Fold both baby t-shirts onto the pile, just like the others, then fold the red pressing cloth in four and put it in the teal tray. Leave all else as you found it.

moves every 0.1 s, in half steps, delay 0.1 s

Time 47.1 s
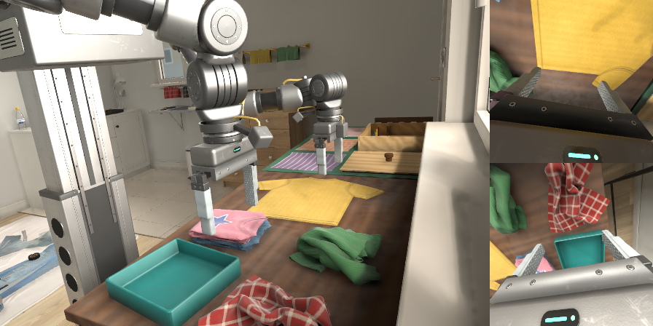C516 R490561384500600500444500417110e441465360 L553574481500600500556500583110e485528505

hold
E509499
E532495
E566490
E600484
E628480
E641478
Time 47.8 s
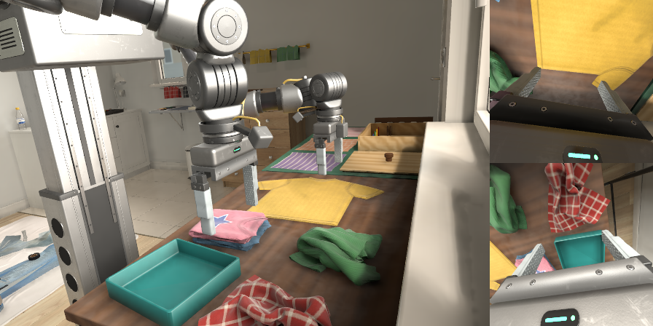C516 R490561384500600500444500417110e441465360 L553574481500600500556500583110e485528505

E641478
E625481
E596485
E560491
hold
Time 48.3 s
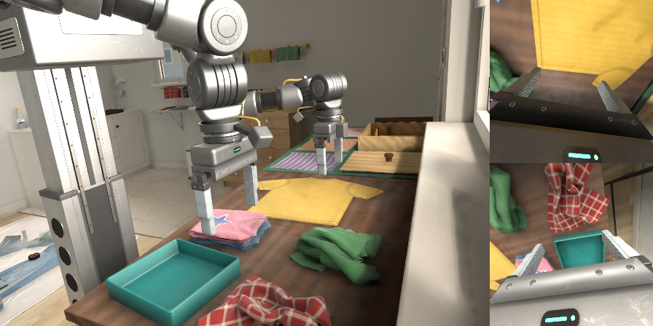C516 R490561384500600500444500417110e441465360 L553574482500600500556500583110e485528505

hold
hold
hold
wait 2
E498500
E485502
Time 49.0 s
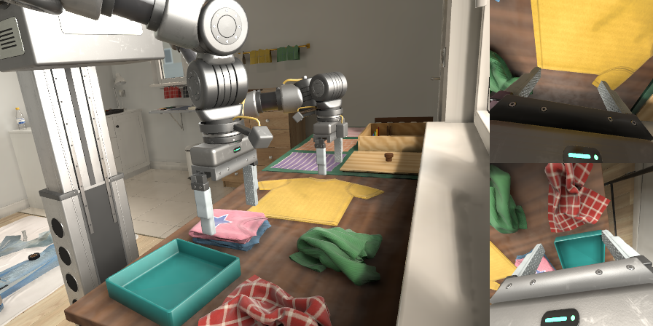C516 R490561384500600500444500417110e441465360 L553574481500600500556500583110e485528505

E461507
E429513
E396518
E368523
E349526
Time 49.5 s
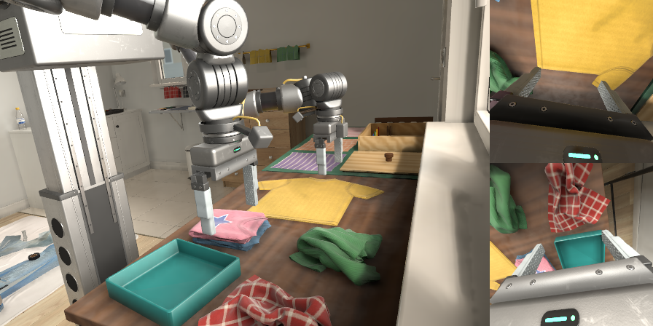C516 R490561384500600500444500417110e441465360 L553574481500600500556500583110e485528505

E340527
E341527
E352525
E373522
E402517
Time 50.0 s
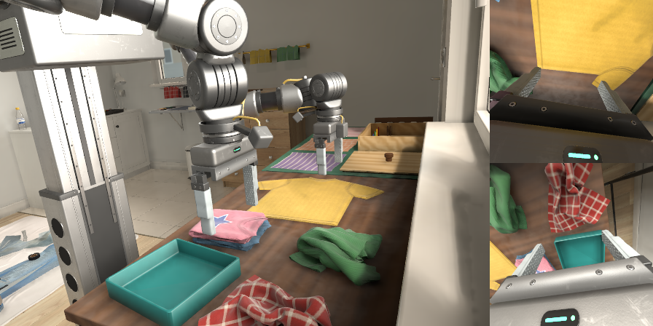C516 R490561384500600500444500417110e441465360 L553574481500600500556500583110e485528505

E437511
hold
hold
hold
hold
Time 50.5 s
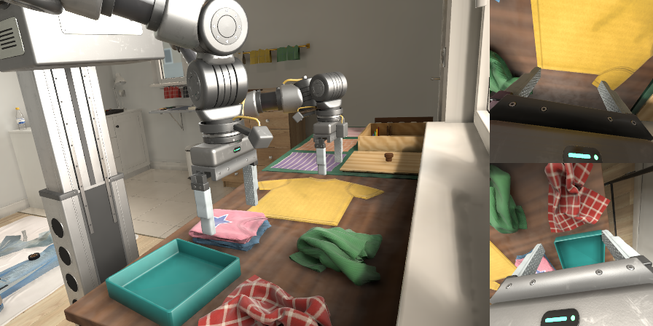C516 R490561384500600500444500417110e441465360 L553574481500600500556500583110e485528505

hold
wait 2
B496500501
B488500504
B476500509
B465500513
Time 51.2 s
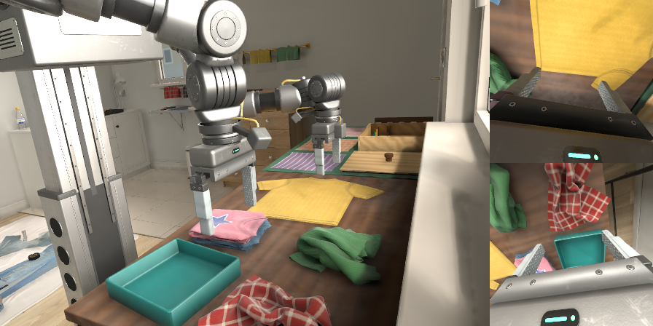C516 R488561387499600500445500417110e439465363 L550574485500600500555500583110e481528509

B455499516
B446499519
B439499522
R500500500 L498500501 B434499523
B432498524
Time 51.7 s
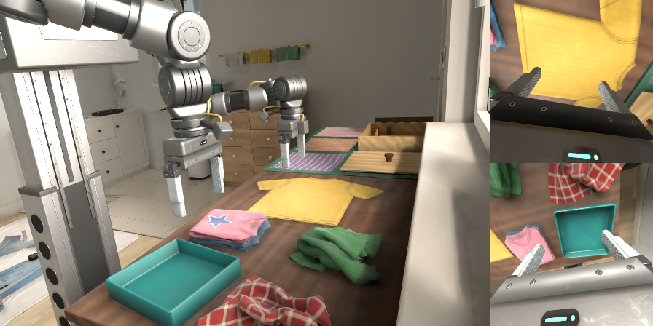C516 R470561410500600500451500413110e423465382 L525574512500600500549500587110e455528530

B431498524
B432498523
R500500500 B434499522
B440499520
B447499518
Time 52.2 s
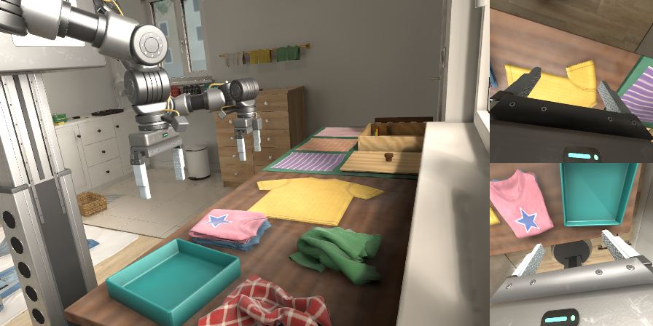C516 R447560434500600500458500409110e403465402 L493574541500600500542500591110e422528553

R503502496 L505500496 B456499516
B467499511
B478500507
B489500503
L503504497
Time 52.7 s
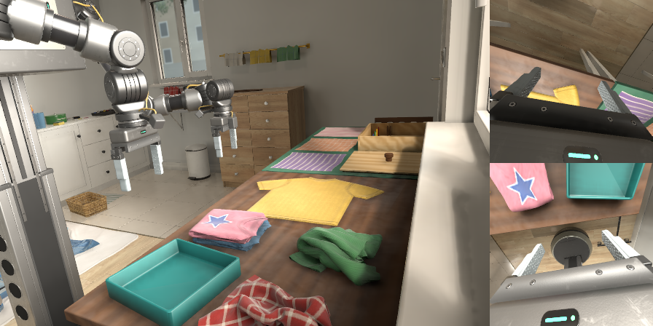C516 R435560445500600500462500408110e393465411 L477573553500600500538500592110e407528562

hold
hold
hold
hold
hold
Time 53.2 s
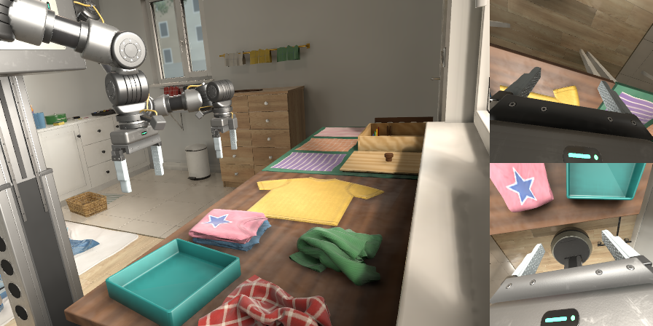C516 R436560445500600500462500408110e393465411 L478574553500600500538500592110e406528562

hold
hold
B500500501
B501500508
B502500518
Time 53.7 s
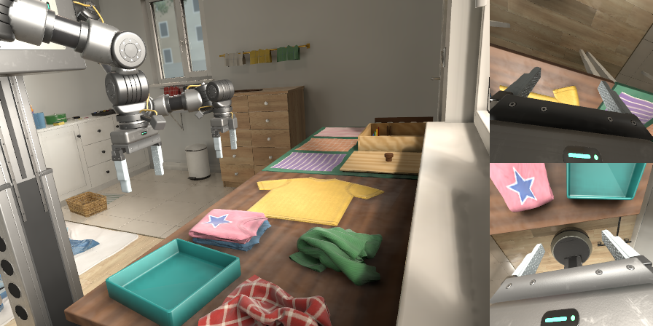C516 R437561445500600500462500407110e394465412 L478574554500600500538500593110e406528563

B503500530
R503500503 L501502504 B505500540
B506500550
B507500559
R501500502 L499500502 B508500567
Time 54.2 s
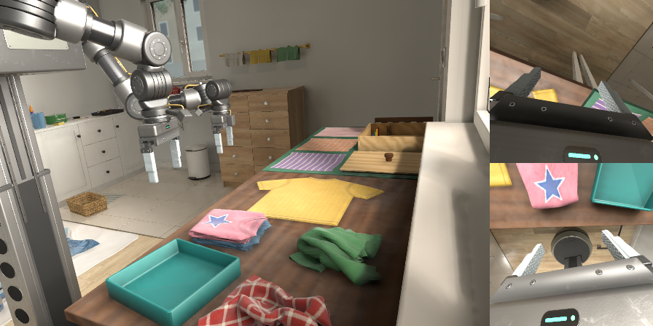C516 R450561463500600500477500403110e413465423 L474574576500600500523500597110e402528575

B509501573
L498500502 B509501578
R501500504 B509501581
B510501583
B510501583
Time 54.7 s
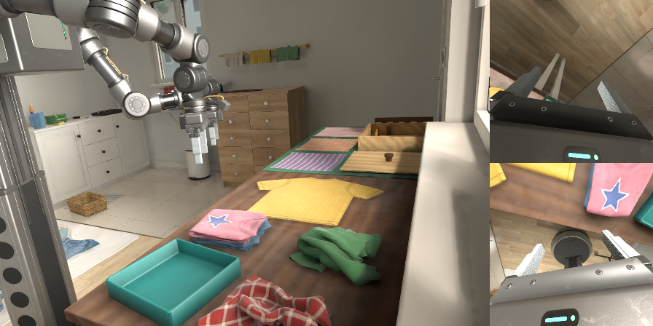C516 R467561500500600500505500400110e442465452 L458574616500600500495500600110e390528594

B510501582
B509501579
L498498500 B509501575
B508501570
R499498498 B508501564
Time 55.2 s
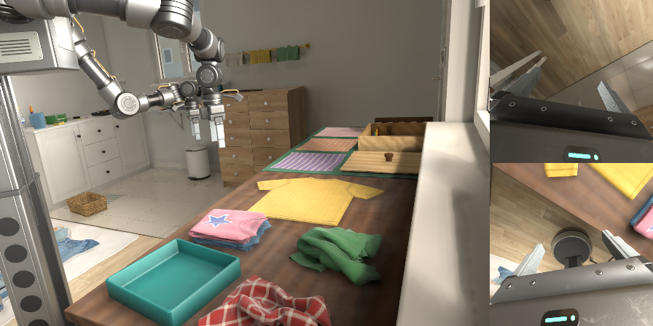C516 R473561541500600500532500405110e463465487 L432574649500600500468500595110e373528609

L501500498 B507500555
B506500546
B504500536
R500500496 L501498498 B503500526
L502498496 B502500514
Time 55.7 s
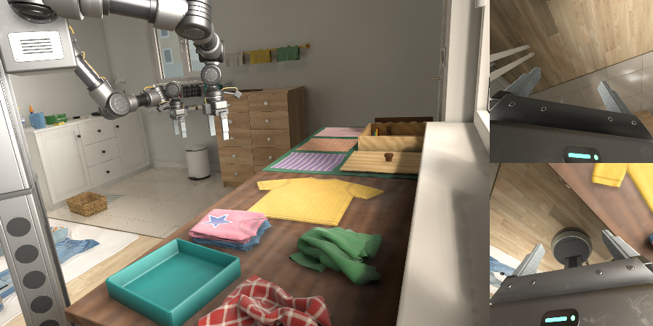C516 R471561563500600500547500412110e470465508 L415574664500600500453500588110e362528615

R500500496 B504500505
B513500500
L503500499 B529500499
B543500499
B552500500
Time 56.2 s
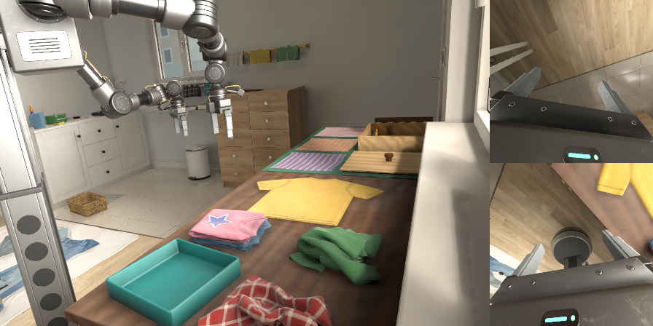C516 R479560568500600500548500412110e479465514 L422573669501600500453500588110e370528620

B555500500
B551500500
B540500500
B525500500
B510500498
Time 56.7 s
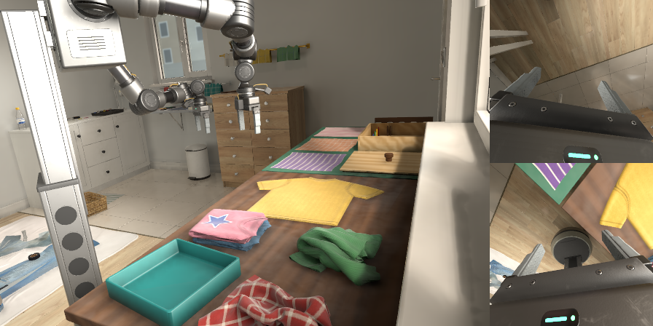C516 R501561580499600500547500412110e499465525 L444574681499600500453500588110e390528631

B503500492
B504500483
B507500472
R507504499 L509502500 B510500462
B512500452
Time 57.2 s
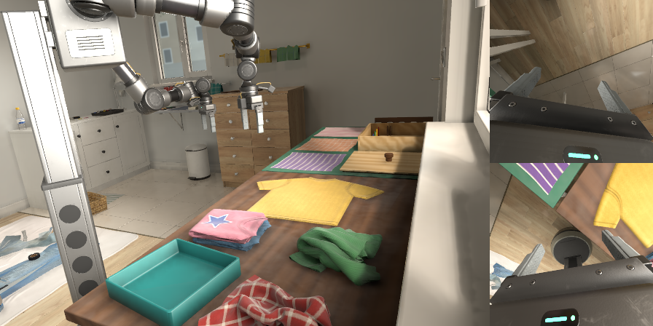C516 R505560571500600500541500409110e500465517 L455574676500600500459500591110e399528630

L505500498 B515499443
R500498496 L500498496 B516499436
B518499429
R501500496 B519499425
B521498419
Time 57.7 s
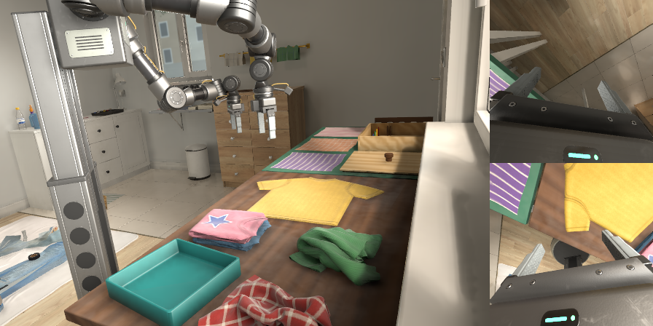C516 R516560540500600500519500402110e499465489 L492574654500600500482500598110e427528623

L502500498 B522498417
B522498417
B522498417
B521498418
B520498421
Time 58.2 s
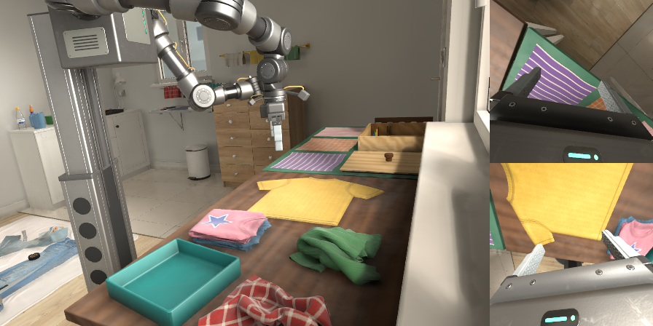C516 R520561499500600500488500401110e487465455 L531574615500600500512500599110e459528605

B520498424
B518499431
B517499437
L499500502 B515499443
B513499451
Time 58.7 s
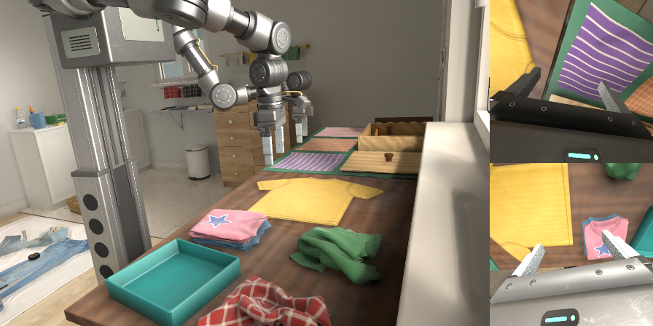C516 R513561466500600500465500407110e471465432 L552574576500600500536500593110e480528584

B510499462
R499498503 B507499472
R500498504 L498500505 B504499482
R501498506 B503499492
L498498505 B510499499
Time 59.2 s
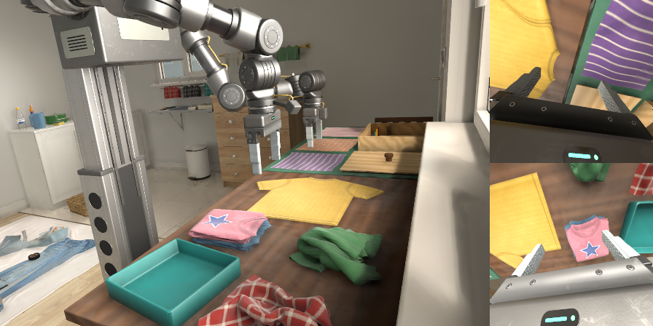C516 R509561455500600500456500410110e464465424 L557574560500600500544500590110e487528575

B524500501
L505502497 B538500502
B545500503
B542500503
B532500503
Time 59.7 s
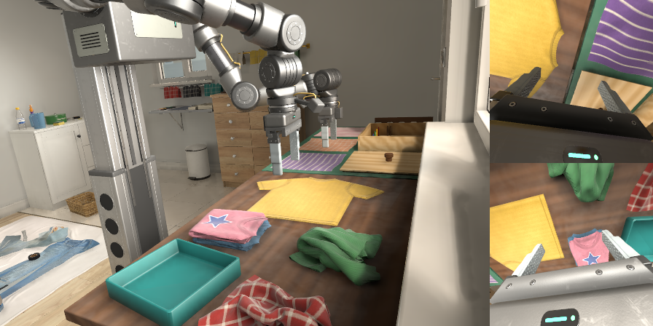C516 R526561447499600500456500410110e479465416 L574574552500600500544500590110e503528567

hold
hold
hold
hold
hold
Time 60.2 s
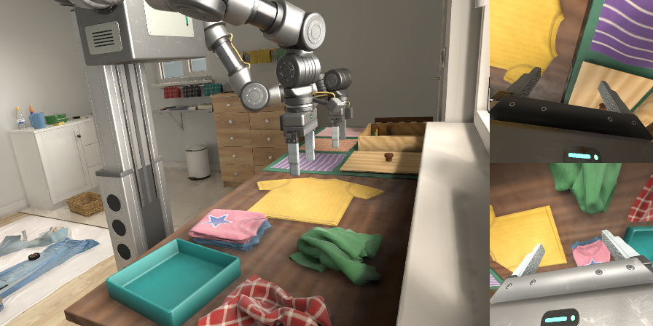C516 R527560447500600500457500410110e483465415 L575573553500600500543500590110e505528565

hold
hold
hold
hold
hold
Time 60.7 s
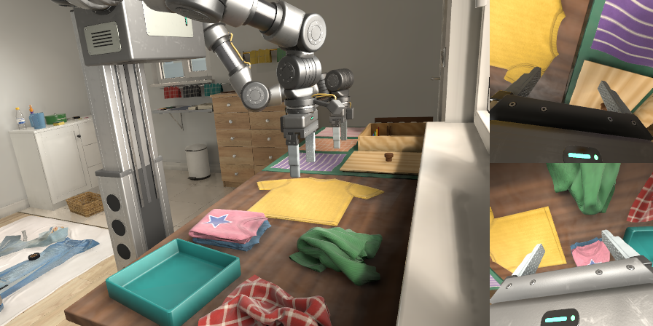C516 R529561446499600500456500410110e483465415 L577574551500600500544500590110e506528565

hold
hold
L507502496
L507498492499502498500
L511490481497504495500
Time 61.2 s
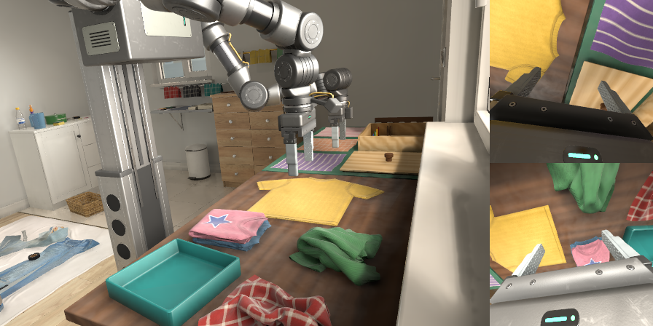C516 R529561446500600500456500410110e483465415 L577574551500600500544500590110e506528565

L519482466497508488500
L533474448495512485500
L543468432493518481500
L550460415489522478500
L552450401488524475500
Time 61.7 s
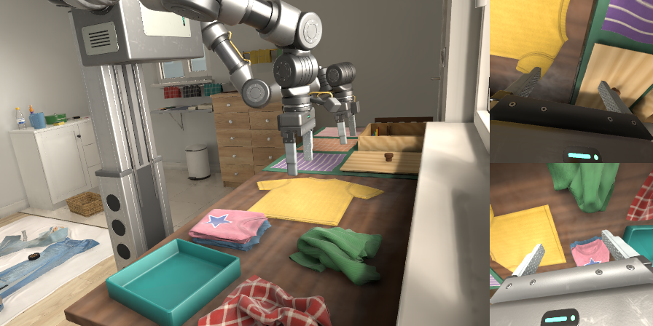C516 R528561446500600500456500410110e483465415 L585568538512599495554498584110e510525564

L548440385486528471500
L544434372485532469500
L536430360484538468500e539468485
L527426351484540468500e544464485
L513424344482544469500e543460483
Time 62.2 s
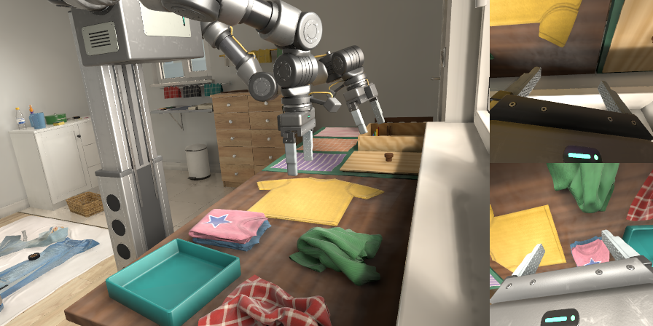C516 R528560446500600500456500410110e483465415 L595552508532592478573491568110e519518560

L498426343481548469500e543458483
L479430343481552471500e543454483
L463440351485554474500e543452483
L447452361489556478500e543448483
L436468378491558482500e544446485
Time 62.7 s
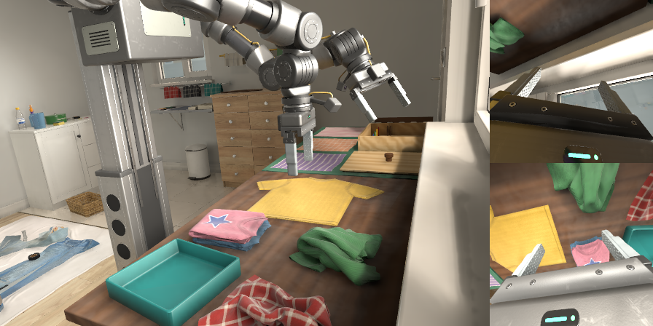C516 R528560446500600500456500410110e483465415 L590537472537580453591478535110e530507556

L426484394494558487500e543444488
L422500418498556492500e542444490
L421516443505554496500e539440490
L426528467510552497500e538440490
L432540489514548502500e535436490
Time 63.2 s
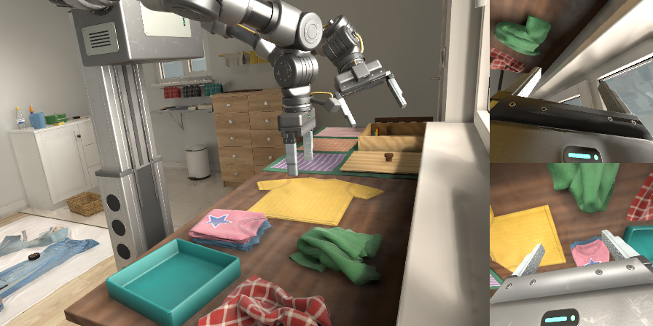C516 R528560446500600500456500410110e483465415 L572538453518578441595471492110e539493553

L444548509520544504500e531436487
L459550529525538506500e524436486
L474550546527532505500e524436481
L489544559529524506500e520436481
L505538569531518505500e517436480
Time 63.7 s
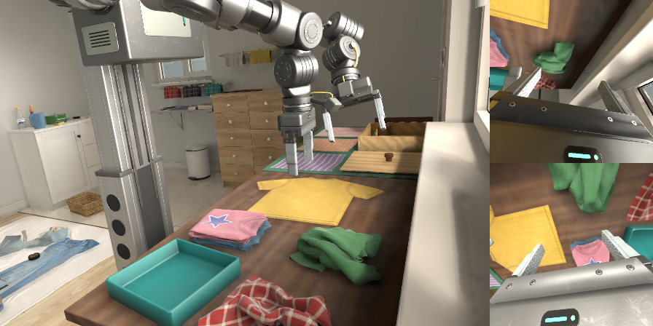C516 R528561446500600500456500410110e483465415 L564550460500589454589479460110e545479550

L520528577532514502500e514438480
L533518582531510500500e512442483
L544508585531504500500e509446482
L549500585529500499500e510450484
L552492584526498498500e510450488
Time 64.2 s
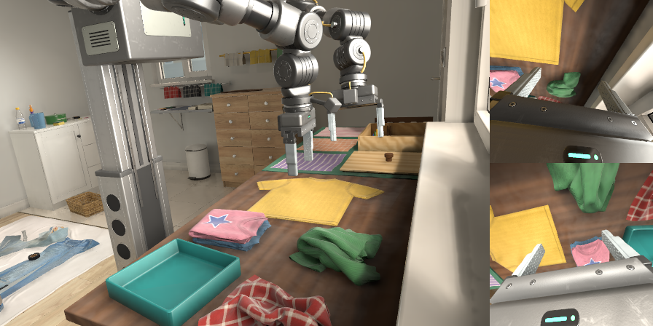C516 R528561446500600500456500410110e483465415 L571554480496597478587492451110e548466546

L554484578523496497500e507454492
L551478573521494498500e505458491
L548476566519494497500e505462491
L543474557517494498500e498466492
L536476547514494497500e500474491
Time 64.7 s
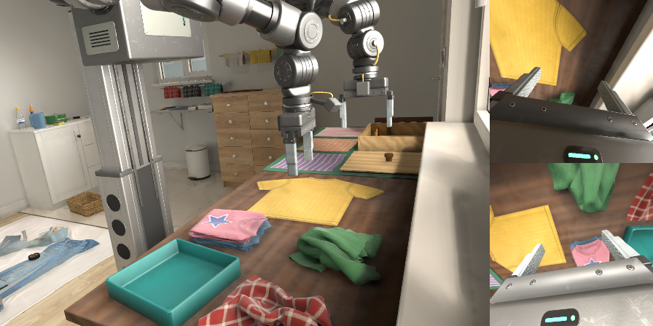C516 R528560446500600500456500410110e483465415 L583549496498600494588498453110e549456545

L529478537510494497500e503480496
L522484527508496498500e499484498
L515488522e500490500
Le501496497
hold
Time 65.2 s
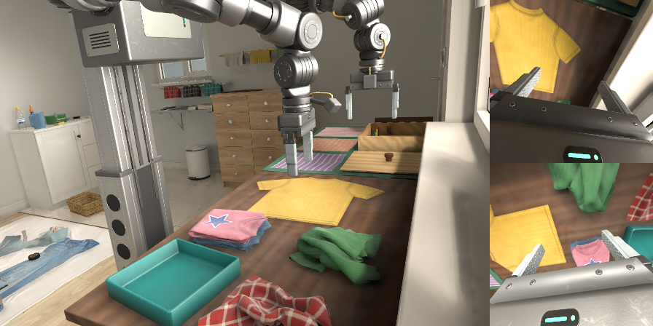C516 R528560446500600500456500410110e483465415 L589545503499600499590500456110e550452545

L498502501502500499500
L500500500
hold
R500500500500498500494 L500500500500500500494
R501498502500486500500
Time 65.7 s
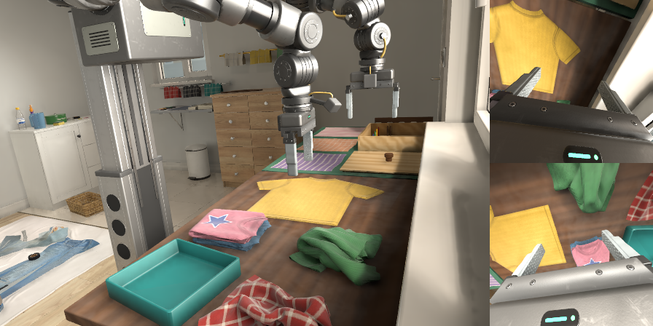C516 R528561446500600500457500410110e483465415 L588545503500600500590500456110e549452545

R504496503500472500488 L500500500500500500488
R507494505500462500500
R508492507500460500495 L500500500500500500495
R512490510500460500500
R516488510500460500494 L500498500500500500494
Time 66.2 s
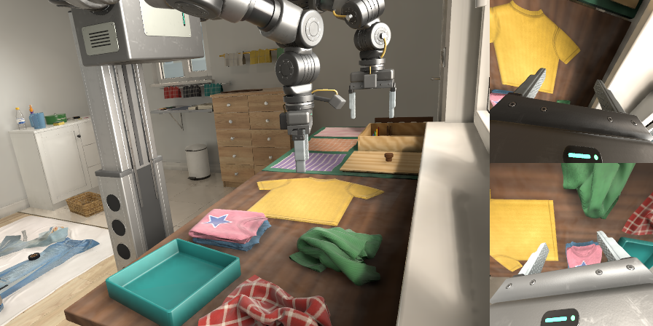C516 R530559447500600500483500401093e485463417 L589546503500600500590500456093e549452544

R520486513500460500500
R520484514500462500494 L500498500500500500494
R521482516500460500500
R524480517500460500494 L498500501500500500494
R526480516500462500500e521476530
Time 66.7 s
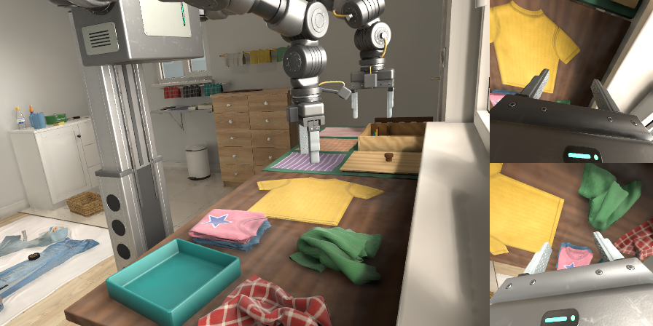C516 R535555451500600500516500401075e489459422 L588545503500600500590500456075e549452544

R526480516500462500494e522474531 L501500502499500498494
R527480518500462500500
R525480519500460500494 L501500502500498500494
R525480519500460500500
R524480517499460498495 L499500498500500500495
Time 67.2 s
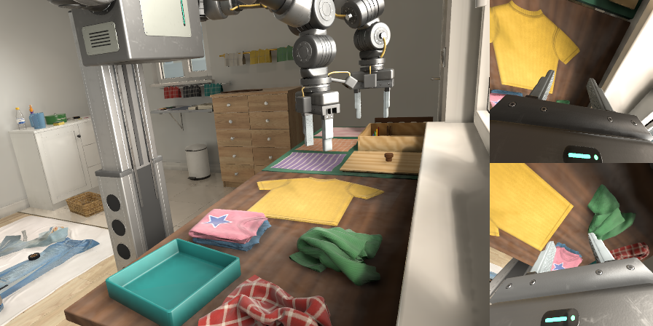C516 R541551455499600500547500411063e493454429 L589545503500600500590500457063e549452545

R523482515499460498500
R522482514500460500494 L500498500500500500494
R521484512500460500500
R518486514500462500494 L500500500500500500494
R514488511500462500500
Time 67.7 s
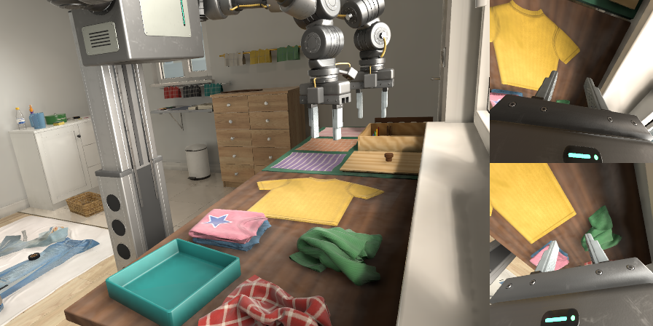C516 R546547458500600500573500431046e496450436 L589545503500600500590500457046e549452545

R513490509500462500494 L499500498500500500494
R509492505500460500500
R504496505500462500500
R502498504500476500500
R501500502
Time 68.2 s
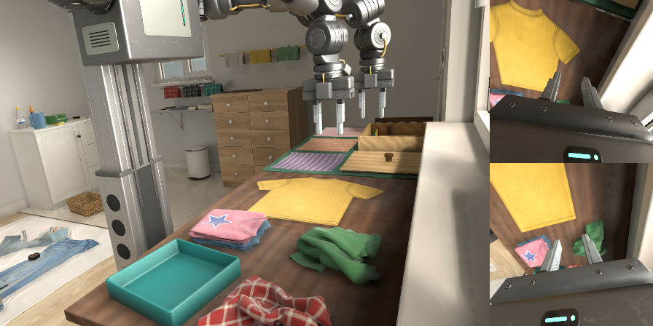C516 R548545460500600500590500456040e497448439 L589545503500600500590500457040e549452544

R500500500500498500500
hold
hold
R500502500 L498502501
R500510500e500502500 L499510503e501510502
R500522500e500516500 L501524502e501524502
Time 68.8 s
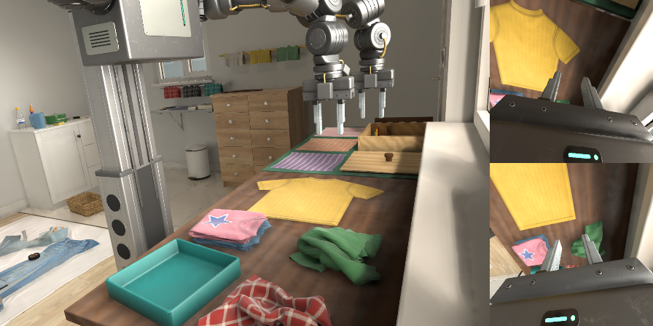C516 R548546460500600500590500456040e497448440 L588546503500600500590500457040e549453545

R500536500e499532498 L500538500e500538500
R500548500e499548498 L501548497e500548500
R500558500e499556498 L499556498e499556498
R500564500e500562500 L500564500e498562496
R500560500e500558500 L500562500e499560498
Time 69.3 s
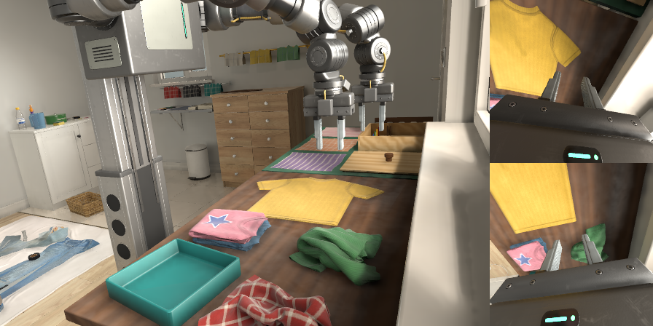C516 R548558460500600500590500456040e497459440 L589558503500600500590500457040e549465544

R500558500e500556500 L500558500e499556498
R500552500e499552498 L500552500e500552500
R500550500e499550498 L500548500e501550502
R500550500e499550498 L500550500e501552502
R498550501e499550498 L500550500e501552502
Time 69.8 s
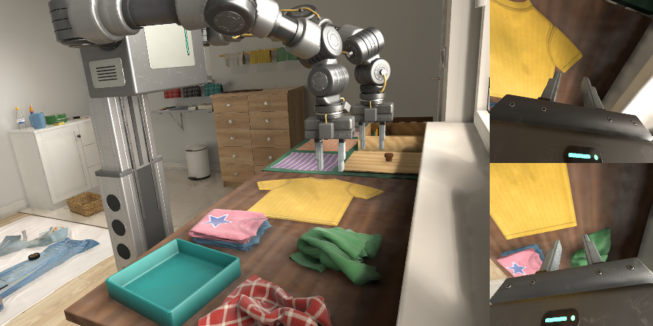C516 R548571460500600500590500456040e497472440 L589571503500600500590500457040e549477544

R498552501e499552498 L498552501e500552500
R500548500e499548498 L500548500e500548500
R500550500e499550498 L500550500e500550500
R500550500e500550500 L500552500e500552500
R500550500e499550498 L500550500e501550502
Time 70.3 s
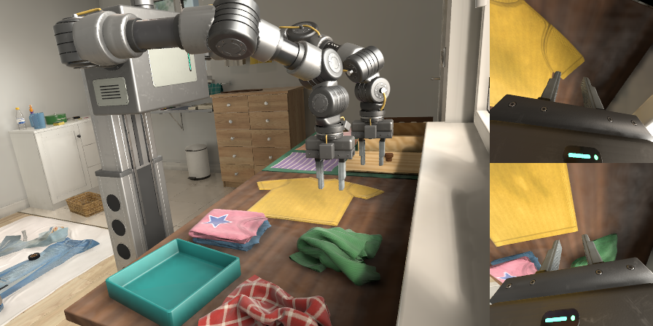C516 R548583460500600500590500456040e497484440 L589583503500600500590500457040e549490544

R500544500e499546498 L500544500e502546504
R500536500e498538496 L500534500e502536504
R500520500e498524496 L500520500e499524503
Re500510500
L498502501
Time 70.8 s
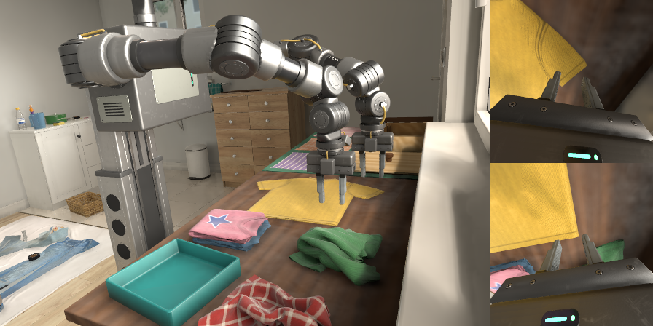C516 R548590460500600500590500456040e497491439 L589590503500600500590500457040e549497545

hold
hold
R500502500
R500502500
R500506500 L500504500
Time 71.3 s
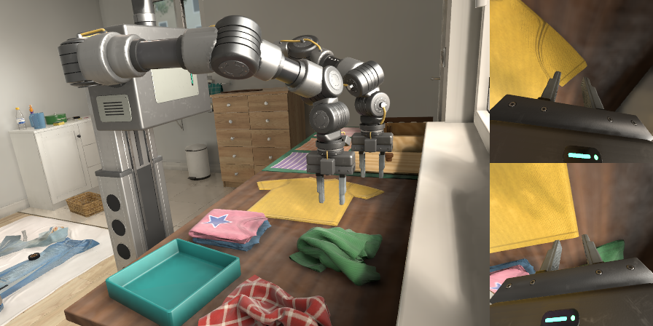C516 R548590460500600500590500456040e497492440 L589590503500600500590500457040e549497545

R500512500500500500497 L503510501
R501522497 L505522502
R501530497 L511530504
R501538497 L511536504
R501540497 L511538504
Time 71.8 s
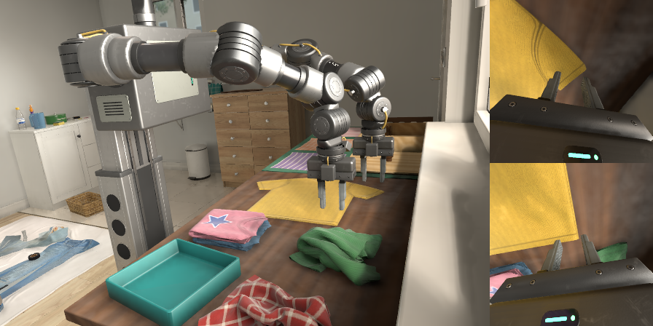C516 R548596459499600500590501456037e498496441 L590596503500600500590500457040e547502542

R501536497 L508536503
R501530497 L506532504
R501522497499500498497 L503524501
R499518498 L503516501
R498512501 L502512499
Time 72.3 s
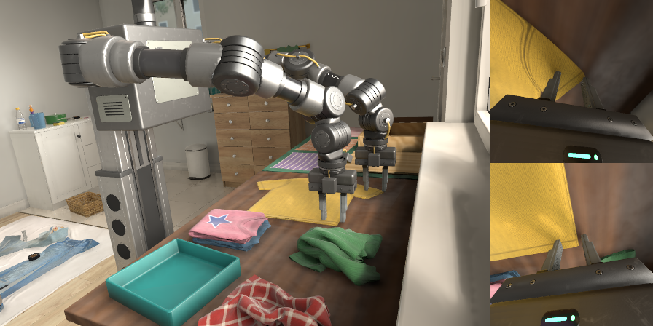C516 R549603459500600500590500456034e498501443 L592602504500600500590500457040e544509538

R498510501 L500510500
R500508500 L498508501
L500506500
R500506500
hold
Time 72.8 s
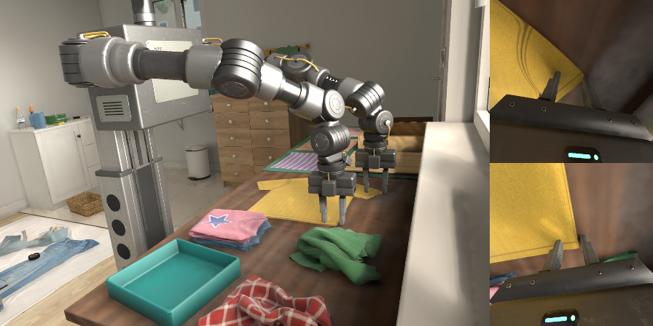C516 R548604459500600500590500456034e498502443 L592603504500600500590500457040e543510537

hold
R500506500500500500497 L500506500500500500493
hold
hold
hold
R500506500500500500494 L500506500500500500496
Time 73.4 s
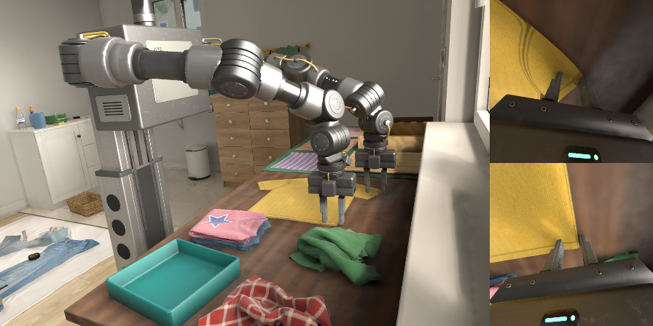C516 R548604459500600500590500456031e498502443 L592603504500600500590500457033e543510537

R500506500500500500495
hold
hold
R502506499500500500495 L500506500500500500494
hold
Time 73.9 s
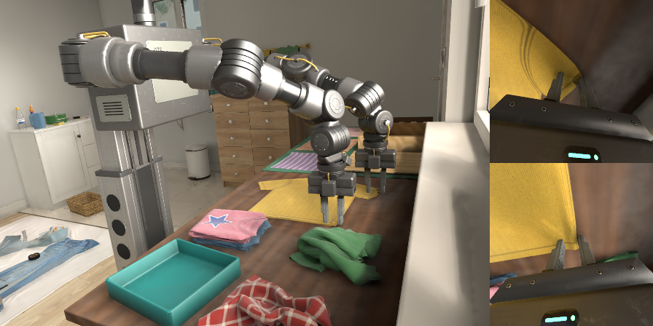C516 R548604459500600500590500456026e498502443 L592603504500600500590500457024e543510537

R500506500500500500494
hold
hold
hold
R502506499500500500496 L500506500500500500495
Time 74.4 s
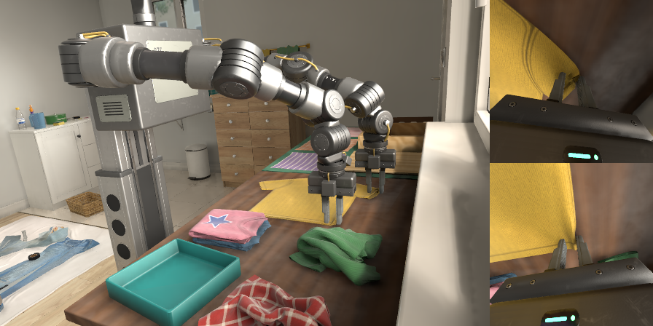C516 R548604459500600500590500456021e498502443 L592603504501600500590499457024e543510537

hold
hold
hold
R500506500500500500496 L501506502501500502495
hold
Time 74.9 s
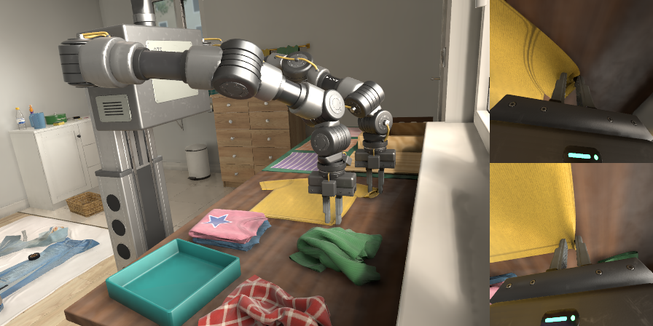C516 R548604459500600500590500456013e498503443 L591603504500600500590500457014e543510537

hold
hold
R502506499500500500496 L500506500500500500495
hold
hold
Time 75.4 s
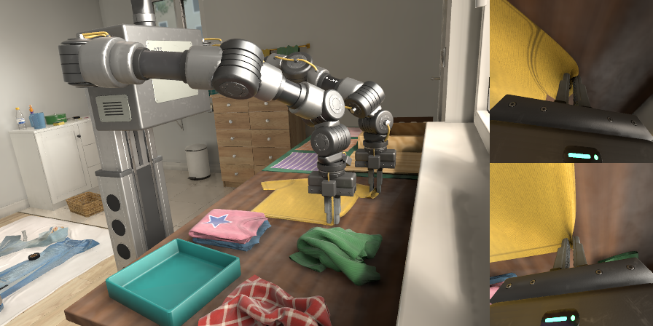C516 R548604459500600500590500457008e498503443 L591603504500600500590500457009e543510537

hold
R500506500500500500497 L500506500500500500497
hold
R500506500
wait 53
R500504500498500496500 L499504503499500498500
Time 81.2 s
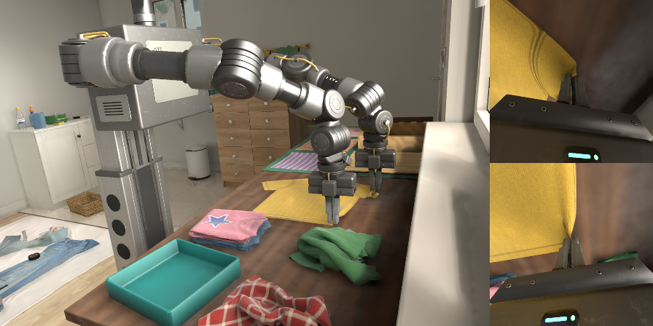C516 R548604459500600500590500457003e498503443 L591603504500600500590500457005e543510537

R500500500496500493500 L497496504497500495500
R500494500496502491500 L494486505496500491500
R498488501496502491500 L491474504495500489500
R496482502495500489500 L487464506495500489500
R495480503495500489500 L481460507495500489500
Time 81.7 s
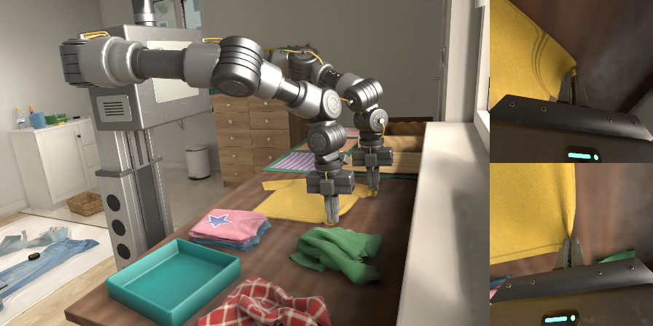C516 R548602459506600497590494456003e497500438 L590601505506600497590493457005e551503551

R493482504495500489500 L478460509496500491500
R493484504496500491500 L478462509496502491500
R493486504495500489500 L475464512495502489500
R492486502494500487500e494478483 L470466517494500487500
R487488506493500486500 L462464519494500487500
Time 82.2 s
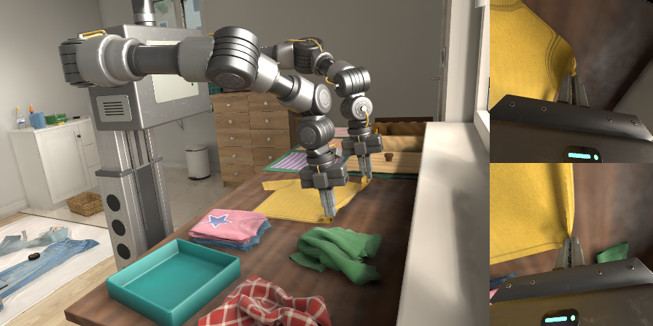C516 R547598460514599493589484457003e495496434 L585592507515599493589483457005e556496565

R486488507493500486500 L457462521492500488500
R484490508493500486500 L452464524493500486500
R486492507493500486500 L450470525493500486500
R484494508493500486500 L449476523493500486500
R486494507494500487500 L452484524494500487500
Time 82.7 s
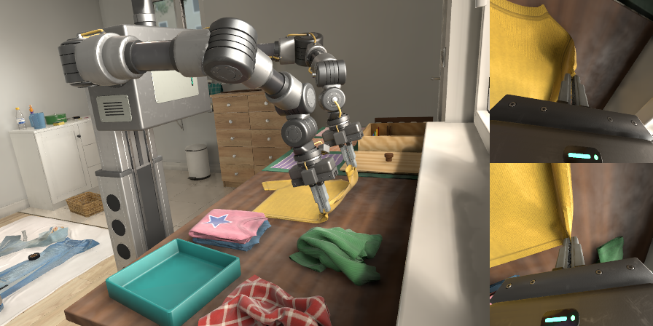C516 R544596461526596487586471458003e494493431 L574583512527596487586470458004e558491577

R486496507494500487500 L455494522494500487500
R487498506494500487500 L458502523495500489500
R486502507494500487500 L457510521495500489500
R487502506494500487500 L457514521495500489500
R487504506494500487500 L457518521494500487500
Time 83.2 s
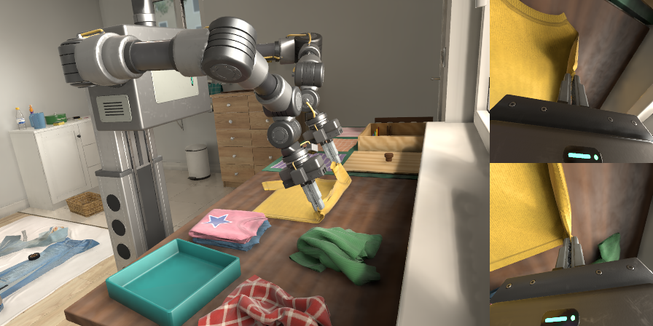C516 R540595463536592482582460460003e494493432 L564583517536592483582460460004e558493581

R489504505495500489500 L461520521495500489500
R487506506495500489500 L465524519495500489500
R490504503495500489500 L469524515495500489500
R491506504495500489500 L473526513495500489500
R493506504496500491500 L473530513496500493500e497524486
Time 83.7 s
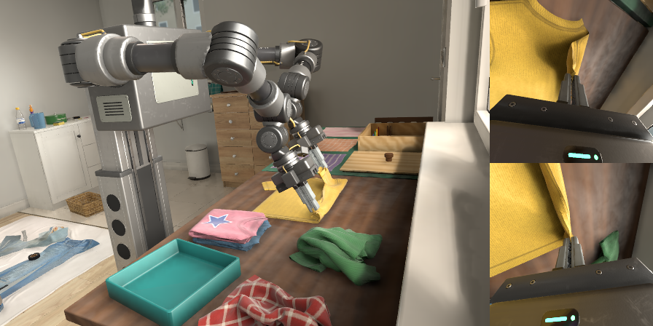C516 R538596464544587478578451462003e495496433 L555588522545587478578451462004e558500580

R492510506496500493500 L475534512496500493500e496530487
R491510504497500495500 L475536512497500495500
R493512504497500495500 L479538512497500495500
R493512504497500495500e500520504 L483534511497500495500
R495508503497500495500e497524499 L487526506496500493500
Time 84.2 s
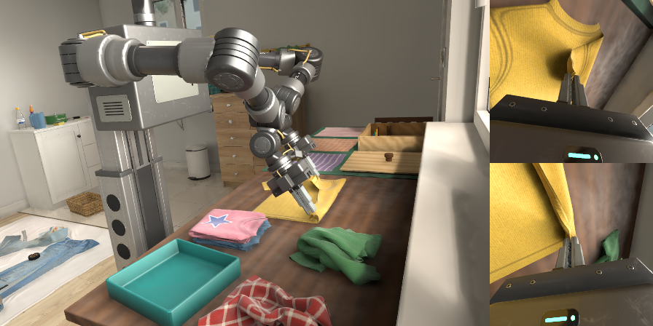C516 R536598465549584476575445463003e496499435 L550596525549584476575446463004e556508578

R496504502497500495500e496522497 L491518504497500495500
Re496516497 L495510503498500496500
L498504501
R501500502499500498500
hold
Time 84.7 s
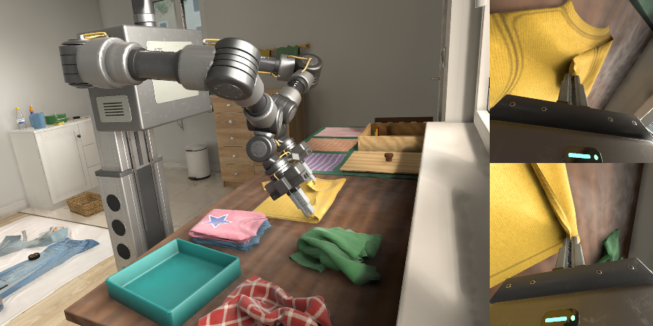C516 R536599465552582475574443464003e495502435 L548599525552582475574443464004e556511578

hold
hold
R499500498500500500507 L500498500500500500506
R498498501500500500517 L498496501500500500516
R496496502 L496496502
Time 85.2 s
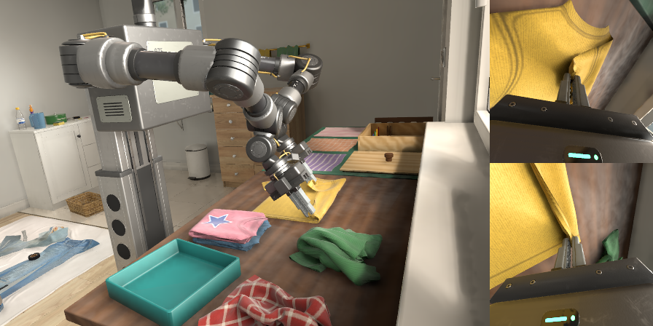C516 R535599465552582475573442464020e495502435 L548599526552582475574443464020e556511578

R493494504500500500511 L493494504500500500510
R491492504 L491492504
R491490504 L491490504
R487484506502500504500 L487486506503500501500e504476467
R484478508503500505500 L482480509504500505505e505456455
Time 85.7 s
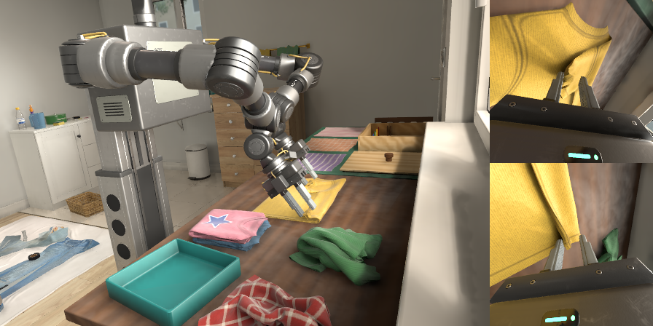C516 R533597466551582475574443464031e495501435 L546597527551582475574443464030e556509574

R477468511504500507500 L476468510504500507500e503436447
R473462513504500509503 L473462513504500509500e499426449
R472458516504500509500 L473458518504500509500e496420451
R474460515504500509505e504454509 L475460517506500508505e493426454
R479468512503500510500e504458509 L479468512506500508500e495444471
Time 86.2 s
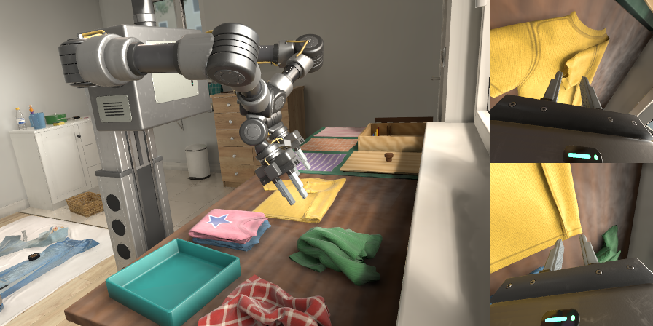C516 R528589470546586478577449462036e496493435 L540589530546586477577449462040e556493563

R485476510503500510500e504466503 L484476508504500509500e499460494
Le503480505
hold
hold
hold
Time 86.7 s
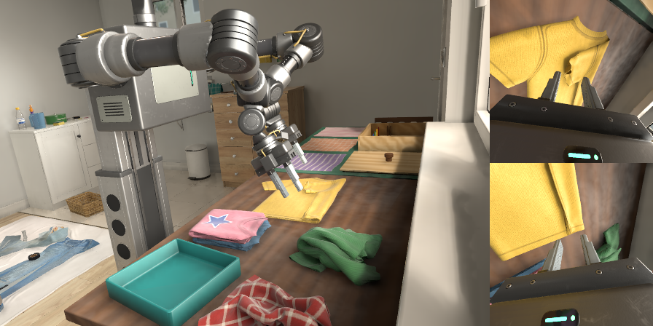C516 R526586471542588479579453462036e496489436 L538586531542588479579453461040e556487562

hold
R495500503503500505500 L495500503503500505500
R489502505505500511500 L489502505505500511500
R482504509507500514500 L483504511507500514500
R478506513507500514500 L477506511508500516500
R470508517507500514500 L470508517508500516500
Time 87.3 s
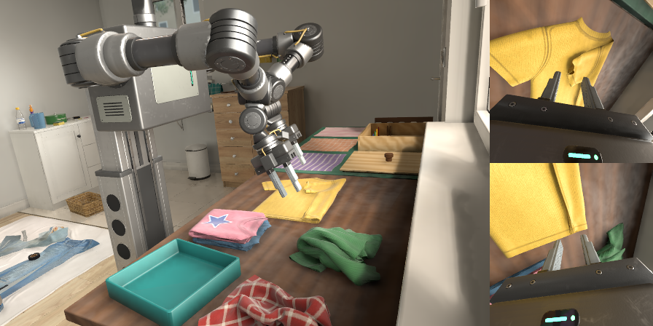C516 R523586472536591482582459460036e495489434 L536586532536591482582459460040e557487566

R465508519507500514500 L465508519507500514500
R461510521508500516500 L460508522507500514500
R458510523508500516500 L456510524507500514500
R456512524507500514500 L454510525507500514500
R454510525507500514500 L452512526508500516500
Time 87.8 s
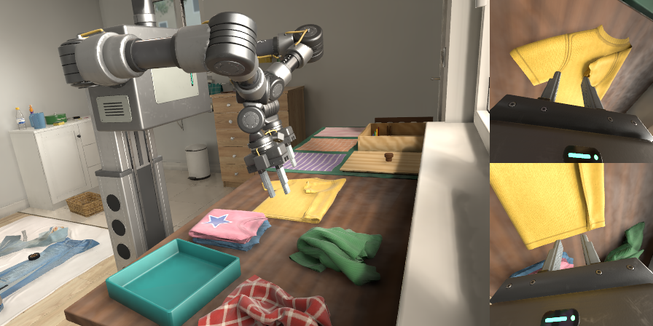C516 R515588477525596488586472458036e495491433 L527588537525596488586472458040e557489567

R457510526507500514500e503508501 L454510525508500516500
R457510526508500516500e501508502 L454510525508500516500
R459510525508500516500e501508497 L458508523507500514500
R461508521507500514500e499512498 L460508522507500514500
R467508519507500514500e499508494 L465508519507500514500
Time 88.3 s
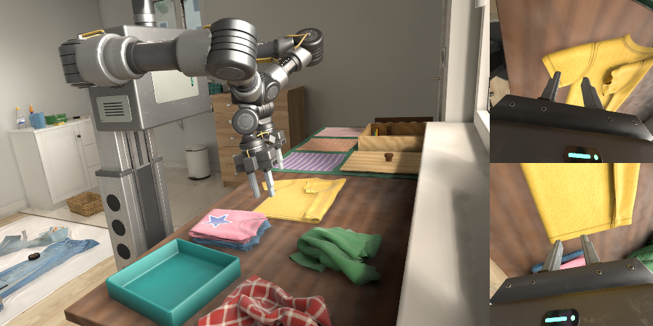C516 R505591483513599494589486457036e495494434 L517591542513599494589485457040e557492567

R470506517507500514500 L470506517508500516500
R478504513508500516500 L479504512507500514500
R485502510507500514500 L485502510507500514500
R493502504506500508500
R496500502 L496500500
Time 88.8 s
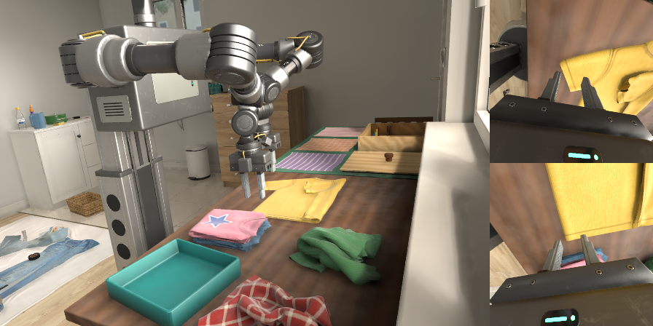C516 R499592486501600499590498456036e495495432 L511592546501600499590499456040e557493572

R498500501501500502500
hold
R500500500
hold
R500502500 L500502500
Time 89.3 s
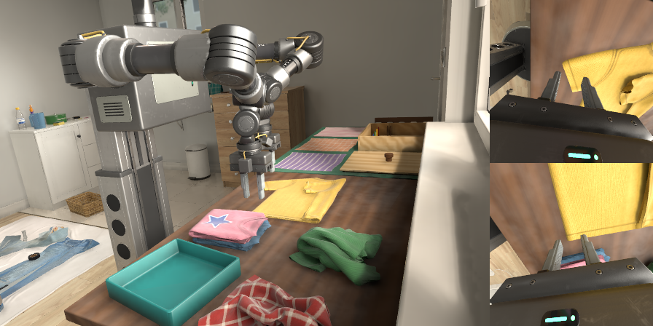C516 R499592486500600500590500456036e495496432 L511592546500600500590499456040e557493571

R499508498 L498508501
R499516498500500500497 L497516504500500500496
R497524499 L497524504
R497530499 L496530506500500500495
R499532498 L496534506
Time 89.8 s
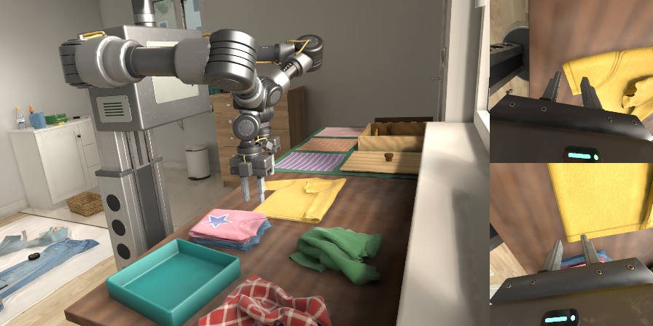C516 R499596486500600500590500456033e494499432 L510596546501600500590499456035e557497572

R498532496 L496532506
R498528496 L497528504
R499524498 L496522502e497532513
R500518500 L498518501e497532517
R500512500500500500497 L500512500500500500497e495526513
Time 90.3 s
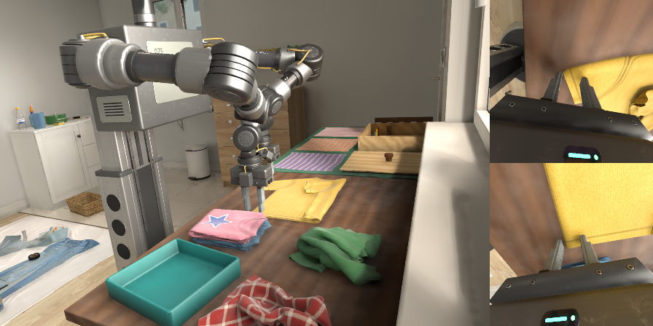C516 R498603485500600500590500456033e494504432 L510602547500600500590500456035e557505575

R500510500 L500510500
R498508501 L500508500
R498506501 L500506500
R498508501 L500504500
hold
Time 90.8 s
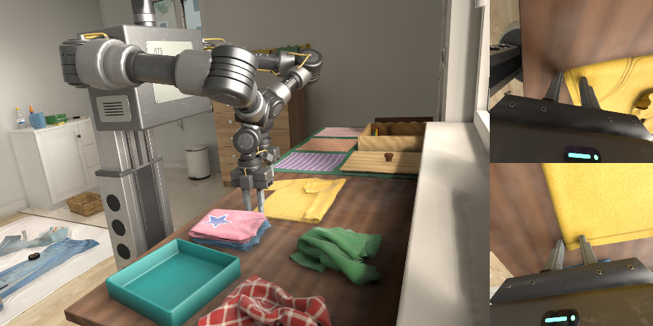C516 R498604485501600500590499456030e494505432 L510604547501600500590499456032e556507576

hold
R498506501501500502496 L500504500501500502497
hold
L500504500501500502506
hold
hold
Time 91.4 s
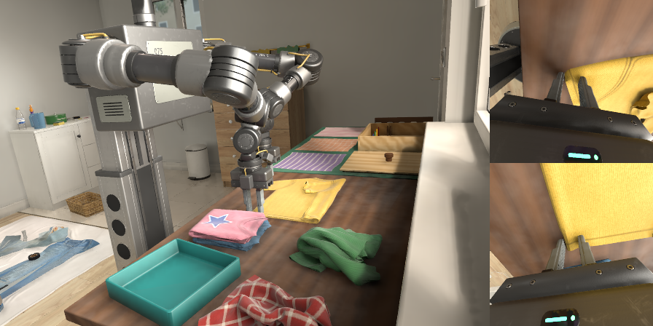C516 R499604485501600499590499456026e494505432 L510604547501600500590499456029e556507576

hold
R498506501501500502497 L498504501501500502497
L498504501501500502497
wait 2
R498506501501500502496 L498504501500500500495
hold
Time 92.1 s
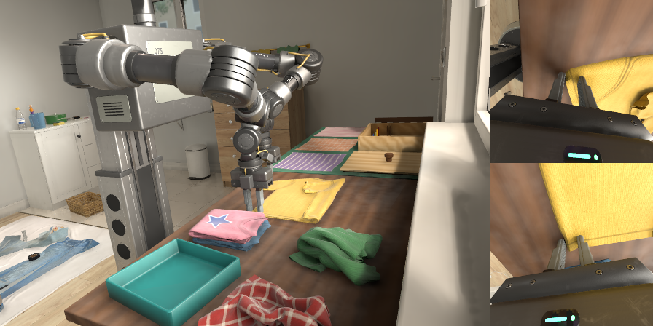C516 R499604485501600499590499456020e494505433 L510604547501600500590499456021e556507576

hold
hold
R496506500500500500497 L498504501501500502497
hold
L499504503
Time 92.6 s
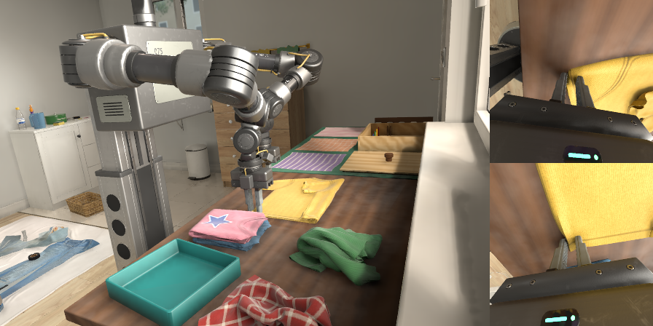C516 R499604485501600499590499456017e494505433 L510604547501600500590499456018e556507576

hold
R498506501501500502496 L499504503501500502495
hold
hold
hold
R497506499501500502497 L498504501501500502497
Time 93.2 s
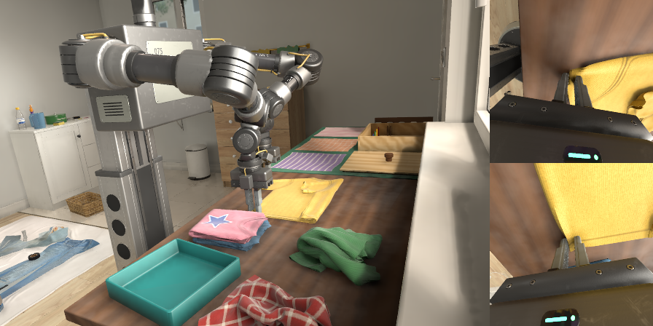C516 R498604485501600499590499456013e494505433 L510604547501600500590499456014e556507576

R497506499501500502506
R497506499501500502490
hold
R497506499501500502505 L499504503500500500497
hold
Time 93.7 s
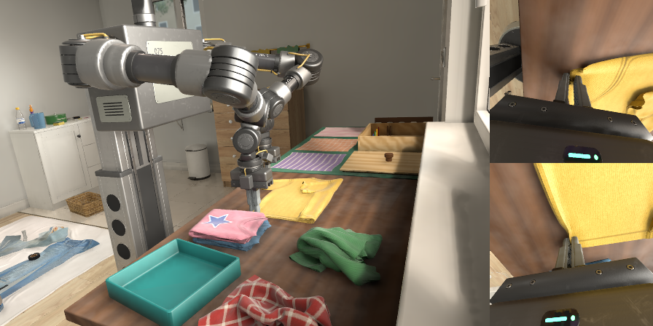C516 R498604485501600500590499456004e493505432 L510604547500600500590499456006e556507576

hold
L501504502503500501503
R497508499500500500503 L501504502503500501497
hold
L501504502500500500497
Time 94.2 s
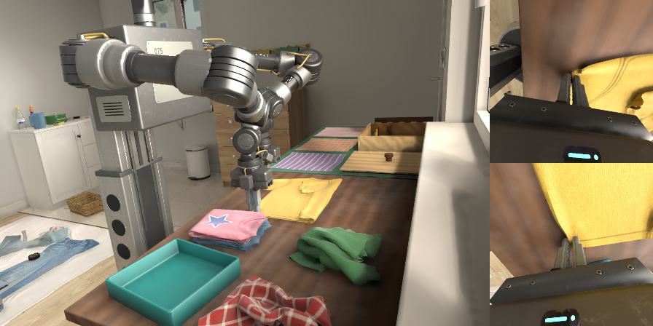C516 R498604485501600500590499456007e493505432 L510604547501600500590500456008e556507576

hold
L498504501500500500503
hold
hold
L500504500501500502500
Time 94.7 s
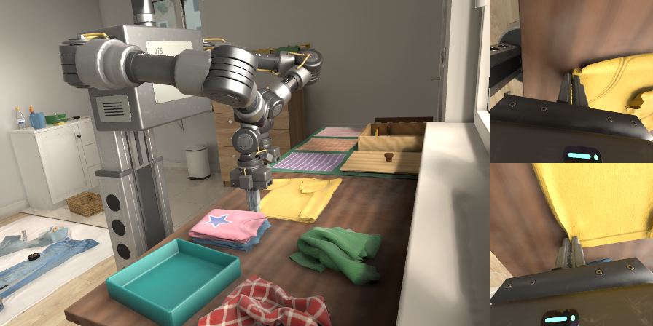C516 R498604485501600500590499456005e493505432 L510604547501600500590499456005e556507576

hold
hold
hold
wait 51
R499504498503500505500 L500500500502500504500
R500500500504500509500 L502494499504500507500
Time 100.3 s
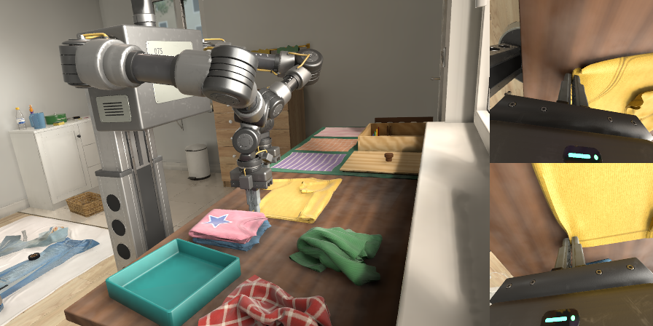C516 R498604485500600500590500456005e493505432 L510604547500600500590500456005e556507576

R502494499505500511500 L507484496505500511500
R502488499504500509500 L511474495505500511500
R504482498504500509500 L515466490504500509500
R504480498504500509500 L517462489504500509500
R505480497505500511500 L519462489504500509500
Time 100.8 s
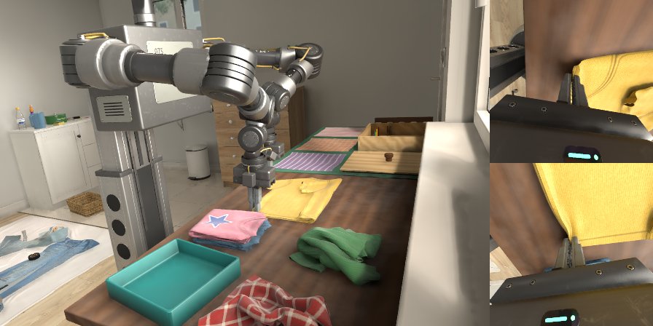C516 R499601485492600504589509456005e493503430 L512597546492600504590509457005e558500579

R507482496505500511500 L522464489505500511500
R509486496506500513500 L525464488506500513500
R511488495506500513500 L532464484506500513500
R513490494507500514500 L539462479507500514500
R514490493507500514500 L544462476507500514500
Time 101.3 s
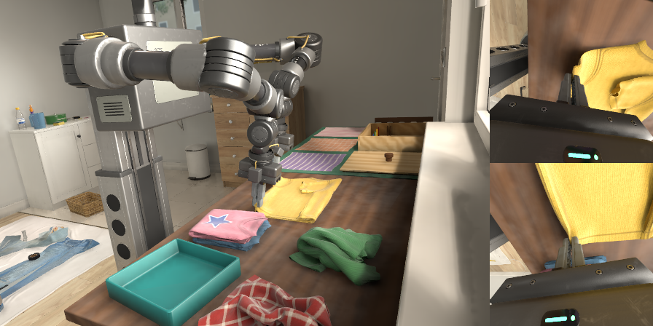C516 R501597484482598509588520457005e492501428 L519589543482598509588520457005e558491582

R516490492507500514500 L550464475507500514500e500460496
R516490492506500513500 L552468474507500514500
R516492492507500514500 L551474473507500514500
R516494492507500514500 L549482474506500513500
R516498492506500513500 L548492474506500513500
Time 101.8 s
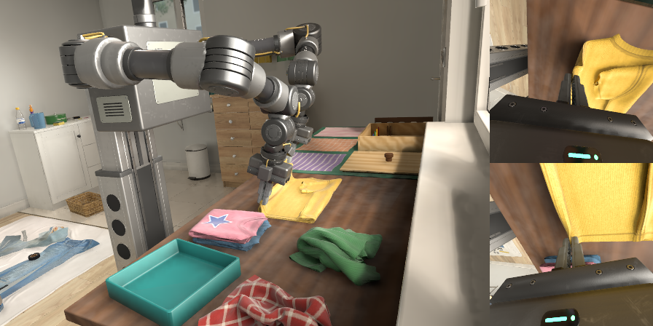C516 R505595482471595514585532458005e493500429 L531581536471595514585532459005e558484579

R514500493505500511500 L547502477506500513500
R512502492506500513500 L545508478506500513500
R512502492506500513500 L542514477505500511500
R512504492506500513500 L540516478505500511500
R513504494505500511500 L539520479507500510500
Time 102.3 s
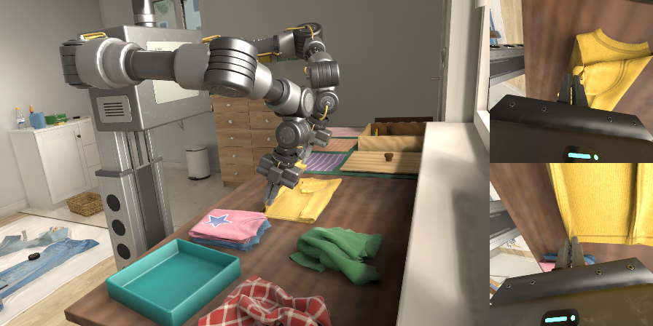C516 R508595480462590519581543460005e494501432 L542583531461590519581543461005e557486569

R511504495505500511500 L535520481507500510500
R509504496505500511500 L531522482505500511500
R508506494504500509500 L529524486504500509500
R509506496504500507500 L527526487504500507500
R509510496503500505500 L524530486503500505500
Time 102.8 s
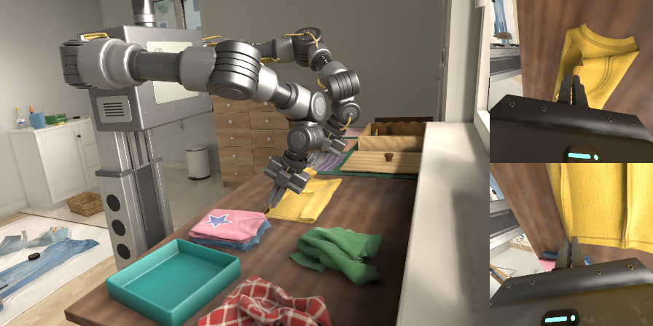C516 R511596479454586523577551462005e496503437 L550588527454586522577551463004e554492555

R508512494503500505500 L521534488503500505500
R506512495503500505500 L519534489504500505500
R505510496503500505500 L516532492504500505500
R504508498503500505500 L513524494503500505500
R502506499503500505500 L509516496
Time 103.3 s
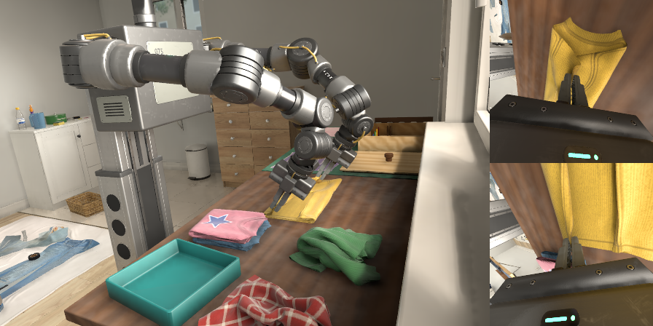C516 R512599478450583525575555464005e497506442 L554596524450583524575556464004e548502542

L504508498501500502500
hold
L500500500
R500500500
hold
R500500500498500496504 L500500500498502496504
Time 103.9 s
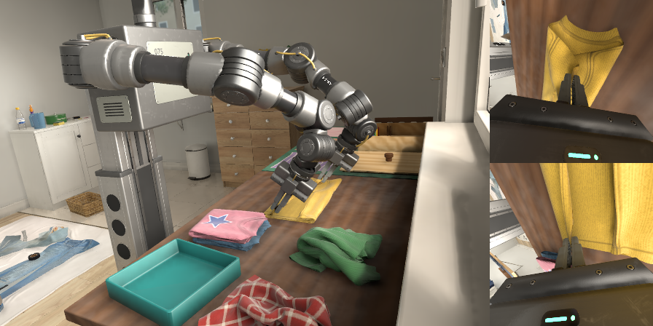C516 R512599478449582525574557464005e497506444 L554597524449582525574557465004e546503540

R502500499495500489500 L502500499495502489500
R502500499492500484510 L504498498492500484510
R502498499489500481500 L504494498490498480500
R502496499489500478508e493476463 L504494498489500478508
R505496497489500478500 L505496497489500478500
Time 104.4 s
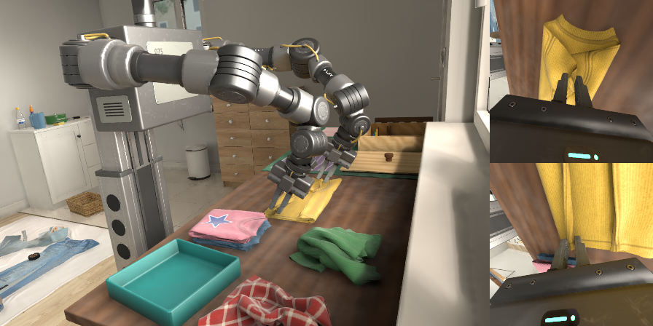C516 R513599478460589519580545461023e495504437 L555596524460589520580545461022e552498552

R507496496491500482500 L505498496490500480500
R507500496493500486500 L506500495490500485500
R514502493494500487500 L513500494492500488500
R520504490494500487500 L520502490495500489500
R523504489494500487500 L523502489495500489500
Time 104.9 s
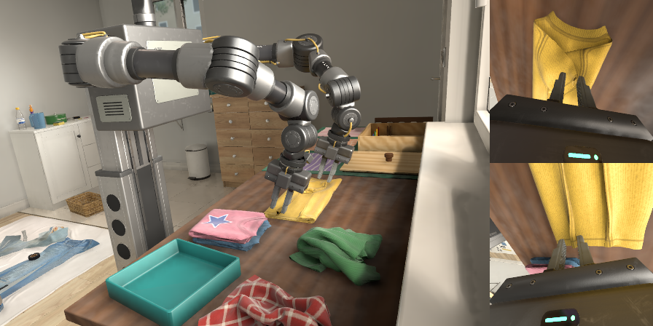C516 R516599476472595514585532458023e495501433 L558596523472595514585532459022e555496559

R524504486494500487500 L524502486494500487500
R522504487494500487500 L525502488494500487500
R522502489494500487500 L523500489494500487500
R514494493495500489503 L520494490494500487503
R509480491495500489500 L514484488494500487500
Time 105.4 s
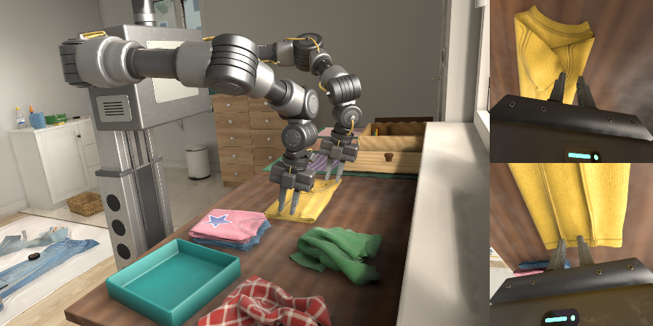C516 R521600474481598509588521457025e494499433 L563596520481598509588521457022e555495561

R504464489495500489503 L510472484495500489507
R499448485495500489500 L506460481495500489500
R499442485495500489500 L505458482495500489504
R498448487495500489500 L504462485495500489500e503466510
R498466492496500491500 L503474492496500491500
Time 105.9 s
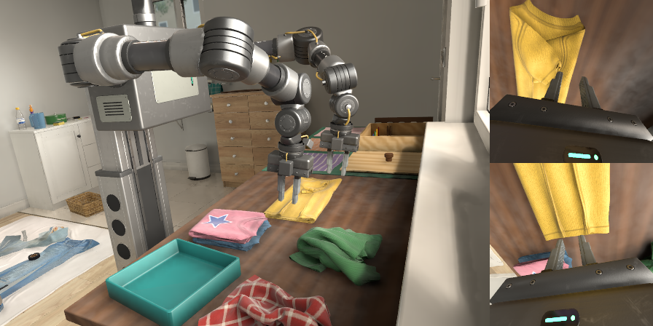C516 R521589471490599505589511456028e492491427 L565588516490599505589511457033e556488563

hold
R500496500499500498503
hold
hold
hold
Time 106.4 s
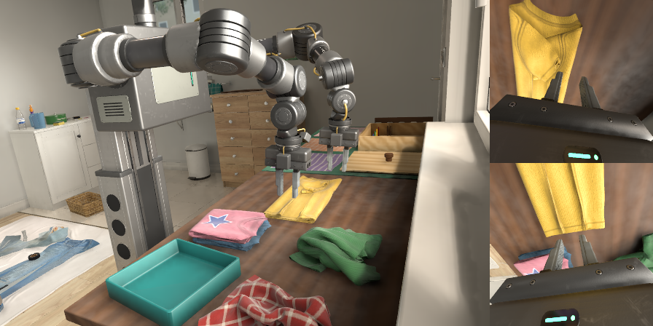C516 R521587470493600504590508456031e492489426 L565587515493600504590508456033e556486564

hold
R496494493499500498500 L496498497499512498500
R492486484498500496500 L495494494496524497500
R482474469 L490490489496530497500
R474466457498500496500 L484484486496532497500
R466458445497500495500 L478482482497532495500
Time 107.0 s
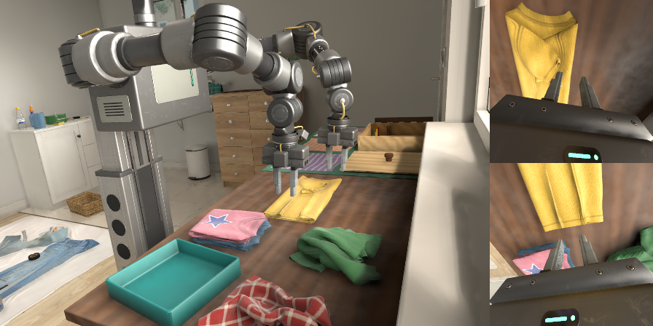C516 R518583465495600503590506456031e489486420 L564585514495600503581506442033e556484563

R463454438497500495500e457454441 L476480478497532495500
R458450434497500495500 L472482476496530495500
R457452430498500496500 L472482476496532497500
R455458431498500496500 L471488477496532497500
R458466432498500496500 L472490476498532496500
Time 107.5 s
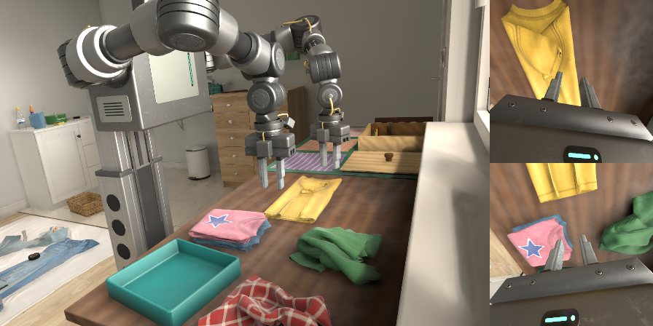C516 R509572450499600501590501456031e477476405 L558581508499600501563502422033e555480560

R456474433 L472496474498530496500e491488473
R454480433 L471500472499530498500e490490471
R445484429 L468504471498528501500e489494470
R439486425 L464508468500528500500
R434484421 L463508465500528500500
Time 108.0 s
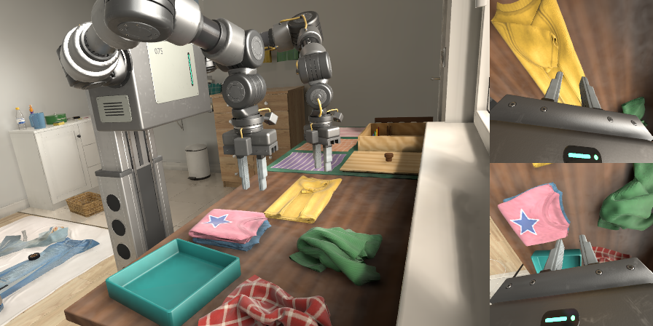C516 R497567433501600500590499456031e460473391 L551581502500600500542500409033e552478553

R433484419e404486445 L458510460500528500500
R431486418 L457512459500528500500
R433488422 L457514459500528500500
R435490427 L457514459500528500500
R440490432 L457514459500530500500
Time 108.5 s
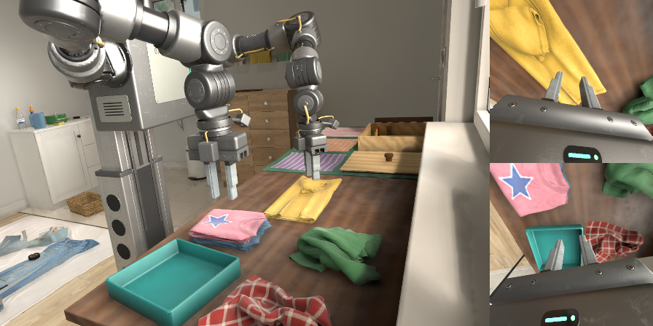C516 R481564414501600500590500456031e437472379 L541584492500600500520500402033e548481542

R449490441 L457514459500530500500
R457492452 L457516459500528500500
R467496465 L458516460498528501500
R480498477 L461516461498528501500
R489498487 L464514464500528500500
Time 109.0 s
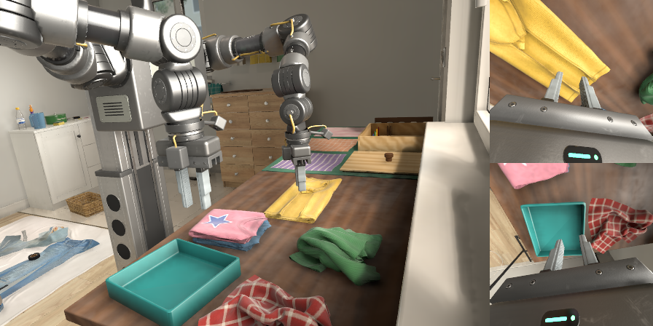C516 R472562403501600500590500456031e422473375 L531588482500600500496500400033e542483532

L465514466500528500500
L469514468500528500500e469500460
L472512471500530500500e475502468
R501500502 L477508476500530500500e481508476
L480508483500528500500e491518487
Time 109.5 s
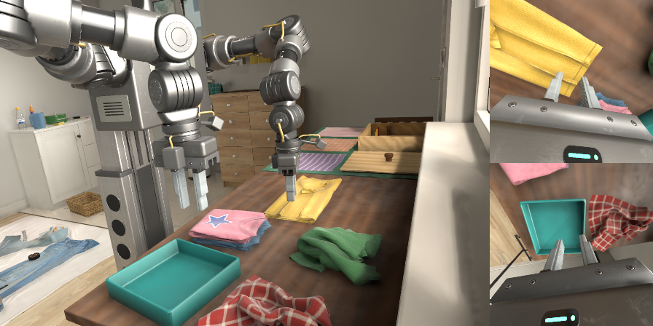C516 R471562403500600500590500456031e421473375 L524591475500600500472500404033e536485523

L488506488500528500500e493512490
L491504491500526500500e494508492
L496502495500518500500e495498494
hold
hold
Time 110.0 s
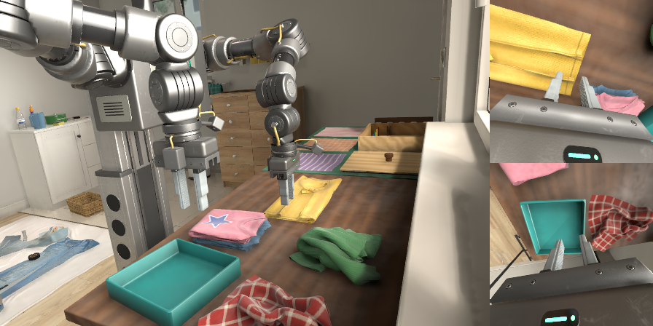C516 R471562403500600500590500456031e421473375 L522592473500600501456501410033e534486521

hold
L500504500e501512502
L500510500502500499500e499518498
L500520500504500498500e496524491
L502528499e491524491
Re501492502 L501532497503500496500e491534491
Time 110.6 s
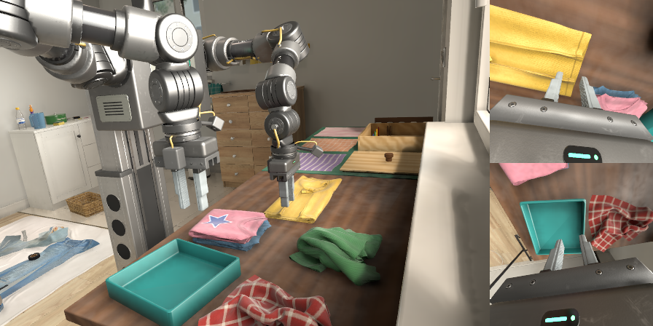C516 R471562403500600500590500456031e421473375 L522595473501600502456502410033e533490520

L501532497503500496500e492542493
L500530500504500498500e492540493
L503526501504500498500
L502522499
L500518500e496522495
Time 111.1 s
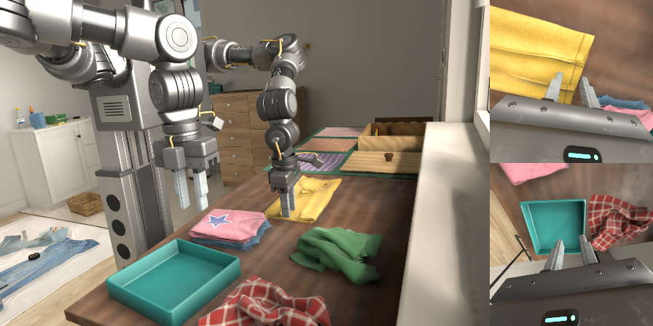C516 R471562403500600500590500456031e421472375 L522602472502600505456505410033e531498518

L500514500e501522506
L498510501e502524504
L501510502
hold
L501510502
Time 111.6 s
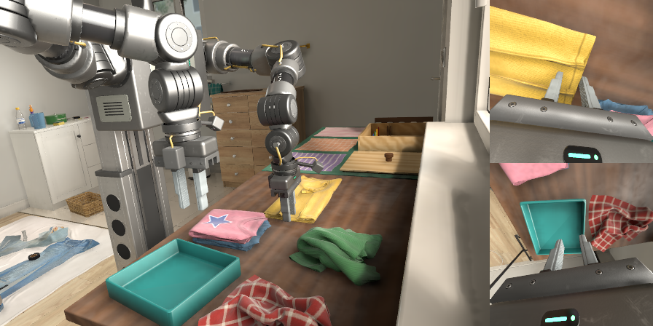C516 R471562403500600500590500456031e421472375 L522603472503600504456505410033e532501519

hold
hold
hold
L501510502503500501492
hold
hold
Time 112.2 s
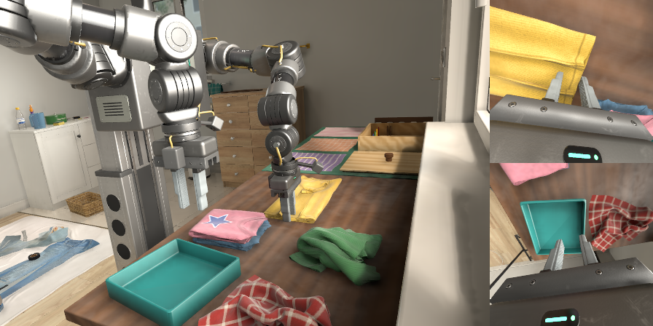C516 R471562403500600500590500456031e421472375 L522604472502600504456505410026e531502519

hold
L501510506502500499493
hold
hold
hold
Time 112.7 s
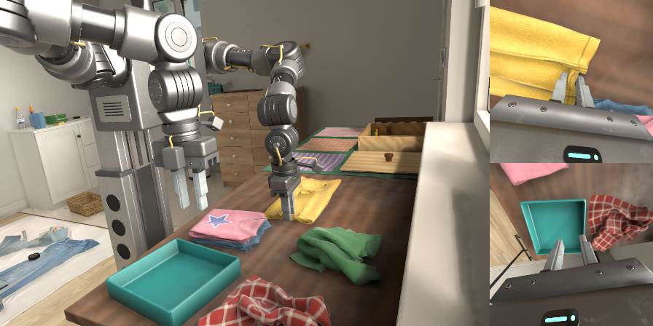C516 R471562403500600500590500456031e421472375 L522604472503600504456505410019e531501519

L500510504501500502493
hold
L501508502
hold
L501508502500500500496
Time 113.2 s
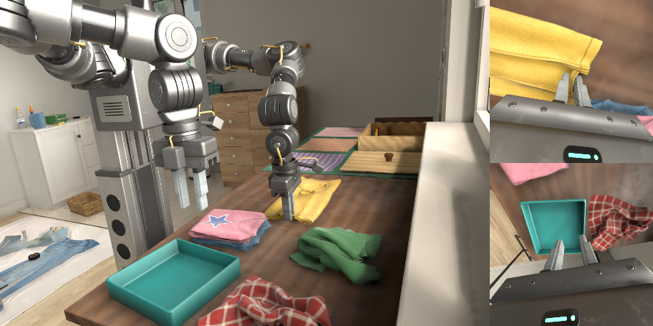C516 R471562403500600500590500456031e421472375 L522604472502600505456505410012e531502519

hold
hold
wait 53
L499502503
L500496504498500501500
L504482507496500502500
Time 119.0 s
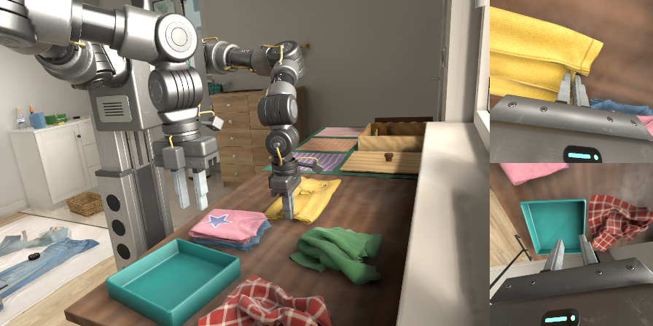C516 R471562403500600500590500456031e421472375 L522603472502600504456505410007e532501520

L504468509496500502495
L506458513496500502500
L505456515496500502500
L508456516496500502500
L508456516495500503500
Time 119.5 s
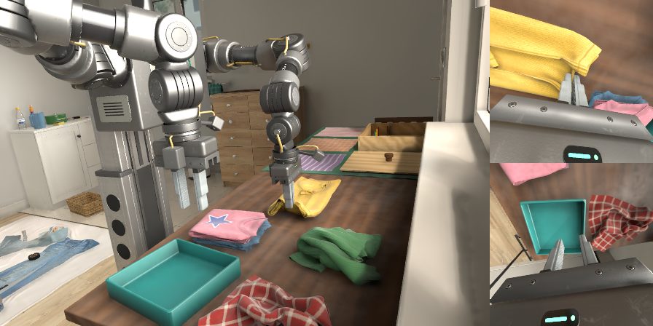C516 R471562403500600500590500456031e421472375 L523594475501600501456502410004e538495525

L509460518495500504500
L511462522494500505500
L512464525491500504500
L513462527489500505500
L516464532489500505500
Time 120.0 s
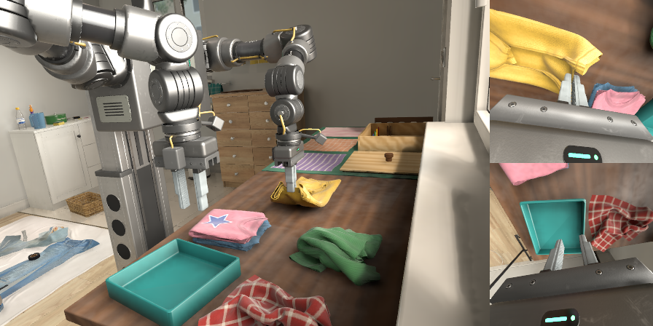C516 R471562403500600500590500456031e421472375 L526585480498600495456494410004e545489536

L517466534492500506500
L519470535491500504500
L518474536491500504500
L519478538489500505500
L519480538490500507500
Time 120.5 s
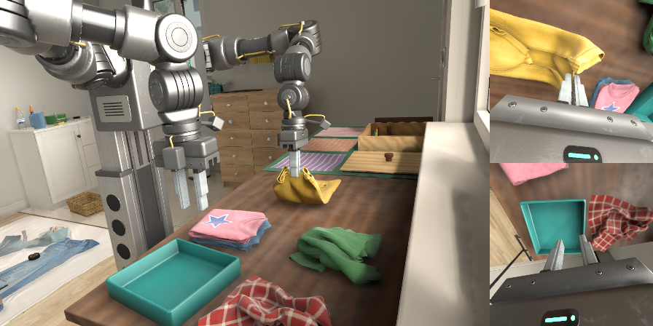C516 R471562403500600500590500456031e421472375 L530578489494599487457486411004e552485551

L519482539490500507500e524486571
L520484541489500505500e519490571
L521486543489500505500
L521490543489500505500
L521490543489500505500
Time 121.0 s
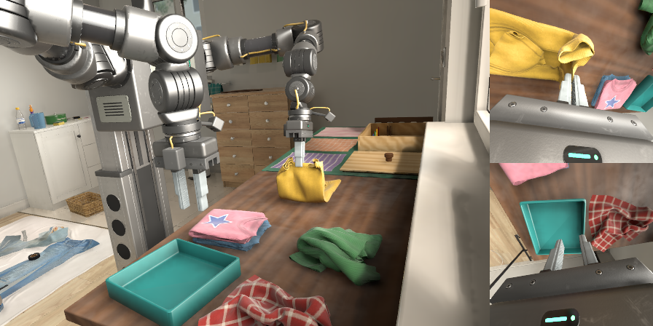C516 R471562403500600500590500456031e421472375 L535575498490597478458476413004e557483568

L521494543489500505500
L520498541490500507500
L519502539490500507500
L519508539489500505500
L522510540491500504500
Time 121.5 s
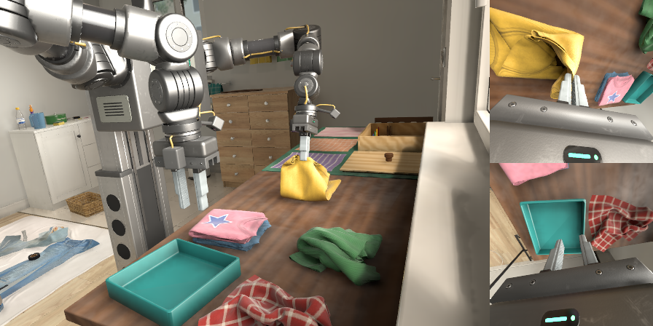C516 R471562403500600500590500456031e421472375 L540574508486594470459467415004e558486585

L521514539491500504500
L519516539491500504500
L519518538489500505500
L518518536489500505500e494514556
L518522536491500504500e492518551
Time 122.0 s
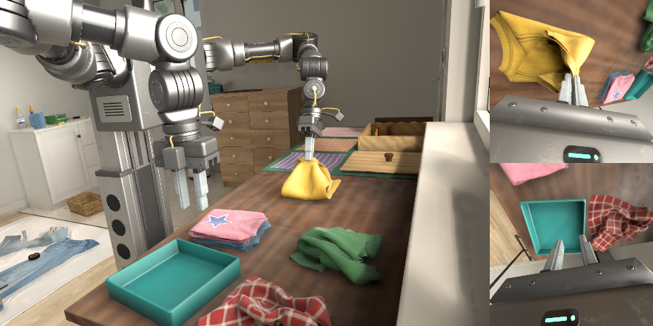C516 R471562403500600500590500456031e421472375 L544578517482591463460459418004e557491600

L519524535490500503500e491520549
L518528536491500504500
L517530534491500504500
L515534531493500504500
L515532526493500504500
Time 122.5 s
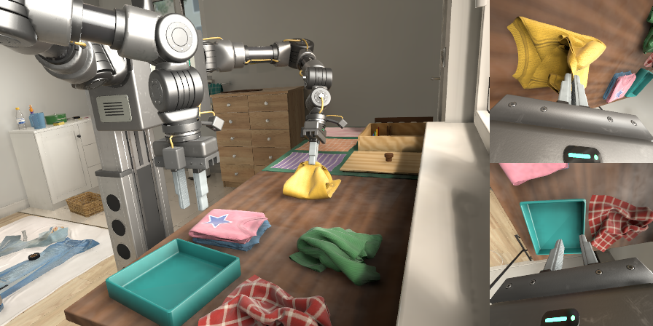C516 R471562403500600500590500456031e421472375 L549585525479588457461452421004e555496610

L511530522
L510530520
L509530518
L508528516
L506522513
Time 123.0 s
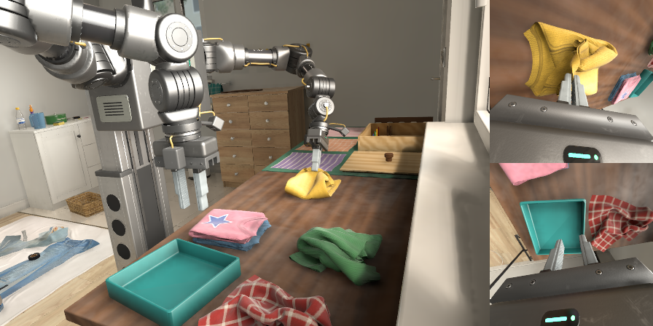C516 R471562403500600500590500456031e421472375 L551592530478587455462450422004e553500614

L504514509
L502508504
hold
hold
hold
R505500506502500499507
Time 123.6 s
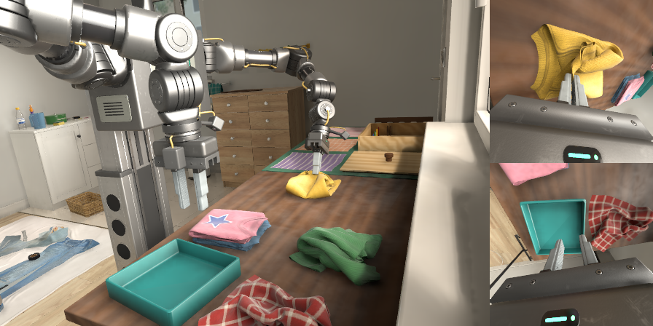C516 R471562403500600500590500456031e421472375 L552594531478587455462450422004e553501614

R509500513504500498515
R518502527504500498500
R525504537504500498512
R535504552504500498500
R541504560505500497508 L501500502
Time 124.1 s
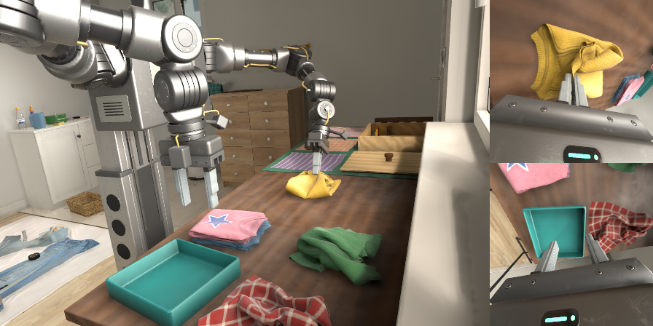C516 R475563408502600502590500456054e427472376 L551594531478587455462450422004e553501614

R548506570
R551508577504500498508
R558508585505500497500e592496537
R560508591505500497508
R564510593505500497500
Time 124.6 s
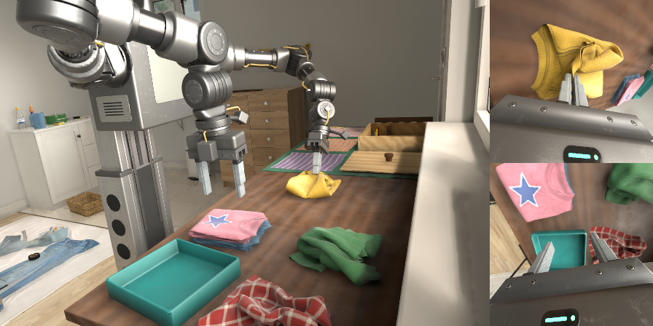C516 R487564426503600506590500456077e447472384 L552594531478587455462450422004e553501614

R565510595505500497508
R565512597
R565512597505500497508e589508563
R562512594
R558510590505500496508
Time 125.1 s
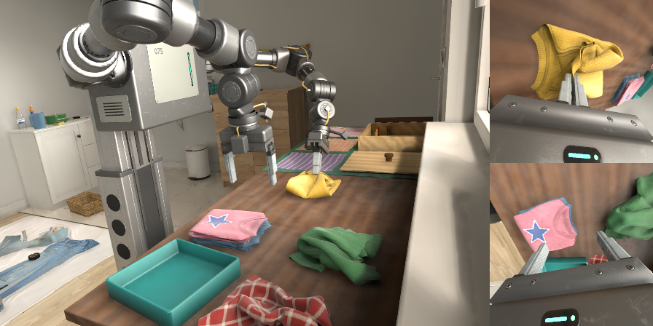C516 R502567449505599510590500456094e469474398 L552594531478587455462450422004e553502614

R556510586505500496500
R553512581505500497500
R552514579505500497500
R551514577505500497500
R552514579505500496500e548514566
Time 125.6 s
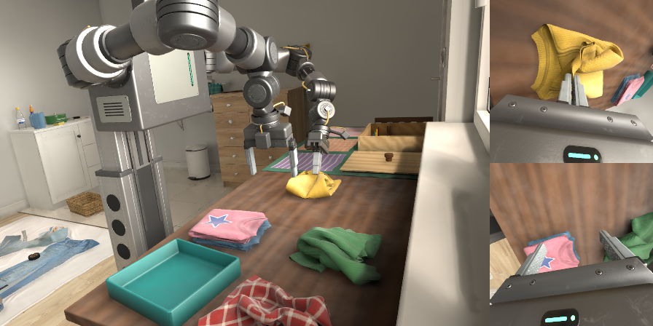C516 R515570469506599513590500456102e483479412 L552594531478587455462450422004e553501614

R551516582505500497500
R552518584505500497500
R555520584505500497500
R553522581505500496500
R548524575505500496500
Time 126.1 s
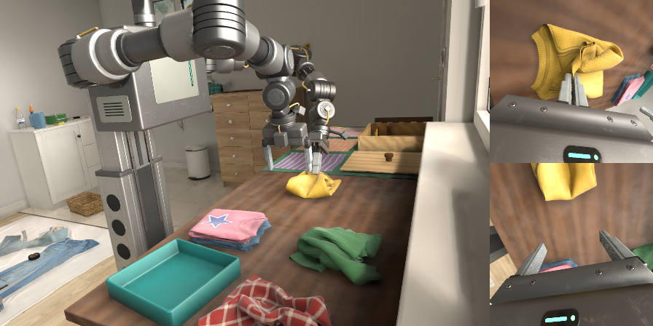C516 R528574488508598517590500456102e494484430 L552594531478587455462450422004e553502614

R542524568505500496500e526524561
R538524559505500496500e521518557
R529526546505500496500e516520541
R521526534505500497500
R513528522
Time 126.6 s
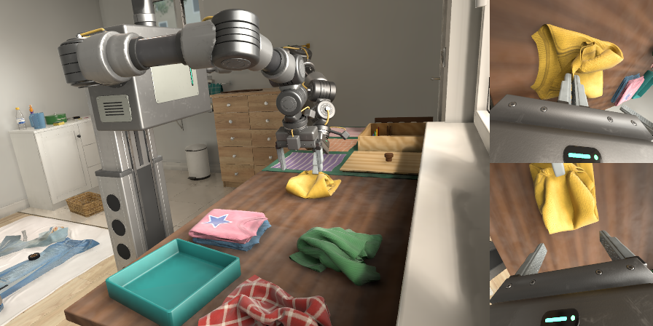C516 R537580503510597521590500456102e498490442 L552594531478587455462450422004e553501614

R507530514
R504532507
R504534507
R504534507
R503534505
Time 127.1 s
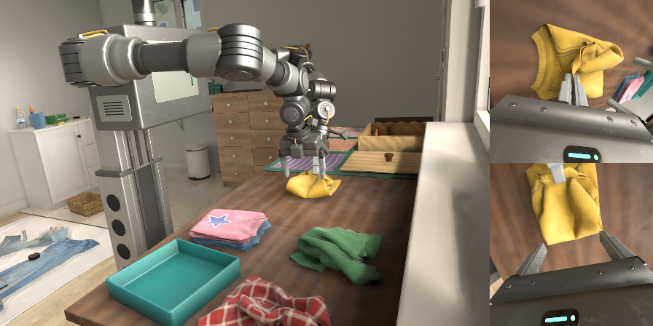C516 R539588506511597522590500456102e499496445 L552594531478587455462450422004e553501614

R502532504
R502530504
R502526504
R502522504
R502522504
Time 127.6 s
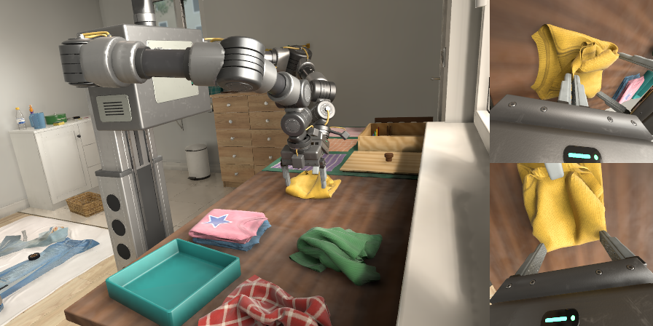C516 R539595507511597522590500456102e499501447 L552594531478587455462450422004e553501614

R500522504
R502518504
R502516504
R501512502
R500510500
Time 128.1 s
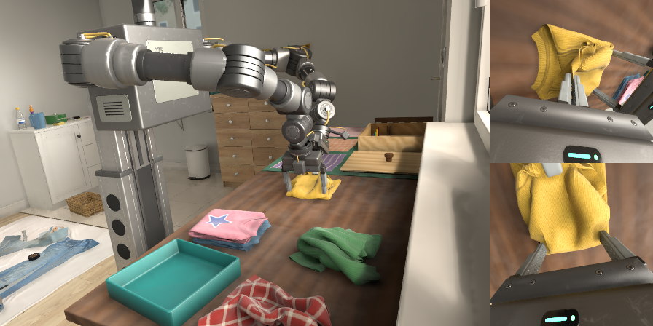C516 R540600508511597522590500456102e499505449 L552594531478587455462450422004e553501614

R500504500
hold
hold
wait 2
L499496498496500502500
R500502500 L499492498495500503500
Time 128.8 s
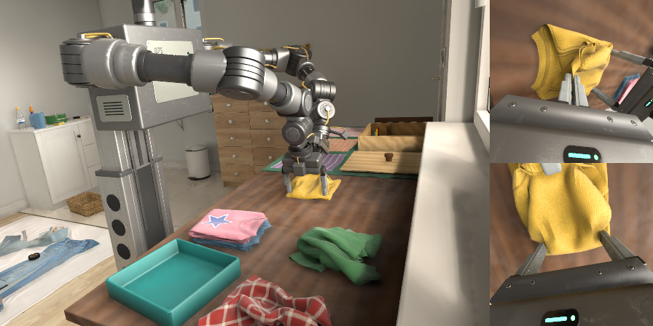C516 R540601508511597522590500456102e499505449 L552594531478587455462450422004e553501614

R500504500 L498486496493500504500
L497480495495500503500
R500504500 L496474493495500503500
L496472493495500503500
L497472495493500504500
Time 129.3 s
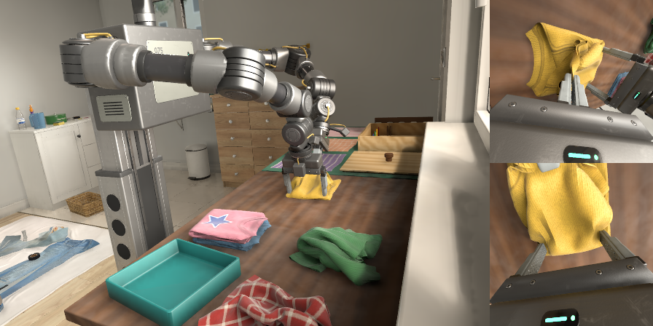C516 R540601508511597522590500456102e499505449 L551589530476584451463446425004e552500617

L497474495493500504500
R500502500 L496474491493500504500
L494474487493500504500
L492472484495500503500
L492472484495500503500
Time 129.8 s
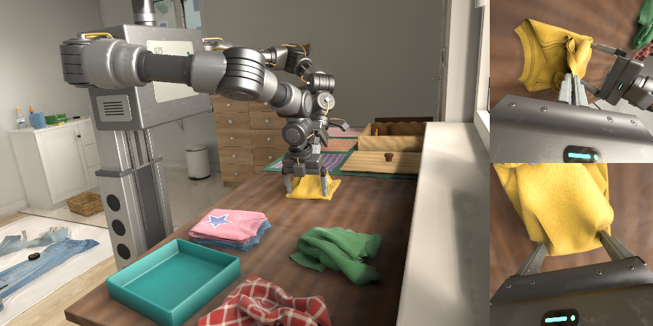C516 R540601508511597522590500456102e499505449 L550583528474581447465441428004e552499619

L491474482495500503500
L492478484493500504500e502490499
L494482487493500504500e501494502
L496486491493500504500
L497492495
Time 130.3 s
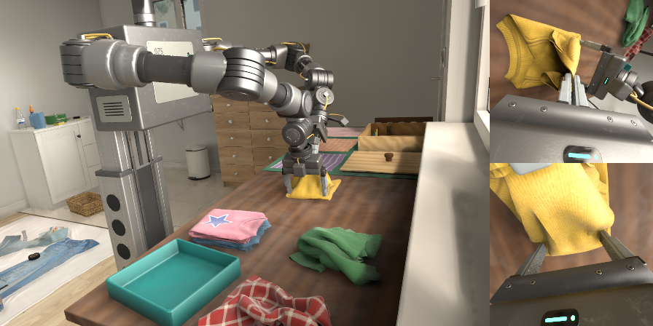C516 R540601508511597522590500456102e499506449 L548578524472577443466437431004e552497619

hold
hold
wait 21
L503502505
L505508511
L509516518
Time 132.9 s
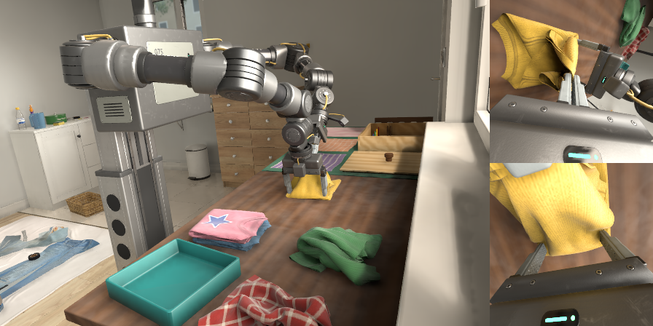C516 R540601508511597522590500456102e499506449 L548578524472577442466436431004e551498620

L511522523
L512524525
L512526525
L511526522
L509528518
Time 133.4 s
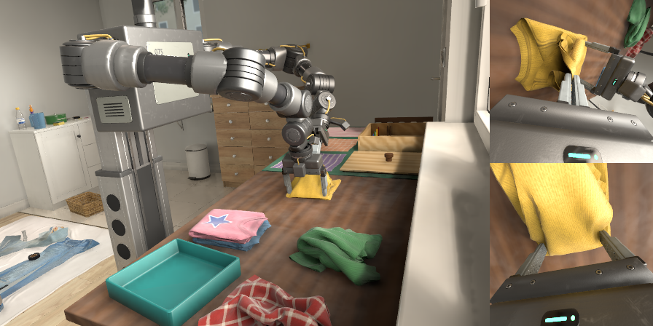C516 R540601508511597522590500456102e499506449 L551583530472577442466436431004e550500622

L507528514
L507530514
L505528511
L504526509
L502526504502500499500
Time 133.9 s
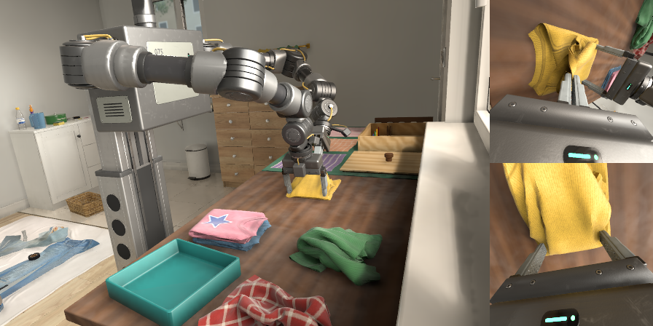C516 R540601508511597522590500456102e499506449 L552590533472577442466436431004e549504622

L500526500
L499526498504500498500
L499524498
L499518498504500498500
L499512498
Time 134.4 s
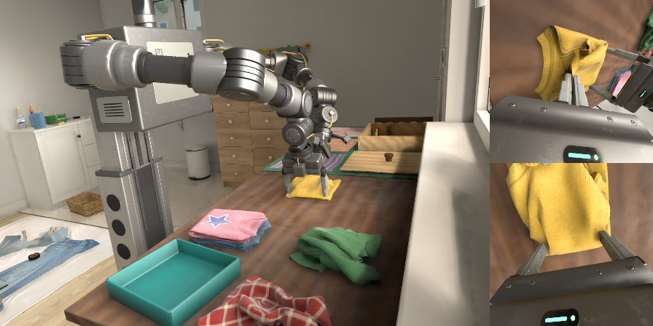C516 R540601508511597522590500456102e499506449 L552596533473578444466437430004e550506620

L499506498
hold
hold
hold
L501500502505500497510
L504498503511500495514
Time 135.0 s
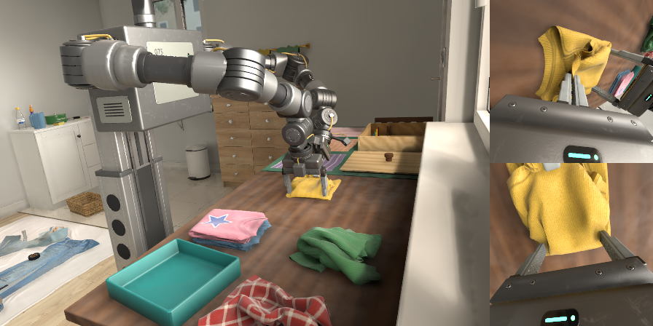C516 R540601508511597522590500456102e499506449 L552597533473579445465438429004e550506620

L504496505513500494500e507480488
L504494507513500494522
L503494510513500494500
L505494511513500494500
L506494513513500494500
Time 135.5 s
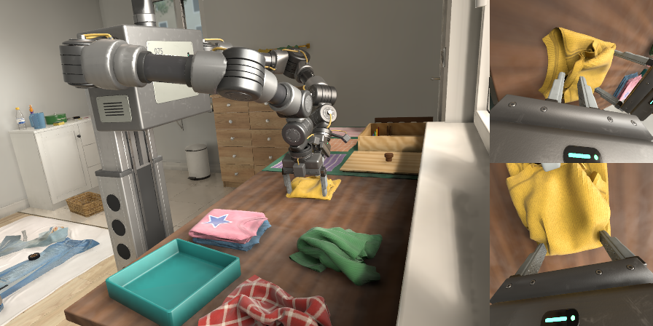C516 R540601508511597522590500456102e499505449 L553596535477585453463448423026e552502617

L508492516511500495503
L510490520511500495500
L513488522509500496500
L512488521509500496500
L512486514509500496500
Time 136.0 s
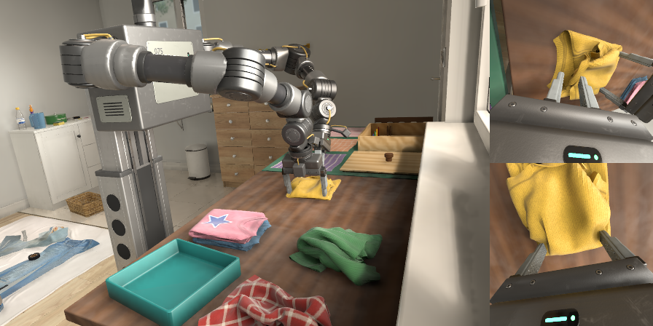C516 R540601508511597522590500456102e499505449 L556594539481590460461456419029e552499617

L509486505511500495500
L509482491509500496503
L508480480510500497500
L512476470509500496503
L514476464509500496500
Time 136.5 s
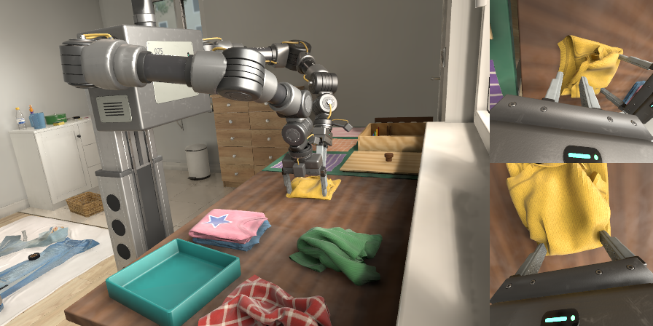C516 R540601508511597522590500456102e499505449 L558590538484593467459463416033e554494612

L513478463509500496500
L514478464509500496500
L513480467509500496500
L510484475509500496503
L506490481507500496500
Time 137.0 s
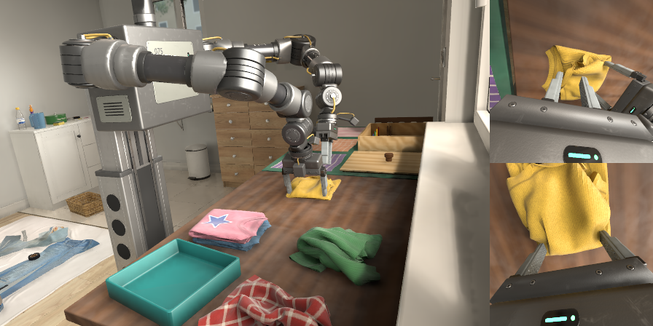C516 R540601508511597522590500456102e499505449 L561585530488596474458471414036e557490601

L505496491505500497500e505486478
hold
hold
hold
hold
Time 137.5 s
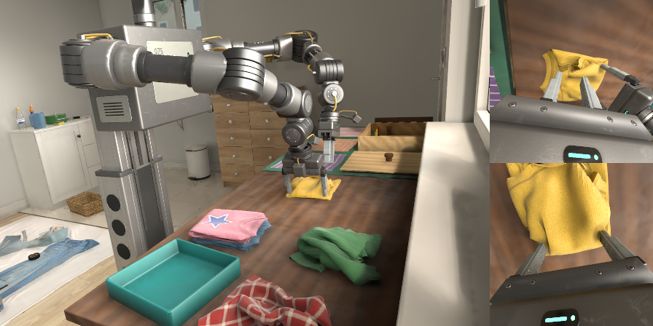C516 R540601508511597522590500456102e499505449 L562584528489597477458474413036e557489598

L500504496498500501500
L499510489496500502497
L502520481495500503500
L504526476
L505530473495500503500
L503532474
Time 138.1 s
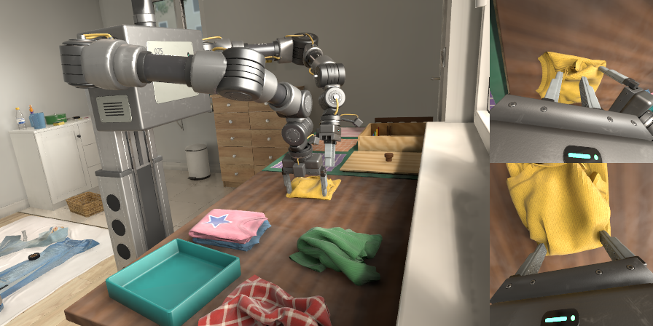C516 R540601508511597522590500456102e499505449 L562588525488596474458471414033e558493595

L502532477495500503500
L499530480
L499528489496500502500
L499524494
L498524496
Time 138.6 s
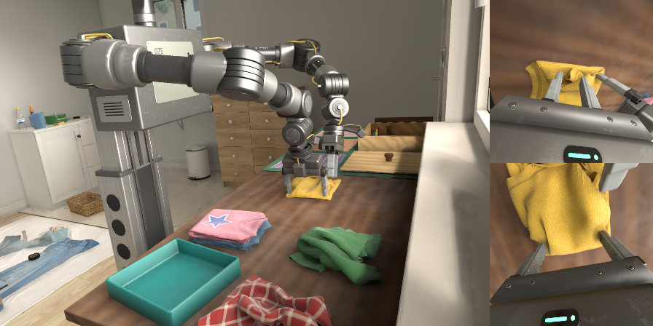C516 R540601508511597522590500456102e499505449 L563595520486595471459468415033e558498592

L498522496
L499518498
L499512498500500500497
L500506500500500500496
L500502500500500500509
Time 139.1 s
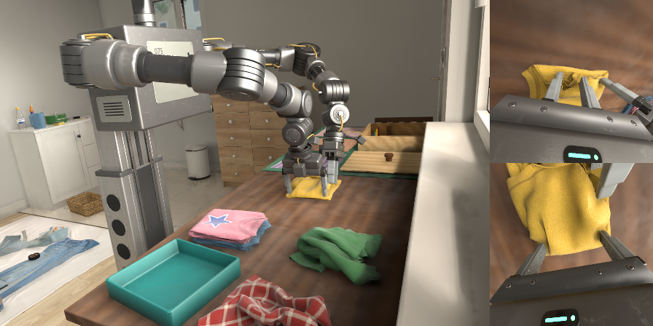C516 R540601508511597522590500456102e499505449 L562599520486595471459468415032e558501591

hold
hold
hold
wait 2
L500502500500500500497
L502504499500500500492
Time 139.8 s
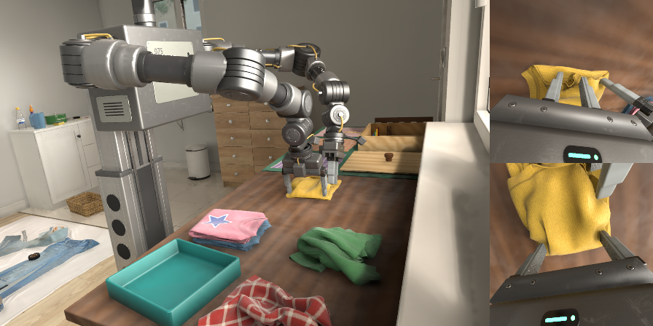C516 R540601508511597522590500456102e499505449 L562600520486595471459468415032e558501591

L502506499
L501506497500500500494
hold
L500504500
L500502500
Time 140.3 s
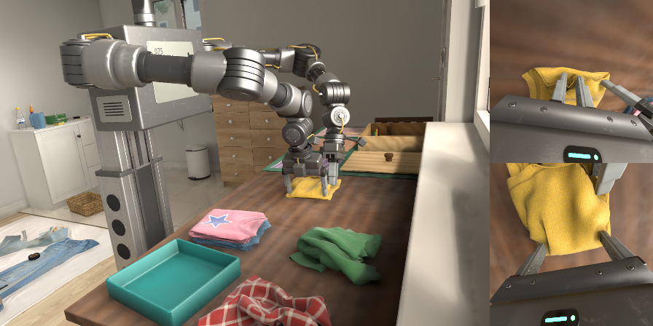C516 R540601508511597522590500456102e499505449 L563601519486595471459468415018e557502590

L500502500500500500494
hold
hold
hold
L500502500500500500496
hold
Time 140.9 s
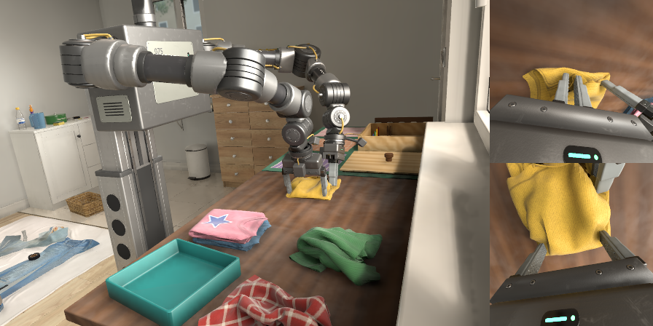C516 R540601508511597522590500456102e499505449 L563601519486595471459467415006e557502590

L499502498
hold
L499500498500500500495
L500500500
hold
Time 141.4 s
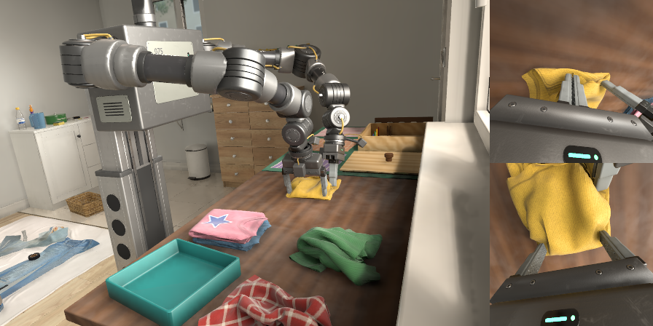C516 R540601508511597522590500456102e499505449 L563601519486595471459467415002e557502590

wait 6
L502496504
L503492505
L504488509
L504486509
L505486511
L504488509
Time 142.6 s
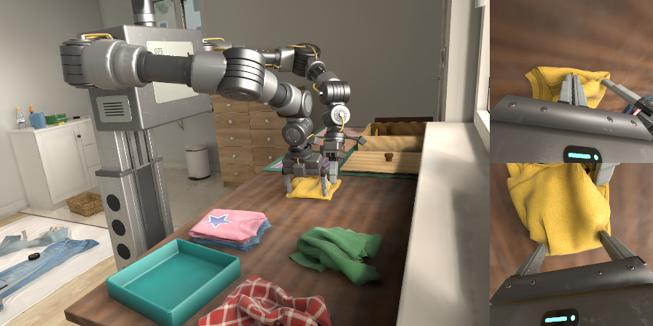C516 R540601508511597522590500456102e499505449 L563599521486595471459467415002e558500592

L504490507
L503492505
hold
hold
hold
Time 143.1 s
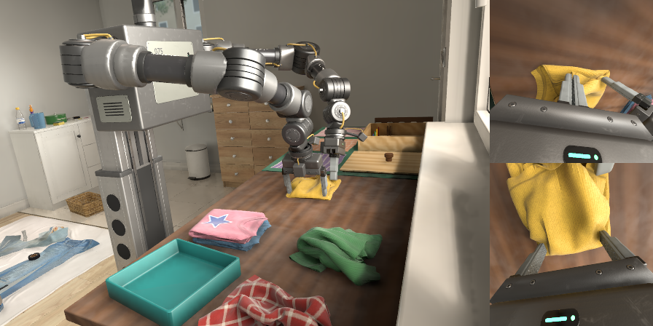C516 R540601508511597522590500456102e499505449 L564597522486595471459467415002e557499594

hold
L502498499498500501500
L505496502495500503500
L511492504491500504500
L514490506491500504500
L516488505491500504500
L517488507491500504500
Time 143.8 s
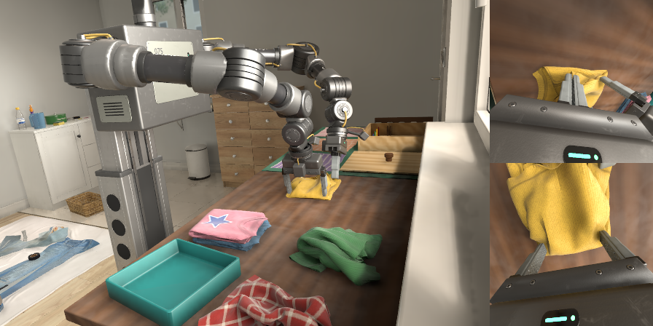C516 R540601508511597522590500456102e499505449 L566596523483593466459462417002e557499597

L514488506491500504500
L511492508491500504500
L507498510493500504500
L505504511493500504500
L503510510493500504500
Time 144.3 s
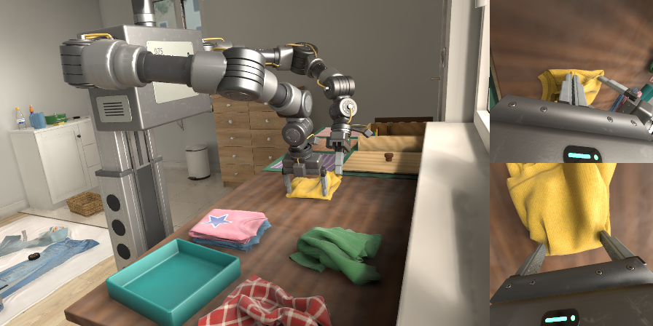C516 R540601508511597522590500456102e499505449 L569594525480590460461455420002e556500601

L503514510493498504500
L503518510493498504500
L502516508493500504500
L500514504493500504500
L501508502492500502500
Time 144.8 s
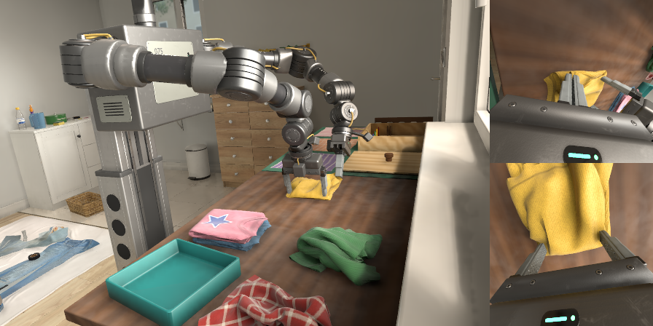C516 R540601508511597522590500456102e499505449 L569597527478586455462450422002e555504604

hold
hold
L500500500
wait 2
R499496498
R499490498
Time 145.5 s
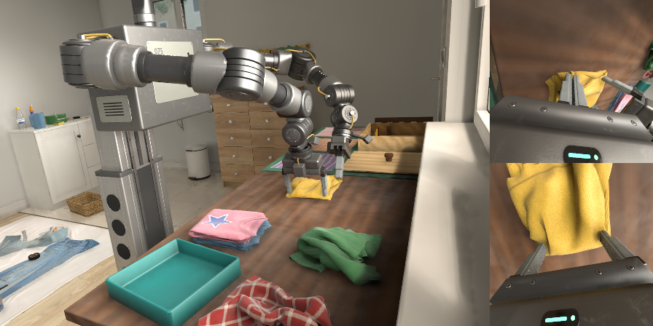C516 R540601508511597522590500456102e499505449 L570598528478585452463447424002e555505605

R498480496
R497472495e503476492
R496464491e503470487
R495460489e501466484
R493460490
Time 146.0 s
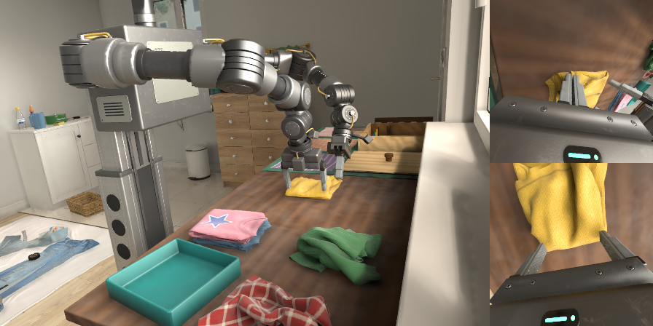C516 R539594506511597522590500456102e499500446 L570598528478585452463447424002e555505605

R492460488500500500492
R486462480496500502500
R478462469495500503486
R465462455493500504500
R454460442493500504492
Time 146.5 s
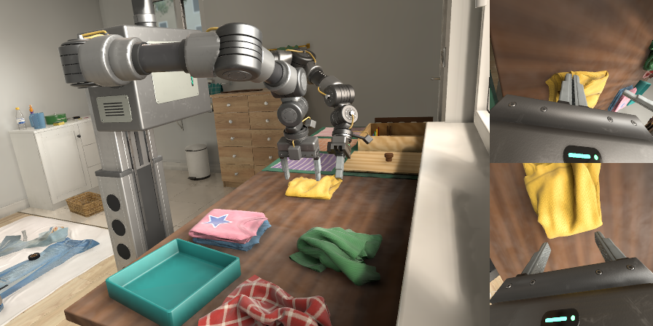C516 R535585501510598519590499456086e497492440 L570598528478585452463447424002e555505605

R441460429491500504500 L497494499
R433462422492500506491e471456427 L496488497502500499500
R428466417494500505500e465456424 L496478495
R427470415494500505492 L493470495503500501500
R428478417491500504500 L491462491502500499500
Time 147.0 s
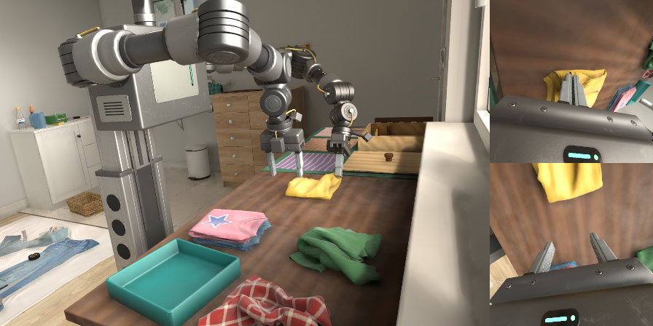C516 R520576483507599513590499456060e490483423 L569595527478585453463448423002e555502605

R433486422491500504496 L488458490504500498500
R436492424494500505500 L490456489
R439496425495500504497 L488458488
R437500422495500504500e450488440 L487460486506500499500
R433502419495498503497 L485460483507500496500e506464486
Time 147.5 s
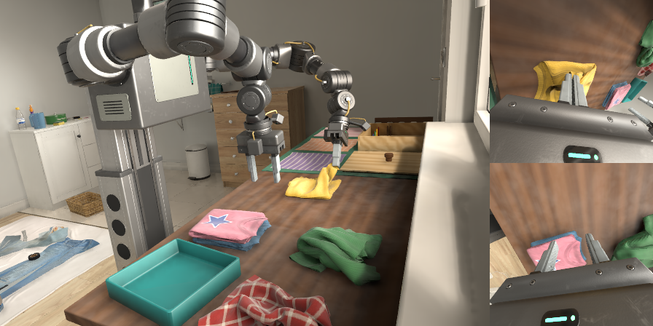C516 R505574464504600508590500456053e480480408 L566585525479587455462451422002e556496606

R434500419495500503500 L485460478509502496500e508462476
R433500419495500503496 L483460475509502496500
R435502423495500503500 L480462472511500495500
R442500428495500503497 L478460469511500495500
R449500436495500504500 L476466469511500495500
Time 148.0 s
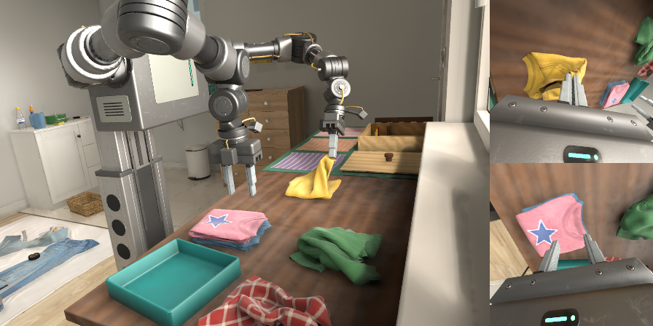C516 R490575445503600504590499456043e465478393 L562576518482591463460459418002e557488600

R456500446495500504497 L477470467510500497500
R467500460495500503500 L477474467509500496500
R481500474495500503500 L477474462509500496500
R491500487 L474476461509500496500
L475478459509500496500
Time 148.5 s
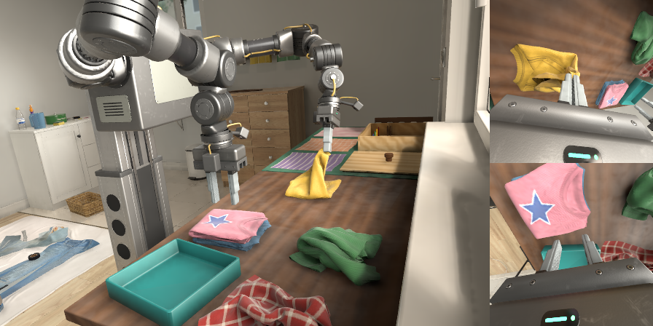C516 R482575436500600500590500456040e457478388 L556569510486594470459466415002e558483589

L474482457511500495500
L473484453511500495500
L472488456511500495500
L473492455509500496500
L473498455509500496500
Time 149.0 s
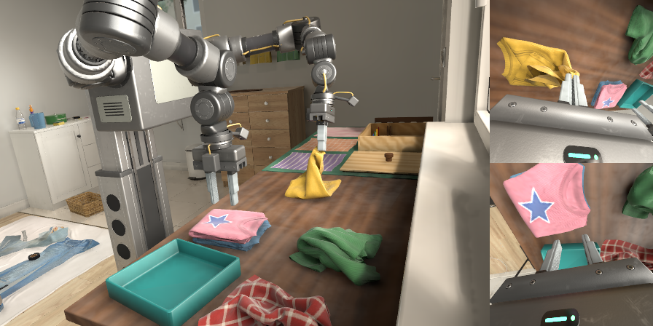C516 R482575436500600500590500456040e457478388 L550566499489597477458475413002e557479573

L473504453509500496500e486490427
L469510451509500496500e484492427
L468514449509500496500
L469514451507500496500
L474514457507500496500
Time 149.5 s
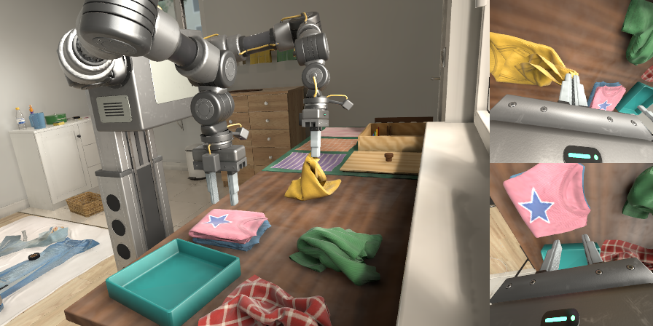C516 R482575436500600500590500456040e457478388 L543568488492598484457483411002e553478556

L482512469509500496500
L488508479509500496500
L495504489
hold
hold
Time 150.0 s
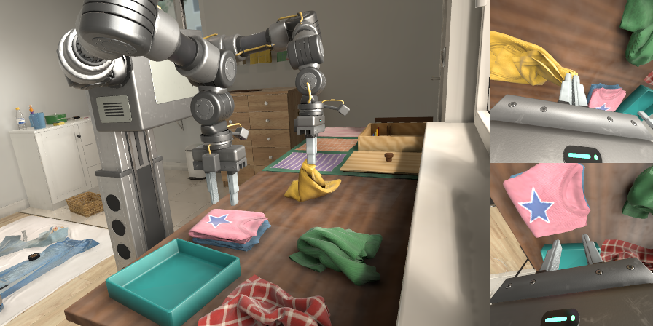C516 R482575436500600500590500456040e457478388 L541570483495599489457488411002e550479547

hold
hold
hold
L499504494498500496500
L502510486497500495500
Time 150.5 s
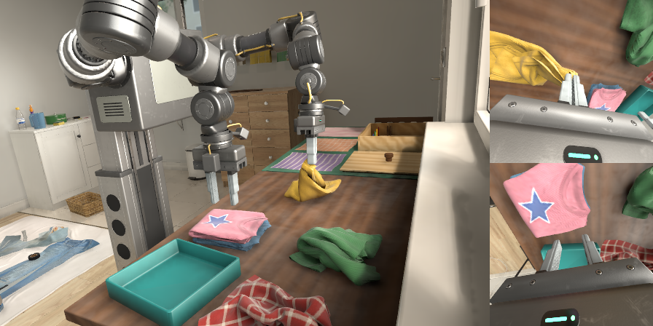C516 R482575436500600500590500456040e457478388 L541570483495599489457488411002e550479547

L503520474496500493500
L506528466495500494500
L504534458495498494500
L507538454495498494500
L507538456494500492500
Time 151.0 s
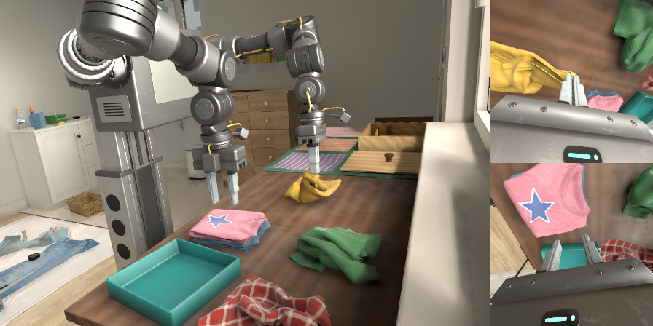C516 R482575436500600500590500456040e457478388 L542577475500599485457487411002e547484541

L507540461494500492500
L507542465496500493500
L510544466496498493500
L510546466496500493500
L511550468496500493500
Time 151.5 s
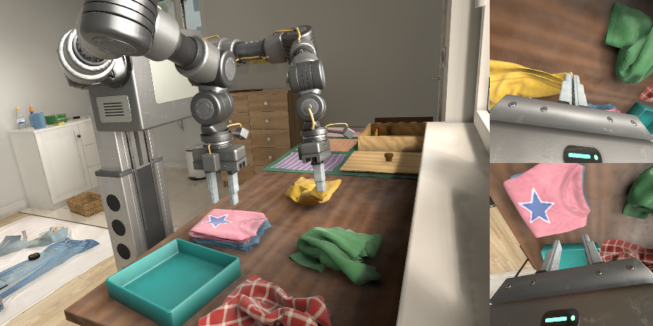C516 R482575436500600500590500456040e457478388 L544587466506598482456487411002e543492533

L510550471497500495500
L509550473497498495500
L510546475496498493500
L508540476496500493500
L507530483496500493500
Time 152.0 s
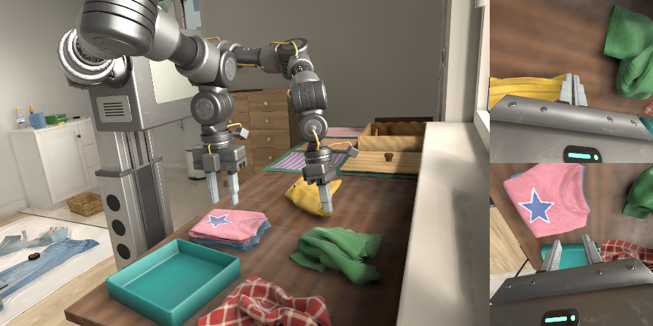C516 R482575436500600500590500456040e457478388 L546599459510597480456487411002e538501527

L505520488497500495500
L502510495
L501504497499500498500
hold
hold
L500498500500500500510
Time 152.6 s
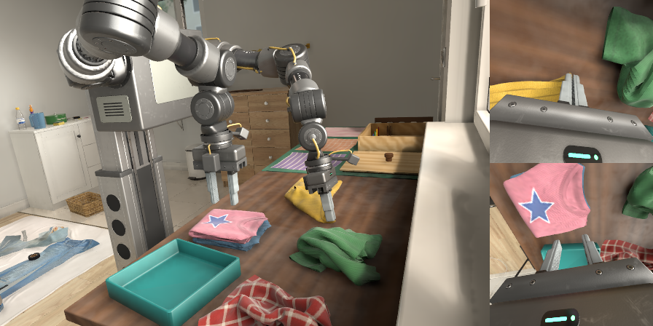C516 R482575436500600500590500456040e457478388 L547601458513597479455487411002e537503526

L499496498500500500518
L499492498
L497490499500500500511
L498482501
L499474503500500500504
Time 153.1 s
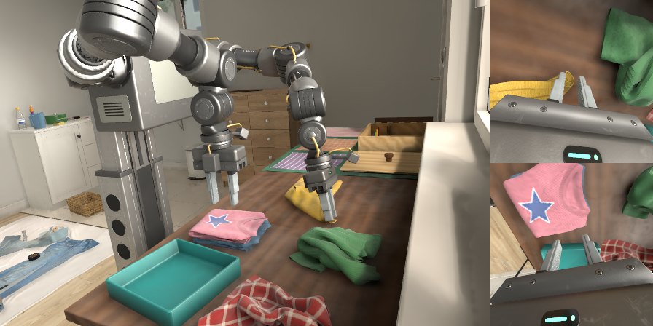C516 R482575436500600500590500456040e457478388 L547599457513597479455487412024e537502526

L500464504
L499458507500500500504e511464508
L498458510e512462510
L497464513
L497476517503506501500
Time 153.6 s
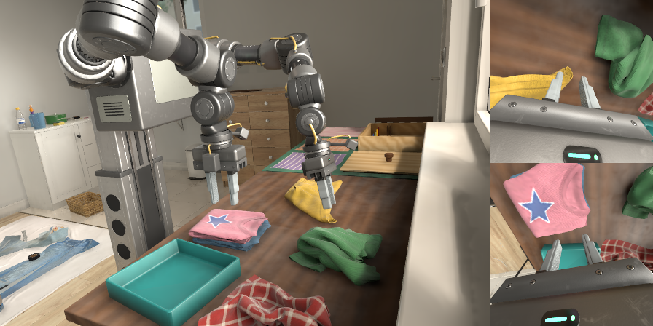C516 R482575436500600500590500456040e457478388 L546590459513597479455487412032e540495528

L499484525505512502500
L501490538508518503500
L501490548509518505500
L504490558510518502500
L504490567510518502500
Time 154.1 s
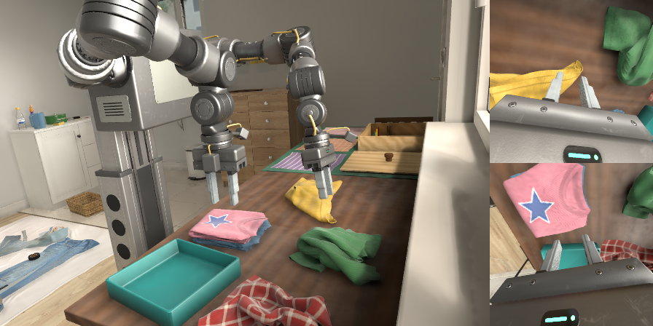C516 R482575436500600500590500456040e457478388 L547587468509598483445491417032e544490534

L505492573508518503500
L506492580508516503500
L507494581508516503500
L507494583511518504500
L507494581511518504500e521476552
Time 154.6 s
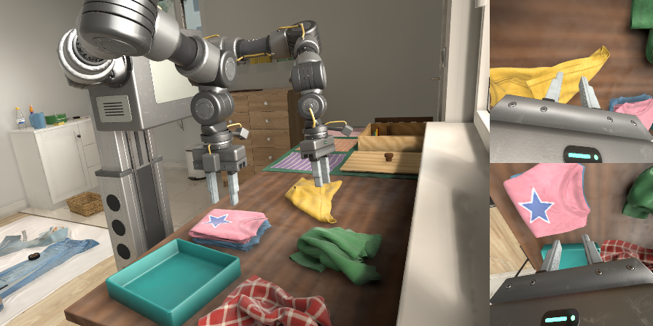C516 R482575436500600500590500456040e457478388 L548586487505599489434495425032e551486547

L506494580508518503500e518476549
L505496573508518503500
L507496568508518503500
L507496559510518502500
L505498551510516502500
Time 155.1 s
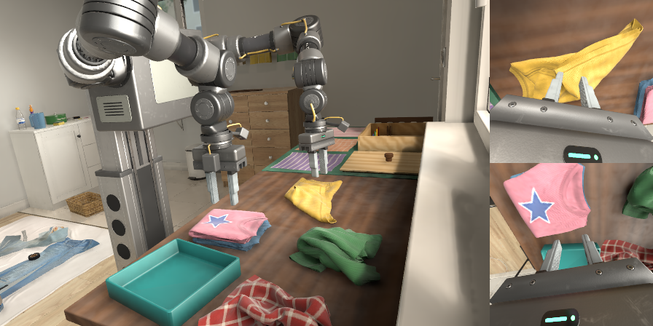C516 R482575436500600500590500456040e457478388 L550584503502600495423498436032e554481558

L502498537510516502500
L502498526508516503500
hold
L500500504
hold
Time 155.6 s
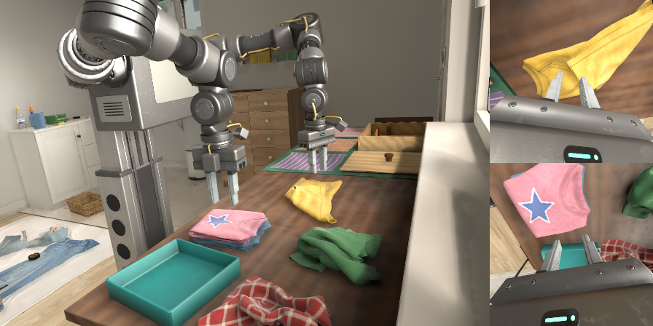C516 R482575436500600500590500456040e457478388 L550584509501600500417500444032e554479559

hold
L500506500500494500500
L499512498500486500500
L501522497500482500500
L503528496500480500503
L503536496500480500500
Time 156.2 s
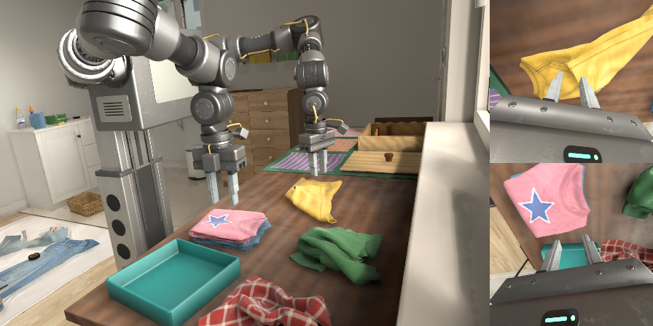C516 R482575436500600500590500456040e458478388 L550588509500600500424500436032e555483559

L503538496500480500500
L503536496500480500500
L503530496500482500500
L501526497500488500500
L500524500
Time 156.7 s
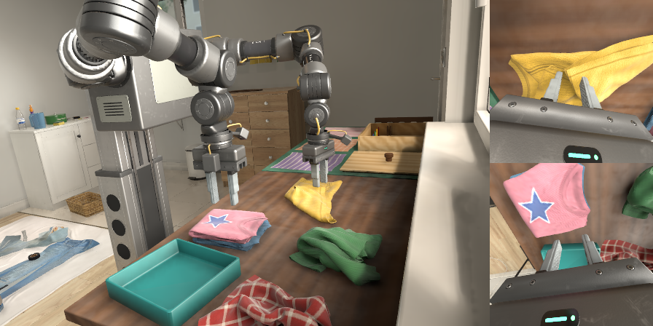C516 R482575436500600500590500456040e458478388 L551596508500600500434500425035e554490557

L498520501
L498518501
L500514500500500500497
L500512500500500500496
L500506500500500500508
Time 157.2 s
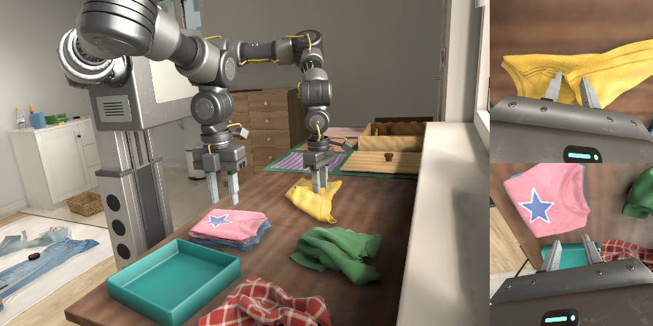C516 R482575436500600500590500456040e458478388 L551600508500600500434500425031e554493556

L500502500500500500503
hold
L500500500500500500494
hold
hold
hold
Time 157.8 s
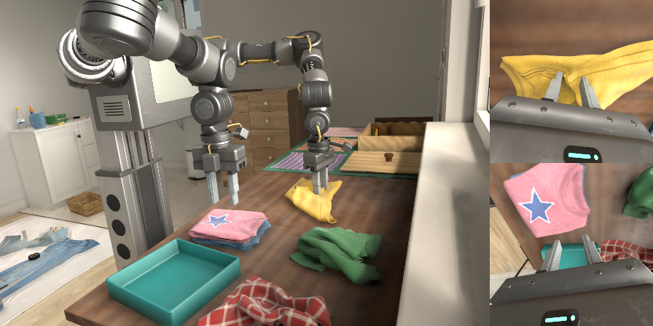C516 R482575436500600500590500456040e458478388 L551600508500600500434500425027e554494556

hold
hold
L498502501500500500494
hold
hold
hold
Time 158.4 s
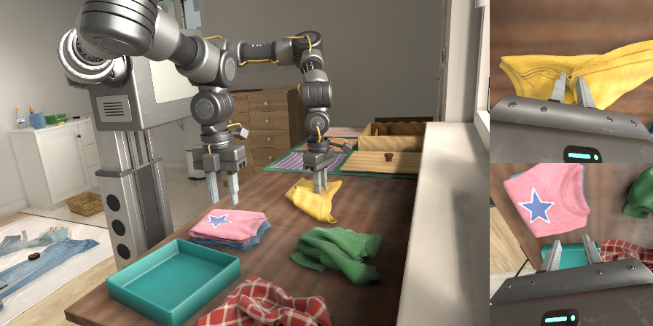C516 R482575436500600500590500456040e458478388 L551601508500600500434500425021e554494556

L500500500500500500495
hold
hold
hold
L500500500500500500494
hold
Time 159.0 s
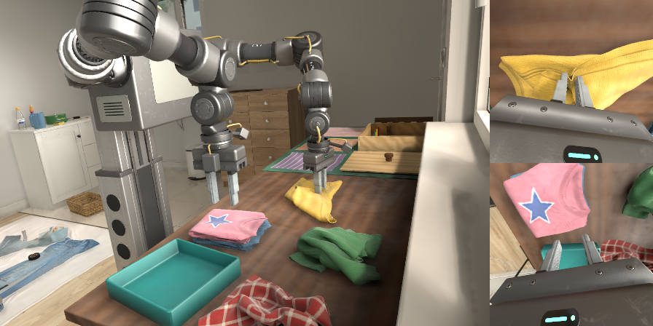C516 R482575436500600500590500456040e458478388 L551601508500600500434500425011e554494556

hold
hold
L500500500500500500497
hold
L500500500500500500504
hold
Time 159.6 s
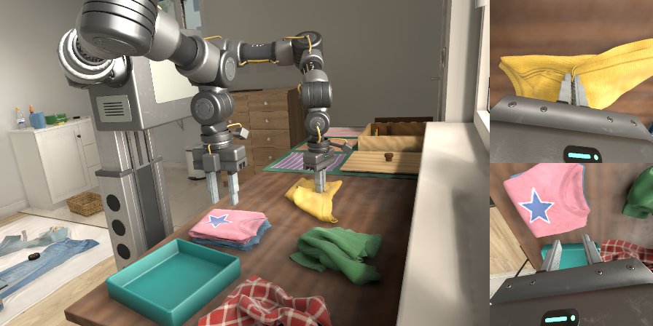C516 R482575436500600500590500456040e458478388 L551601508500600500434500425005e554494556

L500500500500500500495
hold
hold
hold
hold
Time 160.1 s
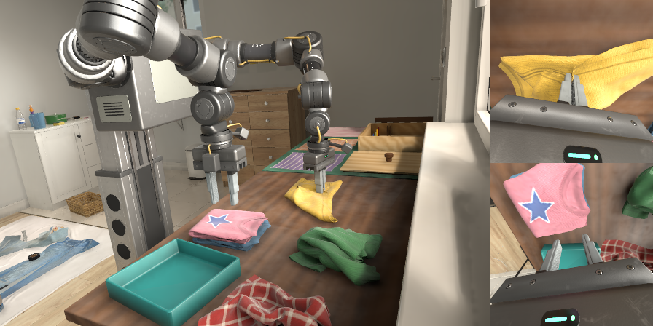C516 R482575436500600500590500456040e458478388 L551601508500600500434500425003e554494556

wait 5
L497498499
L497494499
L494486496
L489478496
L487474495
L487472495e500474496
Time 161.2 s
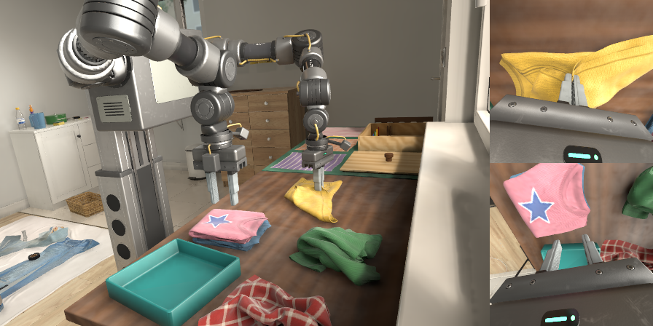C516 R482575436500600500590500456040e458478388 L549597507500600500434500425003e554492556

L489474496
L492480497
L495488498
L497494499
hold
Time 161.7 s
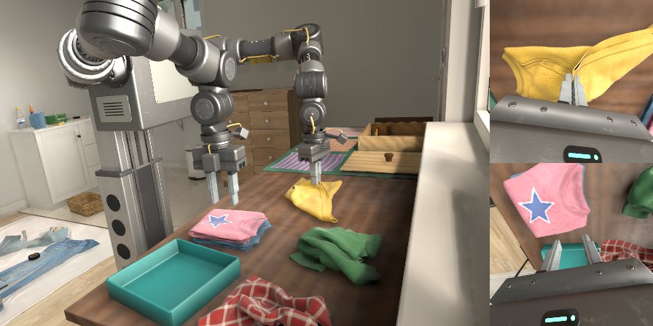C516 R482575436500600500590500456040e458478388 L547593506500600500434500425003e554488556

hold
L500500500
L500498500
L496492497500510500500
L490482494500518500500
L480468487500526500500
L474456484500526500500
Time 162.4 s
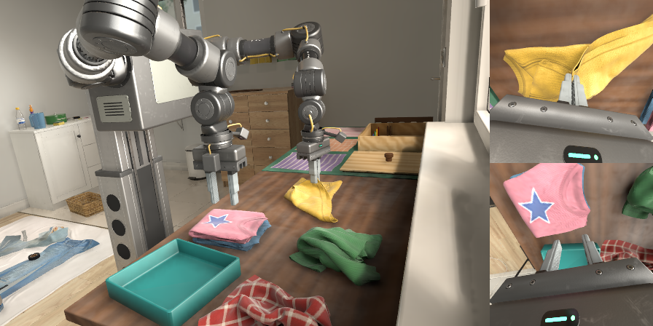C516 R483575436500600500590500456040e458478388 L545590505500600500428500431003e553485555

L467444478500528500500
L462442476500526500500
L457440472500526500500
L455448473500526500500
L455458473500528500500
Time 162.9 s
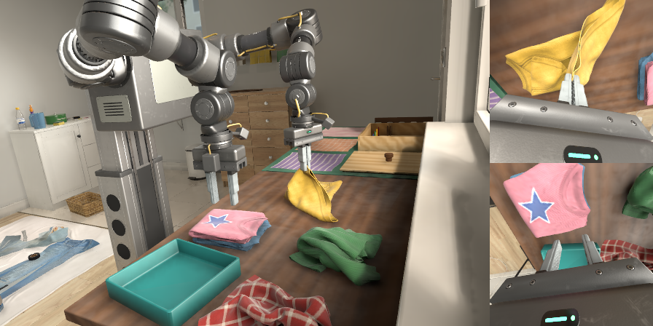C516 R482575436500600500590500456040e458478388 L537577499501600500414500448003e550475550

L456472475500528500500
L457486476501526502500
L455498477501526502500
L454506478500526500500e478494460
L454508478500528500500e478498460
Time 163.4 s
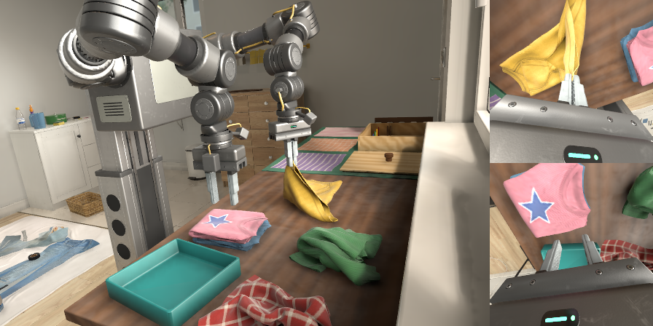C516 R483575436500600500590500456040e458478388 L526574494500600500405500468003e546472542

L452510479500526500500
L452514479500526500500
L453516481500526500500
L454518483500528500500
L456518484500526500500
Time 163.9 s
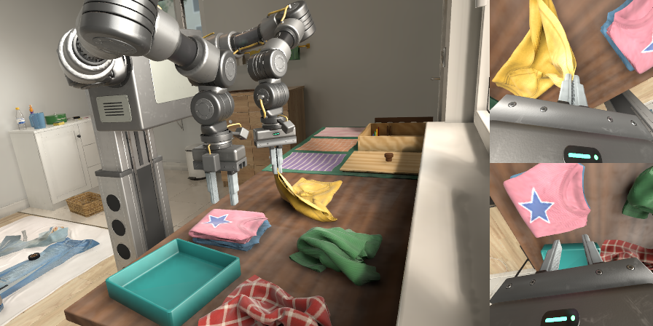C516 R482575436500600500590500456040e458478388 L515577489500600500401500490003e541474532

L460520486498526501500
L463522487496524502500
L463526489494522501500
L464534491492520502500
L465540493490520503500
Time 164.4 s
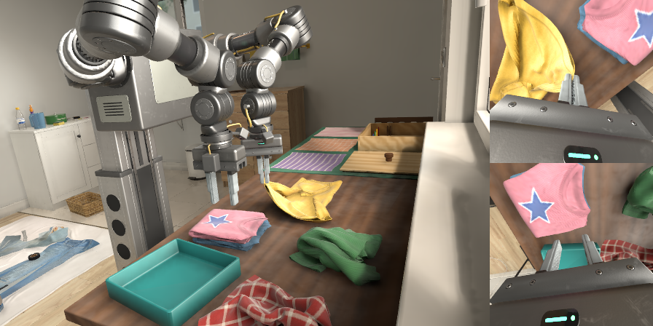C516 R482575436500600500590500456040e458478388 L506583486500600497400500509003e538479527

L465544493490520503500
L469546491492520502500
L469548491492520502500
L471546492490520503500
L475540494490520503500
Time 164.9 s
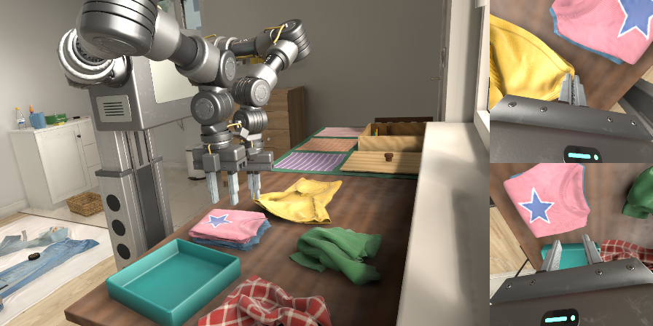C516 R482575436500600500590500456040e458478388 L498594483497599490403499525003e537489524

L479536497490522503500e508550512
L483526497492520502500e512544516
L490518498492520502500e510532515
hold
L497504499
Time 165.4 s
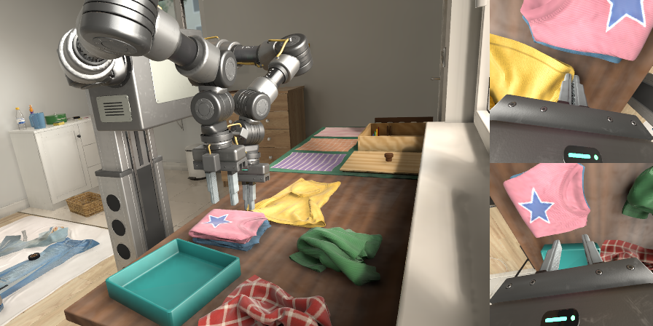C516 R483574436500600500590500456040e458478388 L495600483493599485408500540003e538497526

hold
hold
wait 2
L502496499500502504500
L503490496500504509500
L506486495501504511500
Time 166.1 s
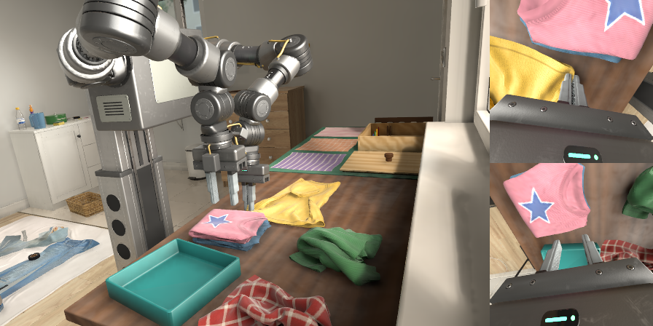C516 R482575436500600500590500456040e458478388 L495600483492598485409498541003e539497528

L508482494501504511500
L510482493503504510500
L513480491503504510500
L514484488503504510500
L514488488502504513500
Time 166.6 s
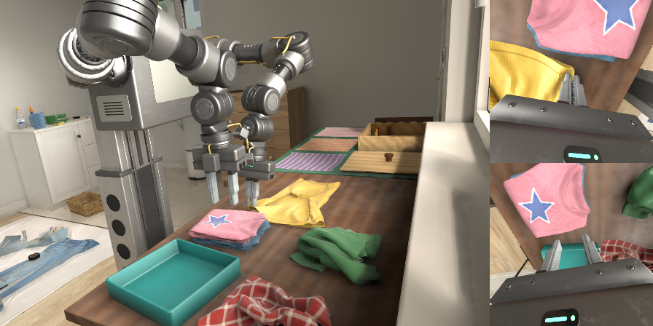C516 R482575436500600500590500456040e458478388 L497596481483598487410490543003e542494531

L514494488503502514500
L517498489503502514500
L519500489503502514500
L521500488503502516500
L520500486503500516500
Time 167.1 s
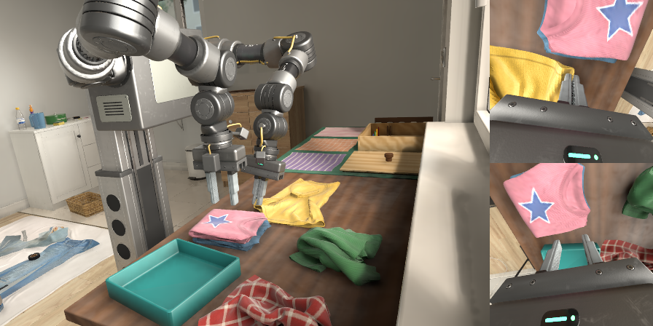C516 R482575436500600500590500456040e458478388 L501595478472595489413479545003e543495533

L520500486503500516500
L518500487503502516500
L519500489503502516500
L519502489503502514500
L519506489504500513500
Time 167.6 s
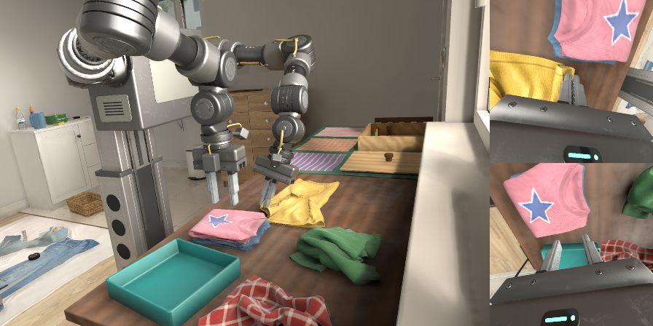C516 R482575436500600500590500456040e458478388 L506595475459591492417467545003e543498533

L519512489503502512500
L517516489503502512500
L515518490503502512500
L513516491506500513500
L510512493506500513500
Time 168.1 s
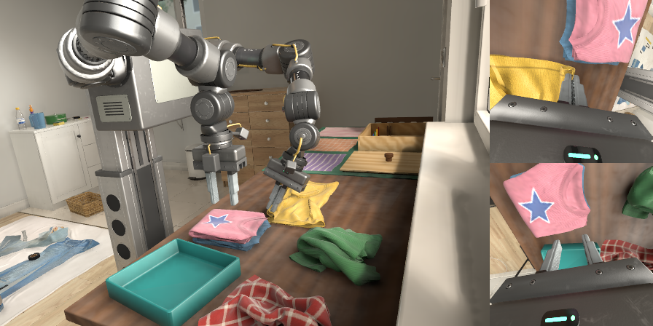C516 R482575436500600500590500456040e458478388 L510598472450587496422457545003e539502529

L506508495503502512510
L503504496501502502506
L502502499497500490512
L502500499497498484500
L504498500496498482508
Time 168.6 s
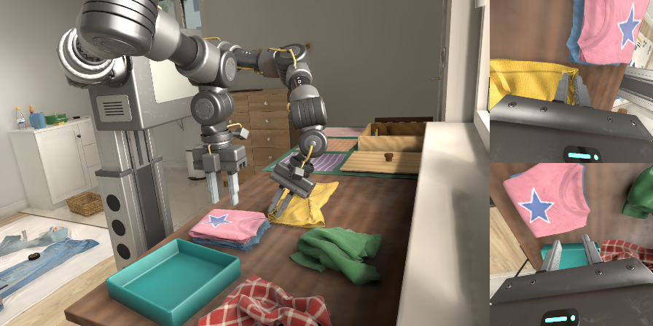C516 R482575436500600500590500456040e458478388 L511599471449586497422455544015e538503528

L504498498496498482500
L504498498496498482500
L505500497495498485500
L511500495496500487500
L516502492496500487500
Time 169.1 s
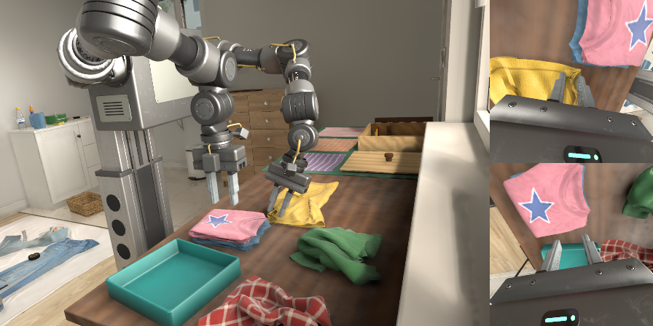C516 R482575436500600500590500456040e458478388 L512599471461592493416468545023e540500529

L520502490497498486500
L522502489497498486500
L522502489497498488500
L520502490497500488500
L517500494496500487503
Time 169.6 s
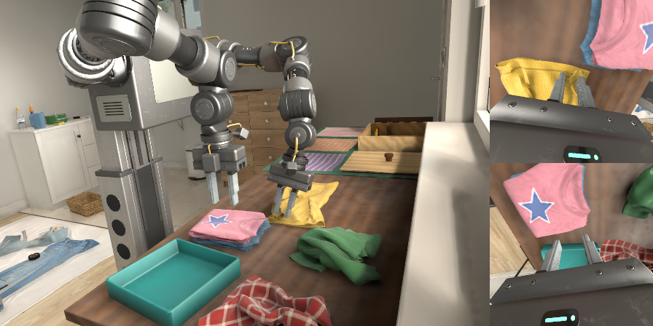C516 R482575436500600500590500456040e458478388 L517600468471595490413478545023e539498528

L511488499497500486500
L509474505498498487503
L509454509499498489500
L511444513499498489500
L511446513499500489500
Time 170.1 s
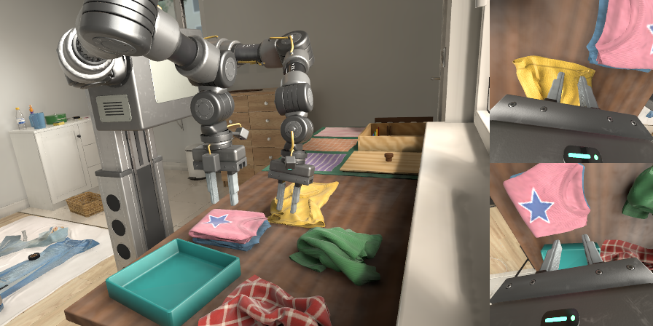C516 R482575436500600500590500456040e458478388 L520594469481597488411488544028e541491529

L507458510497500490500
L503476505499500494500
L501490502501500497503
hold
hold
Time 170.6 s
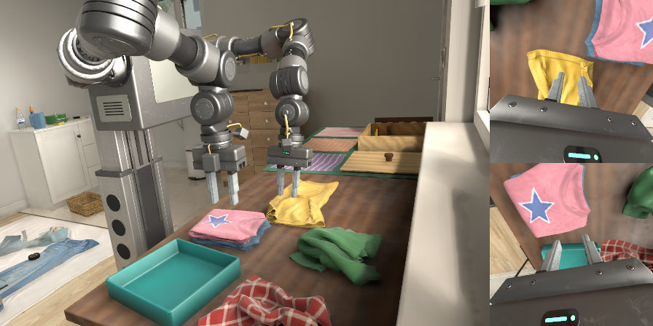C516 R482575436500600500590500456040e458478388 L521587470487598488410493544028e542486530

hold
hold
hold
hold
L502500504498500501505
L504498509497500499511
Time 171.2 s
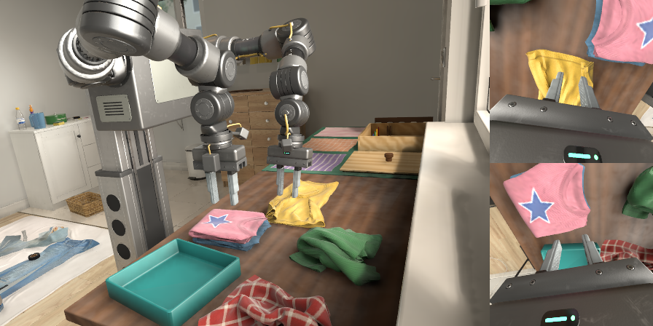C516 R482575436500600500590500456040e458478388 L521587470486598488411493544036e542486531

L510498520
L513496527499500498506
L518496536
L521496543499500498506
L526496552
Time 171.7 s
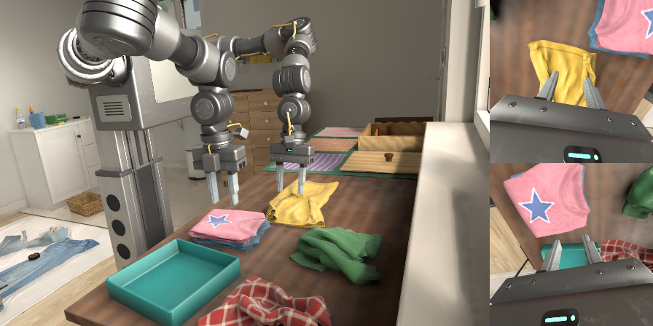C516 R482575436500600500590500456040e458478388 L525586477488598487410495544054e546484537

L530496557497500499506
L532494560
L534494564497500499505
L534492568e524482566
Re503494505 L534492570499500498506e523482565
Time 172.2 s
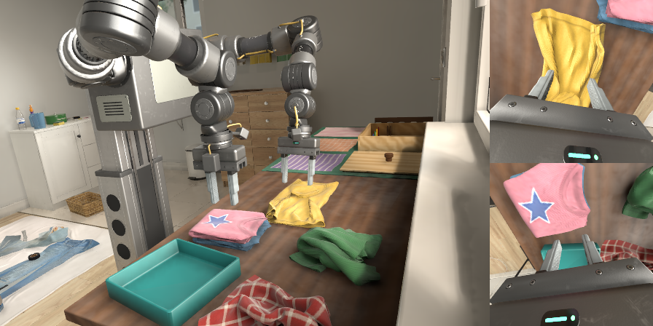C516 R483575436500600500590500456040e457478388 L532585491489598485410496544065e552482552

L534492570e519484566
L535492567499498498506e518486569
L535496567e516492568
L535494567497500499506e513488572
L534494564
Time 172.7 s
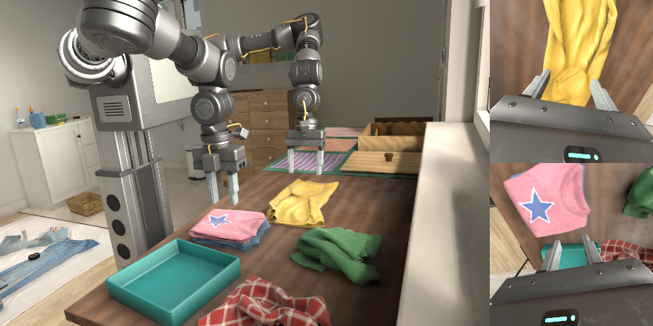C516 R482575436500600500590500456040e458477388 L540583508490598484410498544083e556478569

L529494559499500498506
L526494554e508504565
L524496548500500500506e506514562
L520498541498500501500e504514558
L519498533497500499505
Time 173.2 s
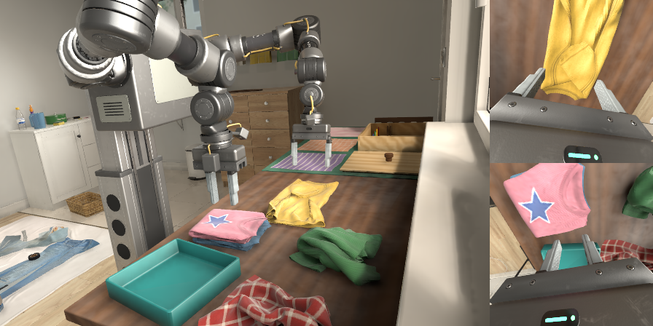C516 R482575436500600500590500456040e458477388 L547582520490598482410499544095e558479584

L513496522
L508496516
hold
hold
hold
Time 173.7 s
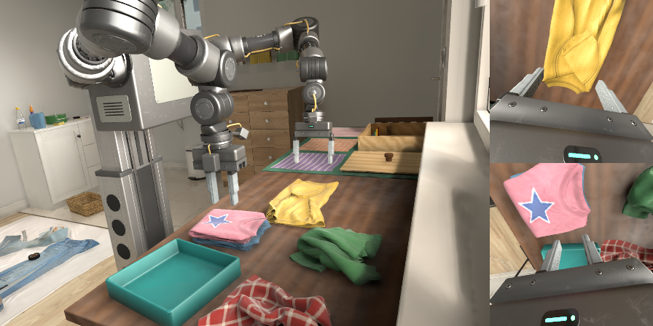C516 R482575436500600500590500456040e458477388 L548582524491598482410500544100e558479588

R505500502
R512502505 L500500500
R525504510
R537506515
R550508520
R558512523500500500497
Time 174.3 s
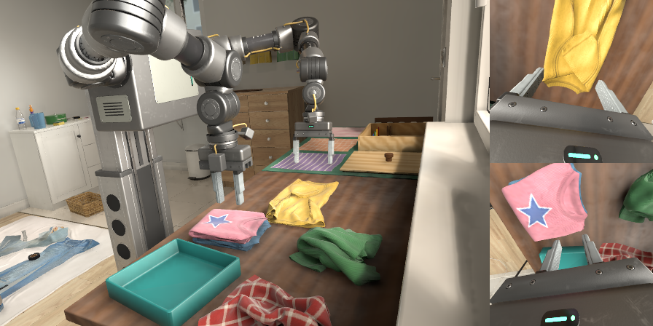C516 R488575438500600500590500456040e463478392 L548582524491598482410500544100e558479588

R567512527
R572512529
R578514531
R583516533
R583514533
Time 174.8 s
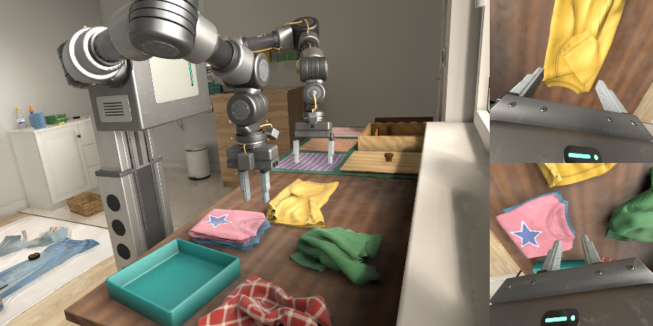C516 R504579445500600500590500456037e475481402 L548582524491598482410500544100e558479588

R583514533e551508558
R580514532
R577514529
R571512527
R566512526
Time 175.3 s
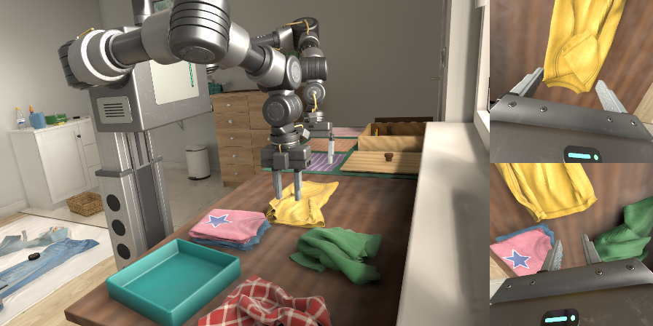C516 R523582453500600500590500456037e486484416 L549582524491598482410500544100e558479588

R555510522
R545508518499500498497
R533504513
R522502509
R511502504
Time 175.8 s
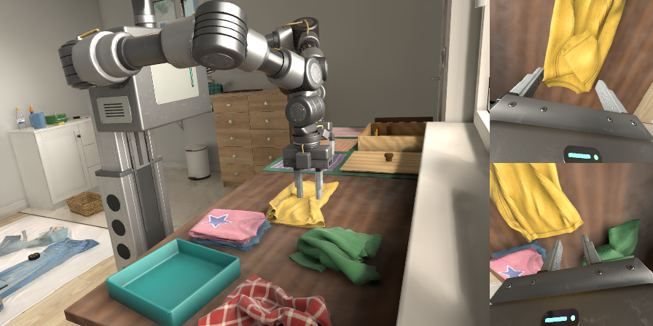C516 R535584457500600500590500456034e491487425 L549582524491598482410500544100e558479588

hold
R500500500
hold
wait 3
R502506499
R506514499
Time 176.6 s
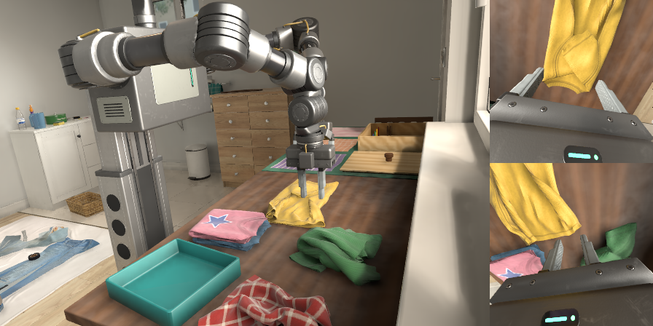C516 R536585457501600500590499456034e492487425 L548582524491598482410500544100e558479588

R511526499
R514536497
R516542497
R517544498500500500497
R513544500
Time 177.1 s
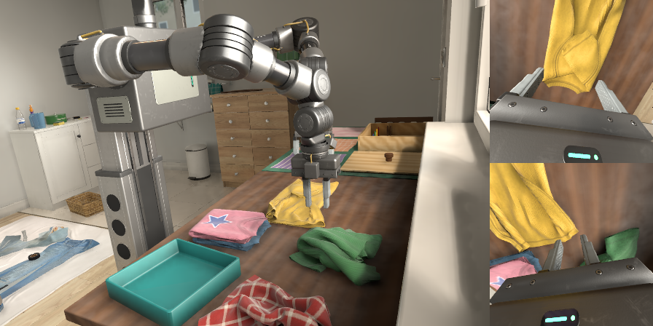C516 R539593457500600500590500456034e493494429 L549582524491598482410500544100e558479588

R511540499
R504534498e503522512
R502530499e503516512
R500528500
R500526500
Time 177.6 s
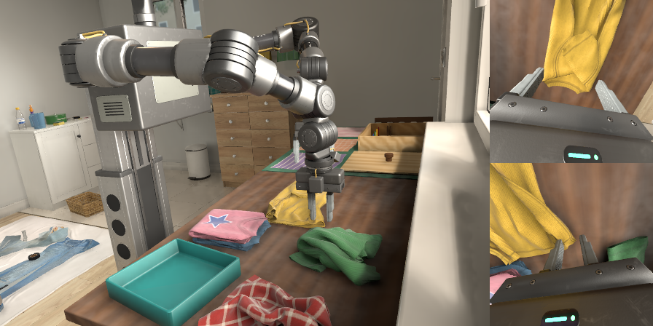C516 R541601457500600500590500456031e494499432 L548582524491598482410500544100e558479588

R500520500
R500514500
R500506500
R500504500500500500493
R500504500
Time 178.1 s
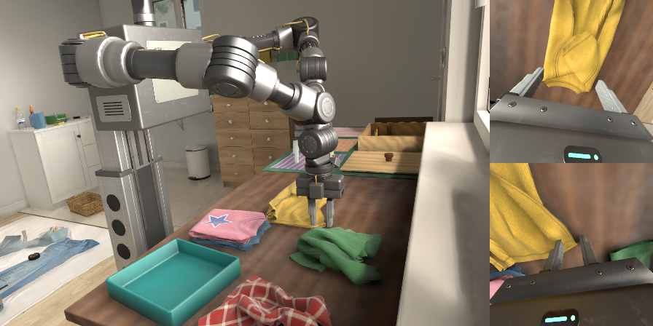C516 R541604457500600500590500456031e494501433 L548582524491598482410500544100e558479588

hold
hold
R500504500499500498497
hold
hold
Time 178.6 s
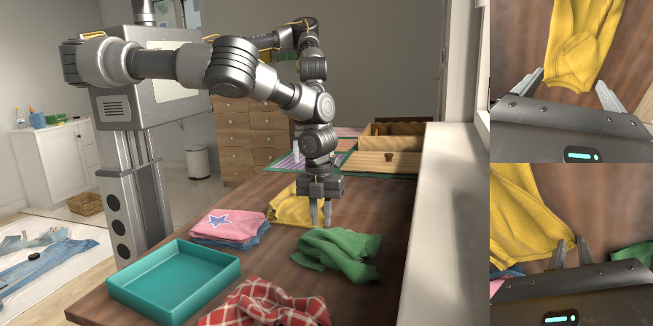C516 R540604457500600500590500456022e494501433 L548582524491598482410500544100e558479588

hold
R502504499500500500492
hold
R501504497
hold
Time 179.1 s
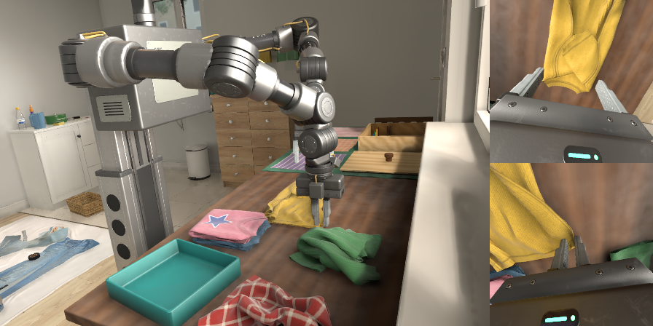C516 R541604457500600500590500457014e494501433 L548582524491598482410500544100e558479588

R499504498500502500494
hold
R501504497500500500503
hold
R499504498500500500495
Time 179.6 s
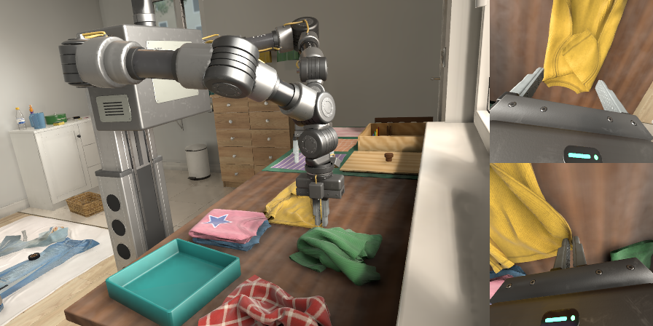C516 R541604457500600500590500456009e494501433 L548582524491598482410500544100e558479588

hold
hold
hold
R502504499
hold
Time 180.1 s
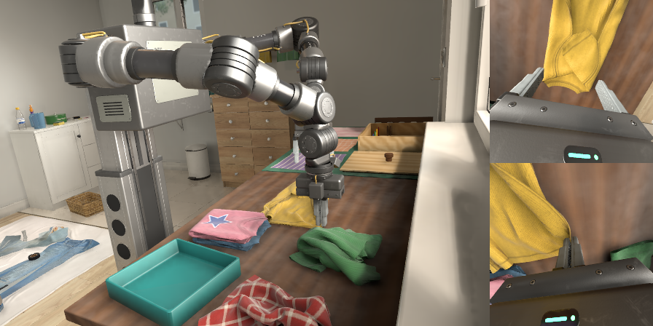C516 R541604457500600500590500456003e494501433 L548582524491598482410500544100e558479588

R501502497498500496500
R501496497496500493500
R501486497496500491500
R499474498496500491500
R499464498496500491500
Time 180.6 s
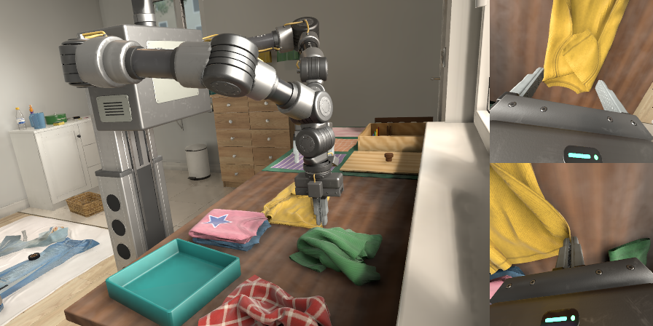C516 R541601457505600498590495456003e494499430 L549582524491598482410500544100e558479588

R499460498496500491500
R500460500496500491500
R499462498496500491500
R499468498496500491500
R501474497496500491500
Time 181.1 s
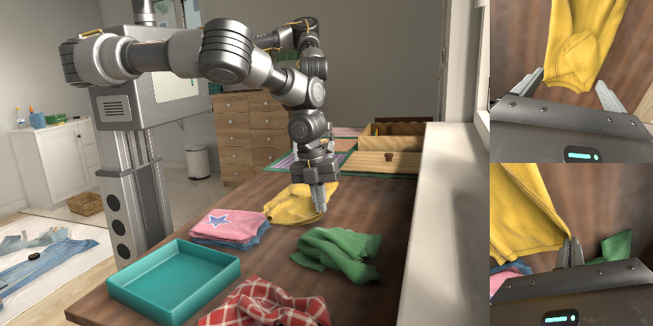C516 R541592456512599494589486457003e492492426 L549582524491598482410500544100e558479588

R500484500496500493500
R502492499497500495500
hold
hold
hold
hold
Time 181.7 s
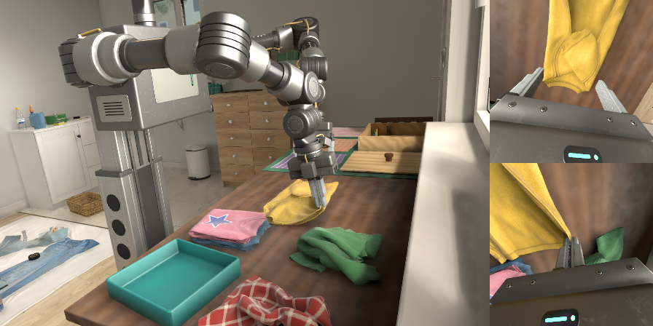C516 R541590456516598493589482457003e492491425 L549582524491598482410500544100e558479588

R498504501499500498500
R499508498498500496500
R497516499497500495500e504504505
R499518498497500495500e501508502
R498522501497500495500e502514504
R498520501497500495500
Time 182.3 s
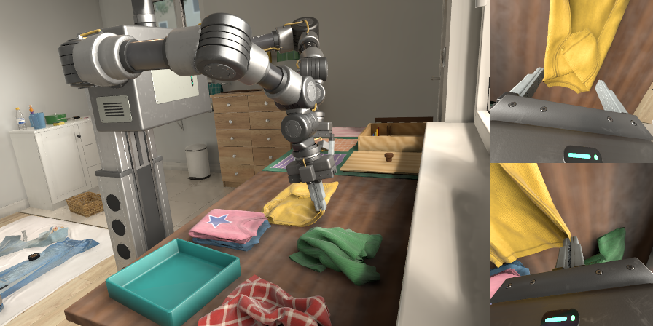C516 R541593456519598491588479457003e492493425 L548582524491598482410500544100e558479588

R496518502497500495500
R495512503497500495500
R494506501496500493500
R492500502495500489500
R488496503494500487500
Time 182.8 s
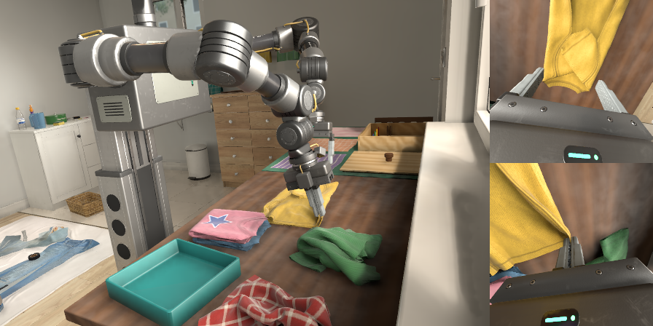C516 R540597456524596489587474458003e491495425 L549582524491598482410500544100e558479588

R484494508493500486500
R482492509494500487500
R480492510494500487500
R479494508494500487500
R479496508494500487500
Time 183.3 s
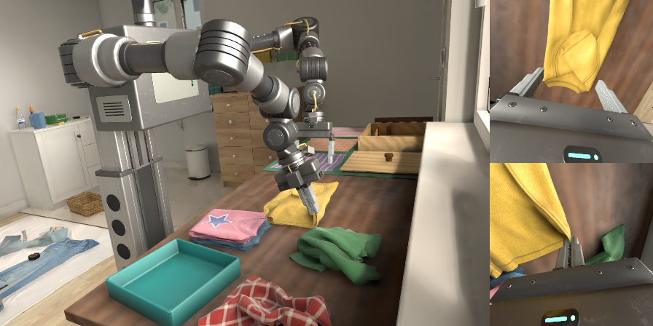C516 R536595458534593484583463459003e491494424 L549582524491598482410500544100e558479588

R480500510494500487500
R483502511495500489500
R480508510495500489500
R479510508496500491500
R478516509494500492500e510514520
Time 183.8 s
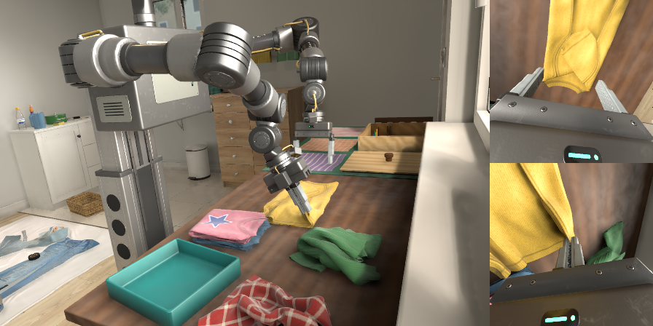C516 R531596460542588480579453461003e492497426 L549582524491598482410500544100e558479588

R479516508494500492500e511514522
R482516509495500489500
R484514508495502489500
R489510505495500489500
R493506504496500493510
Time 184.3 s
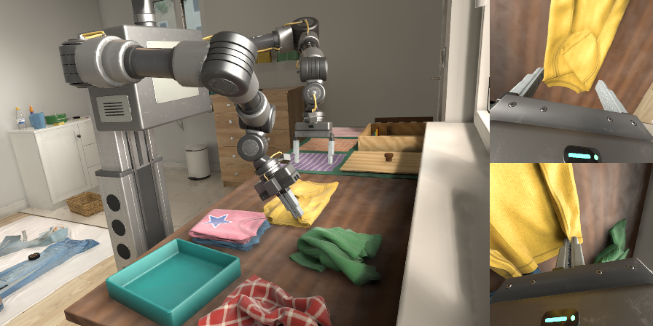C516 R527599462549584476575445463003e494501431 L549582524491598482410500544100e558479588

R496502502501500502506
R496500502506500513506
R498498501509500518500
R496496500511500522514
R496496502511500522500
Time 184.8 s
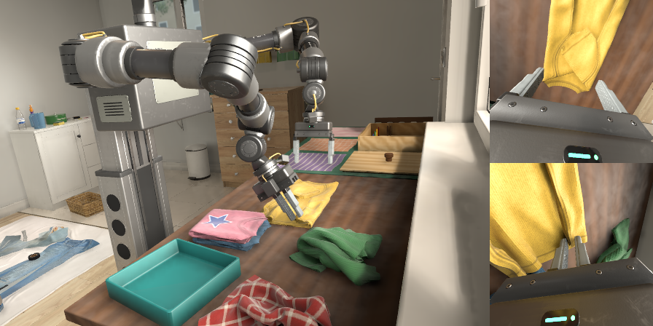C516 R526600463544587479578451462021e493500428 L549582524491598482410500544100e558479588

R496498502510500520500
R492500506511500517500
R486502507511500517500
R478502511508500516500e498492492
R475502512508500516500e499494498
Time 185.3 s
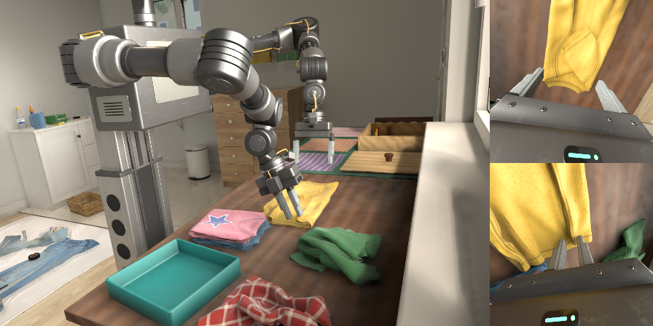C516 R524599464530594486585467458022e491498425 L549582524491598482410500544100e558479588

R475504512508500516500e499496498
R478502511508500516518
R484494508508500516500
R489484505507500514537
R492470506507500514500
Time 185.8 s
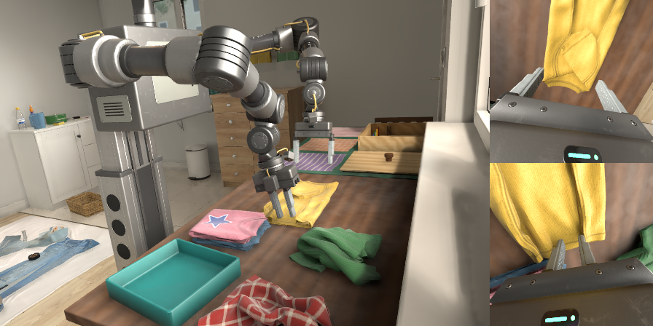C516 R519599466517598492588481457041e491496424 L549582524491598482410500544100e558479588

R495460507507500514529
R495452507507500514500
R496454506507500514522
R495462504507500514500
R497472504507500514500
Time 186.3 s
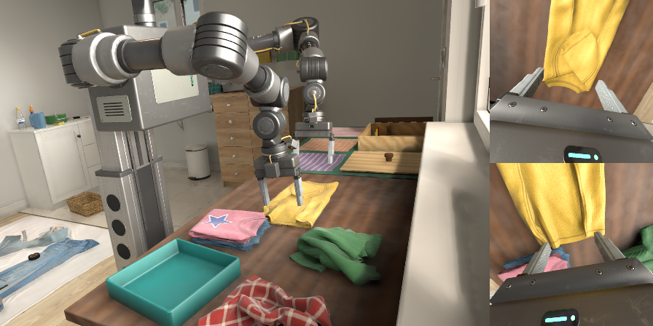C516 R518590468506600498590494456095e490489422 L549582524491598482410500544100e558479588

R496484502
hold
hold
hold
R494506505500500500503 L500502500503500496500
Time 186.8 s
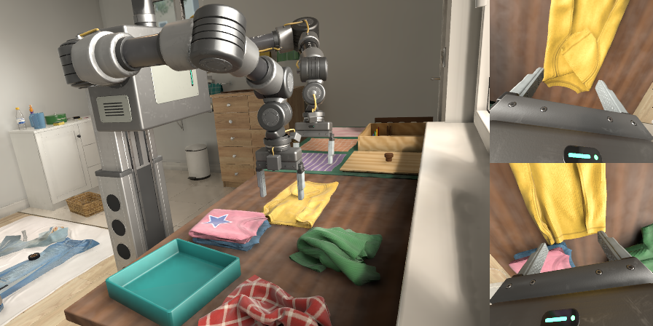C516 R517587468501600500590499456095e490488422 L548582524491598482410500544100e558479588

R485512514500500500505 L501504502505500496500
R473520522 L499508503507500496500
R469524527 L500512504509500496500
R469528524 L498516505509500496500
R474528519e507518514 L498520505509500496500e502516481
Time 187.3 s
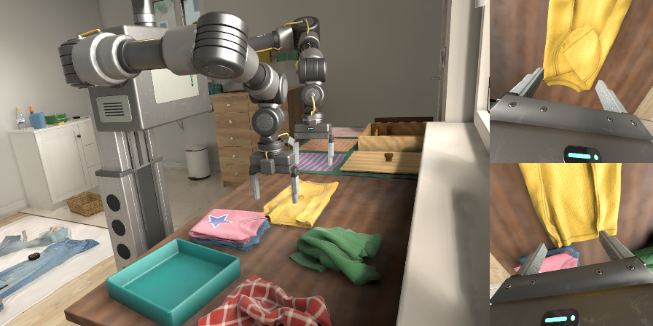C516 R512591473501600500590499456100e491492424 L549584525494599487410500544100e558479584

R484528512 L498522505507500496500e502522486
R490528507500500500503 L498524505507500496500
R496526502 L501524506509500496500
R498520501 L500524504509500496500
R504514498 L499522503509500496500
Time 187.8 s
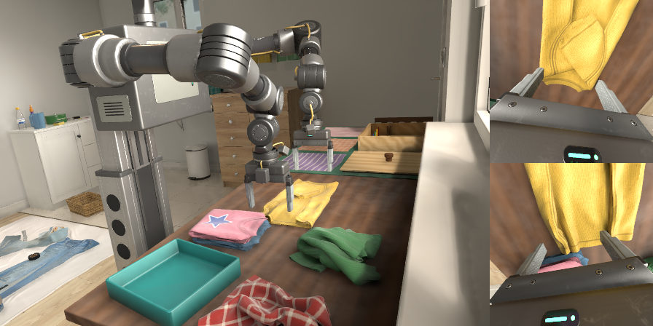C516 R509598474501600500590499456103e491497425 L548590526497600494410500544100e558484579

R507508496 L498522505507500496500e499520480
R516502492 L500520504507500496500e500524487
R522500489 L500520504507500496500e501526488
R527502487 L501520502e500522491
R528500484 L500516500e500518496
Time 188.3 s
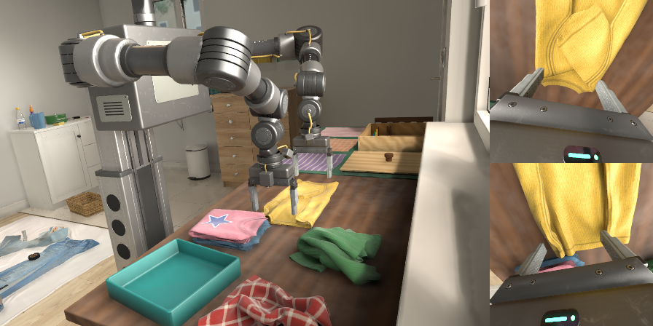C516 R513599473501600500590499456103e491497425 L548594527500600500410500544100e558488575

R526502485 L498518501502500499500e499516494
R527498487500500500497 L500516500
R520500490 L500518500
R516504492500500500490 L500518500
R509506496 L500516500
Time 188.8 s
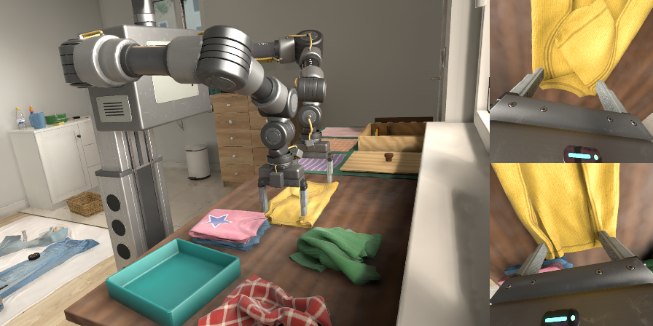C516 R519599470500600500590500456092e492497426 L548599527500600500410500544100e558492574

R504508498500500500510 L500516500
R502510499 L500514500
R502512499 L498514501500500500497
R502514499 L498512501500500500496
R500514500 L500510500500500500508
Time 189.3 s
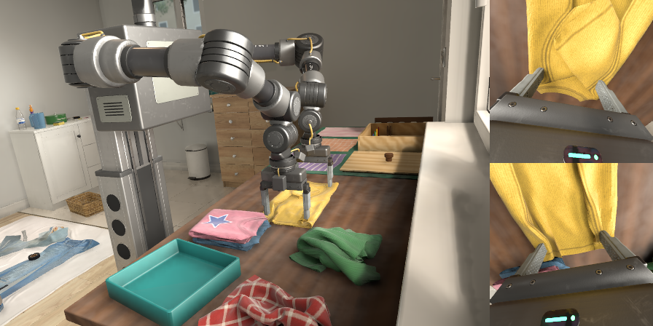C516 R520602469500600500590500456102e492499426 L548602527500600500410500544096e558495574

R500512500 L500506500500500500503
R500508500 L500504500
hold
hold
R500504500
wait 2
R501504502 L501504502500498500500
R504506505500498500500 L501504506
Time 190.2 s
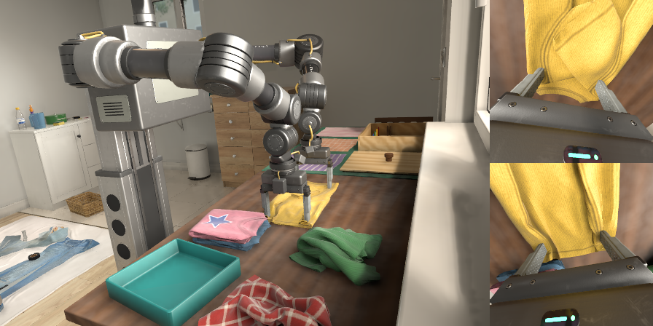C516 R520603469501600500590499456103e492500426 L548603527500600500410500544099e558495573

R508506507500496500500 L501504511500496500500
R512506510500494500500 L502504517500494500500
R515506513501494502500 L502506521500492500500
R516506514501492502500 L500504522500492500500
R517506512500492500500 L497504521500492500500
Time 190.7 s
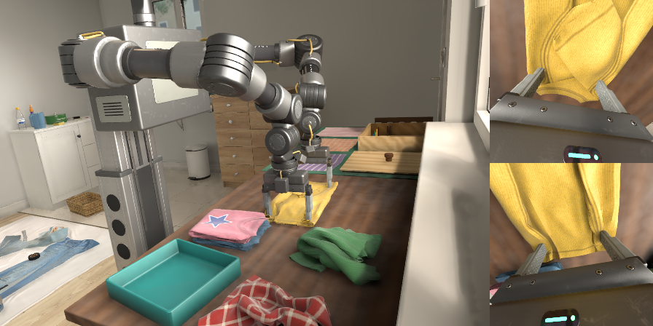C516 R522603471500600500591500459102e493500430 L548603530500600500408500540099e558496577

R516506510500490500500 L496504520500492500500
R516504505500488500500 L495504516500490500500
R517504503500488500500 L492504515500488500500
R518506500500486500500 L487504515500484500500
R521506501500484500500 L485504514500482500500
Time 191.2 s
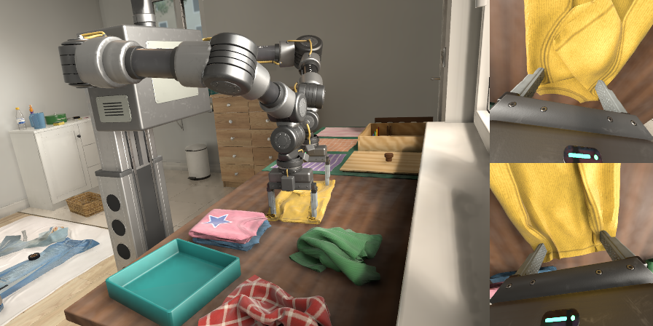C516 R525603473501600500595499467102e494500433 L547603533500600500405500532099e558496581

R522504500500480500500 L480504514500482500500
R524504499500478500500 L478504513500480500500
R526506498500478500500 L475506512500478500500
R527506500500478500500 L474504511500476500500
R527504500500476500500 L471504510501476502500
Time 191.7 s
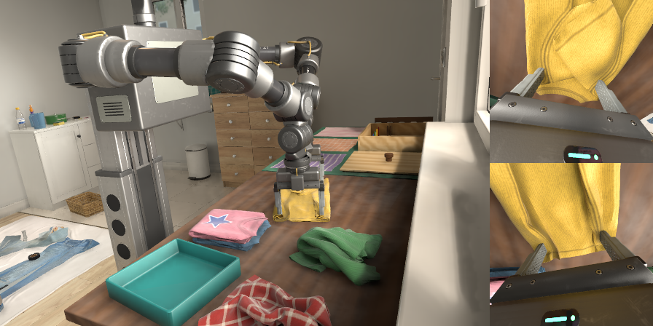C516 R531603473501600500599499483102e496499437 L542603536500600500401500516099e558497583

R527504500500476500500 L473504509500476500500
R527504500500476500500 L472504507500476500500
R525504501500476500500e507494523 L473504504502478499500
Re507492519 L479504503
R509504500500492500500 L489504501500494500500
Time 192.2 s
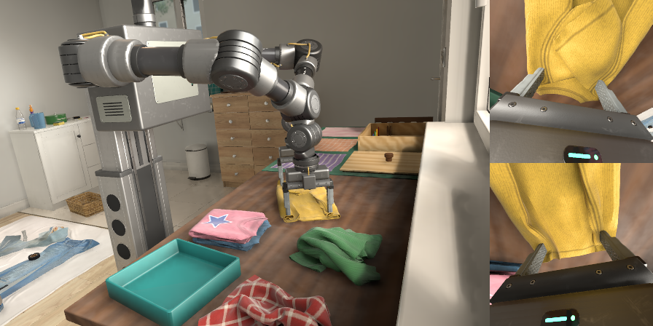C516 R536603473501600500600499502102e498497441 L536603538501600500400501498099e558499582

hold
hold
hold
R508506498500492500500 L488504499500490500500
R515504499500482500500 L477504498500482500500
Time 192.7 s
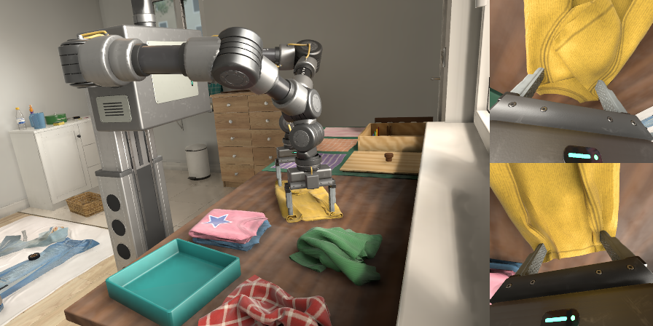C516 R537603473501600500600499505102e498497442 L535603538500600500400500495099e558499583

R522504500500476500500e503508516 L469506495500476500500
R522504500500474500500e504520513 L466504494501476502500
R522506500500474500500 L464504491501474502500
R521504498500474500500 L463504487500474500500
R521504498500474500500e503514516 L461504484500474500500
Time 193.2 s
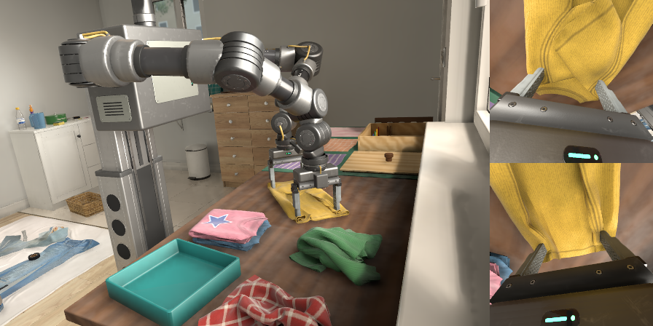C516 R542603473501600500597499525102e499499445 L527603536500600500403500475099e557502578

R522504500500474500500e504516518 L461504484500474500500
R521506501500474500500e502516517 L462504481500474500500
R519504502500472500500e503512519 L463504478500472500500
R516504501500474500500e504512518 L463504478500474500500
R516504501500474500500e504514518 L464504476500474500500
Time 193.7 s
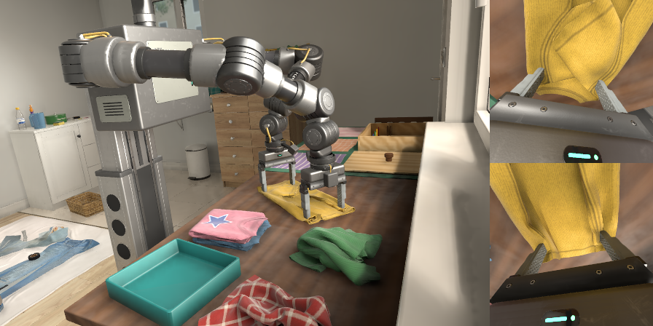C516 R547603473501600500590499544102e499502449 L518603531501600500411500455099e556504569

R514504502500474500500e501512515 L465504475501476502500
R514504502500474500500e502512517 L465506475501476502500
R513504503500476500500e502510517 L468504476500476500500
R511504504500478500500e501510515 L468504476500478500500
R509504505500480500500e503510516 L469506473500478500500
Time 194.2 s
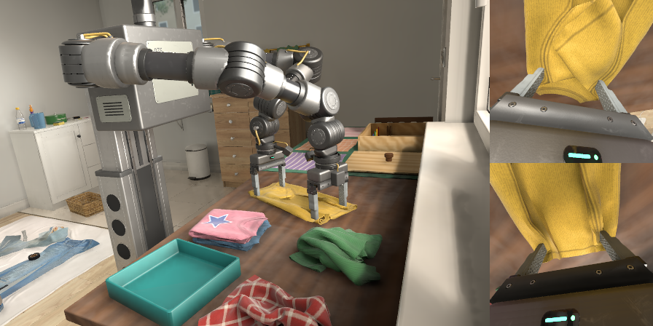C516 R550603474501600500579499561102e499504453 L511603526500600500421500439099e554506559

R508504503500480500500e502508513 L471504472500480500500
R506504504498478501500 L472504469500480500500
R505504502498478501500 L471506468500478500500
R504504503500478500500 L470504466501478502500e479506452
R503504501500478500500 L470504466501478502500e479502452
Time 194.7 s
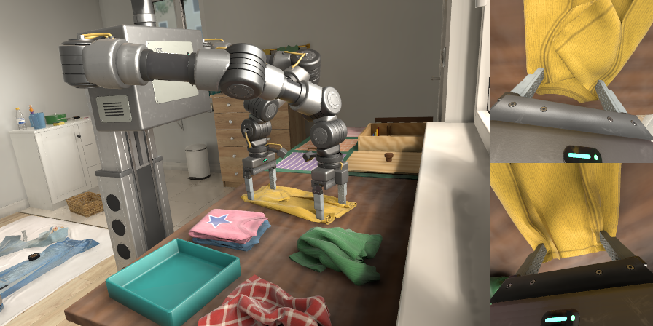C516 R551603475500600500568500573102e500504455 L504603519500600500433500426099e550508549

R502504499500478500500e500508504 L471506463500480500500e479506452
R502504499500478500500 L471506463500480500500
R500506500500480500500 L472504465500480500500
R498504501500482500500 L474504466500480500500
R498504501498482501500 L476506469500482500500
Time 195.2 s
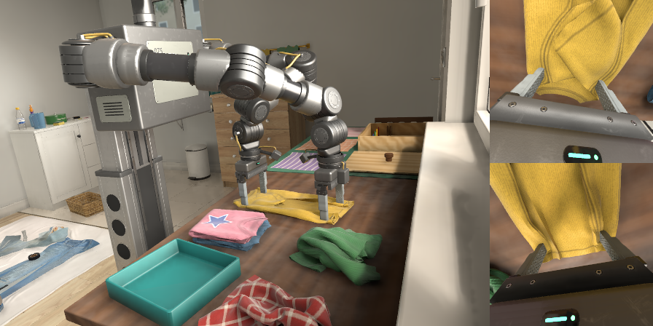C516 R552603475501600500555499583102e500504455 L498603511500600500445500416099e545509539

R498504501498484501500 L480506472500486500500
R498504501500486500500 L483504475500488500500
R498504501501488502500 L487504478500490500500
L491506482500492500500
R497504499500494500500 L494506487
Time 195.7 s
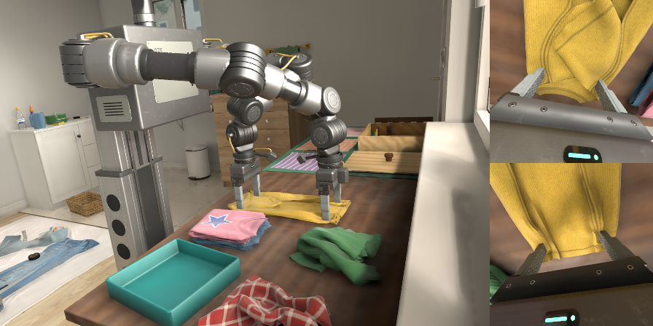C516 R551603475500600500547500588102e500504456 L494603505501600500454500411099e541510534

hold
hold
hold
R499494498499504503500 L500494500501494502500e501488497
R499482498499508503500 L500484500500490500500e503470492
R501464497500512500500 L503466501500490500500e500450487
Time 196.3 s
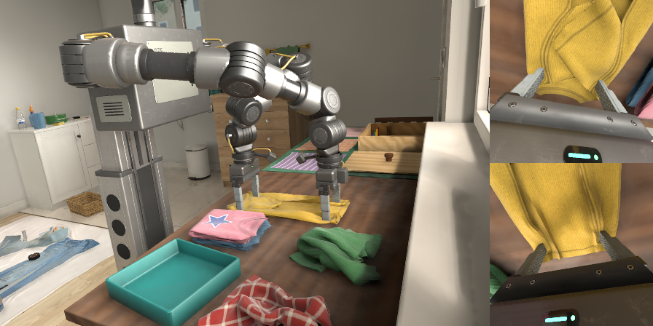C516 R551602475500600500547500588102e500502455 L494602505500600500456500410099e541507533

R499452498500512500500e501474479 L503454501500490500500e504444494
R498450496500512500500 L505450502500490500500
R496458497500514500491 L508456503500488500491
R496470493500522500500 L517466507500478500500
R497478488500532500483 L527474509500468500487
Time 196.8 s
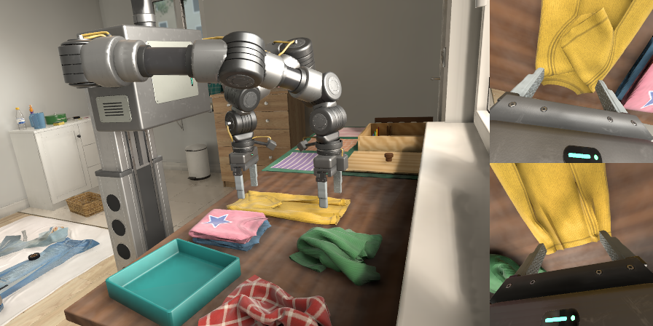C516 R551592474501600500556500583095e500497450 L495592505501600500465500406090e543497533

R493484481501538502500 L543478515500462500500
R491488478501538502492 L558482518501462502493
R489490472500538500500 L574484524501460502500
R489490472500538500491 L584484526500460500491
R487490469500538500500 L590484525500460500500
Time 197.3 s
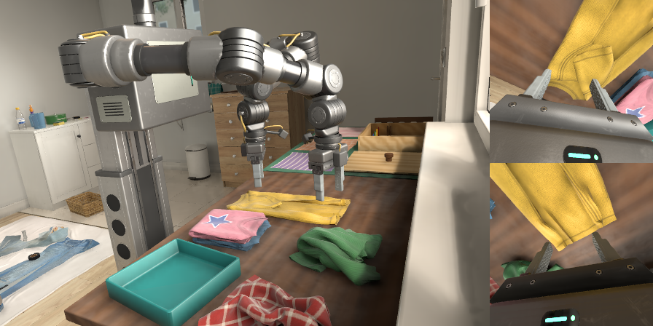C516 R549589469501600500578499562070e498496443 L508588509500600500495500400068e550492547

R485492469500540500491 L592486524500460500492
R486494471500540500500e491494469 L591490518500460500500e522480567
R489496474500538500492e492488475 L588492512500462500493
R495496480501538502500e496492487 L581494502502462499500
R496498487501538502500e496500491 L571496494500462500500
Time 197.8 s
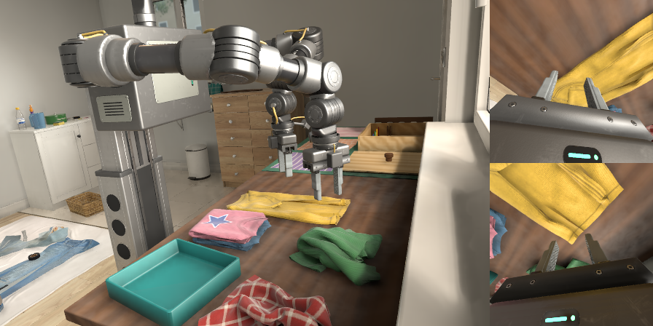C516 R546587462501600500594499534050e496495436 L529585514500600500527500404051e556488562

R501498493503536501500 L561498479498464501500
R503502496506530499496 L555502471496466502495
R504506498508528498500 L550508462495468504500
R506506499508528498500 L551510455494470505500
R506508499506528499500 L551512450494470505500
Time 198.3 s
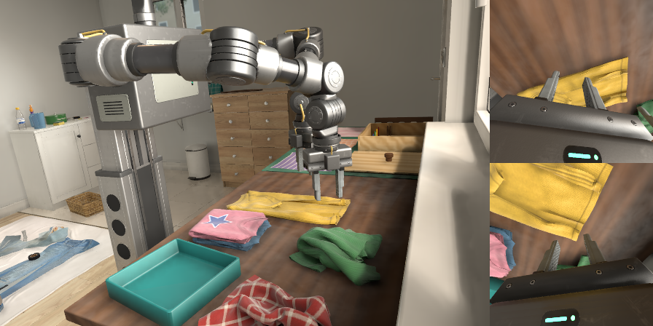C516 R547587461501600504600499508046e495497433 L543585508497600498554500416046e556490563

R507510501506528499496 L552514448494470505497
R506510499508528498500 L547516446494470505500
R508510498508528498500 L545516447493470504500
R508510498508528498500 L542516448495470503500
R506512499509528500496 L537514453495472504495
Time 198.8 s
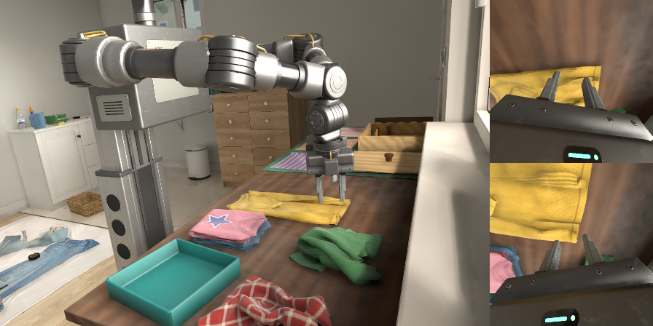C516 R549590461503600509599498484042e494501431 L555589496494600492573499431043e554496556

R506510499509528500500 L533514457494470505500
R506508499508528498500 L529510464494470505500
R504506500508528498500 L520510472494470505500
R503502501506526499500 L514504482495472503500
R500500500504518500500 L505502491496482502500
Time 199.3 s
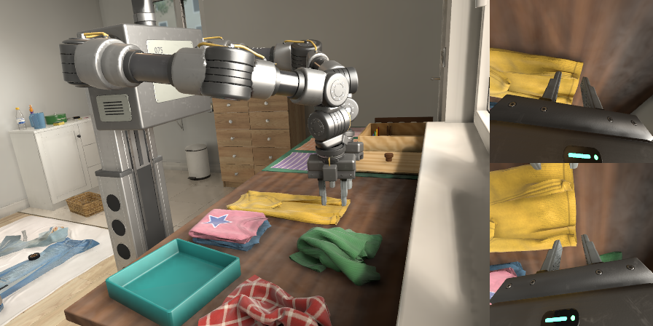C516 R550592460507599515592499461038e492505428 L562592487492599486587500451038e552500551

R501500502502508499497 L501500497498492501500
hold
R500500500
hold
hold
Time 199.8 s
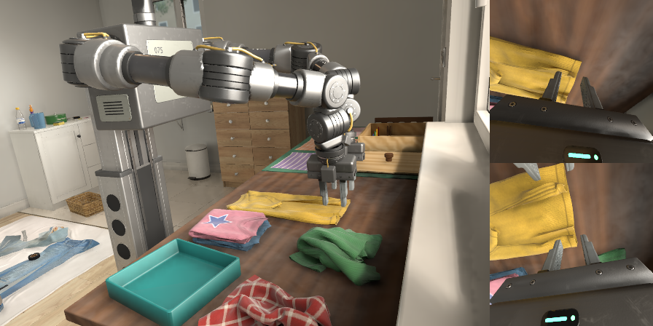C516 R550592461508598516590500456035e491505427 L562592486492598484590500456038e552501552

hold
R497504499502500504500 L500504500503500501500
R496508497501500506500 L500508500504500505500
R494516496502500508500 L498516501505500506500
R495522494500500509500 L500522500505500506500
R492528493500498509500 L500528500505500506500
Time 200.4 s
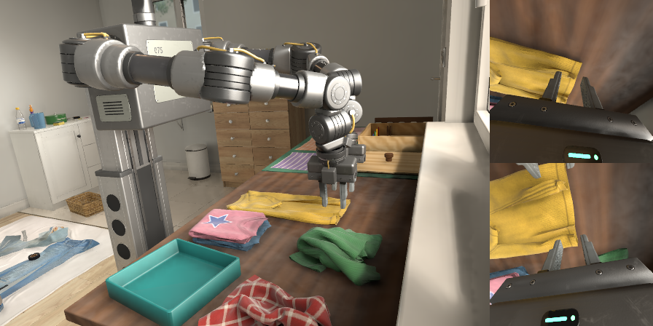C516 R549594460504599516590503456035e492506430 L562594486490599487590504456038e550502548

R494528492502498508500 L499528498507502505500
R493526495502498508500 L498528501507502505500
R495524494501500506500 L497524499504502505500
R496520497500500504500 L500520500504500503500
R499518498 L498518501
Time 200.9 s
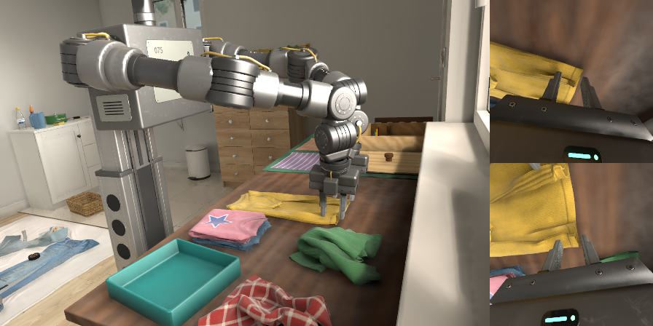C516 R548600458498598517590510457035e494510436 L562600486485599492589510456038e546506541

R501516502 L501516502
R500514500 L500514500500500500497
R500512500 L500510500500500500508
R500508500 L499508498
hold
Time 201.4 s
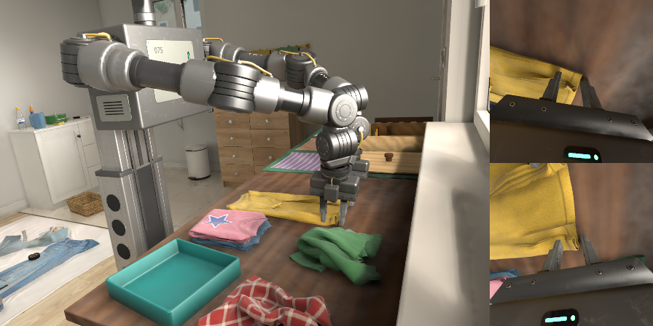C516 R548603458497598517590510457035e494511438 L562603486485599492589510456036e545508540

hold
hold
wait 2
R500506500501500502492 L500506500498500501490
L500506500498500501490
hold
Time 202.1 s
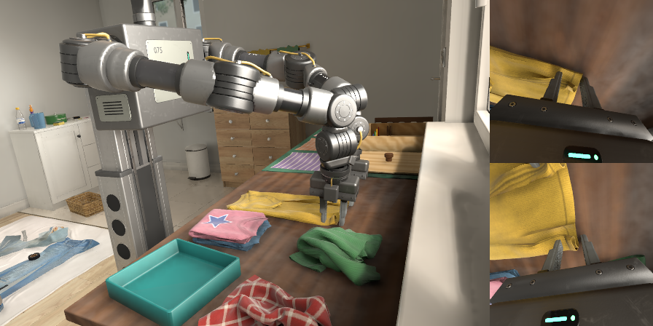C516 R548603458497599517590510457035e494511439 L562603486486599492589509456027e545508540

hold
R498504501500500500490 L500506500501500502490
L500506500501500502490
hold
L502506499
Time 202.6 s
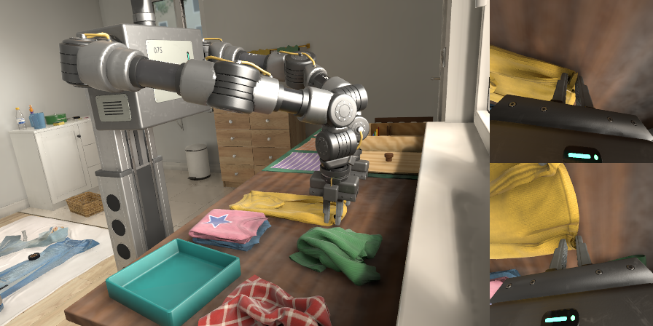C516 R548603458497599517590510457018e494511438 L562603486484598492589511456016e545508540

hold
R500504500500500500491 L502506499499500498492
hold
hold
hold
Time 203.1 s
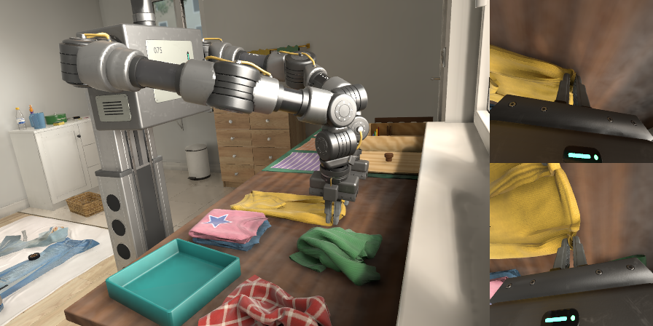C516 R548603459497599517590510457008e494511438 L562603486485598492589510456009e545508540

R502506499500500500495
hold
hold
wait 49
R500500500499500498500 L501502502499500498500
R498494501500500496500 L501494502497500495500
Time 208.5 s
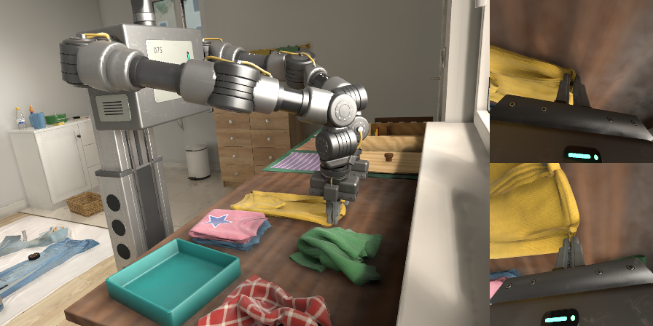C516 R548603459498599517590509457004e494511438 L562603486485598492589510456008e546508540

R496482502498500492500 L497482504496500493500
R493470504498502492500 L493470504494498492500
R490458507498502492500 L489458505495498494500e524468544
R488454508498500492500 L488456508495500494500e522466540
R487456509498500492500 L488456508496500493500
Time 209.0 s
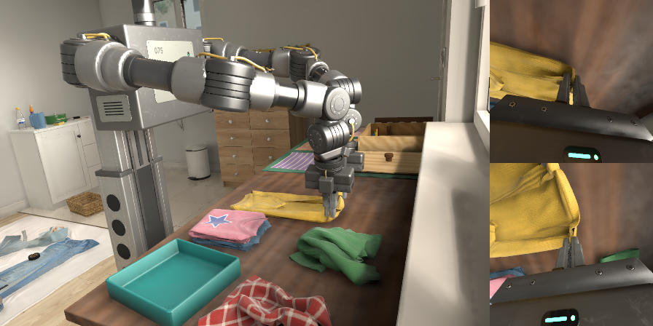C516 R546596460504599515590503456004e491508427 L560596487491599488590503456008e551503549

R487460509498500492500e490474467 L487460509496500493500
R485462510 L484462508496500495500
R483464511497500495500 L481464511496500497500
R478466513 L478466513498500496500
R476468514497500495500 L476466514497500495500
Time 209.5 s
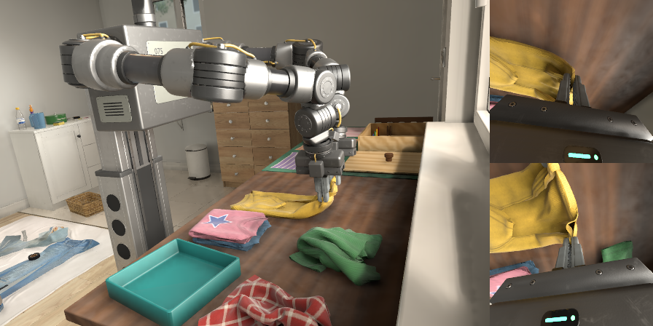C516 R542587462509599513590497456004e488503420 L556587490495599485590498456008e554497557

R472468516498500496500e490478480 L471468514
R470468517497502495500e494468483 L470468517498498496500
R469470518e496468487 L468470516498498496500
R467474519498500496500e493476486 L469472518497500495500
R465476519498500496500e494474487 L465476519497500495500
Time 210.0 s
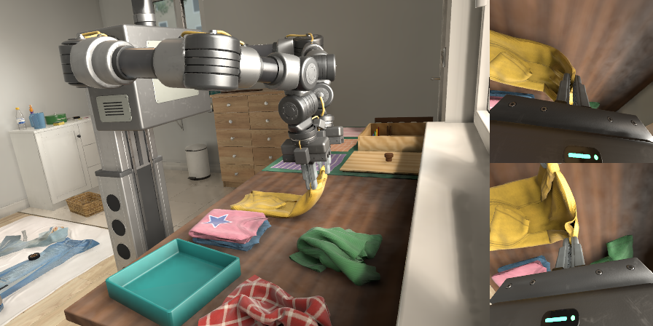C516 R535580466513599511589493456004e486497416 L549580493499599483590493457008e556493562

R463478520497500495500e495468489 L463478520
R460480522e500470496 L460480522498500496500
R458480523498500496500 L456478524498500496500
R457480526498500496500 L454482525497500495500
R455484527497500495500e501478502 L453484523e503486505
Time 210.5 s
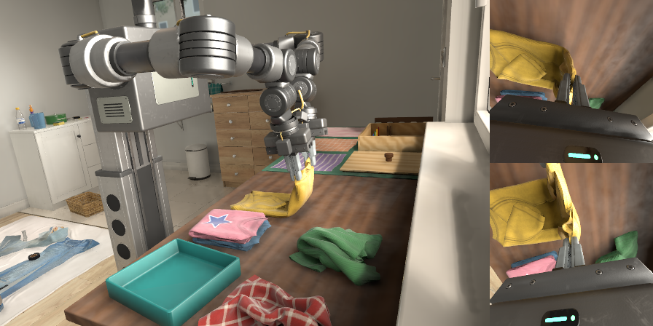C516 R526575471517598510589489456004e485491414 L540575499503598481590489458008e557491566

R454488525497500495500e504470509 L453490523498500496500e499476498
R454492525e507472510 L454492525498500496500e496466493
R452498526498500496500 L452498526498500496500e497478488
R452502526498500496500 L452500526498500496500e497490490
R454506525498500496500e512488521 L452506526498500496500
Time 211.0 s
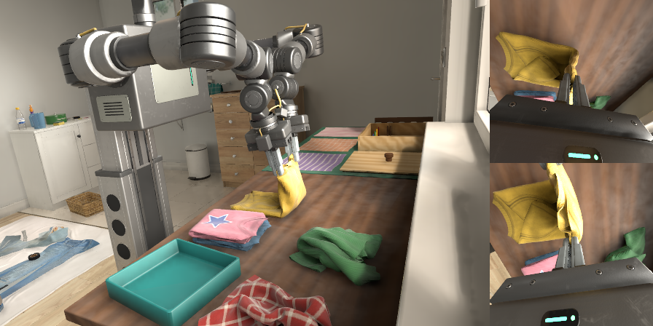C516 R515573477521598508588485456004e487487416 L529573504507598479589485458008e556486565

R455510527498500496500e516480528 L454510525
R457508526e517484530 L454510525499500498500
R454512525498500496500e518498531 L456512524498500496500e492496470
R458514523 L458514523e490486461
R461516519498500496500 L461514519498500496500e489490459
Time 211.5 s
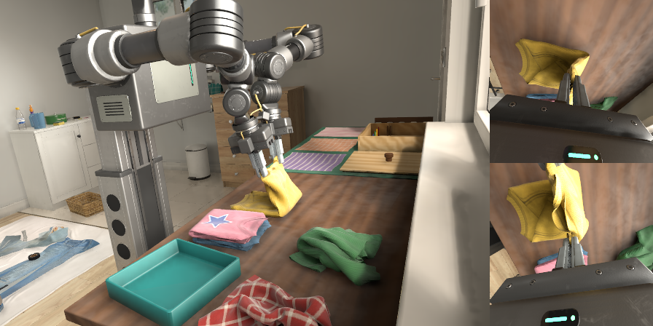C516 R504576483524597506588482456004e490485423 L518576510510597478589482458008e555486560

R463516520e520500541 L462516519e490504462
R465520519496502497500e523488551 L465520519498500496500
R469520519496500497500e524496553 L469522519
R469524519498500496500e519512544 L469524518498500496500e483508452
R470528517498500496500 L469526515e481502447
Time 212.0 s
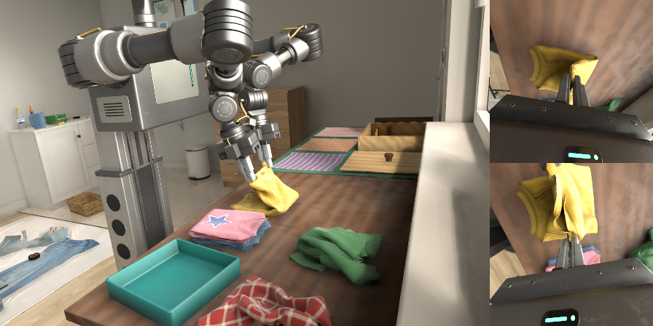C516 R497580488526596505587479456004e495485433 L510580514512596477589479459008e552488551

R471530514498500496500 L471530514498500496500e479508448
R477530511498500496500 L478530513500500496500e482526458
R481528511498500496500 L479528512498500496500e482530464
R484532512 L483532511e487536473
R487532509499500498500 L485534510499500498500e488538479
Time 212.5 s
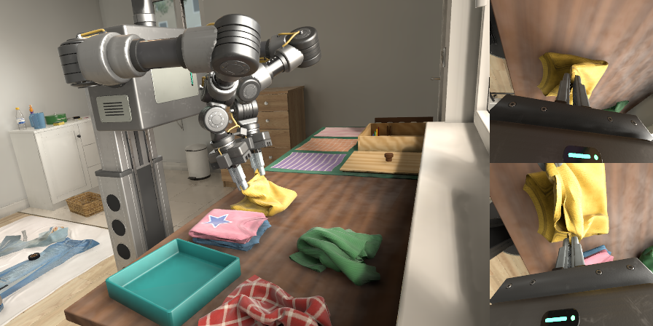C516 R491588491528596504587476456004e498492442 L504588517515596475588476459008e548493541

R488534508499502498500 L488534508
R490534507 L487534506499500498500
R488538508499500498500 L488536508
R490530507 L492532506499500498500
R493524504499500498500 L495524504
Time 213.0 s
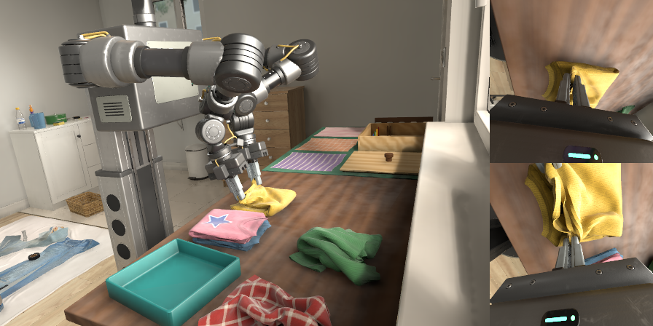C516 R488596493530595503586475456004e498501445 L502596519516596475588475459008e546502539

R496516502499500498500 L496518502499500498500
R498508501 L496508502
hold
hold
hold
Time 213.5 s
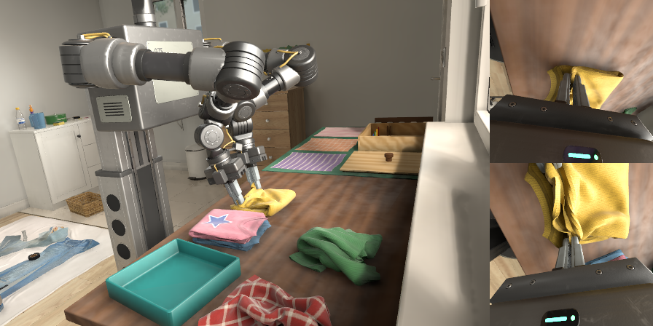C516 R488598493530595503586474456004e498503446 L501598519517595475588474459008e545505539

R497500499
R496500500503500501500 L498500501501500502500
R491500500504500503500 L496500502500500504500
R490500498 L496502502500500504500
R487500495502500504500 L496502502500500504500
R487500495502500504500 L495502503500500504500
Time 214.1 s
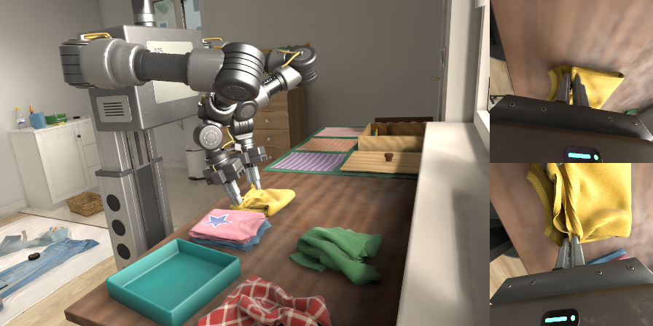C516 R486598493529596504586476456004e498504444 L501598520514596475588476459008e547506542

R489500496504500503500 L495500503500500504500
R493500499504498503500 L496502502502500504500
hold
R498500501501500502500 L500500500501500502500
R500500500
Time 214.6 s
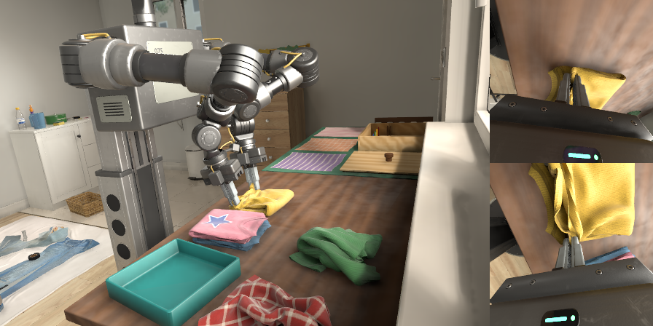C516 R484598492527596506587479456004e497505441 L500599520512596476589479459008e548507544

hold
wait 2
R500500500500500500510 L498500501500500500505
R498500501500500500522 L498500501500500500517
L496500502
R499500503500500500525 L495498503500500500521
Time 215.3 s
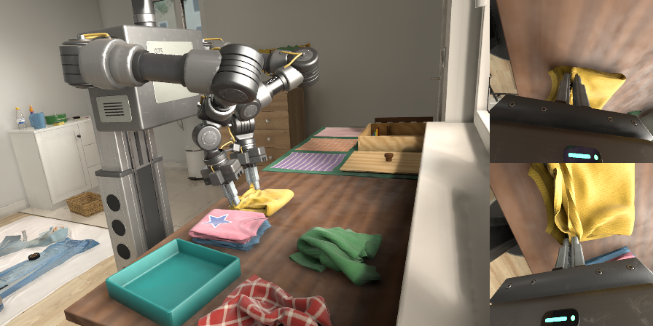C516 R484598492526596506587479455017e497505441 L500598520511596476589479459020e548507545

R499500503 L493498504
R498500505500500500509 L492498502500500500509
R497500508 L490500503
R495500509500500500509 L490500503500500500509
R497500508 L490500503
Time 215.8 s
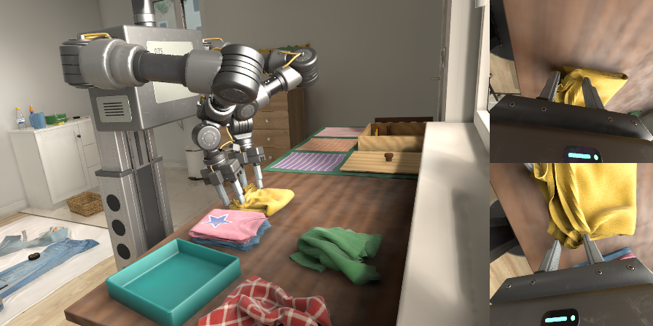C516 R484598493526596506587479456050e497505443 L498598520511596475589479459050e547507542

R496502506 L492500502
R498504505 L494504501
R499508503 L497508499
R501512502 L500512500
R501516502 L500514500
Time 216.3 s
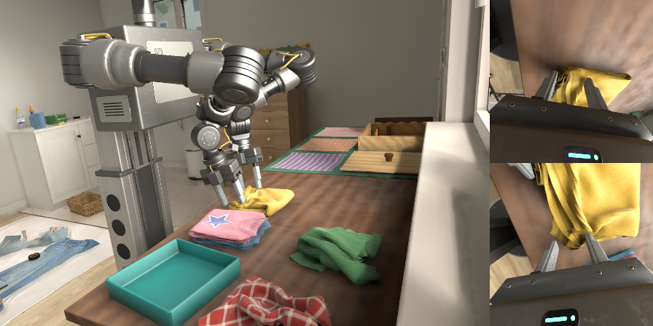C516 R484599495526596506587479455052e497506444 L497599521511596476589479459052e546508540

R501518502 L498516501
R501516502 L498518501
R500514500 L500514500
R498510501 L500510500
hold
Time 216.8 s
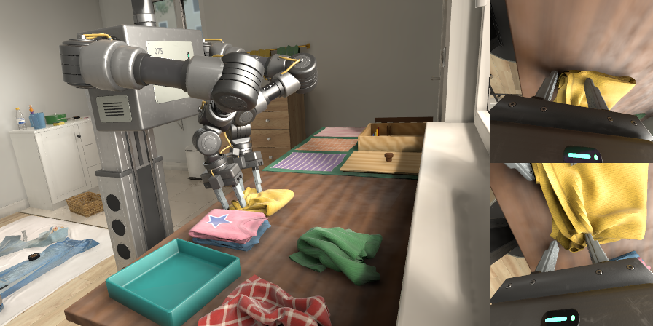C516 R484602495526596507587479455052e496509443 L496602521511596476589479459052e546511543

hold
R500510500498500496500 L502510499498500496500
R500510500496500493500 L502510499496500493500
R500510500496500491500 L502510499496500491500
R500510500496500493496 L502510499496498491495
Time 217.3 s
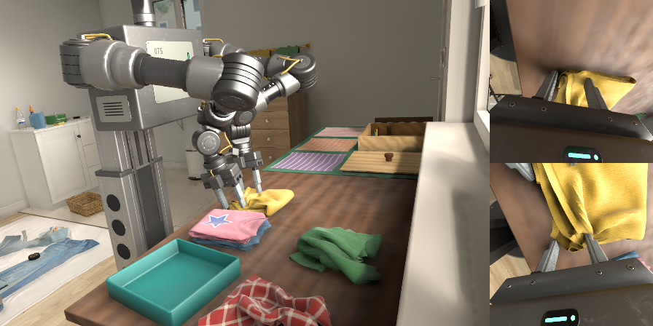C516 R484602495528596506587477456051e497509446 L496602521513596475588477459052e545511540

R500510500496500493500 L502510499496498493500
R500512500496502493492 L502510499496500493490
R504510498496502493500 L505510496496500493496e473500462
R507510496496500493496 L511508495496500491497e474496457
R507510496496500493500 L511510495e473494464
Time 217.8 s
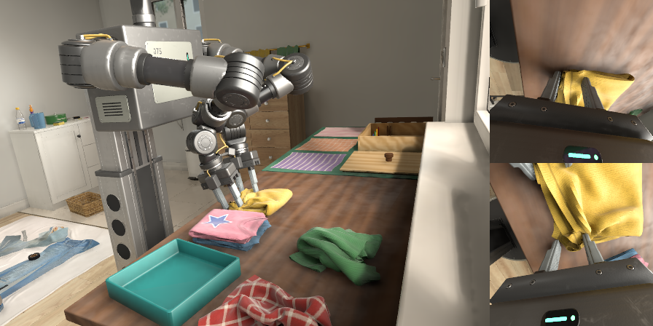C516 R482602496532595504585473455040e498509453 L495602521517595473588473460041e539510531

R511510495496500493495 L509510496497500495490e481502476
R511510495496500493500 L511510495497500495500
R512510497496500493494 L509508496498500496497
R512510497496500491500
R508508498496500493496 L509508496498500496496
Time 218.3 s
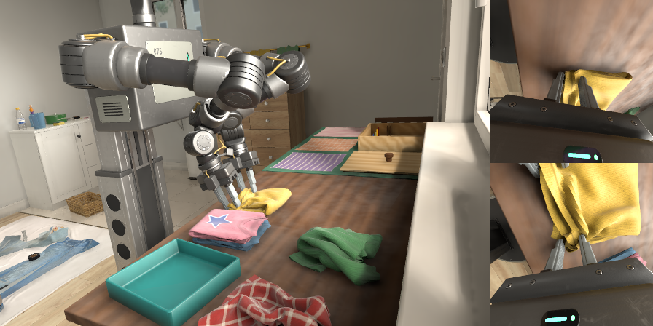C516 R483602495536593502584469456029e499509459 L495602521519594472587471460029e537509528

R508510498496500493500
R510508497496502493495 L507508496499500498495
L507508496499500498500
R510508497497500495496 L504506498499500498496
R510508497498500492500
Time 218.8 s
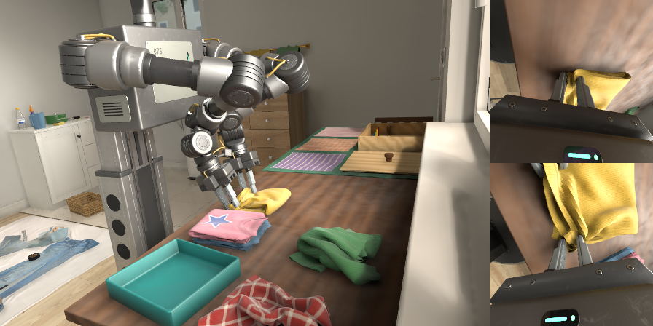C516 R483602495539592499583465456017e499510464 L496602521520594472587470461017e536510526

R505508497498500492495 L503506496499500498494
R507508496
R507508496498500496497 L502504499498500501496
hold
R504506498
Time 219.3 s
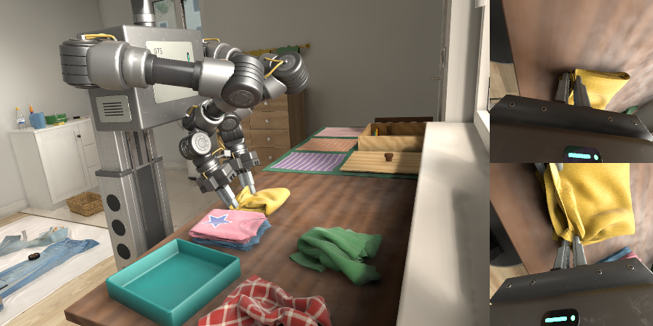C516 R483602495542591498581461457008e499510469 L496602521521593471586469461010e535510526

R504506498500500500497 L502506499500500500496
hold
R502506499 L500506500
hold
hold
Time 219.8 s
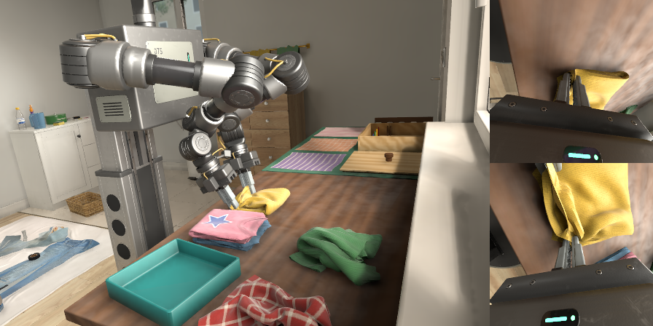C516 R484602495543590498581461457005e499510469 L496602521521593471586468461008e535510525

R502506499500500500490
hold
hold
hold
hold
R499506498504500507500 L499506503505500506500
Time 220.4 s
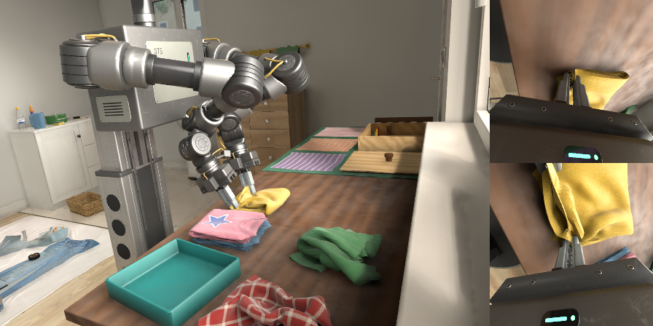C516 R484602495543590498581460457004e499510470 L496602521521593471586468461008e535510525

R500504500505500511500 L499504503506500513500
R502500499507500514500e499492416 L503500501508500516500
R502496499508498516500 L504496498506502517500
R504490498510498515500 L504492498506502517500
R504486498510498515500 L503490496505502515500
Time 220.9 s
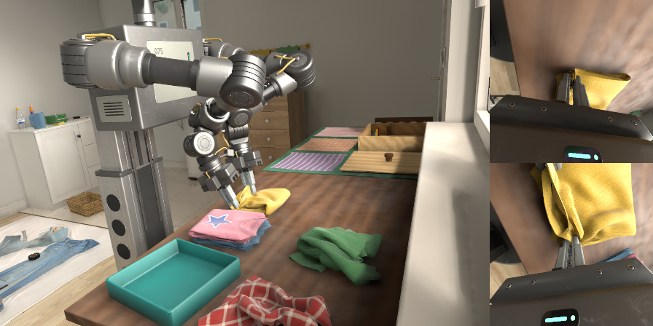C516 R484602495535594502584470456004e499509453 L497601521512596475589478459008e546509542

R504484498510498515500 L505486496505502515500
R504484498509498513500 L505484497505502515500
R504484498509498513500 L505484497505502515500
R506482499508498512500 L507482496506502513500
R507480496506498513500 L506480495506502513500
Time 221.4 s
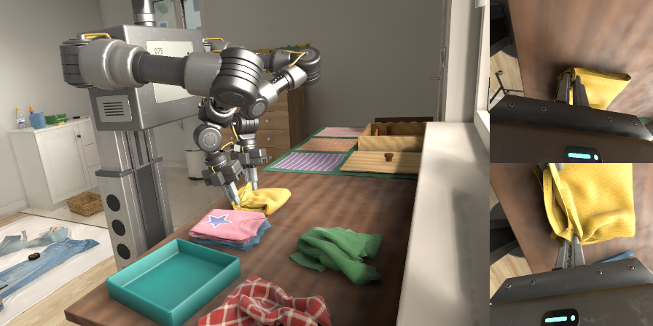C516 R485598494524597509588482455004e495505437 L498598520500598479590491457008e552505554

R507478496506498513500 L508478494506502513500
R507478496506500513500 L509480496506500513500
R507480496506500513500 L509482496506500513500
R504484498506500513500 L505486497506500513500
R502490499505498511500 L504488498505502511500
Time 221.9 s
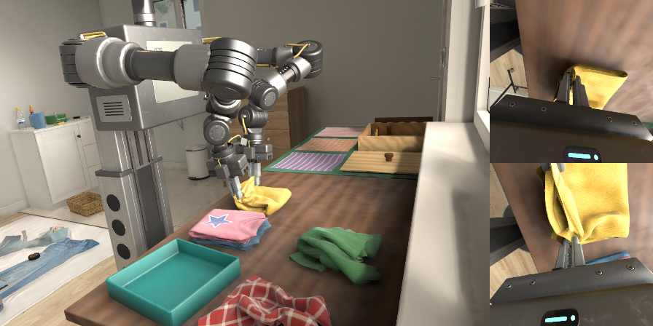C516 R487593493514598514589493456004e493501429 L500593519490598484590502457007e555499560

R500494500 L500494500504502507500
hold
R500500500501500502500
L500500500
hold
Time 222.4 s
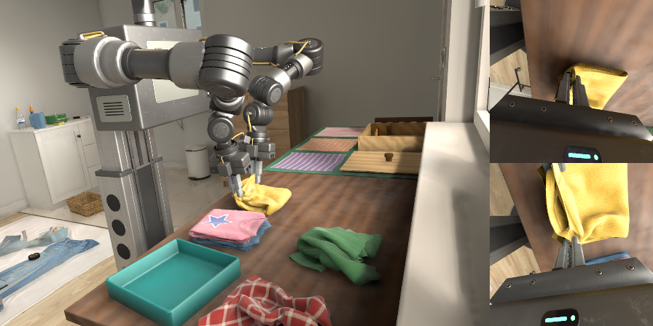C516 R487592493510598516590498456004e492500427 L500592519486598486589506456007e555499561

hold
hold
R502494499 L502494499498500501500
R505486497501500502500e500482491 L505486497
R511474495504500503500e496468487 L511474495
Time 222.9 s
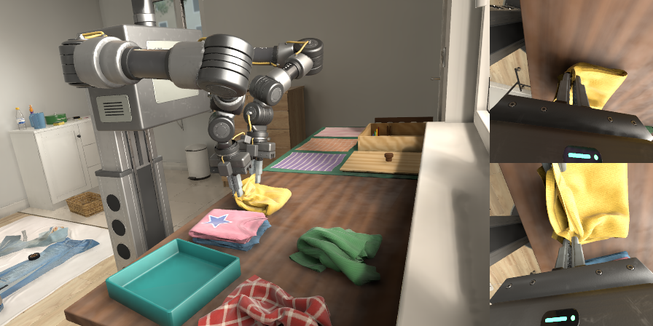C516 R487591493510598517590498456004e492499426 L501591519486598485589506456007e555498562

R516466492e494462483 L514466493499500503500
R519456489504500503500 L518456491
R521450488 L520450490
R521446488502500504500 L520446490
R520444490502500504500 L518444491
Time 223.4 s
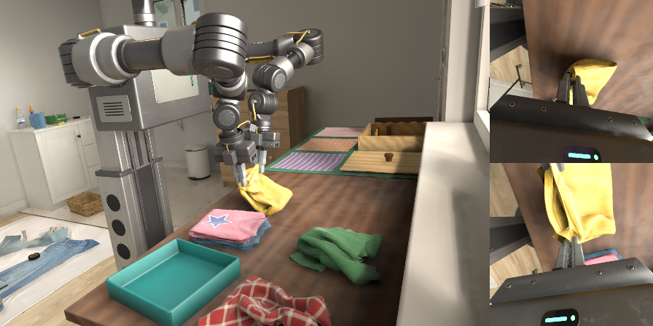C516 R492581491508598519590501456004e490489422 L505581517485598485589507456007e556488565

R514446493502498504500 L514446493498500501500
R511450495502498504500 L509450496e502450517
R505454497502500504500 L506454499
R502456499 L502454499501500502500
R500454500503500501500 L500454500
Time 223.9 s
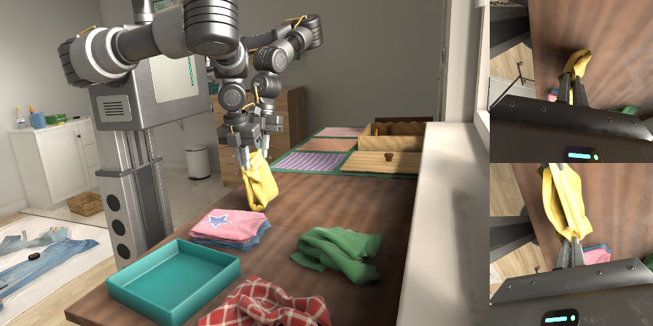C516 R494569489506598520590504456004e488479419 L507569516485597484589507456007e556477568

R500452500501500502500 L500452500
R500450500502500504500 L500452500
R500450500 L500450500
R500452500502500504500 L500452500
R500454500e486458494 L500454500501500502500
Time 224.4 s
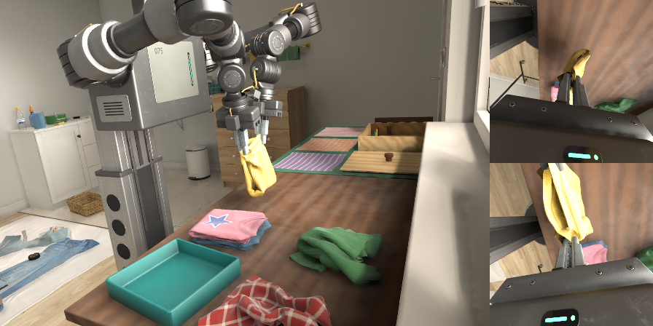C516 R494557489504598521590506457004e485469418 L507557516484597484589508456007e555467571

R500458500e487458500 L500456500
R500460500501498502500 L500460500
R500466500502498504500 L500466500
R500470500 L500472500
R500480500 L500480500501500502500
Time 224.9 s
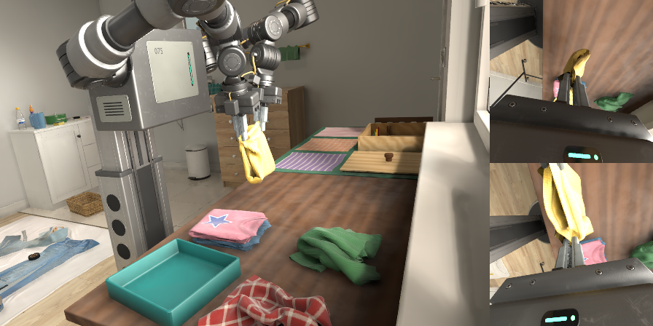C516 R494548489502598522590508457004e482462417 L507548516483597484589508456007e553460573

R500486500501500502500 L500486500
hold
hold
hold
hold
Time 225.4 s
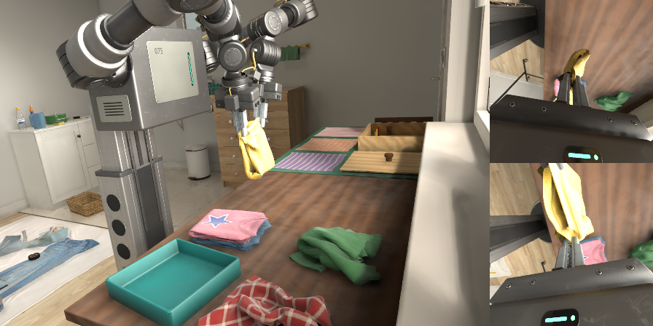C516 R494547489501597522590508457004e481460416 L507547516483597485589509456007e553459574

hold
hold
hold
hold
hold
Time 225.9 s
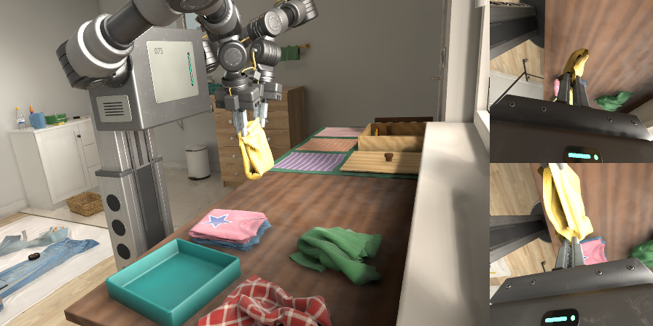C516 R494547489501597522590508457004e481460417 L507547516483597485589509456007e553459574

hold
hold
hold
hold
hold
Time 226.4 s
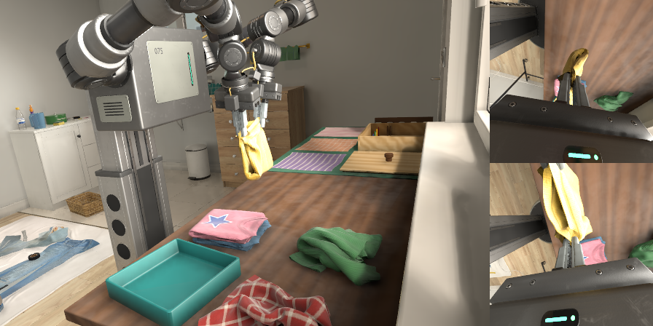C516 R494547489501597522590508457004e481460417 L507547516483597485589509456007e553459574

hold
hold
hold
hold
hold
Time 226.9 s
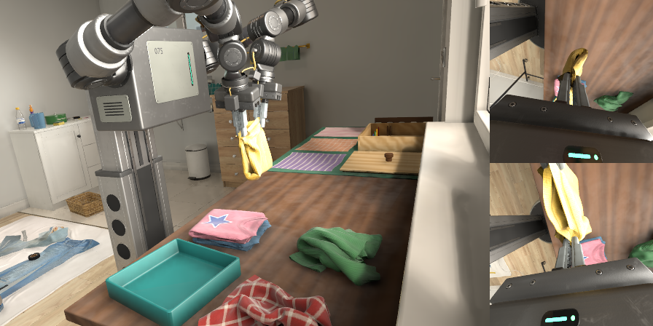C516 R494547489501597522590508457004e481460417 L507547516483597485589509456007e553459574

hold
hold
hold
hold
hold
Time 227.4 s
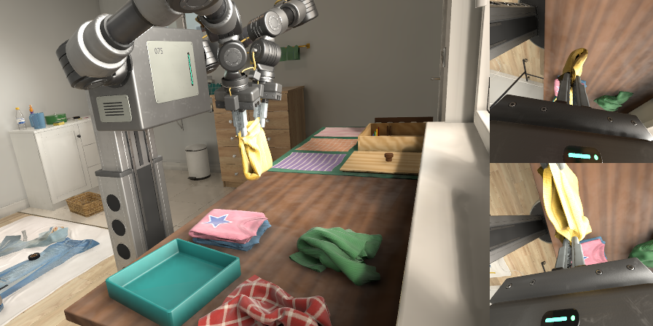C516 R494547489501597522590508457004e481460417 L507547516483597485589509456007e553459574

hold
hold
hold
hold
hold
hold
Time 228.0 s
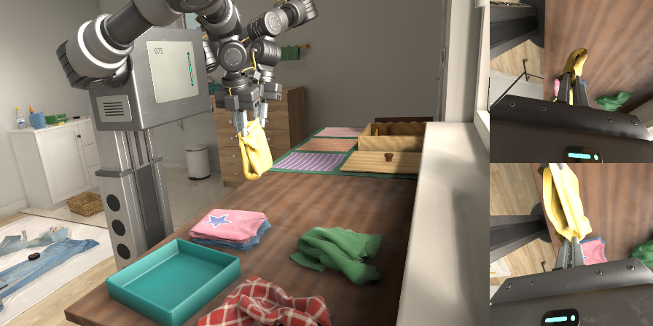C516 R494547489501597522590508457004e481460417 L507547516483597485589509456007e553459574

hold
hold
B500500498
B500500487
B500500470
L498498496 B500500453
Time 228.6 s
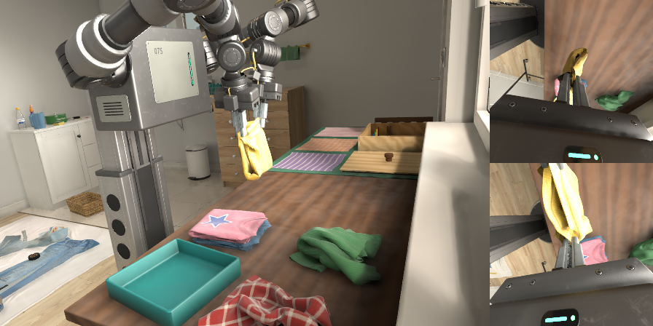C516 R493547487502598522588508454004e477460414 L507547513482597485588509453007e554459569

B500500440
B500500435
R496498498 L498500497 B500500436
R498498501 B500500444
L500500503 B500500458
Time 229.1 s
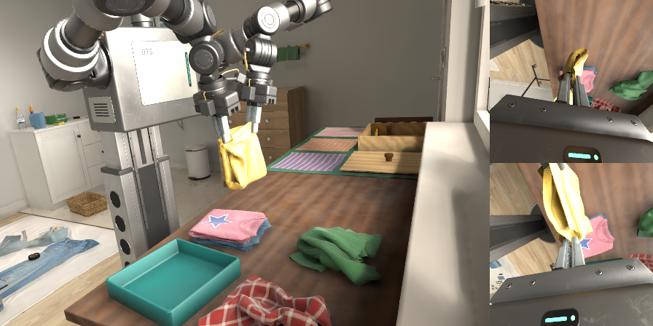C516 R481547471507597521577508436004e449460404 L500547493480597490575509435007e558459539

L501500504e496490501 B500500475
R503500503 Le497490503
hold
L501500504
hold
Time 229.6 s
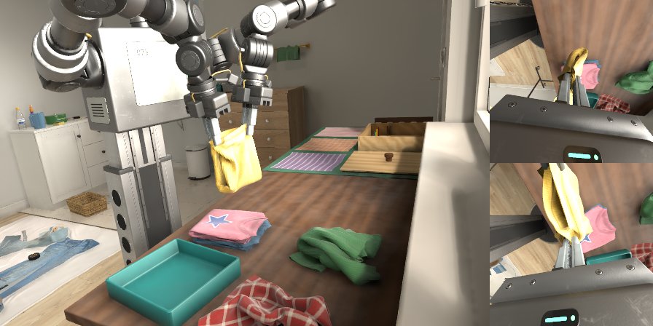C516 R478547469508598521574508433004e444460403 L498547490479597490573509432007e558458533

hold
hold
hold
hold
hold
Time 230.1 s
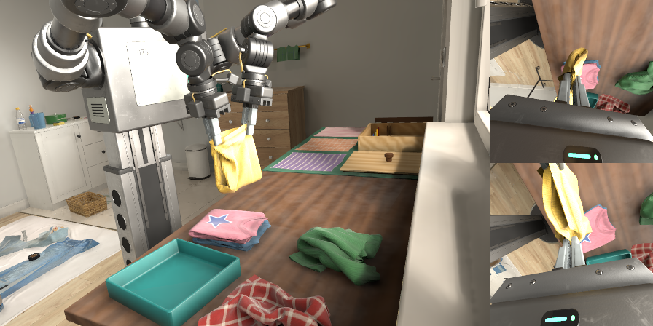C516 R478547469508597521574508433004e444460403 L498547491479597490573509432007e558458533

R496500498501496501500 L496500498501498501500
R493502496504492504500 L492502497504494504500
R489504491504490507500 L483504494504492507500
R485506487504490507500 L478506491504490507500
R481506482504490507500 L472506488504490507500
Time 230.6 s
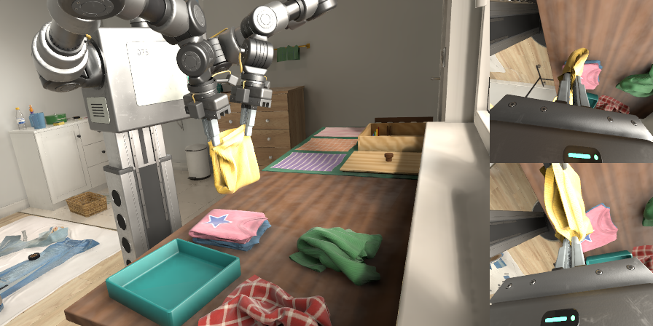C516 R476547468503597523577512438004e442462402 L496547489476597491575513436007e558459532

R475508479505490506500 L467506485505492506500
R471510475504490507500 L461508482504492507500
R468510472504488507500 L457510480504492507500
R468510472504488507500 L457510480504490507500
R468512472505490509500 L455510479504492507500
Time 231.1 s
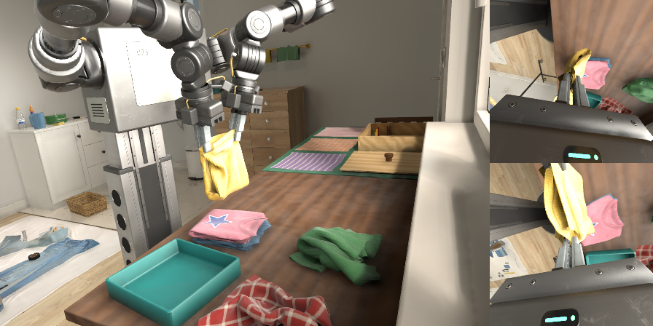C516 R470549462496596527582519446004e436465396 L487550485471596493579520442007e555462523

R467512471504490507500 L454512477504492507500
R467512468504490507500 L454512477504490507500
R467512468505488506500 L455510479505490506500e477512461
R468512472505488509500 L457510480504490507500e474512464
R471510475504490507500 L460510480504492507500
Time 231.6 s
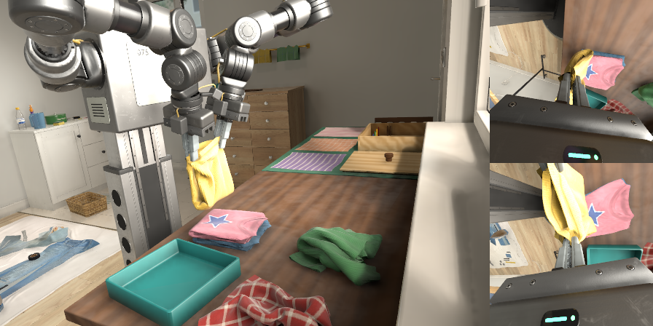C516 R462552455488595530585526454004e429468391 L476552480467594494582526449007e549466514

R474508478504490507500 L462510483504492507500
R478506480504490507500 L469506485504492507500
R481506482504488507500e492496497 L473504489504490507500
R485504487504488507500 L480504491504490507500
R490502493505490506500 L487502495503490506500
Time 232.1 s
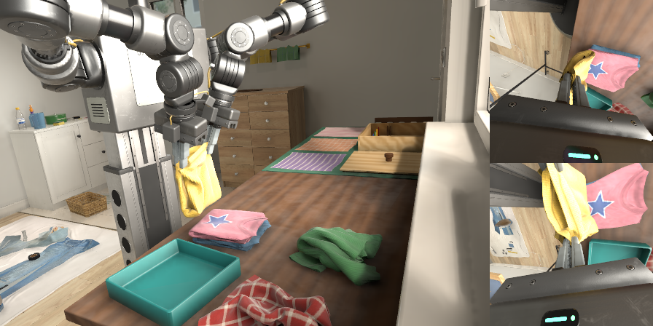C516 R457554450480593532587532462004e426468390 L469554476462592495584532456007e547470509

L493500498
R497500500501496501500 L497500500501498501500
hold
hold
hold
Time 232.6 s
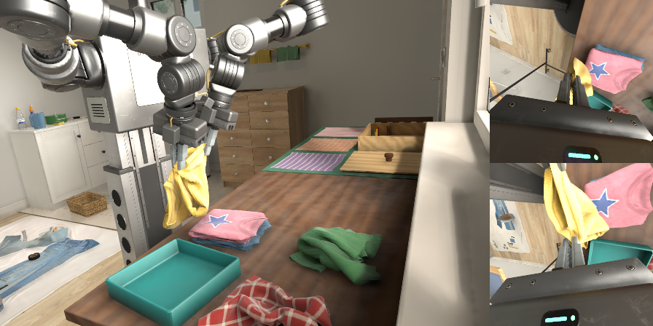C516 R456554450477592532588534466004e426469390 L468554476461592495584534459007e547471508

hold
hold
hold
hold
hold
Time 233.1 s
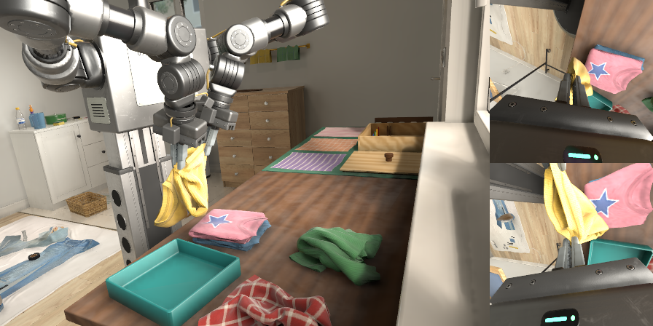C516 R456554450477592532588534466004e426469390 L468554476461592495584534459007e547471508

hold
hold
hold
hold
hold
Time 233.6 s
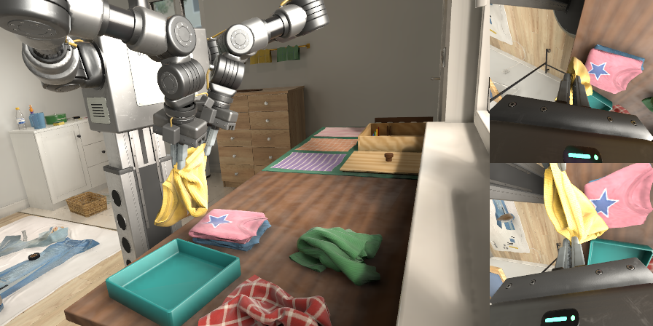C516 R456554450477592532588534466004e426469390 L468554476461592495584534459007e547471508

hold
hold
hold
hold
hold
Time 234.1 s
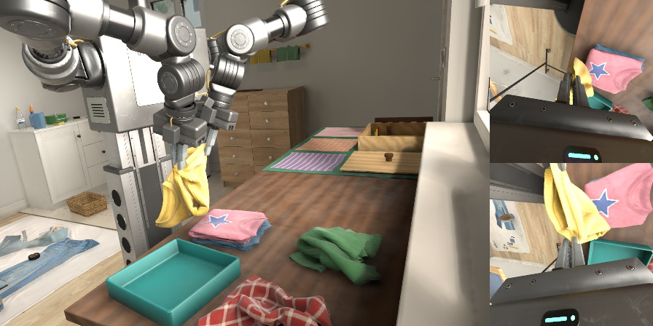C516 R456554450477592532588534466004e426469390 L468554476461592495584534459007e547471508

hold
hold
hold
hold
hold
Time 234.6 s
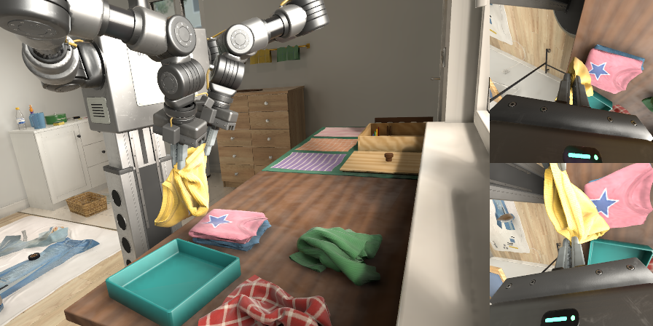C516 R456554450477592532588534466004e426469390 L468554476461592495584534459007e547471508

hold
hold
hold
hold
hold
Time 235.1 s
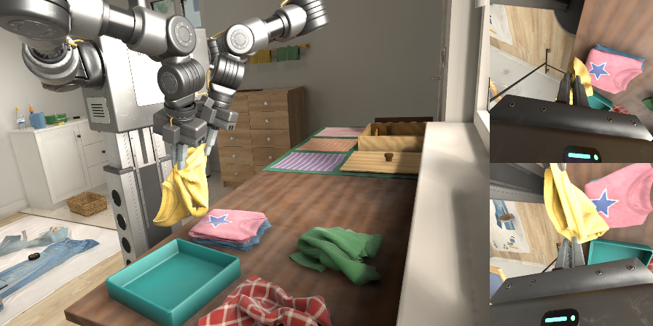C516 R456554450477592532588534466004e426469390 L468554476461592495584534459007e547471508

hold
hold
hold
hold
hold
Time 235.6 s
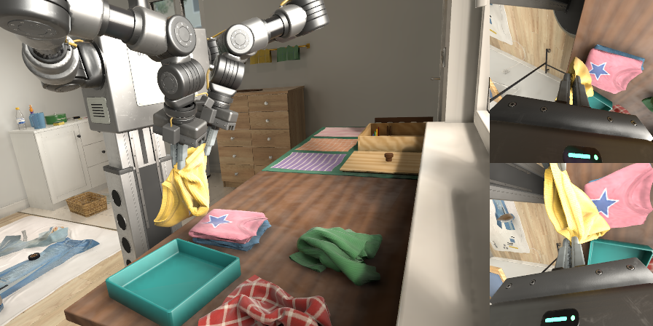C516 R456554450477592532588534466004e426469390 L468554476461592495584534459007e547471508

hold
hold
hold
hold
R503498500494504500500 L503500500493502501500
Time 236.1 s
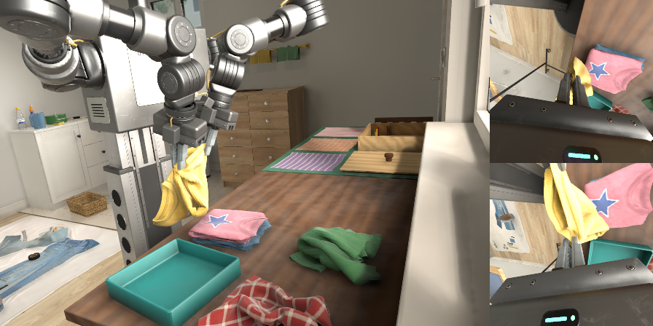C516 R456554450477592532588534466004e426469390 L468554476461592495584534459007e547471508

R504496502490508501500 L507500499487504501500
R510490505486510502500 L516502502483504502500
R514486509484510501500 L521502502481504504500
R517482512484510501500 L527504505483504505500
R518480513484510501500 L528504504483506505500
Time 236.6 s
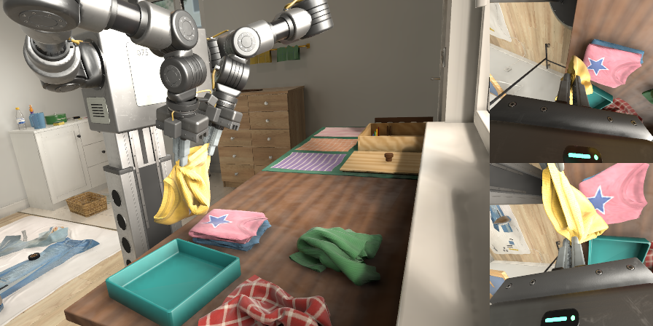C516 R459552451479595524585530456004e431465393 L472555476459590485582530452007e552474515

R518478513486510502500 L531506504483506502500
R521478513484510501500 L532506502483506502500
R521476513486512500500 L531504501483506502500
R519476515486512500500 L528504501481506504500
R518478513484510501500 L526504498481506504500
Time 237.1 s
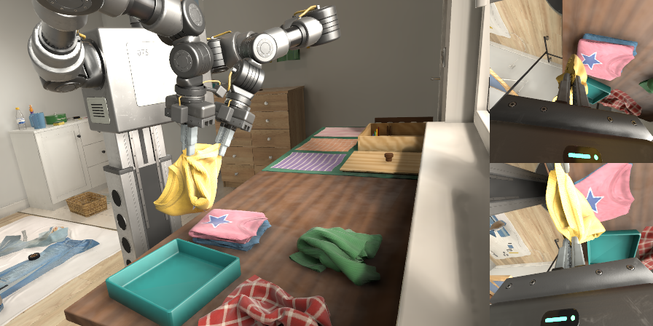C516 R463547454481597514580524445004e438458400 L479556477455586475579524444007e560480526

R517480512484510501500 L521504496483504502500
R515484510487510501500 L516502493484504504500
R514484509489508502500 L513502493486506505500
R511484509490506504500e523472533 L509502492487508507500
R512482510490506504500e520464539 L509502492487508507500
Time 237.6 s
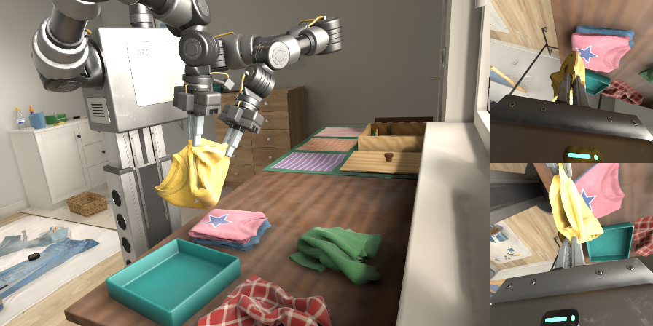C516 R467543456480598505576519438004e444452408 L483557475451580466575520437007e565486535

R512482510490508504500e517460539 L507502493486506505500
R511482512490508504500e516464540 L507502493486506505500
R510482510490508504500 L507500493487506507500
R511484509490508504500 L507502493487506507500
R510484507490508504500 L507502493487506507500
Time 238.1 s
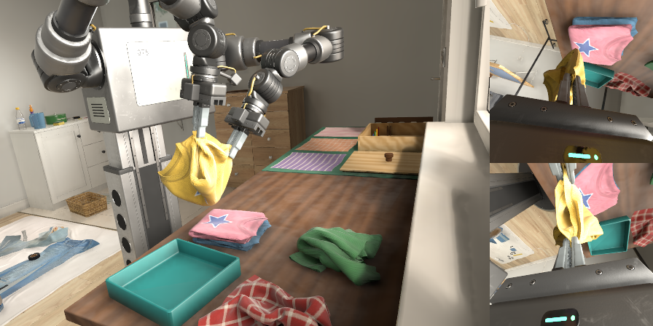C516 R470538459477597498571516431004e448445417 L485557474445574461571516432007e568493542

R510484507490506504500 L507500493489506505500
R510484507490508504500e513478534 L506500495489508505500e505514523
R508488506490508504500e513474537 L503500494486508505500e504514521
R505490506490508504500e510472540 L502500496486506505500
R504492504489506502500e509476536 L502498496487506507500
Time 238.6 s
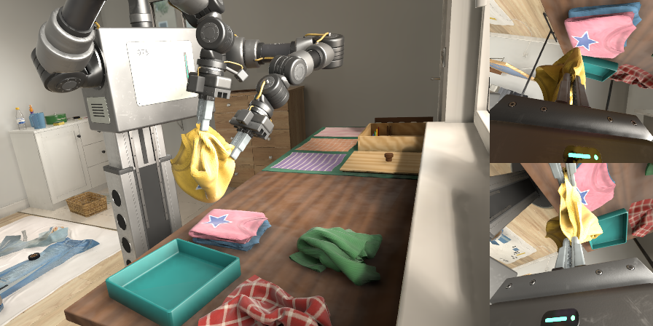C516 R472535460473596492566512426004e452439425 L486557472440567456567512426007e569497548

R503492503489506502500e509484533 L500498497487506507500
R503494500491506503500e509490524 L500498497489506505500
R501496499494506503500 L500500500493504504500
hold
hold
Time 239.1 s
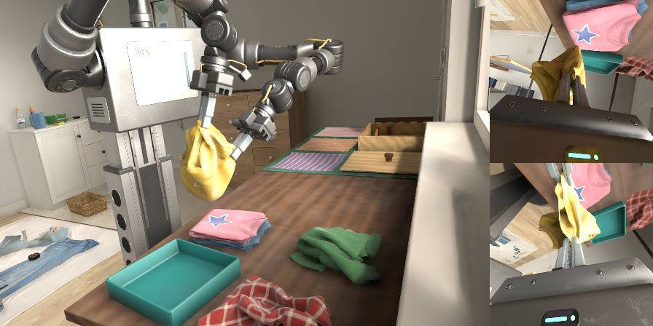C516 R472534461471595487563509423004e453437430 L486557472436561454563509423007e569501552

hold
hold
hold
hold
hold
hold
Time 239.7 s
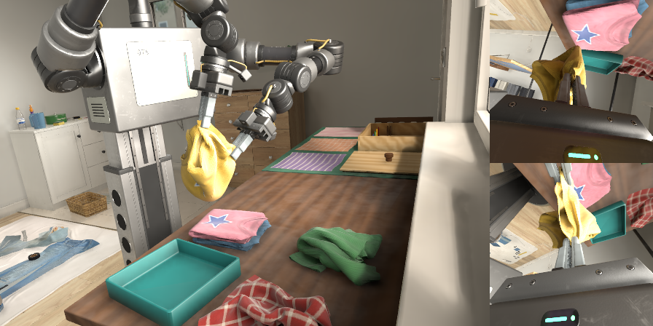C516 R472534461471595487563509423004e453437430 L486557472436561454563509423007e569501552

hold
hold
hold
hold
hold
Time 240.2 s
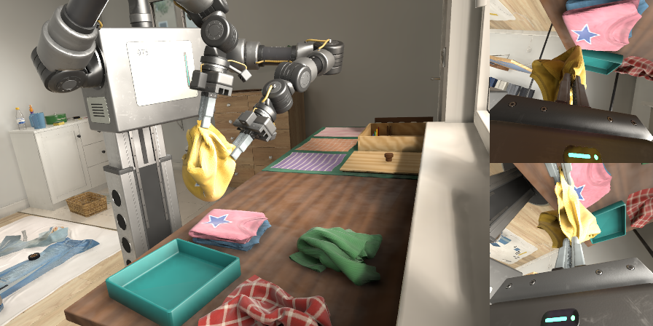C516 R472534461471595487563509423004e453437430 L486557472436561454563509423007e569501552

R498502507504502499500 L498500504501506499500
R497504514510504499500 L500504511504510496500
R496508523513504499500 L502506517506512495500
R496512528513506499500 L502510523507512496500
R495516538513506499500 L503512530507512496500
R494518544514506498500 L506514536507512496500
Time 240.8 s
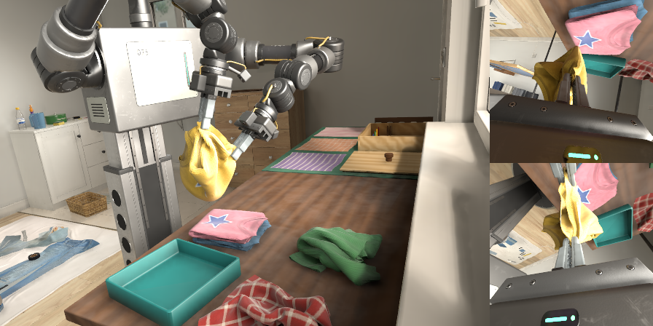C516 R472536465471596496561515422004e453441426 L487558475434565462557511419007e569498551

R493518545514506498500 L507514537506512495500
R493520542514506498500 L506516536506512497500
R493520539513506499500 L505516531506512497500
R496520537513506499500 L505516528507512496500
R495520530513506499500 L504514521506512495500
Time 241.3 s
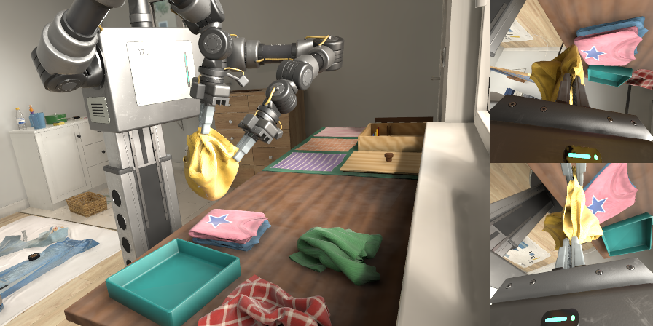C516 R470541475473596507557522421004e456448423 L488562484433568471550513414007e570497553

R498518518513504499500 L502514517507510496500
R500518506511502498500 L503514506509504497500
R503516492510498499500 L503512497510498496500
R508516479508494500500 L503512489510494496500
R512514469508492500500 L505512482510492496500
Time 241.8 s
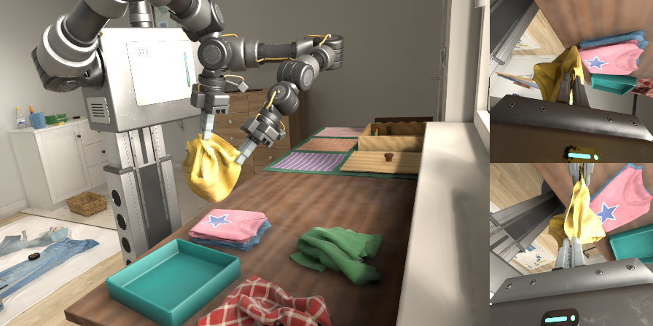C516 R470545477474595516557529423004e455454418 L489565486434572478547517414007e569496549

R514514462507492499500 L506512478511490498500
R514514457507494499500 L508512476513490496500
R516514455507494499500 L508510476513492496500
R514514457508494500500e484508480 L506510478510492496500
R514516459508494500500e488508484 L508510479511492498500
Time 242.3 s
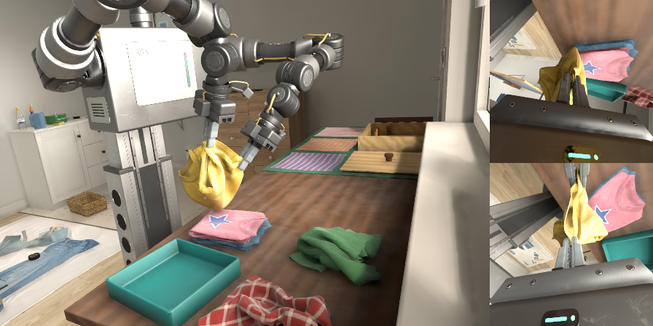C516 R474548468473594521561533428004e451457412 L491568480438576481554524419007e567496543

R514518462508492500500 L508510479514490498500
R515518464508492500500 L508510479514490498500
R514520462510492502500 L508510479514490498500
R513520461510492502500 L508510479513490499500
R514522462508492500500 L508510479514490498500
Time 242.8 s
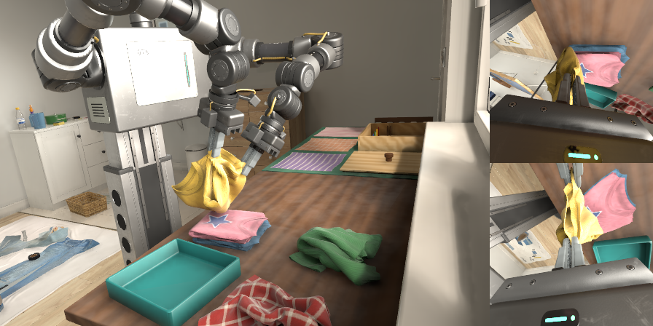C516 R477553459471592526565539435004e450460409 L492571476440579485560531427007e565495536

R514522465508492500500 L506510480514490498500
R512524466508492500500 L506510483514490498500e490494469
R512526466510494502500 L506514483513492499500e488494476
R511530468510494502500 L506516483511492500500
R512536469508494503500 L506518483513492502500
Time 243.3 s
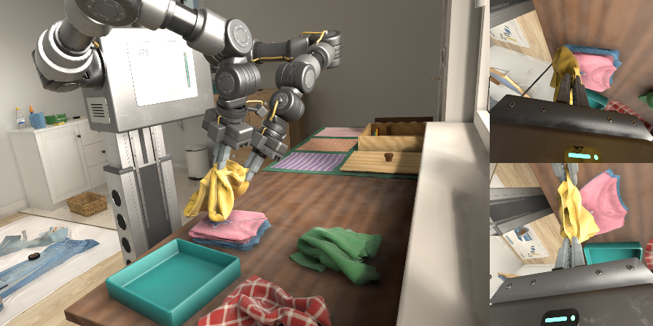C516 R480558450468589531568545442004e450465407 L494573471442581489566538435007e563495530

R511540471507492502500 L506520483513492502500
R512538472507494502500 L506518483513492502500
R509534475507494502500 L503518486511492500500
R506526480507494502500 L503514489513492499500
R503518489507494502500 L500510494511494500500
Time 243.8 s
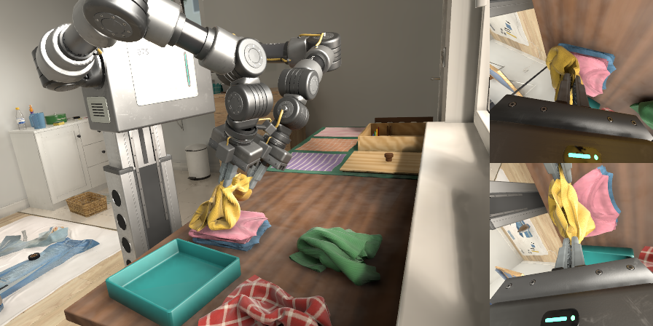C516 R483567444465587535570549449004e454472408 L495578467442581493569545444007e560497525

R502508496506494500500 L501504499508494500500
hold
hold
hold
R500500500
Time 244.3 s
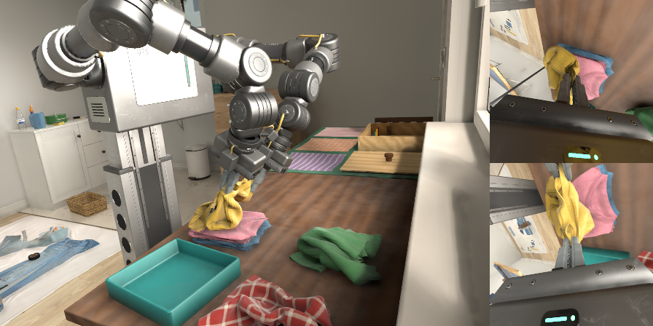C516 R483569443463586537572551453004e454473409 L496579467442581495571548448007e559497524

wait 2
R499498501499502499500 L500498500500502497500
R499496501499502496500 L500494500500502494500
R497490503497502491500 L500486503499502493500
R496484504499500490500 L498478504499502490500
R494476508498502489500 L498468507499502490500
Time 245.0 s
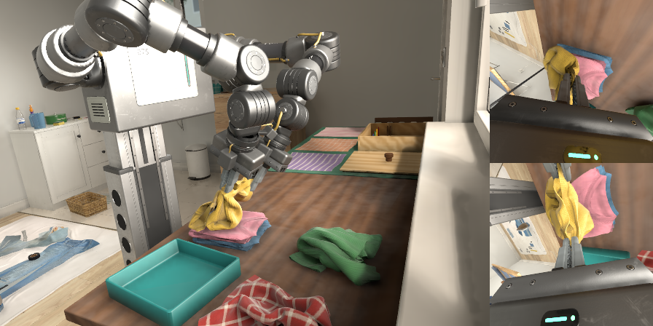C516 R483568443467587536573548451004e451471406 L496577467445583496572545447007e559495523

R493472510496502490500 L497462508499502490500
R491466511496502490500 L495456510499502490500
R490464512497500491500e473466489 L494450511499502490500
R488460514499500490500 L494446511499502490500
R485458514497502491500 L495444513499502490500e496444501
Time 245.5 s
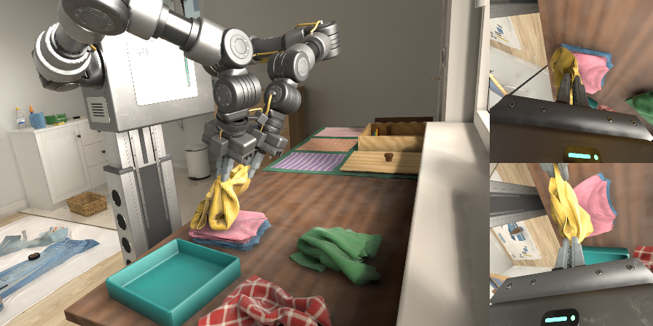C516 R481561445475591534576540449004e445464403 L495567469452588496575538446007e559485523

R487456512499502490500 L495442513499502490500
R488456514497502491500 L494442514499504490500
R488458514497502491500 L494444514499504490500
R488458514496502490500 L495444513499502490500
R490462512498500489500 L494448511499502490500
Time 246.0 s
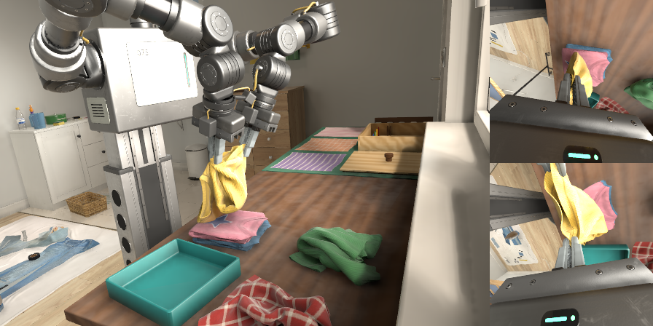C516 R478551448483593532578533447004e437458400 L494554472459591495576531443007e558473524

R491464511498500489500 L495452510500502489500
R491468508499502490500 L495458510500502489500
R493474507497502491500 L498464507499502490500
R496480507497502491500 L500474506499502490500
R497486506496500490500 L500482503499502490500
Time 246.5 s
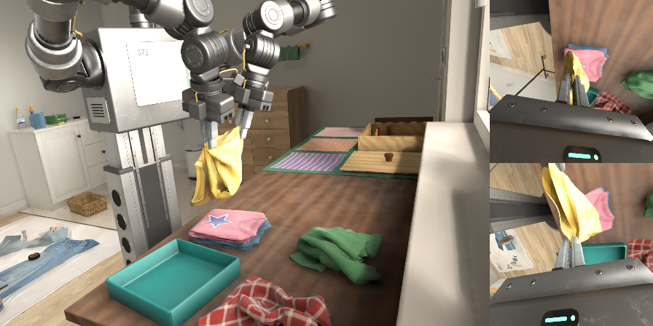C516 R476543451491595530580525445004e432453398 L493543474467594495578524442007e555463524

R500492503 L500490503
R500496500499500496500 L499496501500502497500
hold
hold
hold
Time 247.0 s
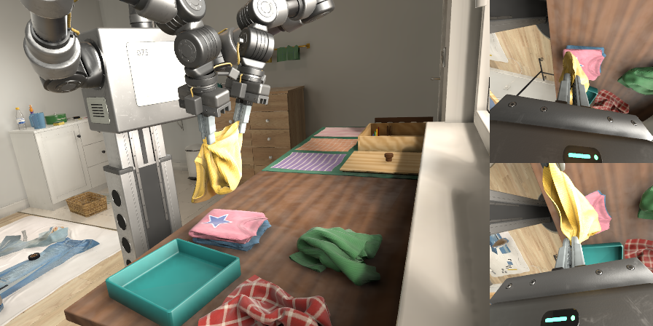C516 R476542451495596529581521445004e430452398 L493542475471596495578521441007e554461523

R499500501
hold
B500500506
B500500520
R501500501 L501500501 B500500538
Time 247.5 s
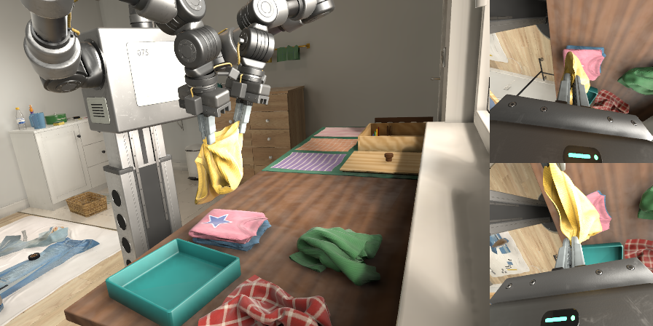C516 R477542452495596529581521446004e433452398 L493542475471596495578521442007e554461526

R504500504 L504500504 B500500554
L505500506499498498500 B500500564
B500500568
B500500567
L497498499500500500500 B500500559
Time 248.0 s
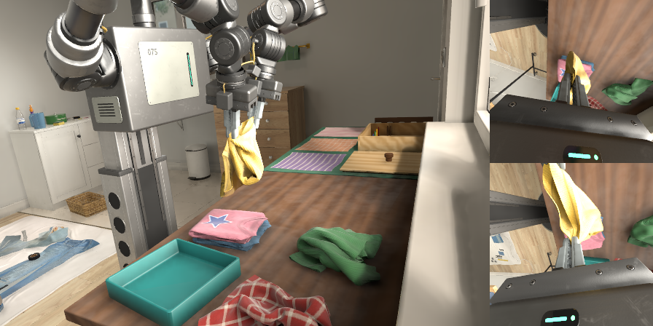C516 R493542466489596527591521463004e462452405 L504542492473596489589520460007e553461555

B500500546
B500500529
L498500496
R498500496
hold
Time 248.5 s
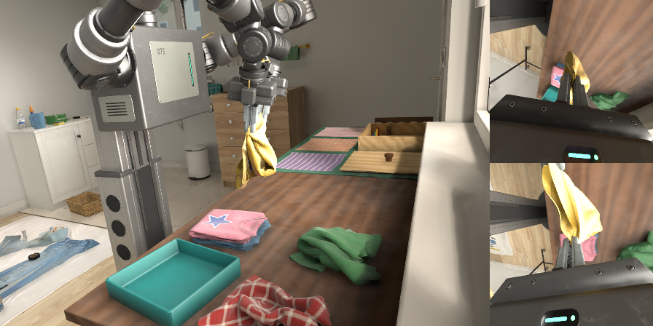C516 R500542475486596526594521474004e474452409 L508542503475596486593520470007e550461568

hold
hold
hold
hold
hold
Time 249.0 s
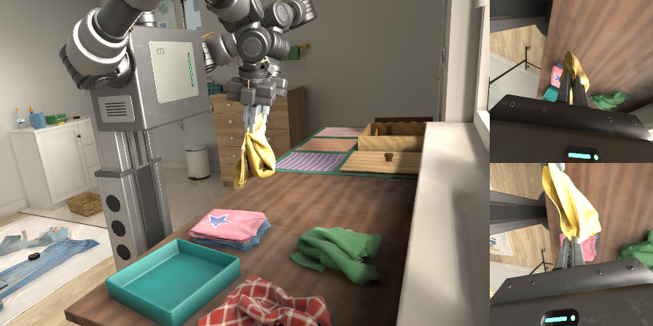C516 R500542475486596526594521474004e474452409 L508542502475596486593520470007e550461567

hold
R502502504500502500500 L502502504500502500500
R507504510500506500500 L508506507500506500500
R512510517500508500500 L514510516500506500500
R517514523500506500500 L521514521500506500500
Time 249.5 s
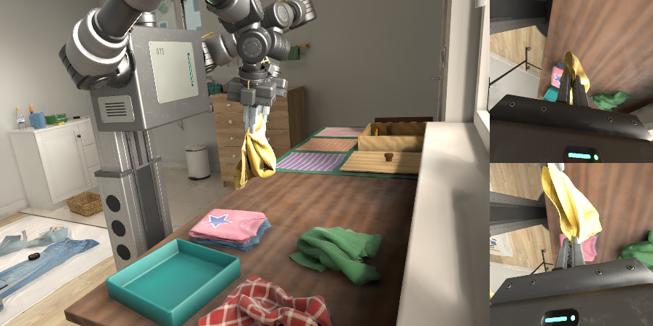C516 R501542475487596526594521472004e475453410 L509542503474596487592520468007e550462568

R521520528500506500500 L528520527500506500500
R524524533500506500500 L532524532500508500500
R527528536500508500500 L535528535500508500500
R528530538500508500500 L538530536500506500500
R530532537499506498500 L539532533500506500500
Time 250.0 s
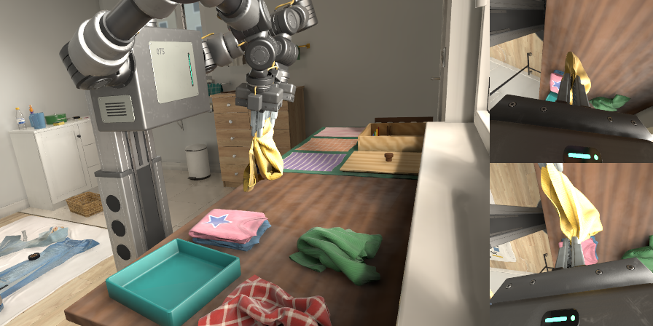C516 R506548483488596527592521466004e482458416 L516548510473596488590521462007e553466576

R528532533499506498500 L540532530500506500500
R528534529499506498500 L537534525502508499500
R526534523500508500500 L535534519500508500500
R523534516500508500500e520522520 L530534513500508500500
R519532509e515520513 L525532506500506500500
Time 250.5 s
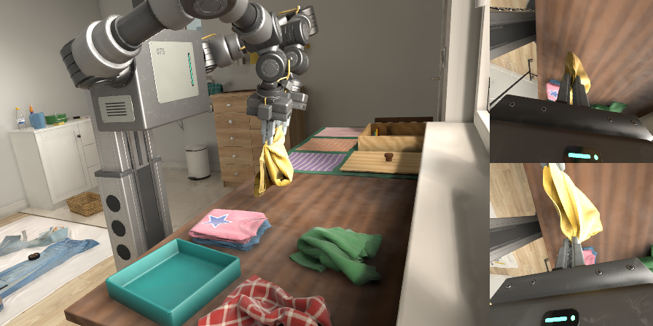C516 R513556490489596527590521461004e489465423 L525556516472595490588521457007e555471582

R516532502502504499500e510522507 L520532500
R512534497503502501500 L517534494
R514536492 L516536491501500502500e502520484
R516536491501500502500 L517538490e501518482
R517538490501500502500 L516538491502500504500
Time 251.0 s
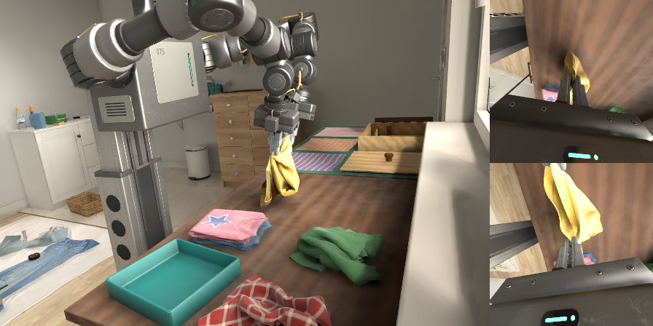C516 R516564490489595528589522459004e491471424 L529564515471595491587522455007e555476579

R518540492502500504500 L518540492
R520538491 L518538492501500502500
R519538489502500504500 L520538491501500502500
R521536488 L521534488502500504500
R523534488501500502500 L521532488
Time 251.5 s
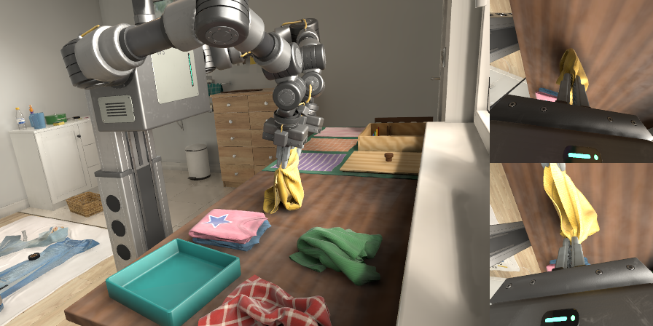C516 R521573487487595530588525460004e493478425 L534573513469595492586525455007e556482575

R525530487501500502500 L523530488501500502500
R527528486 L527528488501500502500
R531524486501498502500 L531526486
R533524485502498504500 L532526483501500502500
R534524483502500504500 L534522483502502504500
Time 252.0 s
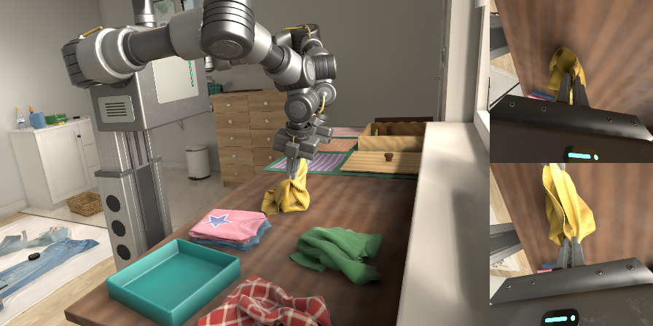C516 R528580484485594530588527461004e496483429 L540580510467594493585527455007e555487570

R536524482 L536524482
R536522482501500502500 L536522482503500501500
R534522483 L534522483503500501500
R532520483501500502500 L533520485501500502500
R532522483501500502500 L532522483501500502500
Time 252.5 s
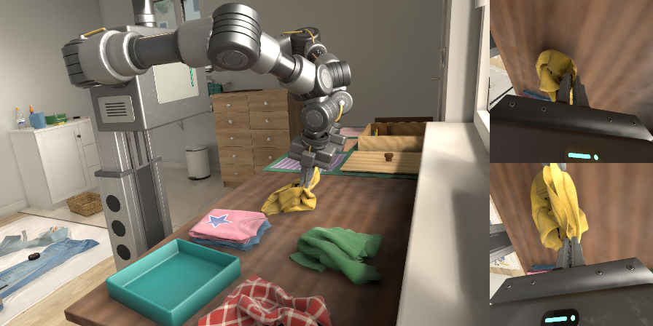C516 R536586480482593531587530461004e498488434 L549586506464593495584530455007e553491561

R532524483 L532524483
R533528485499500498500 L532526483499500498500
R532528483498500496500 L532528483498500496500
R532530483498500495500 L533530485498500495500
R533528485 L532530483
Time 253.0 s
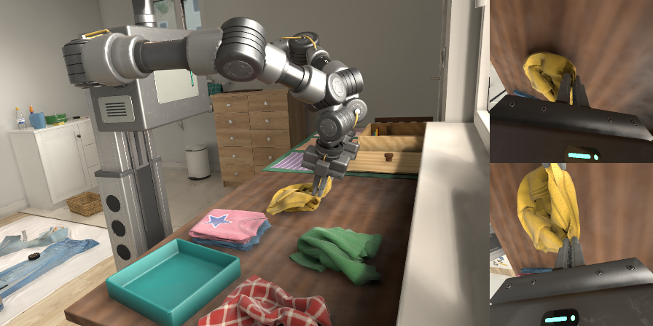C516 R543592476483593531587529461004e500495441 L556592502465593495584529455007e550496553

R531530486498502496500 L532530483498498495500
R529528487498502496500 L527528486
R525524487498500495500 L524524489498500495500
R517516490496500495500 L518516492
R512510492 L512512492498500496500
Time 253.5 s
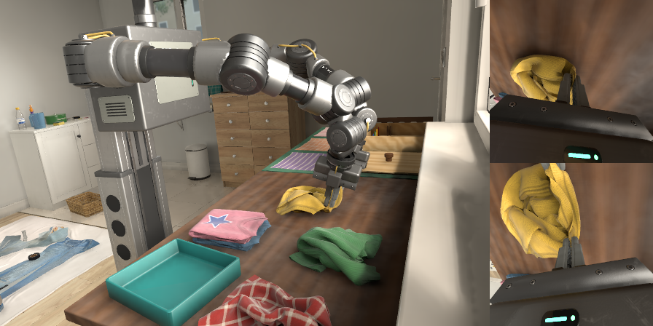C516 R550598473486594530588526460004e501501447 L563598499468594493585526455007e547501546

R507506497
R502502499499500498500
R500500500 L500500500499500498500
hold
hold
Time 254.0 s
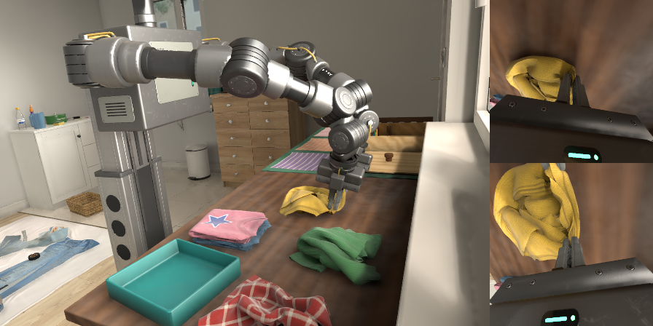C516 R551599472487595529588524459004e501502448 L564599498469595492586524455007e547502546

hold
hold
R500500500500502500511 L500502500
R502498499500502500526 L500504500499498498500
R502498499500504500500 L500506500
R502496499 L500508500498496496500
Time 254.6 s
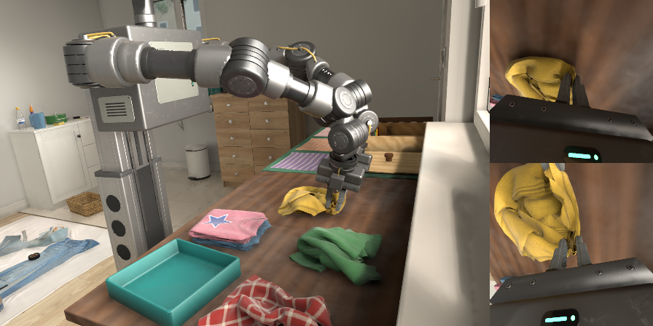C516 R552599472487595529588524459030e501502448 L564600498470595492586523455007e547502547

R502488499499498498500 L500508500
R500480496496492495500 L498506501498498496500
R498468495495488494500e502474484
R495460494495486494500
R495454494495486494500 L500502500
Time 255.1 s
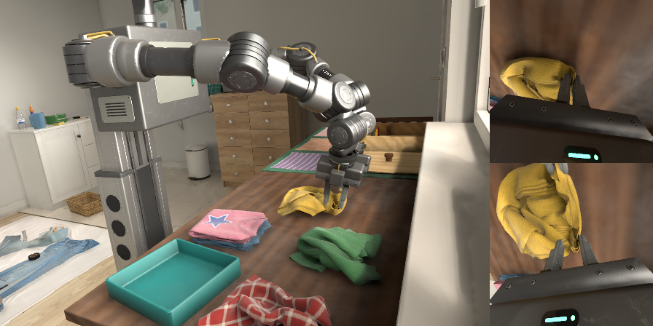C516 R552595471489596526590520462030e501497445 L564601498472596490588521456007e548502549

R494454492493486494500
R494462492495486494500
R493470494496486495503
R493484494496482495500
R494492496497480497506
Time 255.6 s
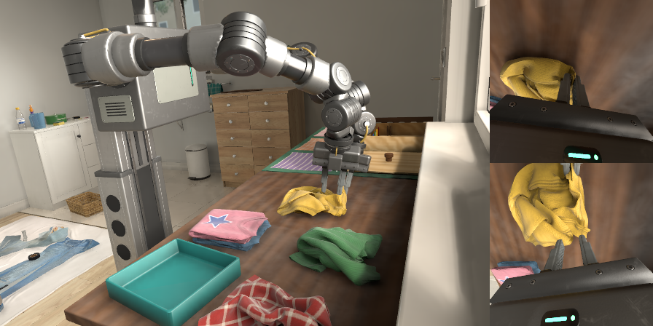C516 R550586470491597521595514472030e500488441 L564601498472596490588521456007e548503549

R494498496498478496500
R495498498498478496503
R494498496498478496500
R492500497499478498500e502500499
R490500498499478498500
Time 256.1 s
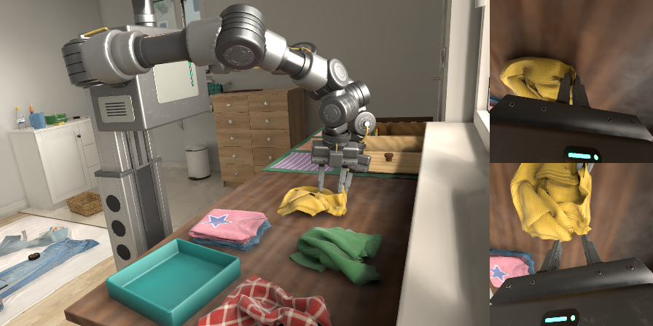C516 R549585469491598517599511490039e500486441 L564601498472596490588521456007e548503549

R490500498498478496505
R490498498498476496500
R488498499498476496503
R489498500498478496500e498496495
R489498500498478496503e498500490
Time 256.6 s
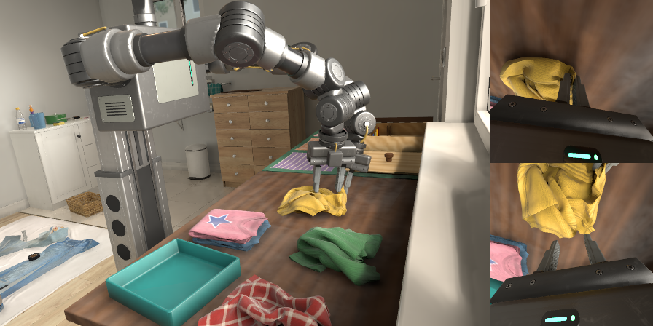C516 R546585469490598515599509509047e500485440 L564601498472596490588521456007e548503549

R488498499498478496500e496502491
R488500499498478496503e498494495 L500502500
R488500499498478496500e498488496
R488498499498478496500e498486496
R487498499499478498500e498490501
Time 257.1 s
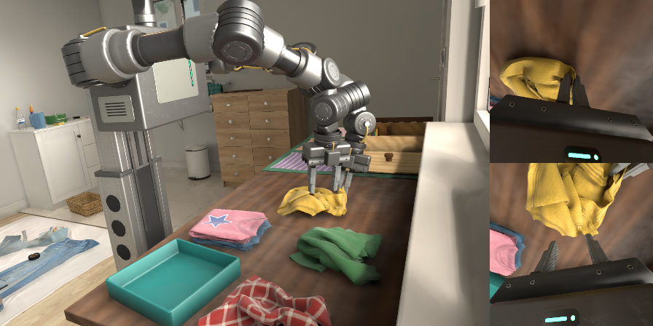C516 R544585468491599512596506526053e499483439 L564601498472596490588521456007e548503548

R487500499499478498505e498492496
R487500499499478498500
R487498499498476496503
R487500499498476496500
R487498501498478496503
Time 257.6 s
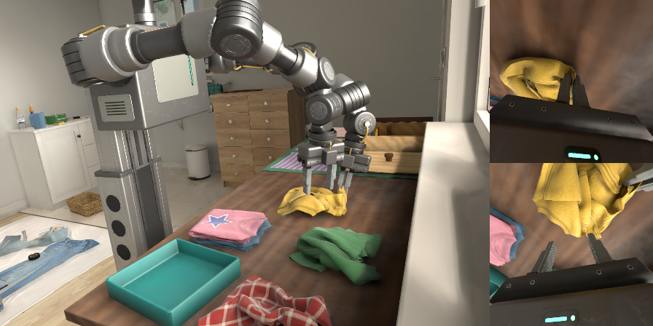C516 R541585468491599509590504544061e499481438 L564601498472596490587521456007e548503548

R487498501498478496500e497498493
R487500501498478496503e497500493
R487500501498478496500e498500495
R488500499498478496500e498496495
R489498500498478496500
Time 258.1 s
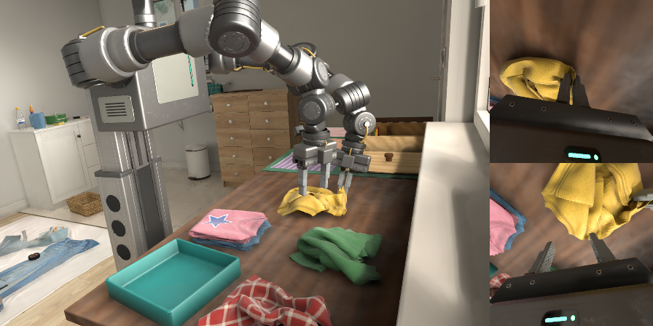C516 R538584468493600506580502560067e498480436 L564601498472596490588521456007e548503549

R487500501498478496505
R489500500498478496500e498498496
R489500500499478498503e497508488
R489500500499478498500
R489500500498476496503
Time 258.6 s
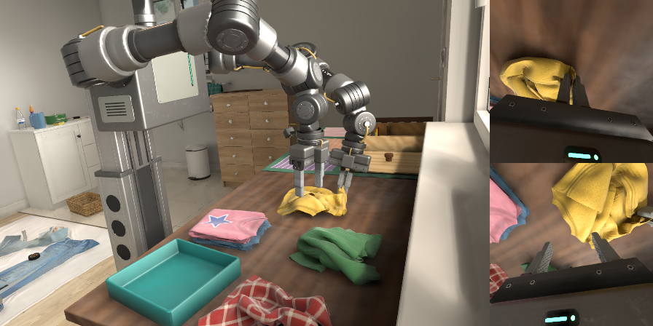C516 R535584468495600504568501573075e497480434 L564601498472596490588521456007e548503548

R492500501498476496500
R492498501498478496503
R492500501498478496500
R494500501498478496500
R494500501498478496500
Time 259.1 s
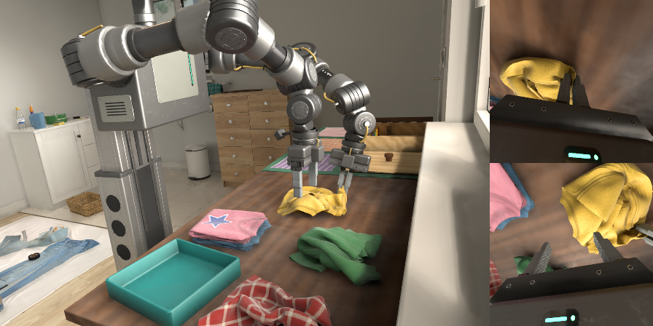C516 R533584469497600502553500585081e497478434 L564601498472596490588521456007e548503548

R496498502498478496505
R495500502498478496500
R496500502499476498500
R495500502499470498500
R495502502499462498500
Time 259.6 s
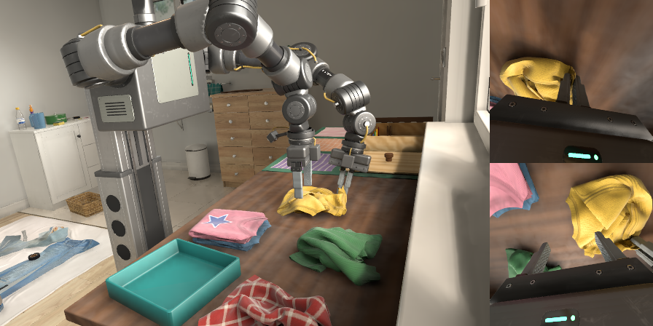C516 R532584469500600500536500593086e497476434 L564601498472596490588521456007e548503548

R495504504501458497500e498504496
R496504506501456497500
R496504506501456497500
R496506506501456497500
R499508507501458497500e500512496
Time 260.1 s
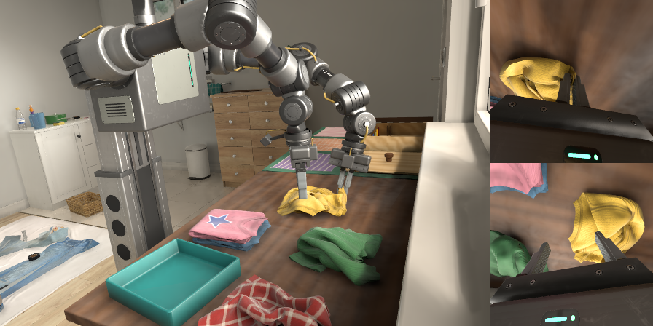C516 R531585470501600501501499600086e497476434 L564601498472596490588521456007e548503549

R499508507501458497500e499520487
R498508505502456499500e500512496
R498510505502456499500e502502504
R499510507501456497500e502502505
R497510508501458497500e500510496
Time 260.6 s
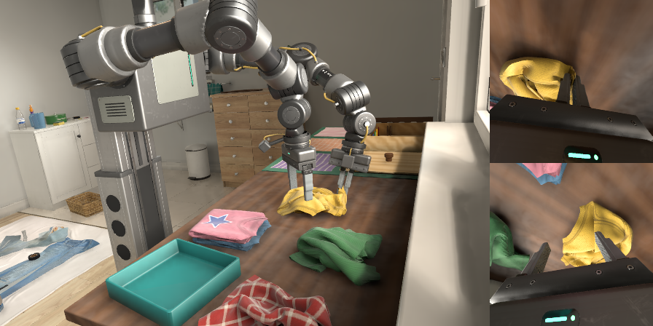C516 R530587472502600503466498594086e497478434 L564601498472596490588521456007e548503549

R497510508501458497500e500514496
R498510505501456497500e499514494
R500508504501456497500e502504504
R500506504501456497500e502502504
R500506504501458497500e500510500
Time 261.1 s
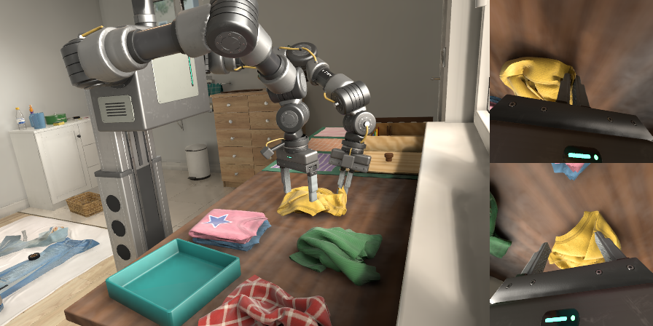C516 R530589473503600504435499576086e497480434 L564601498472596490588521456007e548503549

R500506504501458497500e499514492 Le500496500
R499504503502456499500
R501502502501458497500
R499502503500472500500
R498500501500488500500
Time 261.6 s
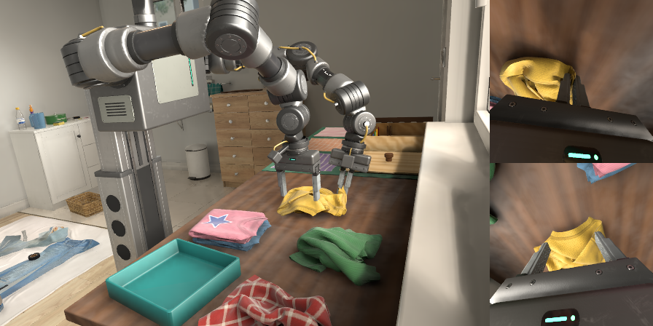C516 R530590474503600506413500549086e497481433 L564601498472596490587521456007e548502548

hold
hold
hold
R500506500498500501500
R499514503495500502500
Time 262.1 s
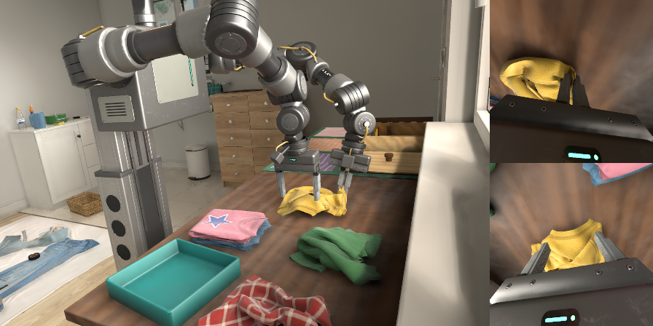C516 R530590474503600506412499547086e497481433 L564601498472596490587521456007e548502548

R495526504493500503500
R494534505493500503500e508534514
R495538502495500502500e505546506
R496536502495500502500e506544508
R497530499
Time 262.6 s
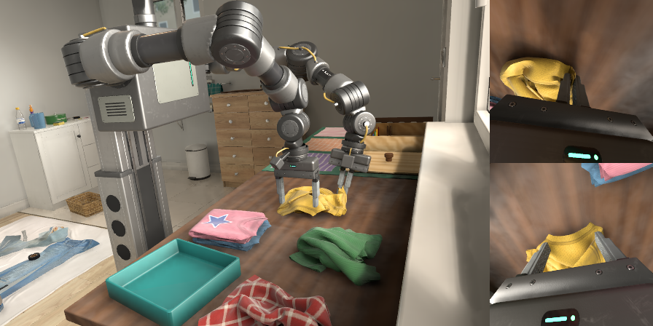C516 R529597475500600502412499547086e499489437 L564601498472596490587521456007e548502548

R498526501
R498522501
R500520500
R500516500
R500510500
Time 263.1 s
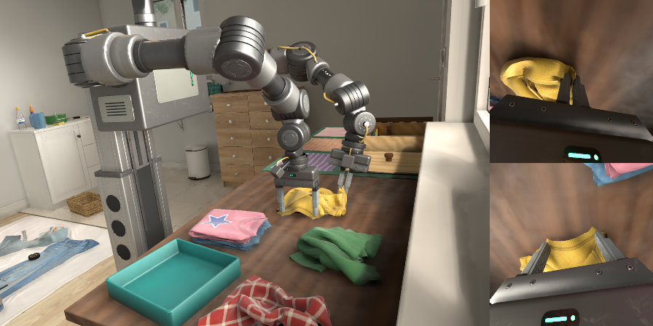C516 R528603475500600500412500547086e499493438 L564601498472596490588521456007e548502548

R500506500
R500504500500502500500
R498504501500508500500
R495504502500514500500
R486504504500520500500
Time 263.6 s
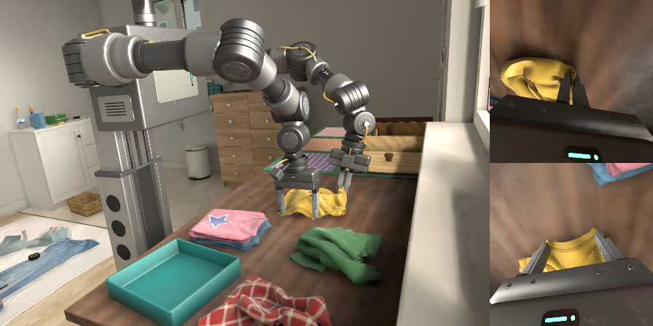C516 R528603475500600500413500549086e499494438 L564601498472596490588521456007e548502548

R479504507501520502500
R472504510501522502500
R469504514498520501500
R465504514498520501500
R464504516500520500500
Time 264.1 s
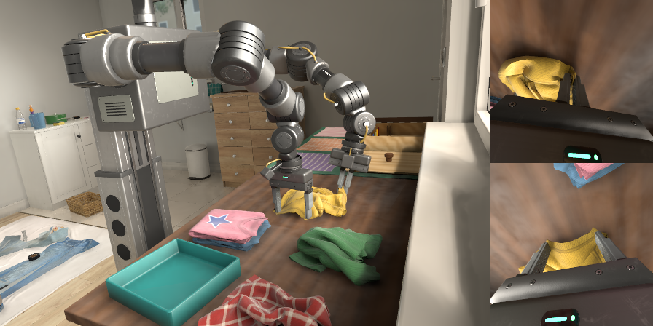C516 R523603477500600500422500563086e499495436 L564601498472596490588521456007e548502548

R463504515501522502500
R461504515501522502500
R463504515498520501500
R464504518500520500500
R467504519500524500500
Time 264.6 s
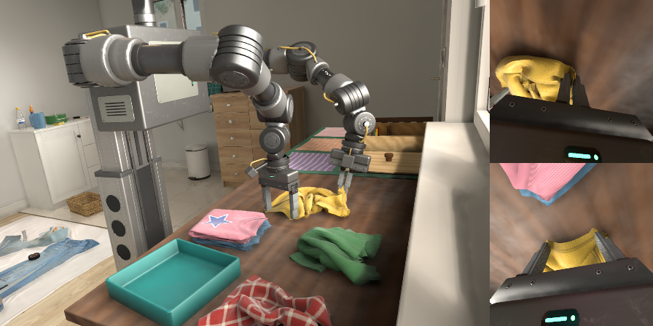C516 R515603480500600500434500575086e498497435 L564601498472596490588521456007e548502548

R467504519501528502500
R469504523499530503500
R469504525498530501500
R472504530500530500500
R471504533500530500500e506512524
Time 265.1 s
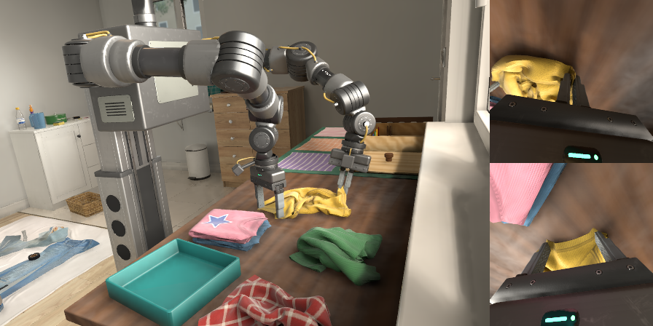C516 R508603485500600500452500588086e498500436 L564601498472596490588521456007e548502548

R471504533501530502500
R472504535499530503500
R474504536498530501500
R477504537500530500500
R478504534500530500500
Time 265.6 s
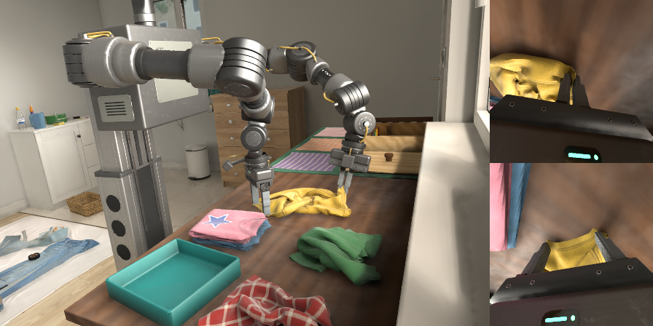C516 R502603493500600500475500597086e500503442 L564601498472596490588521456007e548502548

R477504532500530500500
R479504531498528501500
R480504533501526502500
R479504536499524503500
R480504538500522500500
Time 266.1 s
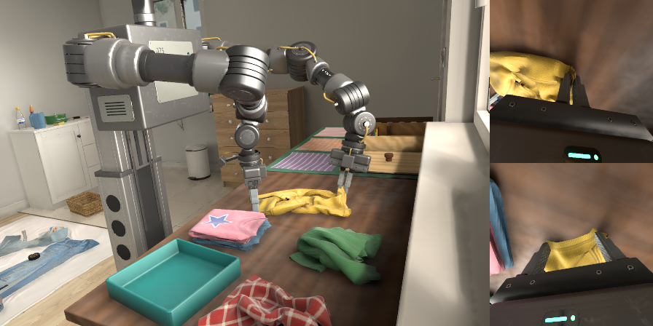C516 R497604501500600500498500600086e500506448 L564601498472596490588521456007e548502548

R480504539500522500500
R482504539500522500500
R483504540499524503500
R482504539499524503500e504508544
R485504535498522501500e506498543
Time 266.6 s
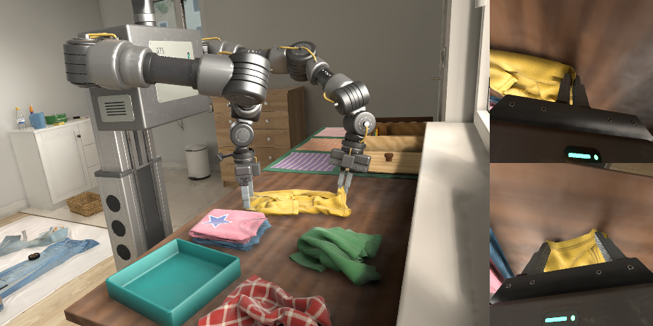C516 R493603509500600500517500599086e501509456 L564601498472596490588521456007e548502548

R486504533500522500500e505496540
R489504529500522500500
R489504525501522502500
R493502519501524502500
R495504513501522502500
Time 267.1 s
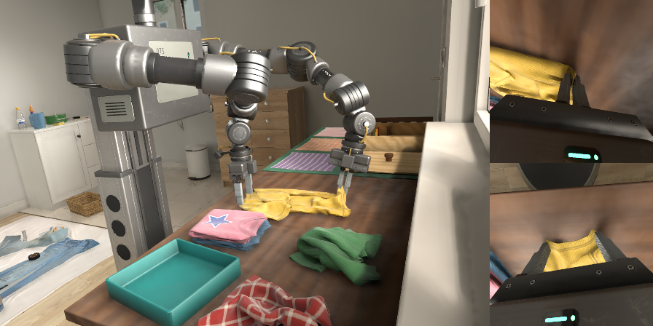C516 R491604516500600500534500594086e502509463 L564601498472596490587521456007e548502548

R497504508500514500500
hold
hold
hold
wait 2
R497492499501502502500 L502500499498498496500
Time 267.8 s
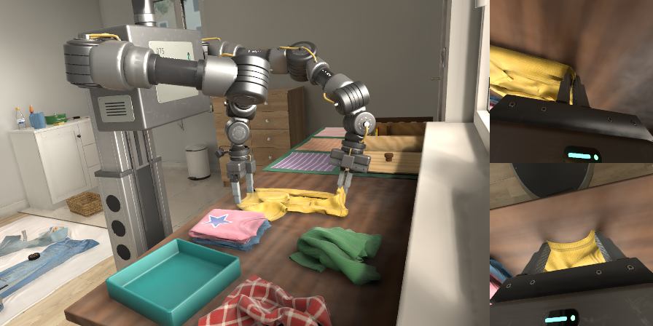C516 R490604517501600500542500591086e502509464 L564601498472595490587521456007e548502548

R497480499501504502500 L504500498498498495509
R498464496500506500500 L505498498497500493500
R500452496500506500500 L507498497497500493517
R499448494500506500500e507448497 L508496494497500493500
R499452492500506500496e507438501 L508496494497500493500
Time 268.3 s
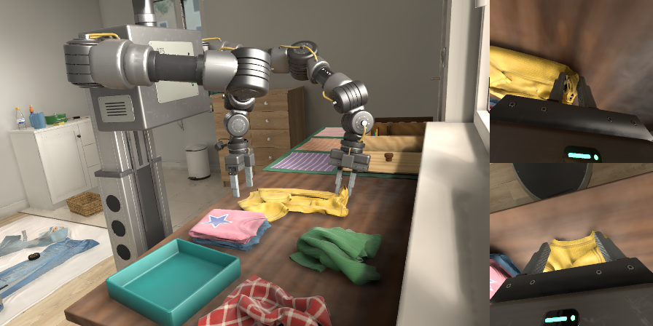C516 R490595516500600500546500589086e503503462 L565601498477597488589516457024e549501551

R499462487500512500500e505446496 L513498494498500490500
R500470480501520502492e501466482 L516500493497500488500
R502476471501524502500 L521502488496500486500
R504478461500526500495 L525502487496500486500
R508478448500526500500 L524502489498500486500
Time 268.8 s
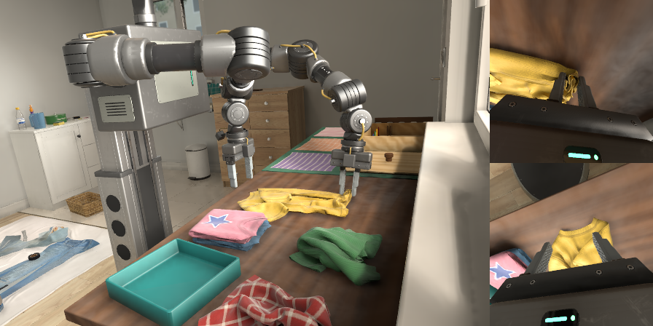C516 R490588511500600500559500581073e503494457 L570601496486598486590506456024e550500552

R509476441498526501496 L518500492498500486503
R509478432498524501500e489470432 L511492495
R508478426500524500496e485448432 L506480499498500496506
R512480420500526500500e480450426 L504464505
R513480417500526500495e474462417 L504454509
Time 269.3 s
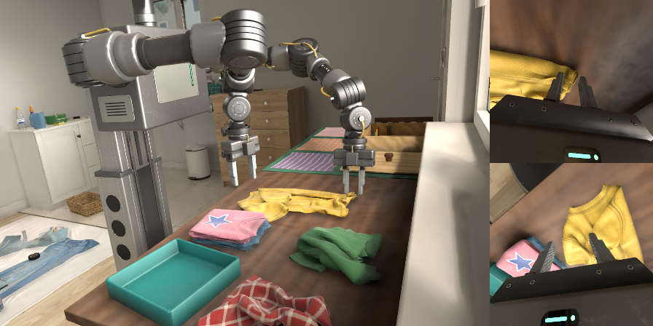C516 R493582495500600500574500567065e500485442 L572598495492598485590500456030e551498553

R514482415500526500500 L505450511
R514482413500524500496 L505456515
R514482413500526500500 L505462520
R514484413500526500496 L504468529500500500503
R513486415500526500500 L502474543
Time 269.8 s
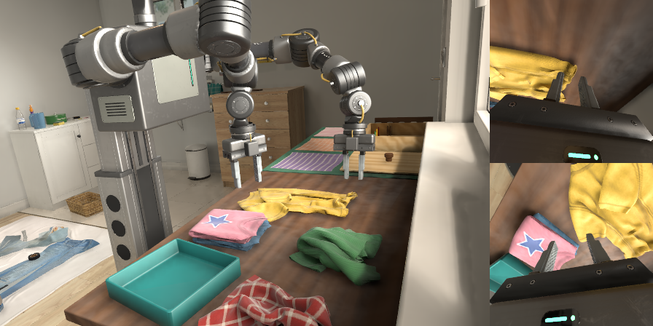C516 R496578474500600500587500549052e491480421 L574587499492598484590500456033e553490559

R513486417498524501495 L498476554
R513486422498524501500 L496476563
R513488426500524500496e456484445 L494478569e510472570
R512490433500526500500 L493480571e509472573
R510492439500526500496 L492482569e505474566
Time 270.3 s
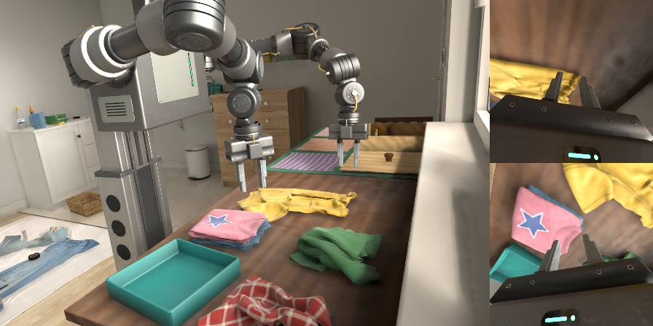C516 R500575456500600500595500531043e480477406 L573582514492598484590500456033e556484575

R508494448500526500500 L493484562e504484562
R507494457500526500495 L494486555e501488552
R505498472500526500500 L495492542e500492544
R504496480498524501500 L495494528
R502498490498516501500 L498496514
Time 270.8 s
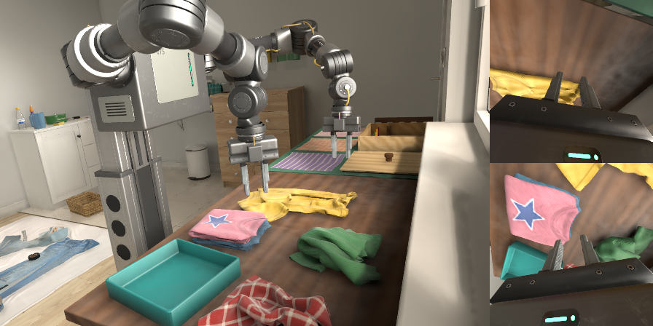C516 R501574447500600500599500510034e475476400 L571579526492598484590500456033e556481587

hold
hold
hold
R497500497500504500500 L494500496501512497500
R493498494500510500500 L487500491500524496500
R487498486500512500500 L475500483502534495500
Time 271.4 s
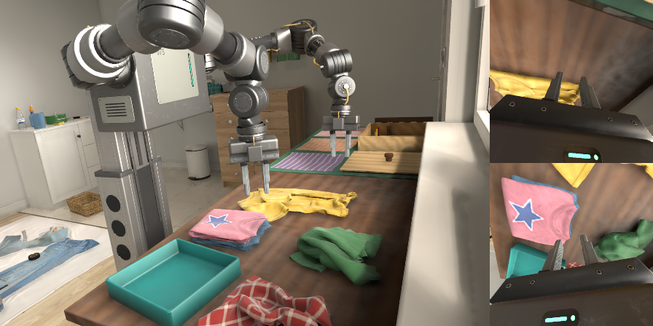C516 R501574446499600500600501505034e474476399 L571579526492599485588500452033e556480587

R482496480502512499500 L464500474502534495500
R475496474500514500500 L454500466502534495500
R471496469500514500500 L444498459500534496500
R467496466500514500500 L437498454499534494500
R467496465500512500500 L432500452501534493500e493486446
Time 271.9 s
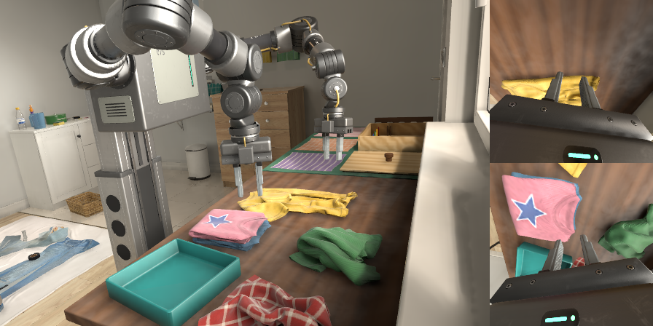C516 R496573440500600500600500494034e467476393 L561579519493599488571497430033e556479579

R466494463500512500500 L431500448502534495500
R466496463500512500500 L430498446502534495500
R467496465500514500500 L431500448502532495500
R468496468500514500500e458494475 L431500448500534496500
R472496471500514500500 L437500452500534496500
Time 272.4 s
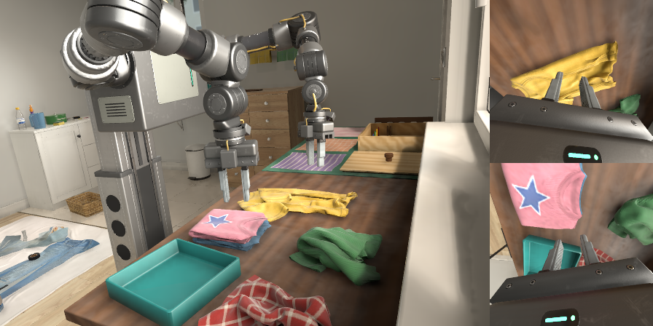C516 R488572432500600500599500484034e457476386 L544579506495599491549495413033e553477563

R476496476500514500500 L441500456500534496500
R484498483500512500500 L444502459502532495500
R491498489498512501500 L447504460503532497500
R495500494 L449508459503534497500e474498437
L448514458501534497500e471502434
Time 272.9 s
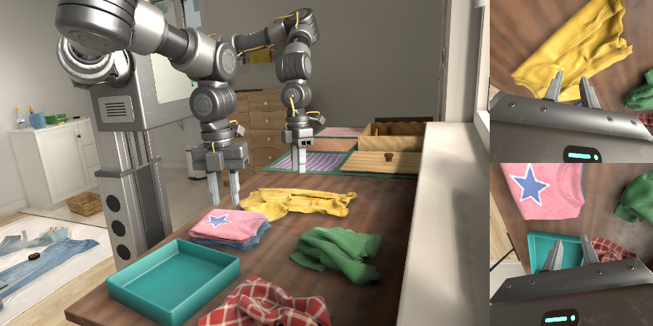C516 R484572427500600500596500473034e452475384 L531580496496600494523495403033e548476548

L447518456501534497500e468506433
L445520455503534497500e466512434
L445524457503534497500e461518432
L448526458503532497500e461518437
L454528461501532497500e461516443
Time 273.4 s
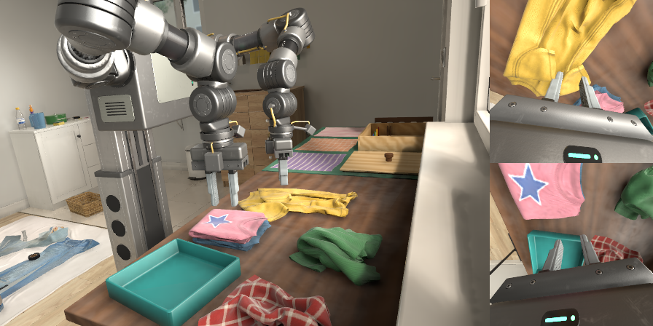C516 R483572427500600500596500473034e452475383 L518585485497600497495497400033e539479532

R501498502 L458528464501534497500e460520446
L465528470501534497500e468528457
L470528476503534497500e474538466
L478528481503534497500e486544478
Re499498498 L486526489503532497500e489542485
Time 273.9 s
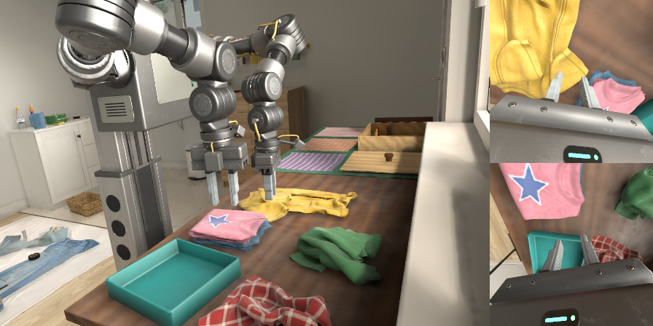C516 R484572427500600500596500473034e452475384 L509591478499600499467499406033e532486522

L493528494502520499500e495540494
L497528497500508500500e500540500
L500532500e502544505
L500530500e502546505
L498532501e501546506
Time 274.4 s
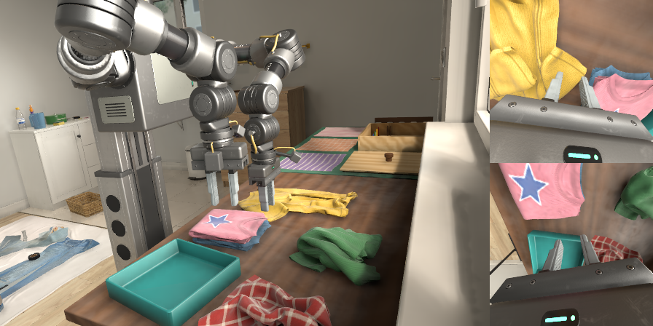C516 R484571427500600500596500473034e452475384 L508598476500600500456500410033e532496522

L498528501e500542504
L500522500
L500516500
L500508500500500500497
L500502500500500500509
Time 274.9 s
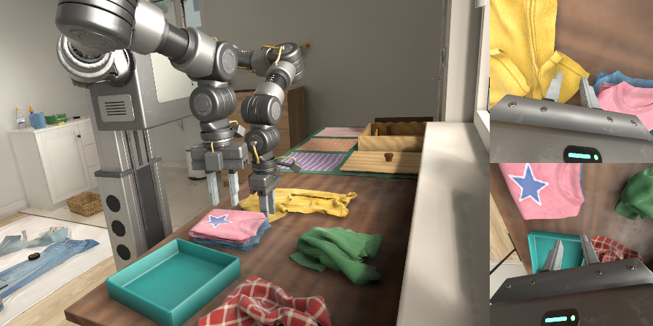C516 R484572427500600500596500473034e452475384 L508603476500600500456500410033e531502523

hold
hold
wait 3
L500502500500500500490
L500502500500500500490
L500502500500500500490
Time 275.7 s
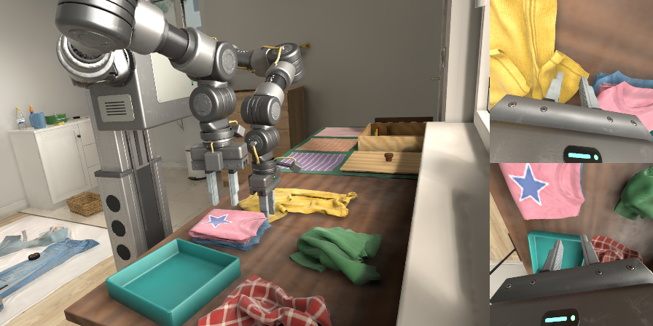C516 R484572427500600500596500473034e452475384 L508603476500600500456500410031e531502523

hold
hold
hold
L500502500500500500492
hold
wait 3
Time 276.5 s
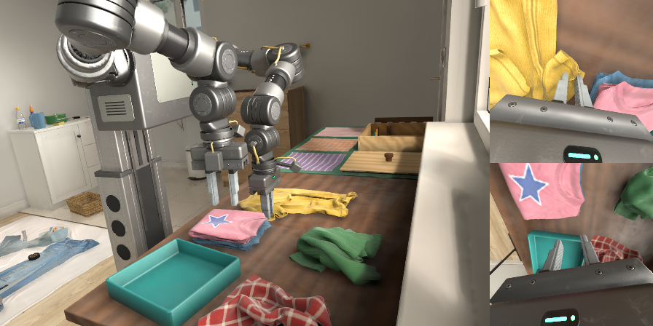C516 R484572427500600500596500473034e452475384 L508603476500600500456500410014e531502523

hold
L500502500500500500494
hold
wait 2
L500502500500500500495
hold
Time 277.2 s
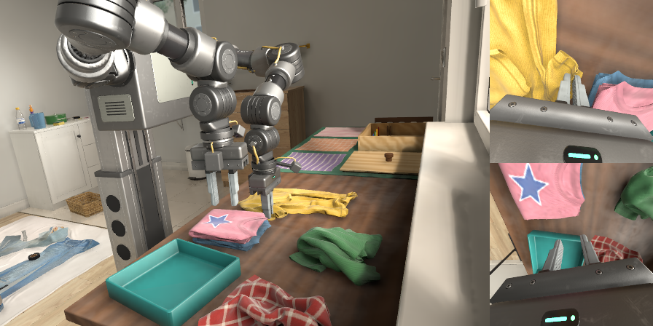C516 R484572427500600500596500473034e452475384 L508603476500600500456500410003e531502522

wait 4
L500498500496496502500
L498492501495494502500
L499482503493492503500
L498472505494492505500
L498466505494492505500
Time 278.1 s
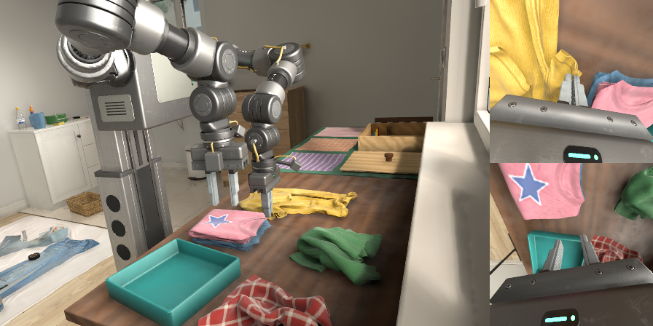C516 R484572427500600500596500473034e452475384 L508601476499600497459497409003e534501526

L497464508494492505500
L497464508493492503500
L498466510493492503500
L499470513492492506500
L504472518491490509500
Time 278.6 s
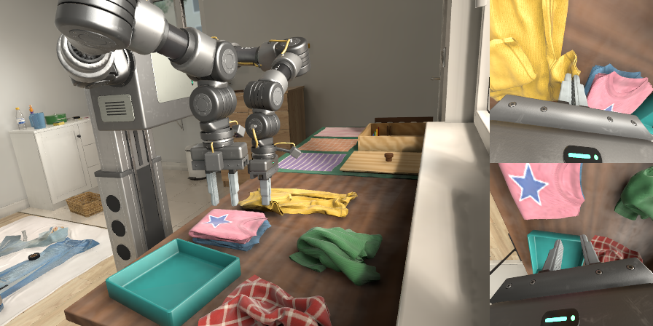C516 R484572427500600500596500473034e452475384 L507593478496599491465490407003e540497532

L506472524489490509500
L509472531488490508500
L512474536488490508500
L513478538490488507500
L512482536491488509500
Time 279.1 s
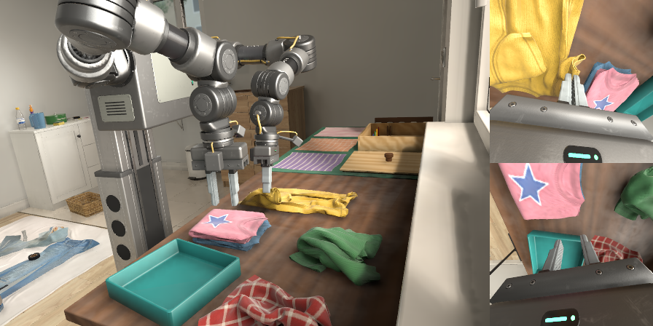C516 R484572427500600500596500473034e452475384 L509587485491598481474479406003e548496546

L514488535491490509500
L513496534489490509500
L510502533491490509500
L509506531491490509500
L509508531491490509500
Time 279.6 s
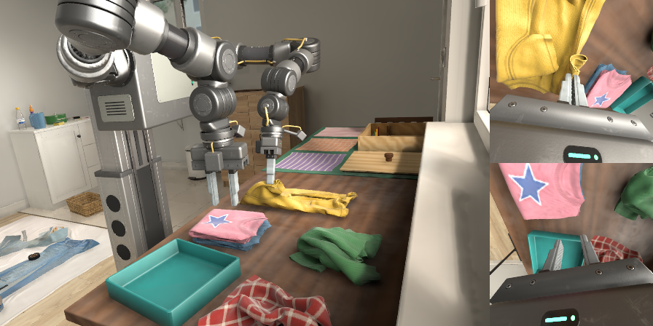C516 R484572427500600500596500473034e452475384 L512585493486595473484471406003e553499562

L509512531491490509500e514518566
L509514529491490509500
L510516526492490510500
L509518525492490510500
L509522525491492509500
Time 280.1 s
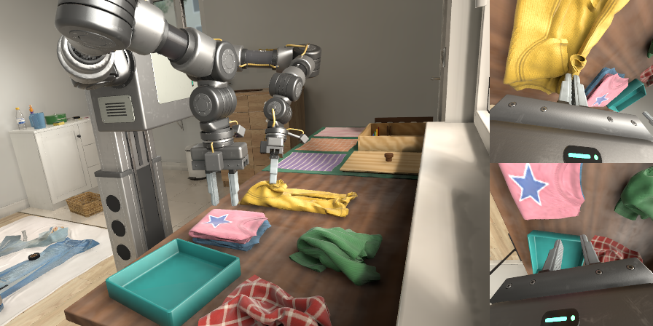C516 R484572427500600500596500473034e452475384 L514588500482592464494463407003e555504576

L506526524492494506500
L507528521492494506500
L506530519494494505500
L507528516494494505500
L505520511494496505500
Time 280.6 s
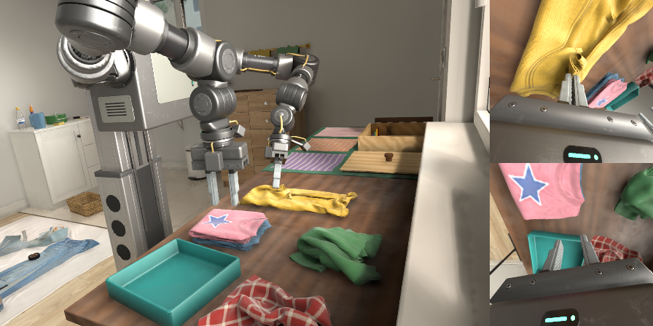C516 R484572427500600500596500473034e452475384 L516594505479588458501457410003e554512588

L502512505495498504500
hold
hold
hold
hold
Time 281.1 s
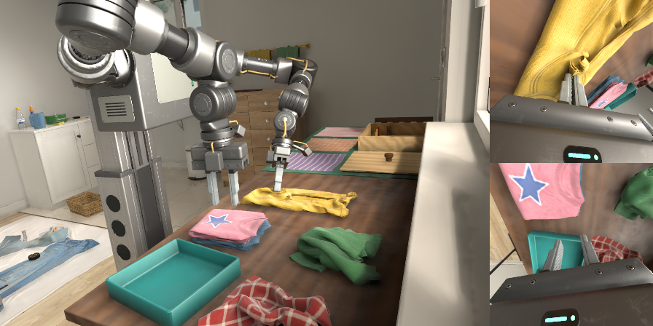C516 R484572427500600500596500473034e452475384 L516597506478587455503455411003e554514591

hold
L501500502505500498510
L501500502511500495512
L499498503515500493500
L499498503516500493510
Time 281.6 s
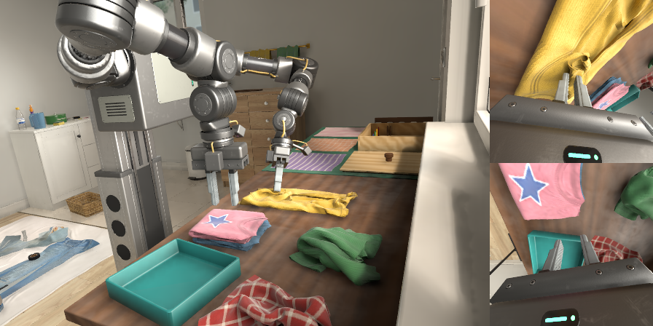C516 R484572427500600500596500473034e452475384 L516597506480590460502460408015e554512586

L502498504516500491500
L502498504516500491500
L501500508515500493500
L500500511513500494500
L503502516511500495500
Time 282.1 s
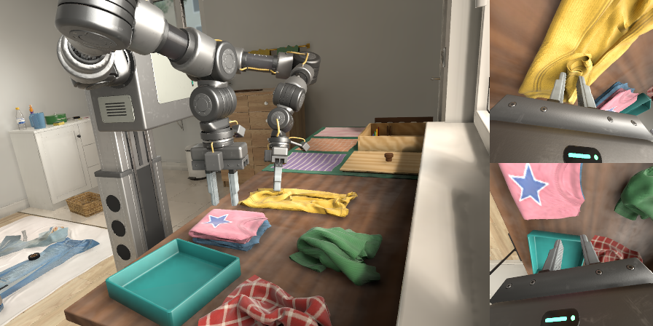C516 R484572427500600500596500473034e452475384 L517597508486595471500471404022e555508577

L504502523508500494500
L504504529509500496500
L505504531509500496500
L505502531511500495500
L504500529511498495503
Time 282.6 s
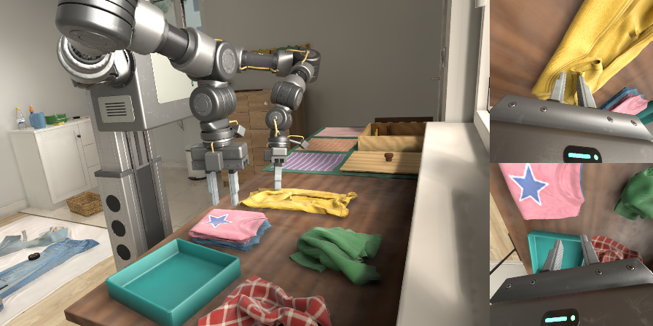C516 R484572427500600500596500473034e452475384 L518597514489597479499478402022e555506577

L503492527507494497500e502482499
L505482526506488499504e506472508
L506468528505484502500
L506458528505482502504
L505456526505482502500
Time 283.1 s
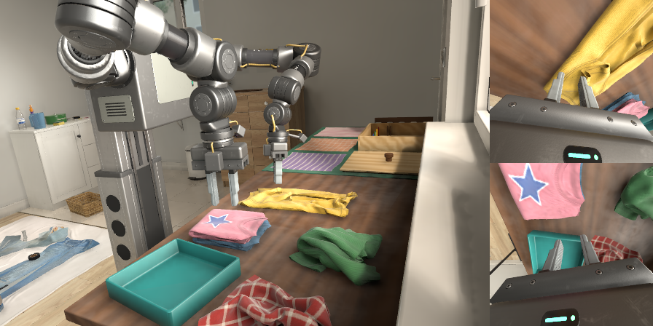C516 R484572427500600500596500473034e452475384 L519592520492598483509484402032e556499579

L505458526505482502500
L507468530503478503500
L508476533504472505500
L508484538502466505500
L509484540502464505500
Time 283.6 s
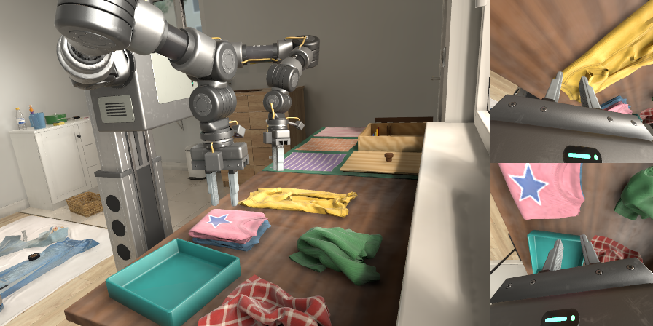C516 R484572427500600500596500473034e452475384 L521585528492598484529487405032e557493586

L508484542502464505500
L511484543503466507500
L511486543503466507500
L511488543502466505500
L510490542504466505500
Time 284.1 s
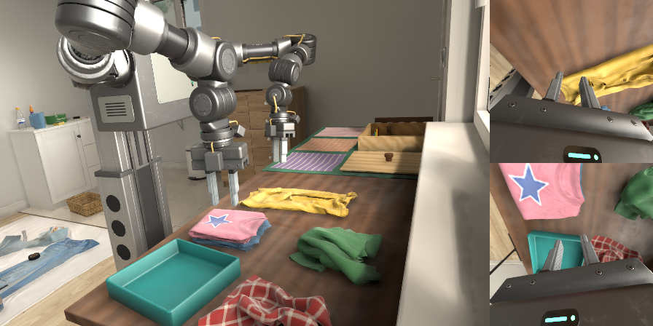C516 R484572427500600500596500473034e452475384 L523581538492598484555491417032e556491599

L511490539504466505500
Re500498500 L508492533504466505500e492486536
L506494528502466505500e493488529
L505496520502464505500
L503496512502466505500
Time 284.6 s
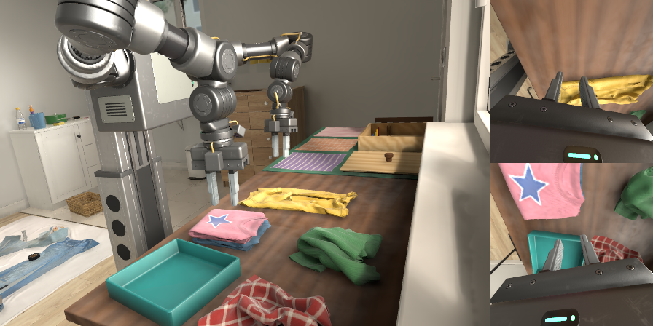C516 R484571427500600500596500473034e452475384 L525579545493598484577496436032e554488607

L501498506502478504500
hold
hold
L500500500
hold
R502500505502502499507
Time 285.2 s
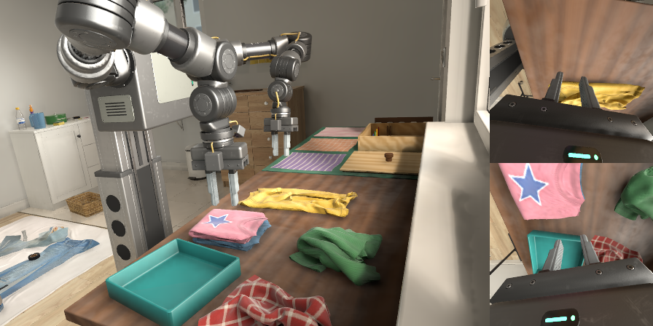C516 R484572427500600500596500473034e452475384 L525579546493598484583497444032e554488608

R507502515504506498500
R512506532504508498513
R520510550504508498500
R528512568504508498507
R537516582504508498500
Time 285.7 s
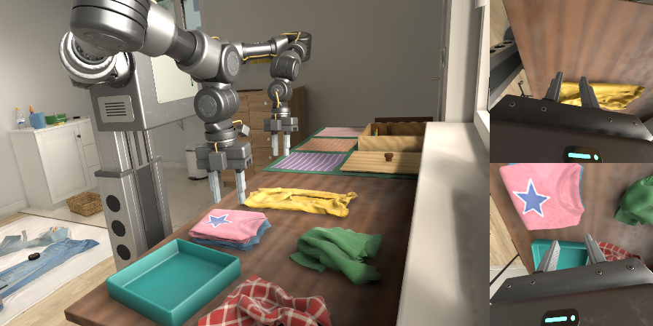C516 R487573436501600502595500467055e459477387 L525579546493598484583497444032e554488608

R539518592504510498507 L501502497501498502505
R542520599505510498500e585516567 L499502494
R543522601505508498507 L500504485503496501511
R542524598504508498500 L497508475502496499500
R539522592504508498506 L498512466502494499505
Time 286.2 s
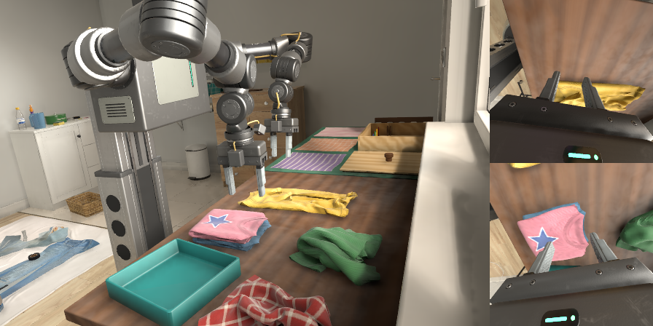C516 R497578458502600505592500461069e478482403 L525580544492599485584498446043e555489605

R535522583505510498500 L496516458500494500500
R530522572 L498518452500494500505
R526522563504504498500 L496520447502496499500
R524524559504500498500e534524551 L495522445502496499506
R524526557504500498500e531522545 L497524444502494499500
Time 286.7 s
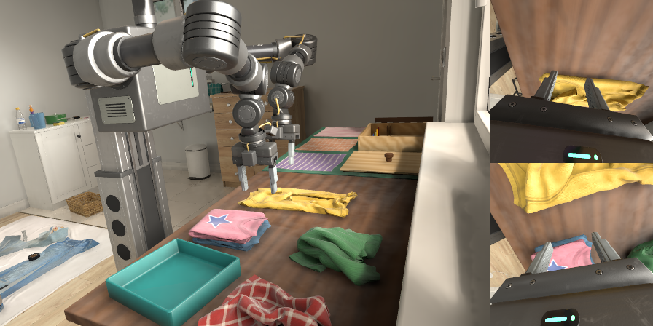C516 R504584476504600508590500456075e489488417 L524584532493599486586499449059e556493591

R522528554504500498500e528524547 L498524446501494502505
R522526554504500498500 L497524449501494502500
R519528548504500498500 L495526454500494500505
R519524542503500497500 L497524460502494499500
R515526533503500497500 L499524468502496499506
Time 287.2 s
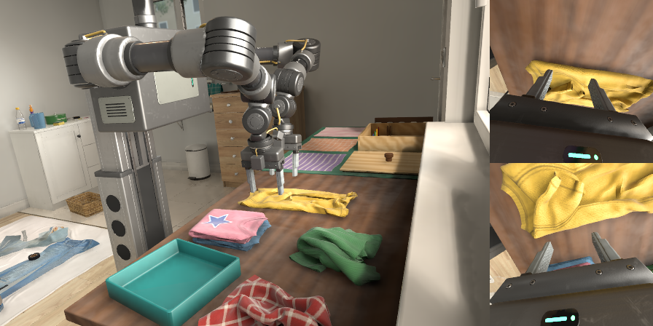C516 R509590488505599511590500456075e495494427 L524591521493599487589500454069e556498578

R508526523 L499524478502496499500
R506526513504500498500 L499524487500496500500e497510484
R502526505502500499500 L499524494e497510488
R501528502 L499524498e497518497
R500530500 L498528501e496526502
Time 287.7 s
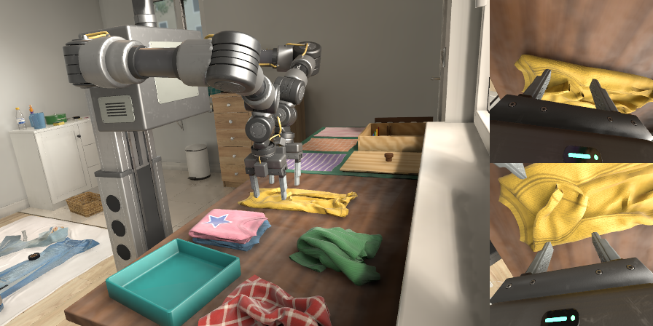C516 R511597491506599512590500456075e496500429 L524596517494599488590500456075e555501574

R500528500 L499528503
R498524501 L501526502
R498520501 L500522500
R500514500 L500516500
R500510500 L500510500
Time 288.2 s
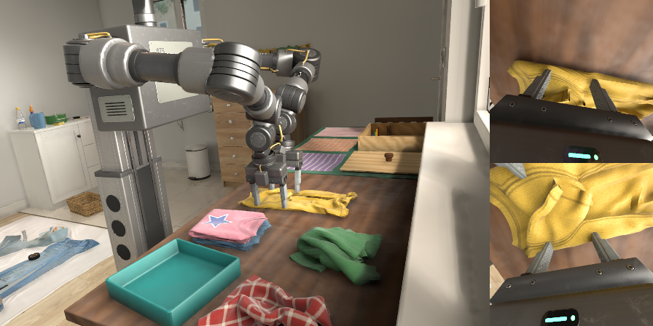C516 R511602491506599512590500456075e495504430 L523602518494599487590500456075e555506574

hold
R498498501500500500492 L498498501500500500491
R495492502 L495492502
R488482503500500500490 L490482507500500500490
R483474506500500500494 L484474509500500500490
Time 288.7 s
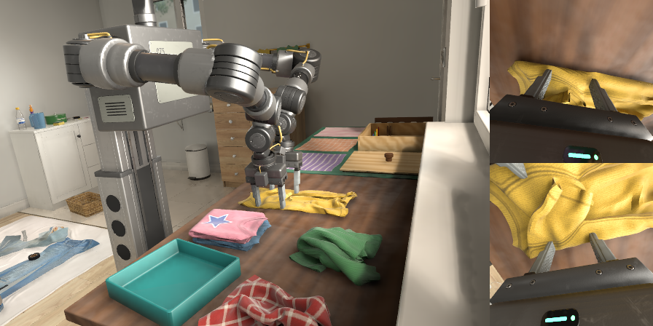C516 R510601491506599512590500456065e495504430 L523601518494599487590500456065e555506574

R481466506500500500490 L483466510500500500490
R479464507500500500496 L481464511500500500494
R481468506500500500495 L483468510500500500495
R485476505 L486476508
R491484504 L492484506
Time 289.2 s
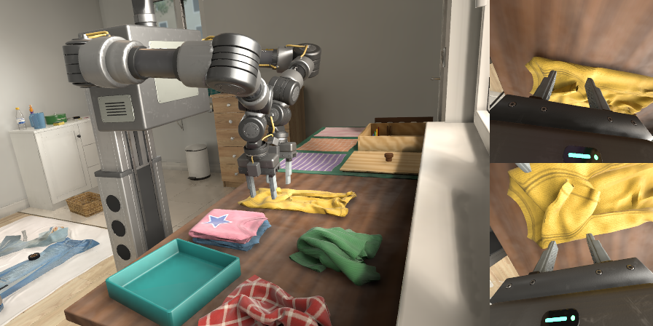C516 R505594493506599512590500456050e496499429 L519594521494599487590500456050e555501575

hold
hold
hold
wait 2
R495502502499500498500 L496502500499500498500
R491502504498500496497 L491502504498500496497
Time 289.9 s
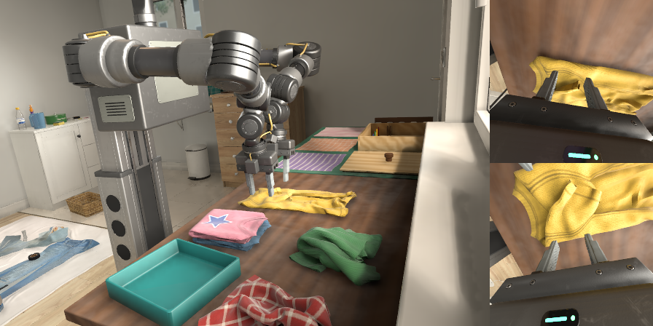C516 R505593493506599512590500456050e496499430 L518593521494599487590500456050e555500575

R482504508498500495500e507498515 L480504509498500495500
R476506511498500495500 L473506514498500495500
R467508515498500495500 L468508517498500495500
R464508516498500495500 L464508518498500495500e495510480
R462508517498500495500 L461508520498500495500
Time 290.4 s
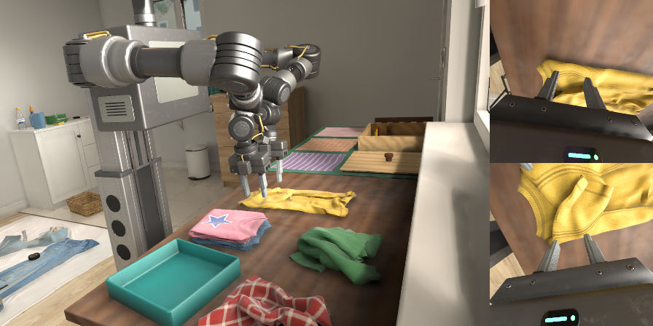C516 R498595496511599510590495456047e497500434 L512594524498599485590495456047e555503572

R464510516498500495497 L460508518498500495496
R467510515496500495500 L464508518498500495500
R471508513498500495500 L467508515498500495495
R476504511498500495500 L477506512498500495500
R484504507498500495500 L484504507498500495500
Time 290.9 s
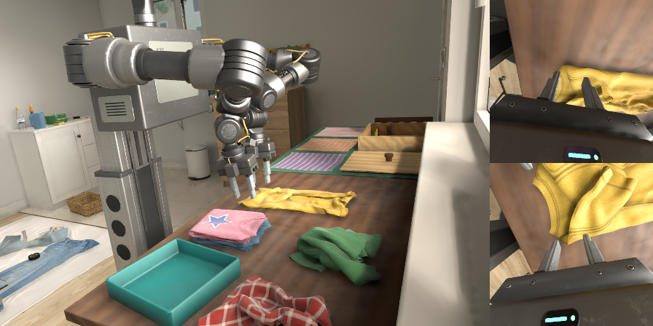C516 R491596499515598508589490456044e499503441 L504596528503598483589490456042e553507566

hold
hold
L500500500
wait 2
R498504501 L498504501
R498508501499500498500 L500510500499500498500
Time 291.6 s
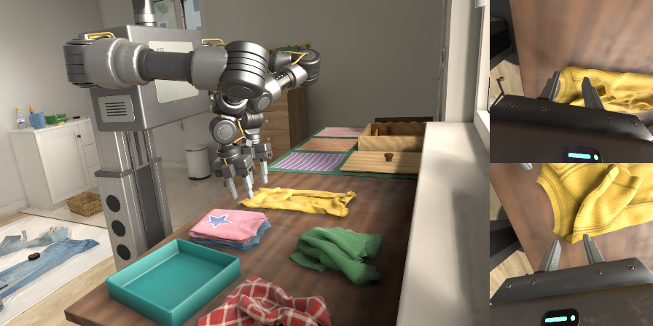C516 R490597500517598507589488456044e500503443 L503596528504598482589488456042e552507564

R500516500 L501518502
R502522499499500498503 L501522502
R502526499 L498524501
R500526500 L500524500499500498500
R500520500499500498500 L500520500
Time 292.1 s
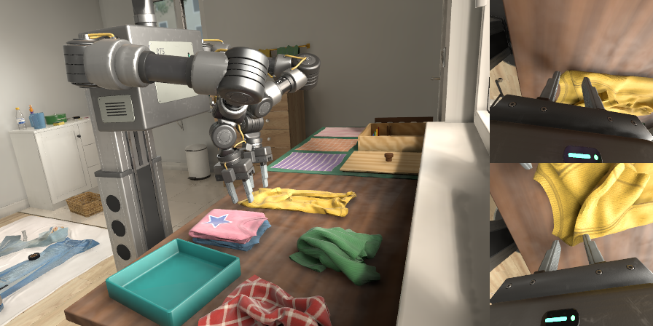C516 R490601500518598507589487456047e499508444 L503601528505598482589487456042e552513565

R500514500 L500514500
L500508500
hold
hold
R500508500500500500489 L500506500500500500490
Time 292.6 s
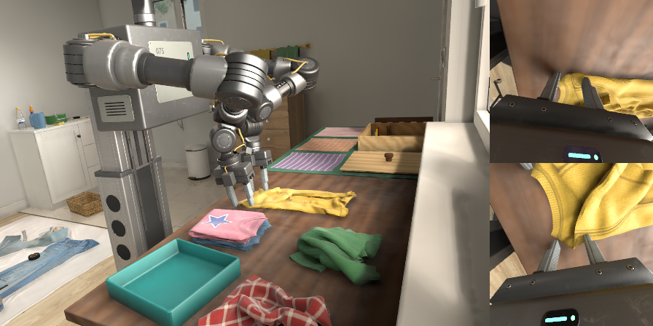C516 R490603500518598507589487457047e499509444 L503603528506598482589487456042e552514566

hold
R500508500499500498500
hold
hold
hold
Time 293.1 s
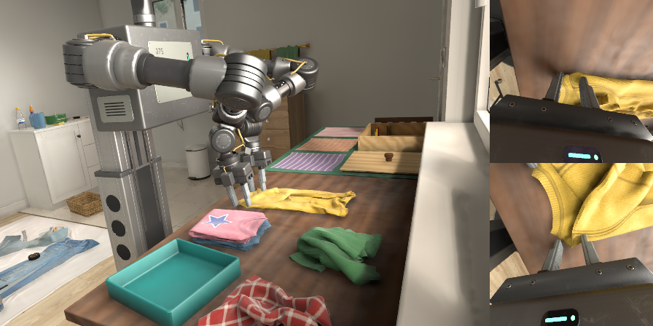C516 R489603500517598507589487457036e499509444 L502603529505598482589487456032e551514566

L504506498499500498497
L504506498499500498496
R509506496498500496490 L504504498499500498490
R509506496498500496490 L505504498499500498490
R507506497499500498492
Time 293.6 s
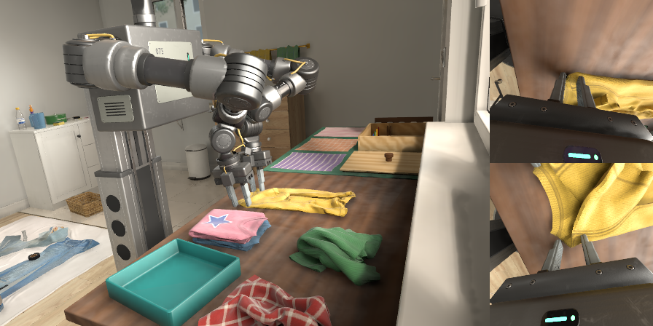C516 R489603500517598507589487457027e499509444 L502603529506598482589487456019e551514566

hold
hold
R504504500499502498490 L504504498500500500491
hold
R506504499499500498497
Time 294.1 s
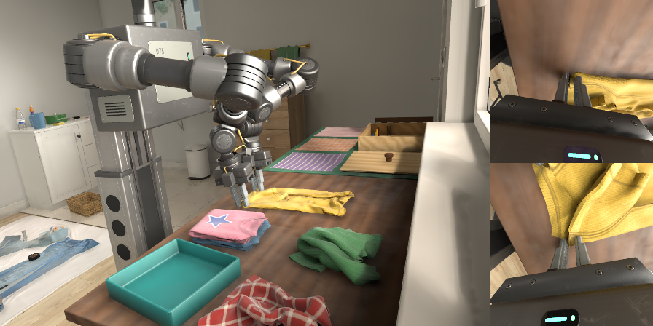C516 R490603500517598506589487456013e499509444 L503603528506598482589486456010e551514566

L500504500
R502504499
hold
hold
R502504499500500500495 L500504500500500500495
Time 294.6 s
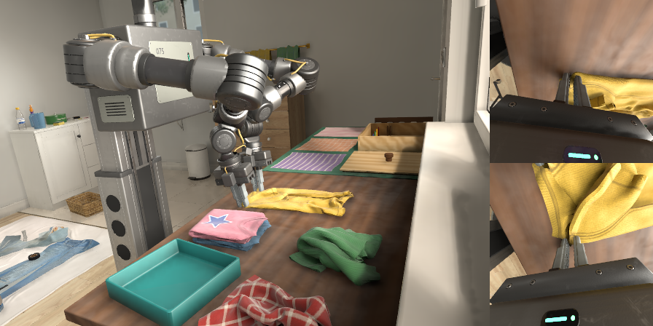C516 R490603500518598506589487457011e499509444 L503603528506598482589486456010e551514566

R502504499500500500495 L500504500500500500495
L500504500500500500495
hold
hold
R500504500500500500490
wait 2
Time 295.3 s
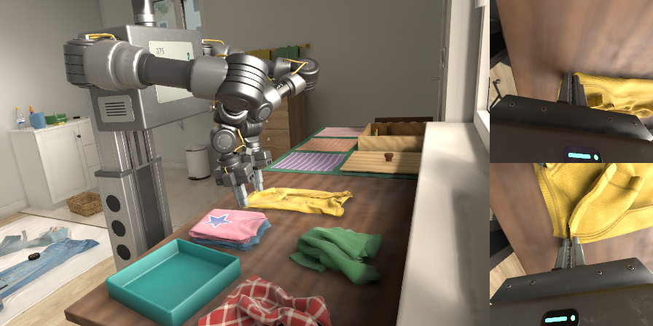C516 R490603500518598507589486457005e499509444 L503603528507598481589486456004e551514565

hold
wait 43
R502498499501500502500 L500498500502500504500
R502492499502500504500 L502492499501500506500
R505482498504500505500 L505482498501500506500
R505472498504500505500 L507472497501500506500
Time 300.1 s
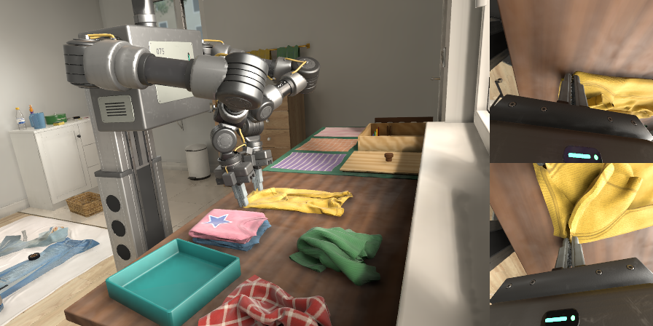C516 R491602500517598508589488457004e499508442 L503602528504598482589488456004e552513568

R509464496504500505500e500464480 L506464495502500505500
R509462496504500505500e500460485 L508460494502500505500
R511462495504500505500 L513460494502500505500
R512464492504500505500 L515462493501500506500
R515466493502500505500 L516464493501500506500
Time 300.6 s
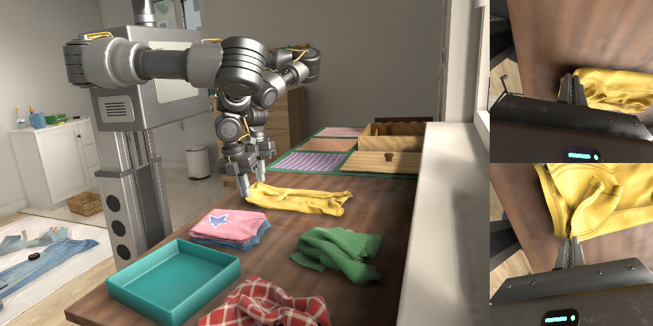C516 R493593499513599511590493456004e499500437 L506593527500599483590493456003e554503570

R516468493502500505500 L516468493502500505500e508458514
R518468492502500505500 L518468492502500505500
R521468488502500505500 L522468490502500505500
R525472487503500507500 L525470487503500507500
R529472487503500507500 L528472485503500507500
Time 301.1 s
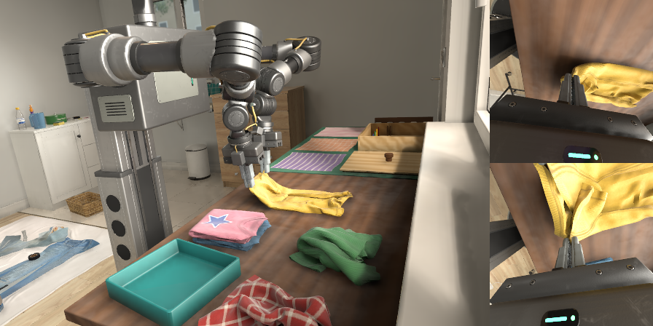C516 R498586496509599513590498456004e497493432 L511585525495599485590498456003e556494574

R529474487 L528474485502500505500
R529476487504500505500 L531474486502500505500
R530478484503500507500 L533476485502500505500
R534480483503500507500 L536478484503500507500
R536480484503500507500 L538482481505500506500
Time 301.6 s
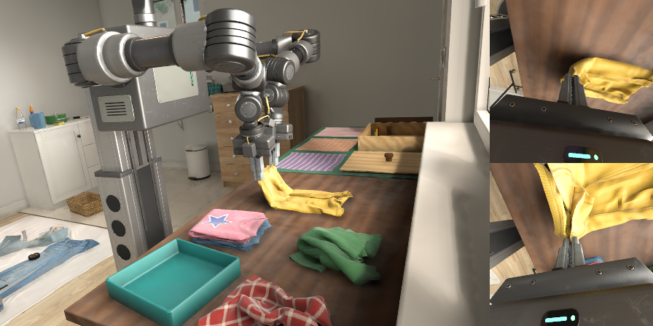C516 R505580493503599515590504456004e495488426 L518579521490599487590504456003e556489578

R538482483505500506500 L539482480503500507500
R541482479505500506500 L541482479503500507500
R541484479503500507500 L544484480503500507500
R542488481502500505500e498482496 L544488480505500506500
R542492481502500505500 L544492480502500505500
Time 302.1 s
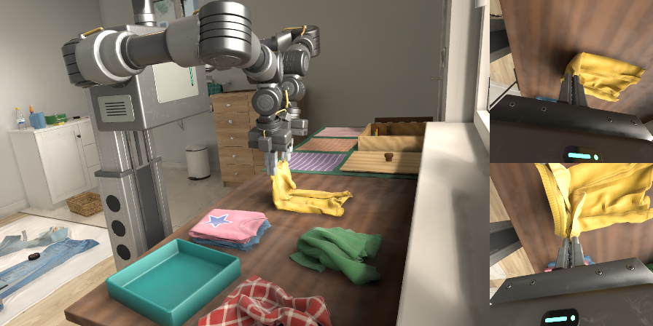C516 R515576488498598518589510456004e493485424 L528575517484598491589511456003e556485578

R541496479503500507500 L543496479502500505500
R541500479503500507500 L543502479502500505500
R541504479503500507500 L543504479503500507500
R543508479502500505500 L544508480503500507500
R541508479503500507500 L544508480503500507500e497496473
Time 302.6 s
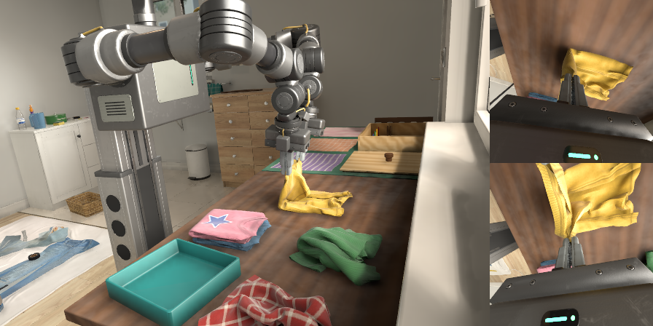C516 R525576483492597521589516457004e494485425 L539575512478597493588517456003e556485574

R540508482503500507500 L542510481504500505500
R538510481503500507500 L540510482504500505500
R536512482502500505500 L536510482502500505500
R533514485502500505500 L534514483503500507500
R531514486502500505500 L533516485502500505500
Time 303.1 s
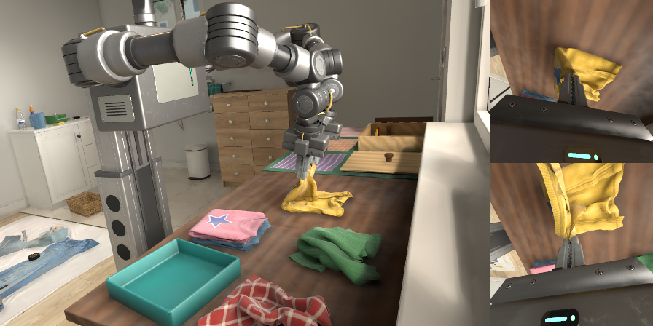C516 R534579479487596523588522457004e496487430 L548578507473596496587523457003e554486566

R529518487502500505500 L531520486502500505500
R528520485504500505500 L529522487502500505500
R526522489504500505500 L526524489504500505500
R524524489502500505500 L525524487504500505500
R520526491502500505500 L522524490502500505500
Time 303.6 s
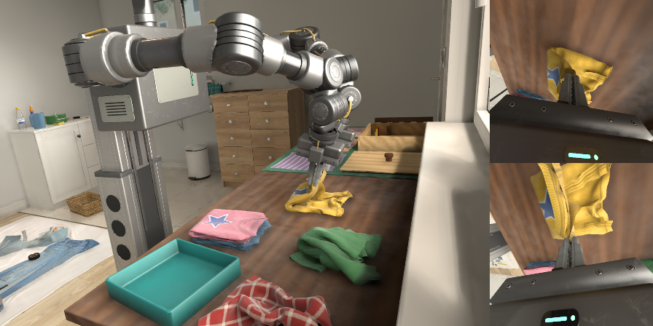C516 R540584476482595526586528458004e499491437 L555583504468595498586528458003e552490556

R518526492502500505500 L518526492502500505500
R514526492502500505500 L516526493502500504500
R513526494502500505500 L514528492502500504500
R512528492502500505500 L512530492502500505500
R511530495502500505500 L511532495504500505500
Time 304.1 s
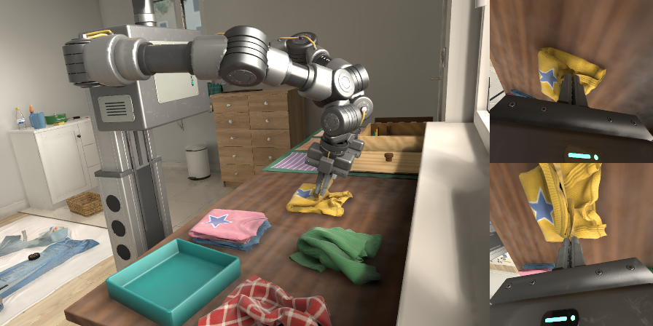C516 R544590474478593528585533459004e501498446 L559590502464593500585533458003e548496547

R509532496502500505500 L510532498504500505500
R509528496502500504500 L508528499
R505520498502500504500 L505522498502500504500
R504512498502500504500 L504514498502500504500
hold
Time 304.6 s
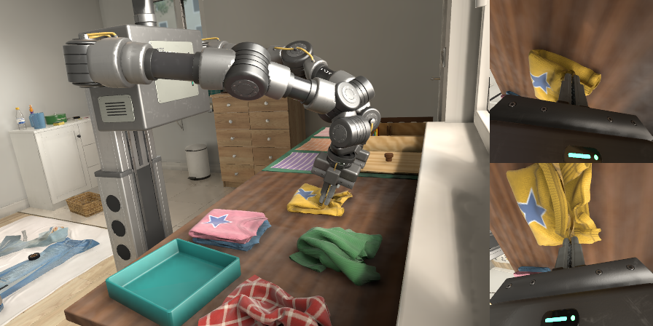C516 R546596474474592530584537459004e502505456 L560596502460592502583537459003e543503538

L502502499
hold
hold
hold
R501502497 L502502499499500498500
R505504496498500496500 L504504498498500496500
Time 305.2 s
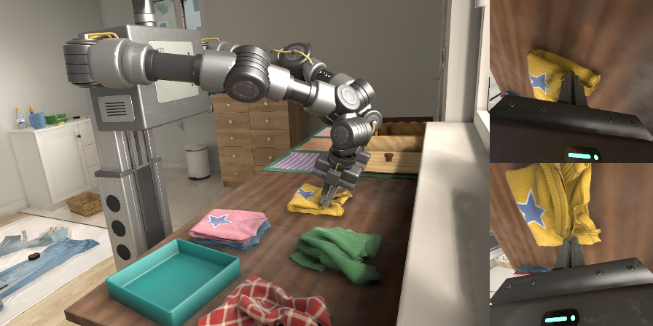C516 R546596473474592530583537459004e502506457 L561596501461592502583537459003e542503537

R507506497498500495500 L505506496498500495500
R509506496497500493500 L506506495497500493500
R510506493495500494500 L506506495497500493500
R509506491495500494510 L507504497497498493509
R506504495497500493509 L505502498497500493500
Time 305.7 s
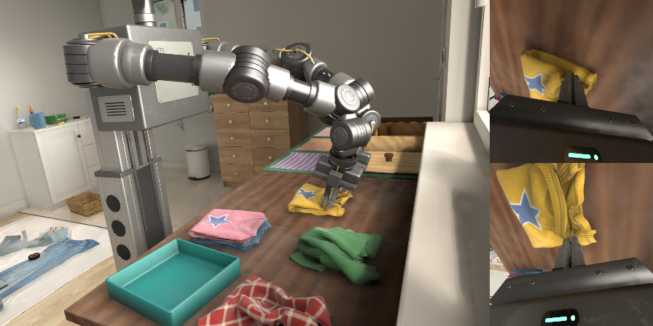C516 R548598472479594527585531458004e502506456 L562597501465594500585531458003e544503540

R505500498497500493521 L505500498495500494522
R505498498496500491500 L505498498494500492500
R505496498496500491519 L505496496496500491512
R505494498496500491500 L504494498496500491500
R504494498496500491512 L503494497496500491507
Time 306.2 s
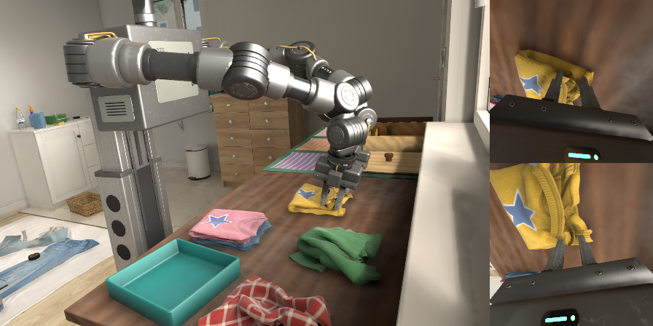C516 R550597472485596524587524457032e501503450 L563597500472596497587524457033e547501546

R505494496497500493500 L505494498497500493500
R505494498497500493507 L506494495495500494507
R505494498497500493500 L507494497495500494500
R504494500497500493507 L505494498497500493507
R504494500497500493500 L504494498497500493500
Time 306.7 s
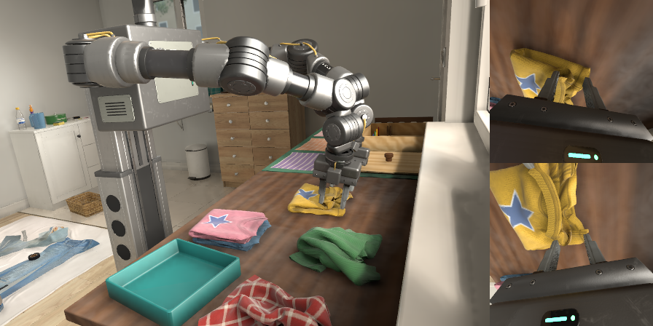C516 R551596471491597521588517457053e501501444 L565596499478597493588517457054e549499550

R504496498497500493500 L501496497497500493500
R501498497
hold
hold
hold
R500504500 L500504500
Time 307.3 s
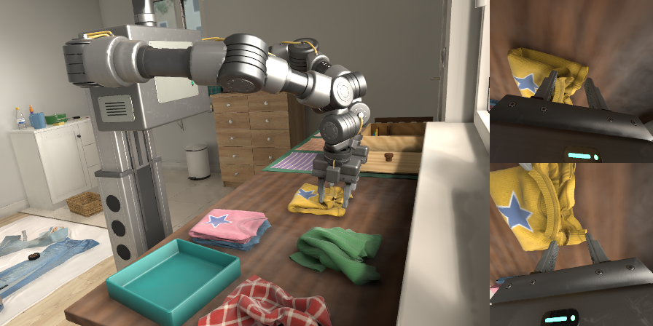C516 R551595471494598520589514457053e500500442 L565595499481598492589514456054e550499553

R500508500 L500508500
R498516501 L498514501
R500520500 L498518501
R500522500 L501522502
R500522500 L501522502
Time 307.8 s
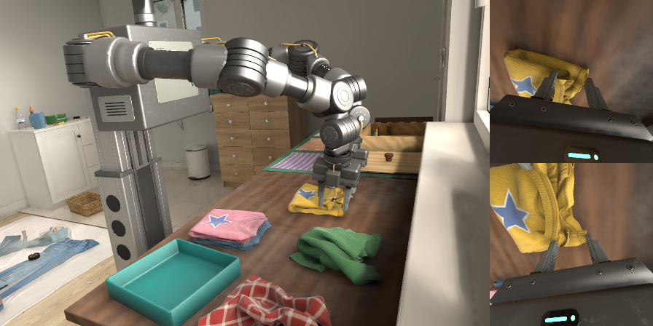C516 R551599471494598520589514457053e500503444 L565599499481598492589514456054e550501552

R498520501 L500520500
R498514501 L498516501
R498508501501500502500 L498510501501500502500
R495504502502500504500 L495504502502500504500
R488504508502500505500 L487502506502500505500
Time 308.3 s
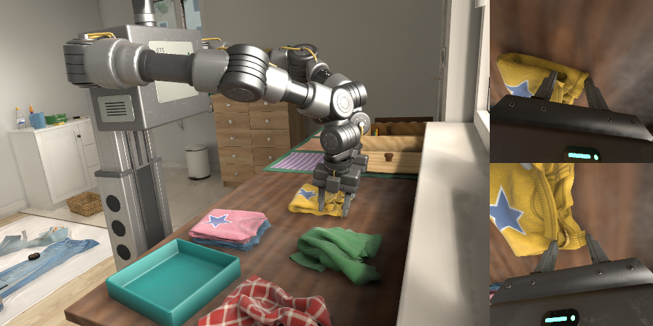C516 R551602471493598521589515457053e500505445 L565602499480598492589515456054e549504550

R482502508503500507500 L482502508503500507500
R478502510503500507500 L479504512503500507500
R474502511503500507500 L475504513505500506500
R475504513503500507500 L473506514505500506500
R473504514503500507500 L473506514503500507500
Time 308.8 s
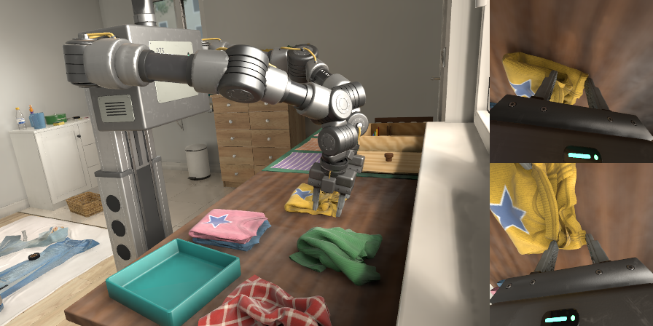C516 R546602473488597523588521457053e500505444 L560602501475597495588520457054e549504552

R475506513503500507500 L473506514504500509500
R475506513504500509500 L475508513504500509500
R477508512506500508500 L478508510504500509500
R483508510506500508500 L484508507504500509500
R486508508504500509500 L487510506503500507497
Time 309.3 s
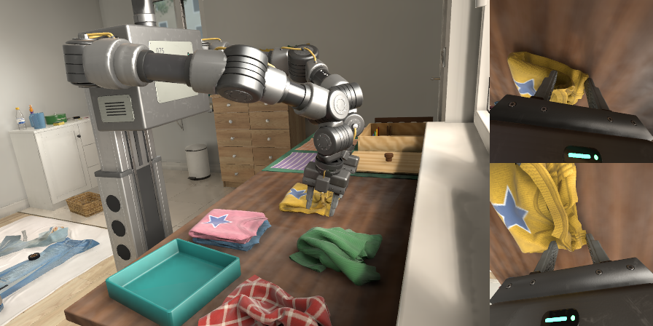C516 R543602475486596525587524457054e499505442 L556601503471596497587525457054e550504553

L491510504502500505509
hold
hold
hold
hold
hold
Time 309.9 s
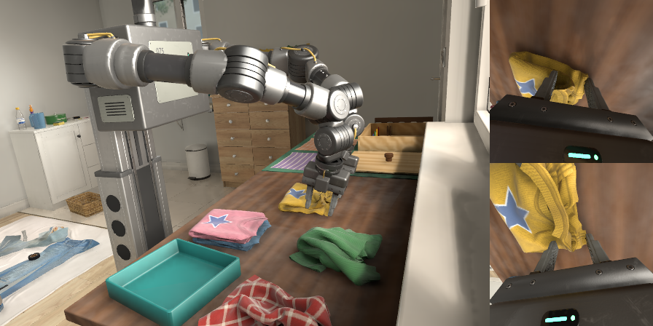C516 R542602475484596525587525457054e500505443 L556601503470595497587526458053e550504553

R489510505501498502500 L493510503500500500500
R489510505499498498500 L493510503498500496500
R489510505498500496500 L495510504498500495500
R492508506498500496493 L495508504498500495494
R492506506502500499500 L495508502499500498500
R494506505504500505490 L495506502502500504490
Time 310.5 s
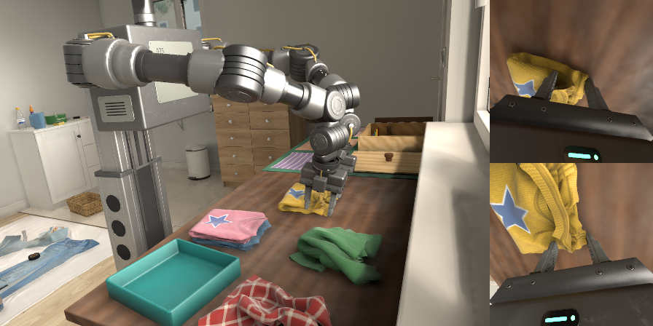C516 R542602475489597522588520457054e498505439 L555602504475597495588521457047e551504557

R496504502506500508500 L496506502503500507500
R498504501504500509494 L496504502504500509495
R496504502503500507500 L496506502503500507500
R498504501503500507496 L496506502503500507496
R496506502503500507500 L496506502503500507500
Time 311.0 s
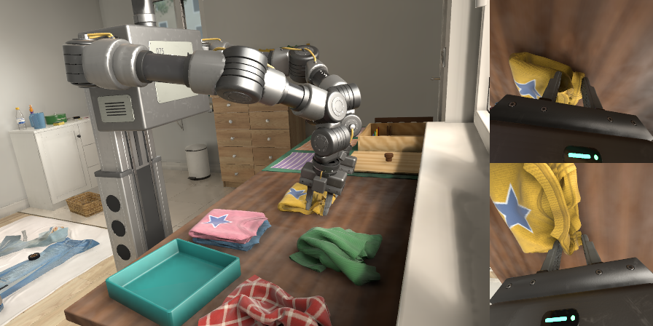C516 R541602476484596525587525458034e499506442 L555602504471596497587525458034e550504554

R499504503503500507495 L496506502503500507495
R498506501502500505500 L496506502503500507500
R498506501502500505495 L496506502503500507495
R498506501503500507500 L496506502503500507500
R499504503503500507495 L496506502503500507495
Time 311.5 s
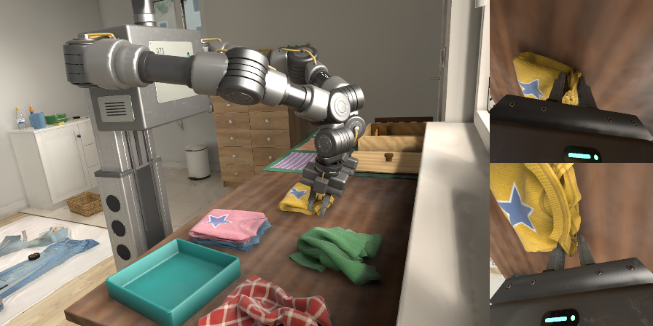C516 R541602476480594527586530458024e500507446 L555602504466594499586531458024e548505550

R497506503503500507500
R497506503504500505495 L496506502502500505494
R497506503505500506500 L496506502503500507500
R498506501503500507495 L497506503505500506495
R496506502503500507500 L497506503505502506500
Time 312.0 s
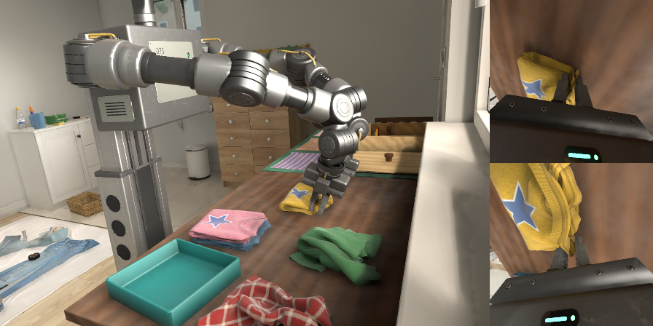C516 R540602476475592530584536459011e501509451 L554602504461592501584536459012e546507546

R498506501502500505495 L497506503502500505494
L499506503502500504500
L501506502
hold
hold
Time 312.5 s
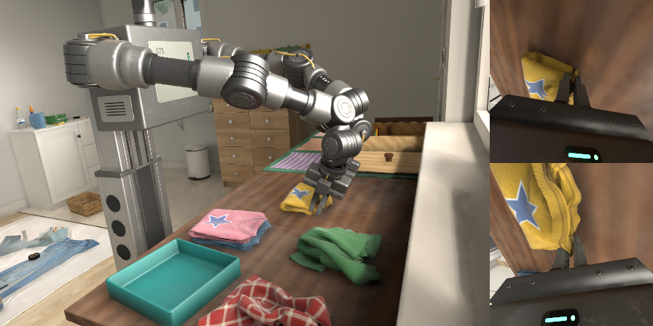C516 R540602476472591531583539460009e501510454 L554602504458591502583539459009e545507543

R501506502500500500495
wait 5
R498502501499500498500 L499502503501500497500
R498498501498500496500 L499498503500500496500
R496488502498500495500 L497490503498500495500
R495478502495500494500 L495480504497500493500
R493468503495500494500 L494470505497500493500
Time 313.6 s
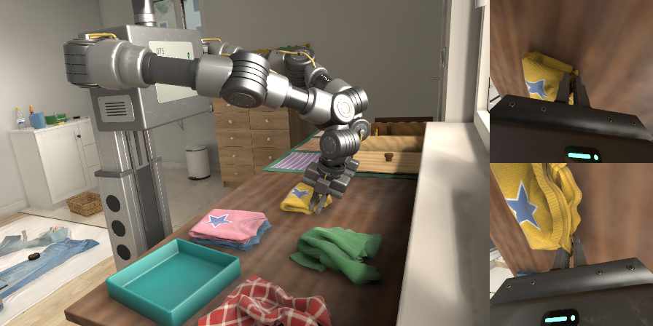C516 R539601476475592530584536459009e500507447 L553601505461592502584536459009e548505549

R492464506497500493500 L491464504497500493500
R489464505498500495500 L491462504498500495500
R489464505498500495500 L491464504498500495500
R491466504498500495500 L491468504496500495500
R493472503498500495500 L491470504495500494500e513470534
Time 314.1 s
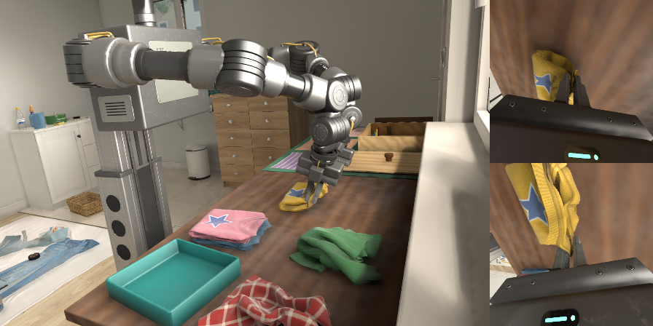C516 R537593478480594527586530458009e499500437 L551593506466594500585531458009e552499557

R495478502498500495500 L495478502e506478524
R496484502498500495500e494484483 L496486502498500495500
Re496488491 L497494499
hold
L500500500
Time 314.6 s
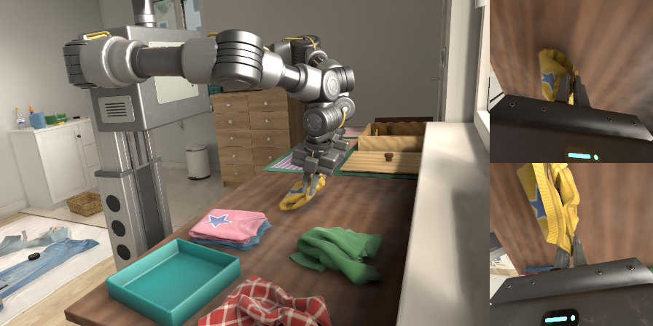C516 R536589478484595525587526458009e498497434 L550589506470595497587526457009e553495561

hold
hold
hold
R496494502 L496494502
R491486504 L491488504
R484474507 L484476509
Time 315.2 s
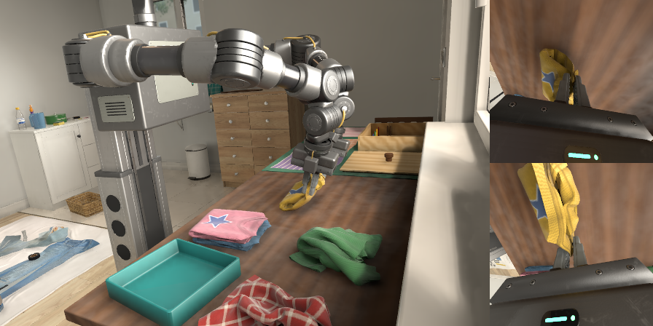C516 R536588478483595525587526458009e497497433 L550588507470595497587526457009e553495562

R476466511 L477466512
R470456516 L470454516
R466450517 L465450516
R464446518 L464448518
R464446516 L464446518500500500500
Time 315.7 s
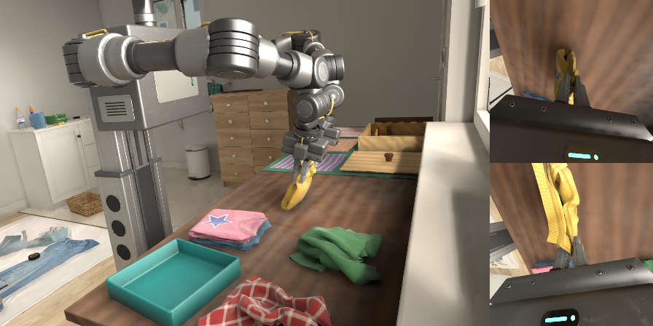C516 R529578482484596525587526458009e495491427 L543578510470595497587526457009e555489569

R464448518 L464448518
R465452516 L465450516
R466454517 L466454517
R466454517e491468491 L466454517e501462522
R466454517e491456491 L466454517e497448517
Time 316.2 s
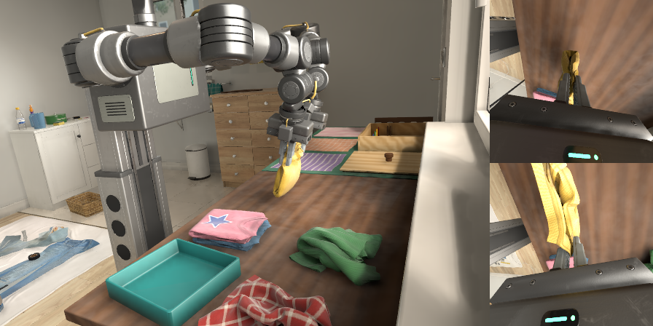C516 R521567486484595525587526458009e493485423 L535567514470595497587526458009e556482575

R464452518e490448493 L464452516e497448517
R462452517e490454493 L462452517
R464454516 L464454518
R468460517 L468458517
R472466515 L473466514
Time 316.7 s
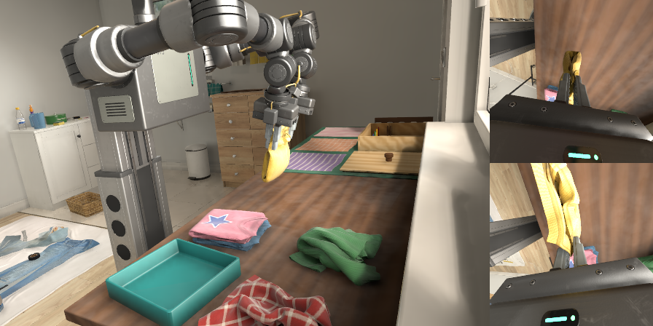C516 R512556490484595525587526458009e491475422 L526556518470595497587526457009e555473579

R479474512 L480474509
R485482507 L485482507
R493490503
hold
L500500500
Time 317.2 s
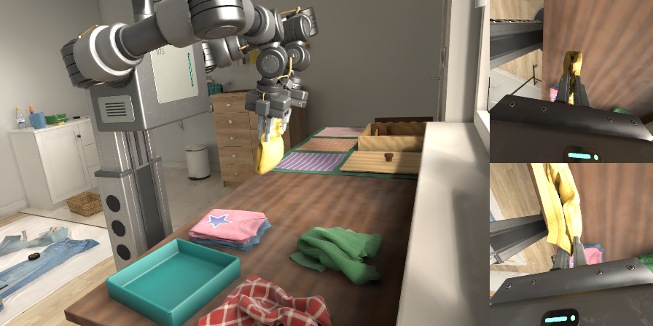C516 R509552491484595525587526458009e490473421 L523552520470595497587526457009e554471581

hold
hold
hold
B500500499
B500500489
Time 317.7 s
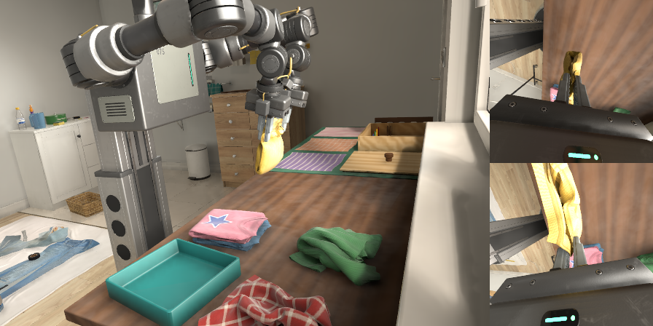C516 R509552491484595525587526458009e490473421 L523552520470595497587526457009e554471581

B500500473
R498500496 L498500496 B500500455
B500500442
R497500495502502499500 B500500433
R498500497 L498498497 B500500432
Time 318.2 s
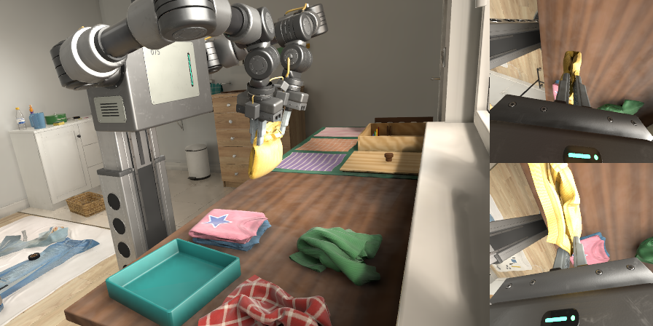C516 R501552477488595528579526444009e471473411 L519552503470595502579526444009e560471558

B500500436
B500500445
B500500460
B500500478
R503500503499500501500 L503500503
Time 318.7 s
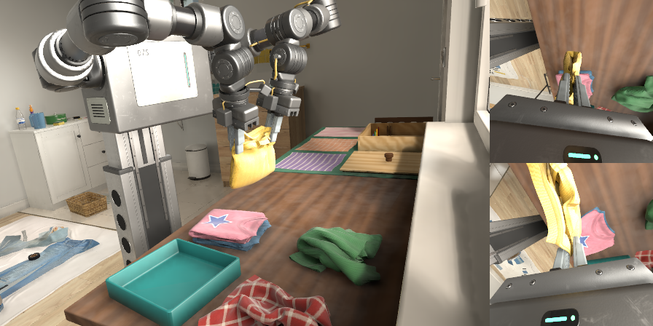C516 R490552463493595530568526431009e449474404 L512552486471595507568526432009e562471533

R504500504 L503500506
L503500506
hold
hold
hold
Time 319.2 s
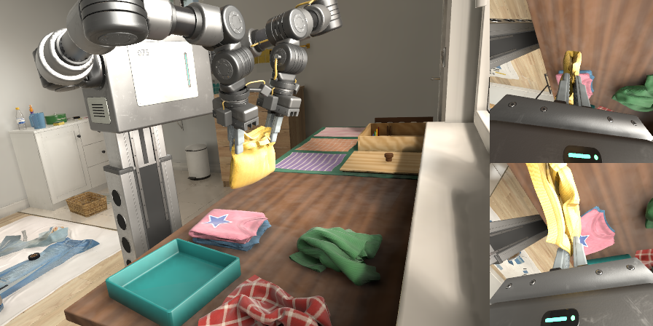C516 R491552464493595529568526432009e450473404 L513552486471595507568526432009e562471534

hold
hold
hold
hold
hold
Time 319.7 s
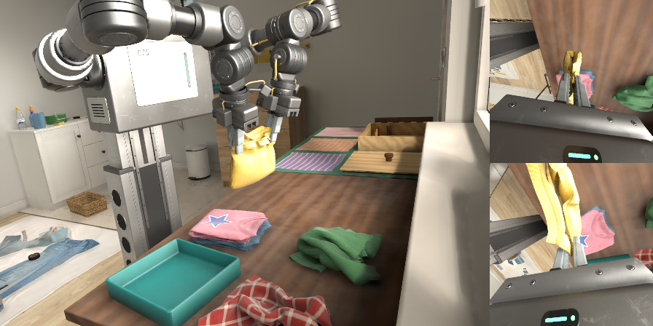C516 R491552464493595529568526432009e450473404 L513552486471595507568526432009e562471534

R496500498501496501500 L494500500501496501500
R492500497501492501500 L489500497501492501500
R485502492503490503500 L479502495503490503500
R478504488501490504500 L472504494501490504500
R469506485501490504500 L462506492501490504500
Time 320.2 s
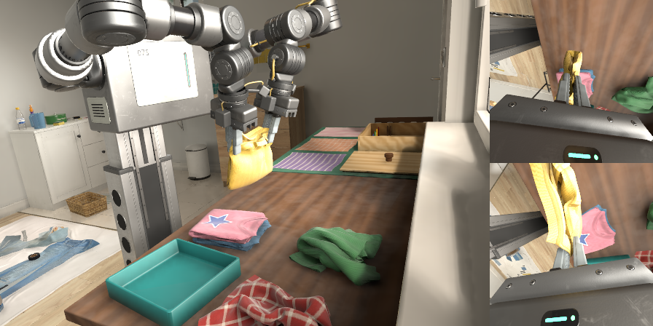C516 R488552463489595530572528436009e449474403 L510552486469595507572528436009e562472533

R465506483501490504500 L455506490501488504500
R462506480503490503500 L448508486503488503500
R458508476503490503500 L445508486503490503500
R454510475503488503500 L440510485503490503500
R451510474501488504500 L437508485501488504500
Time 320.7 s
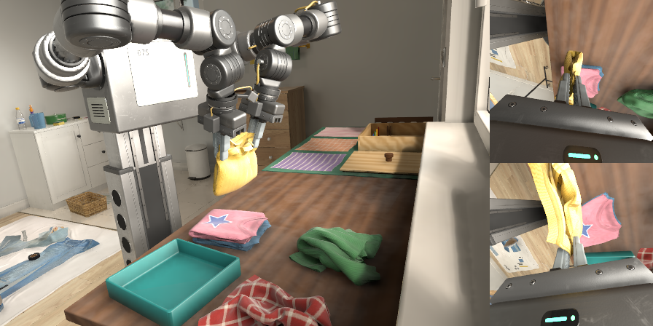C516 R479554458484594530577531444009e443475398 L498554482466594505577531444009e560476525

R453508476501488504500 L437508485501488504500
R453508476501490504500e468498478 L440508485501488504500
R455508476503490503500e469484485 L440508485501490504500
R455508476503488503500e471478486 L440510485501490504500
R458506479503488503500e473480489 L444508487503488503500
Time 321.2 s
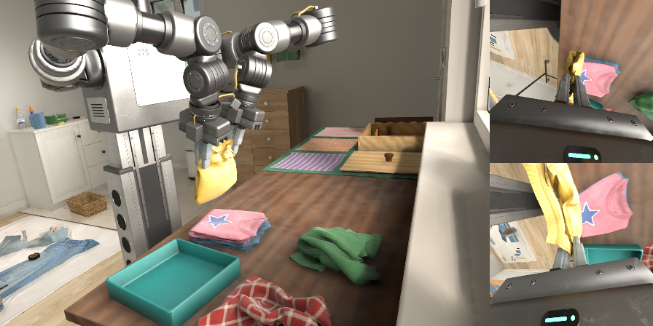C516 R468556452479593530581533451009e436473394 L483556479463593503580534451009e555481516

R462506480501488504500 L451508489503488503500
R468506483503490506500 L458506490503488503500
R474504486503488506500 L465504492501488504500e485506481
R479504489503488503500 L475502494501488504500
R486502494503488503500 L485502495501490504500
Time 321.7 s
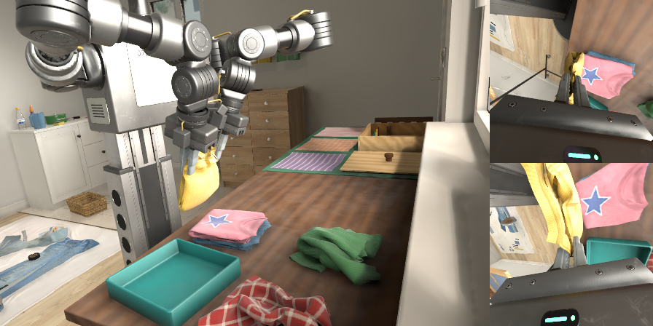C516 R461558448474592529584537460009e432472392 L473557476460592501584537460009e551483510

L493502498501492501500
hold
R500500500
hold
hold
hold
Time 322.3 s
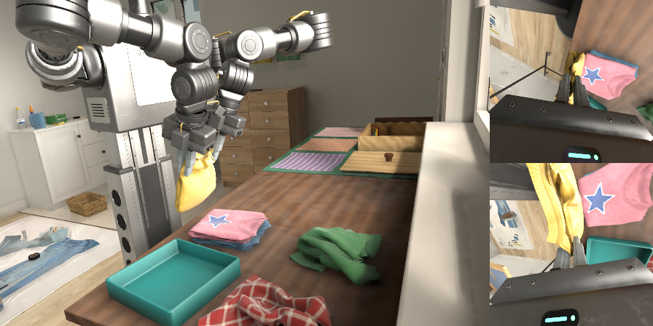C516 R460558448472591529585538463009e432472392 L472558476460591500585538463009e550483510

hold
hold
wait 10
R501500499 L500502500
R503504497501498501500 L501504499501498501500
R504508496 L503510497
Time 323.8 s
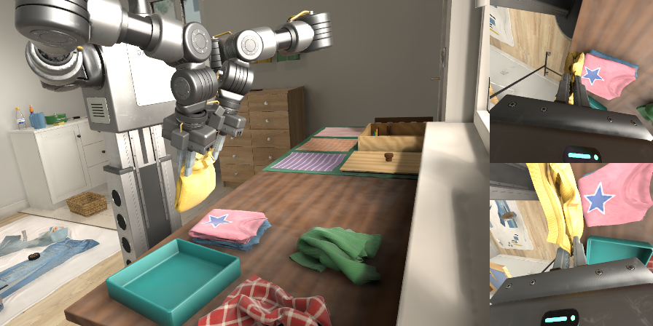C516 R460558447472592529585538462009e432472392 L472558476460591500585538463009e551484510

R507514496501496504500 L506514495501496504500
R510516493 L509516495
R512518492 L510518493
R514518492501498501500 L513518493501498501500
R514518492 L512518492503498503500
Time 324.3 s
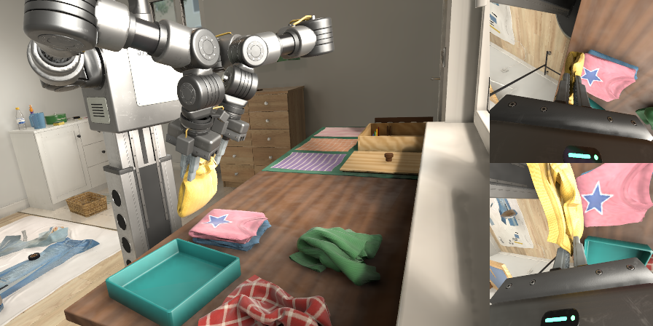C516 R462561446470591529585540464009e435475393 L474562475458591500585540465009e552488511

R516516491501498504500 L514516492501498504500
R517516492503498506500 L517516492501498504500
R523516492503498509500 L521516494503498506500
R526516492503500506500 L523516492503500506500
R527516491503500506500 L526516489503500506500
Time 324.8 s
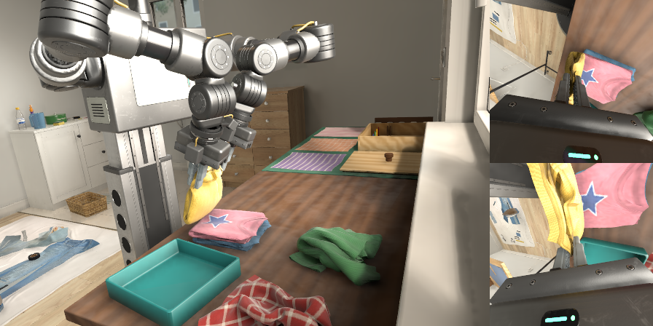C516 R467565444466589531583544466009e441477396 L478566473454589502584543466009e554491514

R526518489503500506500 L527518488503500506500
R524520491503500506500e533500526 L527518488503498506500
R524520491501500507500e536490529 L527520491503500506500
R524520491501500507500 L526520492503500506500
R524520491503500506500 L523522492501500507500
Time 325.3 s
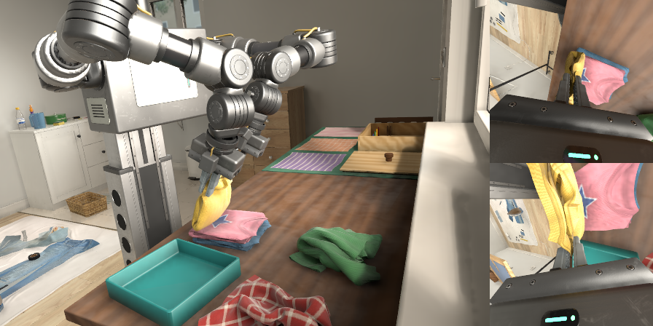C516 R473570441461586532581549467009e448478402 L485570470450587504581548467009e555495516

R523524489503500506500 L523524489501498507500
R523526489503500506500 L523526489503498506500
R523528489503500506500 L523528489503500506500
R522528491503500506500 L520528492504500507500
R519526491503500506500 L520526492503500506500
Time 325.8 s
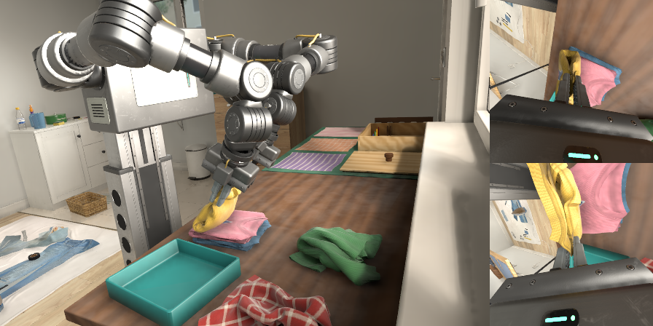C516 R478576439458584534578553468009e456483408 L490576468446584505579553468009e556499517

R516526493503498506500 L517526492503500506500
R516528493503500506500 L516528493503500506500
R514530495501500507500 L514530495503500506500
R513530496503500506500 L514530495501500504500
R513530496501498504500 L511530495501500504500
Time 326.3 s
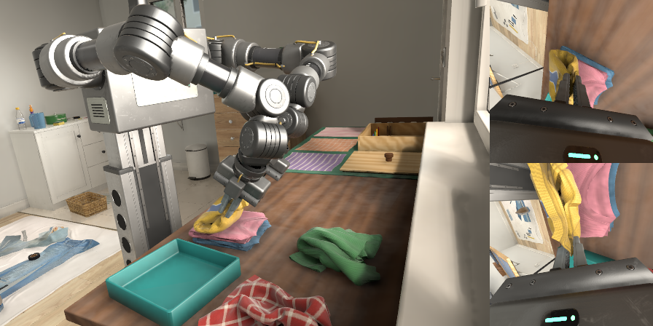C516 R482583437453581536576557469009e463489416 L494583466442581507576557469009e555504517

R510530496501500504500 L510530496503498506500
R507528496503500506500 L509526497
R506520497503500506500 L507520499503500506500
R504514499503500506500 L504514499
hold
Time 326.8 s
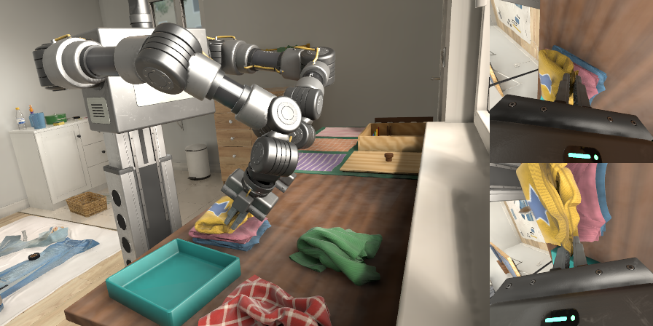C516 R485589437450578537574561470009e468496423 L496589466438578508573561470009e553508516

L500502500501500501500
hold
hold
hold
hold
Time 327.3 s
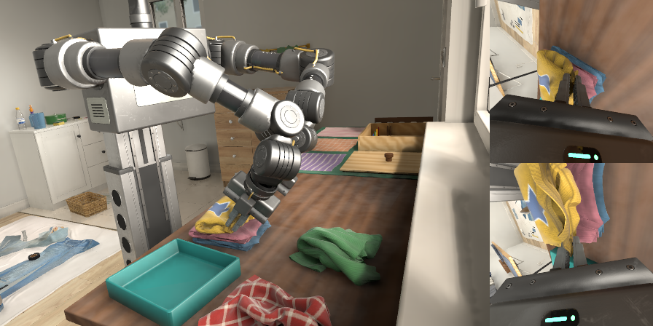C516 R485589436450578537573561470009e468496423 L497589465438578509573562470009e553508515

R499502501 L499500501
R496504501 L496502501
R493506501 L493506501
R491506503 L491508503e499500499
R491506503 L491508503
R494506503499500499510
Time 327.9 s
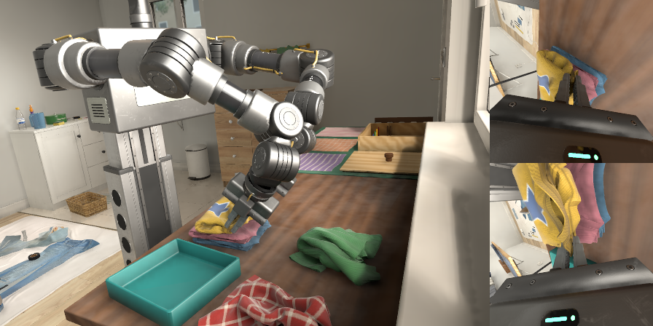C516 R484590437450578537573561470009e467497422 L495591466438578509573562470009e553508515

R497504500496500493500 L500502500496500493500
R500502500493500484500 L503502500493500484510
R504500499491500479497 L504500499491500479508
R506498497492500477507 L506498497491500476516
R509498497492500477500 L506496497491500476500
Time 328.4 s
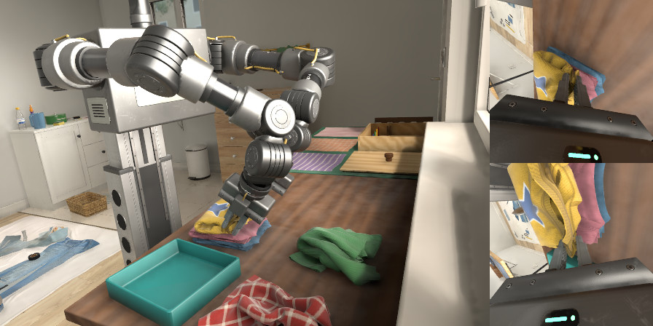C516 R484591437458584534579552467019e460494413 L496591466446584505579553468017e554506516

R509498497489500477500 L509498497489500477500
R511500498489500474500 L509500497489500477500
R513500496489500474497 L510502496491500476500
R514502495489500474500 L511502495489500474500
R516502493489500474500 L516502491489500474500
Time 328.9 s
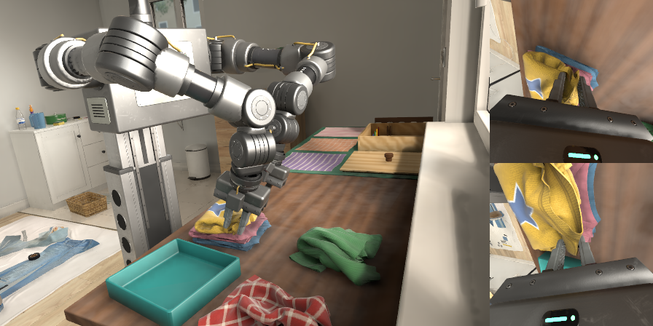C516 R486591436476593526587533464023e452491404 L498591465464593498587533464025e553502514

R517502492489500474500 L520502492489500474500
R520502492491500476500e478490480 L520504492489500474500
R521502491492500480500 L520504492492500480500
R523502489493500484503 L521502491493500484500
R524502488495500489500 L526502489495498489500
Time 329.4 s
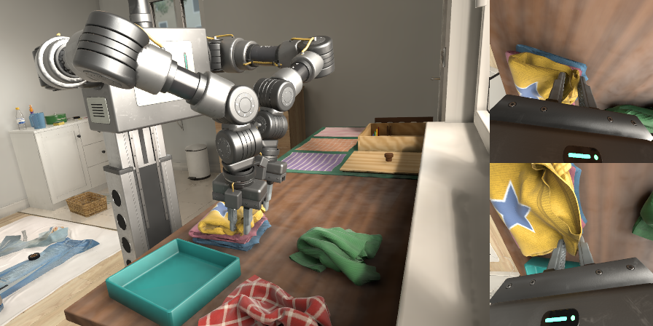C516 R491592434494598519592513462023e447489400 L502592463482598490592513462025e552499512

R527504488496500490500 L530504488496500490500
R527504488496500490500 L530504488496500490500
R527504488496500490497 L530504488496500490500e496488493
R526502489496500490500 L524504491496500490500e495488491
R521502491496500490505 L521502491496500490503e496490493
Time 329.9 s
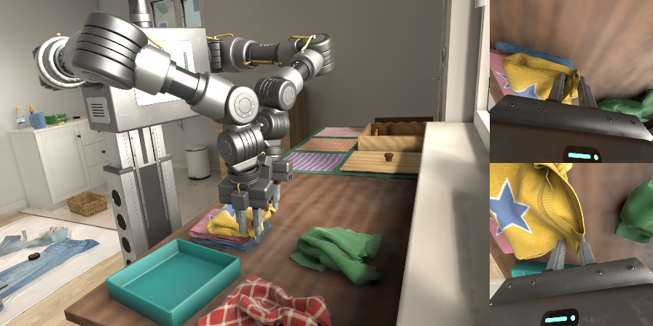C516 R497592431502599516592504462023e447490400 L509592460490599487593504462025e551497511

R517496495 L516496493e500496500
R510488496499500496504 L511490495499500496506e501494501
R509474497 L507476496e503484503
R506466497500500500503 L506466497500500500503e503474500
R506454497 L504454499
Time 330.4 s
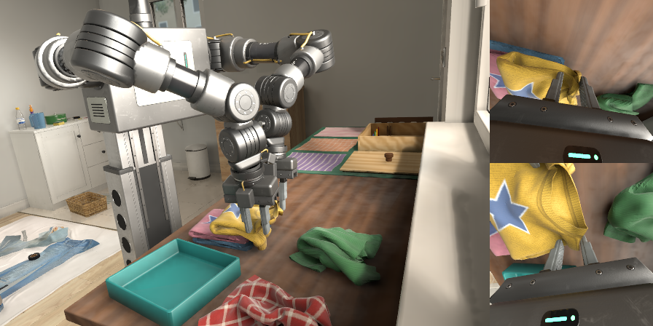C516 R500589430506599514593500462034e447488400 L512590459494599485593500462034e552494511

R504452499500500500503 L504452499500500500503
R506450500500500500500e500460503 L504452499
R503458500500500500503 L504458499500500500503
R504466499 L504466499
R500480500 L503478500
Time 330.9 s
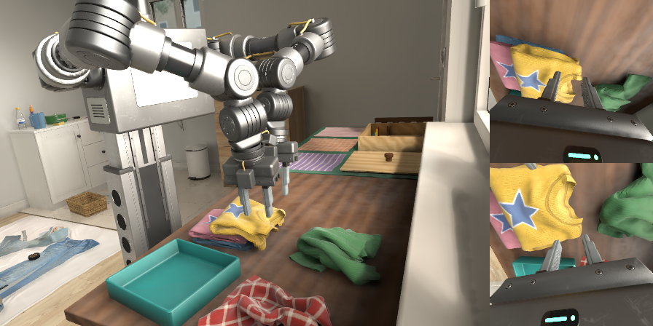C516 R501579430506599514593500462040e446480400 L513579459494599485593500462040e553486513

R501488499 L500488500
hold
hold
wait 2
R493500504499500499500 L491500503500500497500
R484500509499500496503 L483500505499500496503
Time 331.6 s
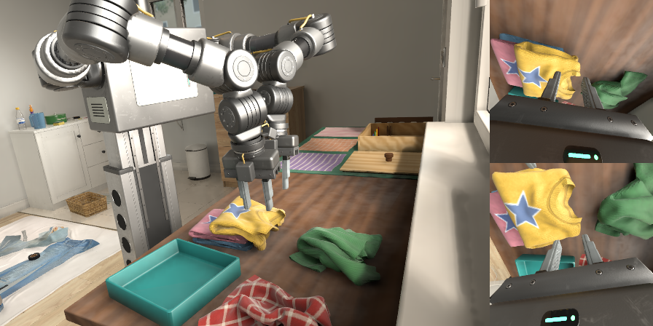C516 R501577429506599514593500462040e446479400 L513577459494599485593500462040e553485513

R470502517499502493500 L467502512497502494500
R454504524499502493500 L456502517496502493504
R441504531499502493500 L440504524496502493500
R435504533497500494500 L433506525496502493500
R432506536497500494500e471500481 L430508528497502494500
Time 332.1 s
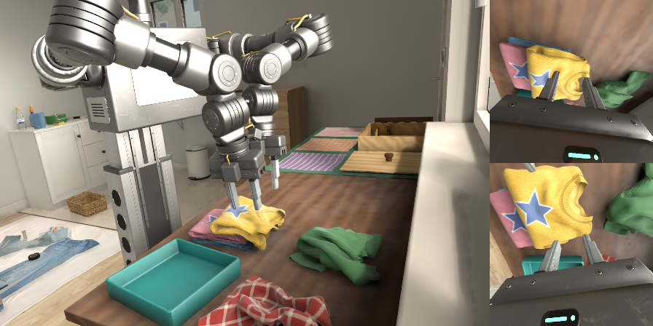C516 R492577434512599513592494461043e438480394 L504577462499598483592494461044e548486507

R432508536497500494504e474502484 L430508528497502494503
R437508532499502493500e476506487 L437508526497500494500
R444510528499502493505 L444510522496500496500
R458508523499502493500 L457508516496502496500
R471512516 L470510512497502494500
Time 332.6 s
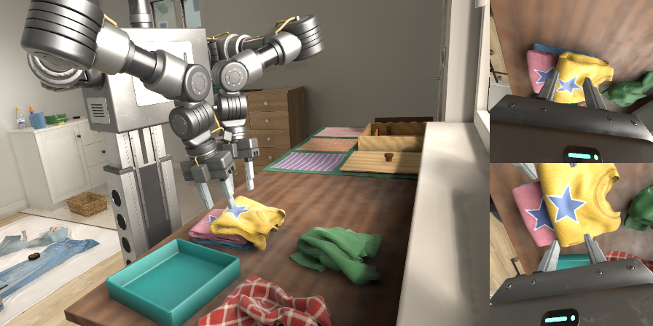C516 R477579442518598511591488460048e433482391 L489579468503598480591489461047e538487497

R486514508499500496500 L484514507
R494520503 L496520504499500496500
R499526501 L499526501
R500532500499500499500e501516499 L500530500e492520494
R499536501e504528502 L500534500499500499500
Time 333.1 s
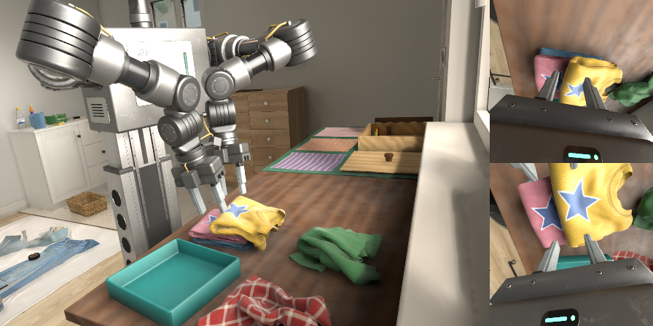C516 R474584443520597510591485460048e433487391 L486584469506597478591485460047e535491494

R500536500 L501536501
R500536500500500497500 L499536501499500499500
R500530500 L500530500
R500524500 L500524500499500499500
R500516500499500499494 L499518501500500497495
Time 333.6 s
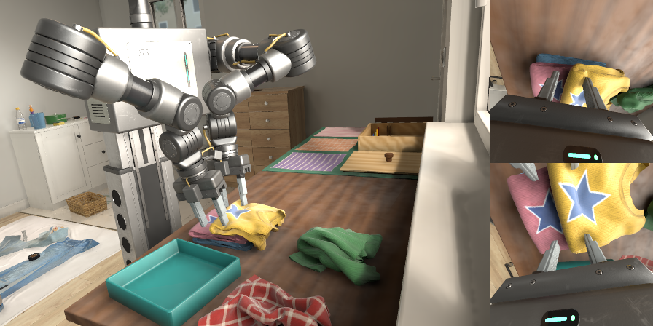C516 R474592443522597510590484460048e432494390 L486592469507597478590484461047e534497494

R500510500 L500510500
R503508500499500499489 L501508499500500500490
R504506499 L506506497
R506506497500500500494 L506506497500500500494
R507506496 L507506496
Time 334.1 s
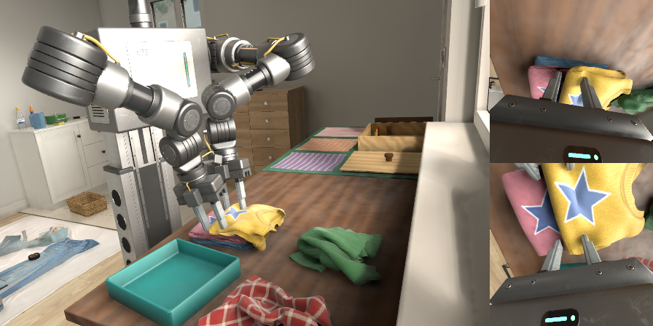C516 R475593443523597508590482461032e433495390 L486593469509597477590483461033e534498494

R506506497501500501491 L506506497500500500492
R506506497 L507506496
R504508496501500501495 L506508497500500503494
R504508496 L504508496
L503510497
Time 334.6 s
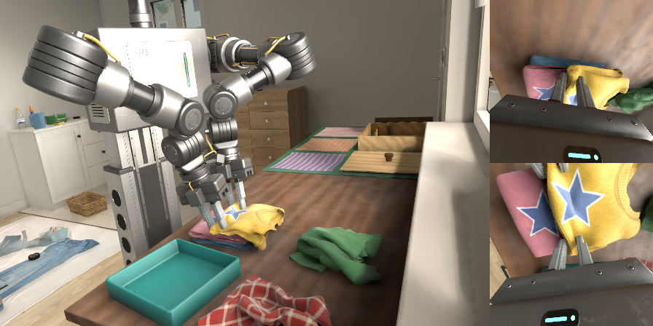C516 R477593443524597508590481461021e433494390 L488593468510597476590481461020e534498494

hold
hold
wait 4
R499508499 L500508500
R497506500 L497508500
R493504501 L494506503
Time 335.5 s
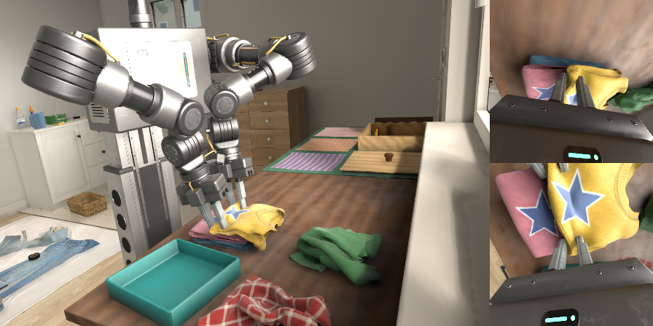C516 R477592443524597508590481461020e432494390 L488593468509597476590482461020e535498494

R493504501 L493504501
hold
R496504501 L496504501
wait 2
R500500500500500500500 L500500500500500500500
hold
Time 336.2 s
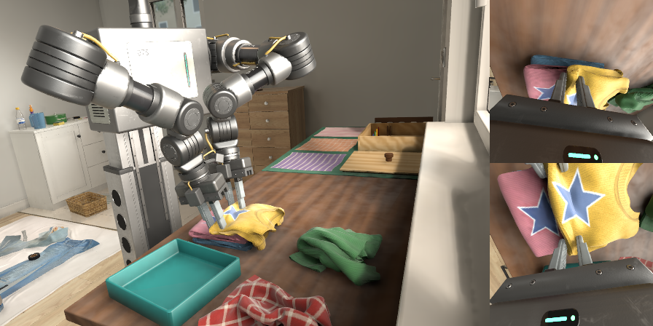C516 R476592443524597508590481461020e432494390 L487592468510597476590482461020e534497494

hold
hold
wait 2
R497502500501500501497 L497500500501500501497
R496500501501500501505 L497500500501500501496
R496498501503500503500 L494498500
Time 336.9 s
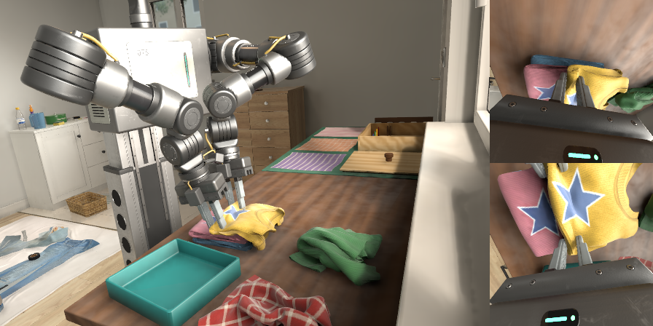C516 R476592443524597509590481461020e432494390 L487592468510597477590482461016e534497494

R494498503501500504500 L494498500503500503500
R493498504 L490498501
R489500505 L490500504
R484500507501498501500 L484500507500500503500
R481502507 L480500508
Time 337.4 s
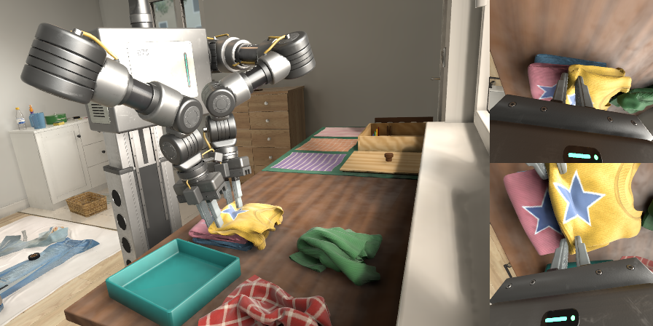C516 R474592443522597509590483461015e432494390 L485592469508597478590483460016e533497493

R477500508 L477500508
R476500509500500503500 L473502509501498501500
R474500511 L471500510
R474502511500498503500 L471500510
R474502511501498501500 L474500511
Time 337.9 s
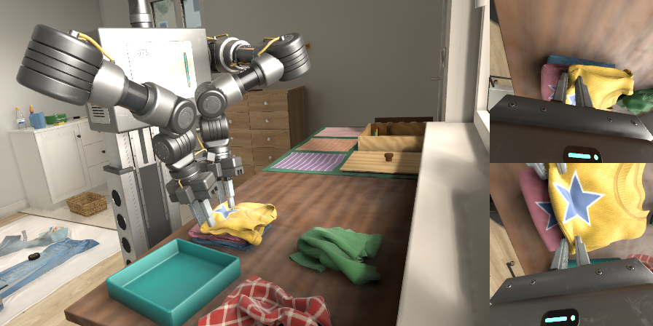C516 R468592446521597510591485461015e431494390 L479591471507597478591485461016e529498490

R476502509 L474502511500498503500
R477500508501500501500 L477502511
R481500507 L480500508
R486500505500498503500 L484500507501500501500
R490502504 L490500504
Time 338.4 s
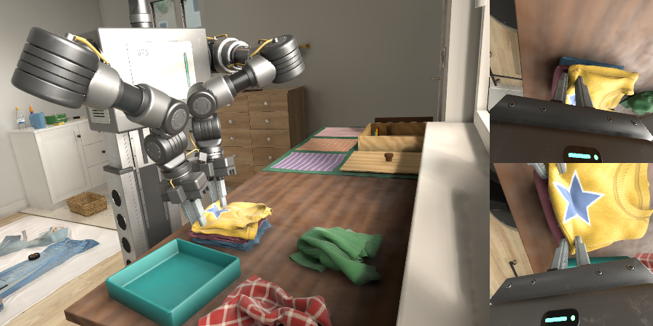C516 R464592447520597511591486462015e430495389 L474592473506597478591486462016e525499488

L494502503501498501500
R499500501501500501500
hold
hold
hold
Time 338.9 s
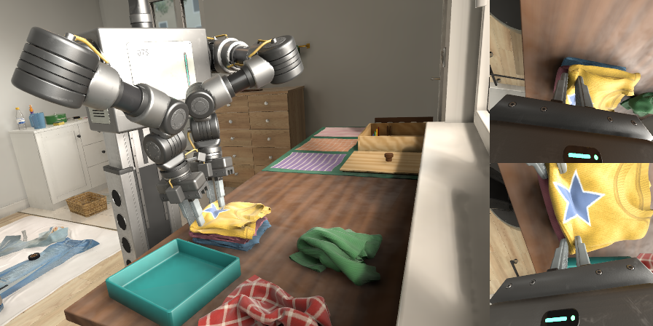C516 R463592448519598511592487462015e430495389 L474592473506598479592486463016e524499487

hold
R496502501 L496500501
R491502503500500503500 L491500503500500503500
R487502504501500504500 L487500504501500504500
R486500505 L486500505
R487500507503500503500 L487500507503500503500
R489500505501500504509 L489500505501502504508
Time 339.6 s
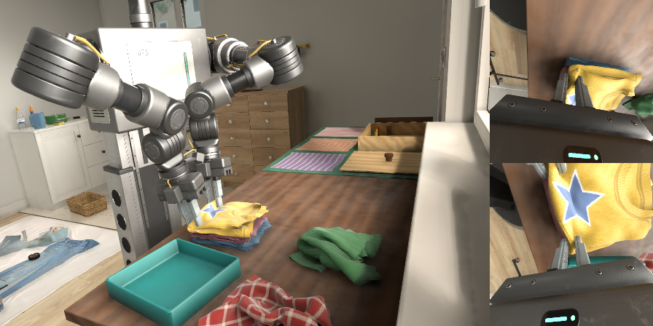C516 R461592448517598512592488462015e429495389 L471592474504598479592488463016e523500487

R493500504501500504500 L493500504501500504500
R497500503501500504517 L499500501501500504516
hold
R501496499501500501503 L501498499501500501504
R501492499503500503500 L501492499501500504500
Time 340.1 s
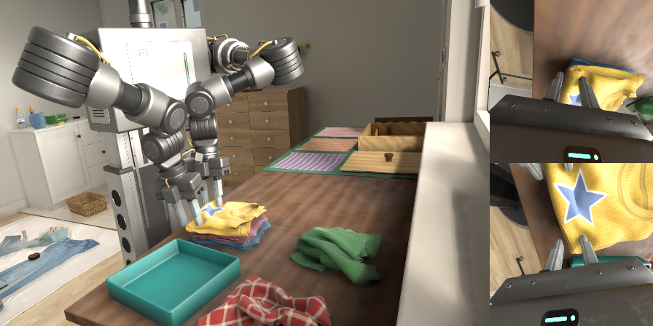C516 R460592449514598513592492462035e430494389 L470591475501598481592491462036e525500488

R503484500503500506504 L503486497501500504503
R506478500503500506500e511468503 L506476497503500506500
R507470499501500507503e511462506 L507470499503500506503
R507468496503500506500e507464504 L509466497503500506500
R510466496503500506503 L509468497503500506504
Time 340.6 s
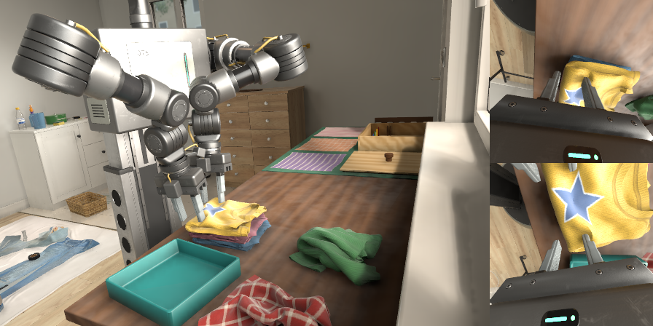C516 R461587449510598515592496462042e431488390 L471587474497598482593496462042e530496491

R510474496503500506500 L510474496503500506500
R514480495503500506514 L511482495503500506513
R517490495 L516490493501500504500
R521496491500500503514 L521496491500500503514
R524500488 L526500489
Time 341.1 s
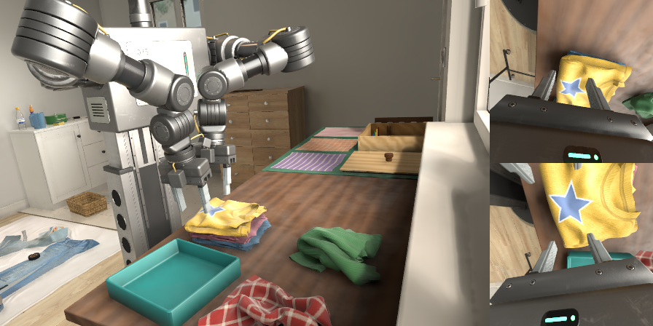C516 R464582447506598516592500462066e432483390 L474582473493598484593500462066e535493495

R530500485500500500514 L530500488500500500514
R532500487 L532500487
R530500488500500500514 L532500487500500500514e522492518
R524500491 L524500491
R517500492 L517500495
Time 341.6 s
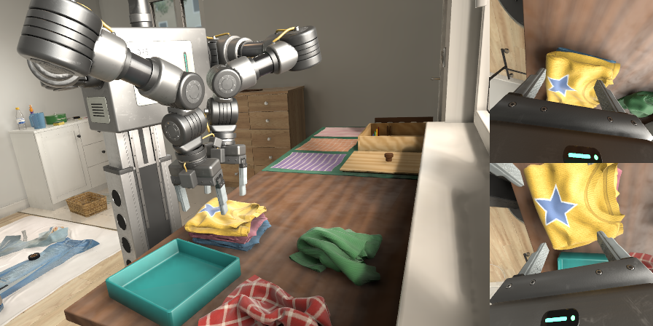C516 R471582444506599516592501462100e434483391 L481582470493598484593500462100e540492499

R509504497 L507504496
R501510499 L503510497
R500518500 L500518500
R500524500 L500524500
R500528500 L500528500
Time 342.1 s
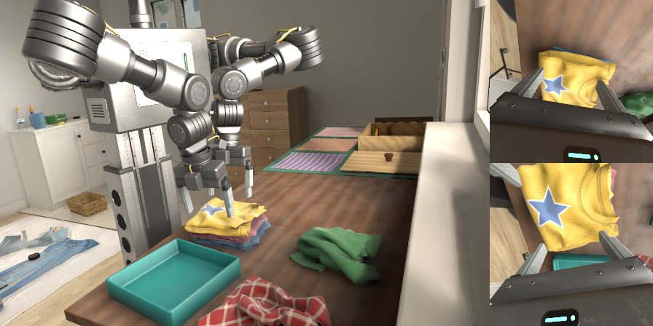C516 R472584444506599516592501462100e434486391 L483584469493598484593500462100e541495500

R500532500 L500530500
R500530500 L499530501
R499528501 L499528501
R499522501 L499524501
R500516500 L500516500
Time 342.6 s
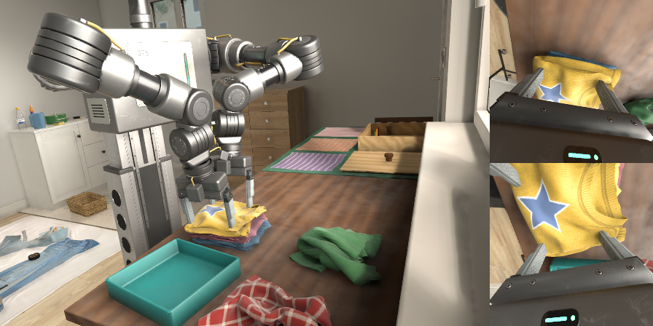C516 R472591444506599516593501462100e435491392 L483591469493598484593501462100e541501500

hold
L503508500
L503508500
hold
hold
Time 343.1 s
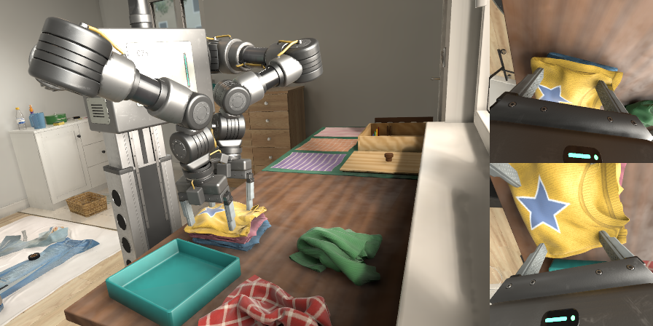C516 R472592444506599516592501462100e435492392 L483592470493598484593501462100e541501500

hold
R500500500e504494502 L501500499
R500494500e500488500 L503494500
R500480500e496480498 L501482501
R500468500e494476497 L501468501
R500458500e494464497 L500458500
R500456500 L499454499
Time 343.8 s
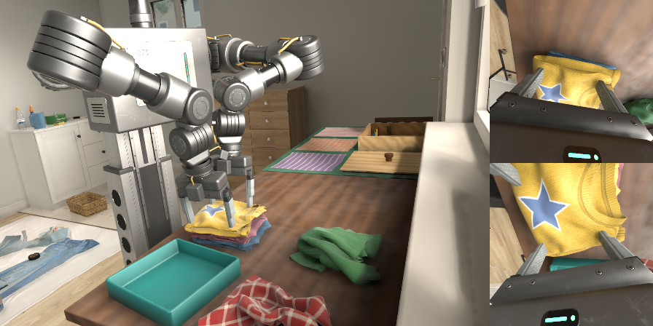C516 R472588444506599516592501462100e435487391 L483588470493598484593500462100e541497500

R500456500 L500456500
R500462500500500500494 L501462501500500500494
R504468496500502500500 L504468502500502500500
R509472492499504501488 L511472503501506499492
R515474483499506501500 L521474508501508499500
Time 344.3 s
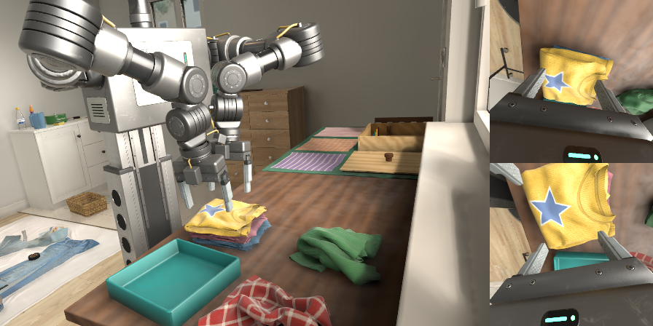C516 R473579443506599516592501461088e433480391 L483578470493598484592500462088e542489500

R520474478499508501494 L532474511501508499494
R528474468499508501500 L542476515501506501500
R535474464499508501494 L552476517500506500494e541472547
R539476457497506500500 L559476522500506500500
R544476453497506500494e504476507 L564476525501508499494
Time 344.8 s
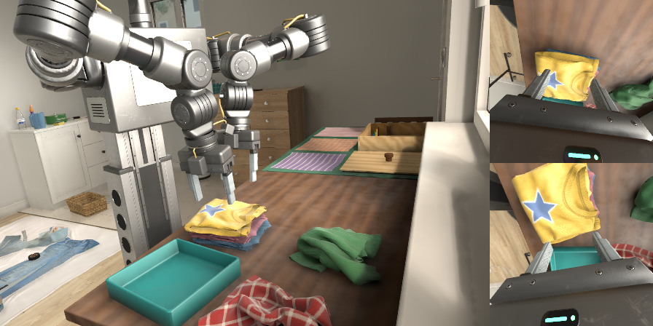C516 R479572436506599514590501456076e433475392 L492572473492599485590500456076e550483509

R545476449497508500500 L567476525503508500500
R548478449499508501494 L571478526501508499494
R548480449499508501500 L571478526501506499500
R548480449499506501494 L571480526501506499494
R545480449497506500500 L570482525501506499500
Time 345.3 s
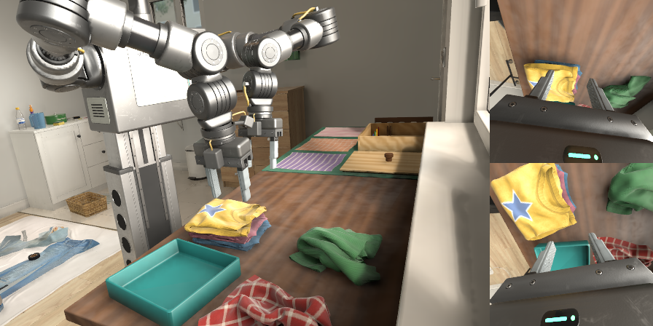C516 R490567425506599513587501451058e435471394 L509567479492599487587500451058e560479525

R542482452497506500494 L567484522500508500494
R542484455497508500500 L562484522500508500500
R538488459496508501494 L555486520501506499494e518482551
R532490464496508501500e522490518 L549490517501506499500
R525492471499508501494 L541492514501506499494
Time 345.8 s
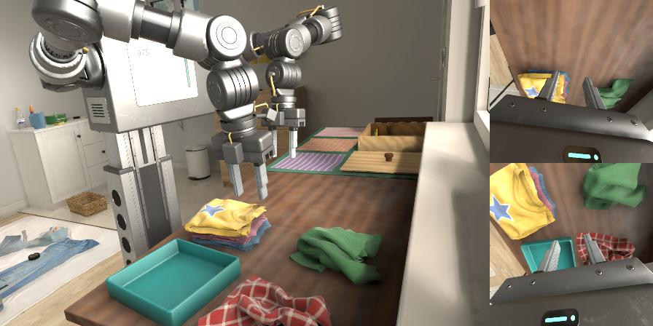C516 R500563414506599510584501446046e440470397 L524563484492599488584500446046e565476539

R519492477499508501500 L528494509501508499500
R512496486499506501500 L518496508501508499500
R506498492497504500500
hold
hold
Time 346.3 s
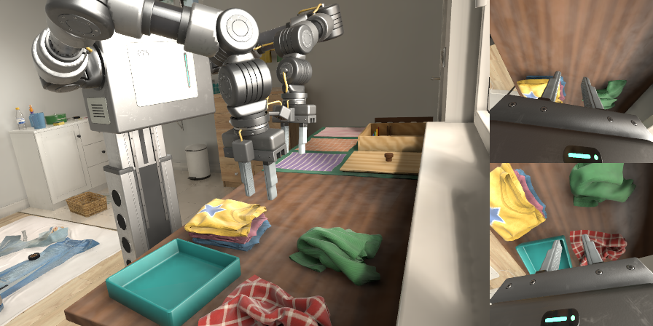C516 R503562410505599509581501441040e442469399 L529562486492599489581500441040e566475542

hold
R497500500 L502500496500510494500
R493500498500502500500 L506502492499518490500
R487500495500504500500 L509502483498524486500
R482498492500504500500 L509504478498526486500
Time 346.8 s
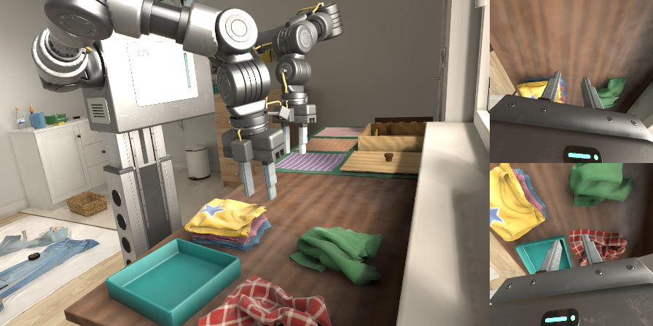C516 R502562409506599508580501441040e441469398 L530562485496599489575496434040e565474540

R475496491500504500500 L511506468498526486500
R469496491500504500500 L514508462498526486500
R465498489500504500500 L515508455496526484500
R464498488500504500500 L517510451498526483500
R461496488 L517510448498526483500
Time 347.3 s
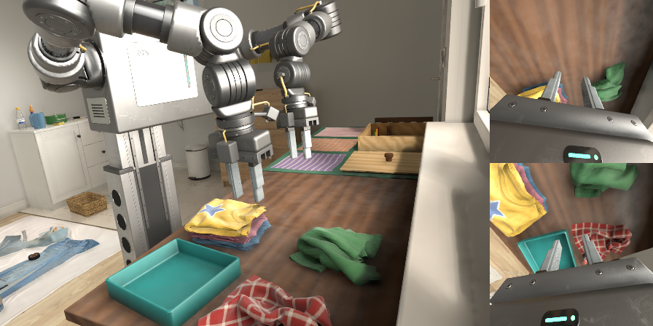C516 R495561407506600508578500438040e434468394 L533564475505599487558486420040e562474531

R458494487500504500500 L517512445498526486500
R457496486 L519512444498526486500
R458496485500504500500 L520514443498524486500
R461496488501504501500 L519512444496524484500e477500461
R464496488501504501500e466490488 L516514444496526484500
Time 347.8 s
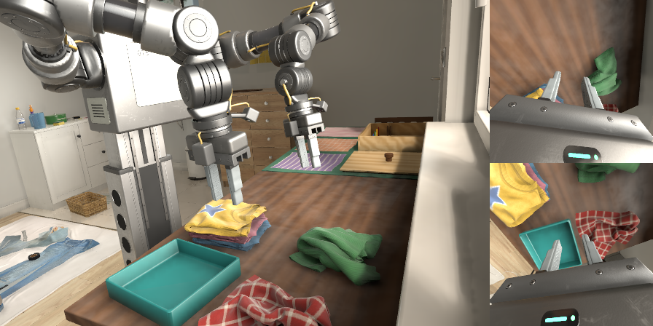C516 R485561403506599508576500436040e425468390 L538567462514598484538479410040e557476521

R465496489500504500500 L517512445496526484500
R468496489500504500500 L516514450498526486500
R469498491 L514514451499524484500
R476496492500504500500 L514516451503524483500
R483498494 L513520447503524483500
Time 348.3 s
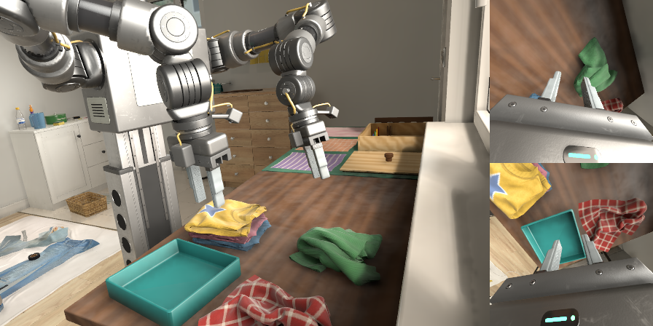C516 R478560401506599508575500433040e417466387 L542571450522595479515476404040e551477512

R489498497500504500500 L514522442503524483500
R494500497 L514526442503524483500
L516526441505524482497
R500500500 L515528440505522482497
L515528440505522482500
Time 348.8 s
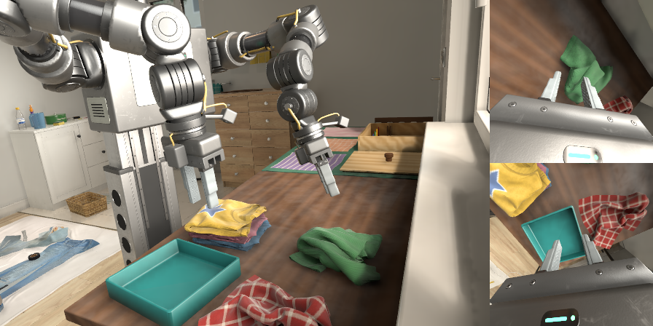C516 R477560400507599508573500432040e416466387 L545577436531593478493479402037e542482501

L513528441503524483500
L513526444503524483500
L513526449503524483500e463538469
Re500502500 L510524455505524482500e465544475
L508520462505524482500e471538481
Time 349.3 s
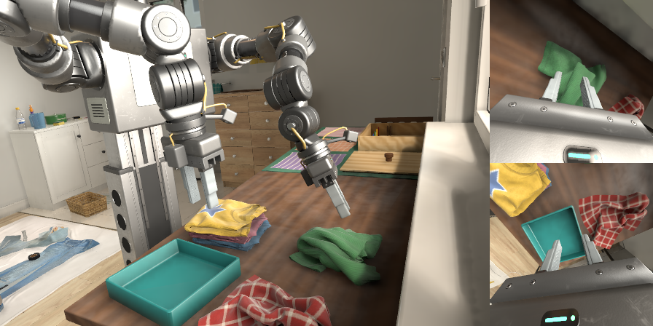C516 R477560400507599508573500432040e416467387 L549583423539589475471486405037e532491492

L507516466505524482500e474530484
L508512476503522483500e487528493
L503510483502522484500e497524500
L505500490500514489500e501512501
L503498497500506494500
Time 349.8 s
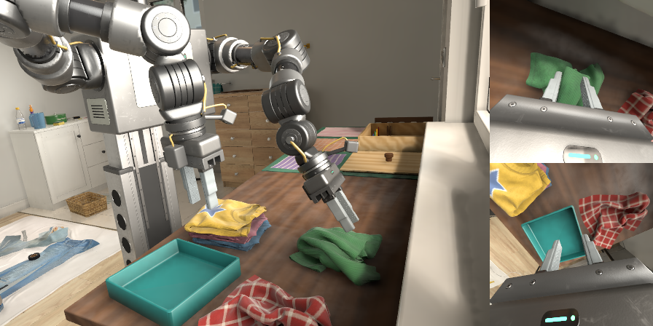C516 R477559400507599508573500432040e416466386 L550586417545584470454494412037e529496490

hold
hold
hold
L504506499
L507512496
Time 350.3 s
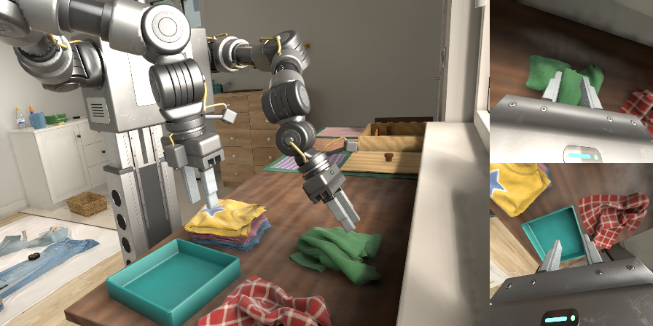C516 R477560400507599508573500432040e416466386 L550586417546584470453494412037e528497490

L510518493
L513522490
L513526490e493532501
L510528493e493534501
L507524496e494528503
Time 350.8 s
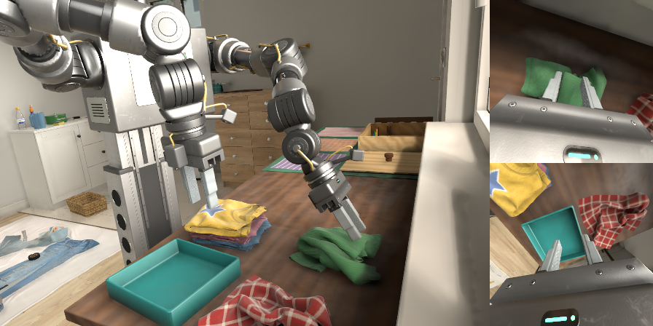C516 R477560400507599508573500432040e416466386 L553592415545584470454494412037e526503489

L504522499
L501520499
L499522501
L500518500
L501516501
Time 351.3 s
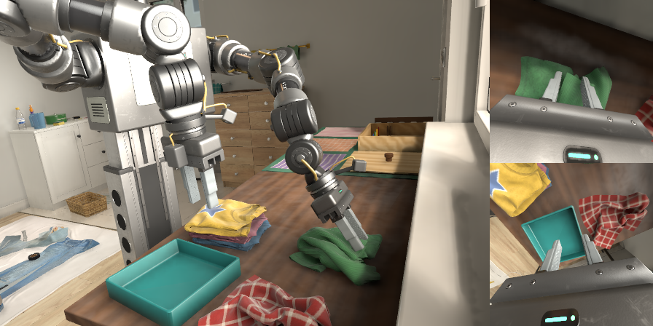C516 R477560400507599508573500432040e416466386 L553597415546584470453494412037e525508489

L500512500500500500497
L500508500
L500504500
L500502500
hold
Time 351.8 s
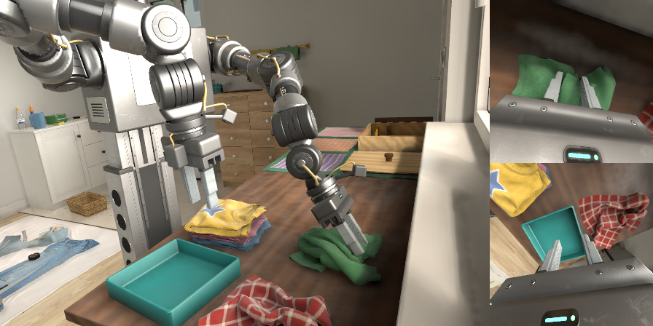C516 R477560400507599508573500432040e416466386 L553599415546584470453494412034e524509489

hold
hold
L500500500500500500503
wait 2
L499500501
L497502503500500500497
L497504503
L497504503
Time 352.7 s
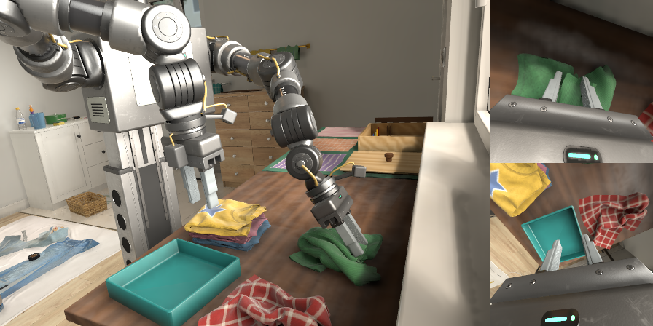C516 R477560400507599508573500432040e416466386 L553599415546584470453494412034e524510489

hold
hold
hold
L500500500500500500493
hold
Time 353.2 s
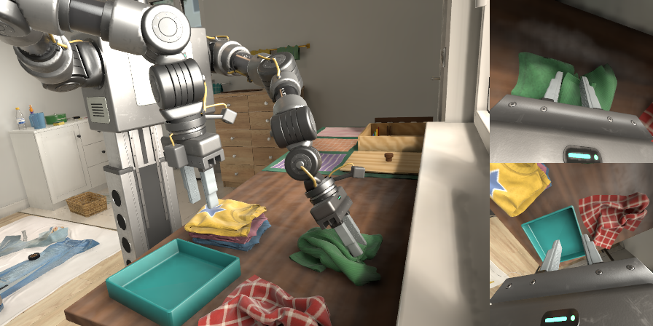C516 R477560400507599508573500432040e416466386 L553599415546584470453494412027e524510489

hold
hold
L499502501500500500493
hold
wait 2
L500500500500500500493
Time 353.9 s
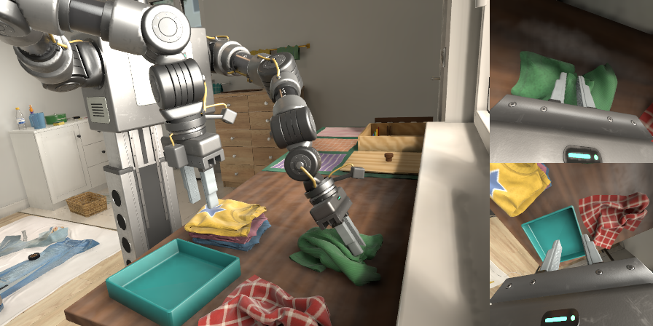C516 R477560400507599508573500432040e416466386 L553600415546584470453494412020e524510489

hold
hold
hold
L500500500500500500494
hold
hold
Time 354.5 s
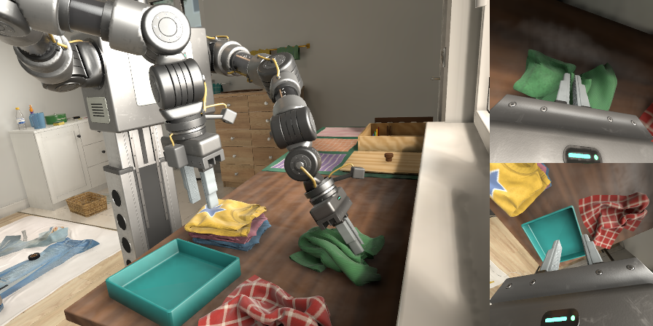C516 R477560400507599508573500432040e416466386 L553600415546584470453494412007e524510489

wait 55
L499498501
L497492503501500501500
L496484504501500504500
L491474505501500504500
L490466507501500504500
L487460510503500503500
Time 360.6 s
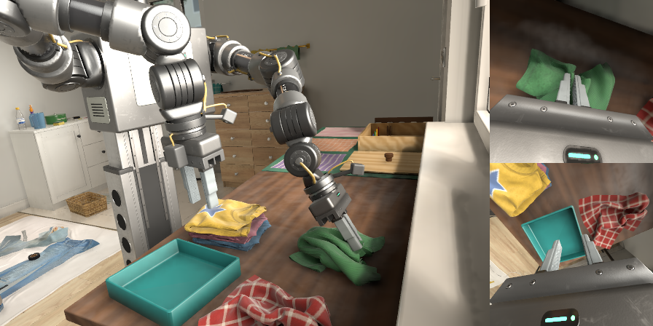C516 R477560400507599508573500432040e416466386 L551596416544585471453494412007e526506490

L487456510501500504500
L486456511503500506500
L487458510
L486462508503500506500
L488468508
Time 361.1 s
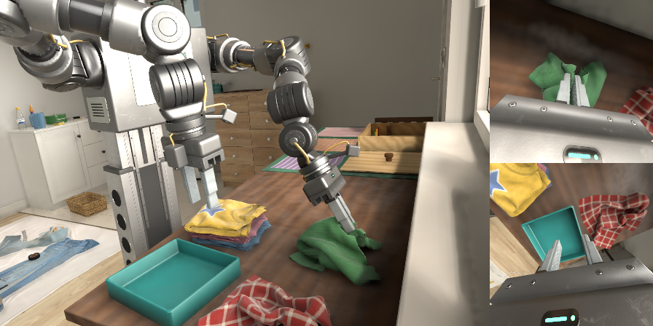C516 R477560400507599508573500432040e416466386 L548586418541587472454494412007e530498491

L493476507503500503500
L496486504503500503500
hold
hold
hold
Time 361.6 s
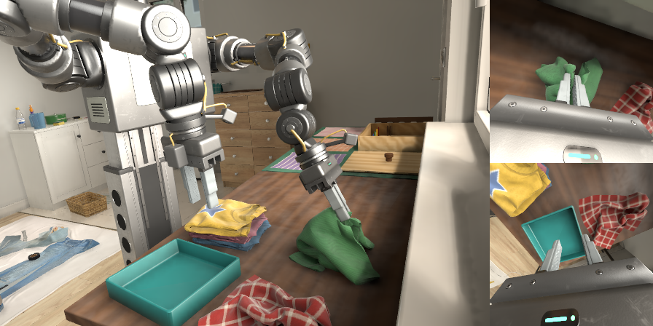C516 R477560400507599508573500432040e416466386 L547582419539588474454494412007e531495492

hold
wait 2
L499492501499502499500
L497486503499504499500
L496472504499506499500
L493462507499506499500
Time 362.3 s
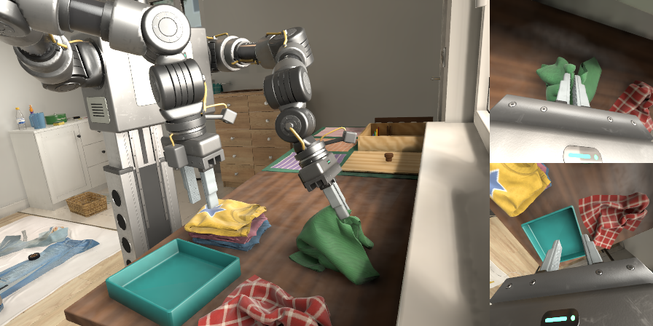C516 R477560400507599508573500432040e416466386 L546580420539588472452494413007e533494493

L493448510497506497500
L490444512497506497500
L488436514500506497500
L487430515500506497500
L488426517500506497500
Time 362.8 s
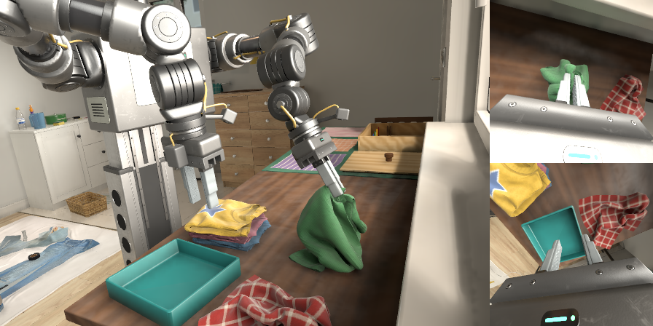C516 R477560400507599508573500432040e416466386 L544566422540587469447494415007e537483496

L487424518499506499500
L488428519499506499500
L487430518499506499500e502436517
L490436518499506499500e499434517
L490438518497506497500e495430518
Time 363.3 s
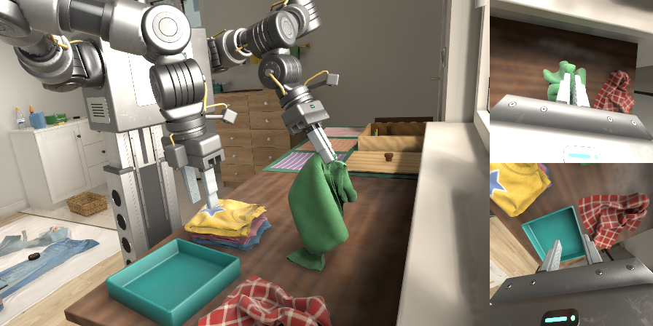C516 R477560400507599508573501432040e416467386 L541549427539585466443494418007e539469501

L492444521497506497500e498436521
L492448524497506497500e501444524
L495448530497506497500
L495446532497506497500
L496446537497506497500e512452539
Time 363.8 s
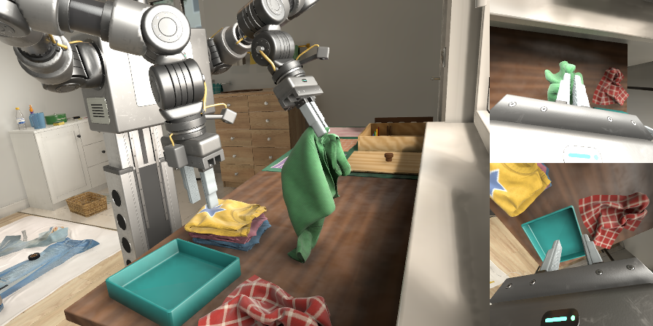C516 R477560400507599508573501432040e416467386 L539536433540583462439493421007e540457507

L497446538497506497500e504438543
L499446542496506498500e503438547
L499448542496506498500
L499454540497506497500
L500458535497506497500
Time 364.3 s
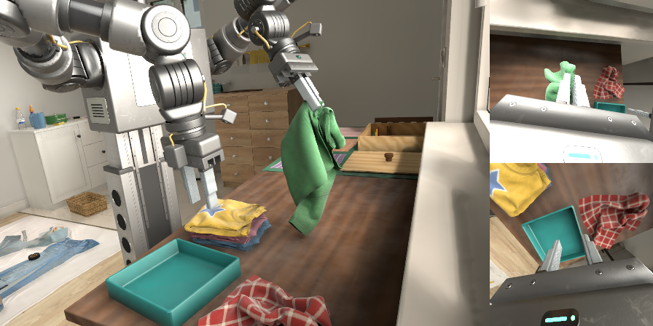C516 R477560400507599508573500432040e416467386 L538524442540581457435492425007e542444518

L502464531497506497500
L501470527497506497500
L499476520497506497500
L500484514496506498500
hold
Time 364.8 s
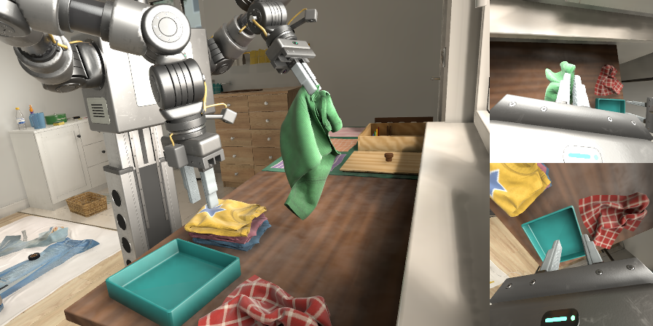C516 R477560400507599508573500432040e416467386 L539517448540579453431492428007e544440526

hold
hold
hold
hold
hold
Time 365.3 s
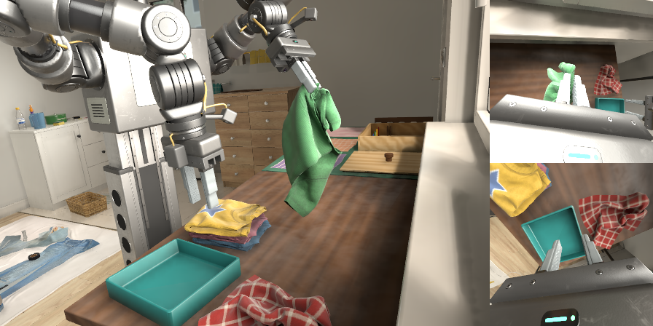C516 R477560400507599508573500432040e416467386 L539517448539579452430491429007e545440526

B500500501
B500500509
B500500525
R503498503 B500500543
L505500506 B500500557
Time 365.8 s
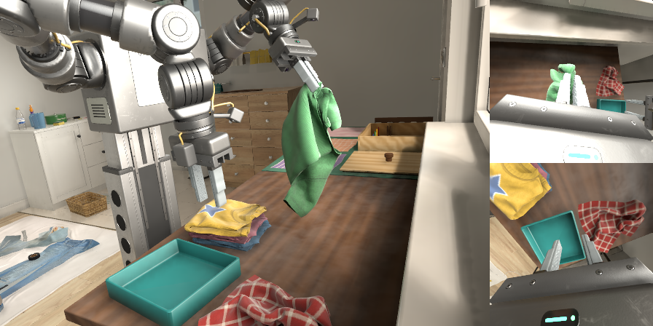C516 R485560404506599508578500437040e425467387 L543517455542579455435492424007e545440534

R505498506 B500500565
R502500503 B500500570
R501500502 L498498501 B500500567
B500500560
B500500548
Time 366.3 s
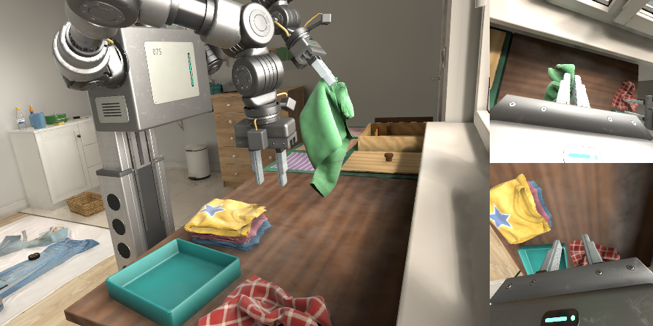C516 R514560423504599509590501457040e460467392 L559517487551579466454491411007e541440564

R496500497 B500500532
B500500515
R495500493 L498500494
hold
hold
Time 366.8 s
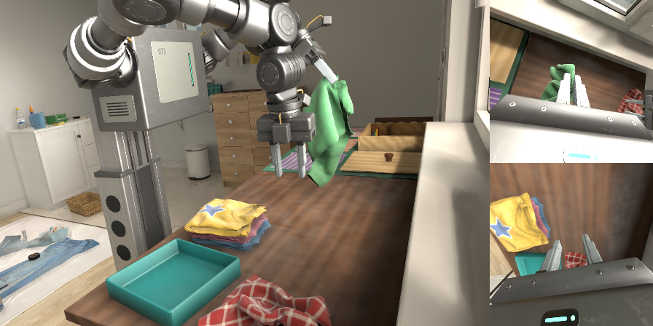C516 R520560428503599510592500462040e467467394 L561517495553579469460491409007e539440571

hold
hold
hold
hold
hold
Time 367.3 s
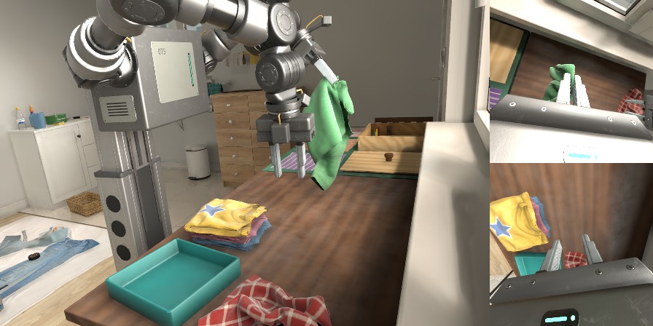C516 R520560429503599510592500462040e467467394 L561517495553579469460491409007e539440570

hold
hold
hold
hold
hold
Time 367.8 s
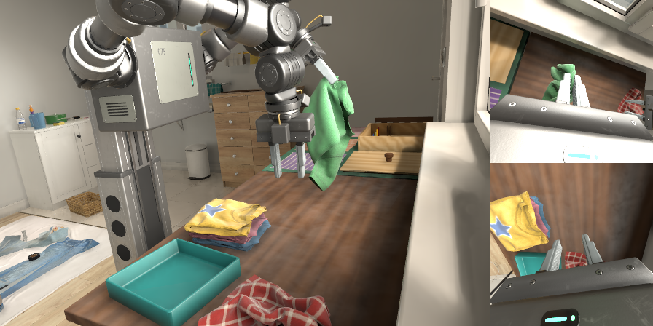C516 R519560429503599510592500462040e467467394 L561517495553579469460491409007e539440570

hold
hold
hold
hold
hold
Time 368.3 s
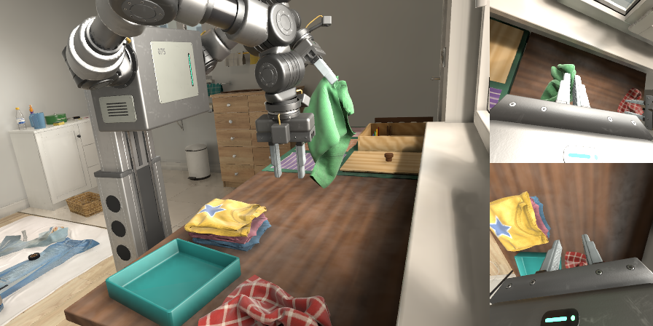C516 R519560429503599510592500462040e467467394 L561517495553579469460491409007e539440570

hold
hold
hold
hold
hold
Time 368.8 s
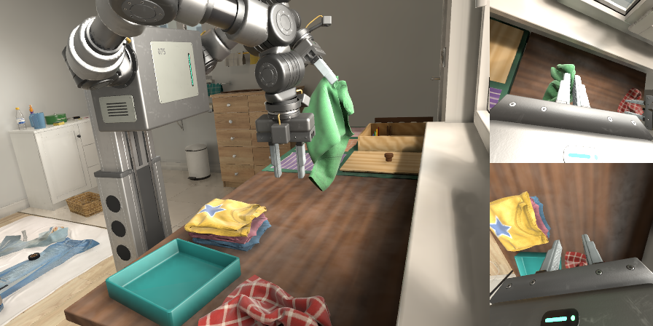C516 R519560428503599510592500462040e467467394 L561517495553579469460491409007e539440570

hold
hold
hold
hold
hold
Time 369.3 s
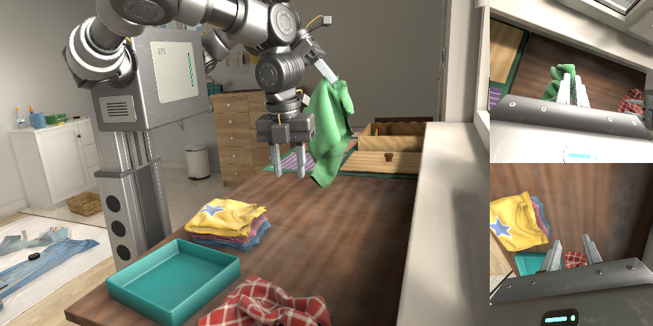C516 R519560428503599510592500462040e467467394 L561517495553579469460491409007e539440570

hold
hold
hold
hold
hold
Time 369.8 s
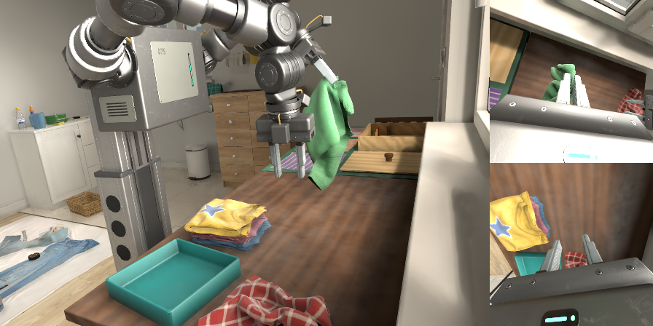C516 R519560428503599510592500462040e467467394 L561517495553579469460491409007e539440570

hold
hold
hold
hold
hold
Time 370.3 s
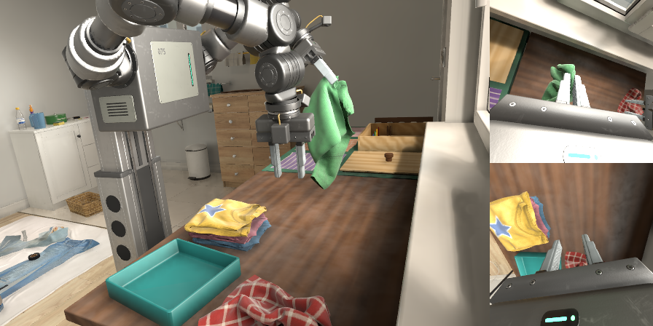C516 R519560428503599510592500462040e467467394 L561517495553579469460491409007e539440570

hold
hold
hold
E502496
E511478
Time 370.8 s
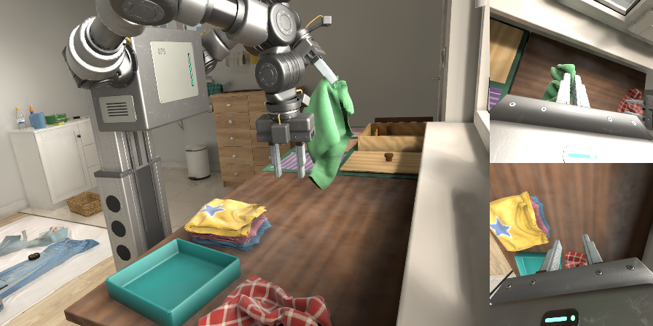C516 R519560428503599510592500462040e467467394 L561517495553579469460491409007e539440570

E523452
E532434
E530436
hold
hold
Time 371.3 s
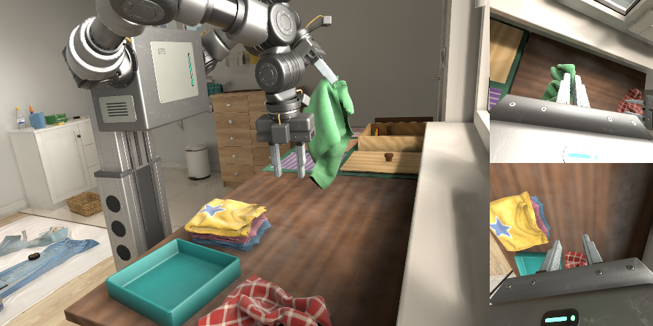C516 R519560428503599510592500462040e467467394 L561517495553579469460491409007e539440570

hold
hold
hold
hold
hold
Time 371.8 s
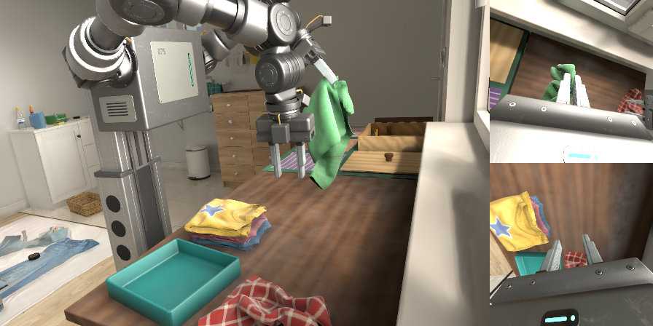C516 R519560428503599510592500462040e467467394 L561517495553579469460491409007e539440570

hold
L506500490
L513498478500502500500
L522498459500504500500
L529498445
L532498435500504500500
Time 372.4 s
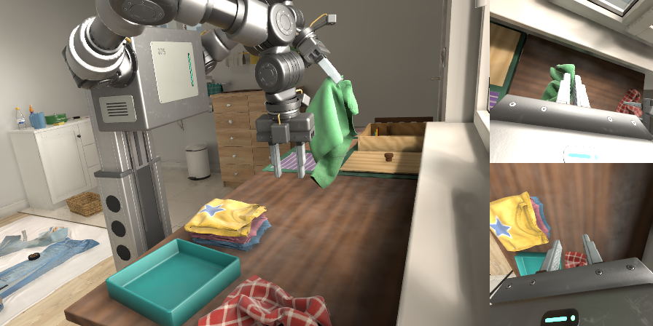C516 R519560429503599510592500462040e467467394 L565517488553579468458491410007e540442566

L531498436499504498500
L524496444499504498500
L515500457499504498500
L502510475501502502500
L487526489501502504500
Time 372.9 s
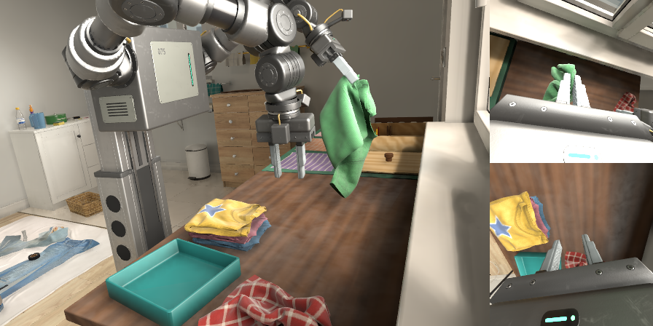C516 R519560428503599510592500462040e467467394 L570517477552579467455492411007e539446557

L475548498502502506500
L466564505502502506500
L463574510502502508500e511530489
L462572512504502507500
L461566517504502507500
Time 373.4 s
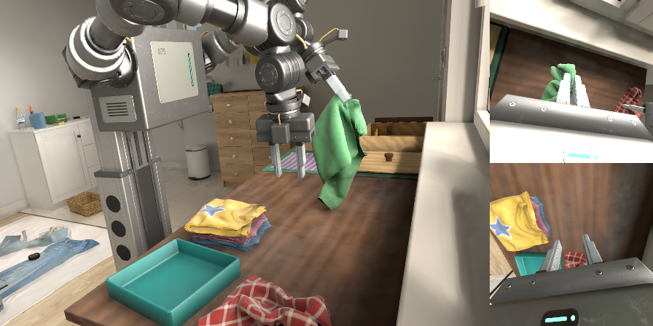C516 R520560428503599510592500462040e467467394 L563532477547582468455491411007e541452555

L460560519504502507500
L458556522505502509500
L456554522505502509500
L452552523505502509500
L450552524505502509500
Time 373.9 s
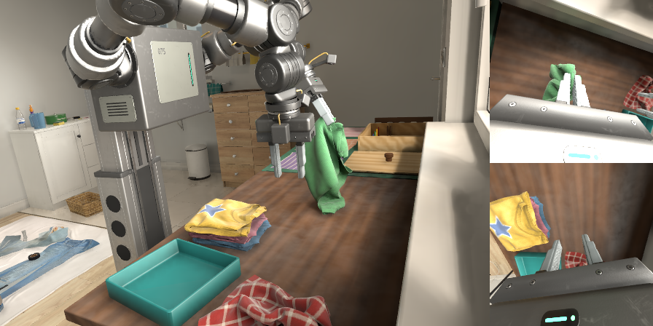C516 R520560429503599510592500462040e467467394 L552545482541586470454491412007e544459554

L448550524503502510500
L449550526505502509500
L449550526505502509500
L449550526505502509500e501520487
L449550526505502511500e501524487
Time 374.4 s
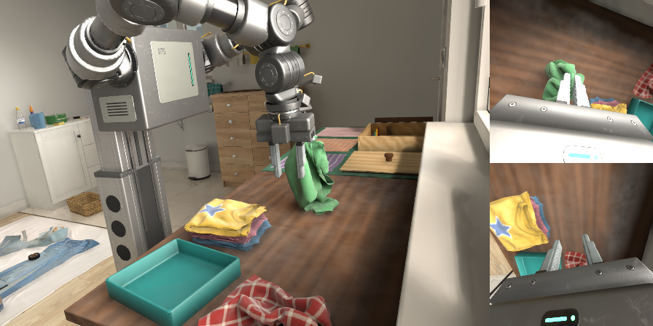C516 R519560429503599510592500462040e467467394 L540558488534590472453491412007e545465552

L449550526505500511500
L449548526507500511500
L447550527507500511500
L447548527507500511500
L447548527507500511500
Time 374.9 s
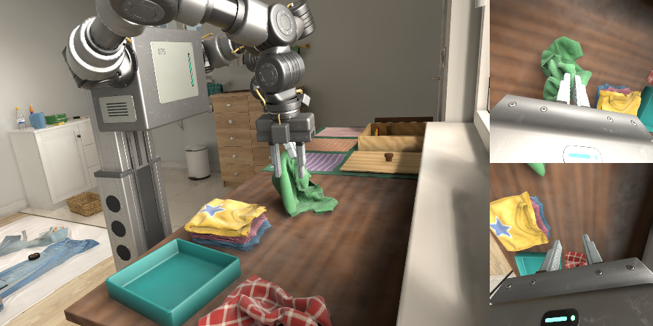C516 R519560428503599510592500462040e467467394 L528569494526594476453491412007e545472548

L447546527506500509500
L447546527505500509500
L447544527505500511500
L449544526507498511500
L447544527507498511500e492534477
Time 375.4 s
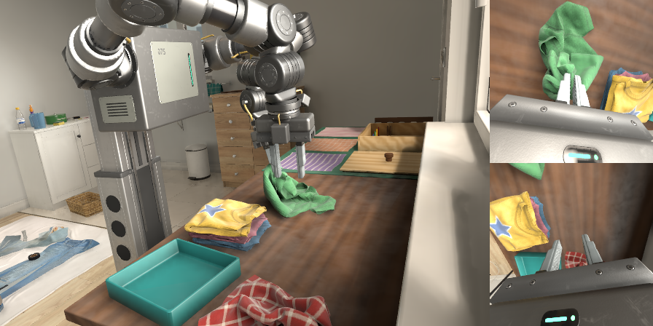C516 R519560428503599510592500462040e467467394 L516580500519596481454491411007e545481544

L443544528506500509500
L441544528506500509500
L439546529506500509500
L443544528505500509500
L449538526505500509500
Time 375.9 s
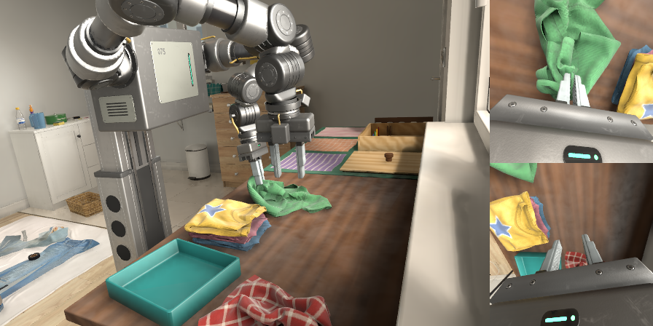C516 R519560428503599510592500462040e467467394 L502591507512598486455493411007e542492538

L460528521506500509500
L471520516506500509500
L486510508504500507500
hold
hold
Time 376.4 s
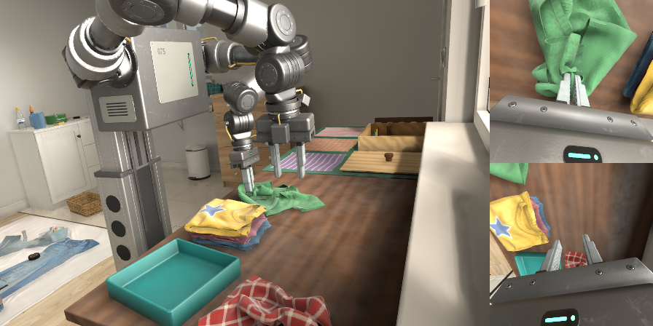C516 R519560428503599510592500462040e467467394 L496595510506599489456493411007e541497537

hold
hold
E495507
E482523
E469540
E466542
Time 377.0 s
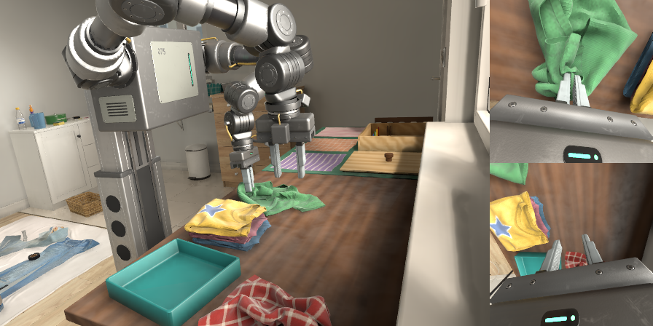C516 R519560428503599510592500462040e467467394 L496595510506599489455493411007e541497537

hold
hold
hold
hold
hold
hold
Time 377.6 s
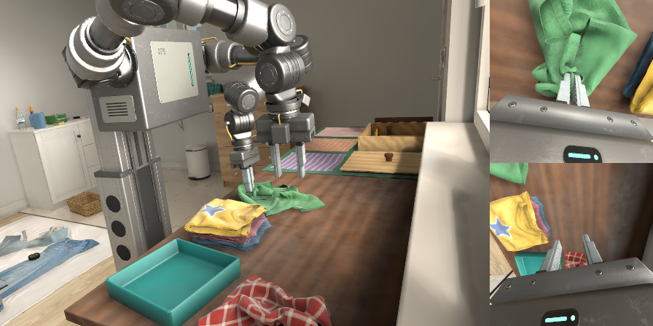C516 R519560428503599510592500462040e467467394 L496595510506599489456493411007e541497537

hold
L498500501500500500505
L498500501500500500516
L496498502
L494498502500500500523
L494496502
L496494502
L503488501497500499500
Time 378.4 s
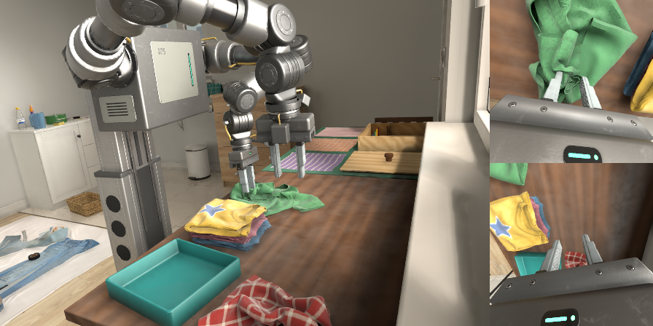C516 R519560428503599510592500462040e467467394 L495595510506599489455493411035e541497537

L508478503496500500503
L517466504496500500500
L524454505494500500500
L530446509494500500500e519440535
L535442511494500500500e521438545
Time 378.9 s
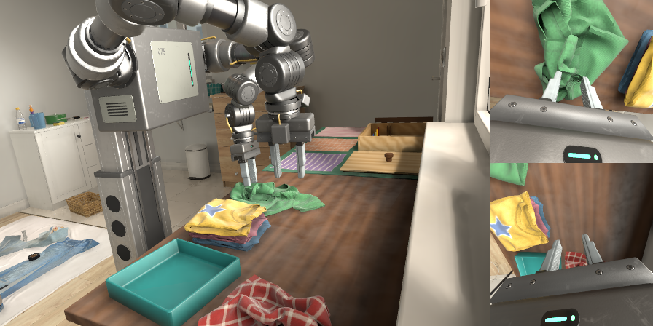C516 R519560428503599510592500462040e467467394 L498588511506599485455490411038e544488542

L537442510496502500500e523442553
L542446513494500500503e522454562
L548454517491494499500e525462574
L559458521488486498500
L574458527487482499500
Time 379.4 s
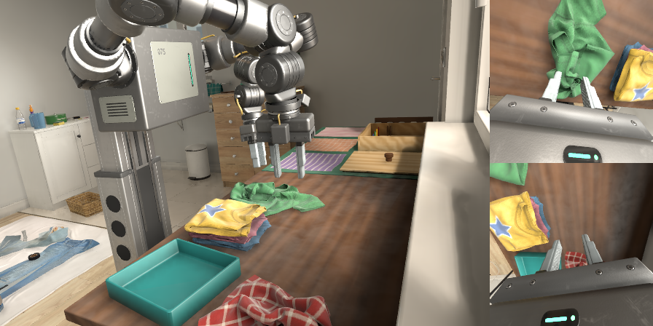C516 R519560428503599510592500462040e467467394 L508575514507598480457485411038e550477558

L586458533487482499500
L594460538487482499500
L595464540487480499500
L592466537487480499500
L581470533487480499500
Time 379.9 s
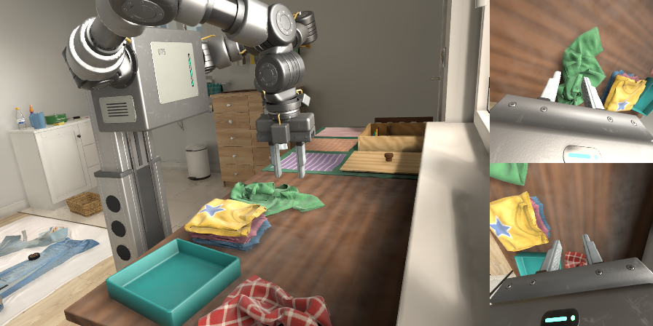C516 R520560429503599510592500462040e467467394 L529566522511595471471475408041e554474590

L563478526487482499500
L542486517487482499500e492500562
L521492509e495496535
Le498498512
L502500499
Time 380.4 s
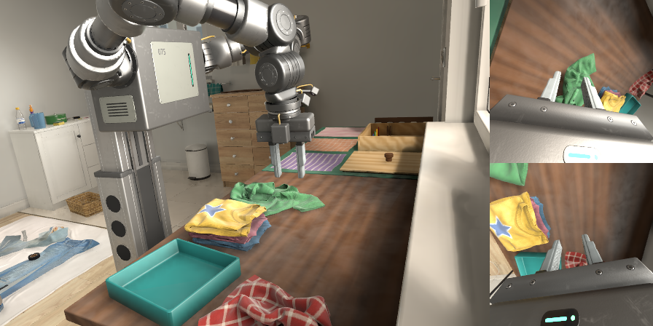C516 R519559429503599510592500462040e467467394 L540561527516592464483466407041e552474604

hold
hold
R499500507497486499500 L503500501503494501500
R498502516492474497500 L504500498503488501500
R495504530490464496500 L509502496505486502500
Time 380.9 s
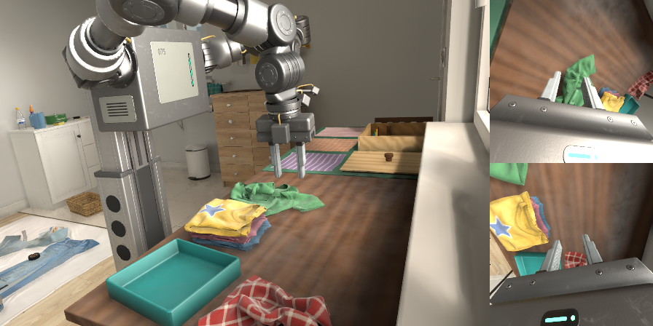C516 R519560429503600509594500467040e468466395 L541562527516592465485467407041e553474603

R494506544490464496497 L513506495505486502500
R493508560490464498500 L518508492505486502500
R493512570490464498500 L520508491505486502500
R491514577490464498500 L521508489505486502500
R491514582490464496500e549494555 L523510488505486502500
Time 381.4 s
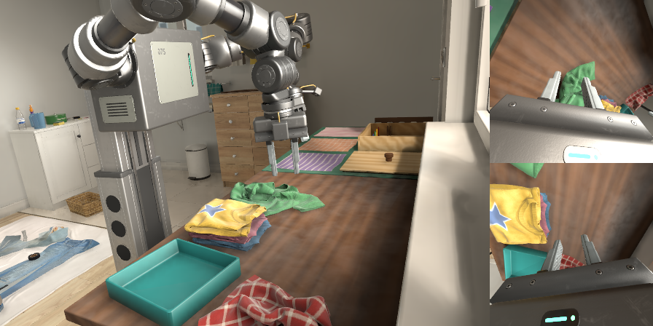C516 R518562442505600501600495496037e476465403 L545563525518594471496471404041e553473597

R491514582490464496500e552496561 L525512487505486502500
R491516582490464496500e551496565 L525512487505486502500
R493518577492464497500e549504564 L525512487504486500500
R493520570492464497500e543504562 L522512486505486502500
R493522566496462500500 L522514484505488507500
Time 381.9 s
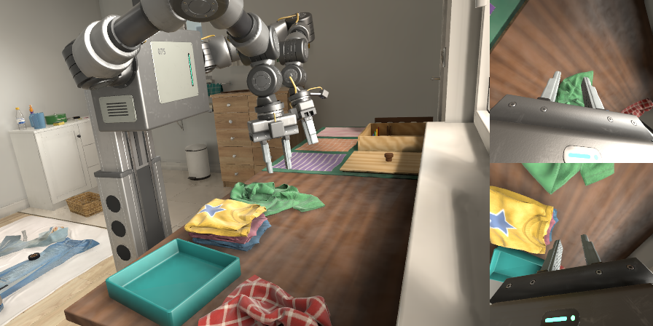C516 R516566460508600495596493526037e488465418 L551566522520595477508475404041e554474590

R494528563499462503500 L517516480504490514500
R495536565503460503500 L518520475503492516500
R496544567503460503500 L516524471501492519500
R494550568503460503500 L517528469501492519500
R493552566503462503500 L516528467503492518500
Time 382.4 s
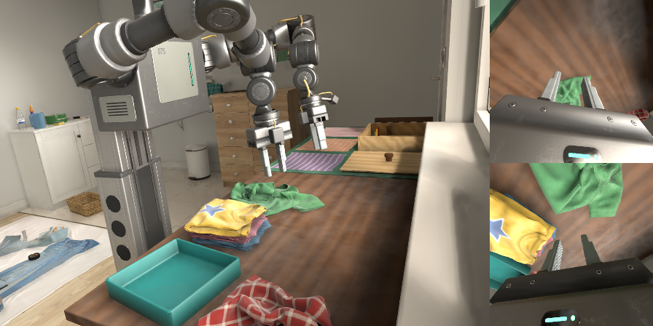C516 R515574476508600498583494555037e496472430 L555571517510598481519479404041e555478585

R494554563503462503500 L514528466503492518500
R494552559503460503500 L512528467503492518500
R496548552503460503500e519534544 L511524469501492519500
R496540543503460503500 L509522475501492519500e498516468
R496530532503462503500 L505514481503492518500e499512472
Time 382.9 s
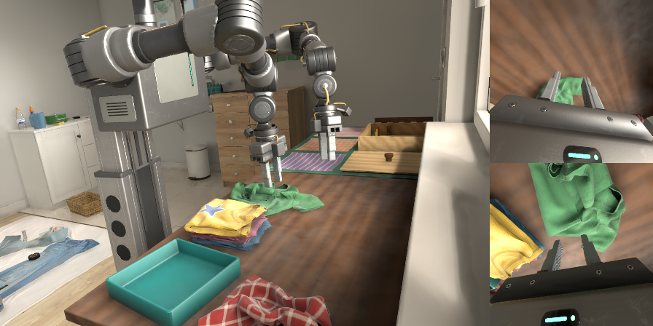C516 R513586490505600502561495579037e501482440 L558577509496599484528485405041e555484576

R498518520503464503500 L502508488503494516500e496510476
R498510510502476504500 L499504492502496510500
R497504503501488502500
hold
hold
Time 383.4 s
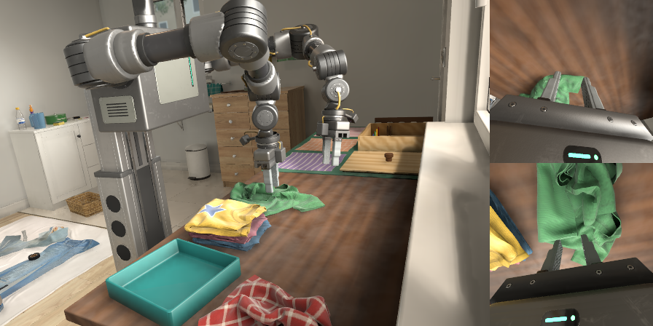C516 R513590494502600505543495590037e502483442 L559579507487598485532490406041e554486573

R500500500
R500504500
R498510501
R495518504498500501497
R494528507
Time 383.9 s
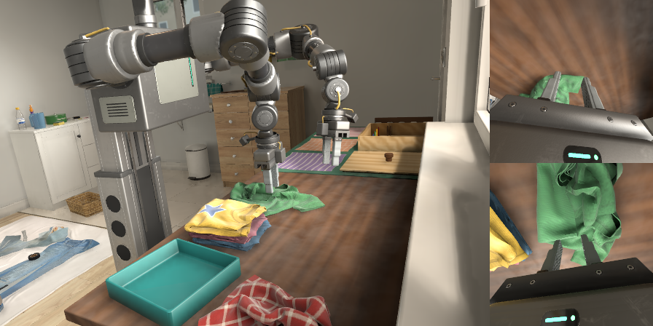C516 R513591494502600505544495590037e502485443 L559579507487598485532490406041e554486573

R494532507
R493534505498500501500
R497528503 L500500500
R496522502
R498518501
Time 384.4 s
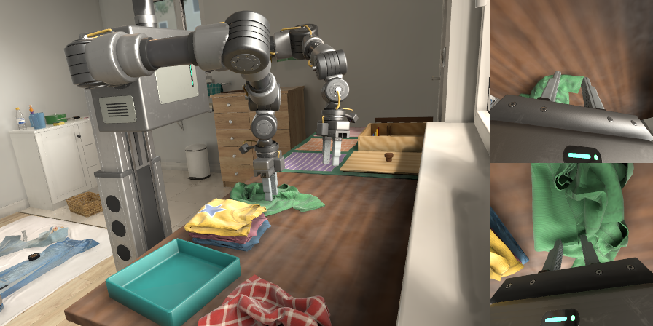C516 R511598495501600503544496590034e503491445 L559579507487598485532490406041e554486573

R498516501
R498514501
R498510501
R500506500
hold
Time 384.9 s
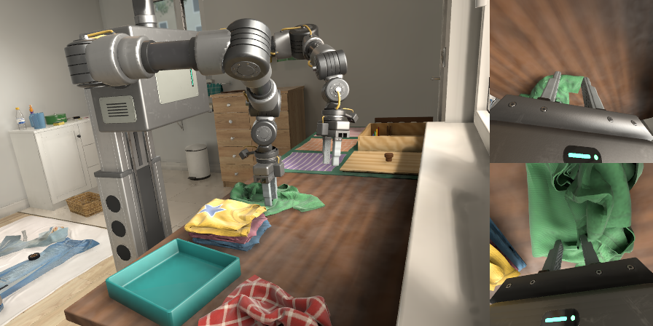C516 R511601495502600503544496590034e503493446 L559579507487598485532490406041e554486573

hold
hold
R500500500500500500490
R500500500500500500490
R500500500500500500490
hold
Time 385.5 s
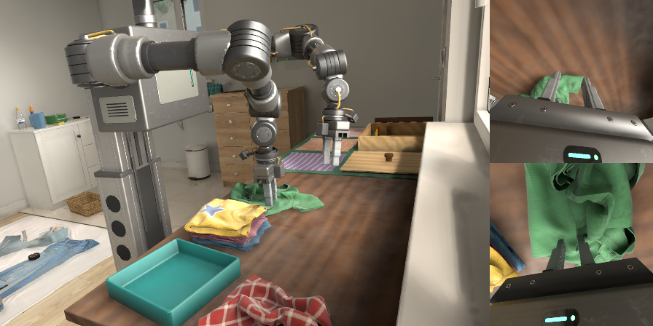C516 R511601496502600503543496590024e503493446 L559579507487598485532490406041e554486573

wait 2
R500498500500502500490
R500498500500502500490
R500500500500500500490
hold
R500500500500500500503
hold
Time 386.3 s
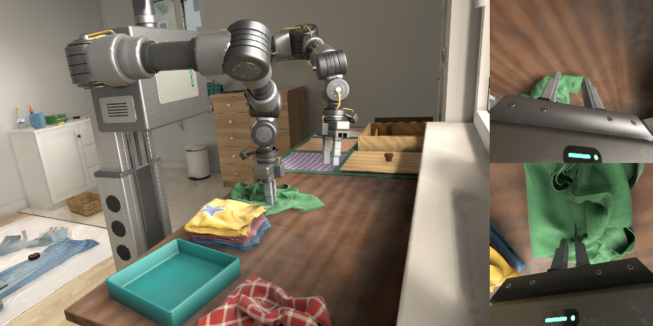C516 R511601496502600503544496590014e503494446 L559579507487598485532490406041e554486573

R500500500500500500494
hold
hold
hold
R498500501500500500503
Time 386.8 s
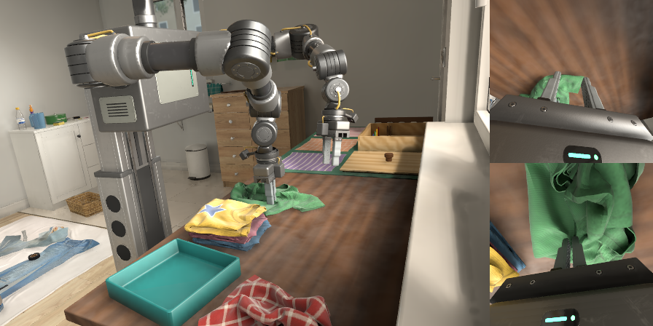C516 R511601496501600503544496590007e503494446 L559579507487598485532490406041e554486573

hold
R500498500500500500495
hold
hold
hold
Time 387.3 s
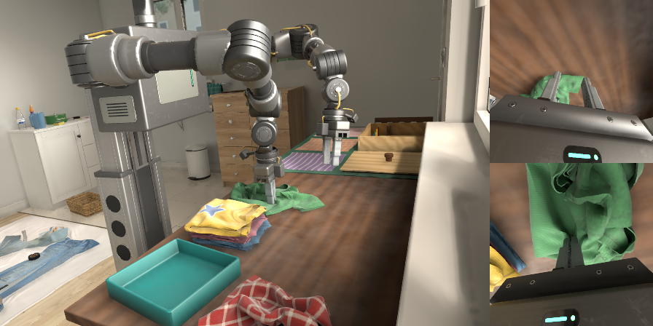C516 R511601496501600503544496590002e503493446 L559579507487598485532490406041e554486573

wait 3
R497494497502500499500
R496486495504500498500
R493476490506500498500
R492468486506500498500
R489464483
R489462485504500498500
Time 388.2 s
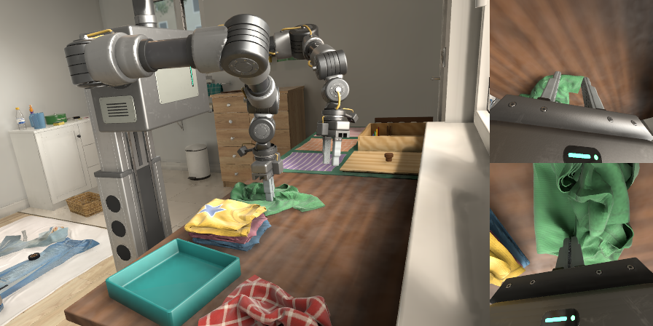C516 R510596493503600507544493590002e501489440 L559579507487598485532490406041e554486573

R491470489506500498500
R494478492
R498488494504500498500
hold
hold
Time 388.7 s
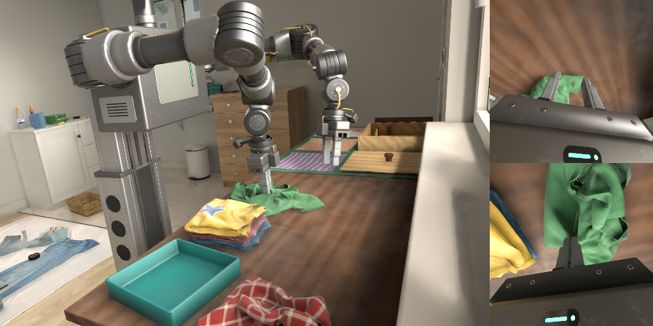C516 R508591491504599510544489589002e500486435 L559579507487598485532490406041e554486573

hold
hold
R497498499502502499500 L497504497503500501500
R494496496503506497500e497492493 L492508492504500500500
R489492489503508497500 L486516482507500501500
R485488485504508498500 L481522475506500500500
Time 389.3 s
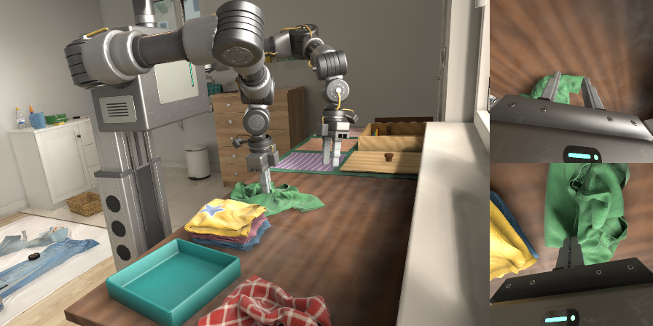C516 R508590491506599511546488588002e499485433 L558580506487598487532491406041e554486569

R483484479504508498500 L476530469506500500500
R482482477504506498500 L474534465508500499500
R479480476504506498500 L470536460509500501500
R477480475504508498500 L467536458
R476480473506508498500 L468536459506500500500
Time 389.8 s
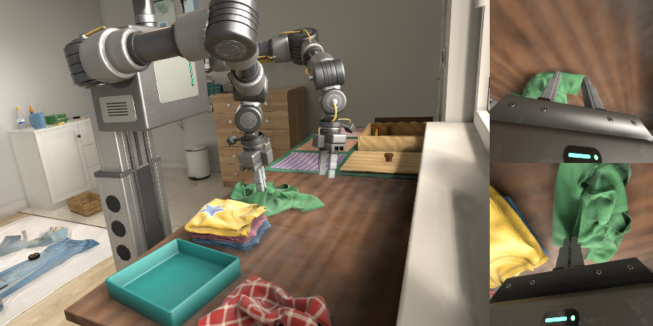C516 R504586486508599513550485585002e495482425 L552588498487599493532498405041e550492556

R477482475506508498500 L470536460506500500500
R480482478504508498500 L473532466508500499500
R481484482504508498500 L477528471508500499500
R488488488503508497500 L483520479506500500500
R492494492503506497500 L490514487506500500500
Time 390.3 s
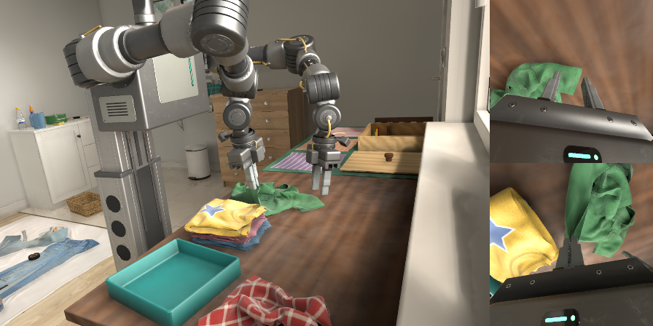C516 R499582480511598516556481581002e491480417 L546595490487599499532503405041e545498544

R497496497502504499500 L495506493
hold
hold
hold
hold
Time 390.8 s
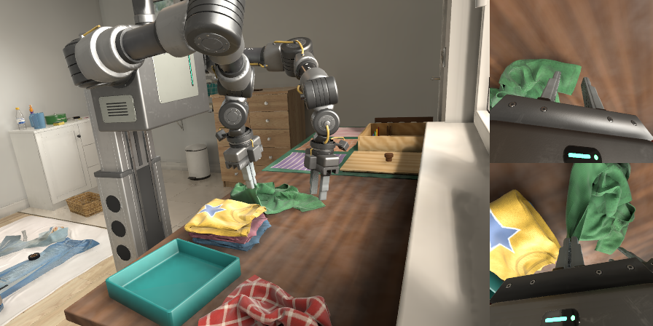C516 R498581480512598517558480579002e490480416 L545597489487599501532505406041e544498541

L500508500
L500516500
L498526501
L500526500
L500524500
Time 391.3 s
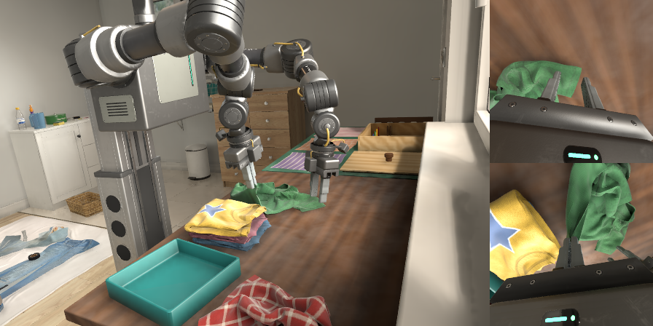C516 R498581480512598517557480579002e490480416 L545600489487599501532505406041e543501541

L500518500
L498514501
L500510500
hold
hold
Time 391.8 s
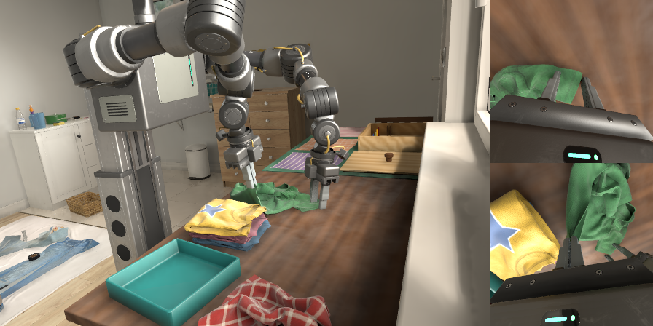C516 R498581480512598517557480579002e490480416 L545603489487599501532505405040e542503540

hold
L500502500500500500491
hold
hold
R500500500
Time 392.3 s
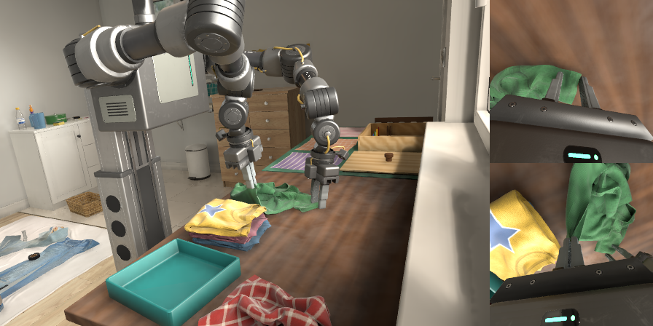C516 R498581480512598517557480579002e490480416 L545603489487599501532505405032e542503540

L500502500500500500490
hold
L500502500500500500497
hold
L500502500500500500491
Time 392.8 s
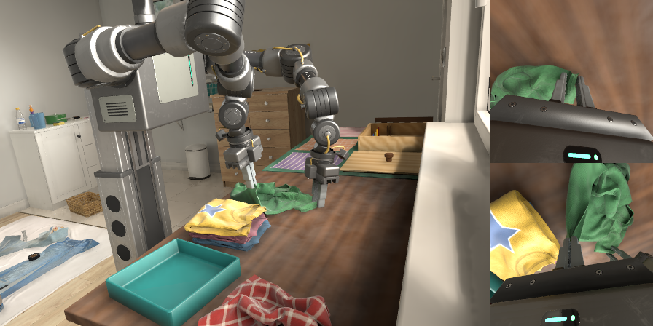C516 R498582480512598517557480579002e490480416 L545603489487599501532505406019e542503540

hold
hold
hold
L500504500500500500495
L500504500500500500495
L500504500
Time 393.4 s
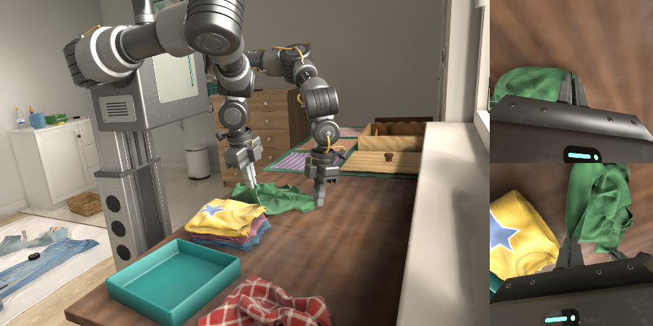C516 R498582480512598517557480579002e490480416 L545603489487599501532505406004e542503540

hold
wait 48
R502498499499500498500 L502496504498496501500
R504496498 L503488507496492502500
R507492497498498496500 L509474516496488500500
R512490497 L511462521496488500500
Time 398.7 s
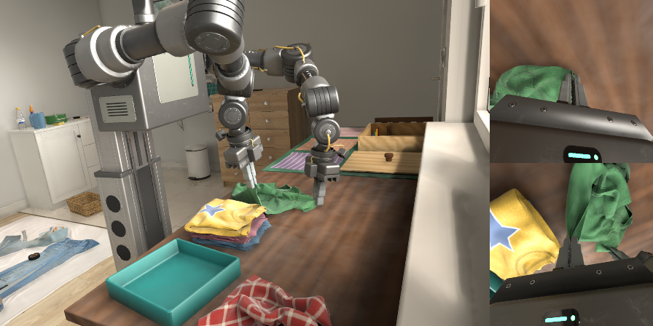C516 R499581479513598516557479580002e490479416 L545601490487599499536504407004e544502543

R516486496498498496500 L512448529497490499500
R517482495498498496500 L514440533497490499500e527454549
R517480495 L517434536497490499500e525448555
R517480495497498499500 L518434538496490502500e524450557
R519478494497498499500 L516432539496490502500
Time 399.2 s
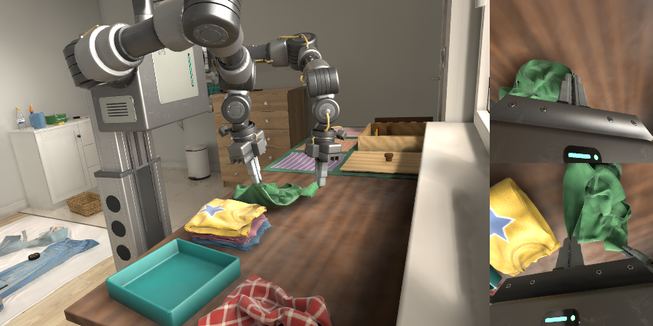C516 R503577478515598515555479581002e489475416 L549588498488599495544501410004e550492556

R522476495497498497500 L516434539496490502500
R523476497498498494500 L516436537495490498500
R524476496496496491500 L517436536492490497500
R529472496496496491500 L518434538490492496500
R532468499494496492500e501464517 L520432542490492496500
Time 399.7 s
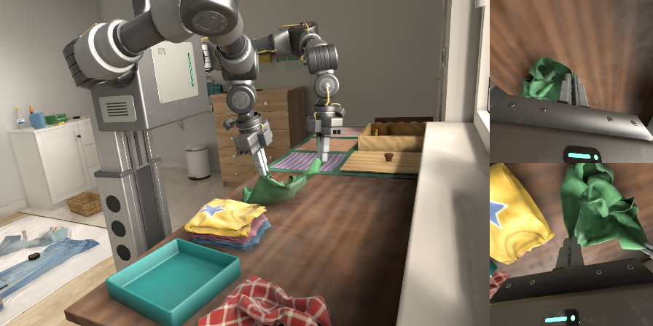C516 R508571477519597513552479583002e489470417 L553572507490599489551495414004e554482572

R536464502494496492500 L519430546490492496500
R536460504493496490500 L520430548490492496500
R537458506493498490500 L519428546489492494500
R537456506494498492500 L518428542489492494500
R536454504494496492500 L518426542489490494500e488460575
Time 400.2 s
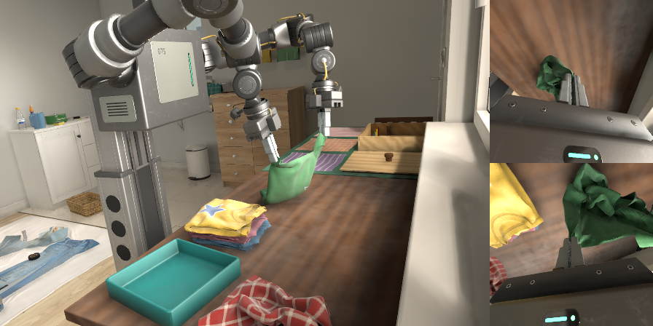C516 R517562478526596508548479585002e489461422 L558555517496598479556485419004e554473591

R535454505494496492500 L517426541488490497500e485460572
R533454506493496490500 L514428538490492496500
R529454507493496490500 L511428532490492496500
R527452508495496489500 L508428529489494494500
R525446507496498491500 L507428527489496494500
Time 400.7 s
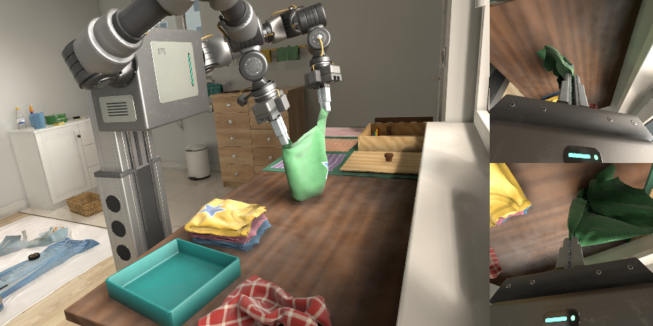C516 R525551479533594505544480588002e487453426 L561538526502595470561475425004e550465607

R524440510496498491500 L507424527491498493500
R524436510493498490500e483448522 L505420528491496493500
R524432510493496490500e480448524 L505416526491496493500
R522430510493496490500e477448523 L503416527491496493500
R522428510495496489500 L503418523491498493500
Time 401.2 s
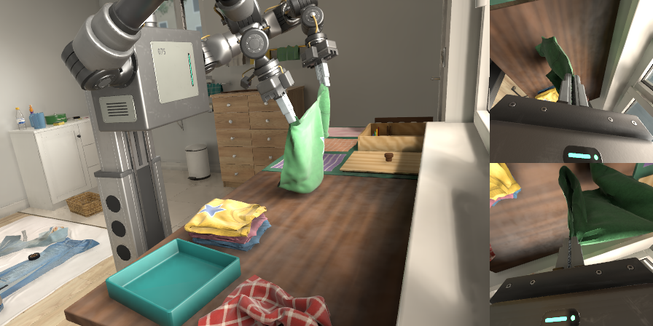C516 R530536482540592502540481589002e483442431 L562519532509592462561465429004e544458618

R522430510495498489500 L501420523491498493500
R519434509495498489500 L502428521491498493500e474474535
R518438507494496492500 L501432519489496494500e474476535
R516446506494496492500 L503442516489496494500
R514454507493498490500 L501450513489496494500
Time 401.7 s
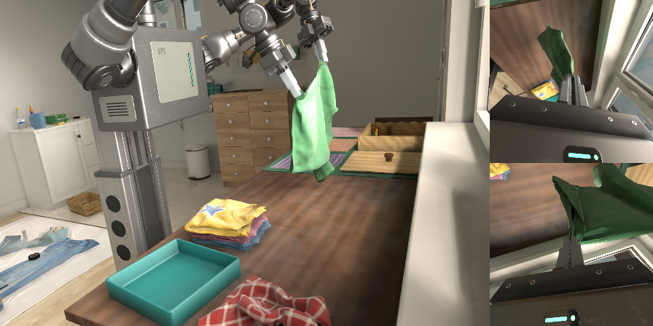C516 R535520484547588499536481591002e478432435 L563502537515588455561456434004e538453627

R510468504495498489500 L501464508491496493500
R507480501495498489500 L502476504491498495500
R504488498 L500488500494498496500
R502494499498498496500
L500498500
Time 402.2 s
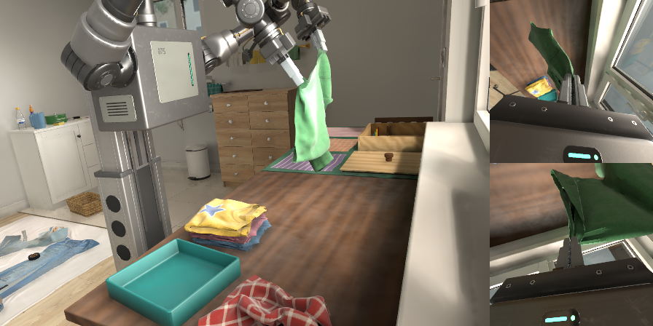C516 R537515484553585497534482592002e477429437 L563497538519585450560450438004e536453631

hold
hold
hold
hold
hold
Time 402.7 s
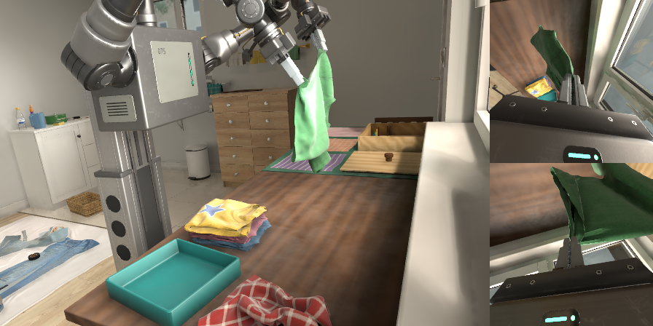C516 R537515485553584497533482592002e477429436 L563496539519585450560450438004e536453631

E506495
E521482
E534471
E533471
hold
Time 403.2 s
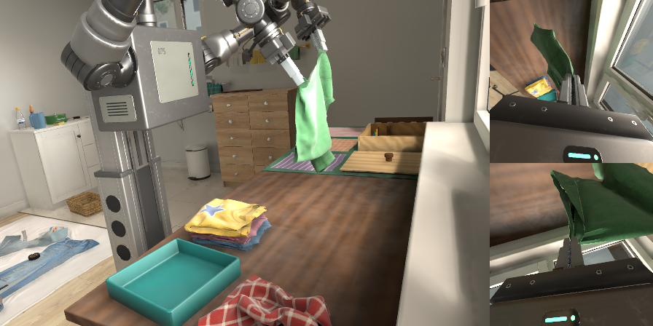C516 R537515484553585497534482592002e477429436 L563497539519585450560450438004e536453631

hold
hold
hold
hold
hold
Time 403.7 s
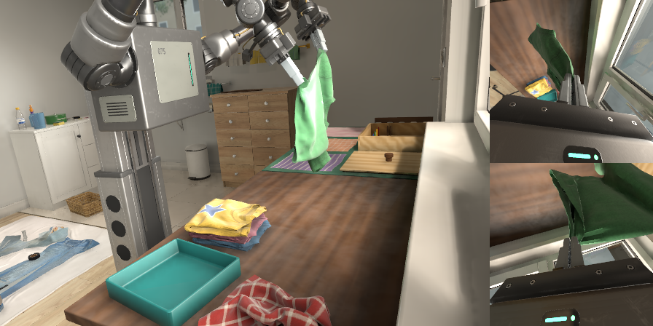C516 R537515484553585497534482592002e477429436 L563497539519585450560450438004e536453631

hold
hold
hold
hold
hold
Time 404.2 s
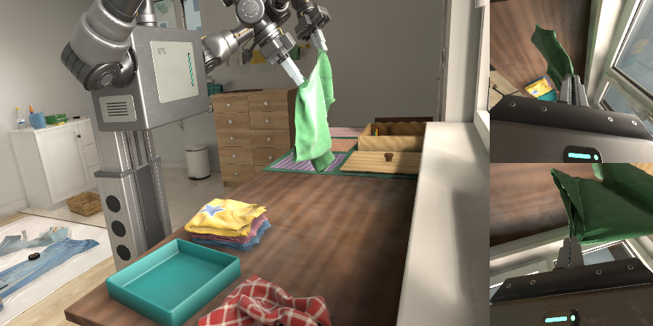C516 R537515484553585497534482592002e477429436 L563497539519585450560450438004e536453631

hold
hold
hold
hold
hold
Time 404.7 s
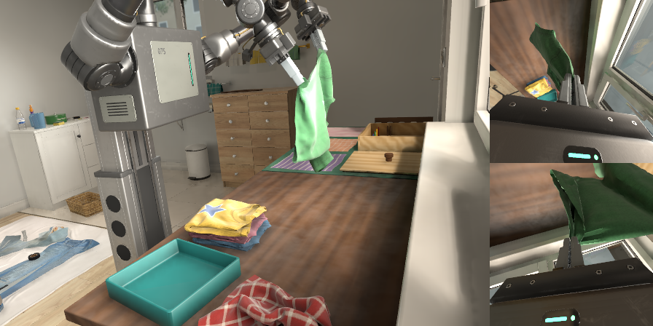C516 R537515484553585497534482592002e477429436 L563497539519585450560450438004e536453631

hold
hold
hold
hold
hold
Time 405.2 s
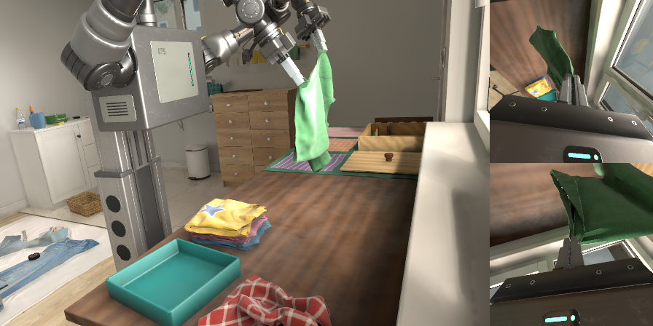C516 R537515484553585497534482592002e477429436 L563497539519585450560450438004e536453631

hold
hold
hold
hold
hold
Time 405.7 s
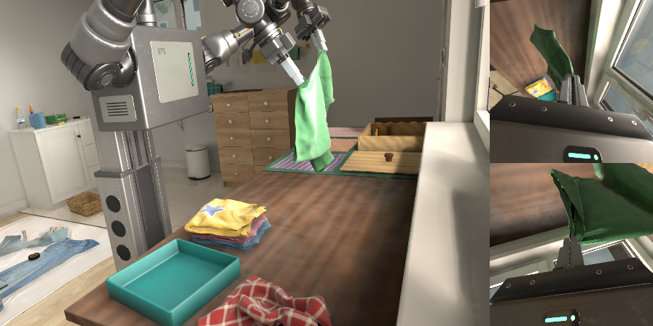C516 R537515484553585497534482592002e477429436 L563497539519585450560450438004e536453631

hold
hold
hold
hold
hold
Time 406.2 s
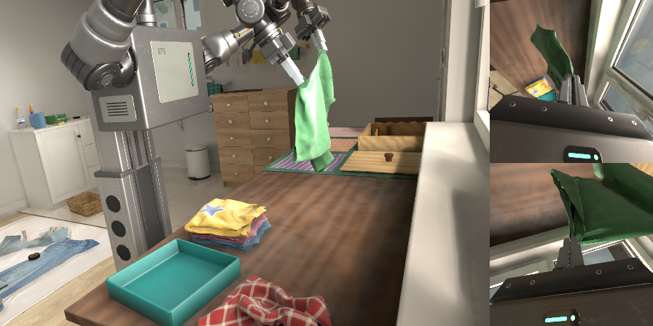C516 R537515484553585497534482592002e477429436 L563497539519585450560450438004e536453631

hold
hold
hold
hold
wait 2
R488502503502500508500 L490502503506500507500e494482493
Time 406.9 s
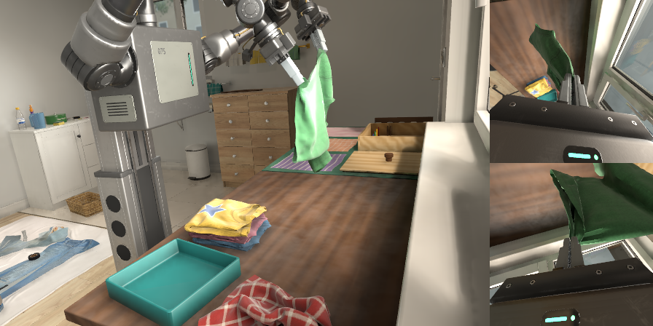C516 R537515484553585497534482592002e477429436 L563497539519585450560450438004e536453631

R476504504506500515500 L479504506512500513500e491468484
R461504508510500520500 L461506510517500518500e491464482
R447504510512500522500 L447506512517502518500e488466487
R433506514512500522500 L434510516517502518500e483466492
R424506516510500520500 L425512520515500519500e484472496
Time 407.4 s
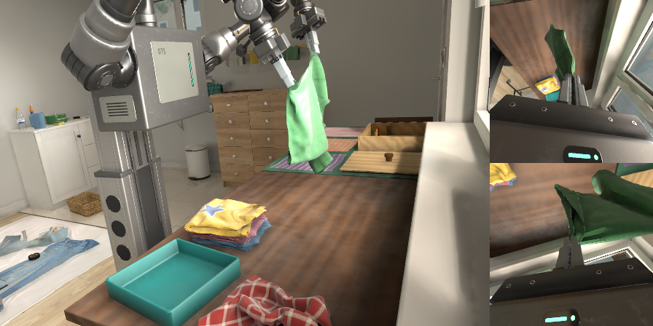C516 R527516486541591504537480591002e475430433 L554498541507592460565466433004e533445628

R416506518510500520500 L417512522516500521500
R412508519510500522500 L415514523516500521500
R413510517510500522500e482496480 L416516520518502520500
R419510515510498522500e485498481 L420518517518502520500
R426510511510498522500 L426518516518502520500
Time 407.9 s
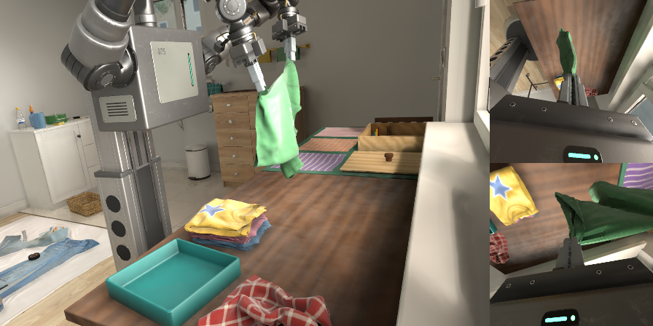C516 R507518491525596511540480590002e471428428 L534502546493596473569485429004e532442627

R435510511510500522500 L436520515516500521500
R449512510510500520500 L451522511516500521500
R467514507510500520500 L467524507515500519500
R487522499 L487530499511502511500
R506532492504500507500 L506538492507502504500
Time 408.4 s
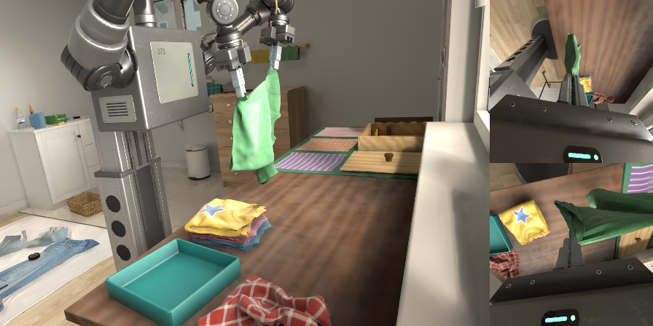C516 R497521492510598518543480588002e472432423 L523507548479597485570504428004e534443622

R521546486 L525548485e519512472
R531556483 L537558482503500497500
R537564482 L542564478
R540564479e529546492 L543564476
R541560477 L545560475501500496500
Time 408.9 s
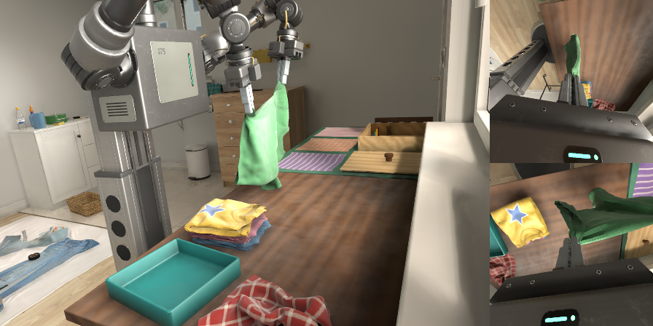C516 R503535489508598519543480588002e479443421 L531521544479597488569505428004e540448615

R541556477 L545556476500500494500
R541554477 L545554474500500494500
R545554475 L547552473500500494500
R549556473 L550554472500498494500
R549556473 L552554472498498492500
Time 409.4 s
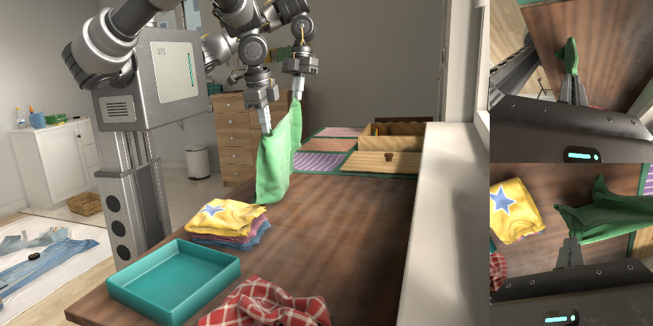C516 R514548483508598519543480588002e484454419 L543534537484598488569503428004e546455606

R547556473 L551556474498500492500
R547556475e516540498 L551556474e517526464
R549556474499500498500 L551560474498500494500
R549558474499500496500 L553562473498500494500
R549560474 L553564473498500494500
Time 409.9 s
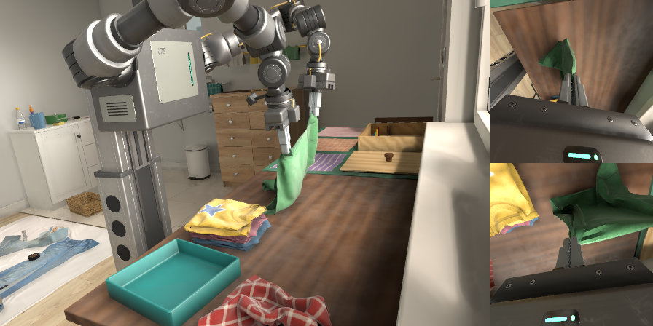C516 R525561477509598518543479588002e488465419 L555548531488598487569499428004e551462598

R549562474499502496500 L555564473497500495500
R547560475499502496500 L553566473497498495500
R547560475499500496500 L553568473496498493500
R546556477499500496500 L553566473496500493500
R542554478 L553564475496500493500
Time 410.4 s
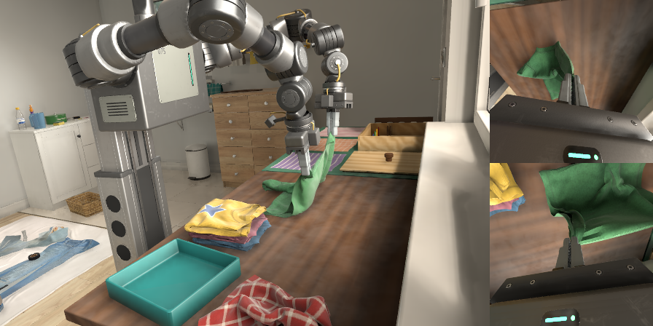C516 R537576471511598518542479588002e492476420 L568564525492599485569495428004e554473590

R542552480497500497500 L553566475494500493500
R542552478497500495500 L555568473494500493500
R542552478496500493500e513534519 L558572470492500492500
R542552478 L558574470492500492500
R540548479498500494500 L555572473492500492500
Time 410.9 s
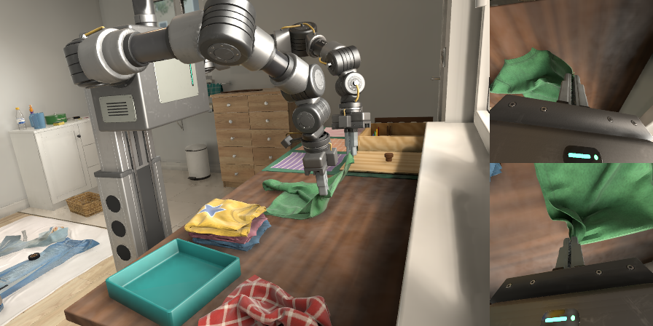C516 R547589466514598516542480589002e495486424 L581581518497598480569488428004e555486581

R535542482498500494500 L549562474492500492500
R526530487498500492500 L540548481492498492500
R516520491497500495500 L527532485492498492500
R509510494 L515516494494498493500
hold
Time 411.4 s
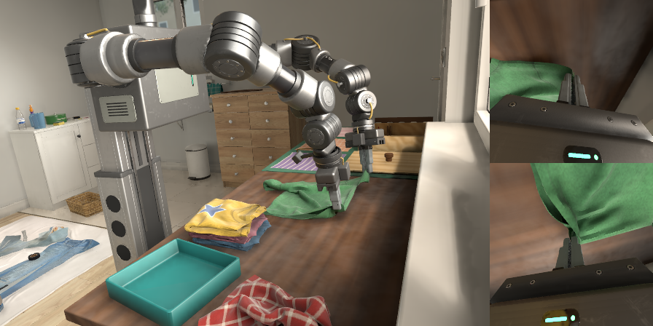C516 R553596463518597514541480589002e497492427 L590592514502597475568480430004e555495576

R500500500
hold
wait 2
E499502
E487511
E472525
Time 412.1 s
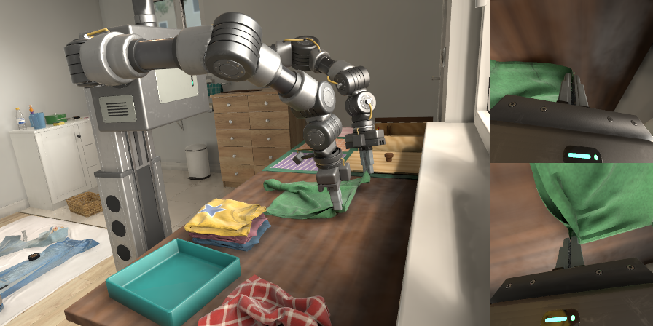C516 R553596463518597514541480589002e497492427 L590592514503597474568479430004e555495577

R500500500 E464531
E472525
hold
hold
hold
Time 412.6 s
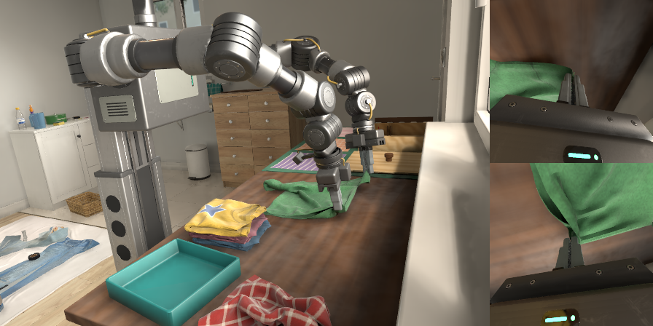C516 R553596463518597514541480589002e497492427 L590591514503597474568479430004e555495577

hold
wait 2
R503504497497500499500 L503508497499500498500
R505510491496502500500 L508518494496500495500
R507518486493502499500 L514530492496500495500
R510522483491502499500 L518536492494500496500
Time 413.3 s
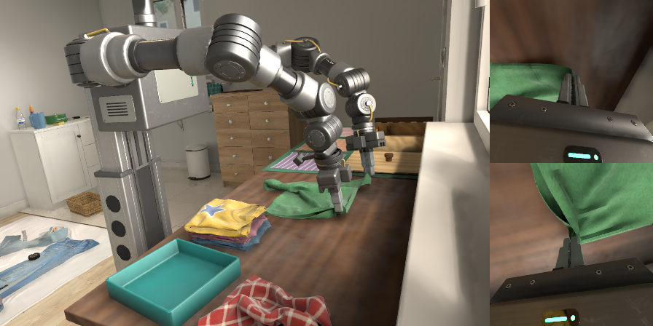C516 R554597462519598512542482589002e497493428 L591594513505596473568477430004e555498577

R509522485491500499500e505526511 L516534491494500496500
R507518486492500501511e502524510 L512528493495500493509
L507516497
R500502496497500499500
hold
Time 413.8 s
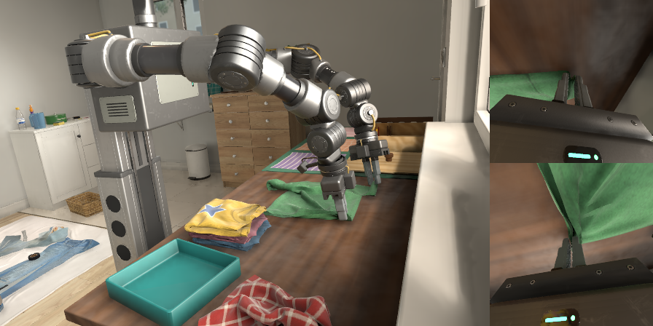C516 R555601459518598507542486590013e498497430 L594600512508595470567472431013e554503575

R500500500500500500513 L500498500500500500513
R500500500500500500500
hold
hold
R500496500500502500503 L498498501500500500503
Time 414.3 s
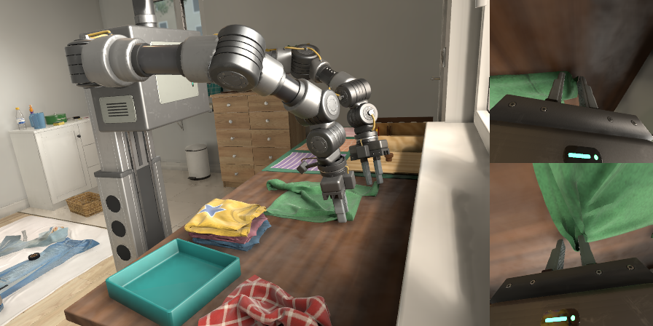C516 R555601459519598507542486590026e498497430 L594600512508595470567472431026e554503575

R496484502501506502500 L496486502
R494468502501512502503 L497472503501500502503
R489450505502516504500 L495452504502500504500
R486438504502518504503 L494440507502500504503
R486440504502518504500 L494442507503500503500
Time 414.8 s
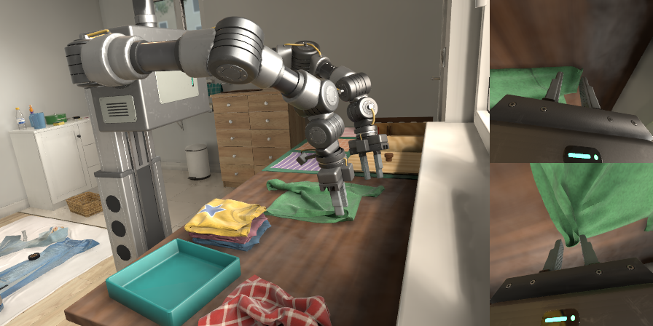C516 R554593460517598506550486585035e497491428 L593592513506595470567474431035e555497578

R491452504502516504500 L494456507
R494474502501510502500 L496476502
hold
R500498500500502500500
R500500500
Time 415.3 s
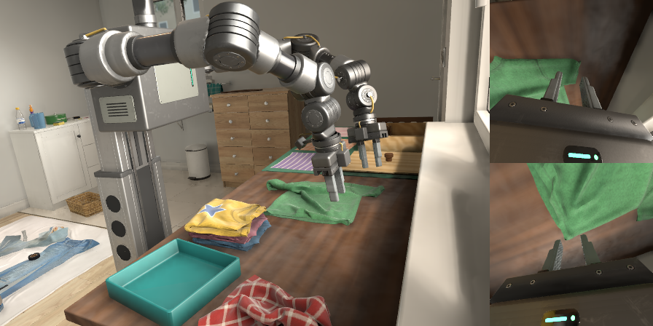C516 R552587460517598505557486581035e496487426 L593586514506596472568475431035e555493579

L498500501
R496498502500506500500 L493498503501500502500e502492499
R491496504503520501500 L484496509503498503500e500488504
R482494508503532501503 L470490517504496505503e501484519
R471490512503536501500 L453484527504494505500e504482540
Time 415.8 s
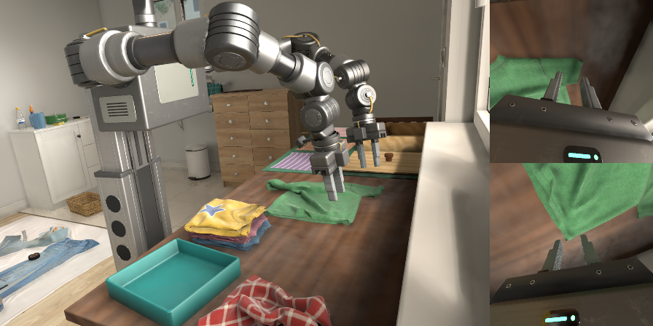C516 R551586461517598504566486574038e496487426 L590586515504596473569478431035e555491580

R460488519501536502500 L436480538504494505504e502478556
R454484524501536502500 L422478546504496505500e501474565
R448484526501538502500 L416476548504496505500
R446486527503538501500 L412478548504496505500
R446490527503536501504 L411484546504494505503
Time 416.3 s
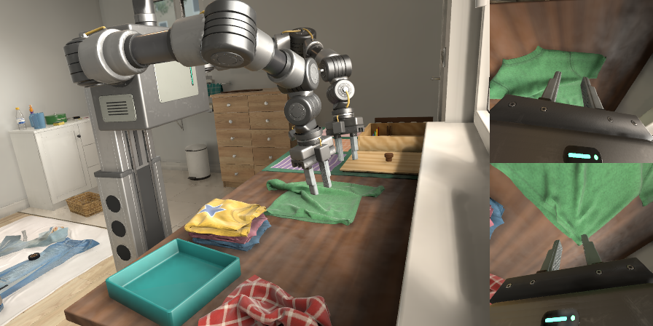C516 R540583466517599500585486551038e495486423 L572581525502597476572482433039e555486594

R448492526503536501500 L415488545505494507500
R450496525503536503500 L421494540505494507500
R451504527506538504500 L426500536507492506500e497490523
R451512527509538505500 L427506533507488506500
R447518529510540504500 L423510533509486505500
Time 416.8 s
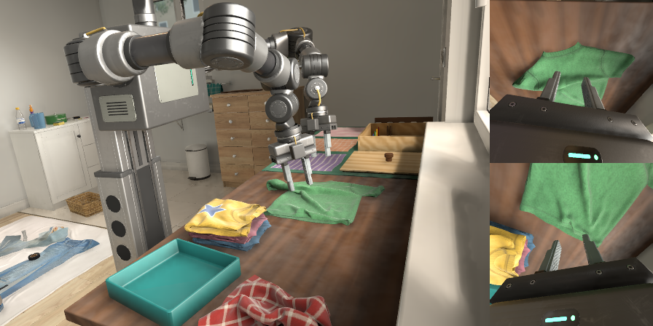C516 R528583472515599499597486522042e495489423 L553580534500598480577487438042e554485603

R444524528510540504500e500524500 L420514532509486505500
R443528530510540504500 L417518530508488503500
R446530531510538504500 L420520527506488504500
R450532530511538506500 L424520526507488506500
R455530528510538504500 L433518522507486506500
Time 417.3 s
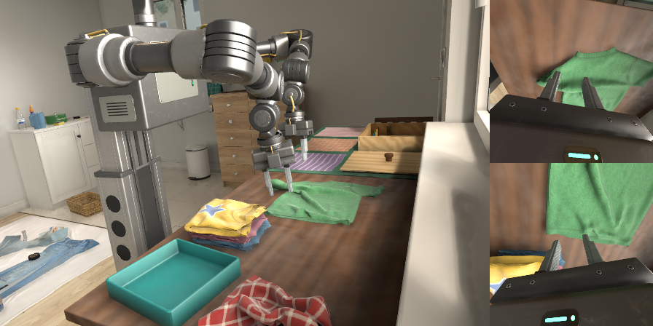C516 R515589479512599503599489489042e494496423 L535584541499599486584493446042e554488602

R460528523510540504500e500524500 L441516519509486505500e504508474
R468522518510538504500e495530498 L453512513506486504500
R478516514510538504500 L468508511508488503500
R486510508508530503500 L481506506506490504500
R493506505505518502500 L491504504
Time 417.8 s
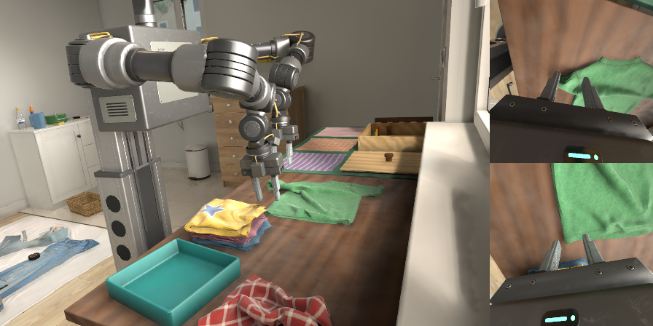C516 R508594483510599508591494459042e493503422 L525586544497600491589499455042e555490597

hold
hold
hold
R501504497 L506502493
R502512495 L511506485502500499497
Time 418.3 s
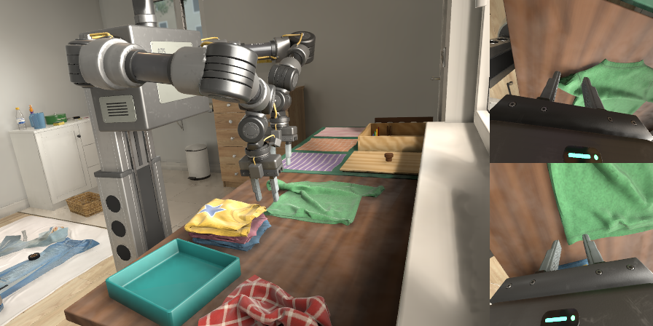C516 R508594484510599509590495456042e493504422 L525587544496600492590500456042e555490597

R502522495 L521514474
R504528494 L527518467504500498500
R504528494 L535522464
R503524497 L534524462502500499496
R501520497 L530524468501500497500
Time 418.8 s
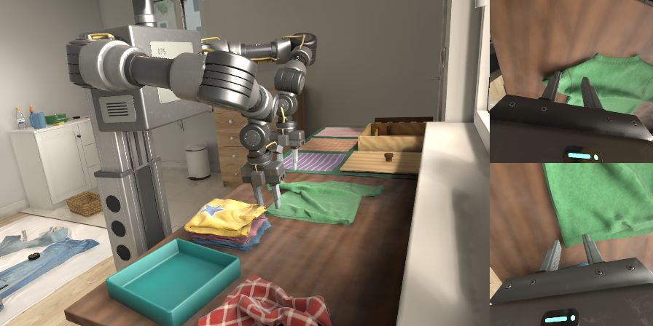C516 R509600482510599509590495456042e492508421 L531591537497600494590500456035e555492590

R500516500 L521524474
R500514500 L515522483501500497500
R500512500 L509520490
R500510500 L508520492
R500506500500500500489 L504520494
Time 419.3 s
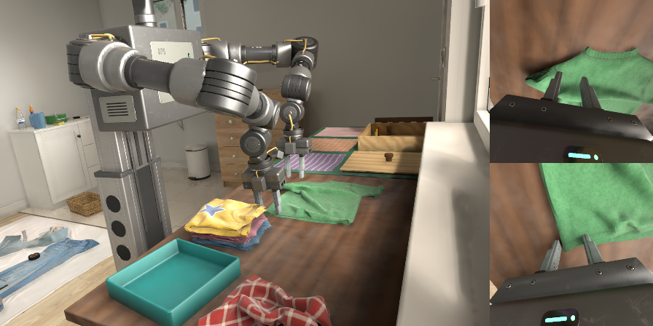C516 R509603482510599509590495456042e491511421 L535596533498600495590500456035e555496585

L504522494
R498502501500500500479 L502520495
R498502501 L503518497
R498502501500500500490 L501516497
L500516500
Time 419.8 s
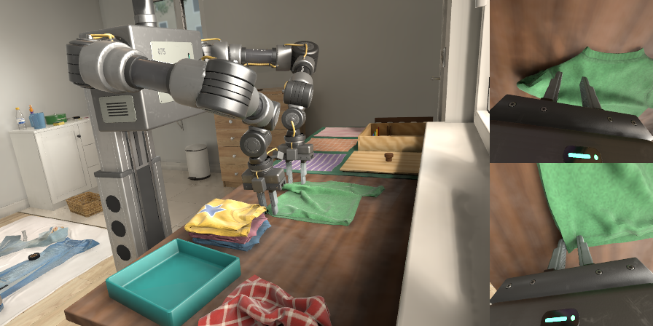C516 R509603482510599508590494456012e491511421 L536601532498600495590500456035e555500584

R498504501500500500494 L500514500e499504492
R498502501500500500494 L500512500
L502508499
hold
R498504501501500502500
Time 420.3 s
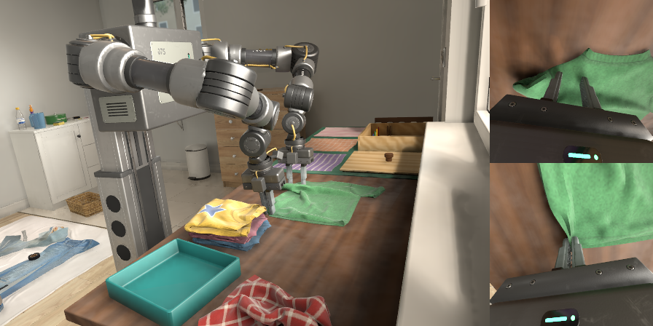C516 R509603482511599508590494456004e491511421 L536603532498600495590500456035e555501583

hold
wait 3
L503502503500504500500
L505502507500508500500
L512502512500512500500
L514502518500512500500
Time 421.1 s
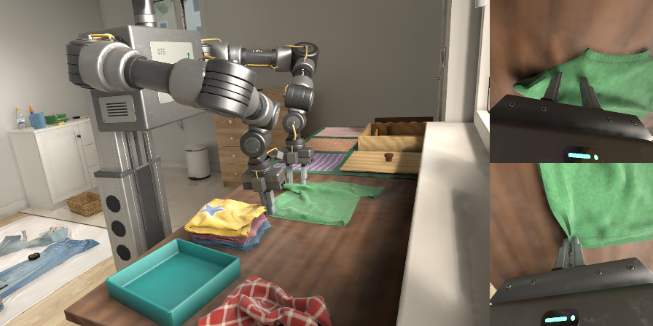C516 R509603482510599508590494456004e491511421 L536603532498600495588500453035e555501585

L517502521500512500500
L518502523500512500500
L520502522500512500500
L520502522500512500500
L519502520502512499500
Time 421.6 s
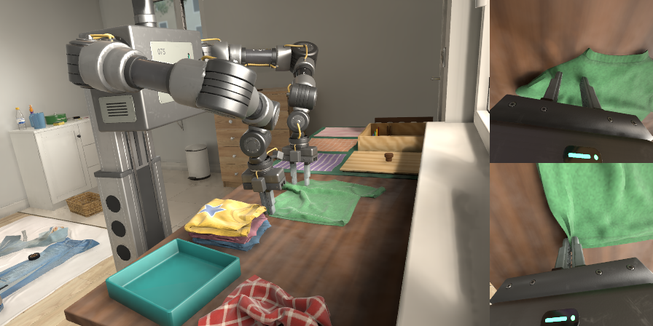C516 R509603482510599508590494456004e491511421 L540603537497600495583500445035e555499590

L519502520502510499500
L519502518500510500500
L520502517500510500500
L520502517500512500500
L517502515500510500500
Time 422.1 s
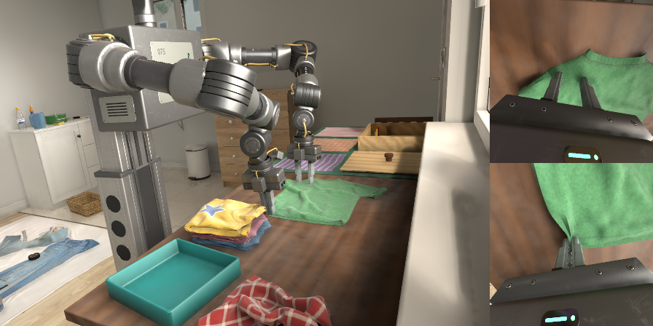C516 R509603482510599508590494456004e491511421 L544603541497600496578500437035e555498594

L514502512500510500500
L510502509500510500500
hold
hold
hold
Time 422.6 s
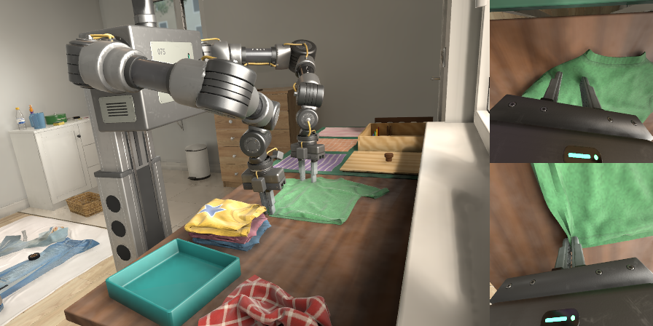C516 R509603482510599508590494456004e491511421 L547603543497600496573500432035e555498595

L501494502
L499484503
L497472503
L493466503500500500503
L486468504500494500500
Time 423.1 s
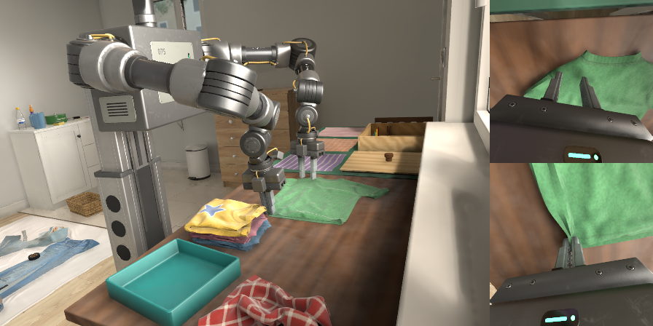C516 R509603482510599508590494456004e491511421 L546599544497600496573500432035e555495597

L476474504498486501504e499482509
L463478505496482502500e499484513
L451480508496480502500
L443480509496480500500
L435480510496480500500
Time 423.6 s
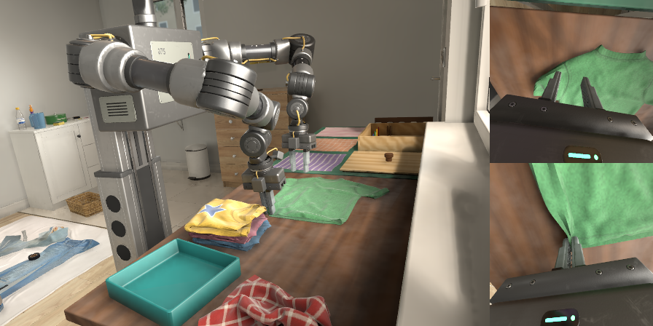C516 R509603482510599508590494456004e491511421 L537594545497600493582498443039e555492600

L432482509496482502500
L432484509496482502504
L438488507496482502500
L446490505496480502505
L460492504496480502500
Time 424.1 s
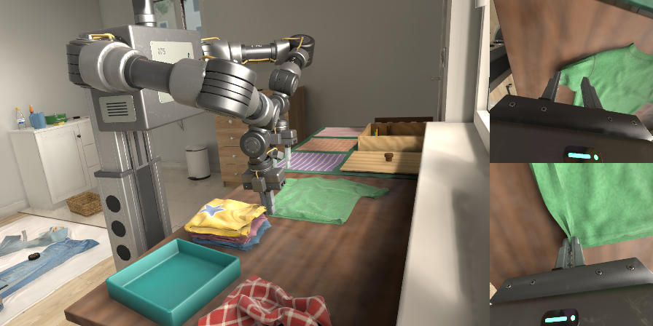C516 R509603482510599508590494456004e491511421 L522590547498599489590497456039e555493599

L473494503496482502500
L486498502
hold
L500500500500498500500
hold
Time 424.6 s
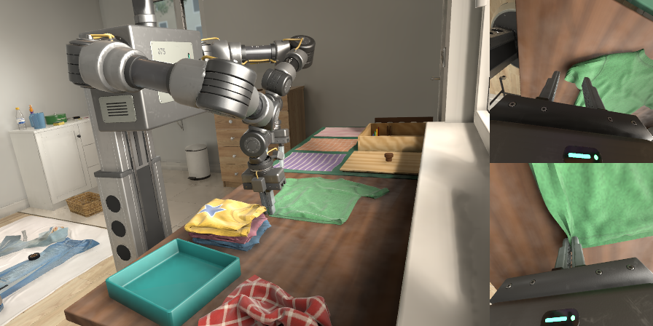C516 R509603482510599508590494456004e491511421 L519589547499599487593496464044e555493599

L500500500
hold
hold
L497504497509498501496
L493508494515494500492e506488432
L490512487522492500500
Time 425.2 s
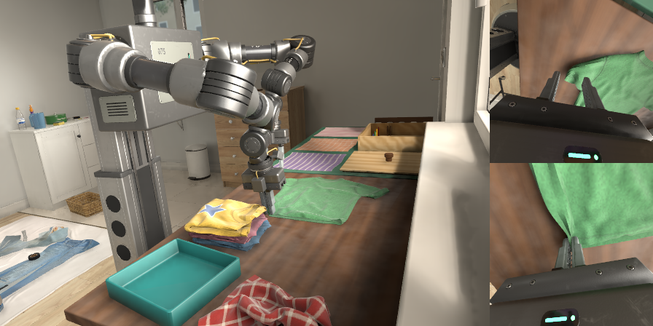C516 R509603482510599508590494456004e491511421 L518590547499600491594498466036e555493593

L486516482522490500495
L483522479522490500500
L481524480522492500496
L484524483522492500500
L487524486520492500500
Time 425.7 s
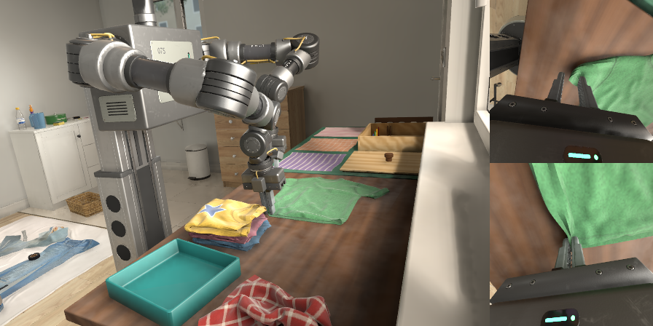C516 R509603482510599508590495456004e491511421 L514595543499600509596503473027e554494570

L492524492513494501500
L497524497
L500526500
L499526498
L499520498
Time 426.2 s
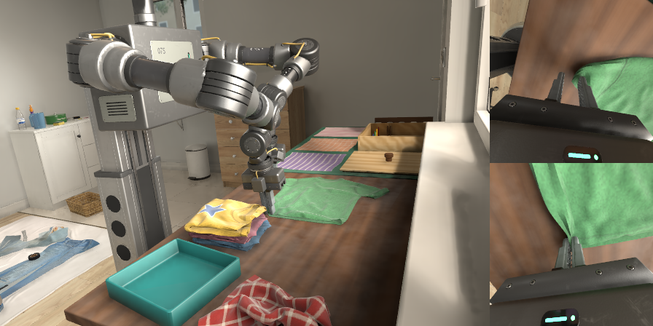C516 R509603482510599508590494456004e491511421 L513601542498599515597505476027e552500565

L499514498
hold
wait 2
L500500500500500500491
hold
hold
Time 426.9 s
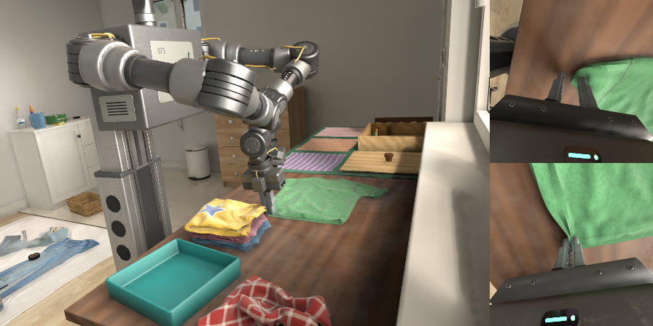C516 R509603482510599509590494456004e491511421 L513603541499599515597505476027e552501565

hold
L500500500500500500491
hold
hold
hold
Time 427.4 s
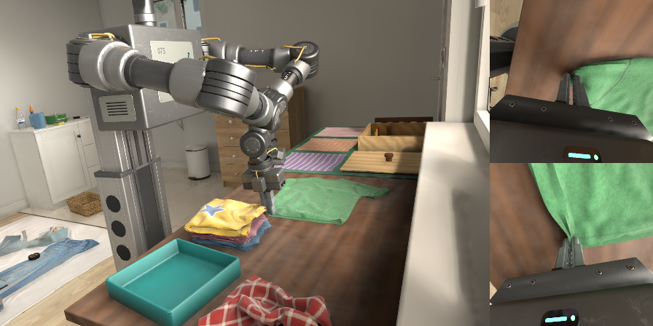C516 R509603482510599509590495456004e491511421 L513603541499599515597505476008e552501565

L500500500500500500495
hold
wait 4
R499502498 L501496502494502500500
R499500498501500502500 L500490504488502498500
R500498500502500504500 L500480511484502498500
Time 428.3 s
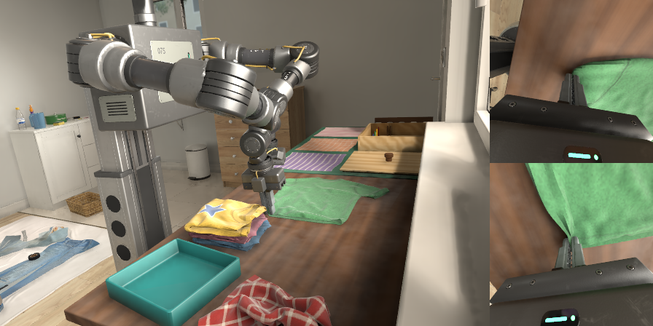C516 R509603482510599509590495456004e491511421 L513602542499599513597505475002e553501568

R498496501502500504500 L500474515485502500500
R500494500502500504500 L501470517485504500500
R500494500502500504500 L502468514487504499500
R500494500502500506500 L504468509486504502500
R500494500504500505500 L509466505487504505500
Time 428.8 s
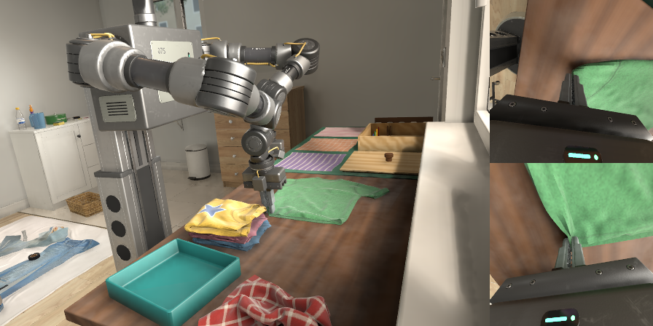C516 R509602482507599510590498456004e491510421 L513596545500600500596500472002e555496580

R502492499505500507500 L515464500487504510500e502468573
R502490499505500507500e500490494 L521460498489506509500
R502490499505500507500 L524460494487506510500
R504488498504500505500 L525458492486504508500
R502496499505500507500 L524466494487504510500
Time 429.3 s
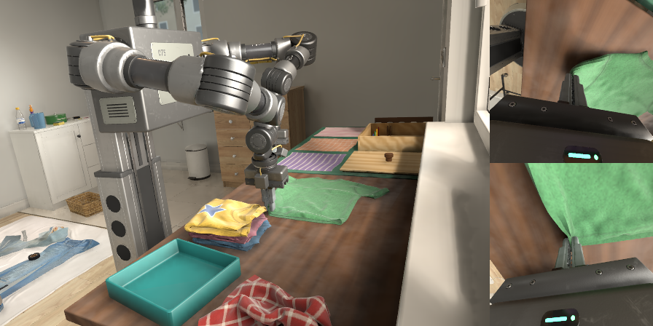C516 R510600482502599514590504456004e491508419 L518586545493599490595504468002e555489597

R502494499505500507500 L523468493489504509500
R501494497505500507500 L518476492489506509500
R500496500502500506500 L510484493488504507500
R498498501502500504500 L505492496
hold
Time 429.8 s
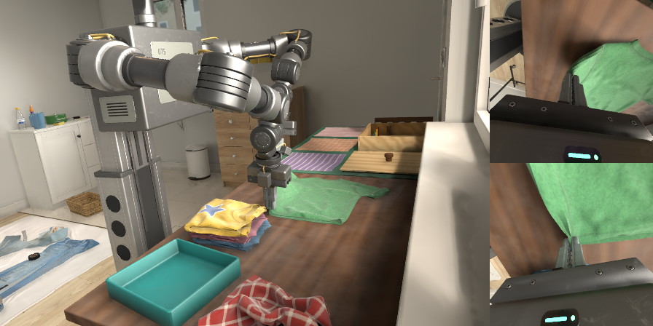C516 R510599482497599517589510456004e490507418 L522581543486597481593506465002e553487608

hold
hold
hold
hold
hold
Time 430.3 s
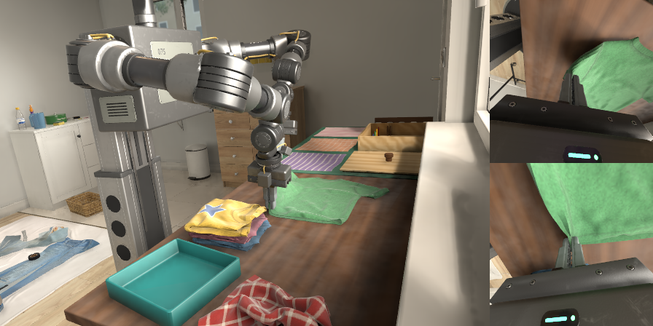C516 R510599482497599517589510456004e490508418 L522580543486597480593506465002e553487608

hold
Le501492497
Le501482493
L500500500498502501500e500472489
L500500500e499472487
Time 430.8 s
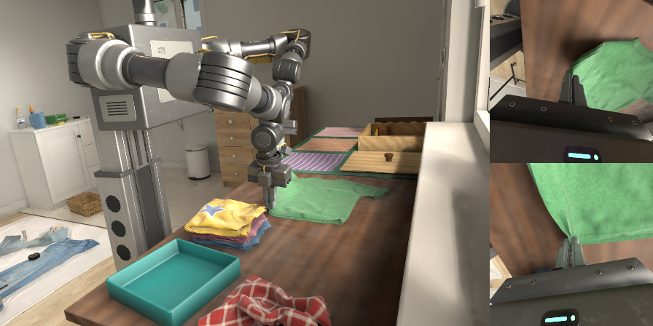C516 R510599482497599517589510456004e490508418 L522581543486597480593506465002e553484607

R502496499502500504500 L506494498501502502500e500476489
R502494499503500507500 L513490495503502503500e500488489
R503490497507500510500 L525488487506504504500e502494490
R505488496507500510500 L536484483506504504500e502488484
R508486494506500508500 L545482477504504505500e501482482
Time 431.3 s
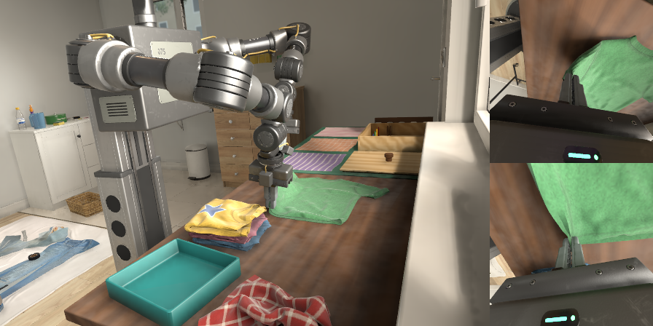C516 R510598482492598519589515457004e490507418 L525579541483597482592509463002e553481604

R508488494504500509500 L548482475504504505500
R508490494504500509500 L548486475504506505500
R511490495505500511500 L546490476505506502500
R510494493505500511500 L545496477506506504500
R508496494505500511500 L541500478506506504500
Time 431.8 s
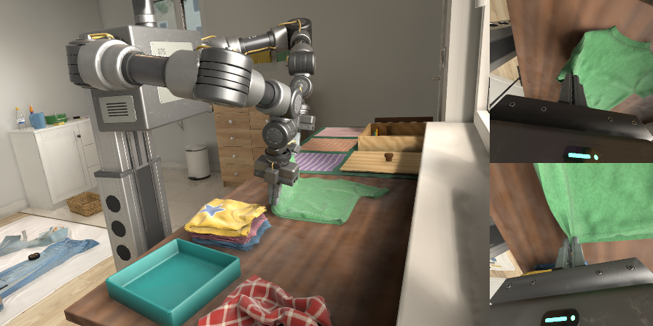C516 R512595481485596523587524457004e491505418 L536576536479597487590514459002e554477598

R508498494504500509500 L541504478505508507500
R511498495507500510500 L541506478504508505500
R511498495507500510500 L543508478506508504500
R510498493505500511500 L543510478506508504500
R510498493505500511500 L540512477507508506500
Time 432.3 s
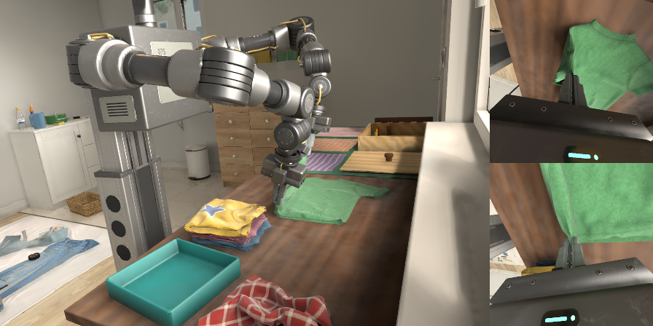C516 R515595479476593527585534459004e492505420 L546577531474596492587520455002e555478588

R510498493505500511500 L537512480507508506500e498500444
R508500494505500511500 L535514481507508506500
R509500496504500509500 L533514482504510505500
R509502496506500508500 L532520482504510505500
R507504497506500508500 L530522483506508504500e494512440
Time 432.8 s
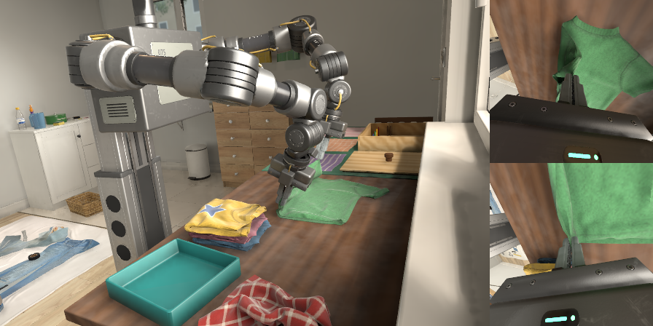C516 R517595478469590531581542460004e494506424 L555580526469595499582527449002e554480574

R507508495504500509500 L530526483507508506500e491518432
R507508495504500509500 L528528484507508506500e488520431
R507508495504500509500 L525532487507508506500e488534436
R506506498504500509500 L525530487504508505500e483534440
R506508498503500507500 L523534488504508505500
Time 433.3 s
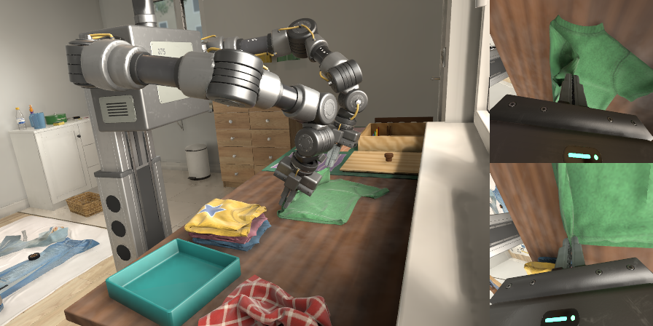C516 R519596477462586534578550462004e496507429 L562586522464593506577533446002e551486558

R504510500503500507500 L523536488503508503500
R504512498503500507500 L521540489503508503500
R504510498503500507500 L524540490503508503500
R501508497502500506500 L519534494505508502500e462582436
R502504499502500506500 L509522496503506501500e458590442
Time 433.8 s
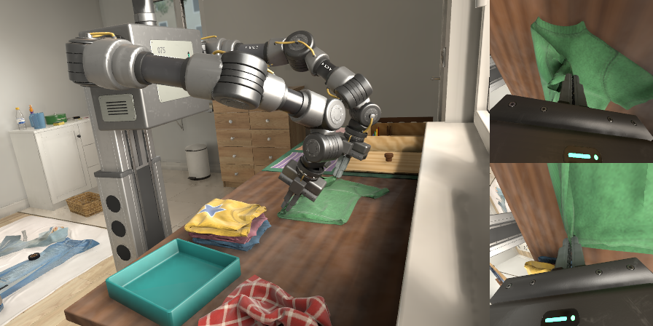C516 R520598476457582536575556463004e498509436 L568595520461592511572537442002e545500544

L498510496e469564463
L495502498e484528483
Le496506495
hold
hold
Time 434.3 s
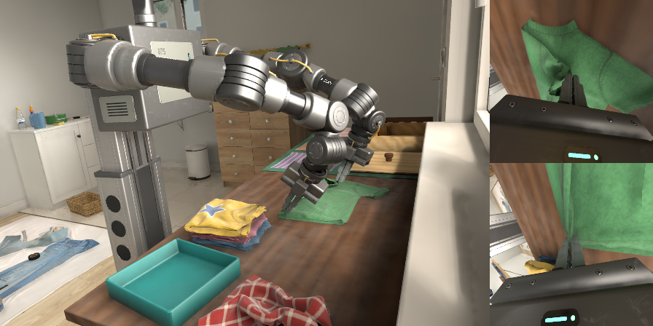C516 R520599476455581537574557464004e499509437 L568597519461591512571538441002e541508539

hold
L500500500
hold
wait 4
R498502501 L500504500e502498504
R498504501 L502508499497500499500e506498508
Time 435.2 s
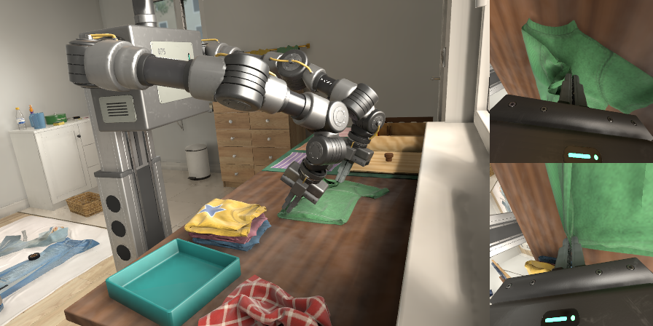C516 R520599476455581537574557464004e499509437 L568597519461591512571538441002e541508539

R498504501 L501510497e508492514
R500504500500500500507 L499510498497500497509
R502500499499500498500 L500508496496500495500
R504498498498500496518 L505504496496500495520
R507496497 L508500492496500495500
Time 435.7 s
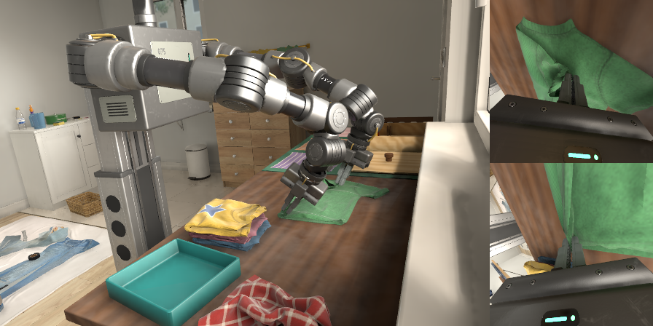C516 R520600476456582537574557464018e499509437 L568600518463593510572535440017e543507542

R511496495498500494500 L510500492496500495500
R516498491496500491500 L512502488495500493500
R521500489495500487500 L514504487492500490500
R527504486494500485500 L517504484491500489500
R527504487492500486500 L518502481490500487500
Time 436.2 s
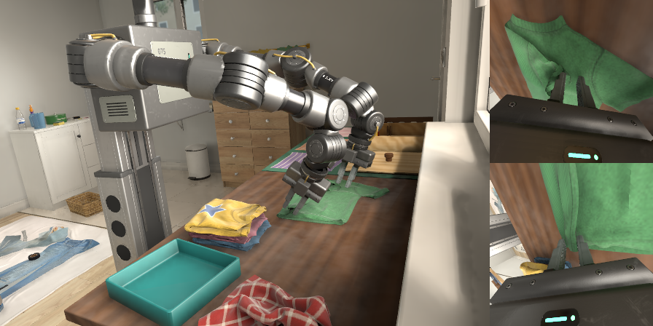C516 R524599474461586534578550462022e498508435 L571600516468595506573528438022e545506545

R524504490492500486500 L515504485490500487500
R519502490492500486503 L512500486488500488503
R510496493494500485500 L508494494489502489500
R505486496493500483504 L504482498492506490500
R499474498493500483500 L500472504492508492500
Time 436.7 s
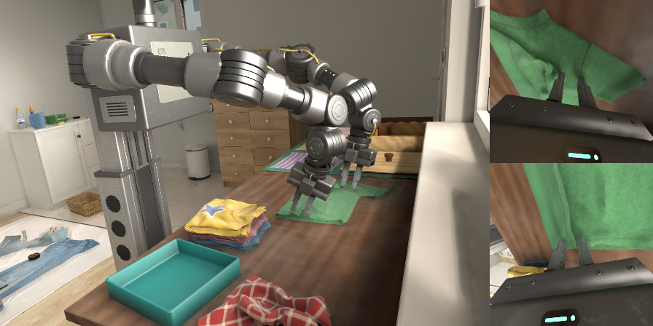C516 R528600472472591529583539460026e497506430 L574600513478597498575516436025e549502554

R497464499492500482500 L498462505492508492503
R494460502493500483500 L500458506492508492500
R496460502491500484504 L499458507492508492500
R498466501491500484500 L500466506492508492500
R499478498491500484500 L500476506493508494500
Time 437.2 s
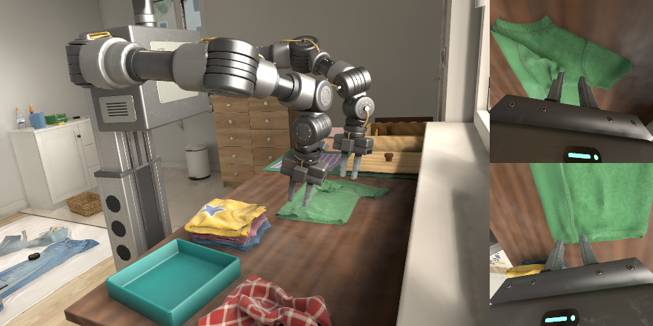C516 R528591472485596523587524457030e493500422 L574591515484599494571507430028e553494566

R499488498 L501486502
L500494500497502499503
hold
hold
hold
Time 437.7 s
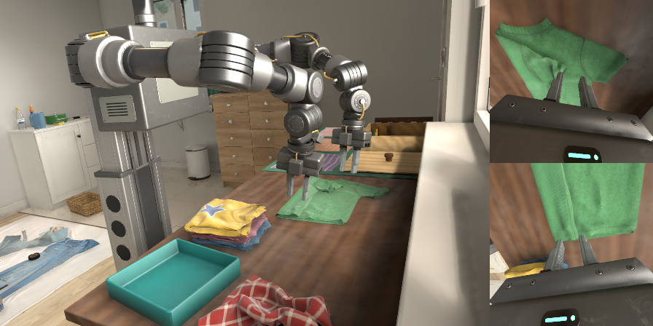C516 R528589472491598520589517457030e493498420 L574589515486599491569503428031e554493568

L498500501
hold
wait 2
R498502501496500495500 L491502504501490497512
R495504504492500492500 L480504509502482495525
R490506507490500491500 L461508514504474494500
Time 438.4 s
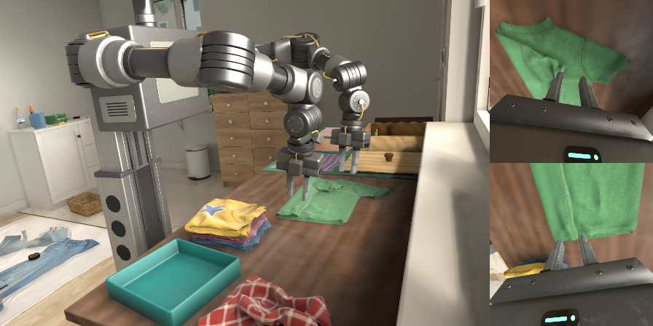C516 R528590472493598518589514457030e493498420 L572590516488599491573503432045e554493571

R487510510490500491500e506496508 L448510520504474494524
R485514511489500489500 L440514523504474494500
R486514513489498489500 L440514523504474494513
R487516510490498491500 L445516519504474494500
R490516508490500491500 L457518516504476494500
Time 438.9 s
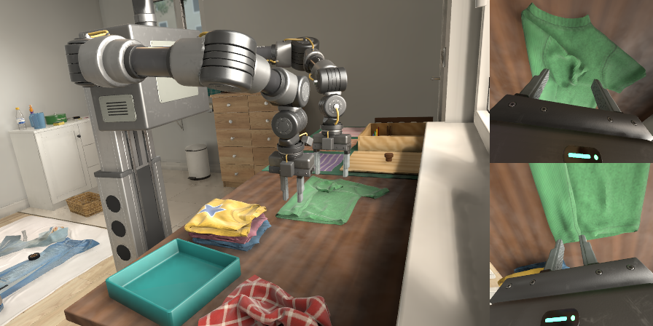C516 R524593475500600509590504456030e494499422 L559593520495600493586500450082e555497579

R492520506 L472518512503484497500
R493522505 L483522507
R493524505 L488524503
R495524504 L492526501
R495524504 L494524502
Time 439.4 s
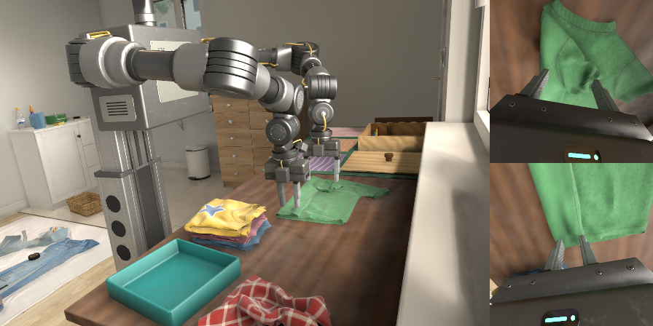C516 R523598476503600506590500456030e494503424 L555598522497600494590500456082e555501580

R499522503 L496522502
R499520503 L496520502
R500518500 L498516501
R500514500 L500514500
R500510500 L500510500
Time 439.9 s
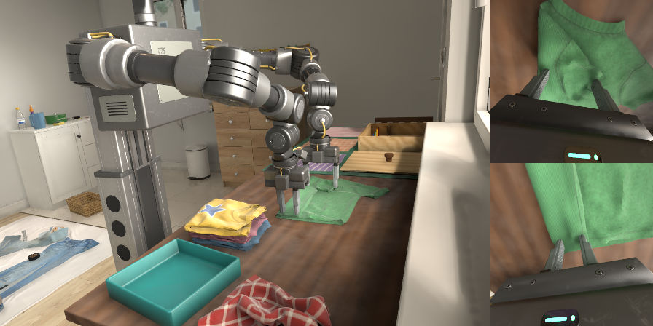C516 R523603476503600506590500456030e494506425 L554602522497600494590500456082e554504580

R496504502 L496506502
R491502504 L491502504
R483502507 L484502509
R478502509 L479502511
R473502513 L473502513
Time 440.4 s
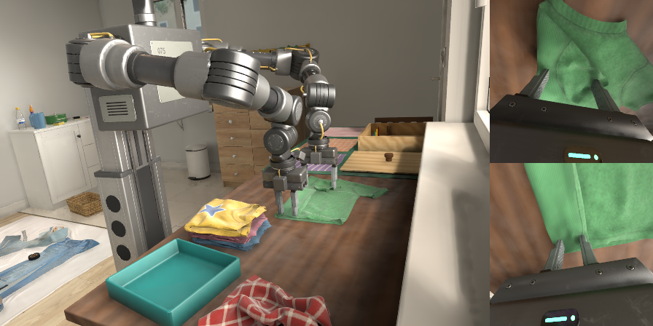C516 R520603477503600506590500456030e494507424 L552603523497600494590500456082e554504581

R469502515 L469502515
R469502515 L469502515
R473502513 L473502513
R479502511 L479502511
R485502506 L486500508500500500493
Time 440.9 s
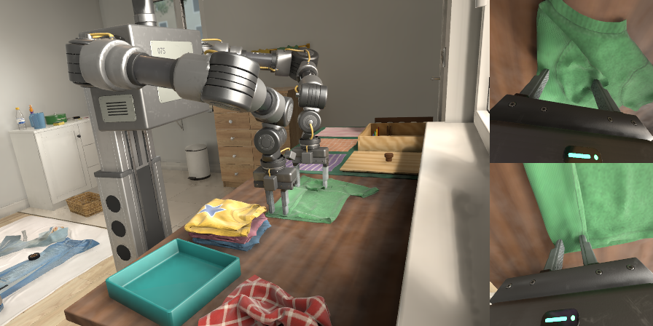C516 R514603480503600506590500456030e493508424 L546603526497600494590500456082e554505584

R496496502 L496494502
R507486495500500500503 L507486497500500500490
R518474490e505472496 L518474490e503474492
R524464485500500500505 L525464487500500500492
R528458484 L529458486500500500494
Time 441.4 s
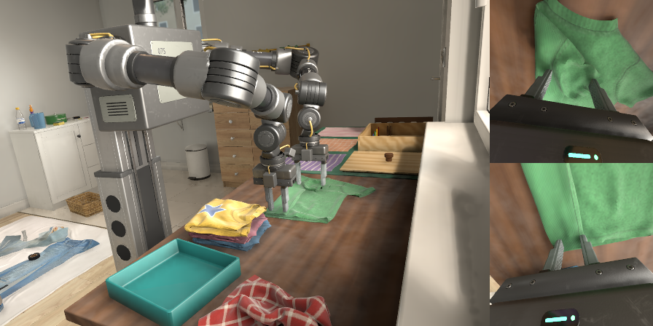C516 R516599479503600506590500456035e494504424 L548599526497600494590499456064e555502584

R528458484 L529458486500500500496
R524466485 L523468488
R518476490 L516476491
R510486493 L509488496
L504494498
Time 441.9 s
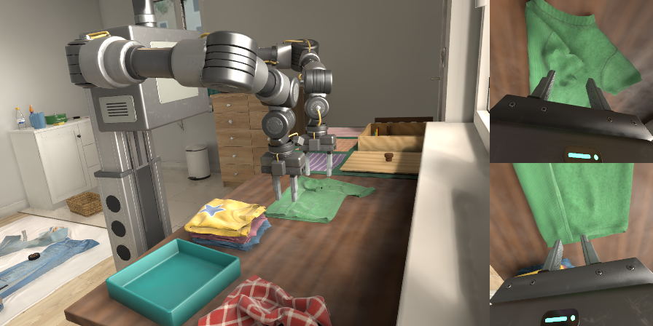C516 R521592476503600506590500456035e494498422 L553592523497600494590500456060e555497582

hold
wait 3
R511498495503500501503 L515498494499510503495
R523498488 L531494485499520503490
R541496478504500500500 L555490475497526503500
R551496472505500502500 L568490467499526503495
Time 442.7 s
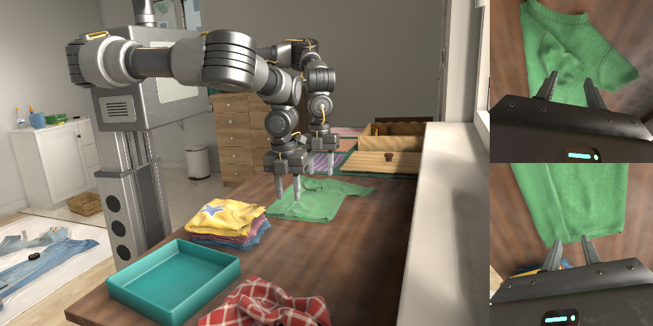C516 R524591475503600507590501456038e494498422 L556591521496600493586500449050e555496580

R555494470505500502500 L576490464499526503500
R552494474504500500500 L571492463499526503500
R545500477 L563498469499522503500
R539504479502500499500 L552506474499520503500
R533512482503500501500 L546514476498518501500
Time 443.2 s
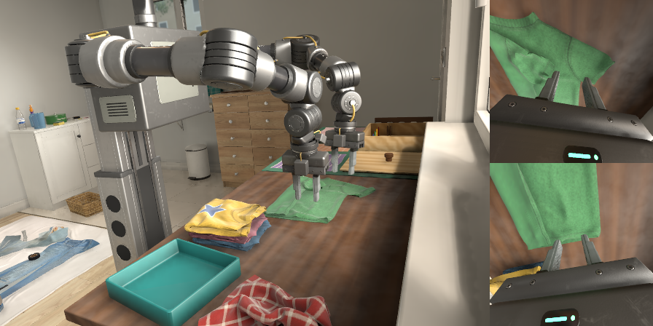C516 R536591469502599511590503456038e494498423 L573589514491599494574502433045e553495566

R532516484 L543520480500516500497
R529518486 L540522481500516500500
R525516487 L534522483501516502500
R518514490502500499500 L525518487501516502500
R511510495 L518512490500516500500
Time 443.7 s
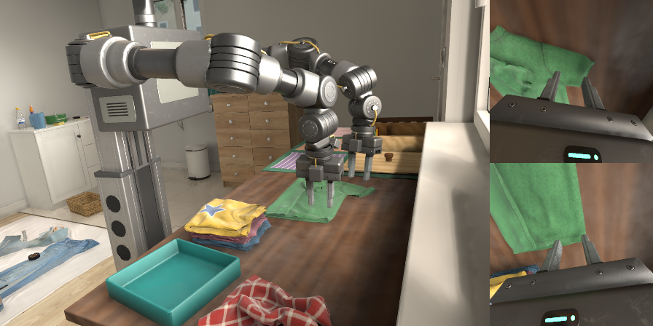C516 R543594465501599512590504456038e496500426 L582594509488599495564504423042e548500551

L509506496
R502500499500500500500 L504502498
hold
R500500500
L500500500500502500500
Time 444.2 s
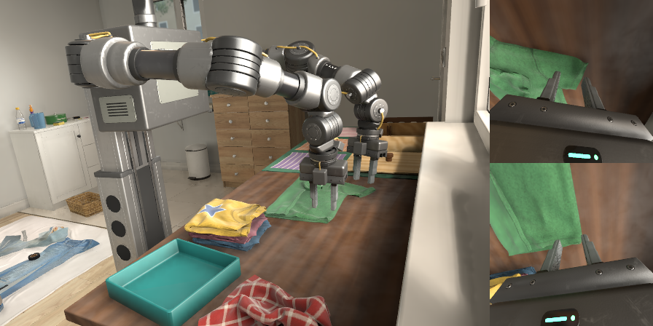C516 R544595465501599513590505456038e496501427 L584595508488599495559503419042e547501548

hold
hold
hold
R502504499 L502504499
R506510498 L506508498500502500497
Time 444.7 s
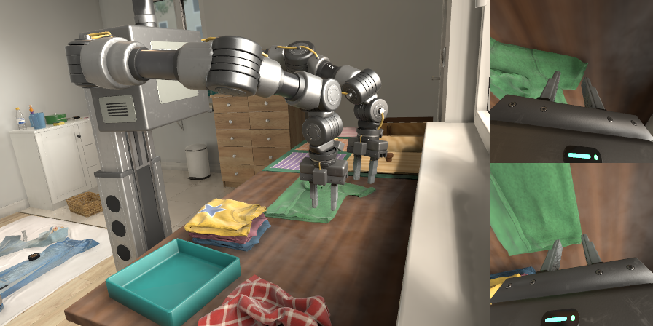C516 R544595465501599513590505456038e496501427 L584595508488599496558503419042e546502548

R509516496 L507518497
R511522495 L510522498500504500500
R511524495 L510526498
R507524497 L508522499500504500500
R504520498e505506511 L506520498
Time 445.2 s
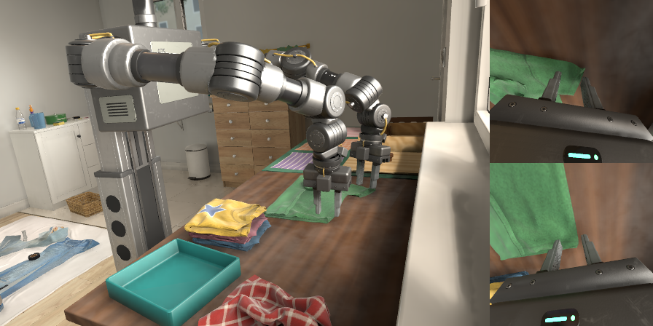C516 R547600464501599513590505456038e497504430 L586600508488599496556504417039e542508542

R500518500 L502518499
R500514500 L500516500
R500512500 L501512502
L500508500
L500504500
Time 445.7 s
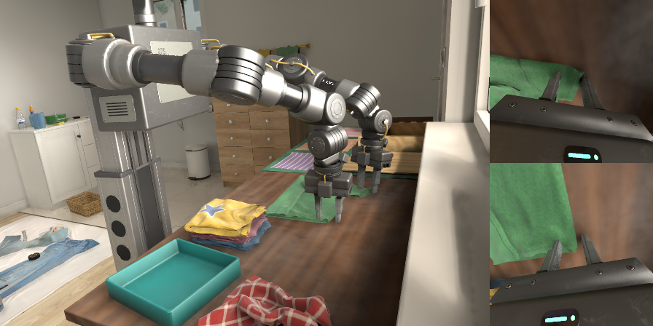C516 R547604464501599513590505456038e497506431 L586603508488599496556503417039e540512540

hold
R500502500500500500490 L500502500500500500490
hold
hold
hold
R502502499
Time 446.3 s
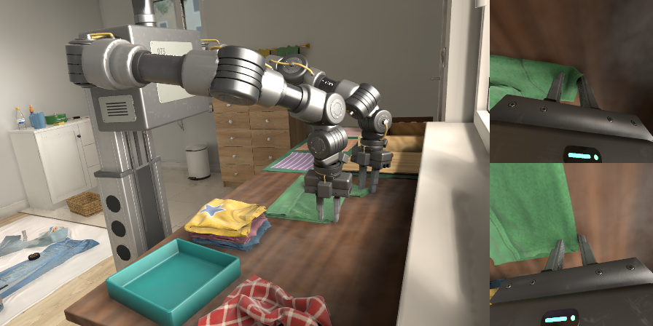C516 R546604464501599513590505456028e497506431 L586603508488599496556504417029e540511540

hold
R502502499500500500490 L500502500500500500490
hold
hold
hold
R500502500500500500491 L501504497500500500491
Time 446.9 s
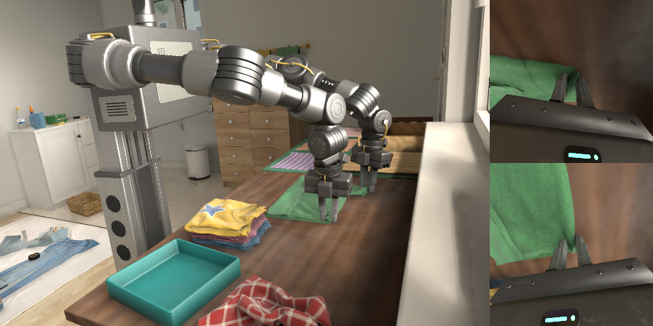C516 R547604464501599513590505456019e497506431 L586603508488599496556504417019e540511540

hold
hold
L500504500
R502502499500500500495 L500504500498500501495
L500504500498500501495
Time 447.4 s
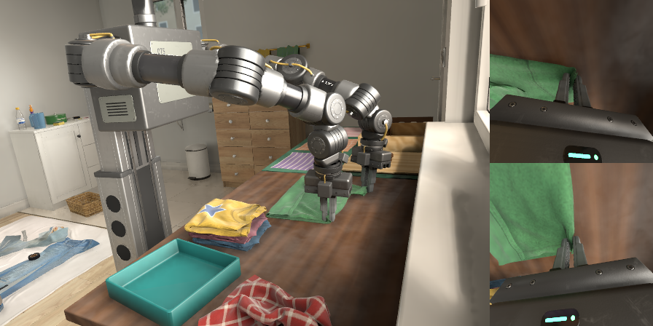C516 R547603464501599513590505456003e497506431 L586603508488599496556504417004e540512540

hold
hold
hold
R502502499500500500490 L500504500500500500490
hold
hold
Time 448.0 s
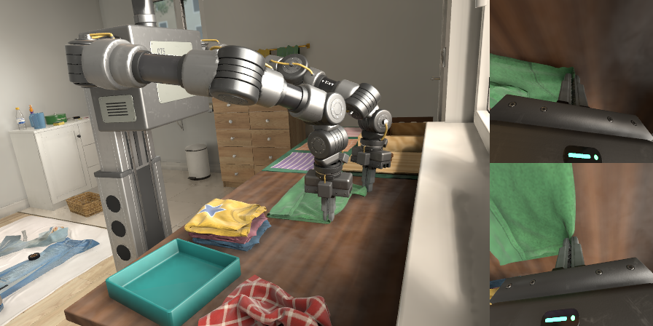C516 R547603464501599513590505456003e497506431 L586603508488599496556503417004e540511540

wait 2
R502500499498500496500 L500500500497496499500
R502498499498500494500 L498494501495494498500
R502494499497500493500 L496482502492494497500
R500490500496500491500 L496470502491494495500
R499486503496500491500 L494464502490494496500
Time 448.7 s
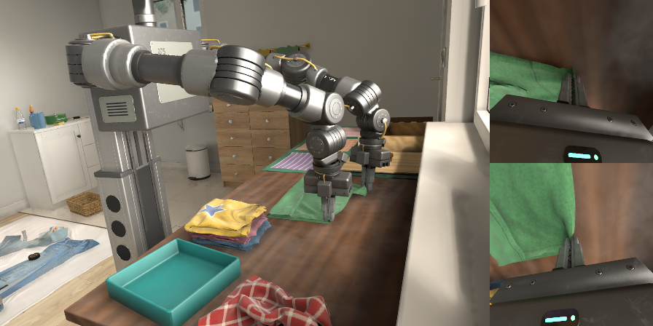C516 R547603463504599512590501456003e496505429 L586602508490599493558500419004e546506549

R498486501496500491500 L493462503490492496500
R498486501494500492500 L489466505491488495500
R497488499493500490500 L487466505491484493500
R494486502493500488500 L482468508491482493500
R493486503495500487500 L479468511491482493500
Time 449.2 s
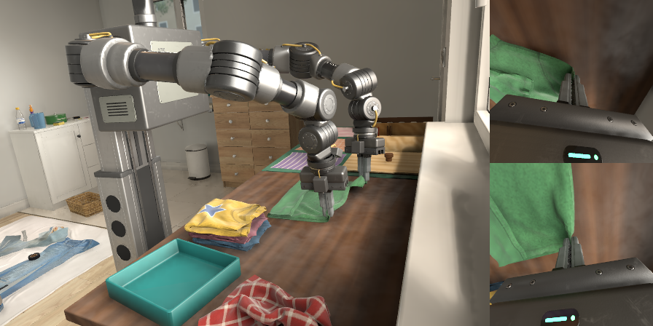C516 R547600464512599507590492456003e495502425 L584593509496599485566491425004e553500567

R491486504495500487500 L477470512491480493500
R490490502495500487500 L475472513490480491500
R491492504495500487500 L473476513492480490500e507488562
R491492504495500487500 L469480515492480492500
R489492505495500489500 L468482516492480492500
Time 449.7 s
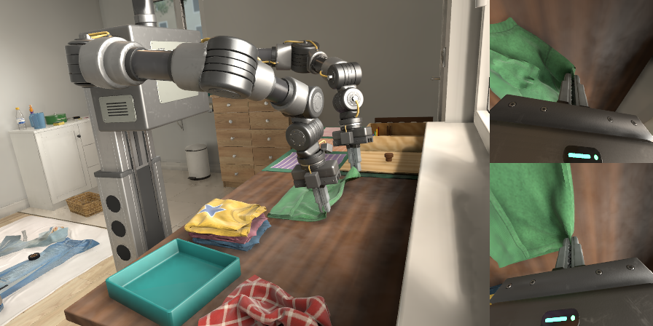C516 R545597464522597503588481457003e493501421 L578587512506597478576481437004e555497582

R489492505495500489500 L466484517492480492500
R489492505493500490500 L464486517494482492500
R489494505493500490500 L462488518494480492500
R487496505493500490500 L464490517494480492500
R487496505495500489500 L464494517494480492500
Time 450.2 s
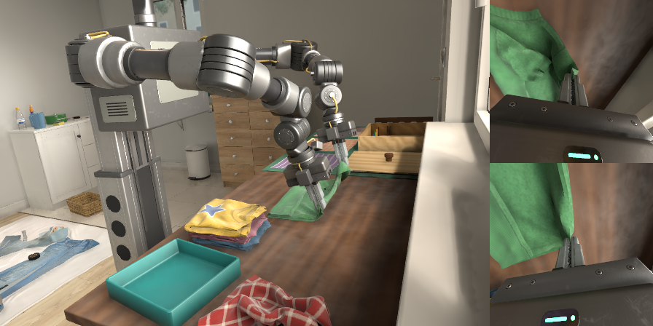C516 R542595466531595498586471458003e492501420 L570583516517595474583472452004e555497592

R489498505495500489500 L464498517496482491500
R489500505495500489500 L464502517496482491500
R489502505493500490500 L464506517496482491500
R487502505493500490500 L464510517496480491500e501508497
R488502507493500490500 L464512517496482491500e499506487
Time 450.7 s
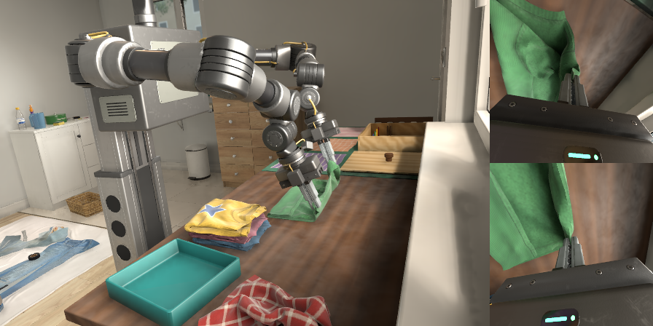C516 R539595467539592494583462459003e492501420 L561583520528592474587464466004e555499594

R488502507495500489500 L464512517498482490500
R489502505495500489500 L468514516498482490500
R491504504495500489500e504504509 L469516513498482490500
R491506504495500489500 L473520513499484492500
R493506505494500492500 L472522512499486492500e500510459
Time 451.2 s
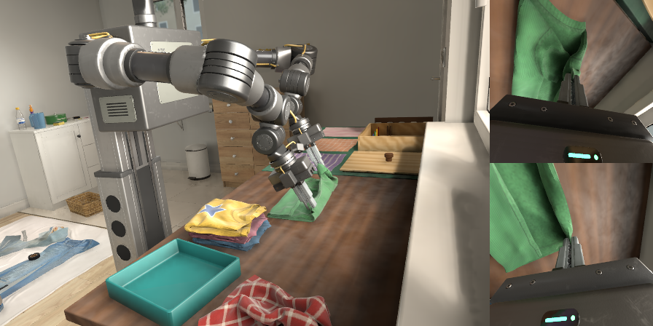C516 R537596468547588491579453461003e493503422 L553587524539589477588456480004e555502588

R493510503494500492500 L473528514499488492500e499504452
R493510503496500491500 L474532511499490492500e498506449
R493512503496500491500 L476534510499490492500e496508443
R494510502496500491500 L480530509499488492500e494504435
R496508502495500493500 L486524508499488492500e492500434
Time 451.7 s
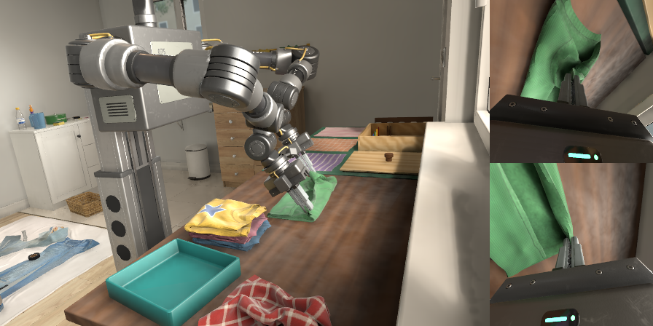C516 R535598469553584488576446463003e494506424 L547594526547586480586450489004e554504576

R496506502495500493500 L492516508500490494500e488496440
R498502501498500494500 L495510504500494496500e492498460
Le494500481
hold
L500500500
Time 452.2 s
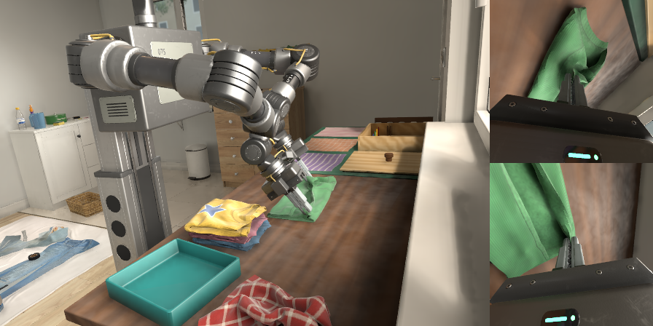C516 R535599469557581486573443464003e494508425 L546597527551584482585447494004e553503568

hold
hold
hold
R502500499 L500502500
R502502499 L500504500
R502504499 L500506500
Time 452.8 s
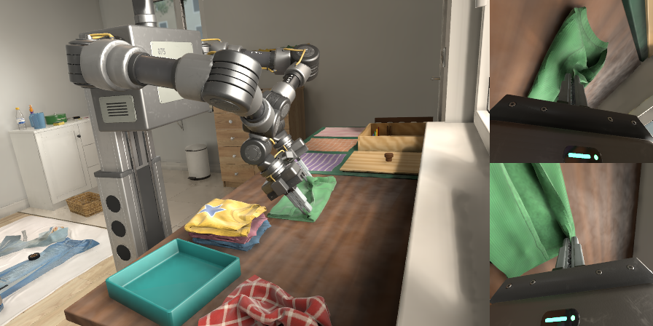C516 R535599469557581486573443464003e494508425 L546597527551584482585447494004e553504568

R500504500500500500510 L500506500500500500510
R498502501501500502508 L496504502500500500508
R494498502502500504519 L494500502499500503519
R491496504502500504500 L490498502500500504500
R487496505502500506500 L488498503500500506500
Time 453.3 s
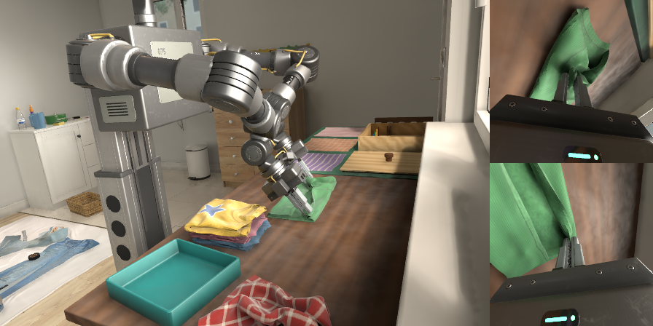C516 R534600469555582487574444463003e494508425 L545598528550585482585448494022e553504569

R483498507503500507500 L482500503502500510500
R479500511505500511500 L478502505502502514500
R473502513506500515500 L472504505501502517500
R473504513506500515500 L470504506501504517500
R477504512508500514500 L474504505501504517500
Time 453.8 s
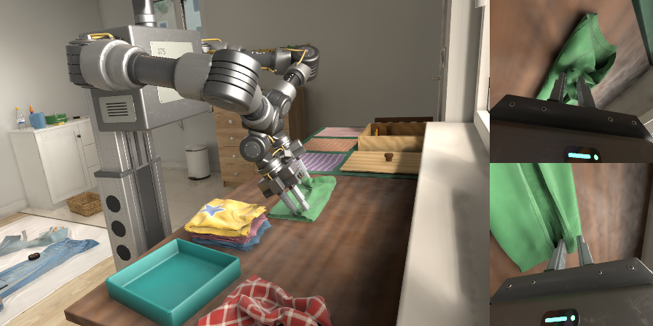C516 R529599471548587490579452462022e494507424 L540598529541589482590457492023e554504574

R481502510508500514503 L480502504501506519503
R488496507510500518500 L491496504502510521500
R493490505512500519500 L499488507502516521505
R496480502513500521500e493472477 L509478511502520521500
R498470501514500522505 L514468518502522521500
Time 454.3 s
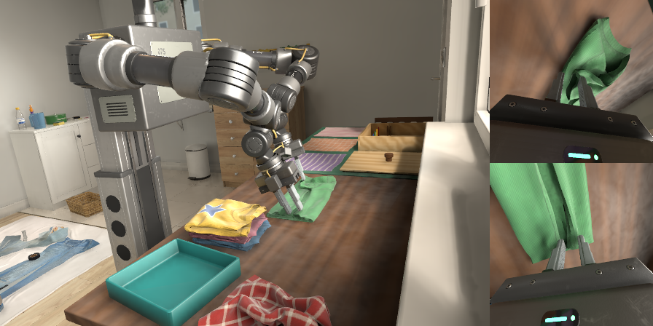C516 R526599473536593497584466458025e492505421 L537597530525595481595472484028e555502587

R499462498514498522500 L519460520500522522500
R499460498514498522500 L521456524500522522505
R499460498514498522500 L521456524501522523500
R500462500514500522505 L518460523503522523500e495458545
R498472501514500522500 L511470517503522523500
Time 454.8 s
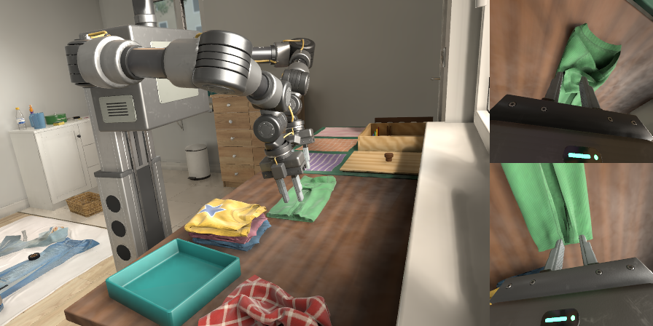C516 R526590473518598507589487457035e491497416 L542588535504598480594489466033e554492603

R498480501513500521500 L507478512502520521500
R498490501508500514500 L502488506
L501494502500506506503
hold
hold
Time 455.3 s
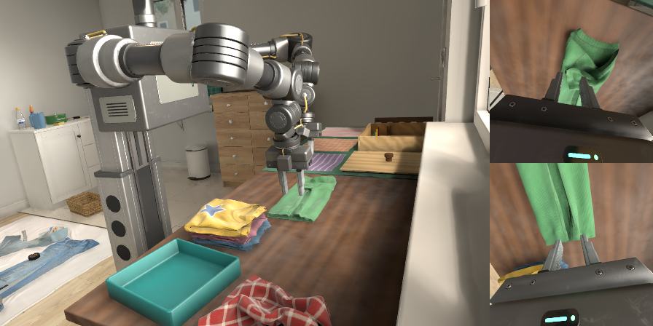C516 R526587473507599514590500456035e490496416 L543584537491598481590500456036e554490605

hold
hold
hold
R498502501498500501504 L500502500501510497500
R499504503498500501508 L501502497500520494500
R500504504496500502500 L502502495501528493500
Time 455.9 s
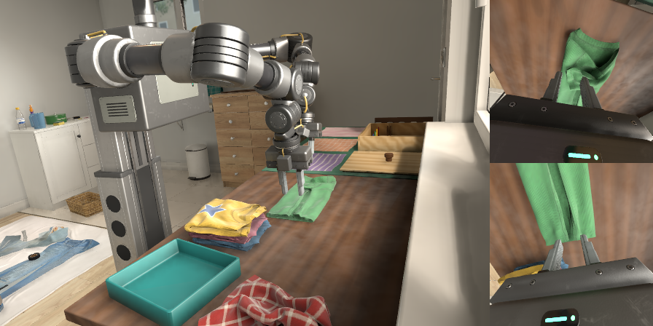C516 R525587473507599513590500456035e491496416 L543584537491598482587499451036e554489604

R500506504496500502512 L503502492501528493500
R500506506 L504502490501528493500
R501510508498500501511 L506504489501528493497
R500510511498500501500 L505504487501530493500
R501512513496500502504 L506504484501530491500
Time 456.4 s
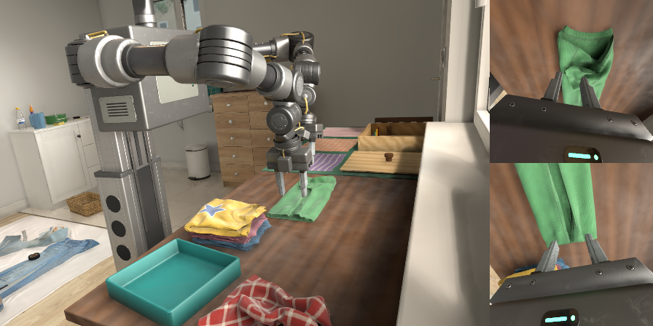C516 R526589475506599511590500456052e492497419 L544585534493599485573495432033e555489599

R503512512496500502500 L506504484501528491500
R501514513496500502504 L507504482501528493500
R501516513 L509506481501528493500e502492469
R501516513496500502504e509504520 L509506479501528493500
R501516513 L509506479501528493500
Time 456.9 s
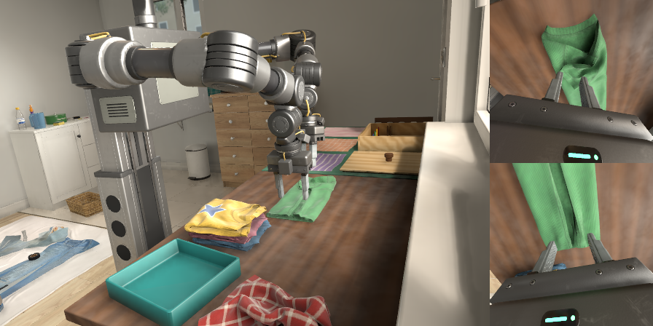C516 R526593478504600509590500456064e495499424 L546587530496599487554491416033e555488592

R501512513496500502504 L509504479501528493500
R498518512 L507510482501528493500
R502514510498500501504 L509506481501528491497
R501514508498500501500 L509506481501528491500
R500512506496500502504 L508506484501528491500
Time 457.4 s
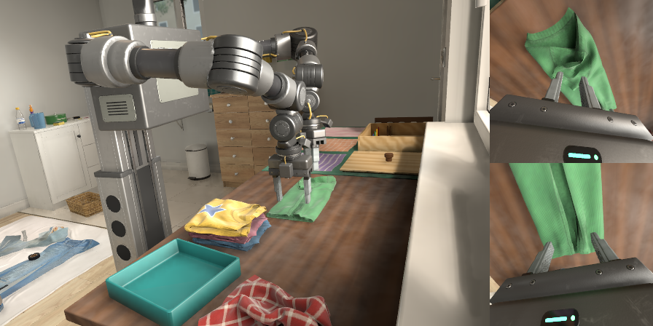C516 R526596481503600507590500456072e497501428 L548588525499599489533490406030e555487585

R500512504 L508506484501528493500
R500512504496500502500 L507508486501528493500
R499510503 L507508486502526495500
R501508502 L507508486501524497500
R501508502 L505508487502524499500
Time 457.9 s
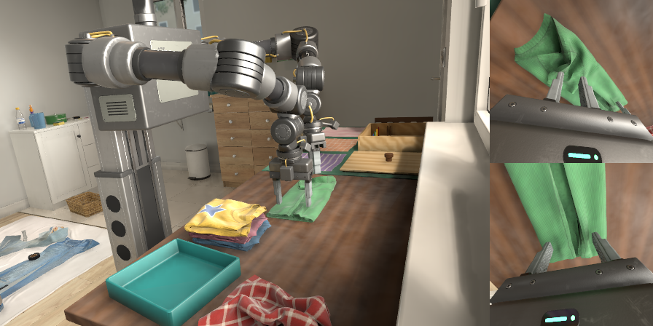C516 R526598482502600504590500456076e498502431 L550590522502599490511490401030e555487580

R500510500 L506508489502524499500
R500510500 L506508489502524499500
R500508500 L508510488502522499500
R501508502 L508510488502522499500
R501508502 L508510488502522499500
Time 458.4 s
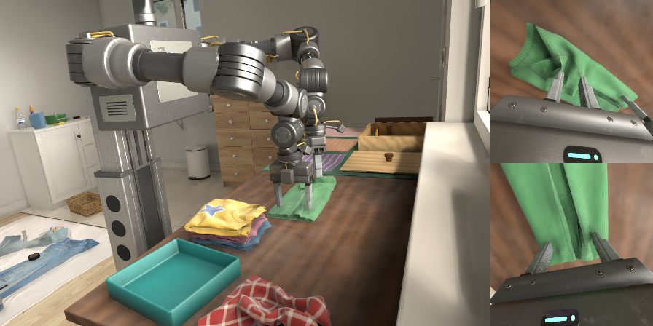C516 R526601482502600504590500456076e498504432 L552592519500600491491491401030e555488576

R500508500 L506510489502524499500
R500508500 L504510490502524499500
R498508501 L505510491502522499500
R498506501 L507510491502522499500
R500504500 L506510493502522499500
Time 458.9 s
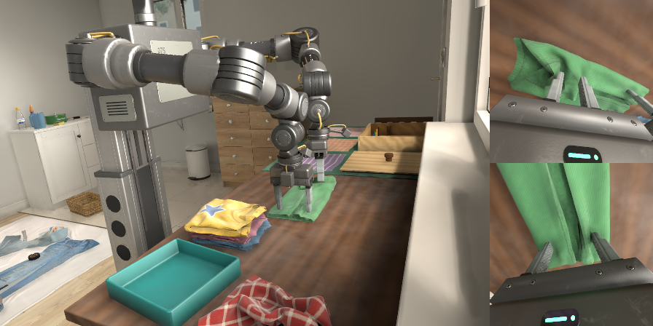C516 R526603482502600504590500456076e497505432 L553594517499600493473493404030e554489572

R500504500 L504510494502524499500
R500504500 L503508497502524499500
L503508497502522499500
L505510502
L507512510
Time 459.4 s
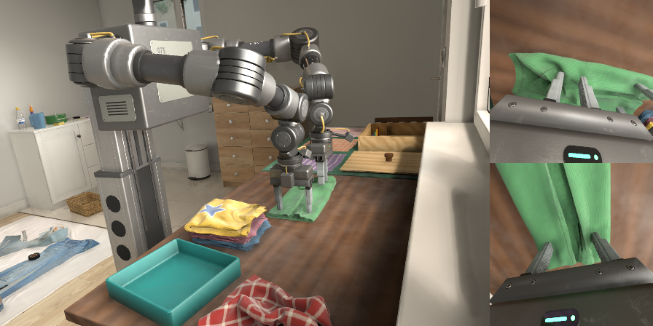C516 R526603482502600504590500456076e497506432 L554597516498600495456495410030e554490568

L510512519
L515512524500500500500
L515510526
L515510526
L514510529
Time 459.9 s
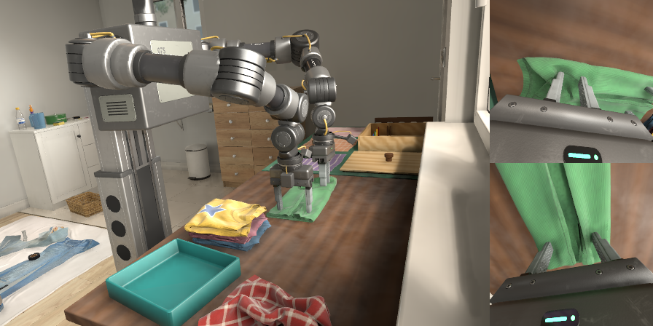C516 R526603482502600504590500456076e497506432 L557599521498600495456495410030e554492573

L513510527
L513508525e503508523
L510506519e502514525
L506508515
L504508509
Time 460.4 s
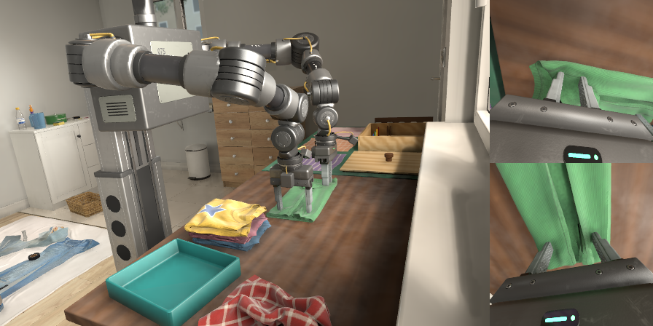C516 R526603482502600504590500456076e497506432 L560601526498600495456495410030e555494578

L504508505
L503508501
L501506502
R500504500
hold
hold
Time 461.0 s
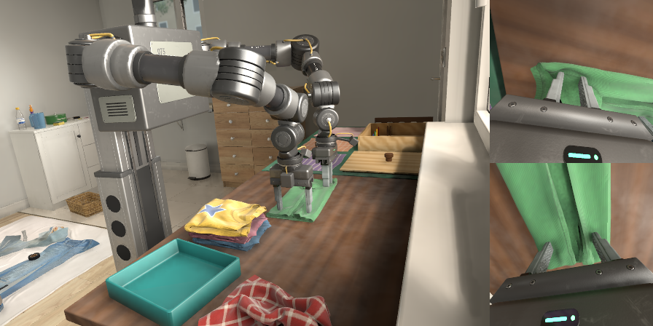C516 R526603482503600504590500456076e497506432 L560602527498600495456495410030e555495579

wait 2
R505502496498490501500 L493502505500490500500
R510502492498480501500 L486502508500482500500
R518502486498474501500 L475502513501474502500
R521502483496474502500 L471502514501474502500
R523502482496474502500 L469502515500472500500
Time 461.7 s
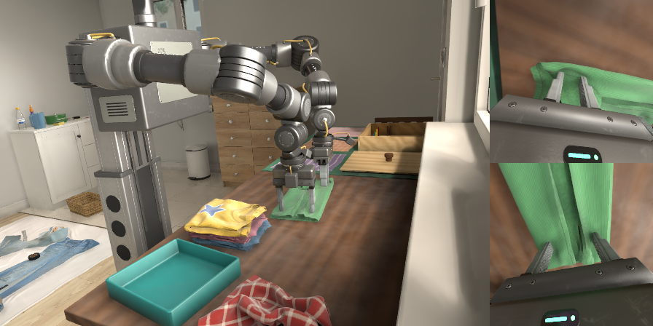C516 R529603480501600504595500469076e498504433 L557602529499600495469494405030e555496582

R522502484496472502500e510484518 L471504512500474500500
R522502486496472500500 L470504511500472500500
R521502489496472500500 L469504509501472502500
R521502489496474500500 L467502510501472502500
R519502490498474501500 L466502508501474502500
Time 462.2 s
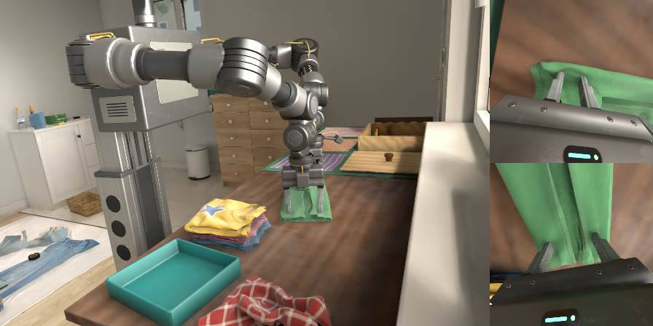C516 R534603477500600501600500491076e500501437 L550602531500600494491494401030e555498585

R520502491497474499500 L467502505500474500500
R521502493497474499500 L467504505500474500500
R522502495496474500500 L467504503501474502500
R522502495496472500500 L467502503501472502500
R521502498496472500500 L466502501501472502500
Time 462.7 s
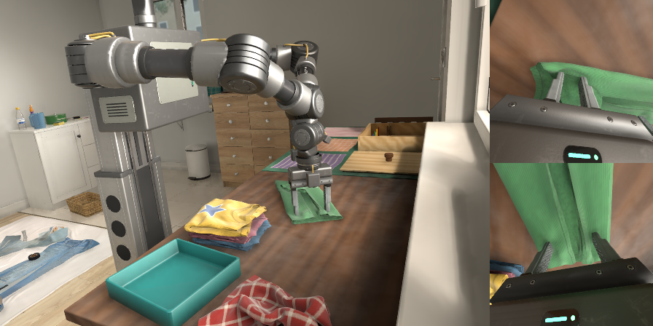C516 R539603476500600498599500513076e502500442 L542602532501600494512494401030e555500586

R521502498496474500500 L466504501500472500500e498504486
R522502500497474499500 L465504500500474500500e498506486
R522502500497474499500 L466502497500474500500
R520502502497472497500 L465502495501474502500
R521502504497472497500 L465502495501474502500
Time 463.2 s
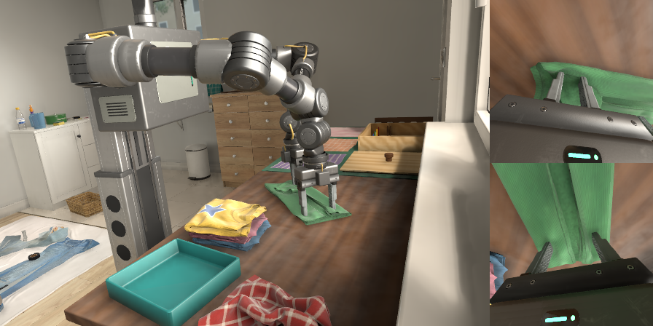C516 R543603476501600496594500534076e503499447 L535602532503600495534494406030e555501583

R519502505497474497500 L465504495501474502500
R519502505497474499500 L465504493500472500500
R520502507497474499500e505508522 L464502491500472500500
R518502507497474497500e505512517 L466502491501472502500
R517502510497474497500e502512514 L467504488501474502500
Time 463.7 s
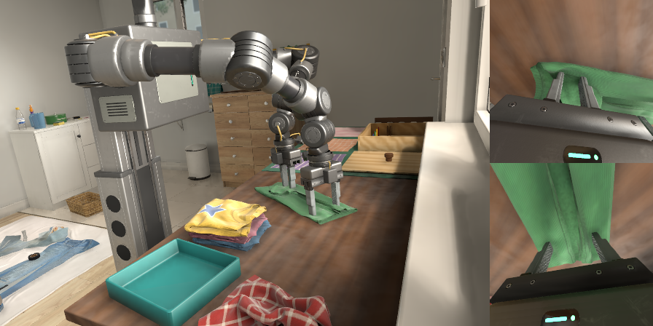C516 R548603478504600494585500553076e504499451 L527602530504600495554494416030e554504578

R517502510497472497500e502512514 L467504488500474500500
R517502510497472497500e503510516 L467502488500474500500
R515502511497472497500 L466502486501472502500
R514502513497474497500 L468504485501472502500
R513502514497474499500e499512513 L467504484500474500500
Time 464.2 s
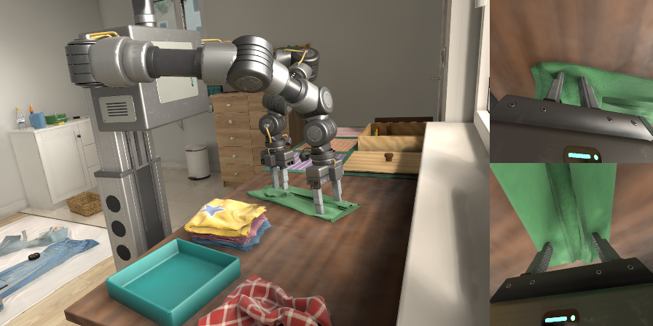C516 R551603480507599493571500571076e504500455 L520603527504600496571495430030e553506570

R511502515499474498500 L467502484500474500500
R511504515499474498500 L466502482500474500500
R512502519498474496500 L467502477499472503500
R511502521498472496500e500508511 L466504475499472503500
R510502519498472496500e501510508 L469504478500472500500
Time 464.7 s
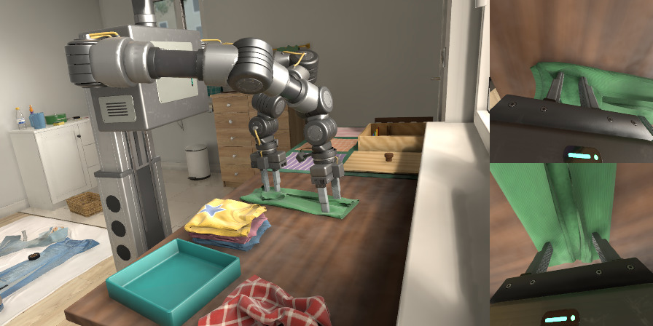C516 R554603484510599493554500584076e504502458 L513603522505600497584494447030e550508561

R508502514498476496500 L474502480500476500500
R506502508498484496500 L484502487500484500500
hold
hold
R500504500500500500500
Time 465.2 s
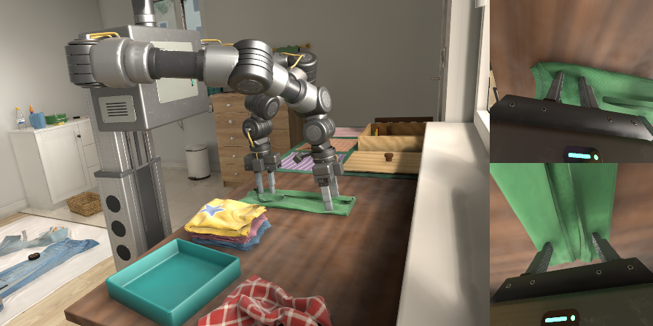C516 R555603486513599494543500590076e504502459 L509602520505600497590494457030e549509556

hold
R499498498500502500497 L500500500501500502503
R497492499502506499500 L498494501499500503500
R495482498504508498495 L499486503496500502504
R490470498504510498500 L498476505494500502500
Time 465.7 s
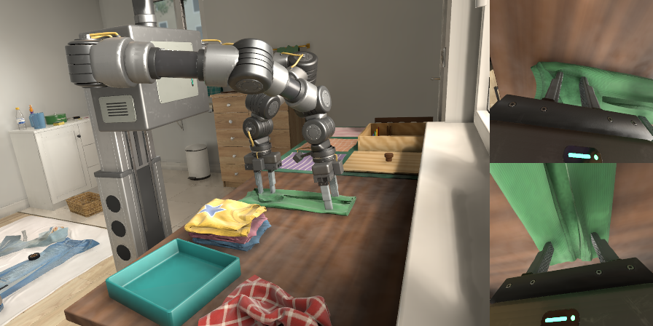C516 R554602486513599494546499589071e504501457 L509601520504600497590495457034e549508557

R486462497504510498500 L499470507494502502500
R481462497504510498500 L499468509494502502500
R480468498504512500500 L499472509494502502500e510474519
R481478495505518502500 L499480509
R479486496506522504495 L499488509497500503503
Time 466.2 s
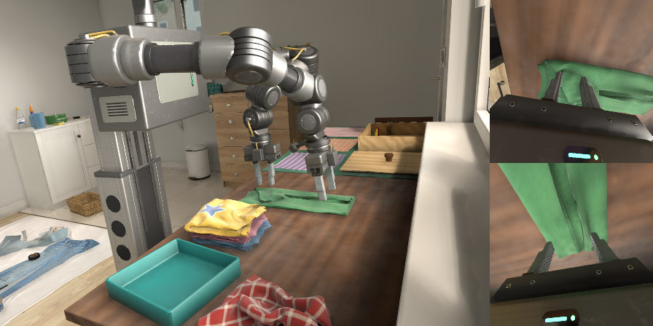C516 R550594486513599496554496584071e504496449 L509595522503600492590494456034e551503562

R478488494508526503500 L499490507
R474488496508526503493 L499490509496500502504
R470488495508526503500 L498490510496500502500
R465490493508526503500 L498490510496500502500
R464490491508526503500 L498490510496500502500
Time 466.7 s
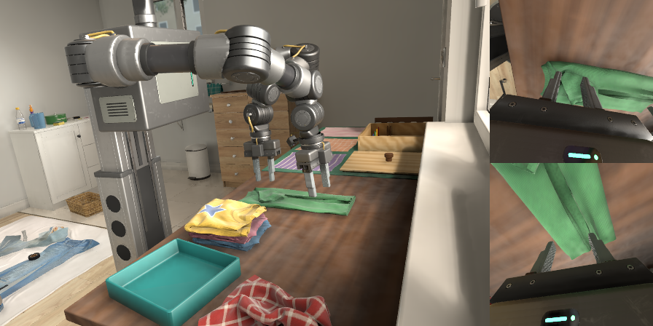C516 R544591484511599500571492570064e502496442 L509593524501599490590494456038e553502566

R461490490508526503496 L497490512496500502500
R461488490508524503500 L497490512496500502500
R459488489509526505500 L499490513496500502503
R457488490509526505500 L497490512496500502500
R457490490507526506495 L497492512496500502500
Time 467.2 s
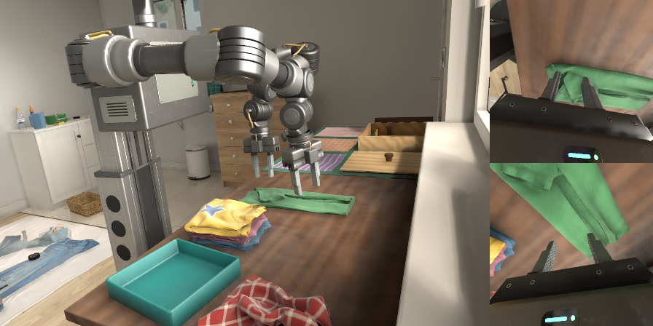C516 R534588482508600505585490553060e498496431 L508590527500599486590494456041e554501571

R459492491508524503500 L497492512496500502500
R459492491508526503500e482500462 L499492513496500502500
R459492489508526503500e483500464 L498492512497502503500
R461490490508526503496 L498492512497502503500
R466492491508524503500 L496494510496500502500
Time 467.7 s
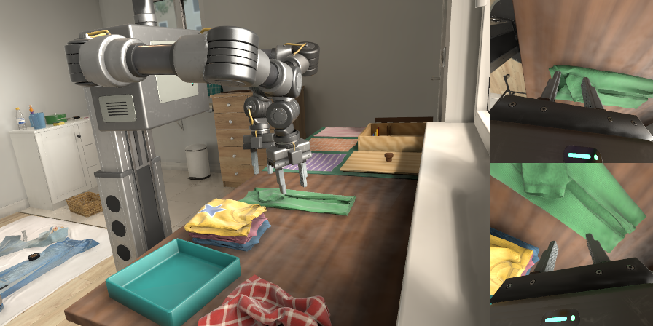C516 R525586479507599509594490533051e494497422 L508588530498599484590495456041e554500577

R469492494509524505500 L498494510496500502503
R469494494509526505500 L497494508496500502500
R472496495509526505496 L499494507496500502500
R479498496508526503500 L498496505496500502500
R486498497506526504500 L500498504496500502500
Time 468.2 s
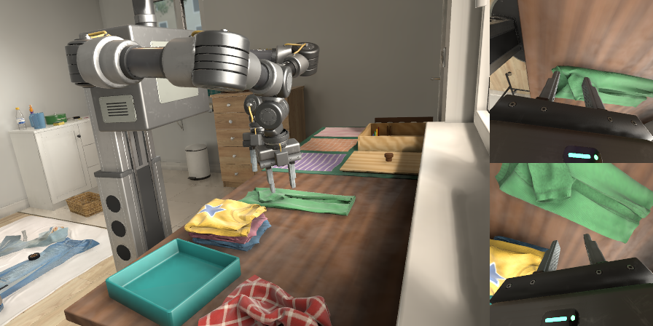C516 R518585478507599514599491512047e490499415 L507587532497598481590494456044e555500581

R488496498508526503500
R491496499505520502500 L499498503498500501500
hold
R497500499501504502497
hold
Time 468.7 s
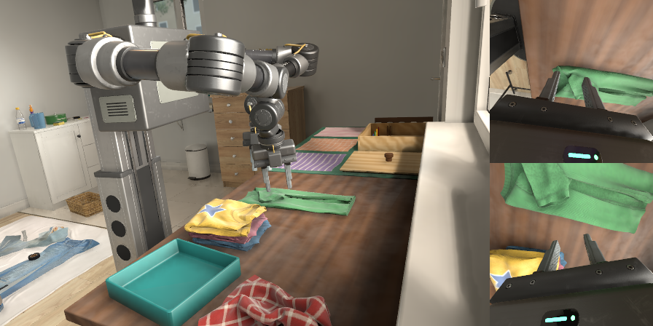C516 R516584478507598517600493498047e488500413 L507587532496598479590494456044e555501583

hold
hold
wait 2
R493502505501506497500 L498502501
R488502512501512497500 L497504499497500499500
R474504522501516497500 L493506499
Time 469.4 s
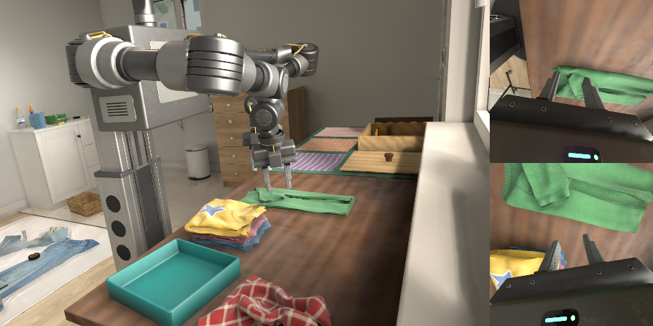C516 R516584478508598517600493496044e488501412 L507587532496598479590494456044e555501583

R466504532501518497500 L490508498499500498503
R456506540503518497500 L490510498499500498500
R450508545503518497503e515512524 L490512496498500496500
R446510547502518499500e522506536 L490512496
R446510547502518499500e529490542 L488512497
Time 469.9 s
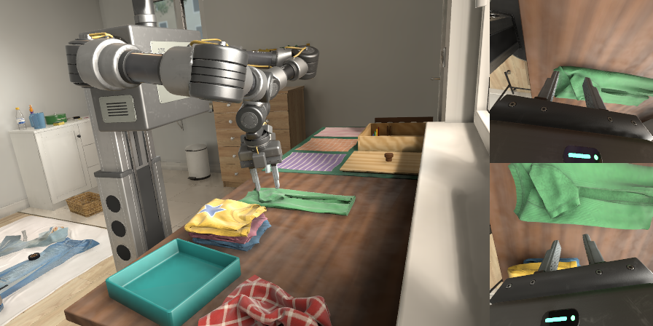C516 R507586486513598517598490481047e490503417 L505589531498597478590492456047e554504580

R451510544502518499500e528494547 L490512498499500498500
R456512540501516497500e527500549 L490512496498500496500
R461514536501514497500e524508551 L489510494
R464516533501512497500e523502555 L489510494498500496500
R466518532501510497500e525494559 L489510494497500497500
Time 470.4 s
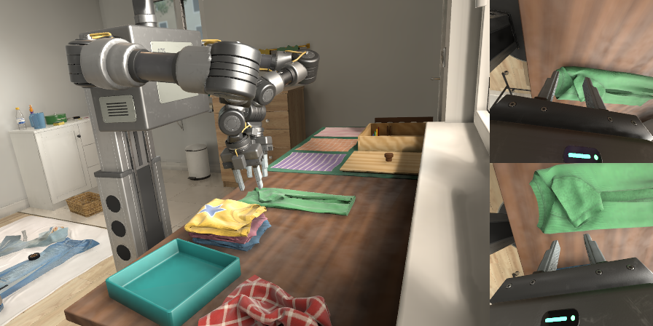C516 R496589496517597516594489468047e497503429 L502592530500597477589490456047e553507575

R468522531499510498500 L489512494
R469522528499510498500 L490510496497500499500
R472520527499510498500 L492508497498500496500
R480516519498510496500 L494506496
R486512513498510496500 L494504496498500496500
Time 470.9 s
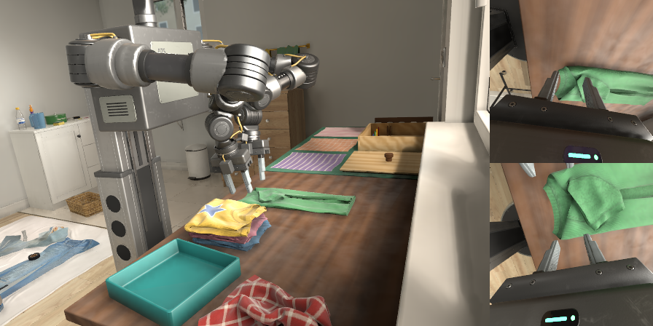C516 R489594503520597514591487460047e501506443 L500594529502597475589487456047e552511571

hold
hold
L500500500
R500500500
hold
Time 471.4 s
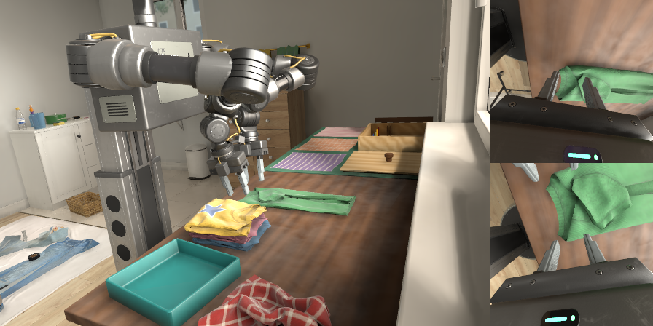C516 R487595504522597513589486457047e502506446 L500595529503597474589485457047e552511570

R499504503 L500504500
R499512503502500499500 L498512501498500501500
R497520503502500499503 L496520500498500501503
R497526503502500499500 L496526500498500501500
R497528503502500499500 L496528500498500501500
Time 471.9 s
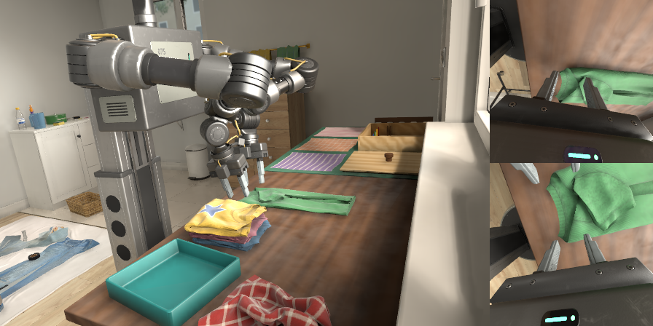C516 R487598504522596514589486457050e501510445 L499598529503596474589486457050e551515573

R498524501 L498524501
R498520501 L498518501
R500514500 L501516502
R500512500 L500514500
R500510500 L500510500
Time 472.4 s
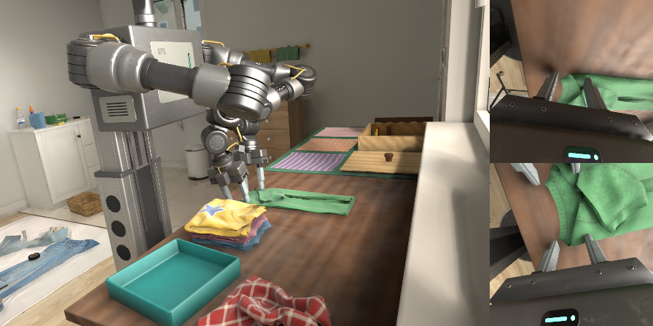C516 R487602505523596515589486456049e499515443 L499602529502596473589486457050e550521577

hold
R500508500500500500490 L500508500500500500490
hold
hold
R507508497
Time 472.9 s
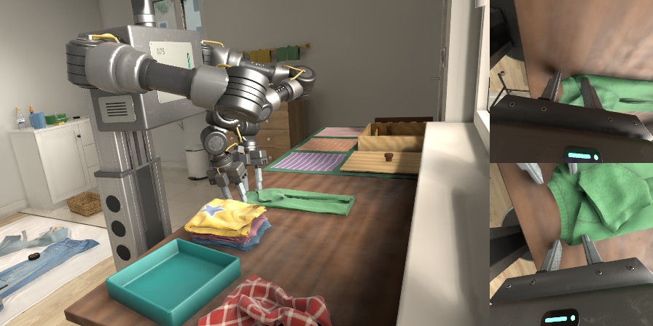C516 R486603505522596515589487457040e499516443 L498603530502596473589486456040e550521578

R507508497499500498490 L507508495499500498490
hold
R510508493498500496489 L507506495499500498489
hold
R510506493499502498490 L507506495497500499490
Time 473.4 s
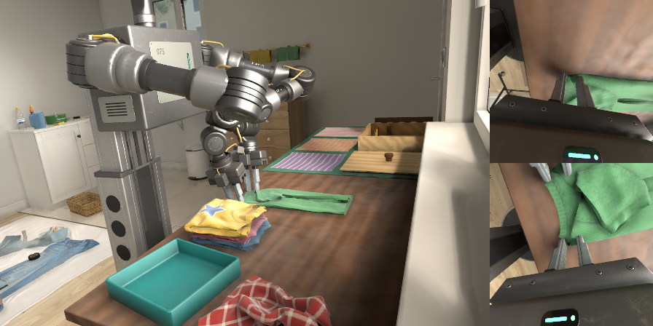C516 R485603505521596516589487457021e499516443 L498603530501596474589487456020e550521578

hold
R507506497499500498497 L504506498499500498497
hold
R506506498499500498503 L502506499500500500504
R506506498499500498495 L502506499500500500495
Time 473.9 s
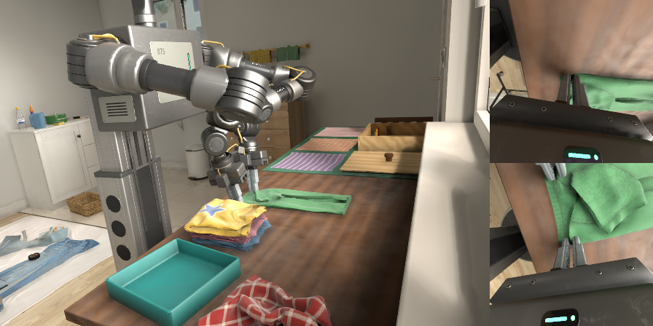C516 R486603505522596516589487457008e498516442 L499603529503596473589485456010e550521578

hold
L498506501
hold
hold
hold
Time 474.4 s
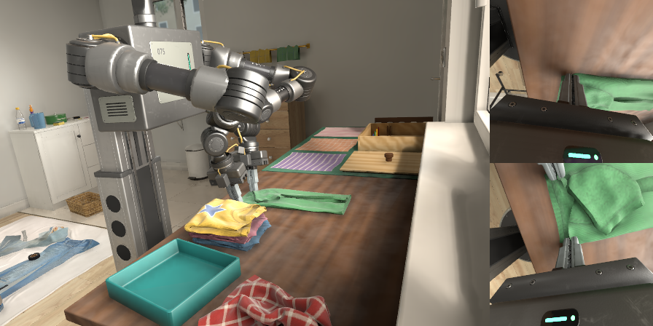C516 R486603505523596515589486457003e499516442 L499603529503596472589485457002e550522578

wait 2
R504500498 L500500500
R504492498501500502500 L502492499503500503500
R507480497 L506480498
R507468497502500504500 L507468497502500504500
R507462497 L507462497
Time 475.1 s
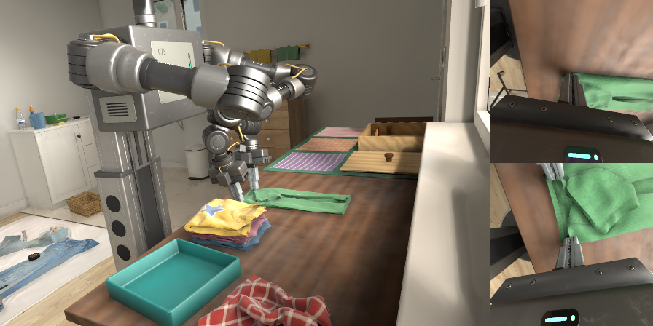C516 R488600504522596516589487457003e499513441 L500600529501596474589487456002e551518577

R507464497 L507464497501500502500
R507470497501500502500 L506470498502500504500
R505478496502500504500 L505478496
hold
R500496500
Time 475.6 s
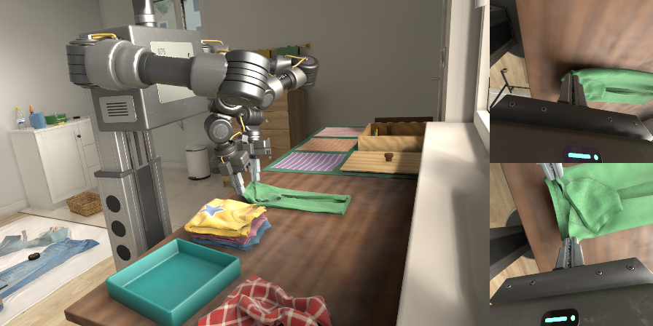C516 R489594503519597517589490457003e500507439 L501594528499597474589489456002e553511576

L500500500
hold
hold
R506494498501500502500 L504492498503500503500
R508484494502500506500 L509484496504500505500e506474504
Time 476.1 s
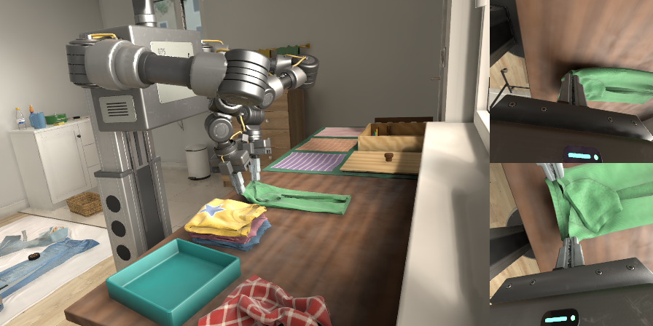C516 R489593504519597517590490457003e500507439 L501593528499597475589490456002e553510576

R519470490503500507500 L519470490503500507500e508458514
R525460487504500509500 L525462487503500507500
R532454484503500507500 L532454484504500509500
R538452482505500507500 L538452482504500509500
R540456481505500507500e486454456 L540454481503500507500
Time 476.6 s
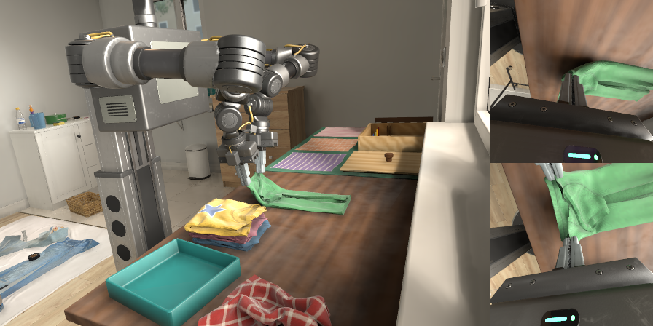C516 R495584500513597519590497456003e498498430 L508584525492597478590497456002e555499581

R542460480506500508500 L541458478503500507500
R540466481503500507500 L539468479503500507500
R540472481503500507500 L540474481503500507500
R542476480503500507500 L542478480503500507500
R543480478503500507500 L543478478502500506500
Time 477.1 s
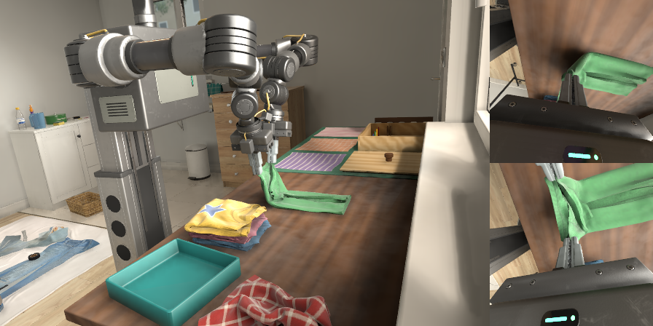C516 R505576496507597523590504456003e494491422 L517576520487597480590503456002e555492584

R545482477502500506500 L545482477504500505500
R546484476502500506500 L546482476504500505500
R546488476502500506500 L546486476503500507500
R545492477503502507500 L545492479503500507500e501484491
R545496477505502507500 L545498479502500506500
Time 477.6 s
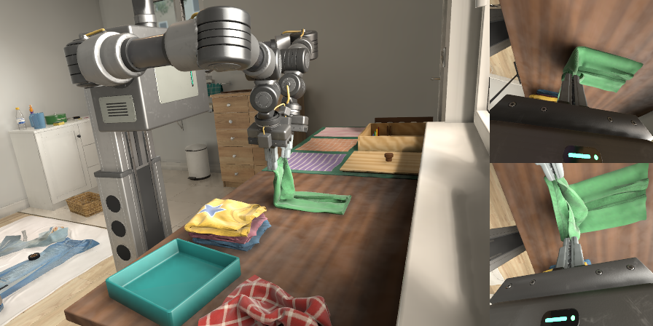C516 R516573490502597525590510456003e493488419 L528573515481597483589510456002e555488583

R547500478504500505500 L547502478502500506500
R546504476502500506500 L546504476502500506500
R547508478502500506500 L546506476504500505500
R545510479503500507500 L545508477504500505500
R545512477502500506500 L545510479502500506500
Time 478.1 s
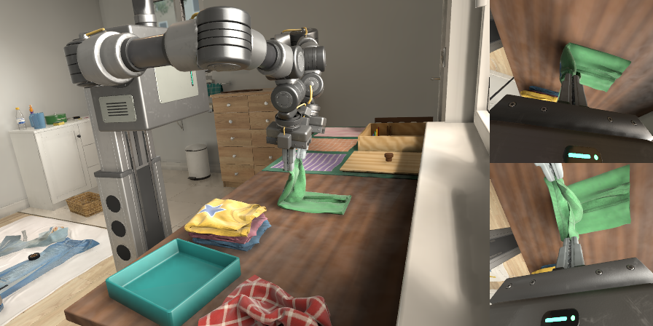C516 R527574485497596528589516457003e493489420 L539574509477596486589515456002e555488578

R543512478502500506500 L543512480502500506500
R540512481502500506500 L540514481502500506500
R536514483502500506500e513500521 L536516483504500505500
R533516482502500506500 L534518483504500505500
R532518484504500505500 L532520484502500506500
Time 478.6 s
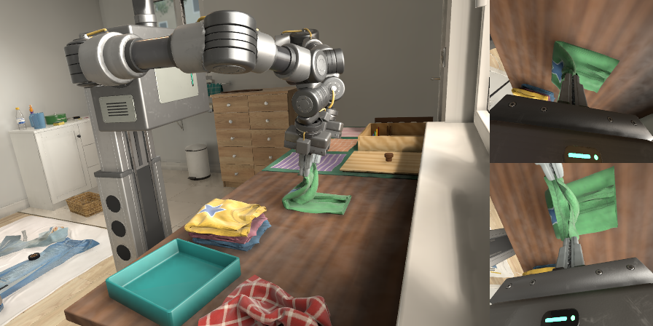C516 R536577480492595530588521457003e495490424 L548577505472595488588520457002e554489570

R532522484504502505500 L530522483502500506500
R531526485502502506500 L529526486502500506500
R527528487502500506500 L527526487502500506500
R521528489502500506500 L524528490502500506500
R519528490502500504500 L519528490504500505500
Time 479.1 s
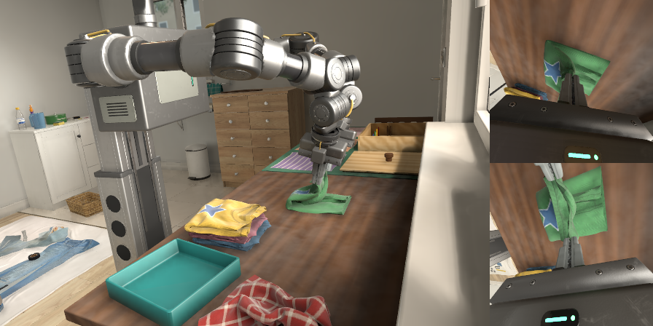C516 R543583477487594532587526458003e498494431 L555583502467594490587526457002e552493560

R518528492502500504500 L518530490503500503500
R516530491502500504500 L516530491503500503500
R513532495502500506500 L515532494502500504500
R513534495 L512534493502500506500
R511534495502500504500 L510532493
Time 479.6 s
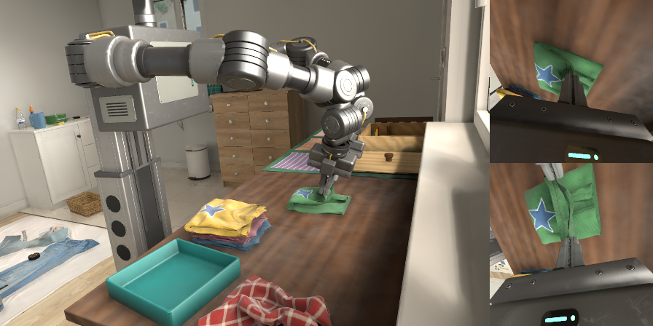C516 R547590475484593534586530458003e501500440 L559590500463593492585530458002e548499550

R508530494502500504500 L509530496503498503500
R505524496502500506500 L506524498503498503500
R504514498 L504516498502500506500
R502508499502500504500
hold
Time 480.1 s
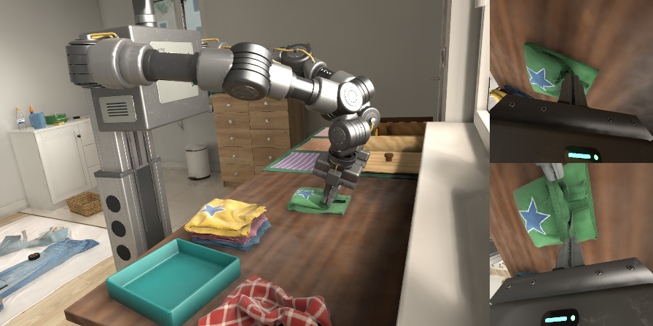C516 R548596474481591535585534459003e502504447 L560595499460591493584534458002e543504542

hold
hold
R502504499 L502504499
R504506498 L504506498
R506510498 L505510496
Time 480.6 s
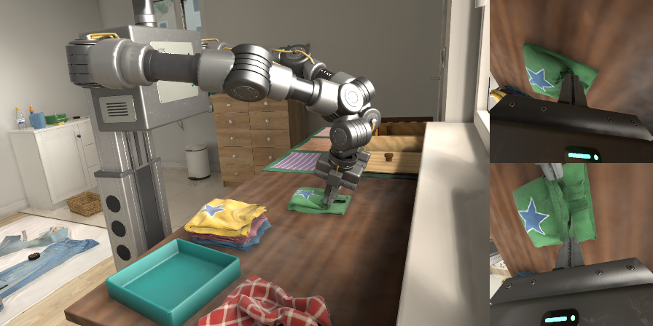C516 R549596474480591536584534459003e503505449 L561596499460591493584534459002e542505541

R507508497500500500510 L507508497500500500510
R507506495499500498507 L507506495499500498507
R507502497498500496514 L509502496498500496514
R507500497498500494500 L509500496498500494500
R509498496498500494500 L509498496498500494500
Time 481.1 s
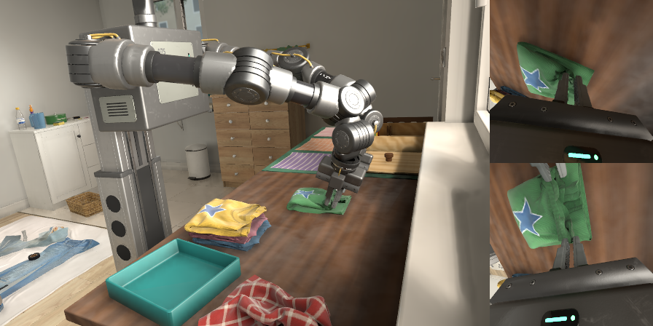C516 R551597473482592535585533459010e503507451 L563597498462592493585532458011e541506539

R510498493494500492500 L509498496497500493500
R513496495493500490500 L513496495495500489500
R514494492493500488500 L514494492495500487500
R516492491495500487500 L516492491493500488500
R514490492495500487500 L514490492493500488500
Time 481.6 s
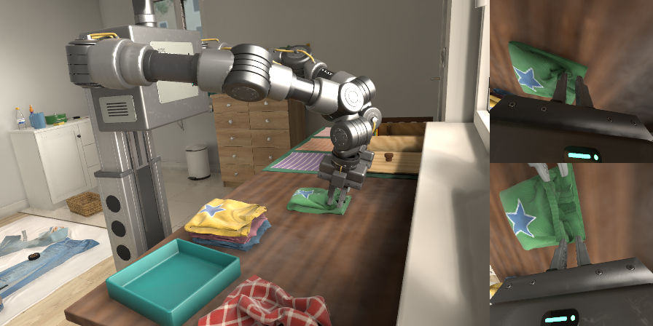C516 R554597472490595531587523457017e502504446 L566596496469595489587523457016e544504544

R511490495495500487500 L511490495493500488500
R502486499495500489500 L504484498495500489500
R494482502497500493500 L495482504497500493503
R487474505498500494500 L488474507498500494503
R482470510498500496503 L482472508497500497500
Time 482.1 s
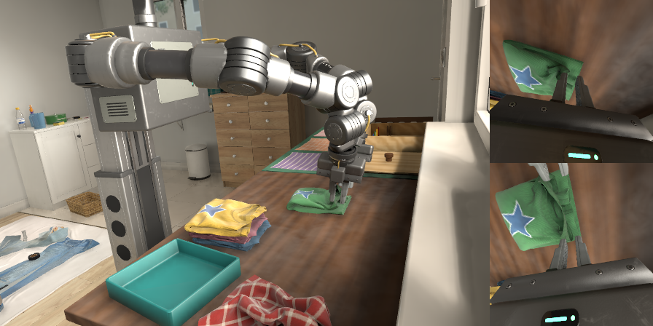C516 R554593472497596527589515457017e500500437 L566593496477596486589515456019e549500553

R481470510498500496500 L480470509496500495500
R479472511498500496500 L479472511
R482478510498500494500 L482478510498500494500
R487484505 L487484505
R493492503499500498500
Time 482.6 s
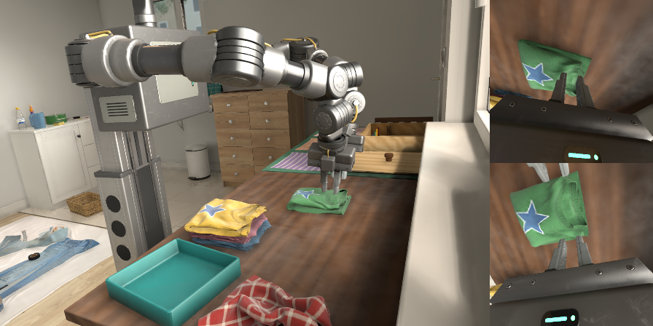C516 R550587474501597526589511456020e498496430 L562587498481597483589510456019e552496562

L498496501
L500500500500500500500
R500500500500500500500
hold
R500502500500500500509 L500500500501500502510
R504504498502500504500 L504504498502500504500
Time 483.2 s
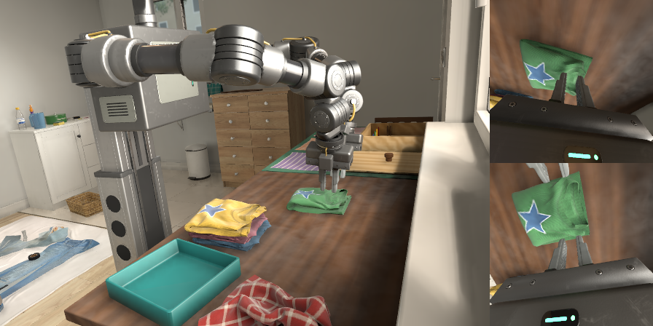C516 R549587474501597525589510456020e498496429 L561586498481597483589510456019e552496562

R507510497503500507518 L507510497502500506514
R513514495503500507500 L511516495505500507500
R514520492503500507513 L515520494505500507509
R514522492503500507500 L515522494505500507500
R512526493501500508508 L513524495505500507509
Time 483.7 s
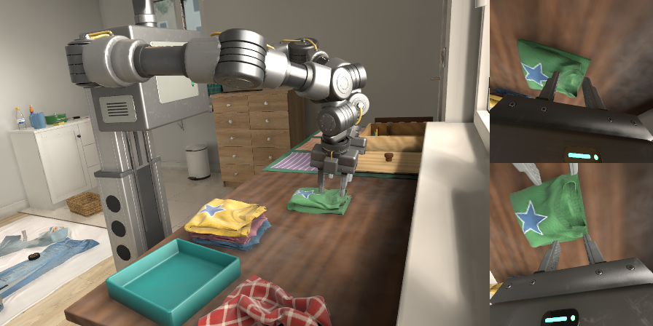C516 R552590473496596528589516457047e500499436 L564590497476596486589516457046e549499555

R509526496503500507500 L509526496505500507500
R506526500 L507528497
R504528498501500502500 L504530498501500502500
R500532500 L499532498
R498536501 L498534501
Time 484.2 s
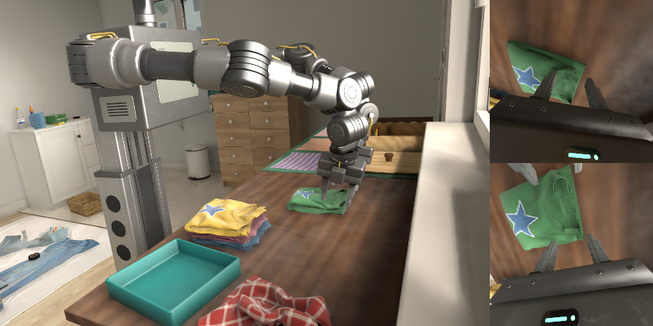C516 R554596472492595529588521457055e502505444 L566596497472595488588520457055e545504547

R500532500 L500532500
R500526500 L501526502
R500516500 L500518500
hold
hold
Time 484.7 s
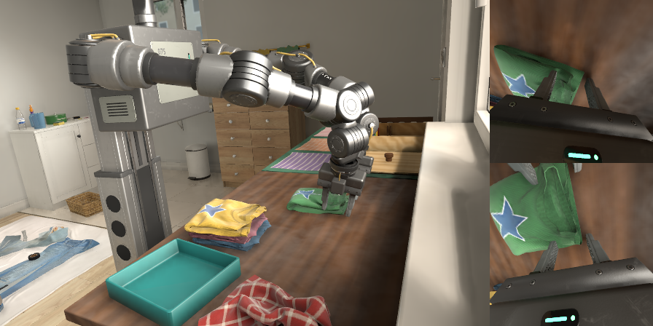C516 R553602472492595529588520457055e501508446 L566602497472595488588520457055e544508545

R500506500
hold
hold
R496506502 L496506502
R491506504 L491506504
R483506507 L483506507
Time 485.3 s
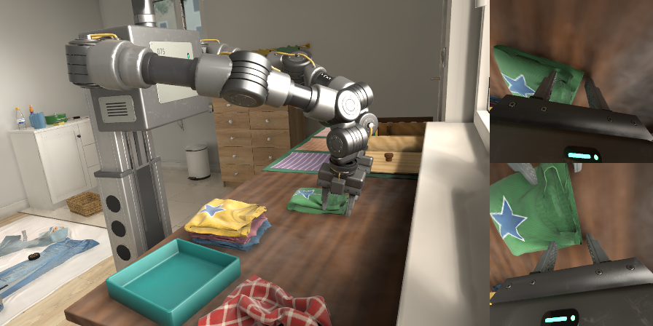C516 R553602472493596529588520457055e501508445 L566602497473596488588519457055e545508546

R477506512 L476506510
R468506516 L468506516
R464506517 L464504517
R466506517502500506497 L466504517
R469506515502500506508 L471504512502500504497
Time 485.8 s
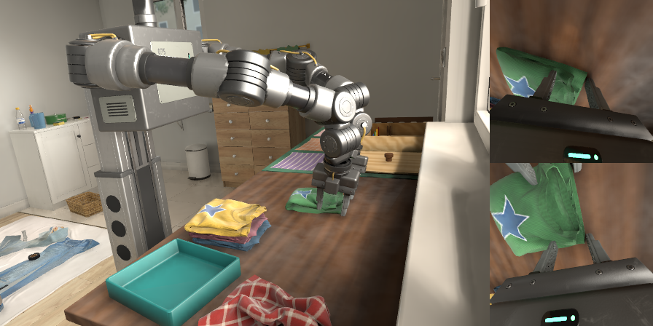C516 R549602474494596528588519456056e499507438 L561602499474596488588519457056e548507554

R475504513 L476504510502500504509
R481504510 L482504508
L489504505
hold
hold
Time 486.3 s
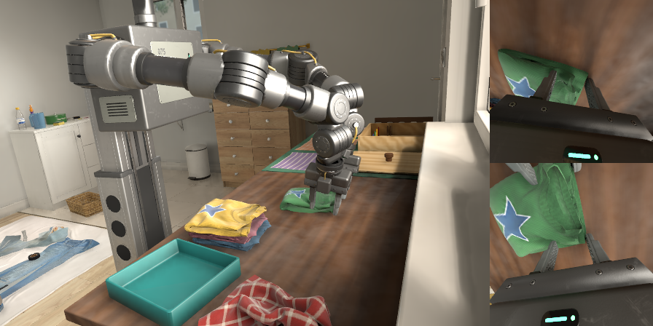C516 R546602476493596528588519456055e499507436 L558602500474596488588519457055e549507557

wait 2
R493506505504498505490 L493504503502500506490
R493506505506500508490 L493504503504500509490
R492506506505500511490 L493506503505500511490
R493506505505500511490 L493508503505500513500
R495508504505498511490 L494506502505502511490
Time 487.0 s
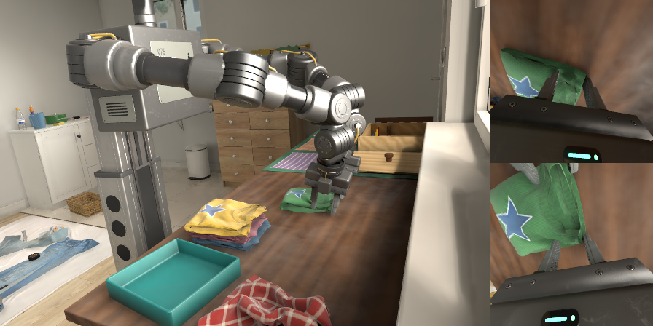C516 R546602476490595530587523457045e499508439 L558602500470595489588523458045e548507554

R495508504507498510490 L494508502507502510490
R496508502507500510490 L494510502507500510490
R495508504507500510490 L496510502507500510490
R496508502504500509490 L493510503505500511490
R496508502504500509490 L493512503505500511490
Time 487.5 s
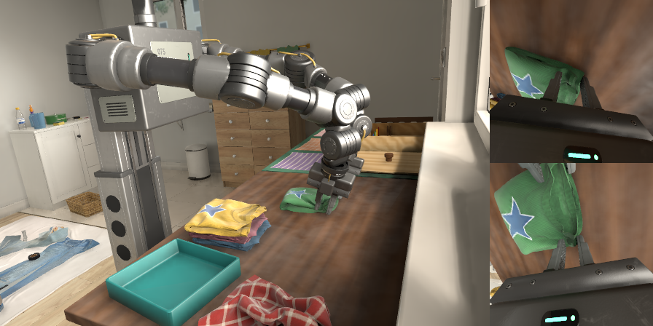C516 R545602476483593534585531458016e501509445 L558602500464593493586530458033e544508546

R498506501504500509493 L491510504505500513490
R496506502504500509493 L493510503507500510490
L493508503505500507491
L492508501502500504492
L496506502501500502495
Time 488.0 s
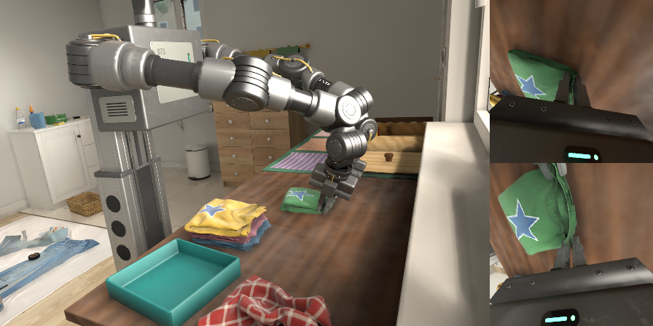C516 R545602476478590536584537459007e502511451 L557602501458591495584536459009e540511540

hold
L500506500
hold
R498502501 L500504500
R497498503 L498500501
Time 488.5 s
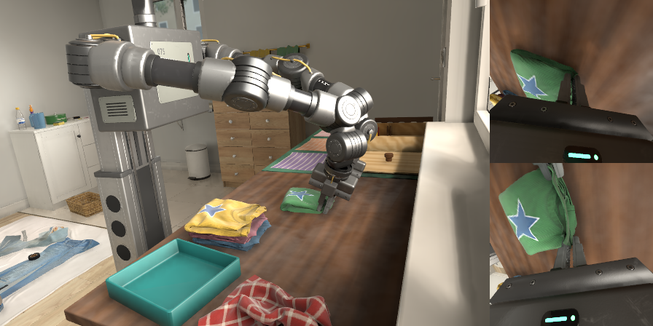C516 R545602476478591536584537459007e502511451 L557602501458590496583537459006e540511539

R494492502 L496494502
R494482502 L494486502
R494474502 L493476503
R493468503 L492468506500500500490
R489464505 L490464507
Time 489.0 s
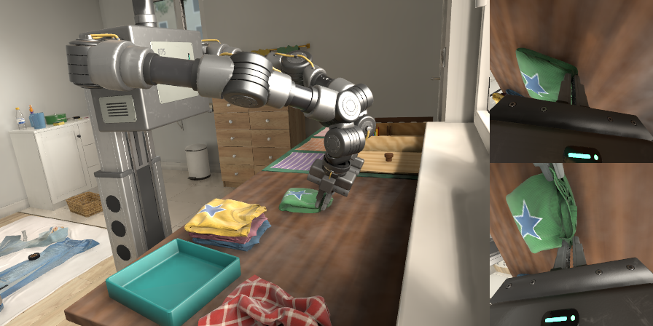C516 R544598477478591536584537459007e502507446 L555598501458591496584537459005e544507544

R487464505 L490464507
R485464506 L487464505
R484466509 L485464506500500500500e519462535
R482464508500500500500 L482464510499500498500e522460543
R481462510499500498500 L479462511
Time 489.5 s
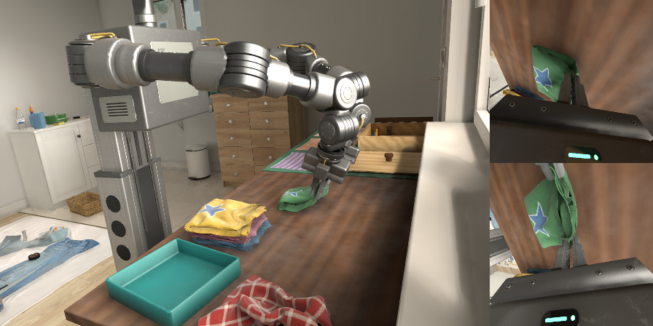C516 R540590479478591536584537459007e500502438 L552590503458591496584536459004e549499553

R477462512 L477462512
R473462514499500498500 L473462514499500498500
R471460514 L471460514
R469458513499500498500e489474463 L469458515
R468458516 L469456515500500500500e512464534
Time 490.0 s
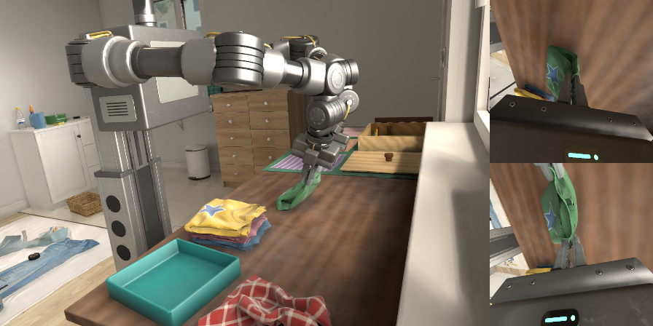C516 R534581481480591535584535459007e497497428 L546580506460592495584535459004e553494563

R468458516 L468458516499500498500e510458535
R468456516500500500500 L466456517
R466452517499500498500 L464454517
R460450519e488458477 L461450521498500501500
R457444522e490454476 L457444522
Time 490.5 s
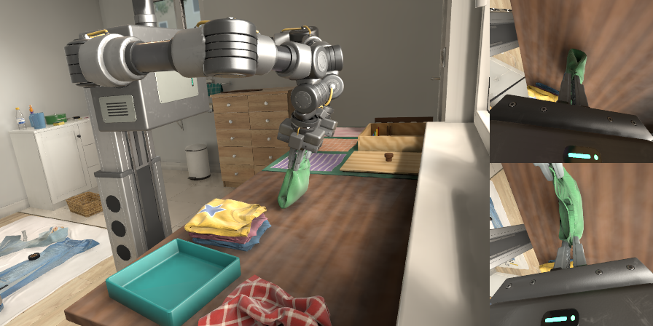C516 R526570485481592534585533458007e494491422 L538570510461592494585533459004e554486572

R452442525500500500500e489458479 L452442525
R450440525 L450440525500500500500
R451440523 L451440523499500498500
R453446522500500500500 L453444522e496462528
R457450522 L457450520e494454522
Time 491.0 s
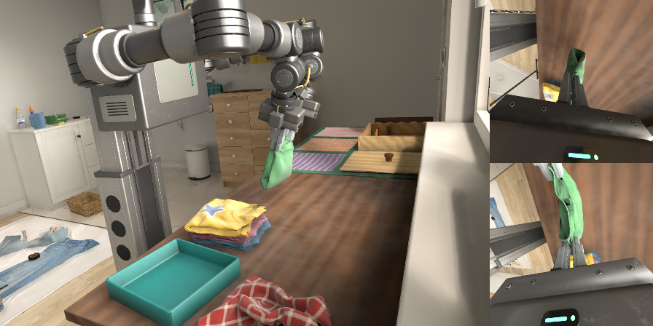C516 R515556491482592534585532458007e492482418 L527556515463593493585531458004e555478581

R461454521499500498500 L461454521e493452518
R469464515 L469464515500500500500
R478474509 L479476511
R487486505500500500500 L487486505
L494494502500500500500
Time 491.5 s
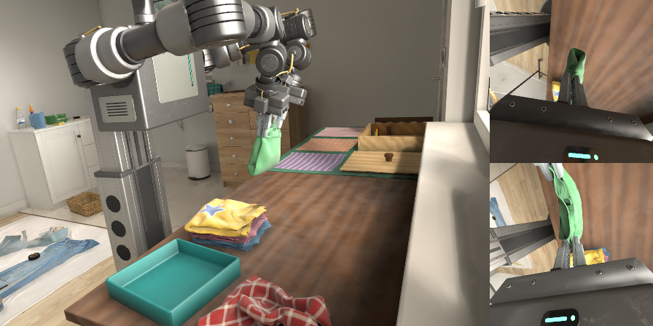C516 R508548494483593533585531458007e490478417 L520548519463593493586531458004e553471584

hold
L500500500
hold
hold
hold
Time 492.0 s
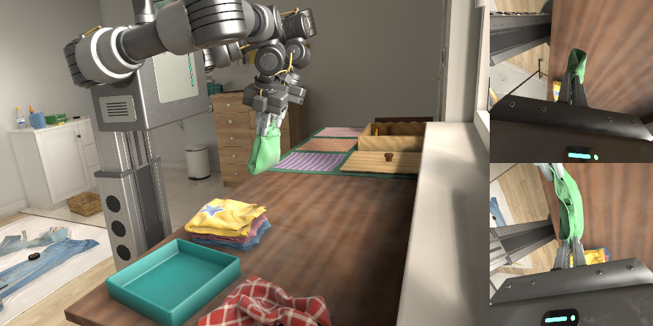C516 R508548494483593533585531458007e490478417 L520548519463593493586531458004e553471585

hold
hold
hold
hold
hold
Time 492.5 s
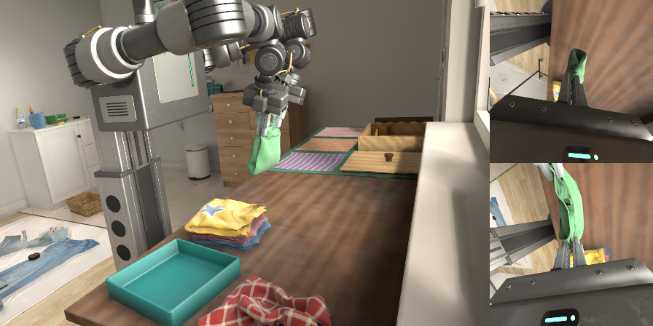C516 R508548494483593533585531458007e490478417 L520548519463593493586531458004e553471585

hold
hold
B500500498
B500500488
B500500471
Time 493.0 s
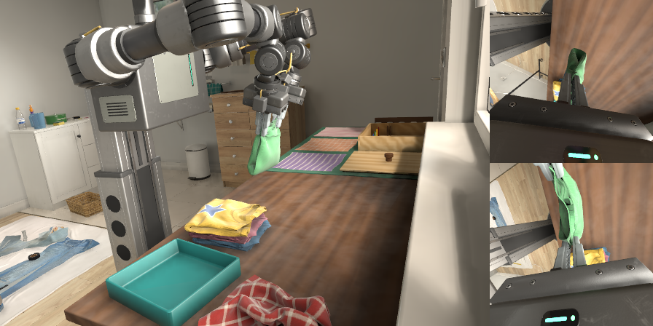C516 R508548494483593534585531457007e489478416 L520548518463593493585531457004e554471583

R498500496 B500500454
L497500495 B500500441
L497500495500502500500 B500500433
B500500432
R498498501 B500500437
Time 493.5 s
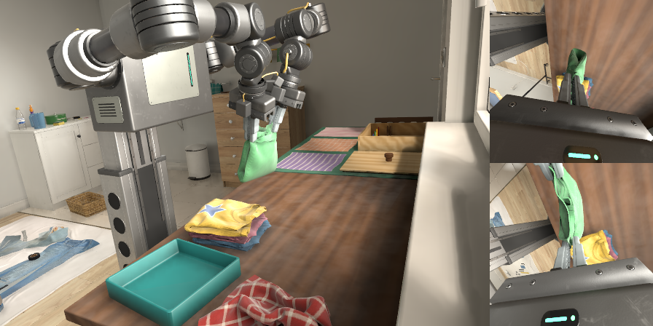C516 R497548476491593536574531441007e463478404 L514548497462593501574531440004e561471554

B500500448
B500500462
B500500480
R503500503
hold
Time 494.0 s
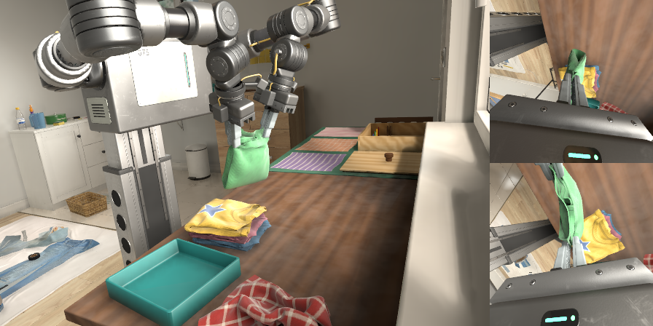C516 R490548467495593537567531432007e448478400 L509548486463593506567531432004e563471537

hold
L501498501
R499500499
hold
L499500501
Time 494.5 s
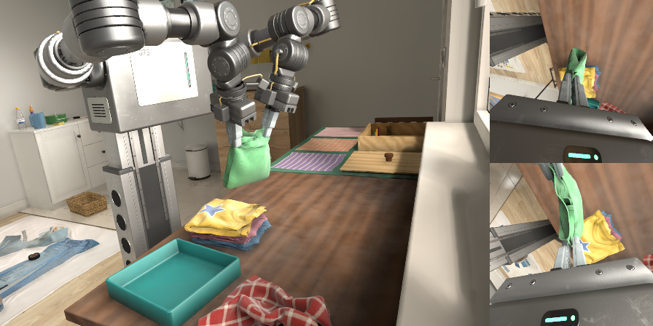C516 R490548467495593537567531432007e448478400 L510548487463593505567531432004e563471538

hold
hold
hold
hold
hold
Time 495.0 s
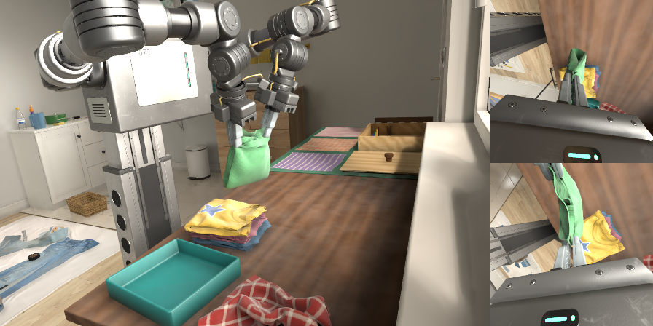C516 R490548468495593537567531432007e448478400 L510548487463593505567531432004e563471538

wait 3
R495500497500494500500 L493500498500494500500
R486500494501488501500e496482501 L485500495501488501500
R478500487501484501500e488472495 L471500491501486501500
R468500483501484501500e481476490 L458502489501486501500
R459502478501484501500e474488483 L444502486501484501500
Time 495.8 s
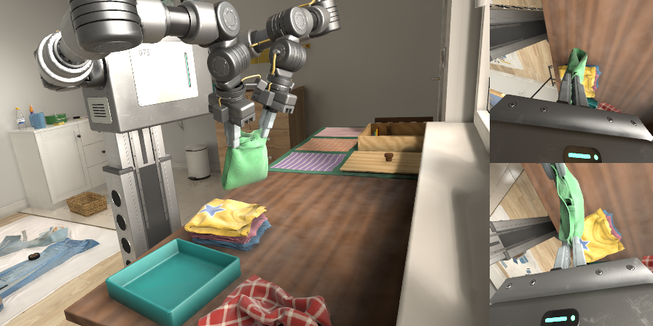C516 R488548466491592537572532438007e447474399 L506548486462592503571532437004e562472536

R452502473501486501500 L436502482500484503500
R448502469501486501500 L430502479500484503500
R444502467500484503500 L426502480500484503500
R442504469500484503500 L423502480501484501500
R442502469503484503500 L423502480501484501500
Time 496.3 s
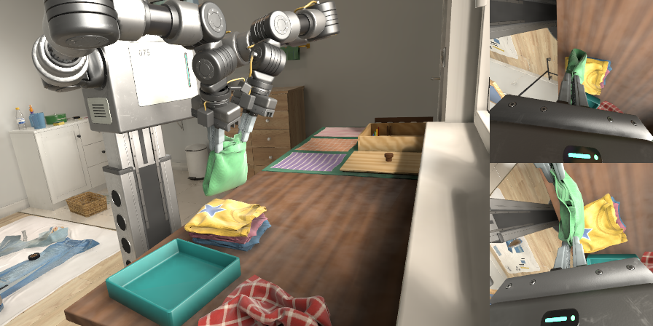C516 R476549459486592536579533448007e438474394 L491549481461592499579533448004e558476526

R444502467503484503500 L427502479501484501500
R448502469501484501500 L432502481501484504500
R455502473500484503500 L440502484501484504500
R461502481500484503500e479482492 L450502489500484503500
R471500486500484503500e489474499 L464502490501484501500
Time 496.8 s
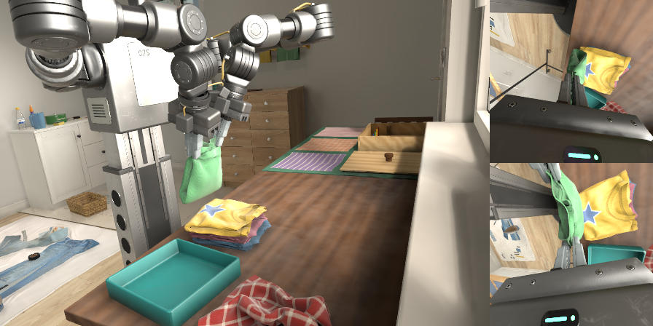C516 R464549452480591535584535458007e430473389 L474549477459591495584535459004e552478515

R481500490501484501500e496472504 L475500493501484501500
R489500494e498484504 L488500495
R497500497501494501500
hold
hold
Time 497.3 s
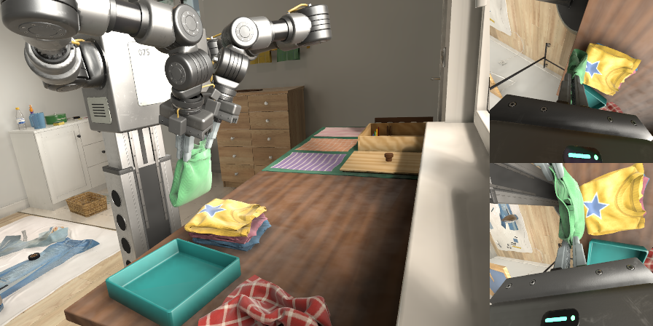C516 R460550450475591534587536466007e429469390 L470550475459591492587536466004e550479513

L501500501500498500500
hold
L499500501
hold
hold
hold
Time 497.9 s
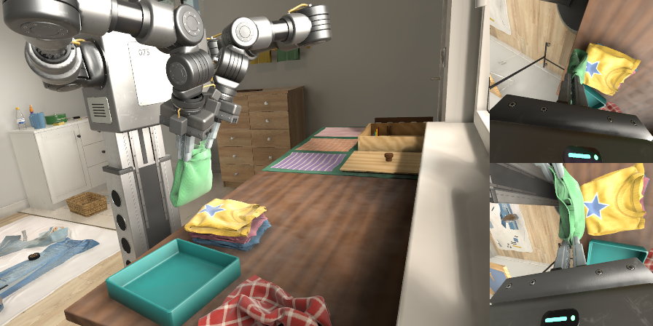C516 R460550450475591534587536466007e429469390 L470550476460591491587536467004e550479513

R500506500 L501506501
R501512501 L503512500501500501500
R504522502501500501500 L506522500
R507528502 L508528500e507518505
R508532500 L510532502e508518506
R510528499500500503500 L510530499500500503500
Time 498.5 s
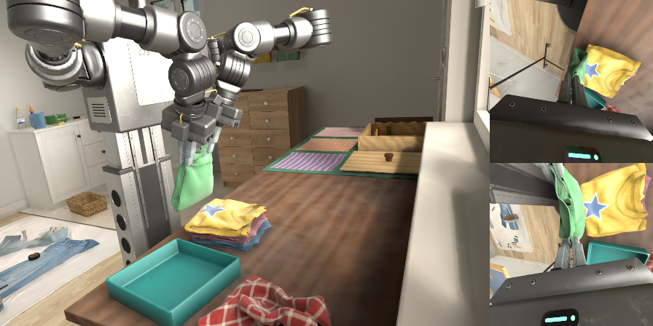C516 R461554450475590534587537467007e432473390 L471554476459591492587536467004e551482514

R511524498 L511524498501500504500
R513516496501500504500 L514518495
R519514494501500504500 L519514494501500504500
R522512491501500504500 L520510493503500506500
R525512489501500504500 L523510490
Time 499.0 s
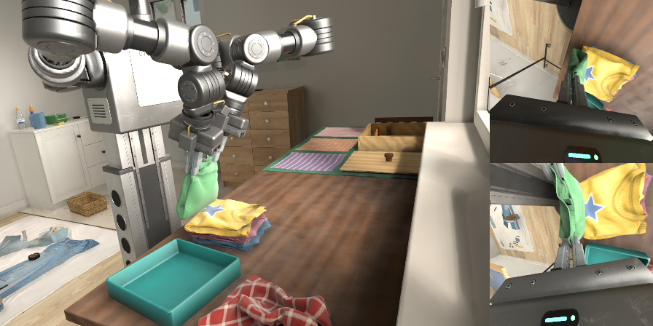C516 R465559449472589535586540467007e436476392 L474559475456590493586539467004e554487517

R525510489501500504500 L528510489503498506500
R526510490503500506500 L528512489
R528512489 L528512489503500506500
R528514489503500506500 L525514489503500506500
R526518487503500506500 L526516487503500506500
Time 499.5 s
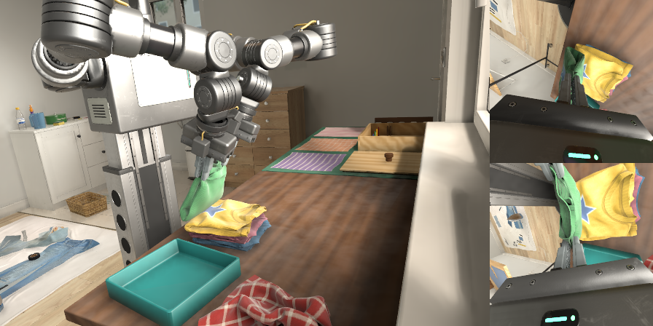C516 R471562447469588536584544467007e441478395 L481562472452588495584544468004e556490520

R526520490503500506500e530504519 L528520489503500506500
R526522490503500506500e534494526 L528522489503498506500
R528522489503500506500e535492527 L528522489503498506500
R528522489501498504500e535500530 L526524490503500506500
R526522490501500504500e533508527 L526522490503500506500
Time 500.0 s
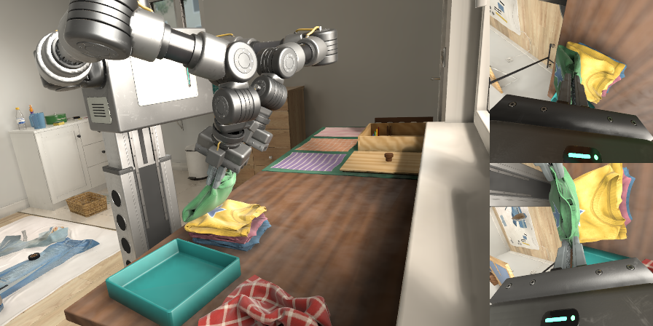C516 R477567444464585539581549468007e449478401 L487567469448585496582548469004e558494522

R523524490503500506500 L523526490503500506500
R522526491503500506500 L522524491503500506500
R520528493503500506500 L520528493503500506500
R520528493503500506500 L520528493503500506500
R519528494501500507500 L517528492501498507500
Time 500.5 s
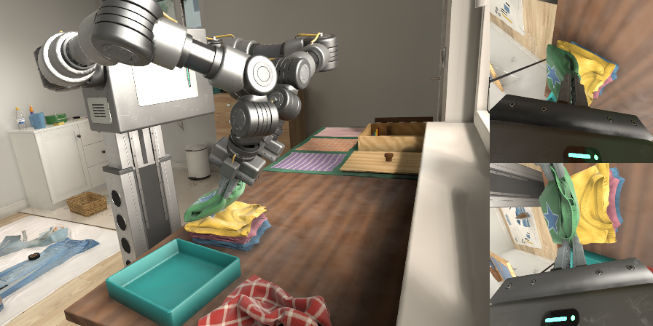C516 R483573442460582540579553470007e457482407 L493573467444583498579553470004e558499523

R514528495501500507500 L516528494501500507500
R512528495503500506500 L513528496503500506500
R509526495501500504500 L509526498503500506500
R506526497501500504500 L504524496
R504526499 L503526497
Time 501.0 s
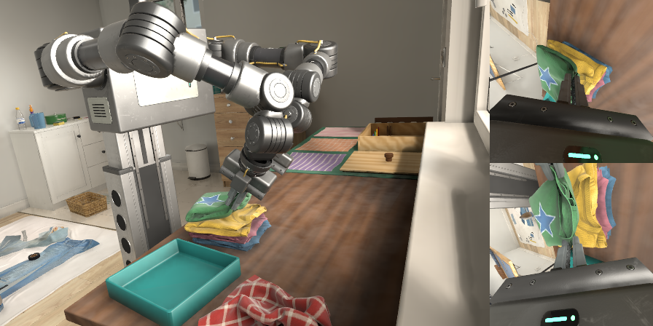C516 R486579441456580541576558470007e463488413 L496579466439580499576558470004e557503523

R504524499503500503500 L503524500503500503500
R501518499 L503520500
R500512500501500504500 L501512499501500504500
R500506500
L500502500
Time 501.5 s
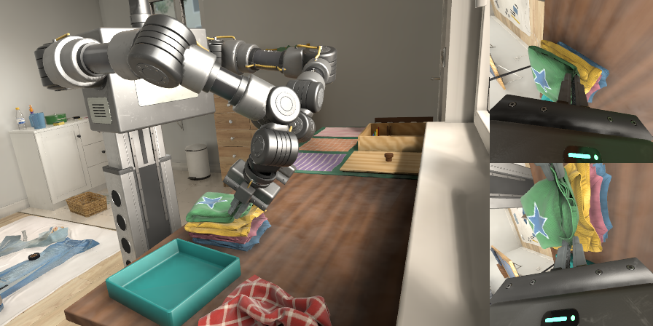C516 R487584440454578542575560471007e466492417 L496584466438578500575560471004e556506522

R500500500
hold
hold
hold
R499504499 L499502499501500501500
R497506497501500501500 L497506497
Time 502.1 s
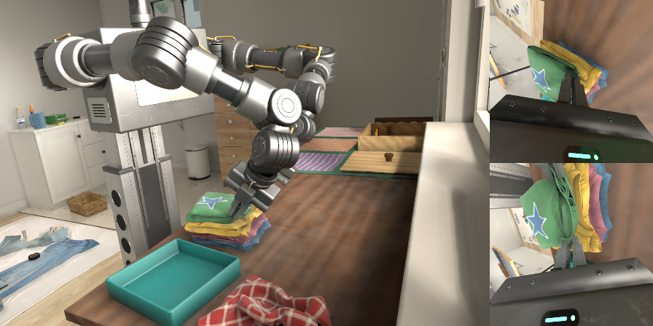C516 R487584440453578542574560471007e466492417 L497584466437578500575560471004e556506522

R496510496 L496508496503500503500
R499508496501500501505 L497508494501500501510
R500506497 L500506497501500501505
R501500499500500500507 L501502499500500500512
R503498497 L504498499
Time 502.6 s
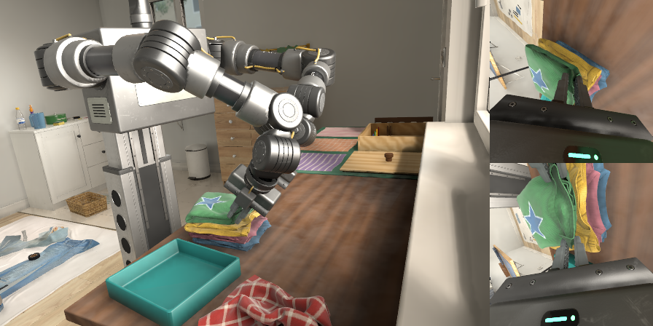C516 R486586439453577543574561471016e466493418 L496586465436577501574561472009e555507521

R506496497499500499508 L506496497499500499516
R507496496 L507494496
R509494498 L510494496497500497500
R513492494499500496500 L513492494497500494500
R519488494496500490504 L517490492496500490504e503476497
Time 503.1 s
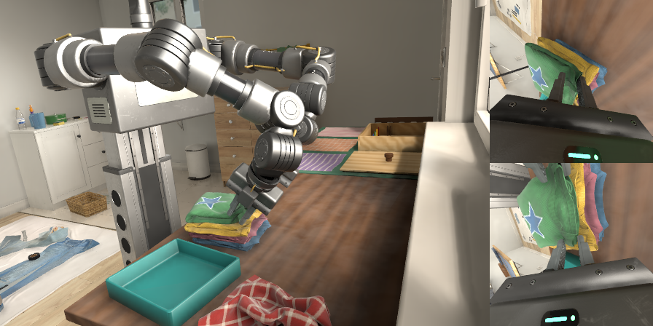C516 R488585439454578542575560471024e467492419 L498585464438578500575559471025e555506521

R522484491495500488500 L522484491496500490500e503470497
R523480490495500488500 L523480490495500488500
R523476490495500488500 L522476491495500488500
R517474492495500488505 L519474494496500487504
R509472492494500484500 L511470501494500484500
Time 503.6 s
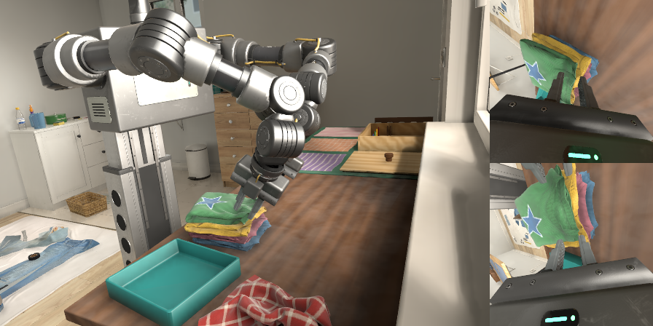C516 R494580437462584539580551469033e465487416 L503580462445584497580551469033e556499521

R499468490494500481500 L507468507493500480503
R491462487493500477500 L501462516491500478500
R487456485491500478505 L502458520491500478500
R485456484491500478500 L500456524491500478500
R485460484491500478500 L501460526491500478505
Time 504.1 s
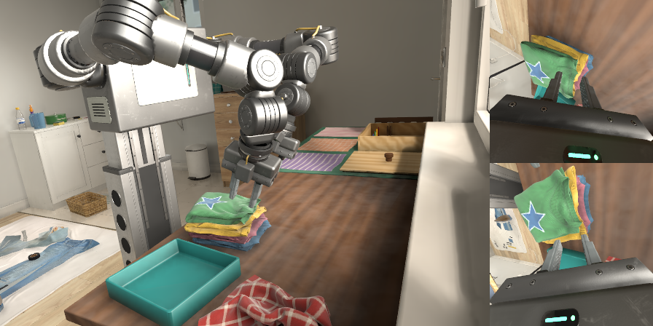C516 R492571433476591533587535466038e452478403 L504571465461592491588534466036e559490524

R489470485493500477500 L502470520491500478500
R492478488493500480500 L504480513493500480500
R496490493495500486500 L501490504496500487500
R500496497497500494503 L501496501
hold
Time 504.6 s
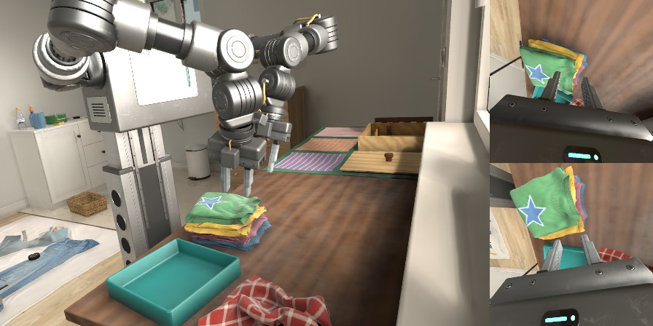C516 R490567431490595528591520465040e442474396 L505566468473595486591521465041e559484525

R501500501 L501500501500500500500
hold
hold
hold
hold
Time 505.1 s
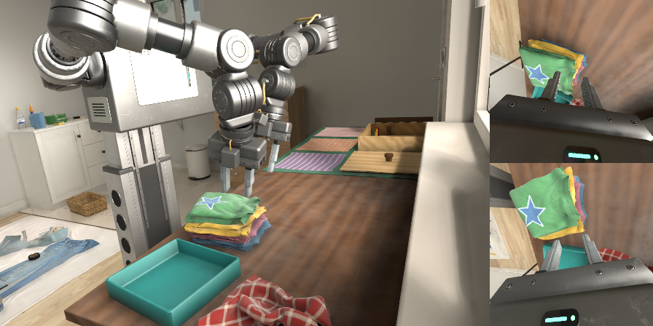C516 R490567431489595528591521465041e443474396 L505566468473595486591521465041e559484525

hold
R496502504499498496507 L493502501499500496508
R488504511498498491515 L482504500498498491516e488494481
R476508519496496487500 L466510501495496488500e480492469
R466512525496496487521 L453512499495496488514
R460516533495496488500e471506480 L442516501495496488500
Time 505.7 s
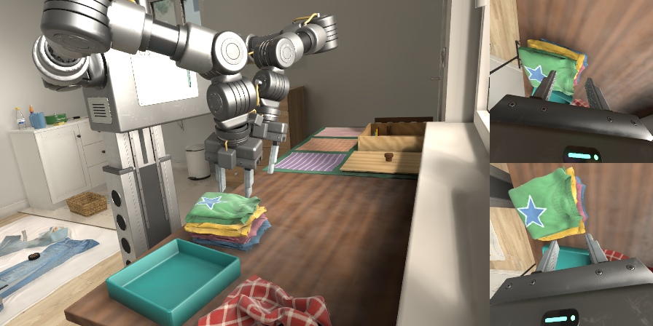C516 R488568433494596527593515466063e438475393 L501568468479596484593515466063e556483520

R457520536495498488508e475508485 L438520502496496487508
R456522537495496488500 L438522502496496487500
R457524533498496489508 L442524501495498488508
R465524526498496489500 L452524503495496488500
R474524518496498490500 L463524504496496490500
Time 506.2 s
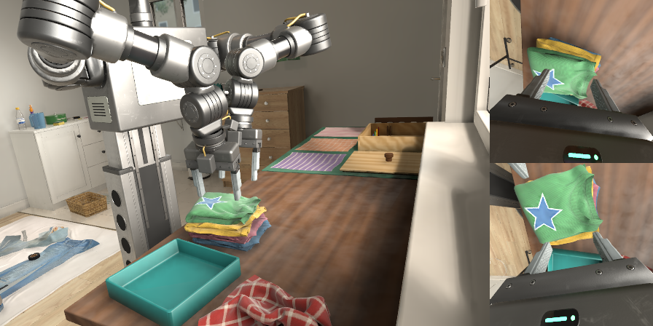C516 R478573441503597523595505469081e432479389 L487573468489597480595504468080e545485506

R482526513496498493500 L477526504
R488528508 L487528504499500496500
R493530504 L494532503
R494532503 L494532503
R496532501 L494532503
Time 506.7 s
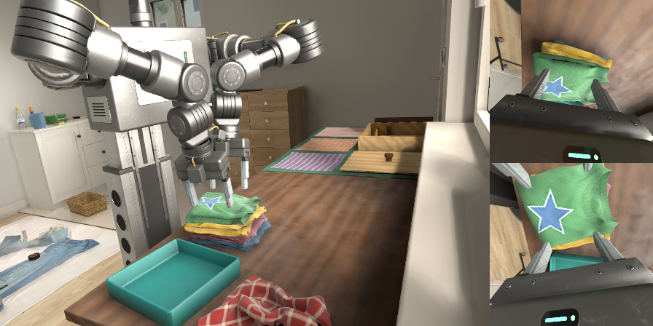C516 R474579444507597521595500470081e432485389 L482579469494597479595499470080e541491501

R496530501 L496528501
R497528500 L499528501
R500526500 L500524500
R500524500 L500524500
R500520500 L500522500
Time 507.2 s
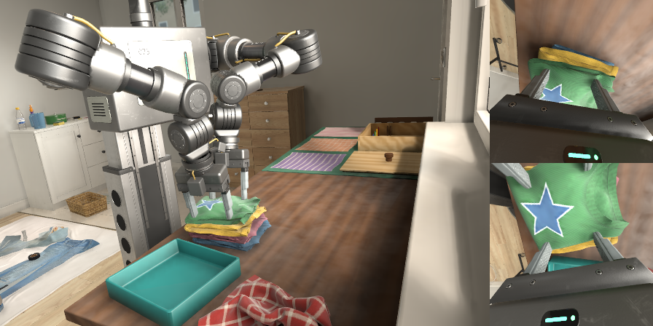C516 R473586444507597521595500470081e432490389 L482586469494597479595500470080e540497501

R500516500 L500518500
R500512500 L501512501
hold
hold
R500502500 L500504500
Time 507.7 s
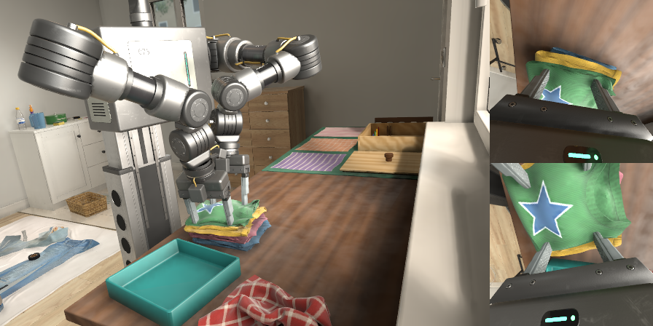C516 R473589444507597522595500470080e432492389 L482589469493597478595500470080e540499501

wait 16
R500500500500500500495 L501502499500500500497
R500492500e503486500 L501494499
R500482500500500500490 L503484500500500500490
R501468499 L501468501500500500494
R500458500 L501456501500500500490e500454497
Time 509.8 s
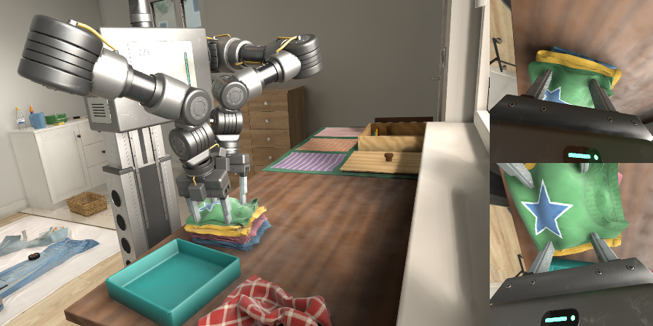C516 R473587444507597522595500469070e432489389 L482587469493597478595500470070e541497501

R500452500 L500450500
R500454500500498500497 L501454499501502499496
R502462493495494497500 L506466500502508496500
R505472488489488497500 L508476500502516493505
R507480483485484495500 L510482502503522492500
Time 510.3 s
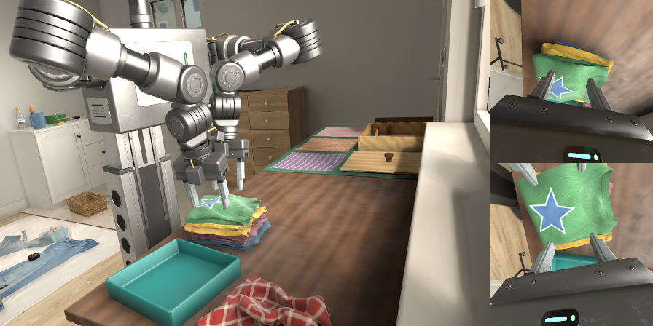C516 R474577443507598520596498472067e432481389 L483577469494598479594499467068e540487501

R508482482485484495495 L511484503503522492495
R508482476485484495500 L515484502503522492500
R510480469485484495500 L520484504502522490497
R512478465483484493500 L524484503503524489500
R513478464483484493495 L522486504505524490500
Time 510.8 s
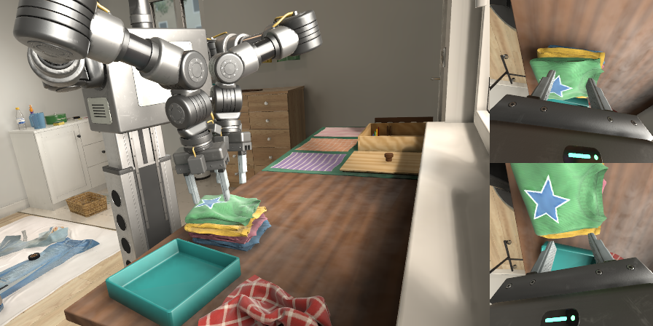C516 R476572437510599509599492486062e433475391 L486573470498598482586493450060e540482501

R515478460483484493500 L525484504505522490500
R517480456485484495500e496472504 L528484504502522490495
R518480454485484495500 L531484504502522490500
R518480454485484495495 L530484503502522490500
R517480456485484495500 L528486504503522492500
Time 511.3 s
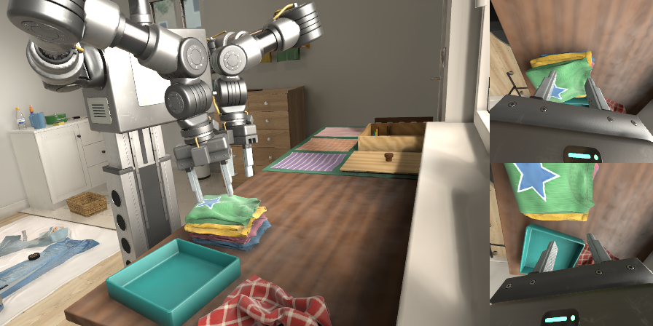C516 R480567427514599497599486500052e432469391 L493570471502599485574488434055e542477504

R515480454483484493500 L528488504503524492495
R515480454483484493500 L530488503505524490500
R517482456483484493495 L530488503503522489500
R516484458485484495500 L525488504502522490500e501476507
R516486461485484495500 L525490504502522490495e497468505
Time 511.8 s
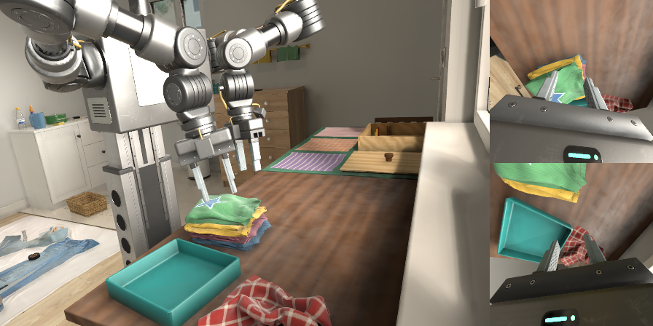C516 R483563417520597487597482516047e429466391 L499567472507599487560485421050e543472506

R516486464483484493500 L524490503503522492500e493468504
R513486467483484493495 L521492503503522492500e496478504
R510490472483486493500 L517492501503522492500
R508492479485484495500 L514494504502524490495
R508494485485484495500 L511496503503522489500
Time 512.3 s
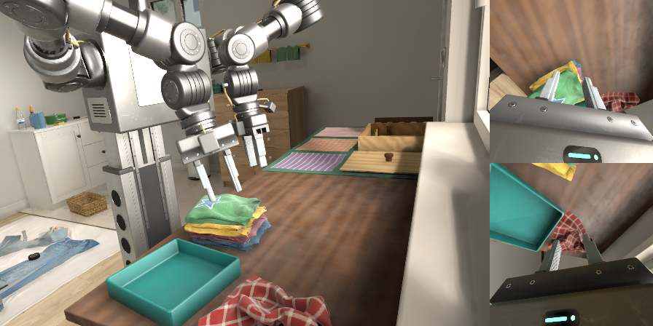C516 R487560408527594478593481530042e428464390 L504565472512598487543483411040e542467507

R508494488485484495500 L510496502502522490500
R503496492 L506498500502514493500
R502498496496496498497
hold
hold
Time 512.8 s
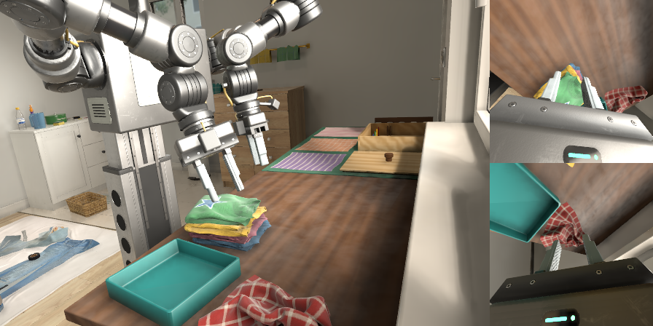C516 R488559406531591473590481540039e427464390 L506564473516598487531482407040e541466506

hold
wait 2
B500500495
B500500481
L499500499 B500500462
R494500497 B500500448
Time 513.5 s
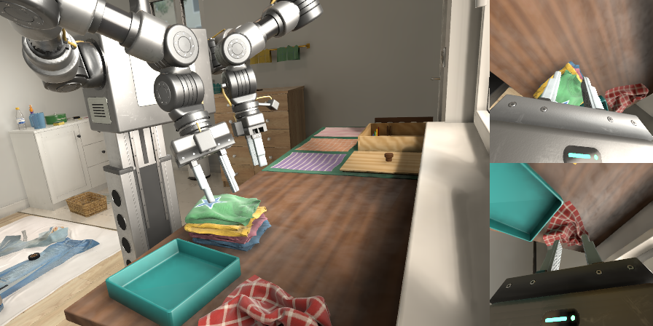C516 R482559403530591471592481535039e420464390 L503564469515598486526482405040e540466500

B500500444
L496498499 B500500452
B500500468
hold
R508498506
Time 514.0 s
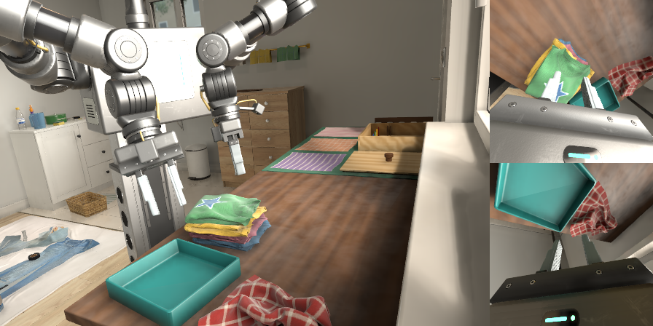C516 R461559395526591467596481522039e399464391 L492564457513598484513483402040e533466483

R506500502
L502500501
hold
hold
L500500500
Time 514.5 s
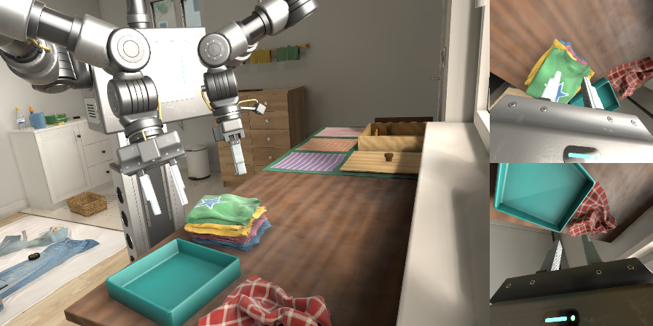C516 R463559395526591467596481522039e400464391 L493564457513598484513482402040e534466484

hold
hold
hold
R498500499502500501500 L502500491501510498500
R497500498503498502500 L503502480504518498497
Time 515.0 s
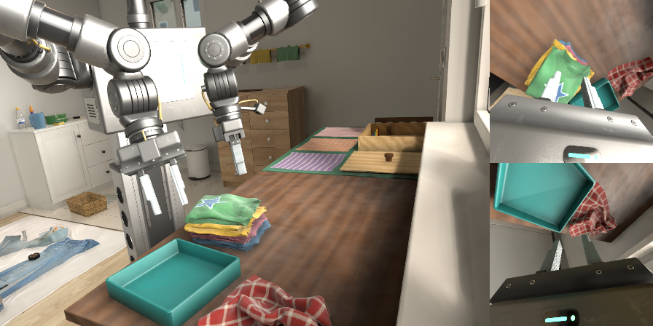C516 R463559396526591468596481522039e400464391 L493564457513598484511483402040e534466484

R495500494506498502500 L508504463504524498500
R492502491506496502500 L511506446504524498500
R488504489508498503500 L512508431504526498500
R488504486505496504497 L514510422504526498500
R488502483505498504500 L515512418504526498500
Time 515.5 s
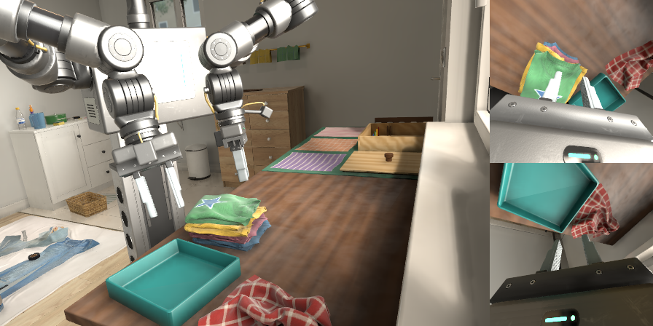C516 R461560393524593472596482523039e396465390 L495566444512598486491487401037e533469482

R485502481506498502500 L513514417502524497497
R482502481508498503500 L509516422502524497500
R483504479506496502500 L507518428502524497500e464510478
R483504479505498504500 L502524434503526500500
R483504479505498504500 L499532439503526500500
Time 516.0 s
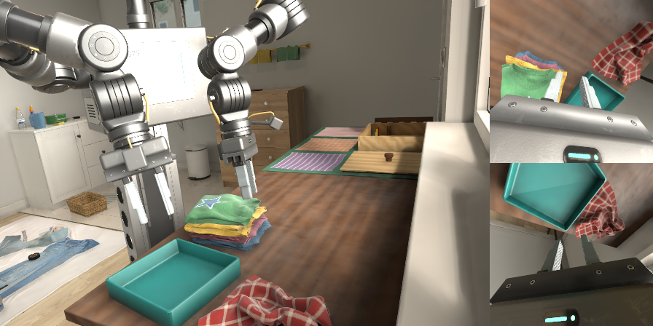C516 R457561389522595477595483525036e390467389 L498570426511599487471490405034e525473477

R483502479505498504500 L498548440504526501500
R485502481506496502497 L496560439503526500500
R486502482506498502500 L494568438503526500500
R486502482506498502500 L493570440503526500500e443576472
R488502486505498504500 L494566448503526500500e447586477
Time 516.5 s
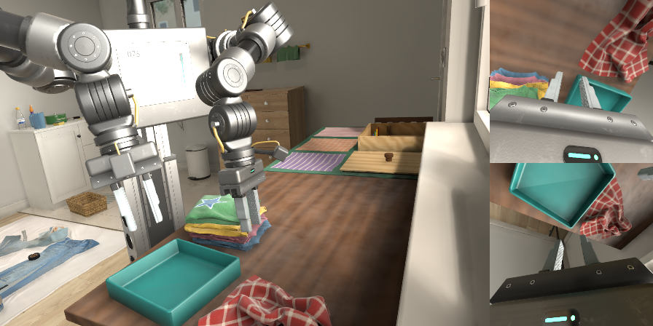C516 R453561384521596482595484526033e385468388 L497584411508599489451494413034e513486470

R490502490506496505500 L497562458503524500500e445586483
R494502495 L497548470503524500500e448570488
R495500496505498504500 L497534480504524498500e452550491
L497518490503516500500e472528497
L498508496
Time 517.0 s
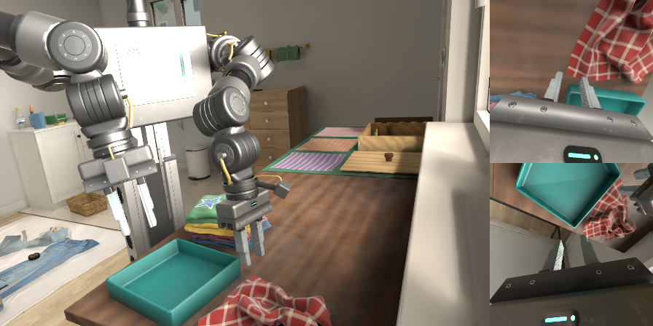C516 R452562382518597487595486527033e384468388 L496594404506599491435497424034e501501467

hold
hold
hold
hold
Le500518503
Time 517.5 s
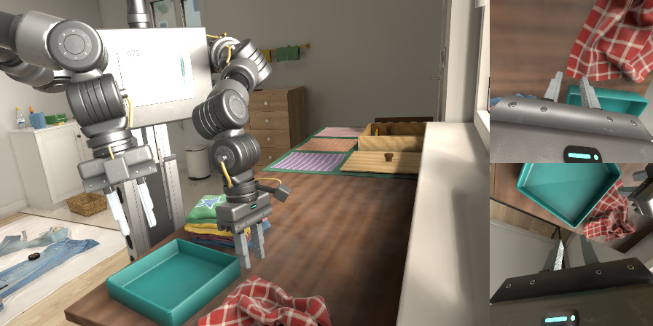C516 R452562382518597486595486527033e384468388 L496594404505599491435497424034e501501467

L500498500e498528503
L502500501500500500500e495534504
Le493528502
Le493526502
Le493522502
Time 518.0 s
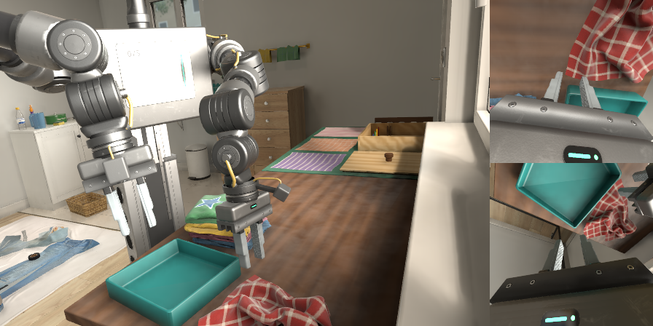C516 R452562382518597486595486527033e384468388 L496594404505599491435496424034e500507468

hold
Le495518504
hold
Le499522504
L500500500
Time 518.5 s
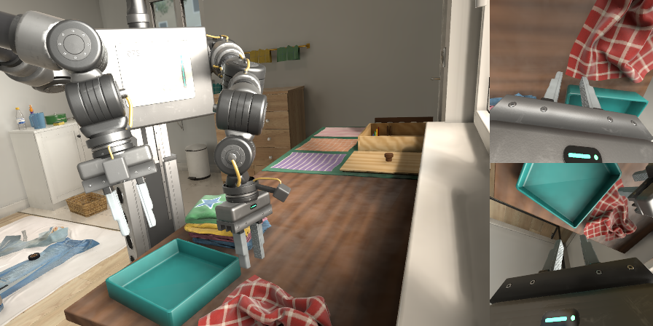C516 R452562382518597486595486527033e384468388 L496594404506599490435496424034e499511468

Le511526508
Le516524509
Le514530511
Le510528510
Le509532512
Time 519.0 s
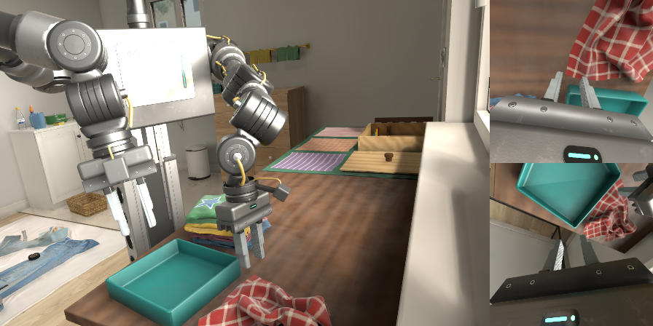C516 R452562382518597486595486527033e384468388 L496594404505599491435497424034e502517470

Le508536513
Le504540515
Le501542516
L500504500e498534513
L503510500501502498500e497520508
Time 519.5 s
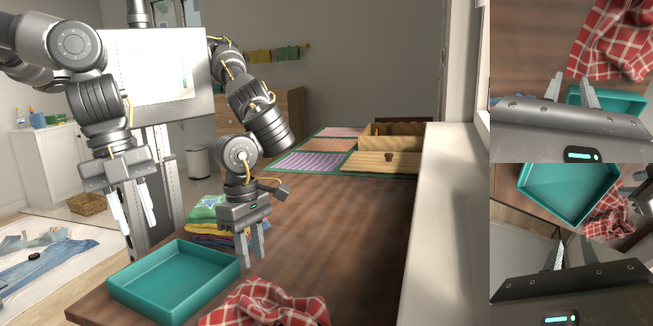C516 R452562382518597486595486527033e384468388 L496594404505599491435496424034e503526473

L502518497
L502526497503504500500
L501530496
L502530497502504501500
L501526498
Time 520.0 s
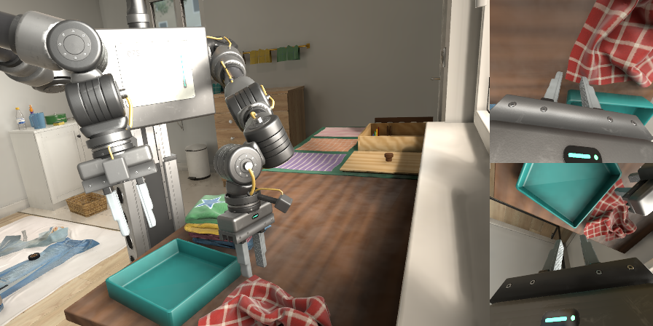C516 R452562382518597486595486527033e384468388 L497600403505600493433498426034e501526473

L501522498
L500516500
L500512500
L500506500
hold
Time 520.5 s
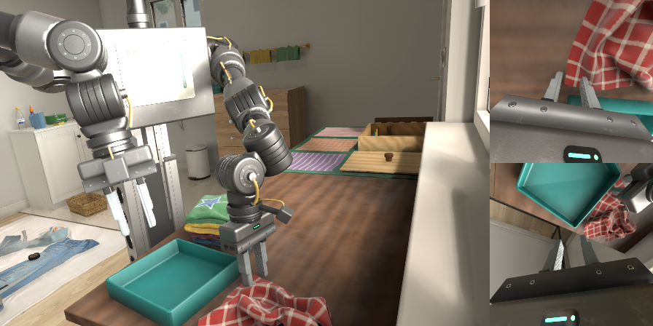C516 R452561382518597486595486527033e384468388 L497604403505600493432498426034e500527474

hold
L502502501501500498491
hold
hold
L502502501500500500500
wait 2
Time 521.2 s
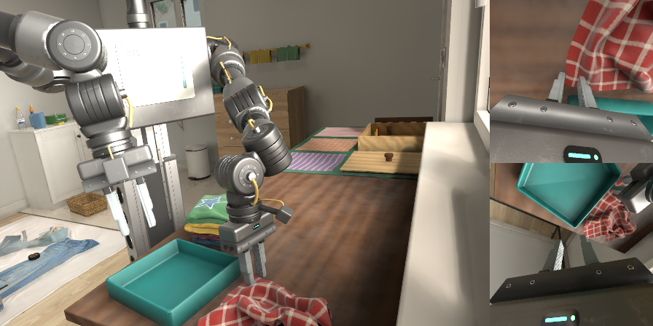C516 R452562382518597486595486527033e384468388 L497604403505600493432498426025e500527474

L500502500500500500492
hold
L502504501500500500497
L502504501500500500492
hold
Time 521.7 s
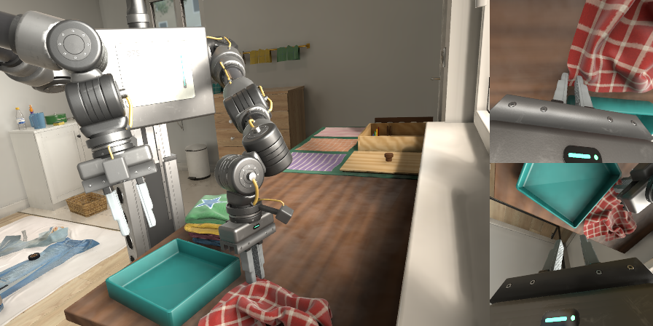C516 R452561382518597486595486527033e384468388 L497604403505600492432498426009e500527474

hold
hold
L502504501501500498492
hold
hold
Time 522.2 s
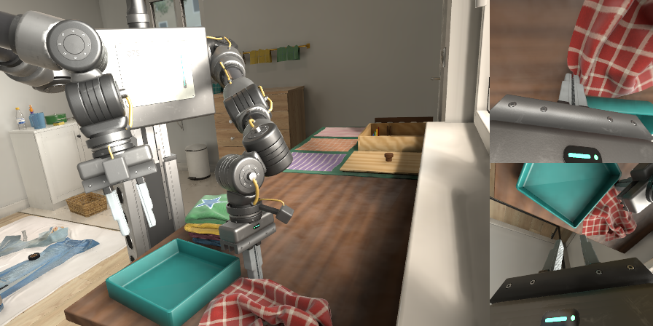C516 R452561382518597486595486527033e384468388 L497604403505600493432498426002e500527473

hold
hold
L499504502e498486493
Le492472487
Le486462482
L502502501499500502500e488468486
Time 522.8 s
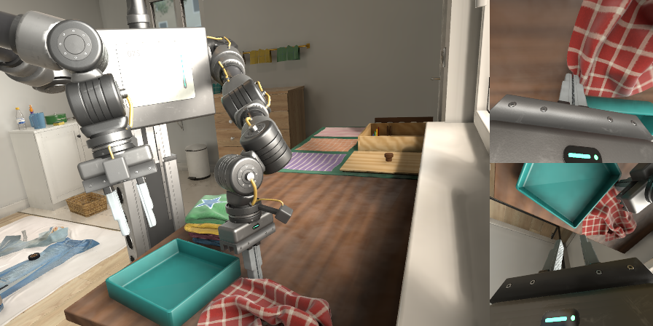C516 R452561382518597486595486527033e384468388 L497604403506600493432498426002e499523471

L504496501496498502500e508492499
L511488506493496502500
L518478513492496501500
L523470520490496503500
L525468524490496503500
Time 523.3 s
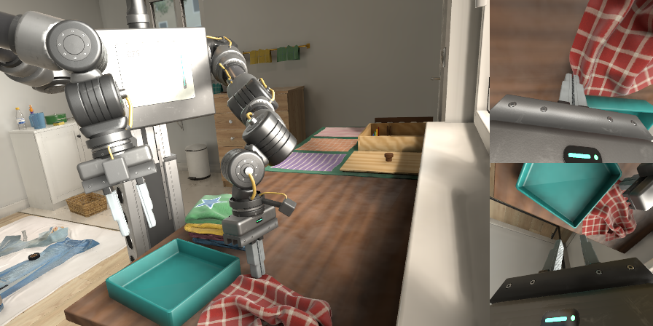C516 R452562382518597487595486527033e384468388 L499600405505599487434493425002e507526475

L527472523490496503500
L529478527493496502500e565498524
L531486536498496503500e577470521
L537490551499496504500e589462525
L541492561501494506500e591472539
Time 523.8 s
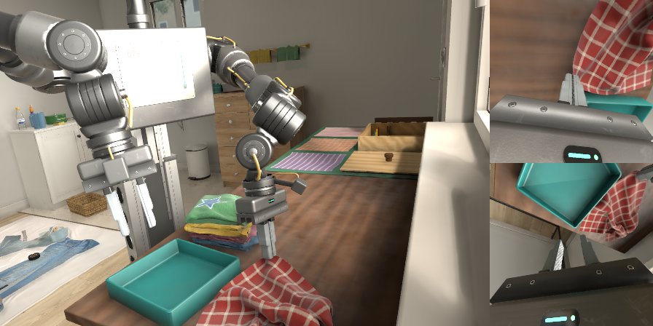C516 R452562382518597487595486527033e384468388 L506595412504598481437488423002e523526482

L548492569501494506500e591480549
L550492573501494506500e590482556
L554492578499496504500e591478562
L554492581499496504500e589474568
L554492581499496504500e584468571
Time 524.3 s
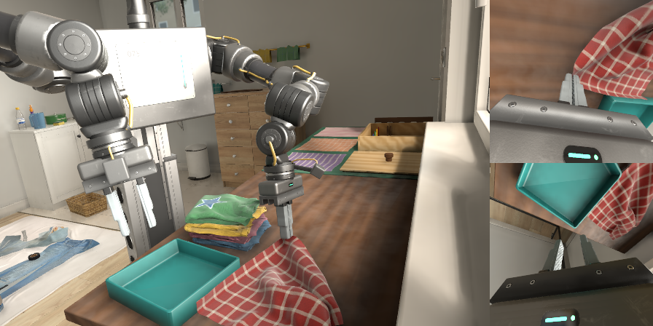C516 R452562382518597487595486527033e384468388 L518594430502598481441485421002e545521495

L554492581499496504500e578464572
L552492577499496504500e573460573
L549494575499494504500e567456574
L545494569499494504500e558454569
L542496564499494504500e547456561
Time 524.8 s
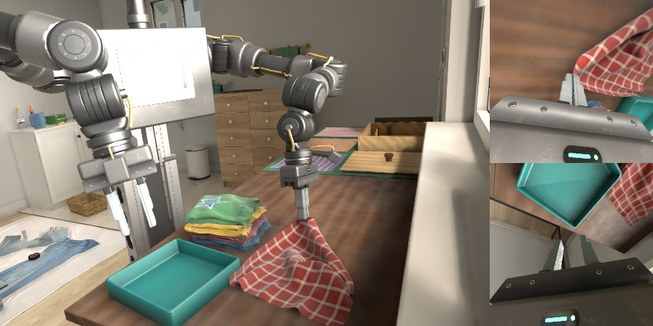C516 R452562382518597487595486527033e384468388 L530592448500598480445483419002e561512512

L534496554499496504500e538470556
L529498545499496504500e528488552
L520498533498496503500e520498543
L513498520498496503500
L506500509
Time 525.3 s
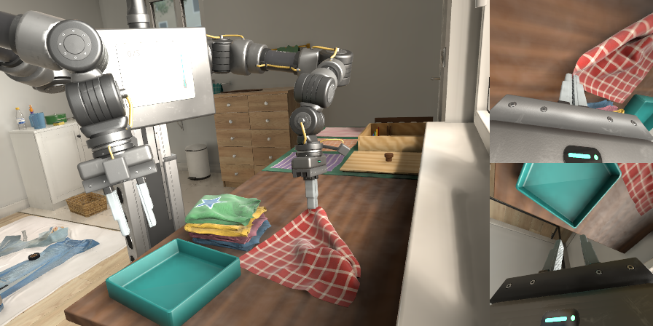C516 R452561382518597486595486527033e384468388 L536591458497598478448480417002e568508523

hold
hold
L500498500500498500500
hold
L501498498
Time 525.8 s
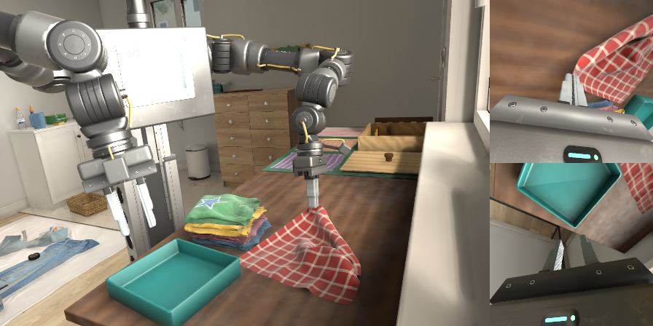C516 R452562382518597486595486527033e384468388 L536591458497598478449480416002e568508524

L507498498498502499500
L515496494496504495500
L526492489495506494500
L535488487495506494500
L545486484496504495500
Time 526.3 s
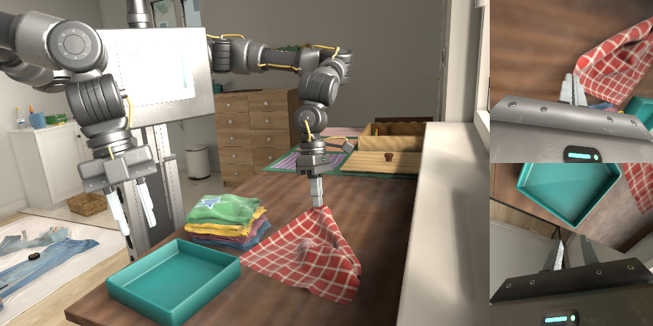C516 R452562382518597486595486527033e384468388 L541590457500597476445479419002e569507525

L549484482496504495500
L547486481495504494500
L543486483495506494500
L532490487495506494500
L523492490496504495500
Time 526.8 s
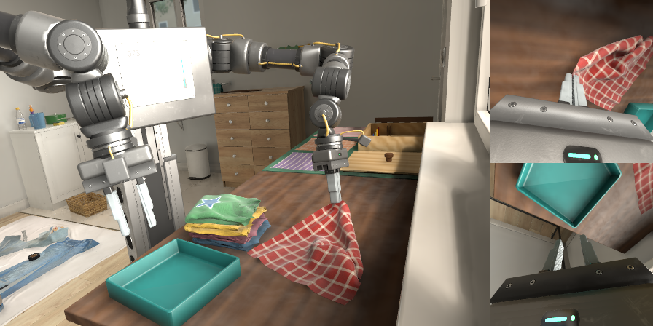C516 R452562382518597486595486527033e384468388 L551587453503596472441479422002e570505527

L512496494496502495500
hold
hold
hold
B500500503
B500500513
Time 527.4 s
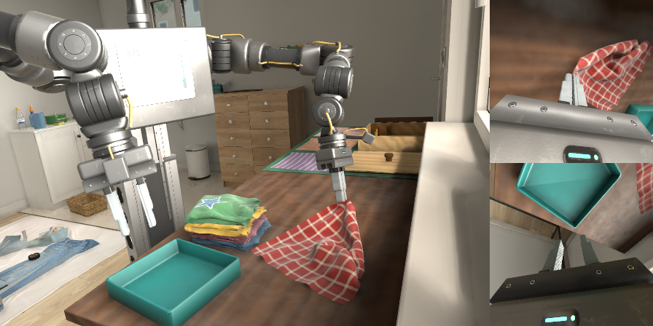C516 R452562382518597486595486527033e384468388 L553587452505596471440480423002e570505527

B500500528
R503500502 L504500505 B500500544
B500500556
R506498502 B500500566
B500500573
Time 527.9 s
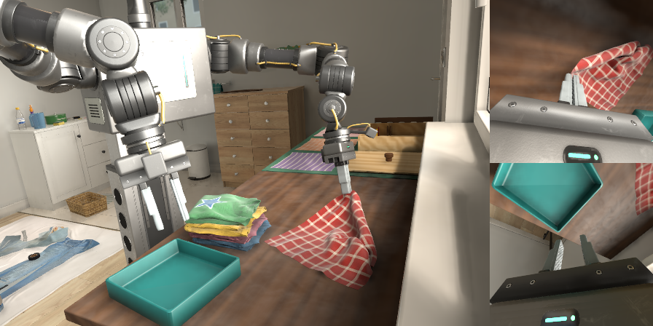C516 R472562388520597489591486540033e408468384 L563587471509596472451480415002e569505552

R501500501 B500500576
L500498503 B500500577
B500500574
L501500502 B500500567
B500500559
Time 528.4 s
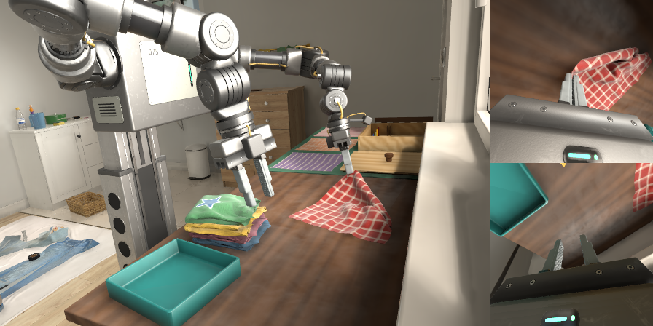C516 R509562408522597495577486563033e448468387 L574587512516596475475479405002e559504591

L498500496 B500500547
R496500497502500499500 B500500534
R497498497 L498498496 B500500518
L498498496
R496500495 L500498494503500501500
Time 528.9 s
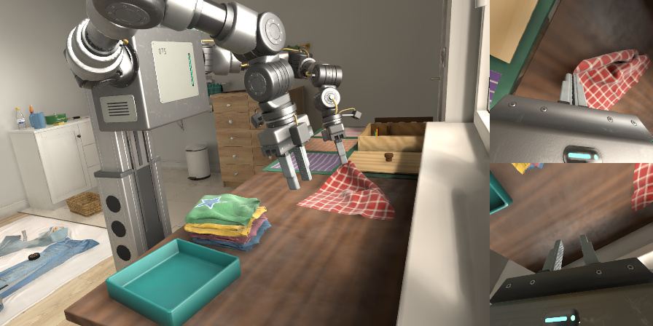C516 R525561420522597498568486572033e463468390 L576587532519596477488479403002e552505605

hold
L500500500
hold
hold
R500500504503510501500 L500500500
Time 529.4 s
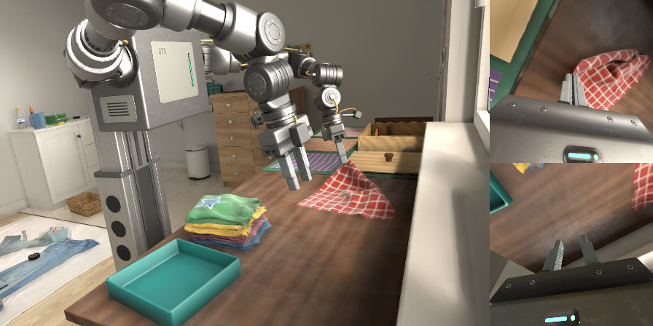C516 R524562420522597498568486572033e463468390 L576586531518596478487480403002e552504604

R501502508505520502500
R500504511508526503500
R501504513508526503500
R501504519509526505500
R504506524509526505500
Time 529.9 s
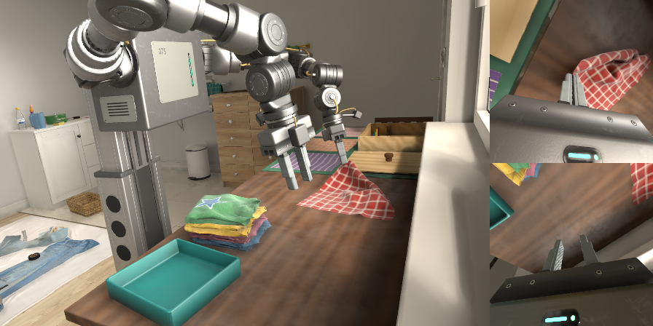C516 R524562422520598499579484559033e465469391 L576587531518596478487480403002e552504604

R505508528508526503500
R506508530508526503500
R505508535508526503500
R505510539508526503500
R506512541508526503500
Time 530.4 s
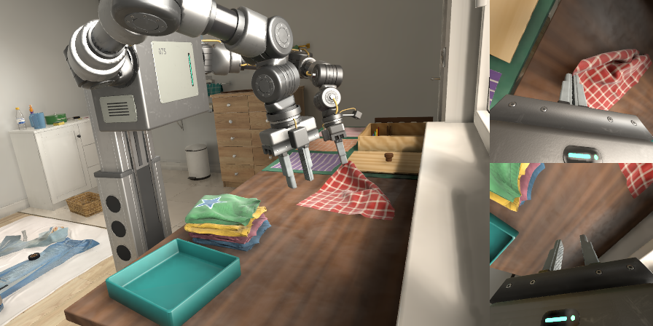C516 R525564429517599502591484539033e470472394 L576587531518596478487480403002e552504604

R507512543508526503500
R507512543509526505500
R507512545508526503500e525510520
R508512546510526503500e527508524
R508514546510526503500
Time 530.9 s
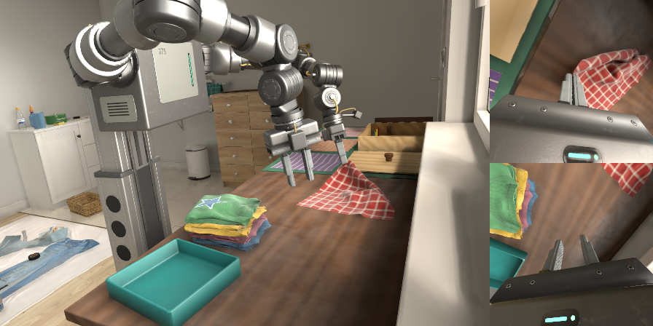C516 R527567439515599505597485517033e476474399 L576587531518596478487480403002e552504604

R508514546508526503500
R508514546508526503500
R506514547508526503500
R506514545509526505500
R507514543508526503500
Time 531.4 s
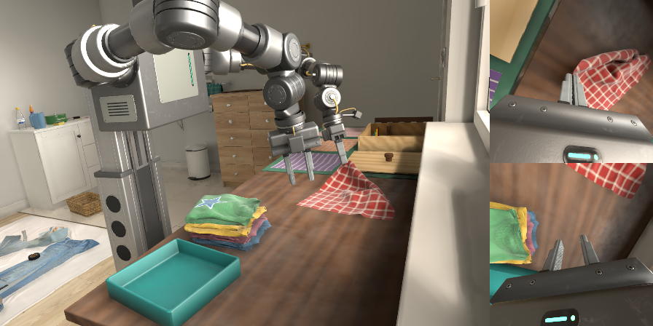C516 R529571450513599508599487495033e482479404 L576587531518596478487480403002e552504604

R506514541508526503500
R505514539510526503500
R506514541508526503500
R505522550506524504500
R509530563502522504500
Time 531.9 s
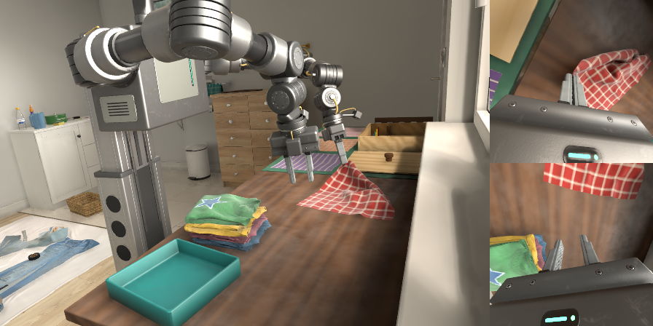C516 R530574460513598512596491473033e486484409 L576587531518596478487480403002e552504604

R508538572500522504500
R508542577500522504500e544528566
R506546578500524504500
R506548578499524503500
R504548574500522504500
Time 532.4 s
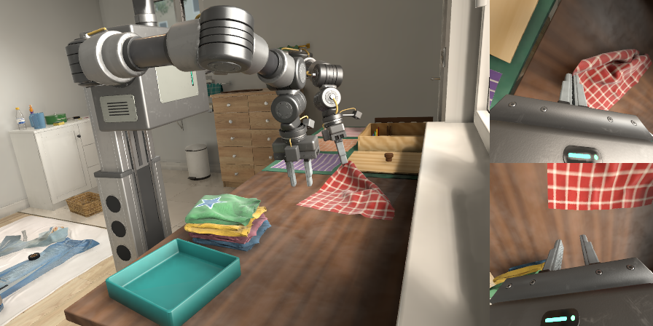C516 R532584477511599510589495455033e496492424 L576587531518596478487480403002e552504604

R505544569500522504500
R503540561500522504500
R501536551499524503500
R502526536499522503500
R501516523499522503500
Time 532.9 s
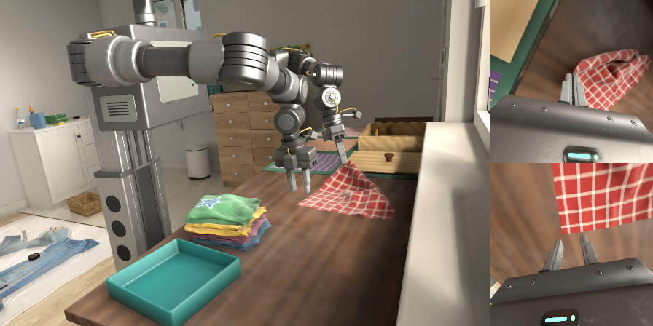C516 R533594492509599507579497439033e501501438 L576587531518596478487480403002e552504604

R500508511501514502500
hold
hold
hold
R501504497497500503500
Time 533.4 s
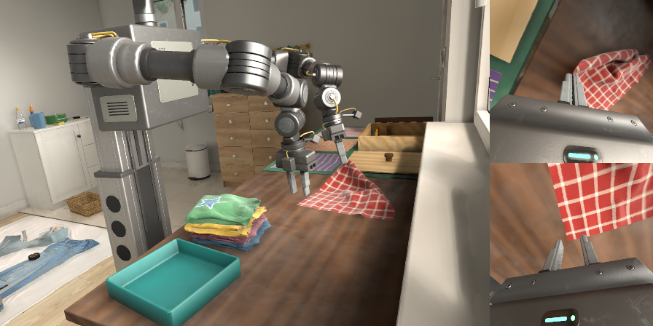C516 R533595494508599507574498433033e502502440 L576587531518596478487480403002e552504604

R503510497495500504500
R503518497493498505500
R503522497493498505500
R503524497493498505500
R503524497495498504500
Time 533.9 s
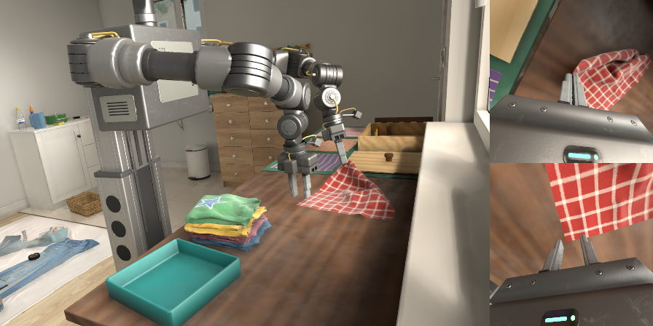C516 R534599493505600503575498434033e503504445 L576587531518596478487480403002e552504604

R501524497497498503500
R499520498
R500514500
R500510500
R500506500
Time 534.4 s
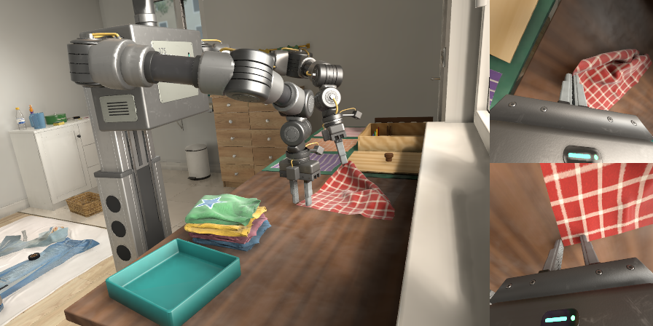C516 R534603493503600501576498435033e503507447 L576587531518596478487480403002e552504604

hold
R498502501500500500490
R498502501500500500490
R498502501500500500490
R500502500
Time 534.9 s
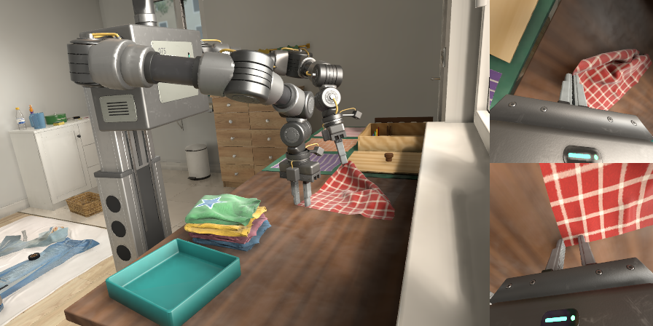C516 R534604493503600501576498435023e503507447 L576587531518596478487480403002e552504604

R500502500500500500490
R500502500500500500490
R500502500500500500503
hold
R500502500500500500492
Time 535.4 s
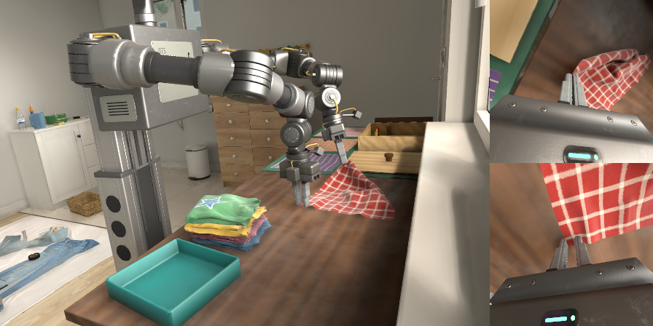C516 R534604493503600501576498434017e503507447 L576587531518596478487480403002e552504604

hold
hold
hold
R500502500500500500495
hold
hold
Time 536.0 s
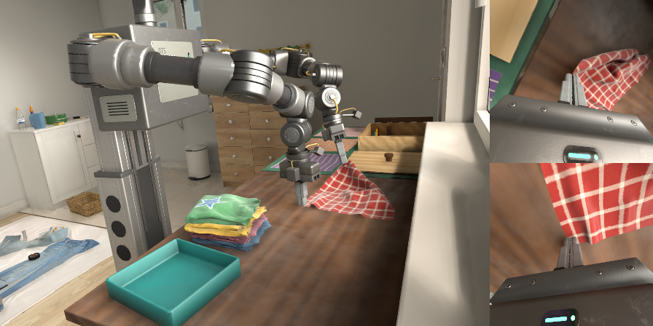C516 R534604493503600501576499434000e503507447 L576586531518596478487480403002e552504604

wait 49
R500496500500500500506
R500490500503500501507
R500484500
R501480497503500501509
R503480497
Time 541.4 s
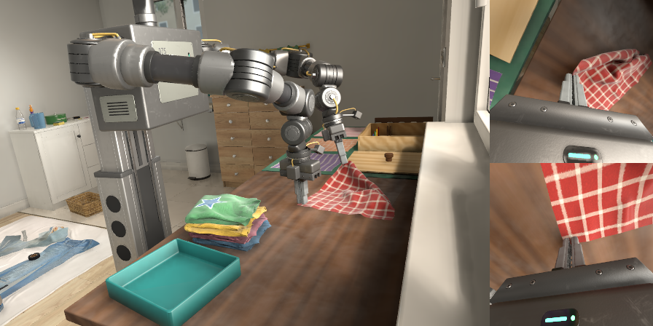C516 R534601493502600502576500435013e503506446 L576587531518596478487480403002e552504604

R508484493500500500509e504480498
R510486492e505482502
R511488491500500500508
R512488493
R508494493
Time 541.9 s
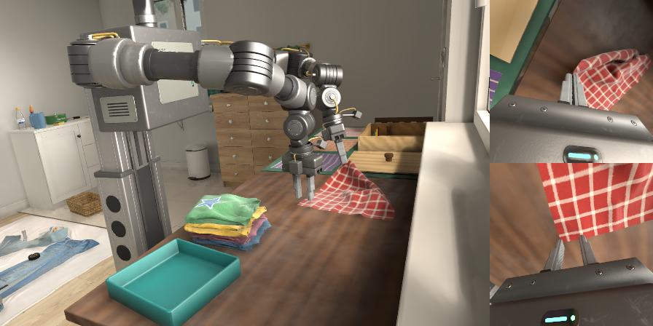C516 R536598491502600502576500435030e503502445 L576587531518596478487480403002e552504604

R505496496
hold
hold
hold
R498508501
R496514502
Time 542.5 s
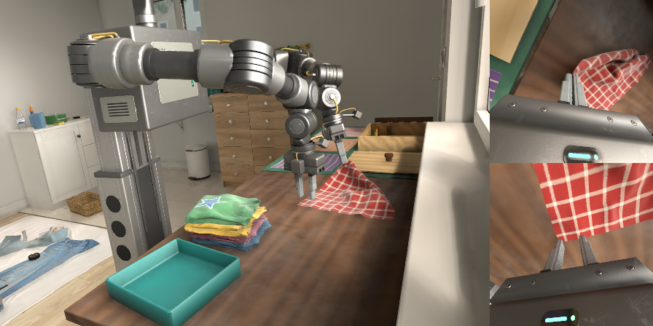C516 R537598491502600502576500434030e503502445 L576587531518596478487480403002e552504604

R495522504
R497522503
R499522503
R500518500
R498512501
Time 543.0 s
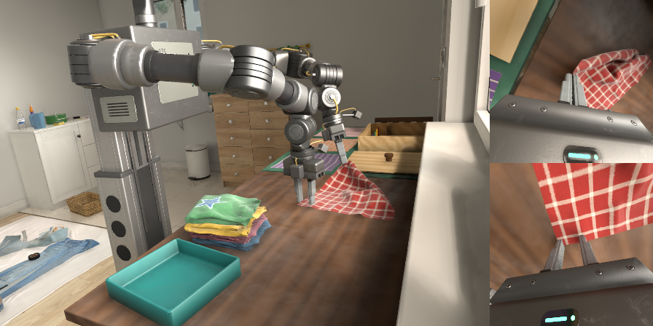C516 R536602492502600502575500434030e503506446 L576587531518596478487480403002e552504604

R497508499
hold
hold
hold
R500502500500500500494
hold
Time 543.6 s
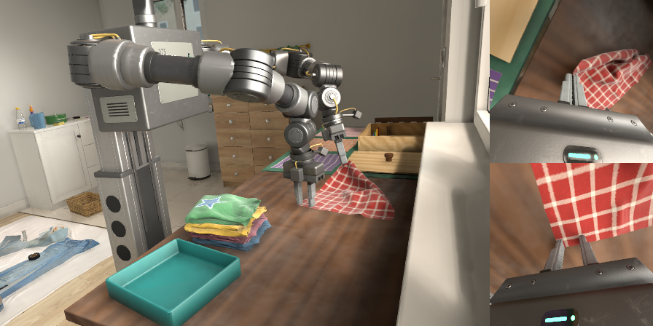C516 R536604492502600502576500434030e503506446 L576587531518596478487480403002e552504604

hold
hold
R500500500500500500497
hold
hold
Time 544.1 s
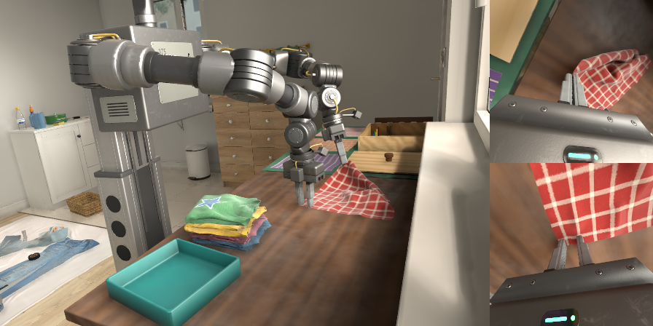C516 R536604492502600502576500434021e503506447 L576587531518596478487480403002e552505604

hold
R500502500500500500496
hold
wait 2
R500500500500500500497
hold
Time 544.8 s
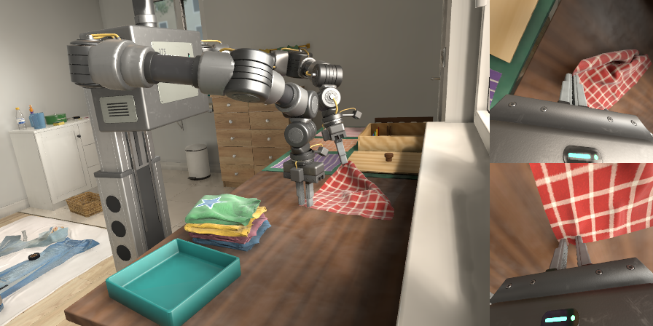C516 R536604492502600502576500434015e503506447 L576586531518596478487480403002e552504604

hold
hold
R500502500500500500496
hold
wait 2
R500500500500500500497
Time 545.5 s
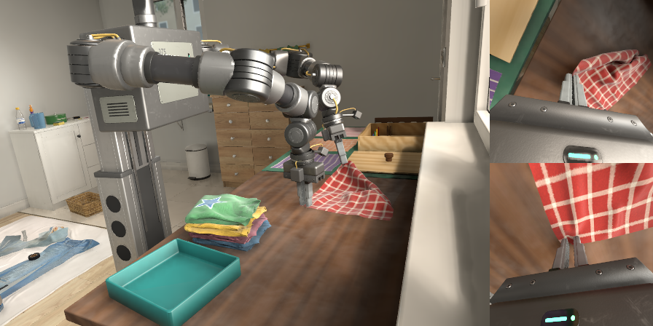C516 R536604492502600502576500434011e503506447 L576586531518596478487480403002e552504604

R500500500500500500506
hold
hold
R500502500500500500497
hold
hold
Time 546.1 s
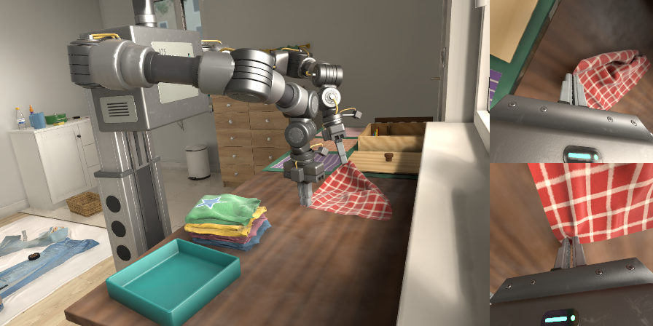C516 R536604492502600502576500435005e503506447 L576586531518596478487480403002e552504604

R500502500500500500507
hold
hold
R499500498500500500495
hold
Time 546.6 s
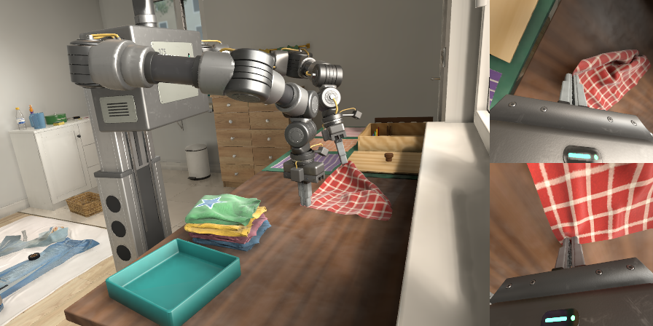C516 R536604492502600502576500435004e503506447 L576587531518596478487480403002e552504604

hold
hold
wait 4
R500496500500500500510
R500490500500500500509
R500486500501500502500
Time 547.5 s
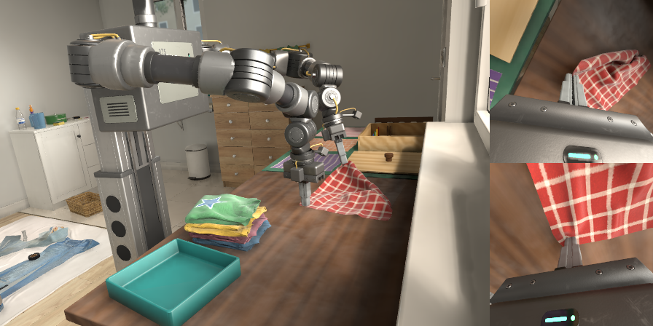C516 R536603491502600502576500435010e503506447 L576587531518596478487480403002e552504604

R498484501501500502510
R496486502
R497488503500500500521
R497490503
R497490503500500500512
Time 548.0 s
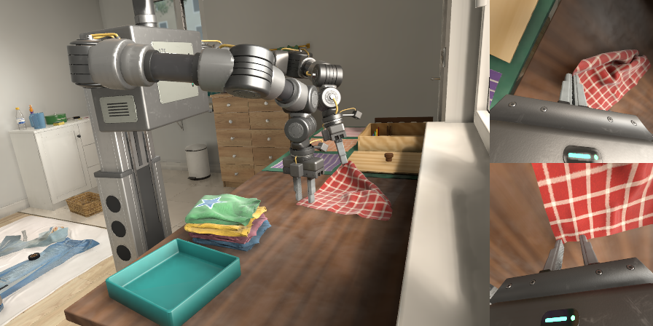C516 R536600492501600502576501435032e503504446 L576587531518596478487480403002e552504604

hold
R498496501
R498498501
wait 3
R498506501500498500500
R495512504500496500500
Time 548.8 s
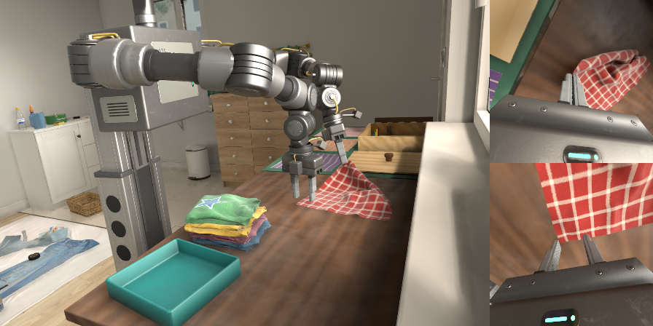C516 R535599492501600502576501435044e503504446 L576587531518596478487480403002e552504604

R494518507500496500500
R494518507500496500500
R497518503
R499516503
R500512500
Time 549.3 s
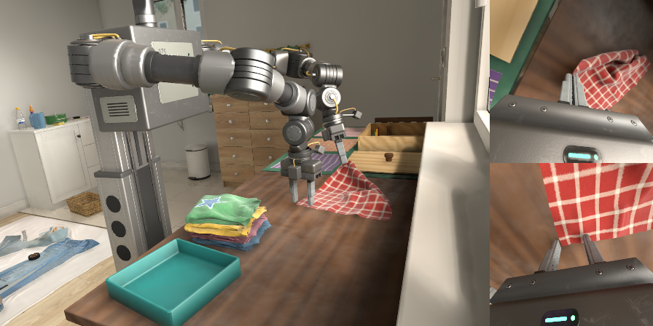C516 R534603493501600502577501437044e503507447 L576587531518596478487480403002e552504604

R500508500
hold
hold
R500506500500500500493
hold
hold
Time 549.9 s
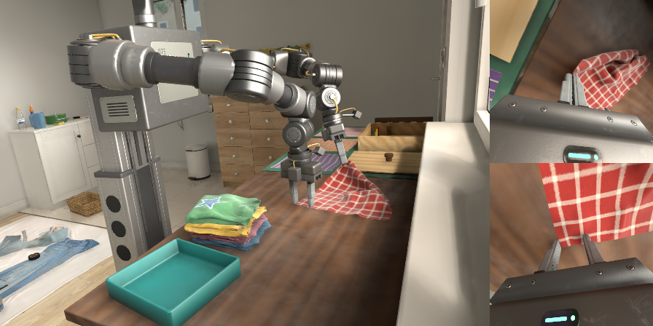C516 R535604493502600502577500437038e503507448 L576586531518596478487480403002e552504604

hold
R498504501503498501495
hold
hold
hold
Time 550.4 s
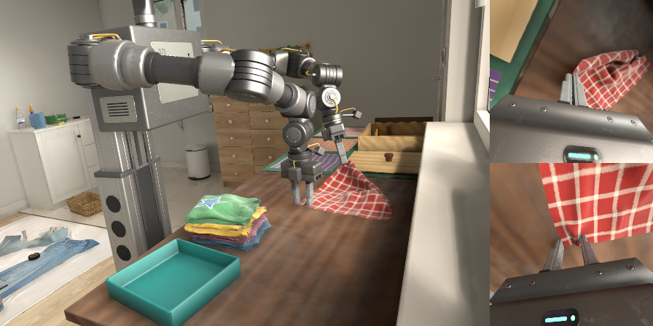C516 R535604493502600502578500437032e503507447 L576587531518596478487480403002e552505604

R498506501501500502494
hold
hold
hold
R497504499500500500495
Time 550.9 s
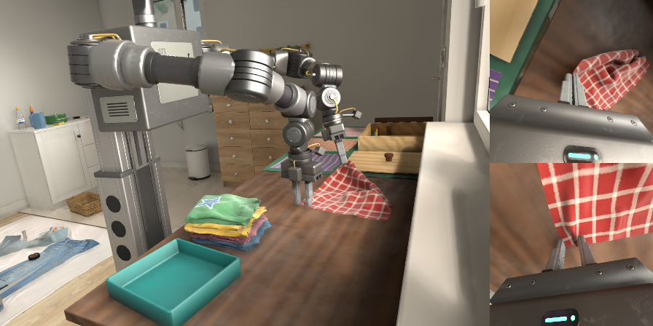C516 R535604493501600502578500437026e503507448 L576586531518596478487480403002e552504604

hold
hold
hold
R498504501503500501494
hold
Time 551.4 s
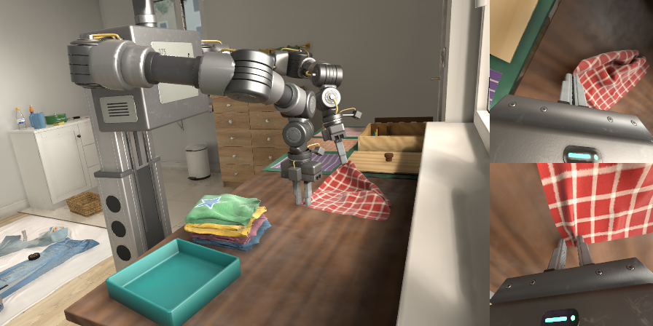C516 R535604493502600502578500437016e503507447 L576587531518596478487480403002e552504604

hold
hold
R498506501500500500495
hold
hold
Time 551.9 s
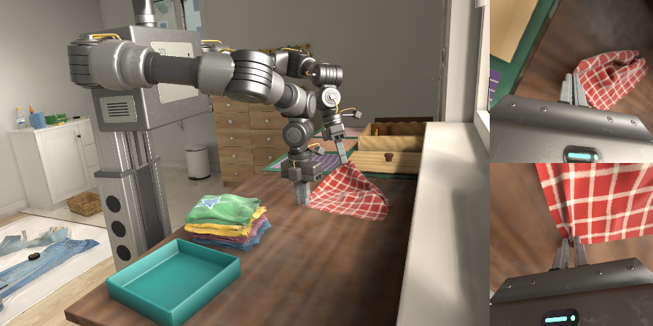C516 R535604493502600502578500437011e503507447 L576586531518596478487480403002e552504604

R497506499501500502500
R497504499501500502496
hold
R498506501501500502504
hold
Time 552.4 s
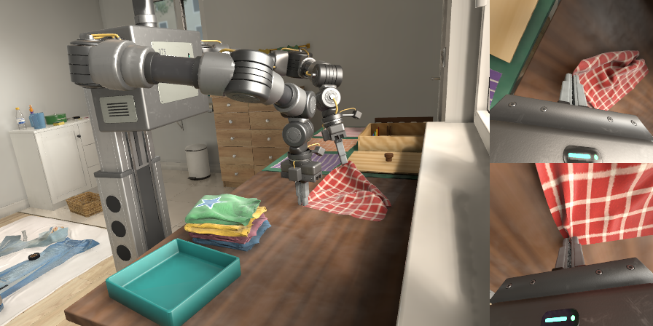C516 R535604493501600502578500437004e503507447 L576587531518596478487480403002e552504604

R498504501500500500495
hold
hold
hold
hold
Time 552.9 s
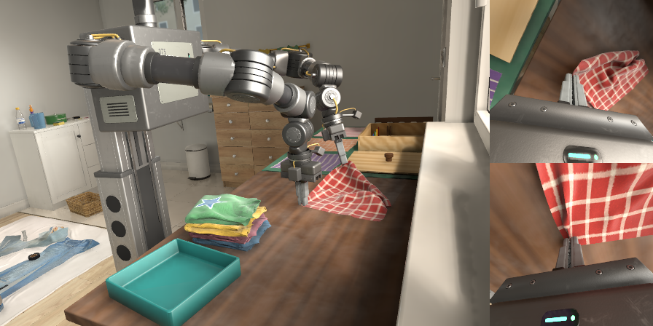C516 R534604493502600502578500437002e503507447 L576586531518596478487480403002e552504604

hold
R501500497502500499500 L499498498498492501500
R502492495503500497500 L498494496497486503500
R503480490 L498490494495482504500
R504466488502500495500e499470477 L496484491495482504500
R505456485502500495500 L494480490495480504500
R504450483502498495500 L494476490495480504500
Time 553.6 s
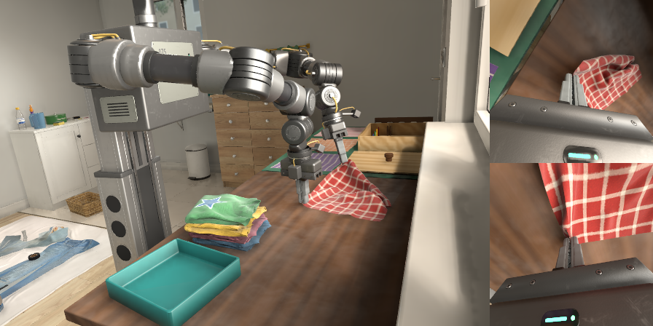C516 R535600492504600504578499437002e502503443 L575584530519596477499477403002e553504603

R505446481502498495500 L495476489495480504500
R507444480 L495474487495482504500
R509446479503500497500 L493472488495482504500
R510446481502498495500 L494470491495480504500
R507450480500496496500 L496470491496478510500
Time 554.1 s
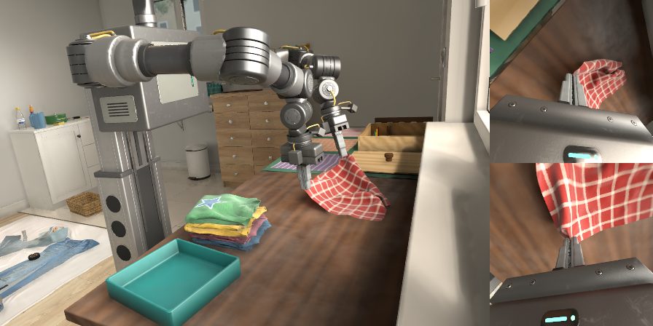C516 R537587487508599506578497438002e501494435 L574578527519595477515473405002e553502602

R509450479500494494500 L496470491495478519500e504470490
R512454476500494494500 L496466491495478524500e505460487
R514452475500494494500 L499464492495478526500e504462490
R514452475498494496500 L500458489495478526500e504464488
R514450475498494494500e495476493 L502456488495478526500e503460490
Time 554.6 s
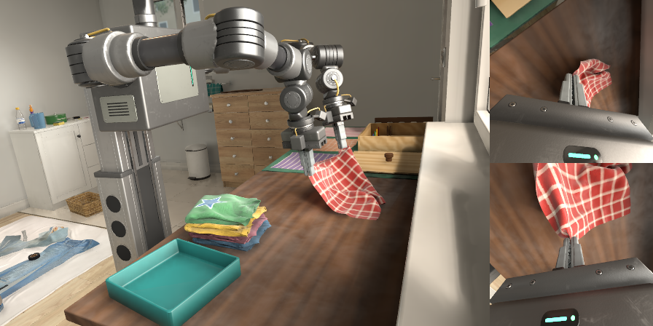C516 R539575482513599506581493442002e499486430 L573570525508597475537474411002e554494600

R514448477500494494500e488458481 L504452488495476524500e502452488
R514450475500494494500 L503454490495476526500e501452493
R515446472500494494500 L503450490493478526500
R512450476500494494500 L501450491493478526500
R512446478500494494500 L500450489495478524500e499474492
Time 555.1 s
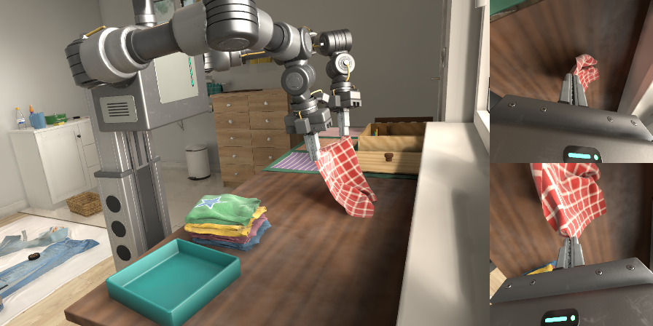C516 R543563476517598506583489446002e495477425 L574559522493595471557480421002e554485598

R511448480498494494500 L499450492495478524500e498468494
R510442481498494494500 L497446493493478516500e496468506
R508440482500494496500 L495444493494478507500e495474519
R506434483502494495500 L495438493494480500500
R506430483500494496500 L496434495494480500500
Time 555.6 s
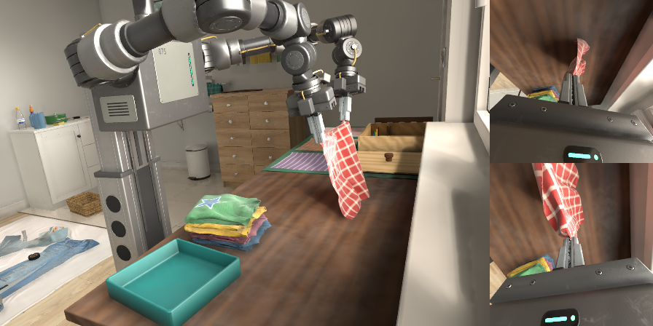C516 R545550471521598507585485450002e491468421 L573547520487592464573485434002e553478600

R506430483500494494500e476448488 L496432495494480500500e491462525
R507432484500494496500e474438495 L496436495494480500500e488458524
R505438485500494496500e474442493 L496440495493480499500e488464524
R504444488500494496500e477458492 L496448495491480499500
R503458492501494493500e483476490 L498458496491480499500
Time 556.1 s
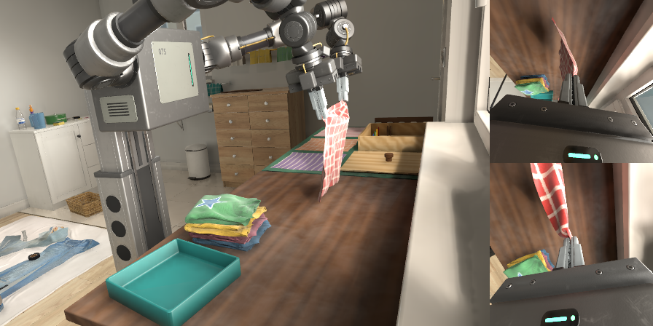C516 R547534467525597508587482454002e486456419 L573531519494590458583481447002e551470605

R503472497502494495500e487486490 L501474497494482500500
R501486497501496497500 L501486497496488500500
R501494497 L500494500498494501500
hold
L500500500
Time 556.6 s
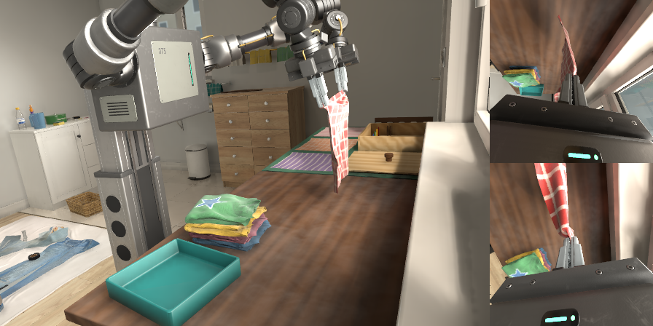C516 R547529466527596510588480457002e484454418 L572527519498589453588479457002e550470608

hold
hold
hold
hold
hold
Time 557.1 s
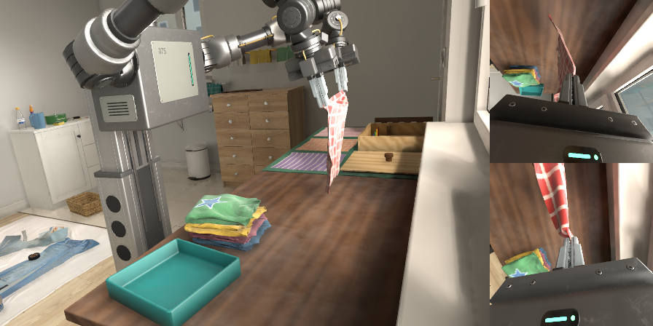C516 R547529466527596510588480457002e484454418 L573527519498589453588479457002e550470608

hold
hold
hold
hold
hold
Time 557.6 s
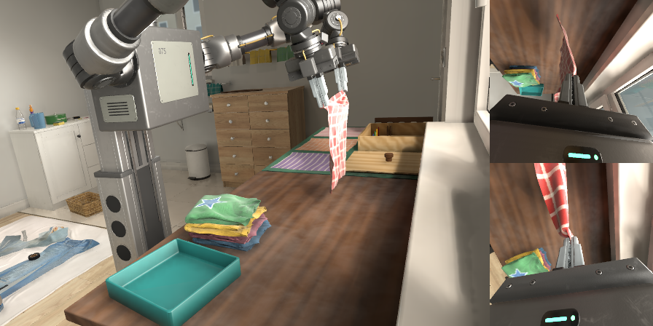C516 R547529466527596510588480457002e484454418 L573527519498589454588479457002e550470608

hold
hold
hold
hold
hold
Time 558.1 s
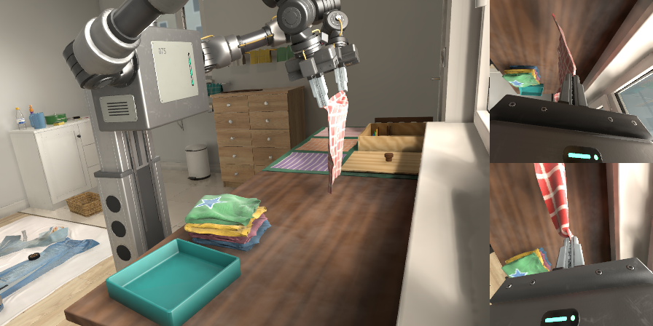C516 R547529466527596510588480457002e484454418 L573527519498589453588479457002e550470608

hold
hold
hold
hold
hold
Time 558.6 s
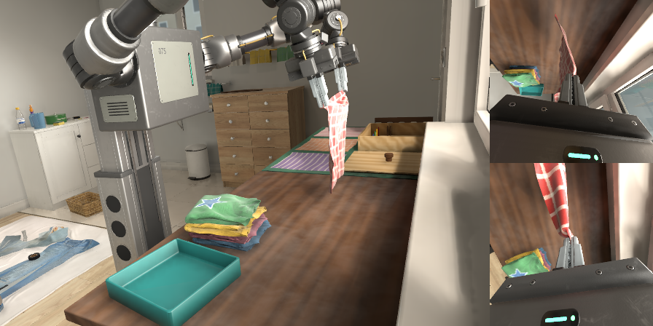C516 R547529466527596510588480457002e484454418 L573527519498589453588479457002e550470608

hold
R506504498497500497500 L506502498501500497500
R514508492496500495500 L515506494500498494500
R524514486496500495500 L526512489501498493500
R534520477496500495500 L537518485499498492500
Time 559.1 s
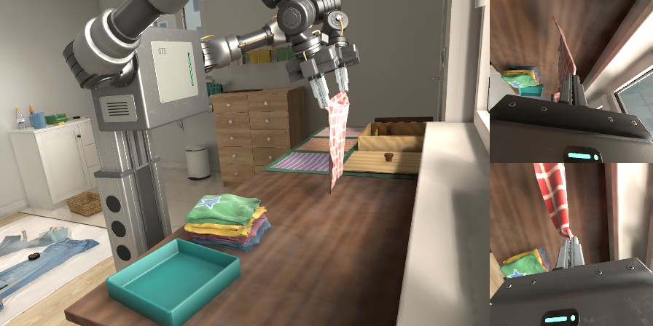C516 R549530466529595508588477457002e485454419 L574527518501589454588477458002e551470607

R541526474496500495500 L544524480500500494500
R545530473495500493500 L548528480499498492500
R544530476495500493500 L546528481501498491500
R538530478495502493500 L543526483501498491500
R529528482495502493500 L533526486501500491500
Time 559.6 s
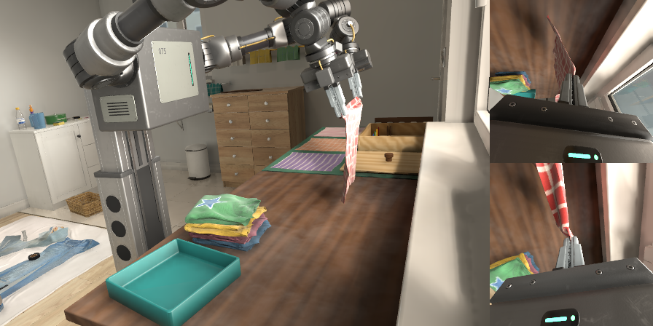C516 R559536460532594505587473458002e488460420 L585533514506588454586472458002e552473600

R520528485496500495500 L522524491500500494500
R507526495497500497500 L508524499
R493522503498500501500 L495522504500498500500
R479522511 L479522511
R469520515501500502500 L469518515501500502500
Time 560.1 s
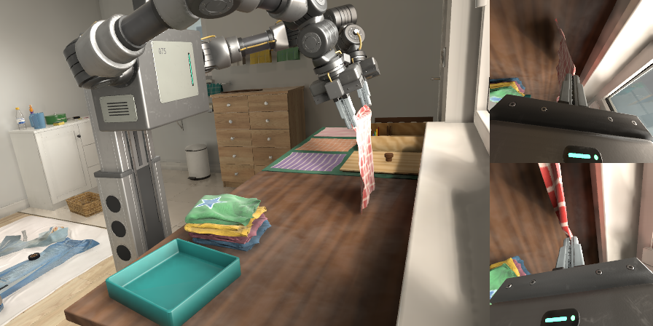C516 R561543458534594502586470458002e490464420 L588539513509588454586470458002e553477600

R462520518e494500491 L462520518501500502500
R458520519502500504500e494500491 L458520519502500504500
R458520519 L459522521
R459522521502500504500 L461520520502500504500
R463522520502500504500 L463522520
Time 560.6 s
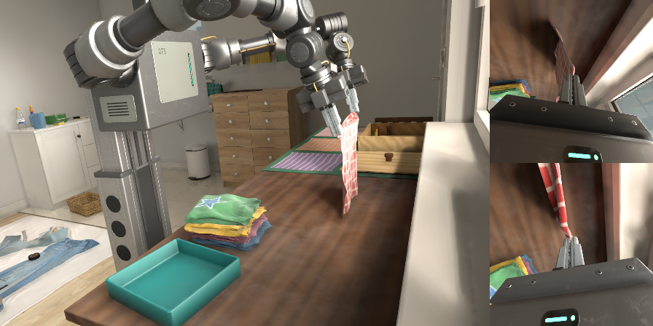C516 R552548462533594503586472458002e489465418 L579544517507589455586472458002e552480607

R462522518 L462522518502500504500e496506521
R464520517502500504500 L463522520502500504500
R462520518503500503500 L462520518502500504500
R461522520504500505500 L462522518502500504500
R461522520502500506500 L463522520502500506500
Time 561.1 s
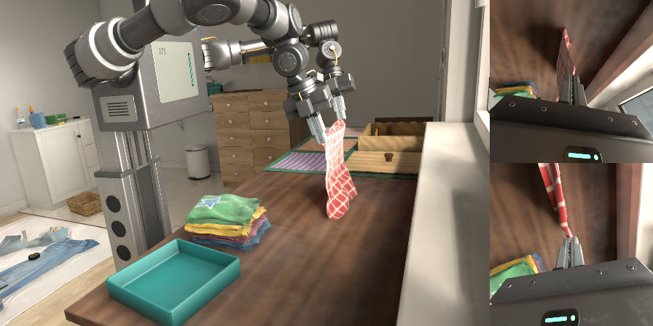C516 R543553467530595505587475457002e489468416 L570549521505590456587474458002e551482612

R462522518 L463522520
R462522518502500504500 L461522520502500506500
R461524520502498504500 L460524518
R461524520502500506500e503506503 L460524518503500503500
R460526518502500506500 L460528518504500505500
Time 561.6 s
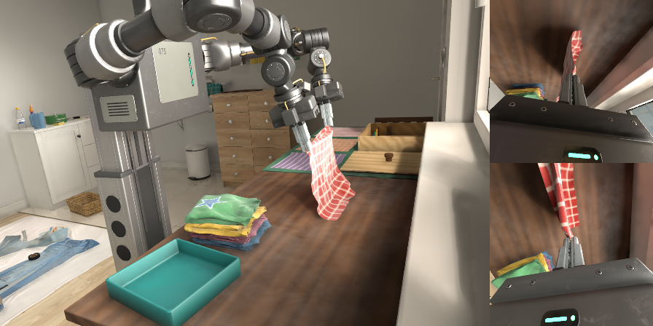C516 R534558471527596506588478457002e490471417 L561555526502590457588478458002e550486616

R460528518502500506500 L459530521502500506500
R459530521 L457532522502500506500
R459532521502500504500 L457532522502500506500
R459534521502500506500 L457534522502500506500e498514516
R462534518504500505500 L457534522502500506500
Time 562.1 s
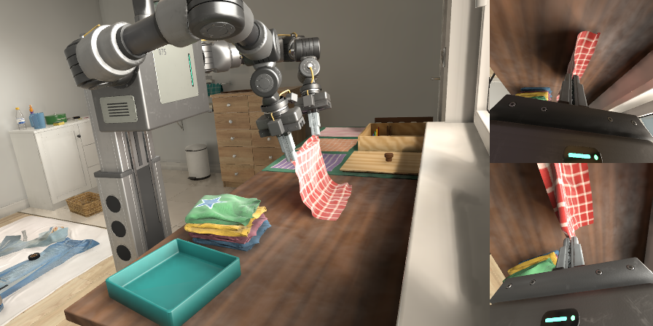C516 R525565476523597507588482457002e491475418 L551562531498591459589483457002e549490620

R464532517504500505500 L460534518
R466528516502500506500 L462532518502500506500
R466526516502500506500 L466528516502500506500
R467526515502498506500 L466528518502500506500
R469526515 L468528517502500506500
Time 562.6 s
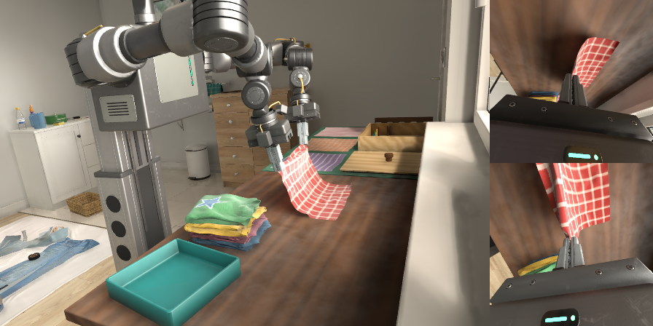C516 R516572480519598510589487456002e493481418 L542570535495592461589487457002e548495622

R469524515502500506500 L467526515
R471522514502500506500 L471524514504500505500
R475520512502500506500 L475522512504500505500
R482516509502500506500 L480516508502500506500
R487512505 L485512506502500504500
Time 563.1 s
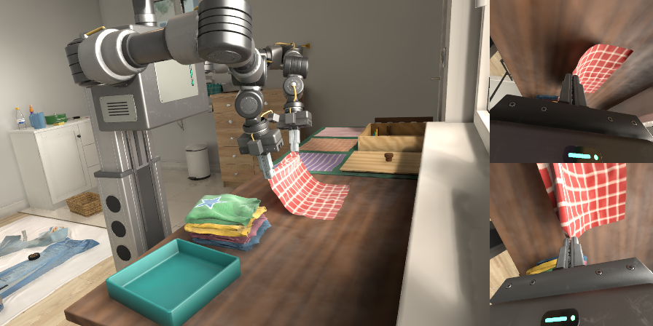C516 R510578483515598512590491456002e494486420 L535576539491592463590491456002e547498624

hold
L496502502501500502500
hold
hold
hold
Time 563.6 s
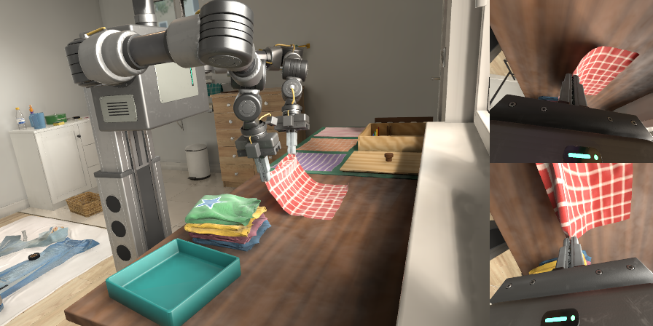C516 R508579484514598512590493456002e494487420 L533577539489592463590493456002e547499624

R502500499503500503500 L506500498501500502500
R507500497504500505500 L509500496502500506500
R514502492505500507500 L516500491505500507500
R520502490503500507500 L523502488505500507500
R525502488503500507500 L530504483505500507500
R529502486503500507500e496498495 L534504484503500507500
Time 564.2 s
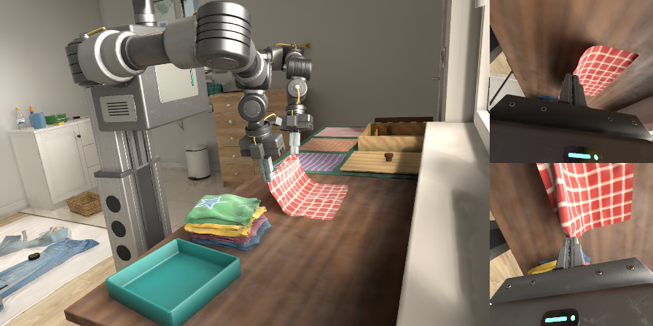C516 R511579482510598515590498456002e492487417 L537577538485593466590498456002e549498620

R531504485505500507500e494496491 L534504484503500507500e510494472
R530504483505500507500e496500495 L534504484503500507500e510490472
R528506484506500509500 L534504482505500507500
R526510485505500511500 L532510483507500508500
R529510486505500511500 L533512485508500510500
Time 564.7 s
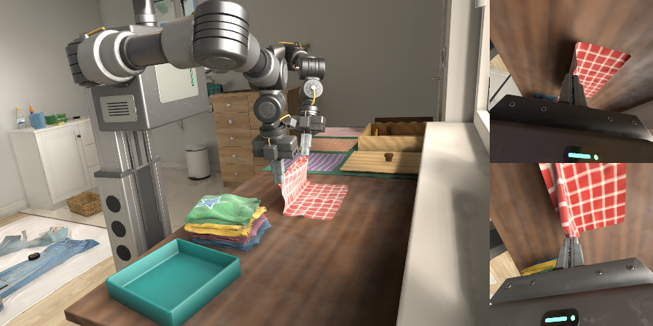C516 R518581479503598518590505456002e492488416 L545578534480593469590505456002e551497613

R531512485505500511500 L533514485509500511500
R531514485507500512500 L533516485509500511500
R531516485507500512500 L534518482508500510500
R529516486506500510500 L534520484508500510500
R529518486505500511500 L534522484508500510500
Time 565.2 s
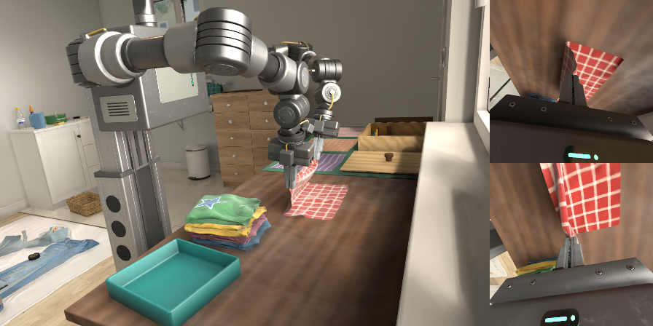C516 R526584475493597523589516457002e493491418 L553582530471592475589516456002e554498601

R529520486505500511500 L534522484508500510500
R531522485505500513500 L534526484511500511500
R530524483507500512500 L534530484511500511500
R528526484507500512500 L532532483511500511500
R526528485505500511500 L530532483510502509500
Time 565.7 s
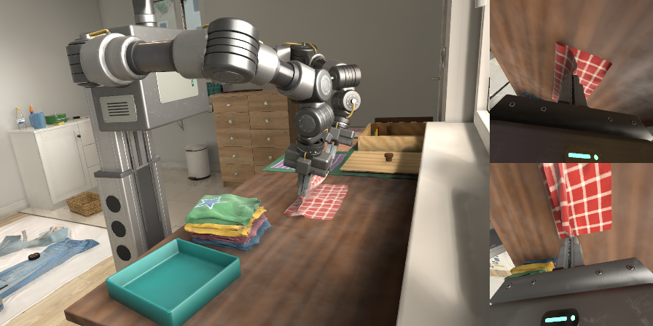C516 R533589472484595528586527458002e496496425 L561588526463591482587527458002e554500583

R523528488505500511500 L527530487510502509500
R522528491504500509500 L525532488507502508500
R520528490503500507500 L523532488507500508500
R518530491503500507500 L521534489507500506500
R514530492503500507500 L520532490508500503500
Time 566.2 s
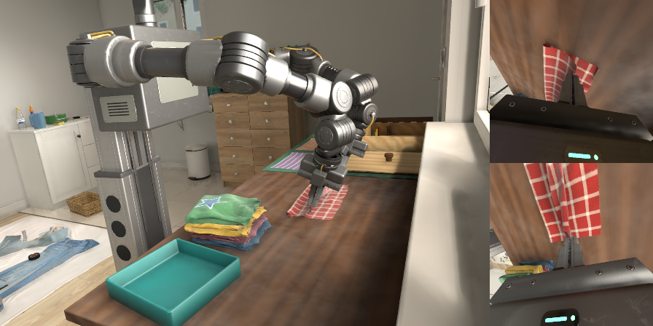C516 R538596469476592531584536459002e500502436 L567596523455589488584537459002e549506559

R512524493502500506500 L515526494507502501500
R507516497502500506500 L511516495505502502500
hold
hold
hold
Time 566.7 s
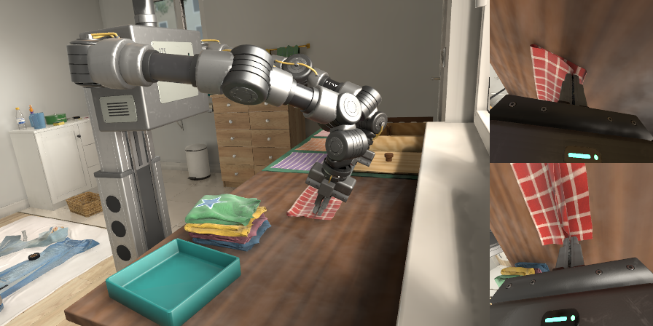C516 R540600468472590533582540460002e502506444 L570600521453588492582540460002e544512549

hold
hold
R498502501 L496502502501500502500
R496504502 L494504502
R493506503 L491506504
R493506503500500500510 L491506504500500500510
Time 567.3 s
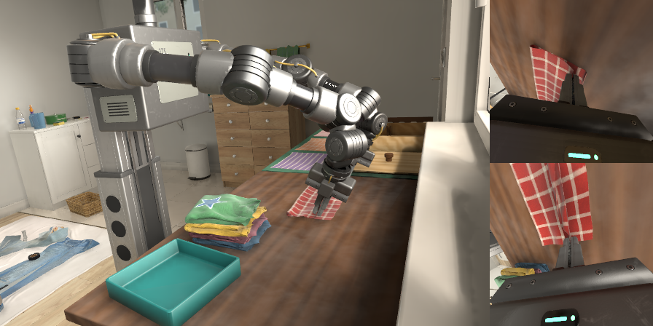C516 R540601468472590533582540460002e502506443 L570601522453588492582541460002e544512549

R494504502498500496507 L495506504498500494507
R500502500496500491508 L498502501496500491514
R504498498495500487500 L503500501495500489500e525482550
R506496498495500487516 L504496498495500487517
R506496498493500488500 L506496498493500488500
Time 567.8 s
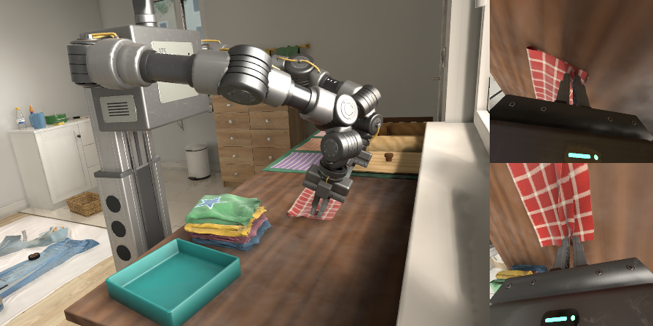C516 R539601469477592531584535459016e500505437 L569601522458590490584535459021e548509558

R507498497493500488500 L507498495493500488500
R509498496493500488500 L509498496495502487500
R512498493494500485500 L510496494494500485500
R518498491494500485500 L512498493495500483500
R521498489494500485500 L516498491494500485500
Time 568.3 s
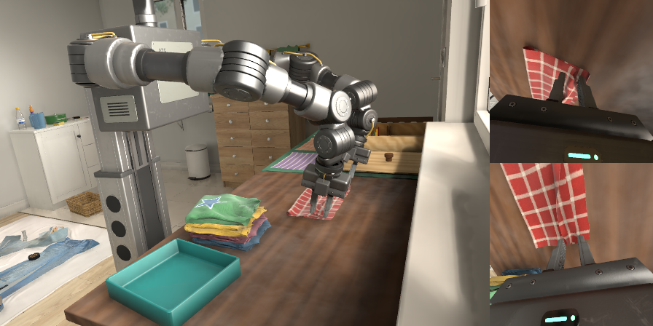C516 R542601467487596525587523457025e499503431 L571601521468594486587523457024e552508569

R523500488492500486500 L519500492496500484500
R523500488492500486500 L519500492494500485500
R520500490494500485500 L512500493496500484500
R514496492494500485500 L509496494496500484500
R505490496495500489500 L501490497497500488500
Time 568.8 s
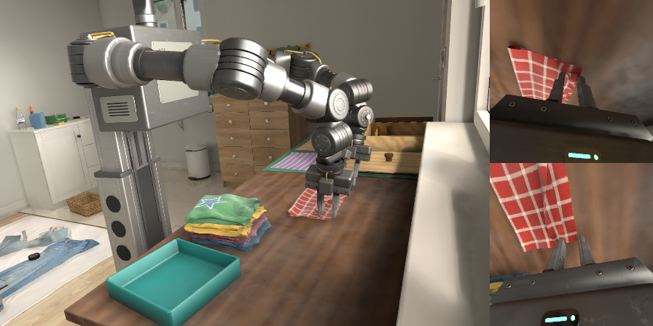C516 R547601465499598520589510456025e498502429 L575601519480596482590510457024e553507575

R496482502497500493503 L496482502498500490503
R491472504498500494500e497474482 L488472507
R486464508498500494504 L482464509500500494504
R484460509496500495500 L480458510
R482460509 L480460508500502494500
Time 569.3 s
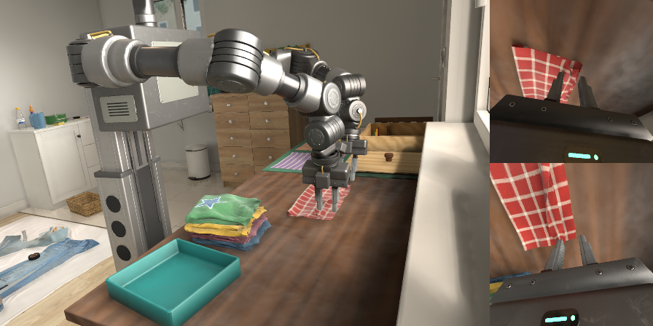C516 R546595466505598517590503456029e496496424 L573595520487597481590503457028e554503583

R488468507498500496500 L483468507500502496500
R491476504498500496500 L488478507500500496500
L494486502
L498494501499500498503
R500500500
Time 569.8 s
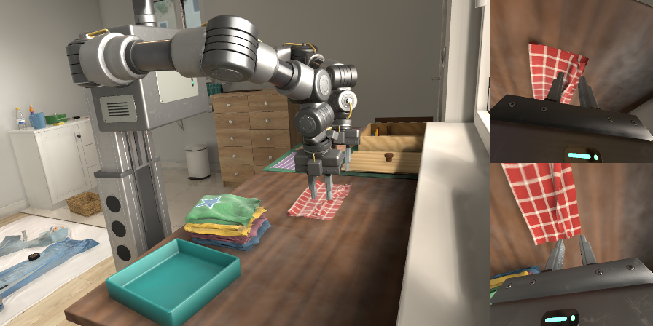C516 R543589467508598516590500456029e495493422 L570589521491598481590500456028e554500587

hold
hold
hold
hold
R499500503 L496502500501512497505
R497502503498500501500 L493502499502526495511
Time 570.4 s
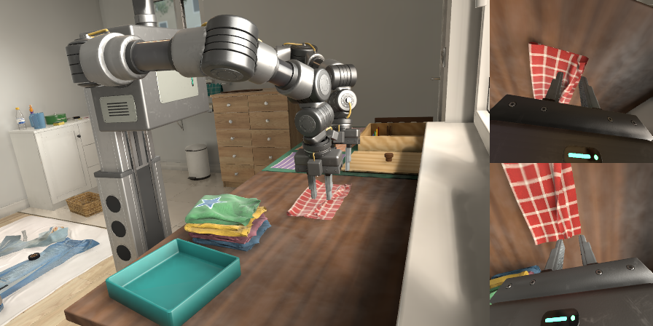C516 R543589467507599516590500456029e495493422 L570589522491598481589499454036e554500587

R495502504 L490502497503536492500
R493502505496500502496 L488502498503536490507
R494504507 L486504497503536490500
R492504512 L481504495503536492506
R492506512498500501500 L481506495503536492500
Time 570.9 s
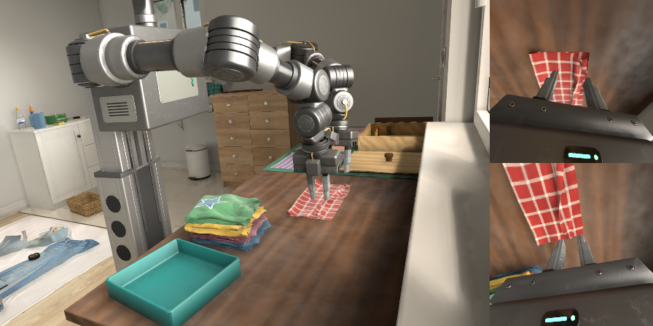C516 R542590468507599514590500456025e496493423 L567590521493599486572495430055e555498584

R490506513498500501497 L478506494503536492506
R491506515496500502500 L476508495503536490500
R490506517 L474508493503536492506
R490506517 L474508493503536492500
R488508513498500501497 L475508493503536492507
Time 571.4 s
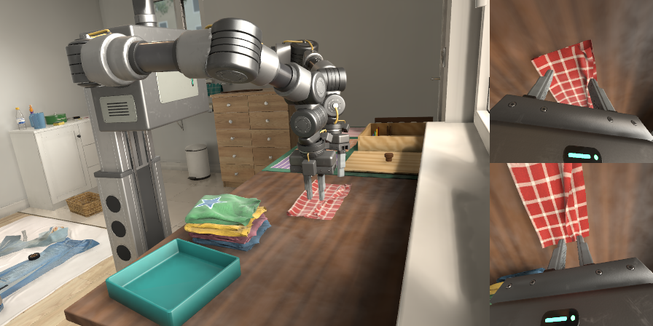C516 R540591472506599512590500456022e497494425 L561592519496599490548493412067e554497581

R488508513496500502500 L477508492503536490500
R488508513 L477508492503536492506
R489508515 L478508494503536492500
R491508515498500501496 L479508496501534493500
R492508512 L481508495502530495500
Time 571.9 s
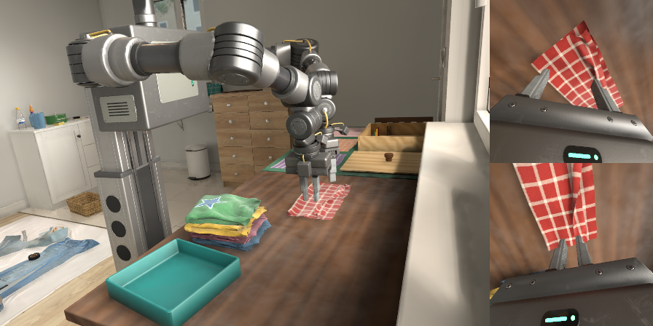C516 R537593475505599510590500456015e498496428 L556594518501600493519493402080e554497577

R493508509496500502500 L483508494501526497500
R494508507 L482508492502524499500
R494508507 L483508494502522499500
R494508507498500501500 L481508495504522498500
R496508506 L481508495504522498500
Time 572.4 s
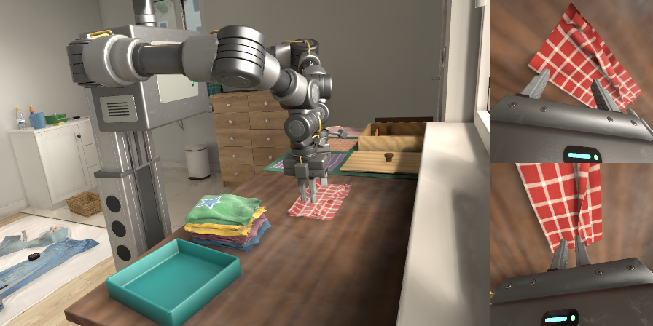C516 R536595477504600508590500456015e499497430 L552596516501600495499495400080e554498573

R497508503 L481510495503524501500
R498508501 L483510494503522501500
R497508503 L484510493503522501500
R497508503e502502504 L484508493502522499500
R497510503e502500504 L486510497502524499500e496496480
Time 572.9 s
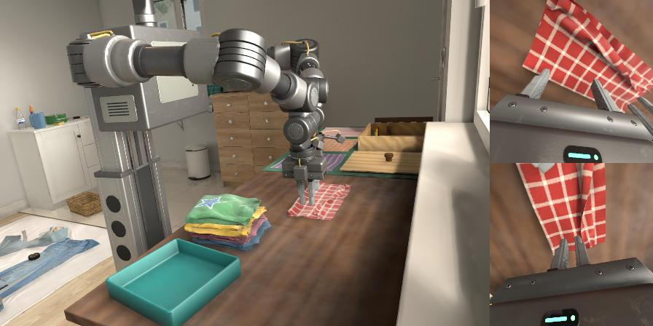C516 R535597478504600507590500456015e499498431 L548598515500600497481497402080e553498569

R499510503 L486510497504524498500
R499508503 L488508498504524498500
R498508501 L492508497502522499500
R498508501 L495508498502522499500
R496510502 L495510498502522499500
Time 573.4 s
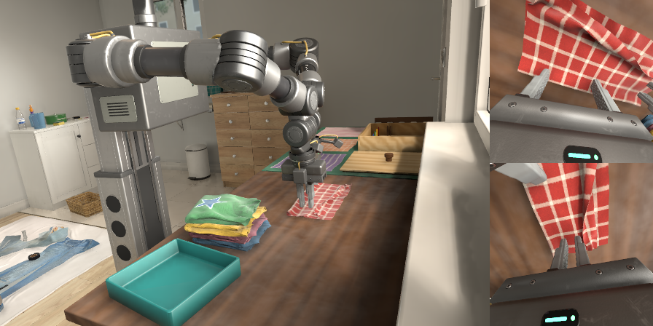C516 R535600478504600508590500456015e499499432 L545601514500600499462499407080e552498566

R497510503 L496512500
R498510501 L498516501
R502510499 L500514500
R506510498 L500512500
R507508497
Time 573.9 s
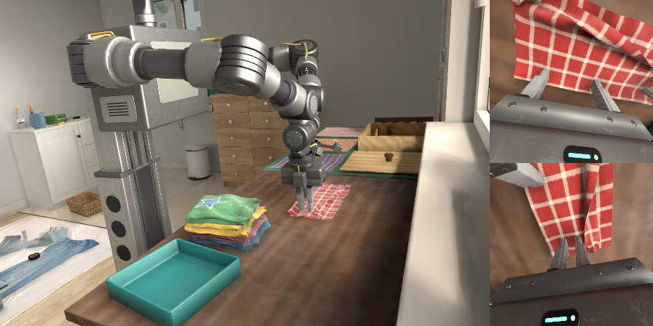C516 R535602478504600508590500456015e499501432 L545604514501600500456500410080e552500564

R511504495
R515502494
R520502490
R525502488500500500497
R532500483
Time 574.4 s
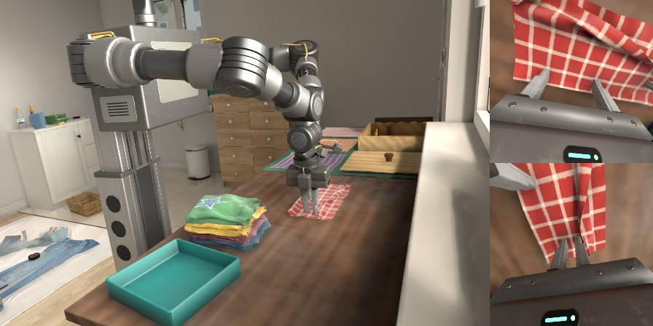C516 R539603477504600508590500456012e499502433 L545604514501600500456500410080e552500564

R537500480
R541500479
R542500481
R542500481500500500500
R538500482
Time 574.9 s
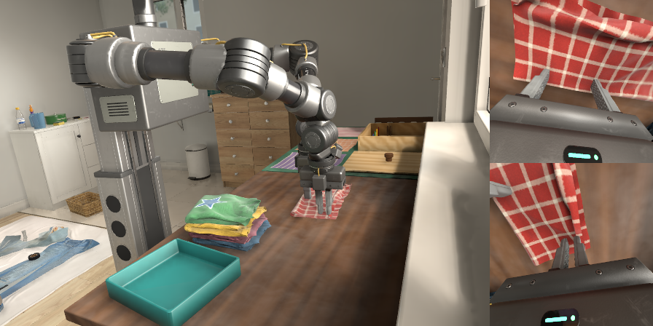C516 R548603472504600508590500456012e501502437 L545604514501600500456500410080e552500564

R533500485
R523500488
R515498489
R506492493504500498500
R500482494506500498500
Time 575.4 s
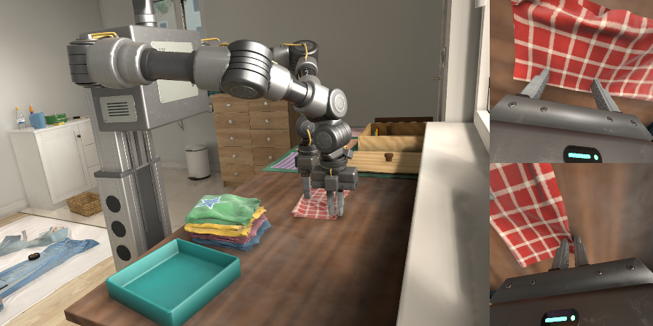C516 R553602469504600508590500456012e502503440 L545604514501600500456500410080e552500564

R494468490507500495500
R490460487507500495500e487466451
R491462489509500496500
R493470492509500496500
hold
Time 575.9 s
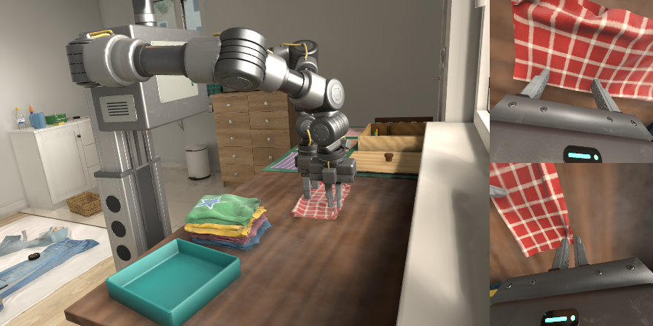C516 R552595467507599515590500456012e499497430 L545604514501600500456500410080e552500564

R499492498
hold
hold
R493502503498500501518
R485504506496500502534
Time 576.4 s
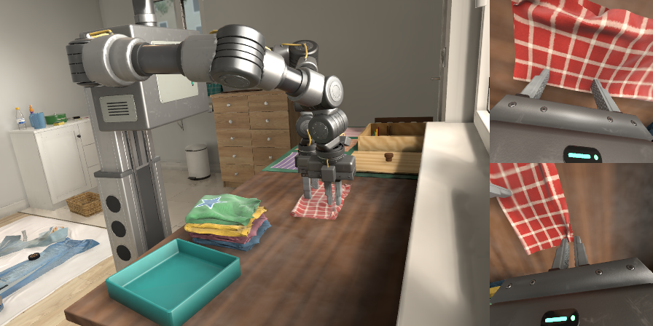C516 R551594467508599515590500456012e498497429 L545604514501600500456500410080e552500564

R474506511495500504500
R466506516493500505537
R459508521
R454510521494500502525
R454512519494500502500
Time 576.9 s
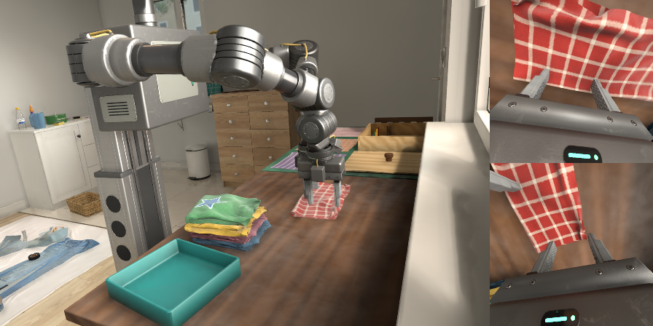C516 R543596471505599511590500456076e498497428 L545604514501600500456500410080e552500564

R458512519493500503519
R469512515
R479512511495500504500e505498513
R491512504e508500514
R498512501e504504509
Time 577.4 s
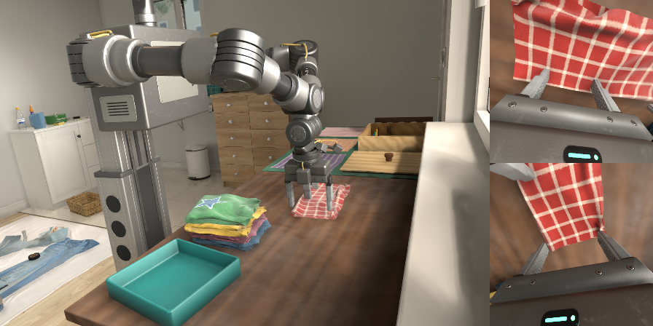C516 R536598474503600507590500456095e499498430 L545604514501600500456500410080e552500564

R504514498
R505516496
R507514495
R506514498
R504512498
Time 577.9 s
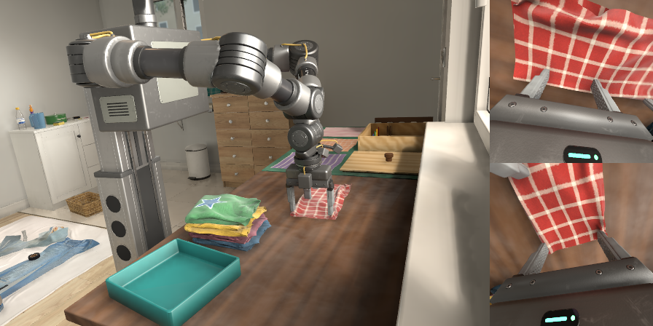C516 R537602473503600507590500456095e499500431 L545604514501600500456500410080e552500564

R504512498 L501504502
R504510498
R504506498
hold
hold
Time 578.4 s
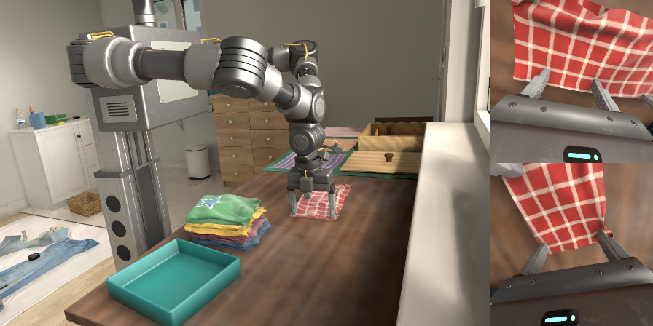C516 R538604473503600507590500456095e499502431 L545604514501600500456500410080e552500564

R500502500
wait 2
R504502498500490500500 L493504499501492502500
R509502494500480500500 L484504498501482502500
R514502492500474500500 L474504495501474502500
R515502489500472500500 L470504495501472502500
R514502492500472500500 L469504493502472504500
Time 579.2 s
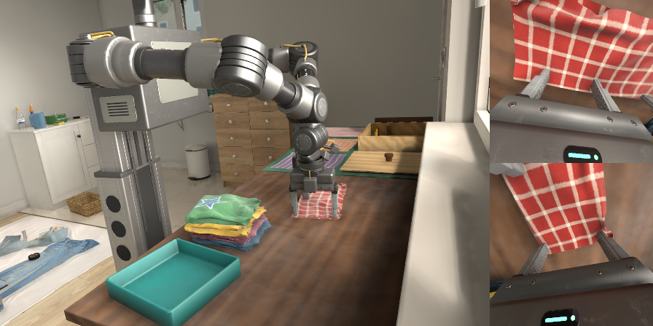C516 R540604472502600507595500469095e499501433 L541604513500600500469500405080e551501564

R514502492500472500500 L471504492502474504500
R516502496500474500500 L473504492502474504500
R516502496500474500500 L473504492499474503500
R514502498500474500500 L473504492499474503500
R514502498500472500500 L475504491501474502500
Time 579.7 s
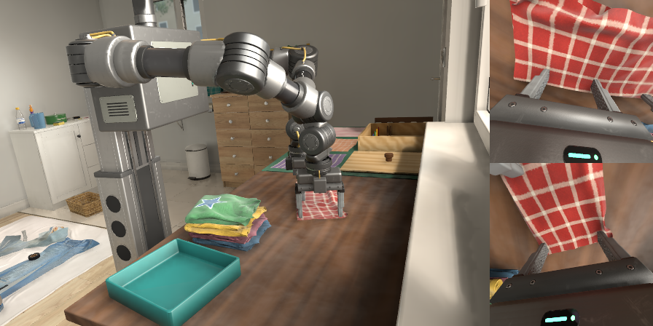C516 R543604470500600507600500490095e501500436 L535604512498600500490500400080e551504562

R515502500499472498500 L474504489502472504500
R515502500500472500500 L474504489500472504500
R516502502500474500500 L477504490499472503500
R517502504500474500500 L477504490499474503500
R516502507499474498500 L476504488499474503500
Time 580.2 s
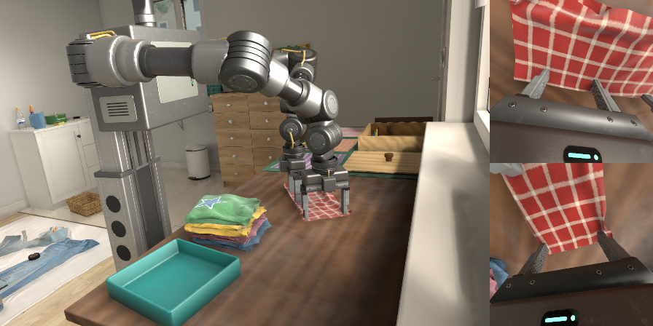C516 R546604471499600507599500512095e502499440 L530604509497600500512500401080e550507560

R514502507500472500500 L475504486500474504500
R514502507500472500500e505506524 L478504488499472503500
R515500509500472500500e505512522 L478504488499472503500
R515502511500474500500e503516523 L478504488499472503500
R513502512500474500500e504514524 L479504485499474503500
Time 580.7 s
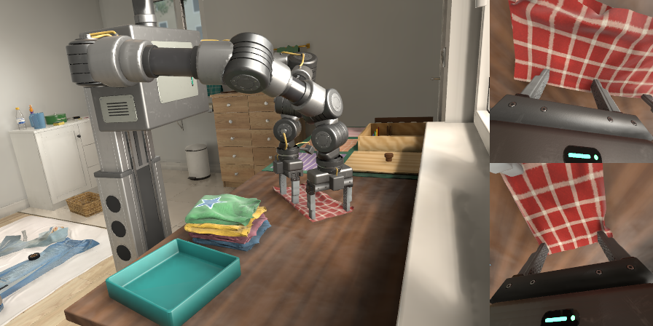C516 R550604472497600507594500534095e503501446 L525604507495600498534500406080e549509559

R512502513500474500500e504512526 L481504486499474503500
R512502513500472500500e502510527 L481504486497474503500
R512500513500474500500e505508528 L481504486497472503500
R511500515500474500500e502510527 L481504486497472503500
R509502516499474498500e504512524 L481504486499472503500
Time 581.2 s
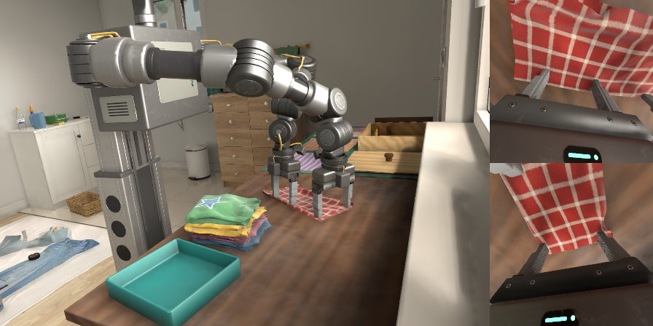C516 R552603475496600506585500553095e504503452 L521604503494600496553500415080e547511557

R508502519500472500500 L483504485499474503500
R508502519500474500500 L482504483498474501500
R510502520500474500500 L483504485496474502500
R508502520500474500500e503510533 L483504485497472503500
R508502525500474500500e500512532 L485504485497472503500e493506492
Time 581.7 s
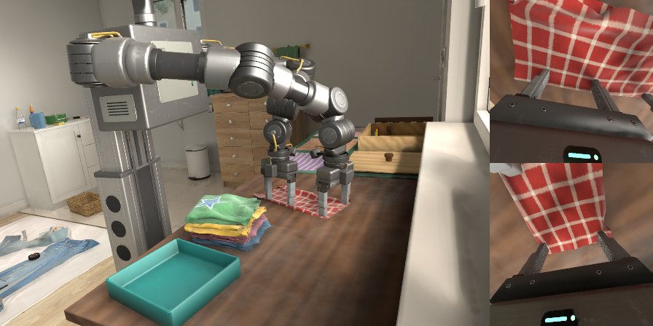C516 R554604480495600505571500570095e505505460 L517604500494600494570500429080e546514555

R505502522500474500500 L487504484498472501500
R504502520500474500500 L488504486498476501500
L492504490498484501500
R502502506500492500500 L496504495498492501500
R500502500
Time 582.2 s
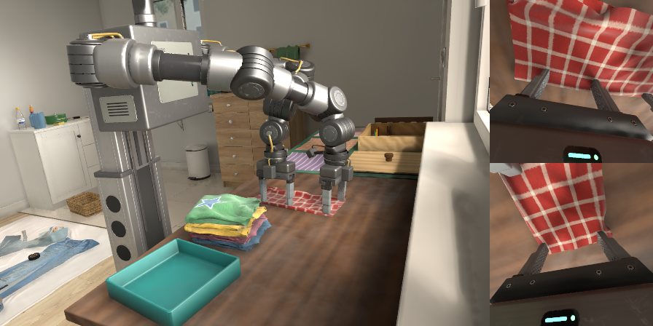C516 R555604484494600504559500581095e505506465 L515604498494600492581500441080e545515554

hold
hold
R499494498500502500493 L500498500498500501495
R497486497500502500490 L500492500498500501490
R496474495500504500500 L501482502500500500490
R494466496500504500490 L502472504e509468501
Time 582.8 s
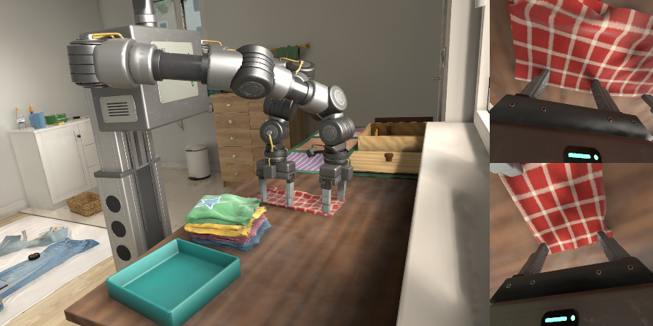C516 R555602483494600504559500580085e505503463 L515603498494599492581500441071e546514554

R492464497500504500496 L502468506
R490466496500504500495 L504472509
R487474495502512499500 L504478509498500501500
R485484495504520500497 L503486514498500501496
R481490497504524500500 L503490514498500501500
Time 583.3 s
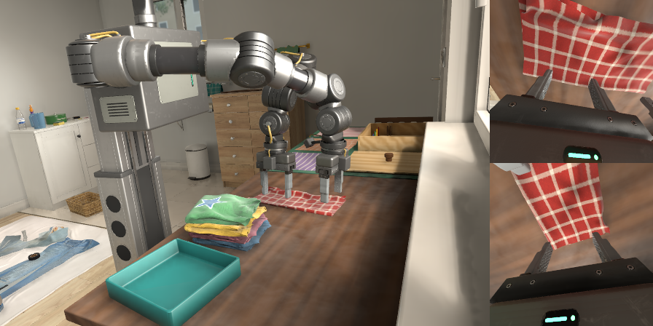C516 R552595483495600505564499577074e505497454 L516597500494599491581500441066e548508556

R480490498503524503497 L502492516499500503497
R474490495503526501500 L502492521497500503500
R468490496504526500497 L502490527
R463490494504526500500 L501490530
R460488492505524502497 L502490532498500501496
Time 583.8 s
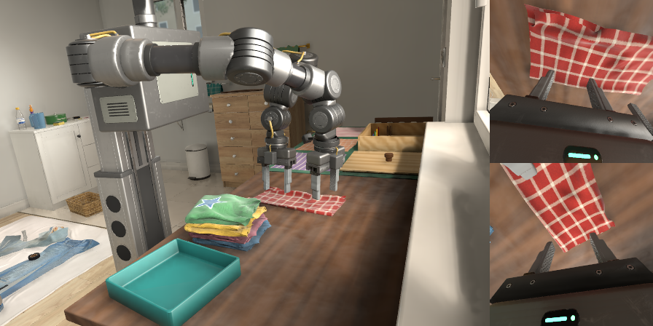C516 R547592482496600509579498561068e503497442 L517594505493599489581500441063e550507563

R458490493505524502500 L503492533
R455490495504526500497 L504492537497500503500
R453492495503526501500 L502492538
R452490494503526501497 L502492538499500503496
R454492493504524500500 L502492538498500501500
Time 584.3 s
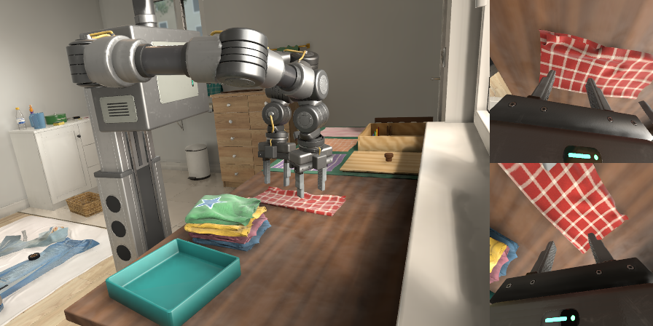C516 R536590480498599513590496543059e498497429 L517592513491599488581500441055e552507572

R454492493504524500497 L502494538
R454492493505524502500 L502494538498500501500
R455492495503524503497 L502494538499500503495
R459494495503526503500 L502494536497500503500e502494542
R464494495504526500497 L501496530e502494538
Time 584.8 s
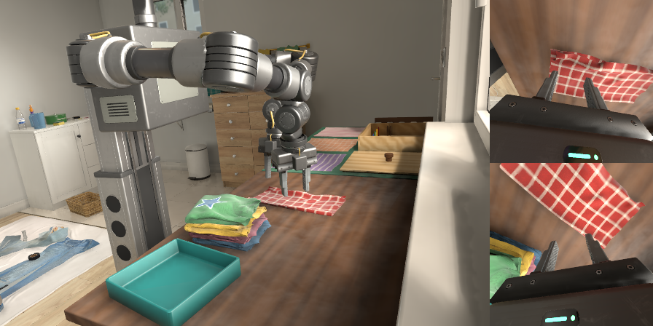C516 R525588478500599516597496524053e493499419 L518591522490599486581500441050e554506583

R465494495504526500500 L501496530498500501500e502494536
R467496494504524500497 L502496527498500501496e501496534
R472498496503524503500 L500496522
R480498499503524501497 L500498517499500503500
R485496500504526500500 L501498513497500503500
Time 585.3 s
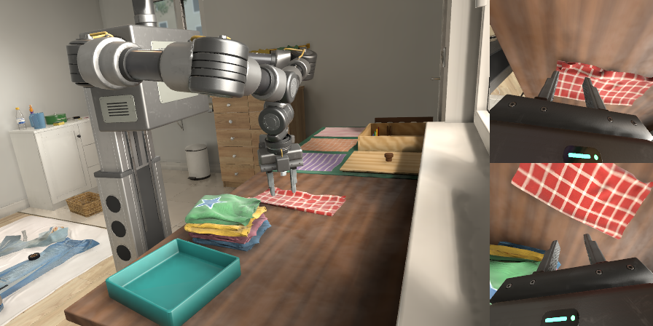C516 R518587477503598519600496503044e489501413 L518590528489598484581499441046e554505590

R488498498504524500500e490500487 L502498510
R493498499503516501500 L500498506
L499498503500500500497
hold
R500500500
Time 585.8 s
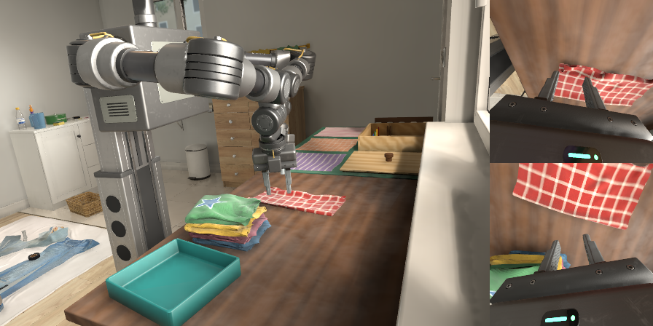C516 R516586477506598520599496489044e487501411 L518589530488598483581500441043e554505593

hold
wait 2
R493500505500508500500 L497506499503500497500
R487500510501514502500 L495512498509500494500
R475500519501520502500 L490520496510500492500
R469500524501520502500 L486524493511500491500
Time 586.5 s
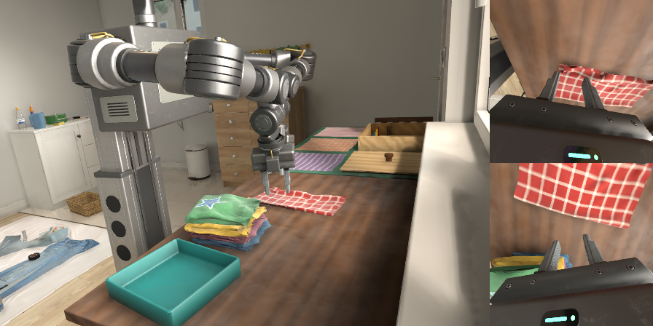C516 R515586478506598520599497484044e487502411 L518591530490599486581500441043e554506588

R464500528500520500500 L484528492511500491500e497504434
R464500528500518500500 L485526491510500494500e495490431
R469500524501518502500 L489522494510500494500e497486439
R476500516501518502500 L491516495510500492500e493498445
R489500509501514502500 Le495500465
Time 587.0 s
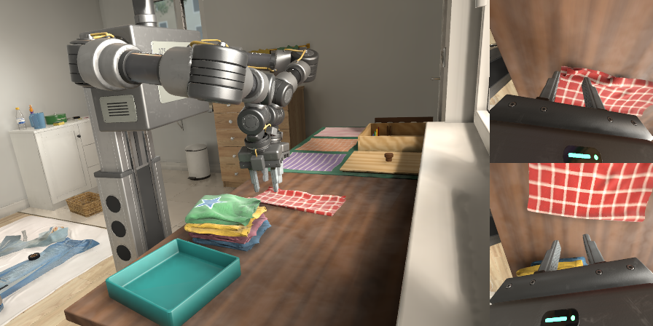C516 R507586484509598519595498468044e489504414 L515597528496600495581500441043e553505573

R497500503500506500500 L497502499503500497500
L501500502
hold
hold
L496508500
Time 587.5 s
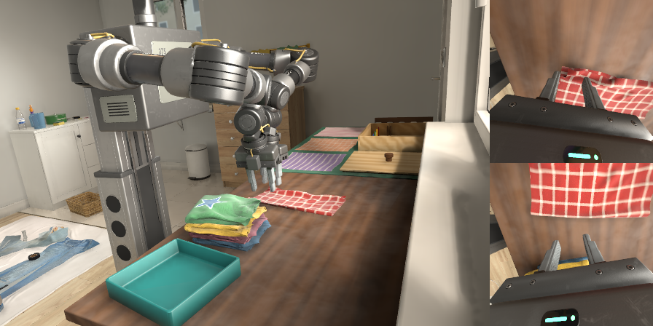C516 R506587485509598519593498464044e489504414 L514597528499600497581499441043e552505571

L492516501
L490526502
L490528502499500498500
L494526500
L498520501
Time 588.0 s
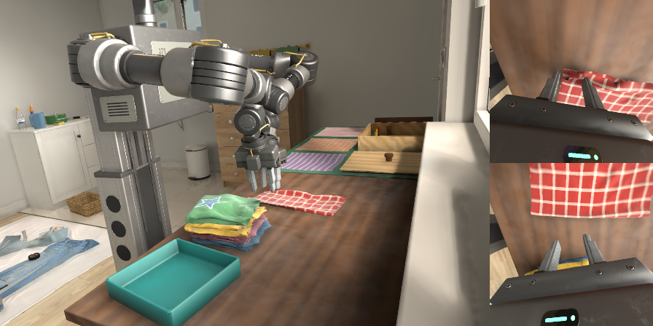C516 R506586485509598519593498464044e489504414 L512602528499600497581499441043e551510571

L500514500
L498510501
L498508501500500500495
hold
hold
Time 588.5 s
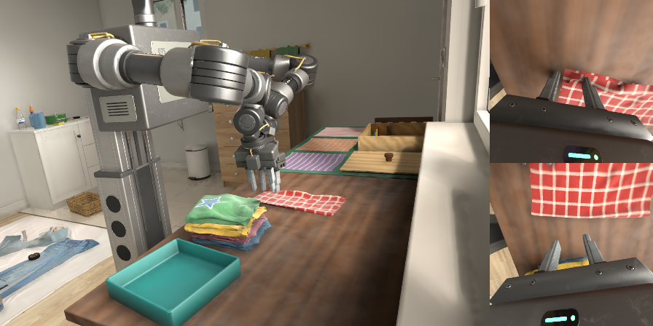C516 R506586485509598519593498464044e489504414 L512604528500600496581498441043e551511571

R500500500
L499508503502500504494
hold
L499508503502500504492
hold
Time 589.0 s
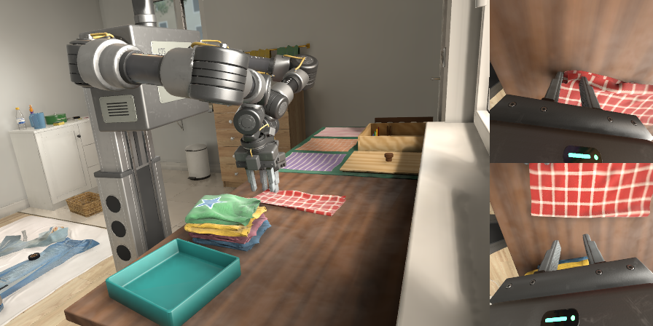C516 R506586485509598519593498464044e489504414 L513604528500600496581498441027e551511571

L497508503
hold
L497508503501500502495
hold
L497508503501500502494
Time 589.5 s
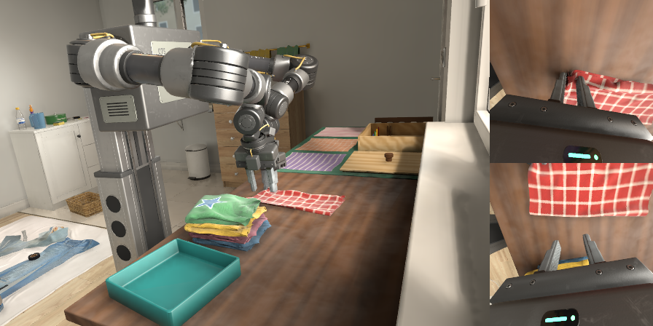C516 R506587485509598519593498464044e489504414 L513604528500600496581498441021e551511571

hold
L497508503502500504495
hold
L497508503501500502496
hold
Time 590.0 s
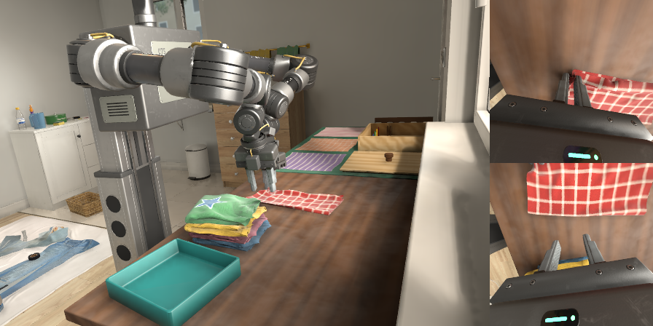C516 R506586485509598519593498464044e489504414 L512604528500600497581498441006e551511571

hold
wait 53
R498502505498506501500 L499506503496500506500
R492502512496510502500 L499502503491500510500
R485504526496512502500e523490536 L499498503488500513500
R480504536496512502500e531478544 L502496504487500512500
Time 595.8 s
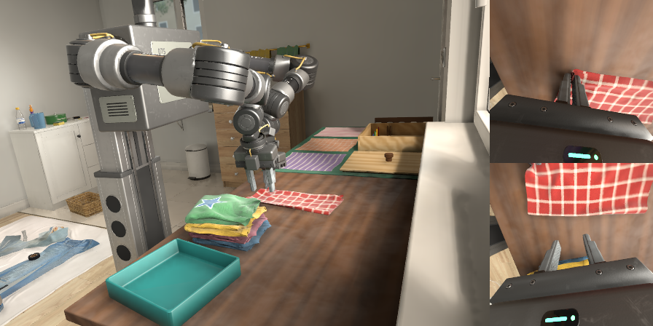C516 R505587486509598517592498460044e491504417 L512604528496600493581499441006e552512577

R476506542496514502500e533484555 L501496502489500509495
R474508543497514503500e530494559 L501496502489500509500
R477508544497514503500e530492563 L500498500490500508500
R482510542496512502500e530484563 L503500501490500508500
R486512540496512502500e527488560 L501500502490500506500
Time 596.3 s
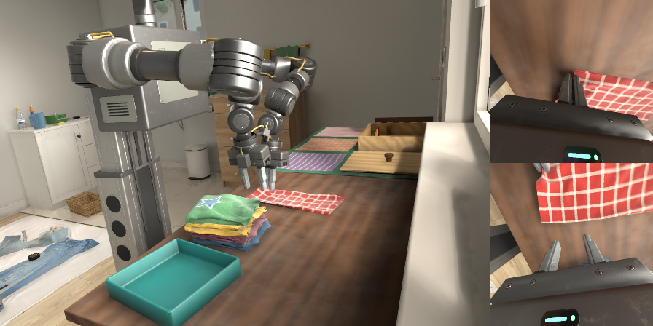C516 R500588496509599513587498450044e499500431 L513603528489598485581500441003e552513587

R489516537496510502500 L501498502488500507500
R494520537499510503500 L500498500490500506500
R494524539498508501500 L500498500490500508500
R495526536498508501500 L499500498490500508500
R497524534498508501500 L500500500490500508500
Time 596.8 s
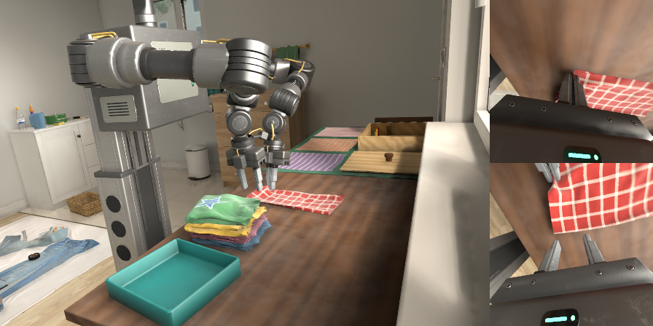C516 R498593505509599510583498444044e502503444 L513603529483596476581500441003e551515597

R500520526498510501500 L500500500490500506500
R499514518498510501500 L500498500490500506500
hold
hold
L499500498
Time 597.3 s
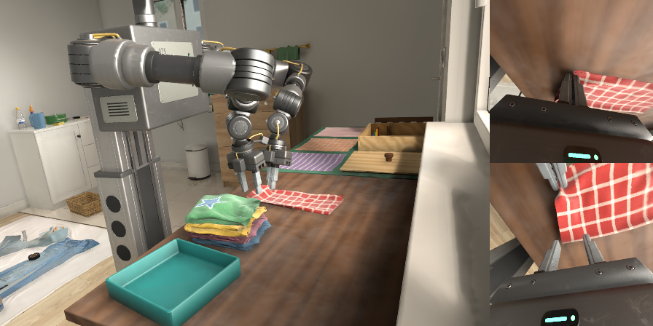C516 R497596510509599508579498438044e503506449 L513602529479593470581499441003e550516603

hold
R500500500
hold
hold
R500508500499502503500
R500518500497502503500
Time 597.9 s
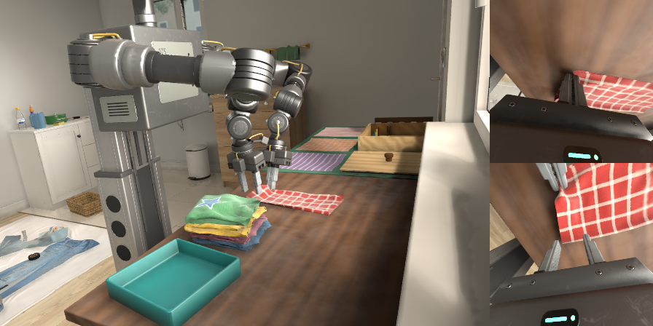C516 R497597510509599508579498438044e503506449 L513602528479593470581499441003e550516603

R500526500495502504500
R501528502497502503500
R501526502
R500520500
R500514500
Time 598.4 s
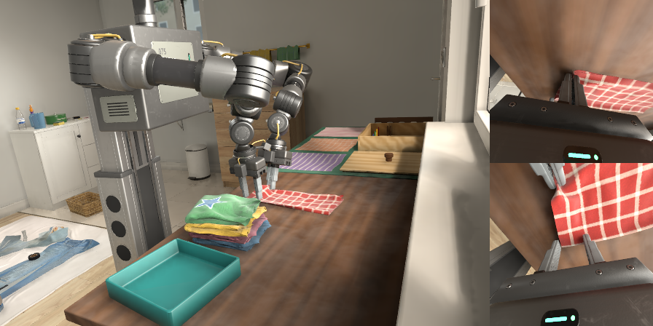C516 R498602510507600506578499437044e503511450 L513602528479593470581499441003e550516603

R498512501
hold
hold
R500504500500500500497
R500504500501500502492
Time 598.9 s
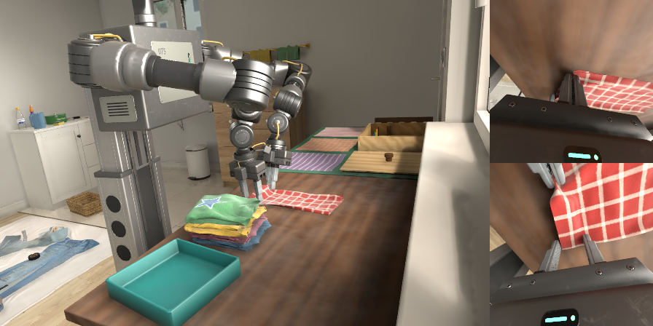C516 R497604510507600506578498437044e502512451 L513602528479593470581499441003e550516603

hold
R498504501501500502500
hold
R498504501500500500495
hold
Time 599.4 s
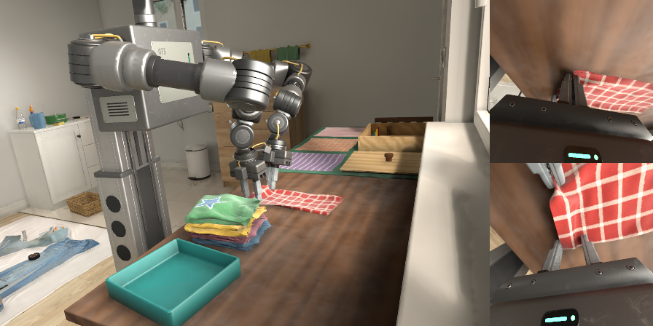C516 R498604510507600505578498437032e503512451 L513602528479593470581499441003e550516603

hold
hold
R497504499501500502494
hold
hold
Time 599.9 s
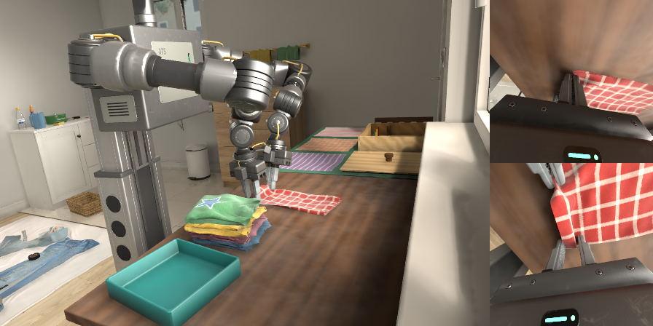C516 R498604510507600505578498437026e503512451 L513602528479593470581499441003e550516603

hold
R498504501501500502494
hold
hold
hold
R500504500502500499495
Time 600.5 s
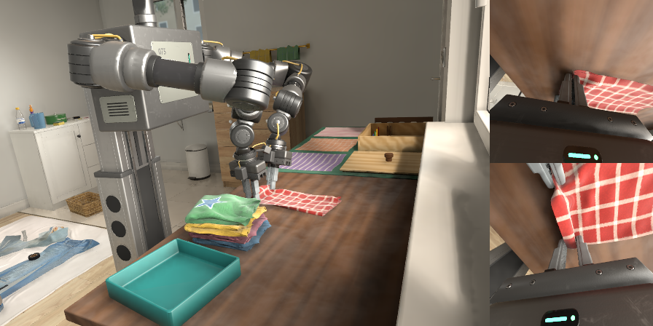C516 R497604510507600505578498437020e503512451 L513602528479593470581499441003e550516603

hold
hold
hold
R497504499501500502495
hold
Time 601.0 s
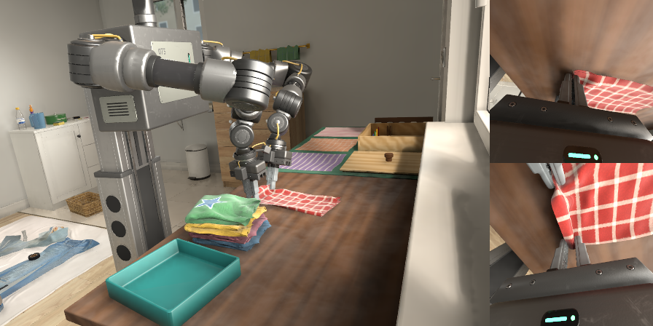C516 R498604510507600506578498437011e502512451 L513602528479593470581499441003e550516603

hold
hold
R498504501500502500496
hold
R500504500500500500503
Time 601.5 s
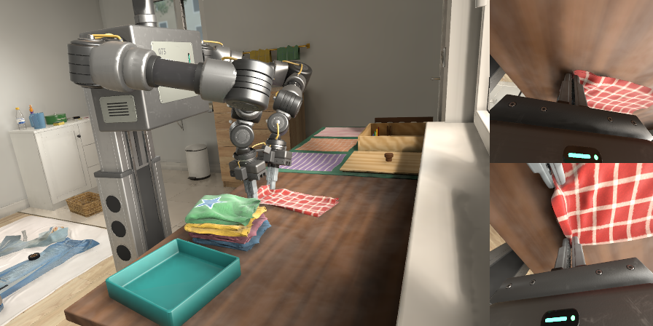C516 R497604510507600506577498437005e503512451 L513602528479593470581499441003e550516603

hold
R500504500501500502495
hold
hold
hold
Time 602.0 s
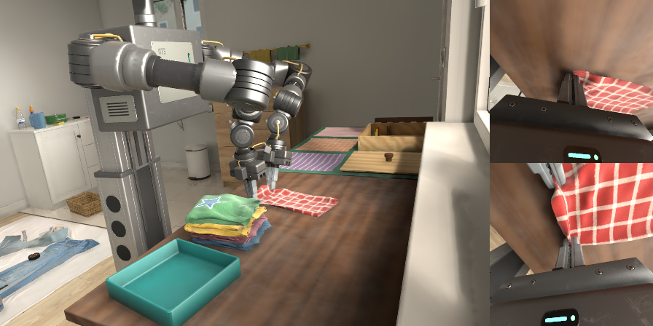C516 R497604510506600506578499437003e502512451 L513602528479593470581499441003e550516603

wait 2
R501500497504500498500 L500498500501500502500
R501496497506500498500 L500494500501502502500
R503486497507500497500 L501488497503504501500
R505478496508498499500 L503482497503504501500
R507472495508498499500 L505478496503504501500
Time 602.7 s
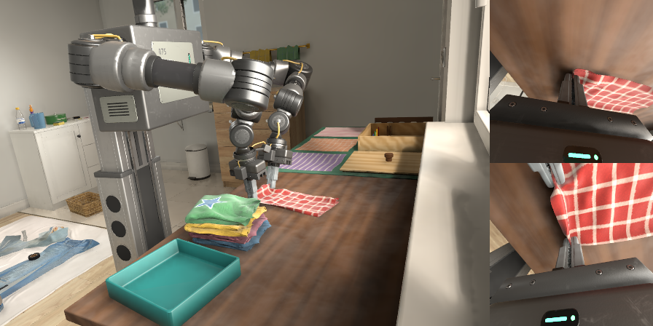C516 R498602509508599510578500437003e502511447 L513600528477593471580501440003e551515602

R507470495508498499500e498474475 L505478496503504503500
R507468495506500500500 L507476495
R509468494506500500500 L509476494503502501500
R510470492509500501500 L509476494504502500500
R513472490509498501500 L511474491507500501500
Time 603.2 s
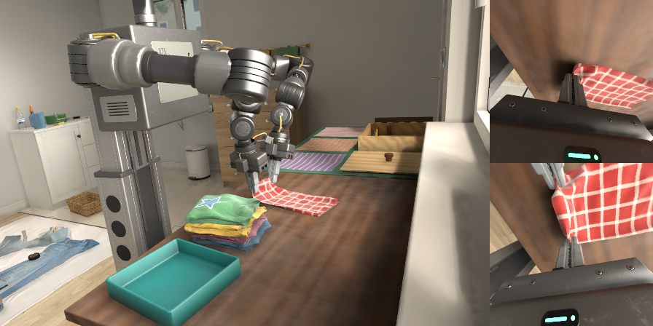C516 R500594508508598516578504438003e501505440 L515595527476593474578503438003e552510599

R514472488507498501500 L514472488508500503500
R518472486507498501500 L518472486507498501500
R520472485507498501500 L521472487507498501500
R524474484509498501500 L523472486507498501500
R525476481 L522474485507498501500e506468478
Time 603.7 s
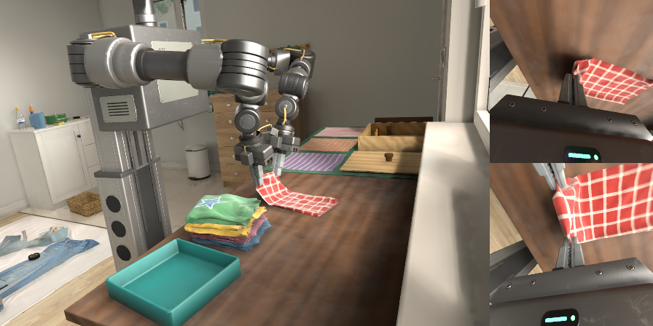C516 R504588505507597522579508439003e499501432 L519588524474594479579508439003e554503594

R525480481507500501500 L523478482507498501500e505472474
R525482481507500501500 L523482482505498502500e504476477
R527484482508500503500 L525484481506500504500
R528486480506498504500 L527486482506500504500
R530486479506498504500 L529486482506500504500
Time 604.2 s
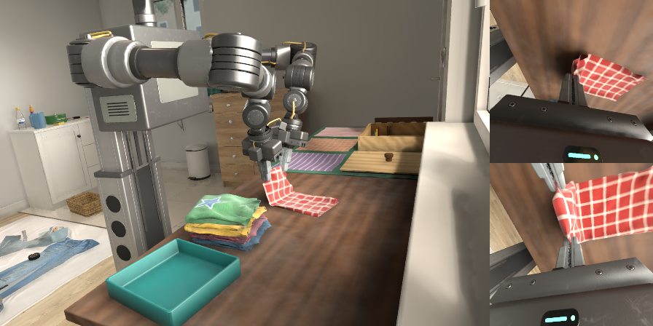C516 R511584501505596527579513440003e496499424 L525584520472595483579513441003e555498588

R530486479508498503500 L530488479506498504500
R530488479 L530490479506498504500
R532492478506500504500 L530492479506500504500
R532496478506500504500 L533496480507500501500
R533500476506500504500 L535500479506498504500
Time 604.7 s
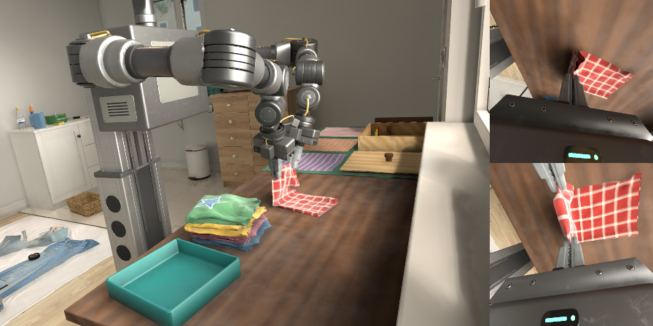C516 R518581496502595532579518442003e493498420 L532581515469594488579518442003e555495581

R535504475504498505500 L536504477506498504500
R539508473504498505500e499496498 L536508477504498505500
R538510476504498505500 L536512477504498505500
R531510481504498505500 L531510481504498505500
R521508487504498505500 L523508486504498505500
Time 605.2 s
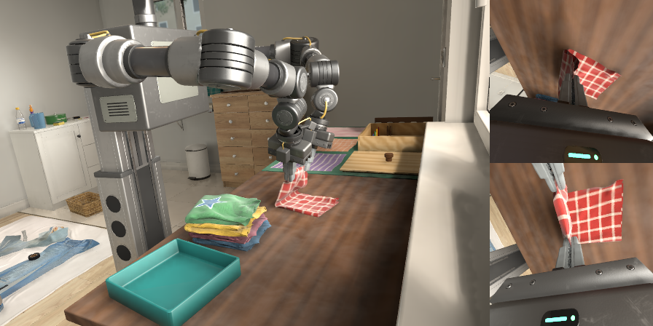C516 R527583490497593536579524444003e493498419 L541583510465593491579524444003e554496572

R510504492
R503502497501500502500 L503502497
hold
hold
hold
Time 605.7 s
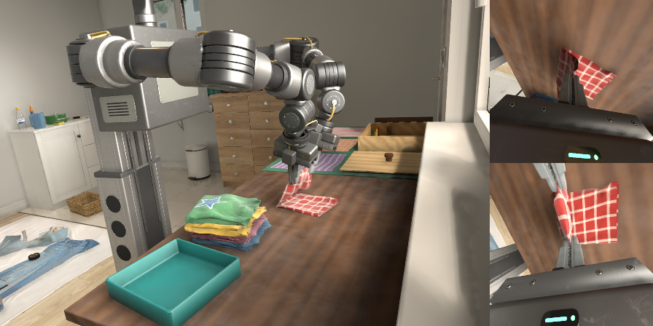C516 R528584489496593537579526444003e493498419 L542584509465593492579525445003e553496570

R503502497501502502500 L503502497501502502500
R505506491503504503500 L507506491502504504500
R511512485504504505500 L513512484504504505500
R515516479504504505500 L519516477504504505500
R518520475504504505500 L521522472504504505500
R519524473503506503500 L523524471503506503500
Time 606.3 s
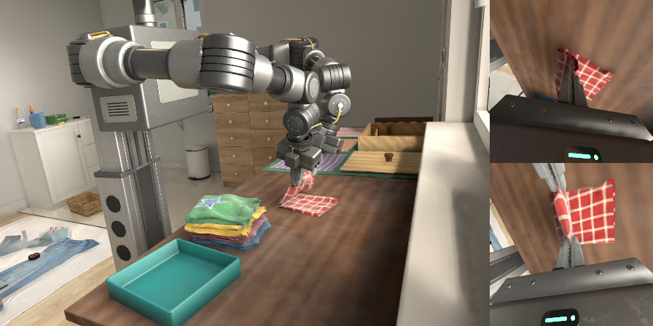C516 R530586486494592539577529443003e493501419 L545586505461592494577529443003e551497561

R518524475502506504500 L522524474503506503500
R515524479502504504500 L519524477503504503500
R512524482503502503500 L516526481503502503500
R511526485503502503500 L514528486503502503500
R510528487503502503500 L512528487
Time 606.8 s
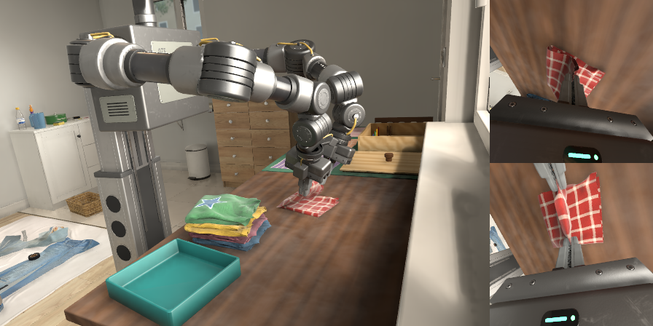C516 R534592481492591541574533441003e492504419 L549592500458591498574533441003e545501546

R509530490502502504500 L509530490503500503500
R509528490502500504500 L508530493503500503500
R507524491502500504500 L508526493
R504520494503500503500 L506520493503502501500
R503514497 L505514496
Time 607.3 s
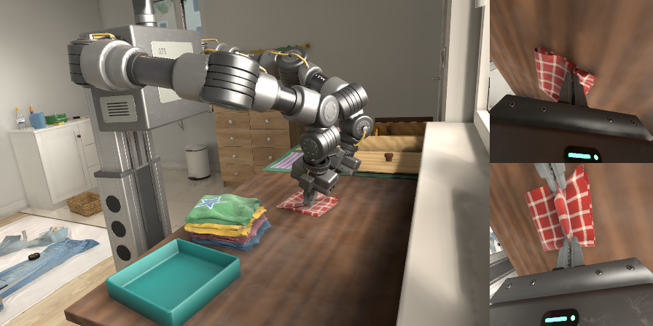C516 R536598478490590543573536442003e493509422 L552599497456590500573536442003e537508535

L501506497501500502500
L500502500501500502500
R500500500
hold
hold
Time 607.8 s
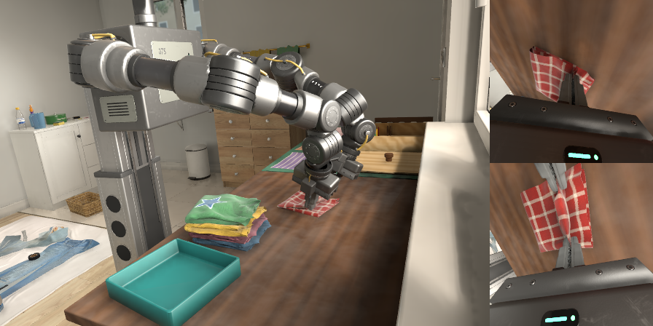C516 R537600478490589544572537442003e493509423 L552600497455589501572537442003e535510532

hold
R499502498500502500500 L501500497499502498500
R499502498499504498500 L503502497499504498500
R500504496497506499500 L503504492497506499500
R500504494497506499500 L505506491497506499500
R500506494497506499500 L505504491497504497500
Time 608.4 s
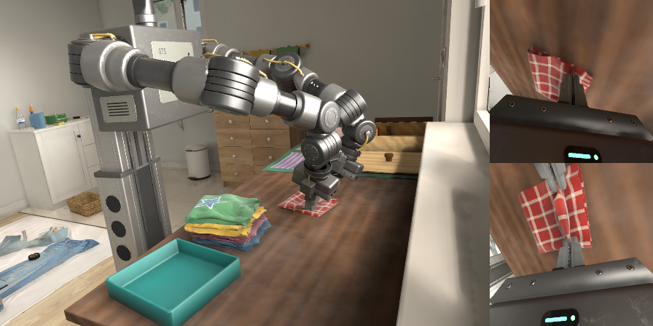C516 R537600477492590543571536439003e493510422 L553601495456590502571536439003e534510531

R500504496498506496510 L506504493497504497510
R503502497495504493506 L504504494495502493506
R503498497493502492509 L503502497494502491511
R504496498493500492500 L501498497493500492500
R504496498493500492513 L504496498492500490508
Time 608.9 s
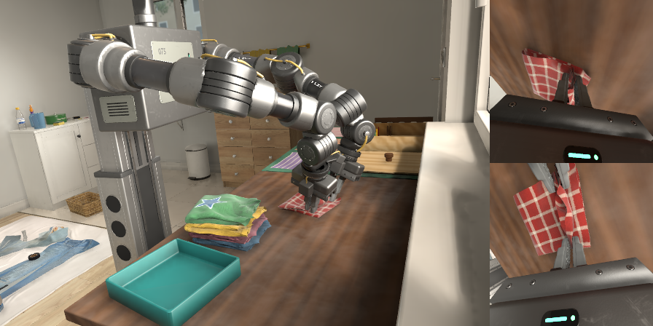C516 R537601476497592539571530436014e491510420 L553601494461592499571530436013e536509534

R504496498492500490500 L504496498492500490500
R505496496492500490500 L505494496492500490500
R508496493491500489500 L508494493492500490500
R513498488491500489500e504484498 L514496486489500489500
R519498484489500489500e505482502 L520496481488500487500
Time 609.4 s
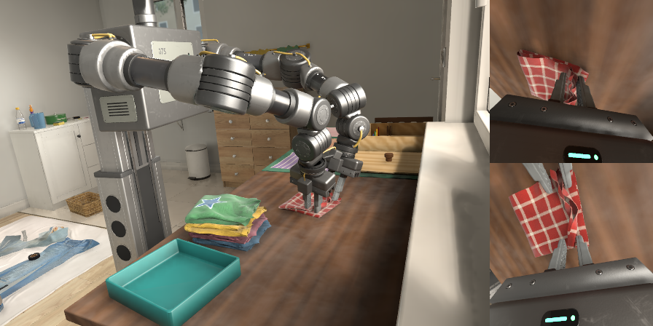C516 R539600475505594533573519434021e491508418 L555601493468595492573519435021e542507543

R522498480489500489500 L524498479488500487500
R521498483488500487500 L521498483489500489500
R515496485488498487500 L516496487489500489500
R505490491492498490500 L507490497492500490500
R493484499495498493500 L498482505493498494500
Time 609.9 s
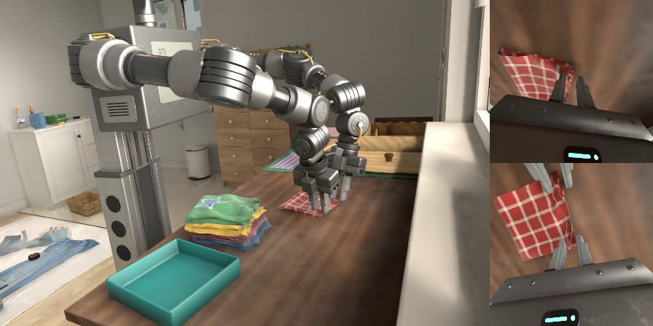C516 R543599471513596525574507434021e492505418 L559600489477596484574507433021e545506548

R483474505496498495500 L490474519496498495500
R476468510497498497500 L485466526497496497500
R473462513497498497500 L482462529497498497500
R471462514497498497500 L482462529497498497500
R476470510497496497500 L486470523496498495500
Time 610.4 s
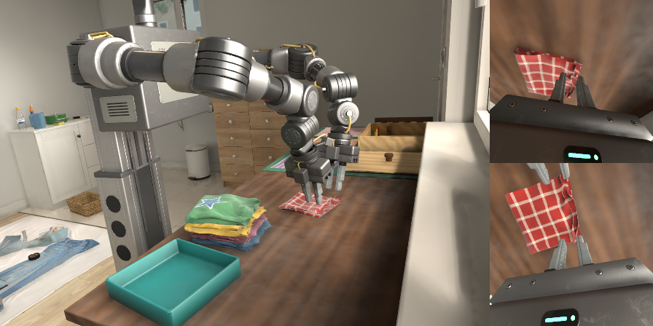C516 R538592473516596522576502435021e490500415 L556592495481596481576502435021e551501562

R483478507497496497500 L490478517
L495488509497498499500
R498496501499500498500
hold
hold
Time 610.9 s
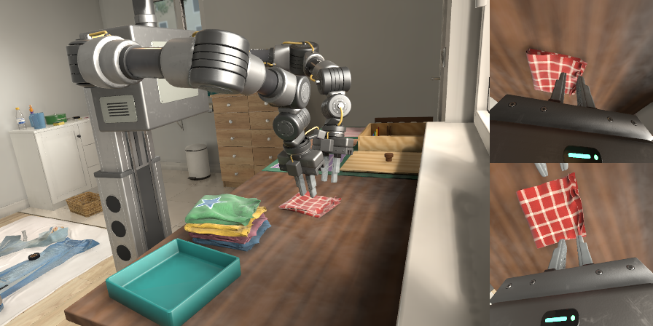C516 R536589474518596521576500436021e490498414 L555589497483596479577500436021e552500567

hold
R496500506496498502503 L499496507499502498500
R494502511493498505506 L500490517500504496503
R492504523491498506500 L502482532500504496500
R489506532491498504504 L503474544500504496504
R487508542493498503500 L502466558498504496500
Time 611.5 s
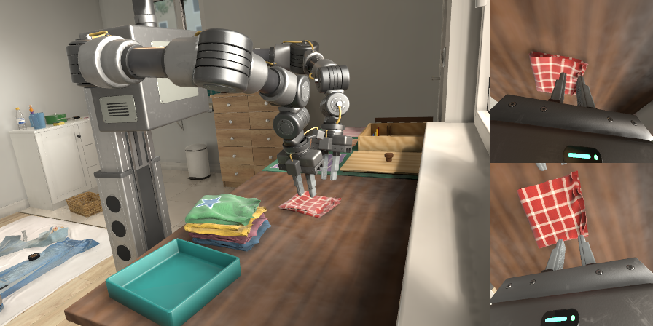C516 R535590477515597517577499436031e493498419 L555587501484597479575498434025e554497572

R483510548491498504503 L501460566498504496500
R483510552491498506500 L503458572500504496500
R481510555491498504503e529498561 L502458575500504496503
R481510555493498503500 L502458575500506496500
R482510551493498503503 L503458570500506496500
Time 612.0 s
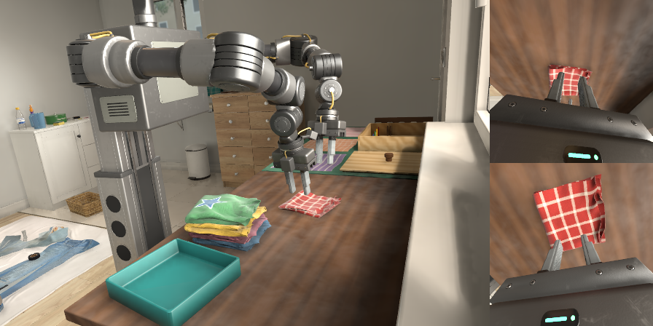C516 R531592488512599511578497438037e499499432 L556578517488597479573494432028e555491591

R484508545491498506500 L503460561500504496500
R487508538491498506504 L502468553500504496503
R490506528491498506500 L501478540500504496500
R492504518493498503500 L501486528500504496500
L501492513
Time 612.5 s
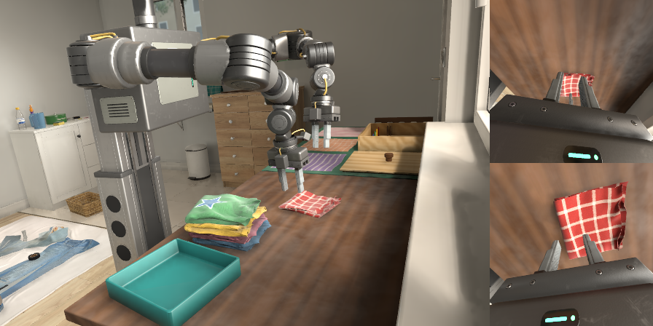C516 R528594498508600504580496440044e503499444 L556570530491597479570491429031e553486603

R499500503498500501500 L500496504500502500500
L499498498
hold
hold
R502510499498500501500
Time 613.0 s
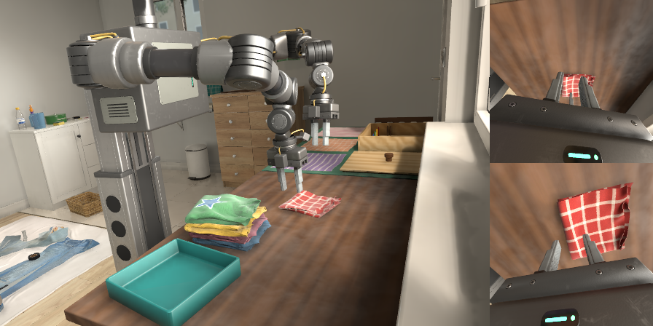C516 R527594499508600503580496440044e503499445 L556569531491597479569491428031e553486603

R504522498497502503500
R506534500497502503500
R508536499497504503500
R506532500
R502524499
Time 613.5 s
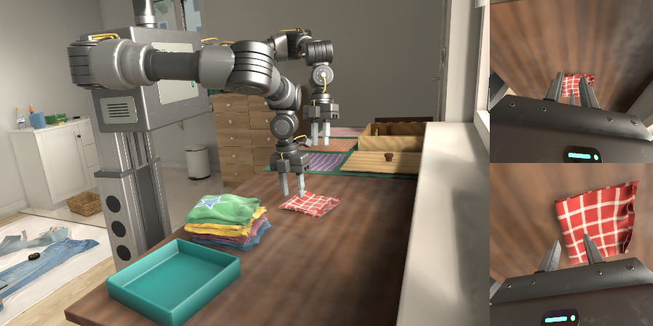C516 R529600498505600501579496438044e504504448 L556569531491597479569491428031e553486603

R500516500
R500512500
R500508500
R500506500
hold
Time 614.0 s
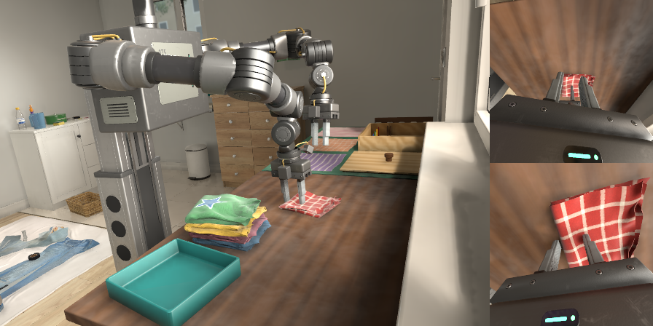C516 R529604498505600501579496438044e503506449 L556569531491597479569491428031e553486603

hold
R500502500500500500494
hold
hold
R498502501500500500497
hold
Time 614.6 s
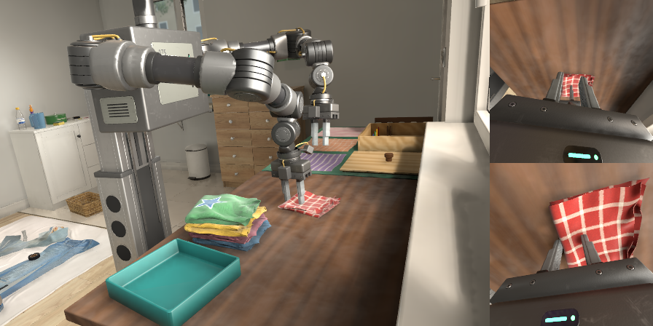C516 R529604498506600500578496438035e503506449 L556569531491597479569491428031e553486603

hold
hold
R500502500501500502495
hold
hold
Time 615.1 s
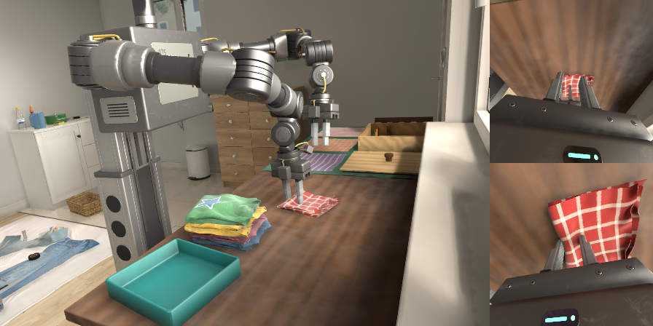C516 R529604498505600500578496438030e503506449 L556569531491597479569491428031e553486603

hold
R498502501500500500493
hold
hold
hold
R500502500500500500494
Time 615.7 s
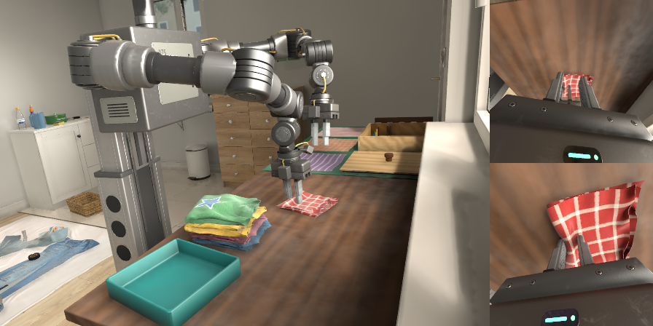C516 R529604498505600500578496438023e503506449 L556569531491597479569491428031e553486603

hold
hold
hold
R498502501500500500494
hold
hold
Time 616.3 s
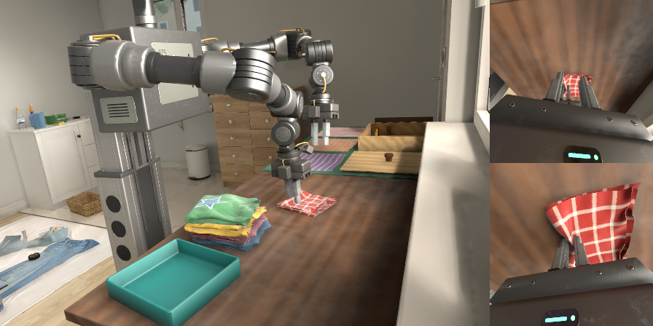C516 R529604499505600500578496438012e503506450 L556569531491597479569491428031e553486603

hold
R500502500501500502496 L500500500
hold
hold
hold
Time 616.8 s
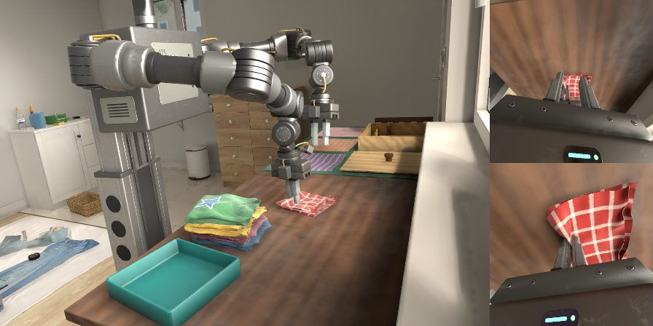C516 R529604499505600500578496438006e503506450 L556569531491597479569491428031e553486603

R499502498502500499495
hold
hold
hold
R500498500497500499500
R501492497
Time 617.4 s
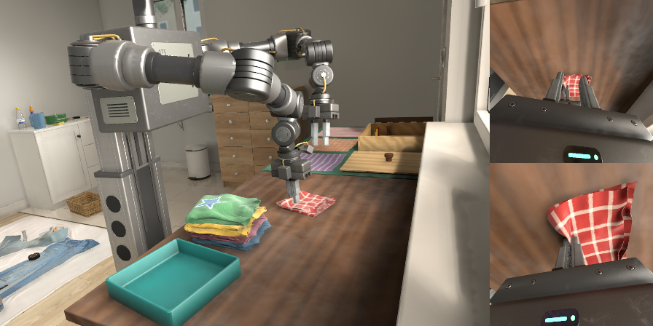C516 R529604498505600501578496438004e503506449 L556569531491597479569491428031e553486603

R503480497
R503470497499500498500
R504464498498498496500
R505462496e503466497
R509462494497500497500
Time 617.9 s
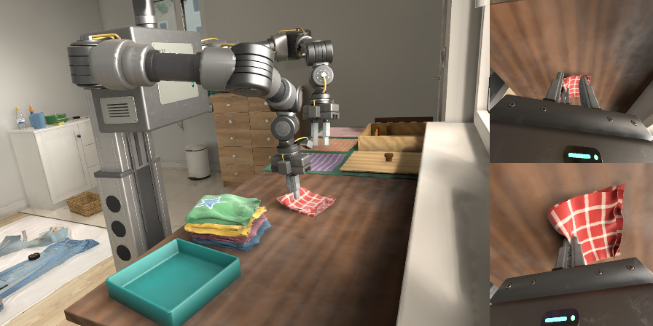C516 R529598498507600499579494439004e504501448 L556569531491597479569491428031e553486603

R511462491
R514462488497500497500
R519458484
R521454483497500497500
R520454481498500496500
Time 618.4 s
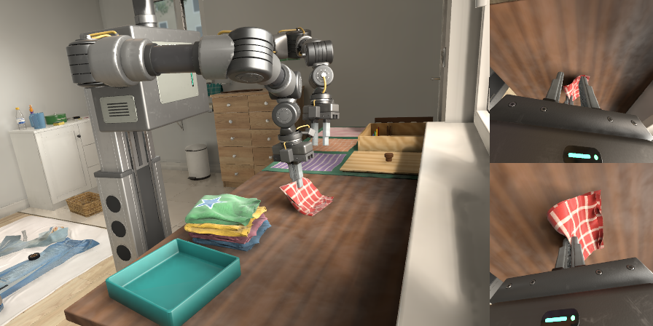C516 R533589495509600497578491439004e504494447 L556569531491597479569491428031e553486603

R515452483498500496500
R510452483497500497500e498446494
R504446483e496432495
R499442481497498499500e492436486
R492434475e486432477
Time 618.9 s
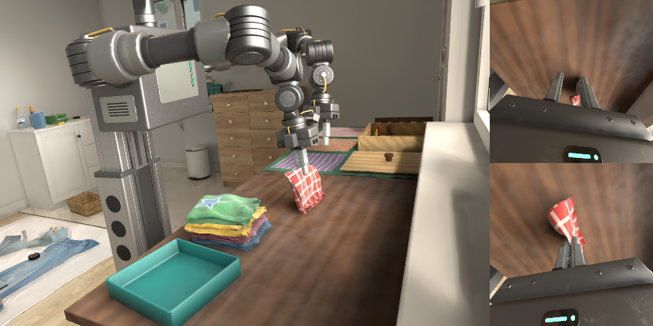C516 R536577491512599495578487439004e503481445 L556569531491597479569491428031e553485603

R490428470500498500500e481420473
R486424465500498500500e476422469
R486426465500498500500e475436465
R485432467500498500500e474448463
R488442470498498501500e477456470
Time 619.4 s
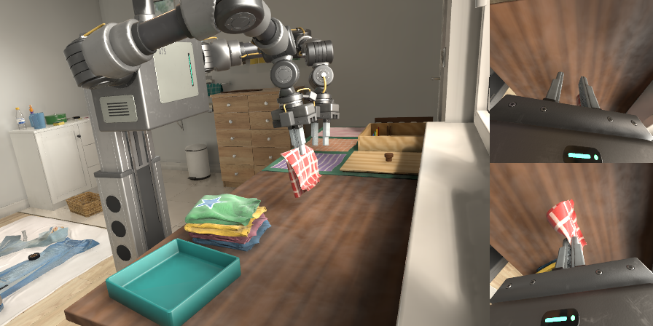C516 R533560484513599495579487440004e498465437 L556569531491597479569491428031e553485603

R488456477498498501500e481464480
R494470485499498498500
R497484493499498498500
R498494496
hold
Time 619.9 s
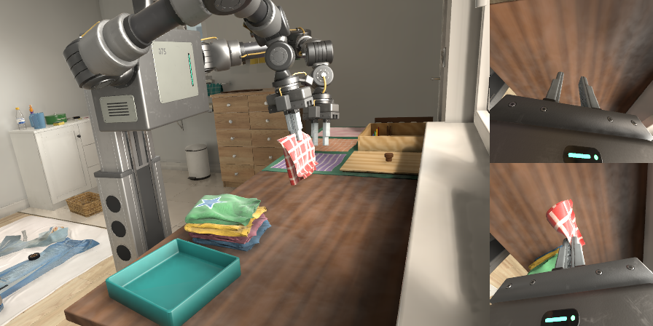C516 R531551479514599495580486442004e495460434 L556569531491597479569491428031e553485603

hold
hold
hold
hold
hold
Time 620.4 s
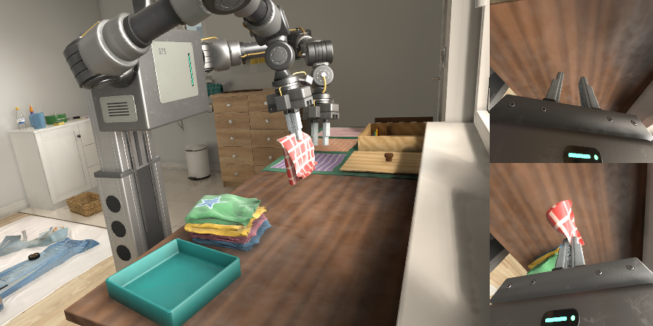C516 R531551479514599494580486442004e495460434 L556569531491597479569491428031e553485603

hold
hold
hold
hold
hold
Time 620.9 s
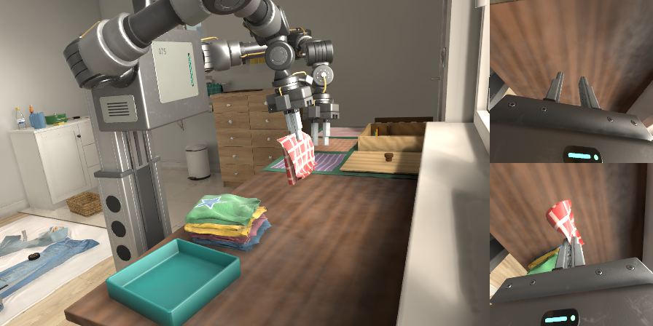C516 R531552479514599494580486442004e495460434 L556569531491597479569491428031e553485603

hold
hold
hold
hold
hold
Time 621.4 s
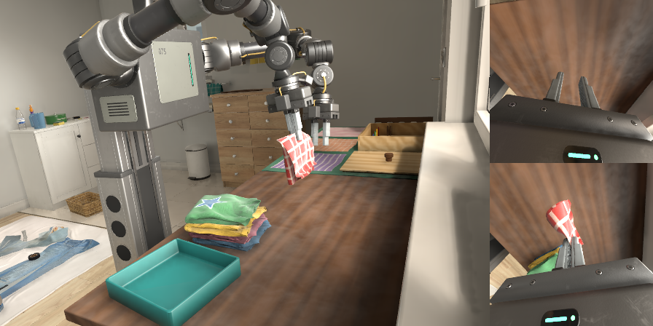C516 R531552479514599494580486442004e495460434 L556569531491597479569491428031e553485603

hold
hold
hold
hold
R495498493
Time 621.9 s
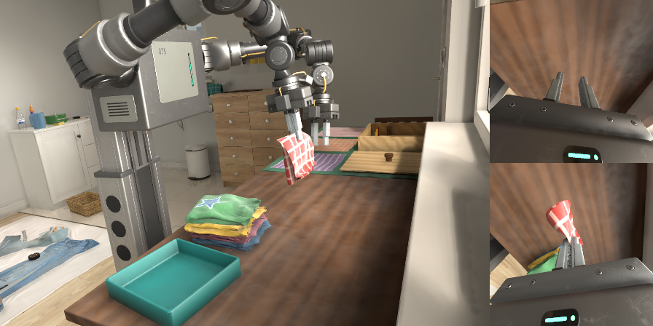C516 R531552479514599494580486442004e495460434 L556569531491597479569491428031e553485603

R489498485
R479498470
R471496456501500502500
R461496440
R454494430
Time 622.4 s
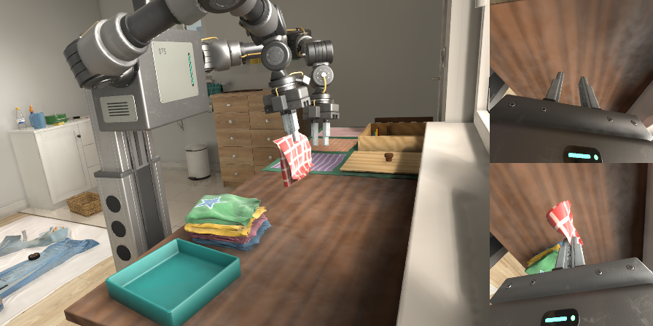C516 R527551473513599495580486442004e491459425 L556569531491597479569491428031e553485603

R448494420
R444494415e441490418
R440494410501500502500e431490416
R439494408e426494418
R440494410e422500420
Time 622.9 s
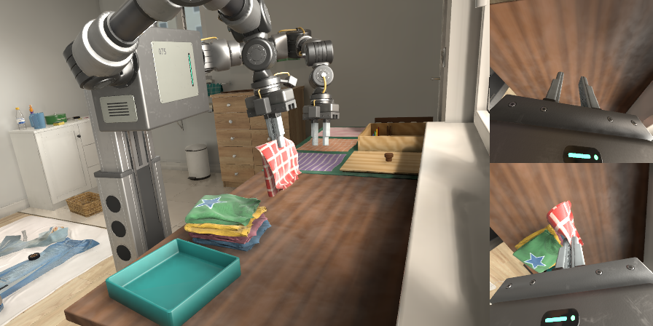C516 R514550454513599495580487442004e477458406 L556569531491597479569491428031e553486603

R439496413e420502425
R442498420
R446498425
R448500431
R447504433501500502500
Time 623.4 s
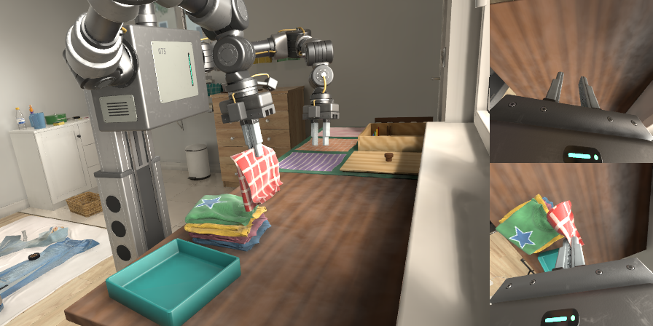C516 R501549434513599495580487442004e458460390 L556569531491597479569491428031e553485603

R443510435
R440514432499500503500e417518456
R435516431
R436518433
R435520436
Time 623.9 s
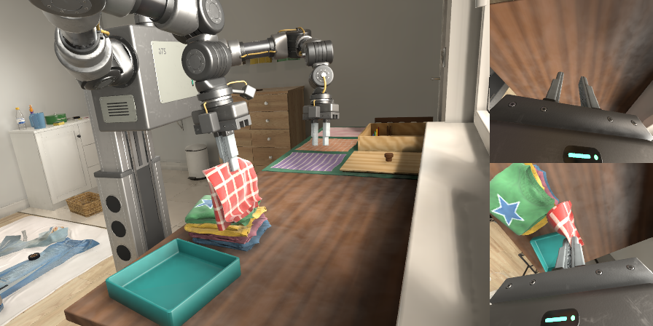C516 R487552418511599495580488442004e437465379 L556569531491597479569491428031e553485603

R436522438501502502500
R441522440
R446520447
R453518454498500501500
R459516463
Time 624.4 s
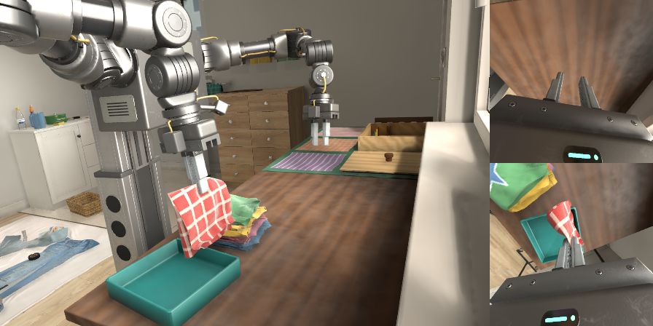C516 R473557404511599496580489441004e416474373 L556569531491597479569491428031e553485603

R472512473499500503500
R482508482
hold
R497500499
hold
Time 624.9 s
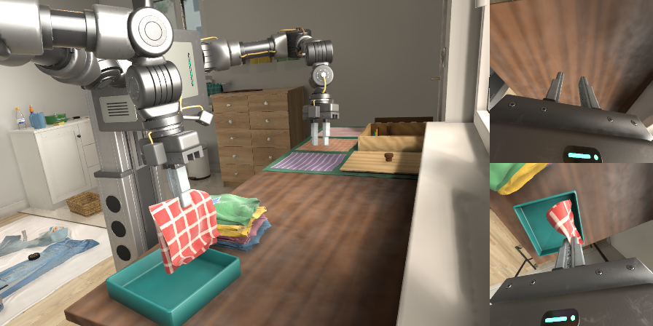C516 R468559399509599495580490441004e411477373 L556569531491597479569491428031e553485603

hold
hold
R500500500
hold
hold
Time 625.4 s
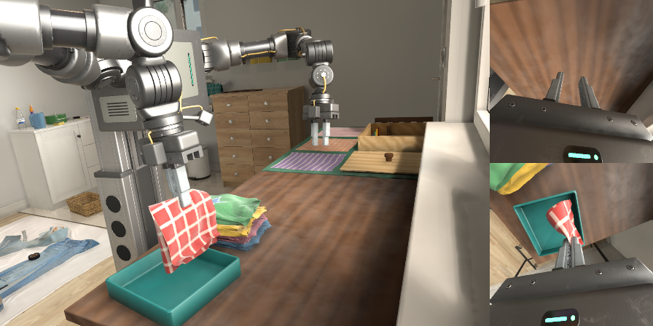C516 R468559399509599495580490441004e411477373 L556569531491597479569491428031e553485603

hold
hold
R499506498e500498500
R500514496499500498500
R499526492
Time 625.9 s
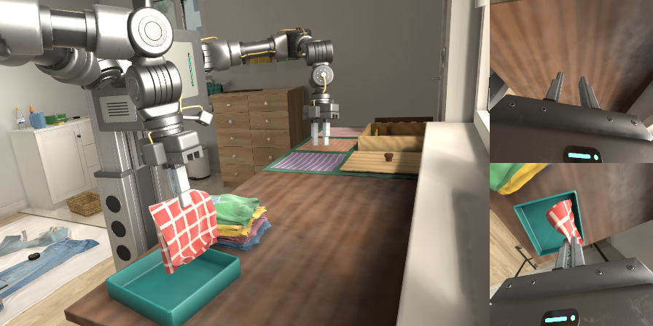C516 R468560398509599495580490441004e411477373 L556569531491597479569491428031e553485603

R498536490
R500542489497500499500
R502544488
R501542493
R500536496499502498500
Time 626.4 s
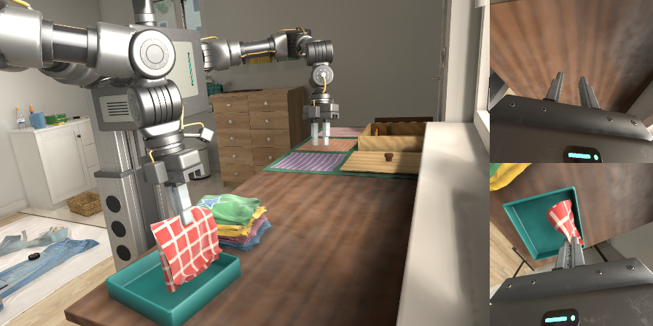C516 R468569396510599494580488441004e411481372 L556569531491597479569491428031e553485603

R496526502498502496500
R491520506498500494500
R481514512
R476514516497500497500
R473512519496500495500
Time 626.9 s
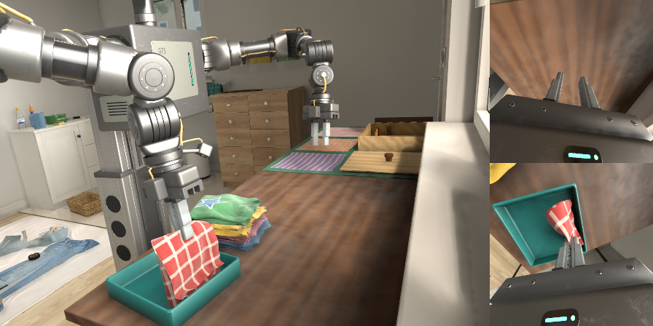C516 R466574397513599493579486441004e409484372 L556569531491597479569491428031e553485603

R474514521
R472518522498500496500
R473520519
R473524519
R473526519
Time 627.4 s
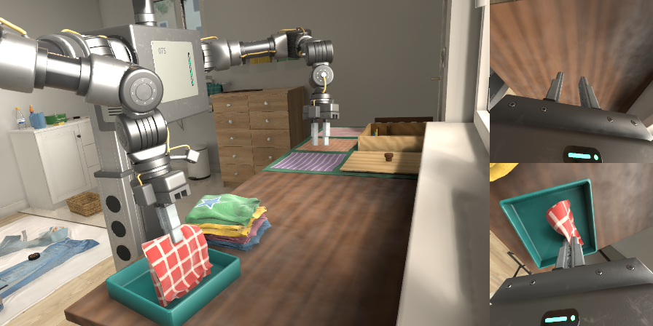C516 R459579402515598491579482441004e406488372 L556569531491597479569491428031e553485603

R475528519
R477528518
R479528517502500504500
R480530515504500505500e500518500
R484530513504500505500e497524499
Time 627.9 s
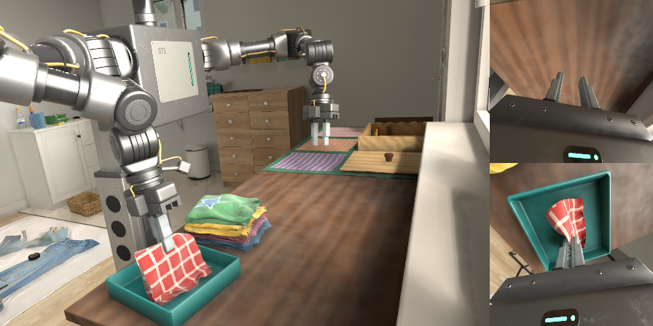C516 R454585406514599491579483441004e406491372 L556569531491597479569491428031e553485603

R483532511504500505500
R487530510504500505500
R489530509505500507500
R492528507505500507500
R493528505506498509500
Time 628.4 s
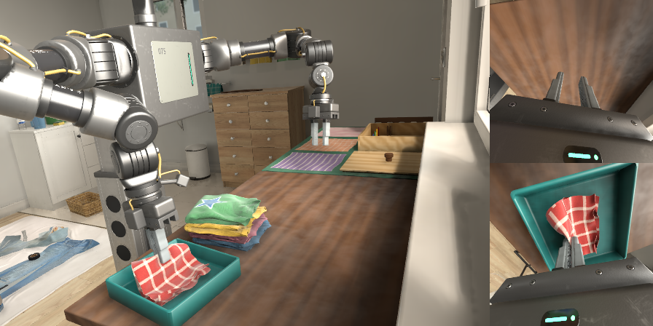C516 R450593409509599495580489440004e407495372 L556569531491597479569491428031e553485603

R493526503506500509500
R495524504507500508500
R498522501505500507500
R502520499504500505500
R504514498503500503500
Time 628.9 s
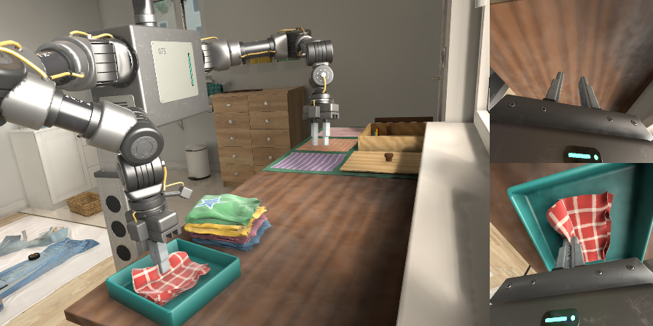C516 R449599409503600499580497440004e411497372 L556569531491597479569491428031e553485603

R504510498503500503500
hold
R500504500501500502500
hold
hold
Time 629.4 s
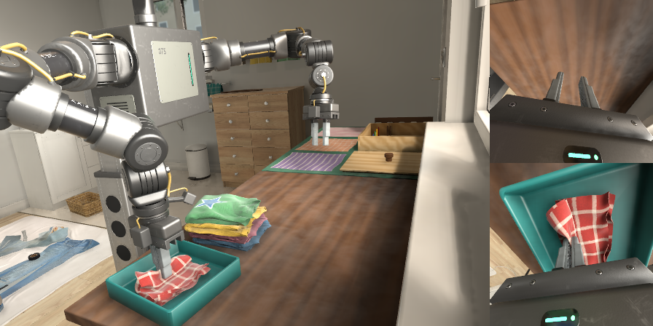C516 R450601409501600501580500440004e412498372 L556569531491597479569491428031e553485603

hold
R501492497499500498500
R503484497497500497500
R507472495496500495500
R509462494495500493500
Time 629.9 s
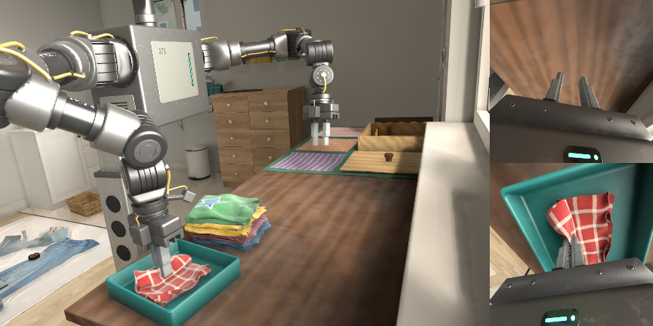C516 R450598408503600500580498440004e411497372 L556569531491597479569491428031e553485603

R511456491495500493500
R511454491495500493500
R517454489496500495500
R520454485496500495500
R525454481496500495500
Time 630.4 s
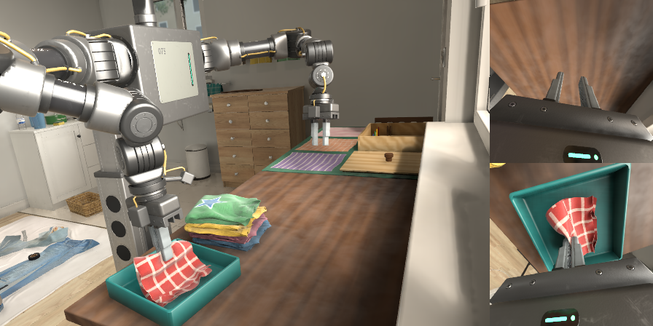C516 R454587406508600496580491440004e407493372 L556569531491597479569491428031e553485603

R528454480496500495500
R532456478496500495500
R531460476496500495500
R530464477496500495500e504480500
R528468480e504478500
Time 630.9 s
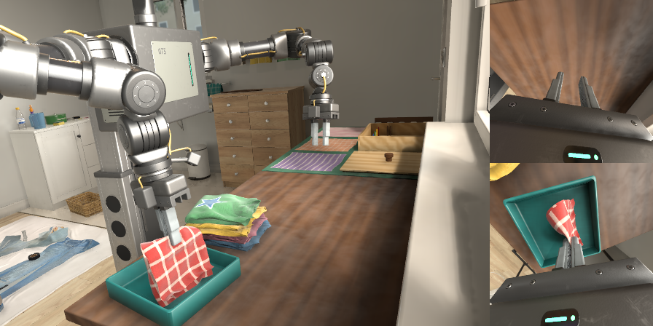C516 R461577401512599493579486440004e407489372 L556569531491597479569491428031e553485603

R527472481497498497500
R525476481497500497500
R523480482497500497500
R523486482497500497500
R522494485498500496500
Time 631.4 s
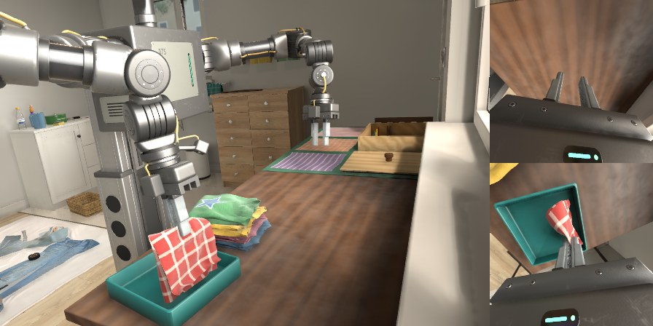C516 R467572396514599491579483441004e408486372 L556569531491597479569491428031e553485603

R520500485498500496500
R518506486498500496500
R516506487497500497500
R513506490497500497500
R510504494497500497500
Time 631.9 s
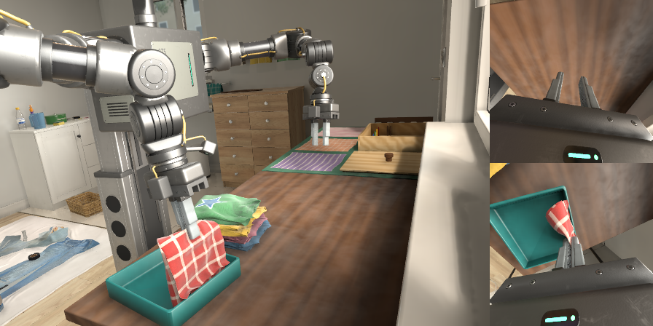C516 R471573393517598489579480441004e410486372 L556569531491597479569491428031e553485603

hold
R502502499
hold
hold
hold
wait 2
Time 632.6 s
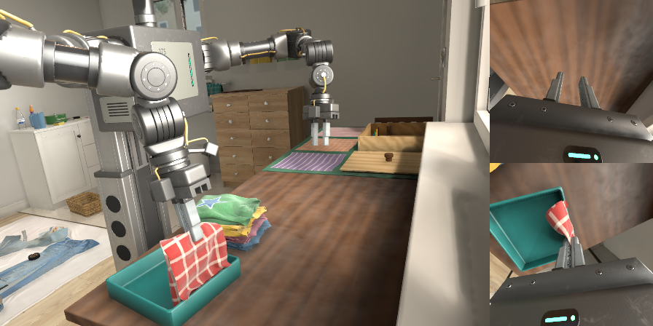C516 R472573393518598489578479441004e410486372 L556569531491597479569491428031e553485603

R498502501
R498508501
R496514502
R496516502
R495514504499500498500
R492512507
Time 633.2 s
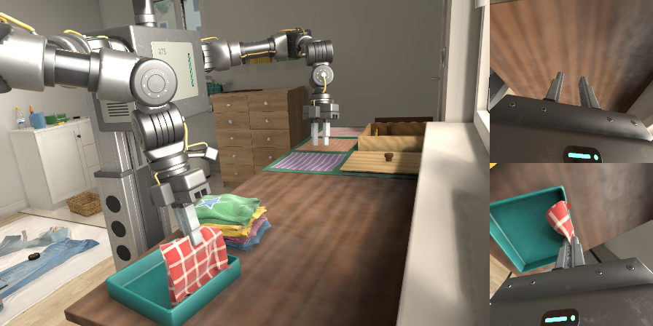C516 R471576393518598488578479441004e410488372 L556569531491597479569491428031e553485603

R489510509499500498500
R489508509499500498500
R485508511499500498500
R484506513499500498500
R480504515
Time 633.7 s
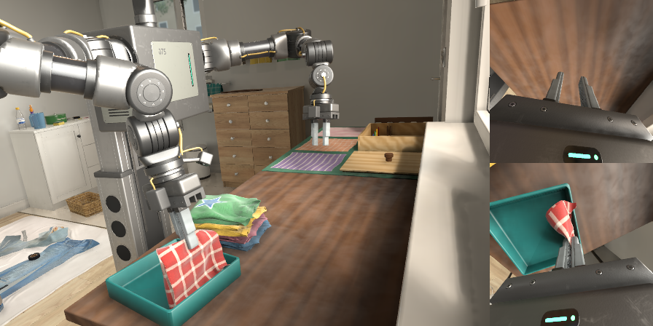C516 R468578395519597488578477442004e408489372 L556569531491597479569491428031e553485603

R477502518499500498500
R475504519
R475504519497500499500
R473508519
R472512522500498500500
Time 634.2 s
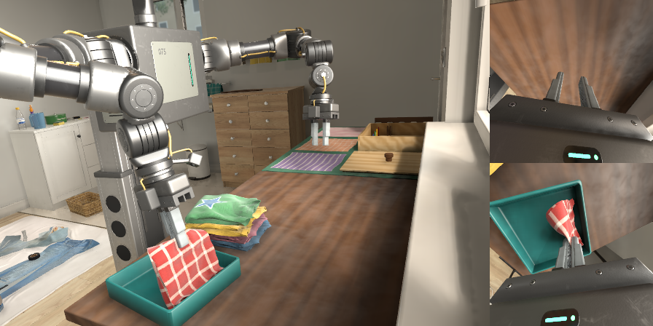C516 R462579400520597487578476442004e405490372 L556569531491597479569491428031e553485603

R469516524
R469520524503500501500
R470522521
R473522519501500502500
R475522519502500504500
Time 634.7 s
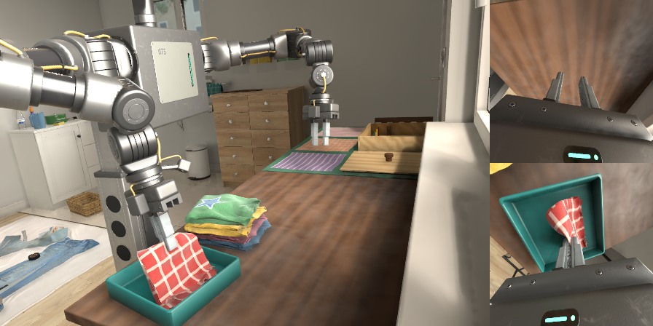C516 R455584405519597488578477442004e403493372 L556569531491597479569491428031e553485603

R479522517504500505500
R481524516504500505500
R482524514504500505500e506502500
R483526511504500505500
R487526510505500507500
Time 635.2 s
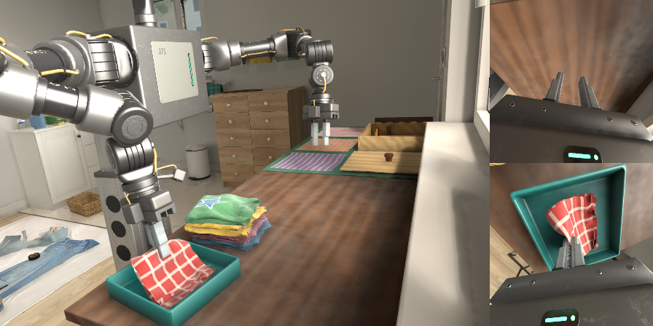C516 R451590408516598490579482441004e404494372 L556569531491597479569491428031e553485603

R489530509506500509500
R490530508508498510500
R492530507508500510500
R493526505508500510500
R497524503506500509500
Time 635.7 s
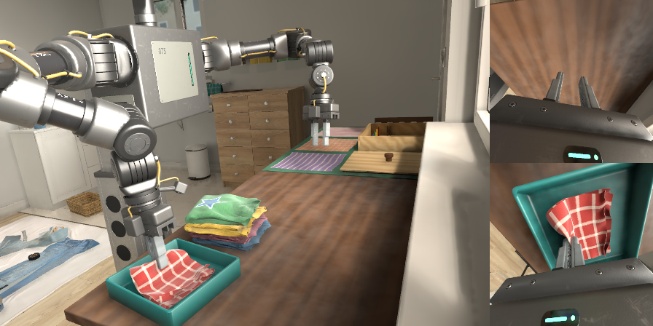C516 R448597410508600496580491440004e408497372 L556569531491597479569491428031e553485603

R498522501505500507500
R500518500505500507500
R500512500505500507500
R502506499
hold
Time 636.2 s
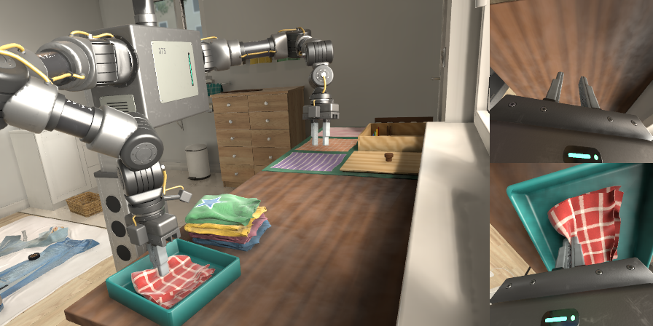C516 R449600410503600500580497440004e411498372 L556569531491597479569491428031e553485603

hold
hold
hold
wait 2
R500502500500500500510
R500502500500500500506
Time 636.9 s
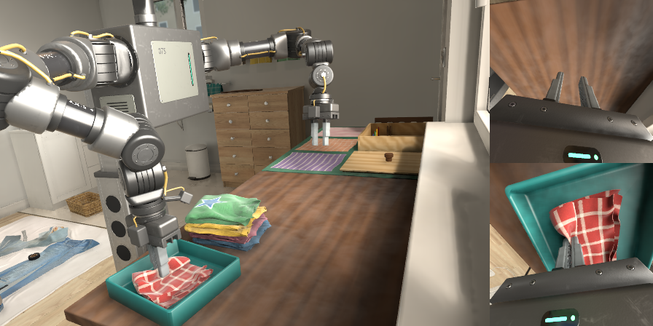C516 R448601410503600500580498440004e411498372 L556569531491597479569491428031e553485603

R500500500500500500509
R500496500
R500496500500500500517
R500494500
R500494500500500500503
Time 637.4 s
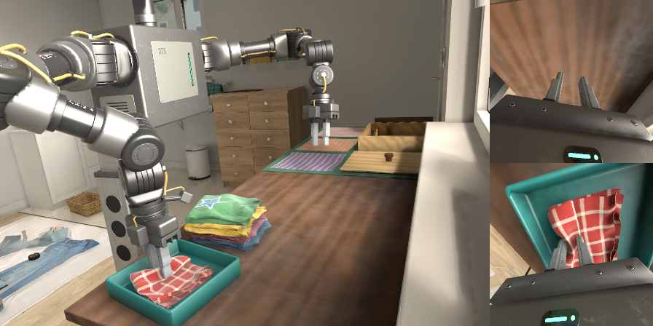C516 R448600410503600500580498440027e411498372 L556569531491597479569491428031e553485603

R500490500
R500486500500500500503
R501478497
R501472497500500500503
R503468497
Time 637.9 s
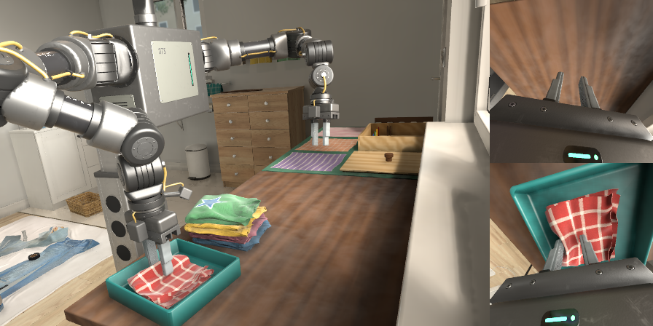C516 R449597410503600500580498440036e409496372 L556569531491597479569491428031e553485603

R506466498500500500508
R509464490502500499500
R510462483504500498508
R510460472507500497500
R514458464507500497509
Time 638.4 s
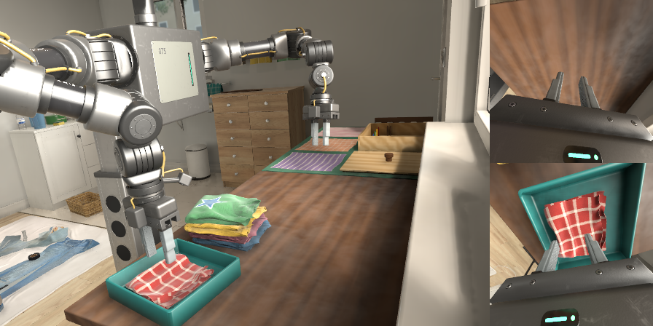C516 R450588407504600501580498440052e404493372 L556569531491597479569491428031e553485603

R512462465507500497500
R510472472506500498500
R506484483
R503494492502500499500
hold
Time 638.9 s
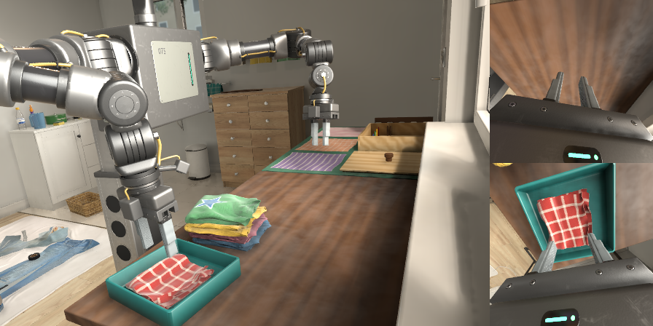C516 R453581401506600506580499440061e397491373 L556569531491597479569491428031e553485603

hold
hold
R498508501499500503495
R496516502499500503491
R494530500497500503500
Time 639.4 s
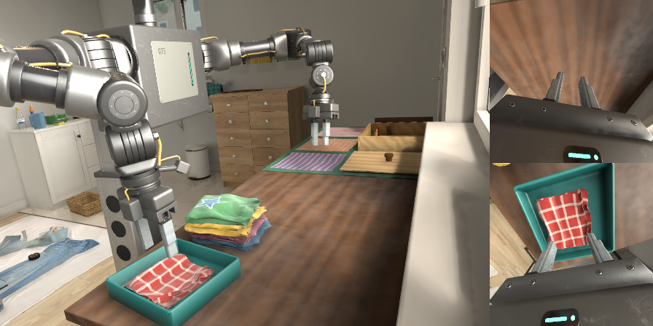C516 R452583401505600506580500440052e399491373 L556569531491597479569491428031e553485603

R491540499496500502495
R487548501496500502500
R487550501496500502496e517512500
R491546499496500502500e521506498
R496540500496500502500e521508498
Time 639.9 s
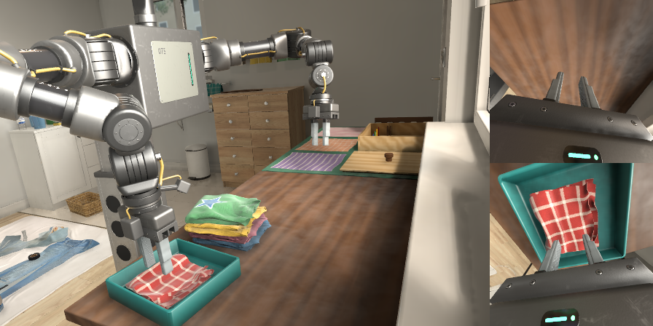C516 R450594401503600503580500440043e402494372 L556569531491597479569491428031e553485603

R497530499
R498524501
R498518501500500500500
R498516501
R500512500
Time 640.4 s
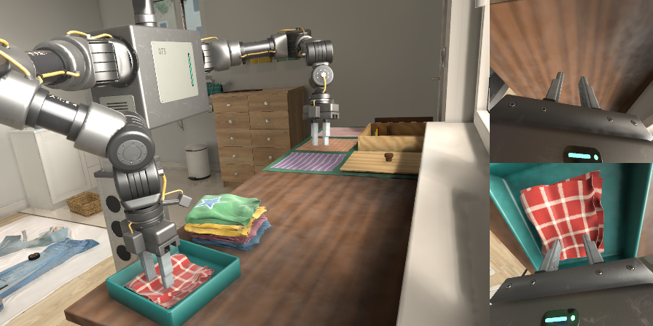C516 R450599401502600503580500440043e405496372 L556569531491597479569491428031e553485603

R500510500500500500507
R502504499
R502502499500500500513
R505502496
R507502495500500500507
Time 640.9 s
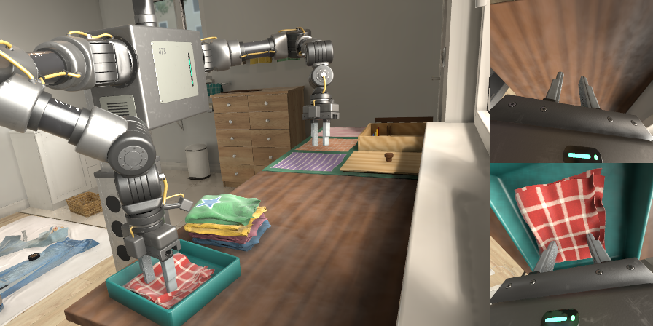C516 R450601401502600503580500440057e406496372 L556569531491597479569491428031e553485603

R510500494
R510500494500500500507
R510500492
R510500492500500500507
R510500492
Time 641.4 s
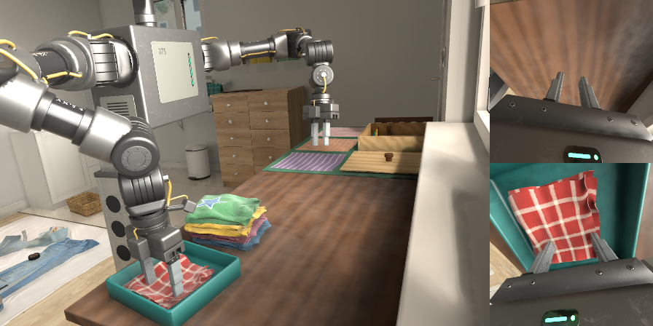C516 R452601399502600503580500440077e407496372 L556569531491597479569491428031e553485603

R510500494500500500507
R507500495
R506502498
hold
R500504500
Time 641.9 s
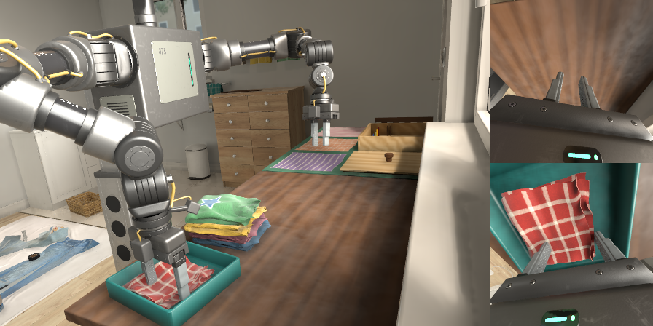C516 R454601398502600503580500440084e409496372 L556569531491597479569491428031e553485603

R500506500
hold
R500504500
hold
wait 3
R500500500499500498497
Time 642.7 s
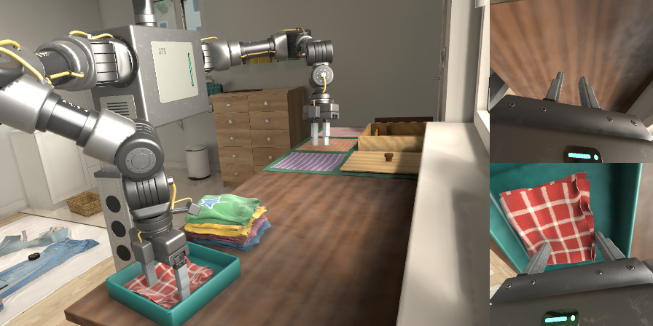C516 R454602398502600503580500440085e409497372 L556569531491597479569491428031e553485603

R501500497499500498509
R503500497
R507500495500500500500
R510500494500500500497
R511500491
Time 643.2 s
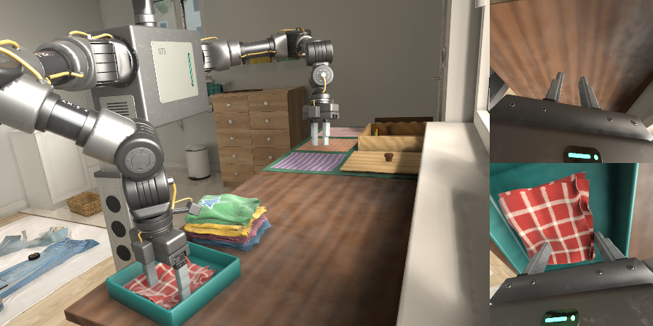C516 R455602397502600503580500440084e409497372 L556569531491597479569491428031e553485603

R510500492500500500496
R508500493
R507500495
hold
hold
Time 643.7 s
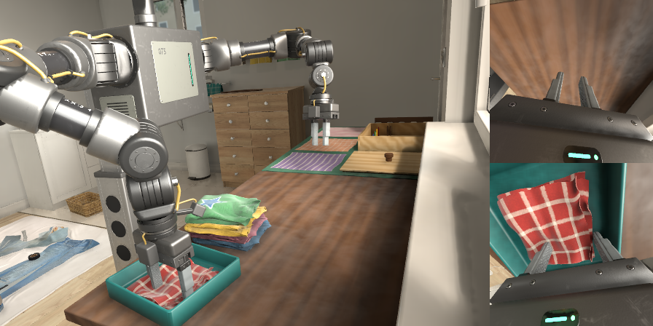C516 R457602395502600503580500440080e411497372 L556569531491597479569491428031e553485603

hold
R500494500500500500503
R498486501
R498474501
R499466503
R501460502
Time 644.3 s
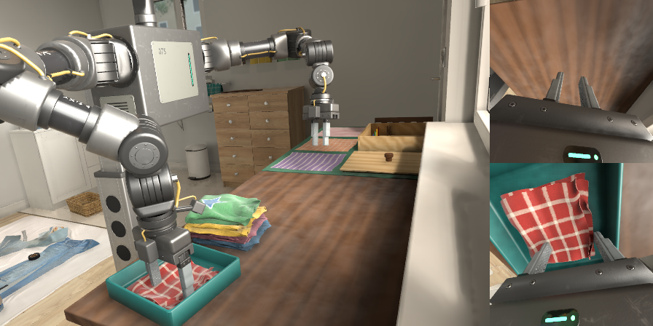C516 R457599395502600503580500440083e409495372 L556569531491597479569491428031e553485603

R500460500
R501460497
R504460494502500499503
R507460491503500497500
R510458487503500497504
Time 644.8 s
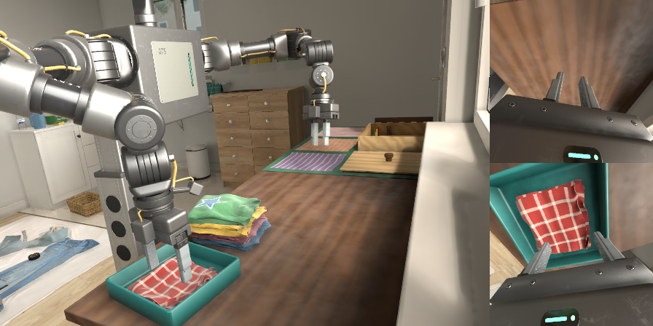C516 R457589395503600503580500440086e405492372 L556569531491597479569491428031e553485603

R511456485504500498500
R515456483504500498500
R516462481504500498500
R513468484503500497504
R510476487503500497500
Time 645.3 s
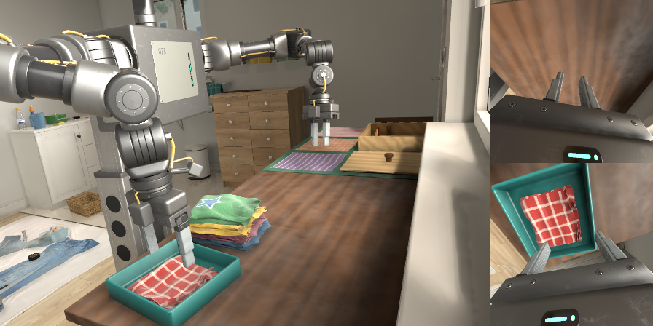C516 R460579391505600506580500440091e402489372 L556569531491597479569491428031e553485603

R505482491503500497500
hold
R502496499
hold
hold
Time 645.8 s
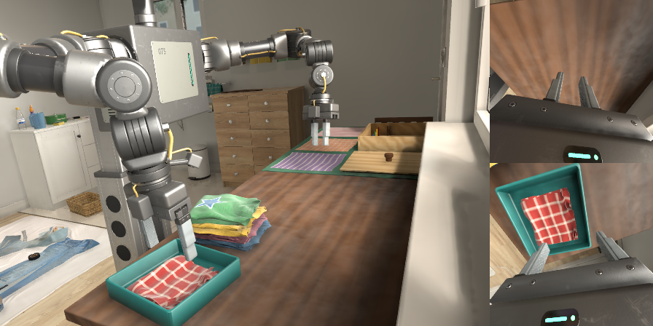C516 R461576390507599508580499440091e401489372 L556569531491597479569491428031e553485603

hold
R504492500499498498503 L499494503499500498511
R509484501498496496505 L499488503499500498523
R515470505497496493500 L499478507
R520458507497496493503 L497472510497500499528
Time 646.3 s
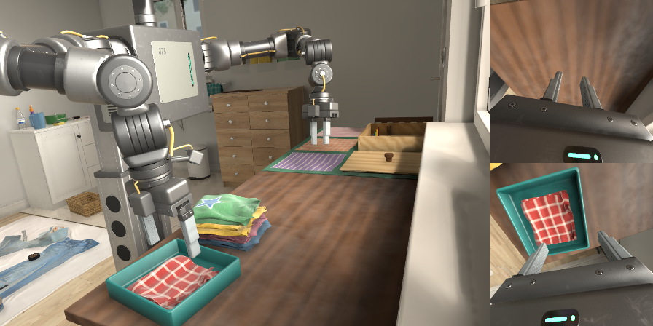C516 R463574390509599507581497442096e400488372 L556567531492597479569490428051e553484604

R527446508497496493500 L496464512
R532438509497496493503 L495458515497500499512
R534432510497496493500 L495452515499500498500
R536430509497496493503e520468501 L493450516499500498511e490464519
R536430509498496494500e524462501 L493452514
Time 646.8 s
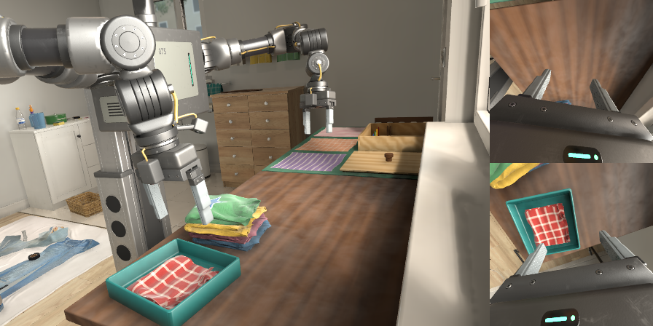C516 R470559392515599505583490444105e403484372 L555557534493597477569488429087e551478609

R534432510498494494503e520452502 L495454513497500499512
R530440509498494494500e517456504 L495460513
R527448508497496493503e509458505 L498464512497500499511
R521462504497496493500 L497474508
R514474503497496493500 L498480505499500498500
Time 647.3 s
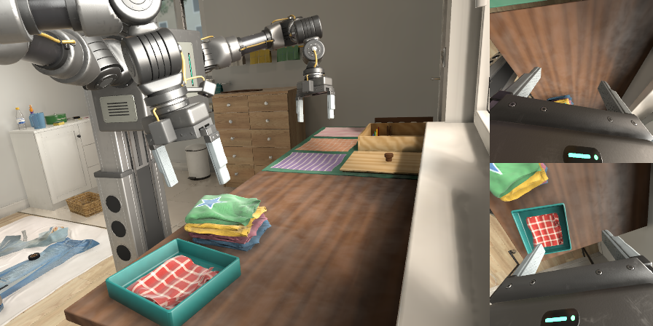C516 R477546394520598503584484448110e406474373 L554548537494597476569486429110e549473614

R506488500
hold
hold
hold
hold
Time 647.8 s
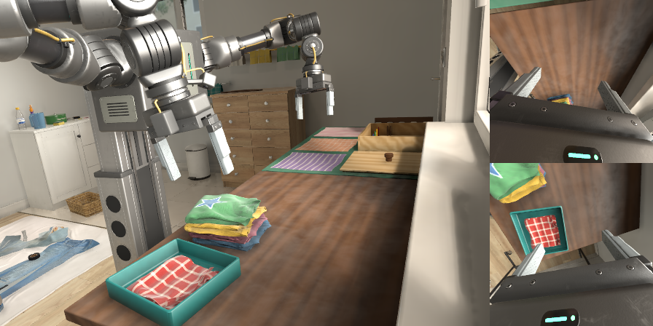C516 R478544394522598503584483449110e406474373 L554547538495597476569486429110e549472614

hold
hold
hold
hold
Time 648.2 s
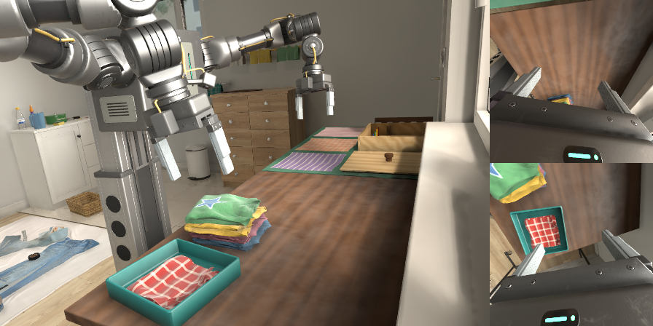C516 R478544394522598503584483449110e406474373 L554547538495597476569486429110e549472614

hold
hold
hold
hold
hold
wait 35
done
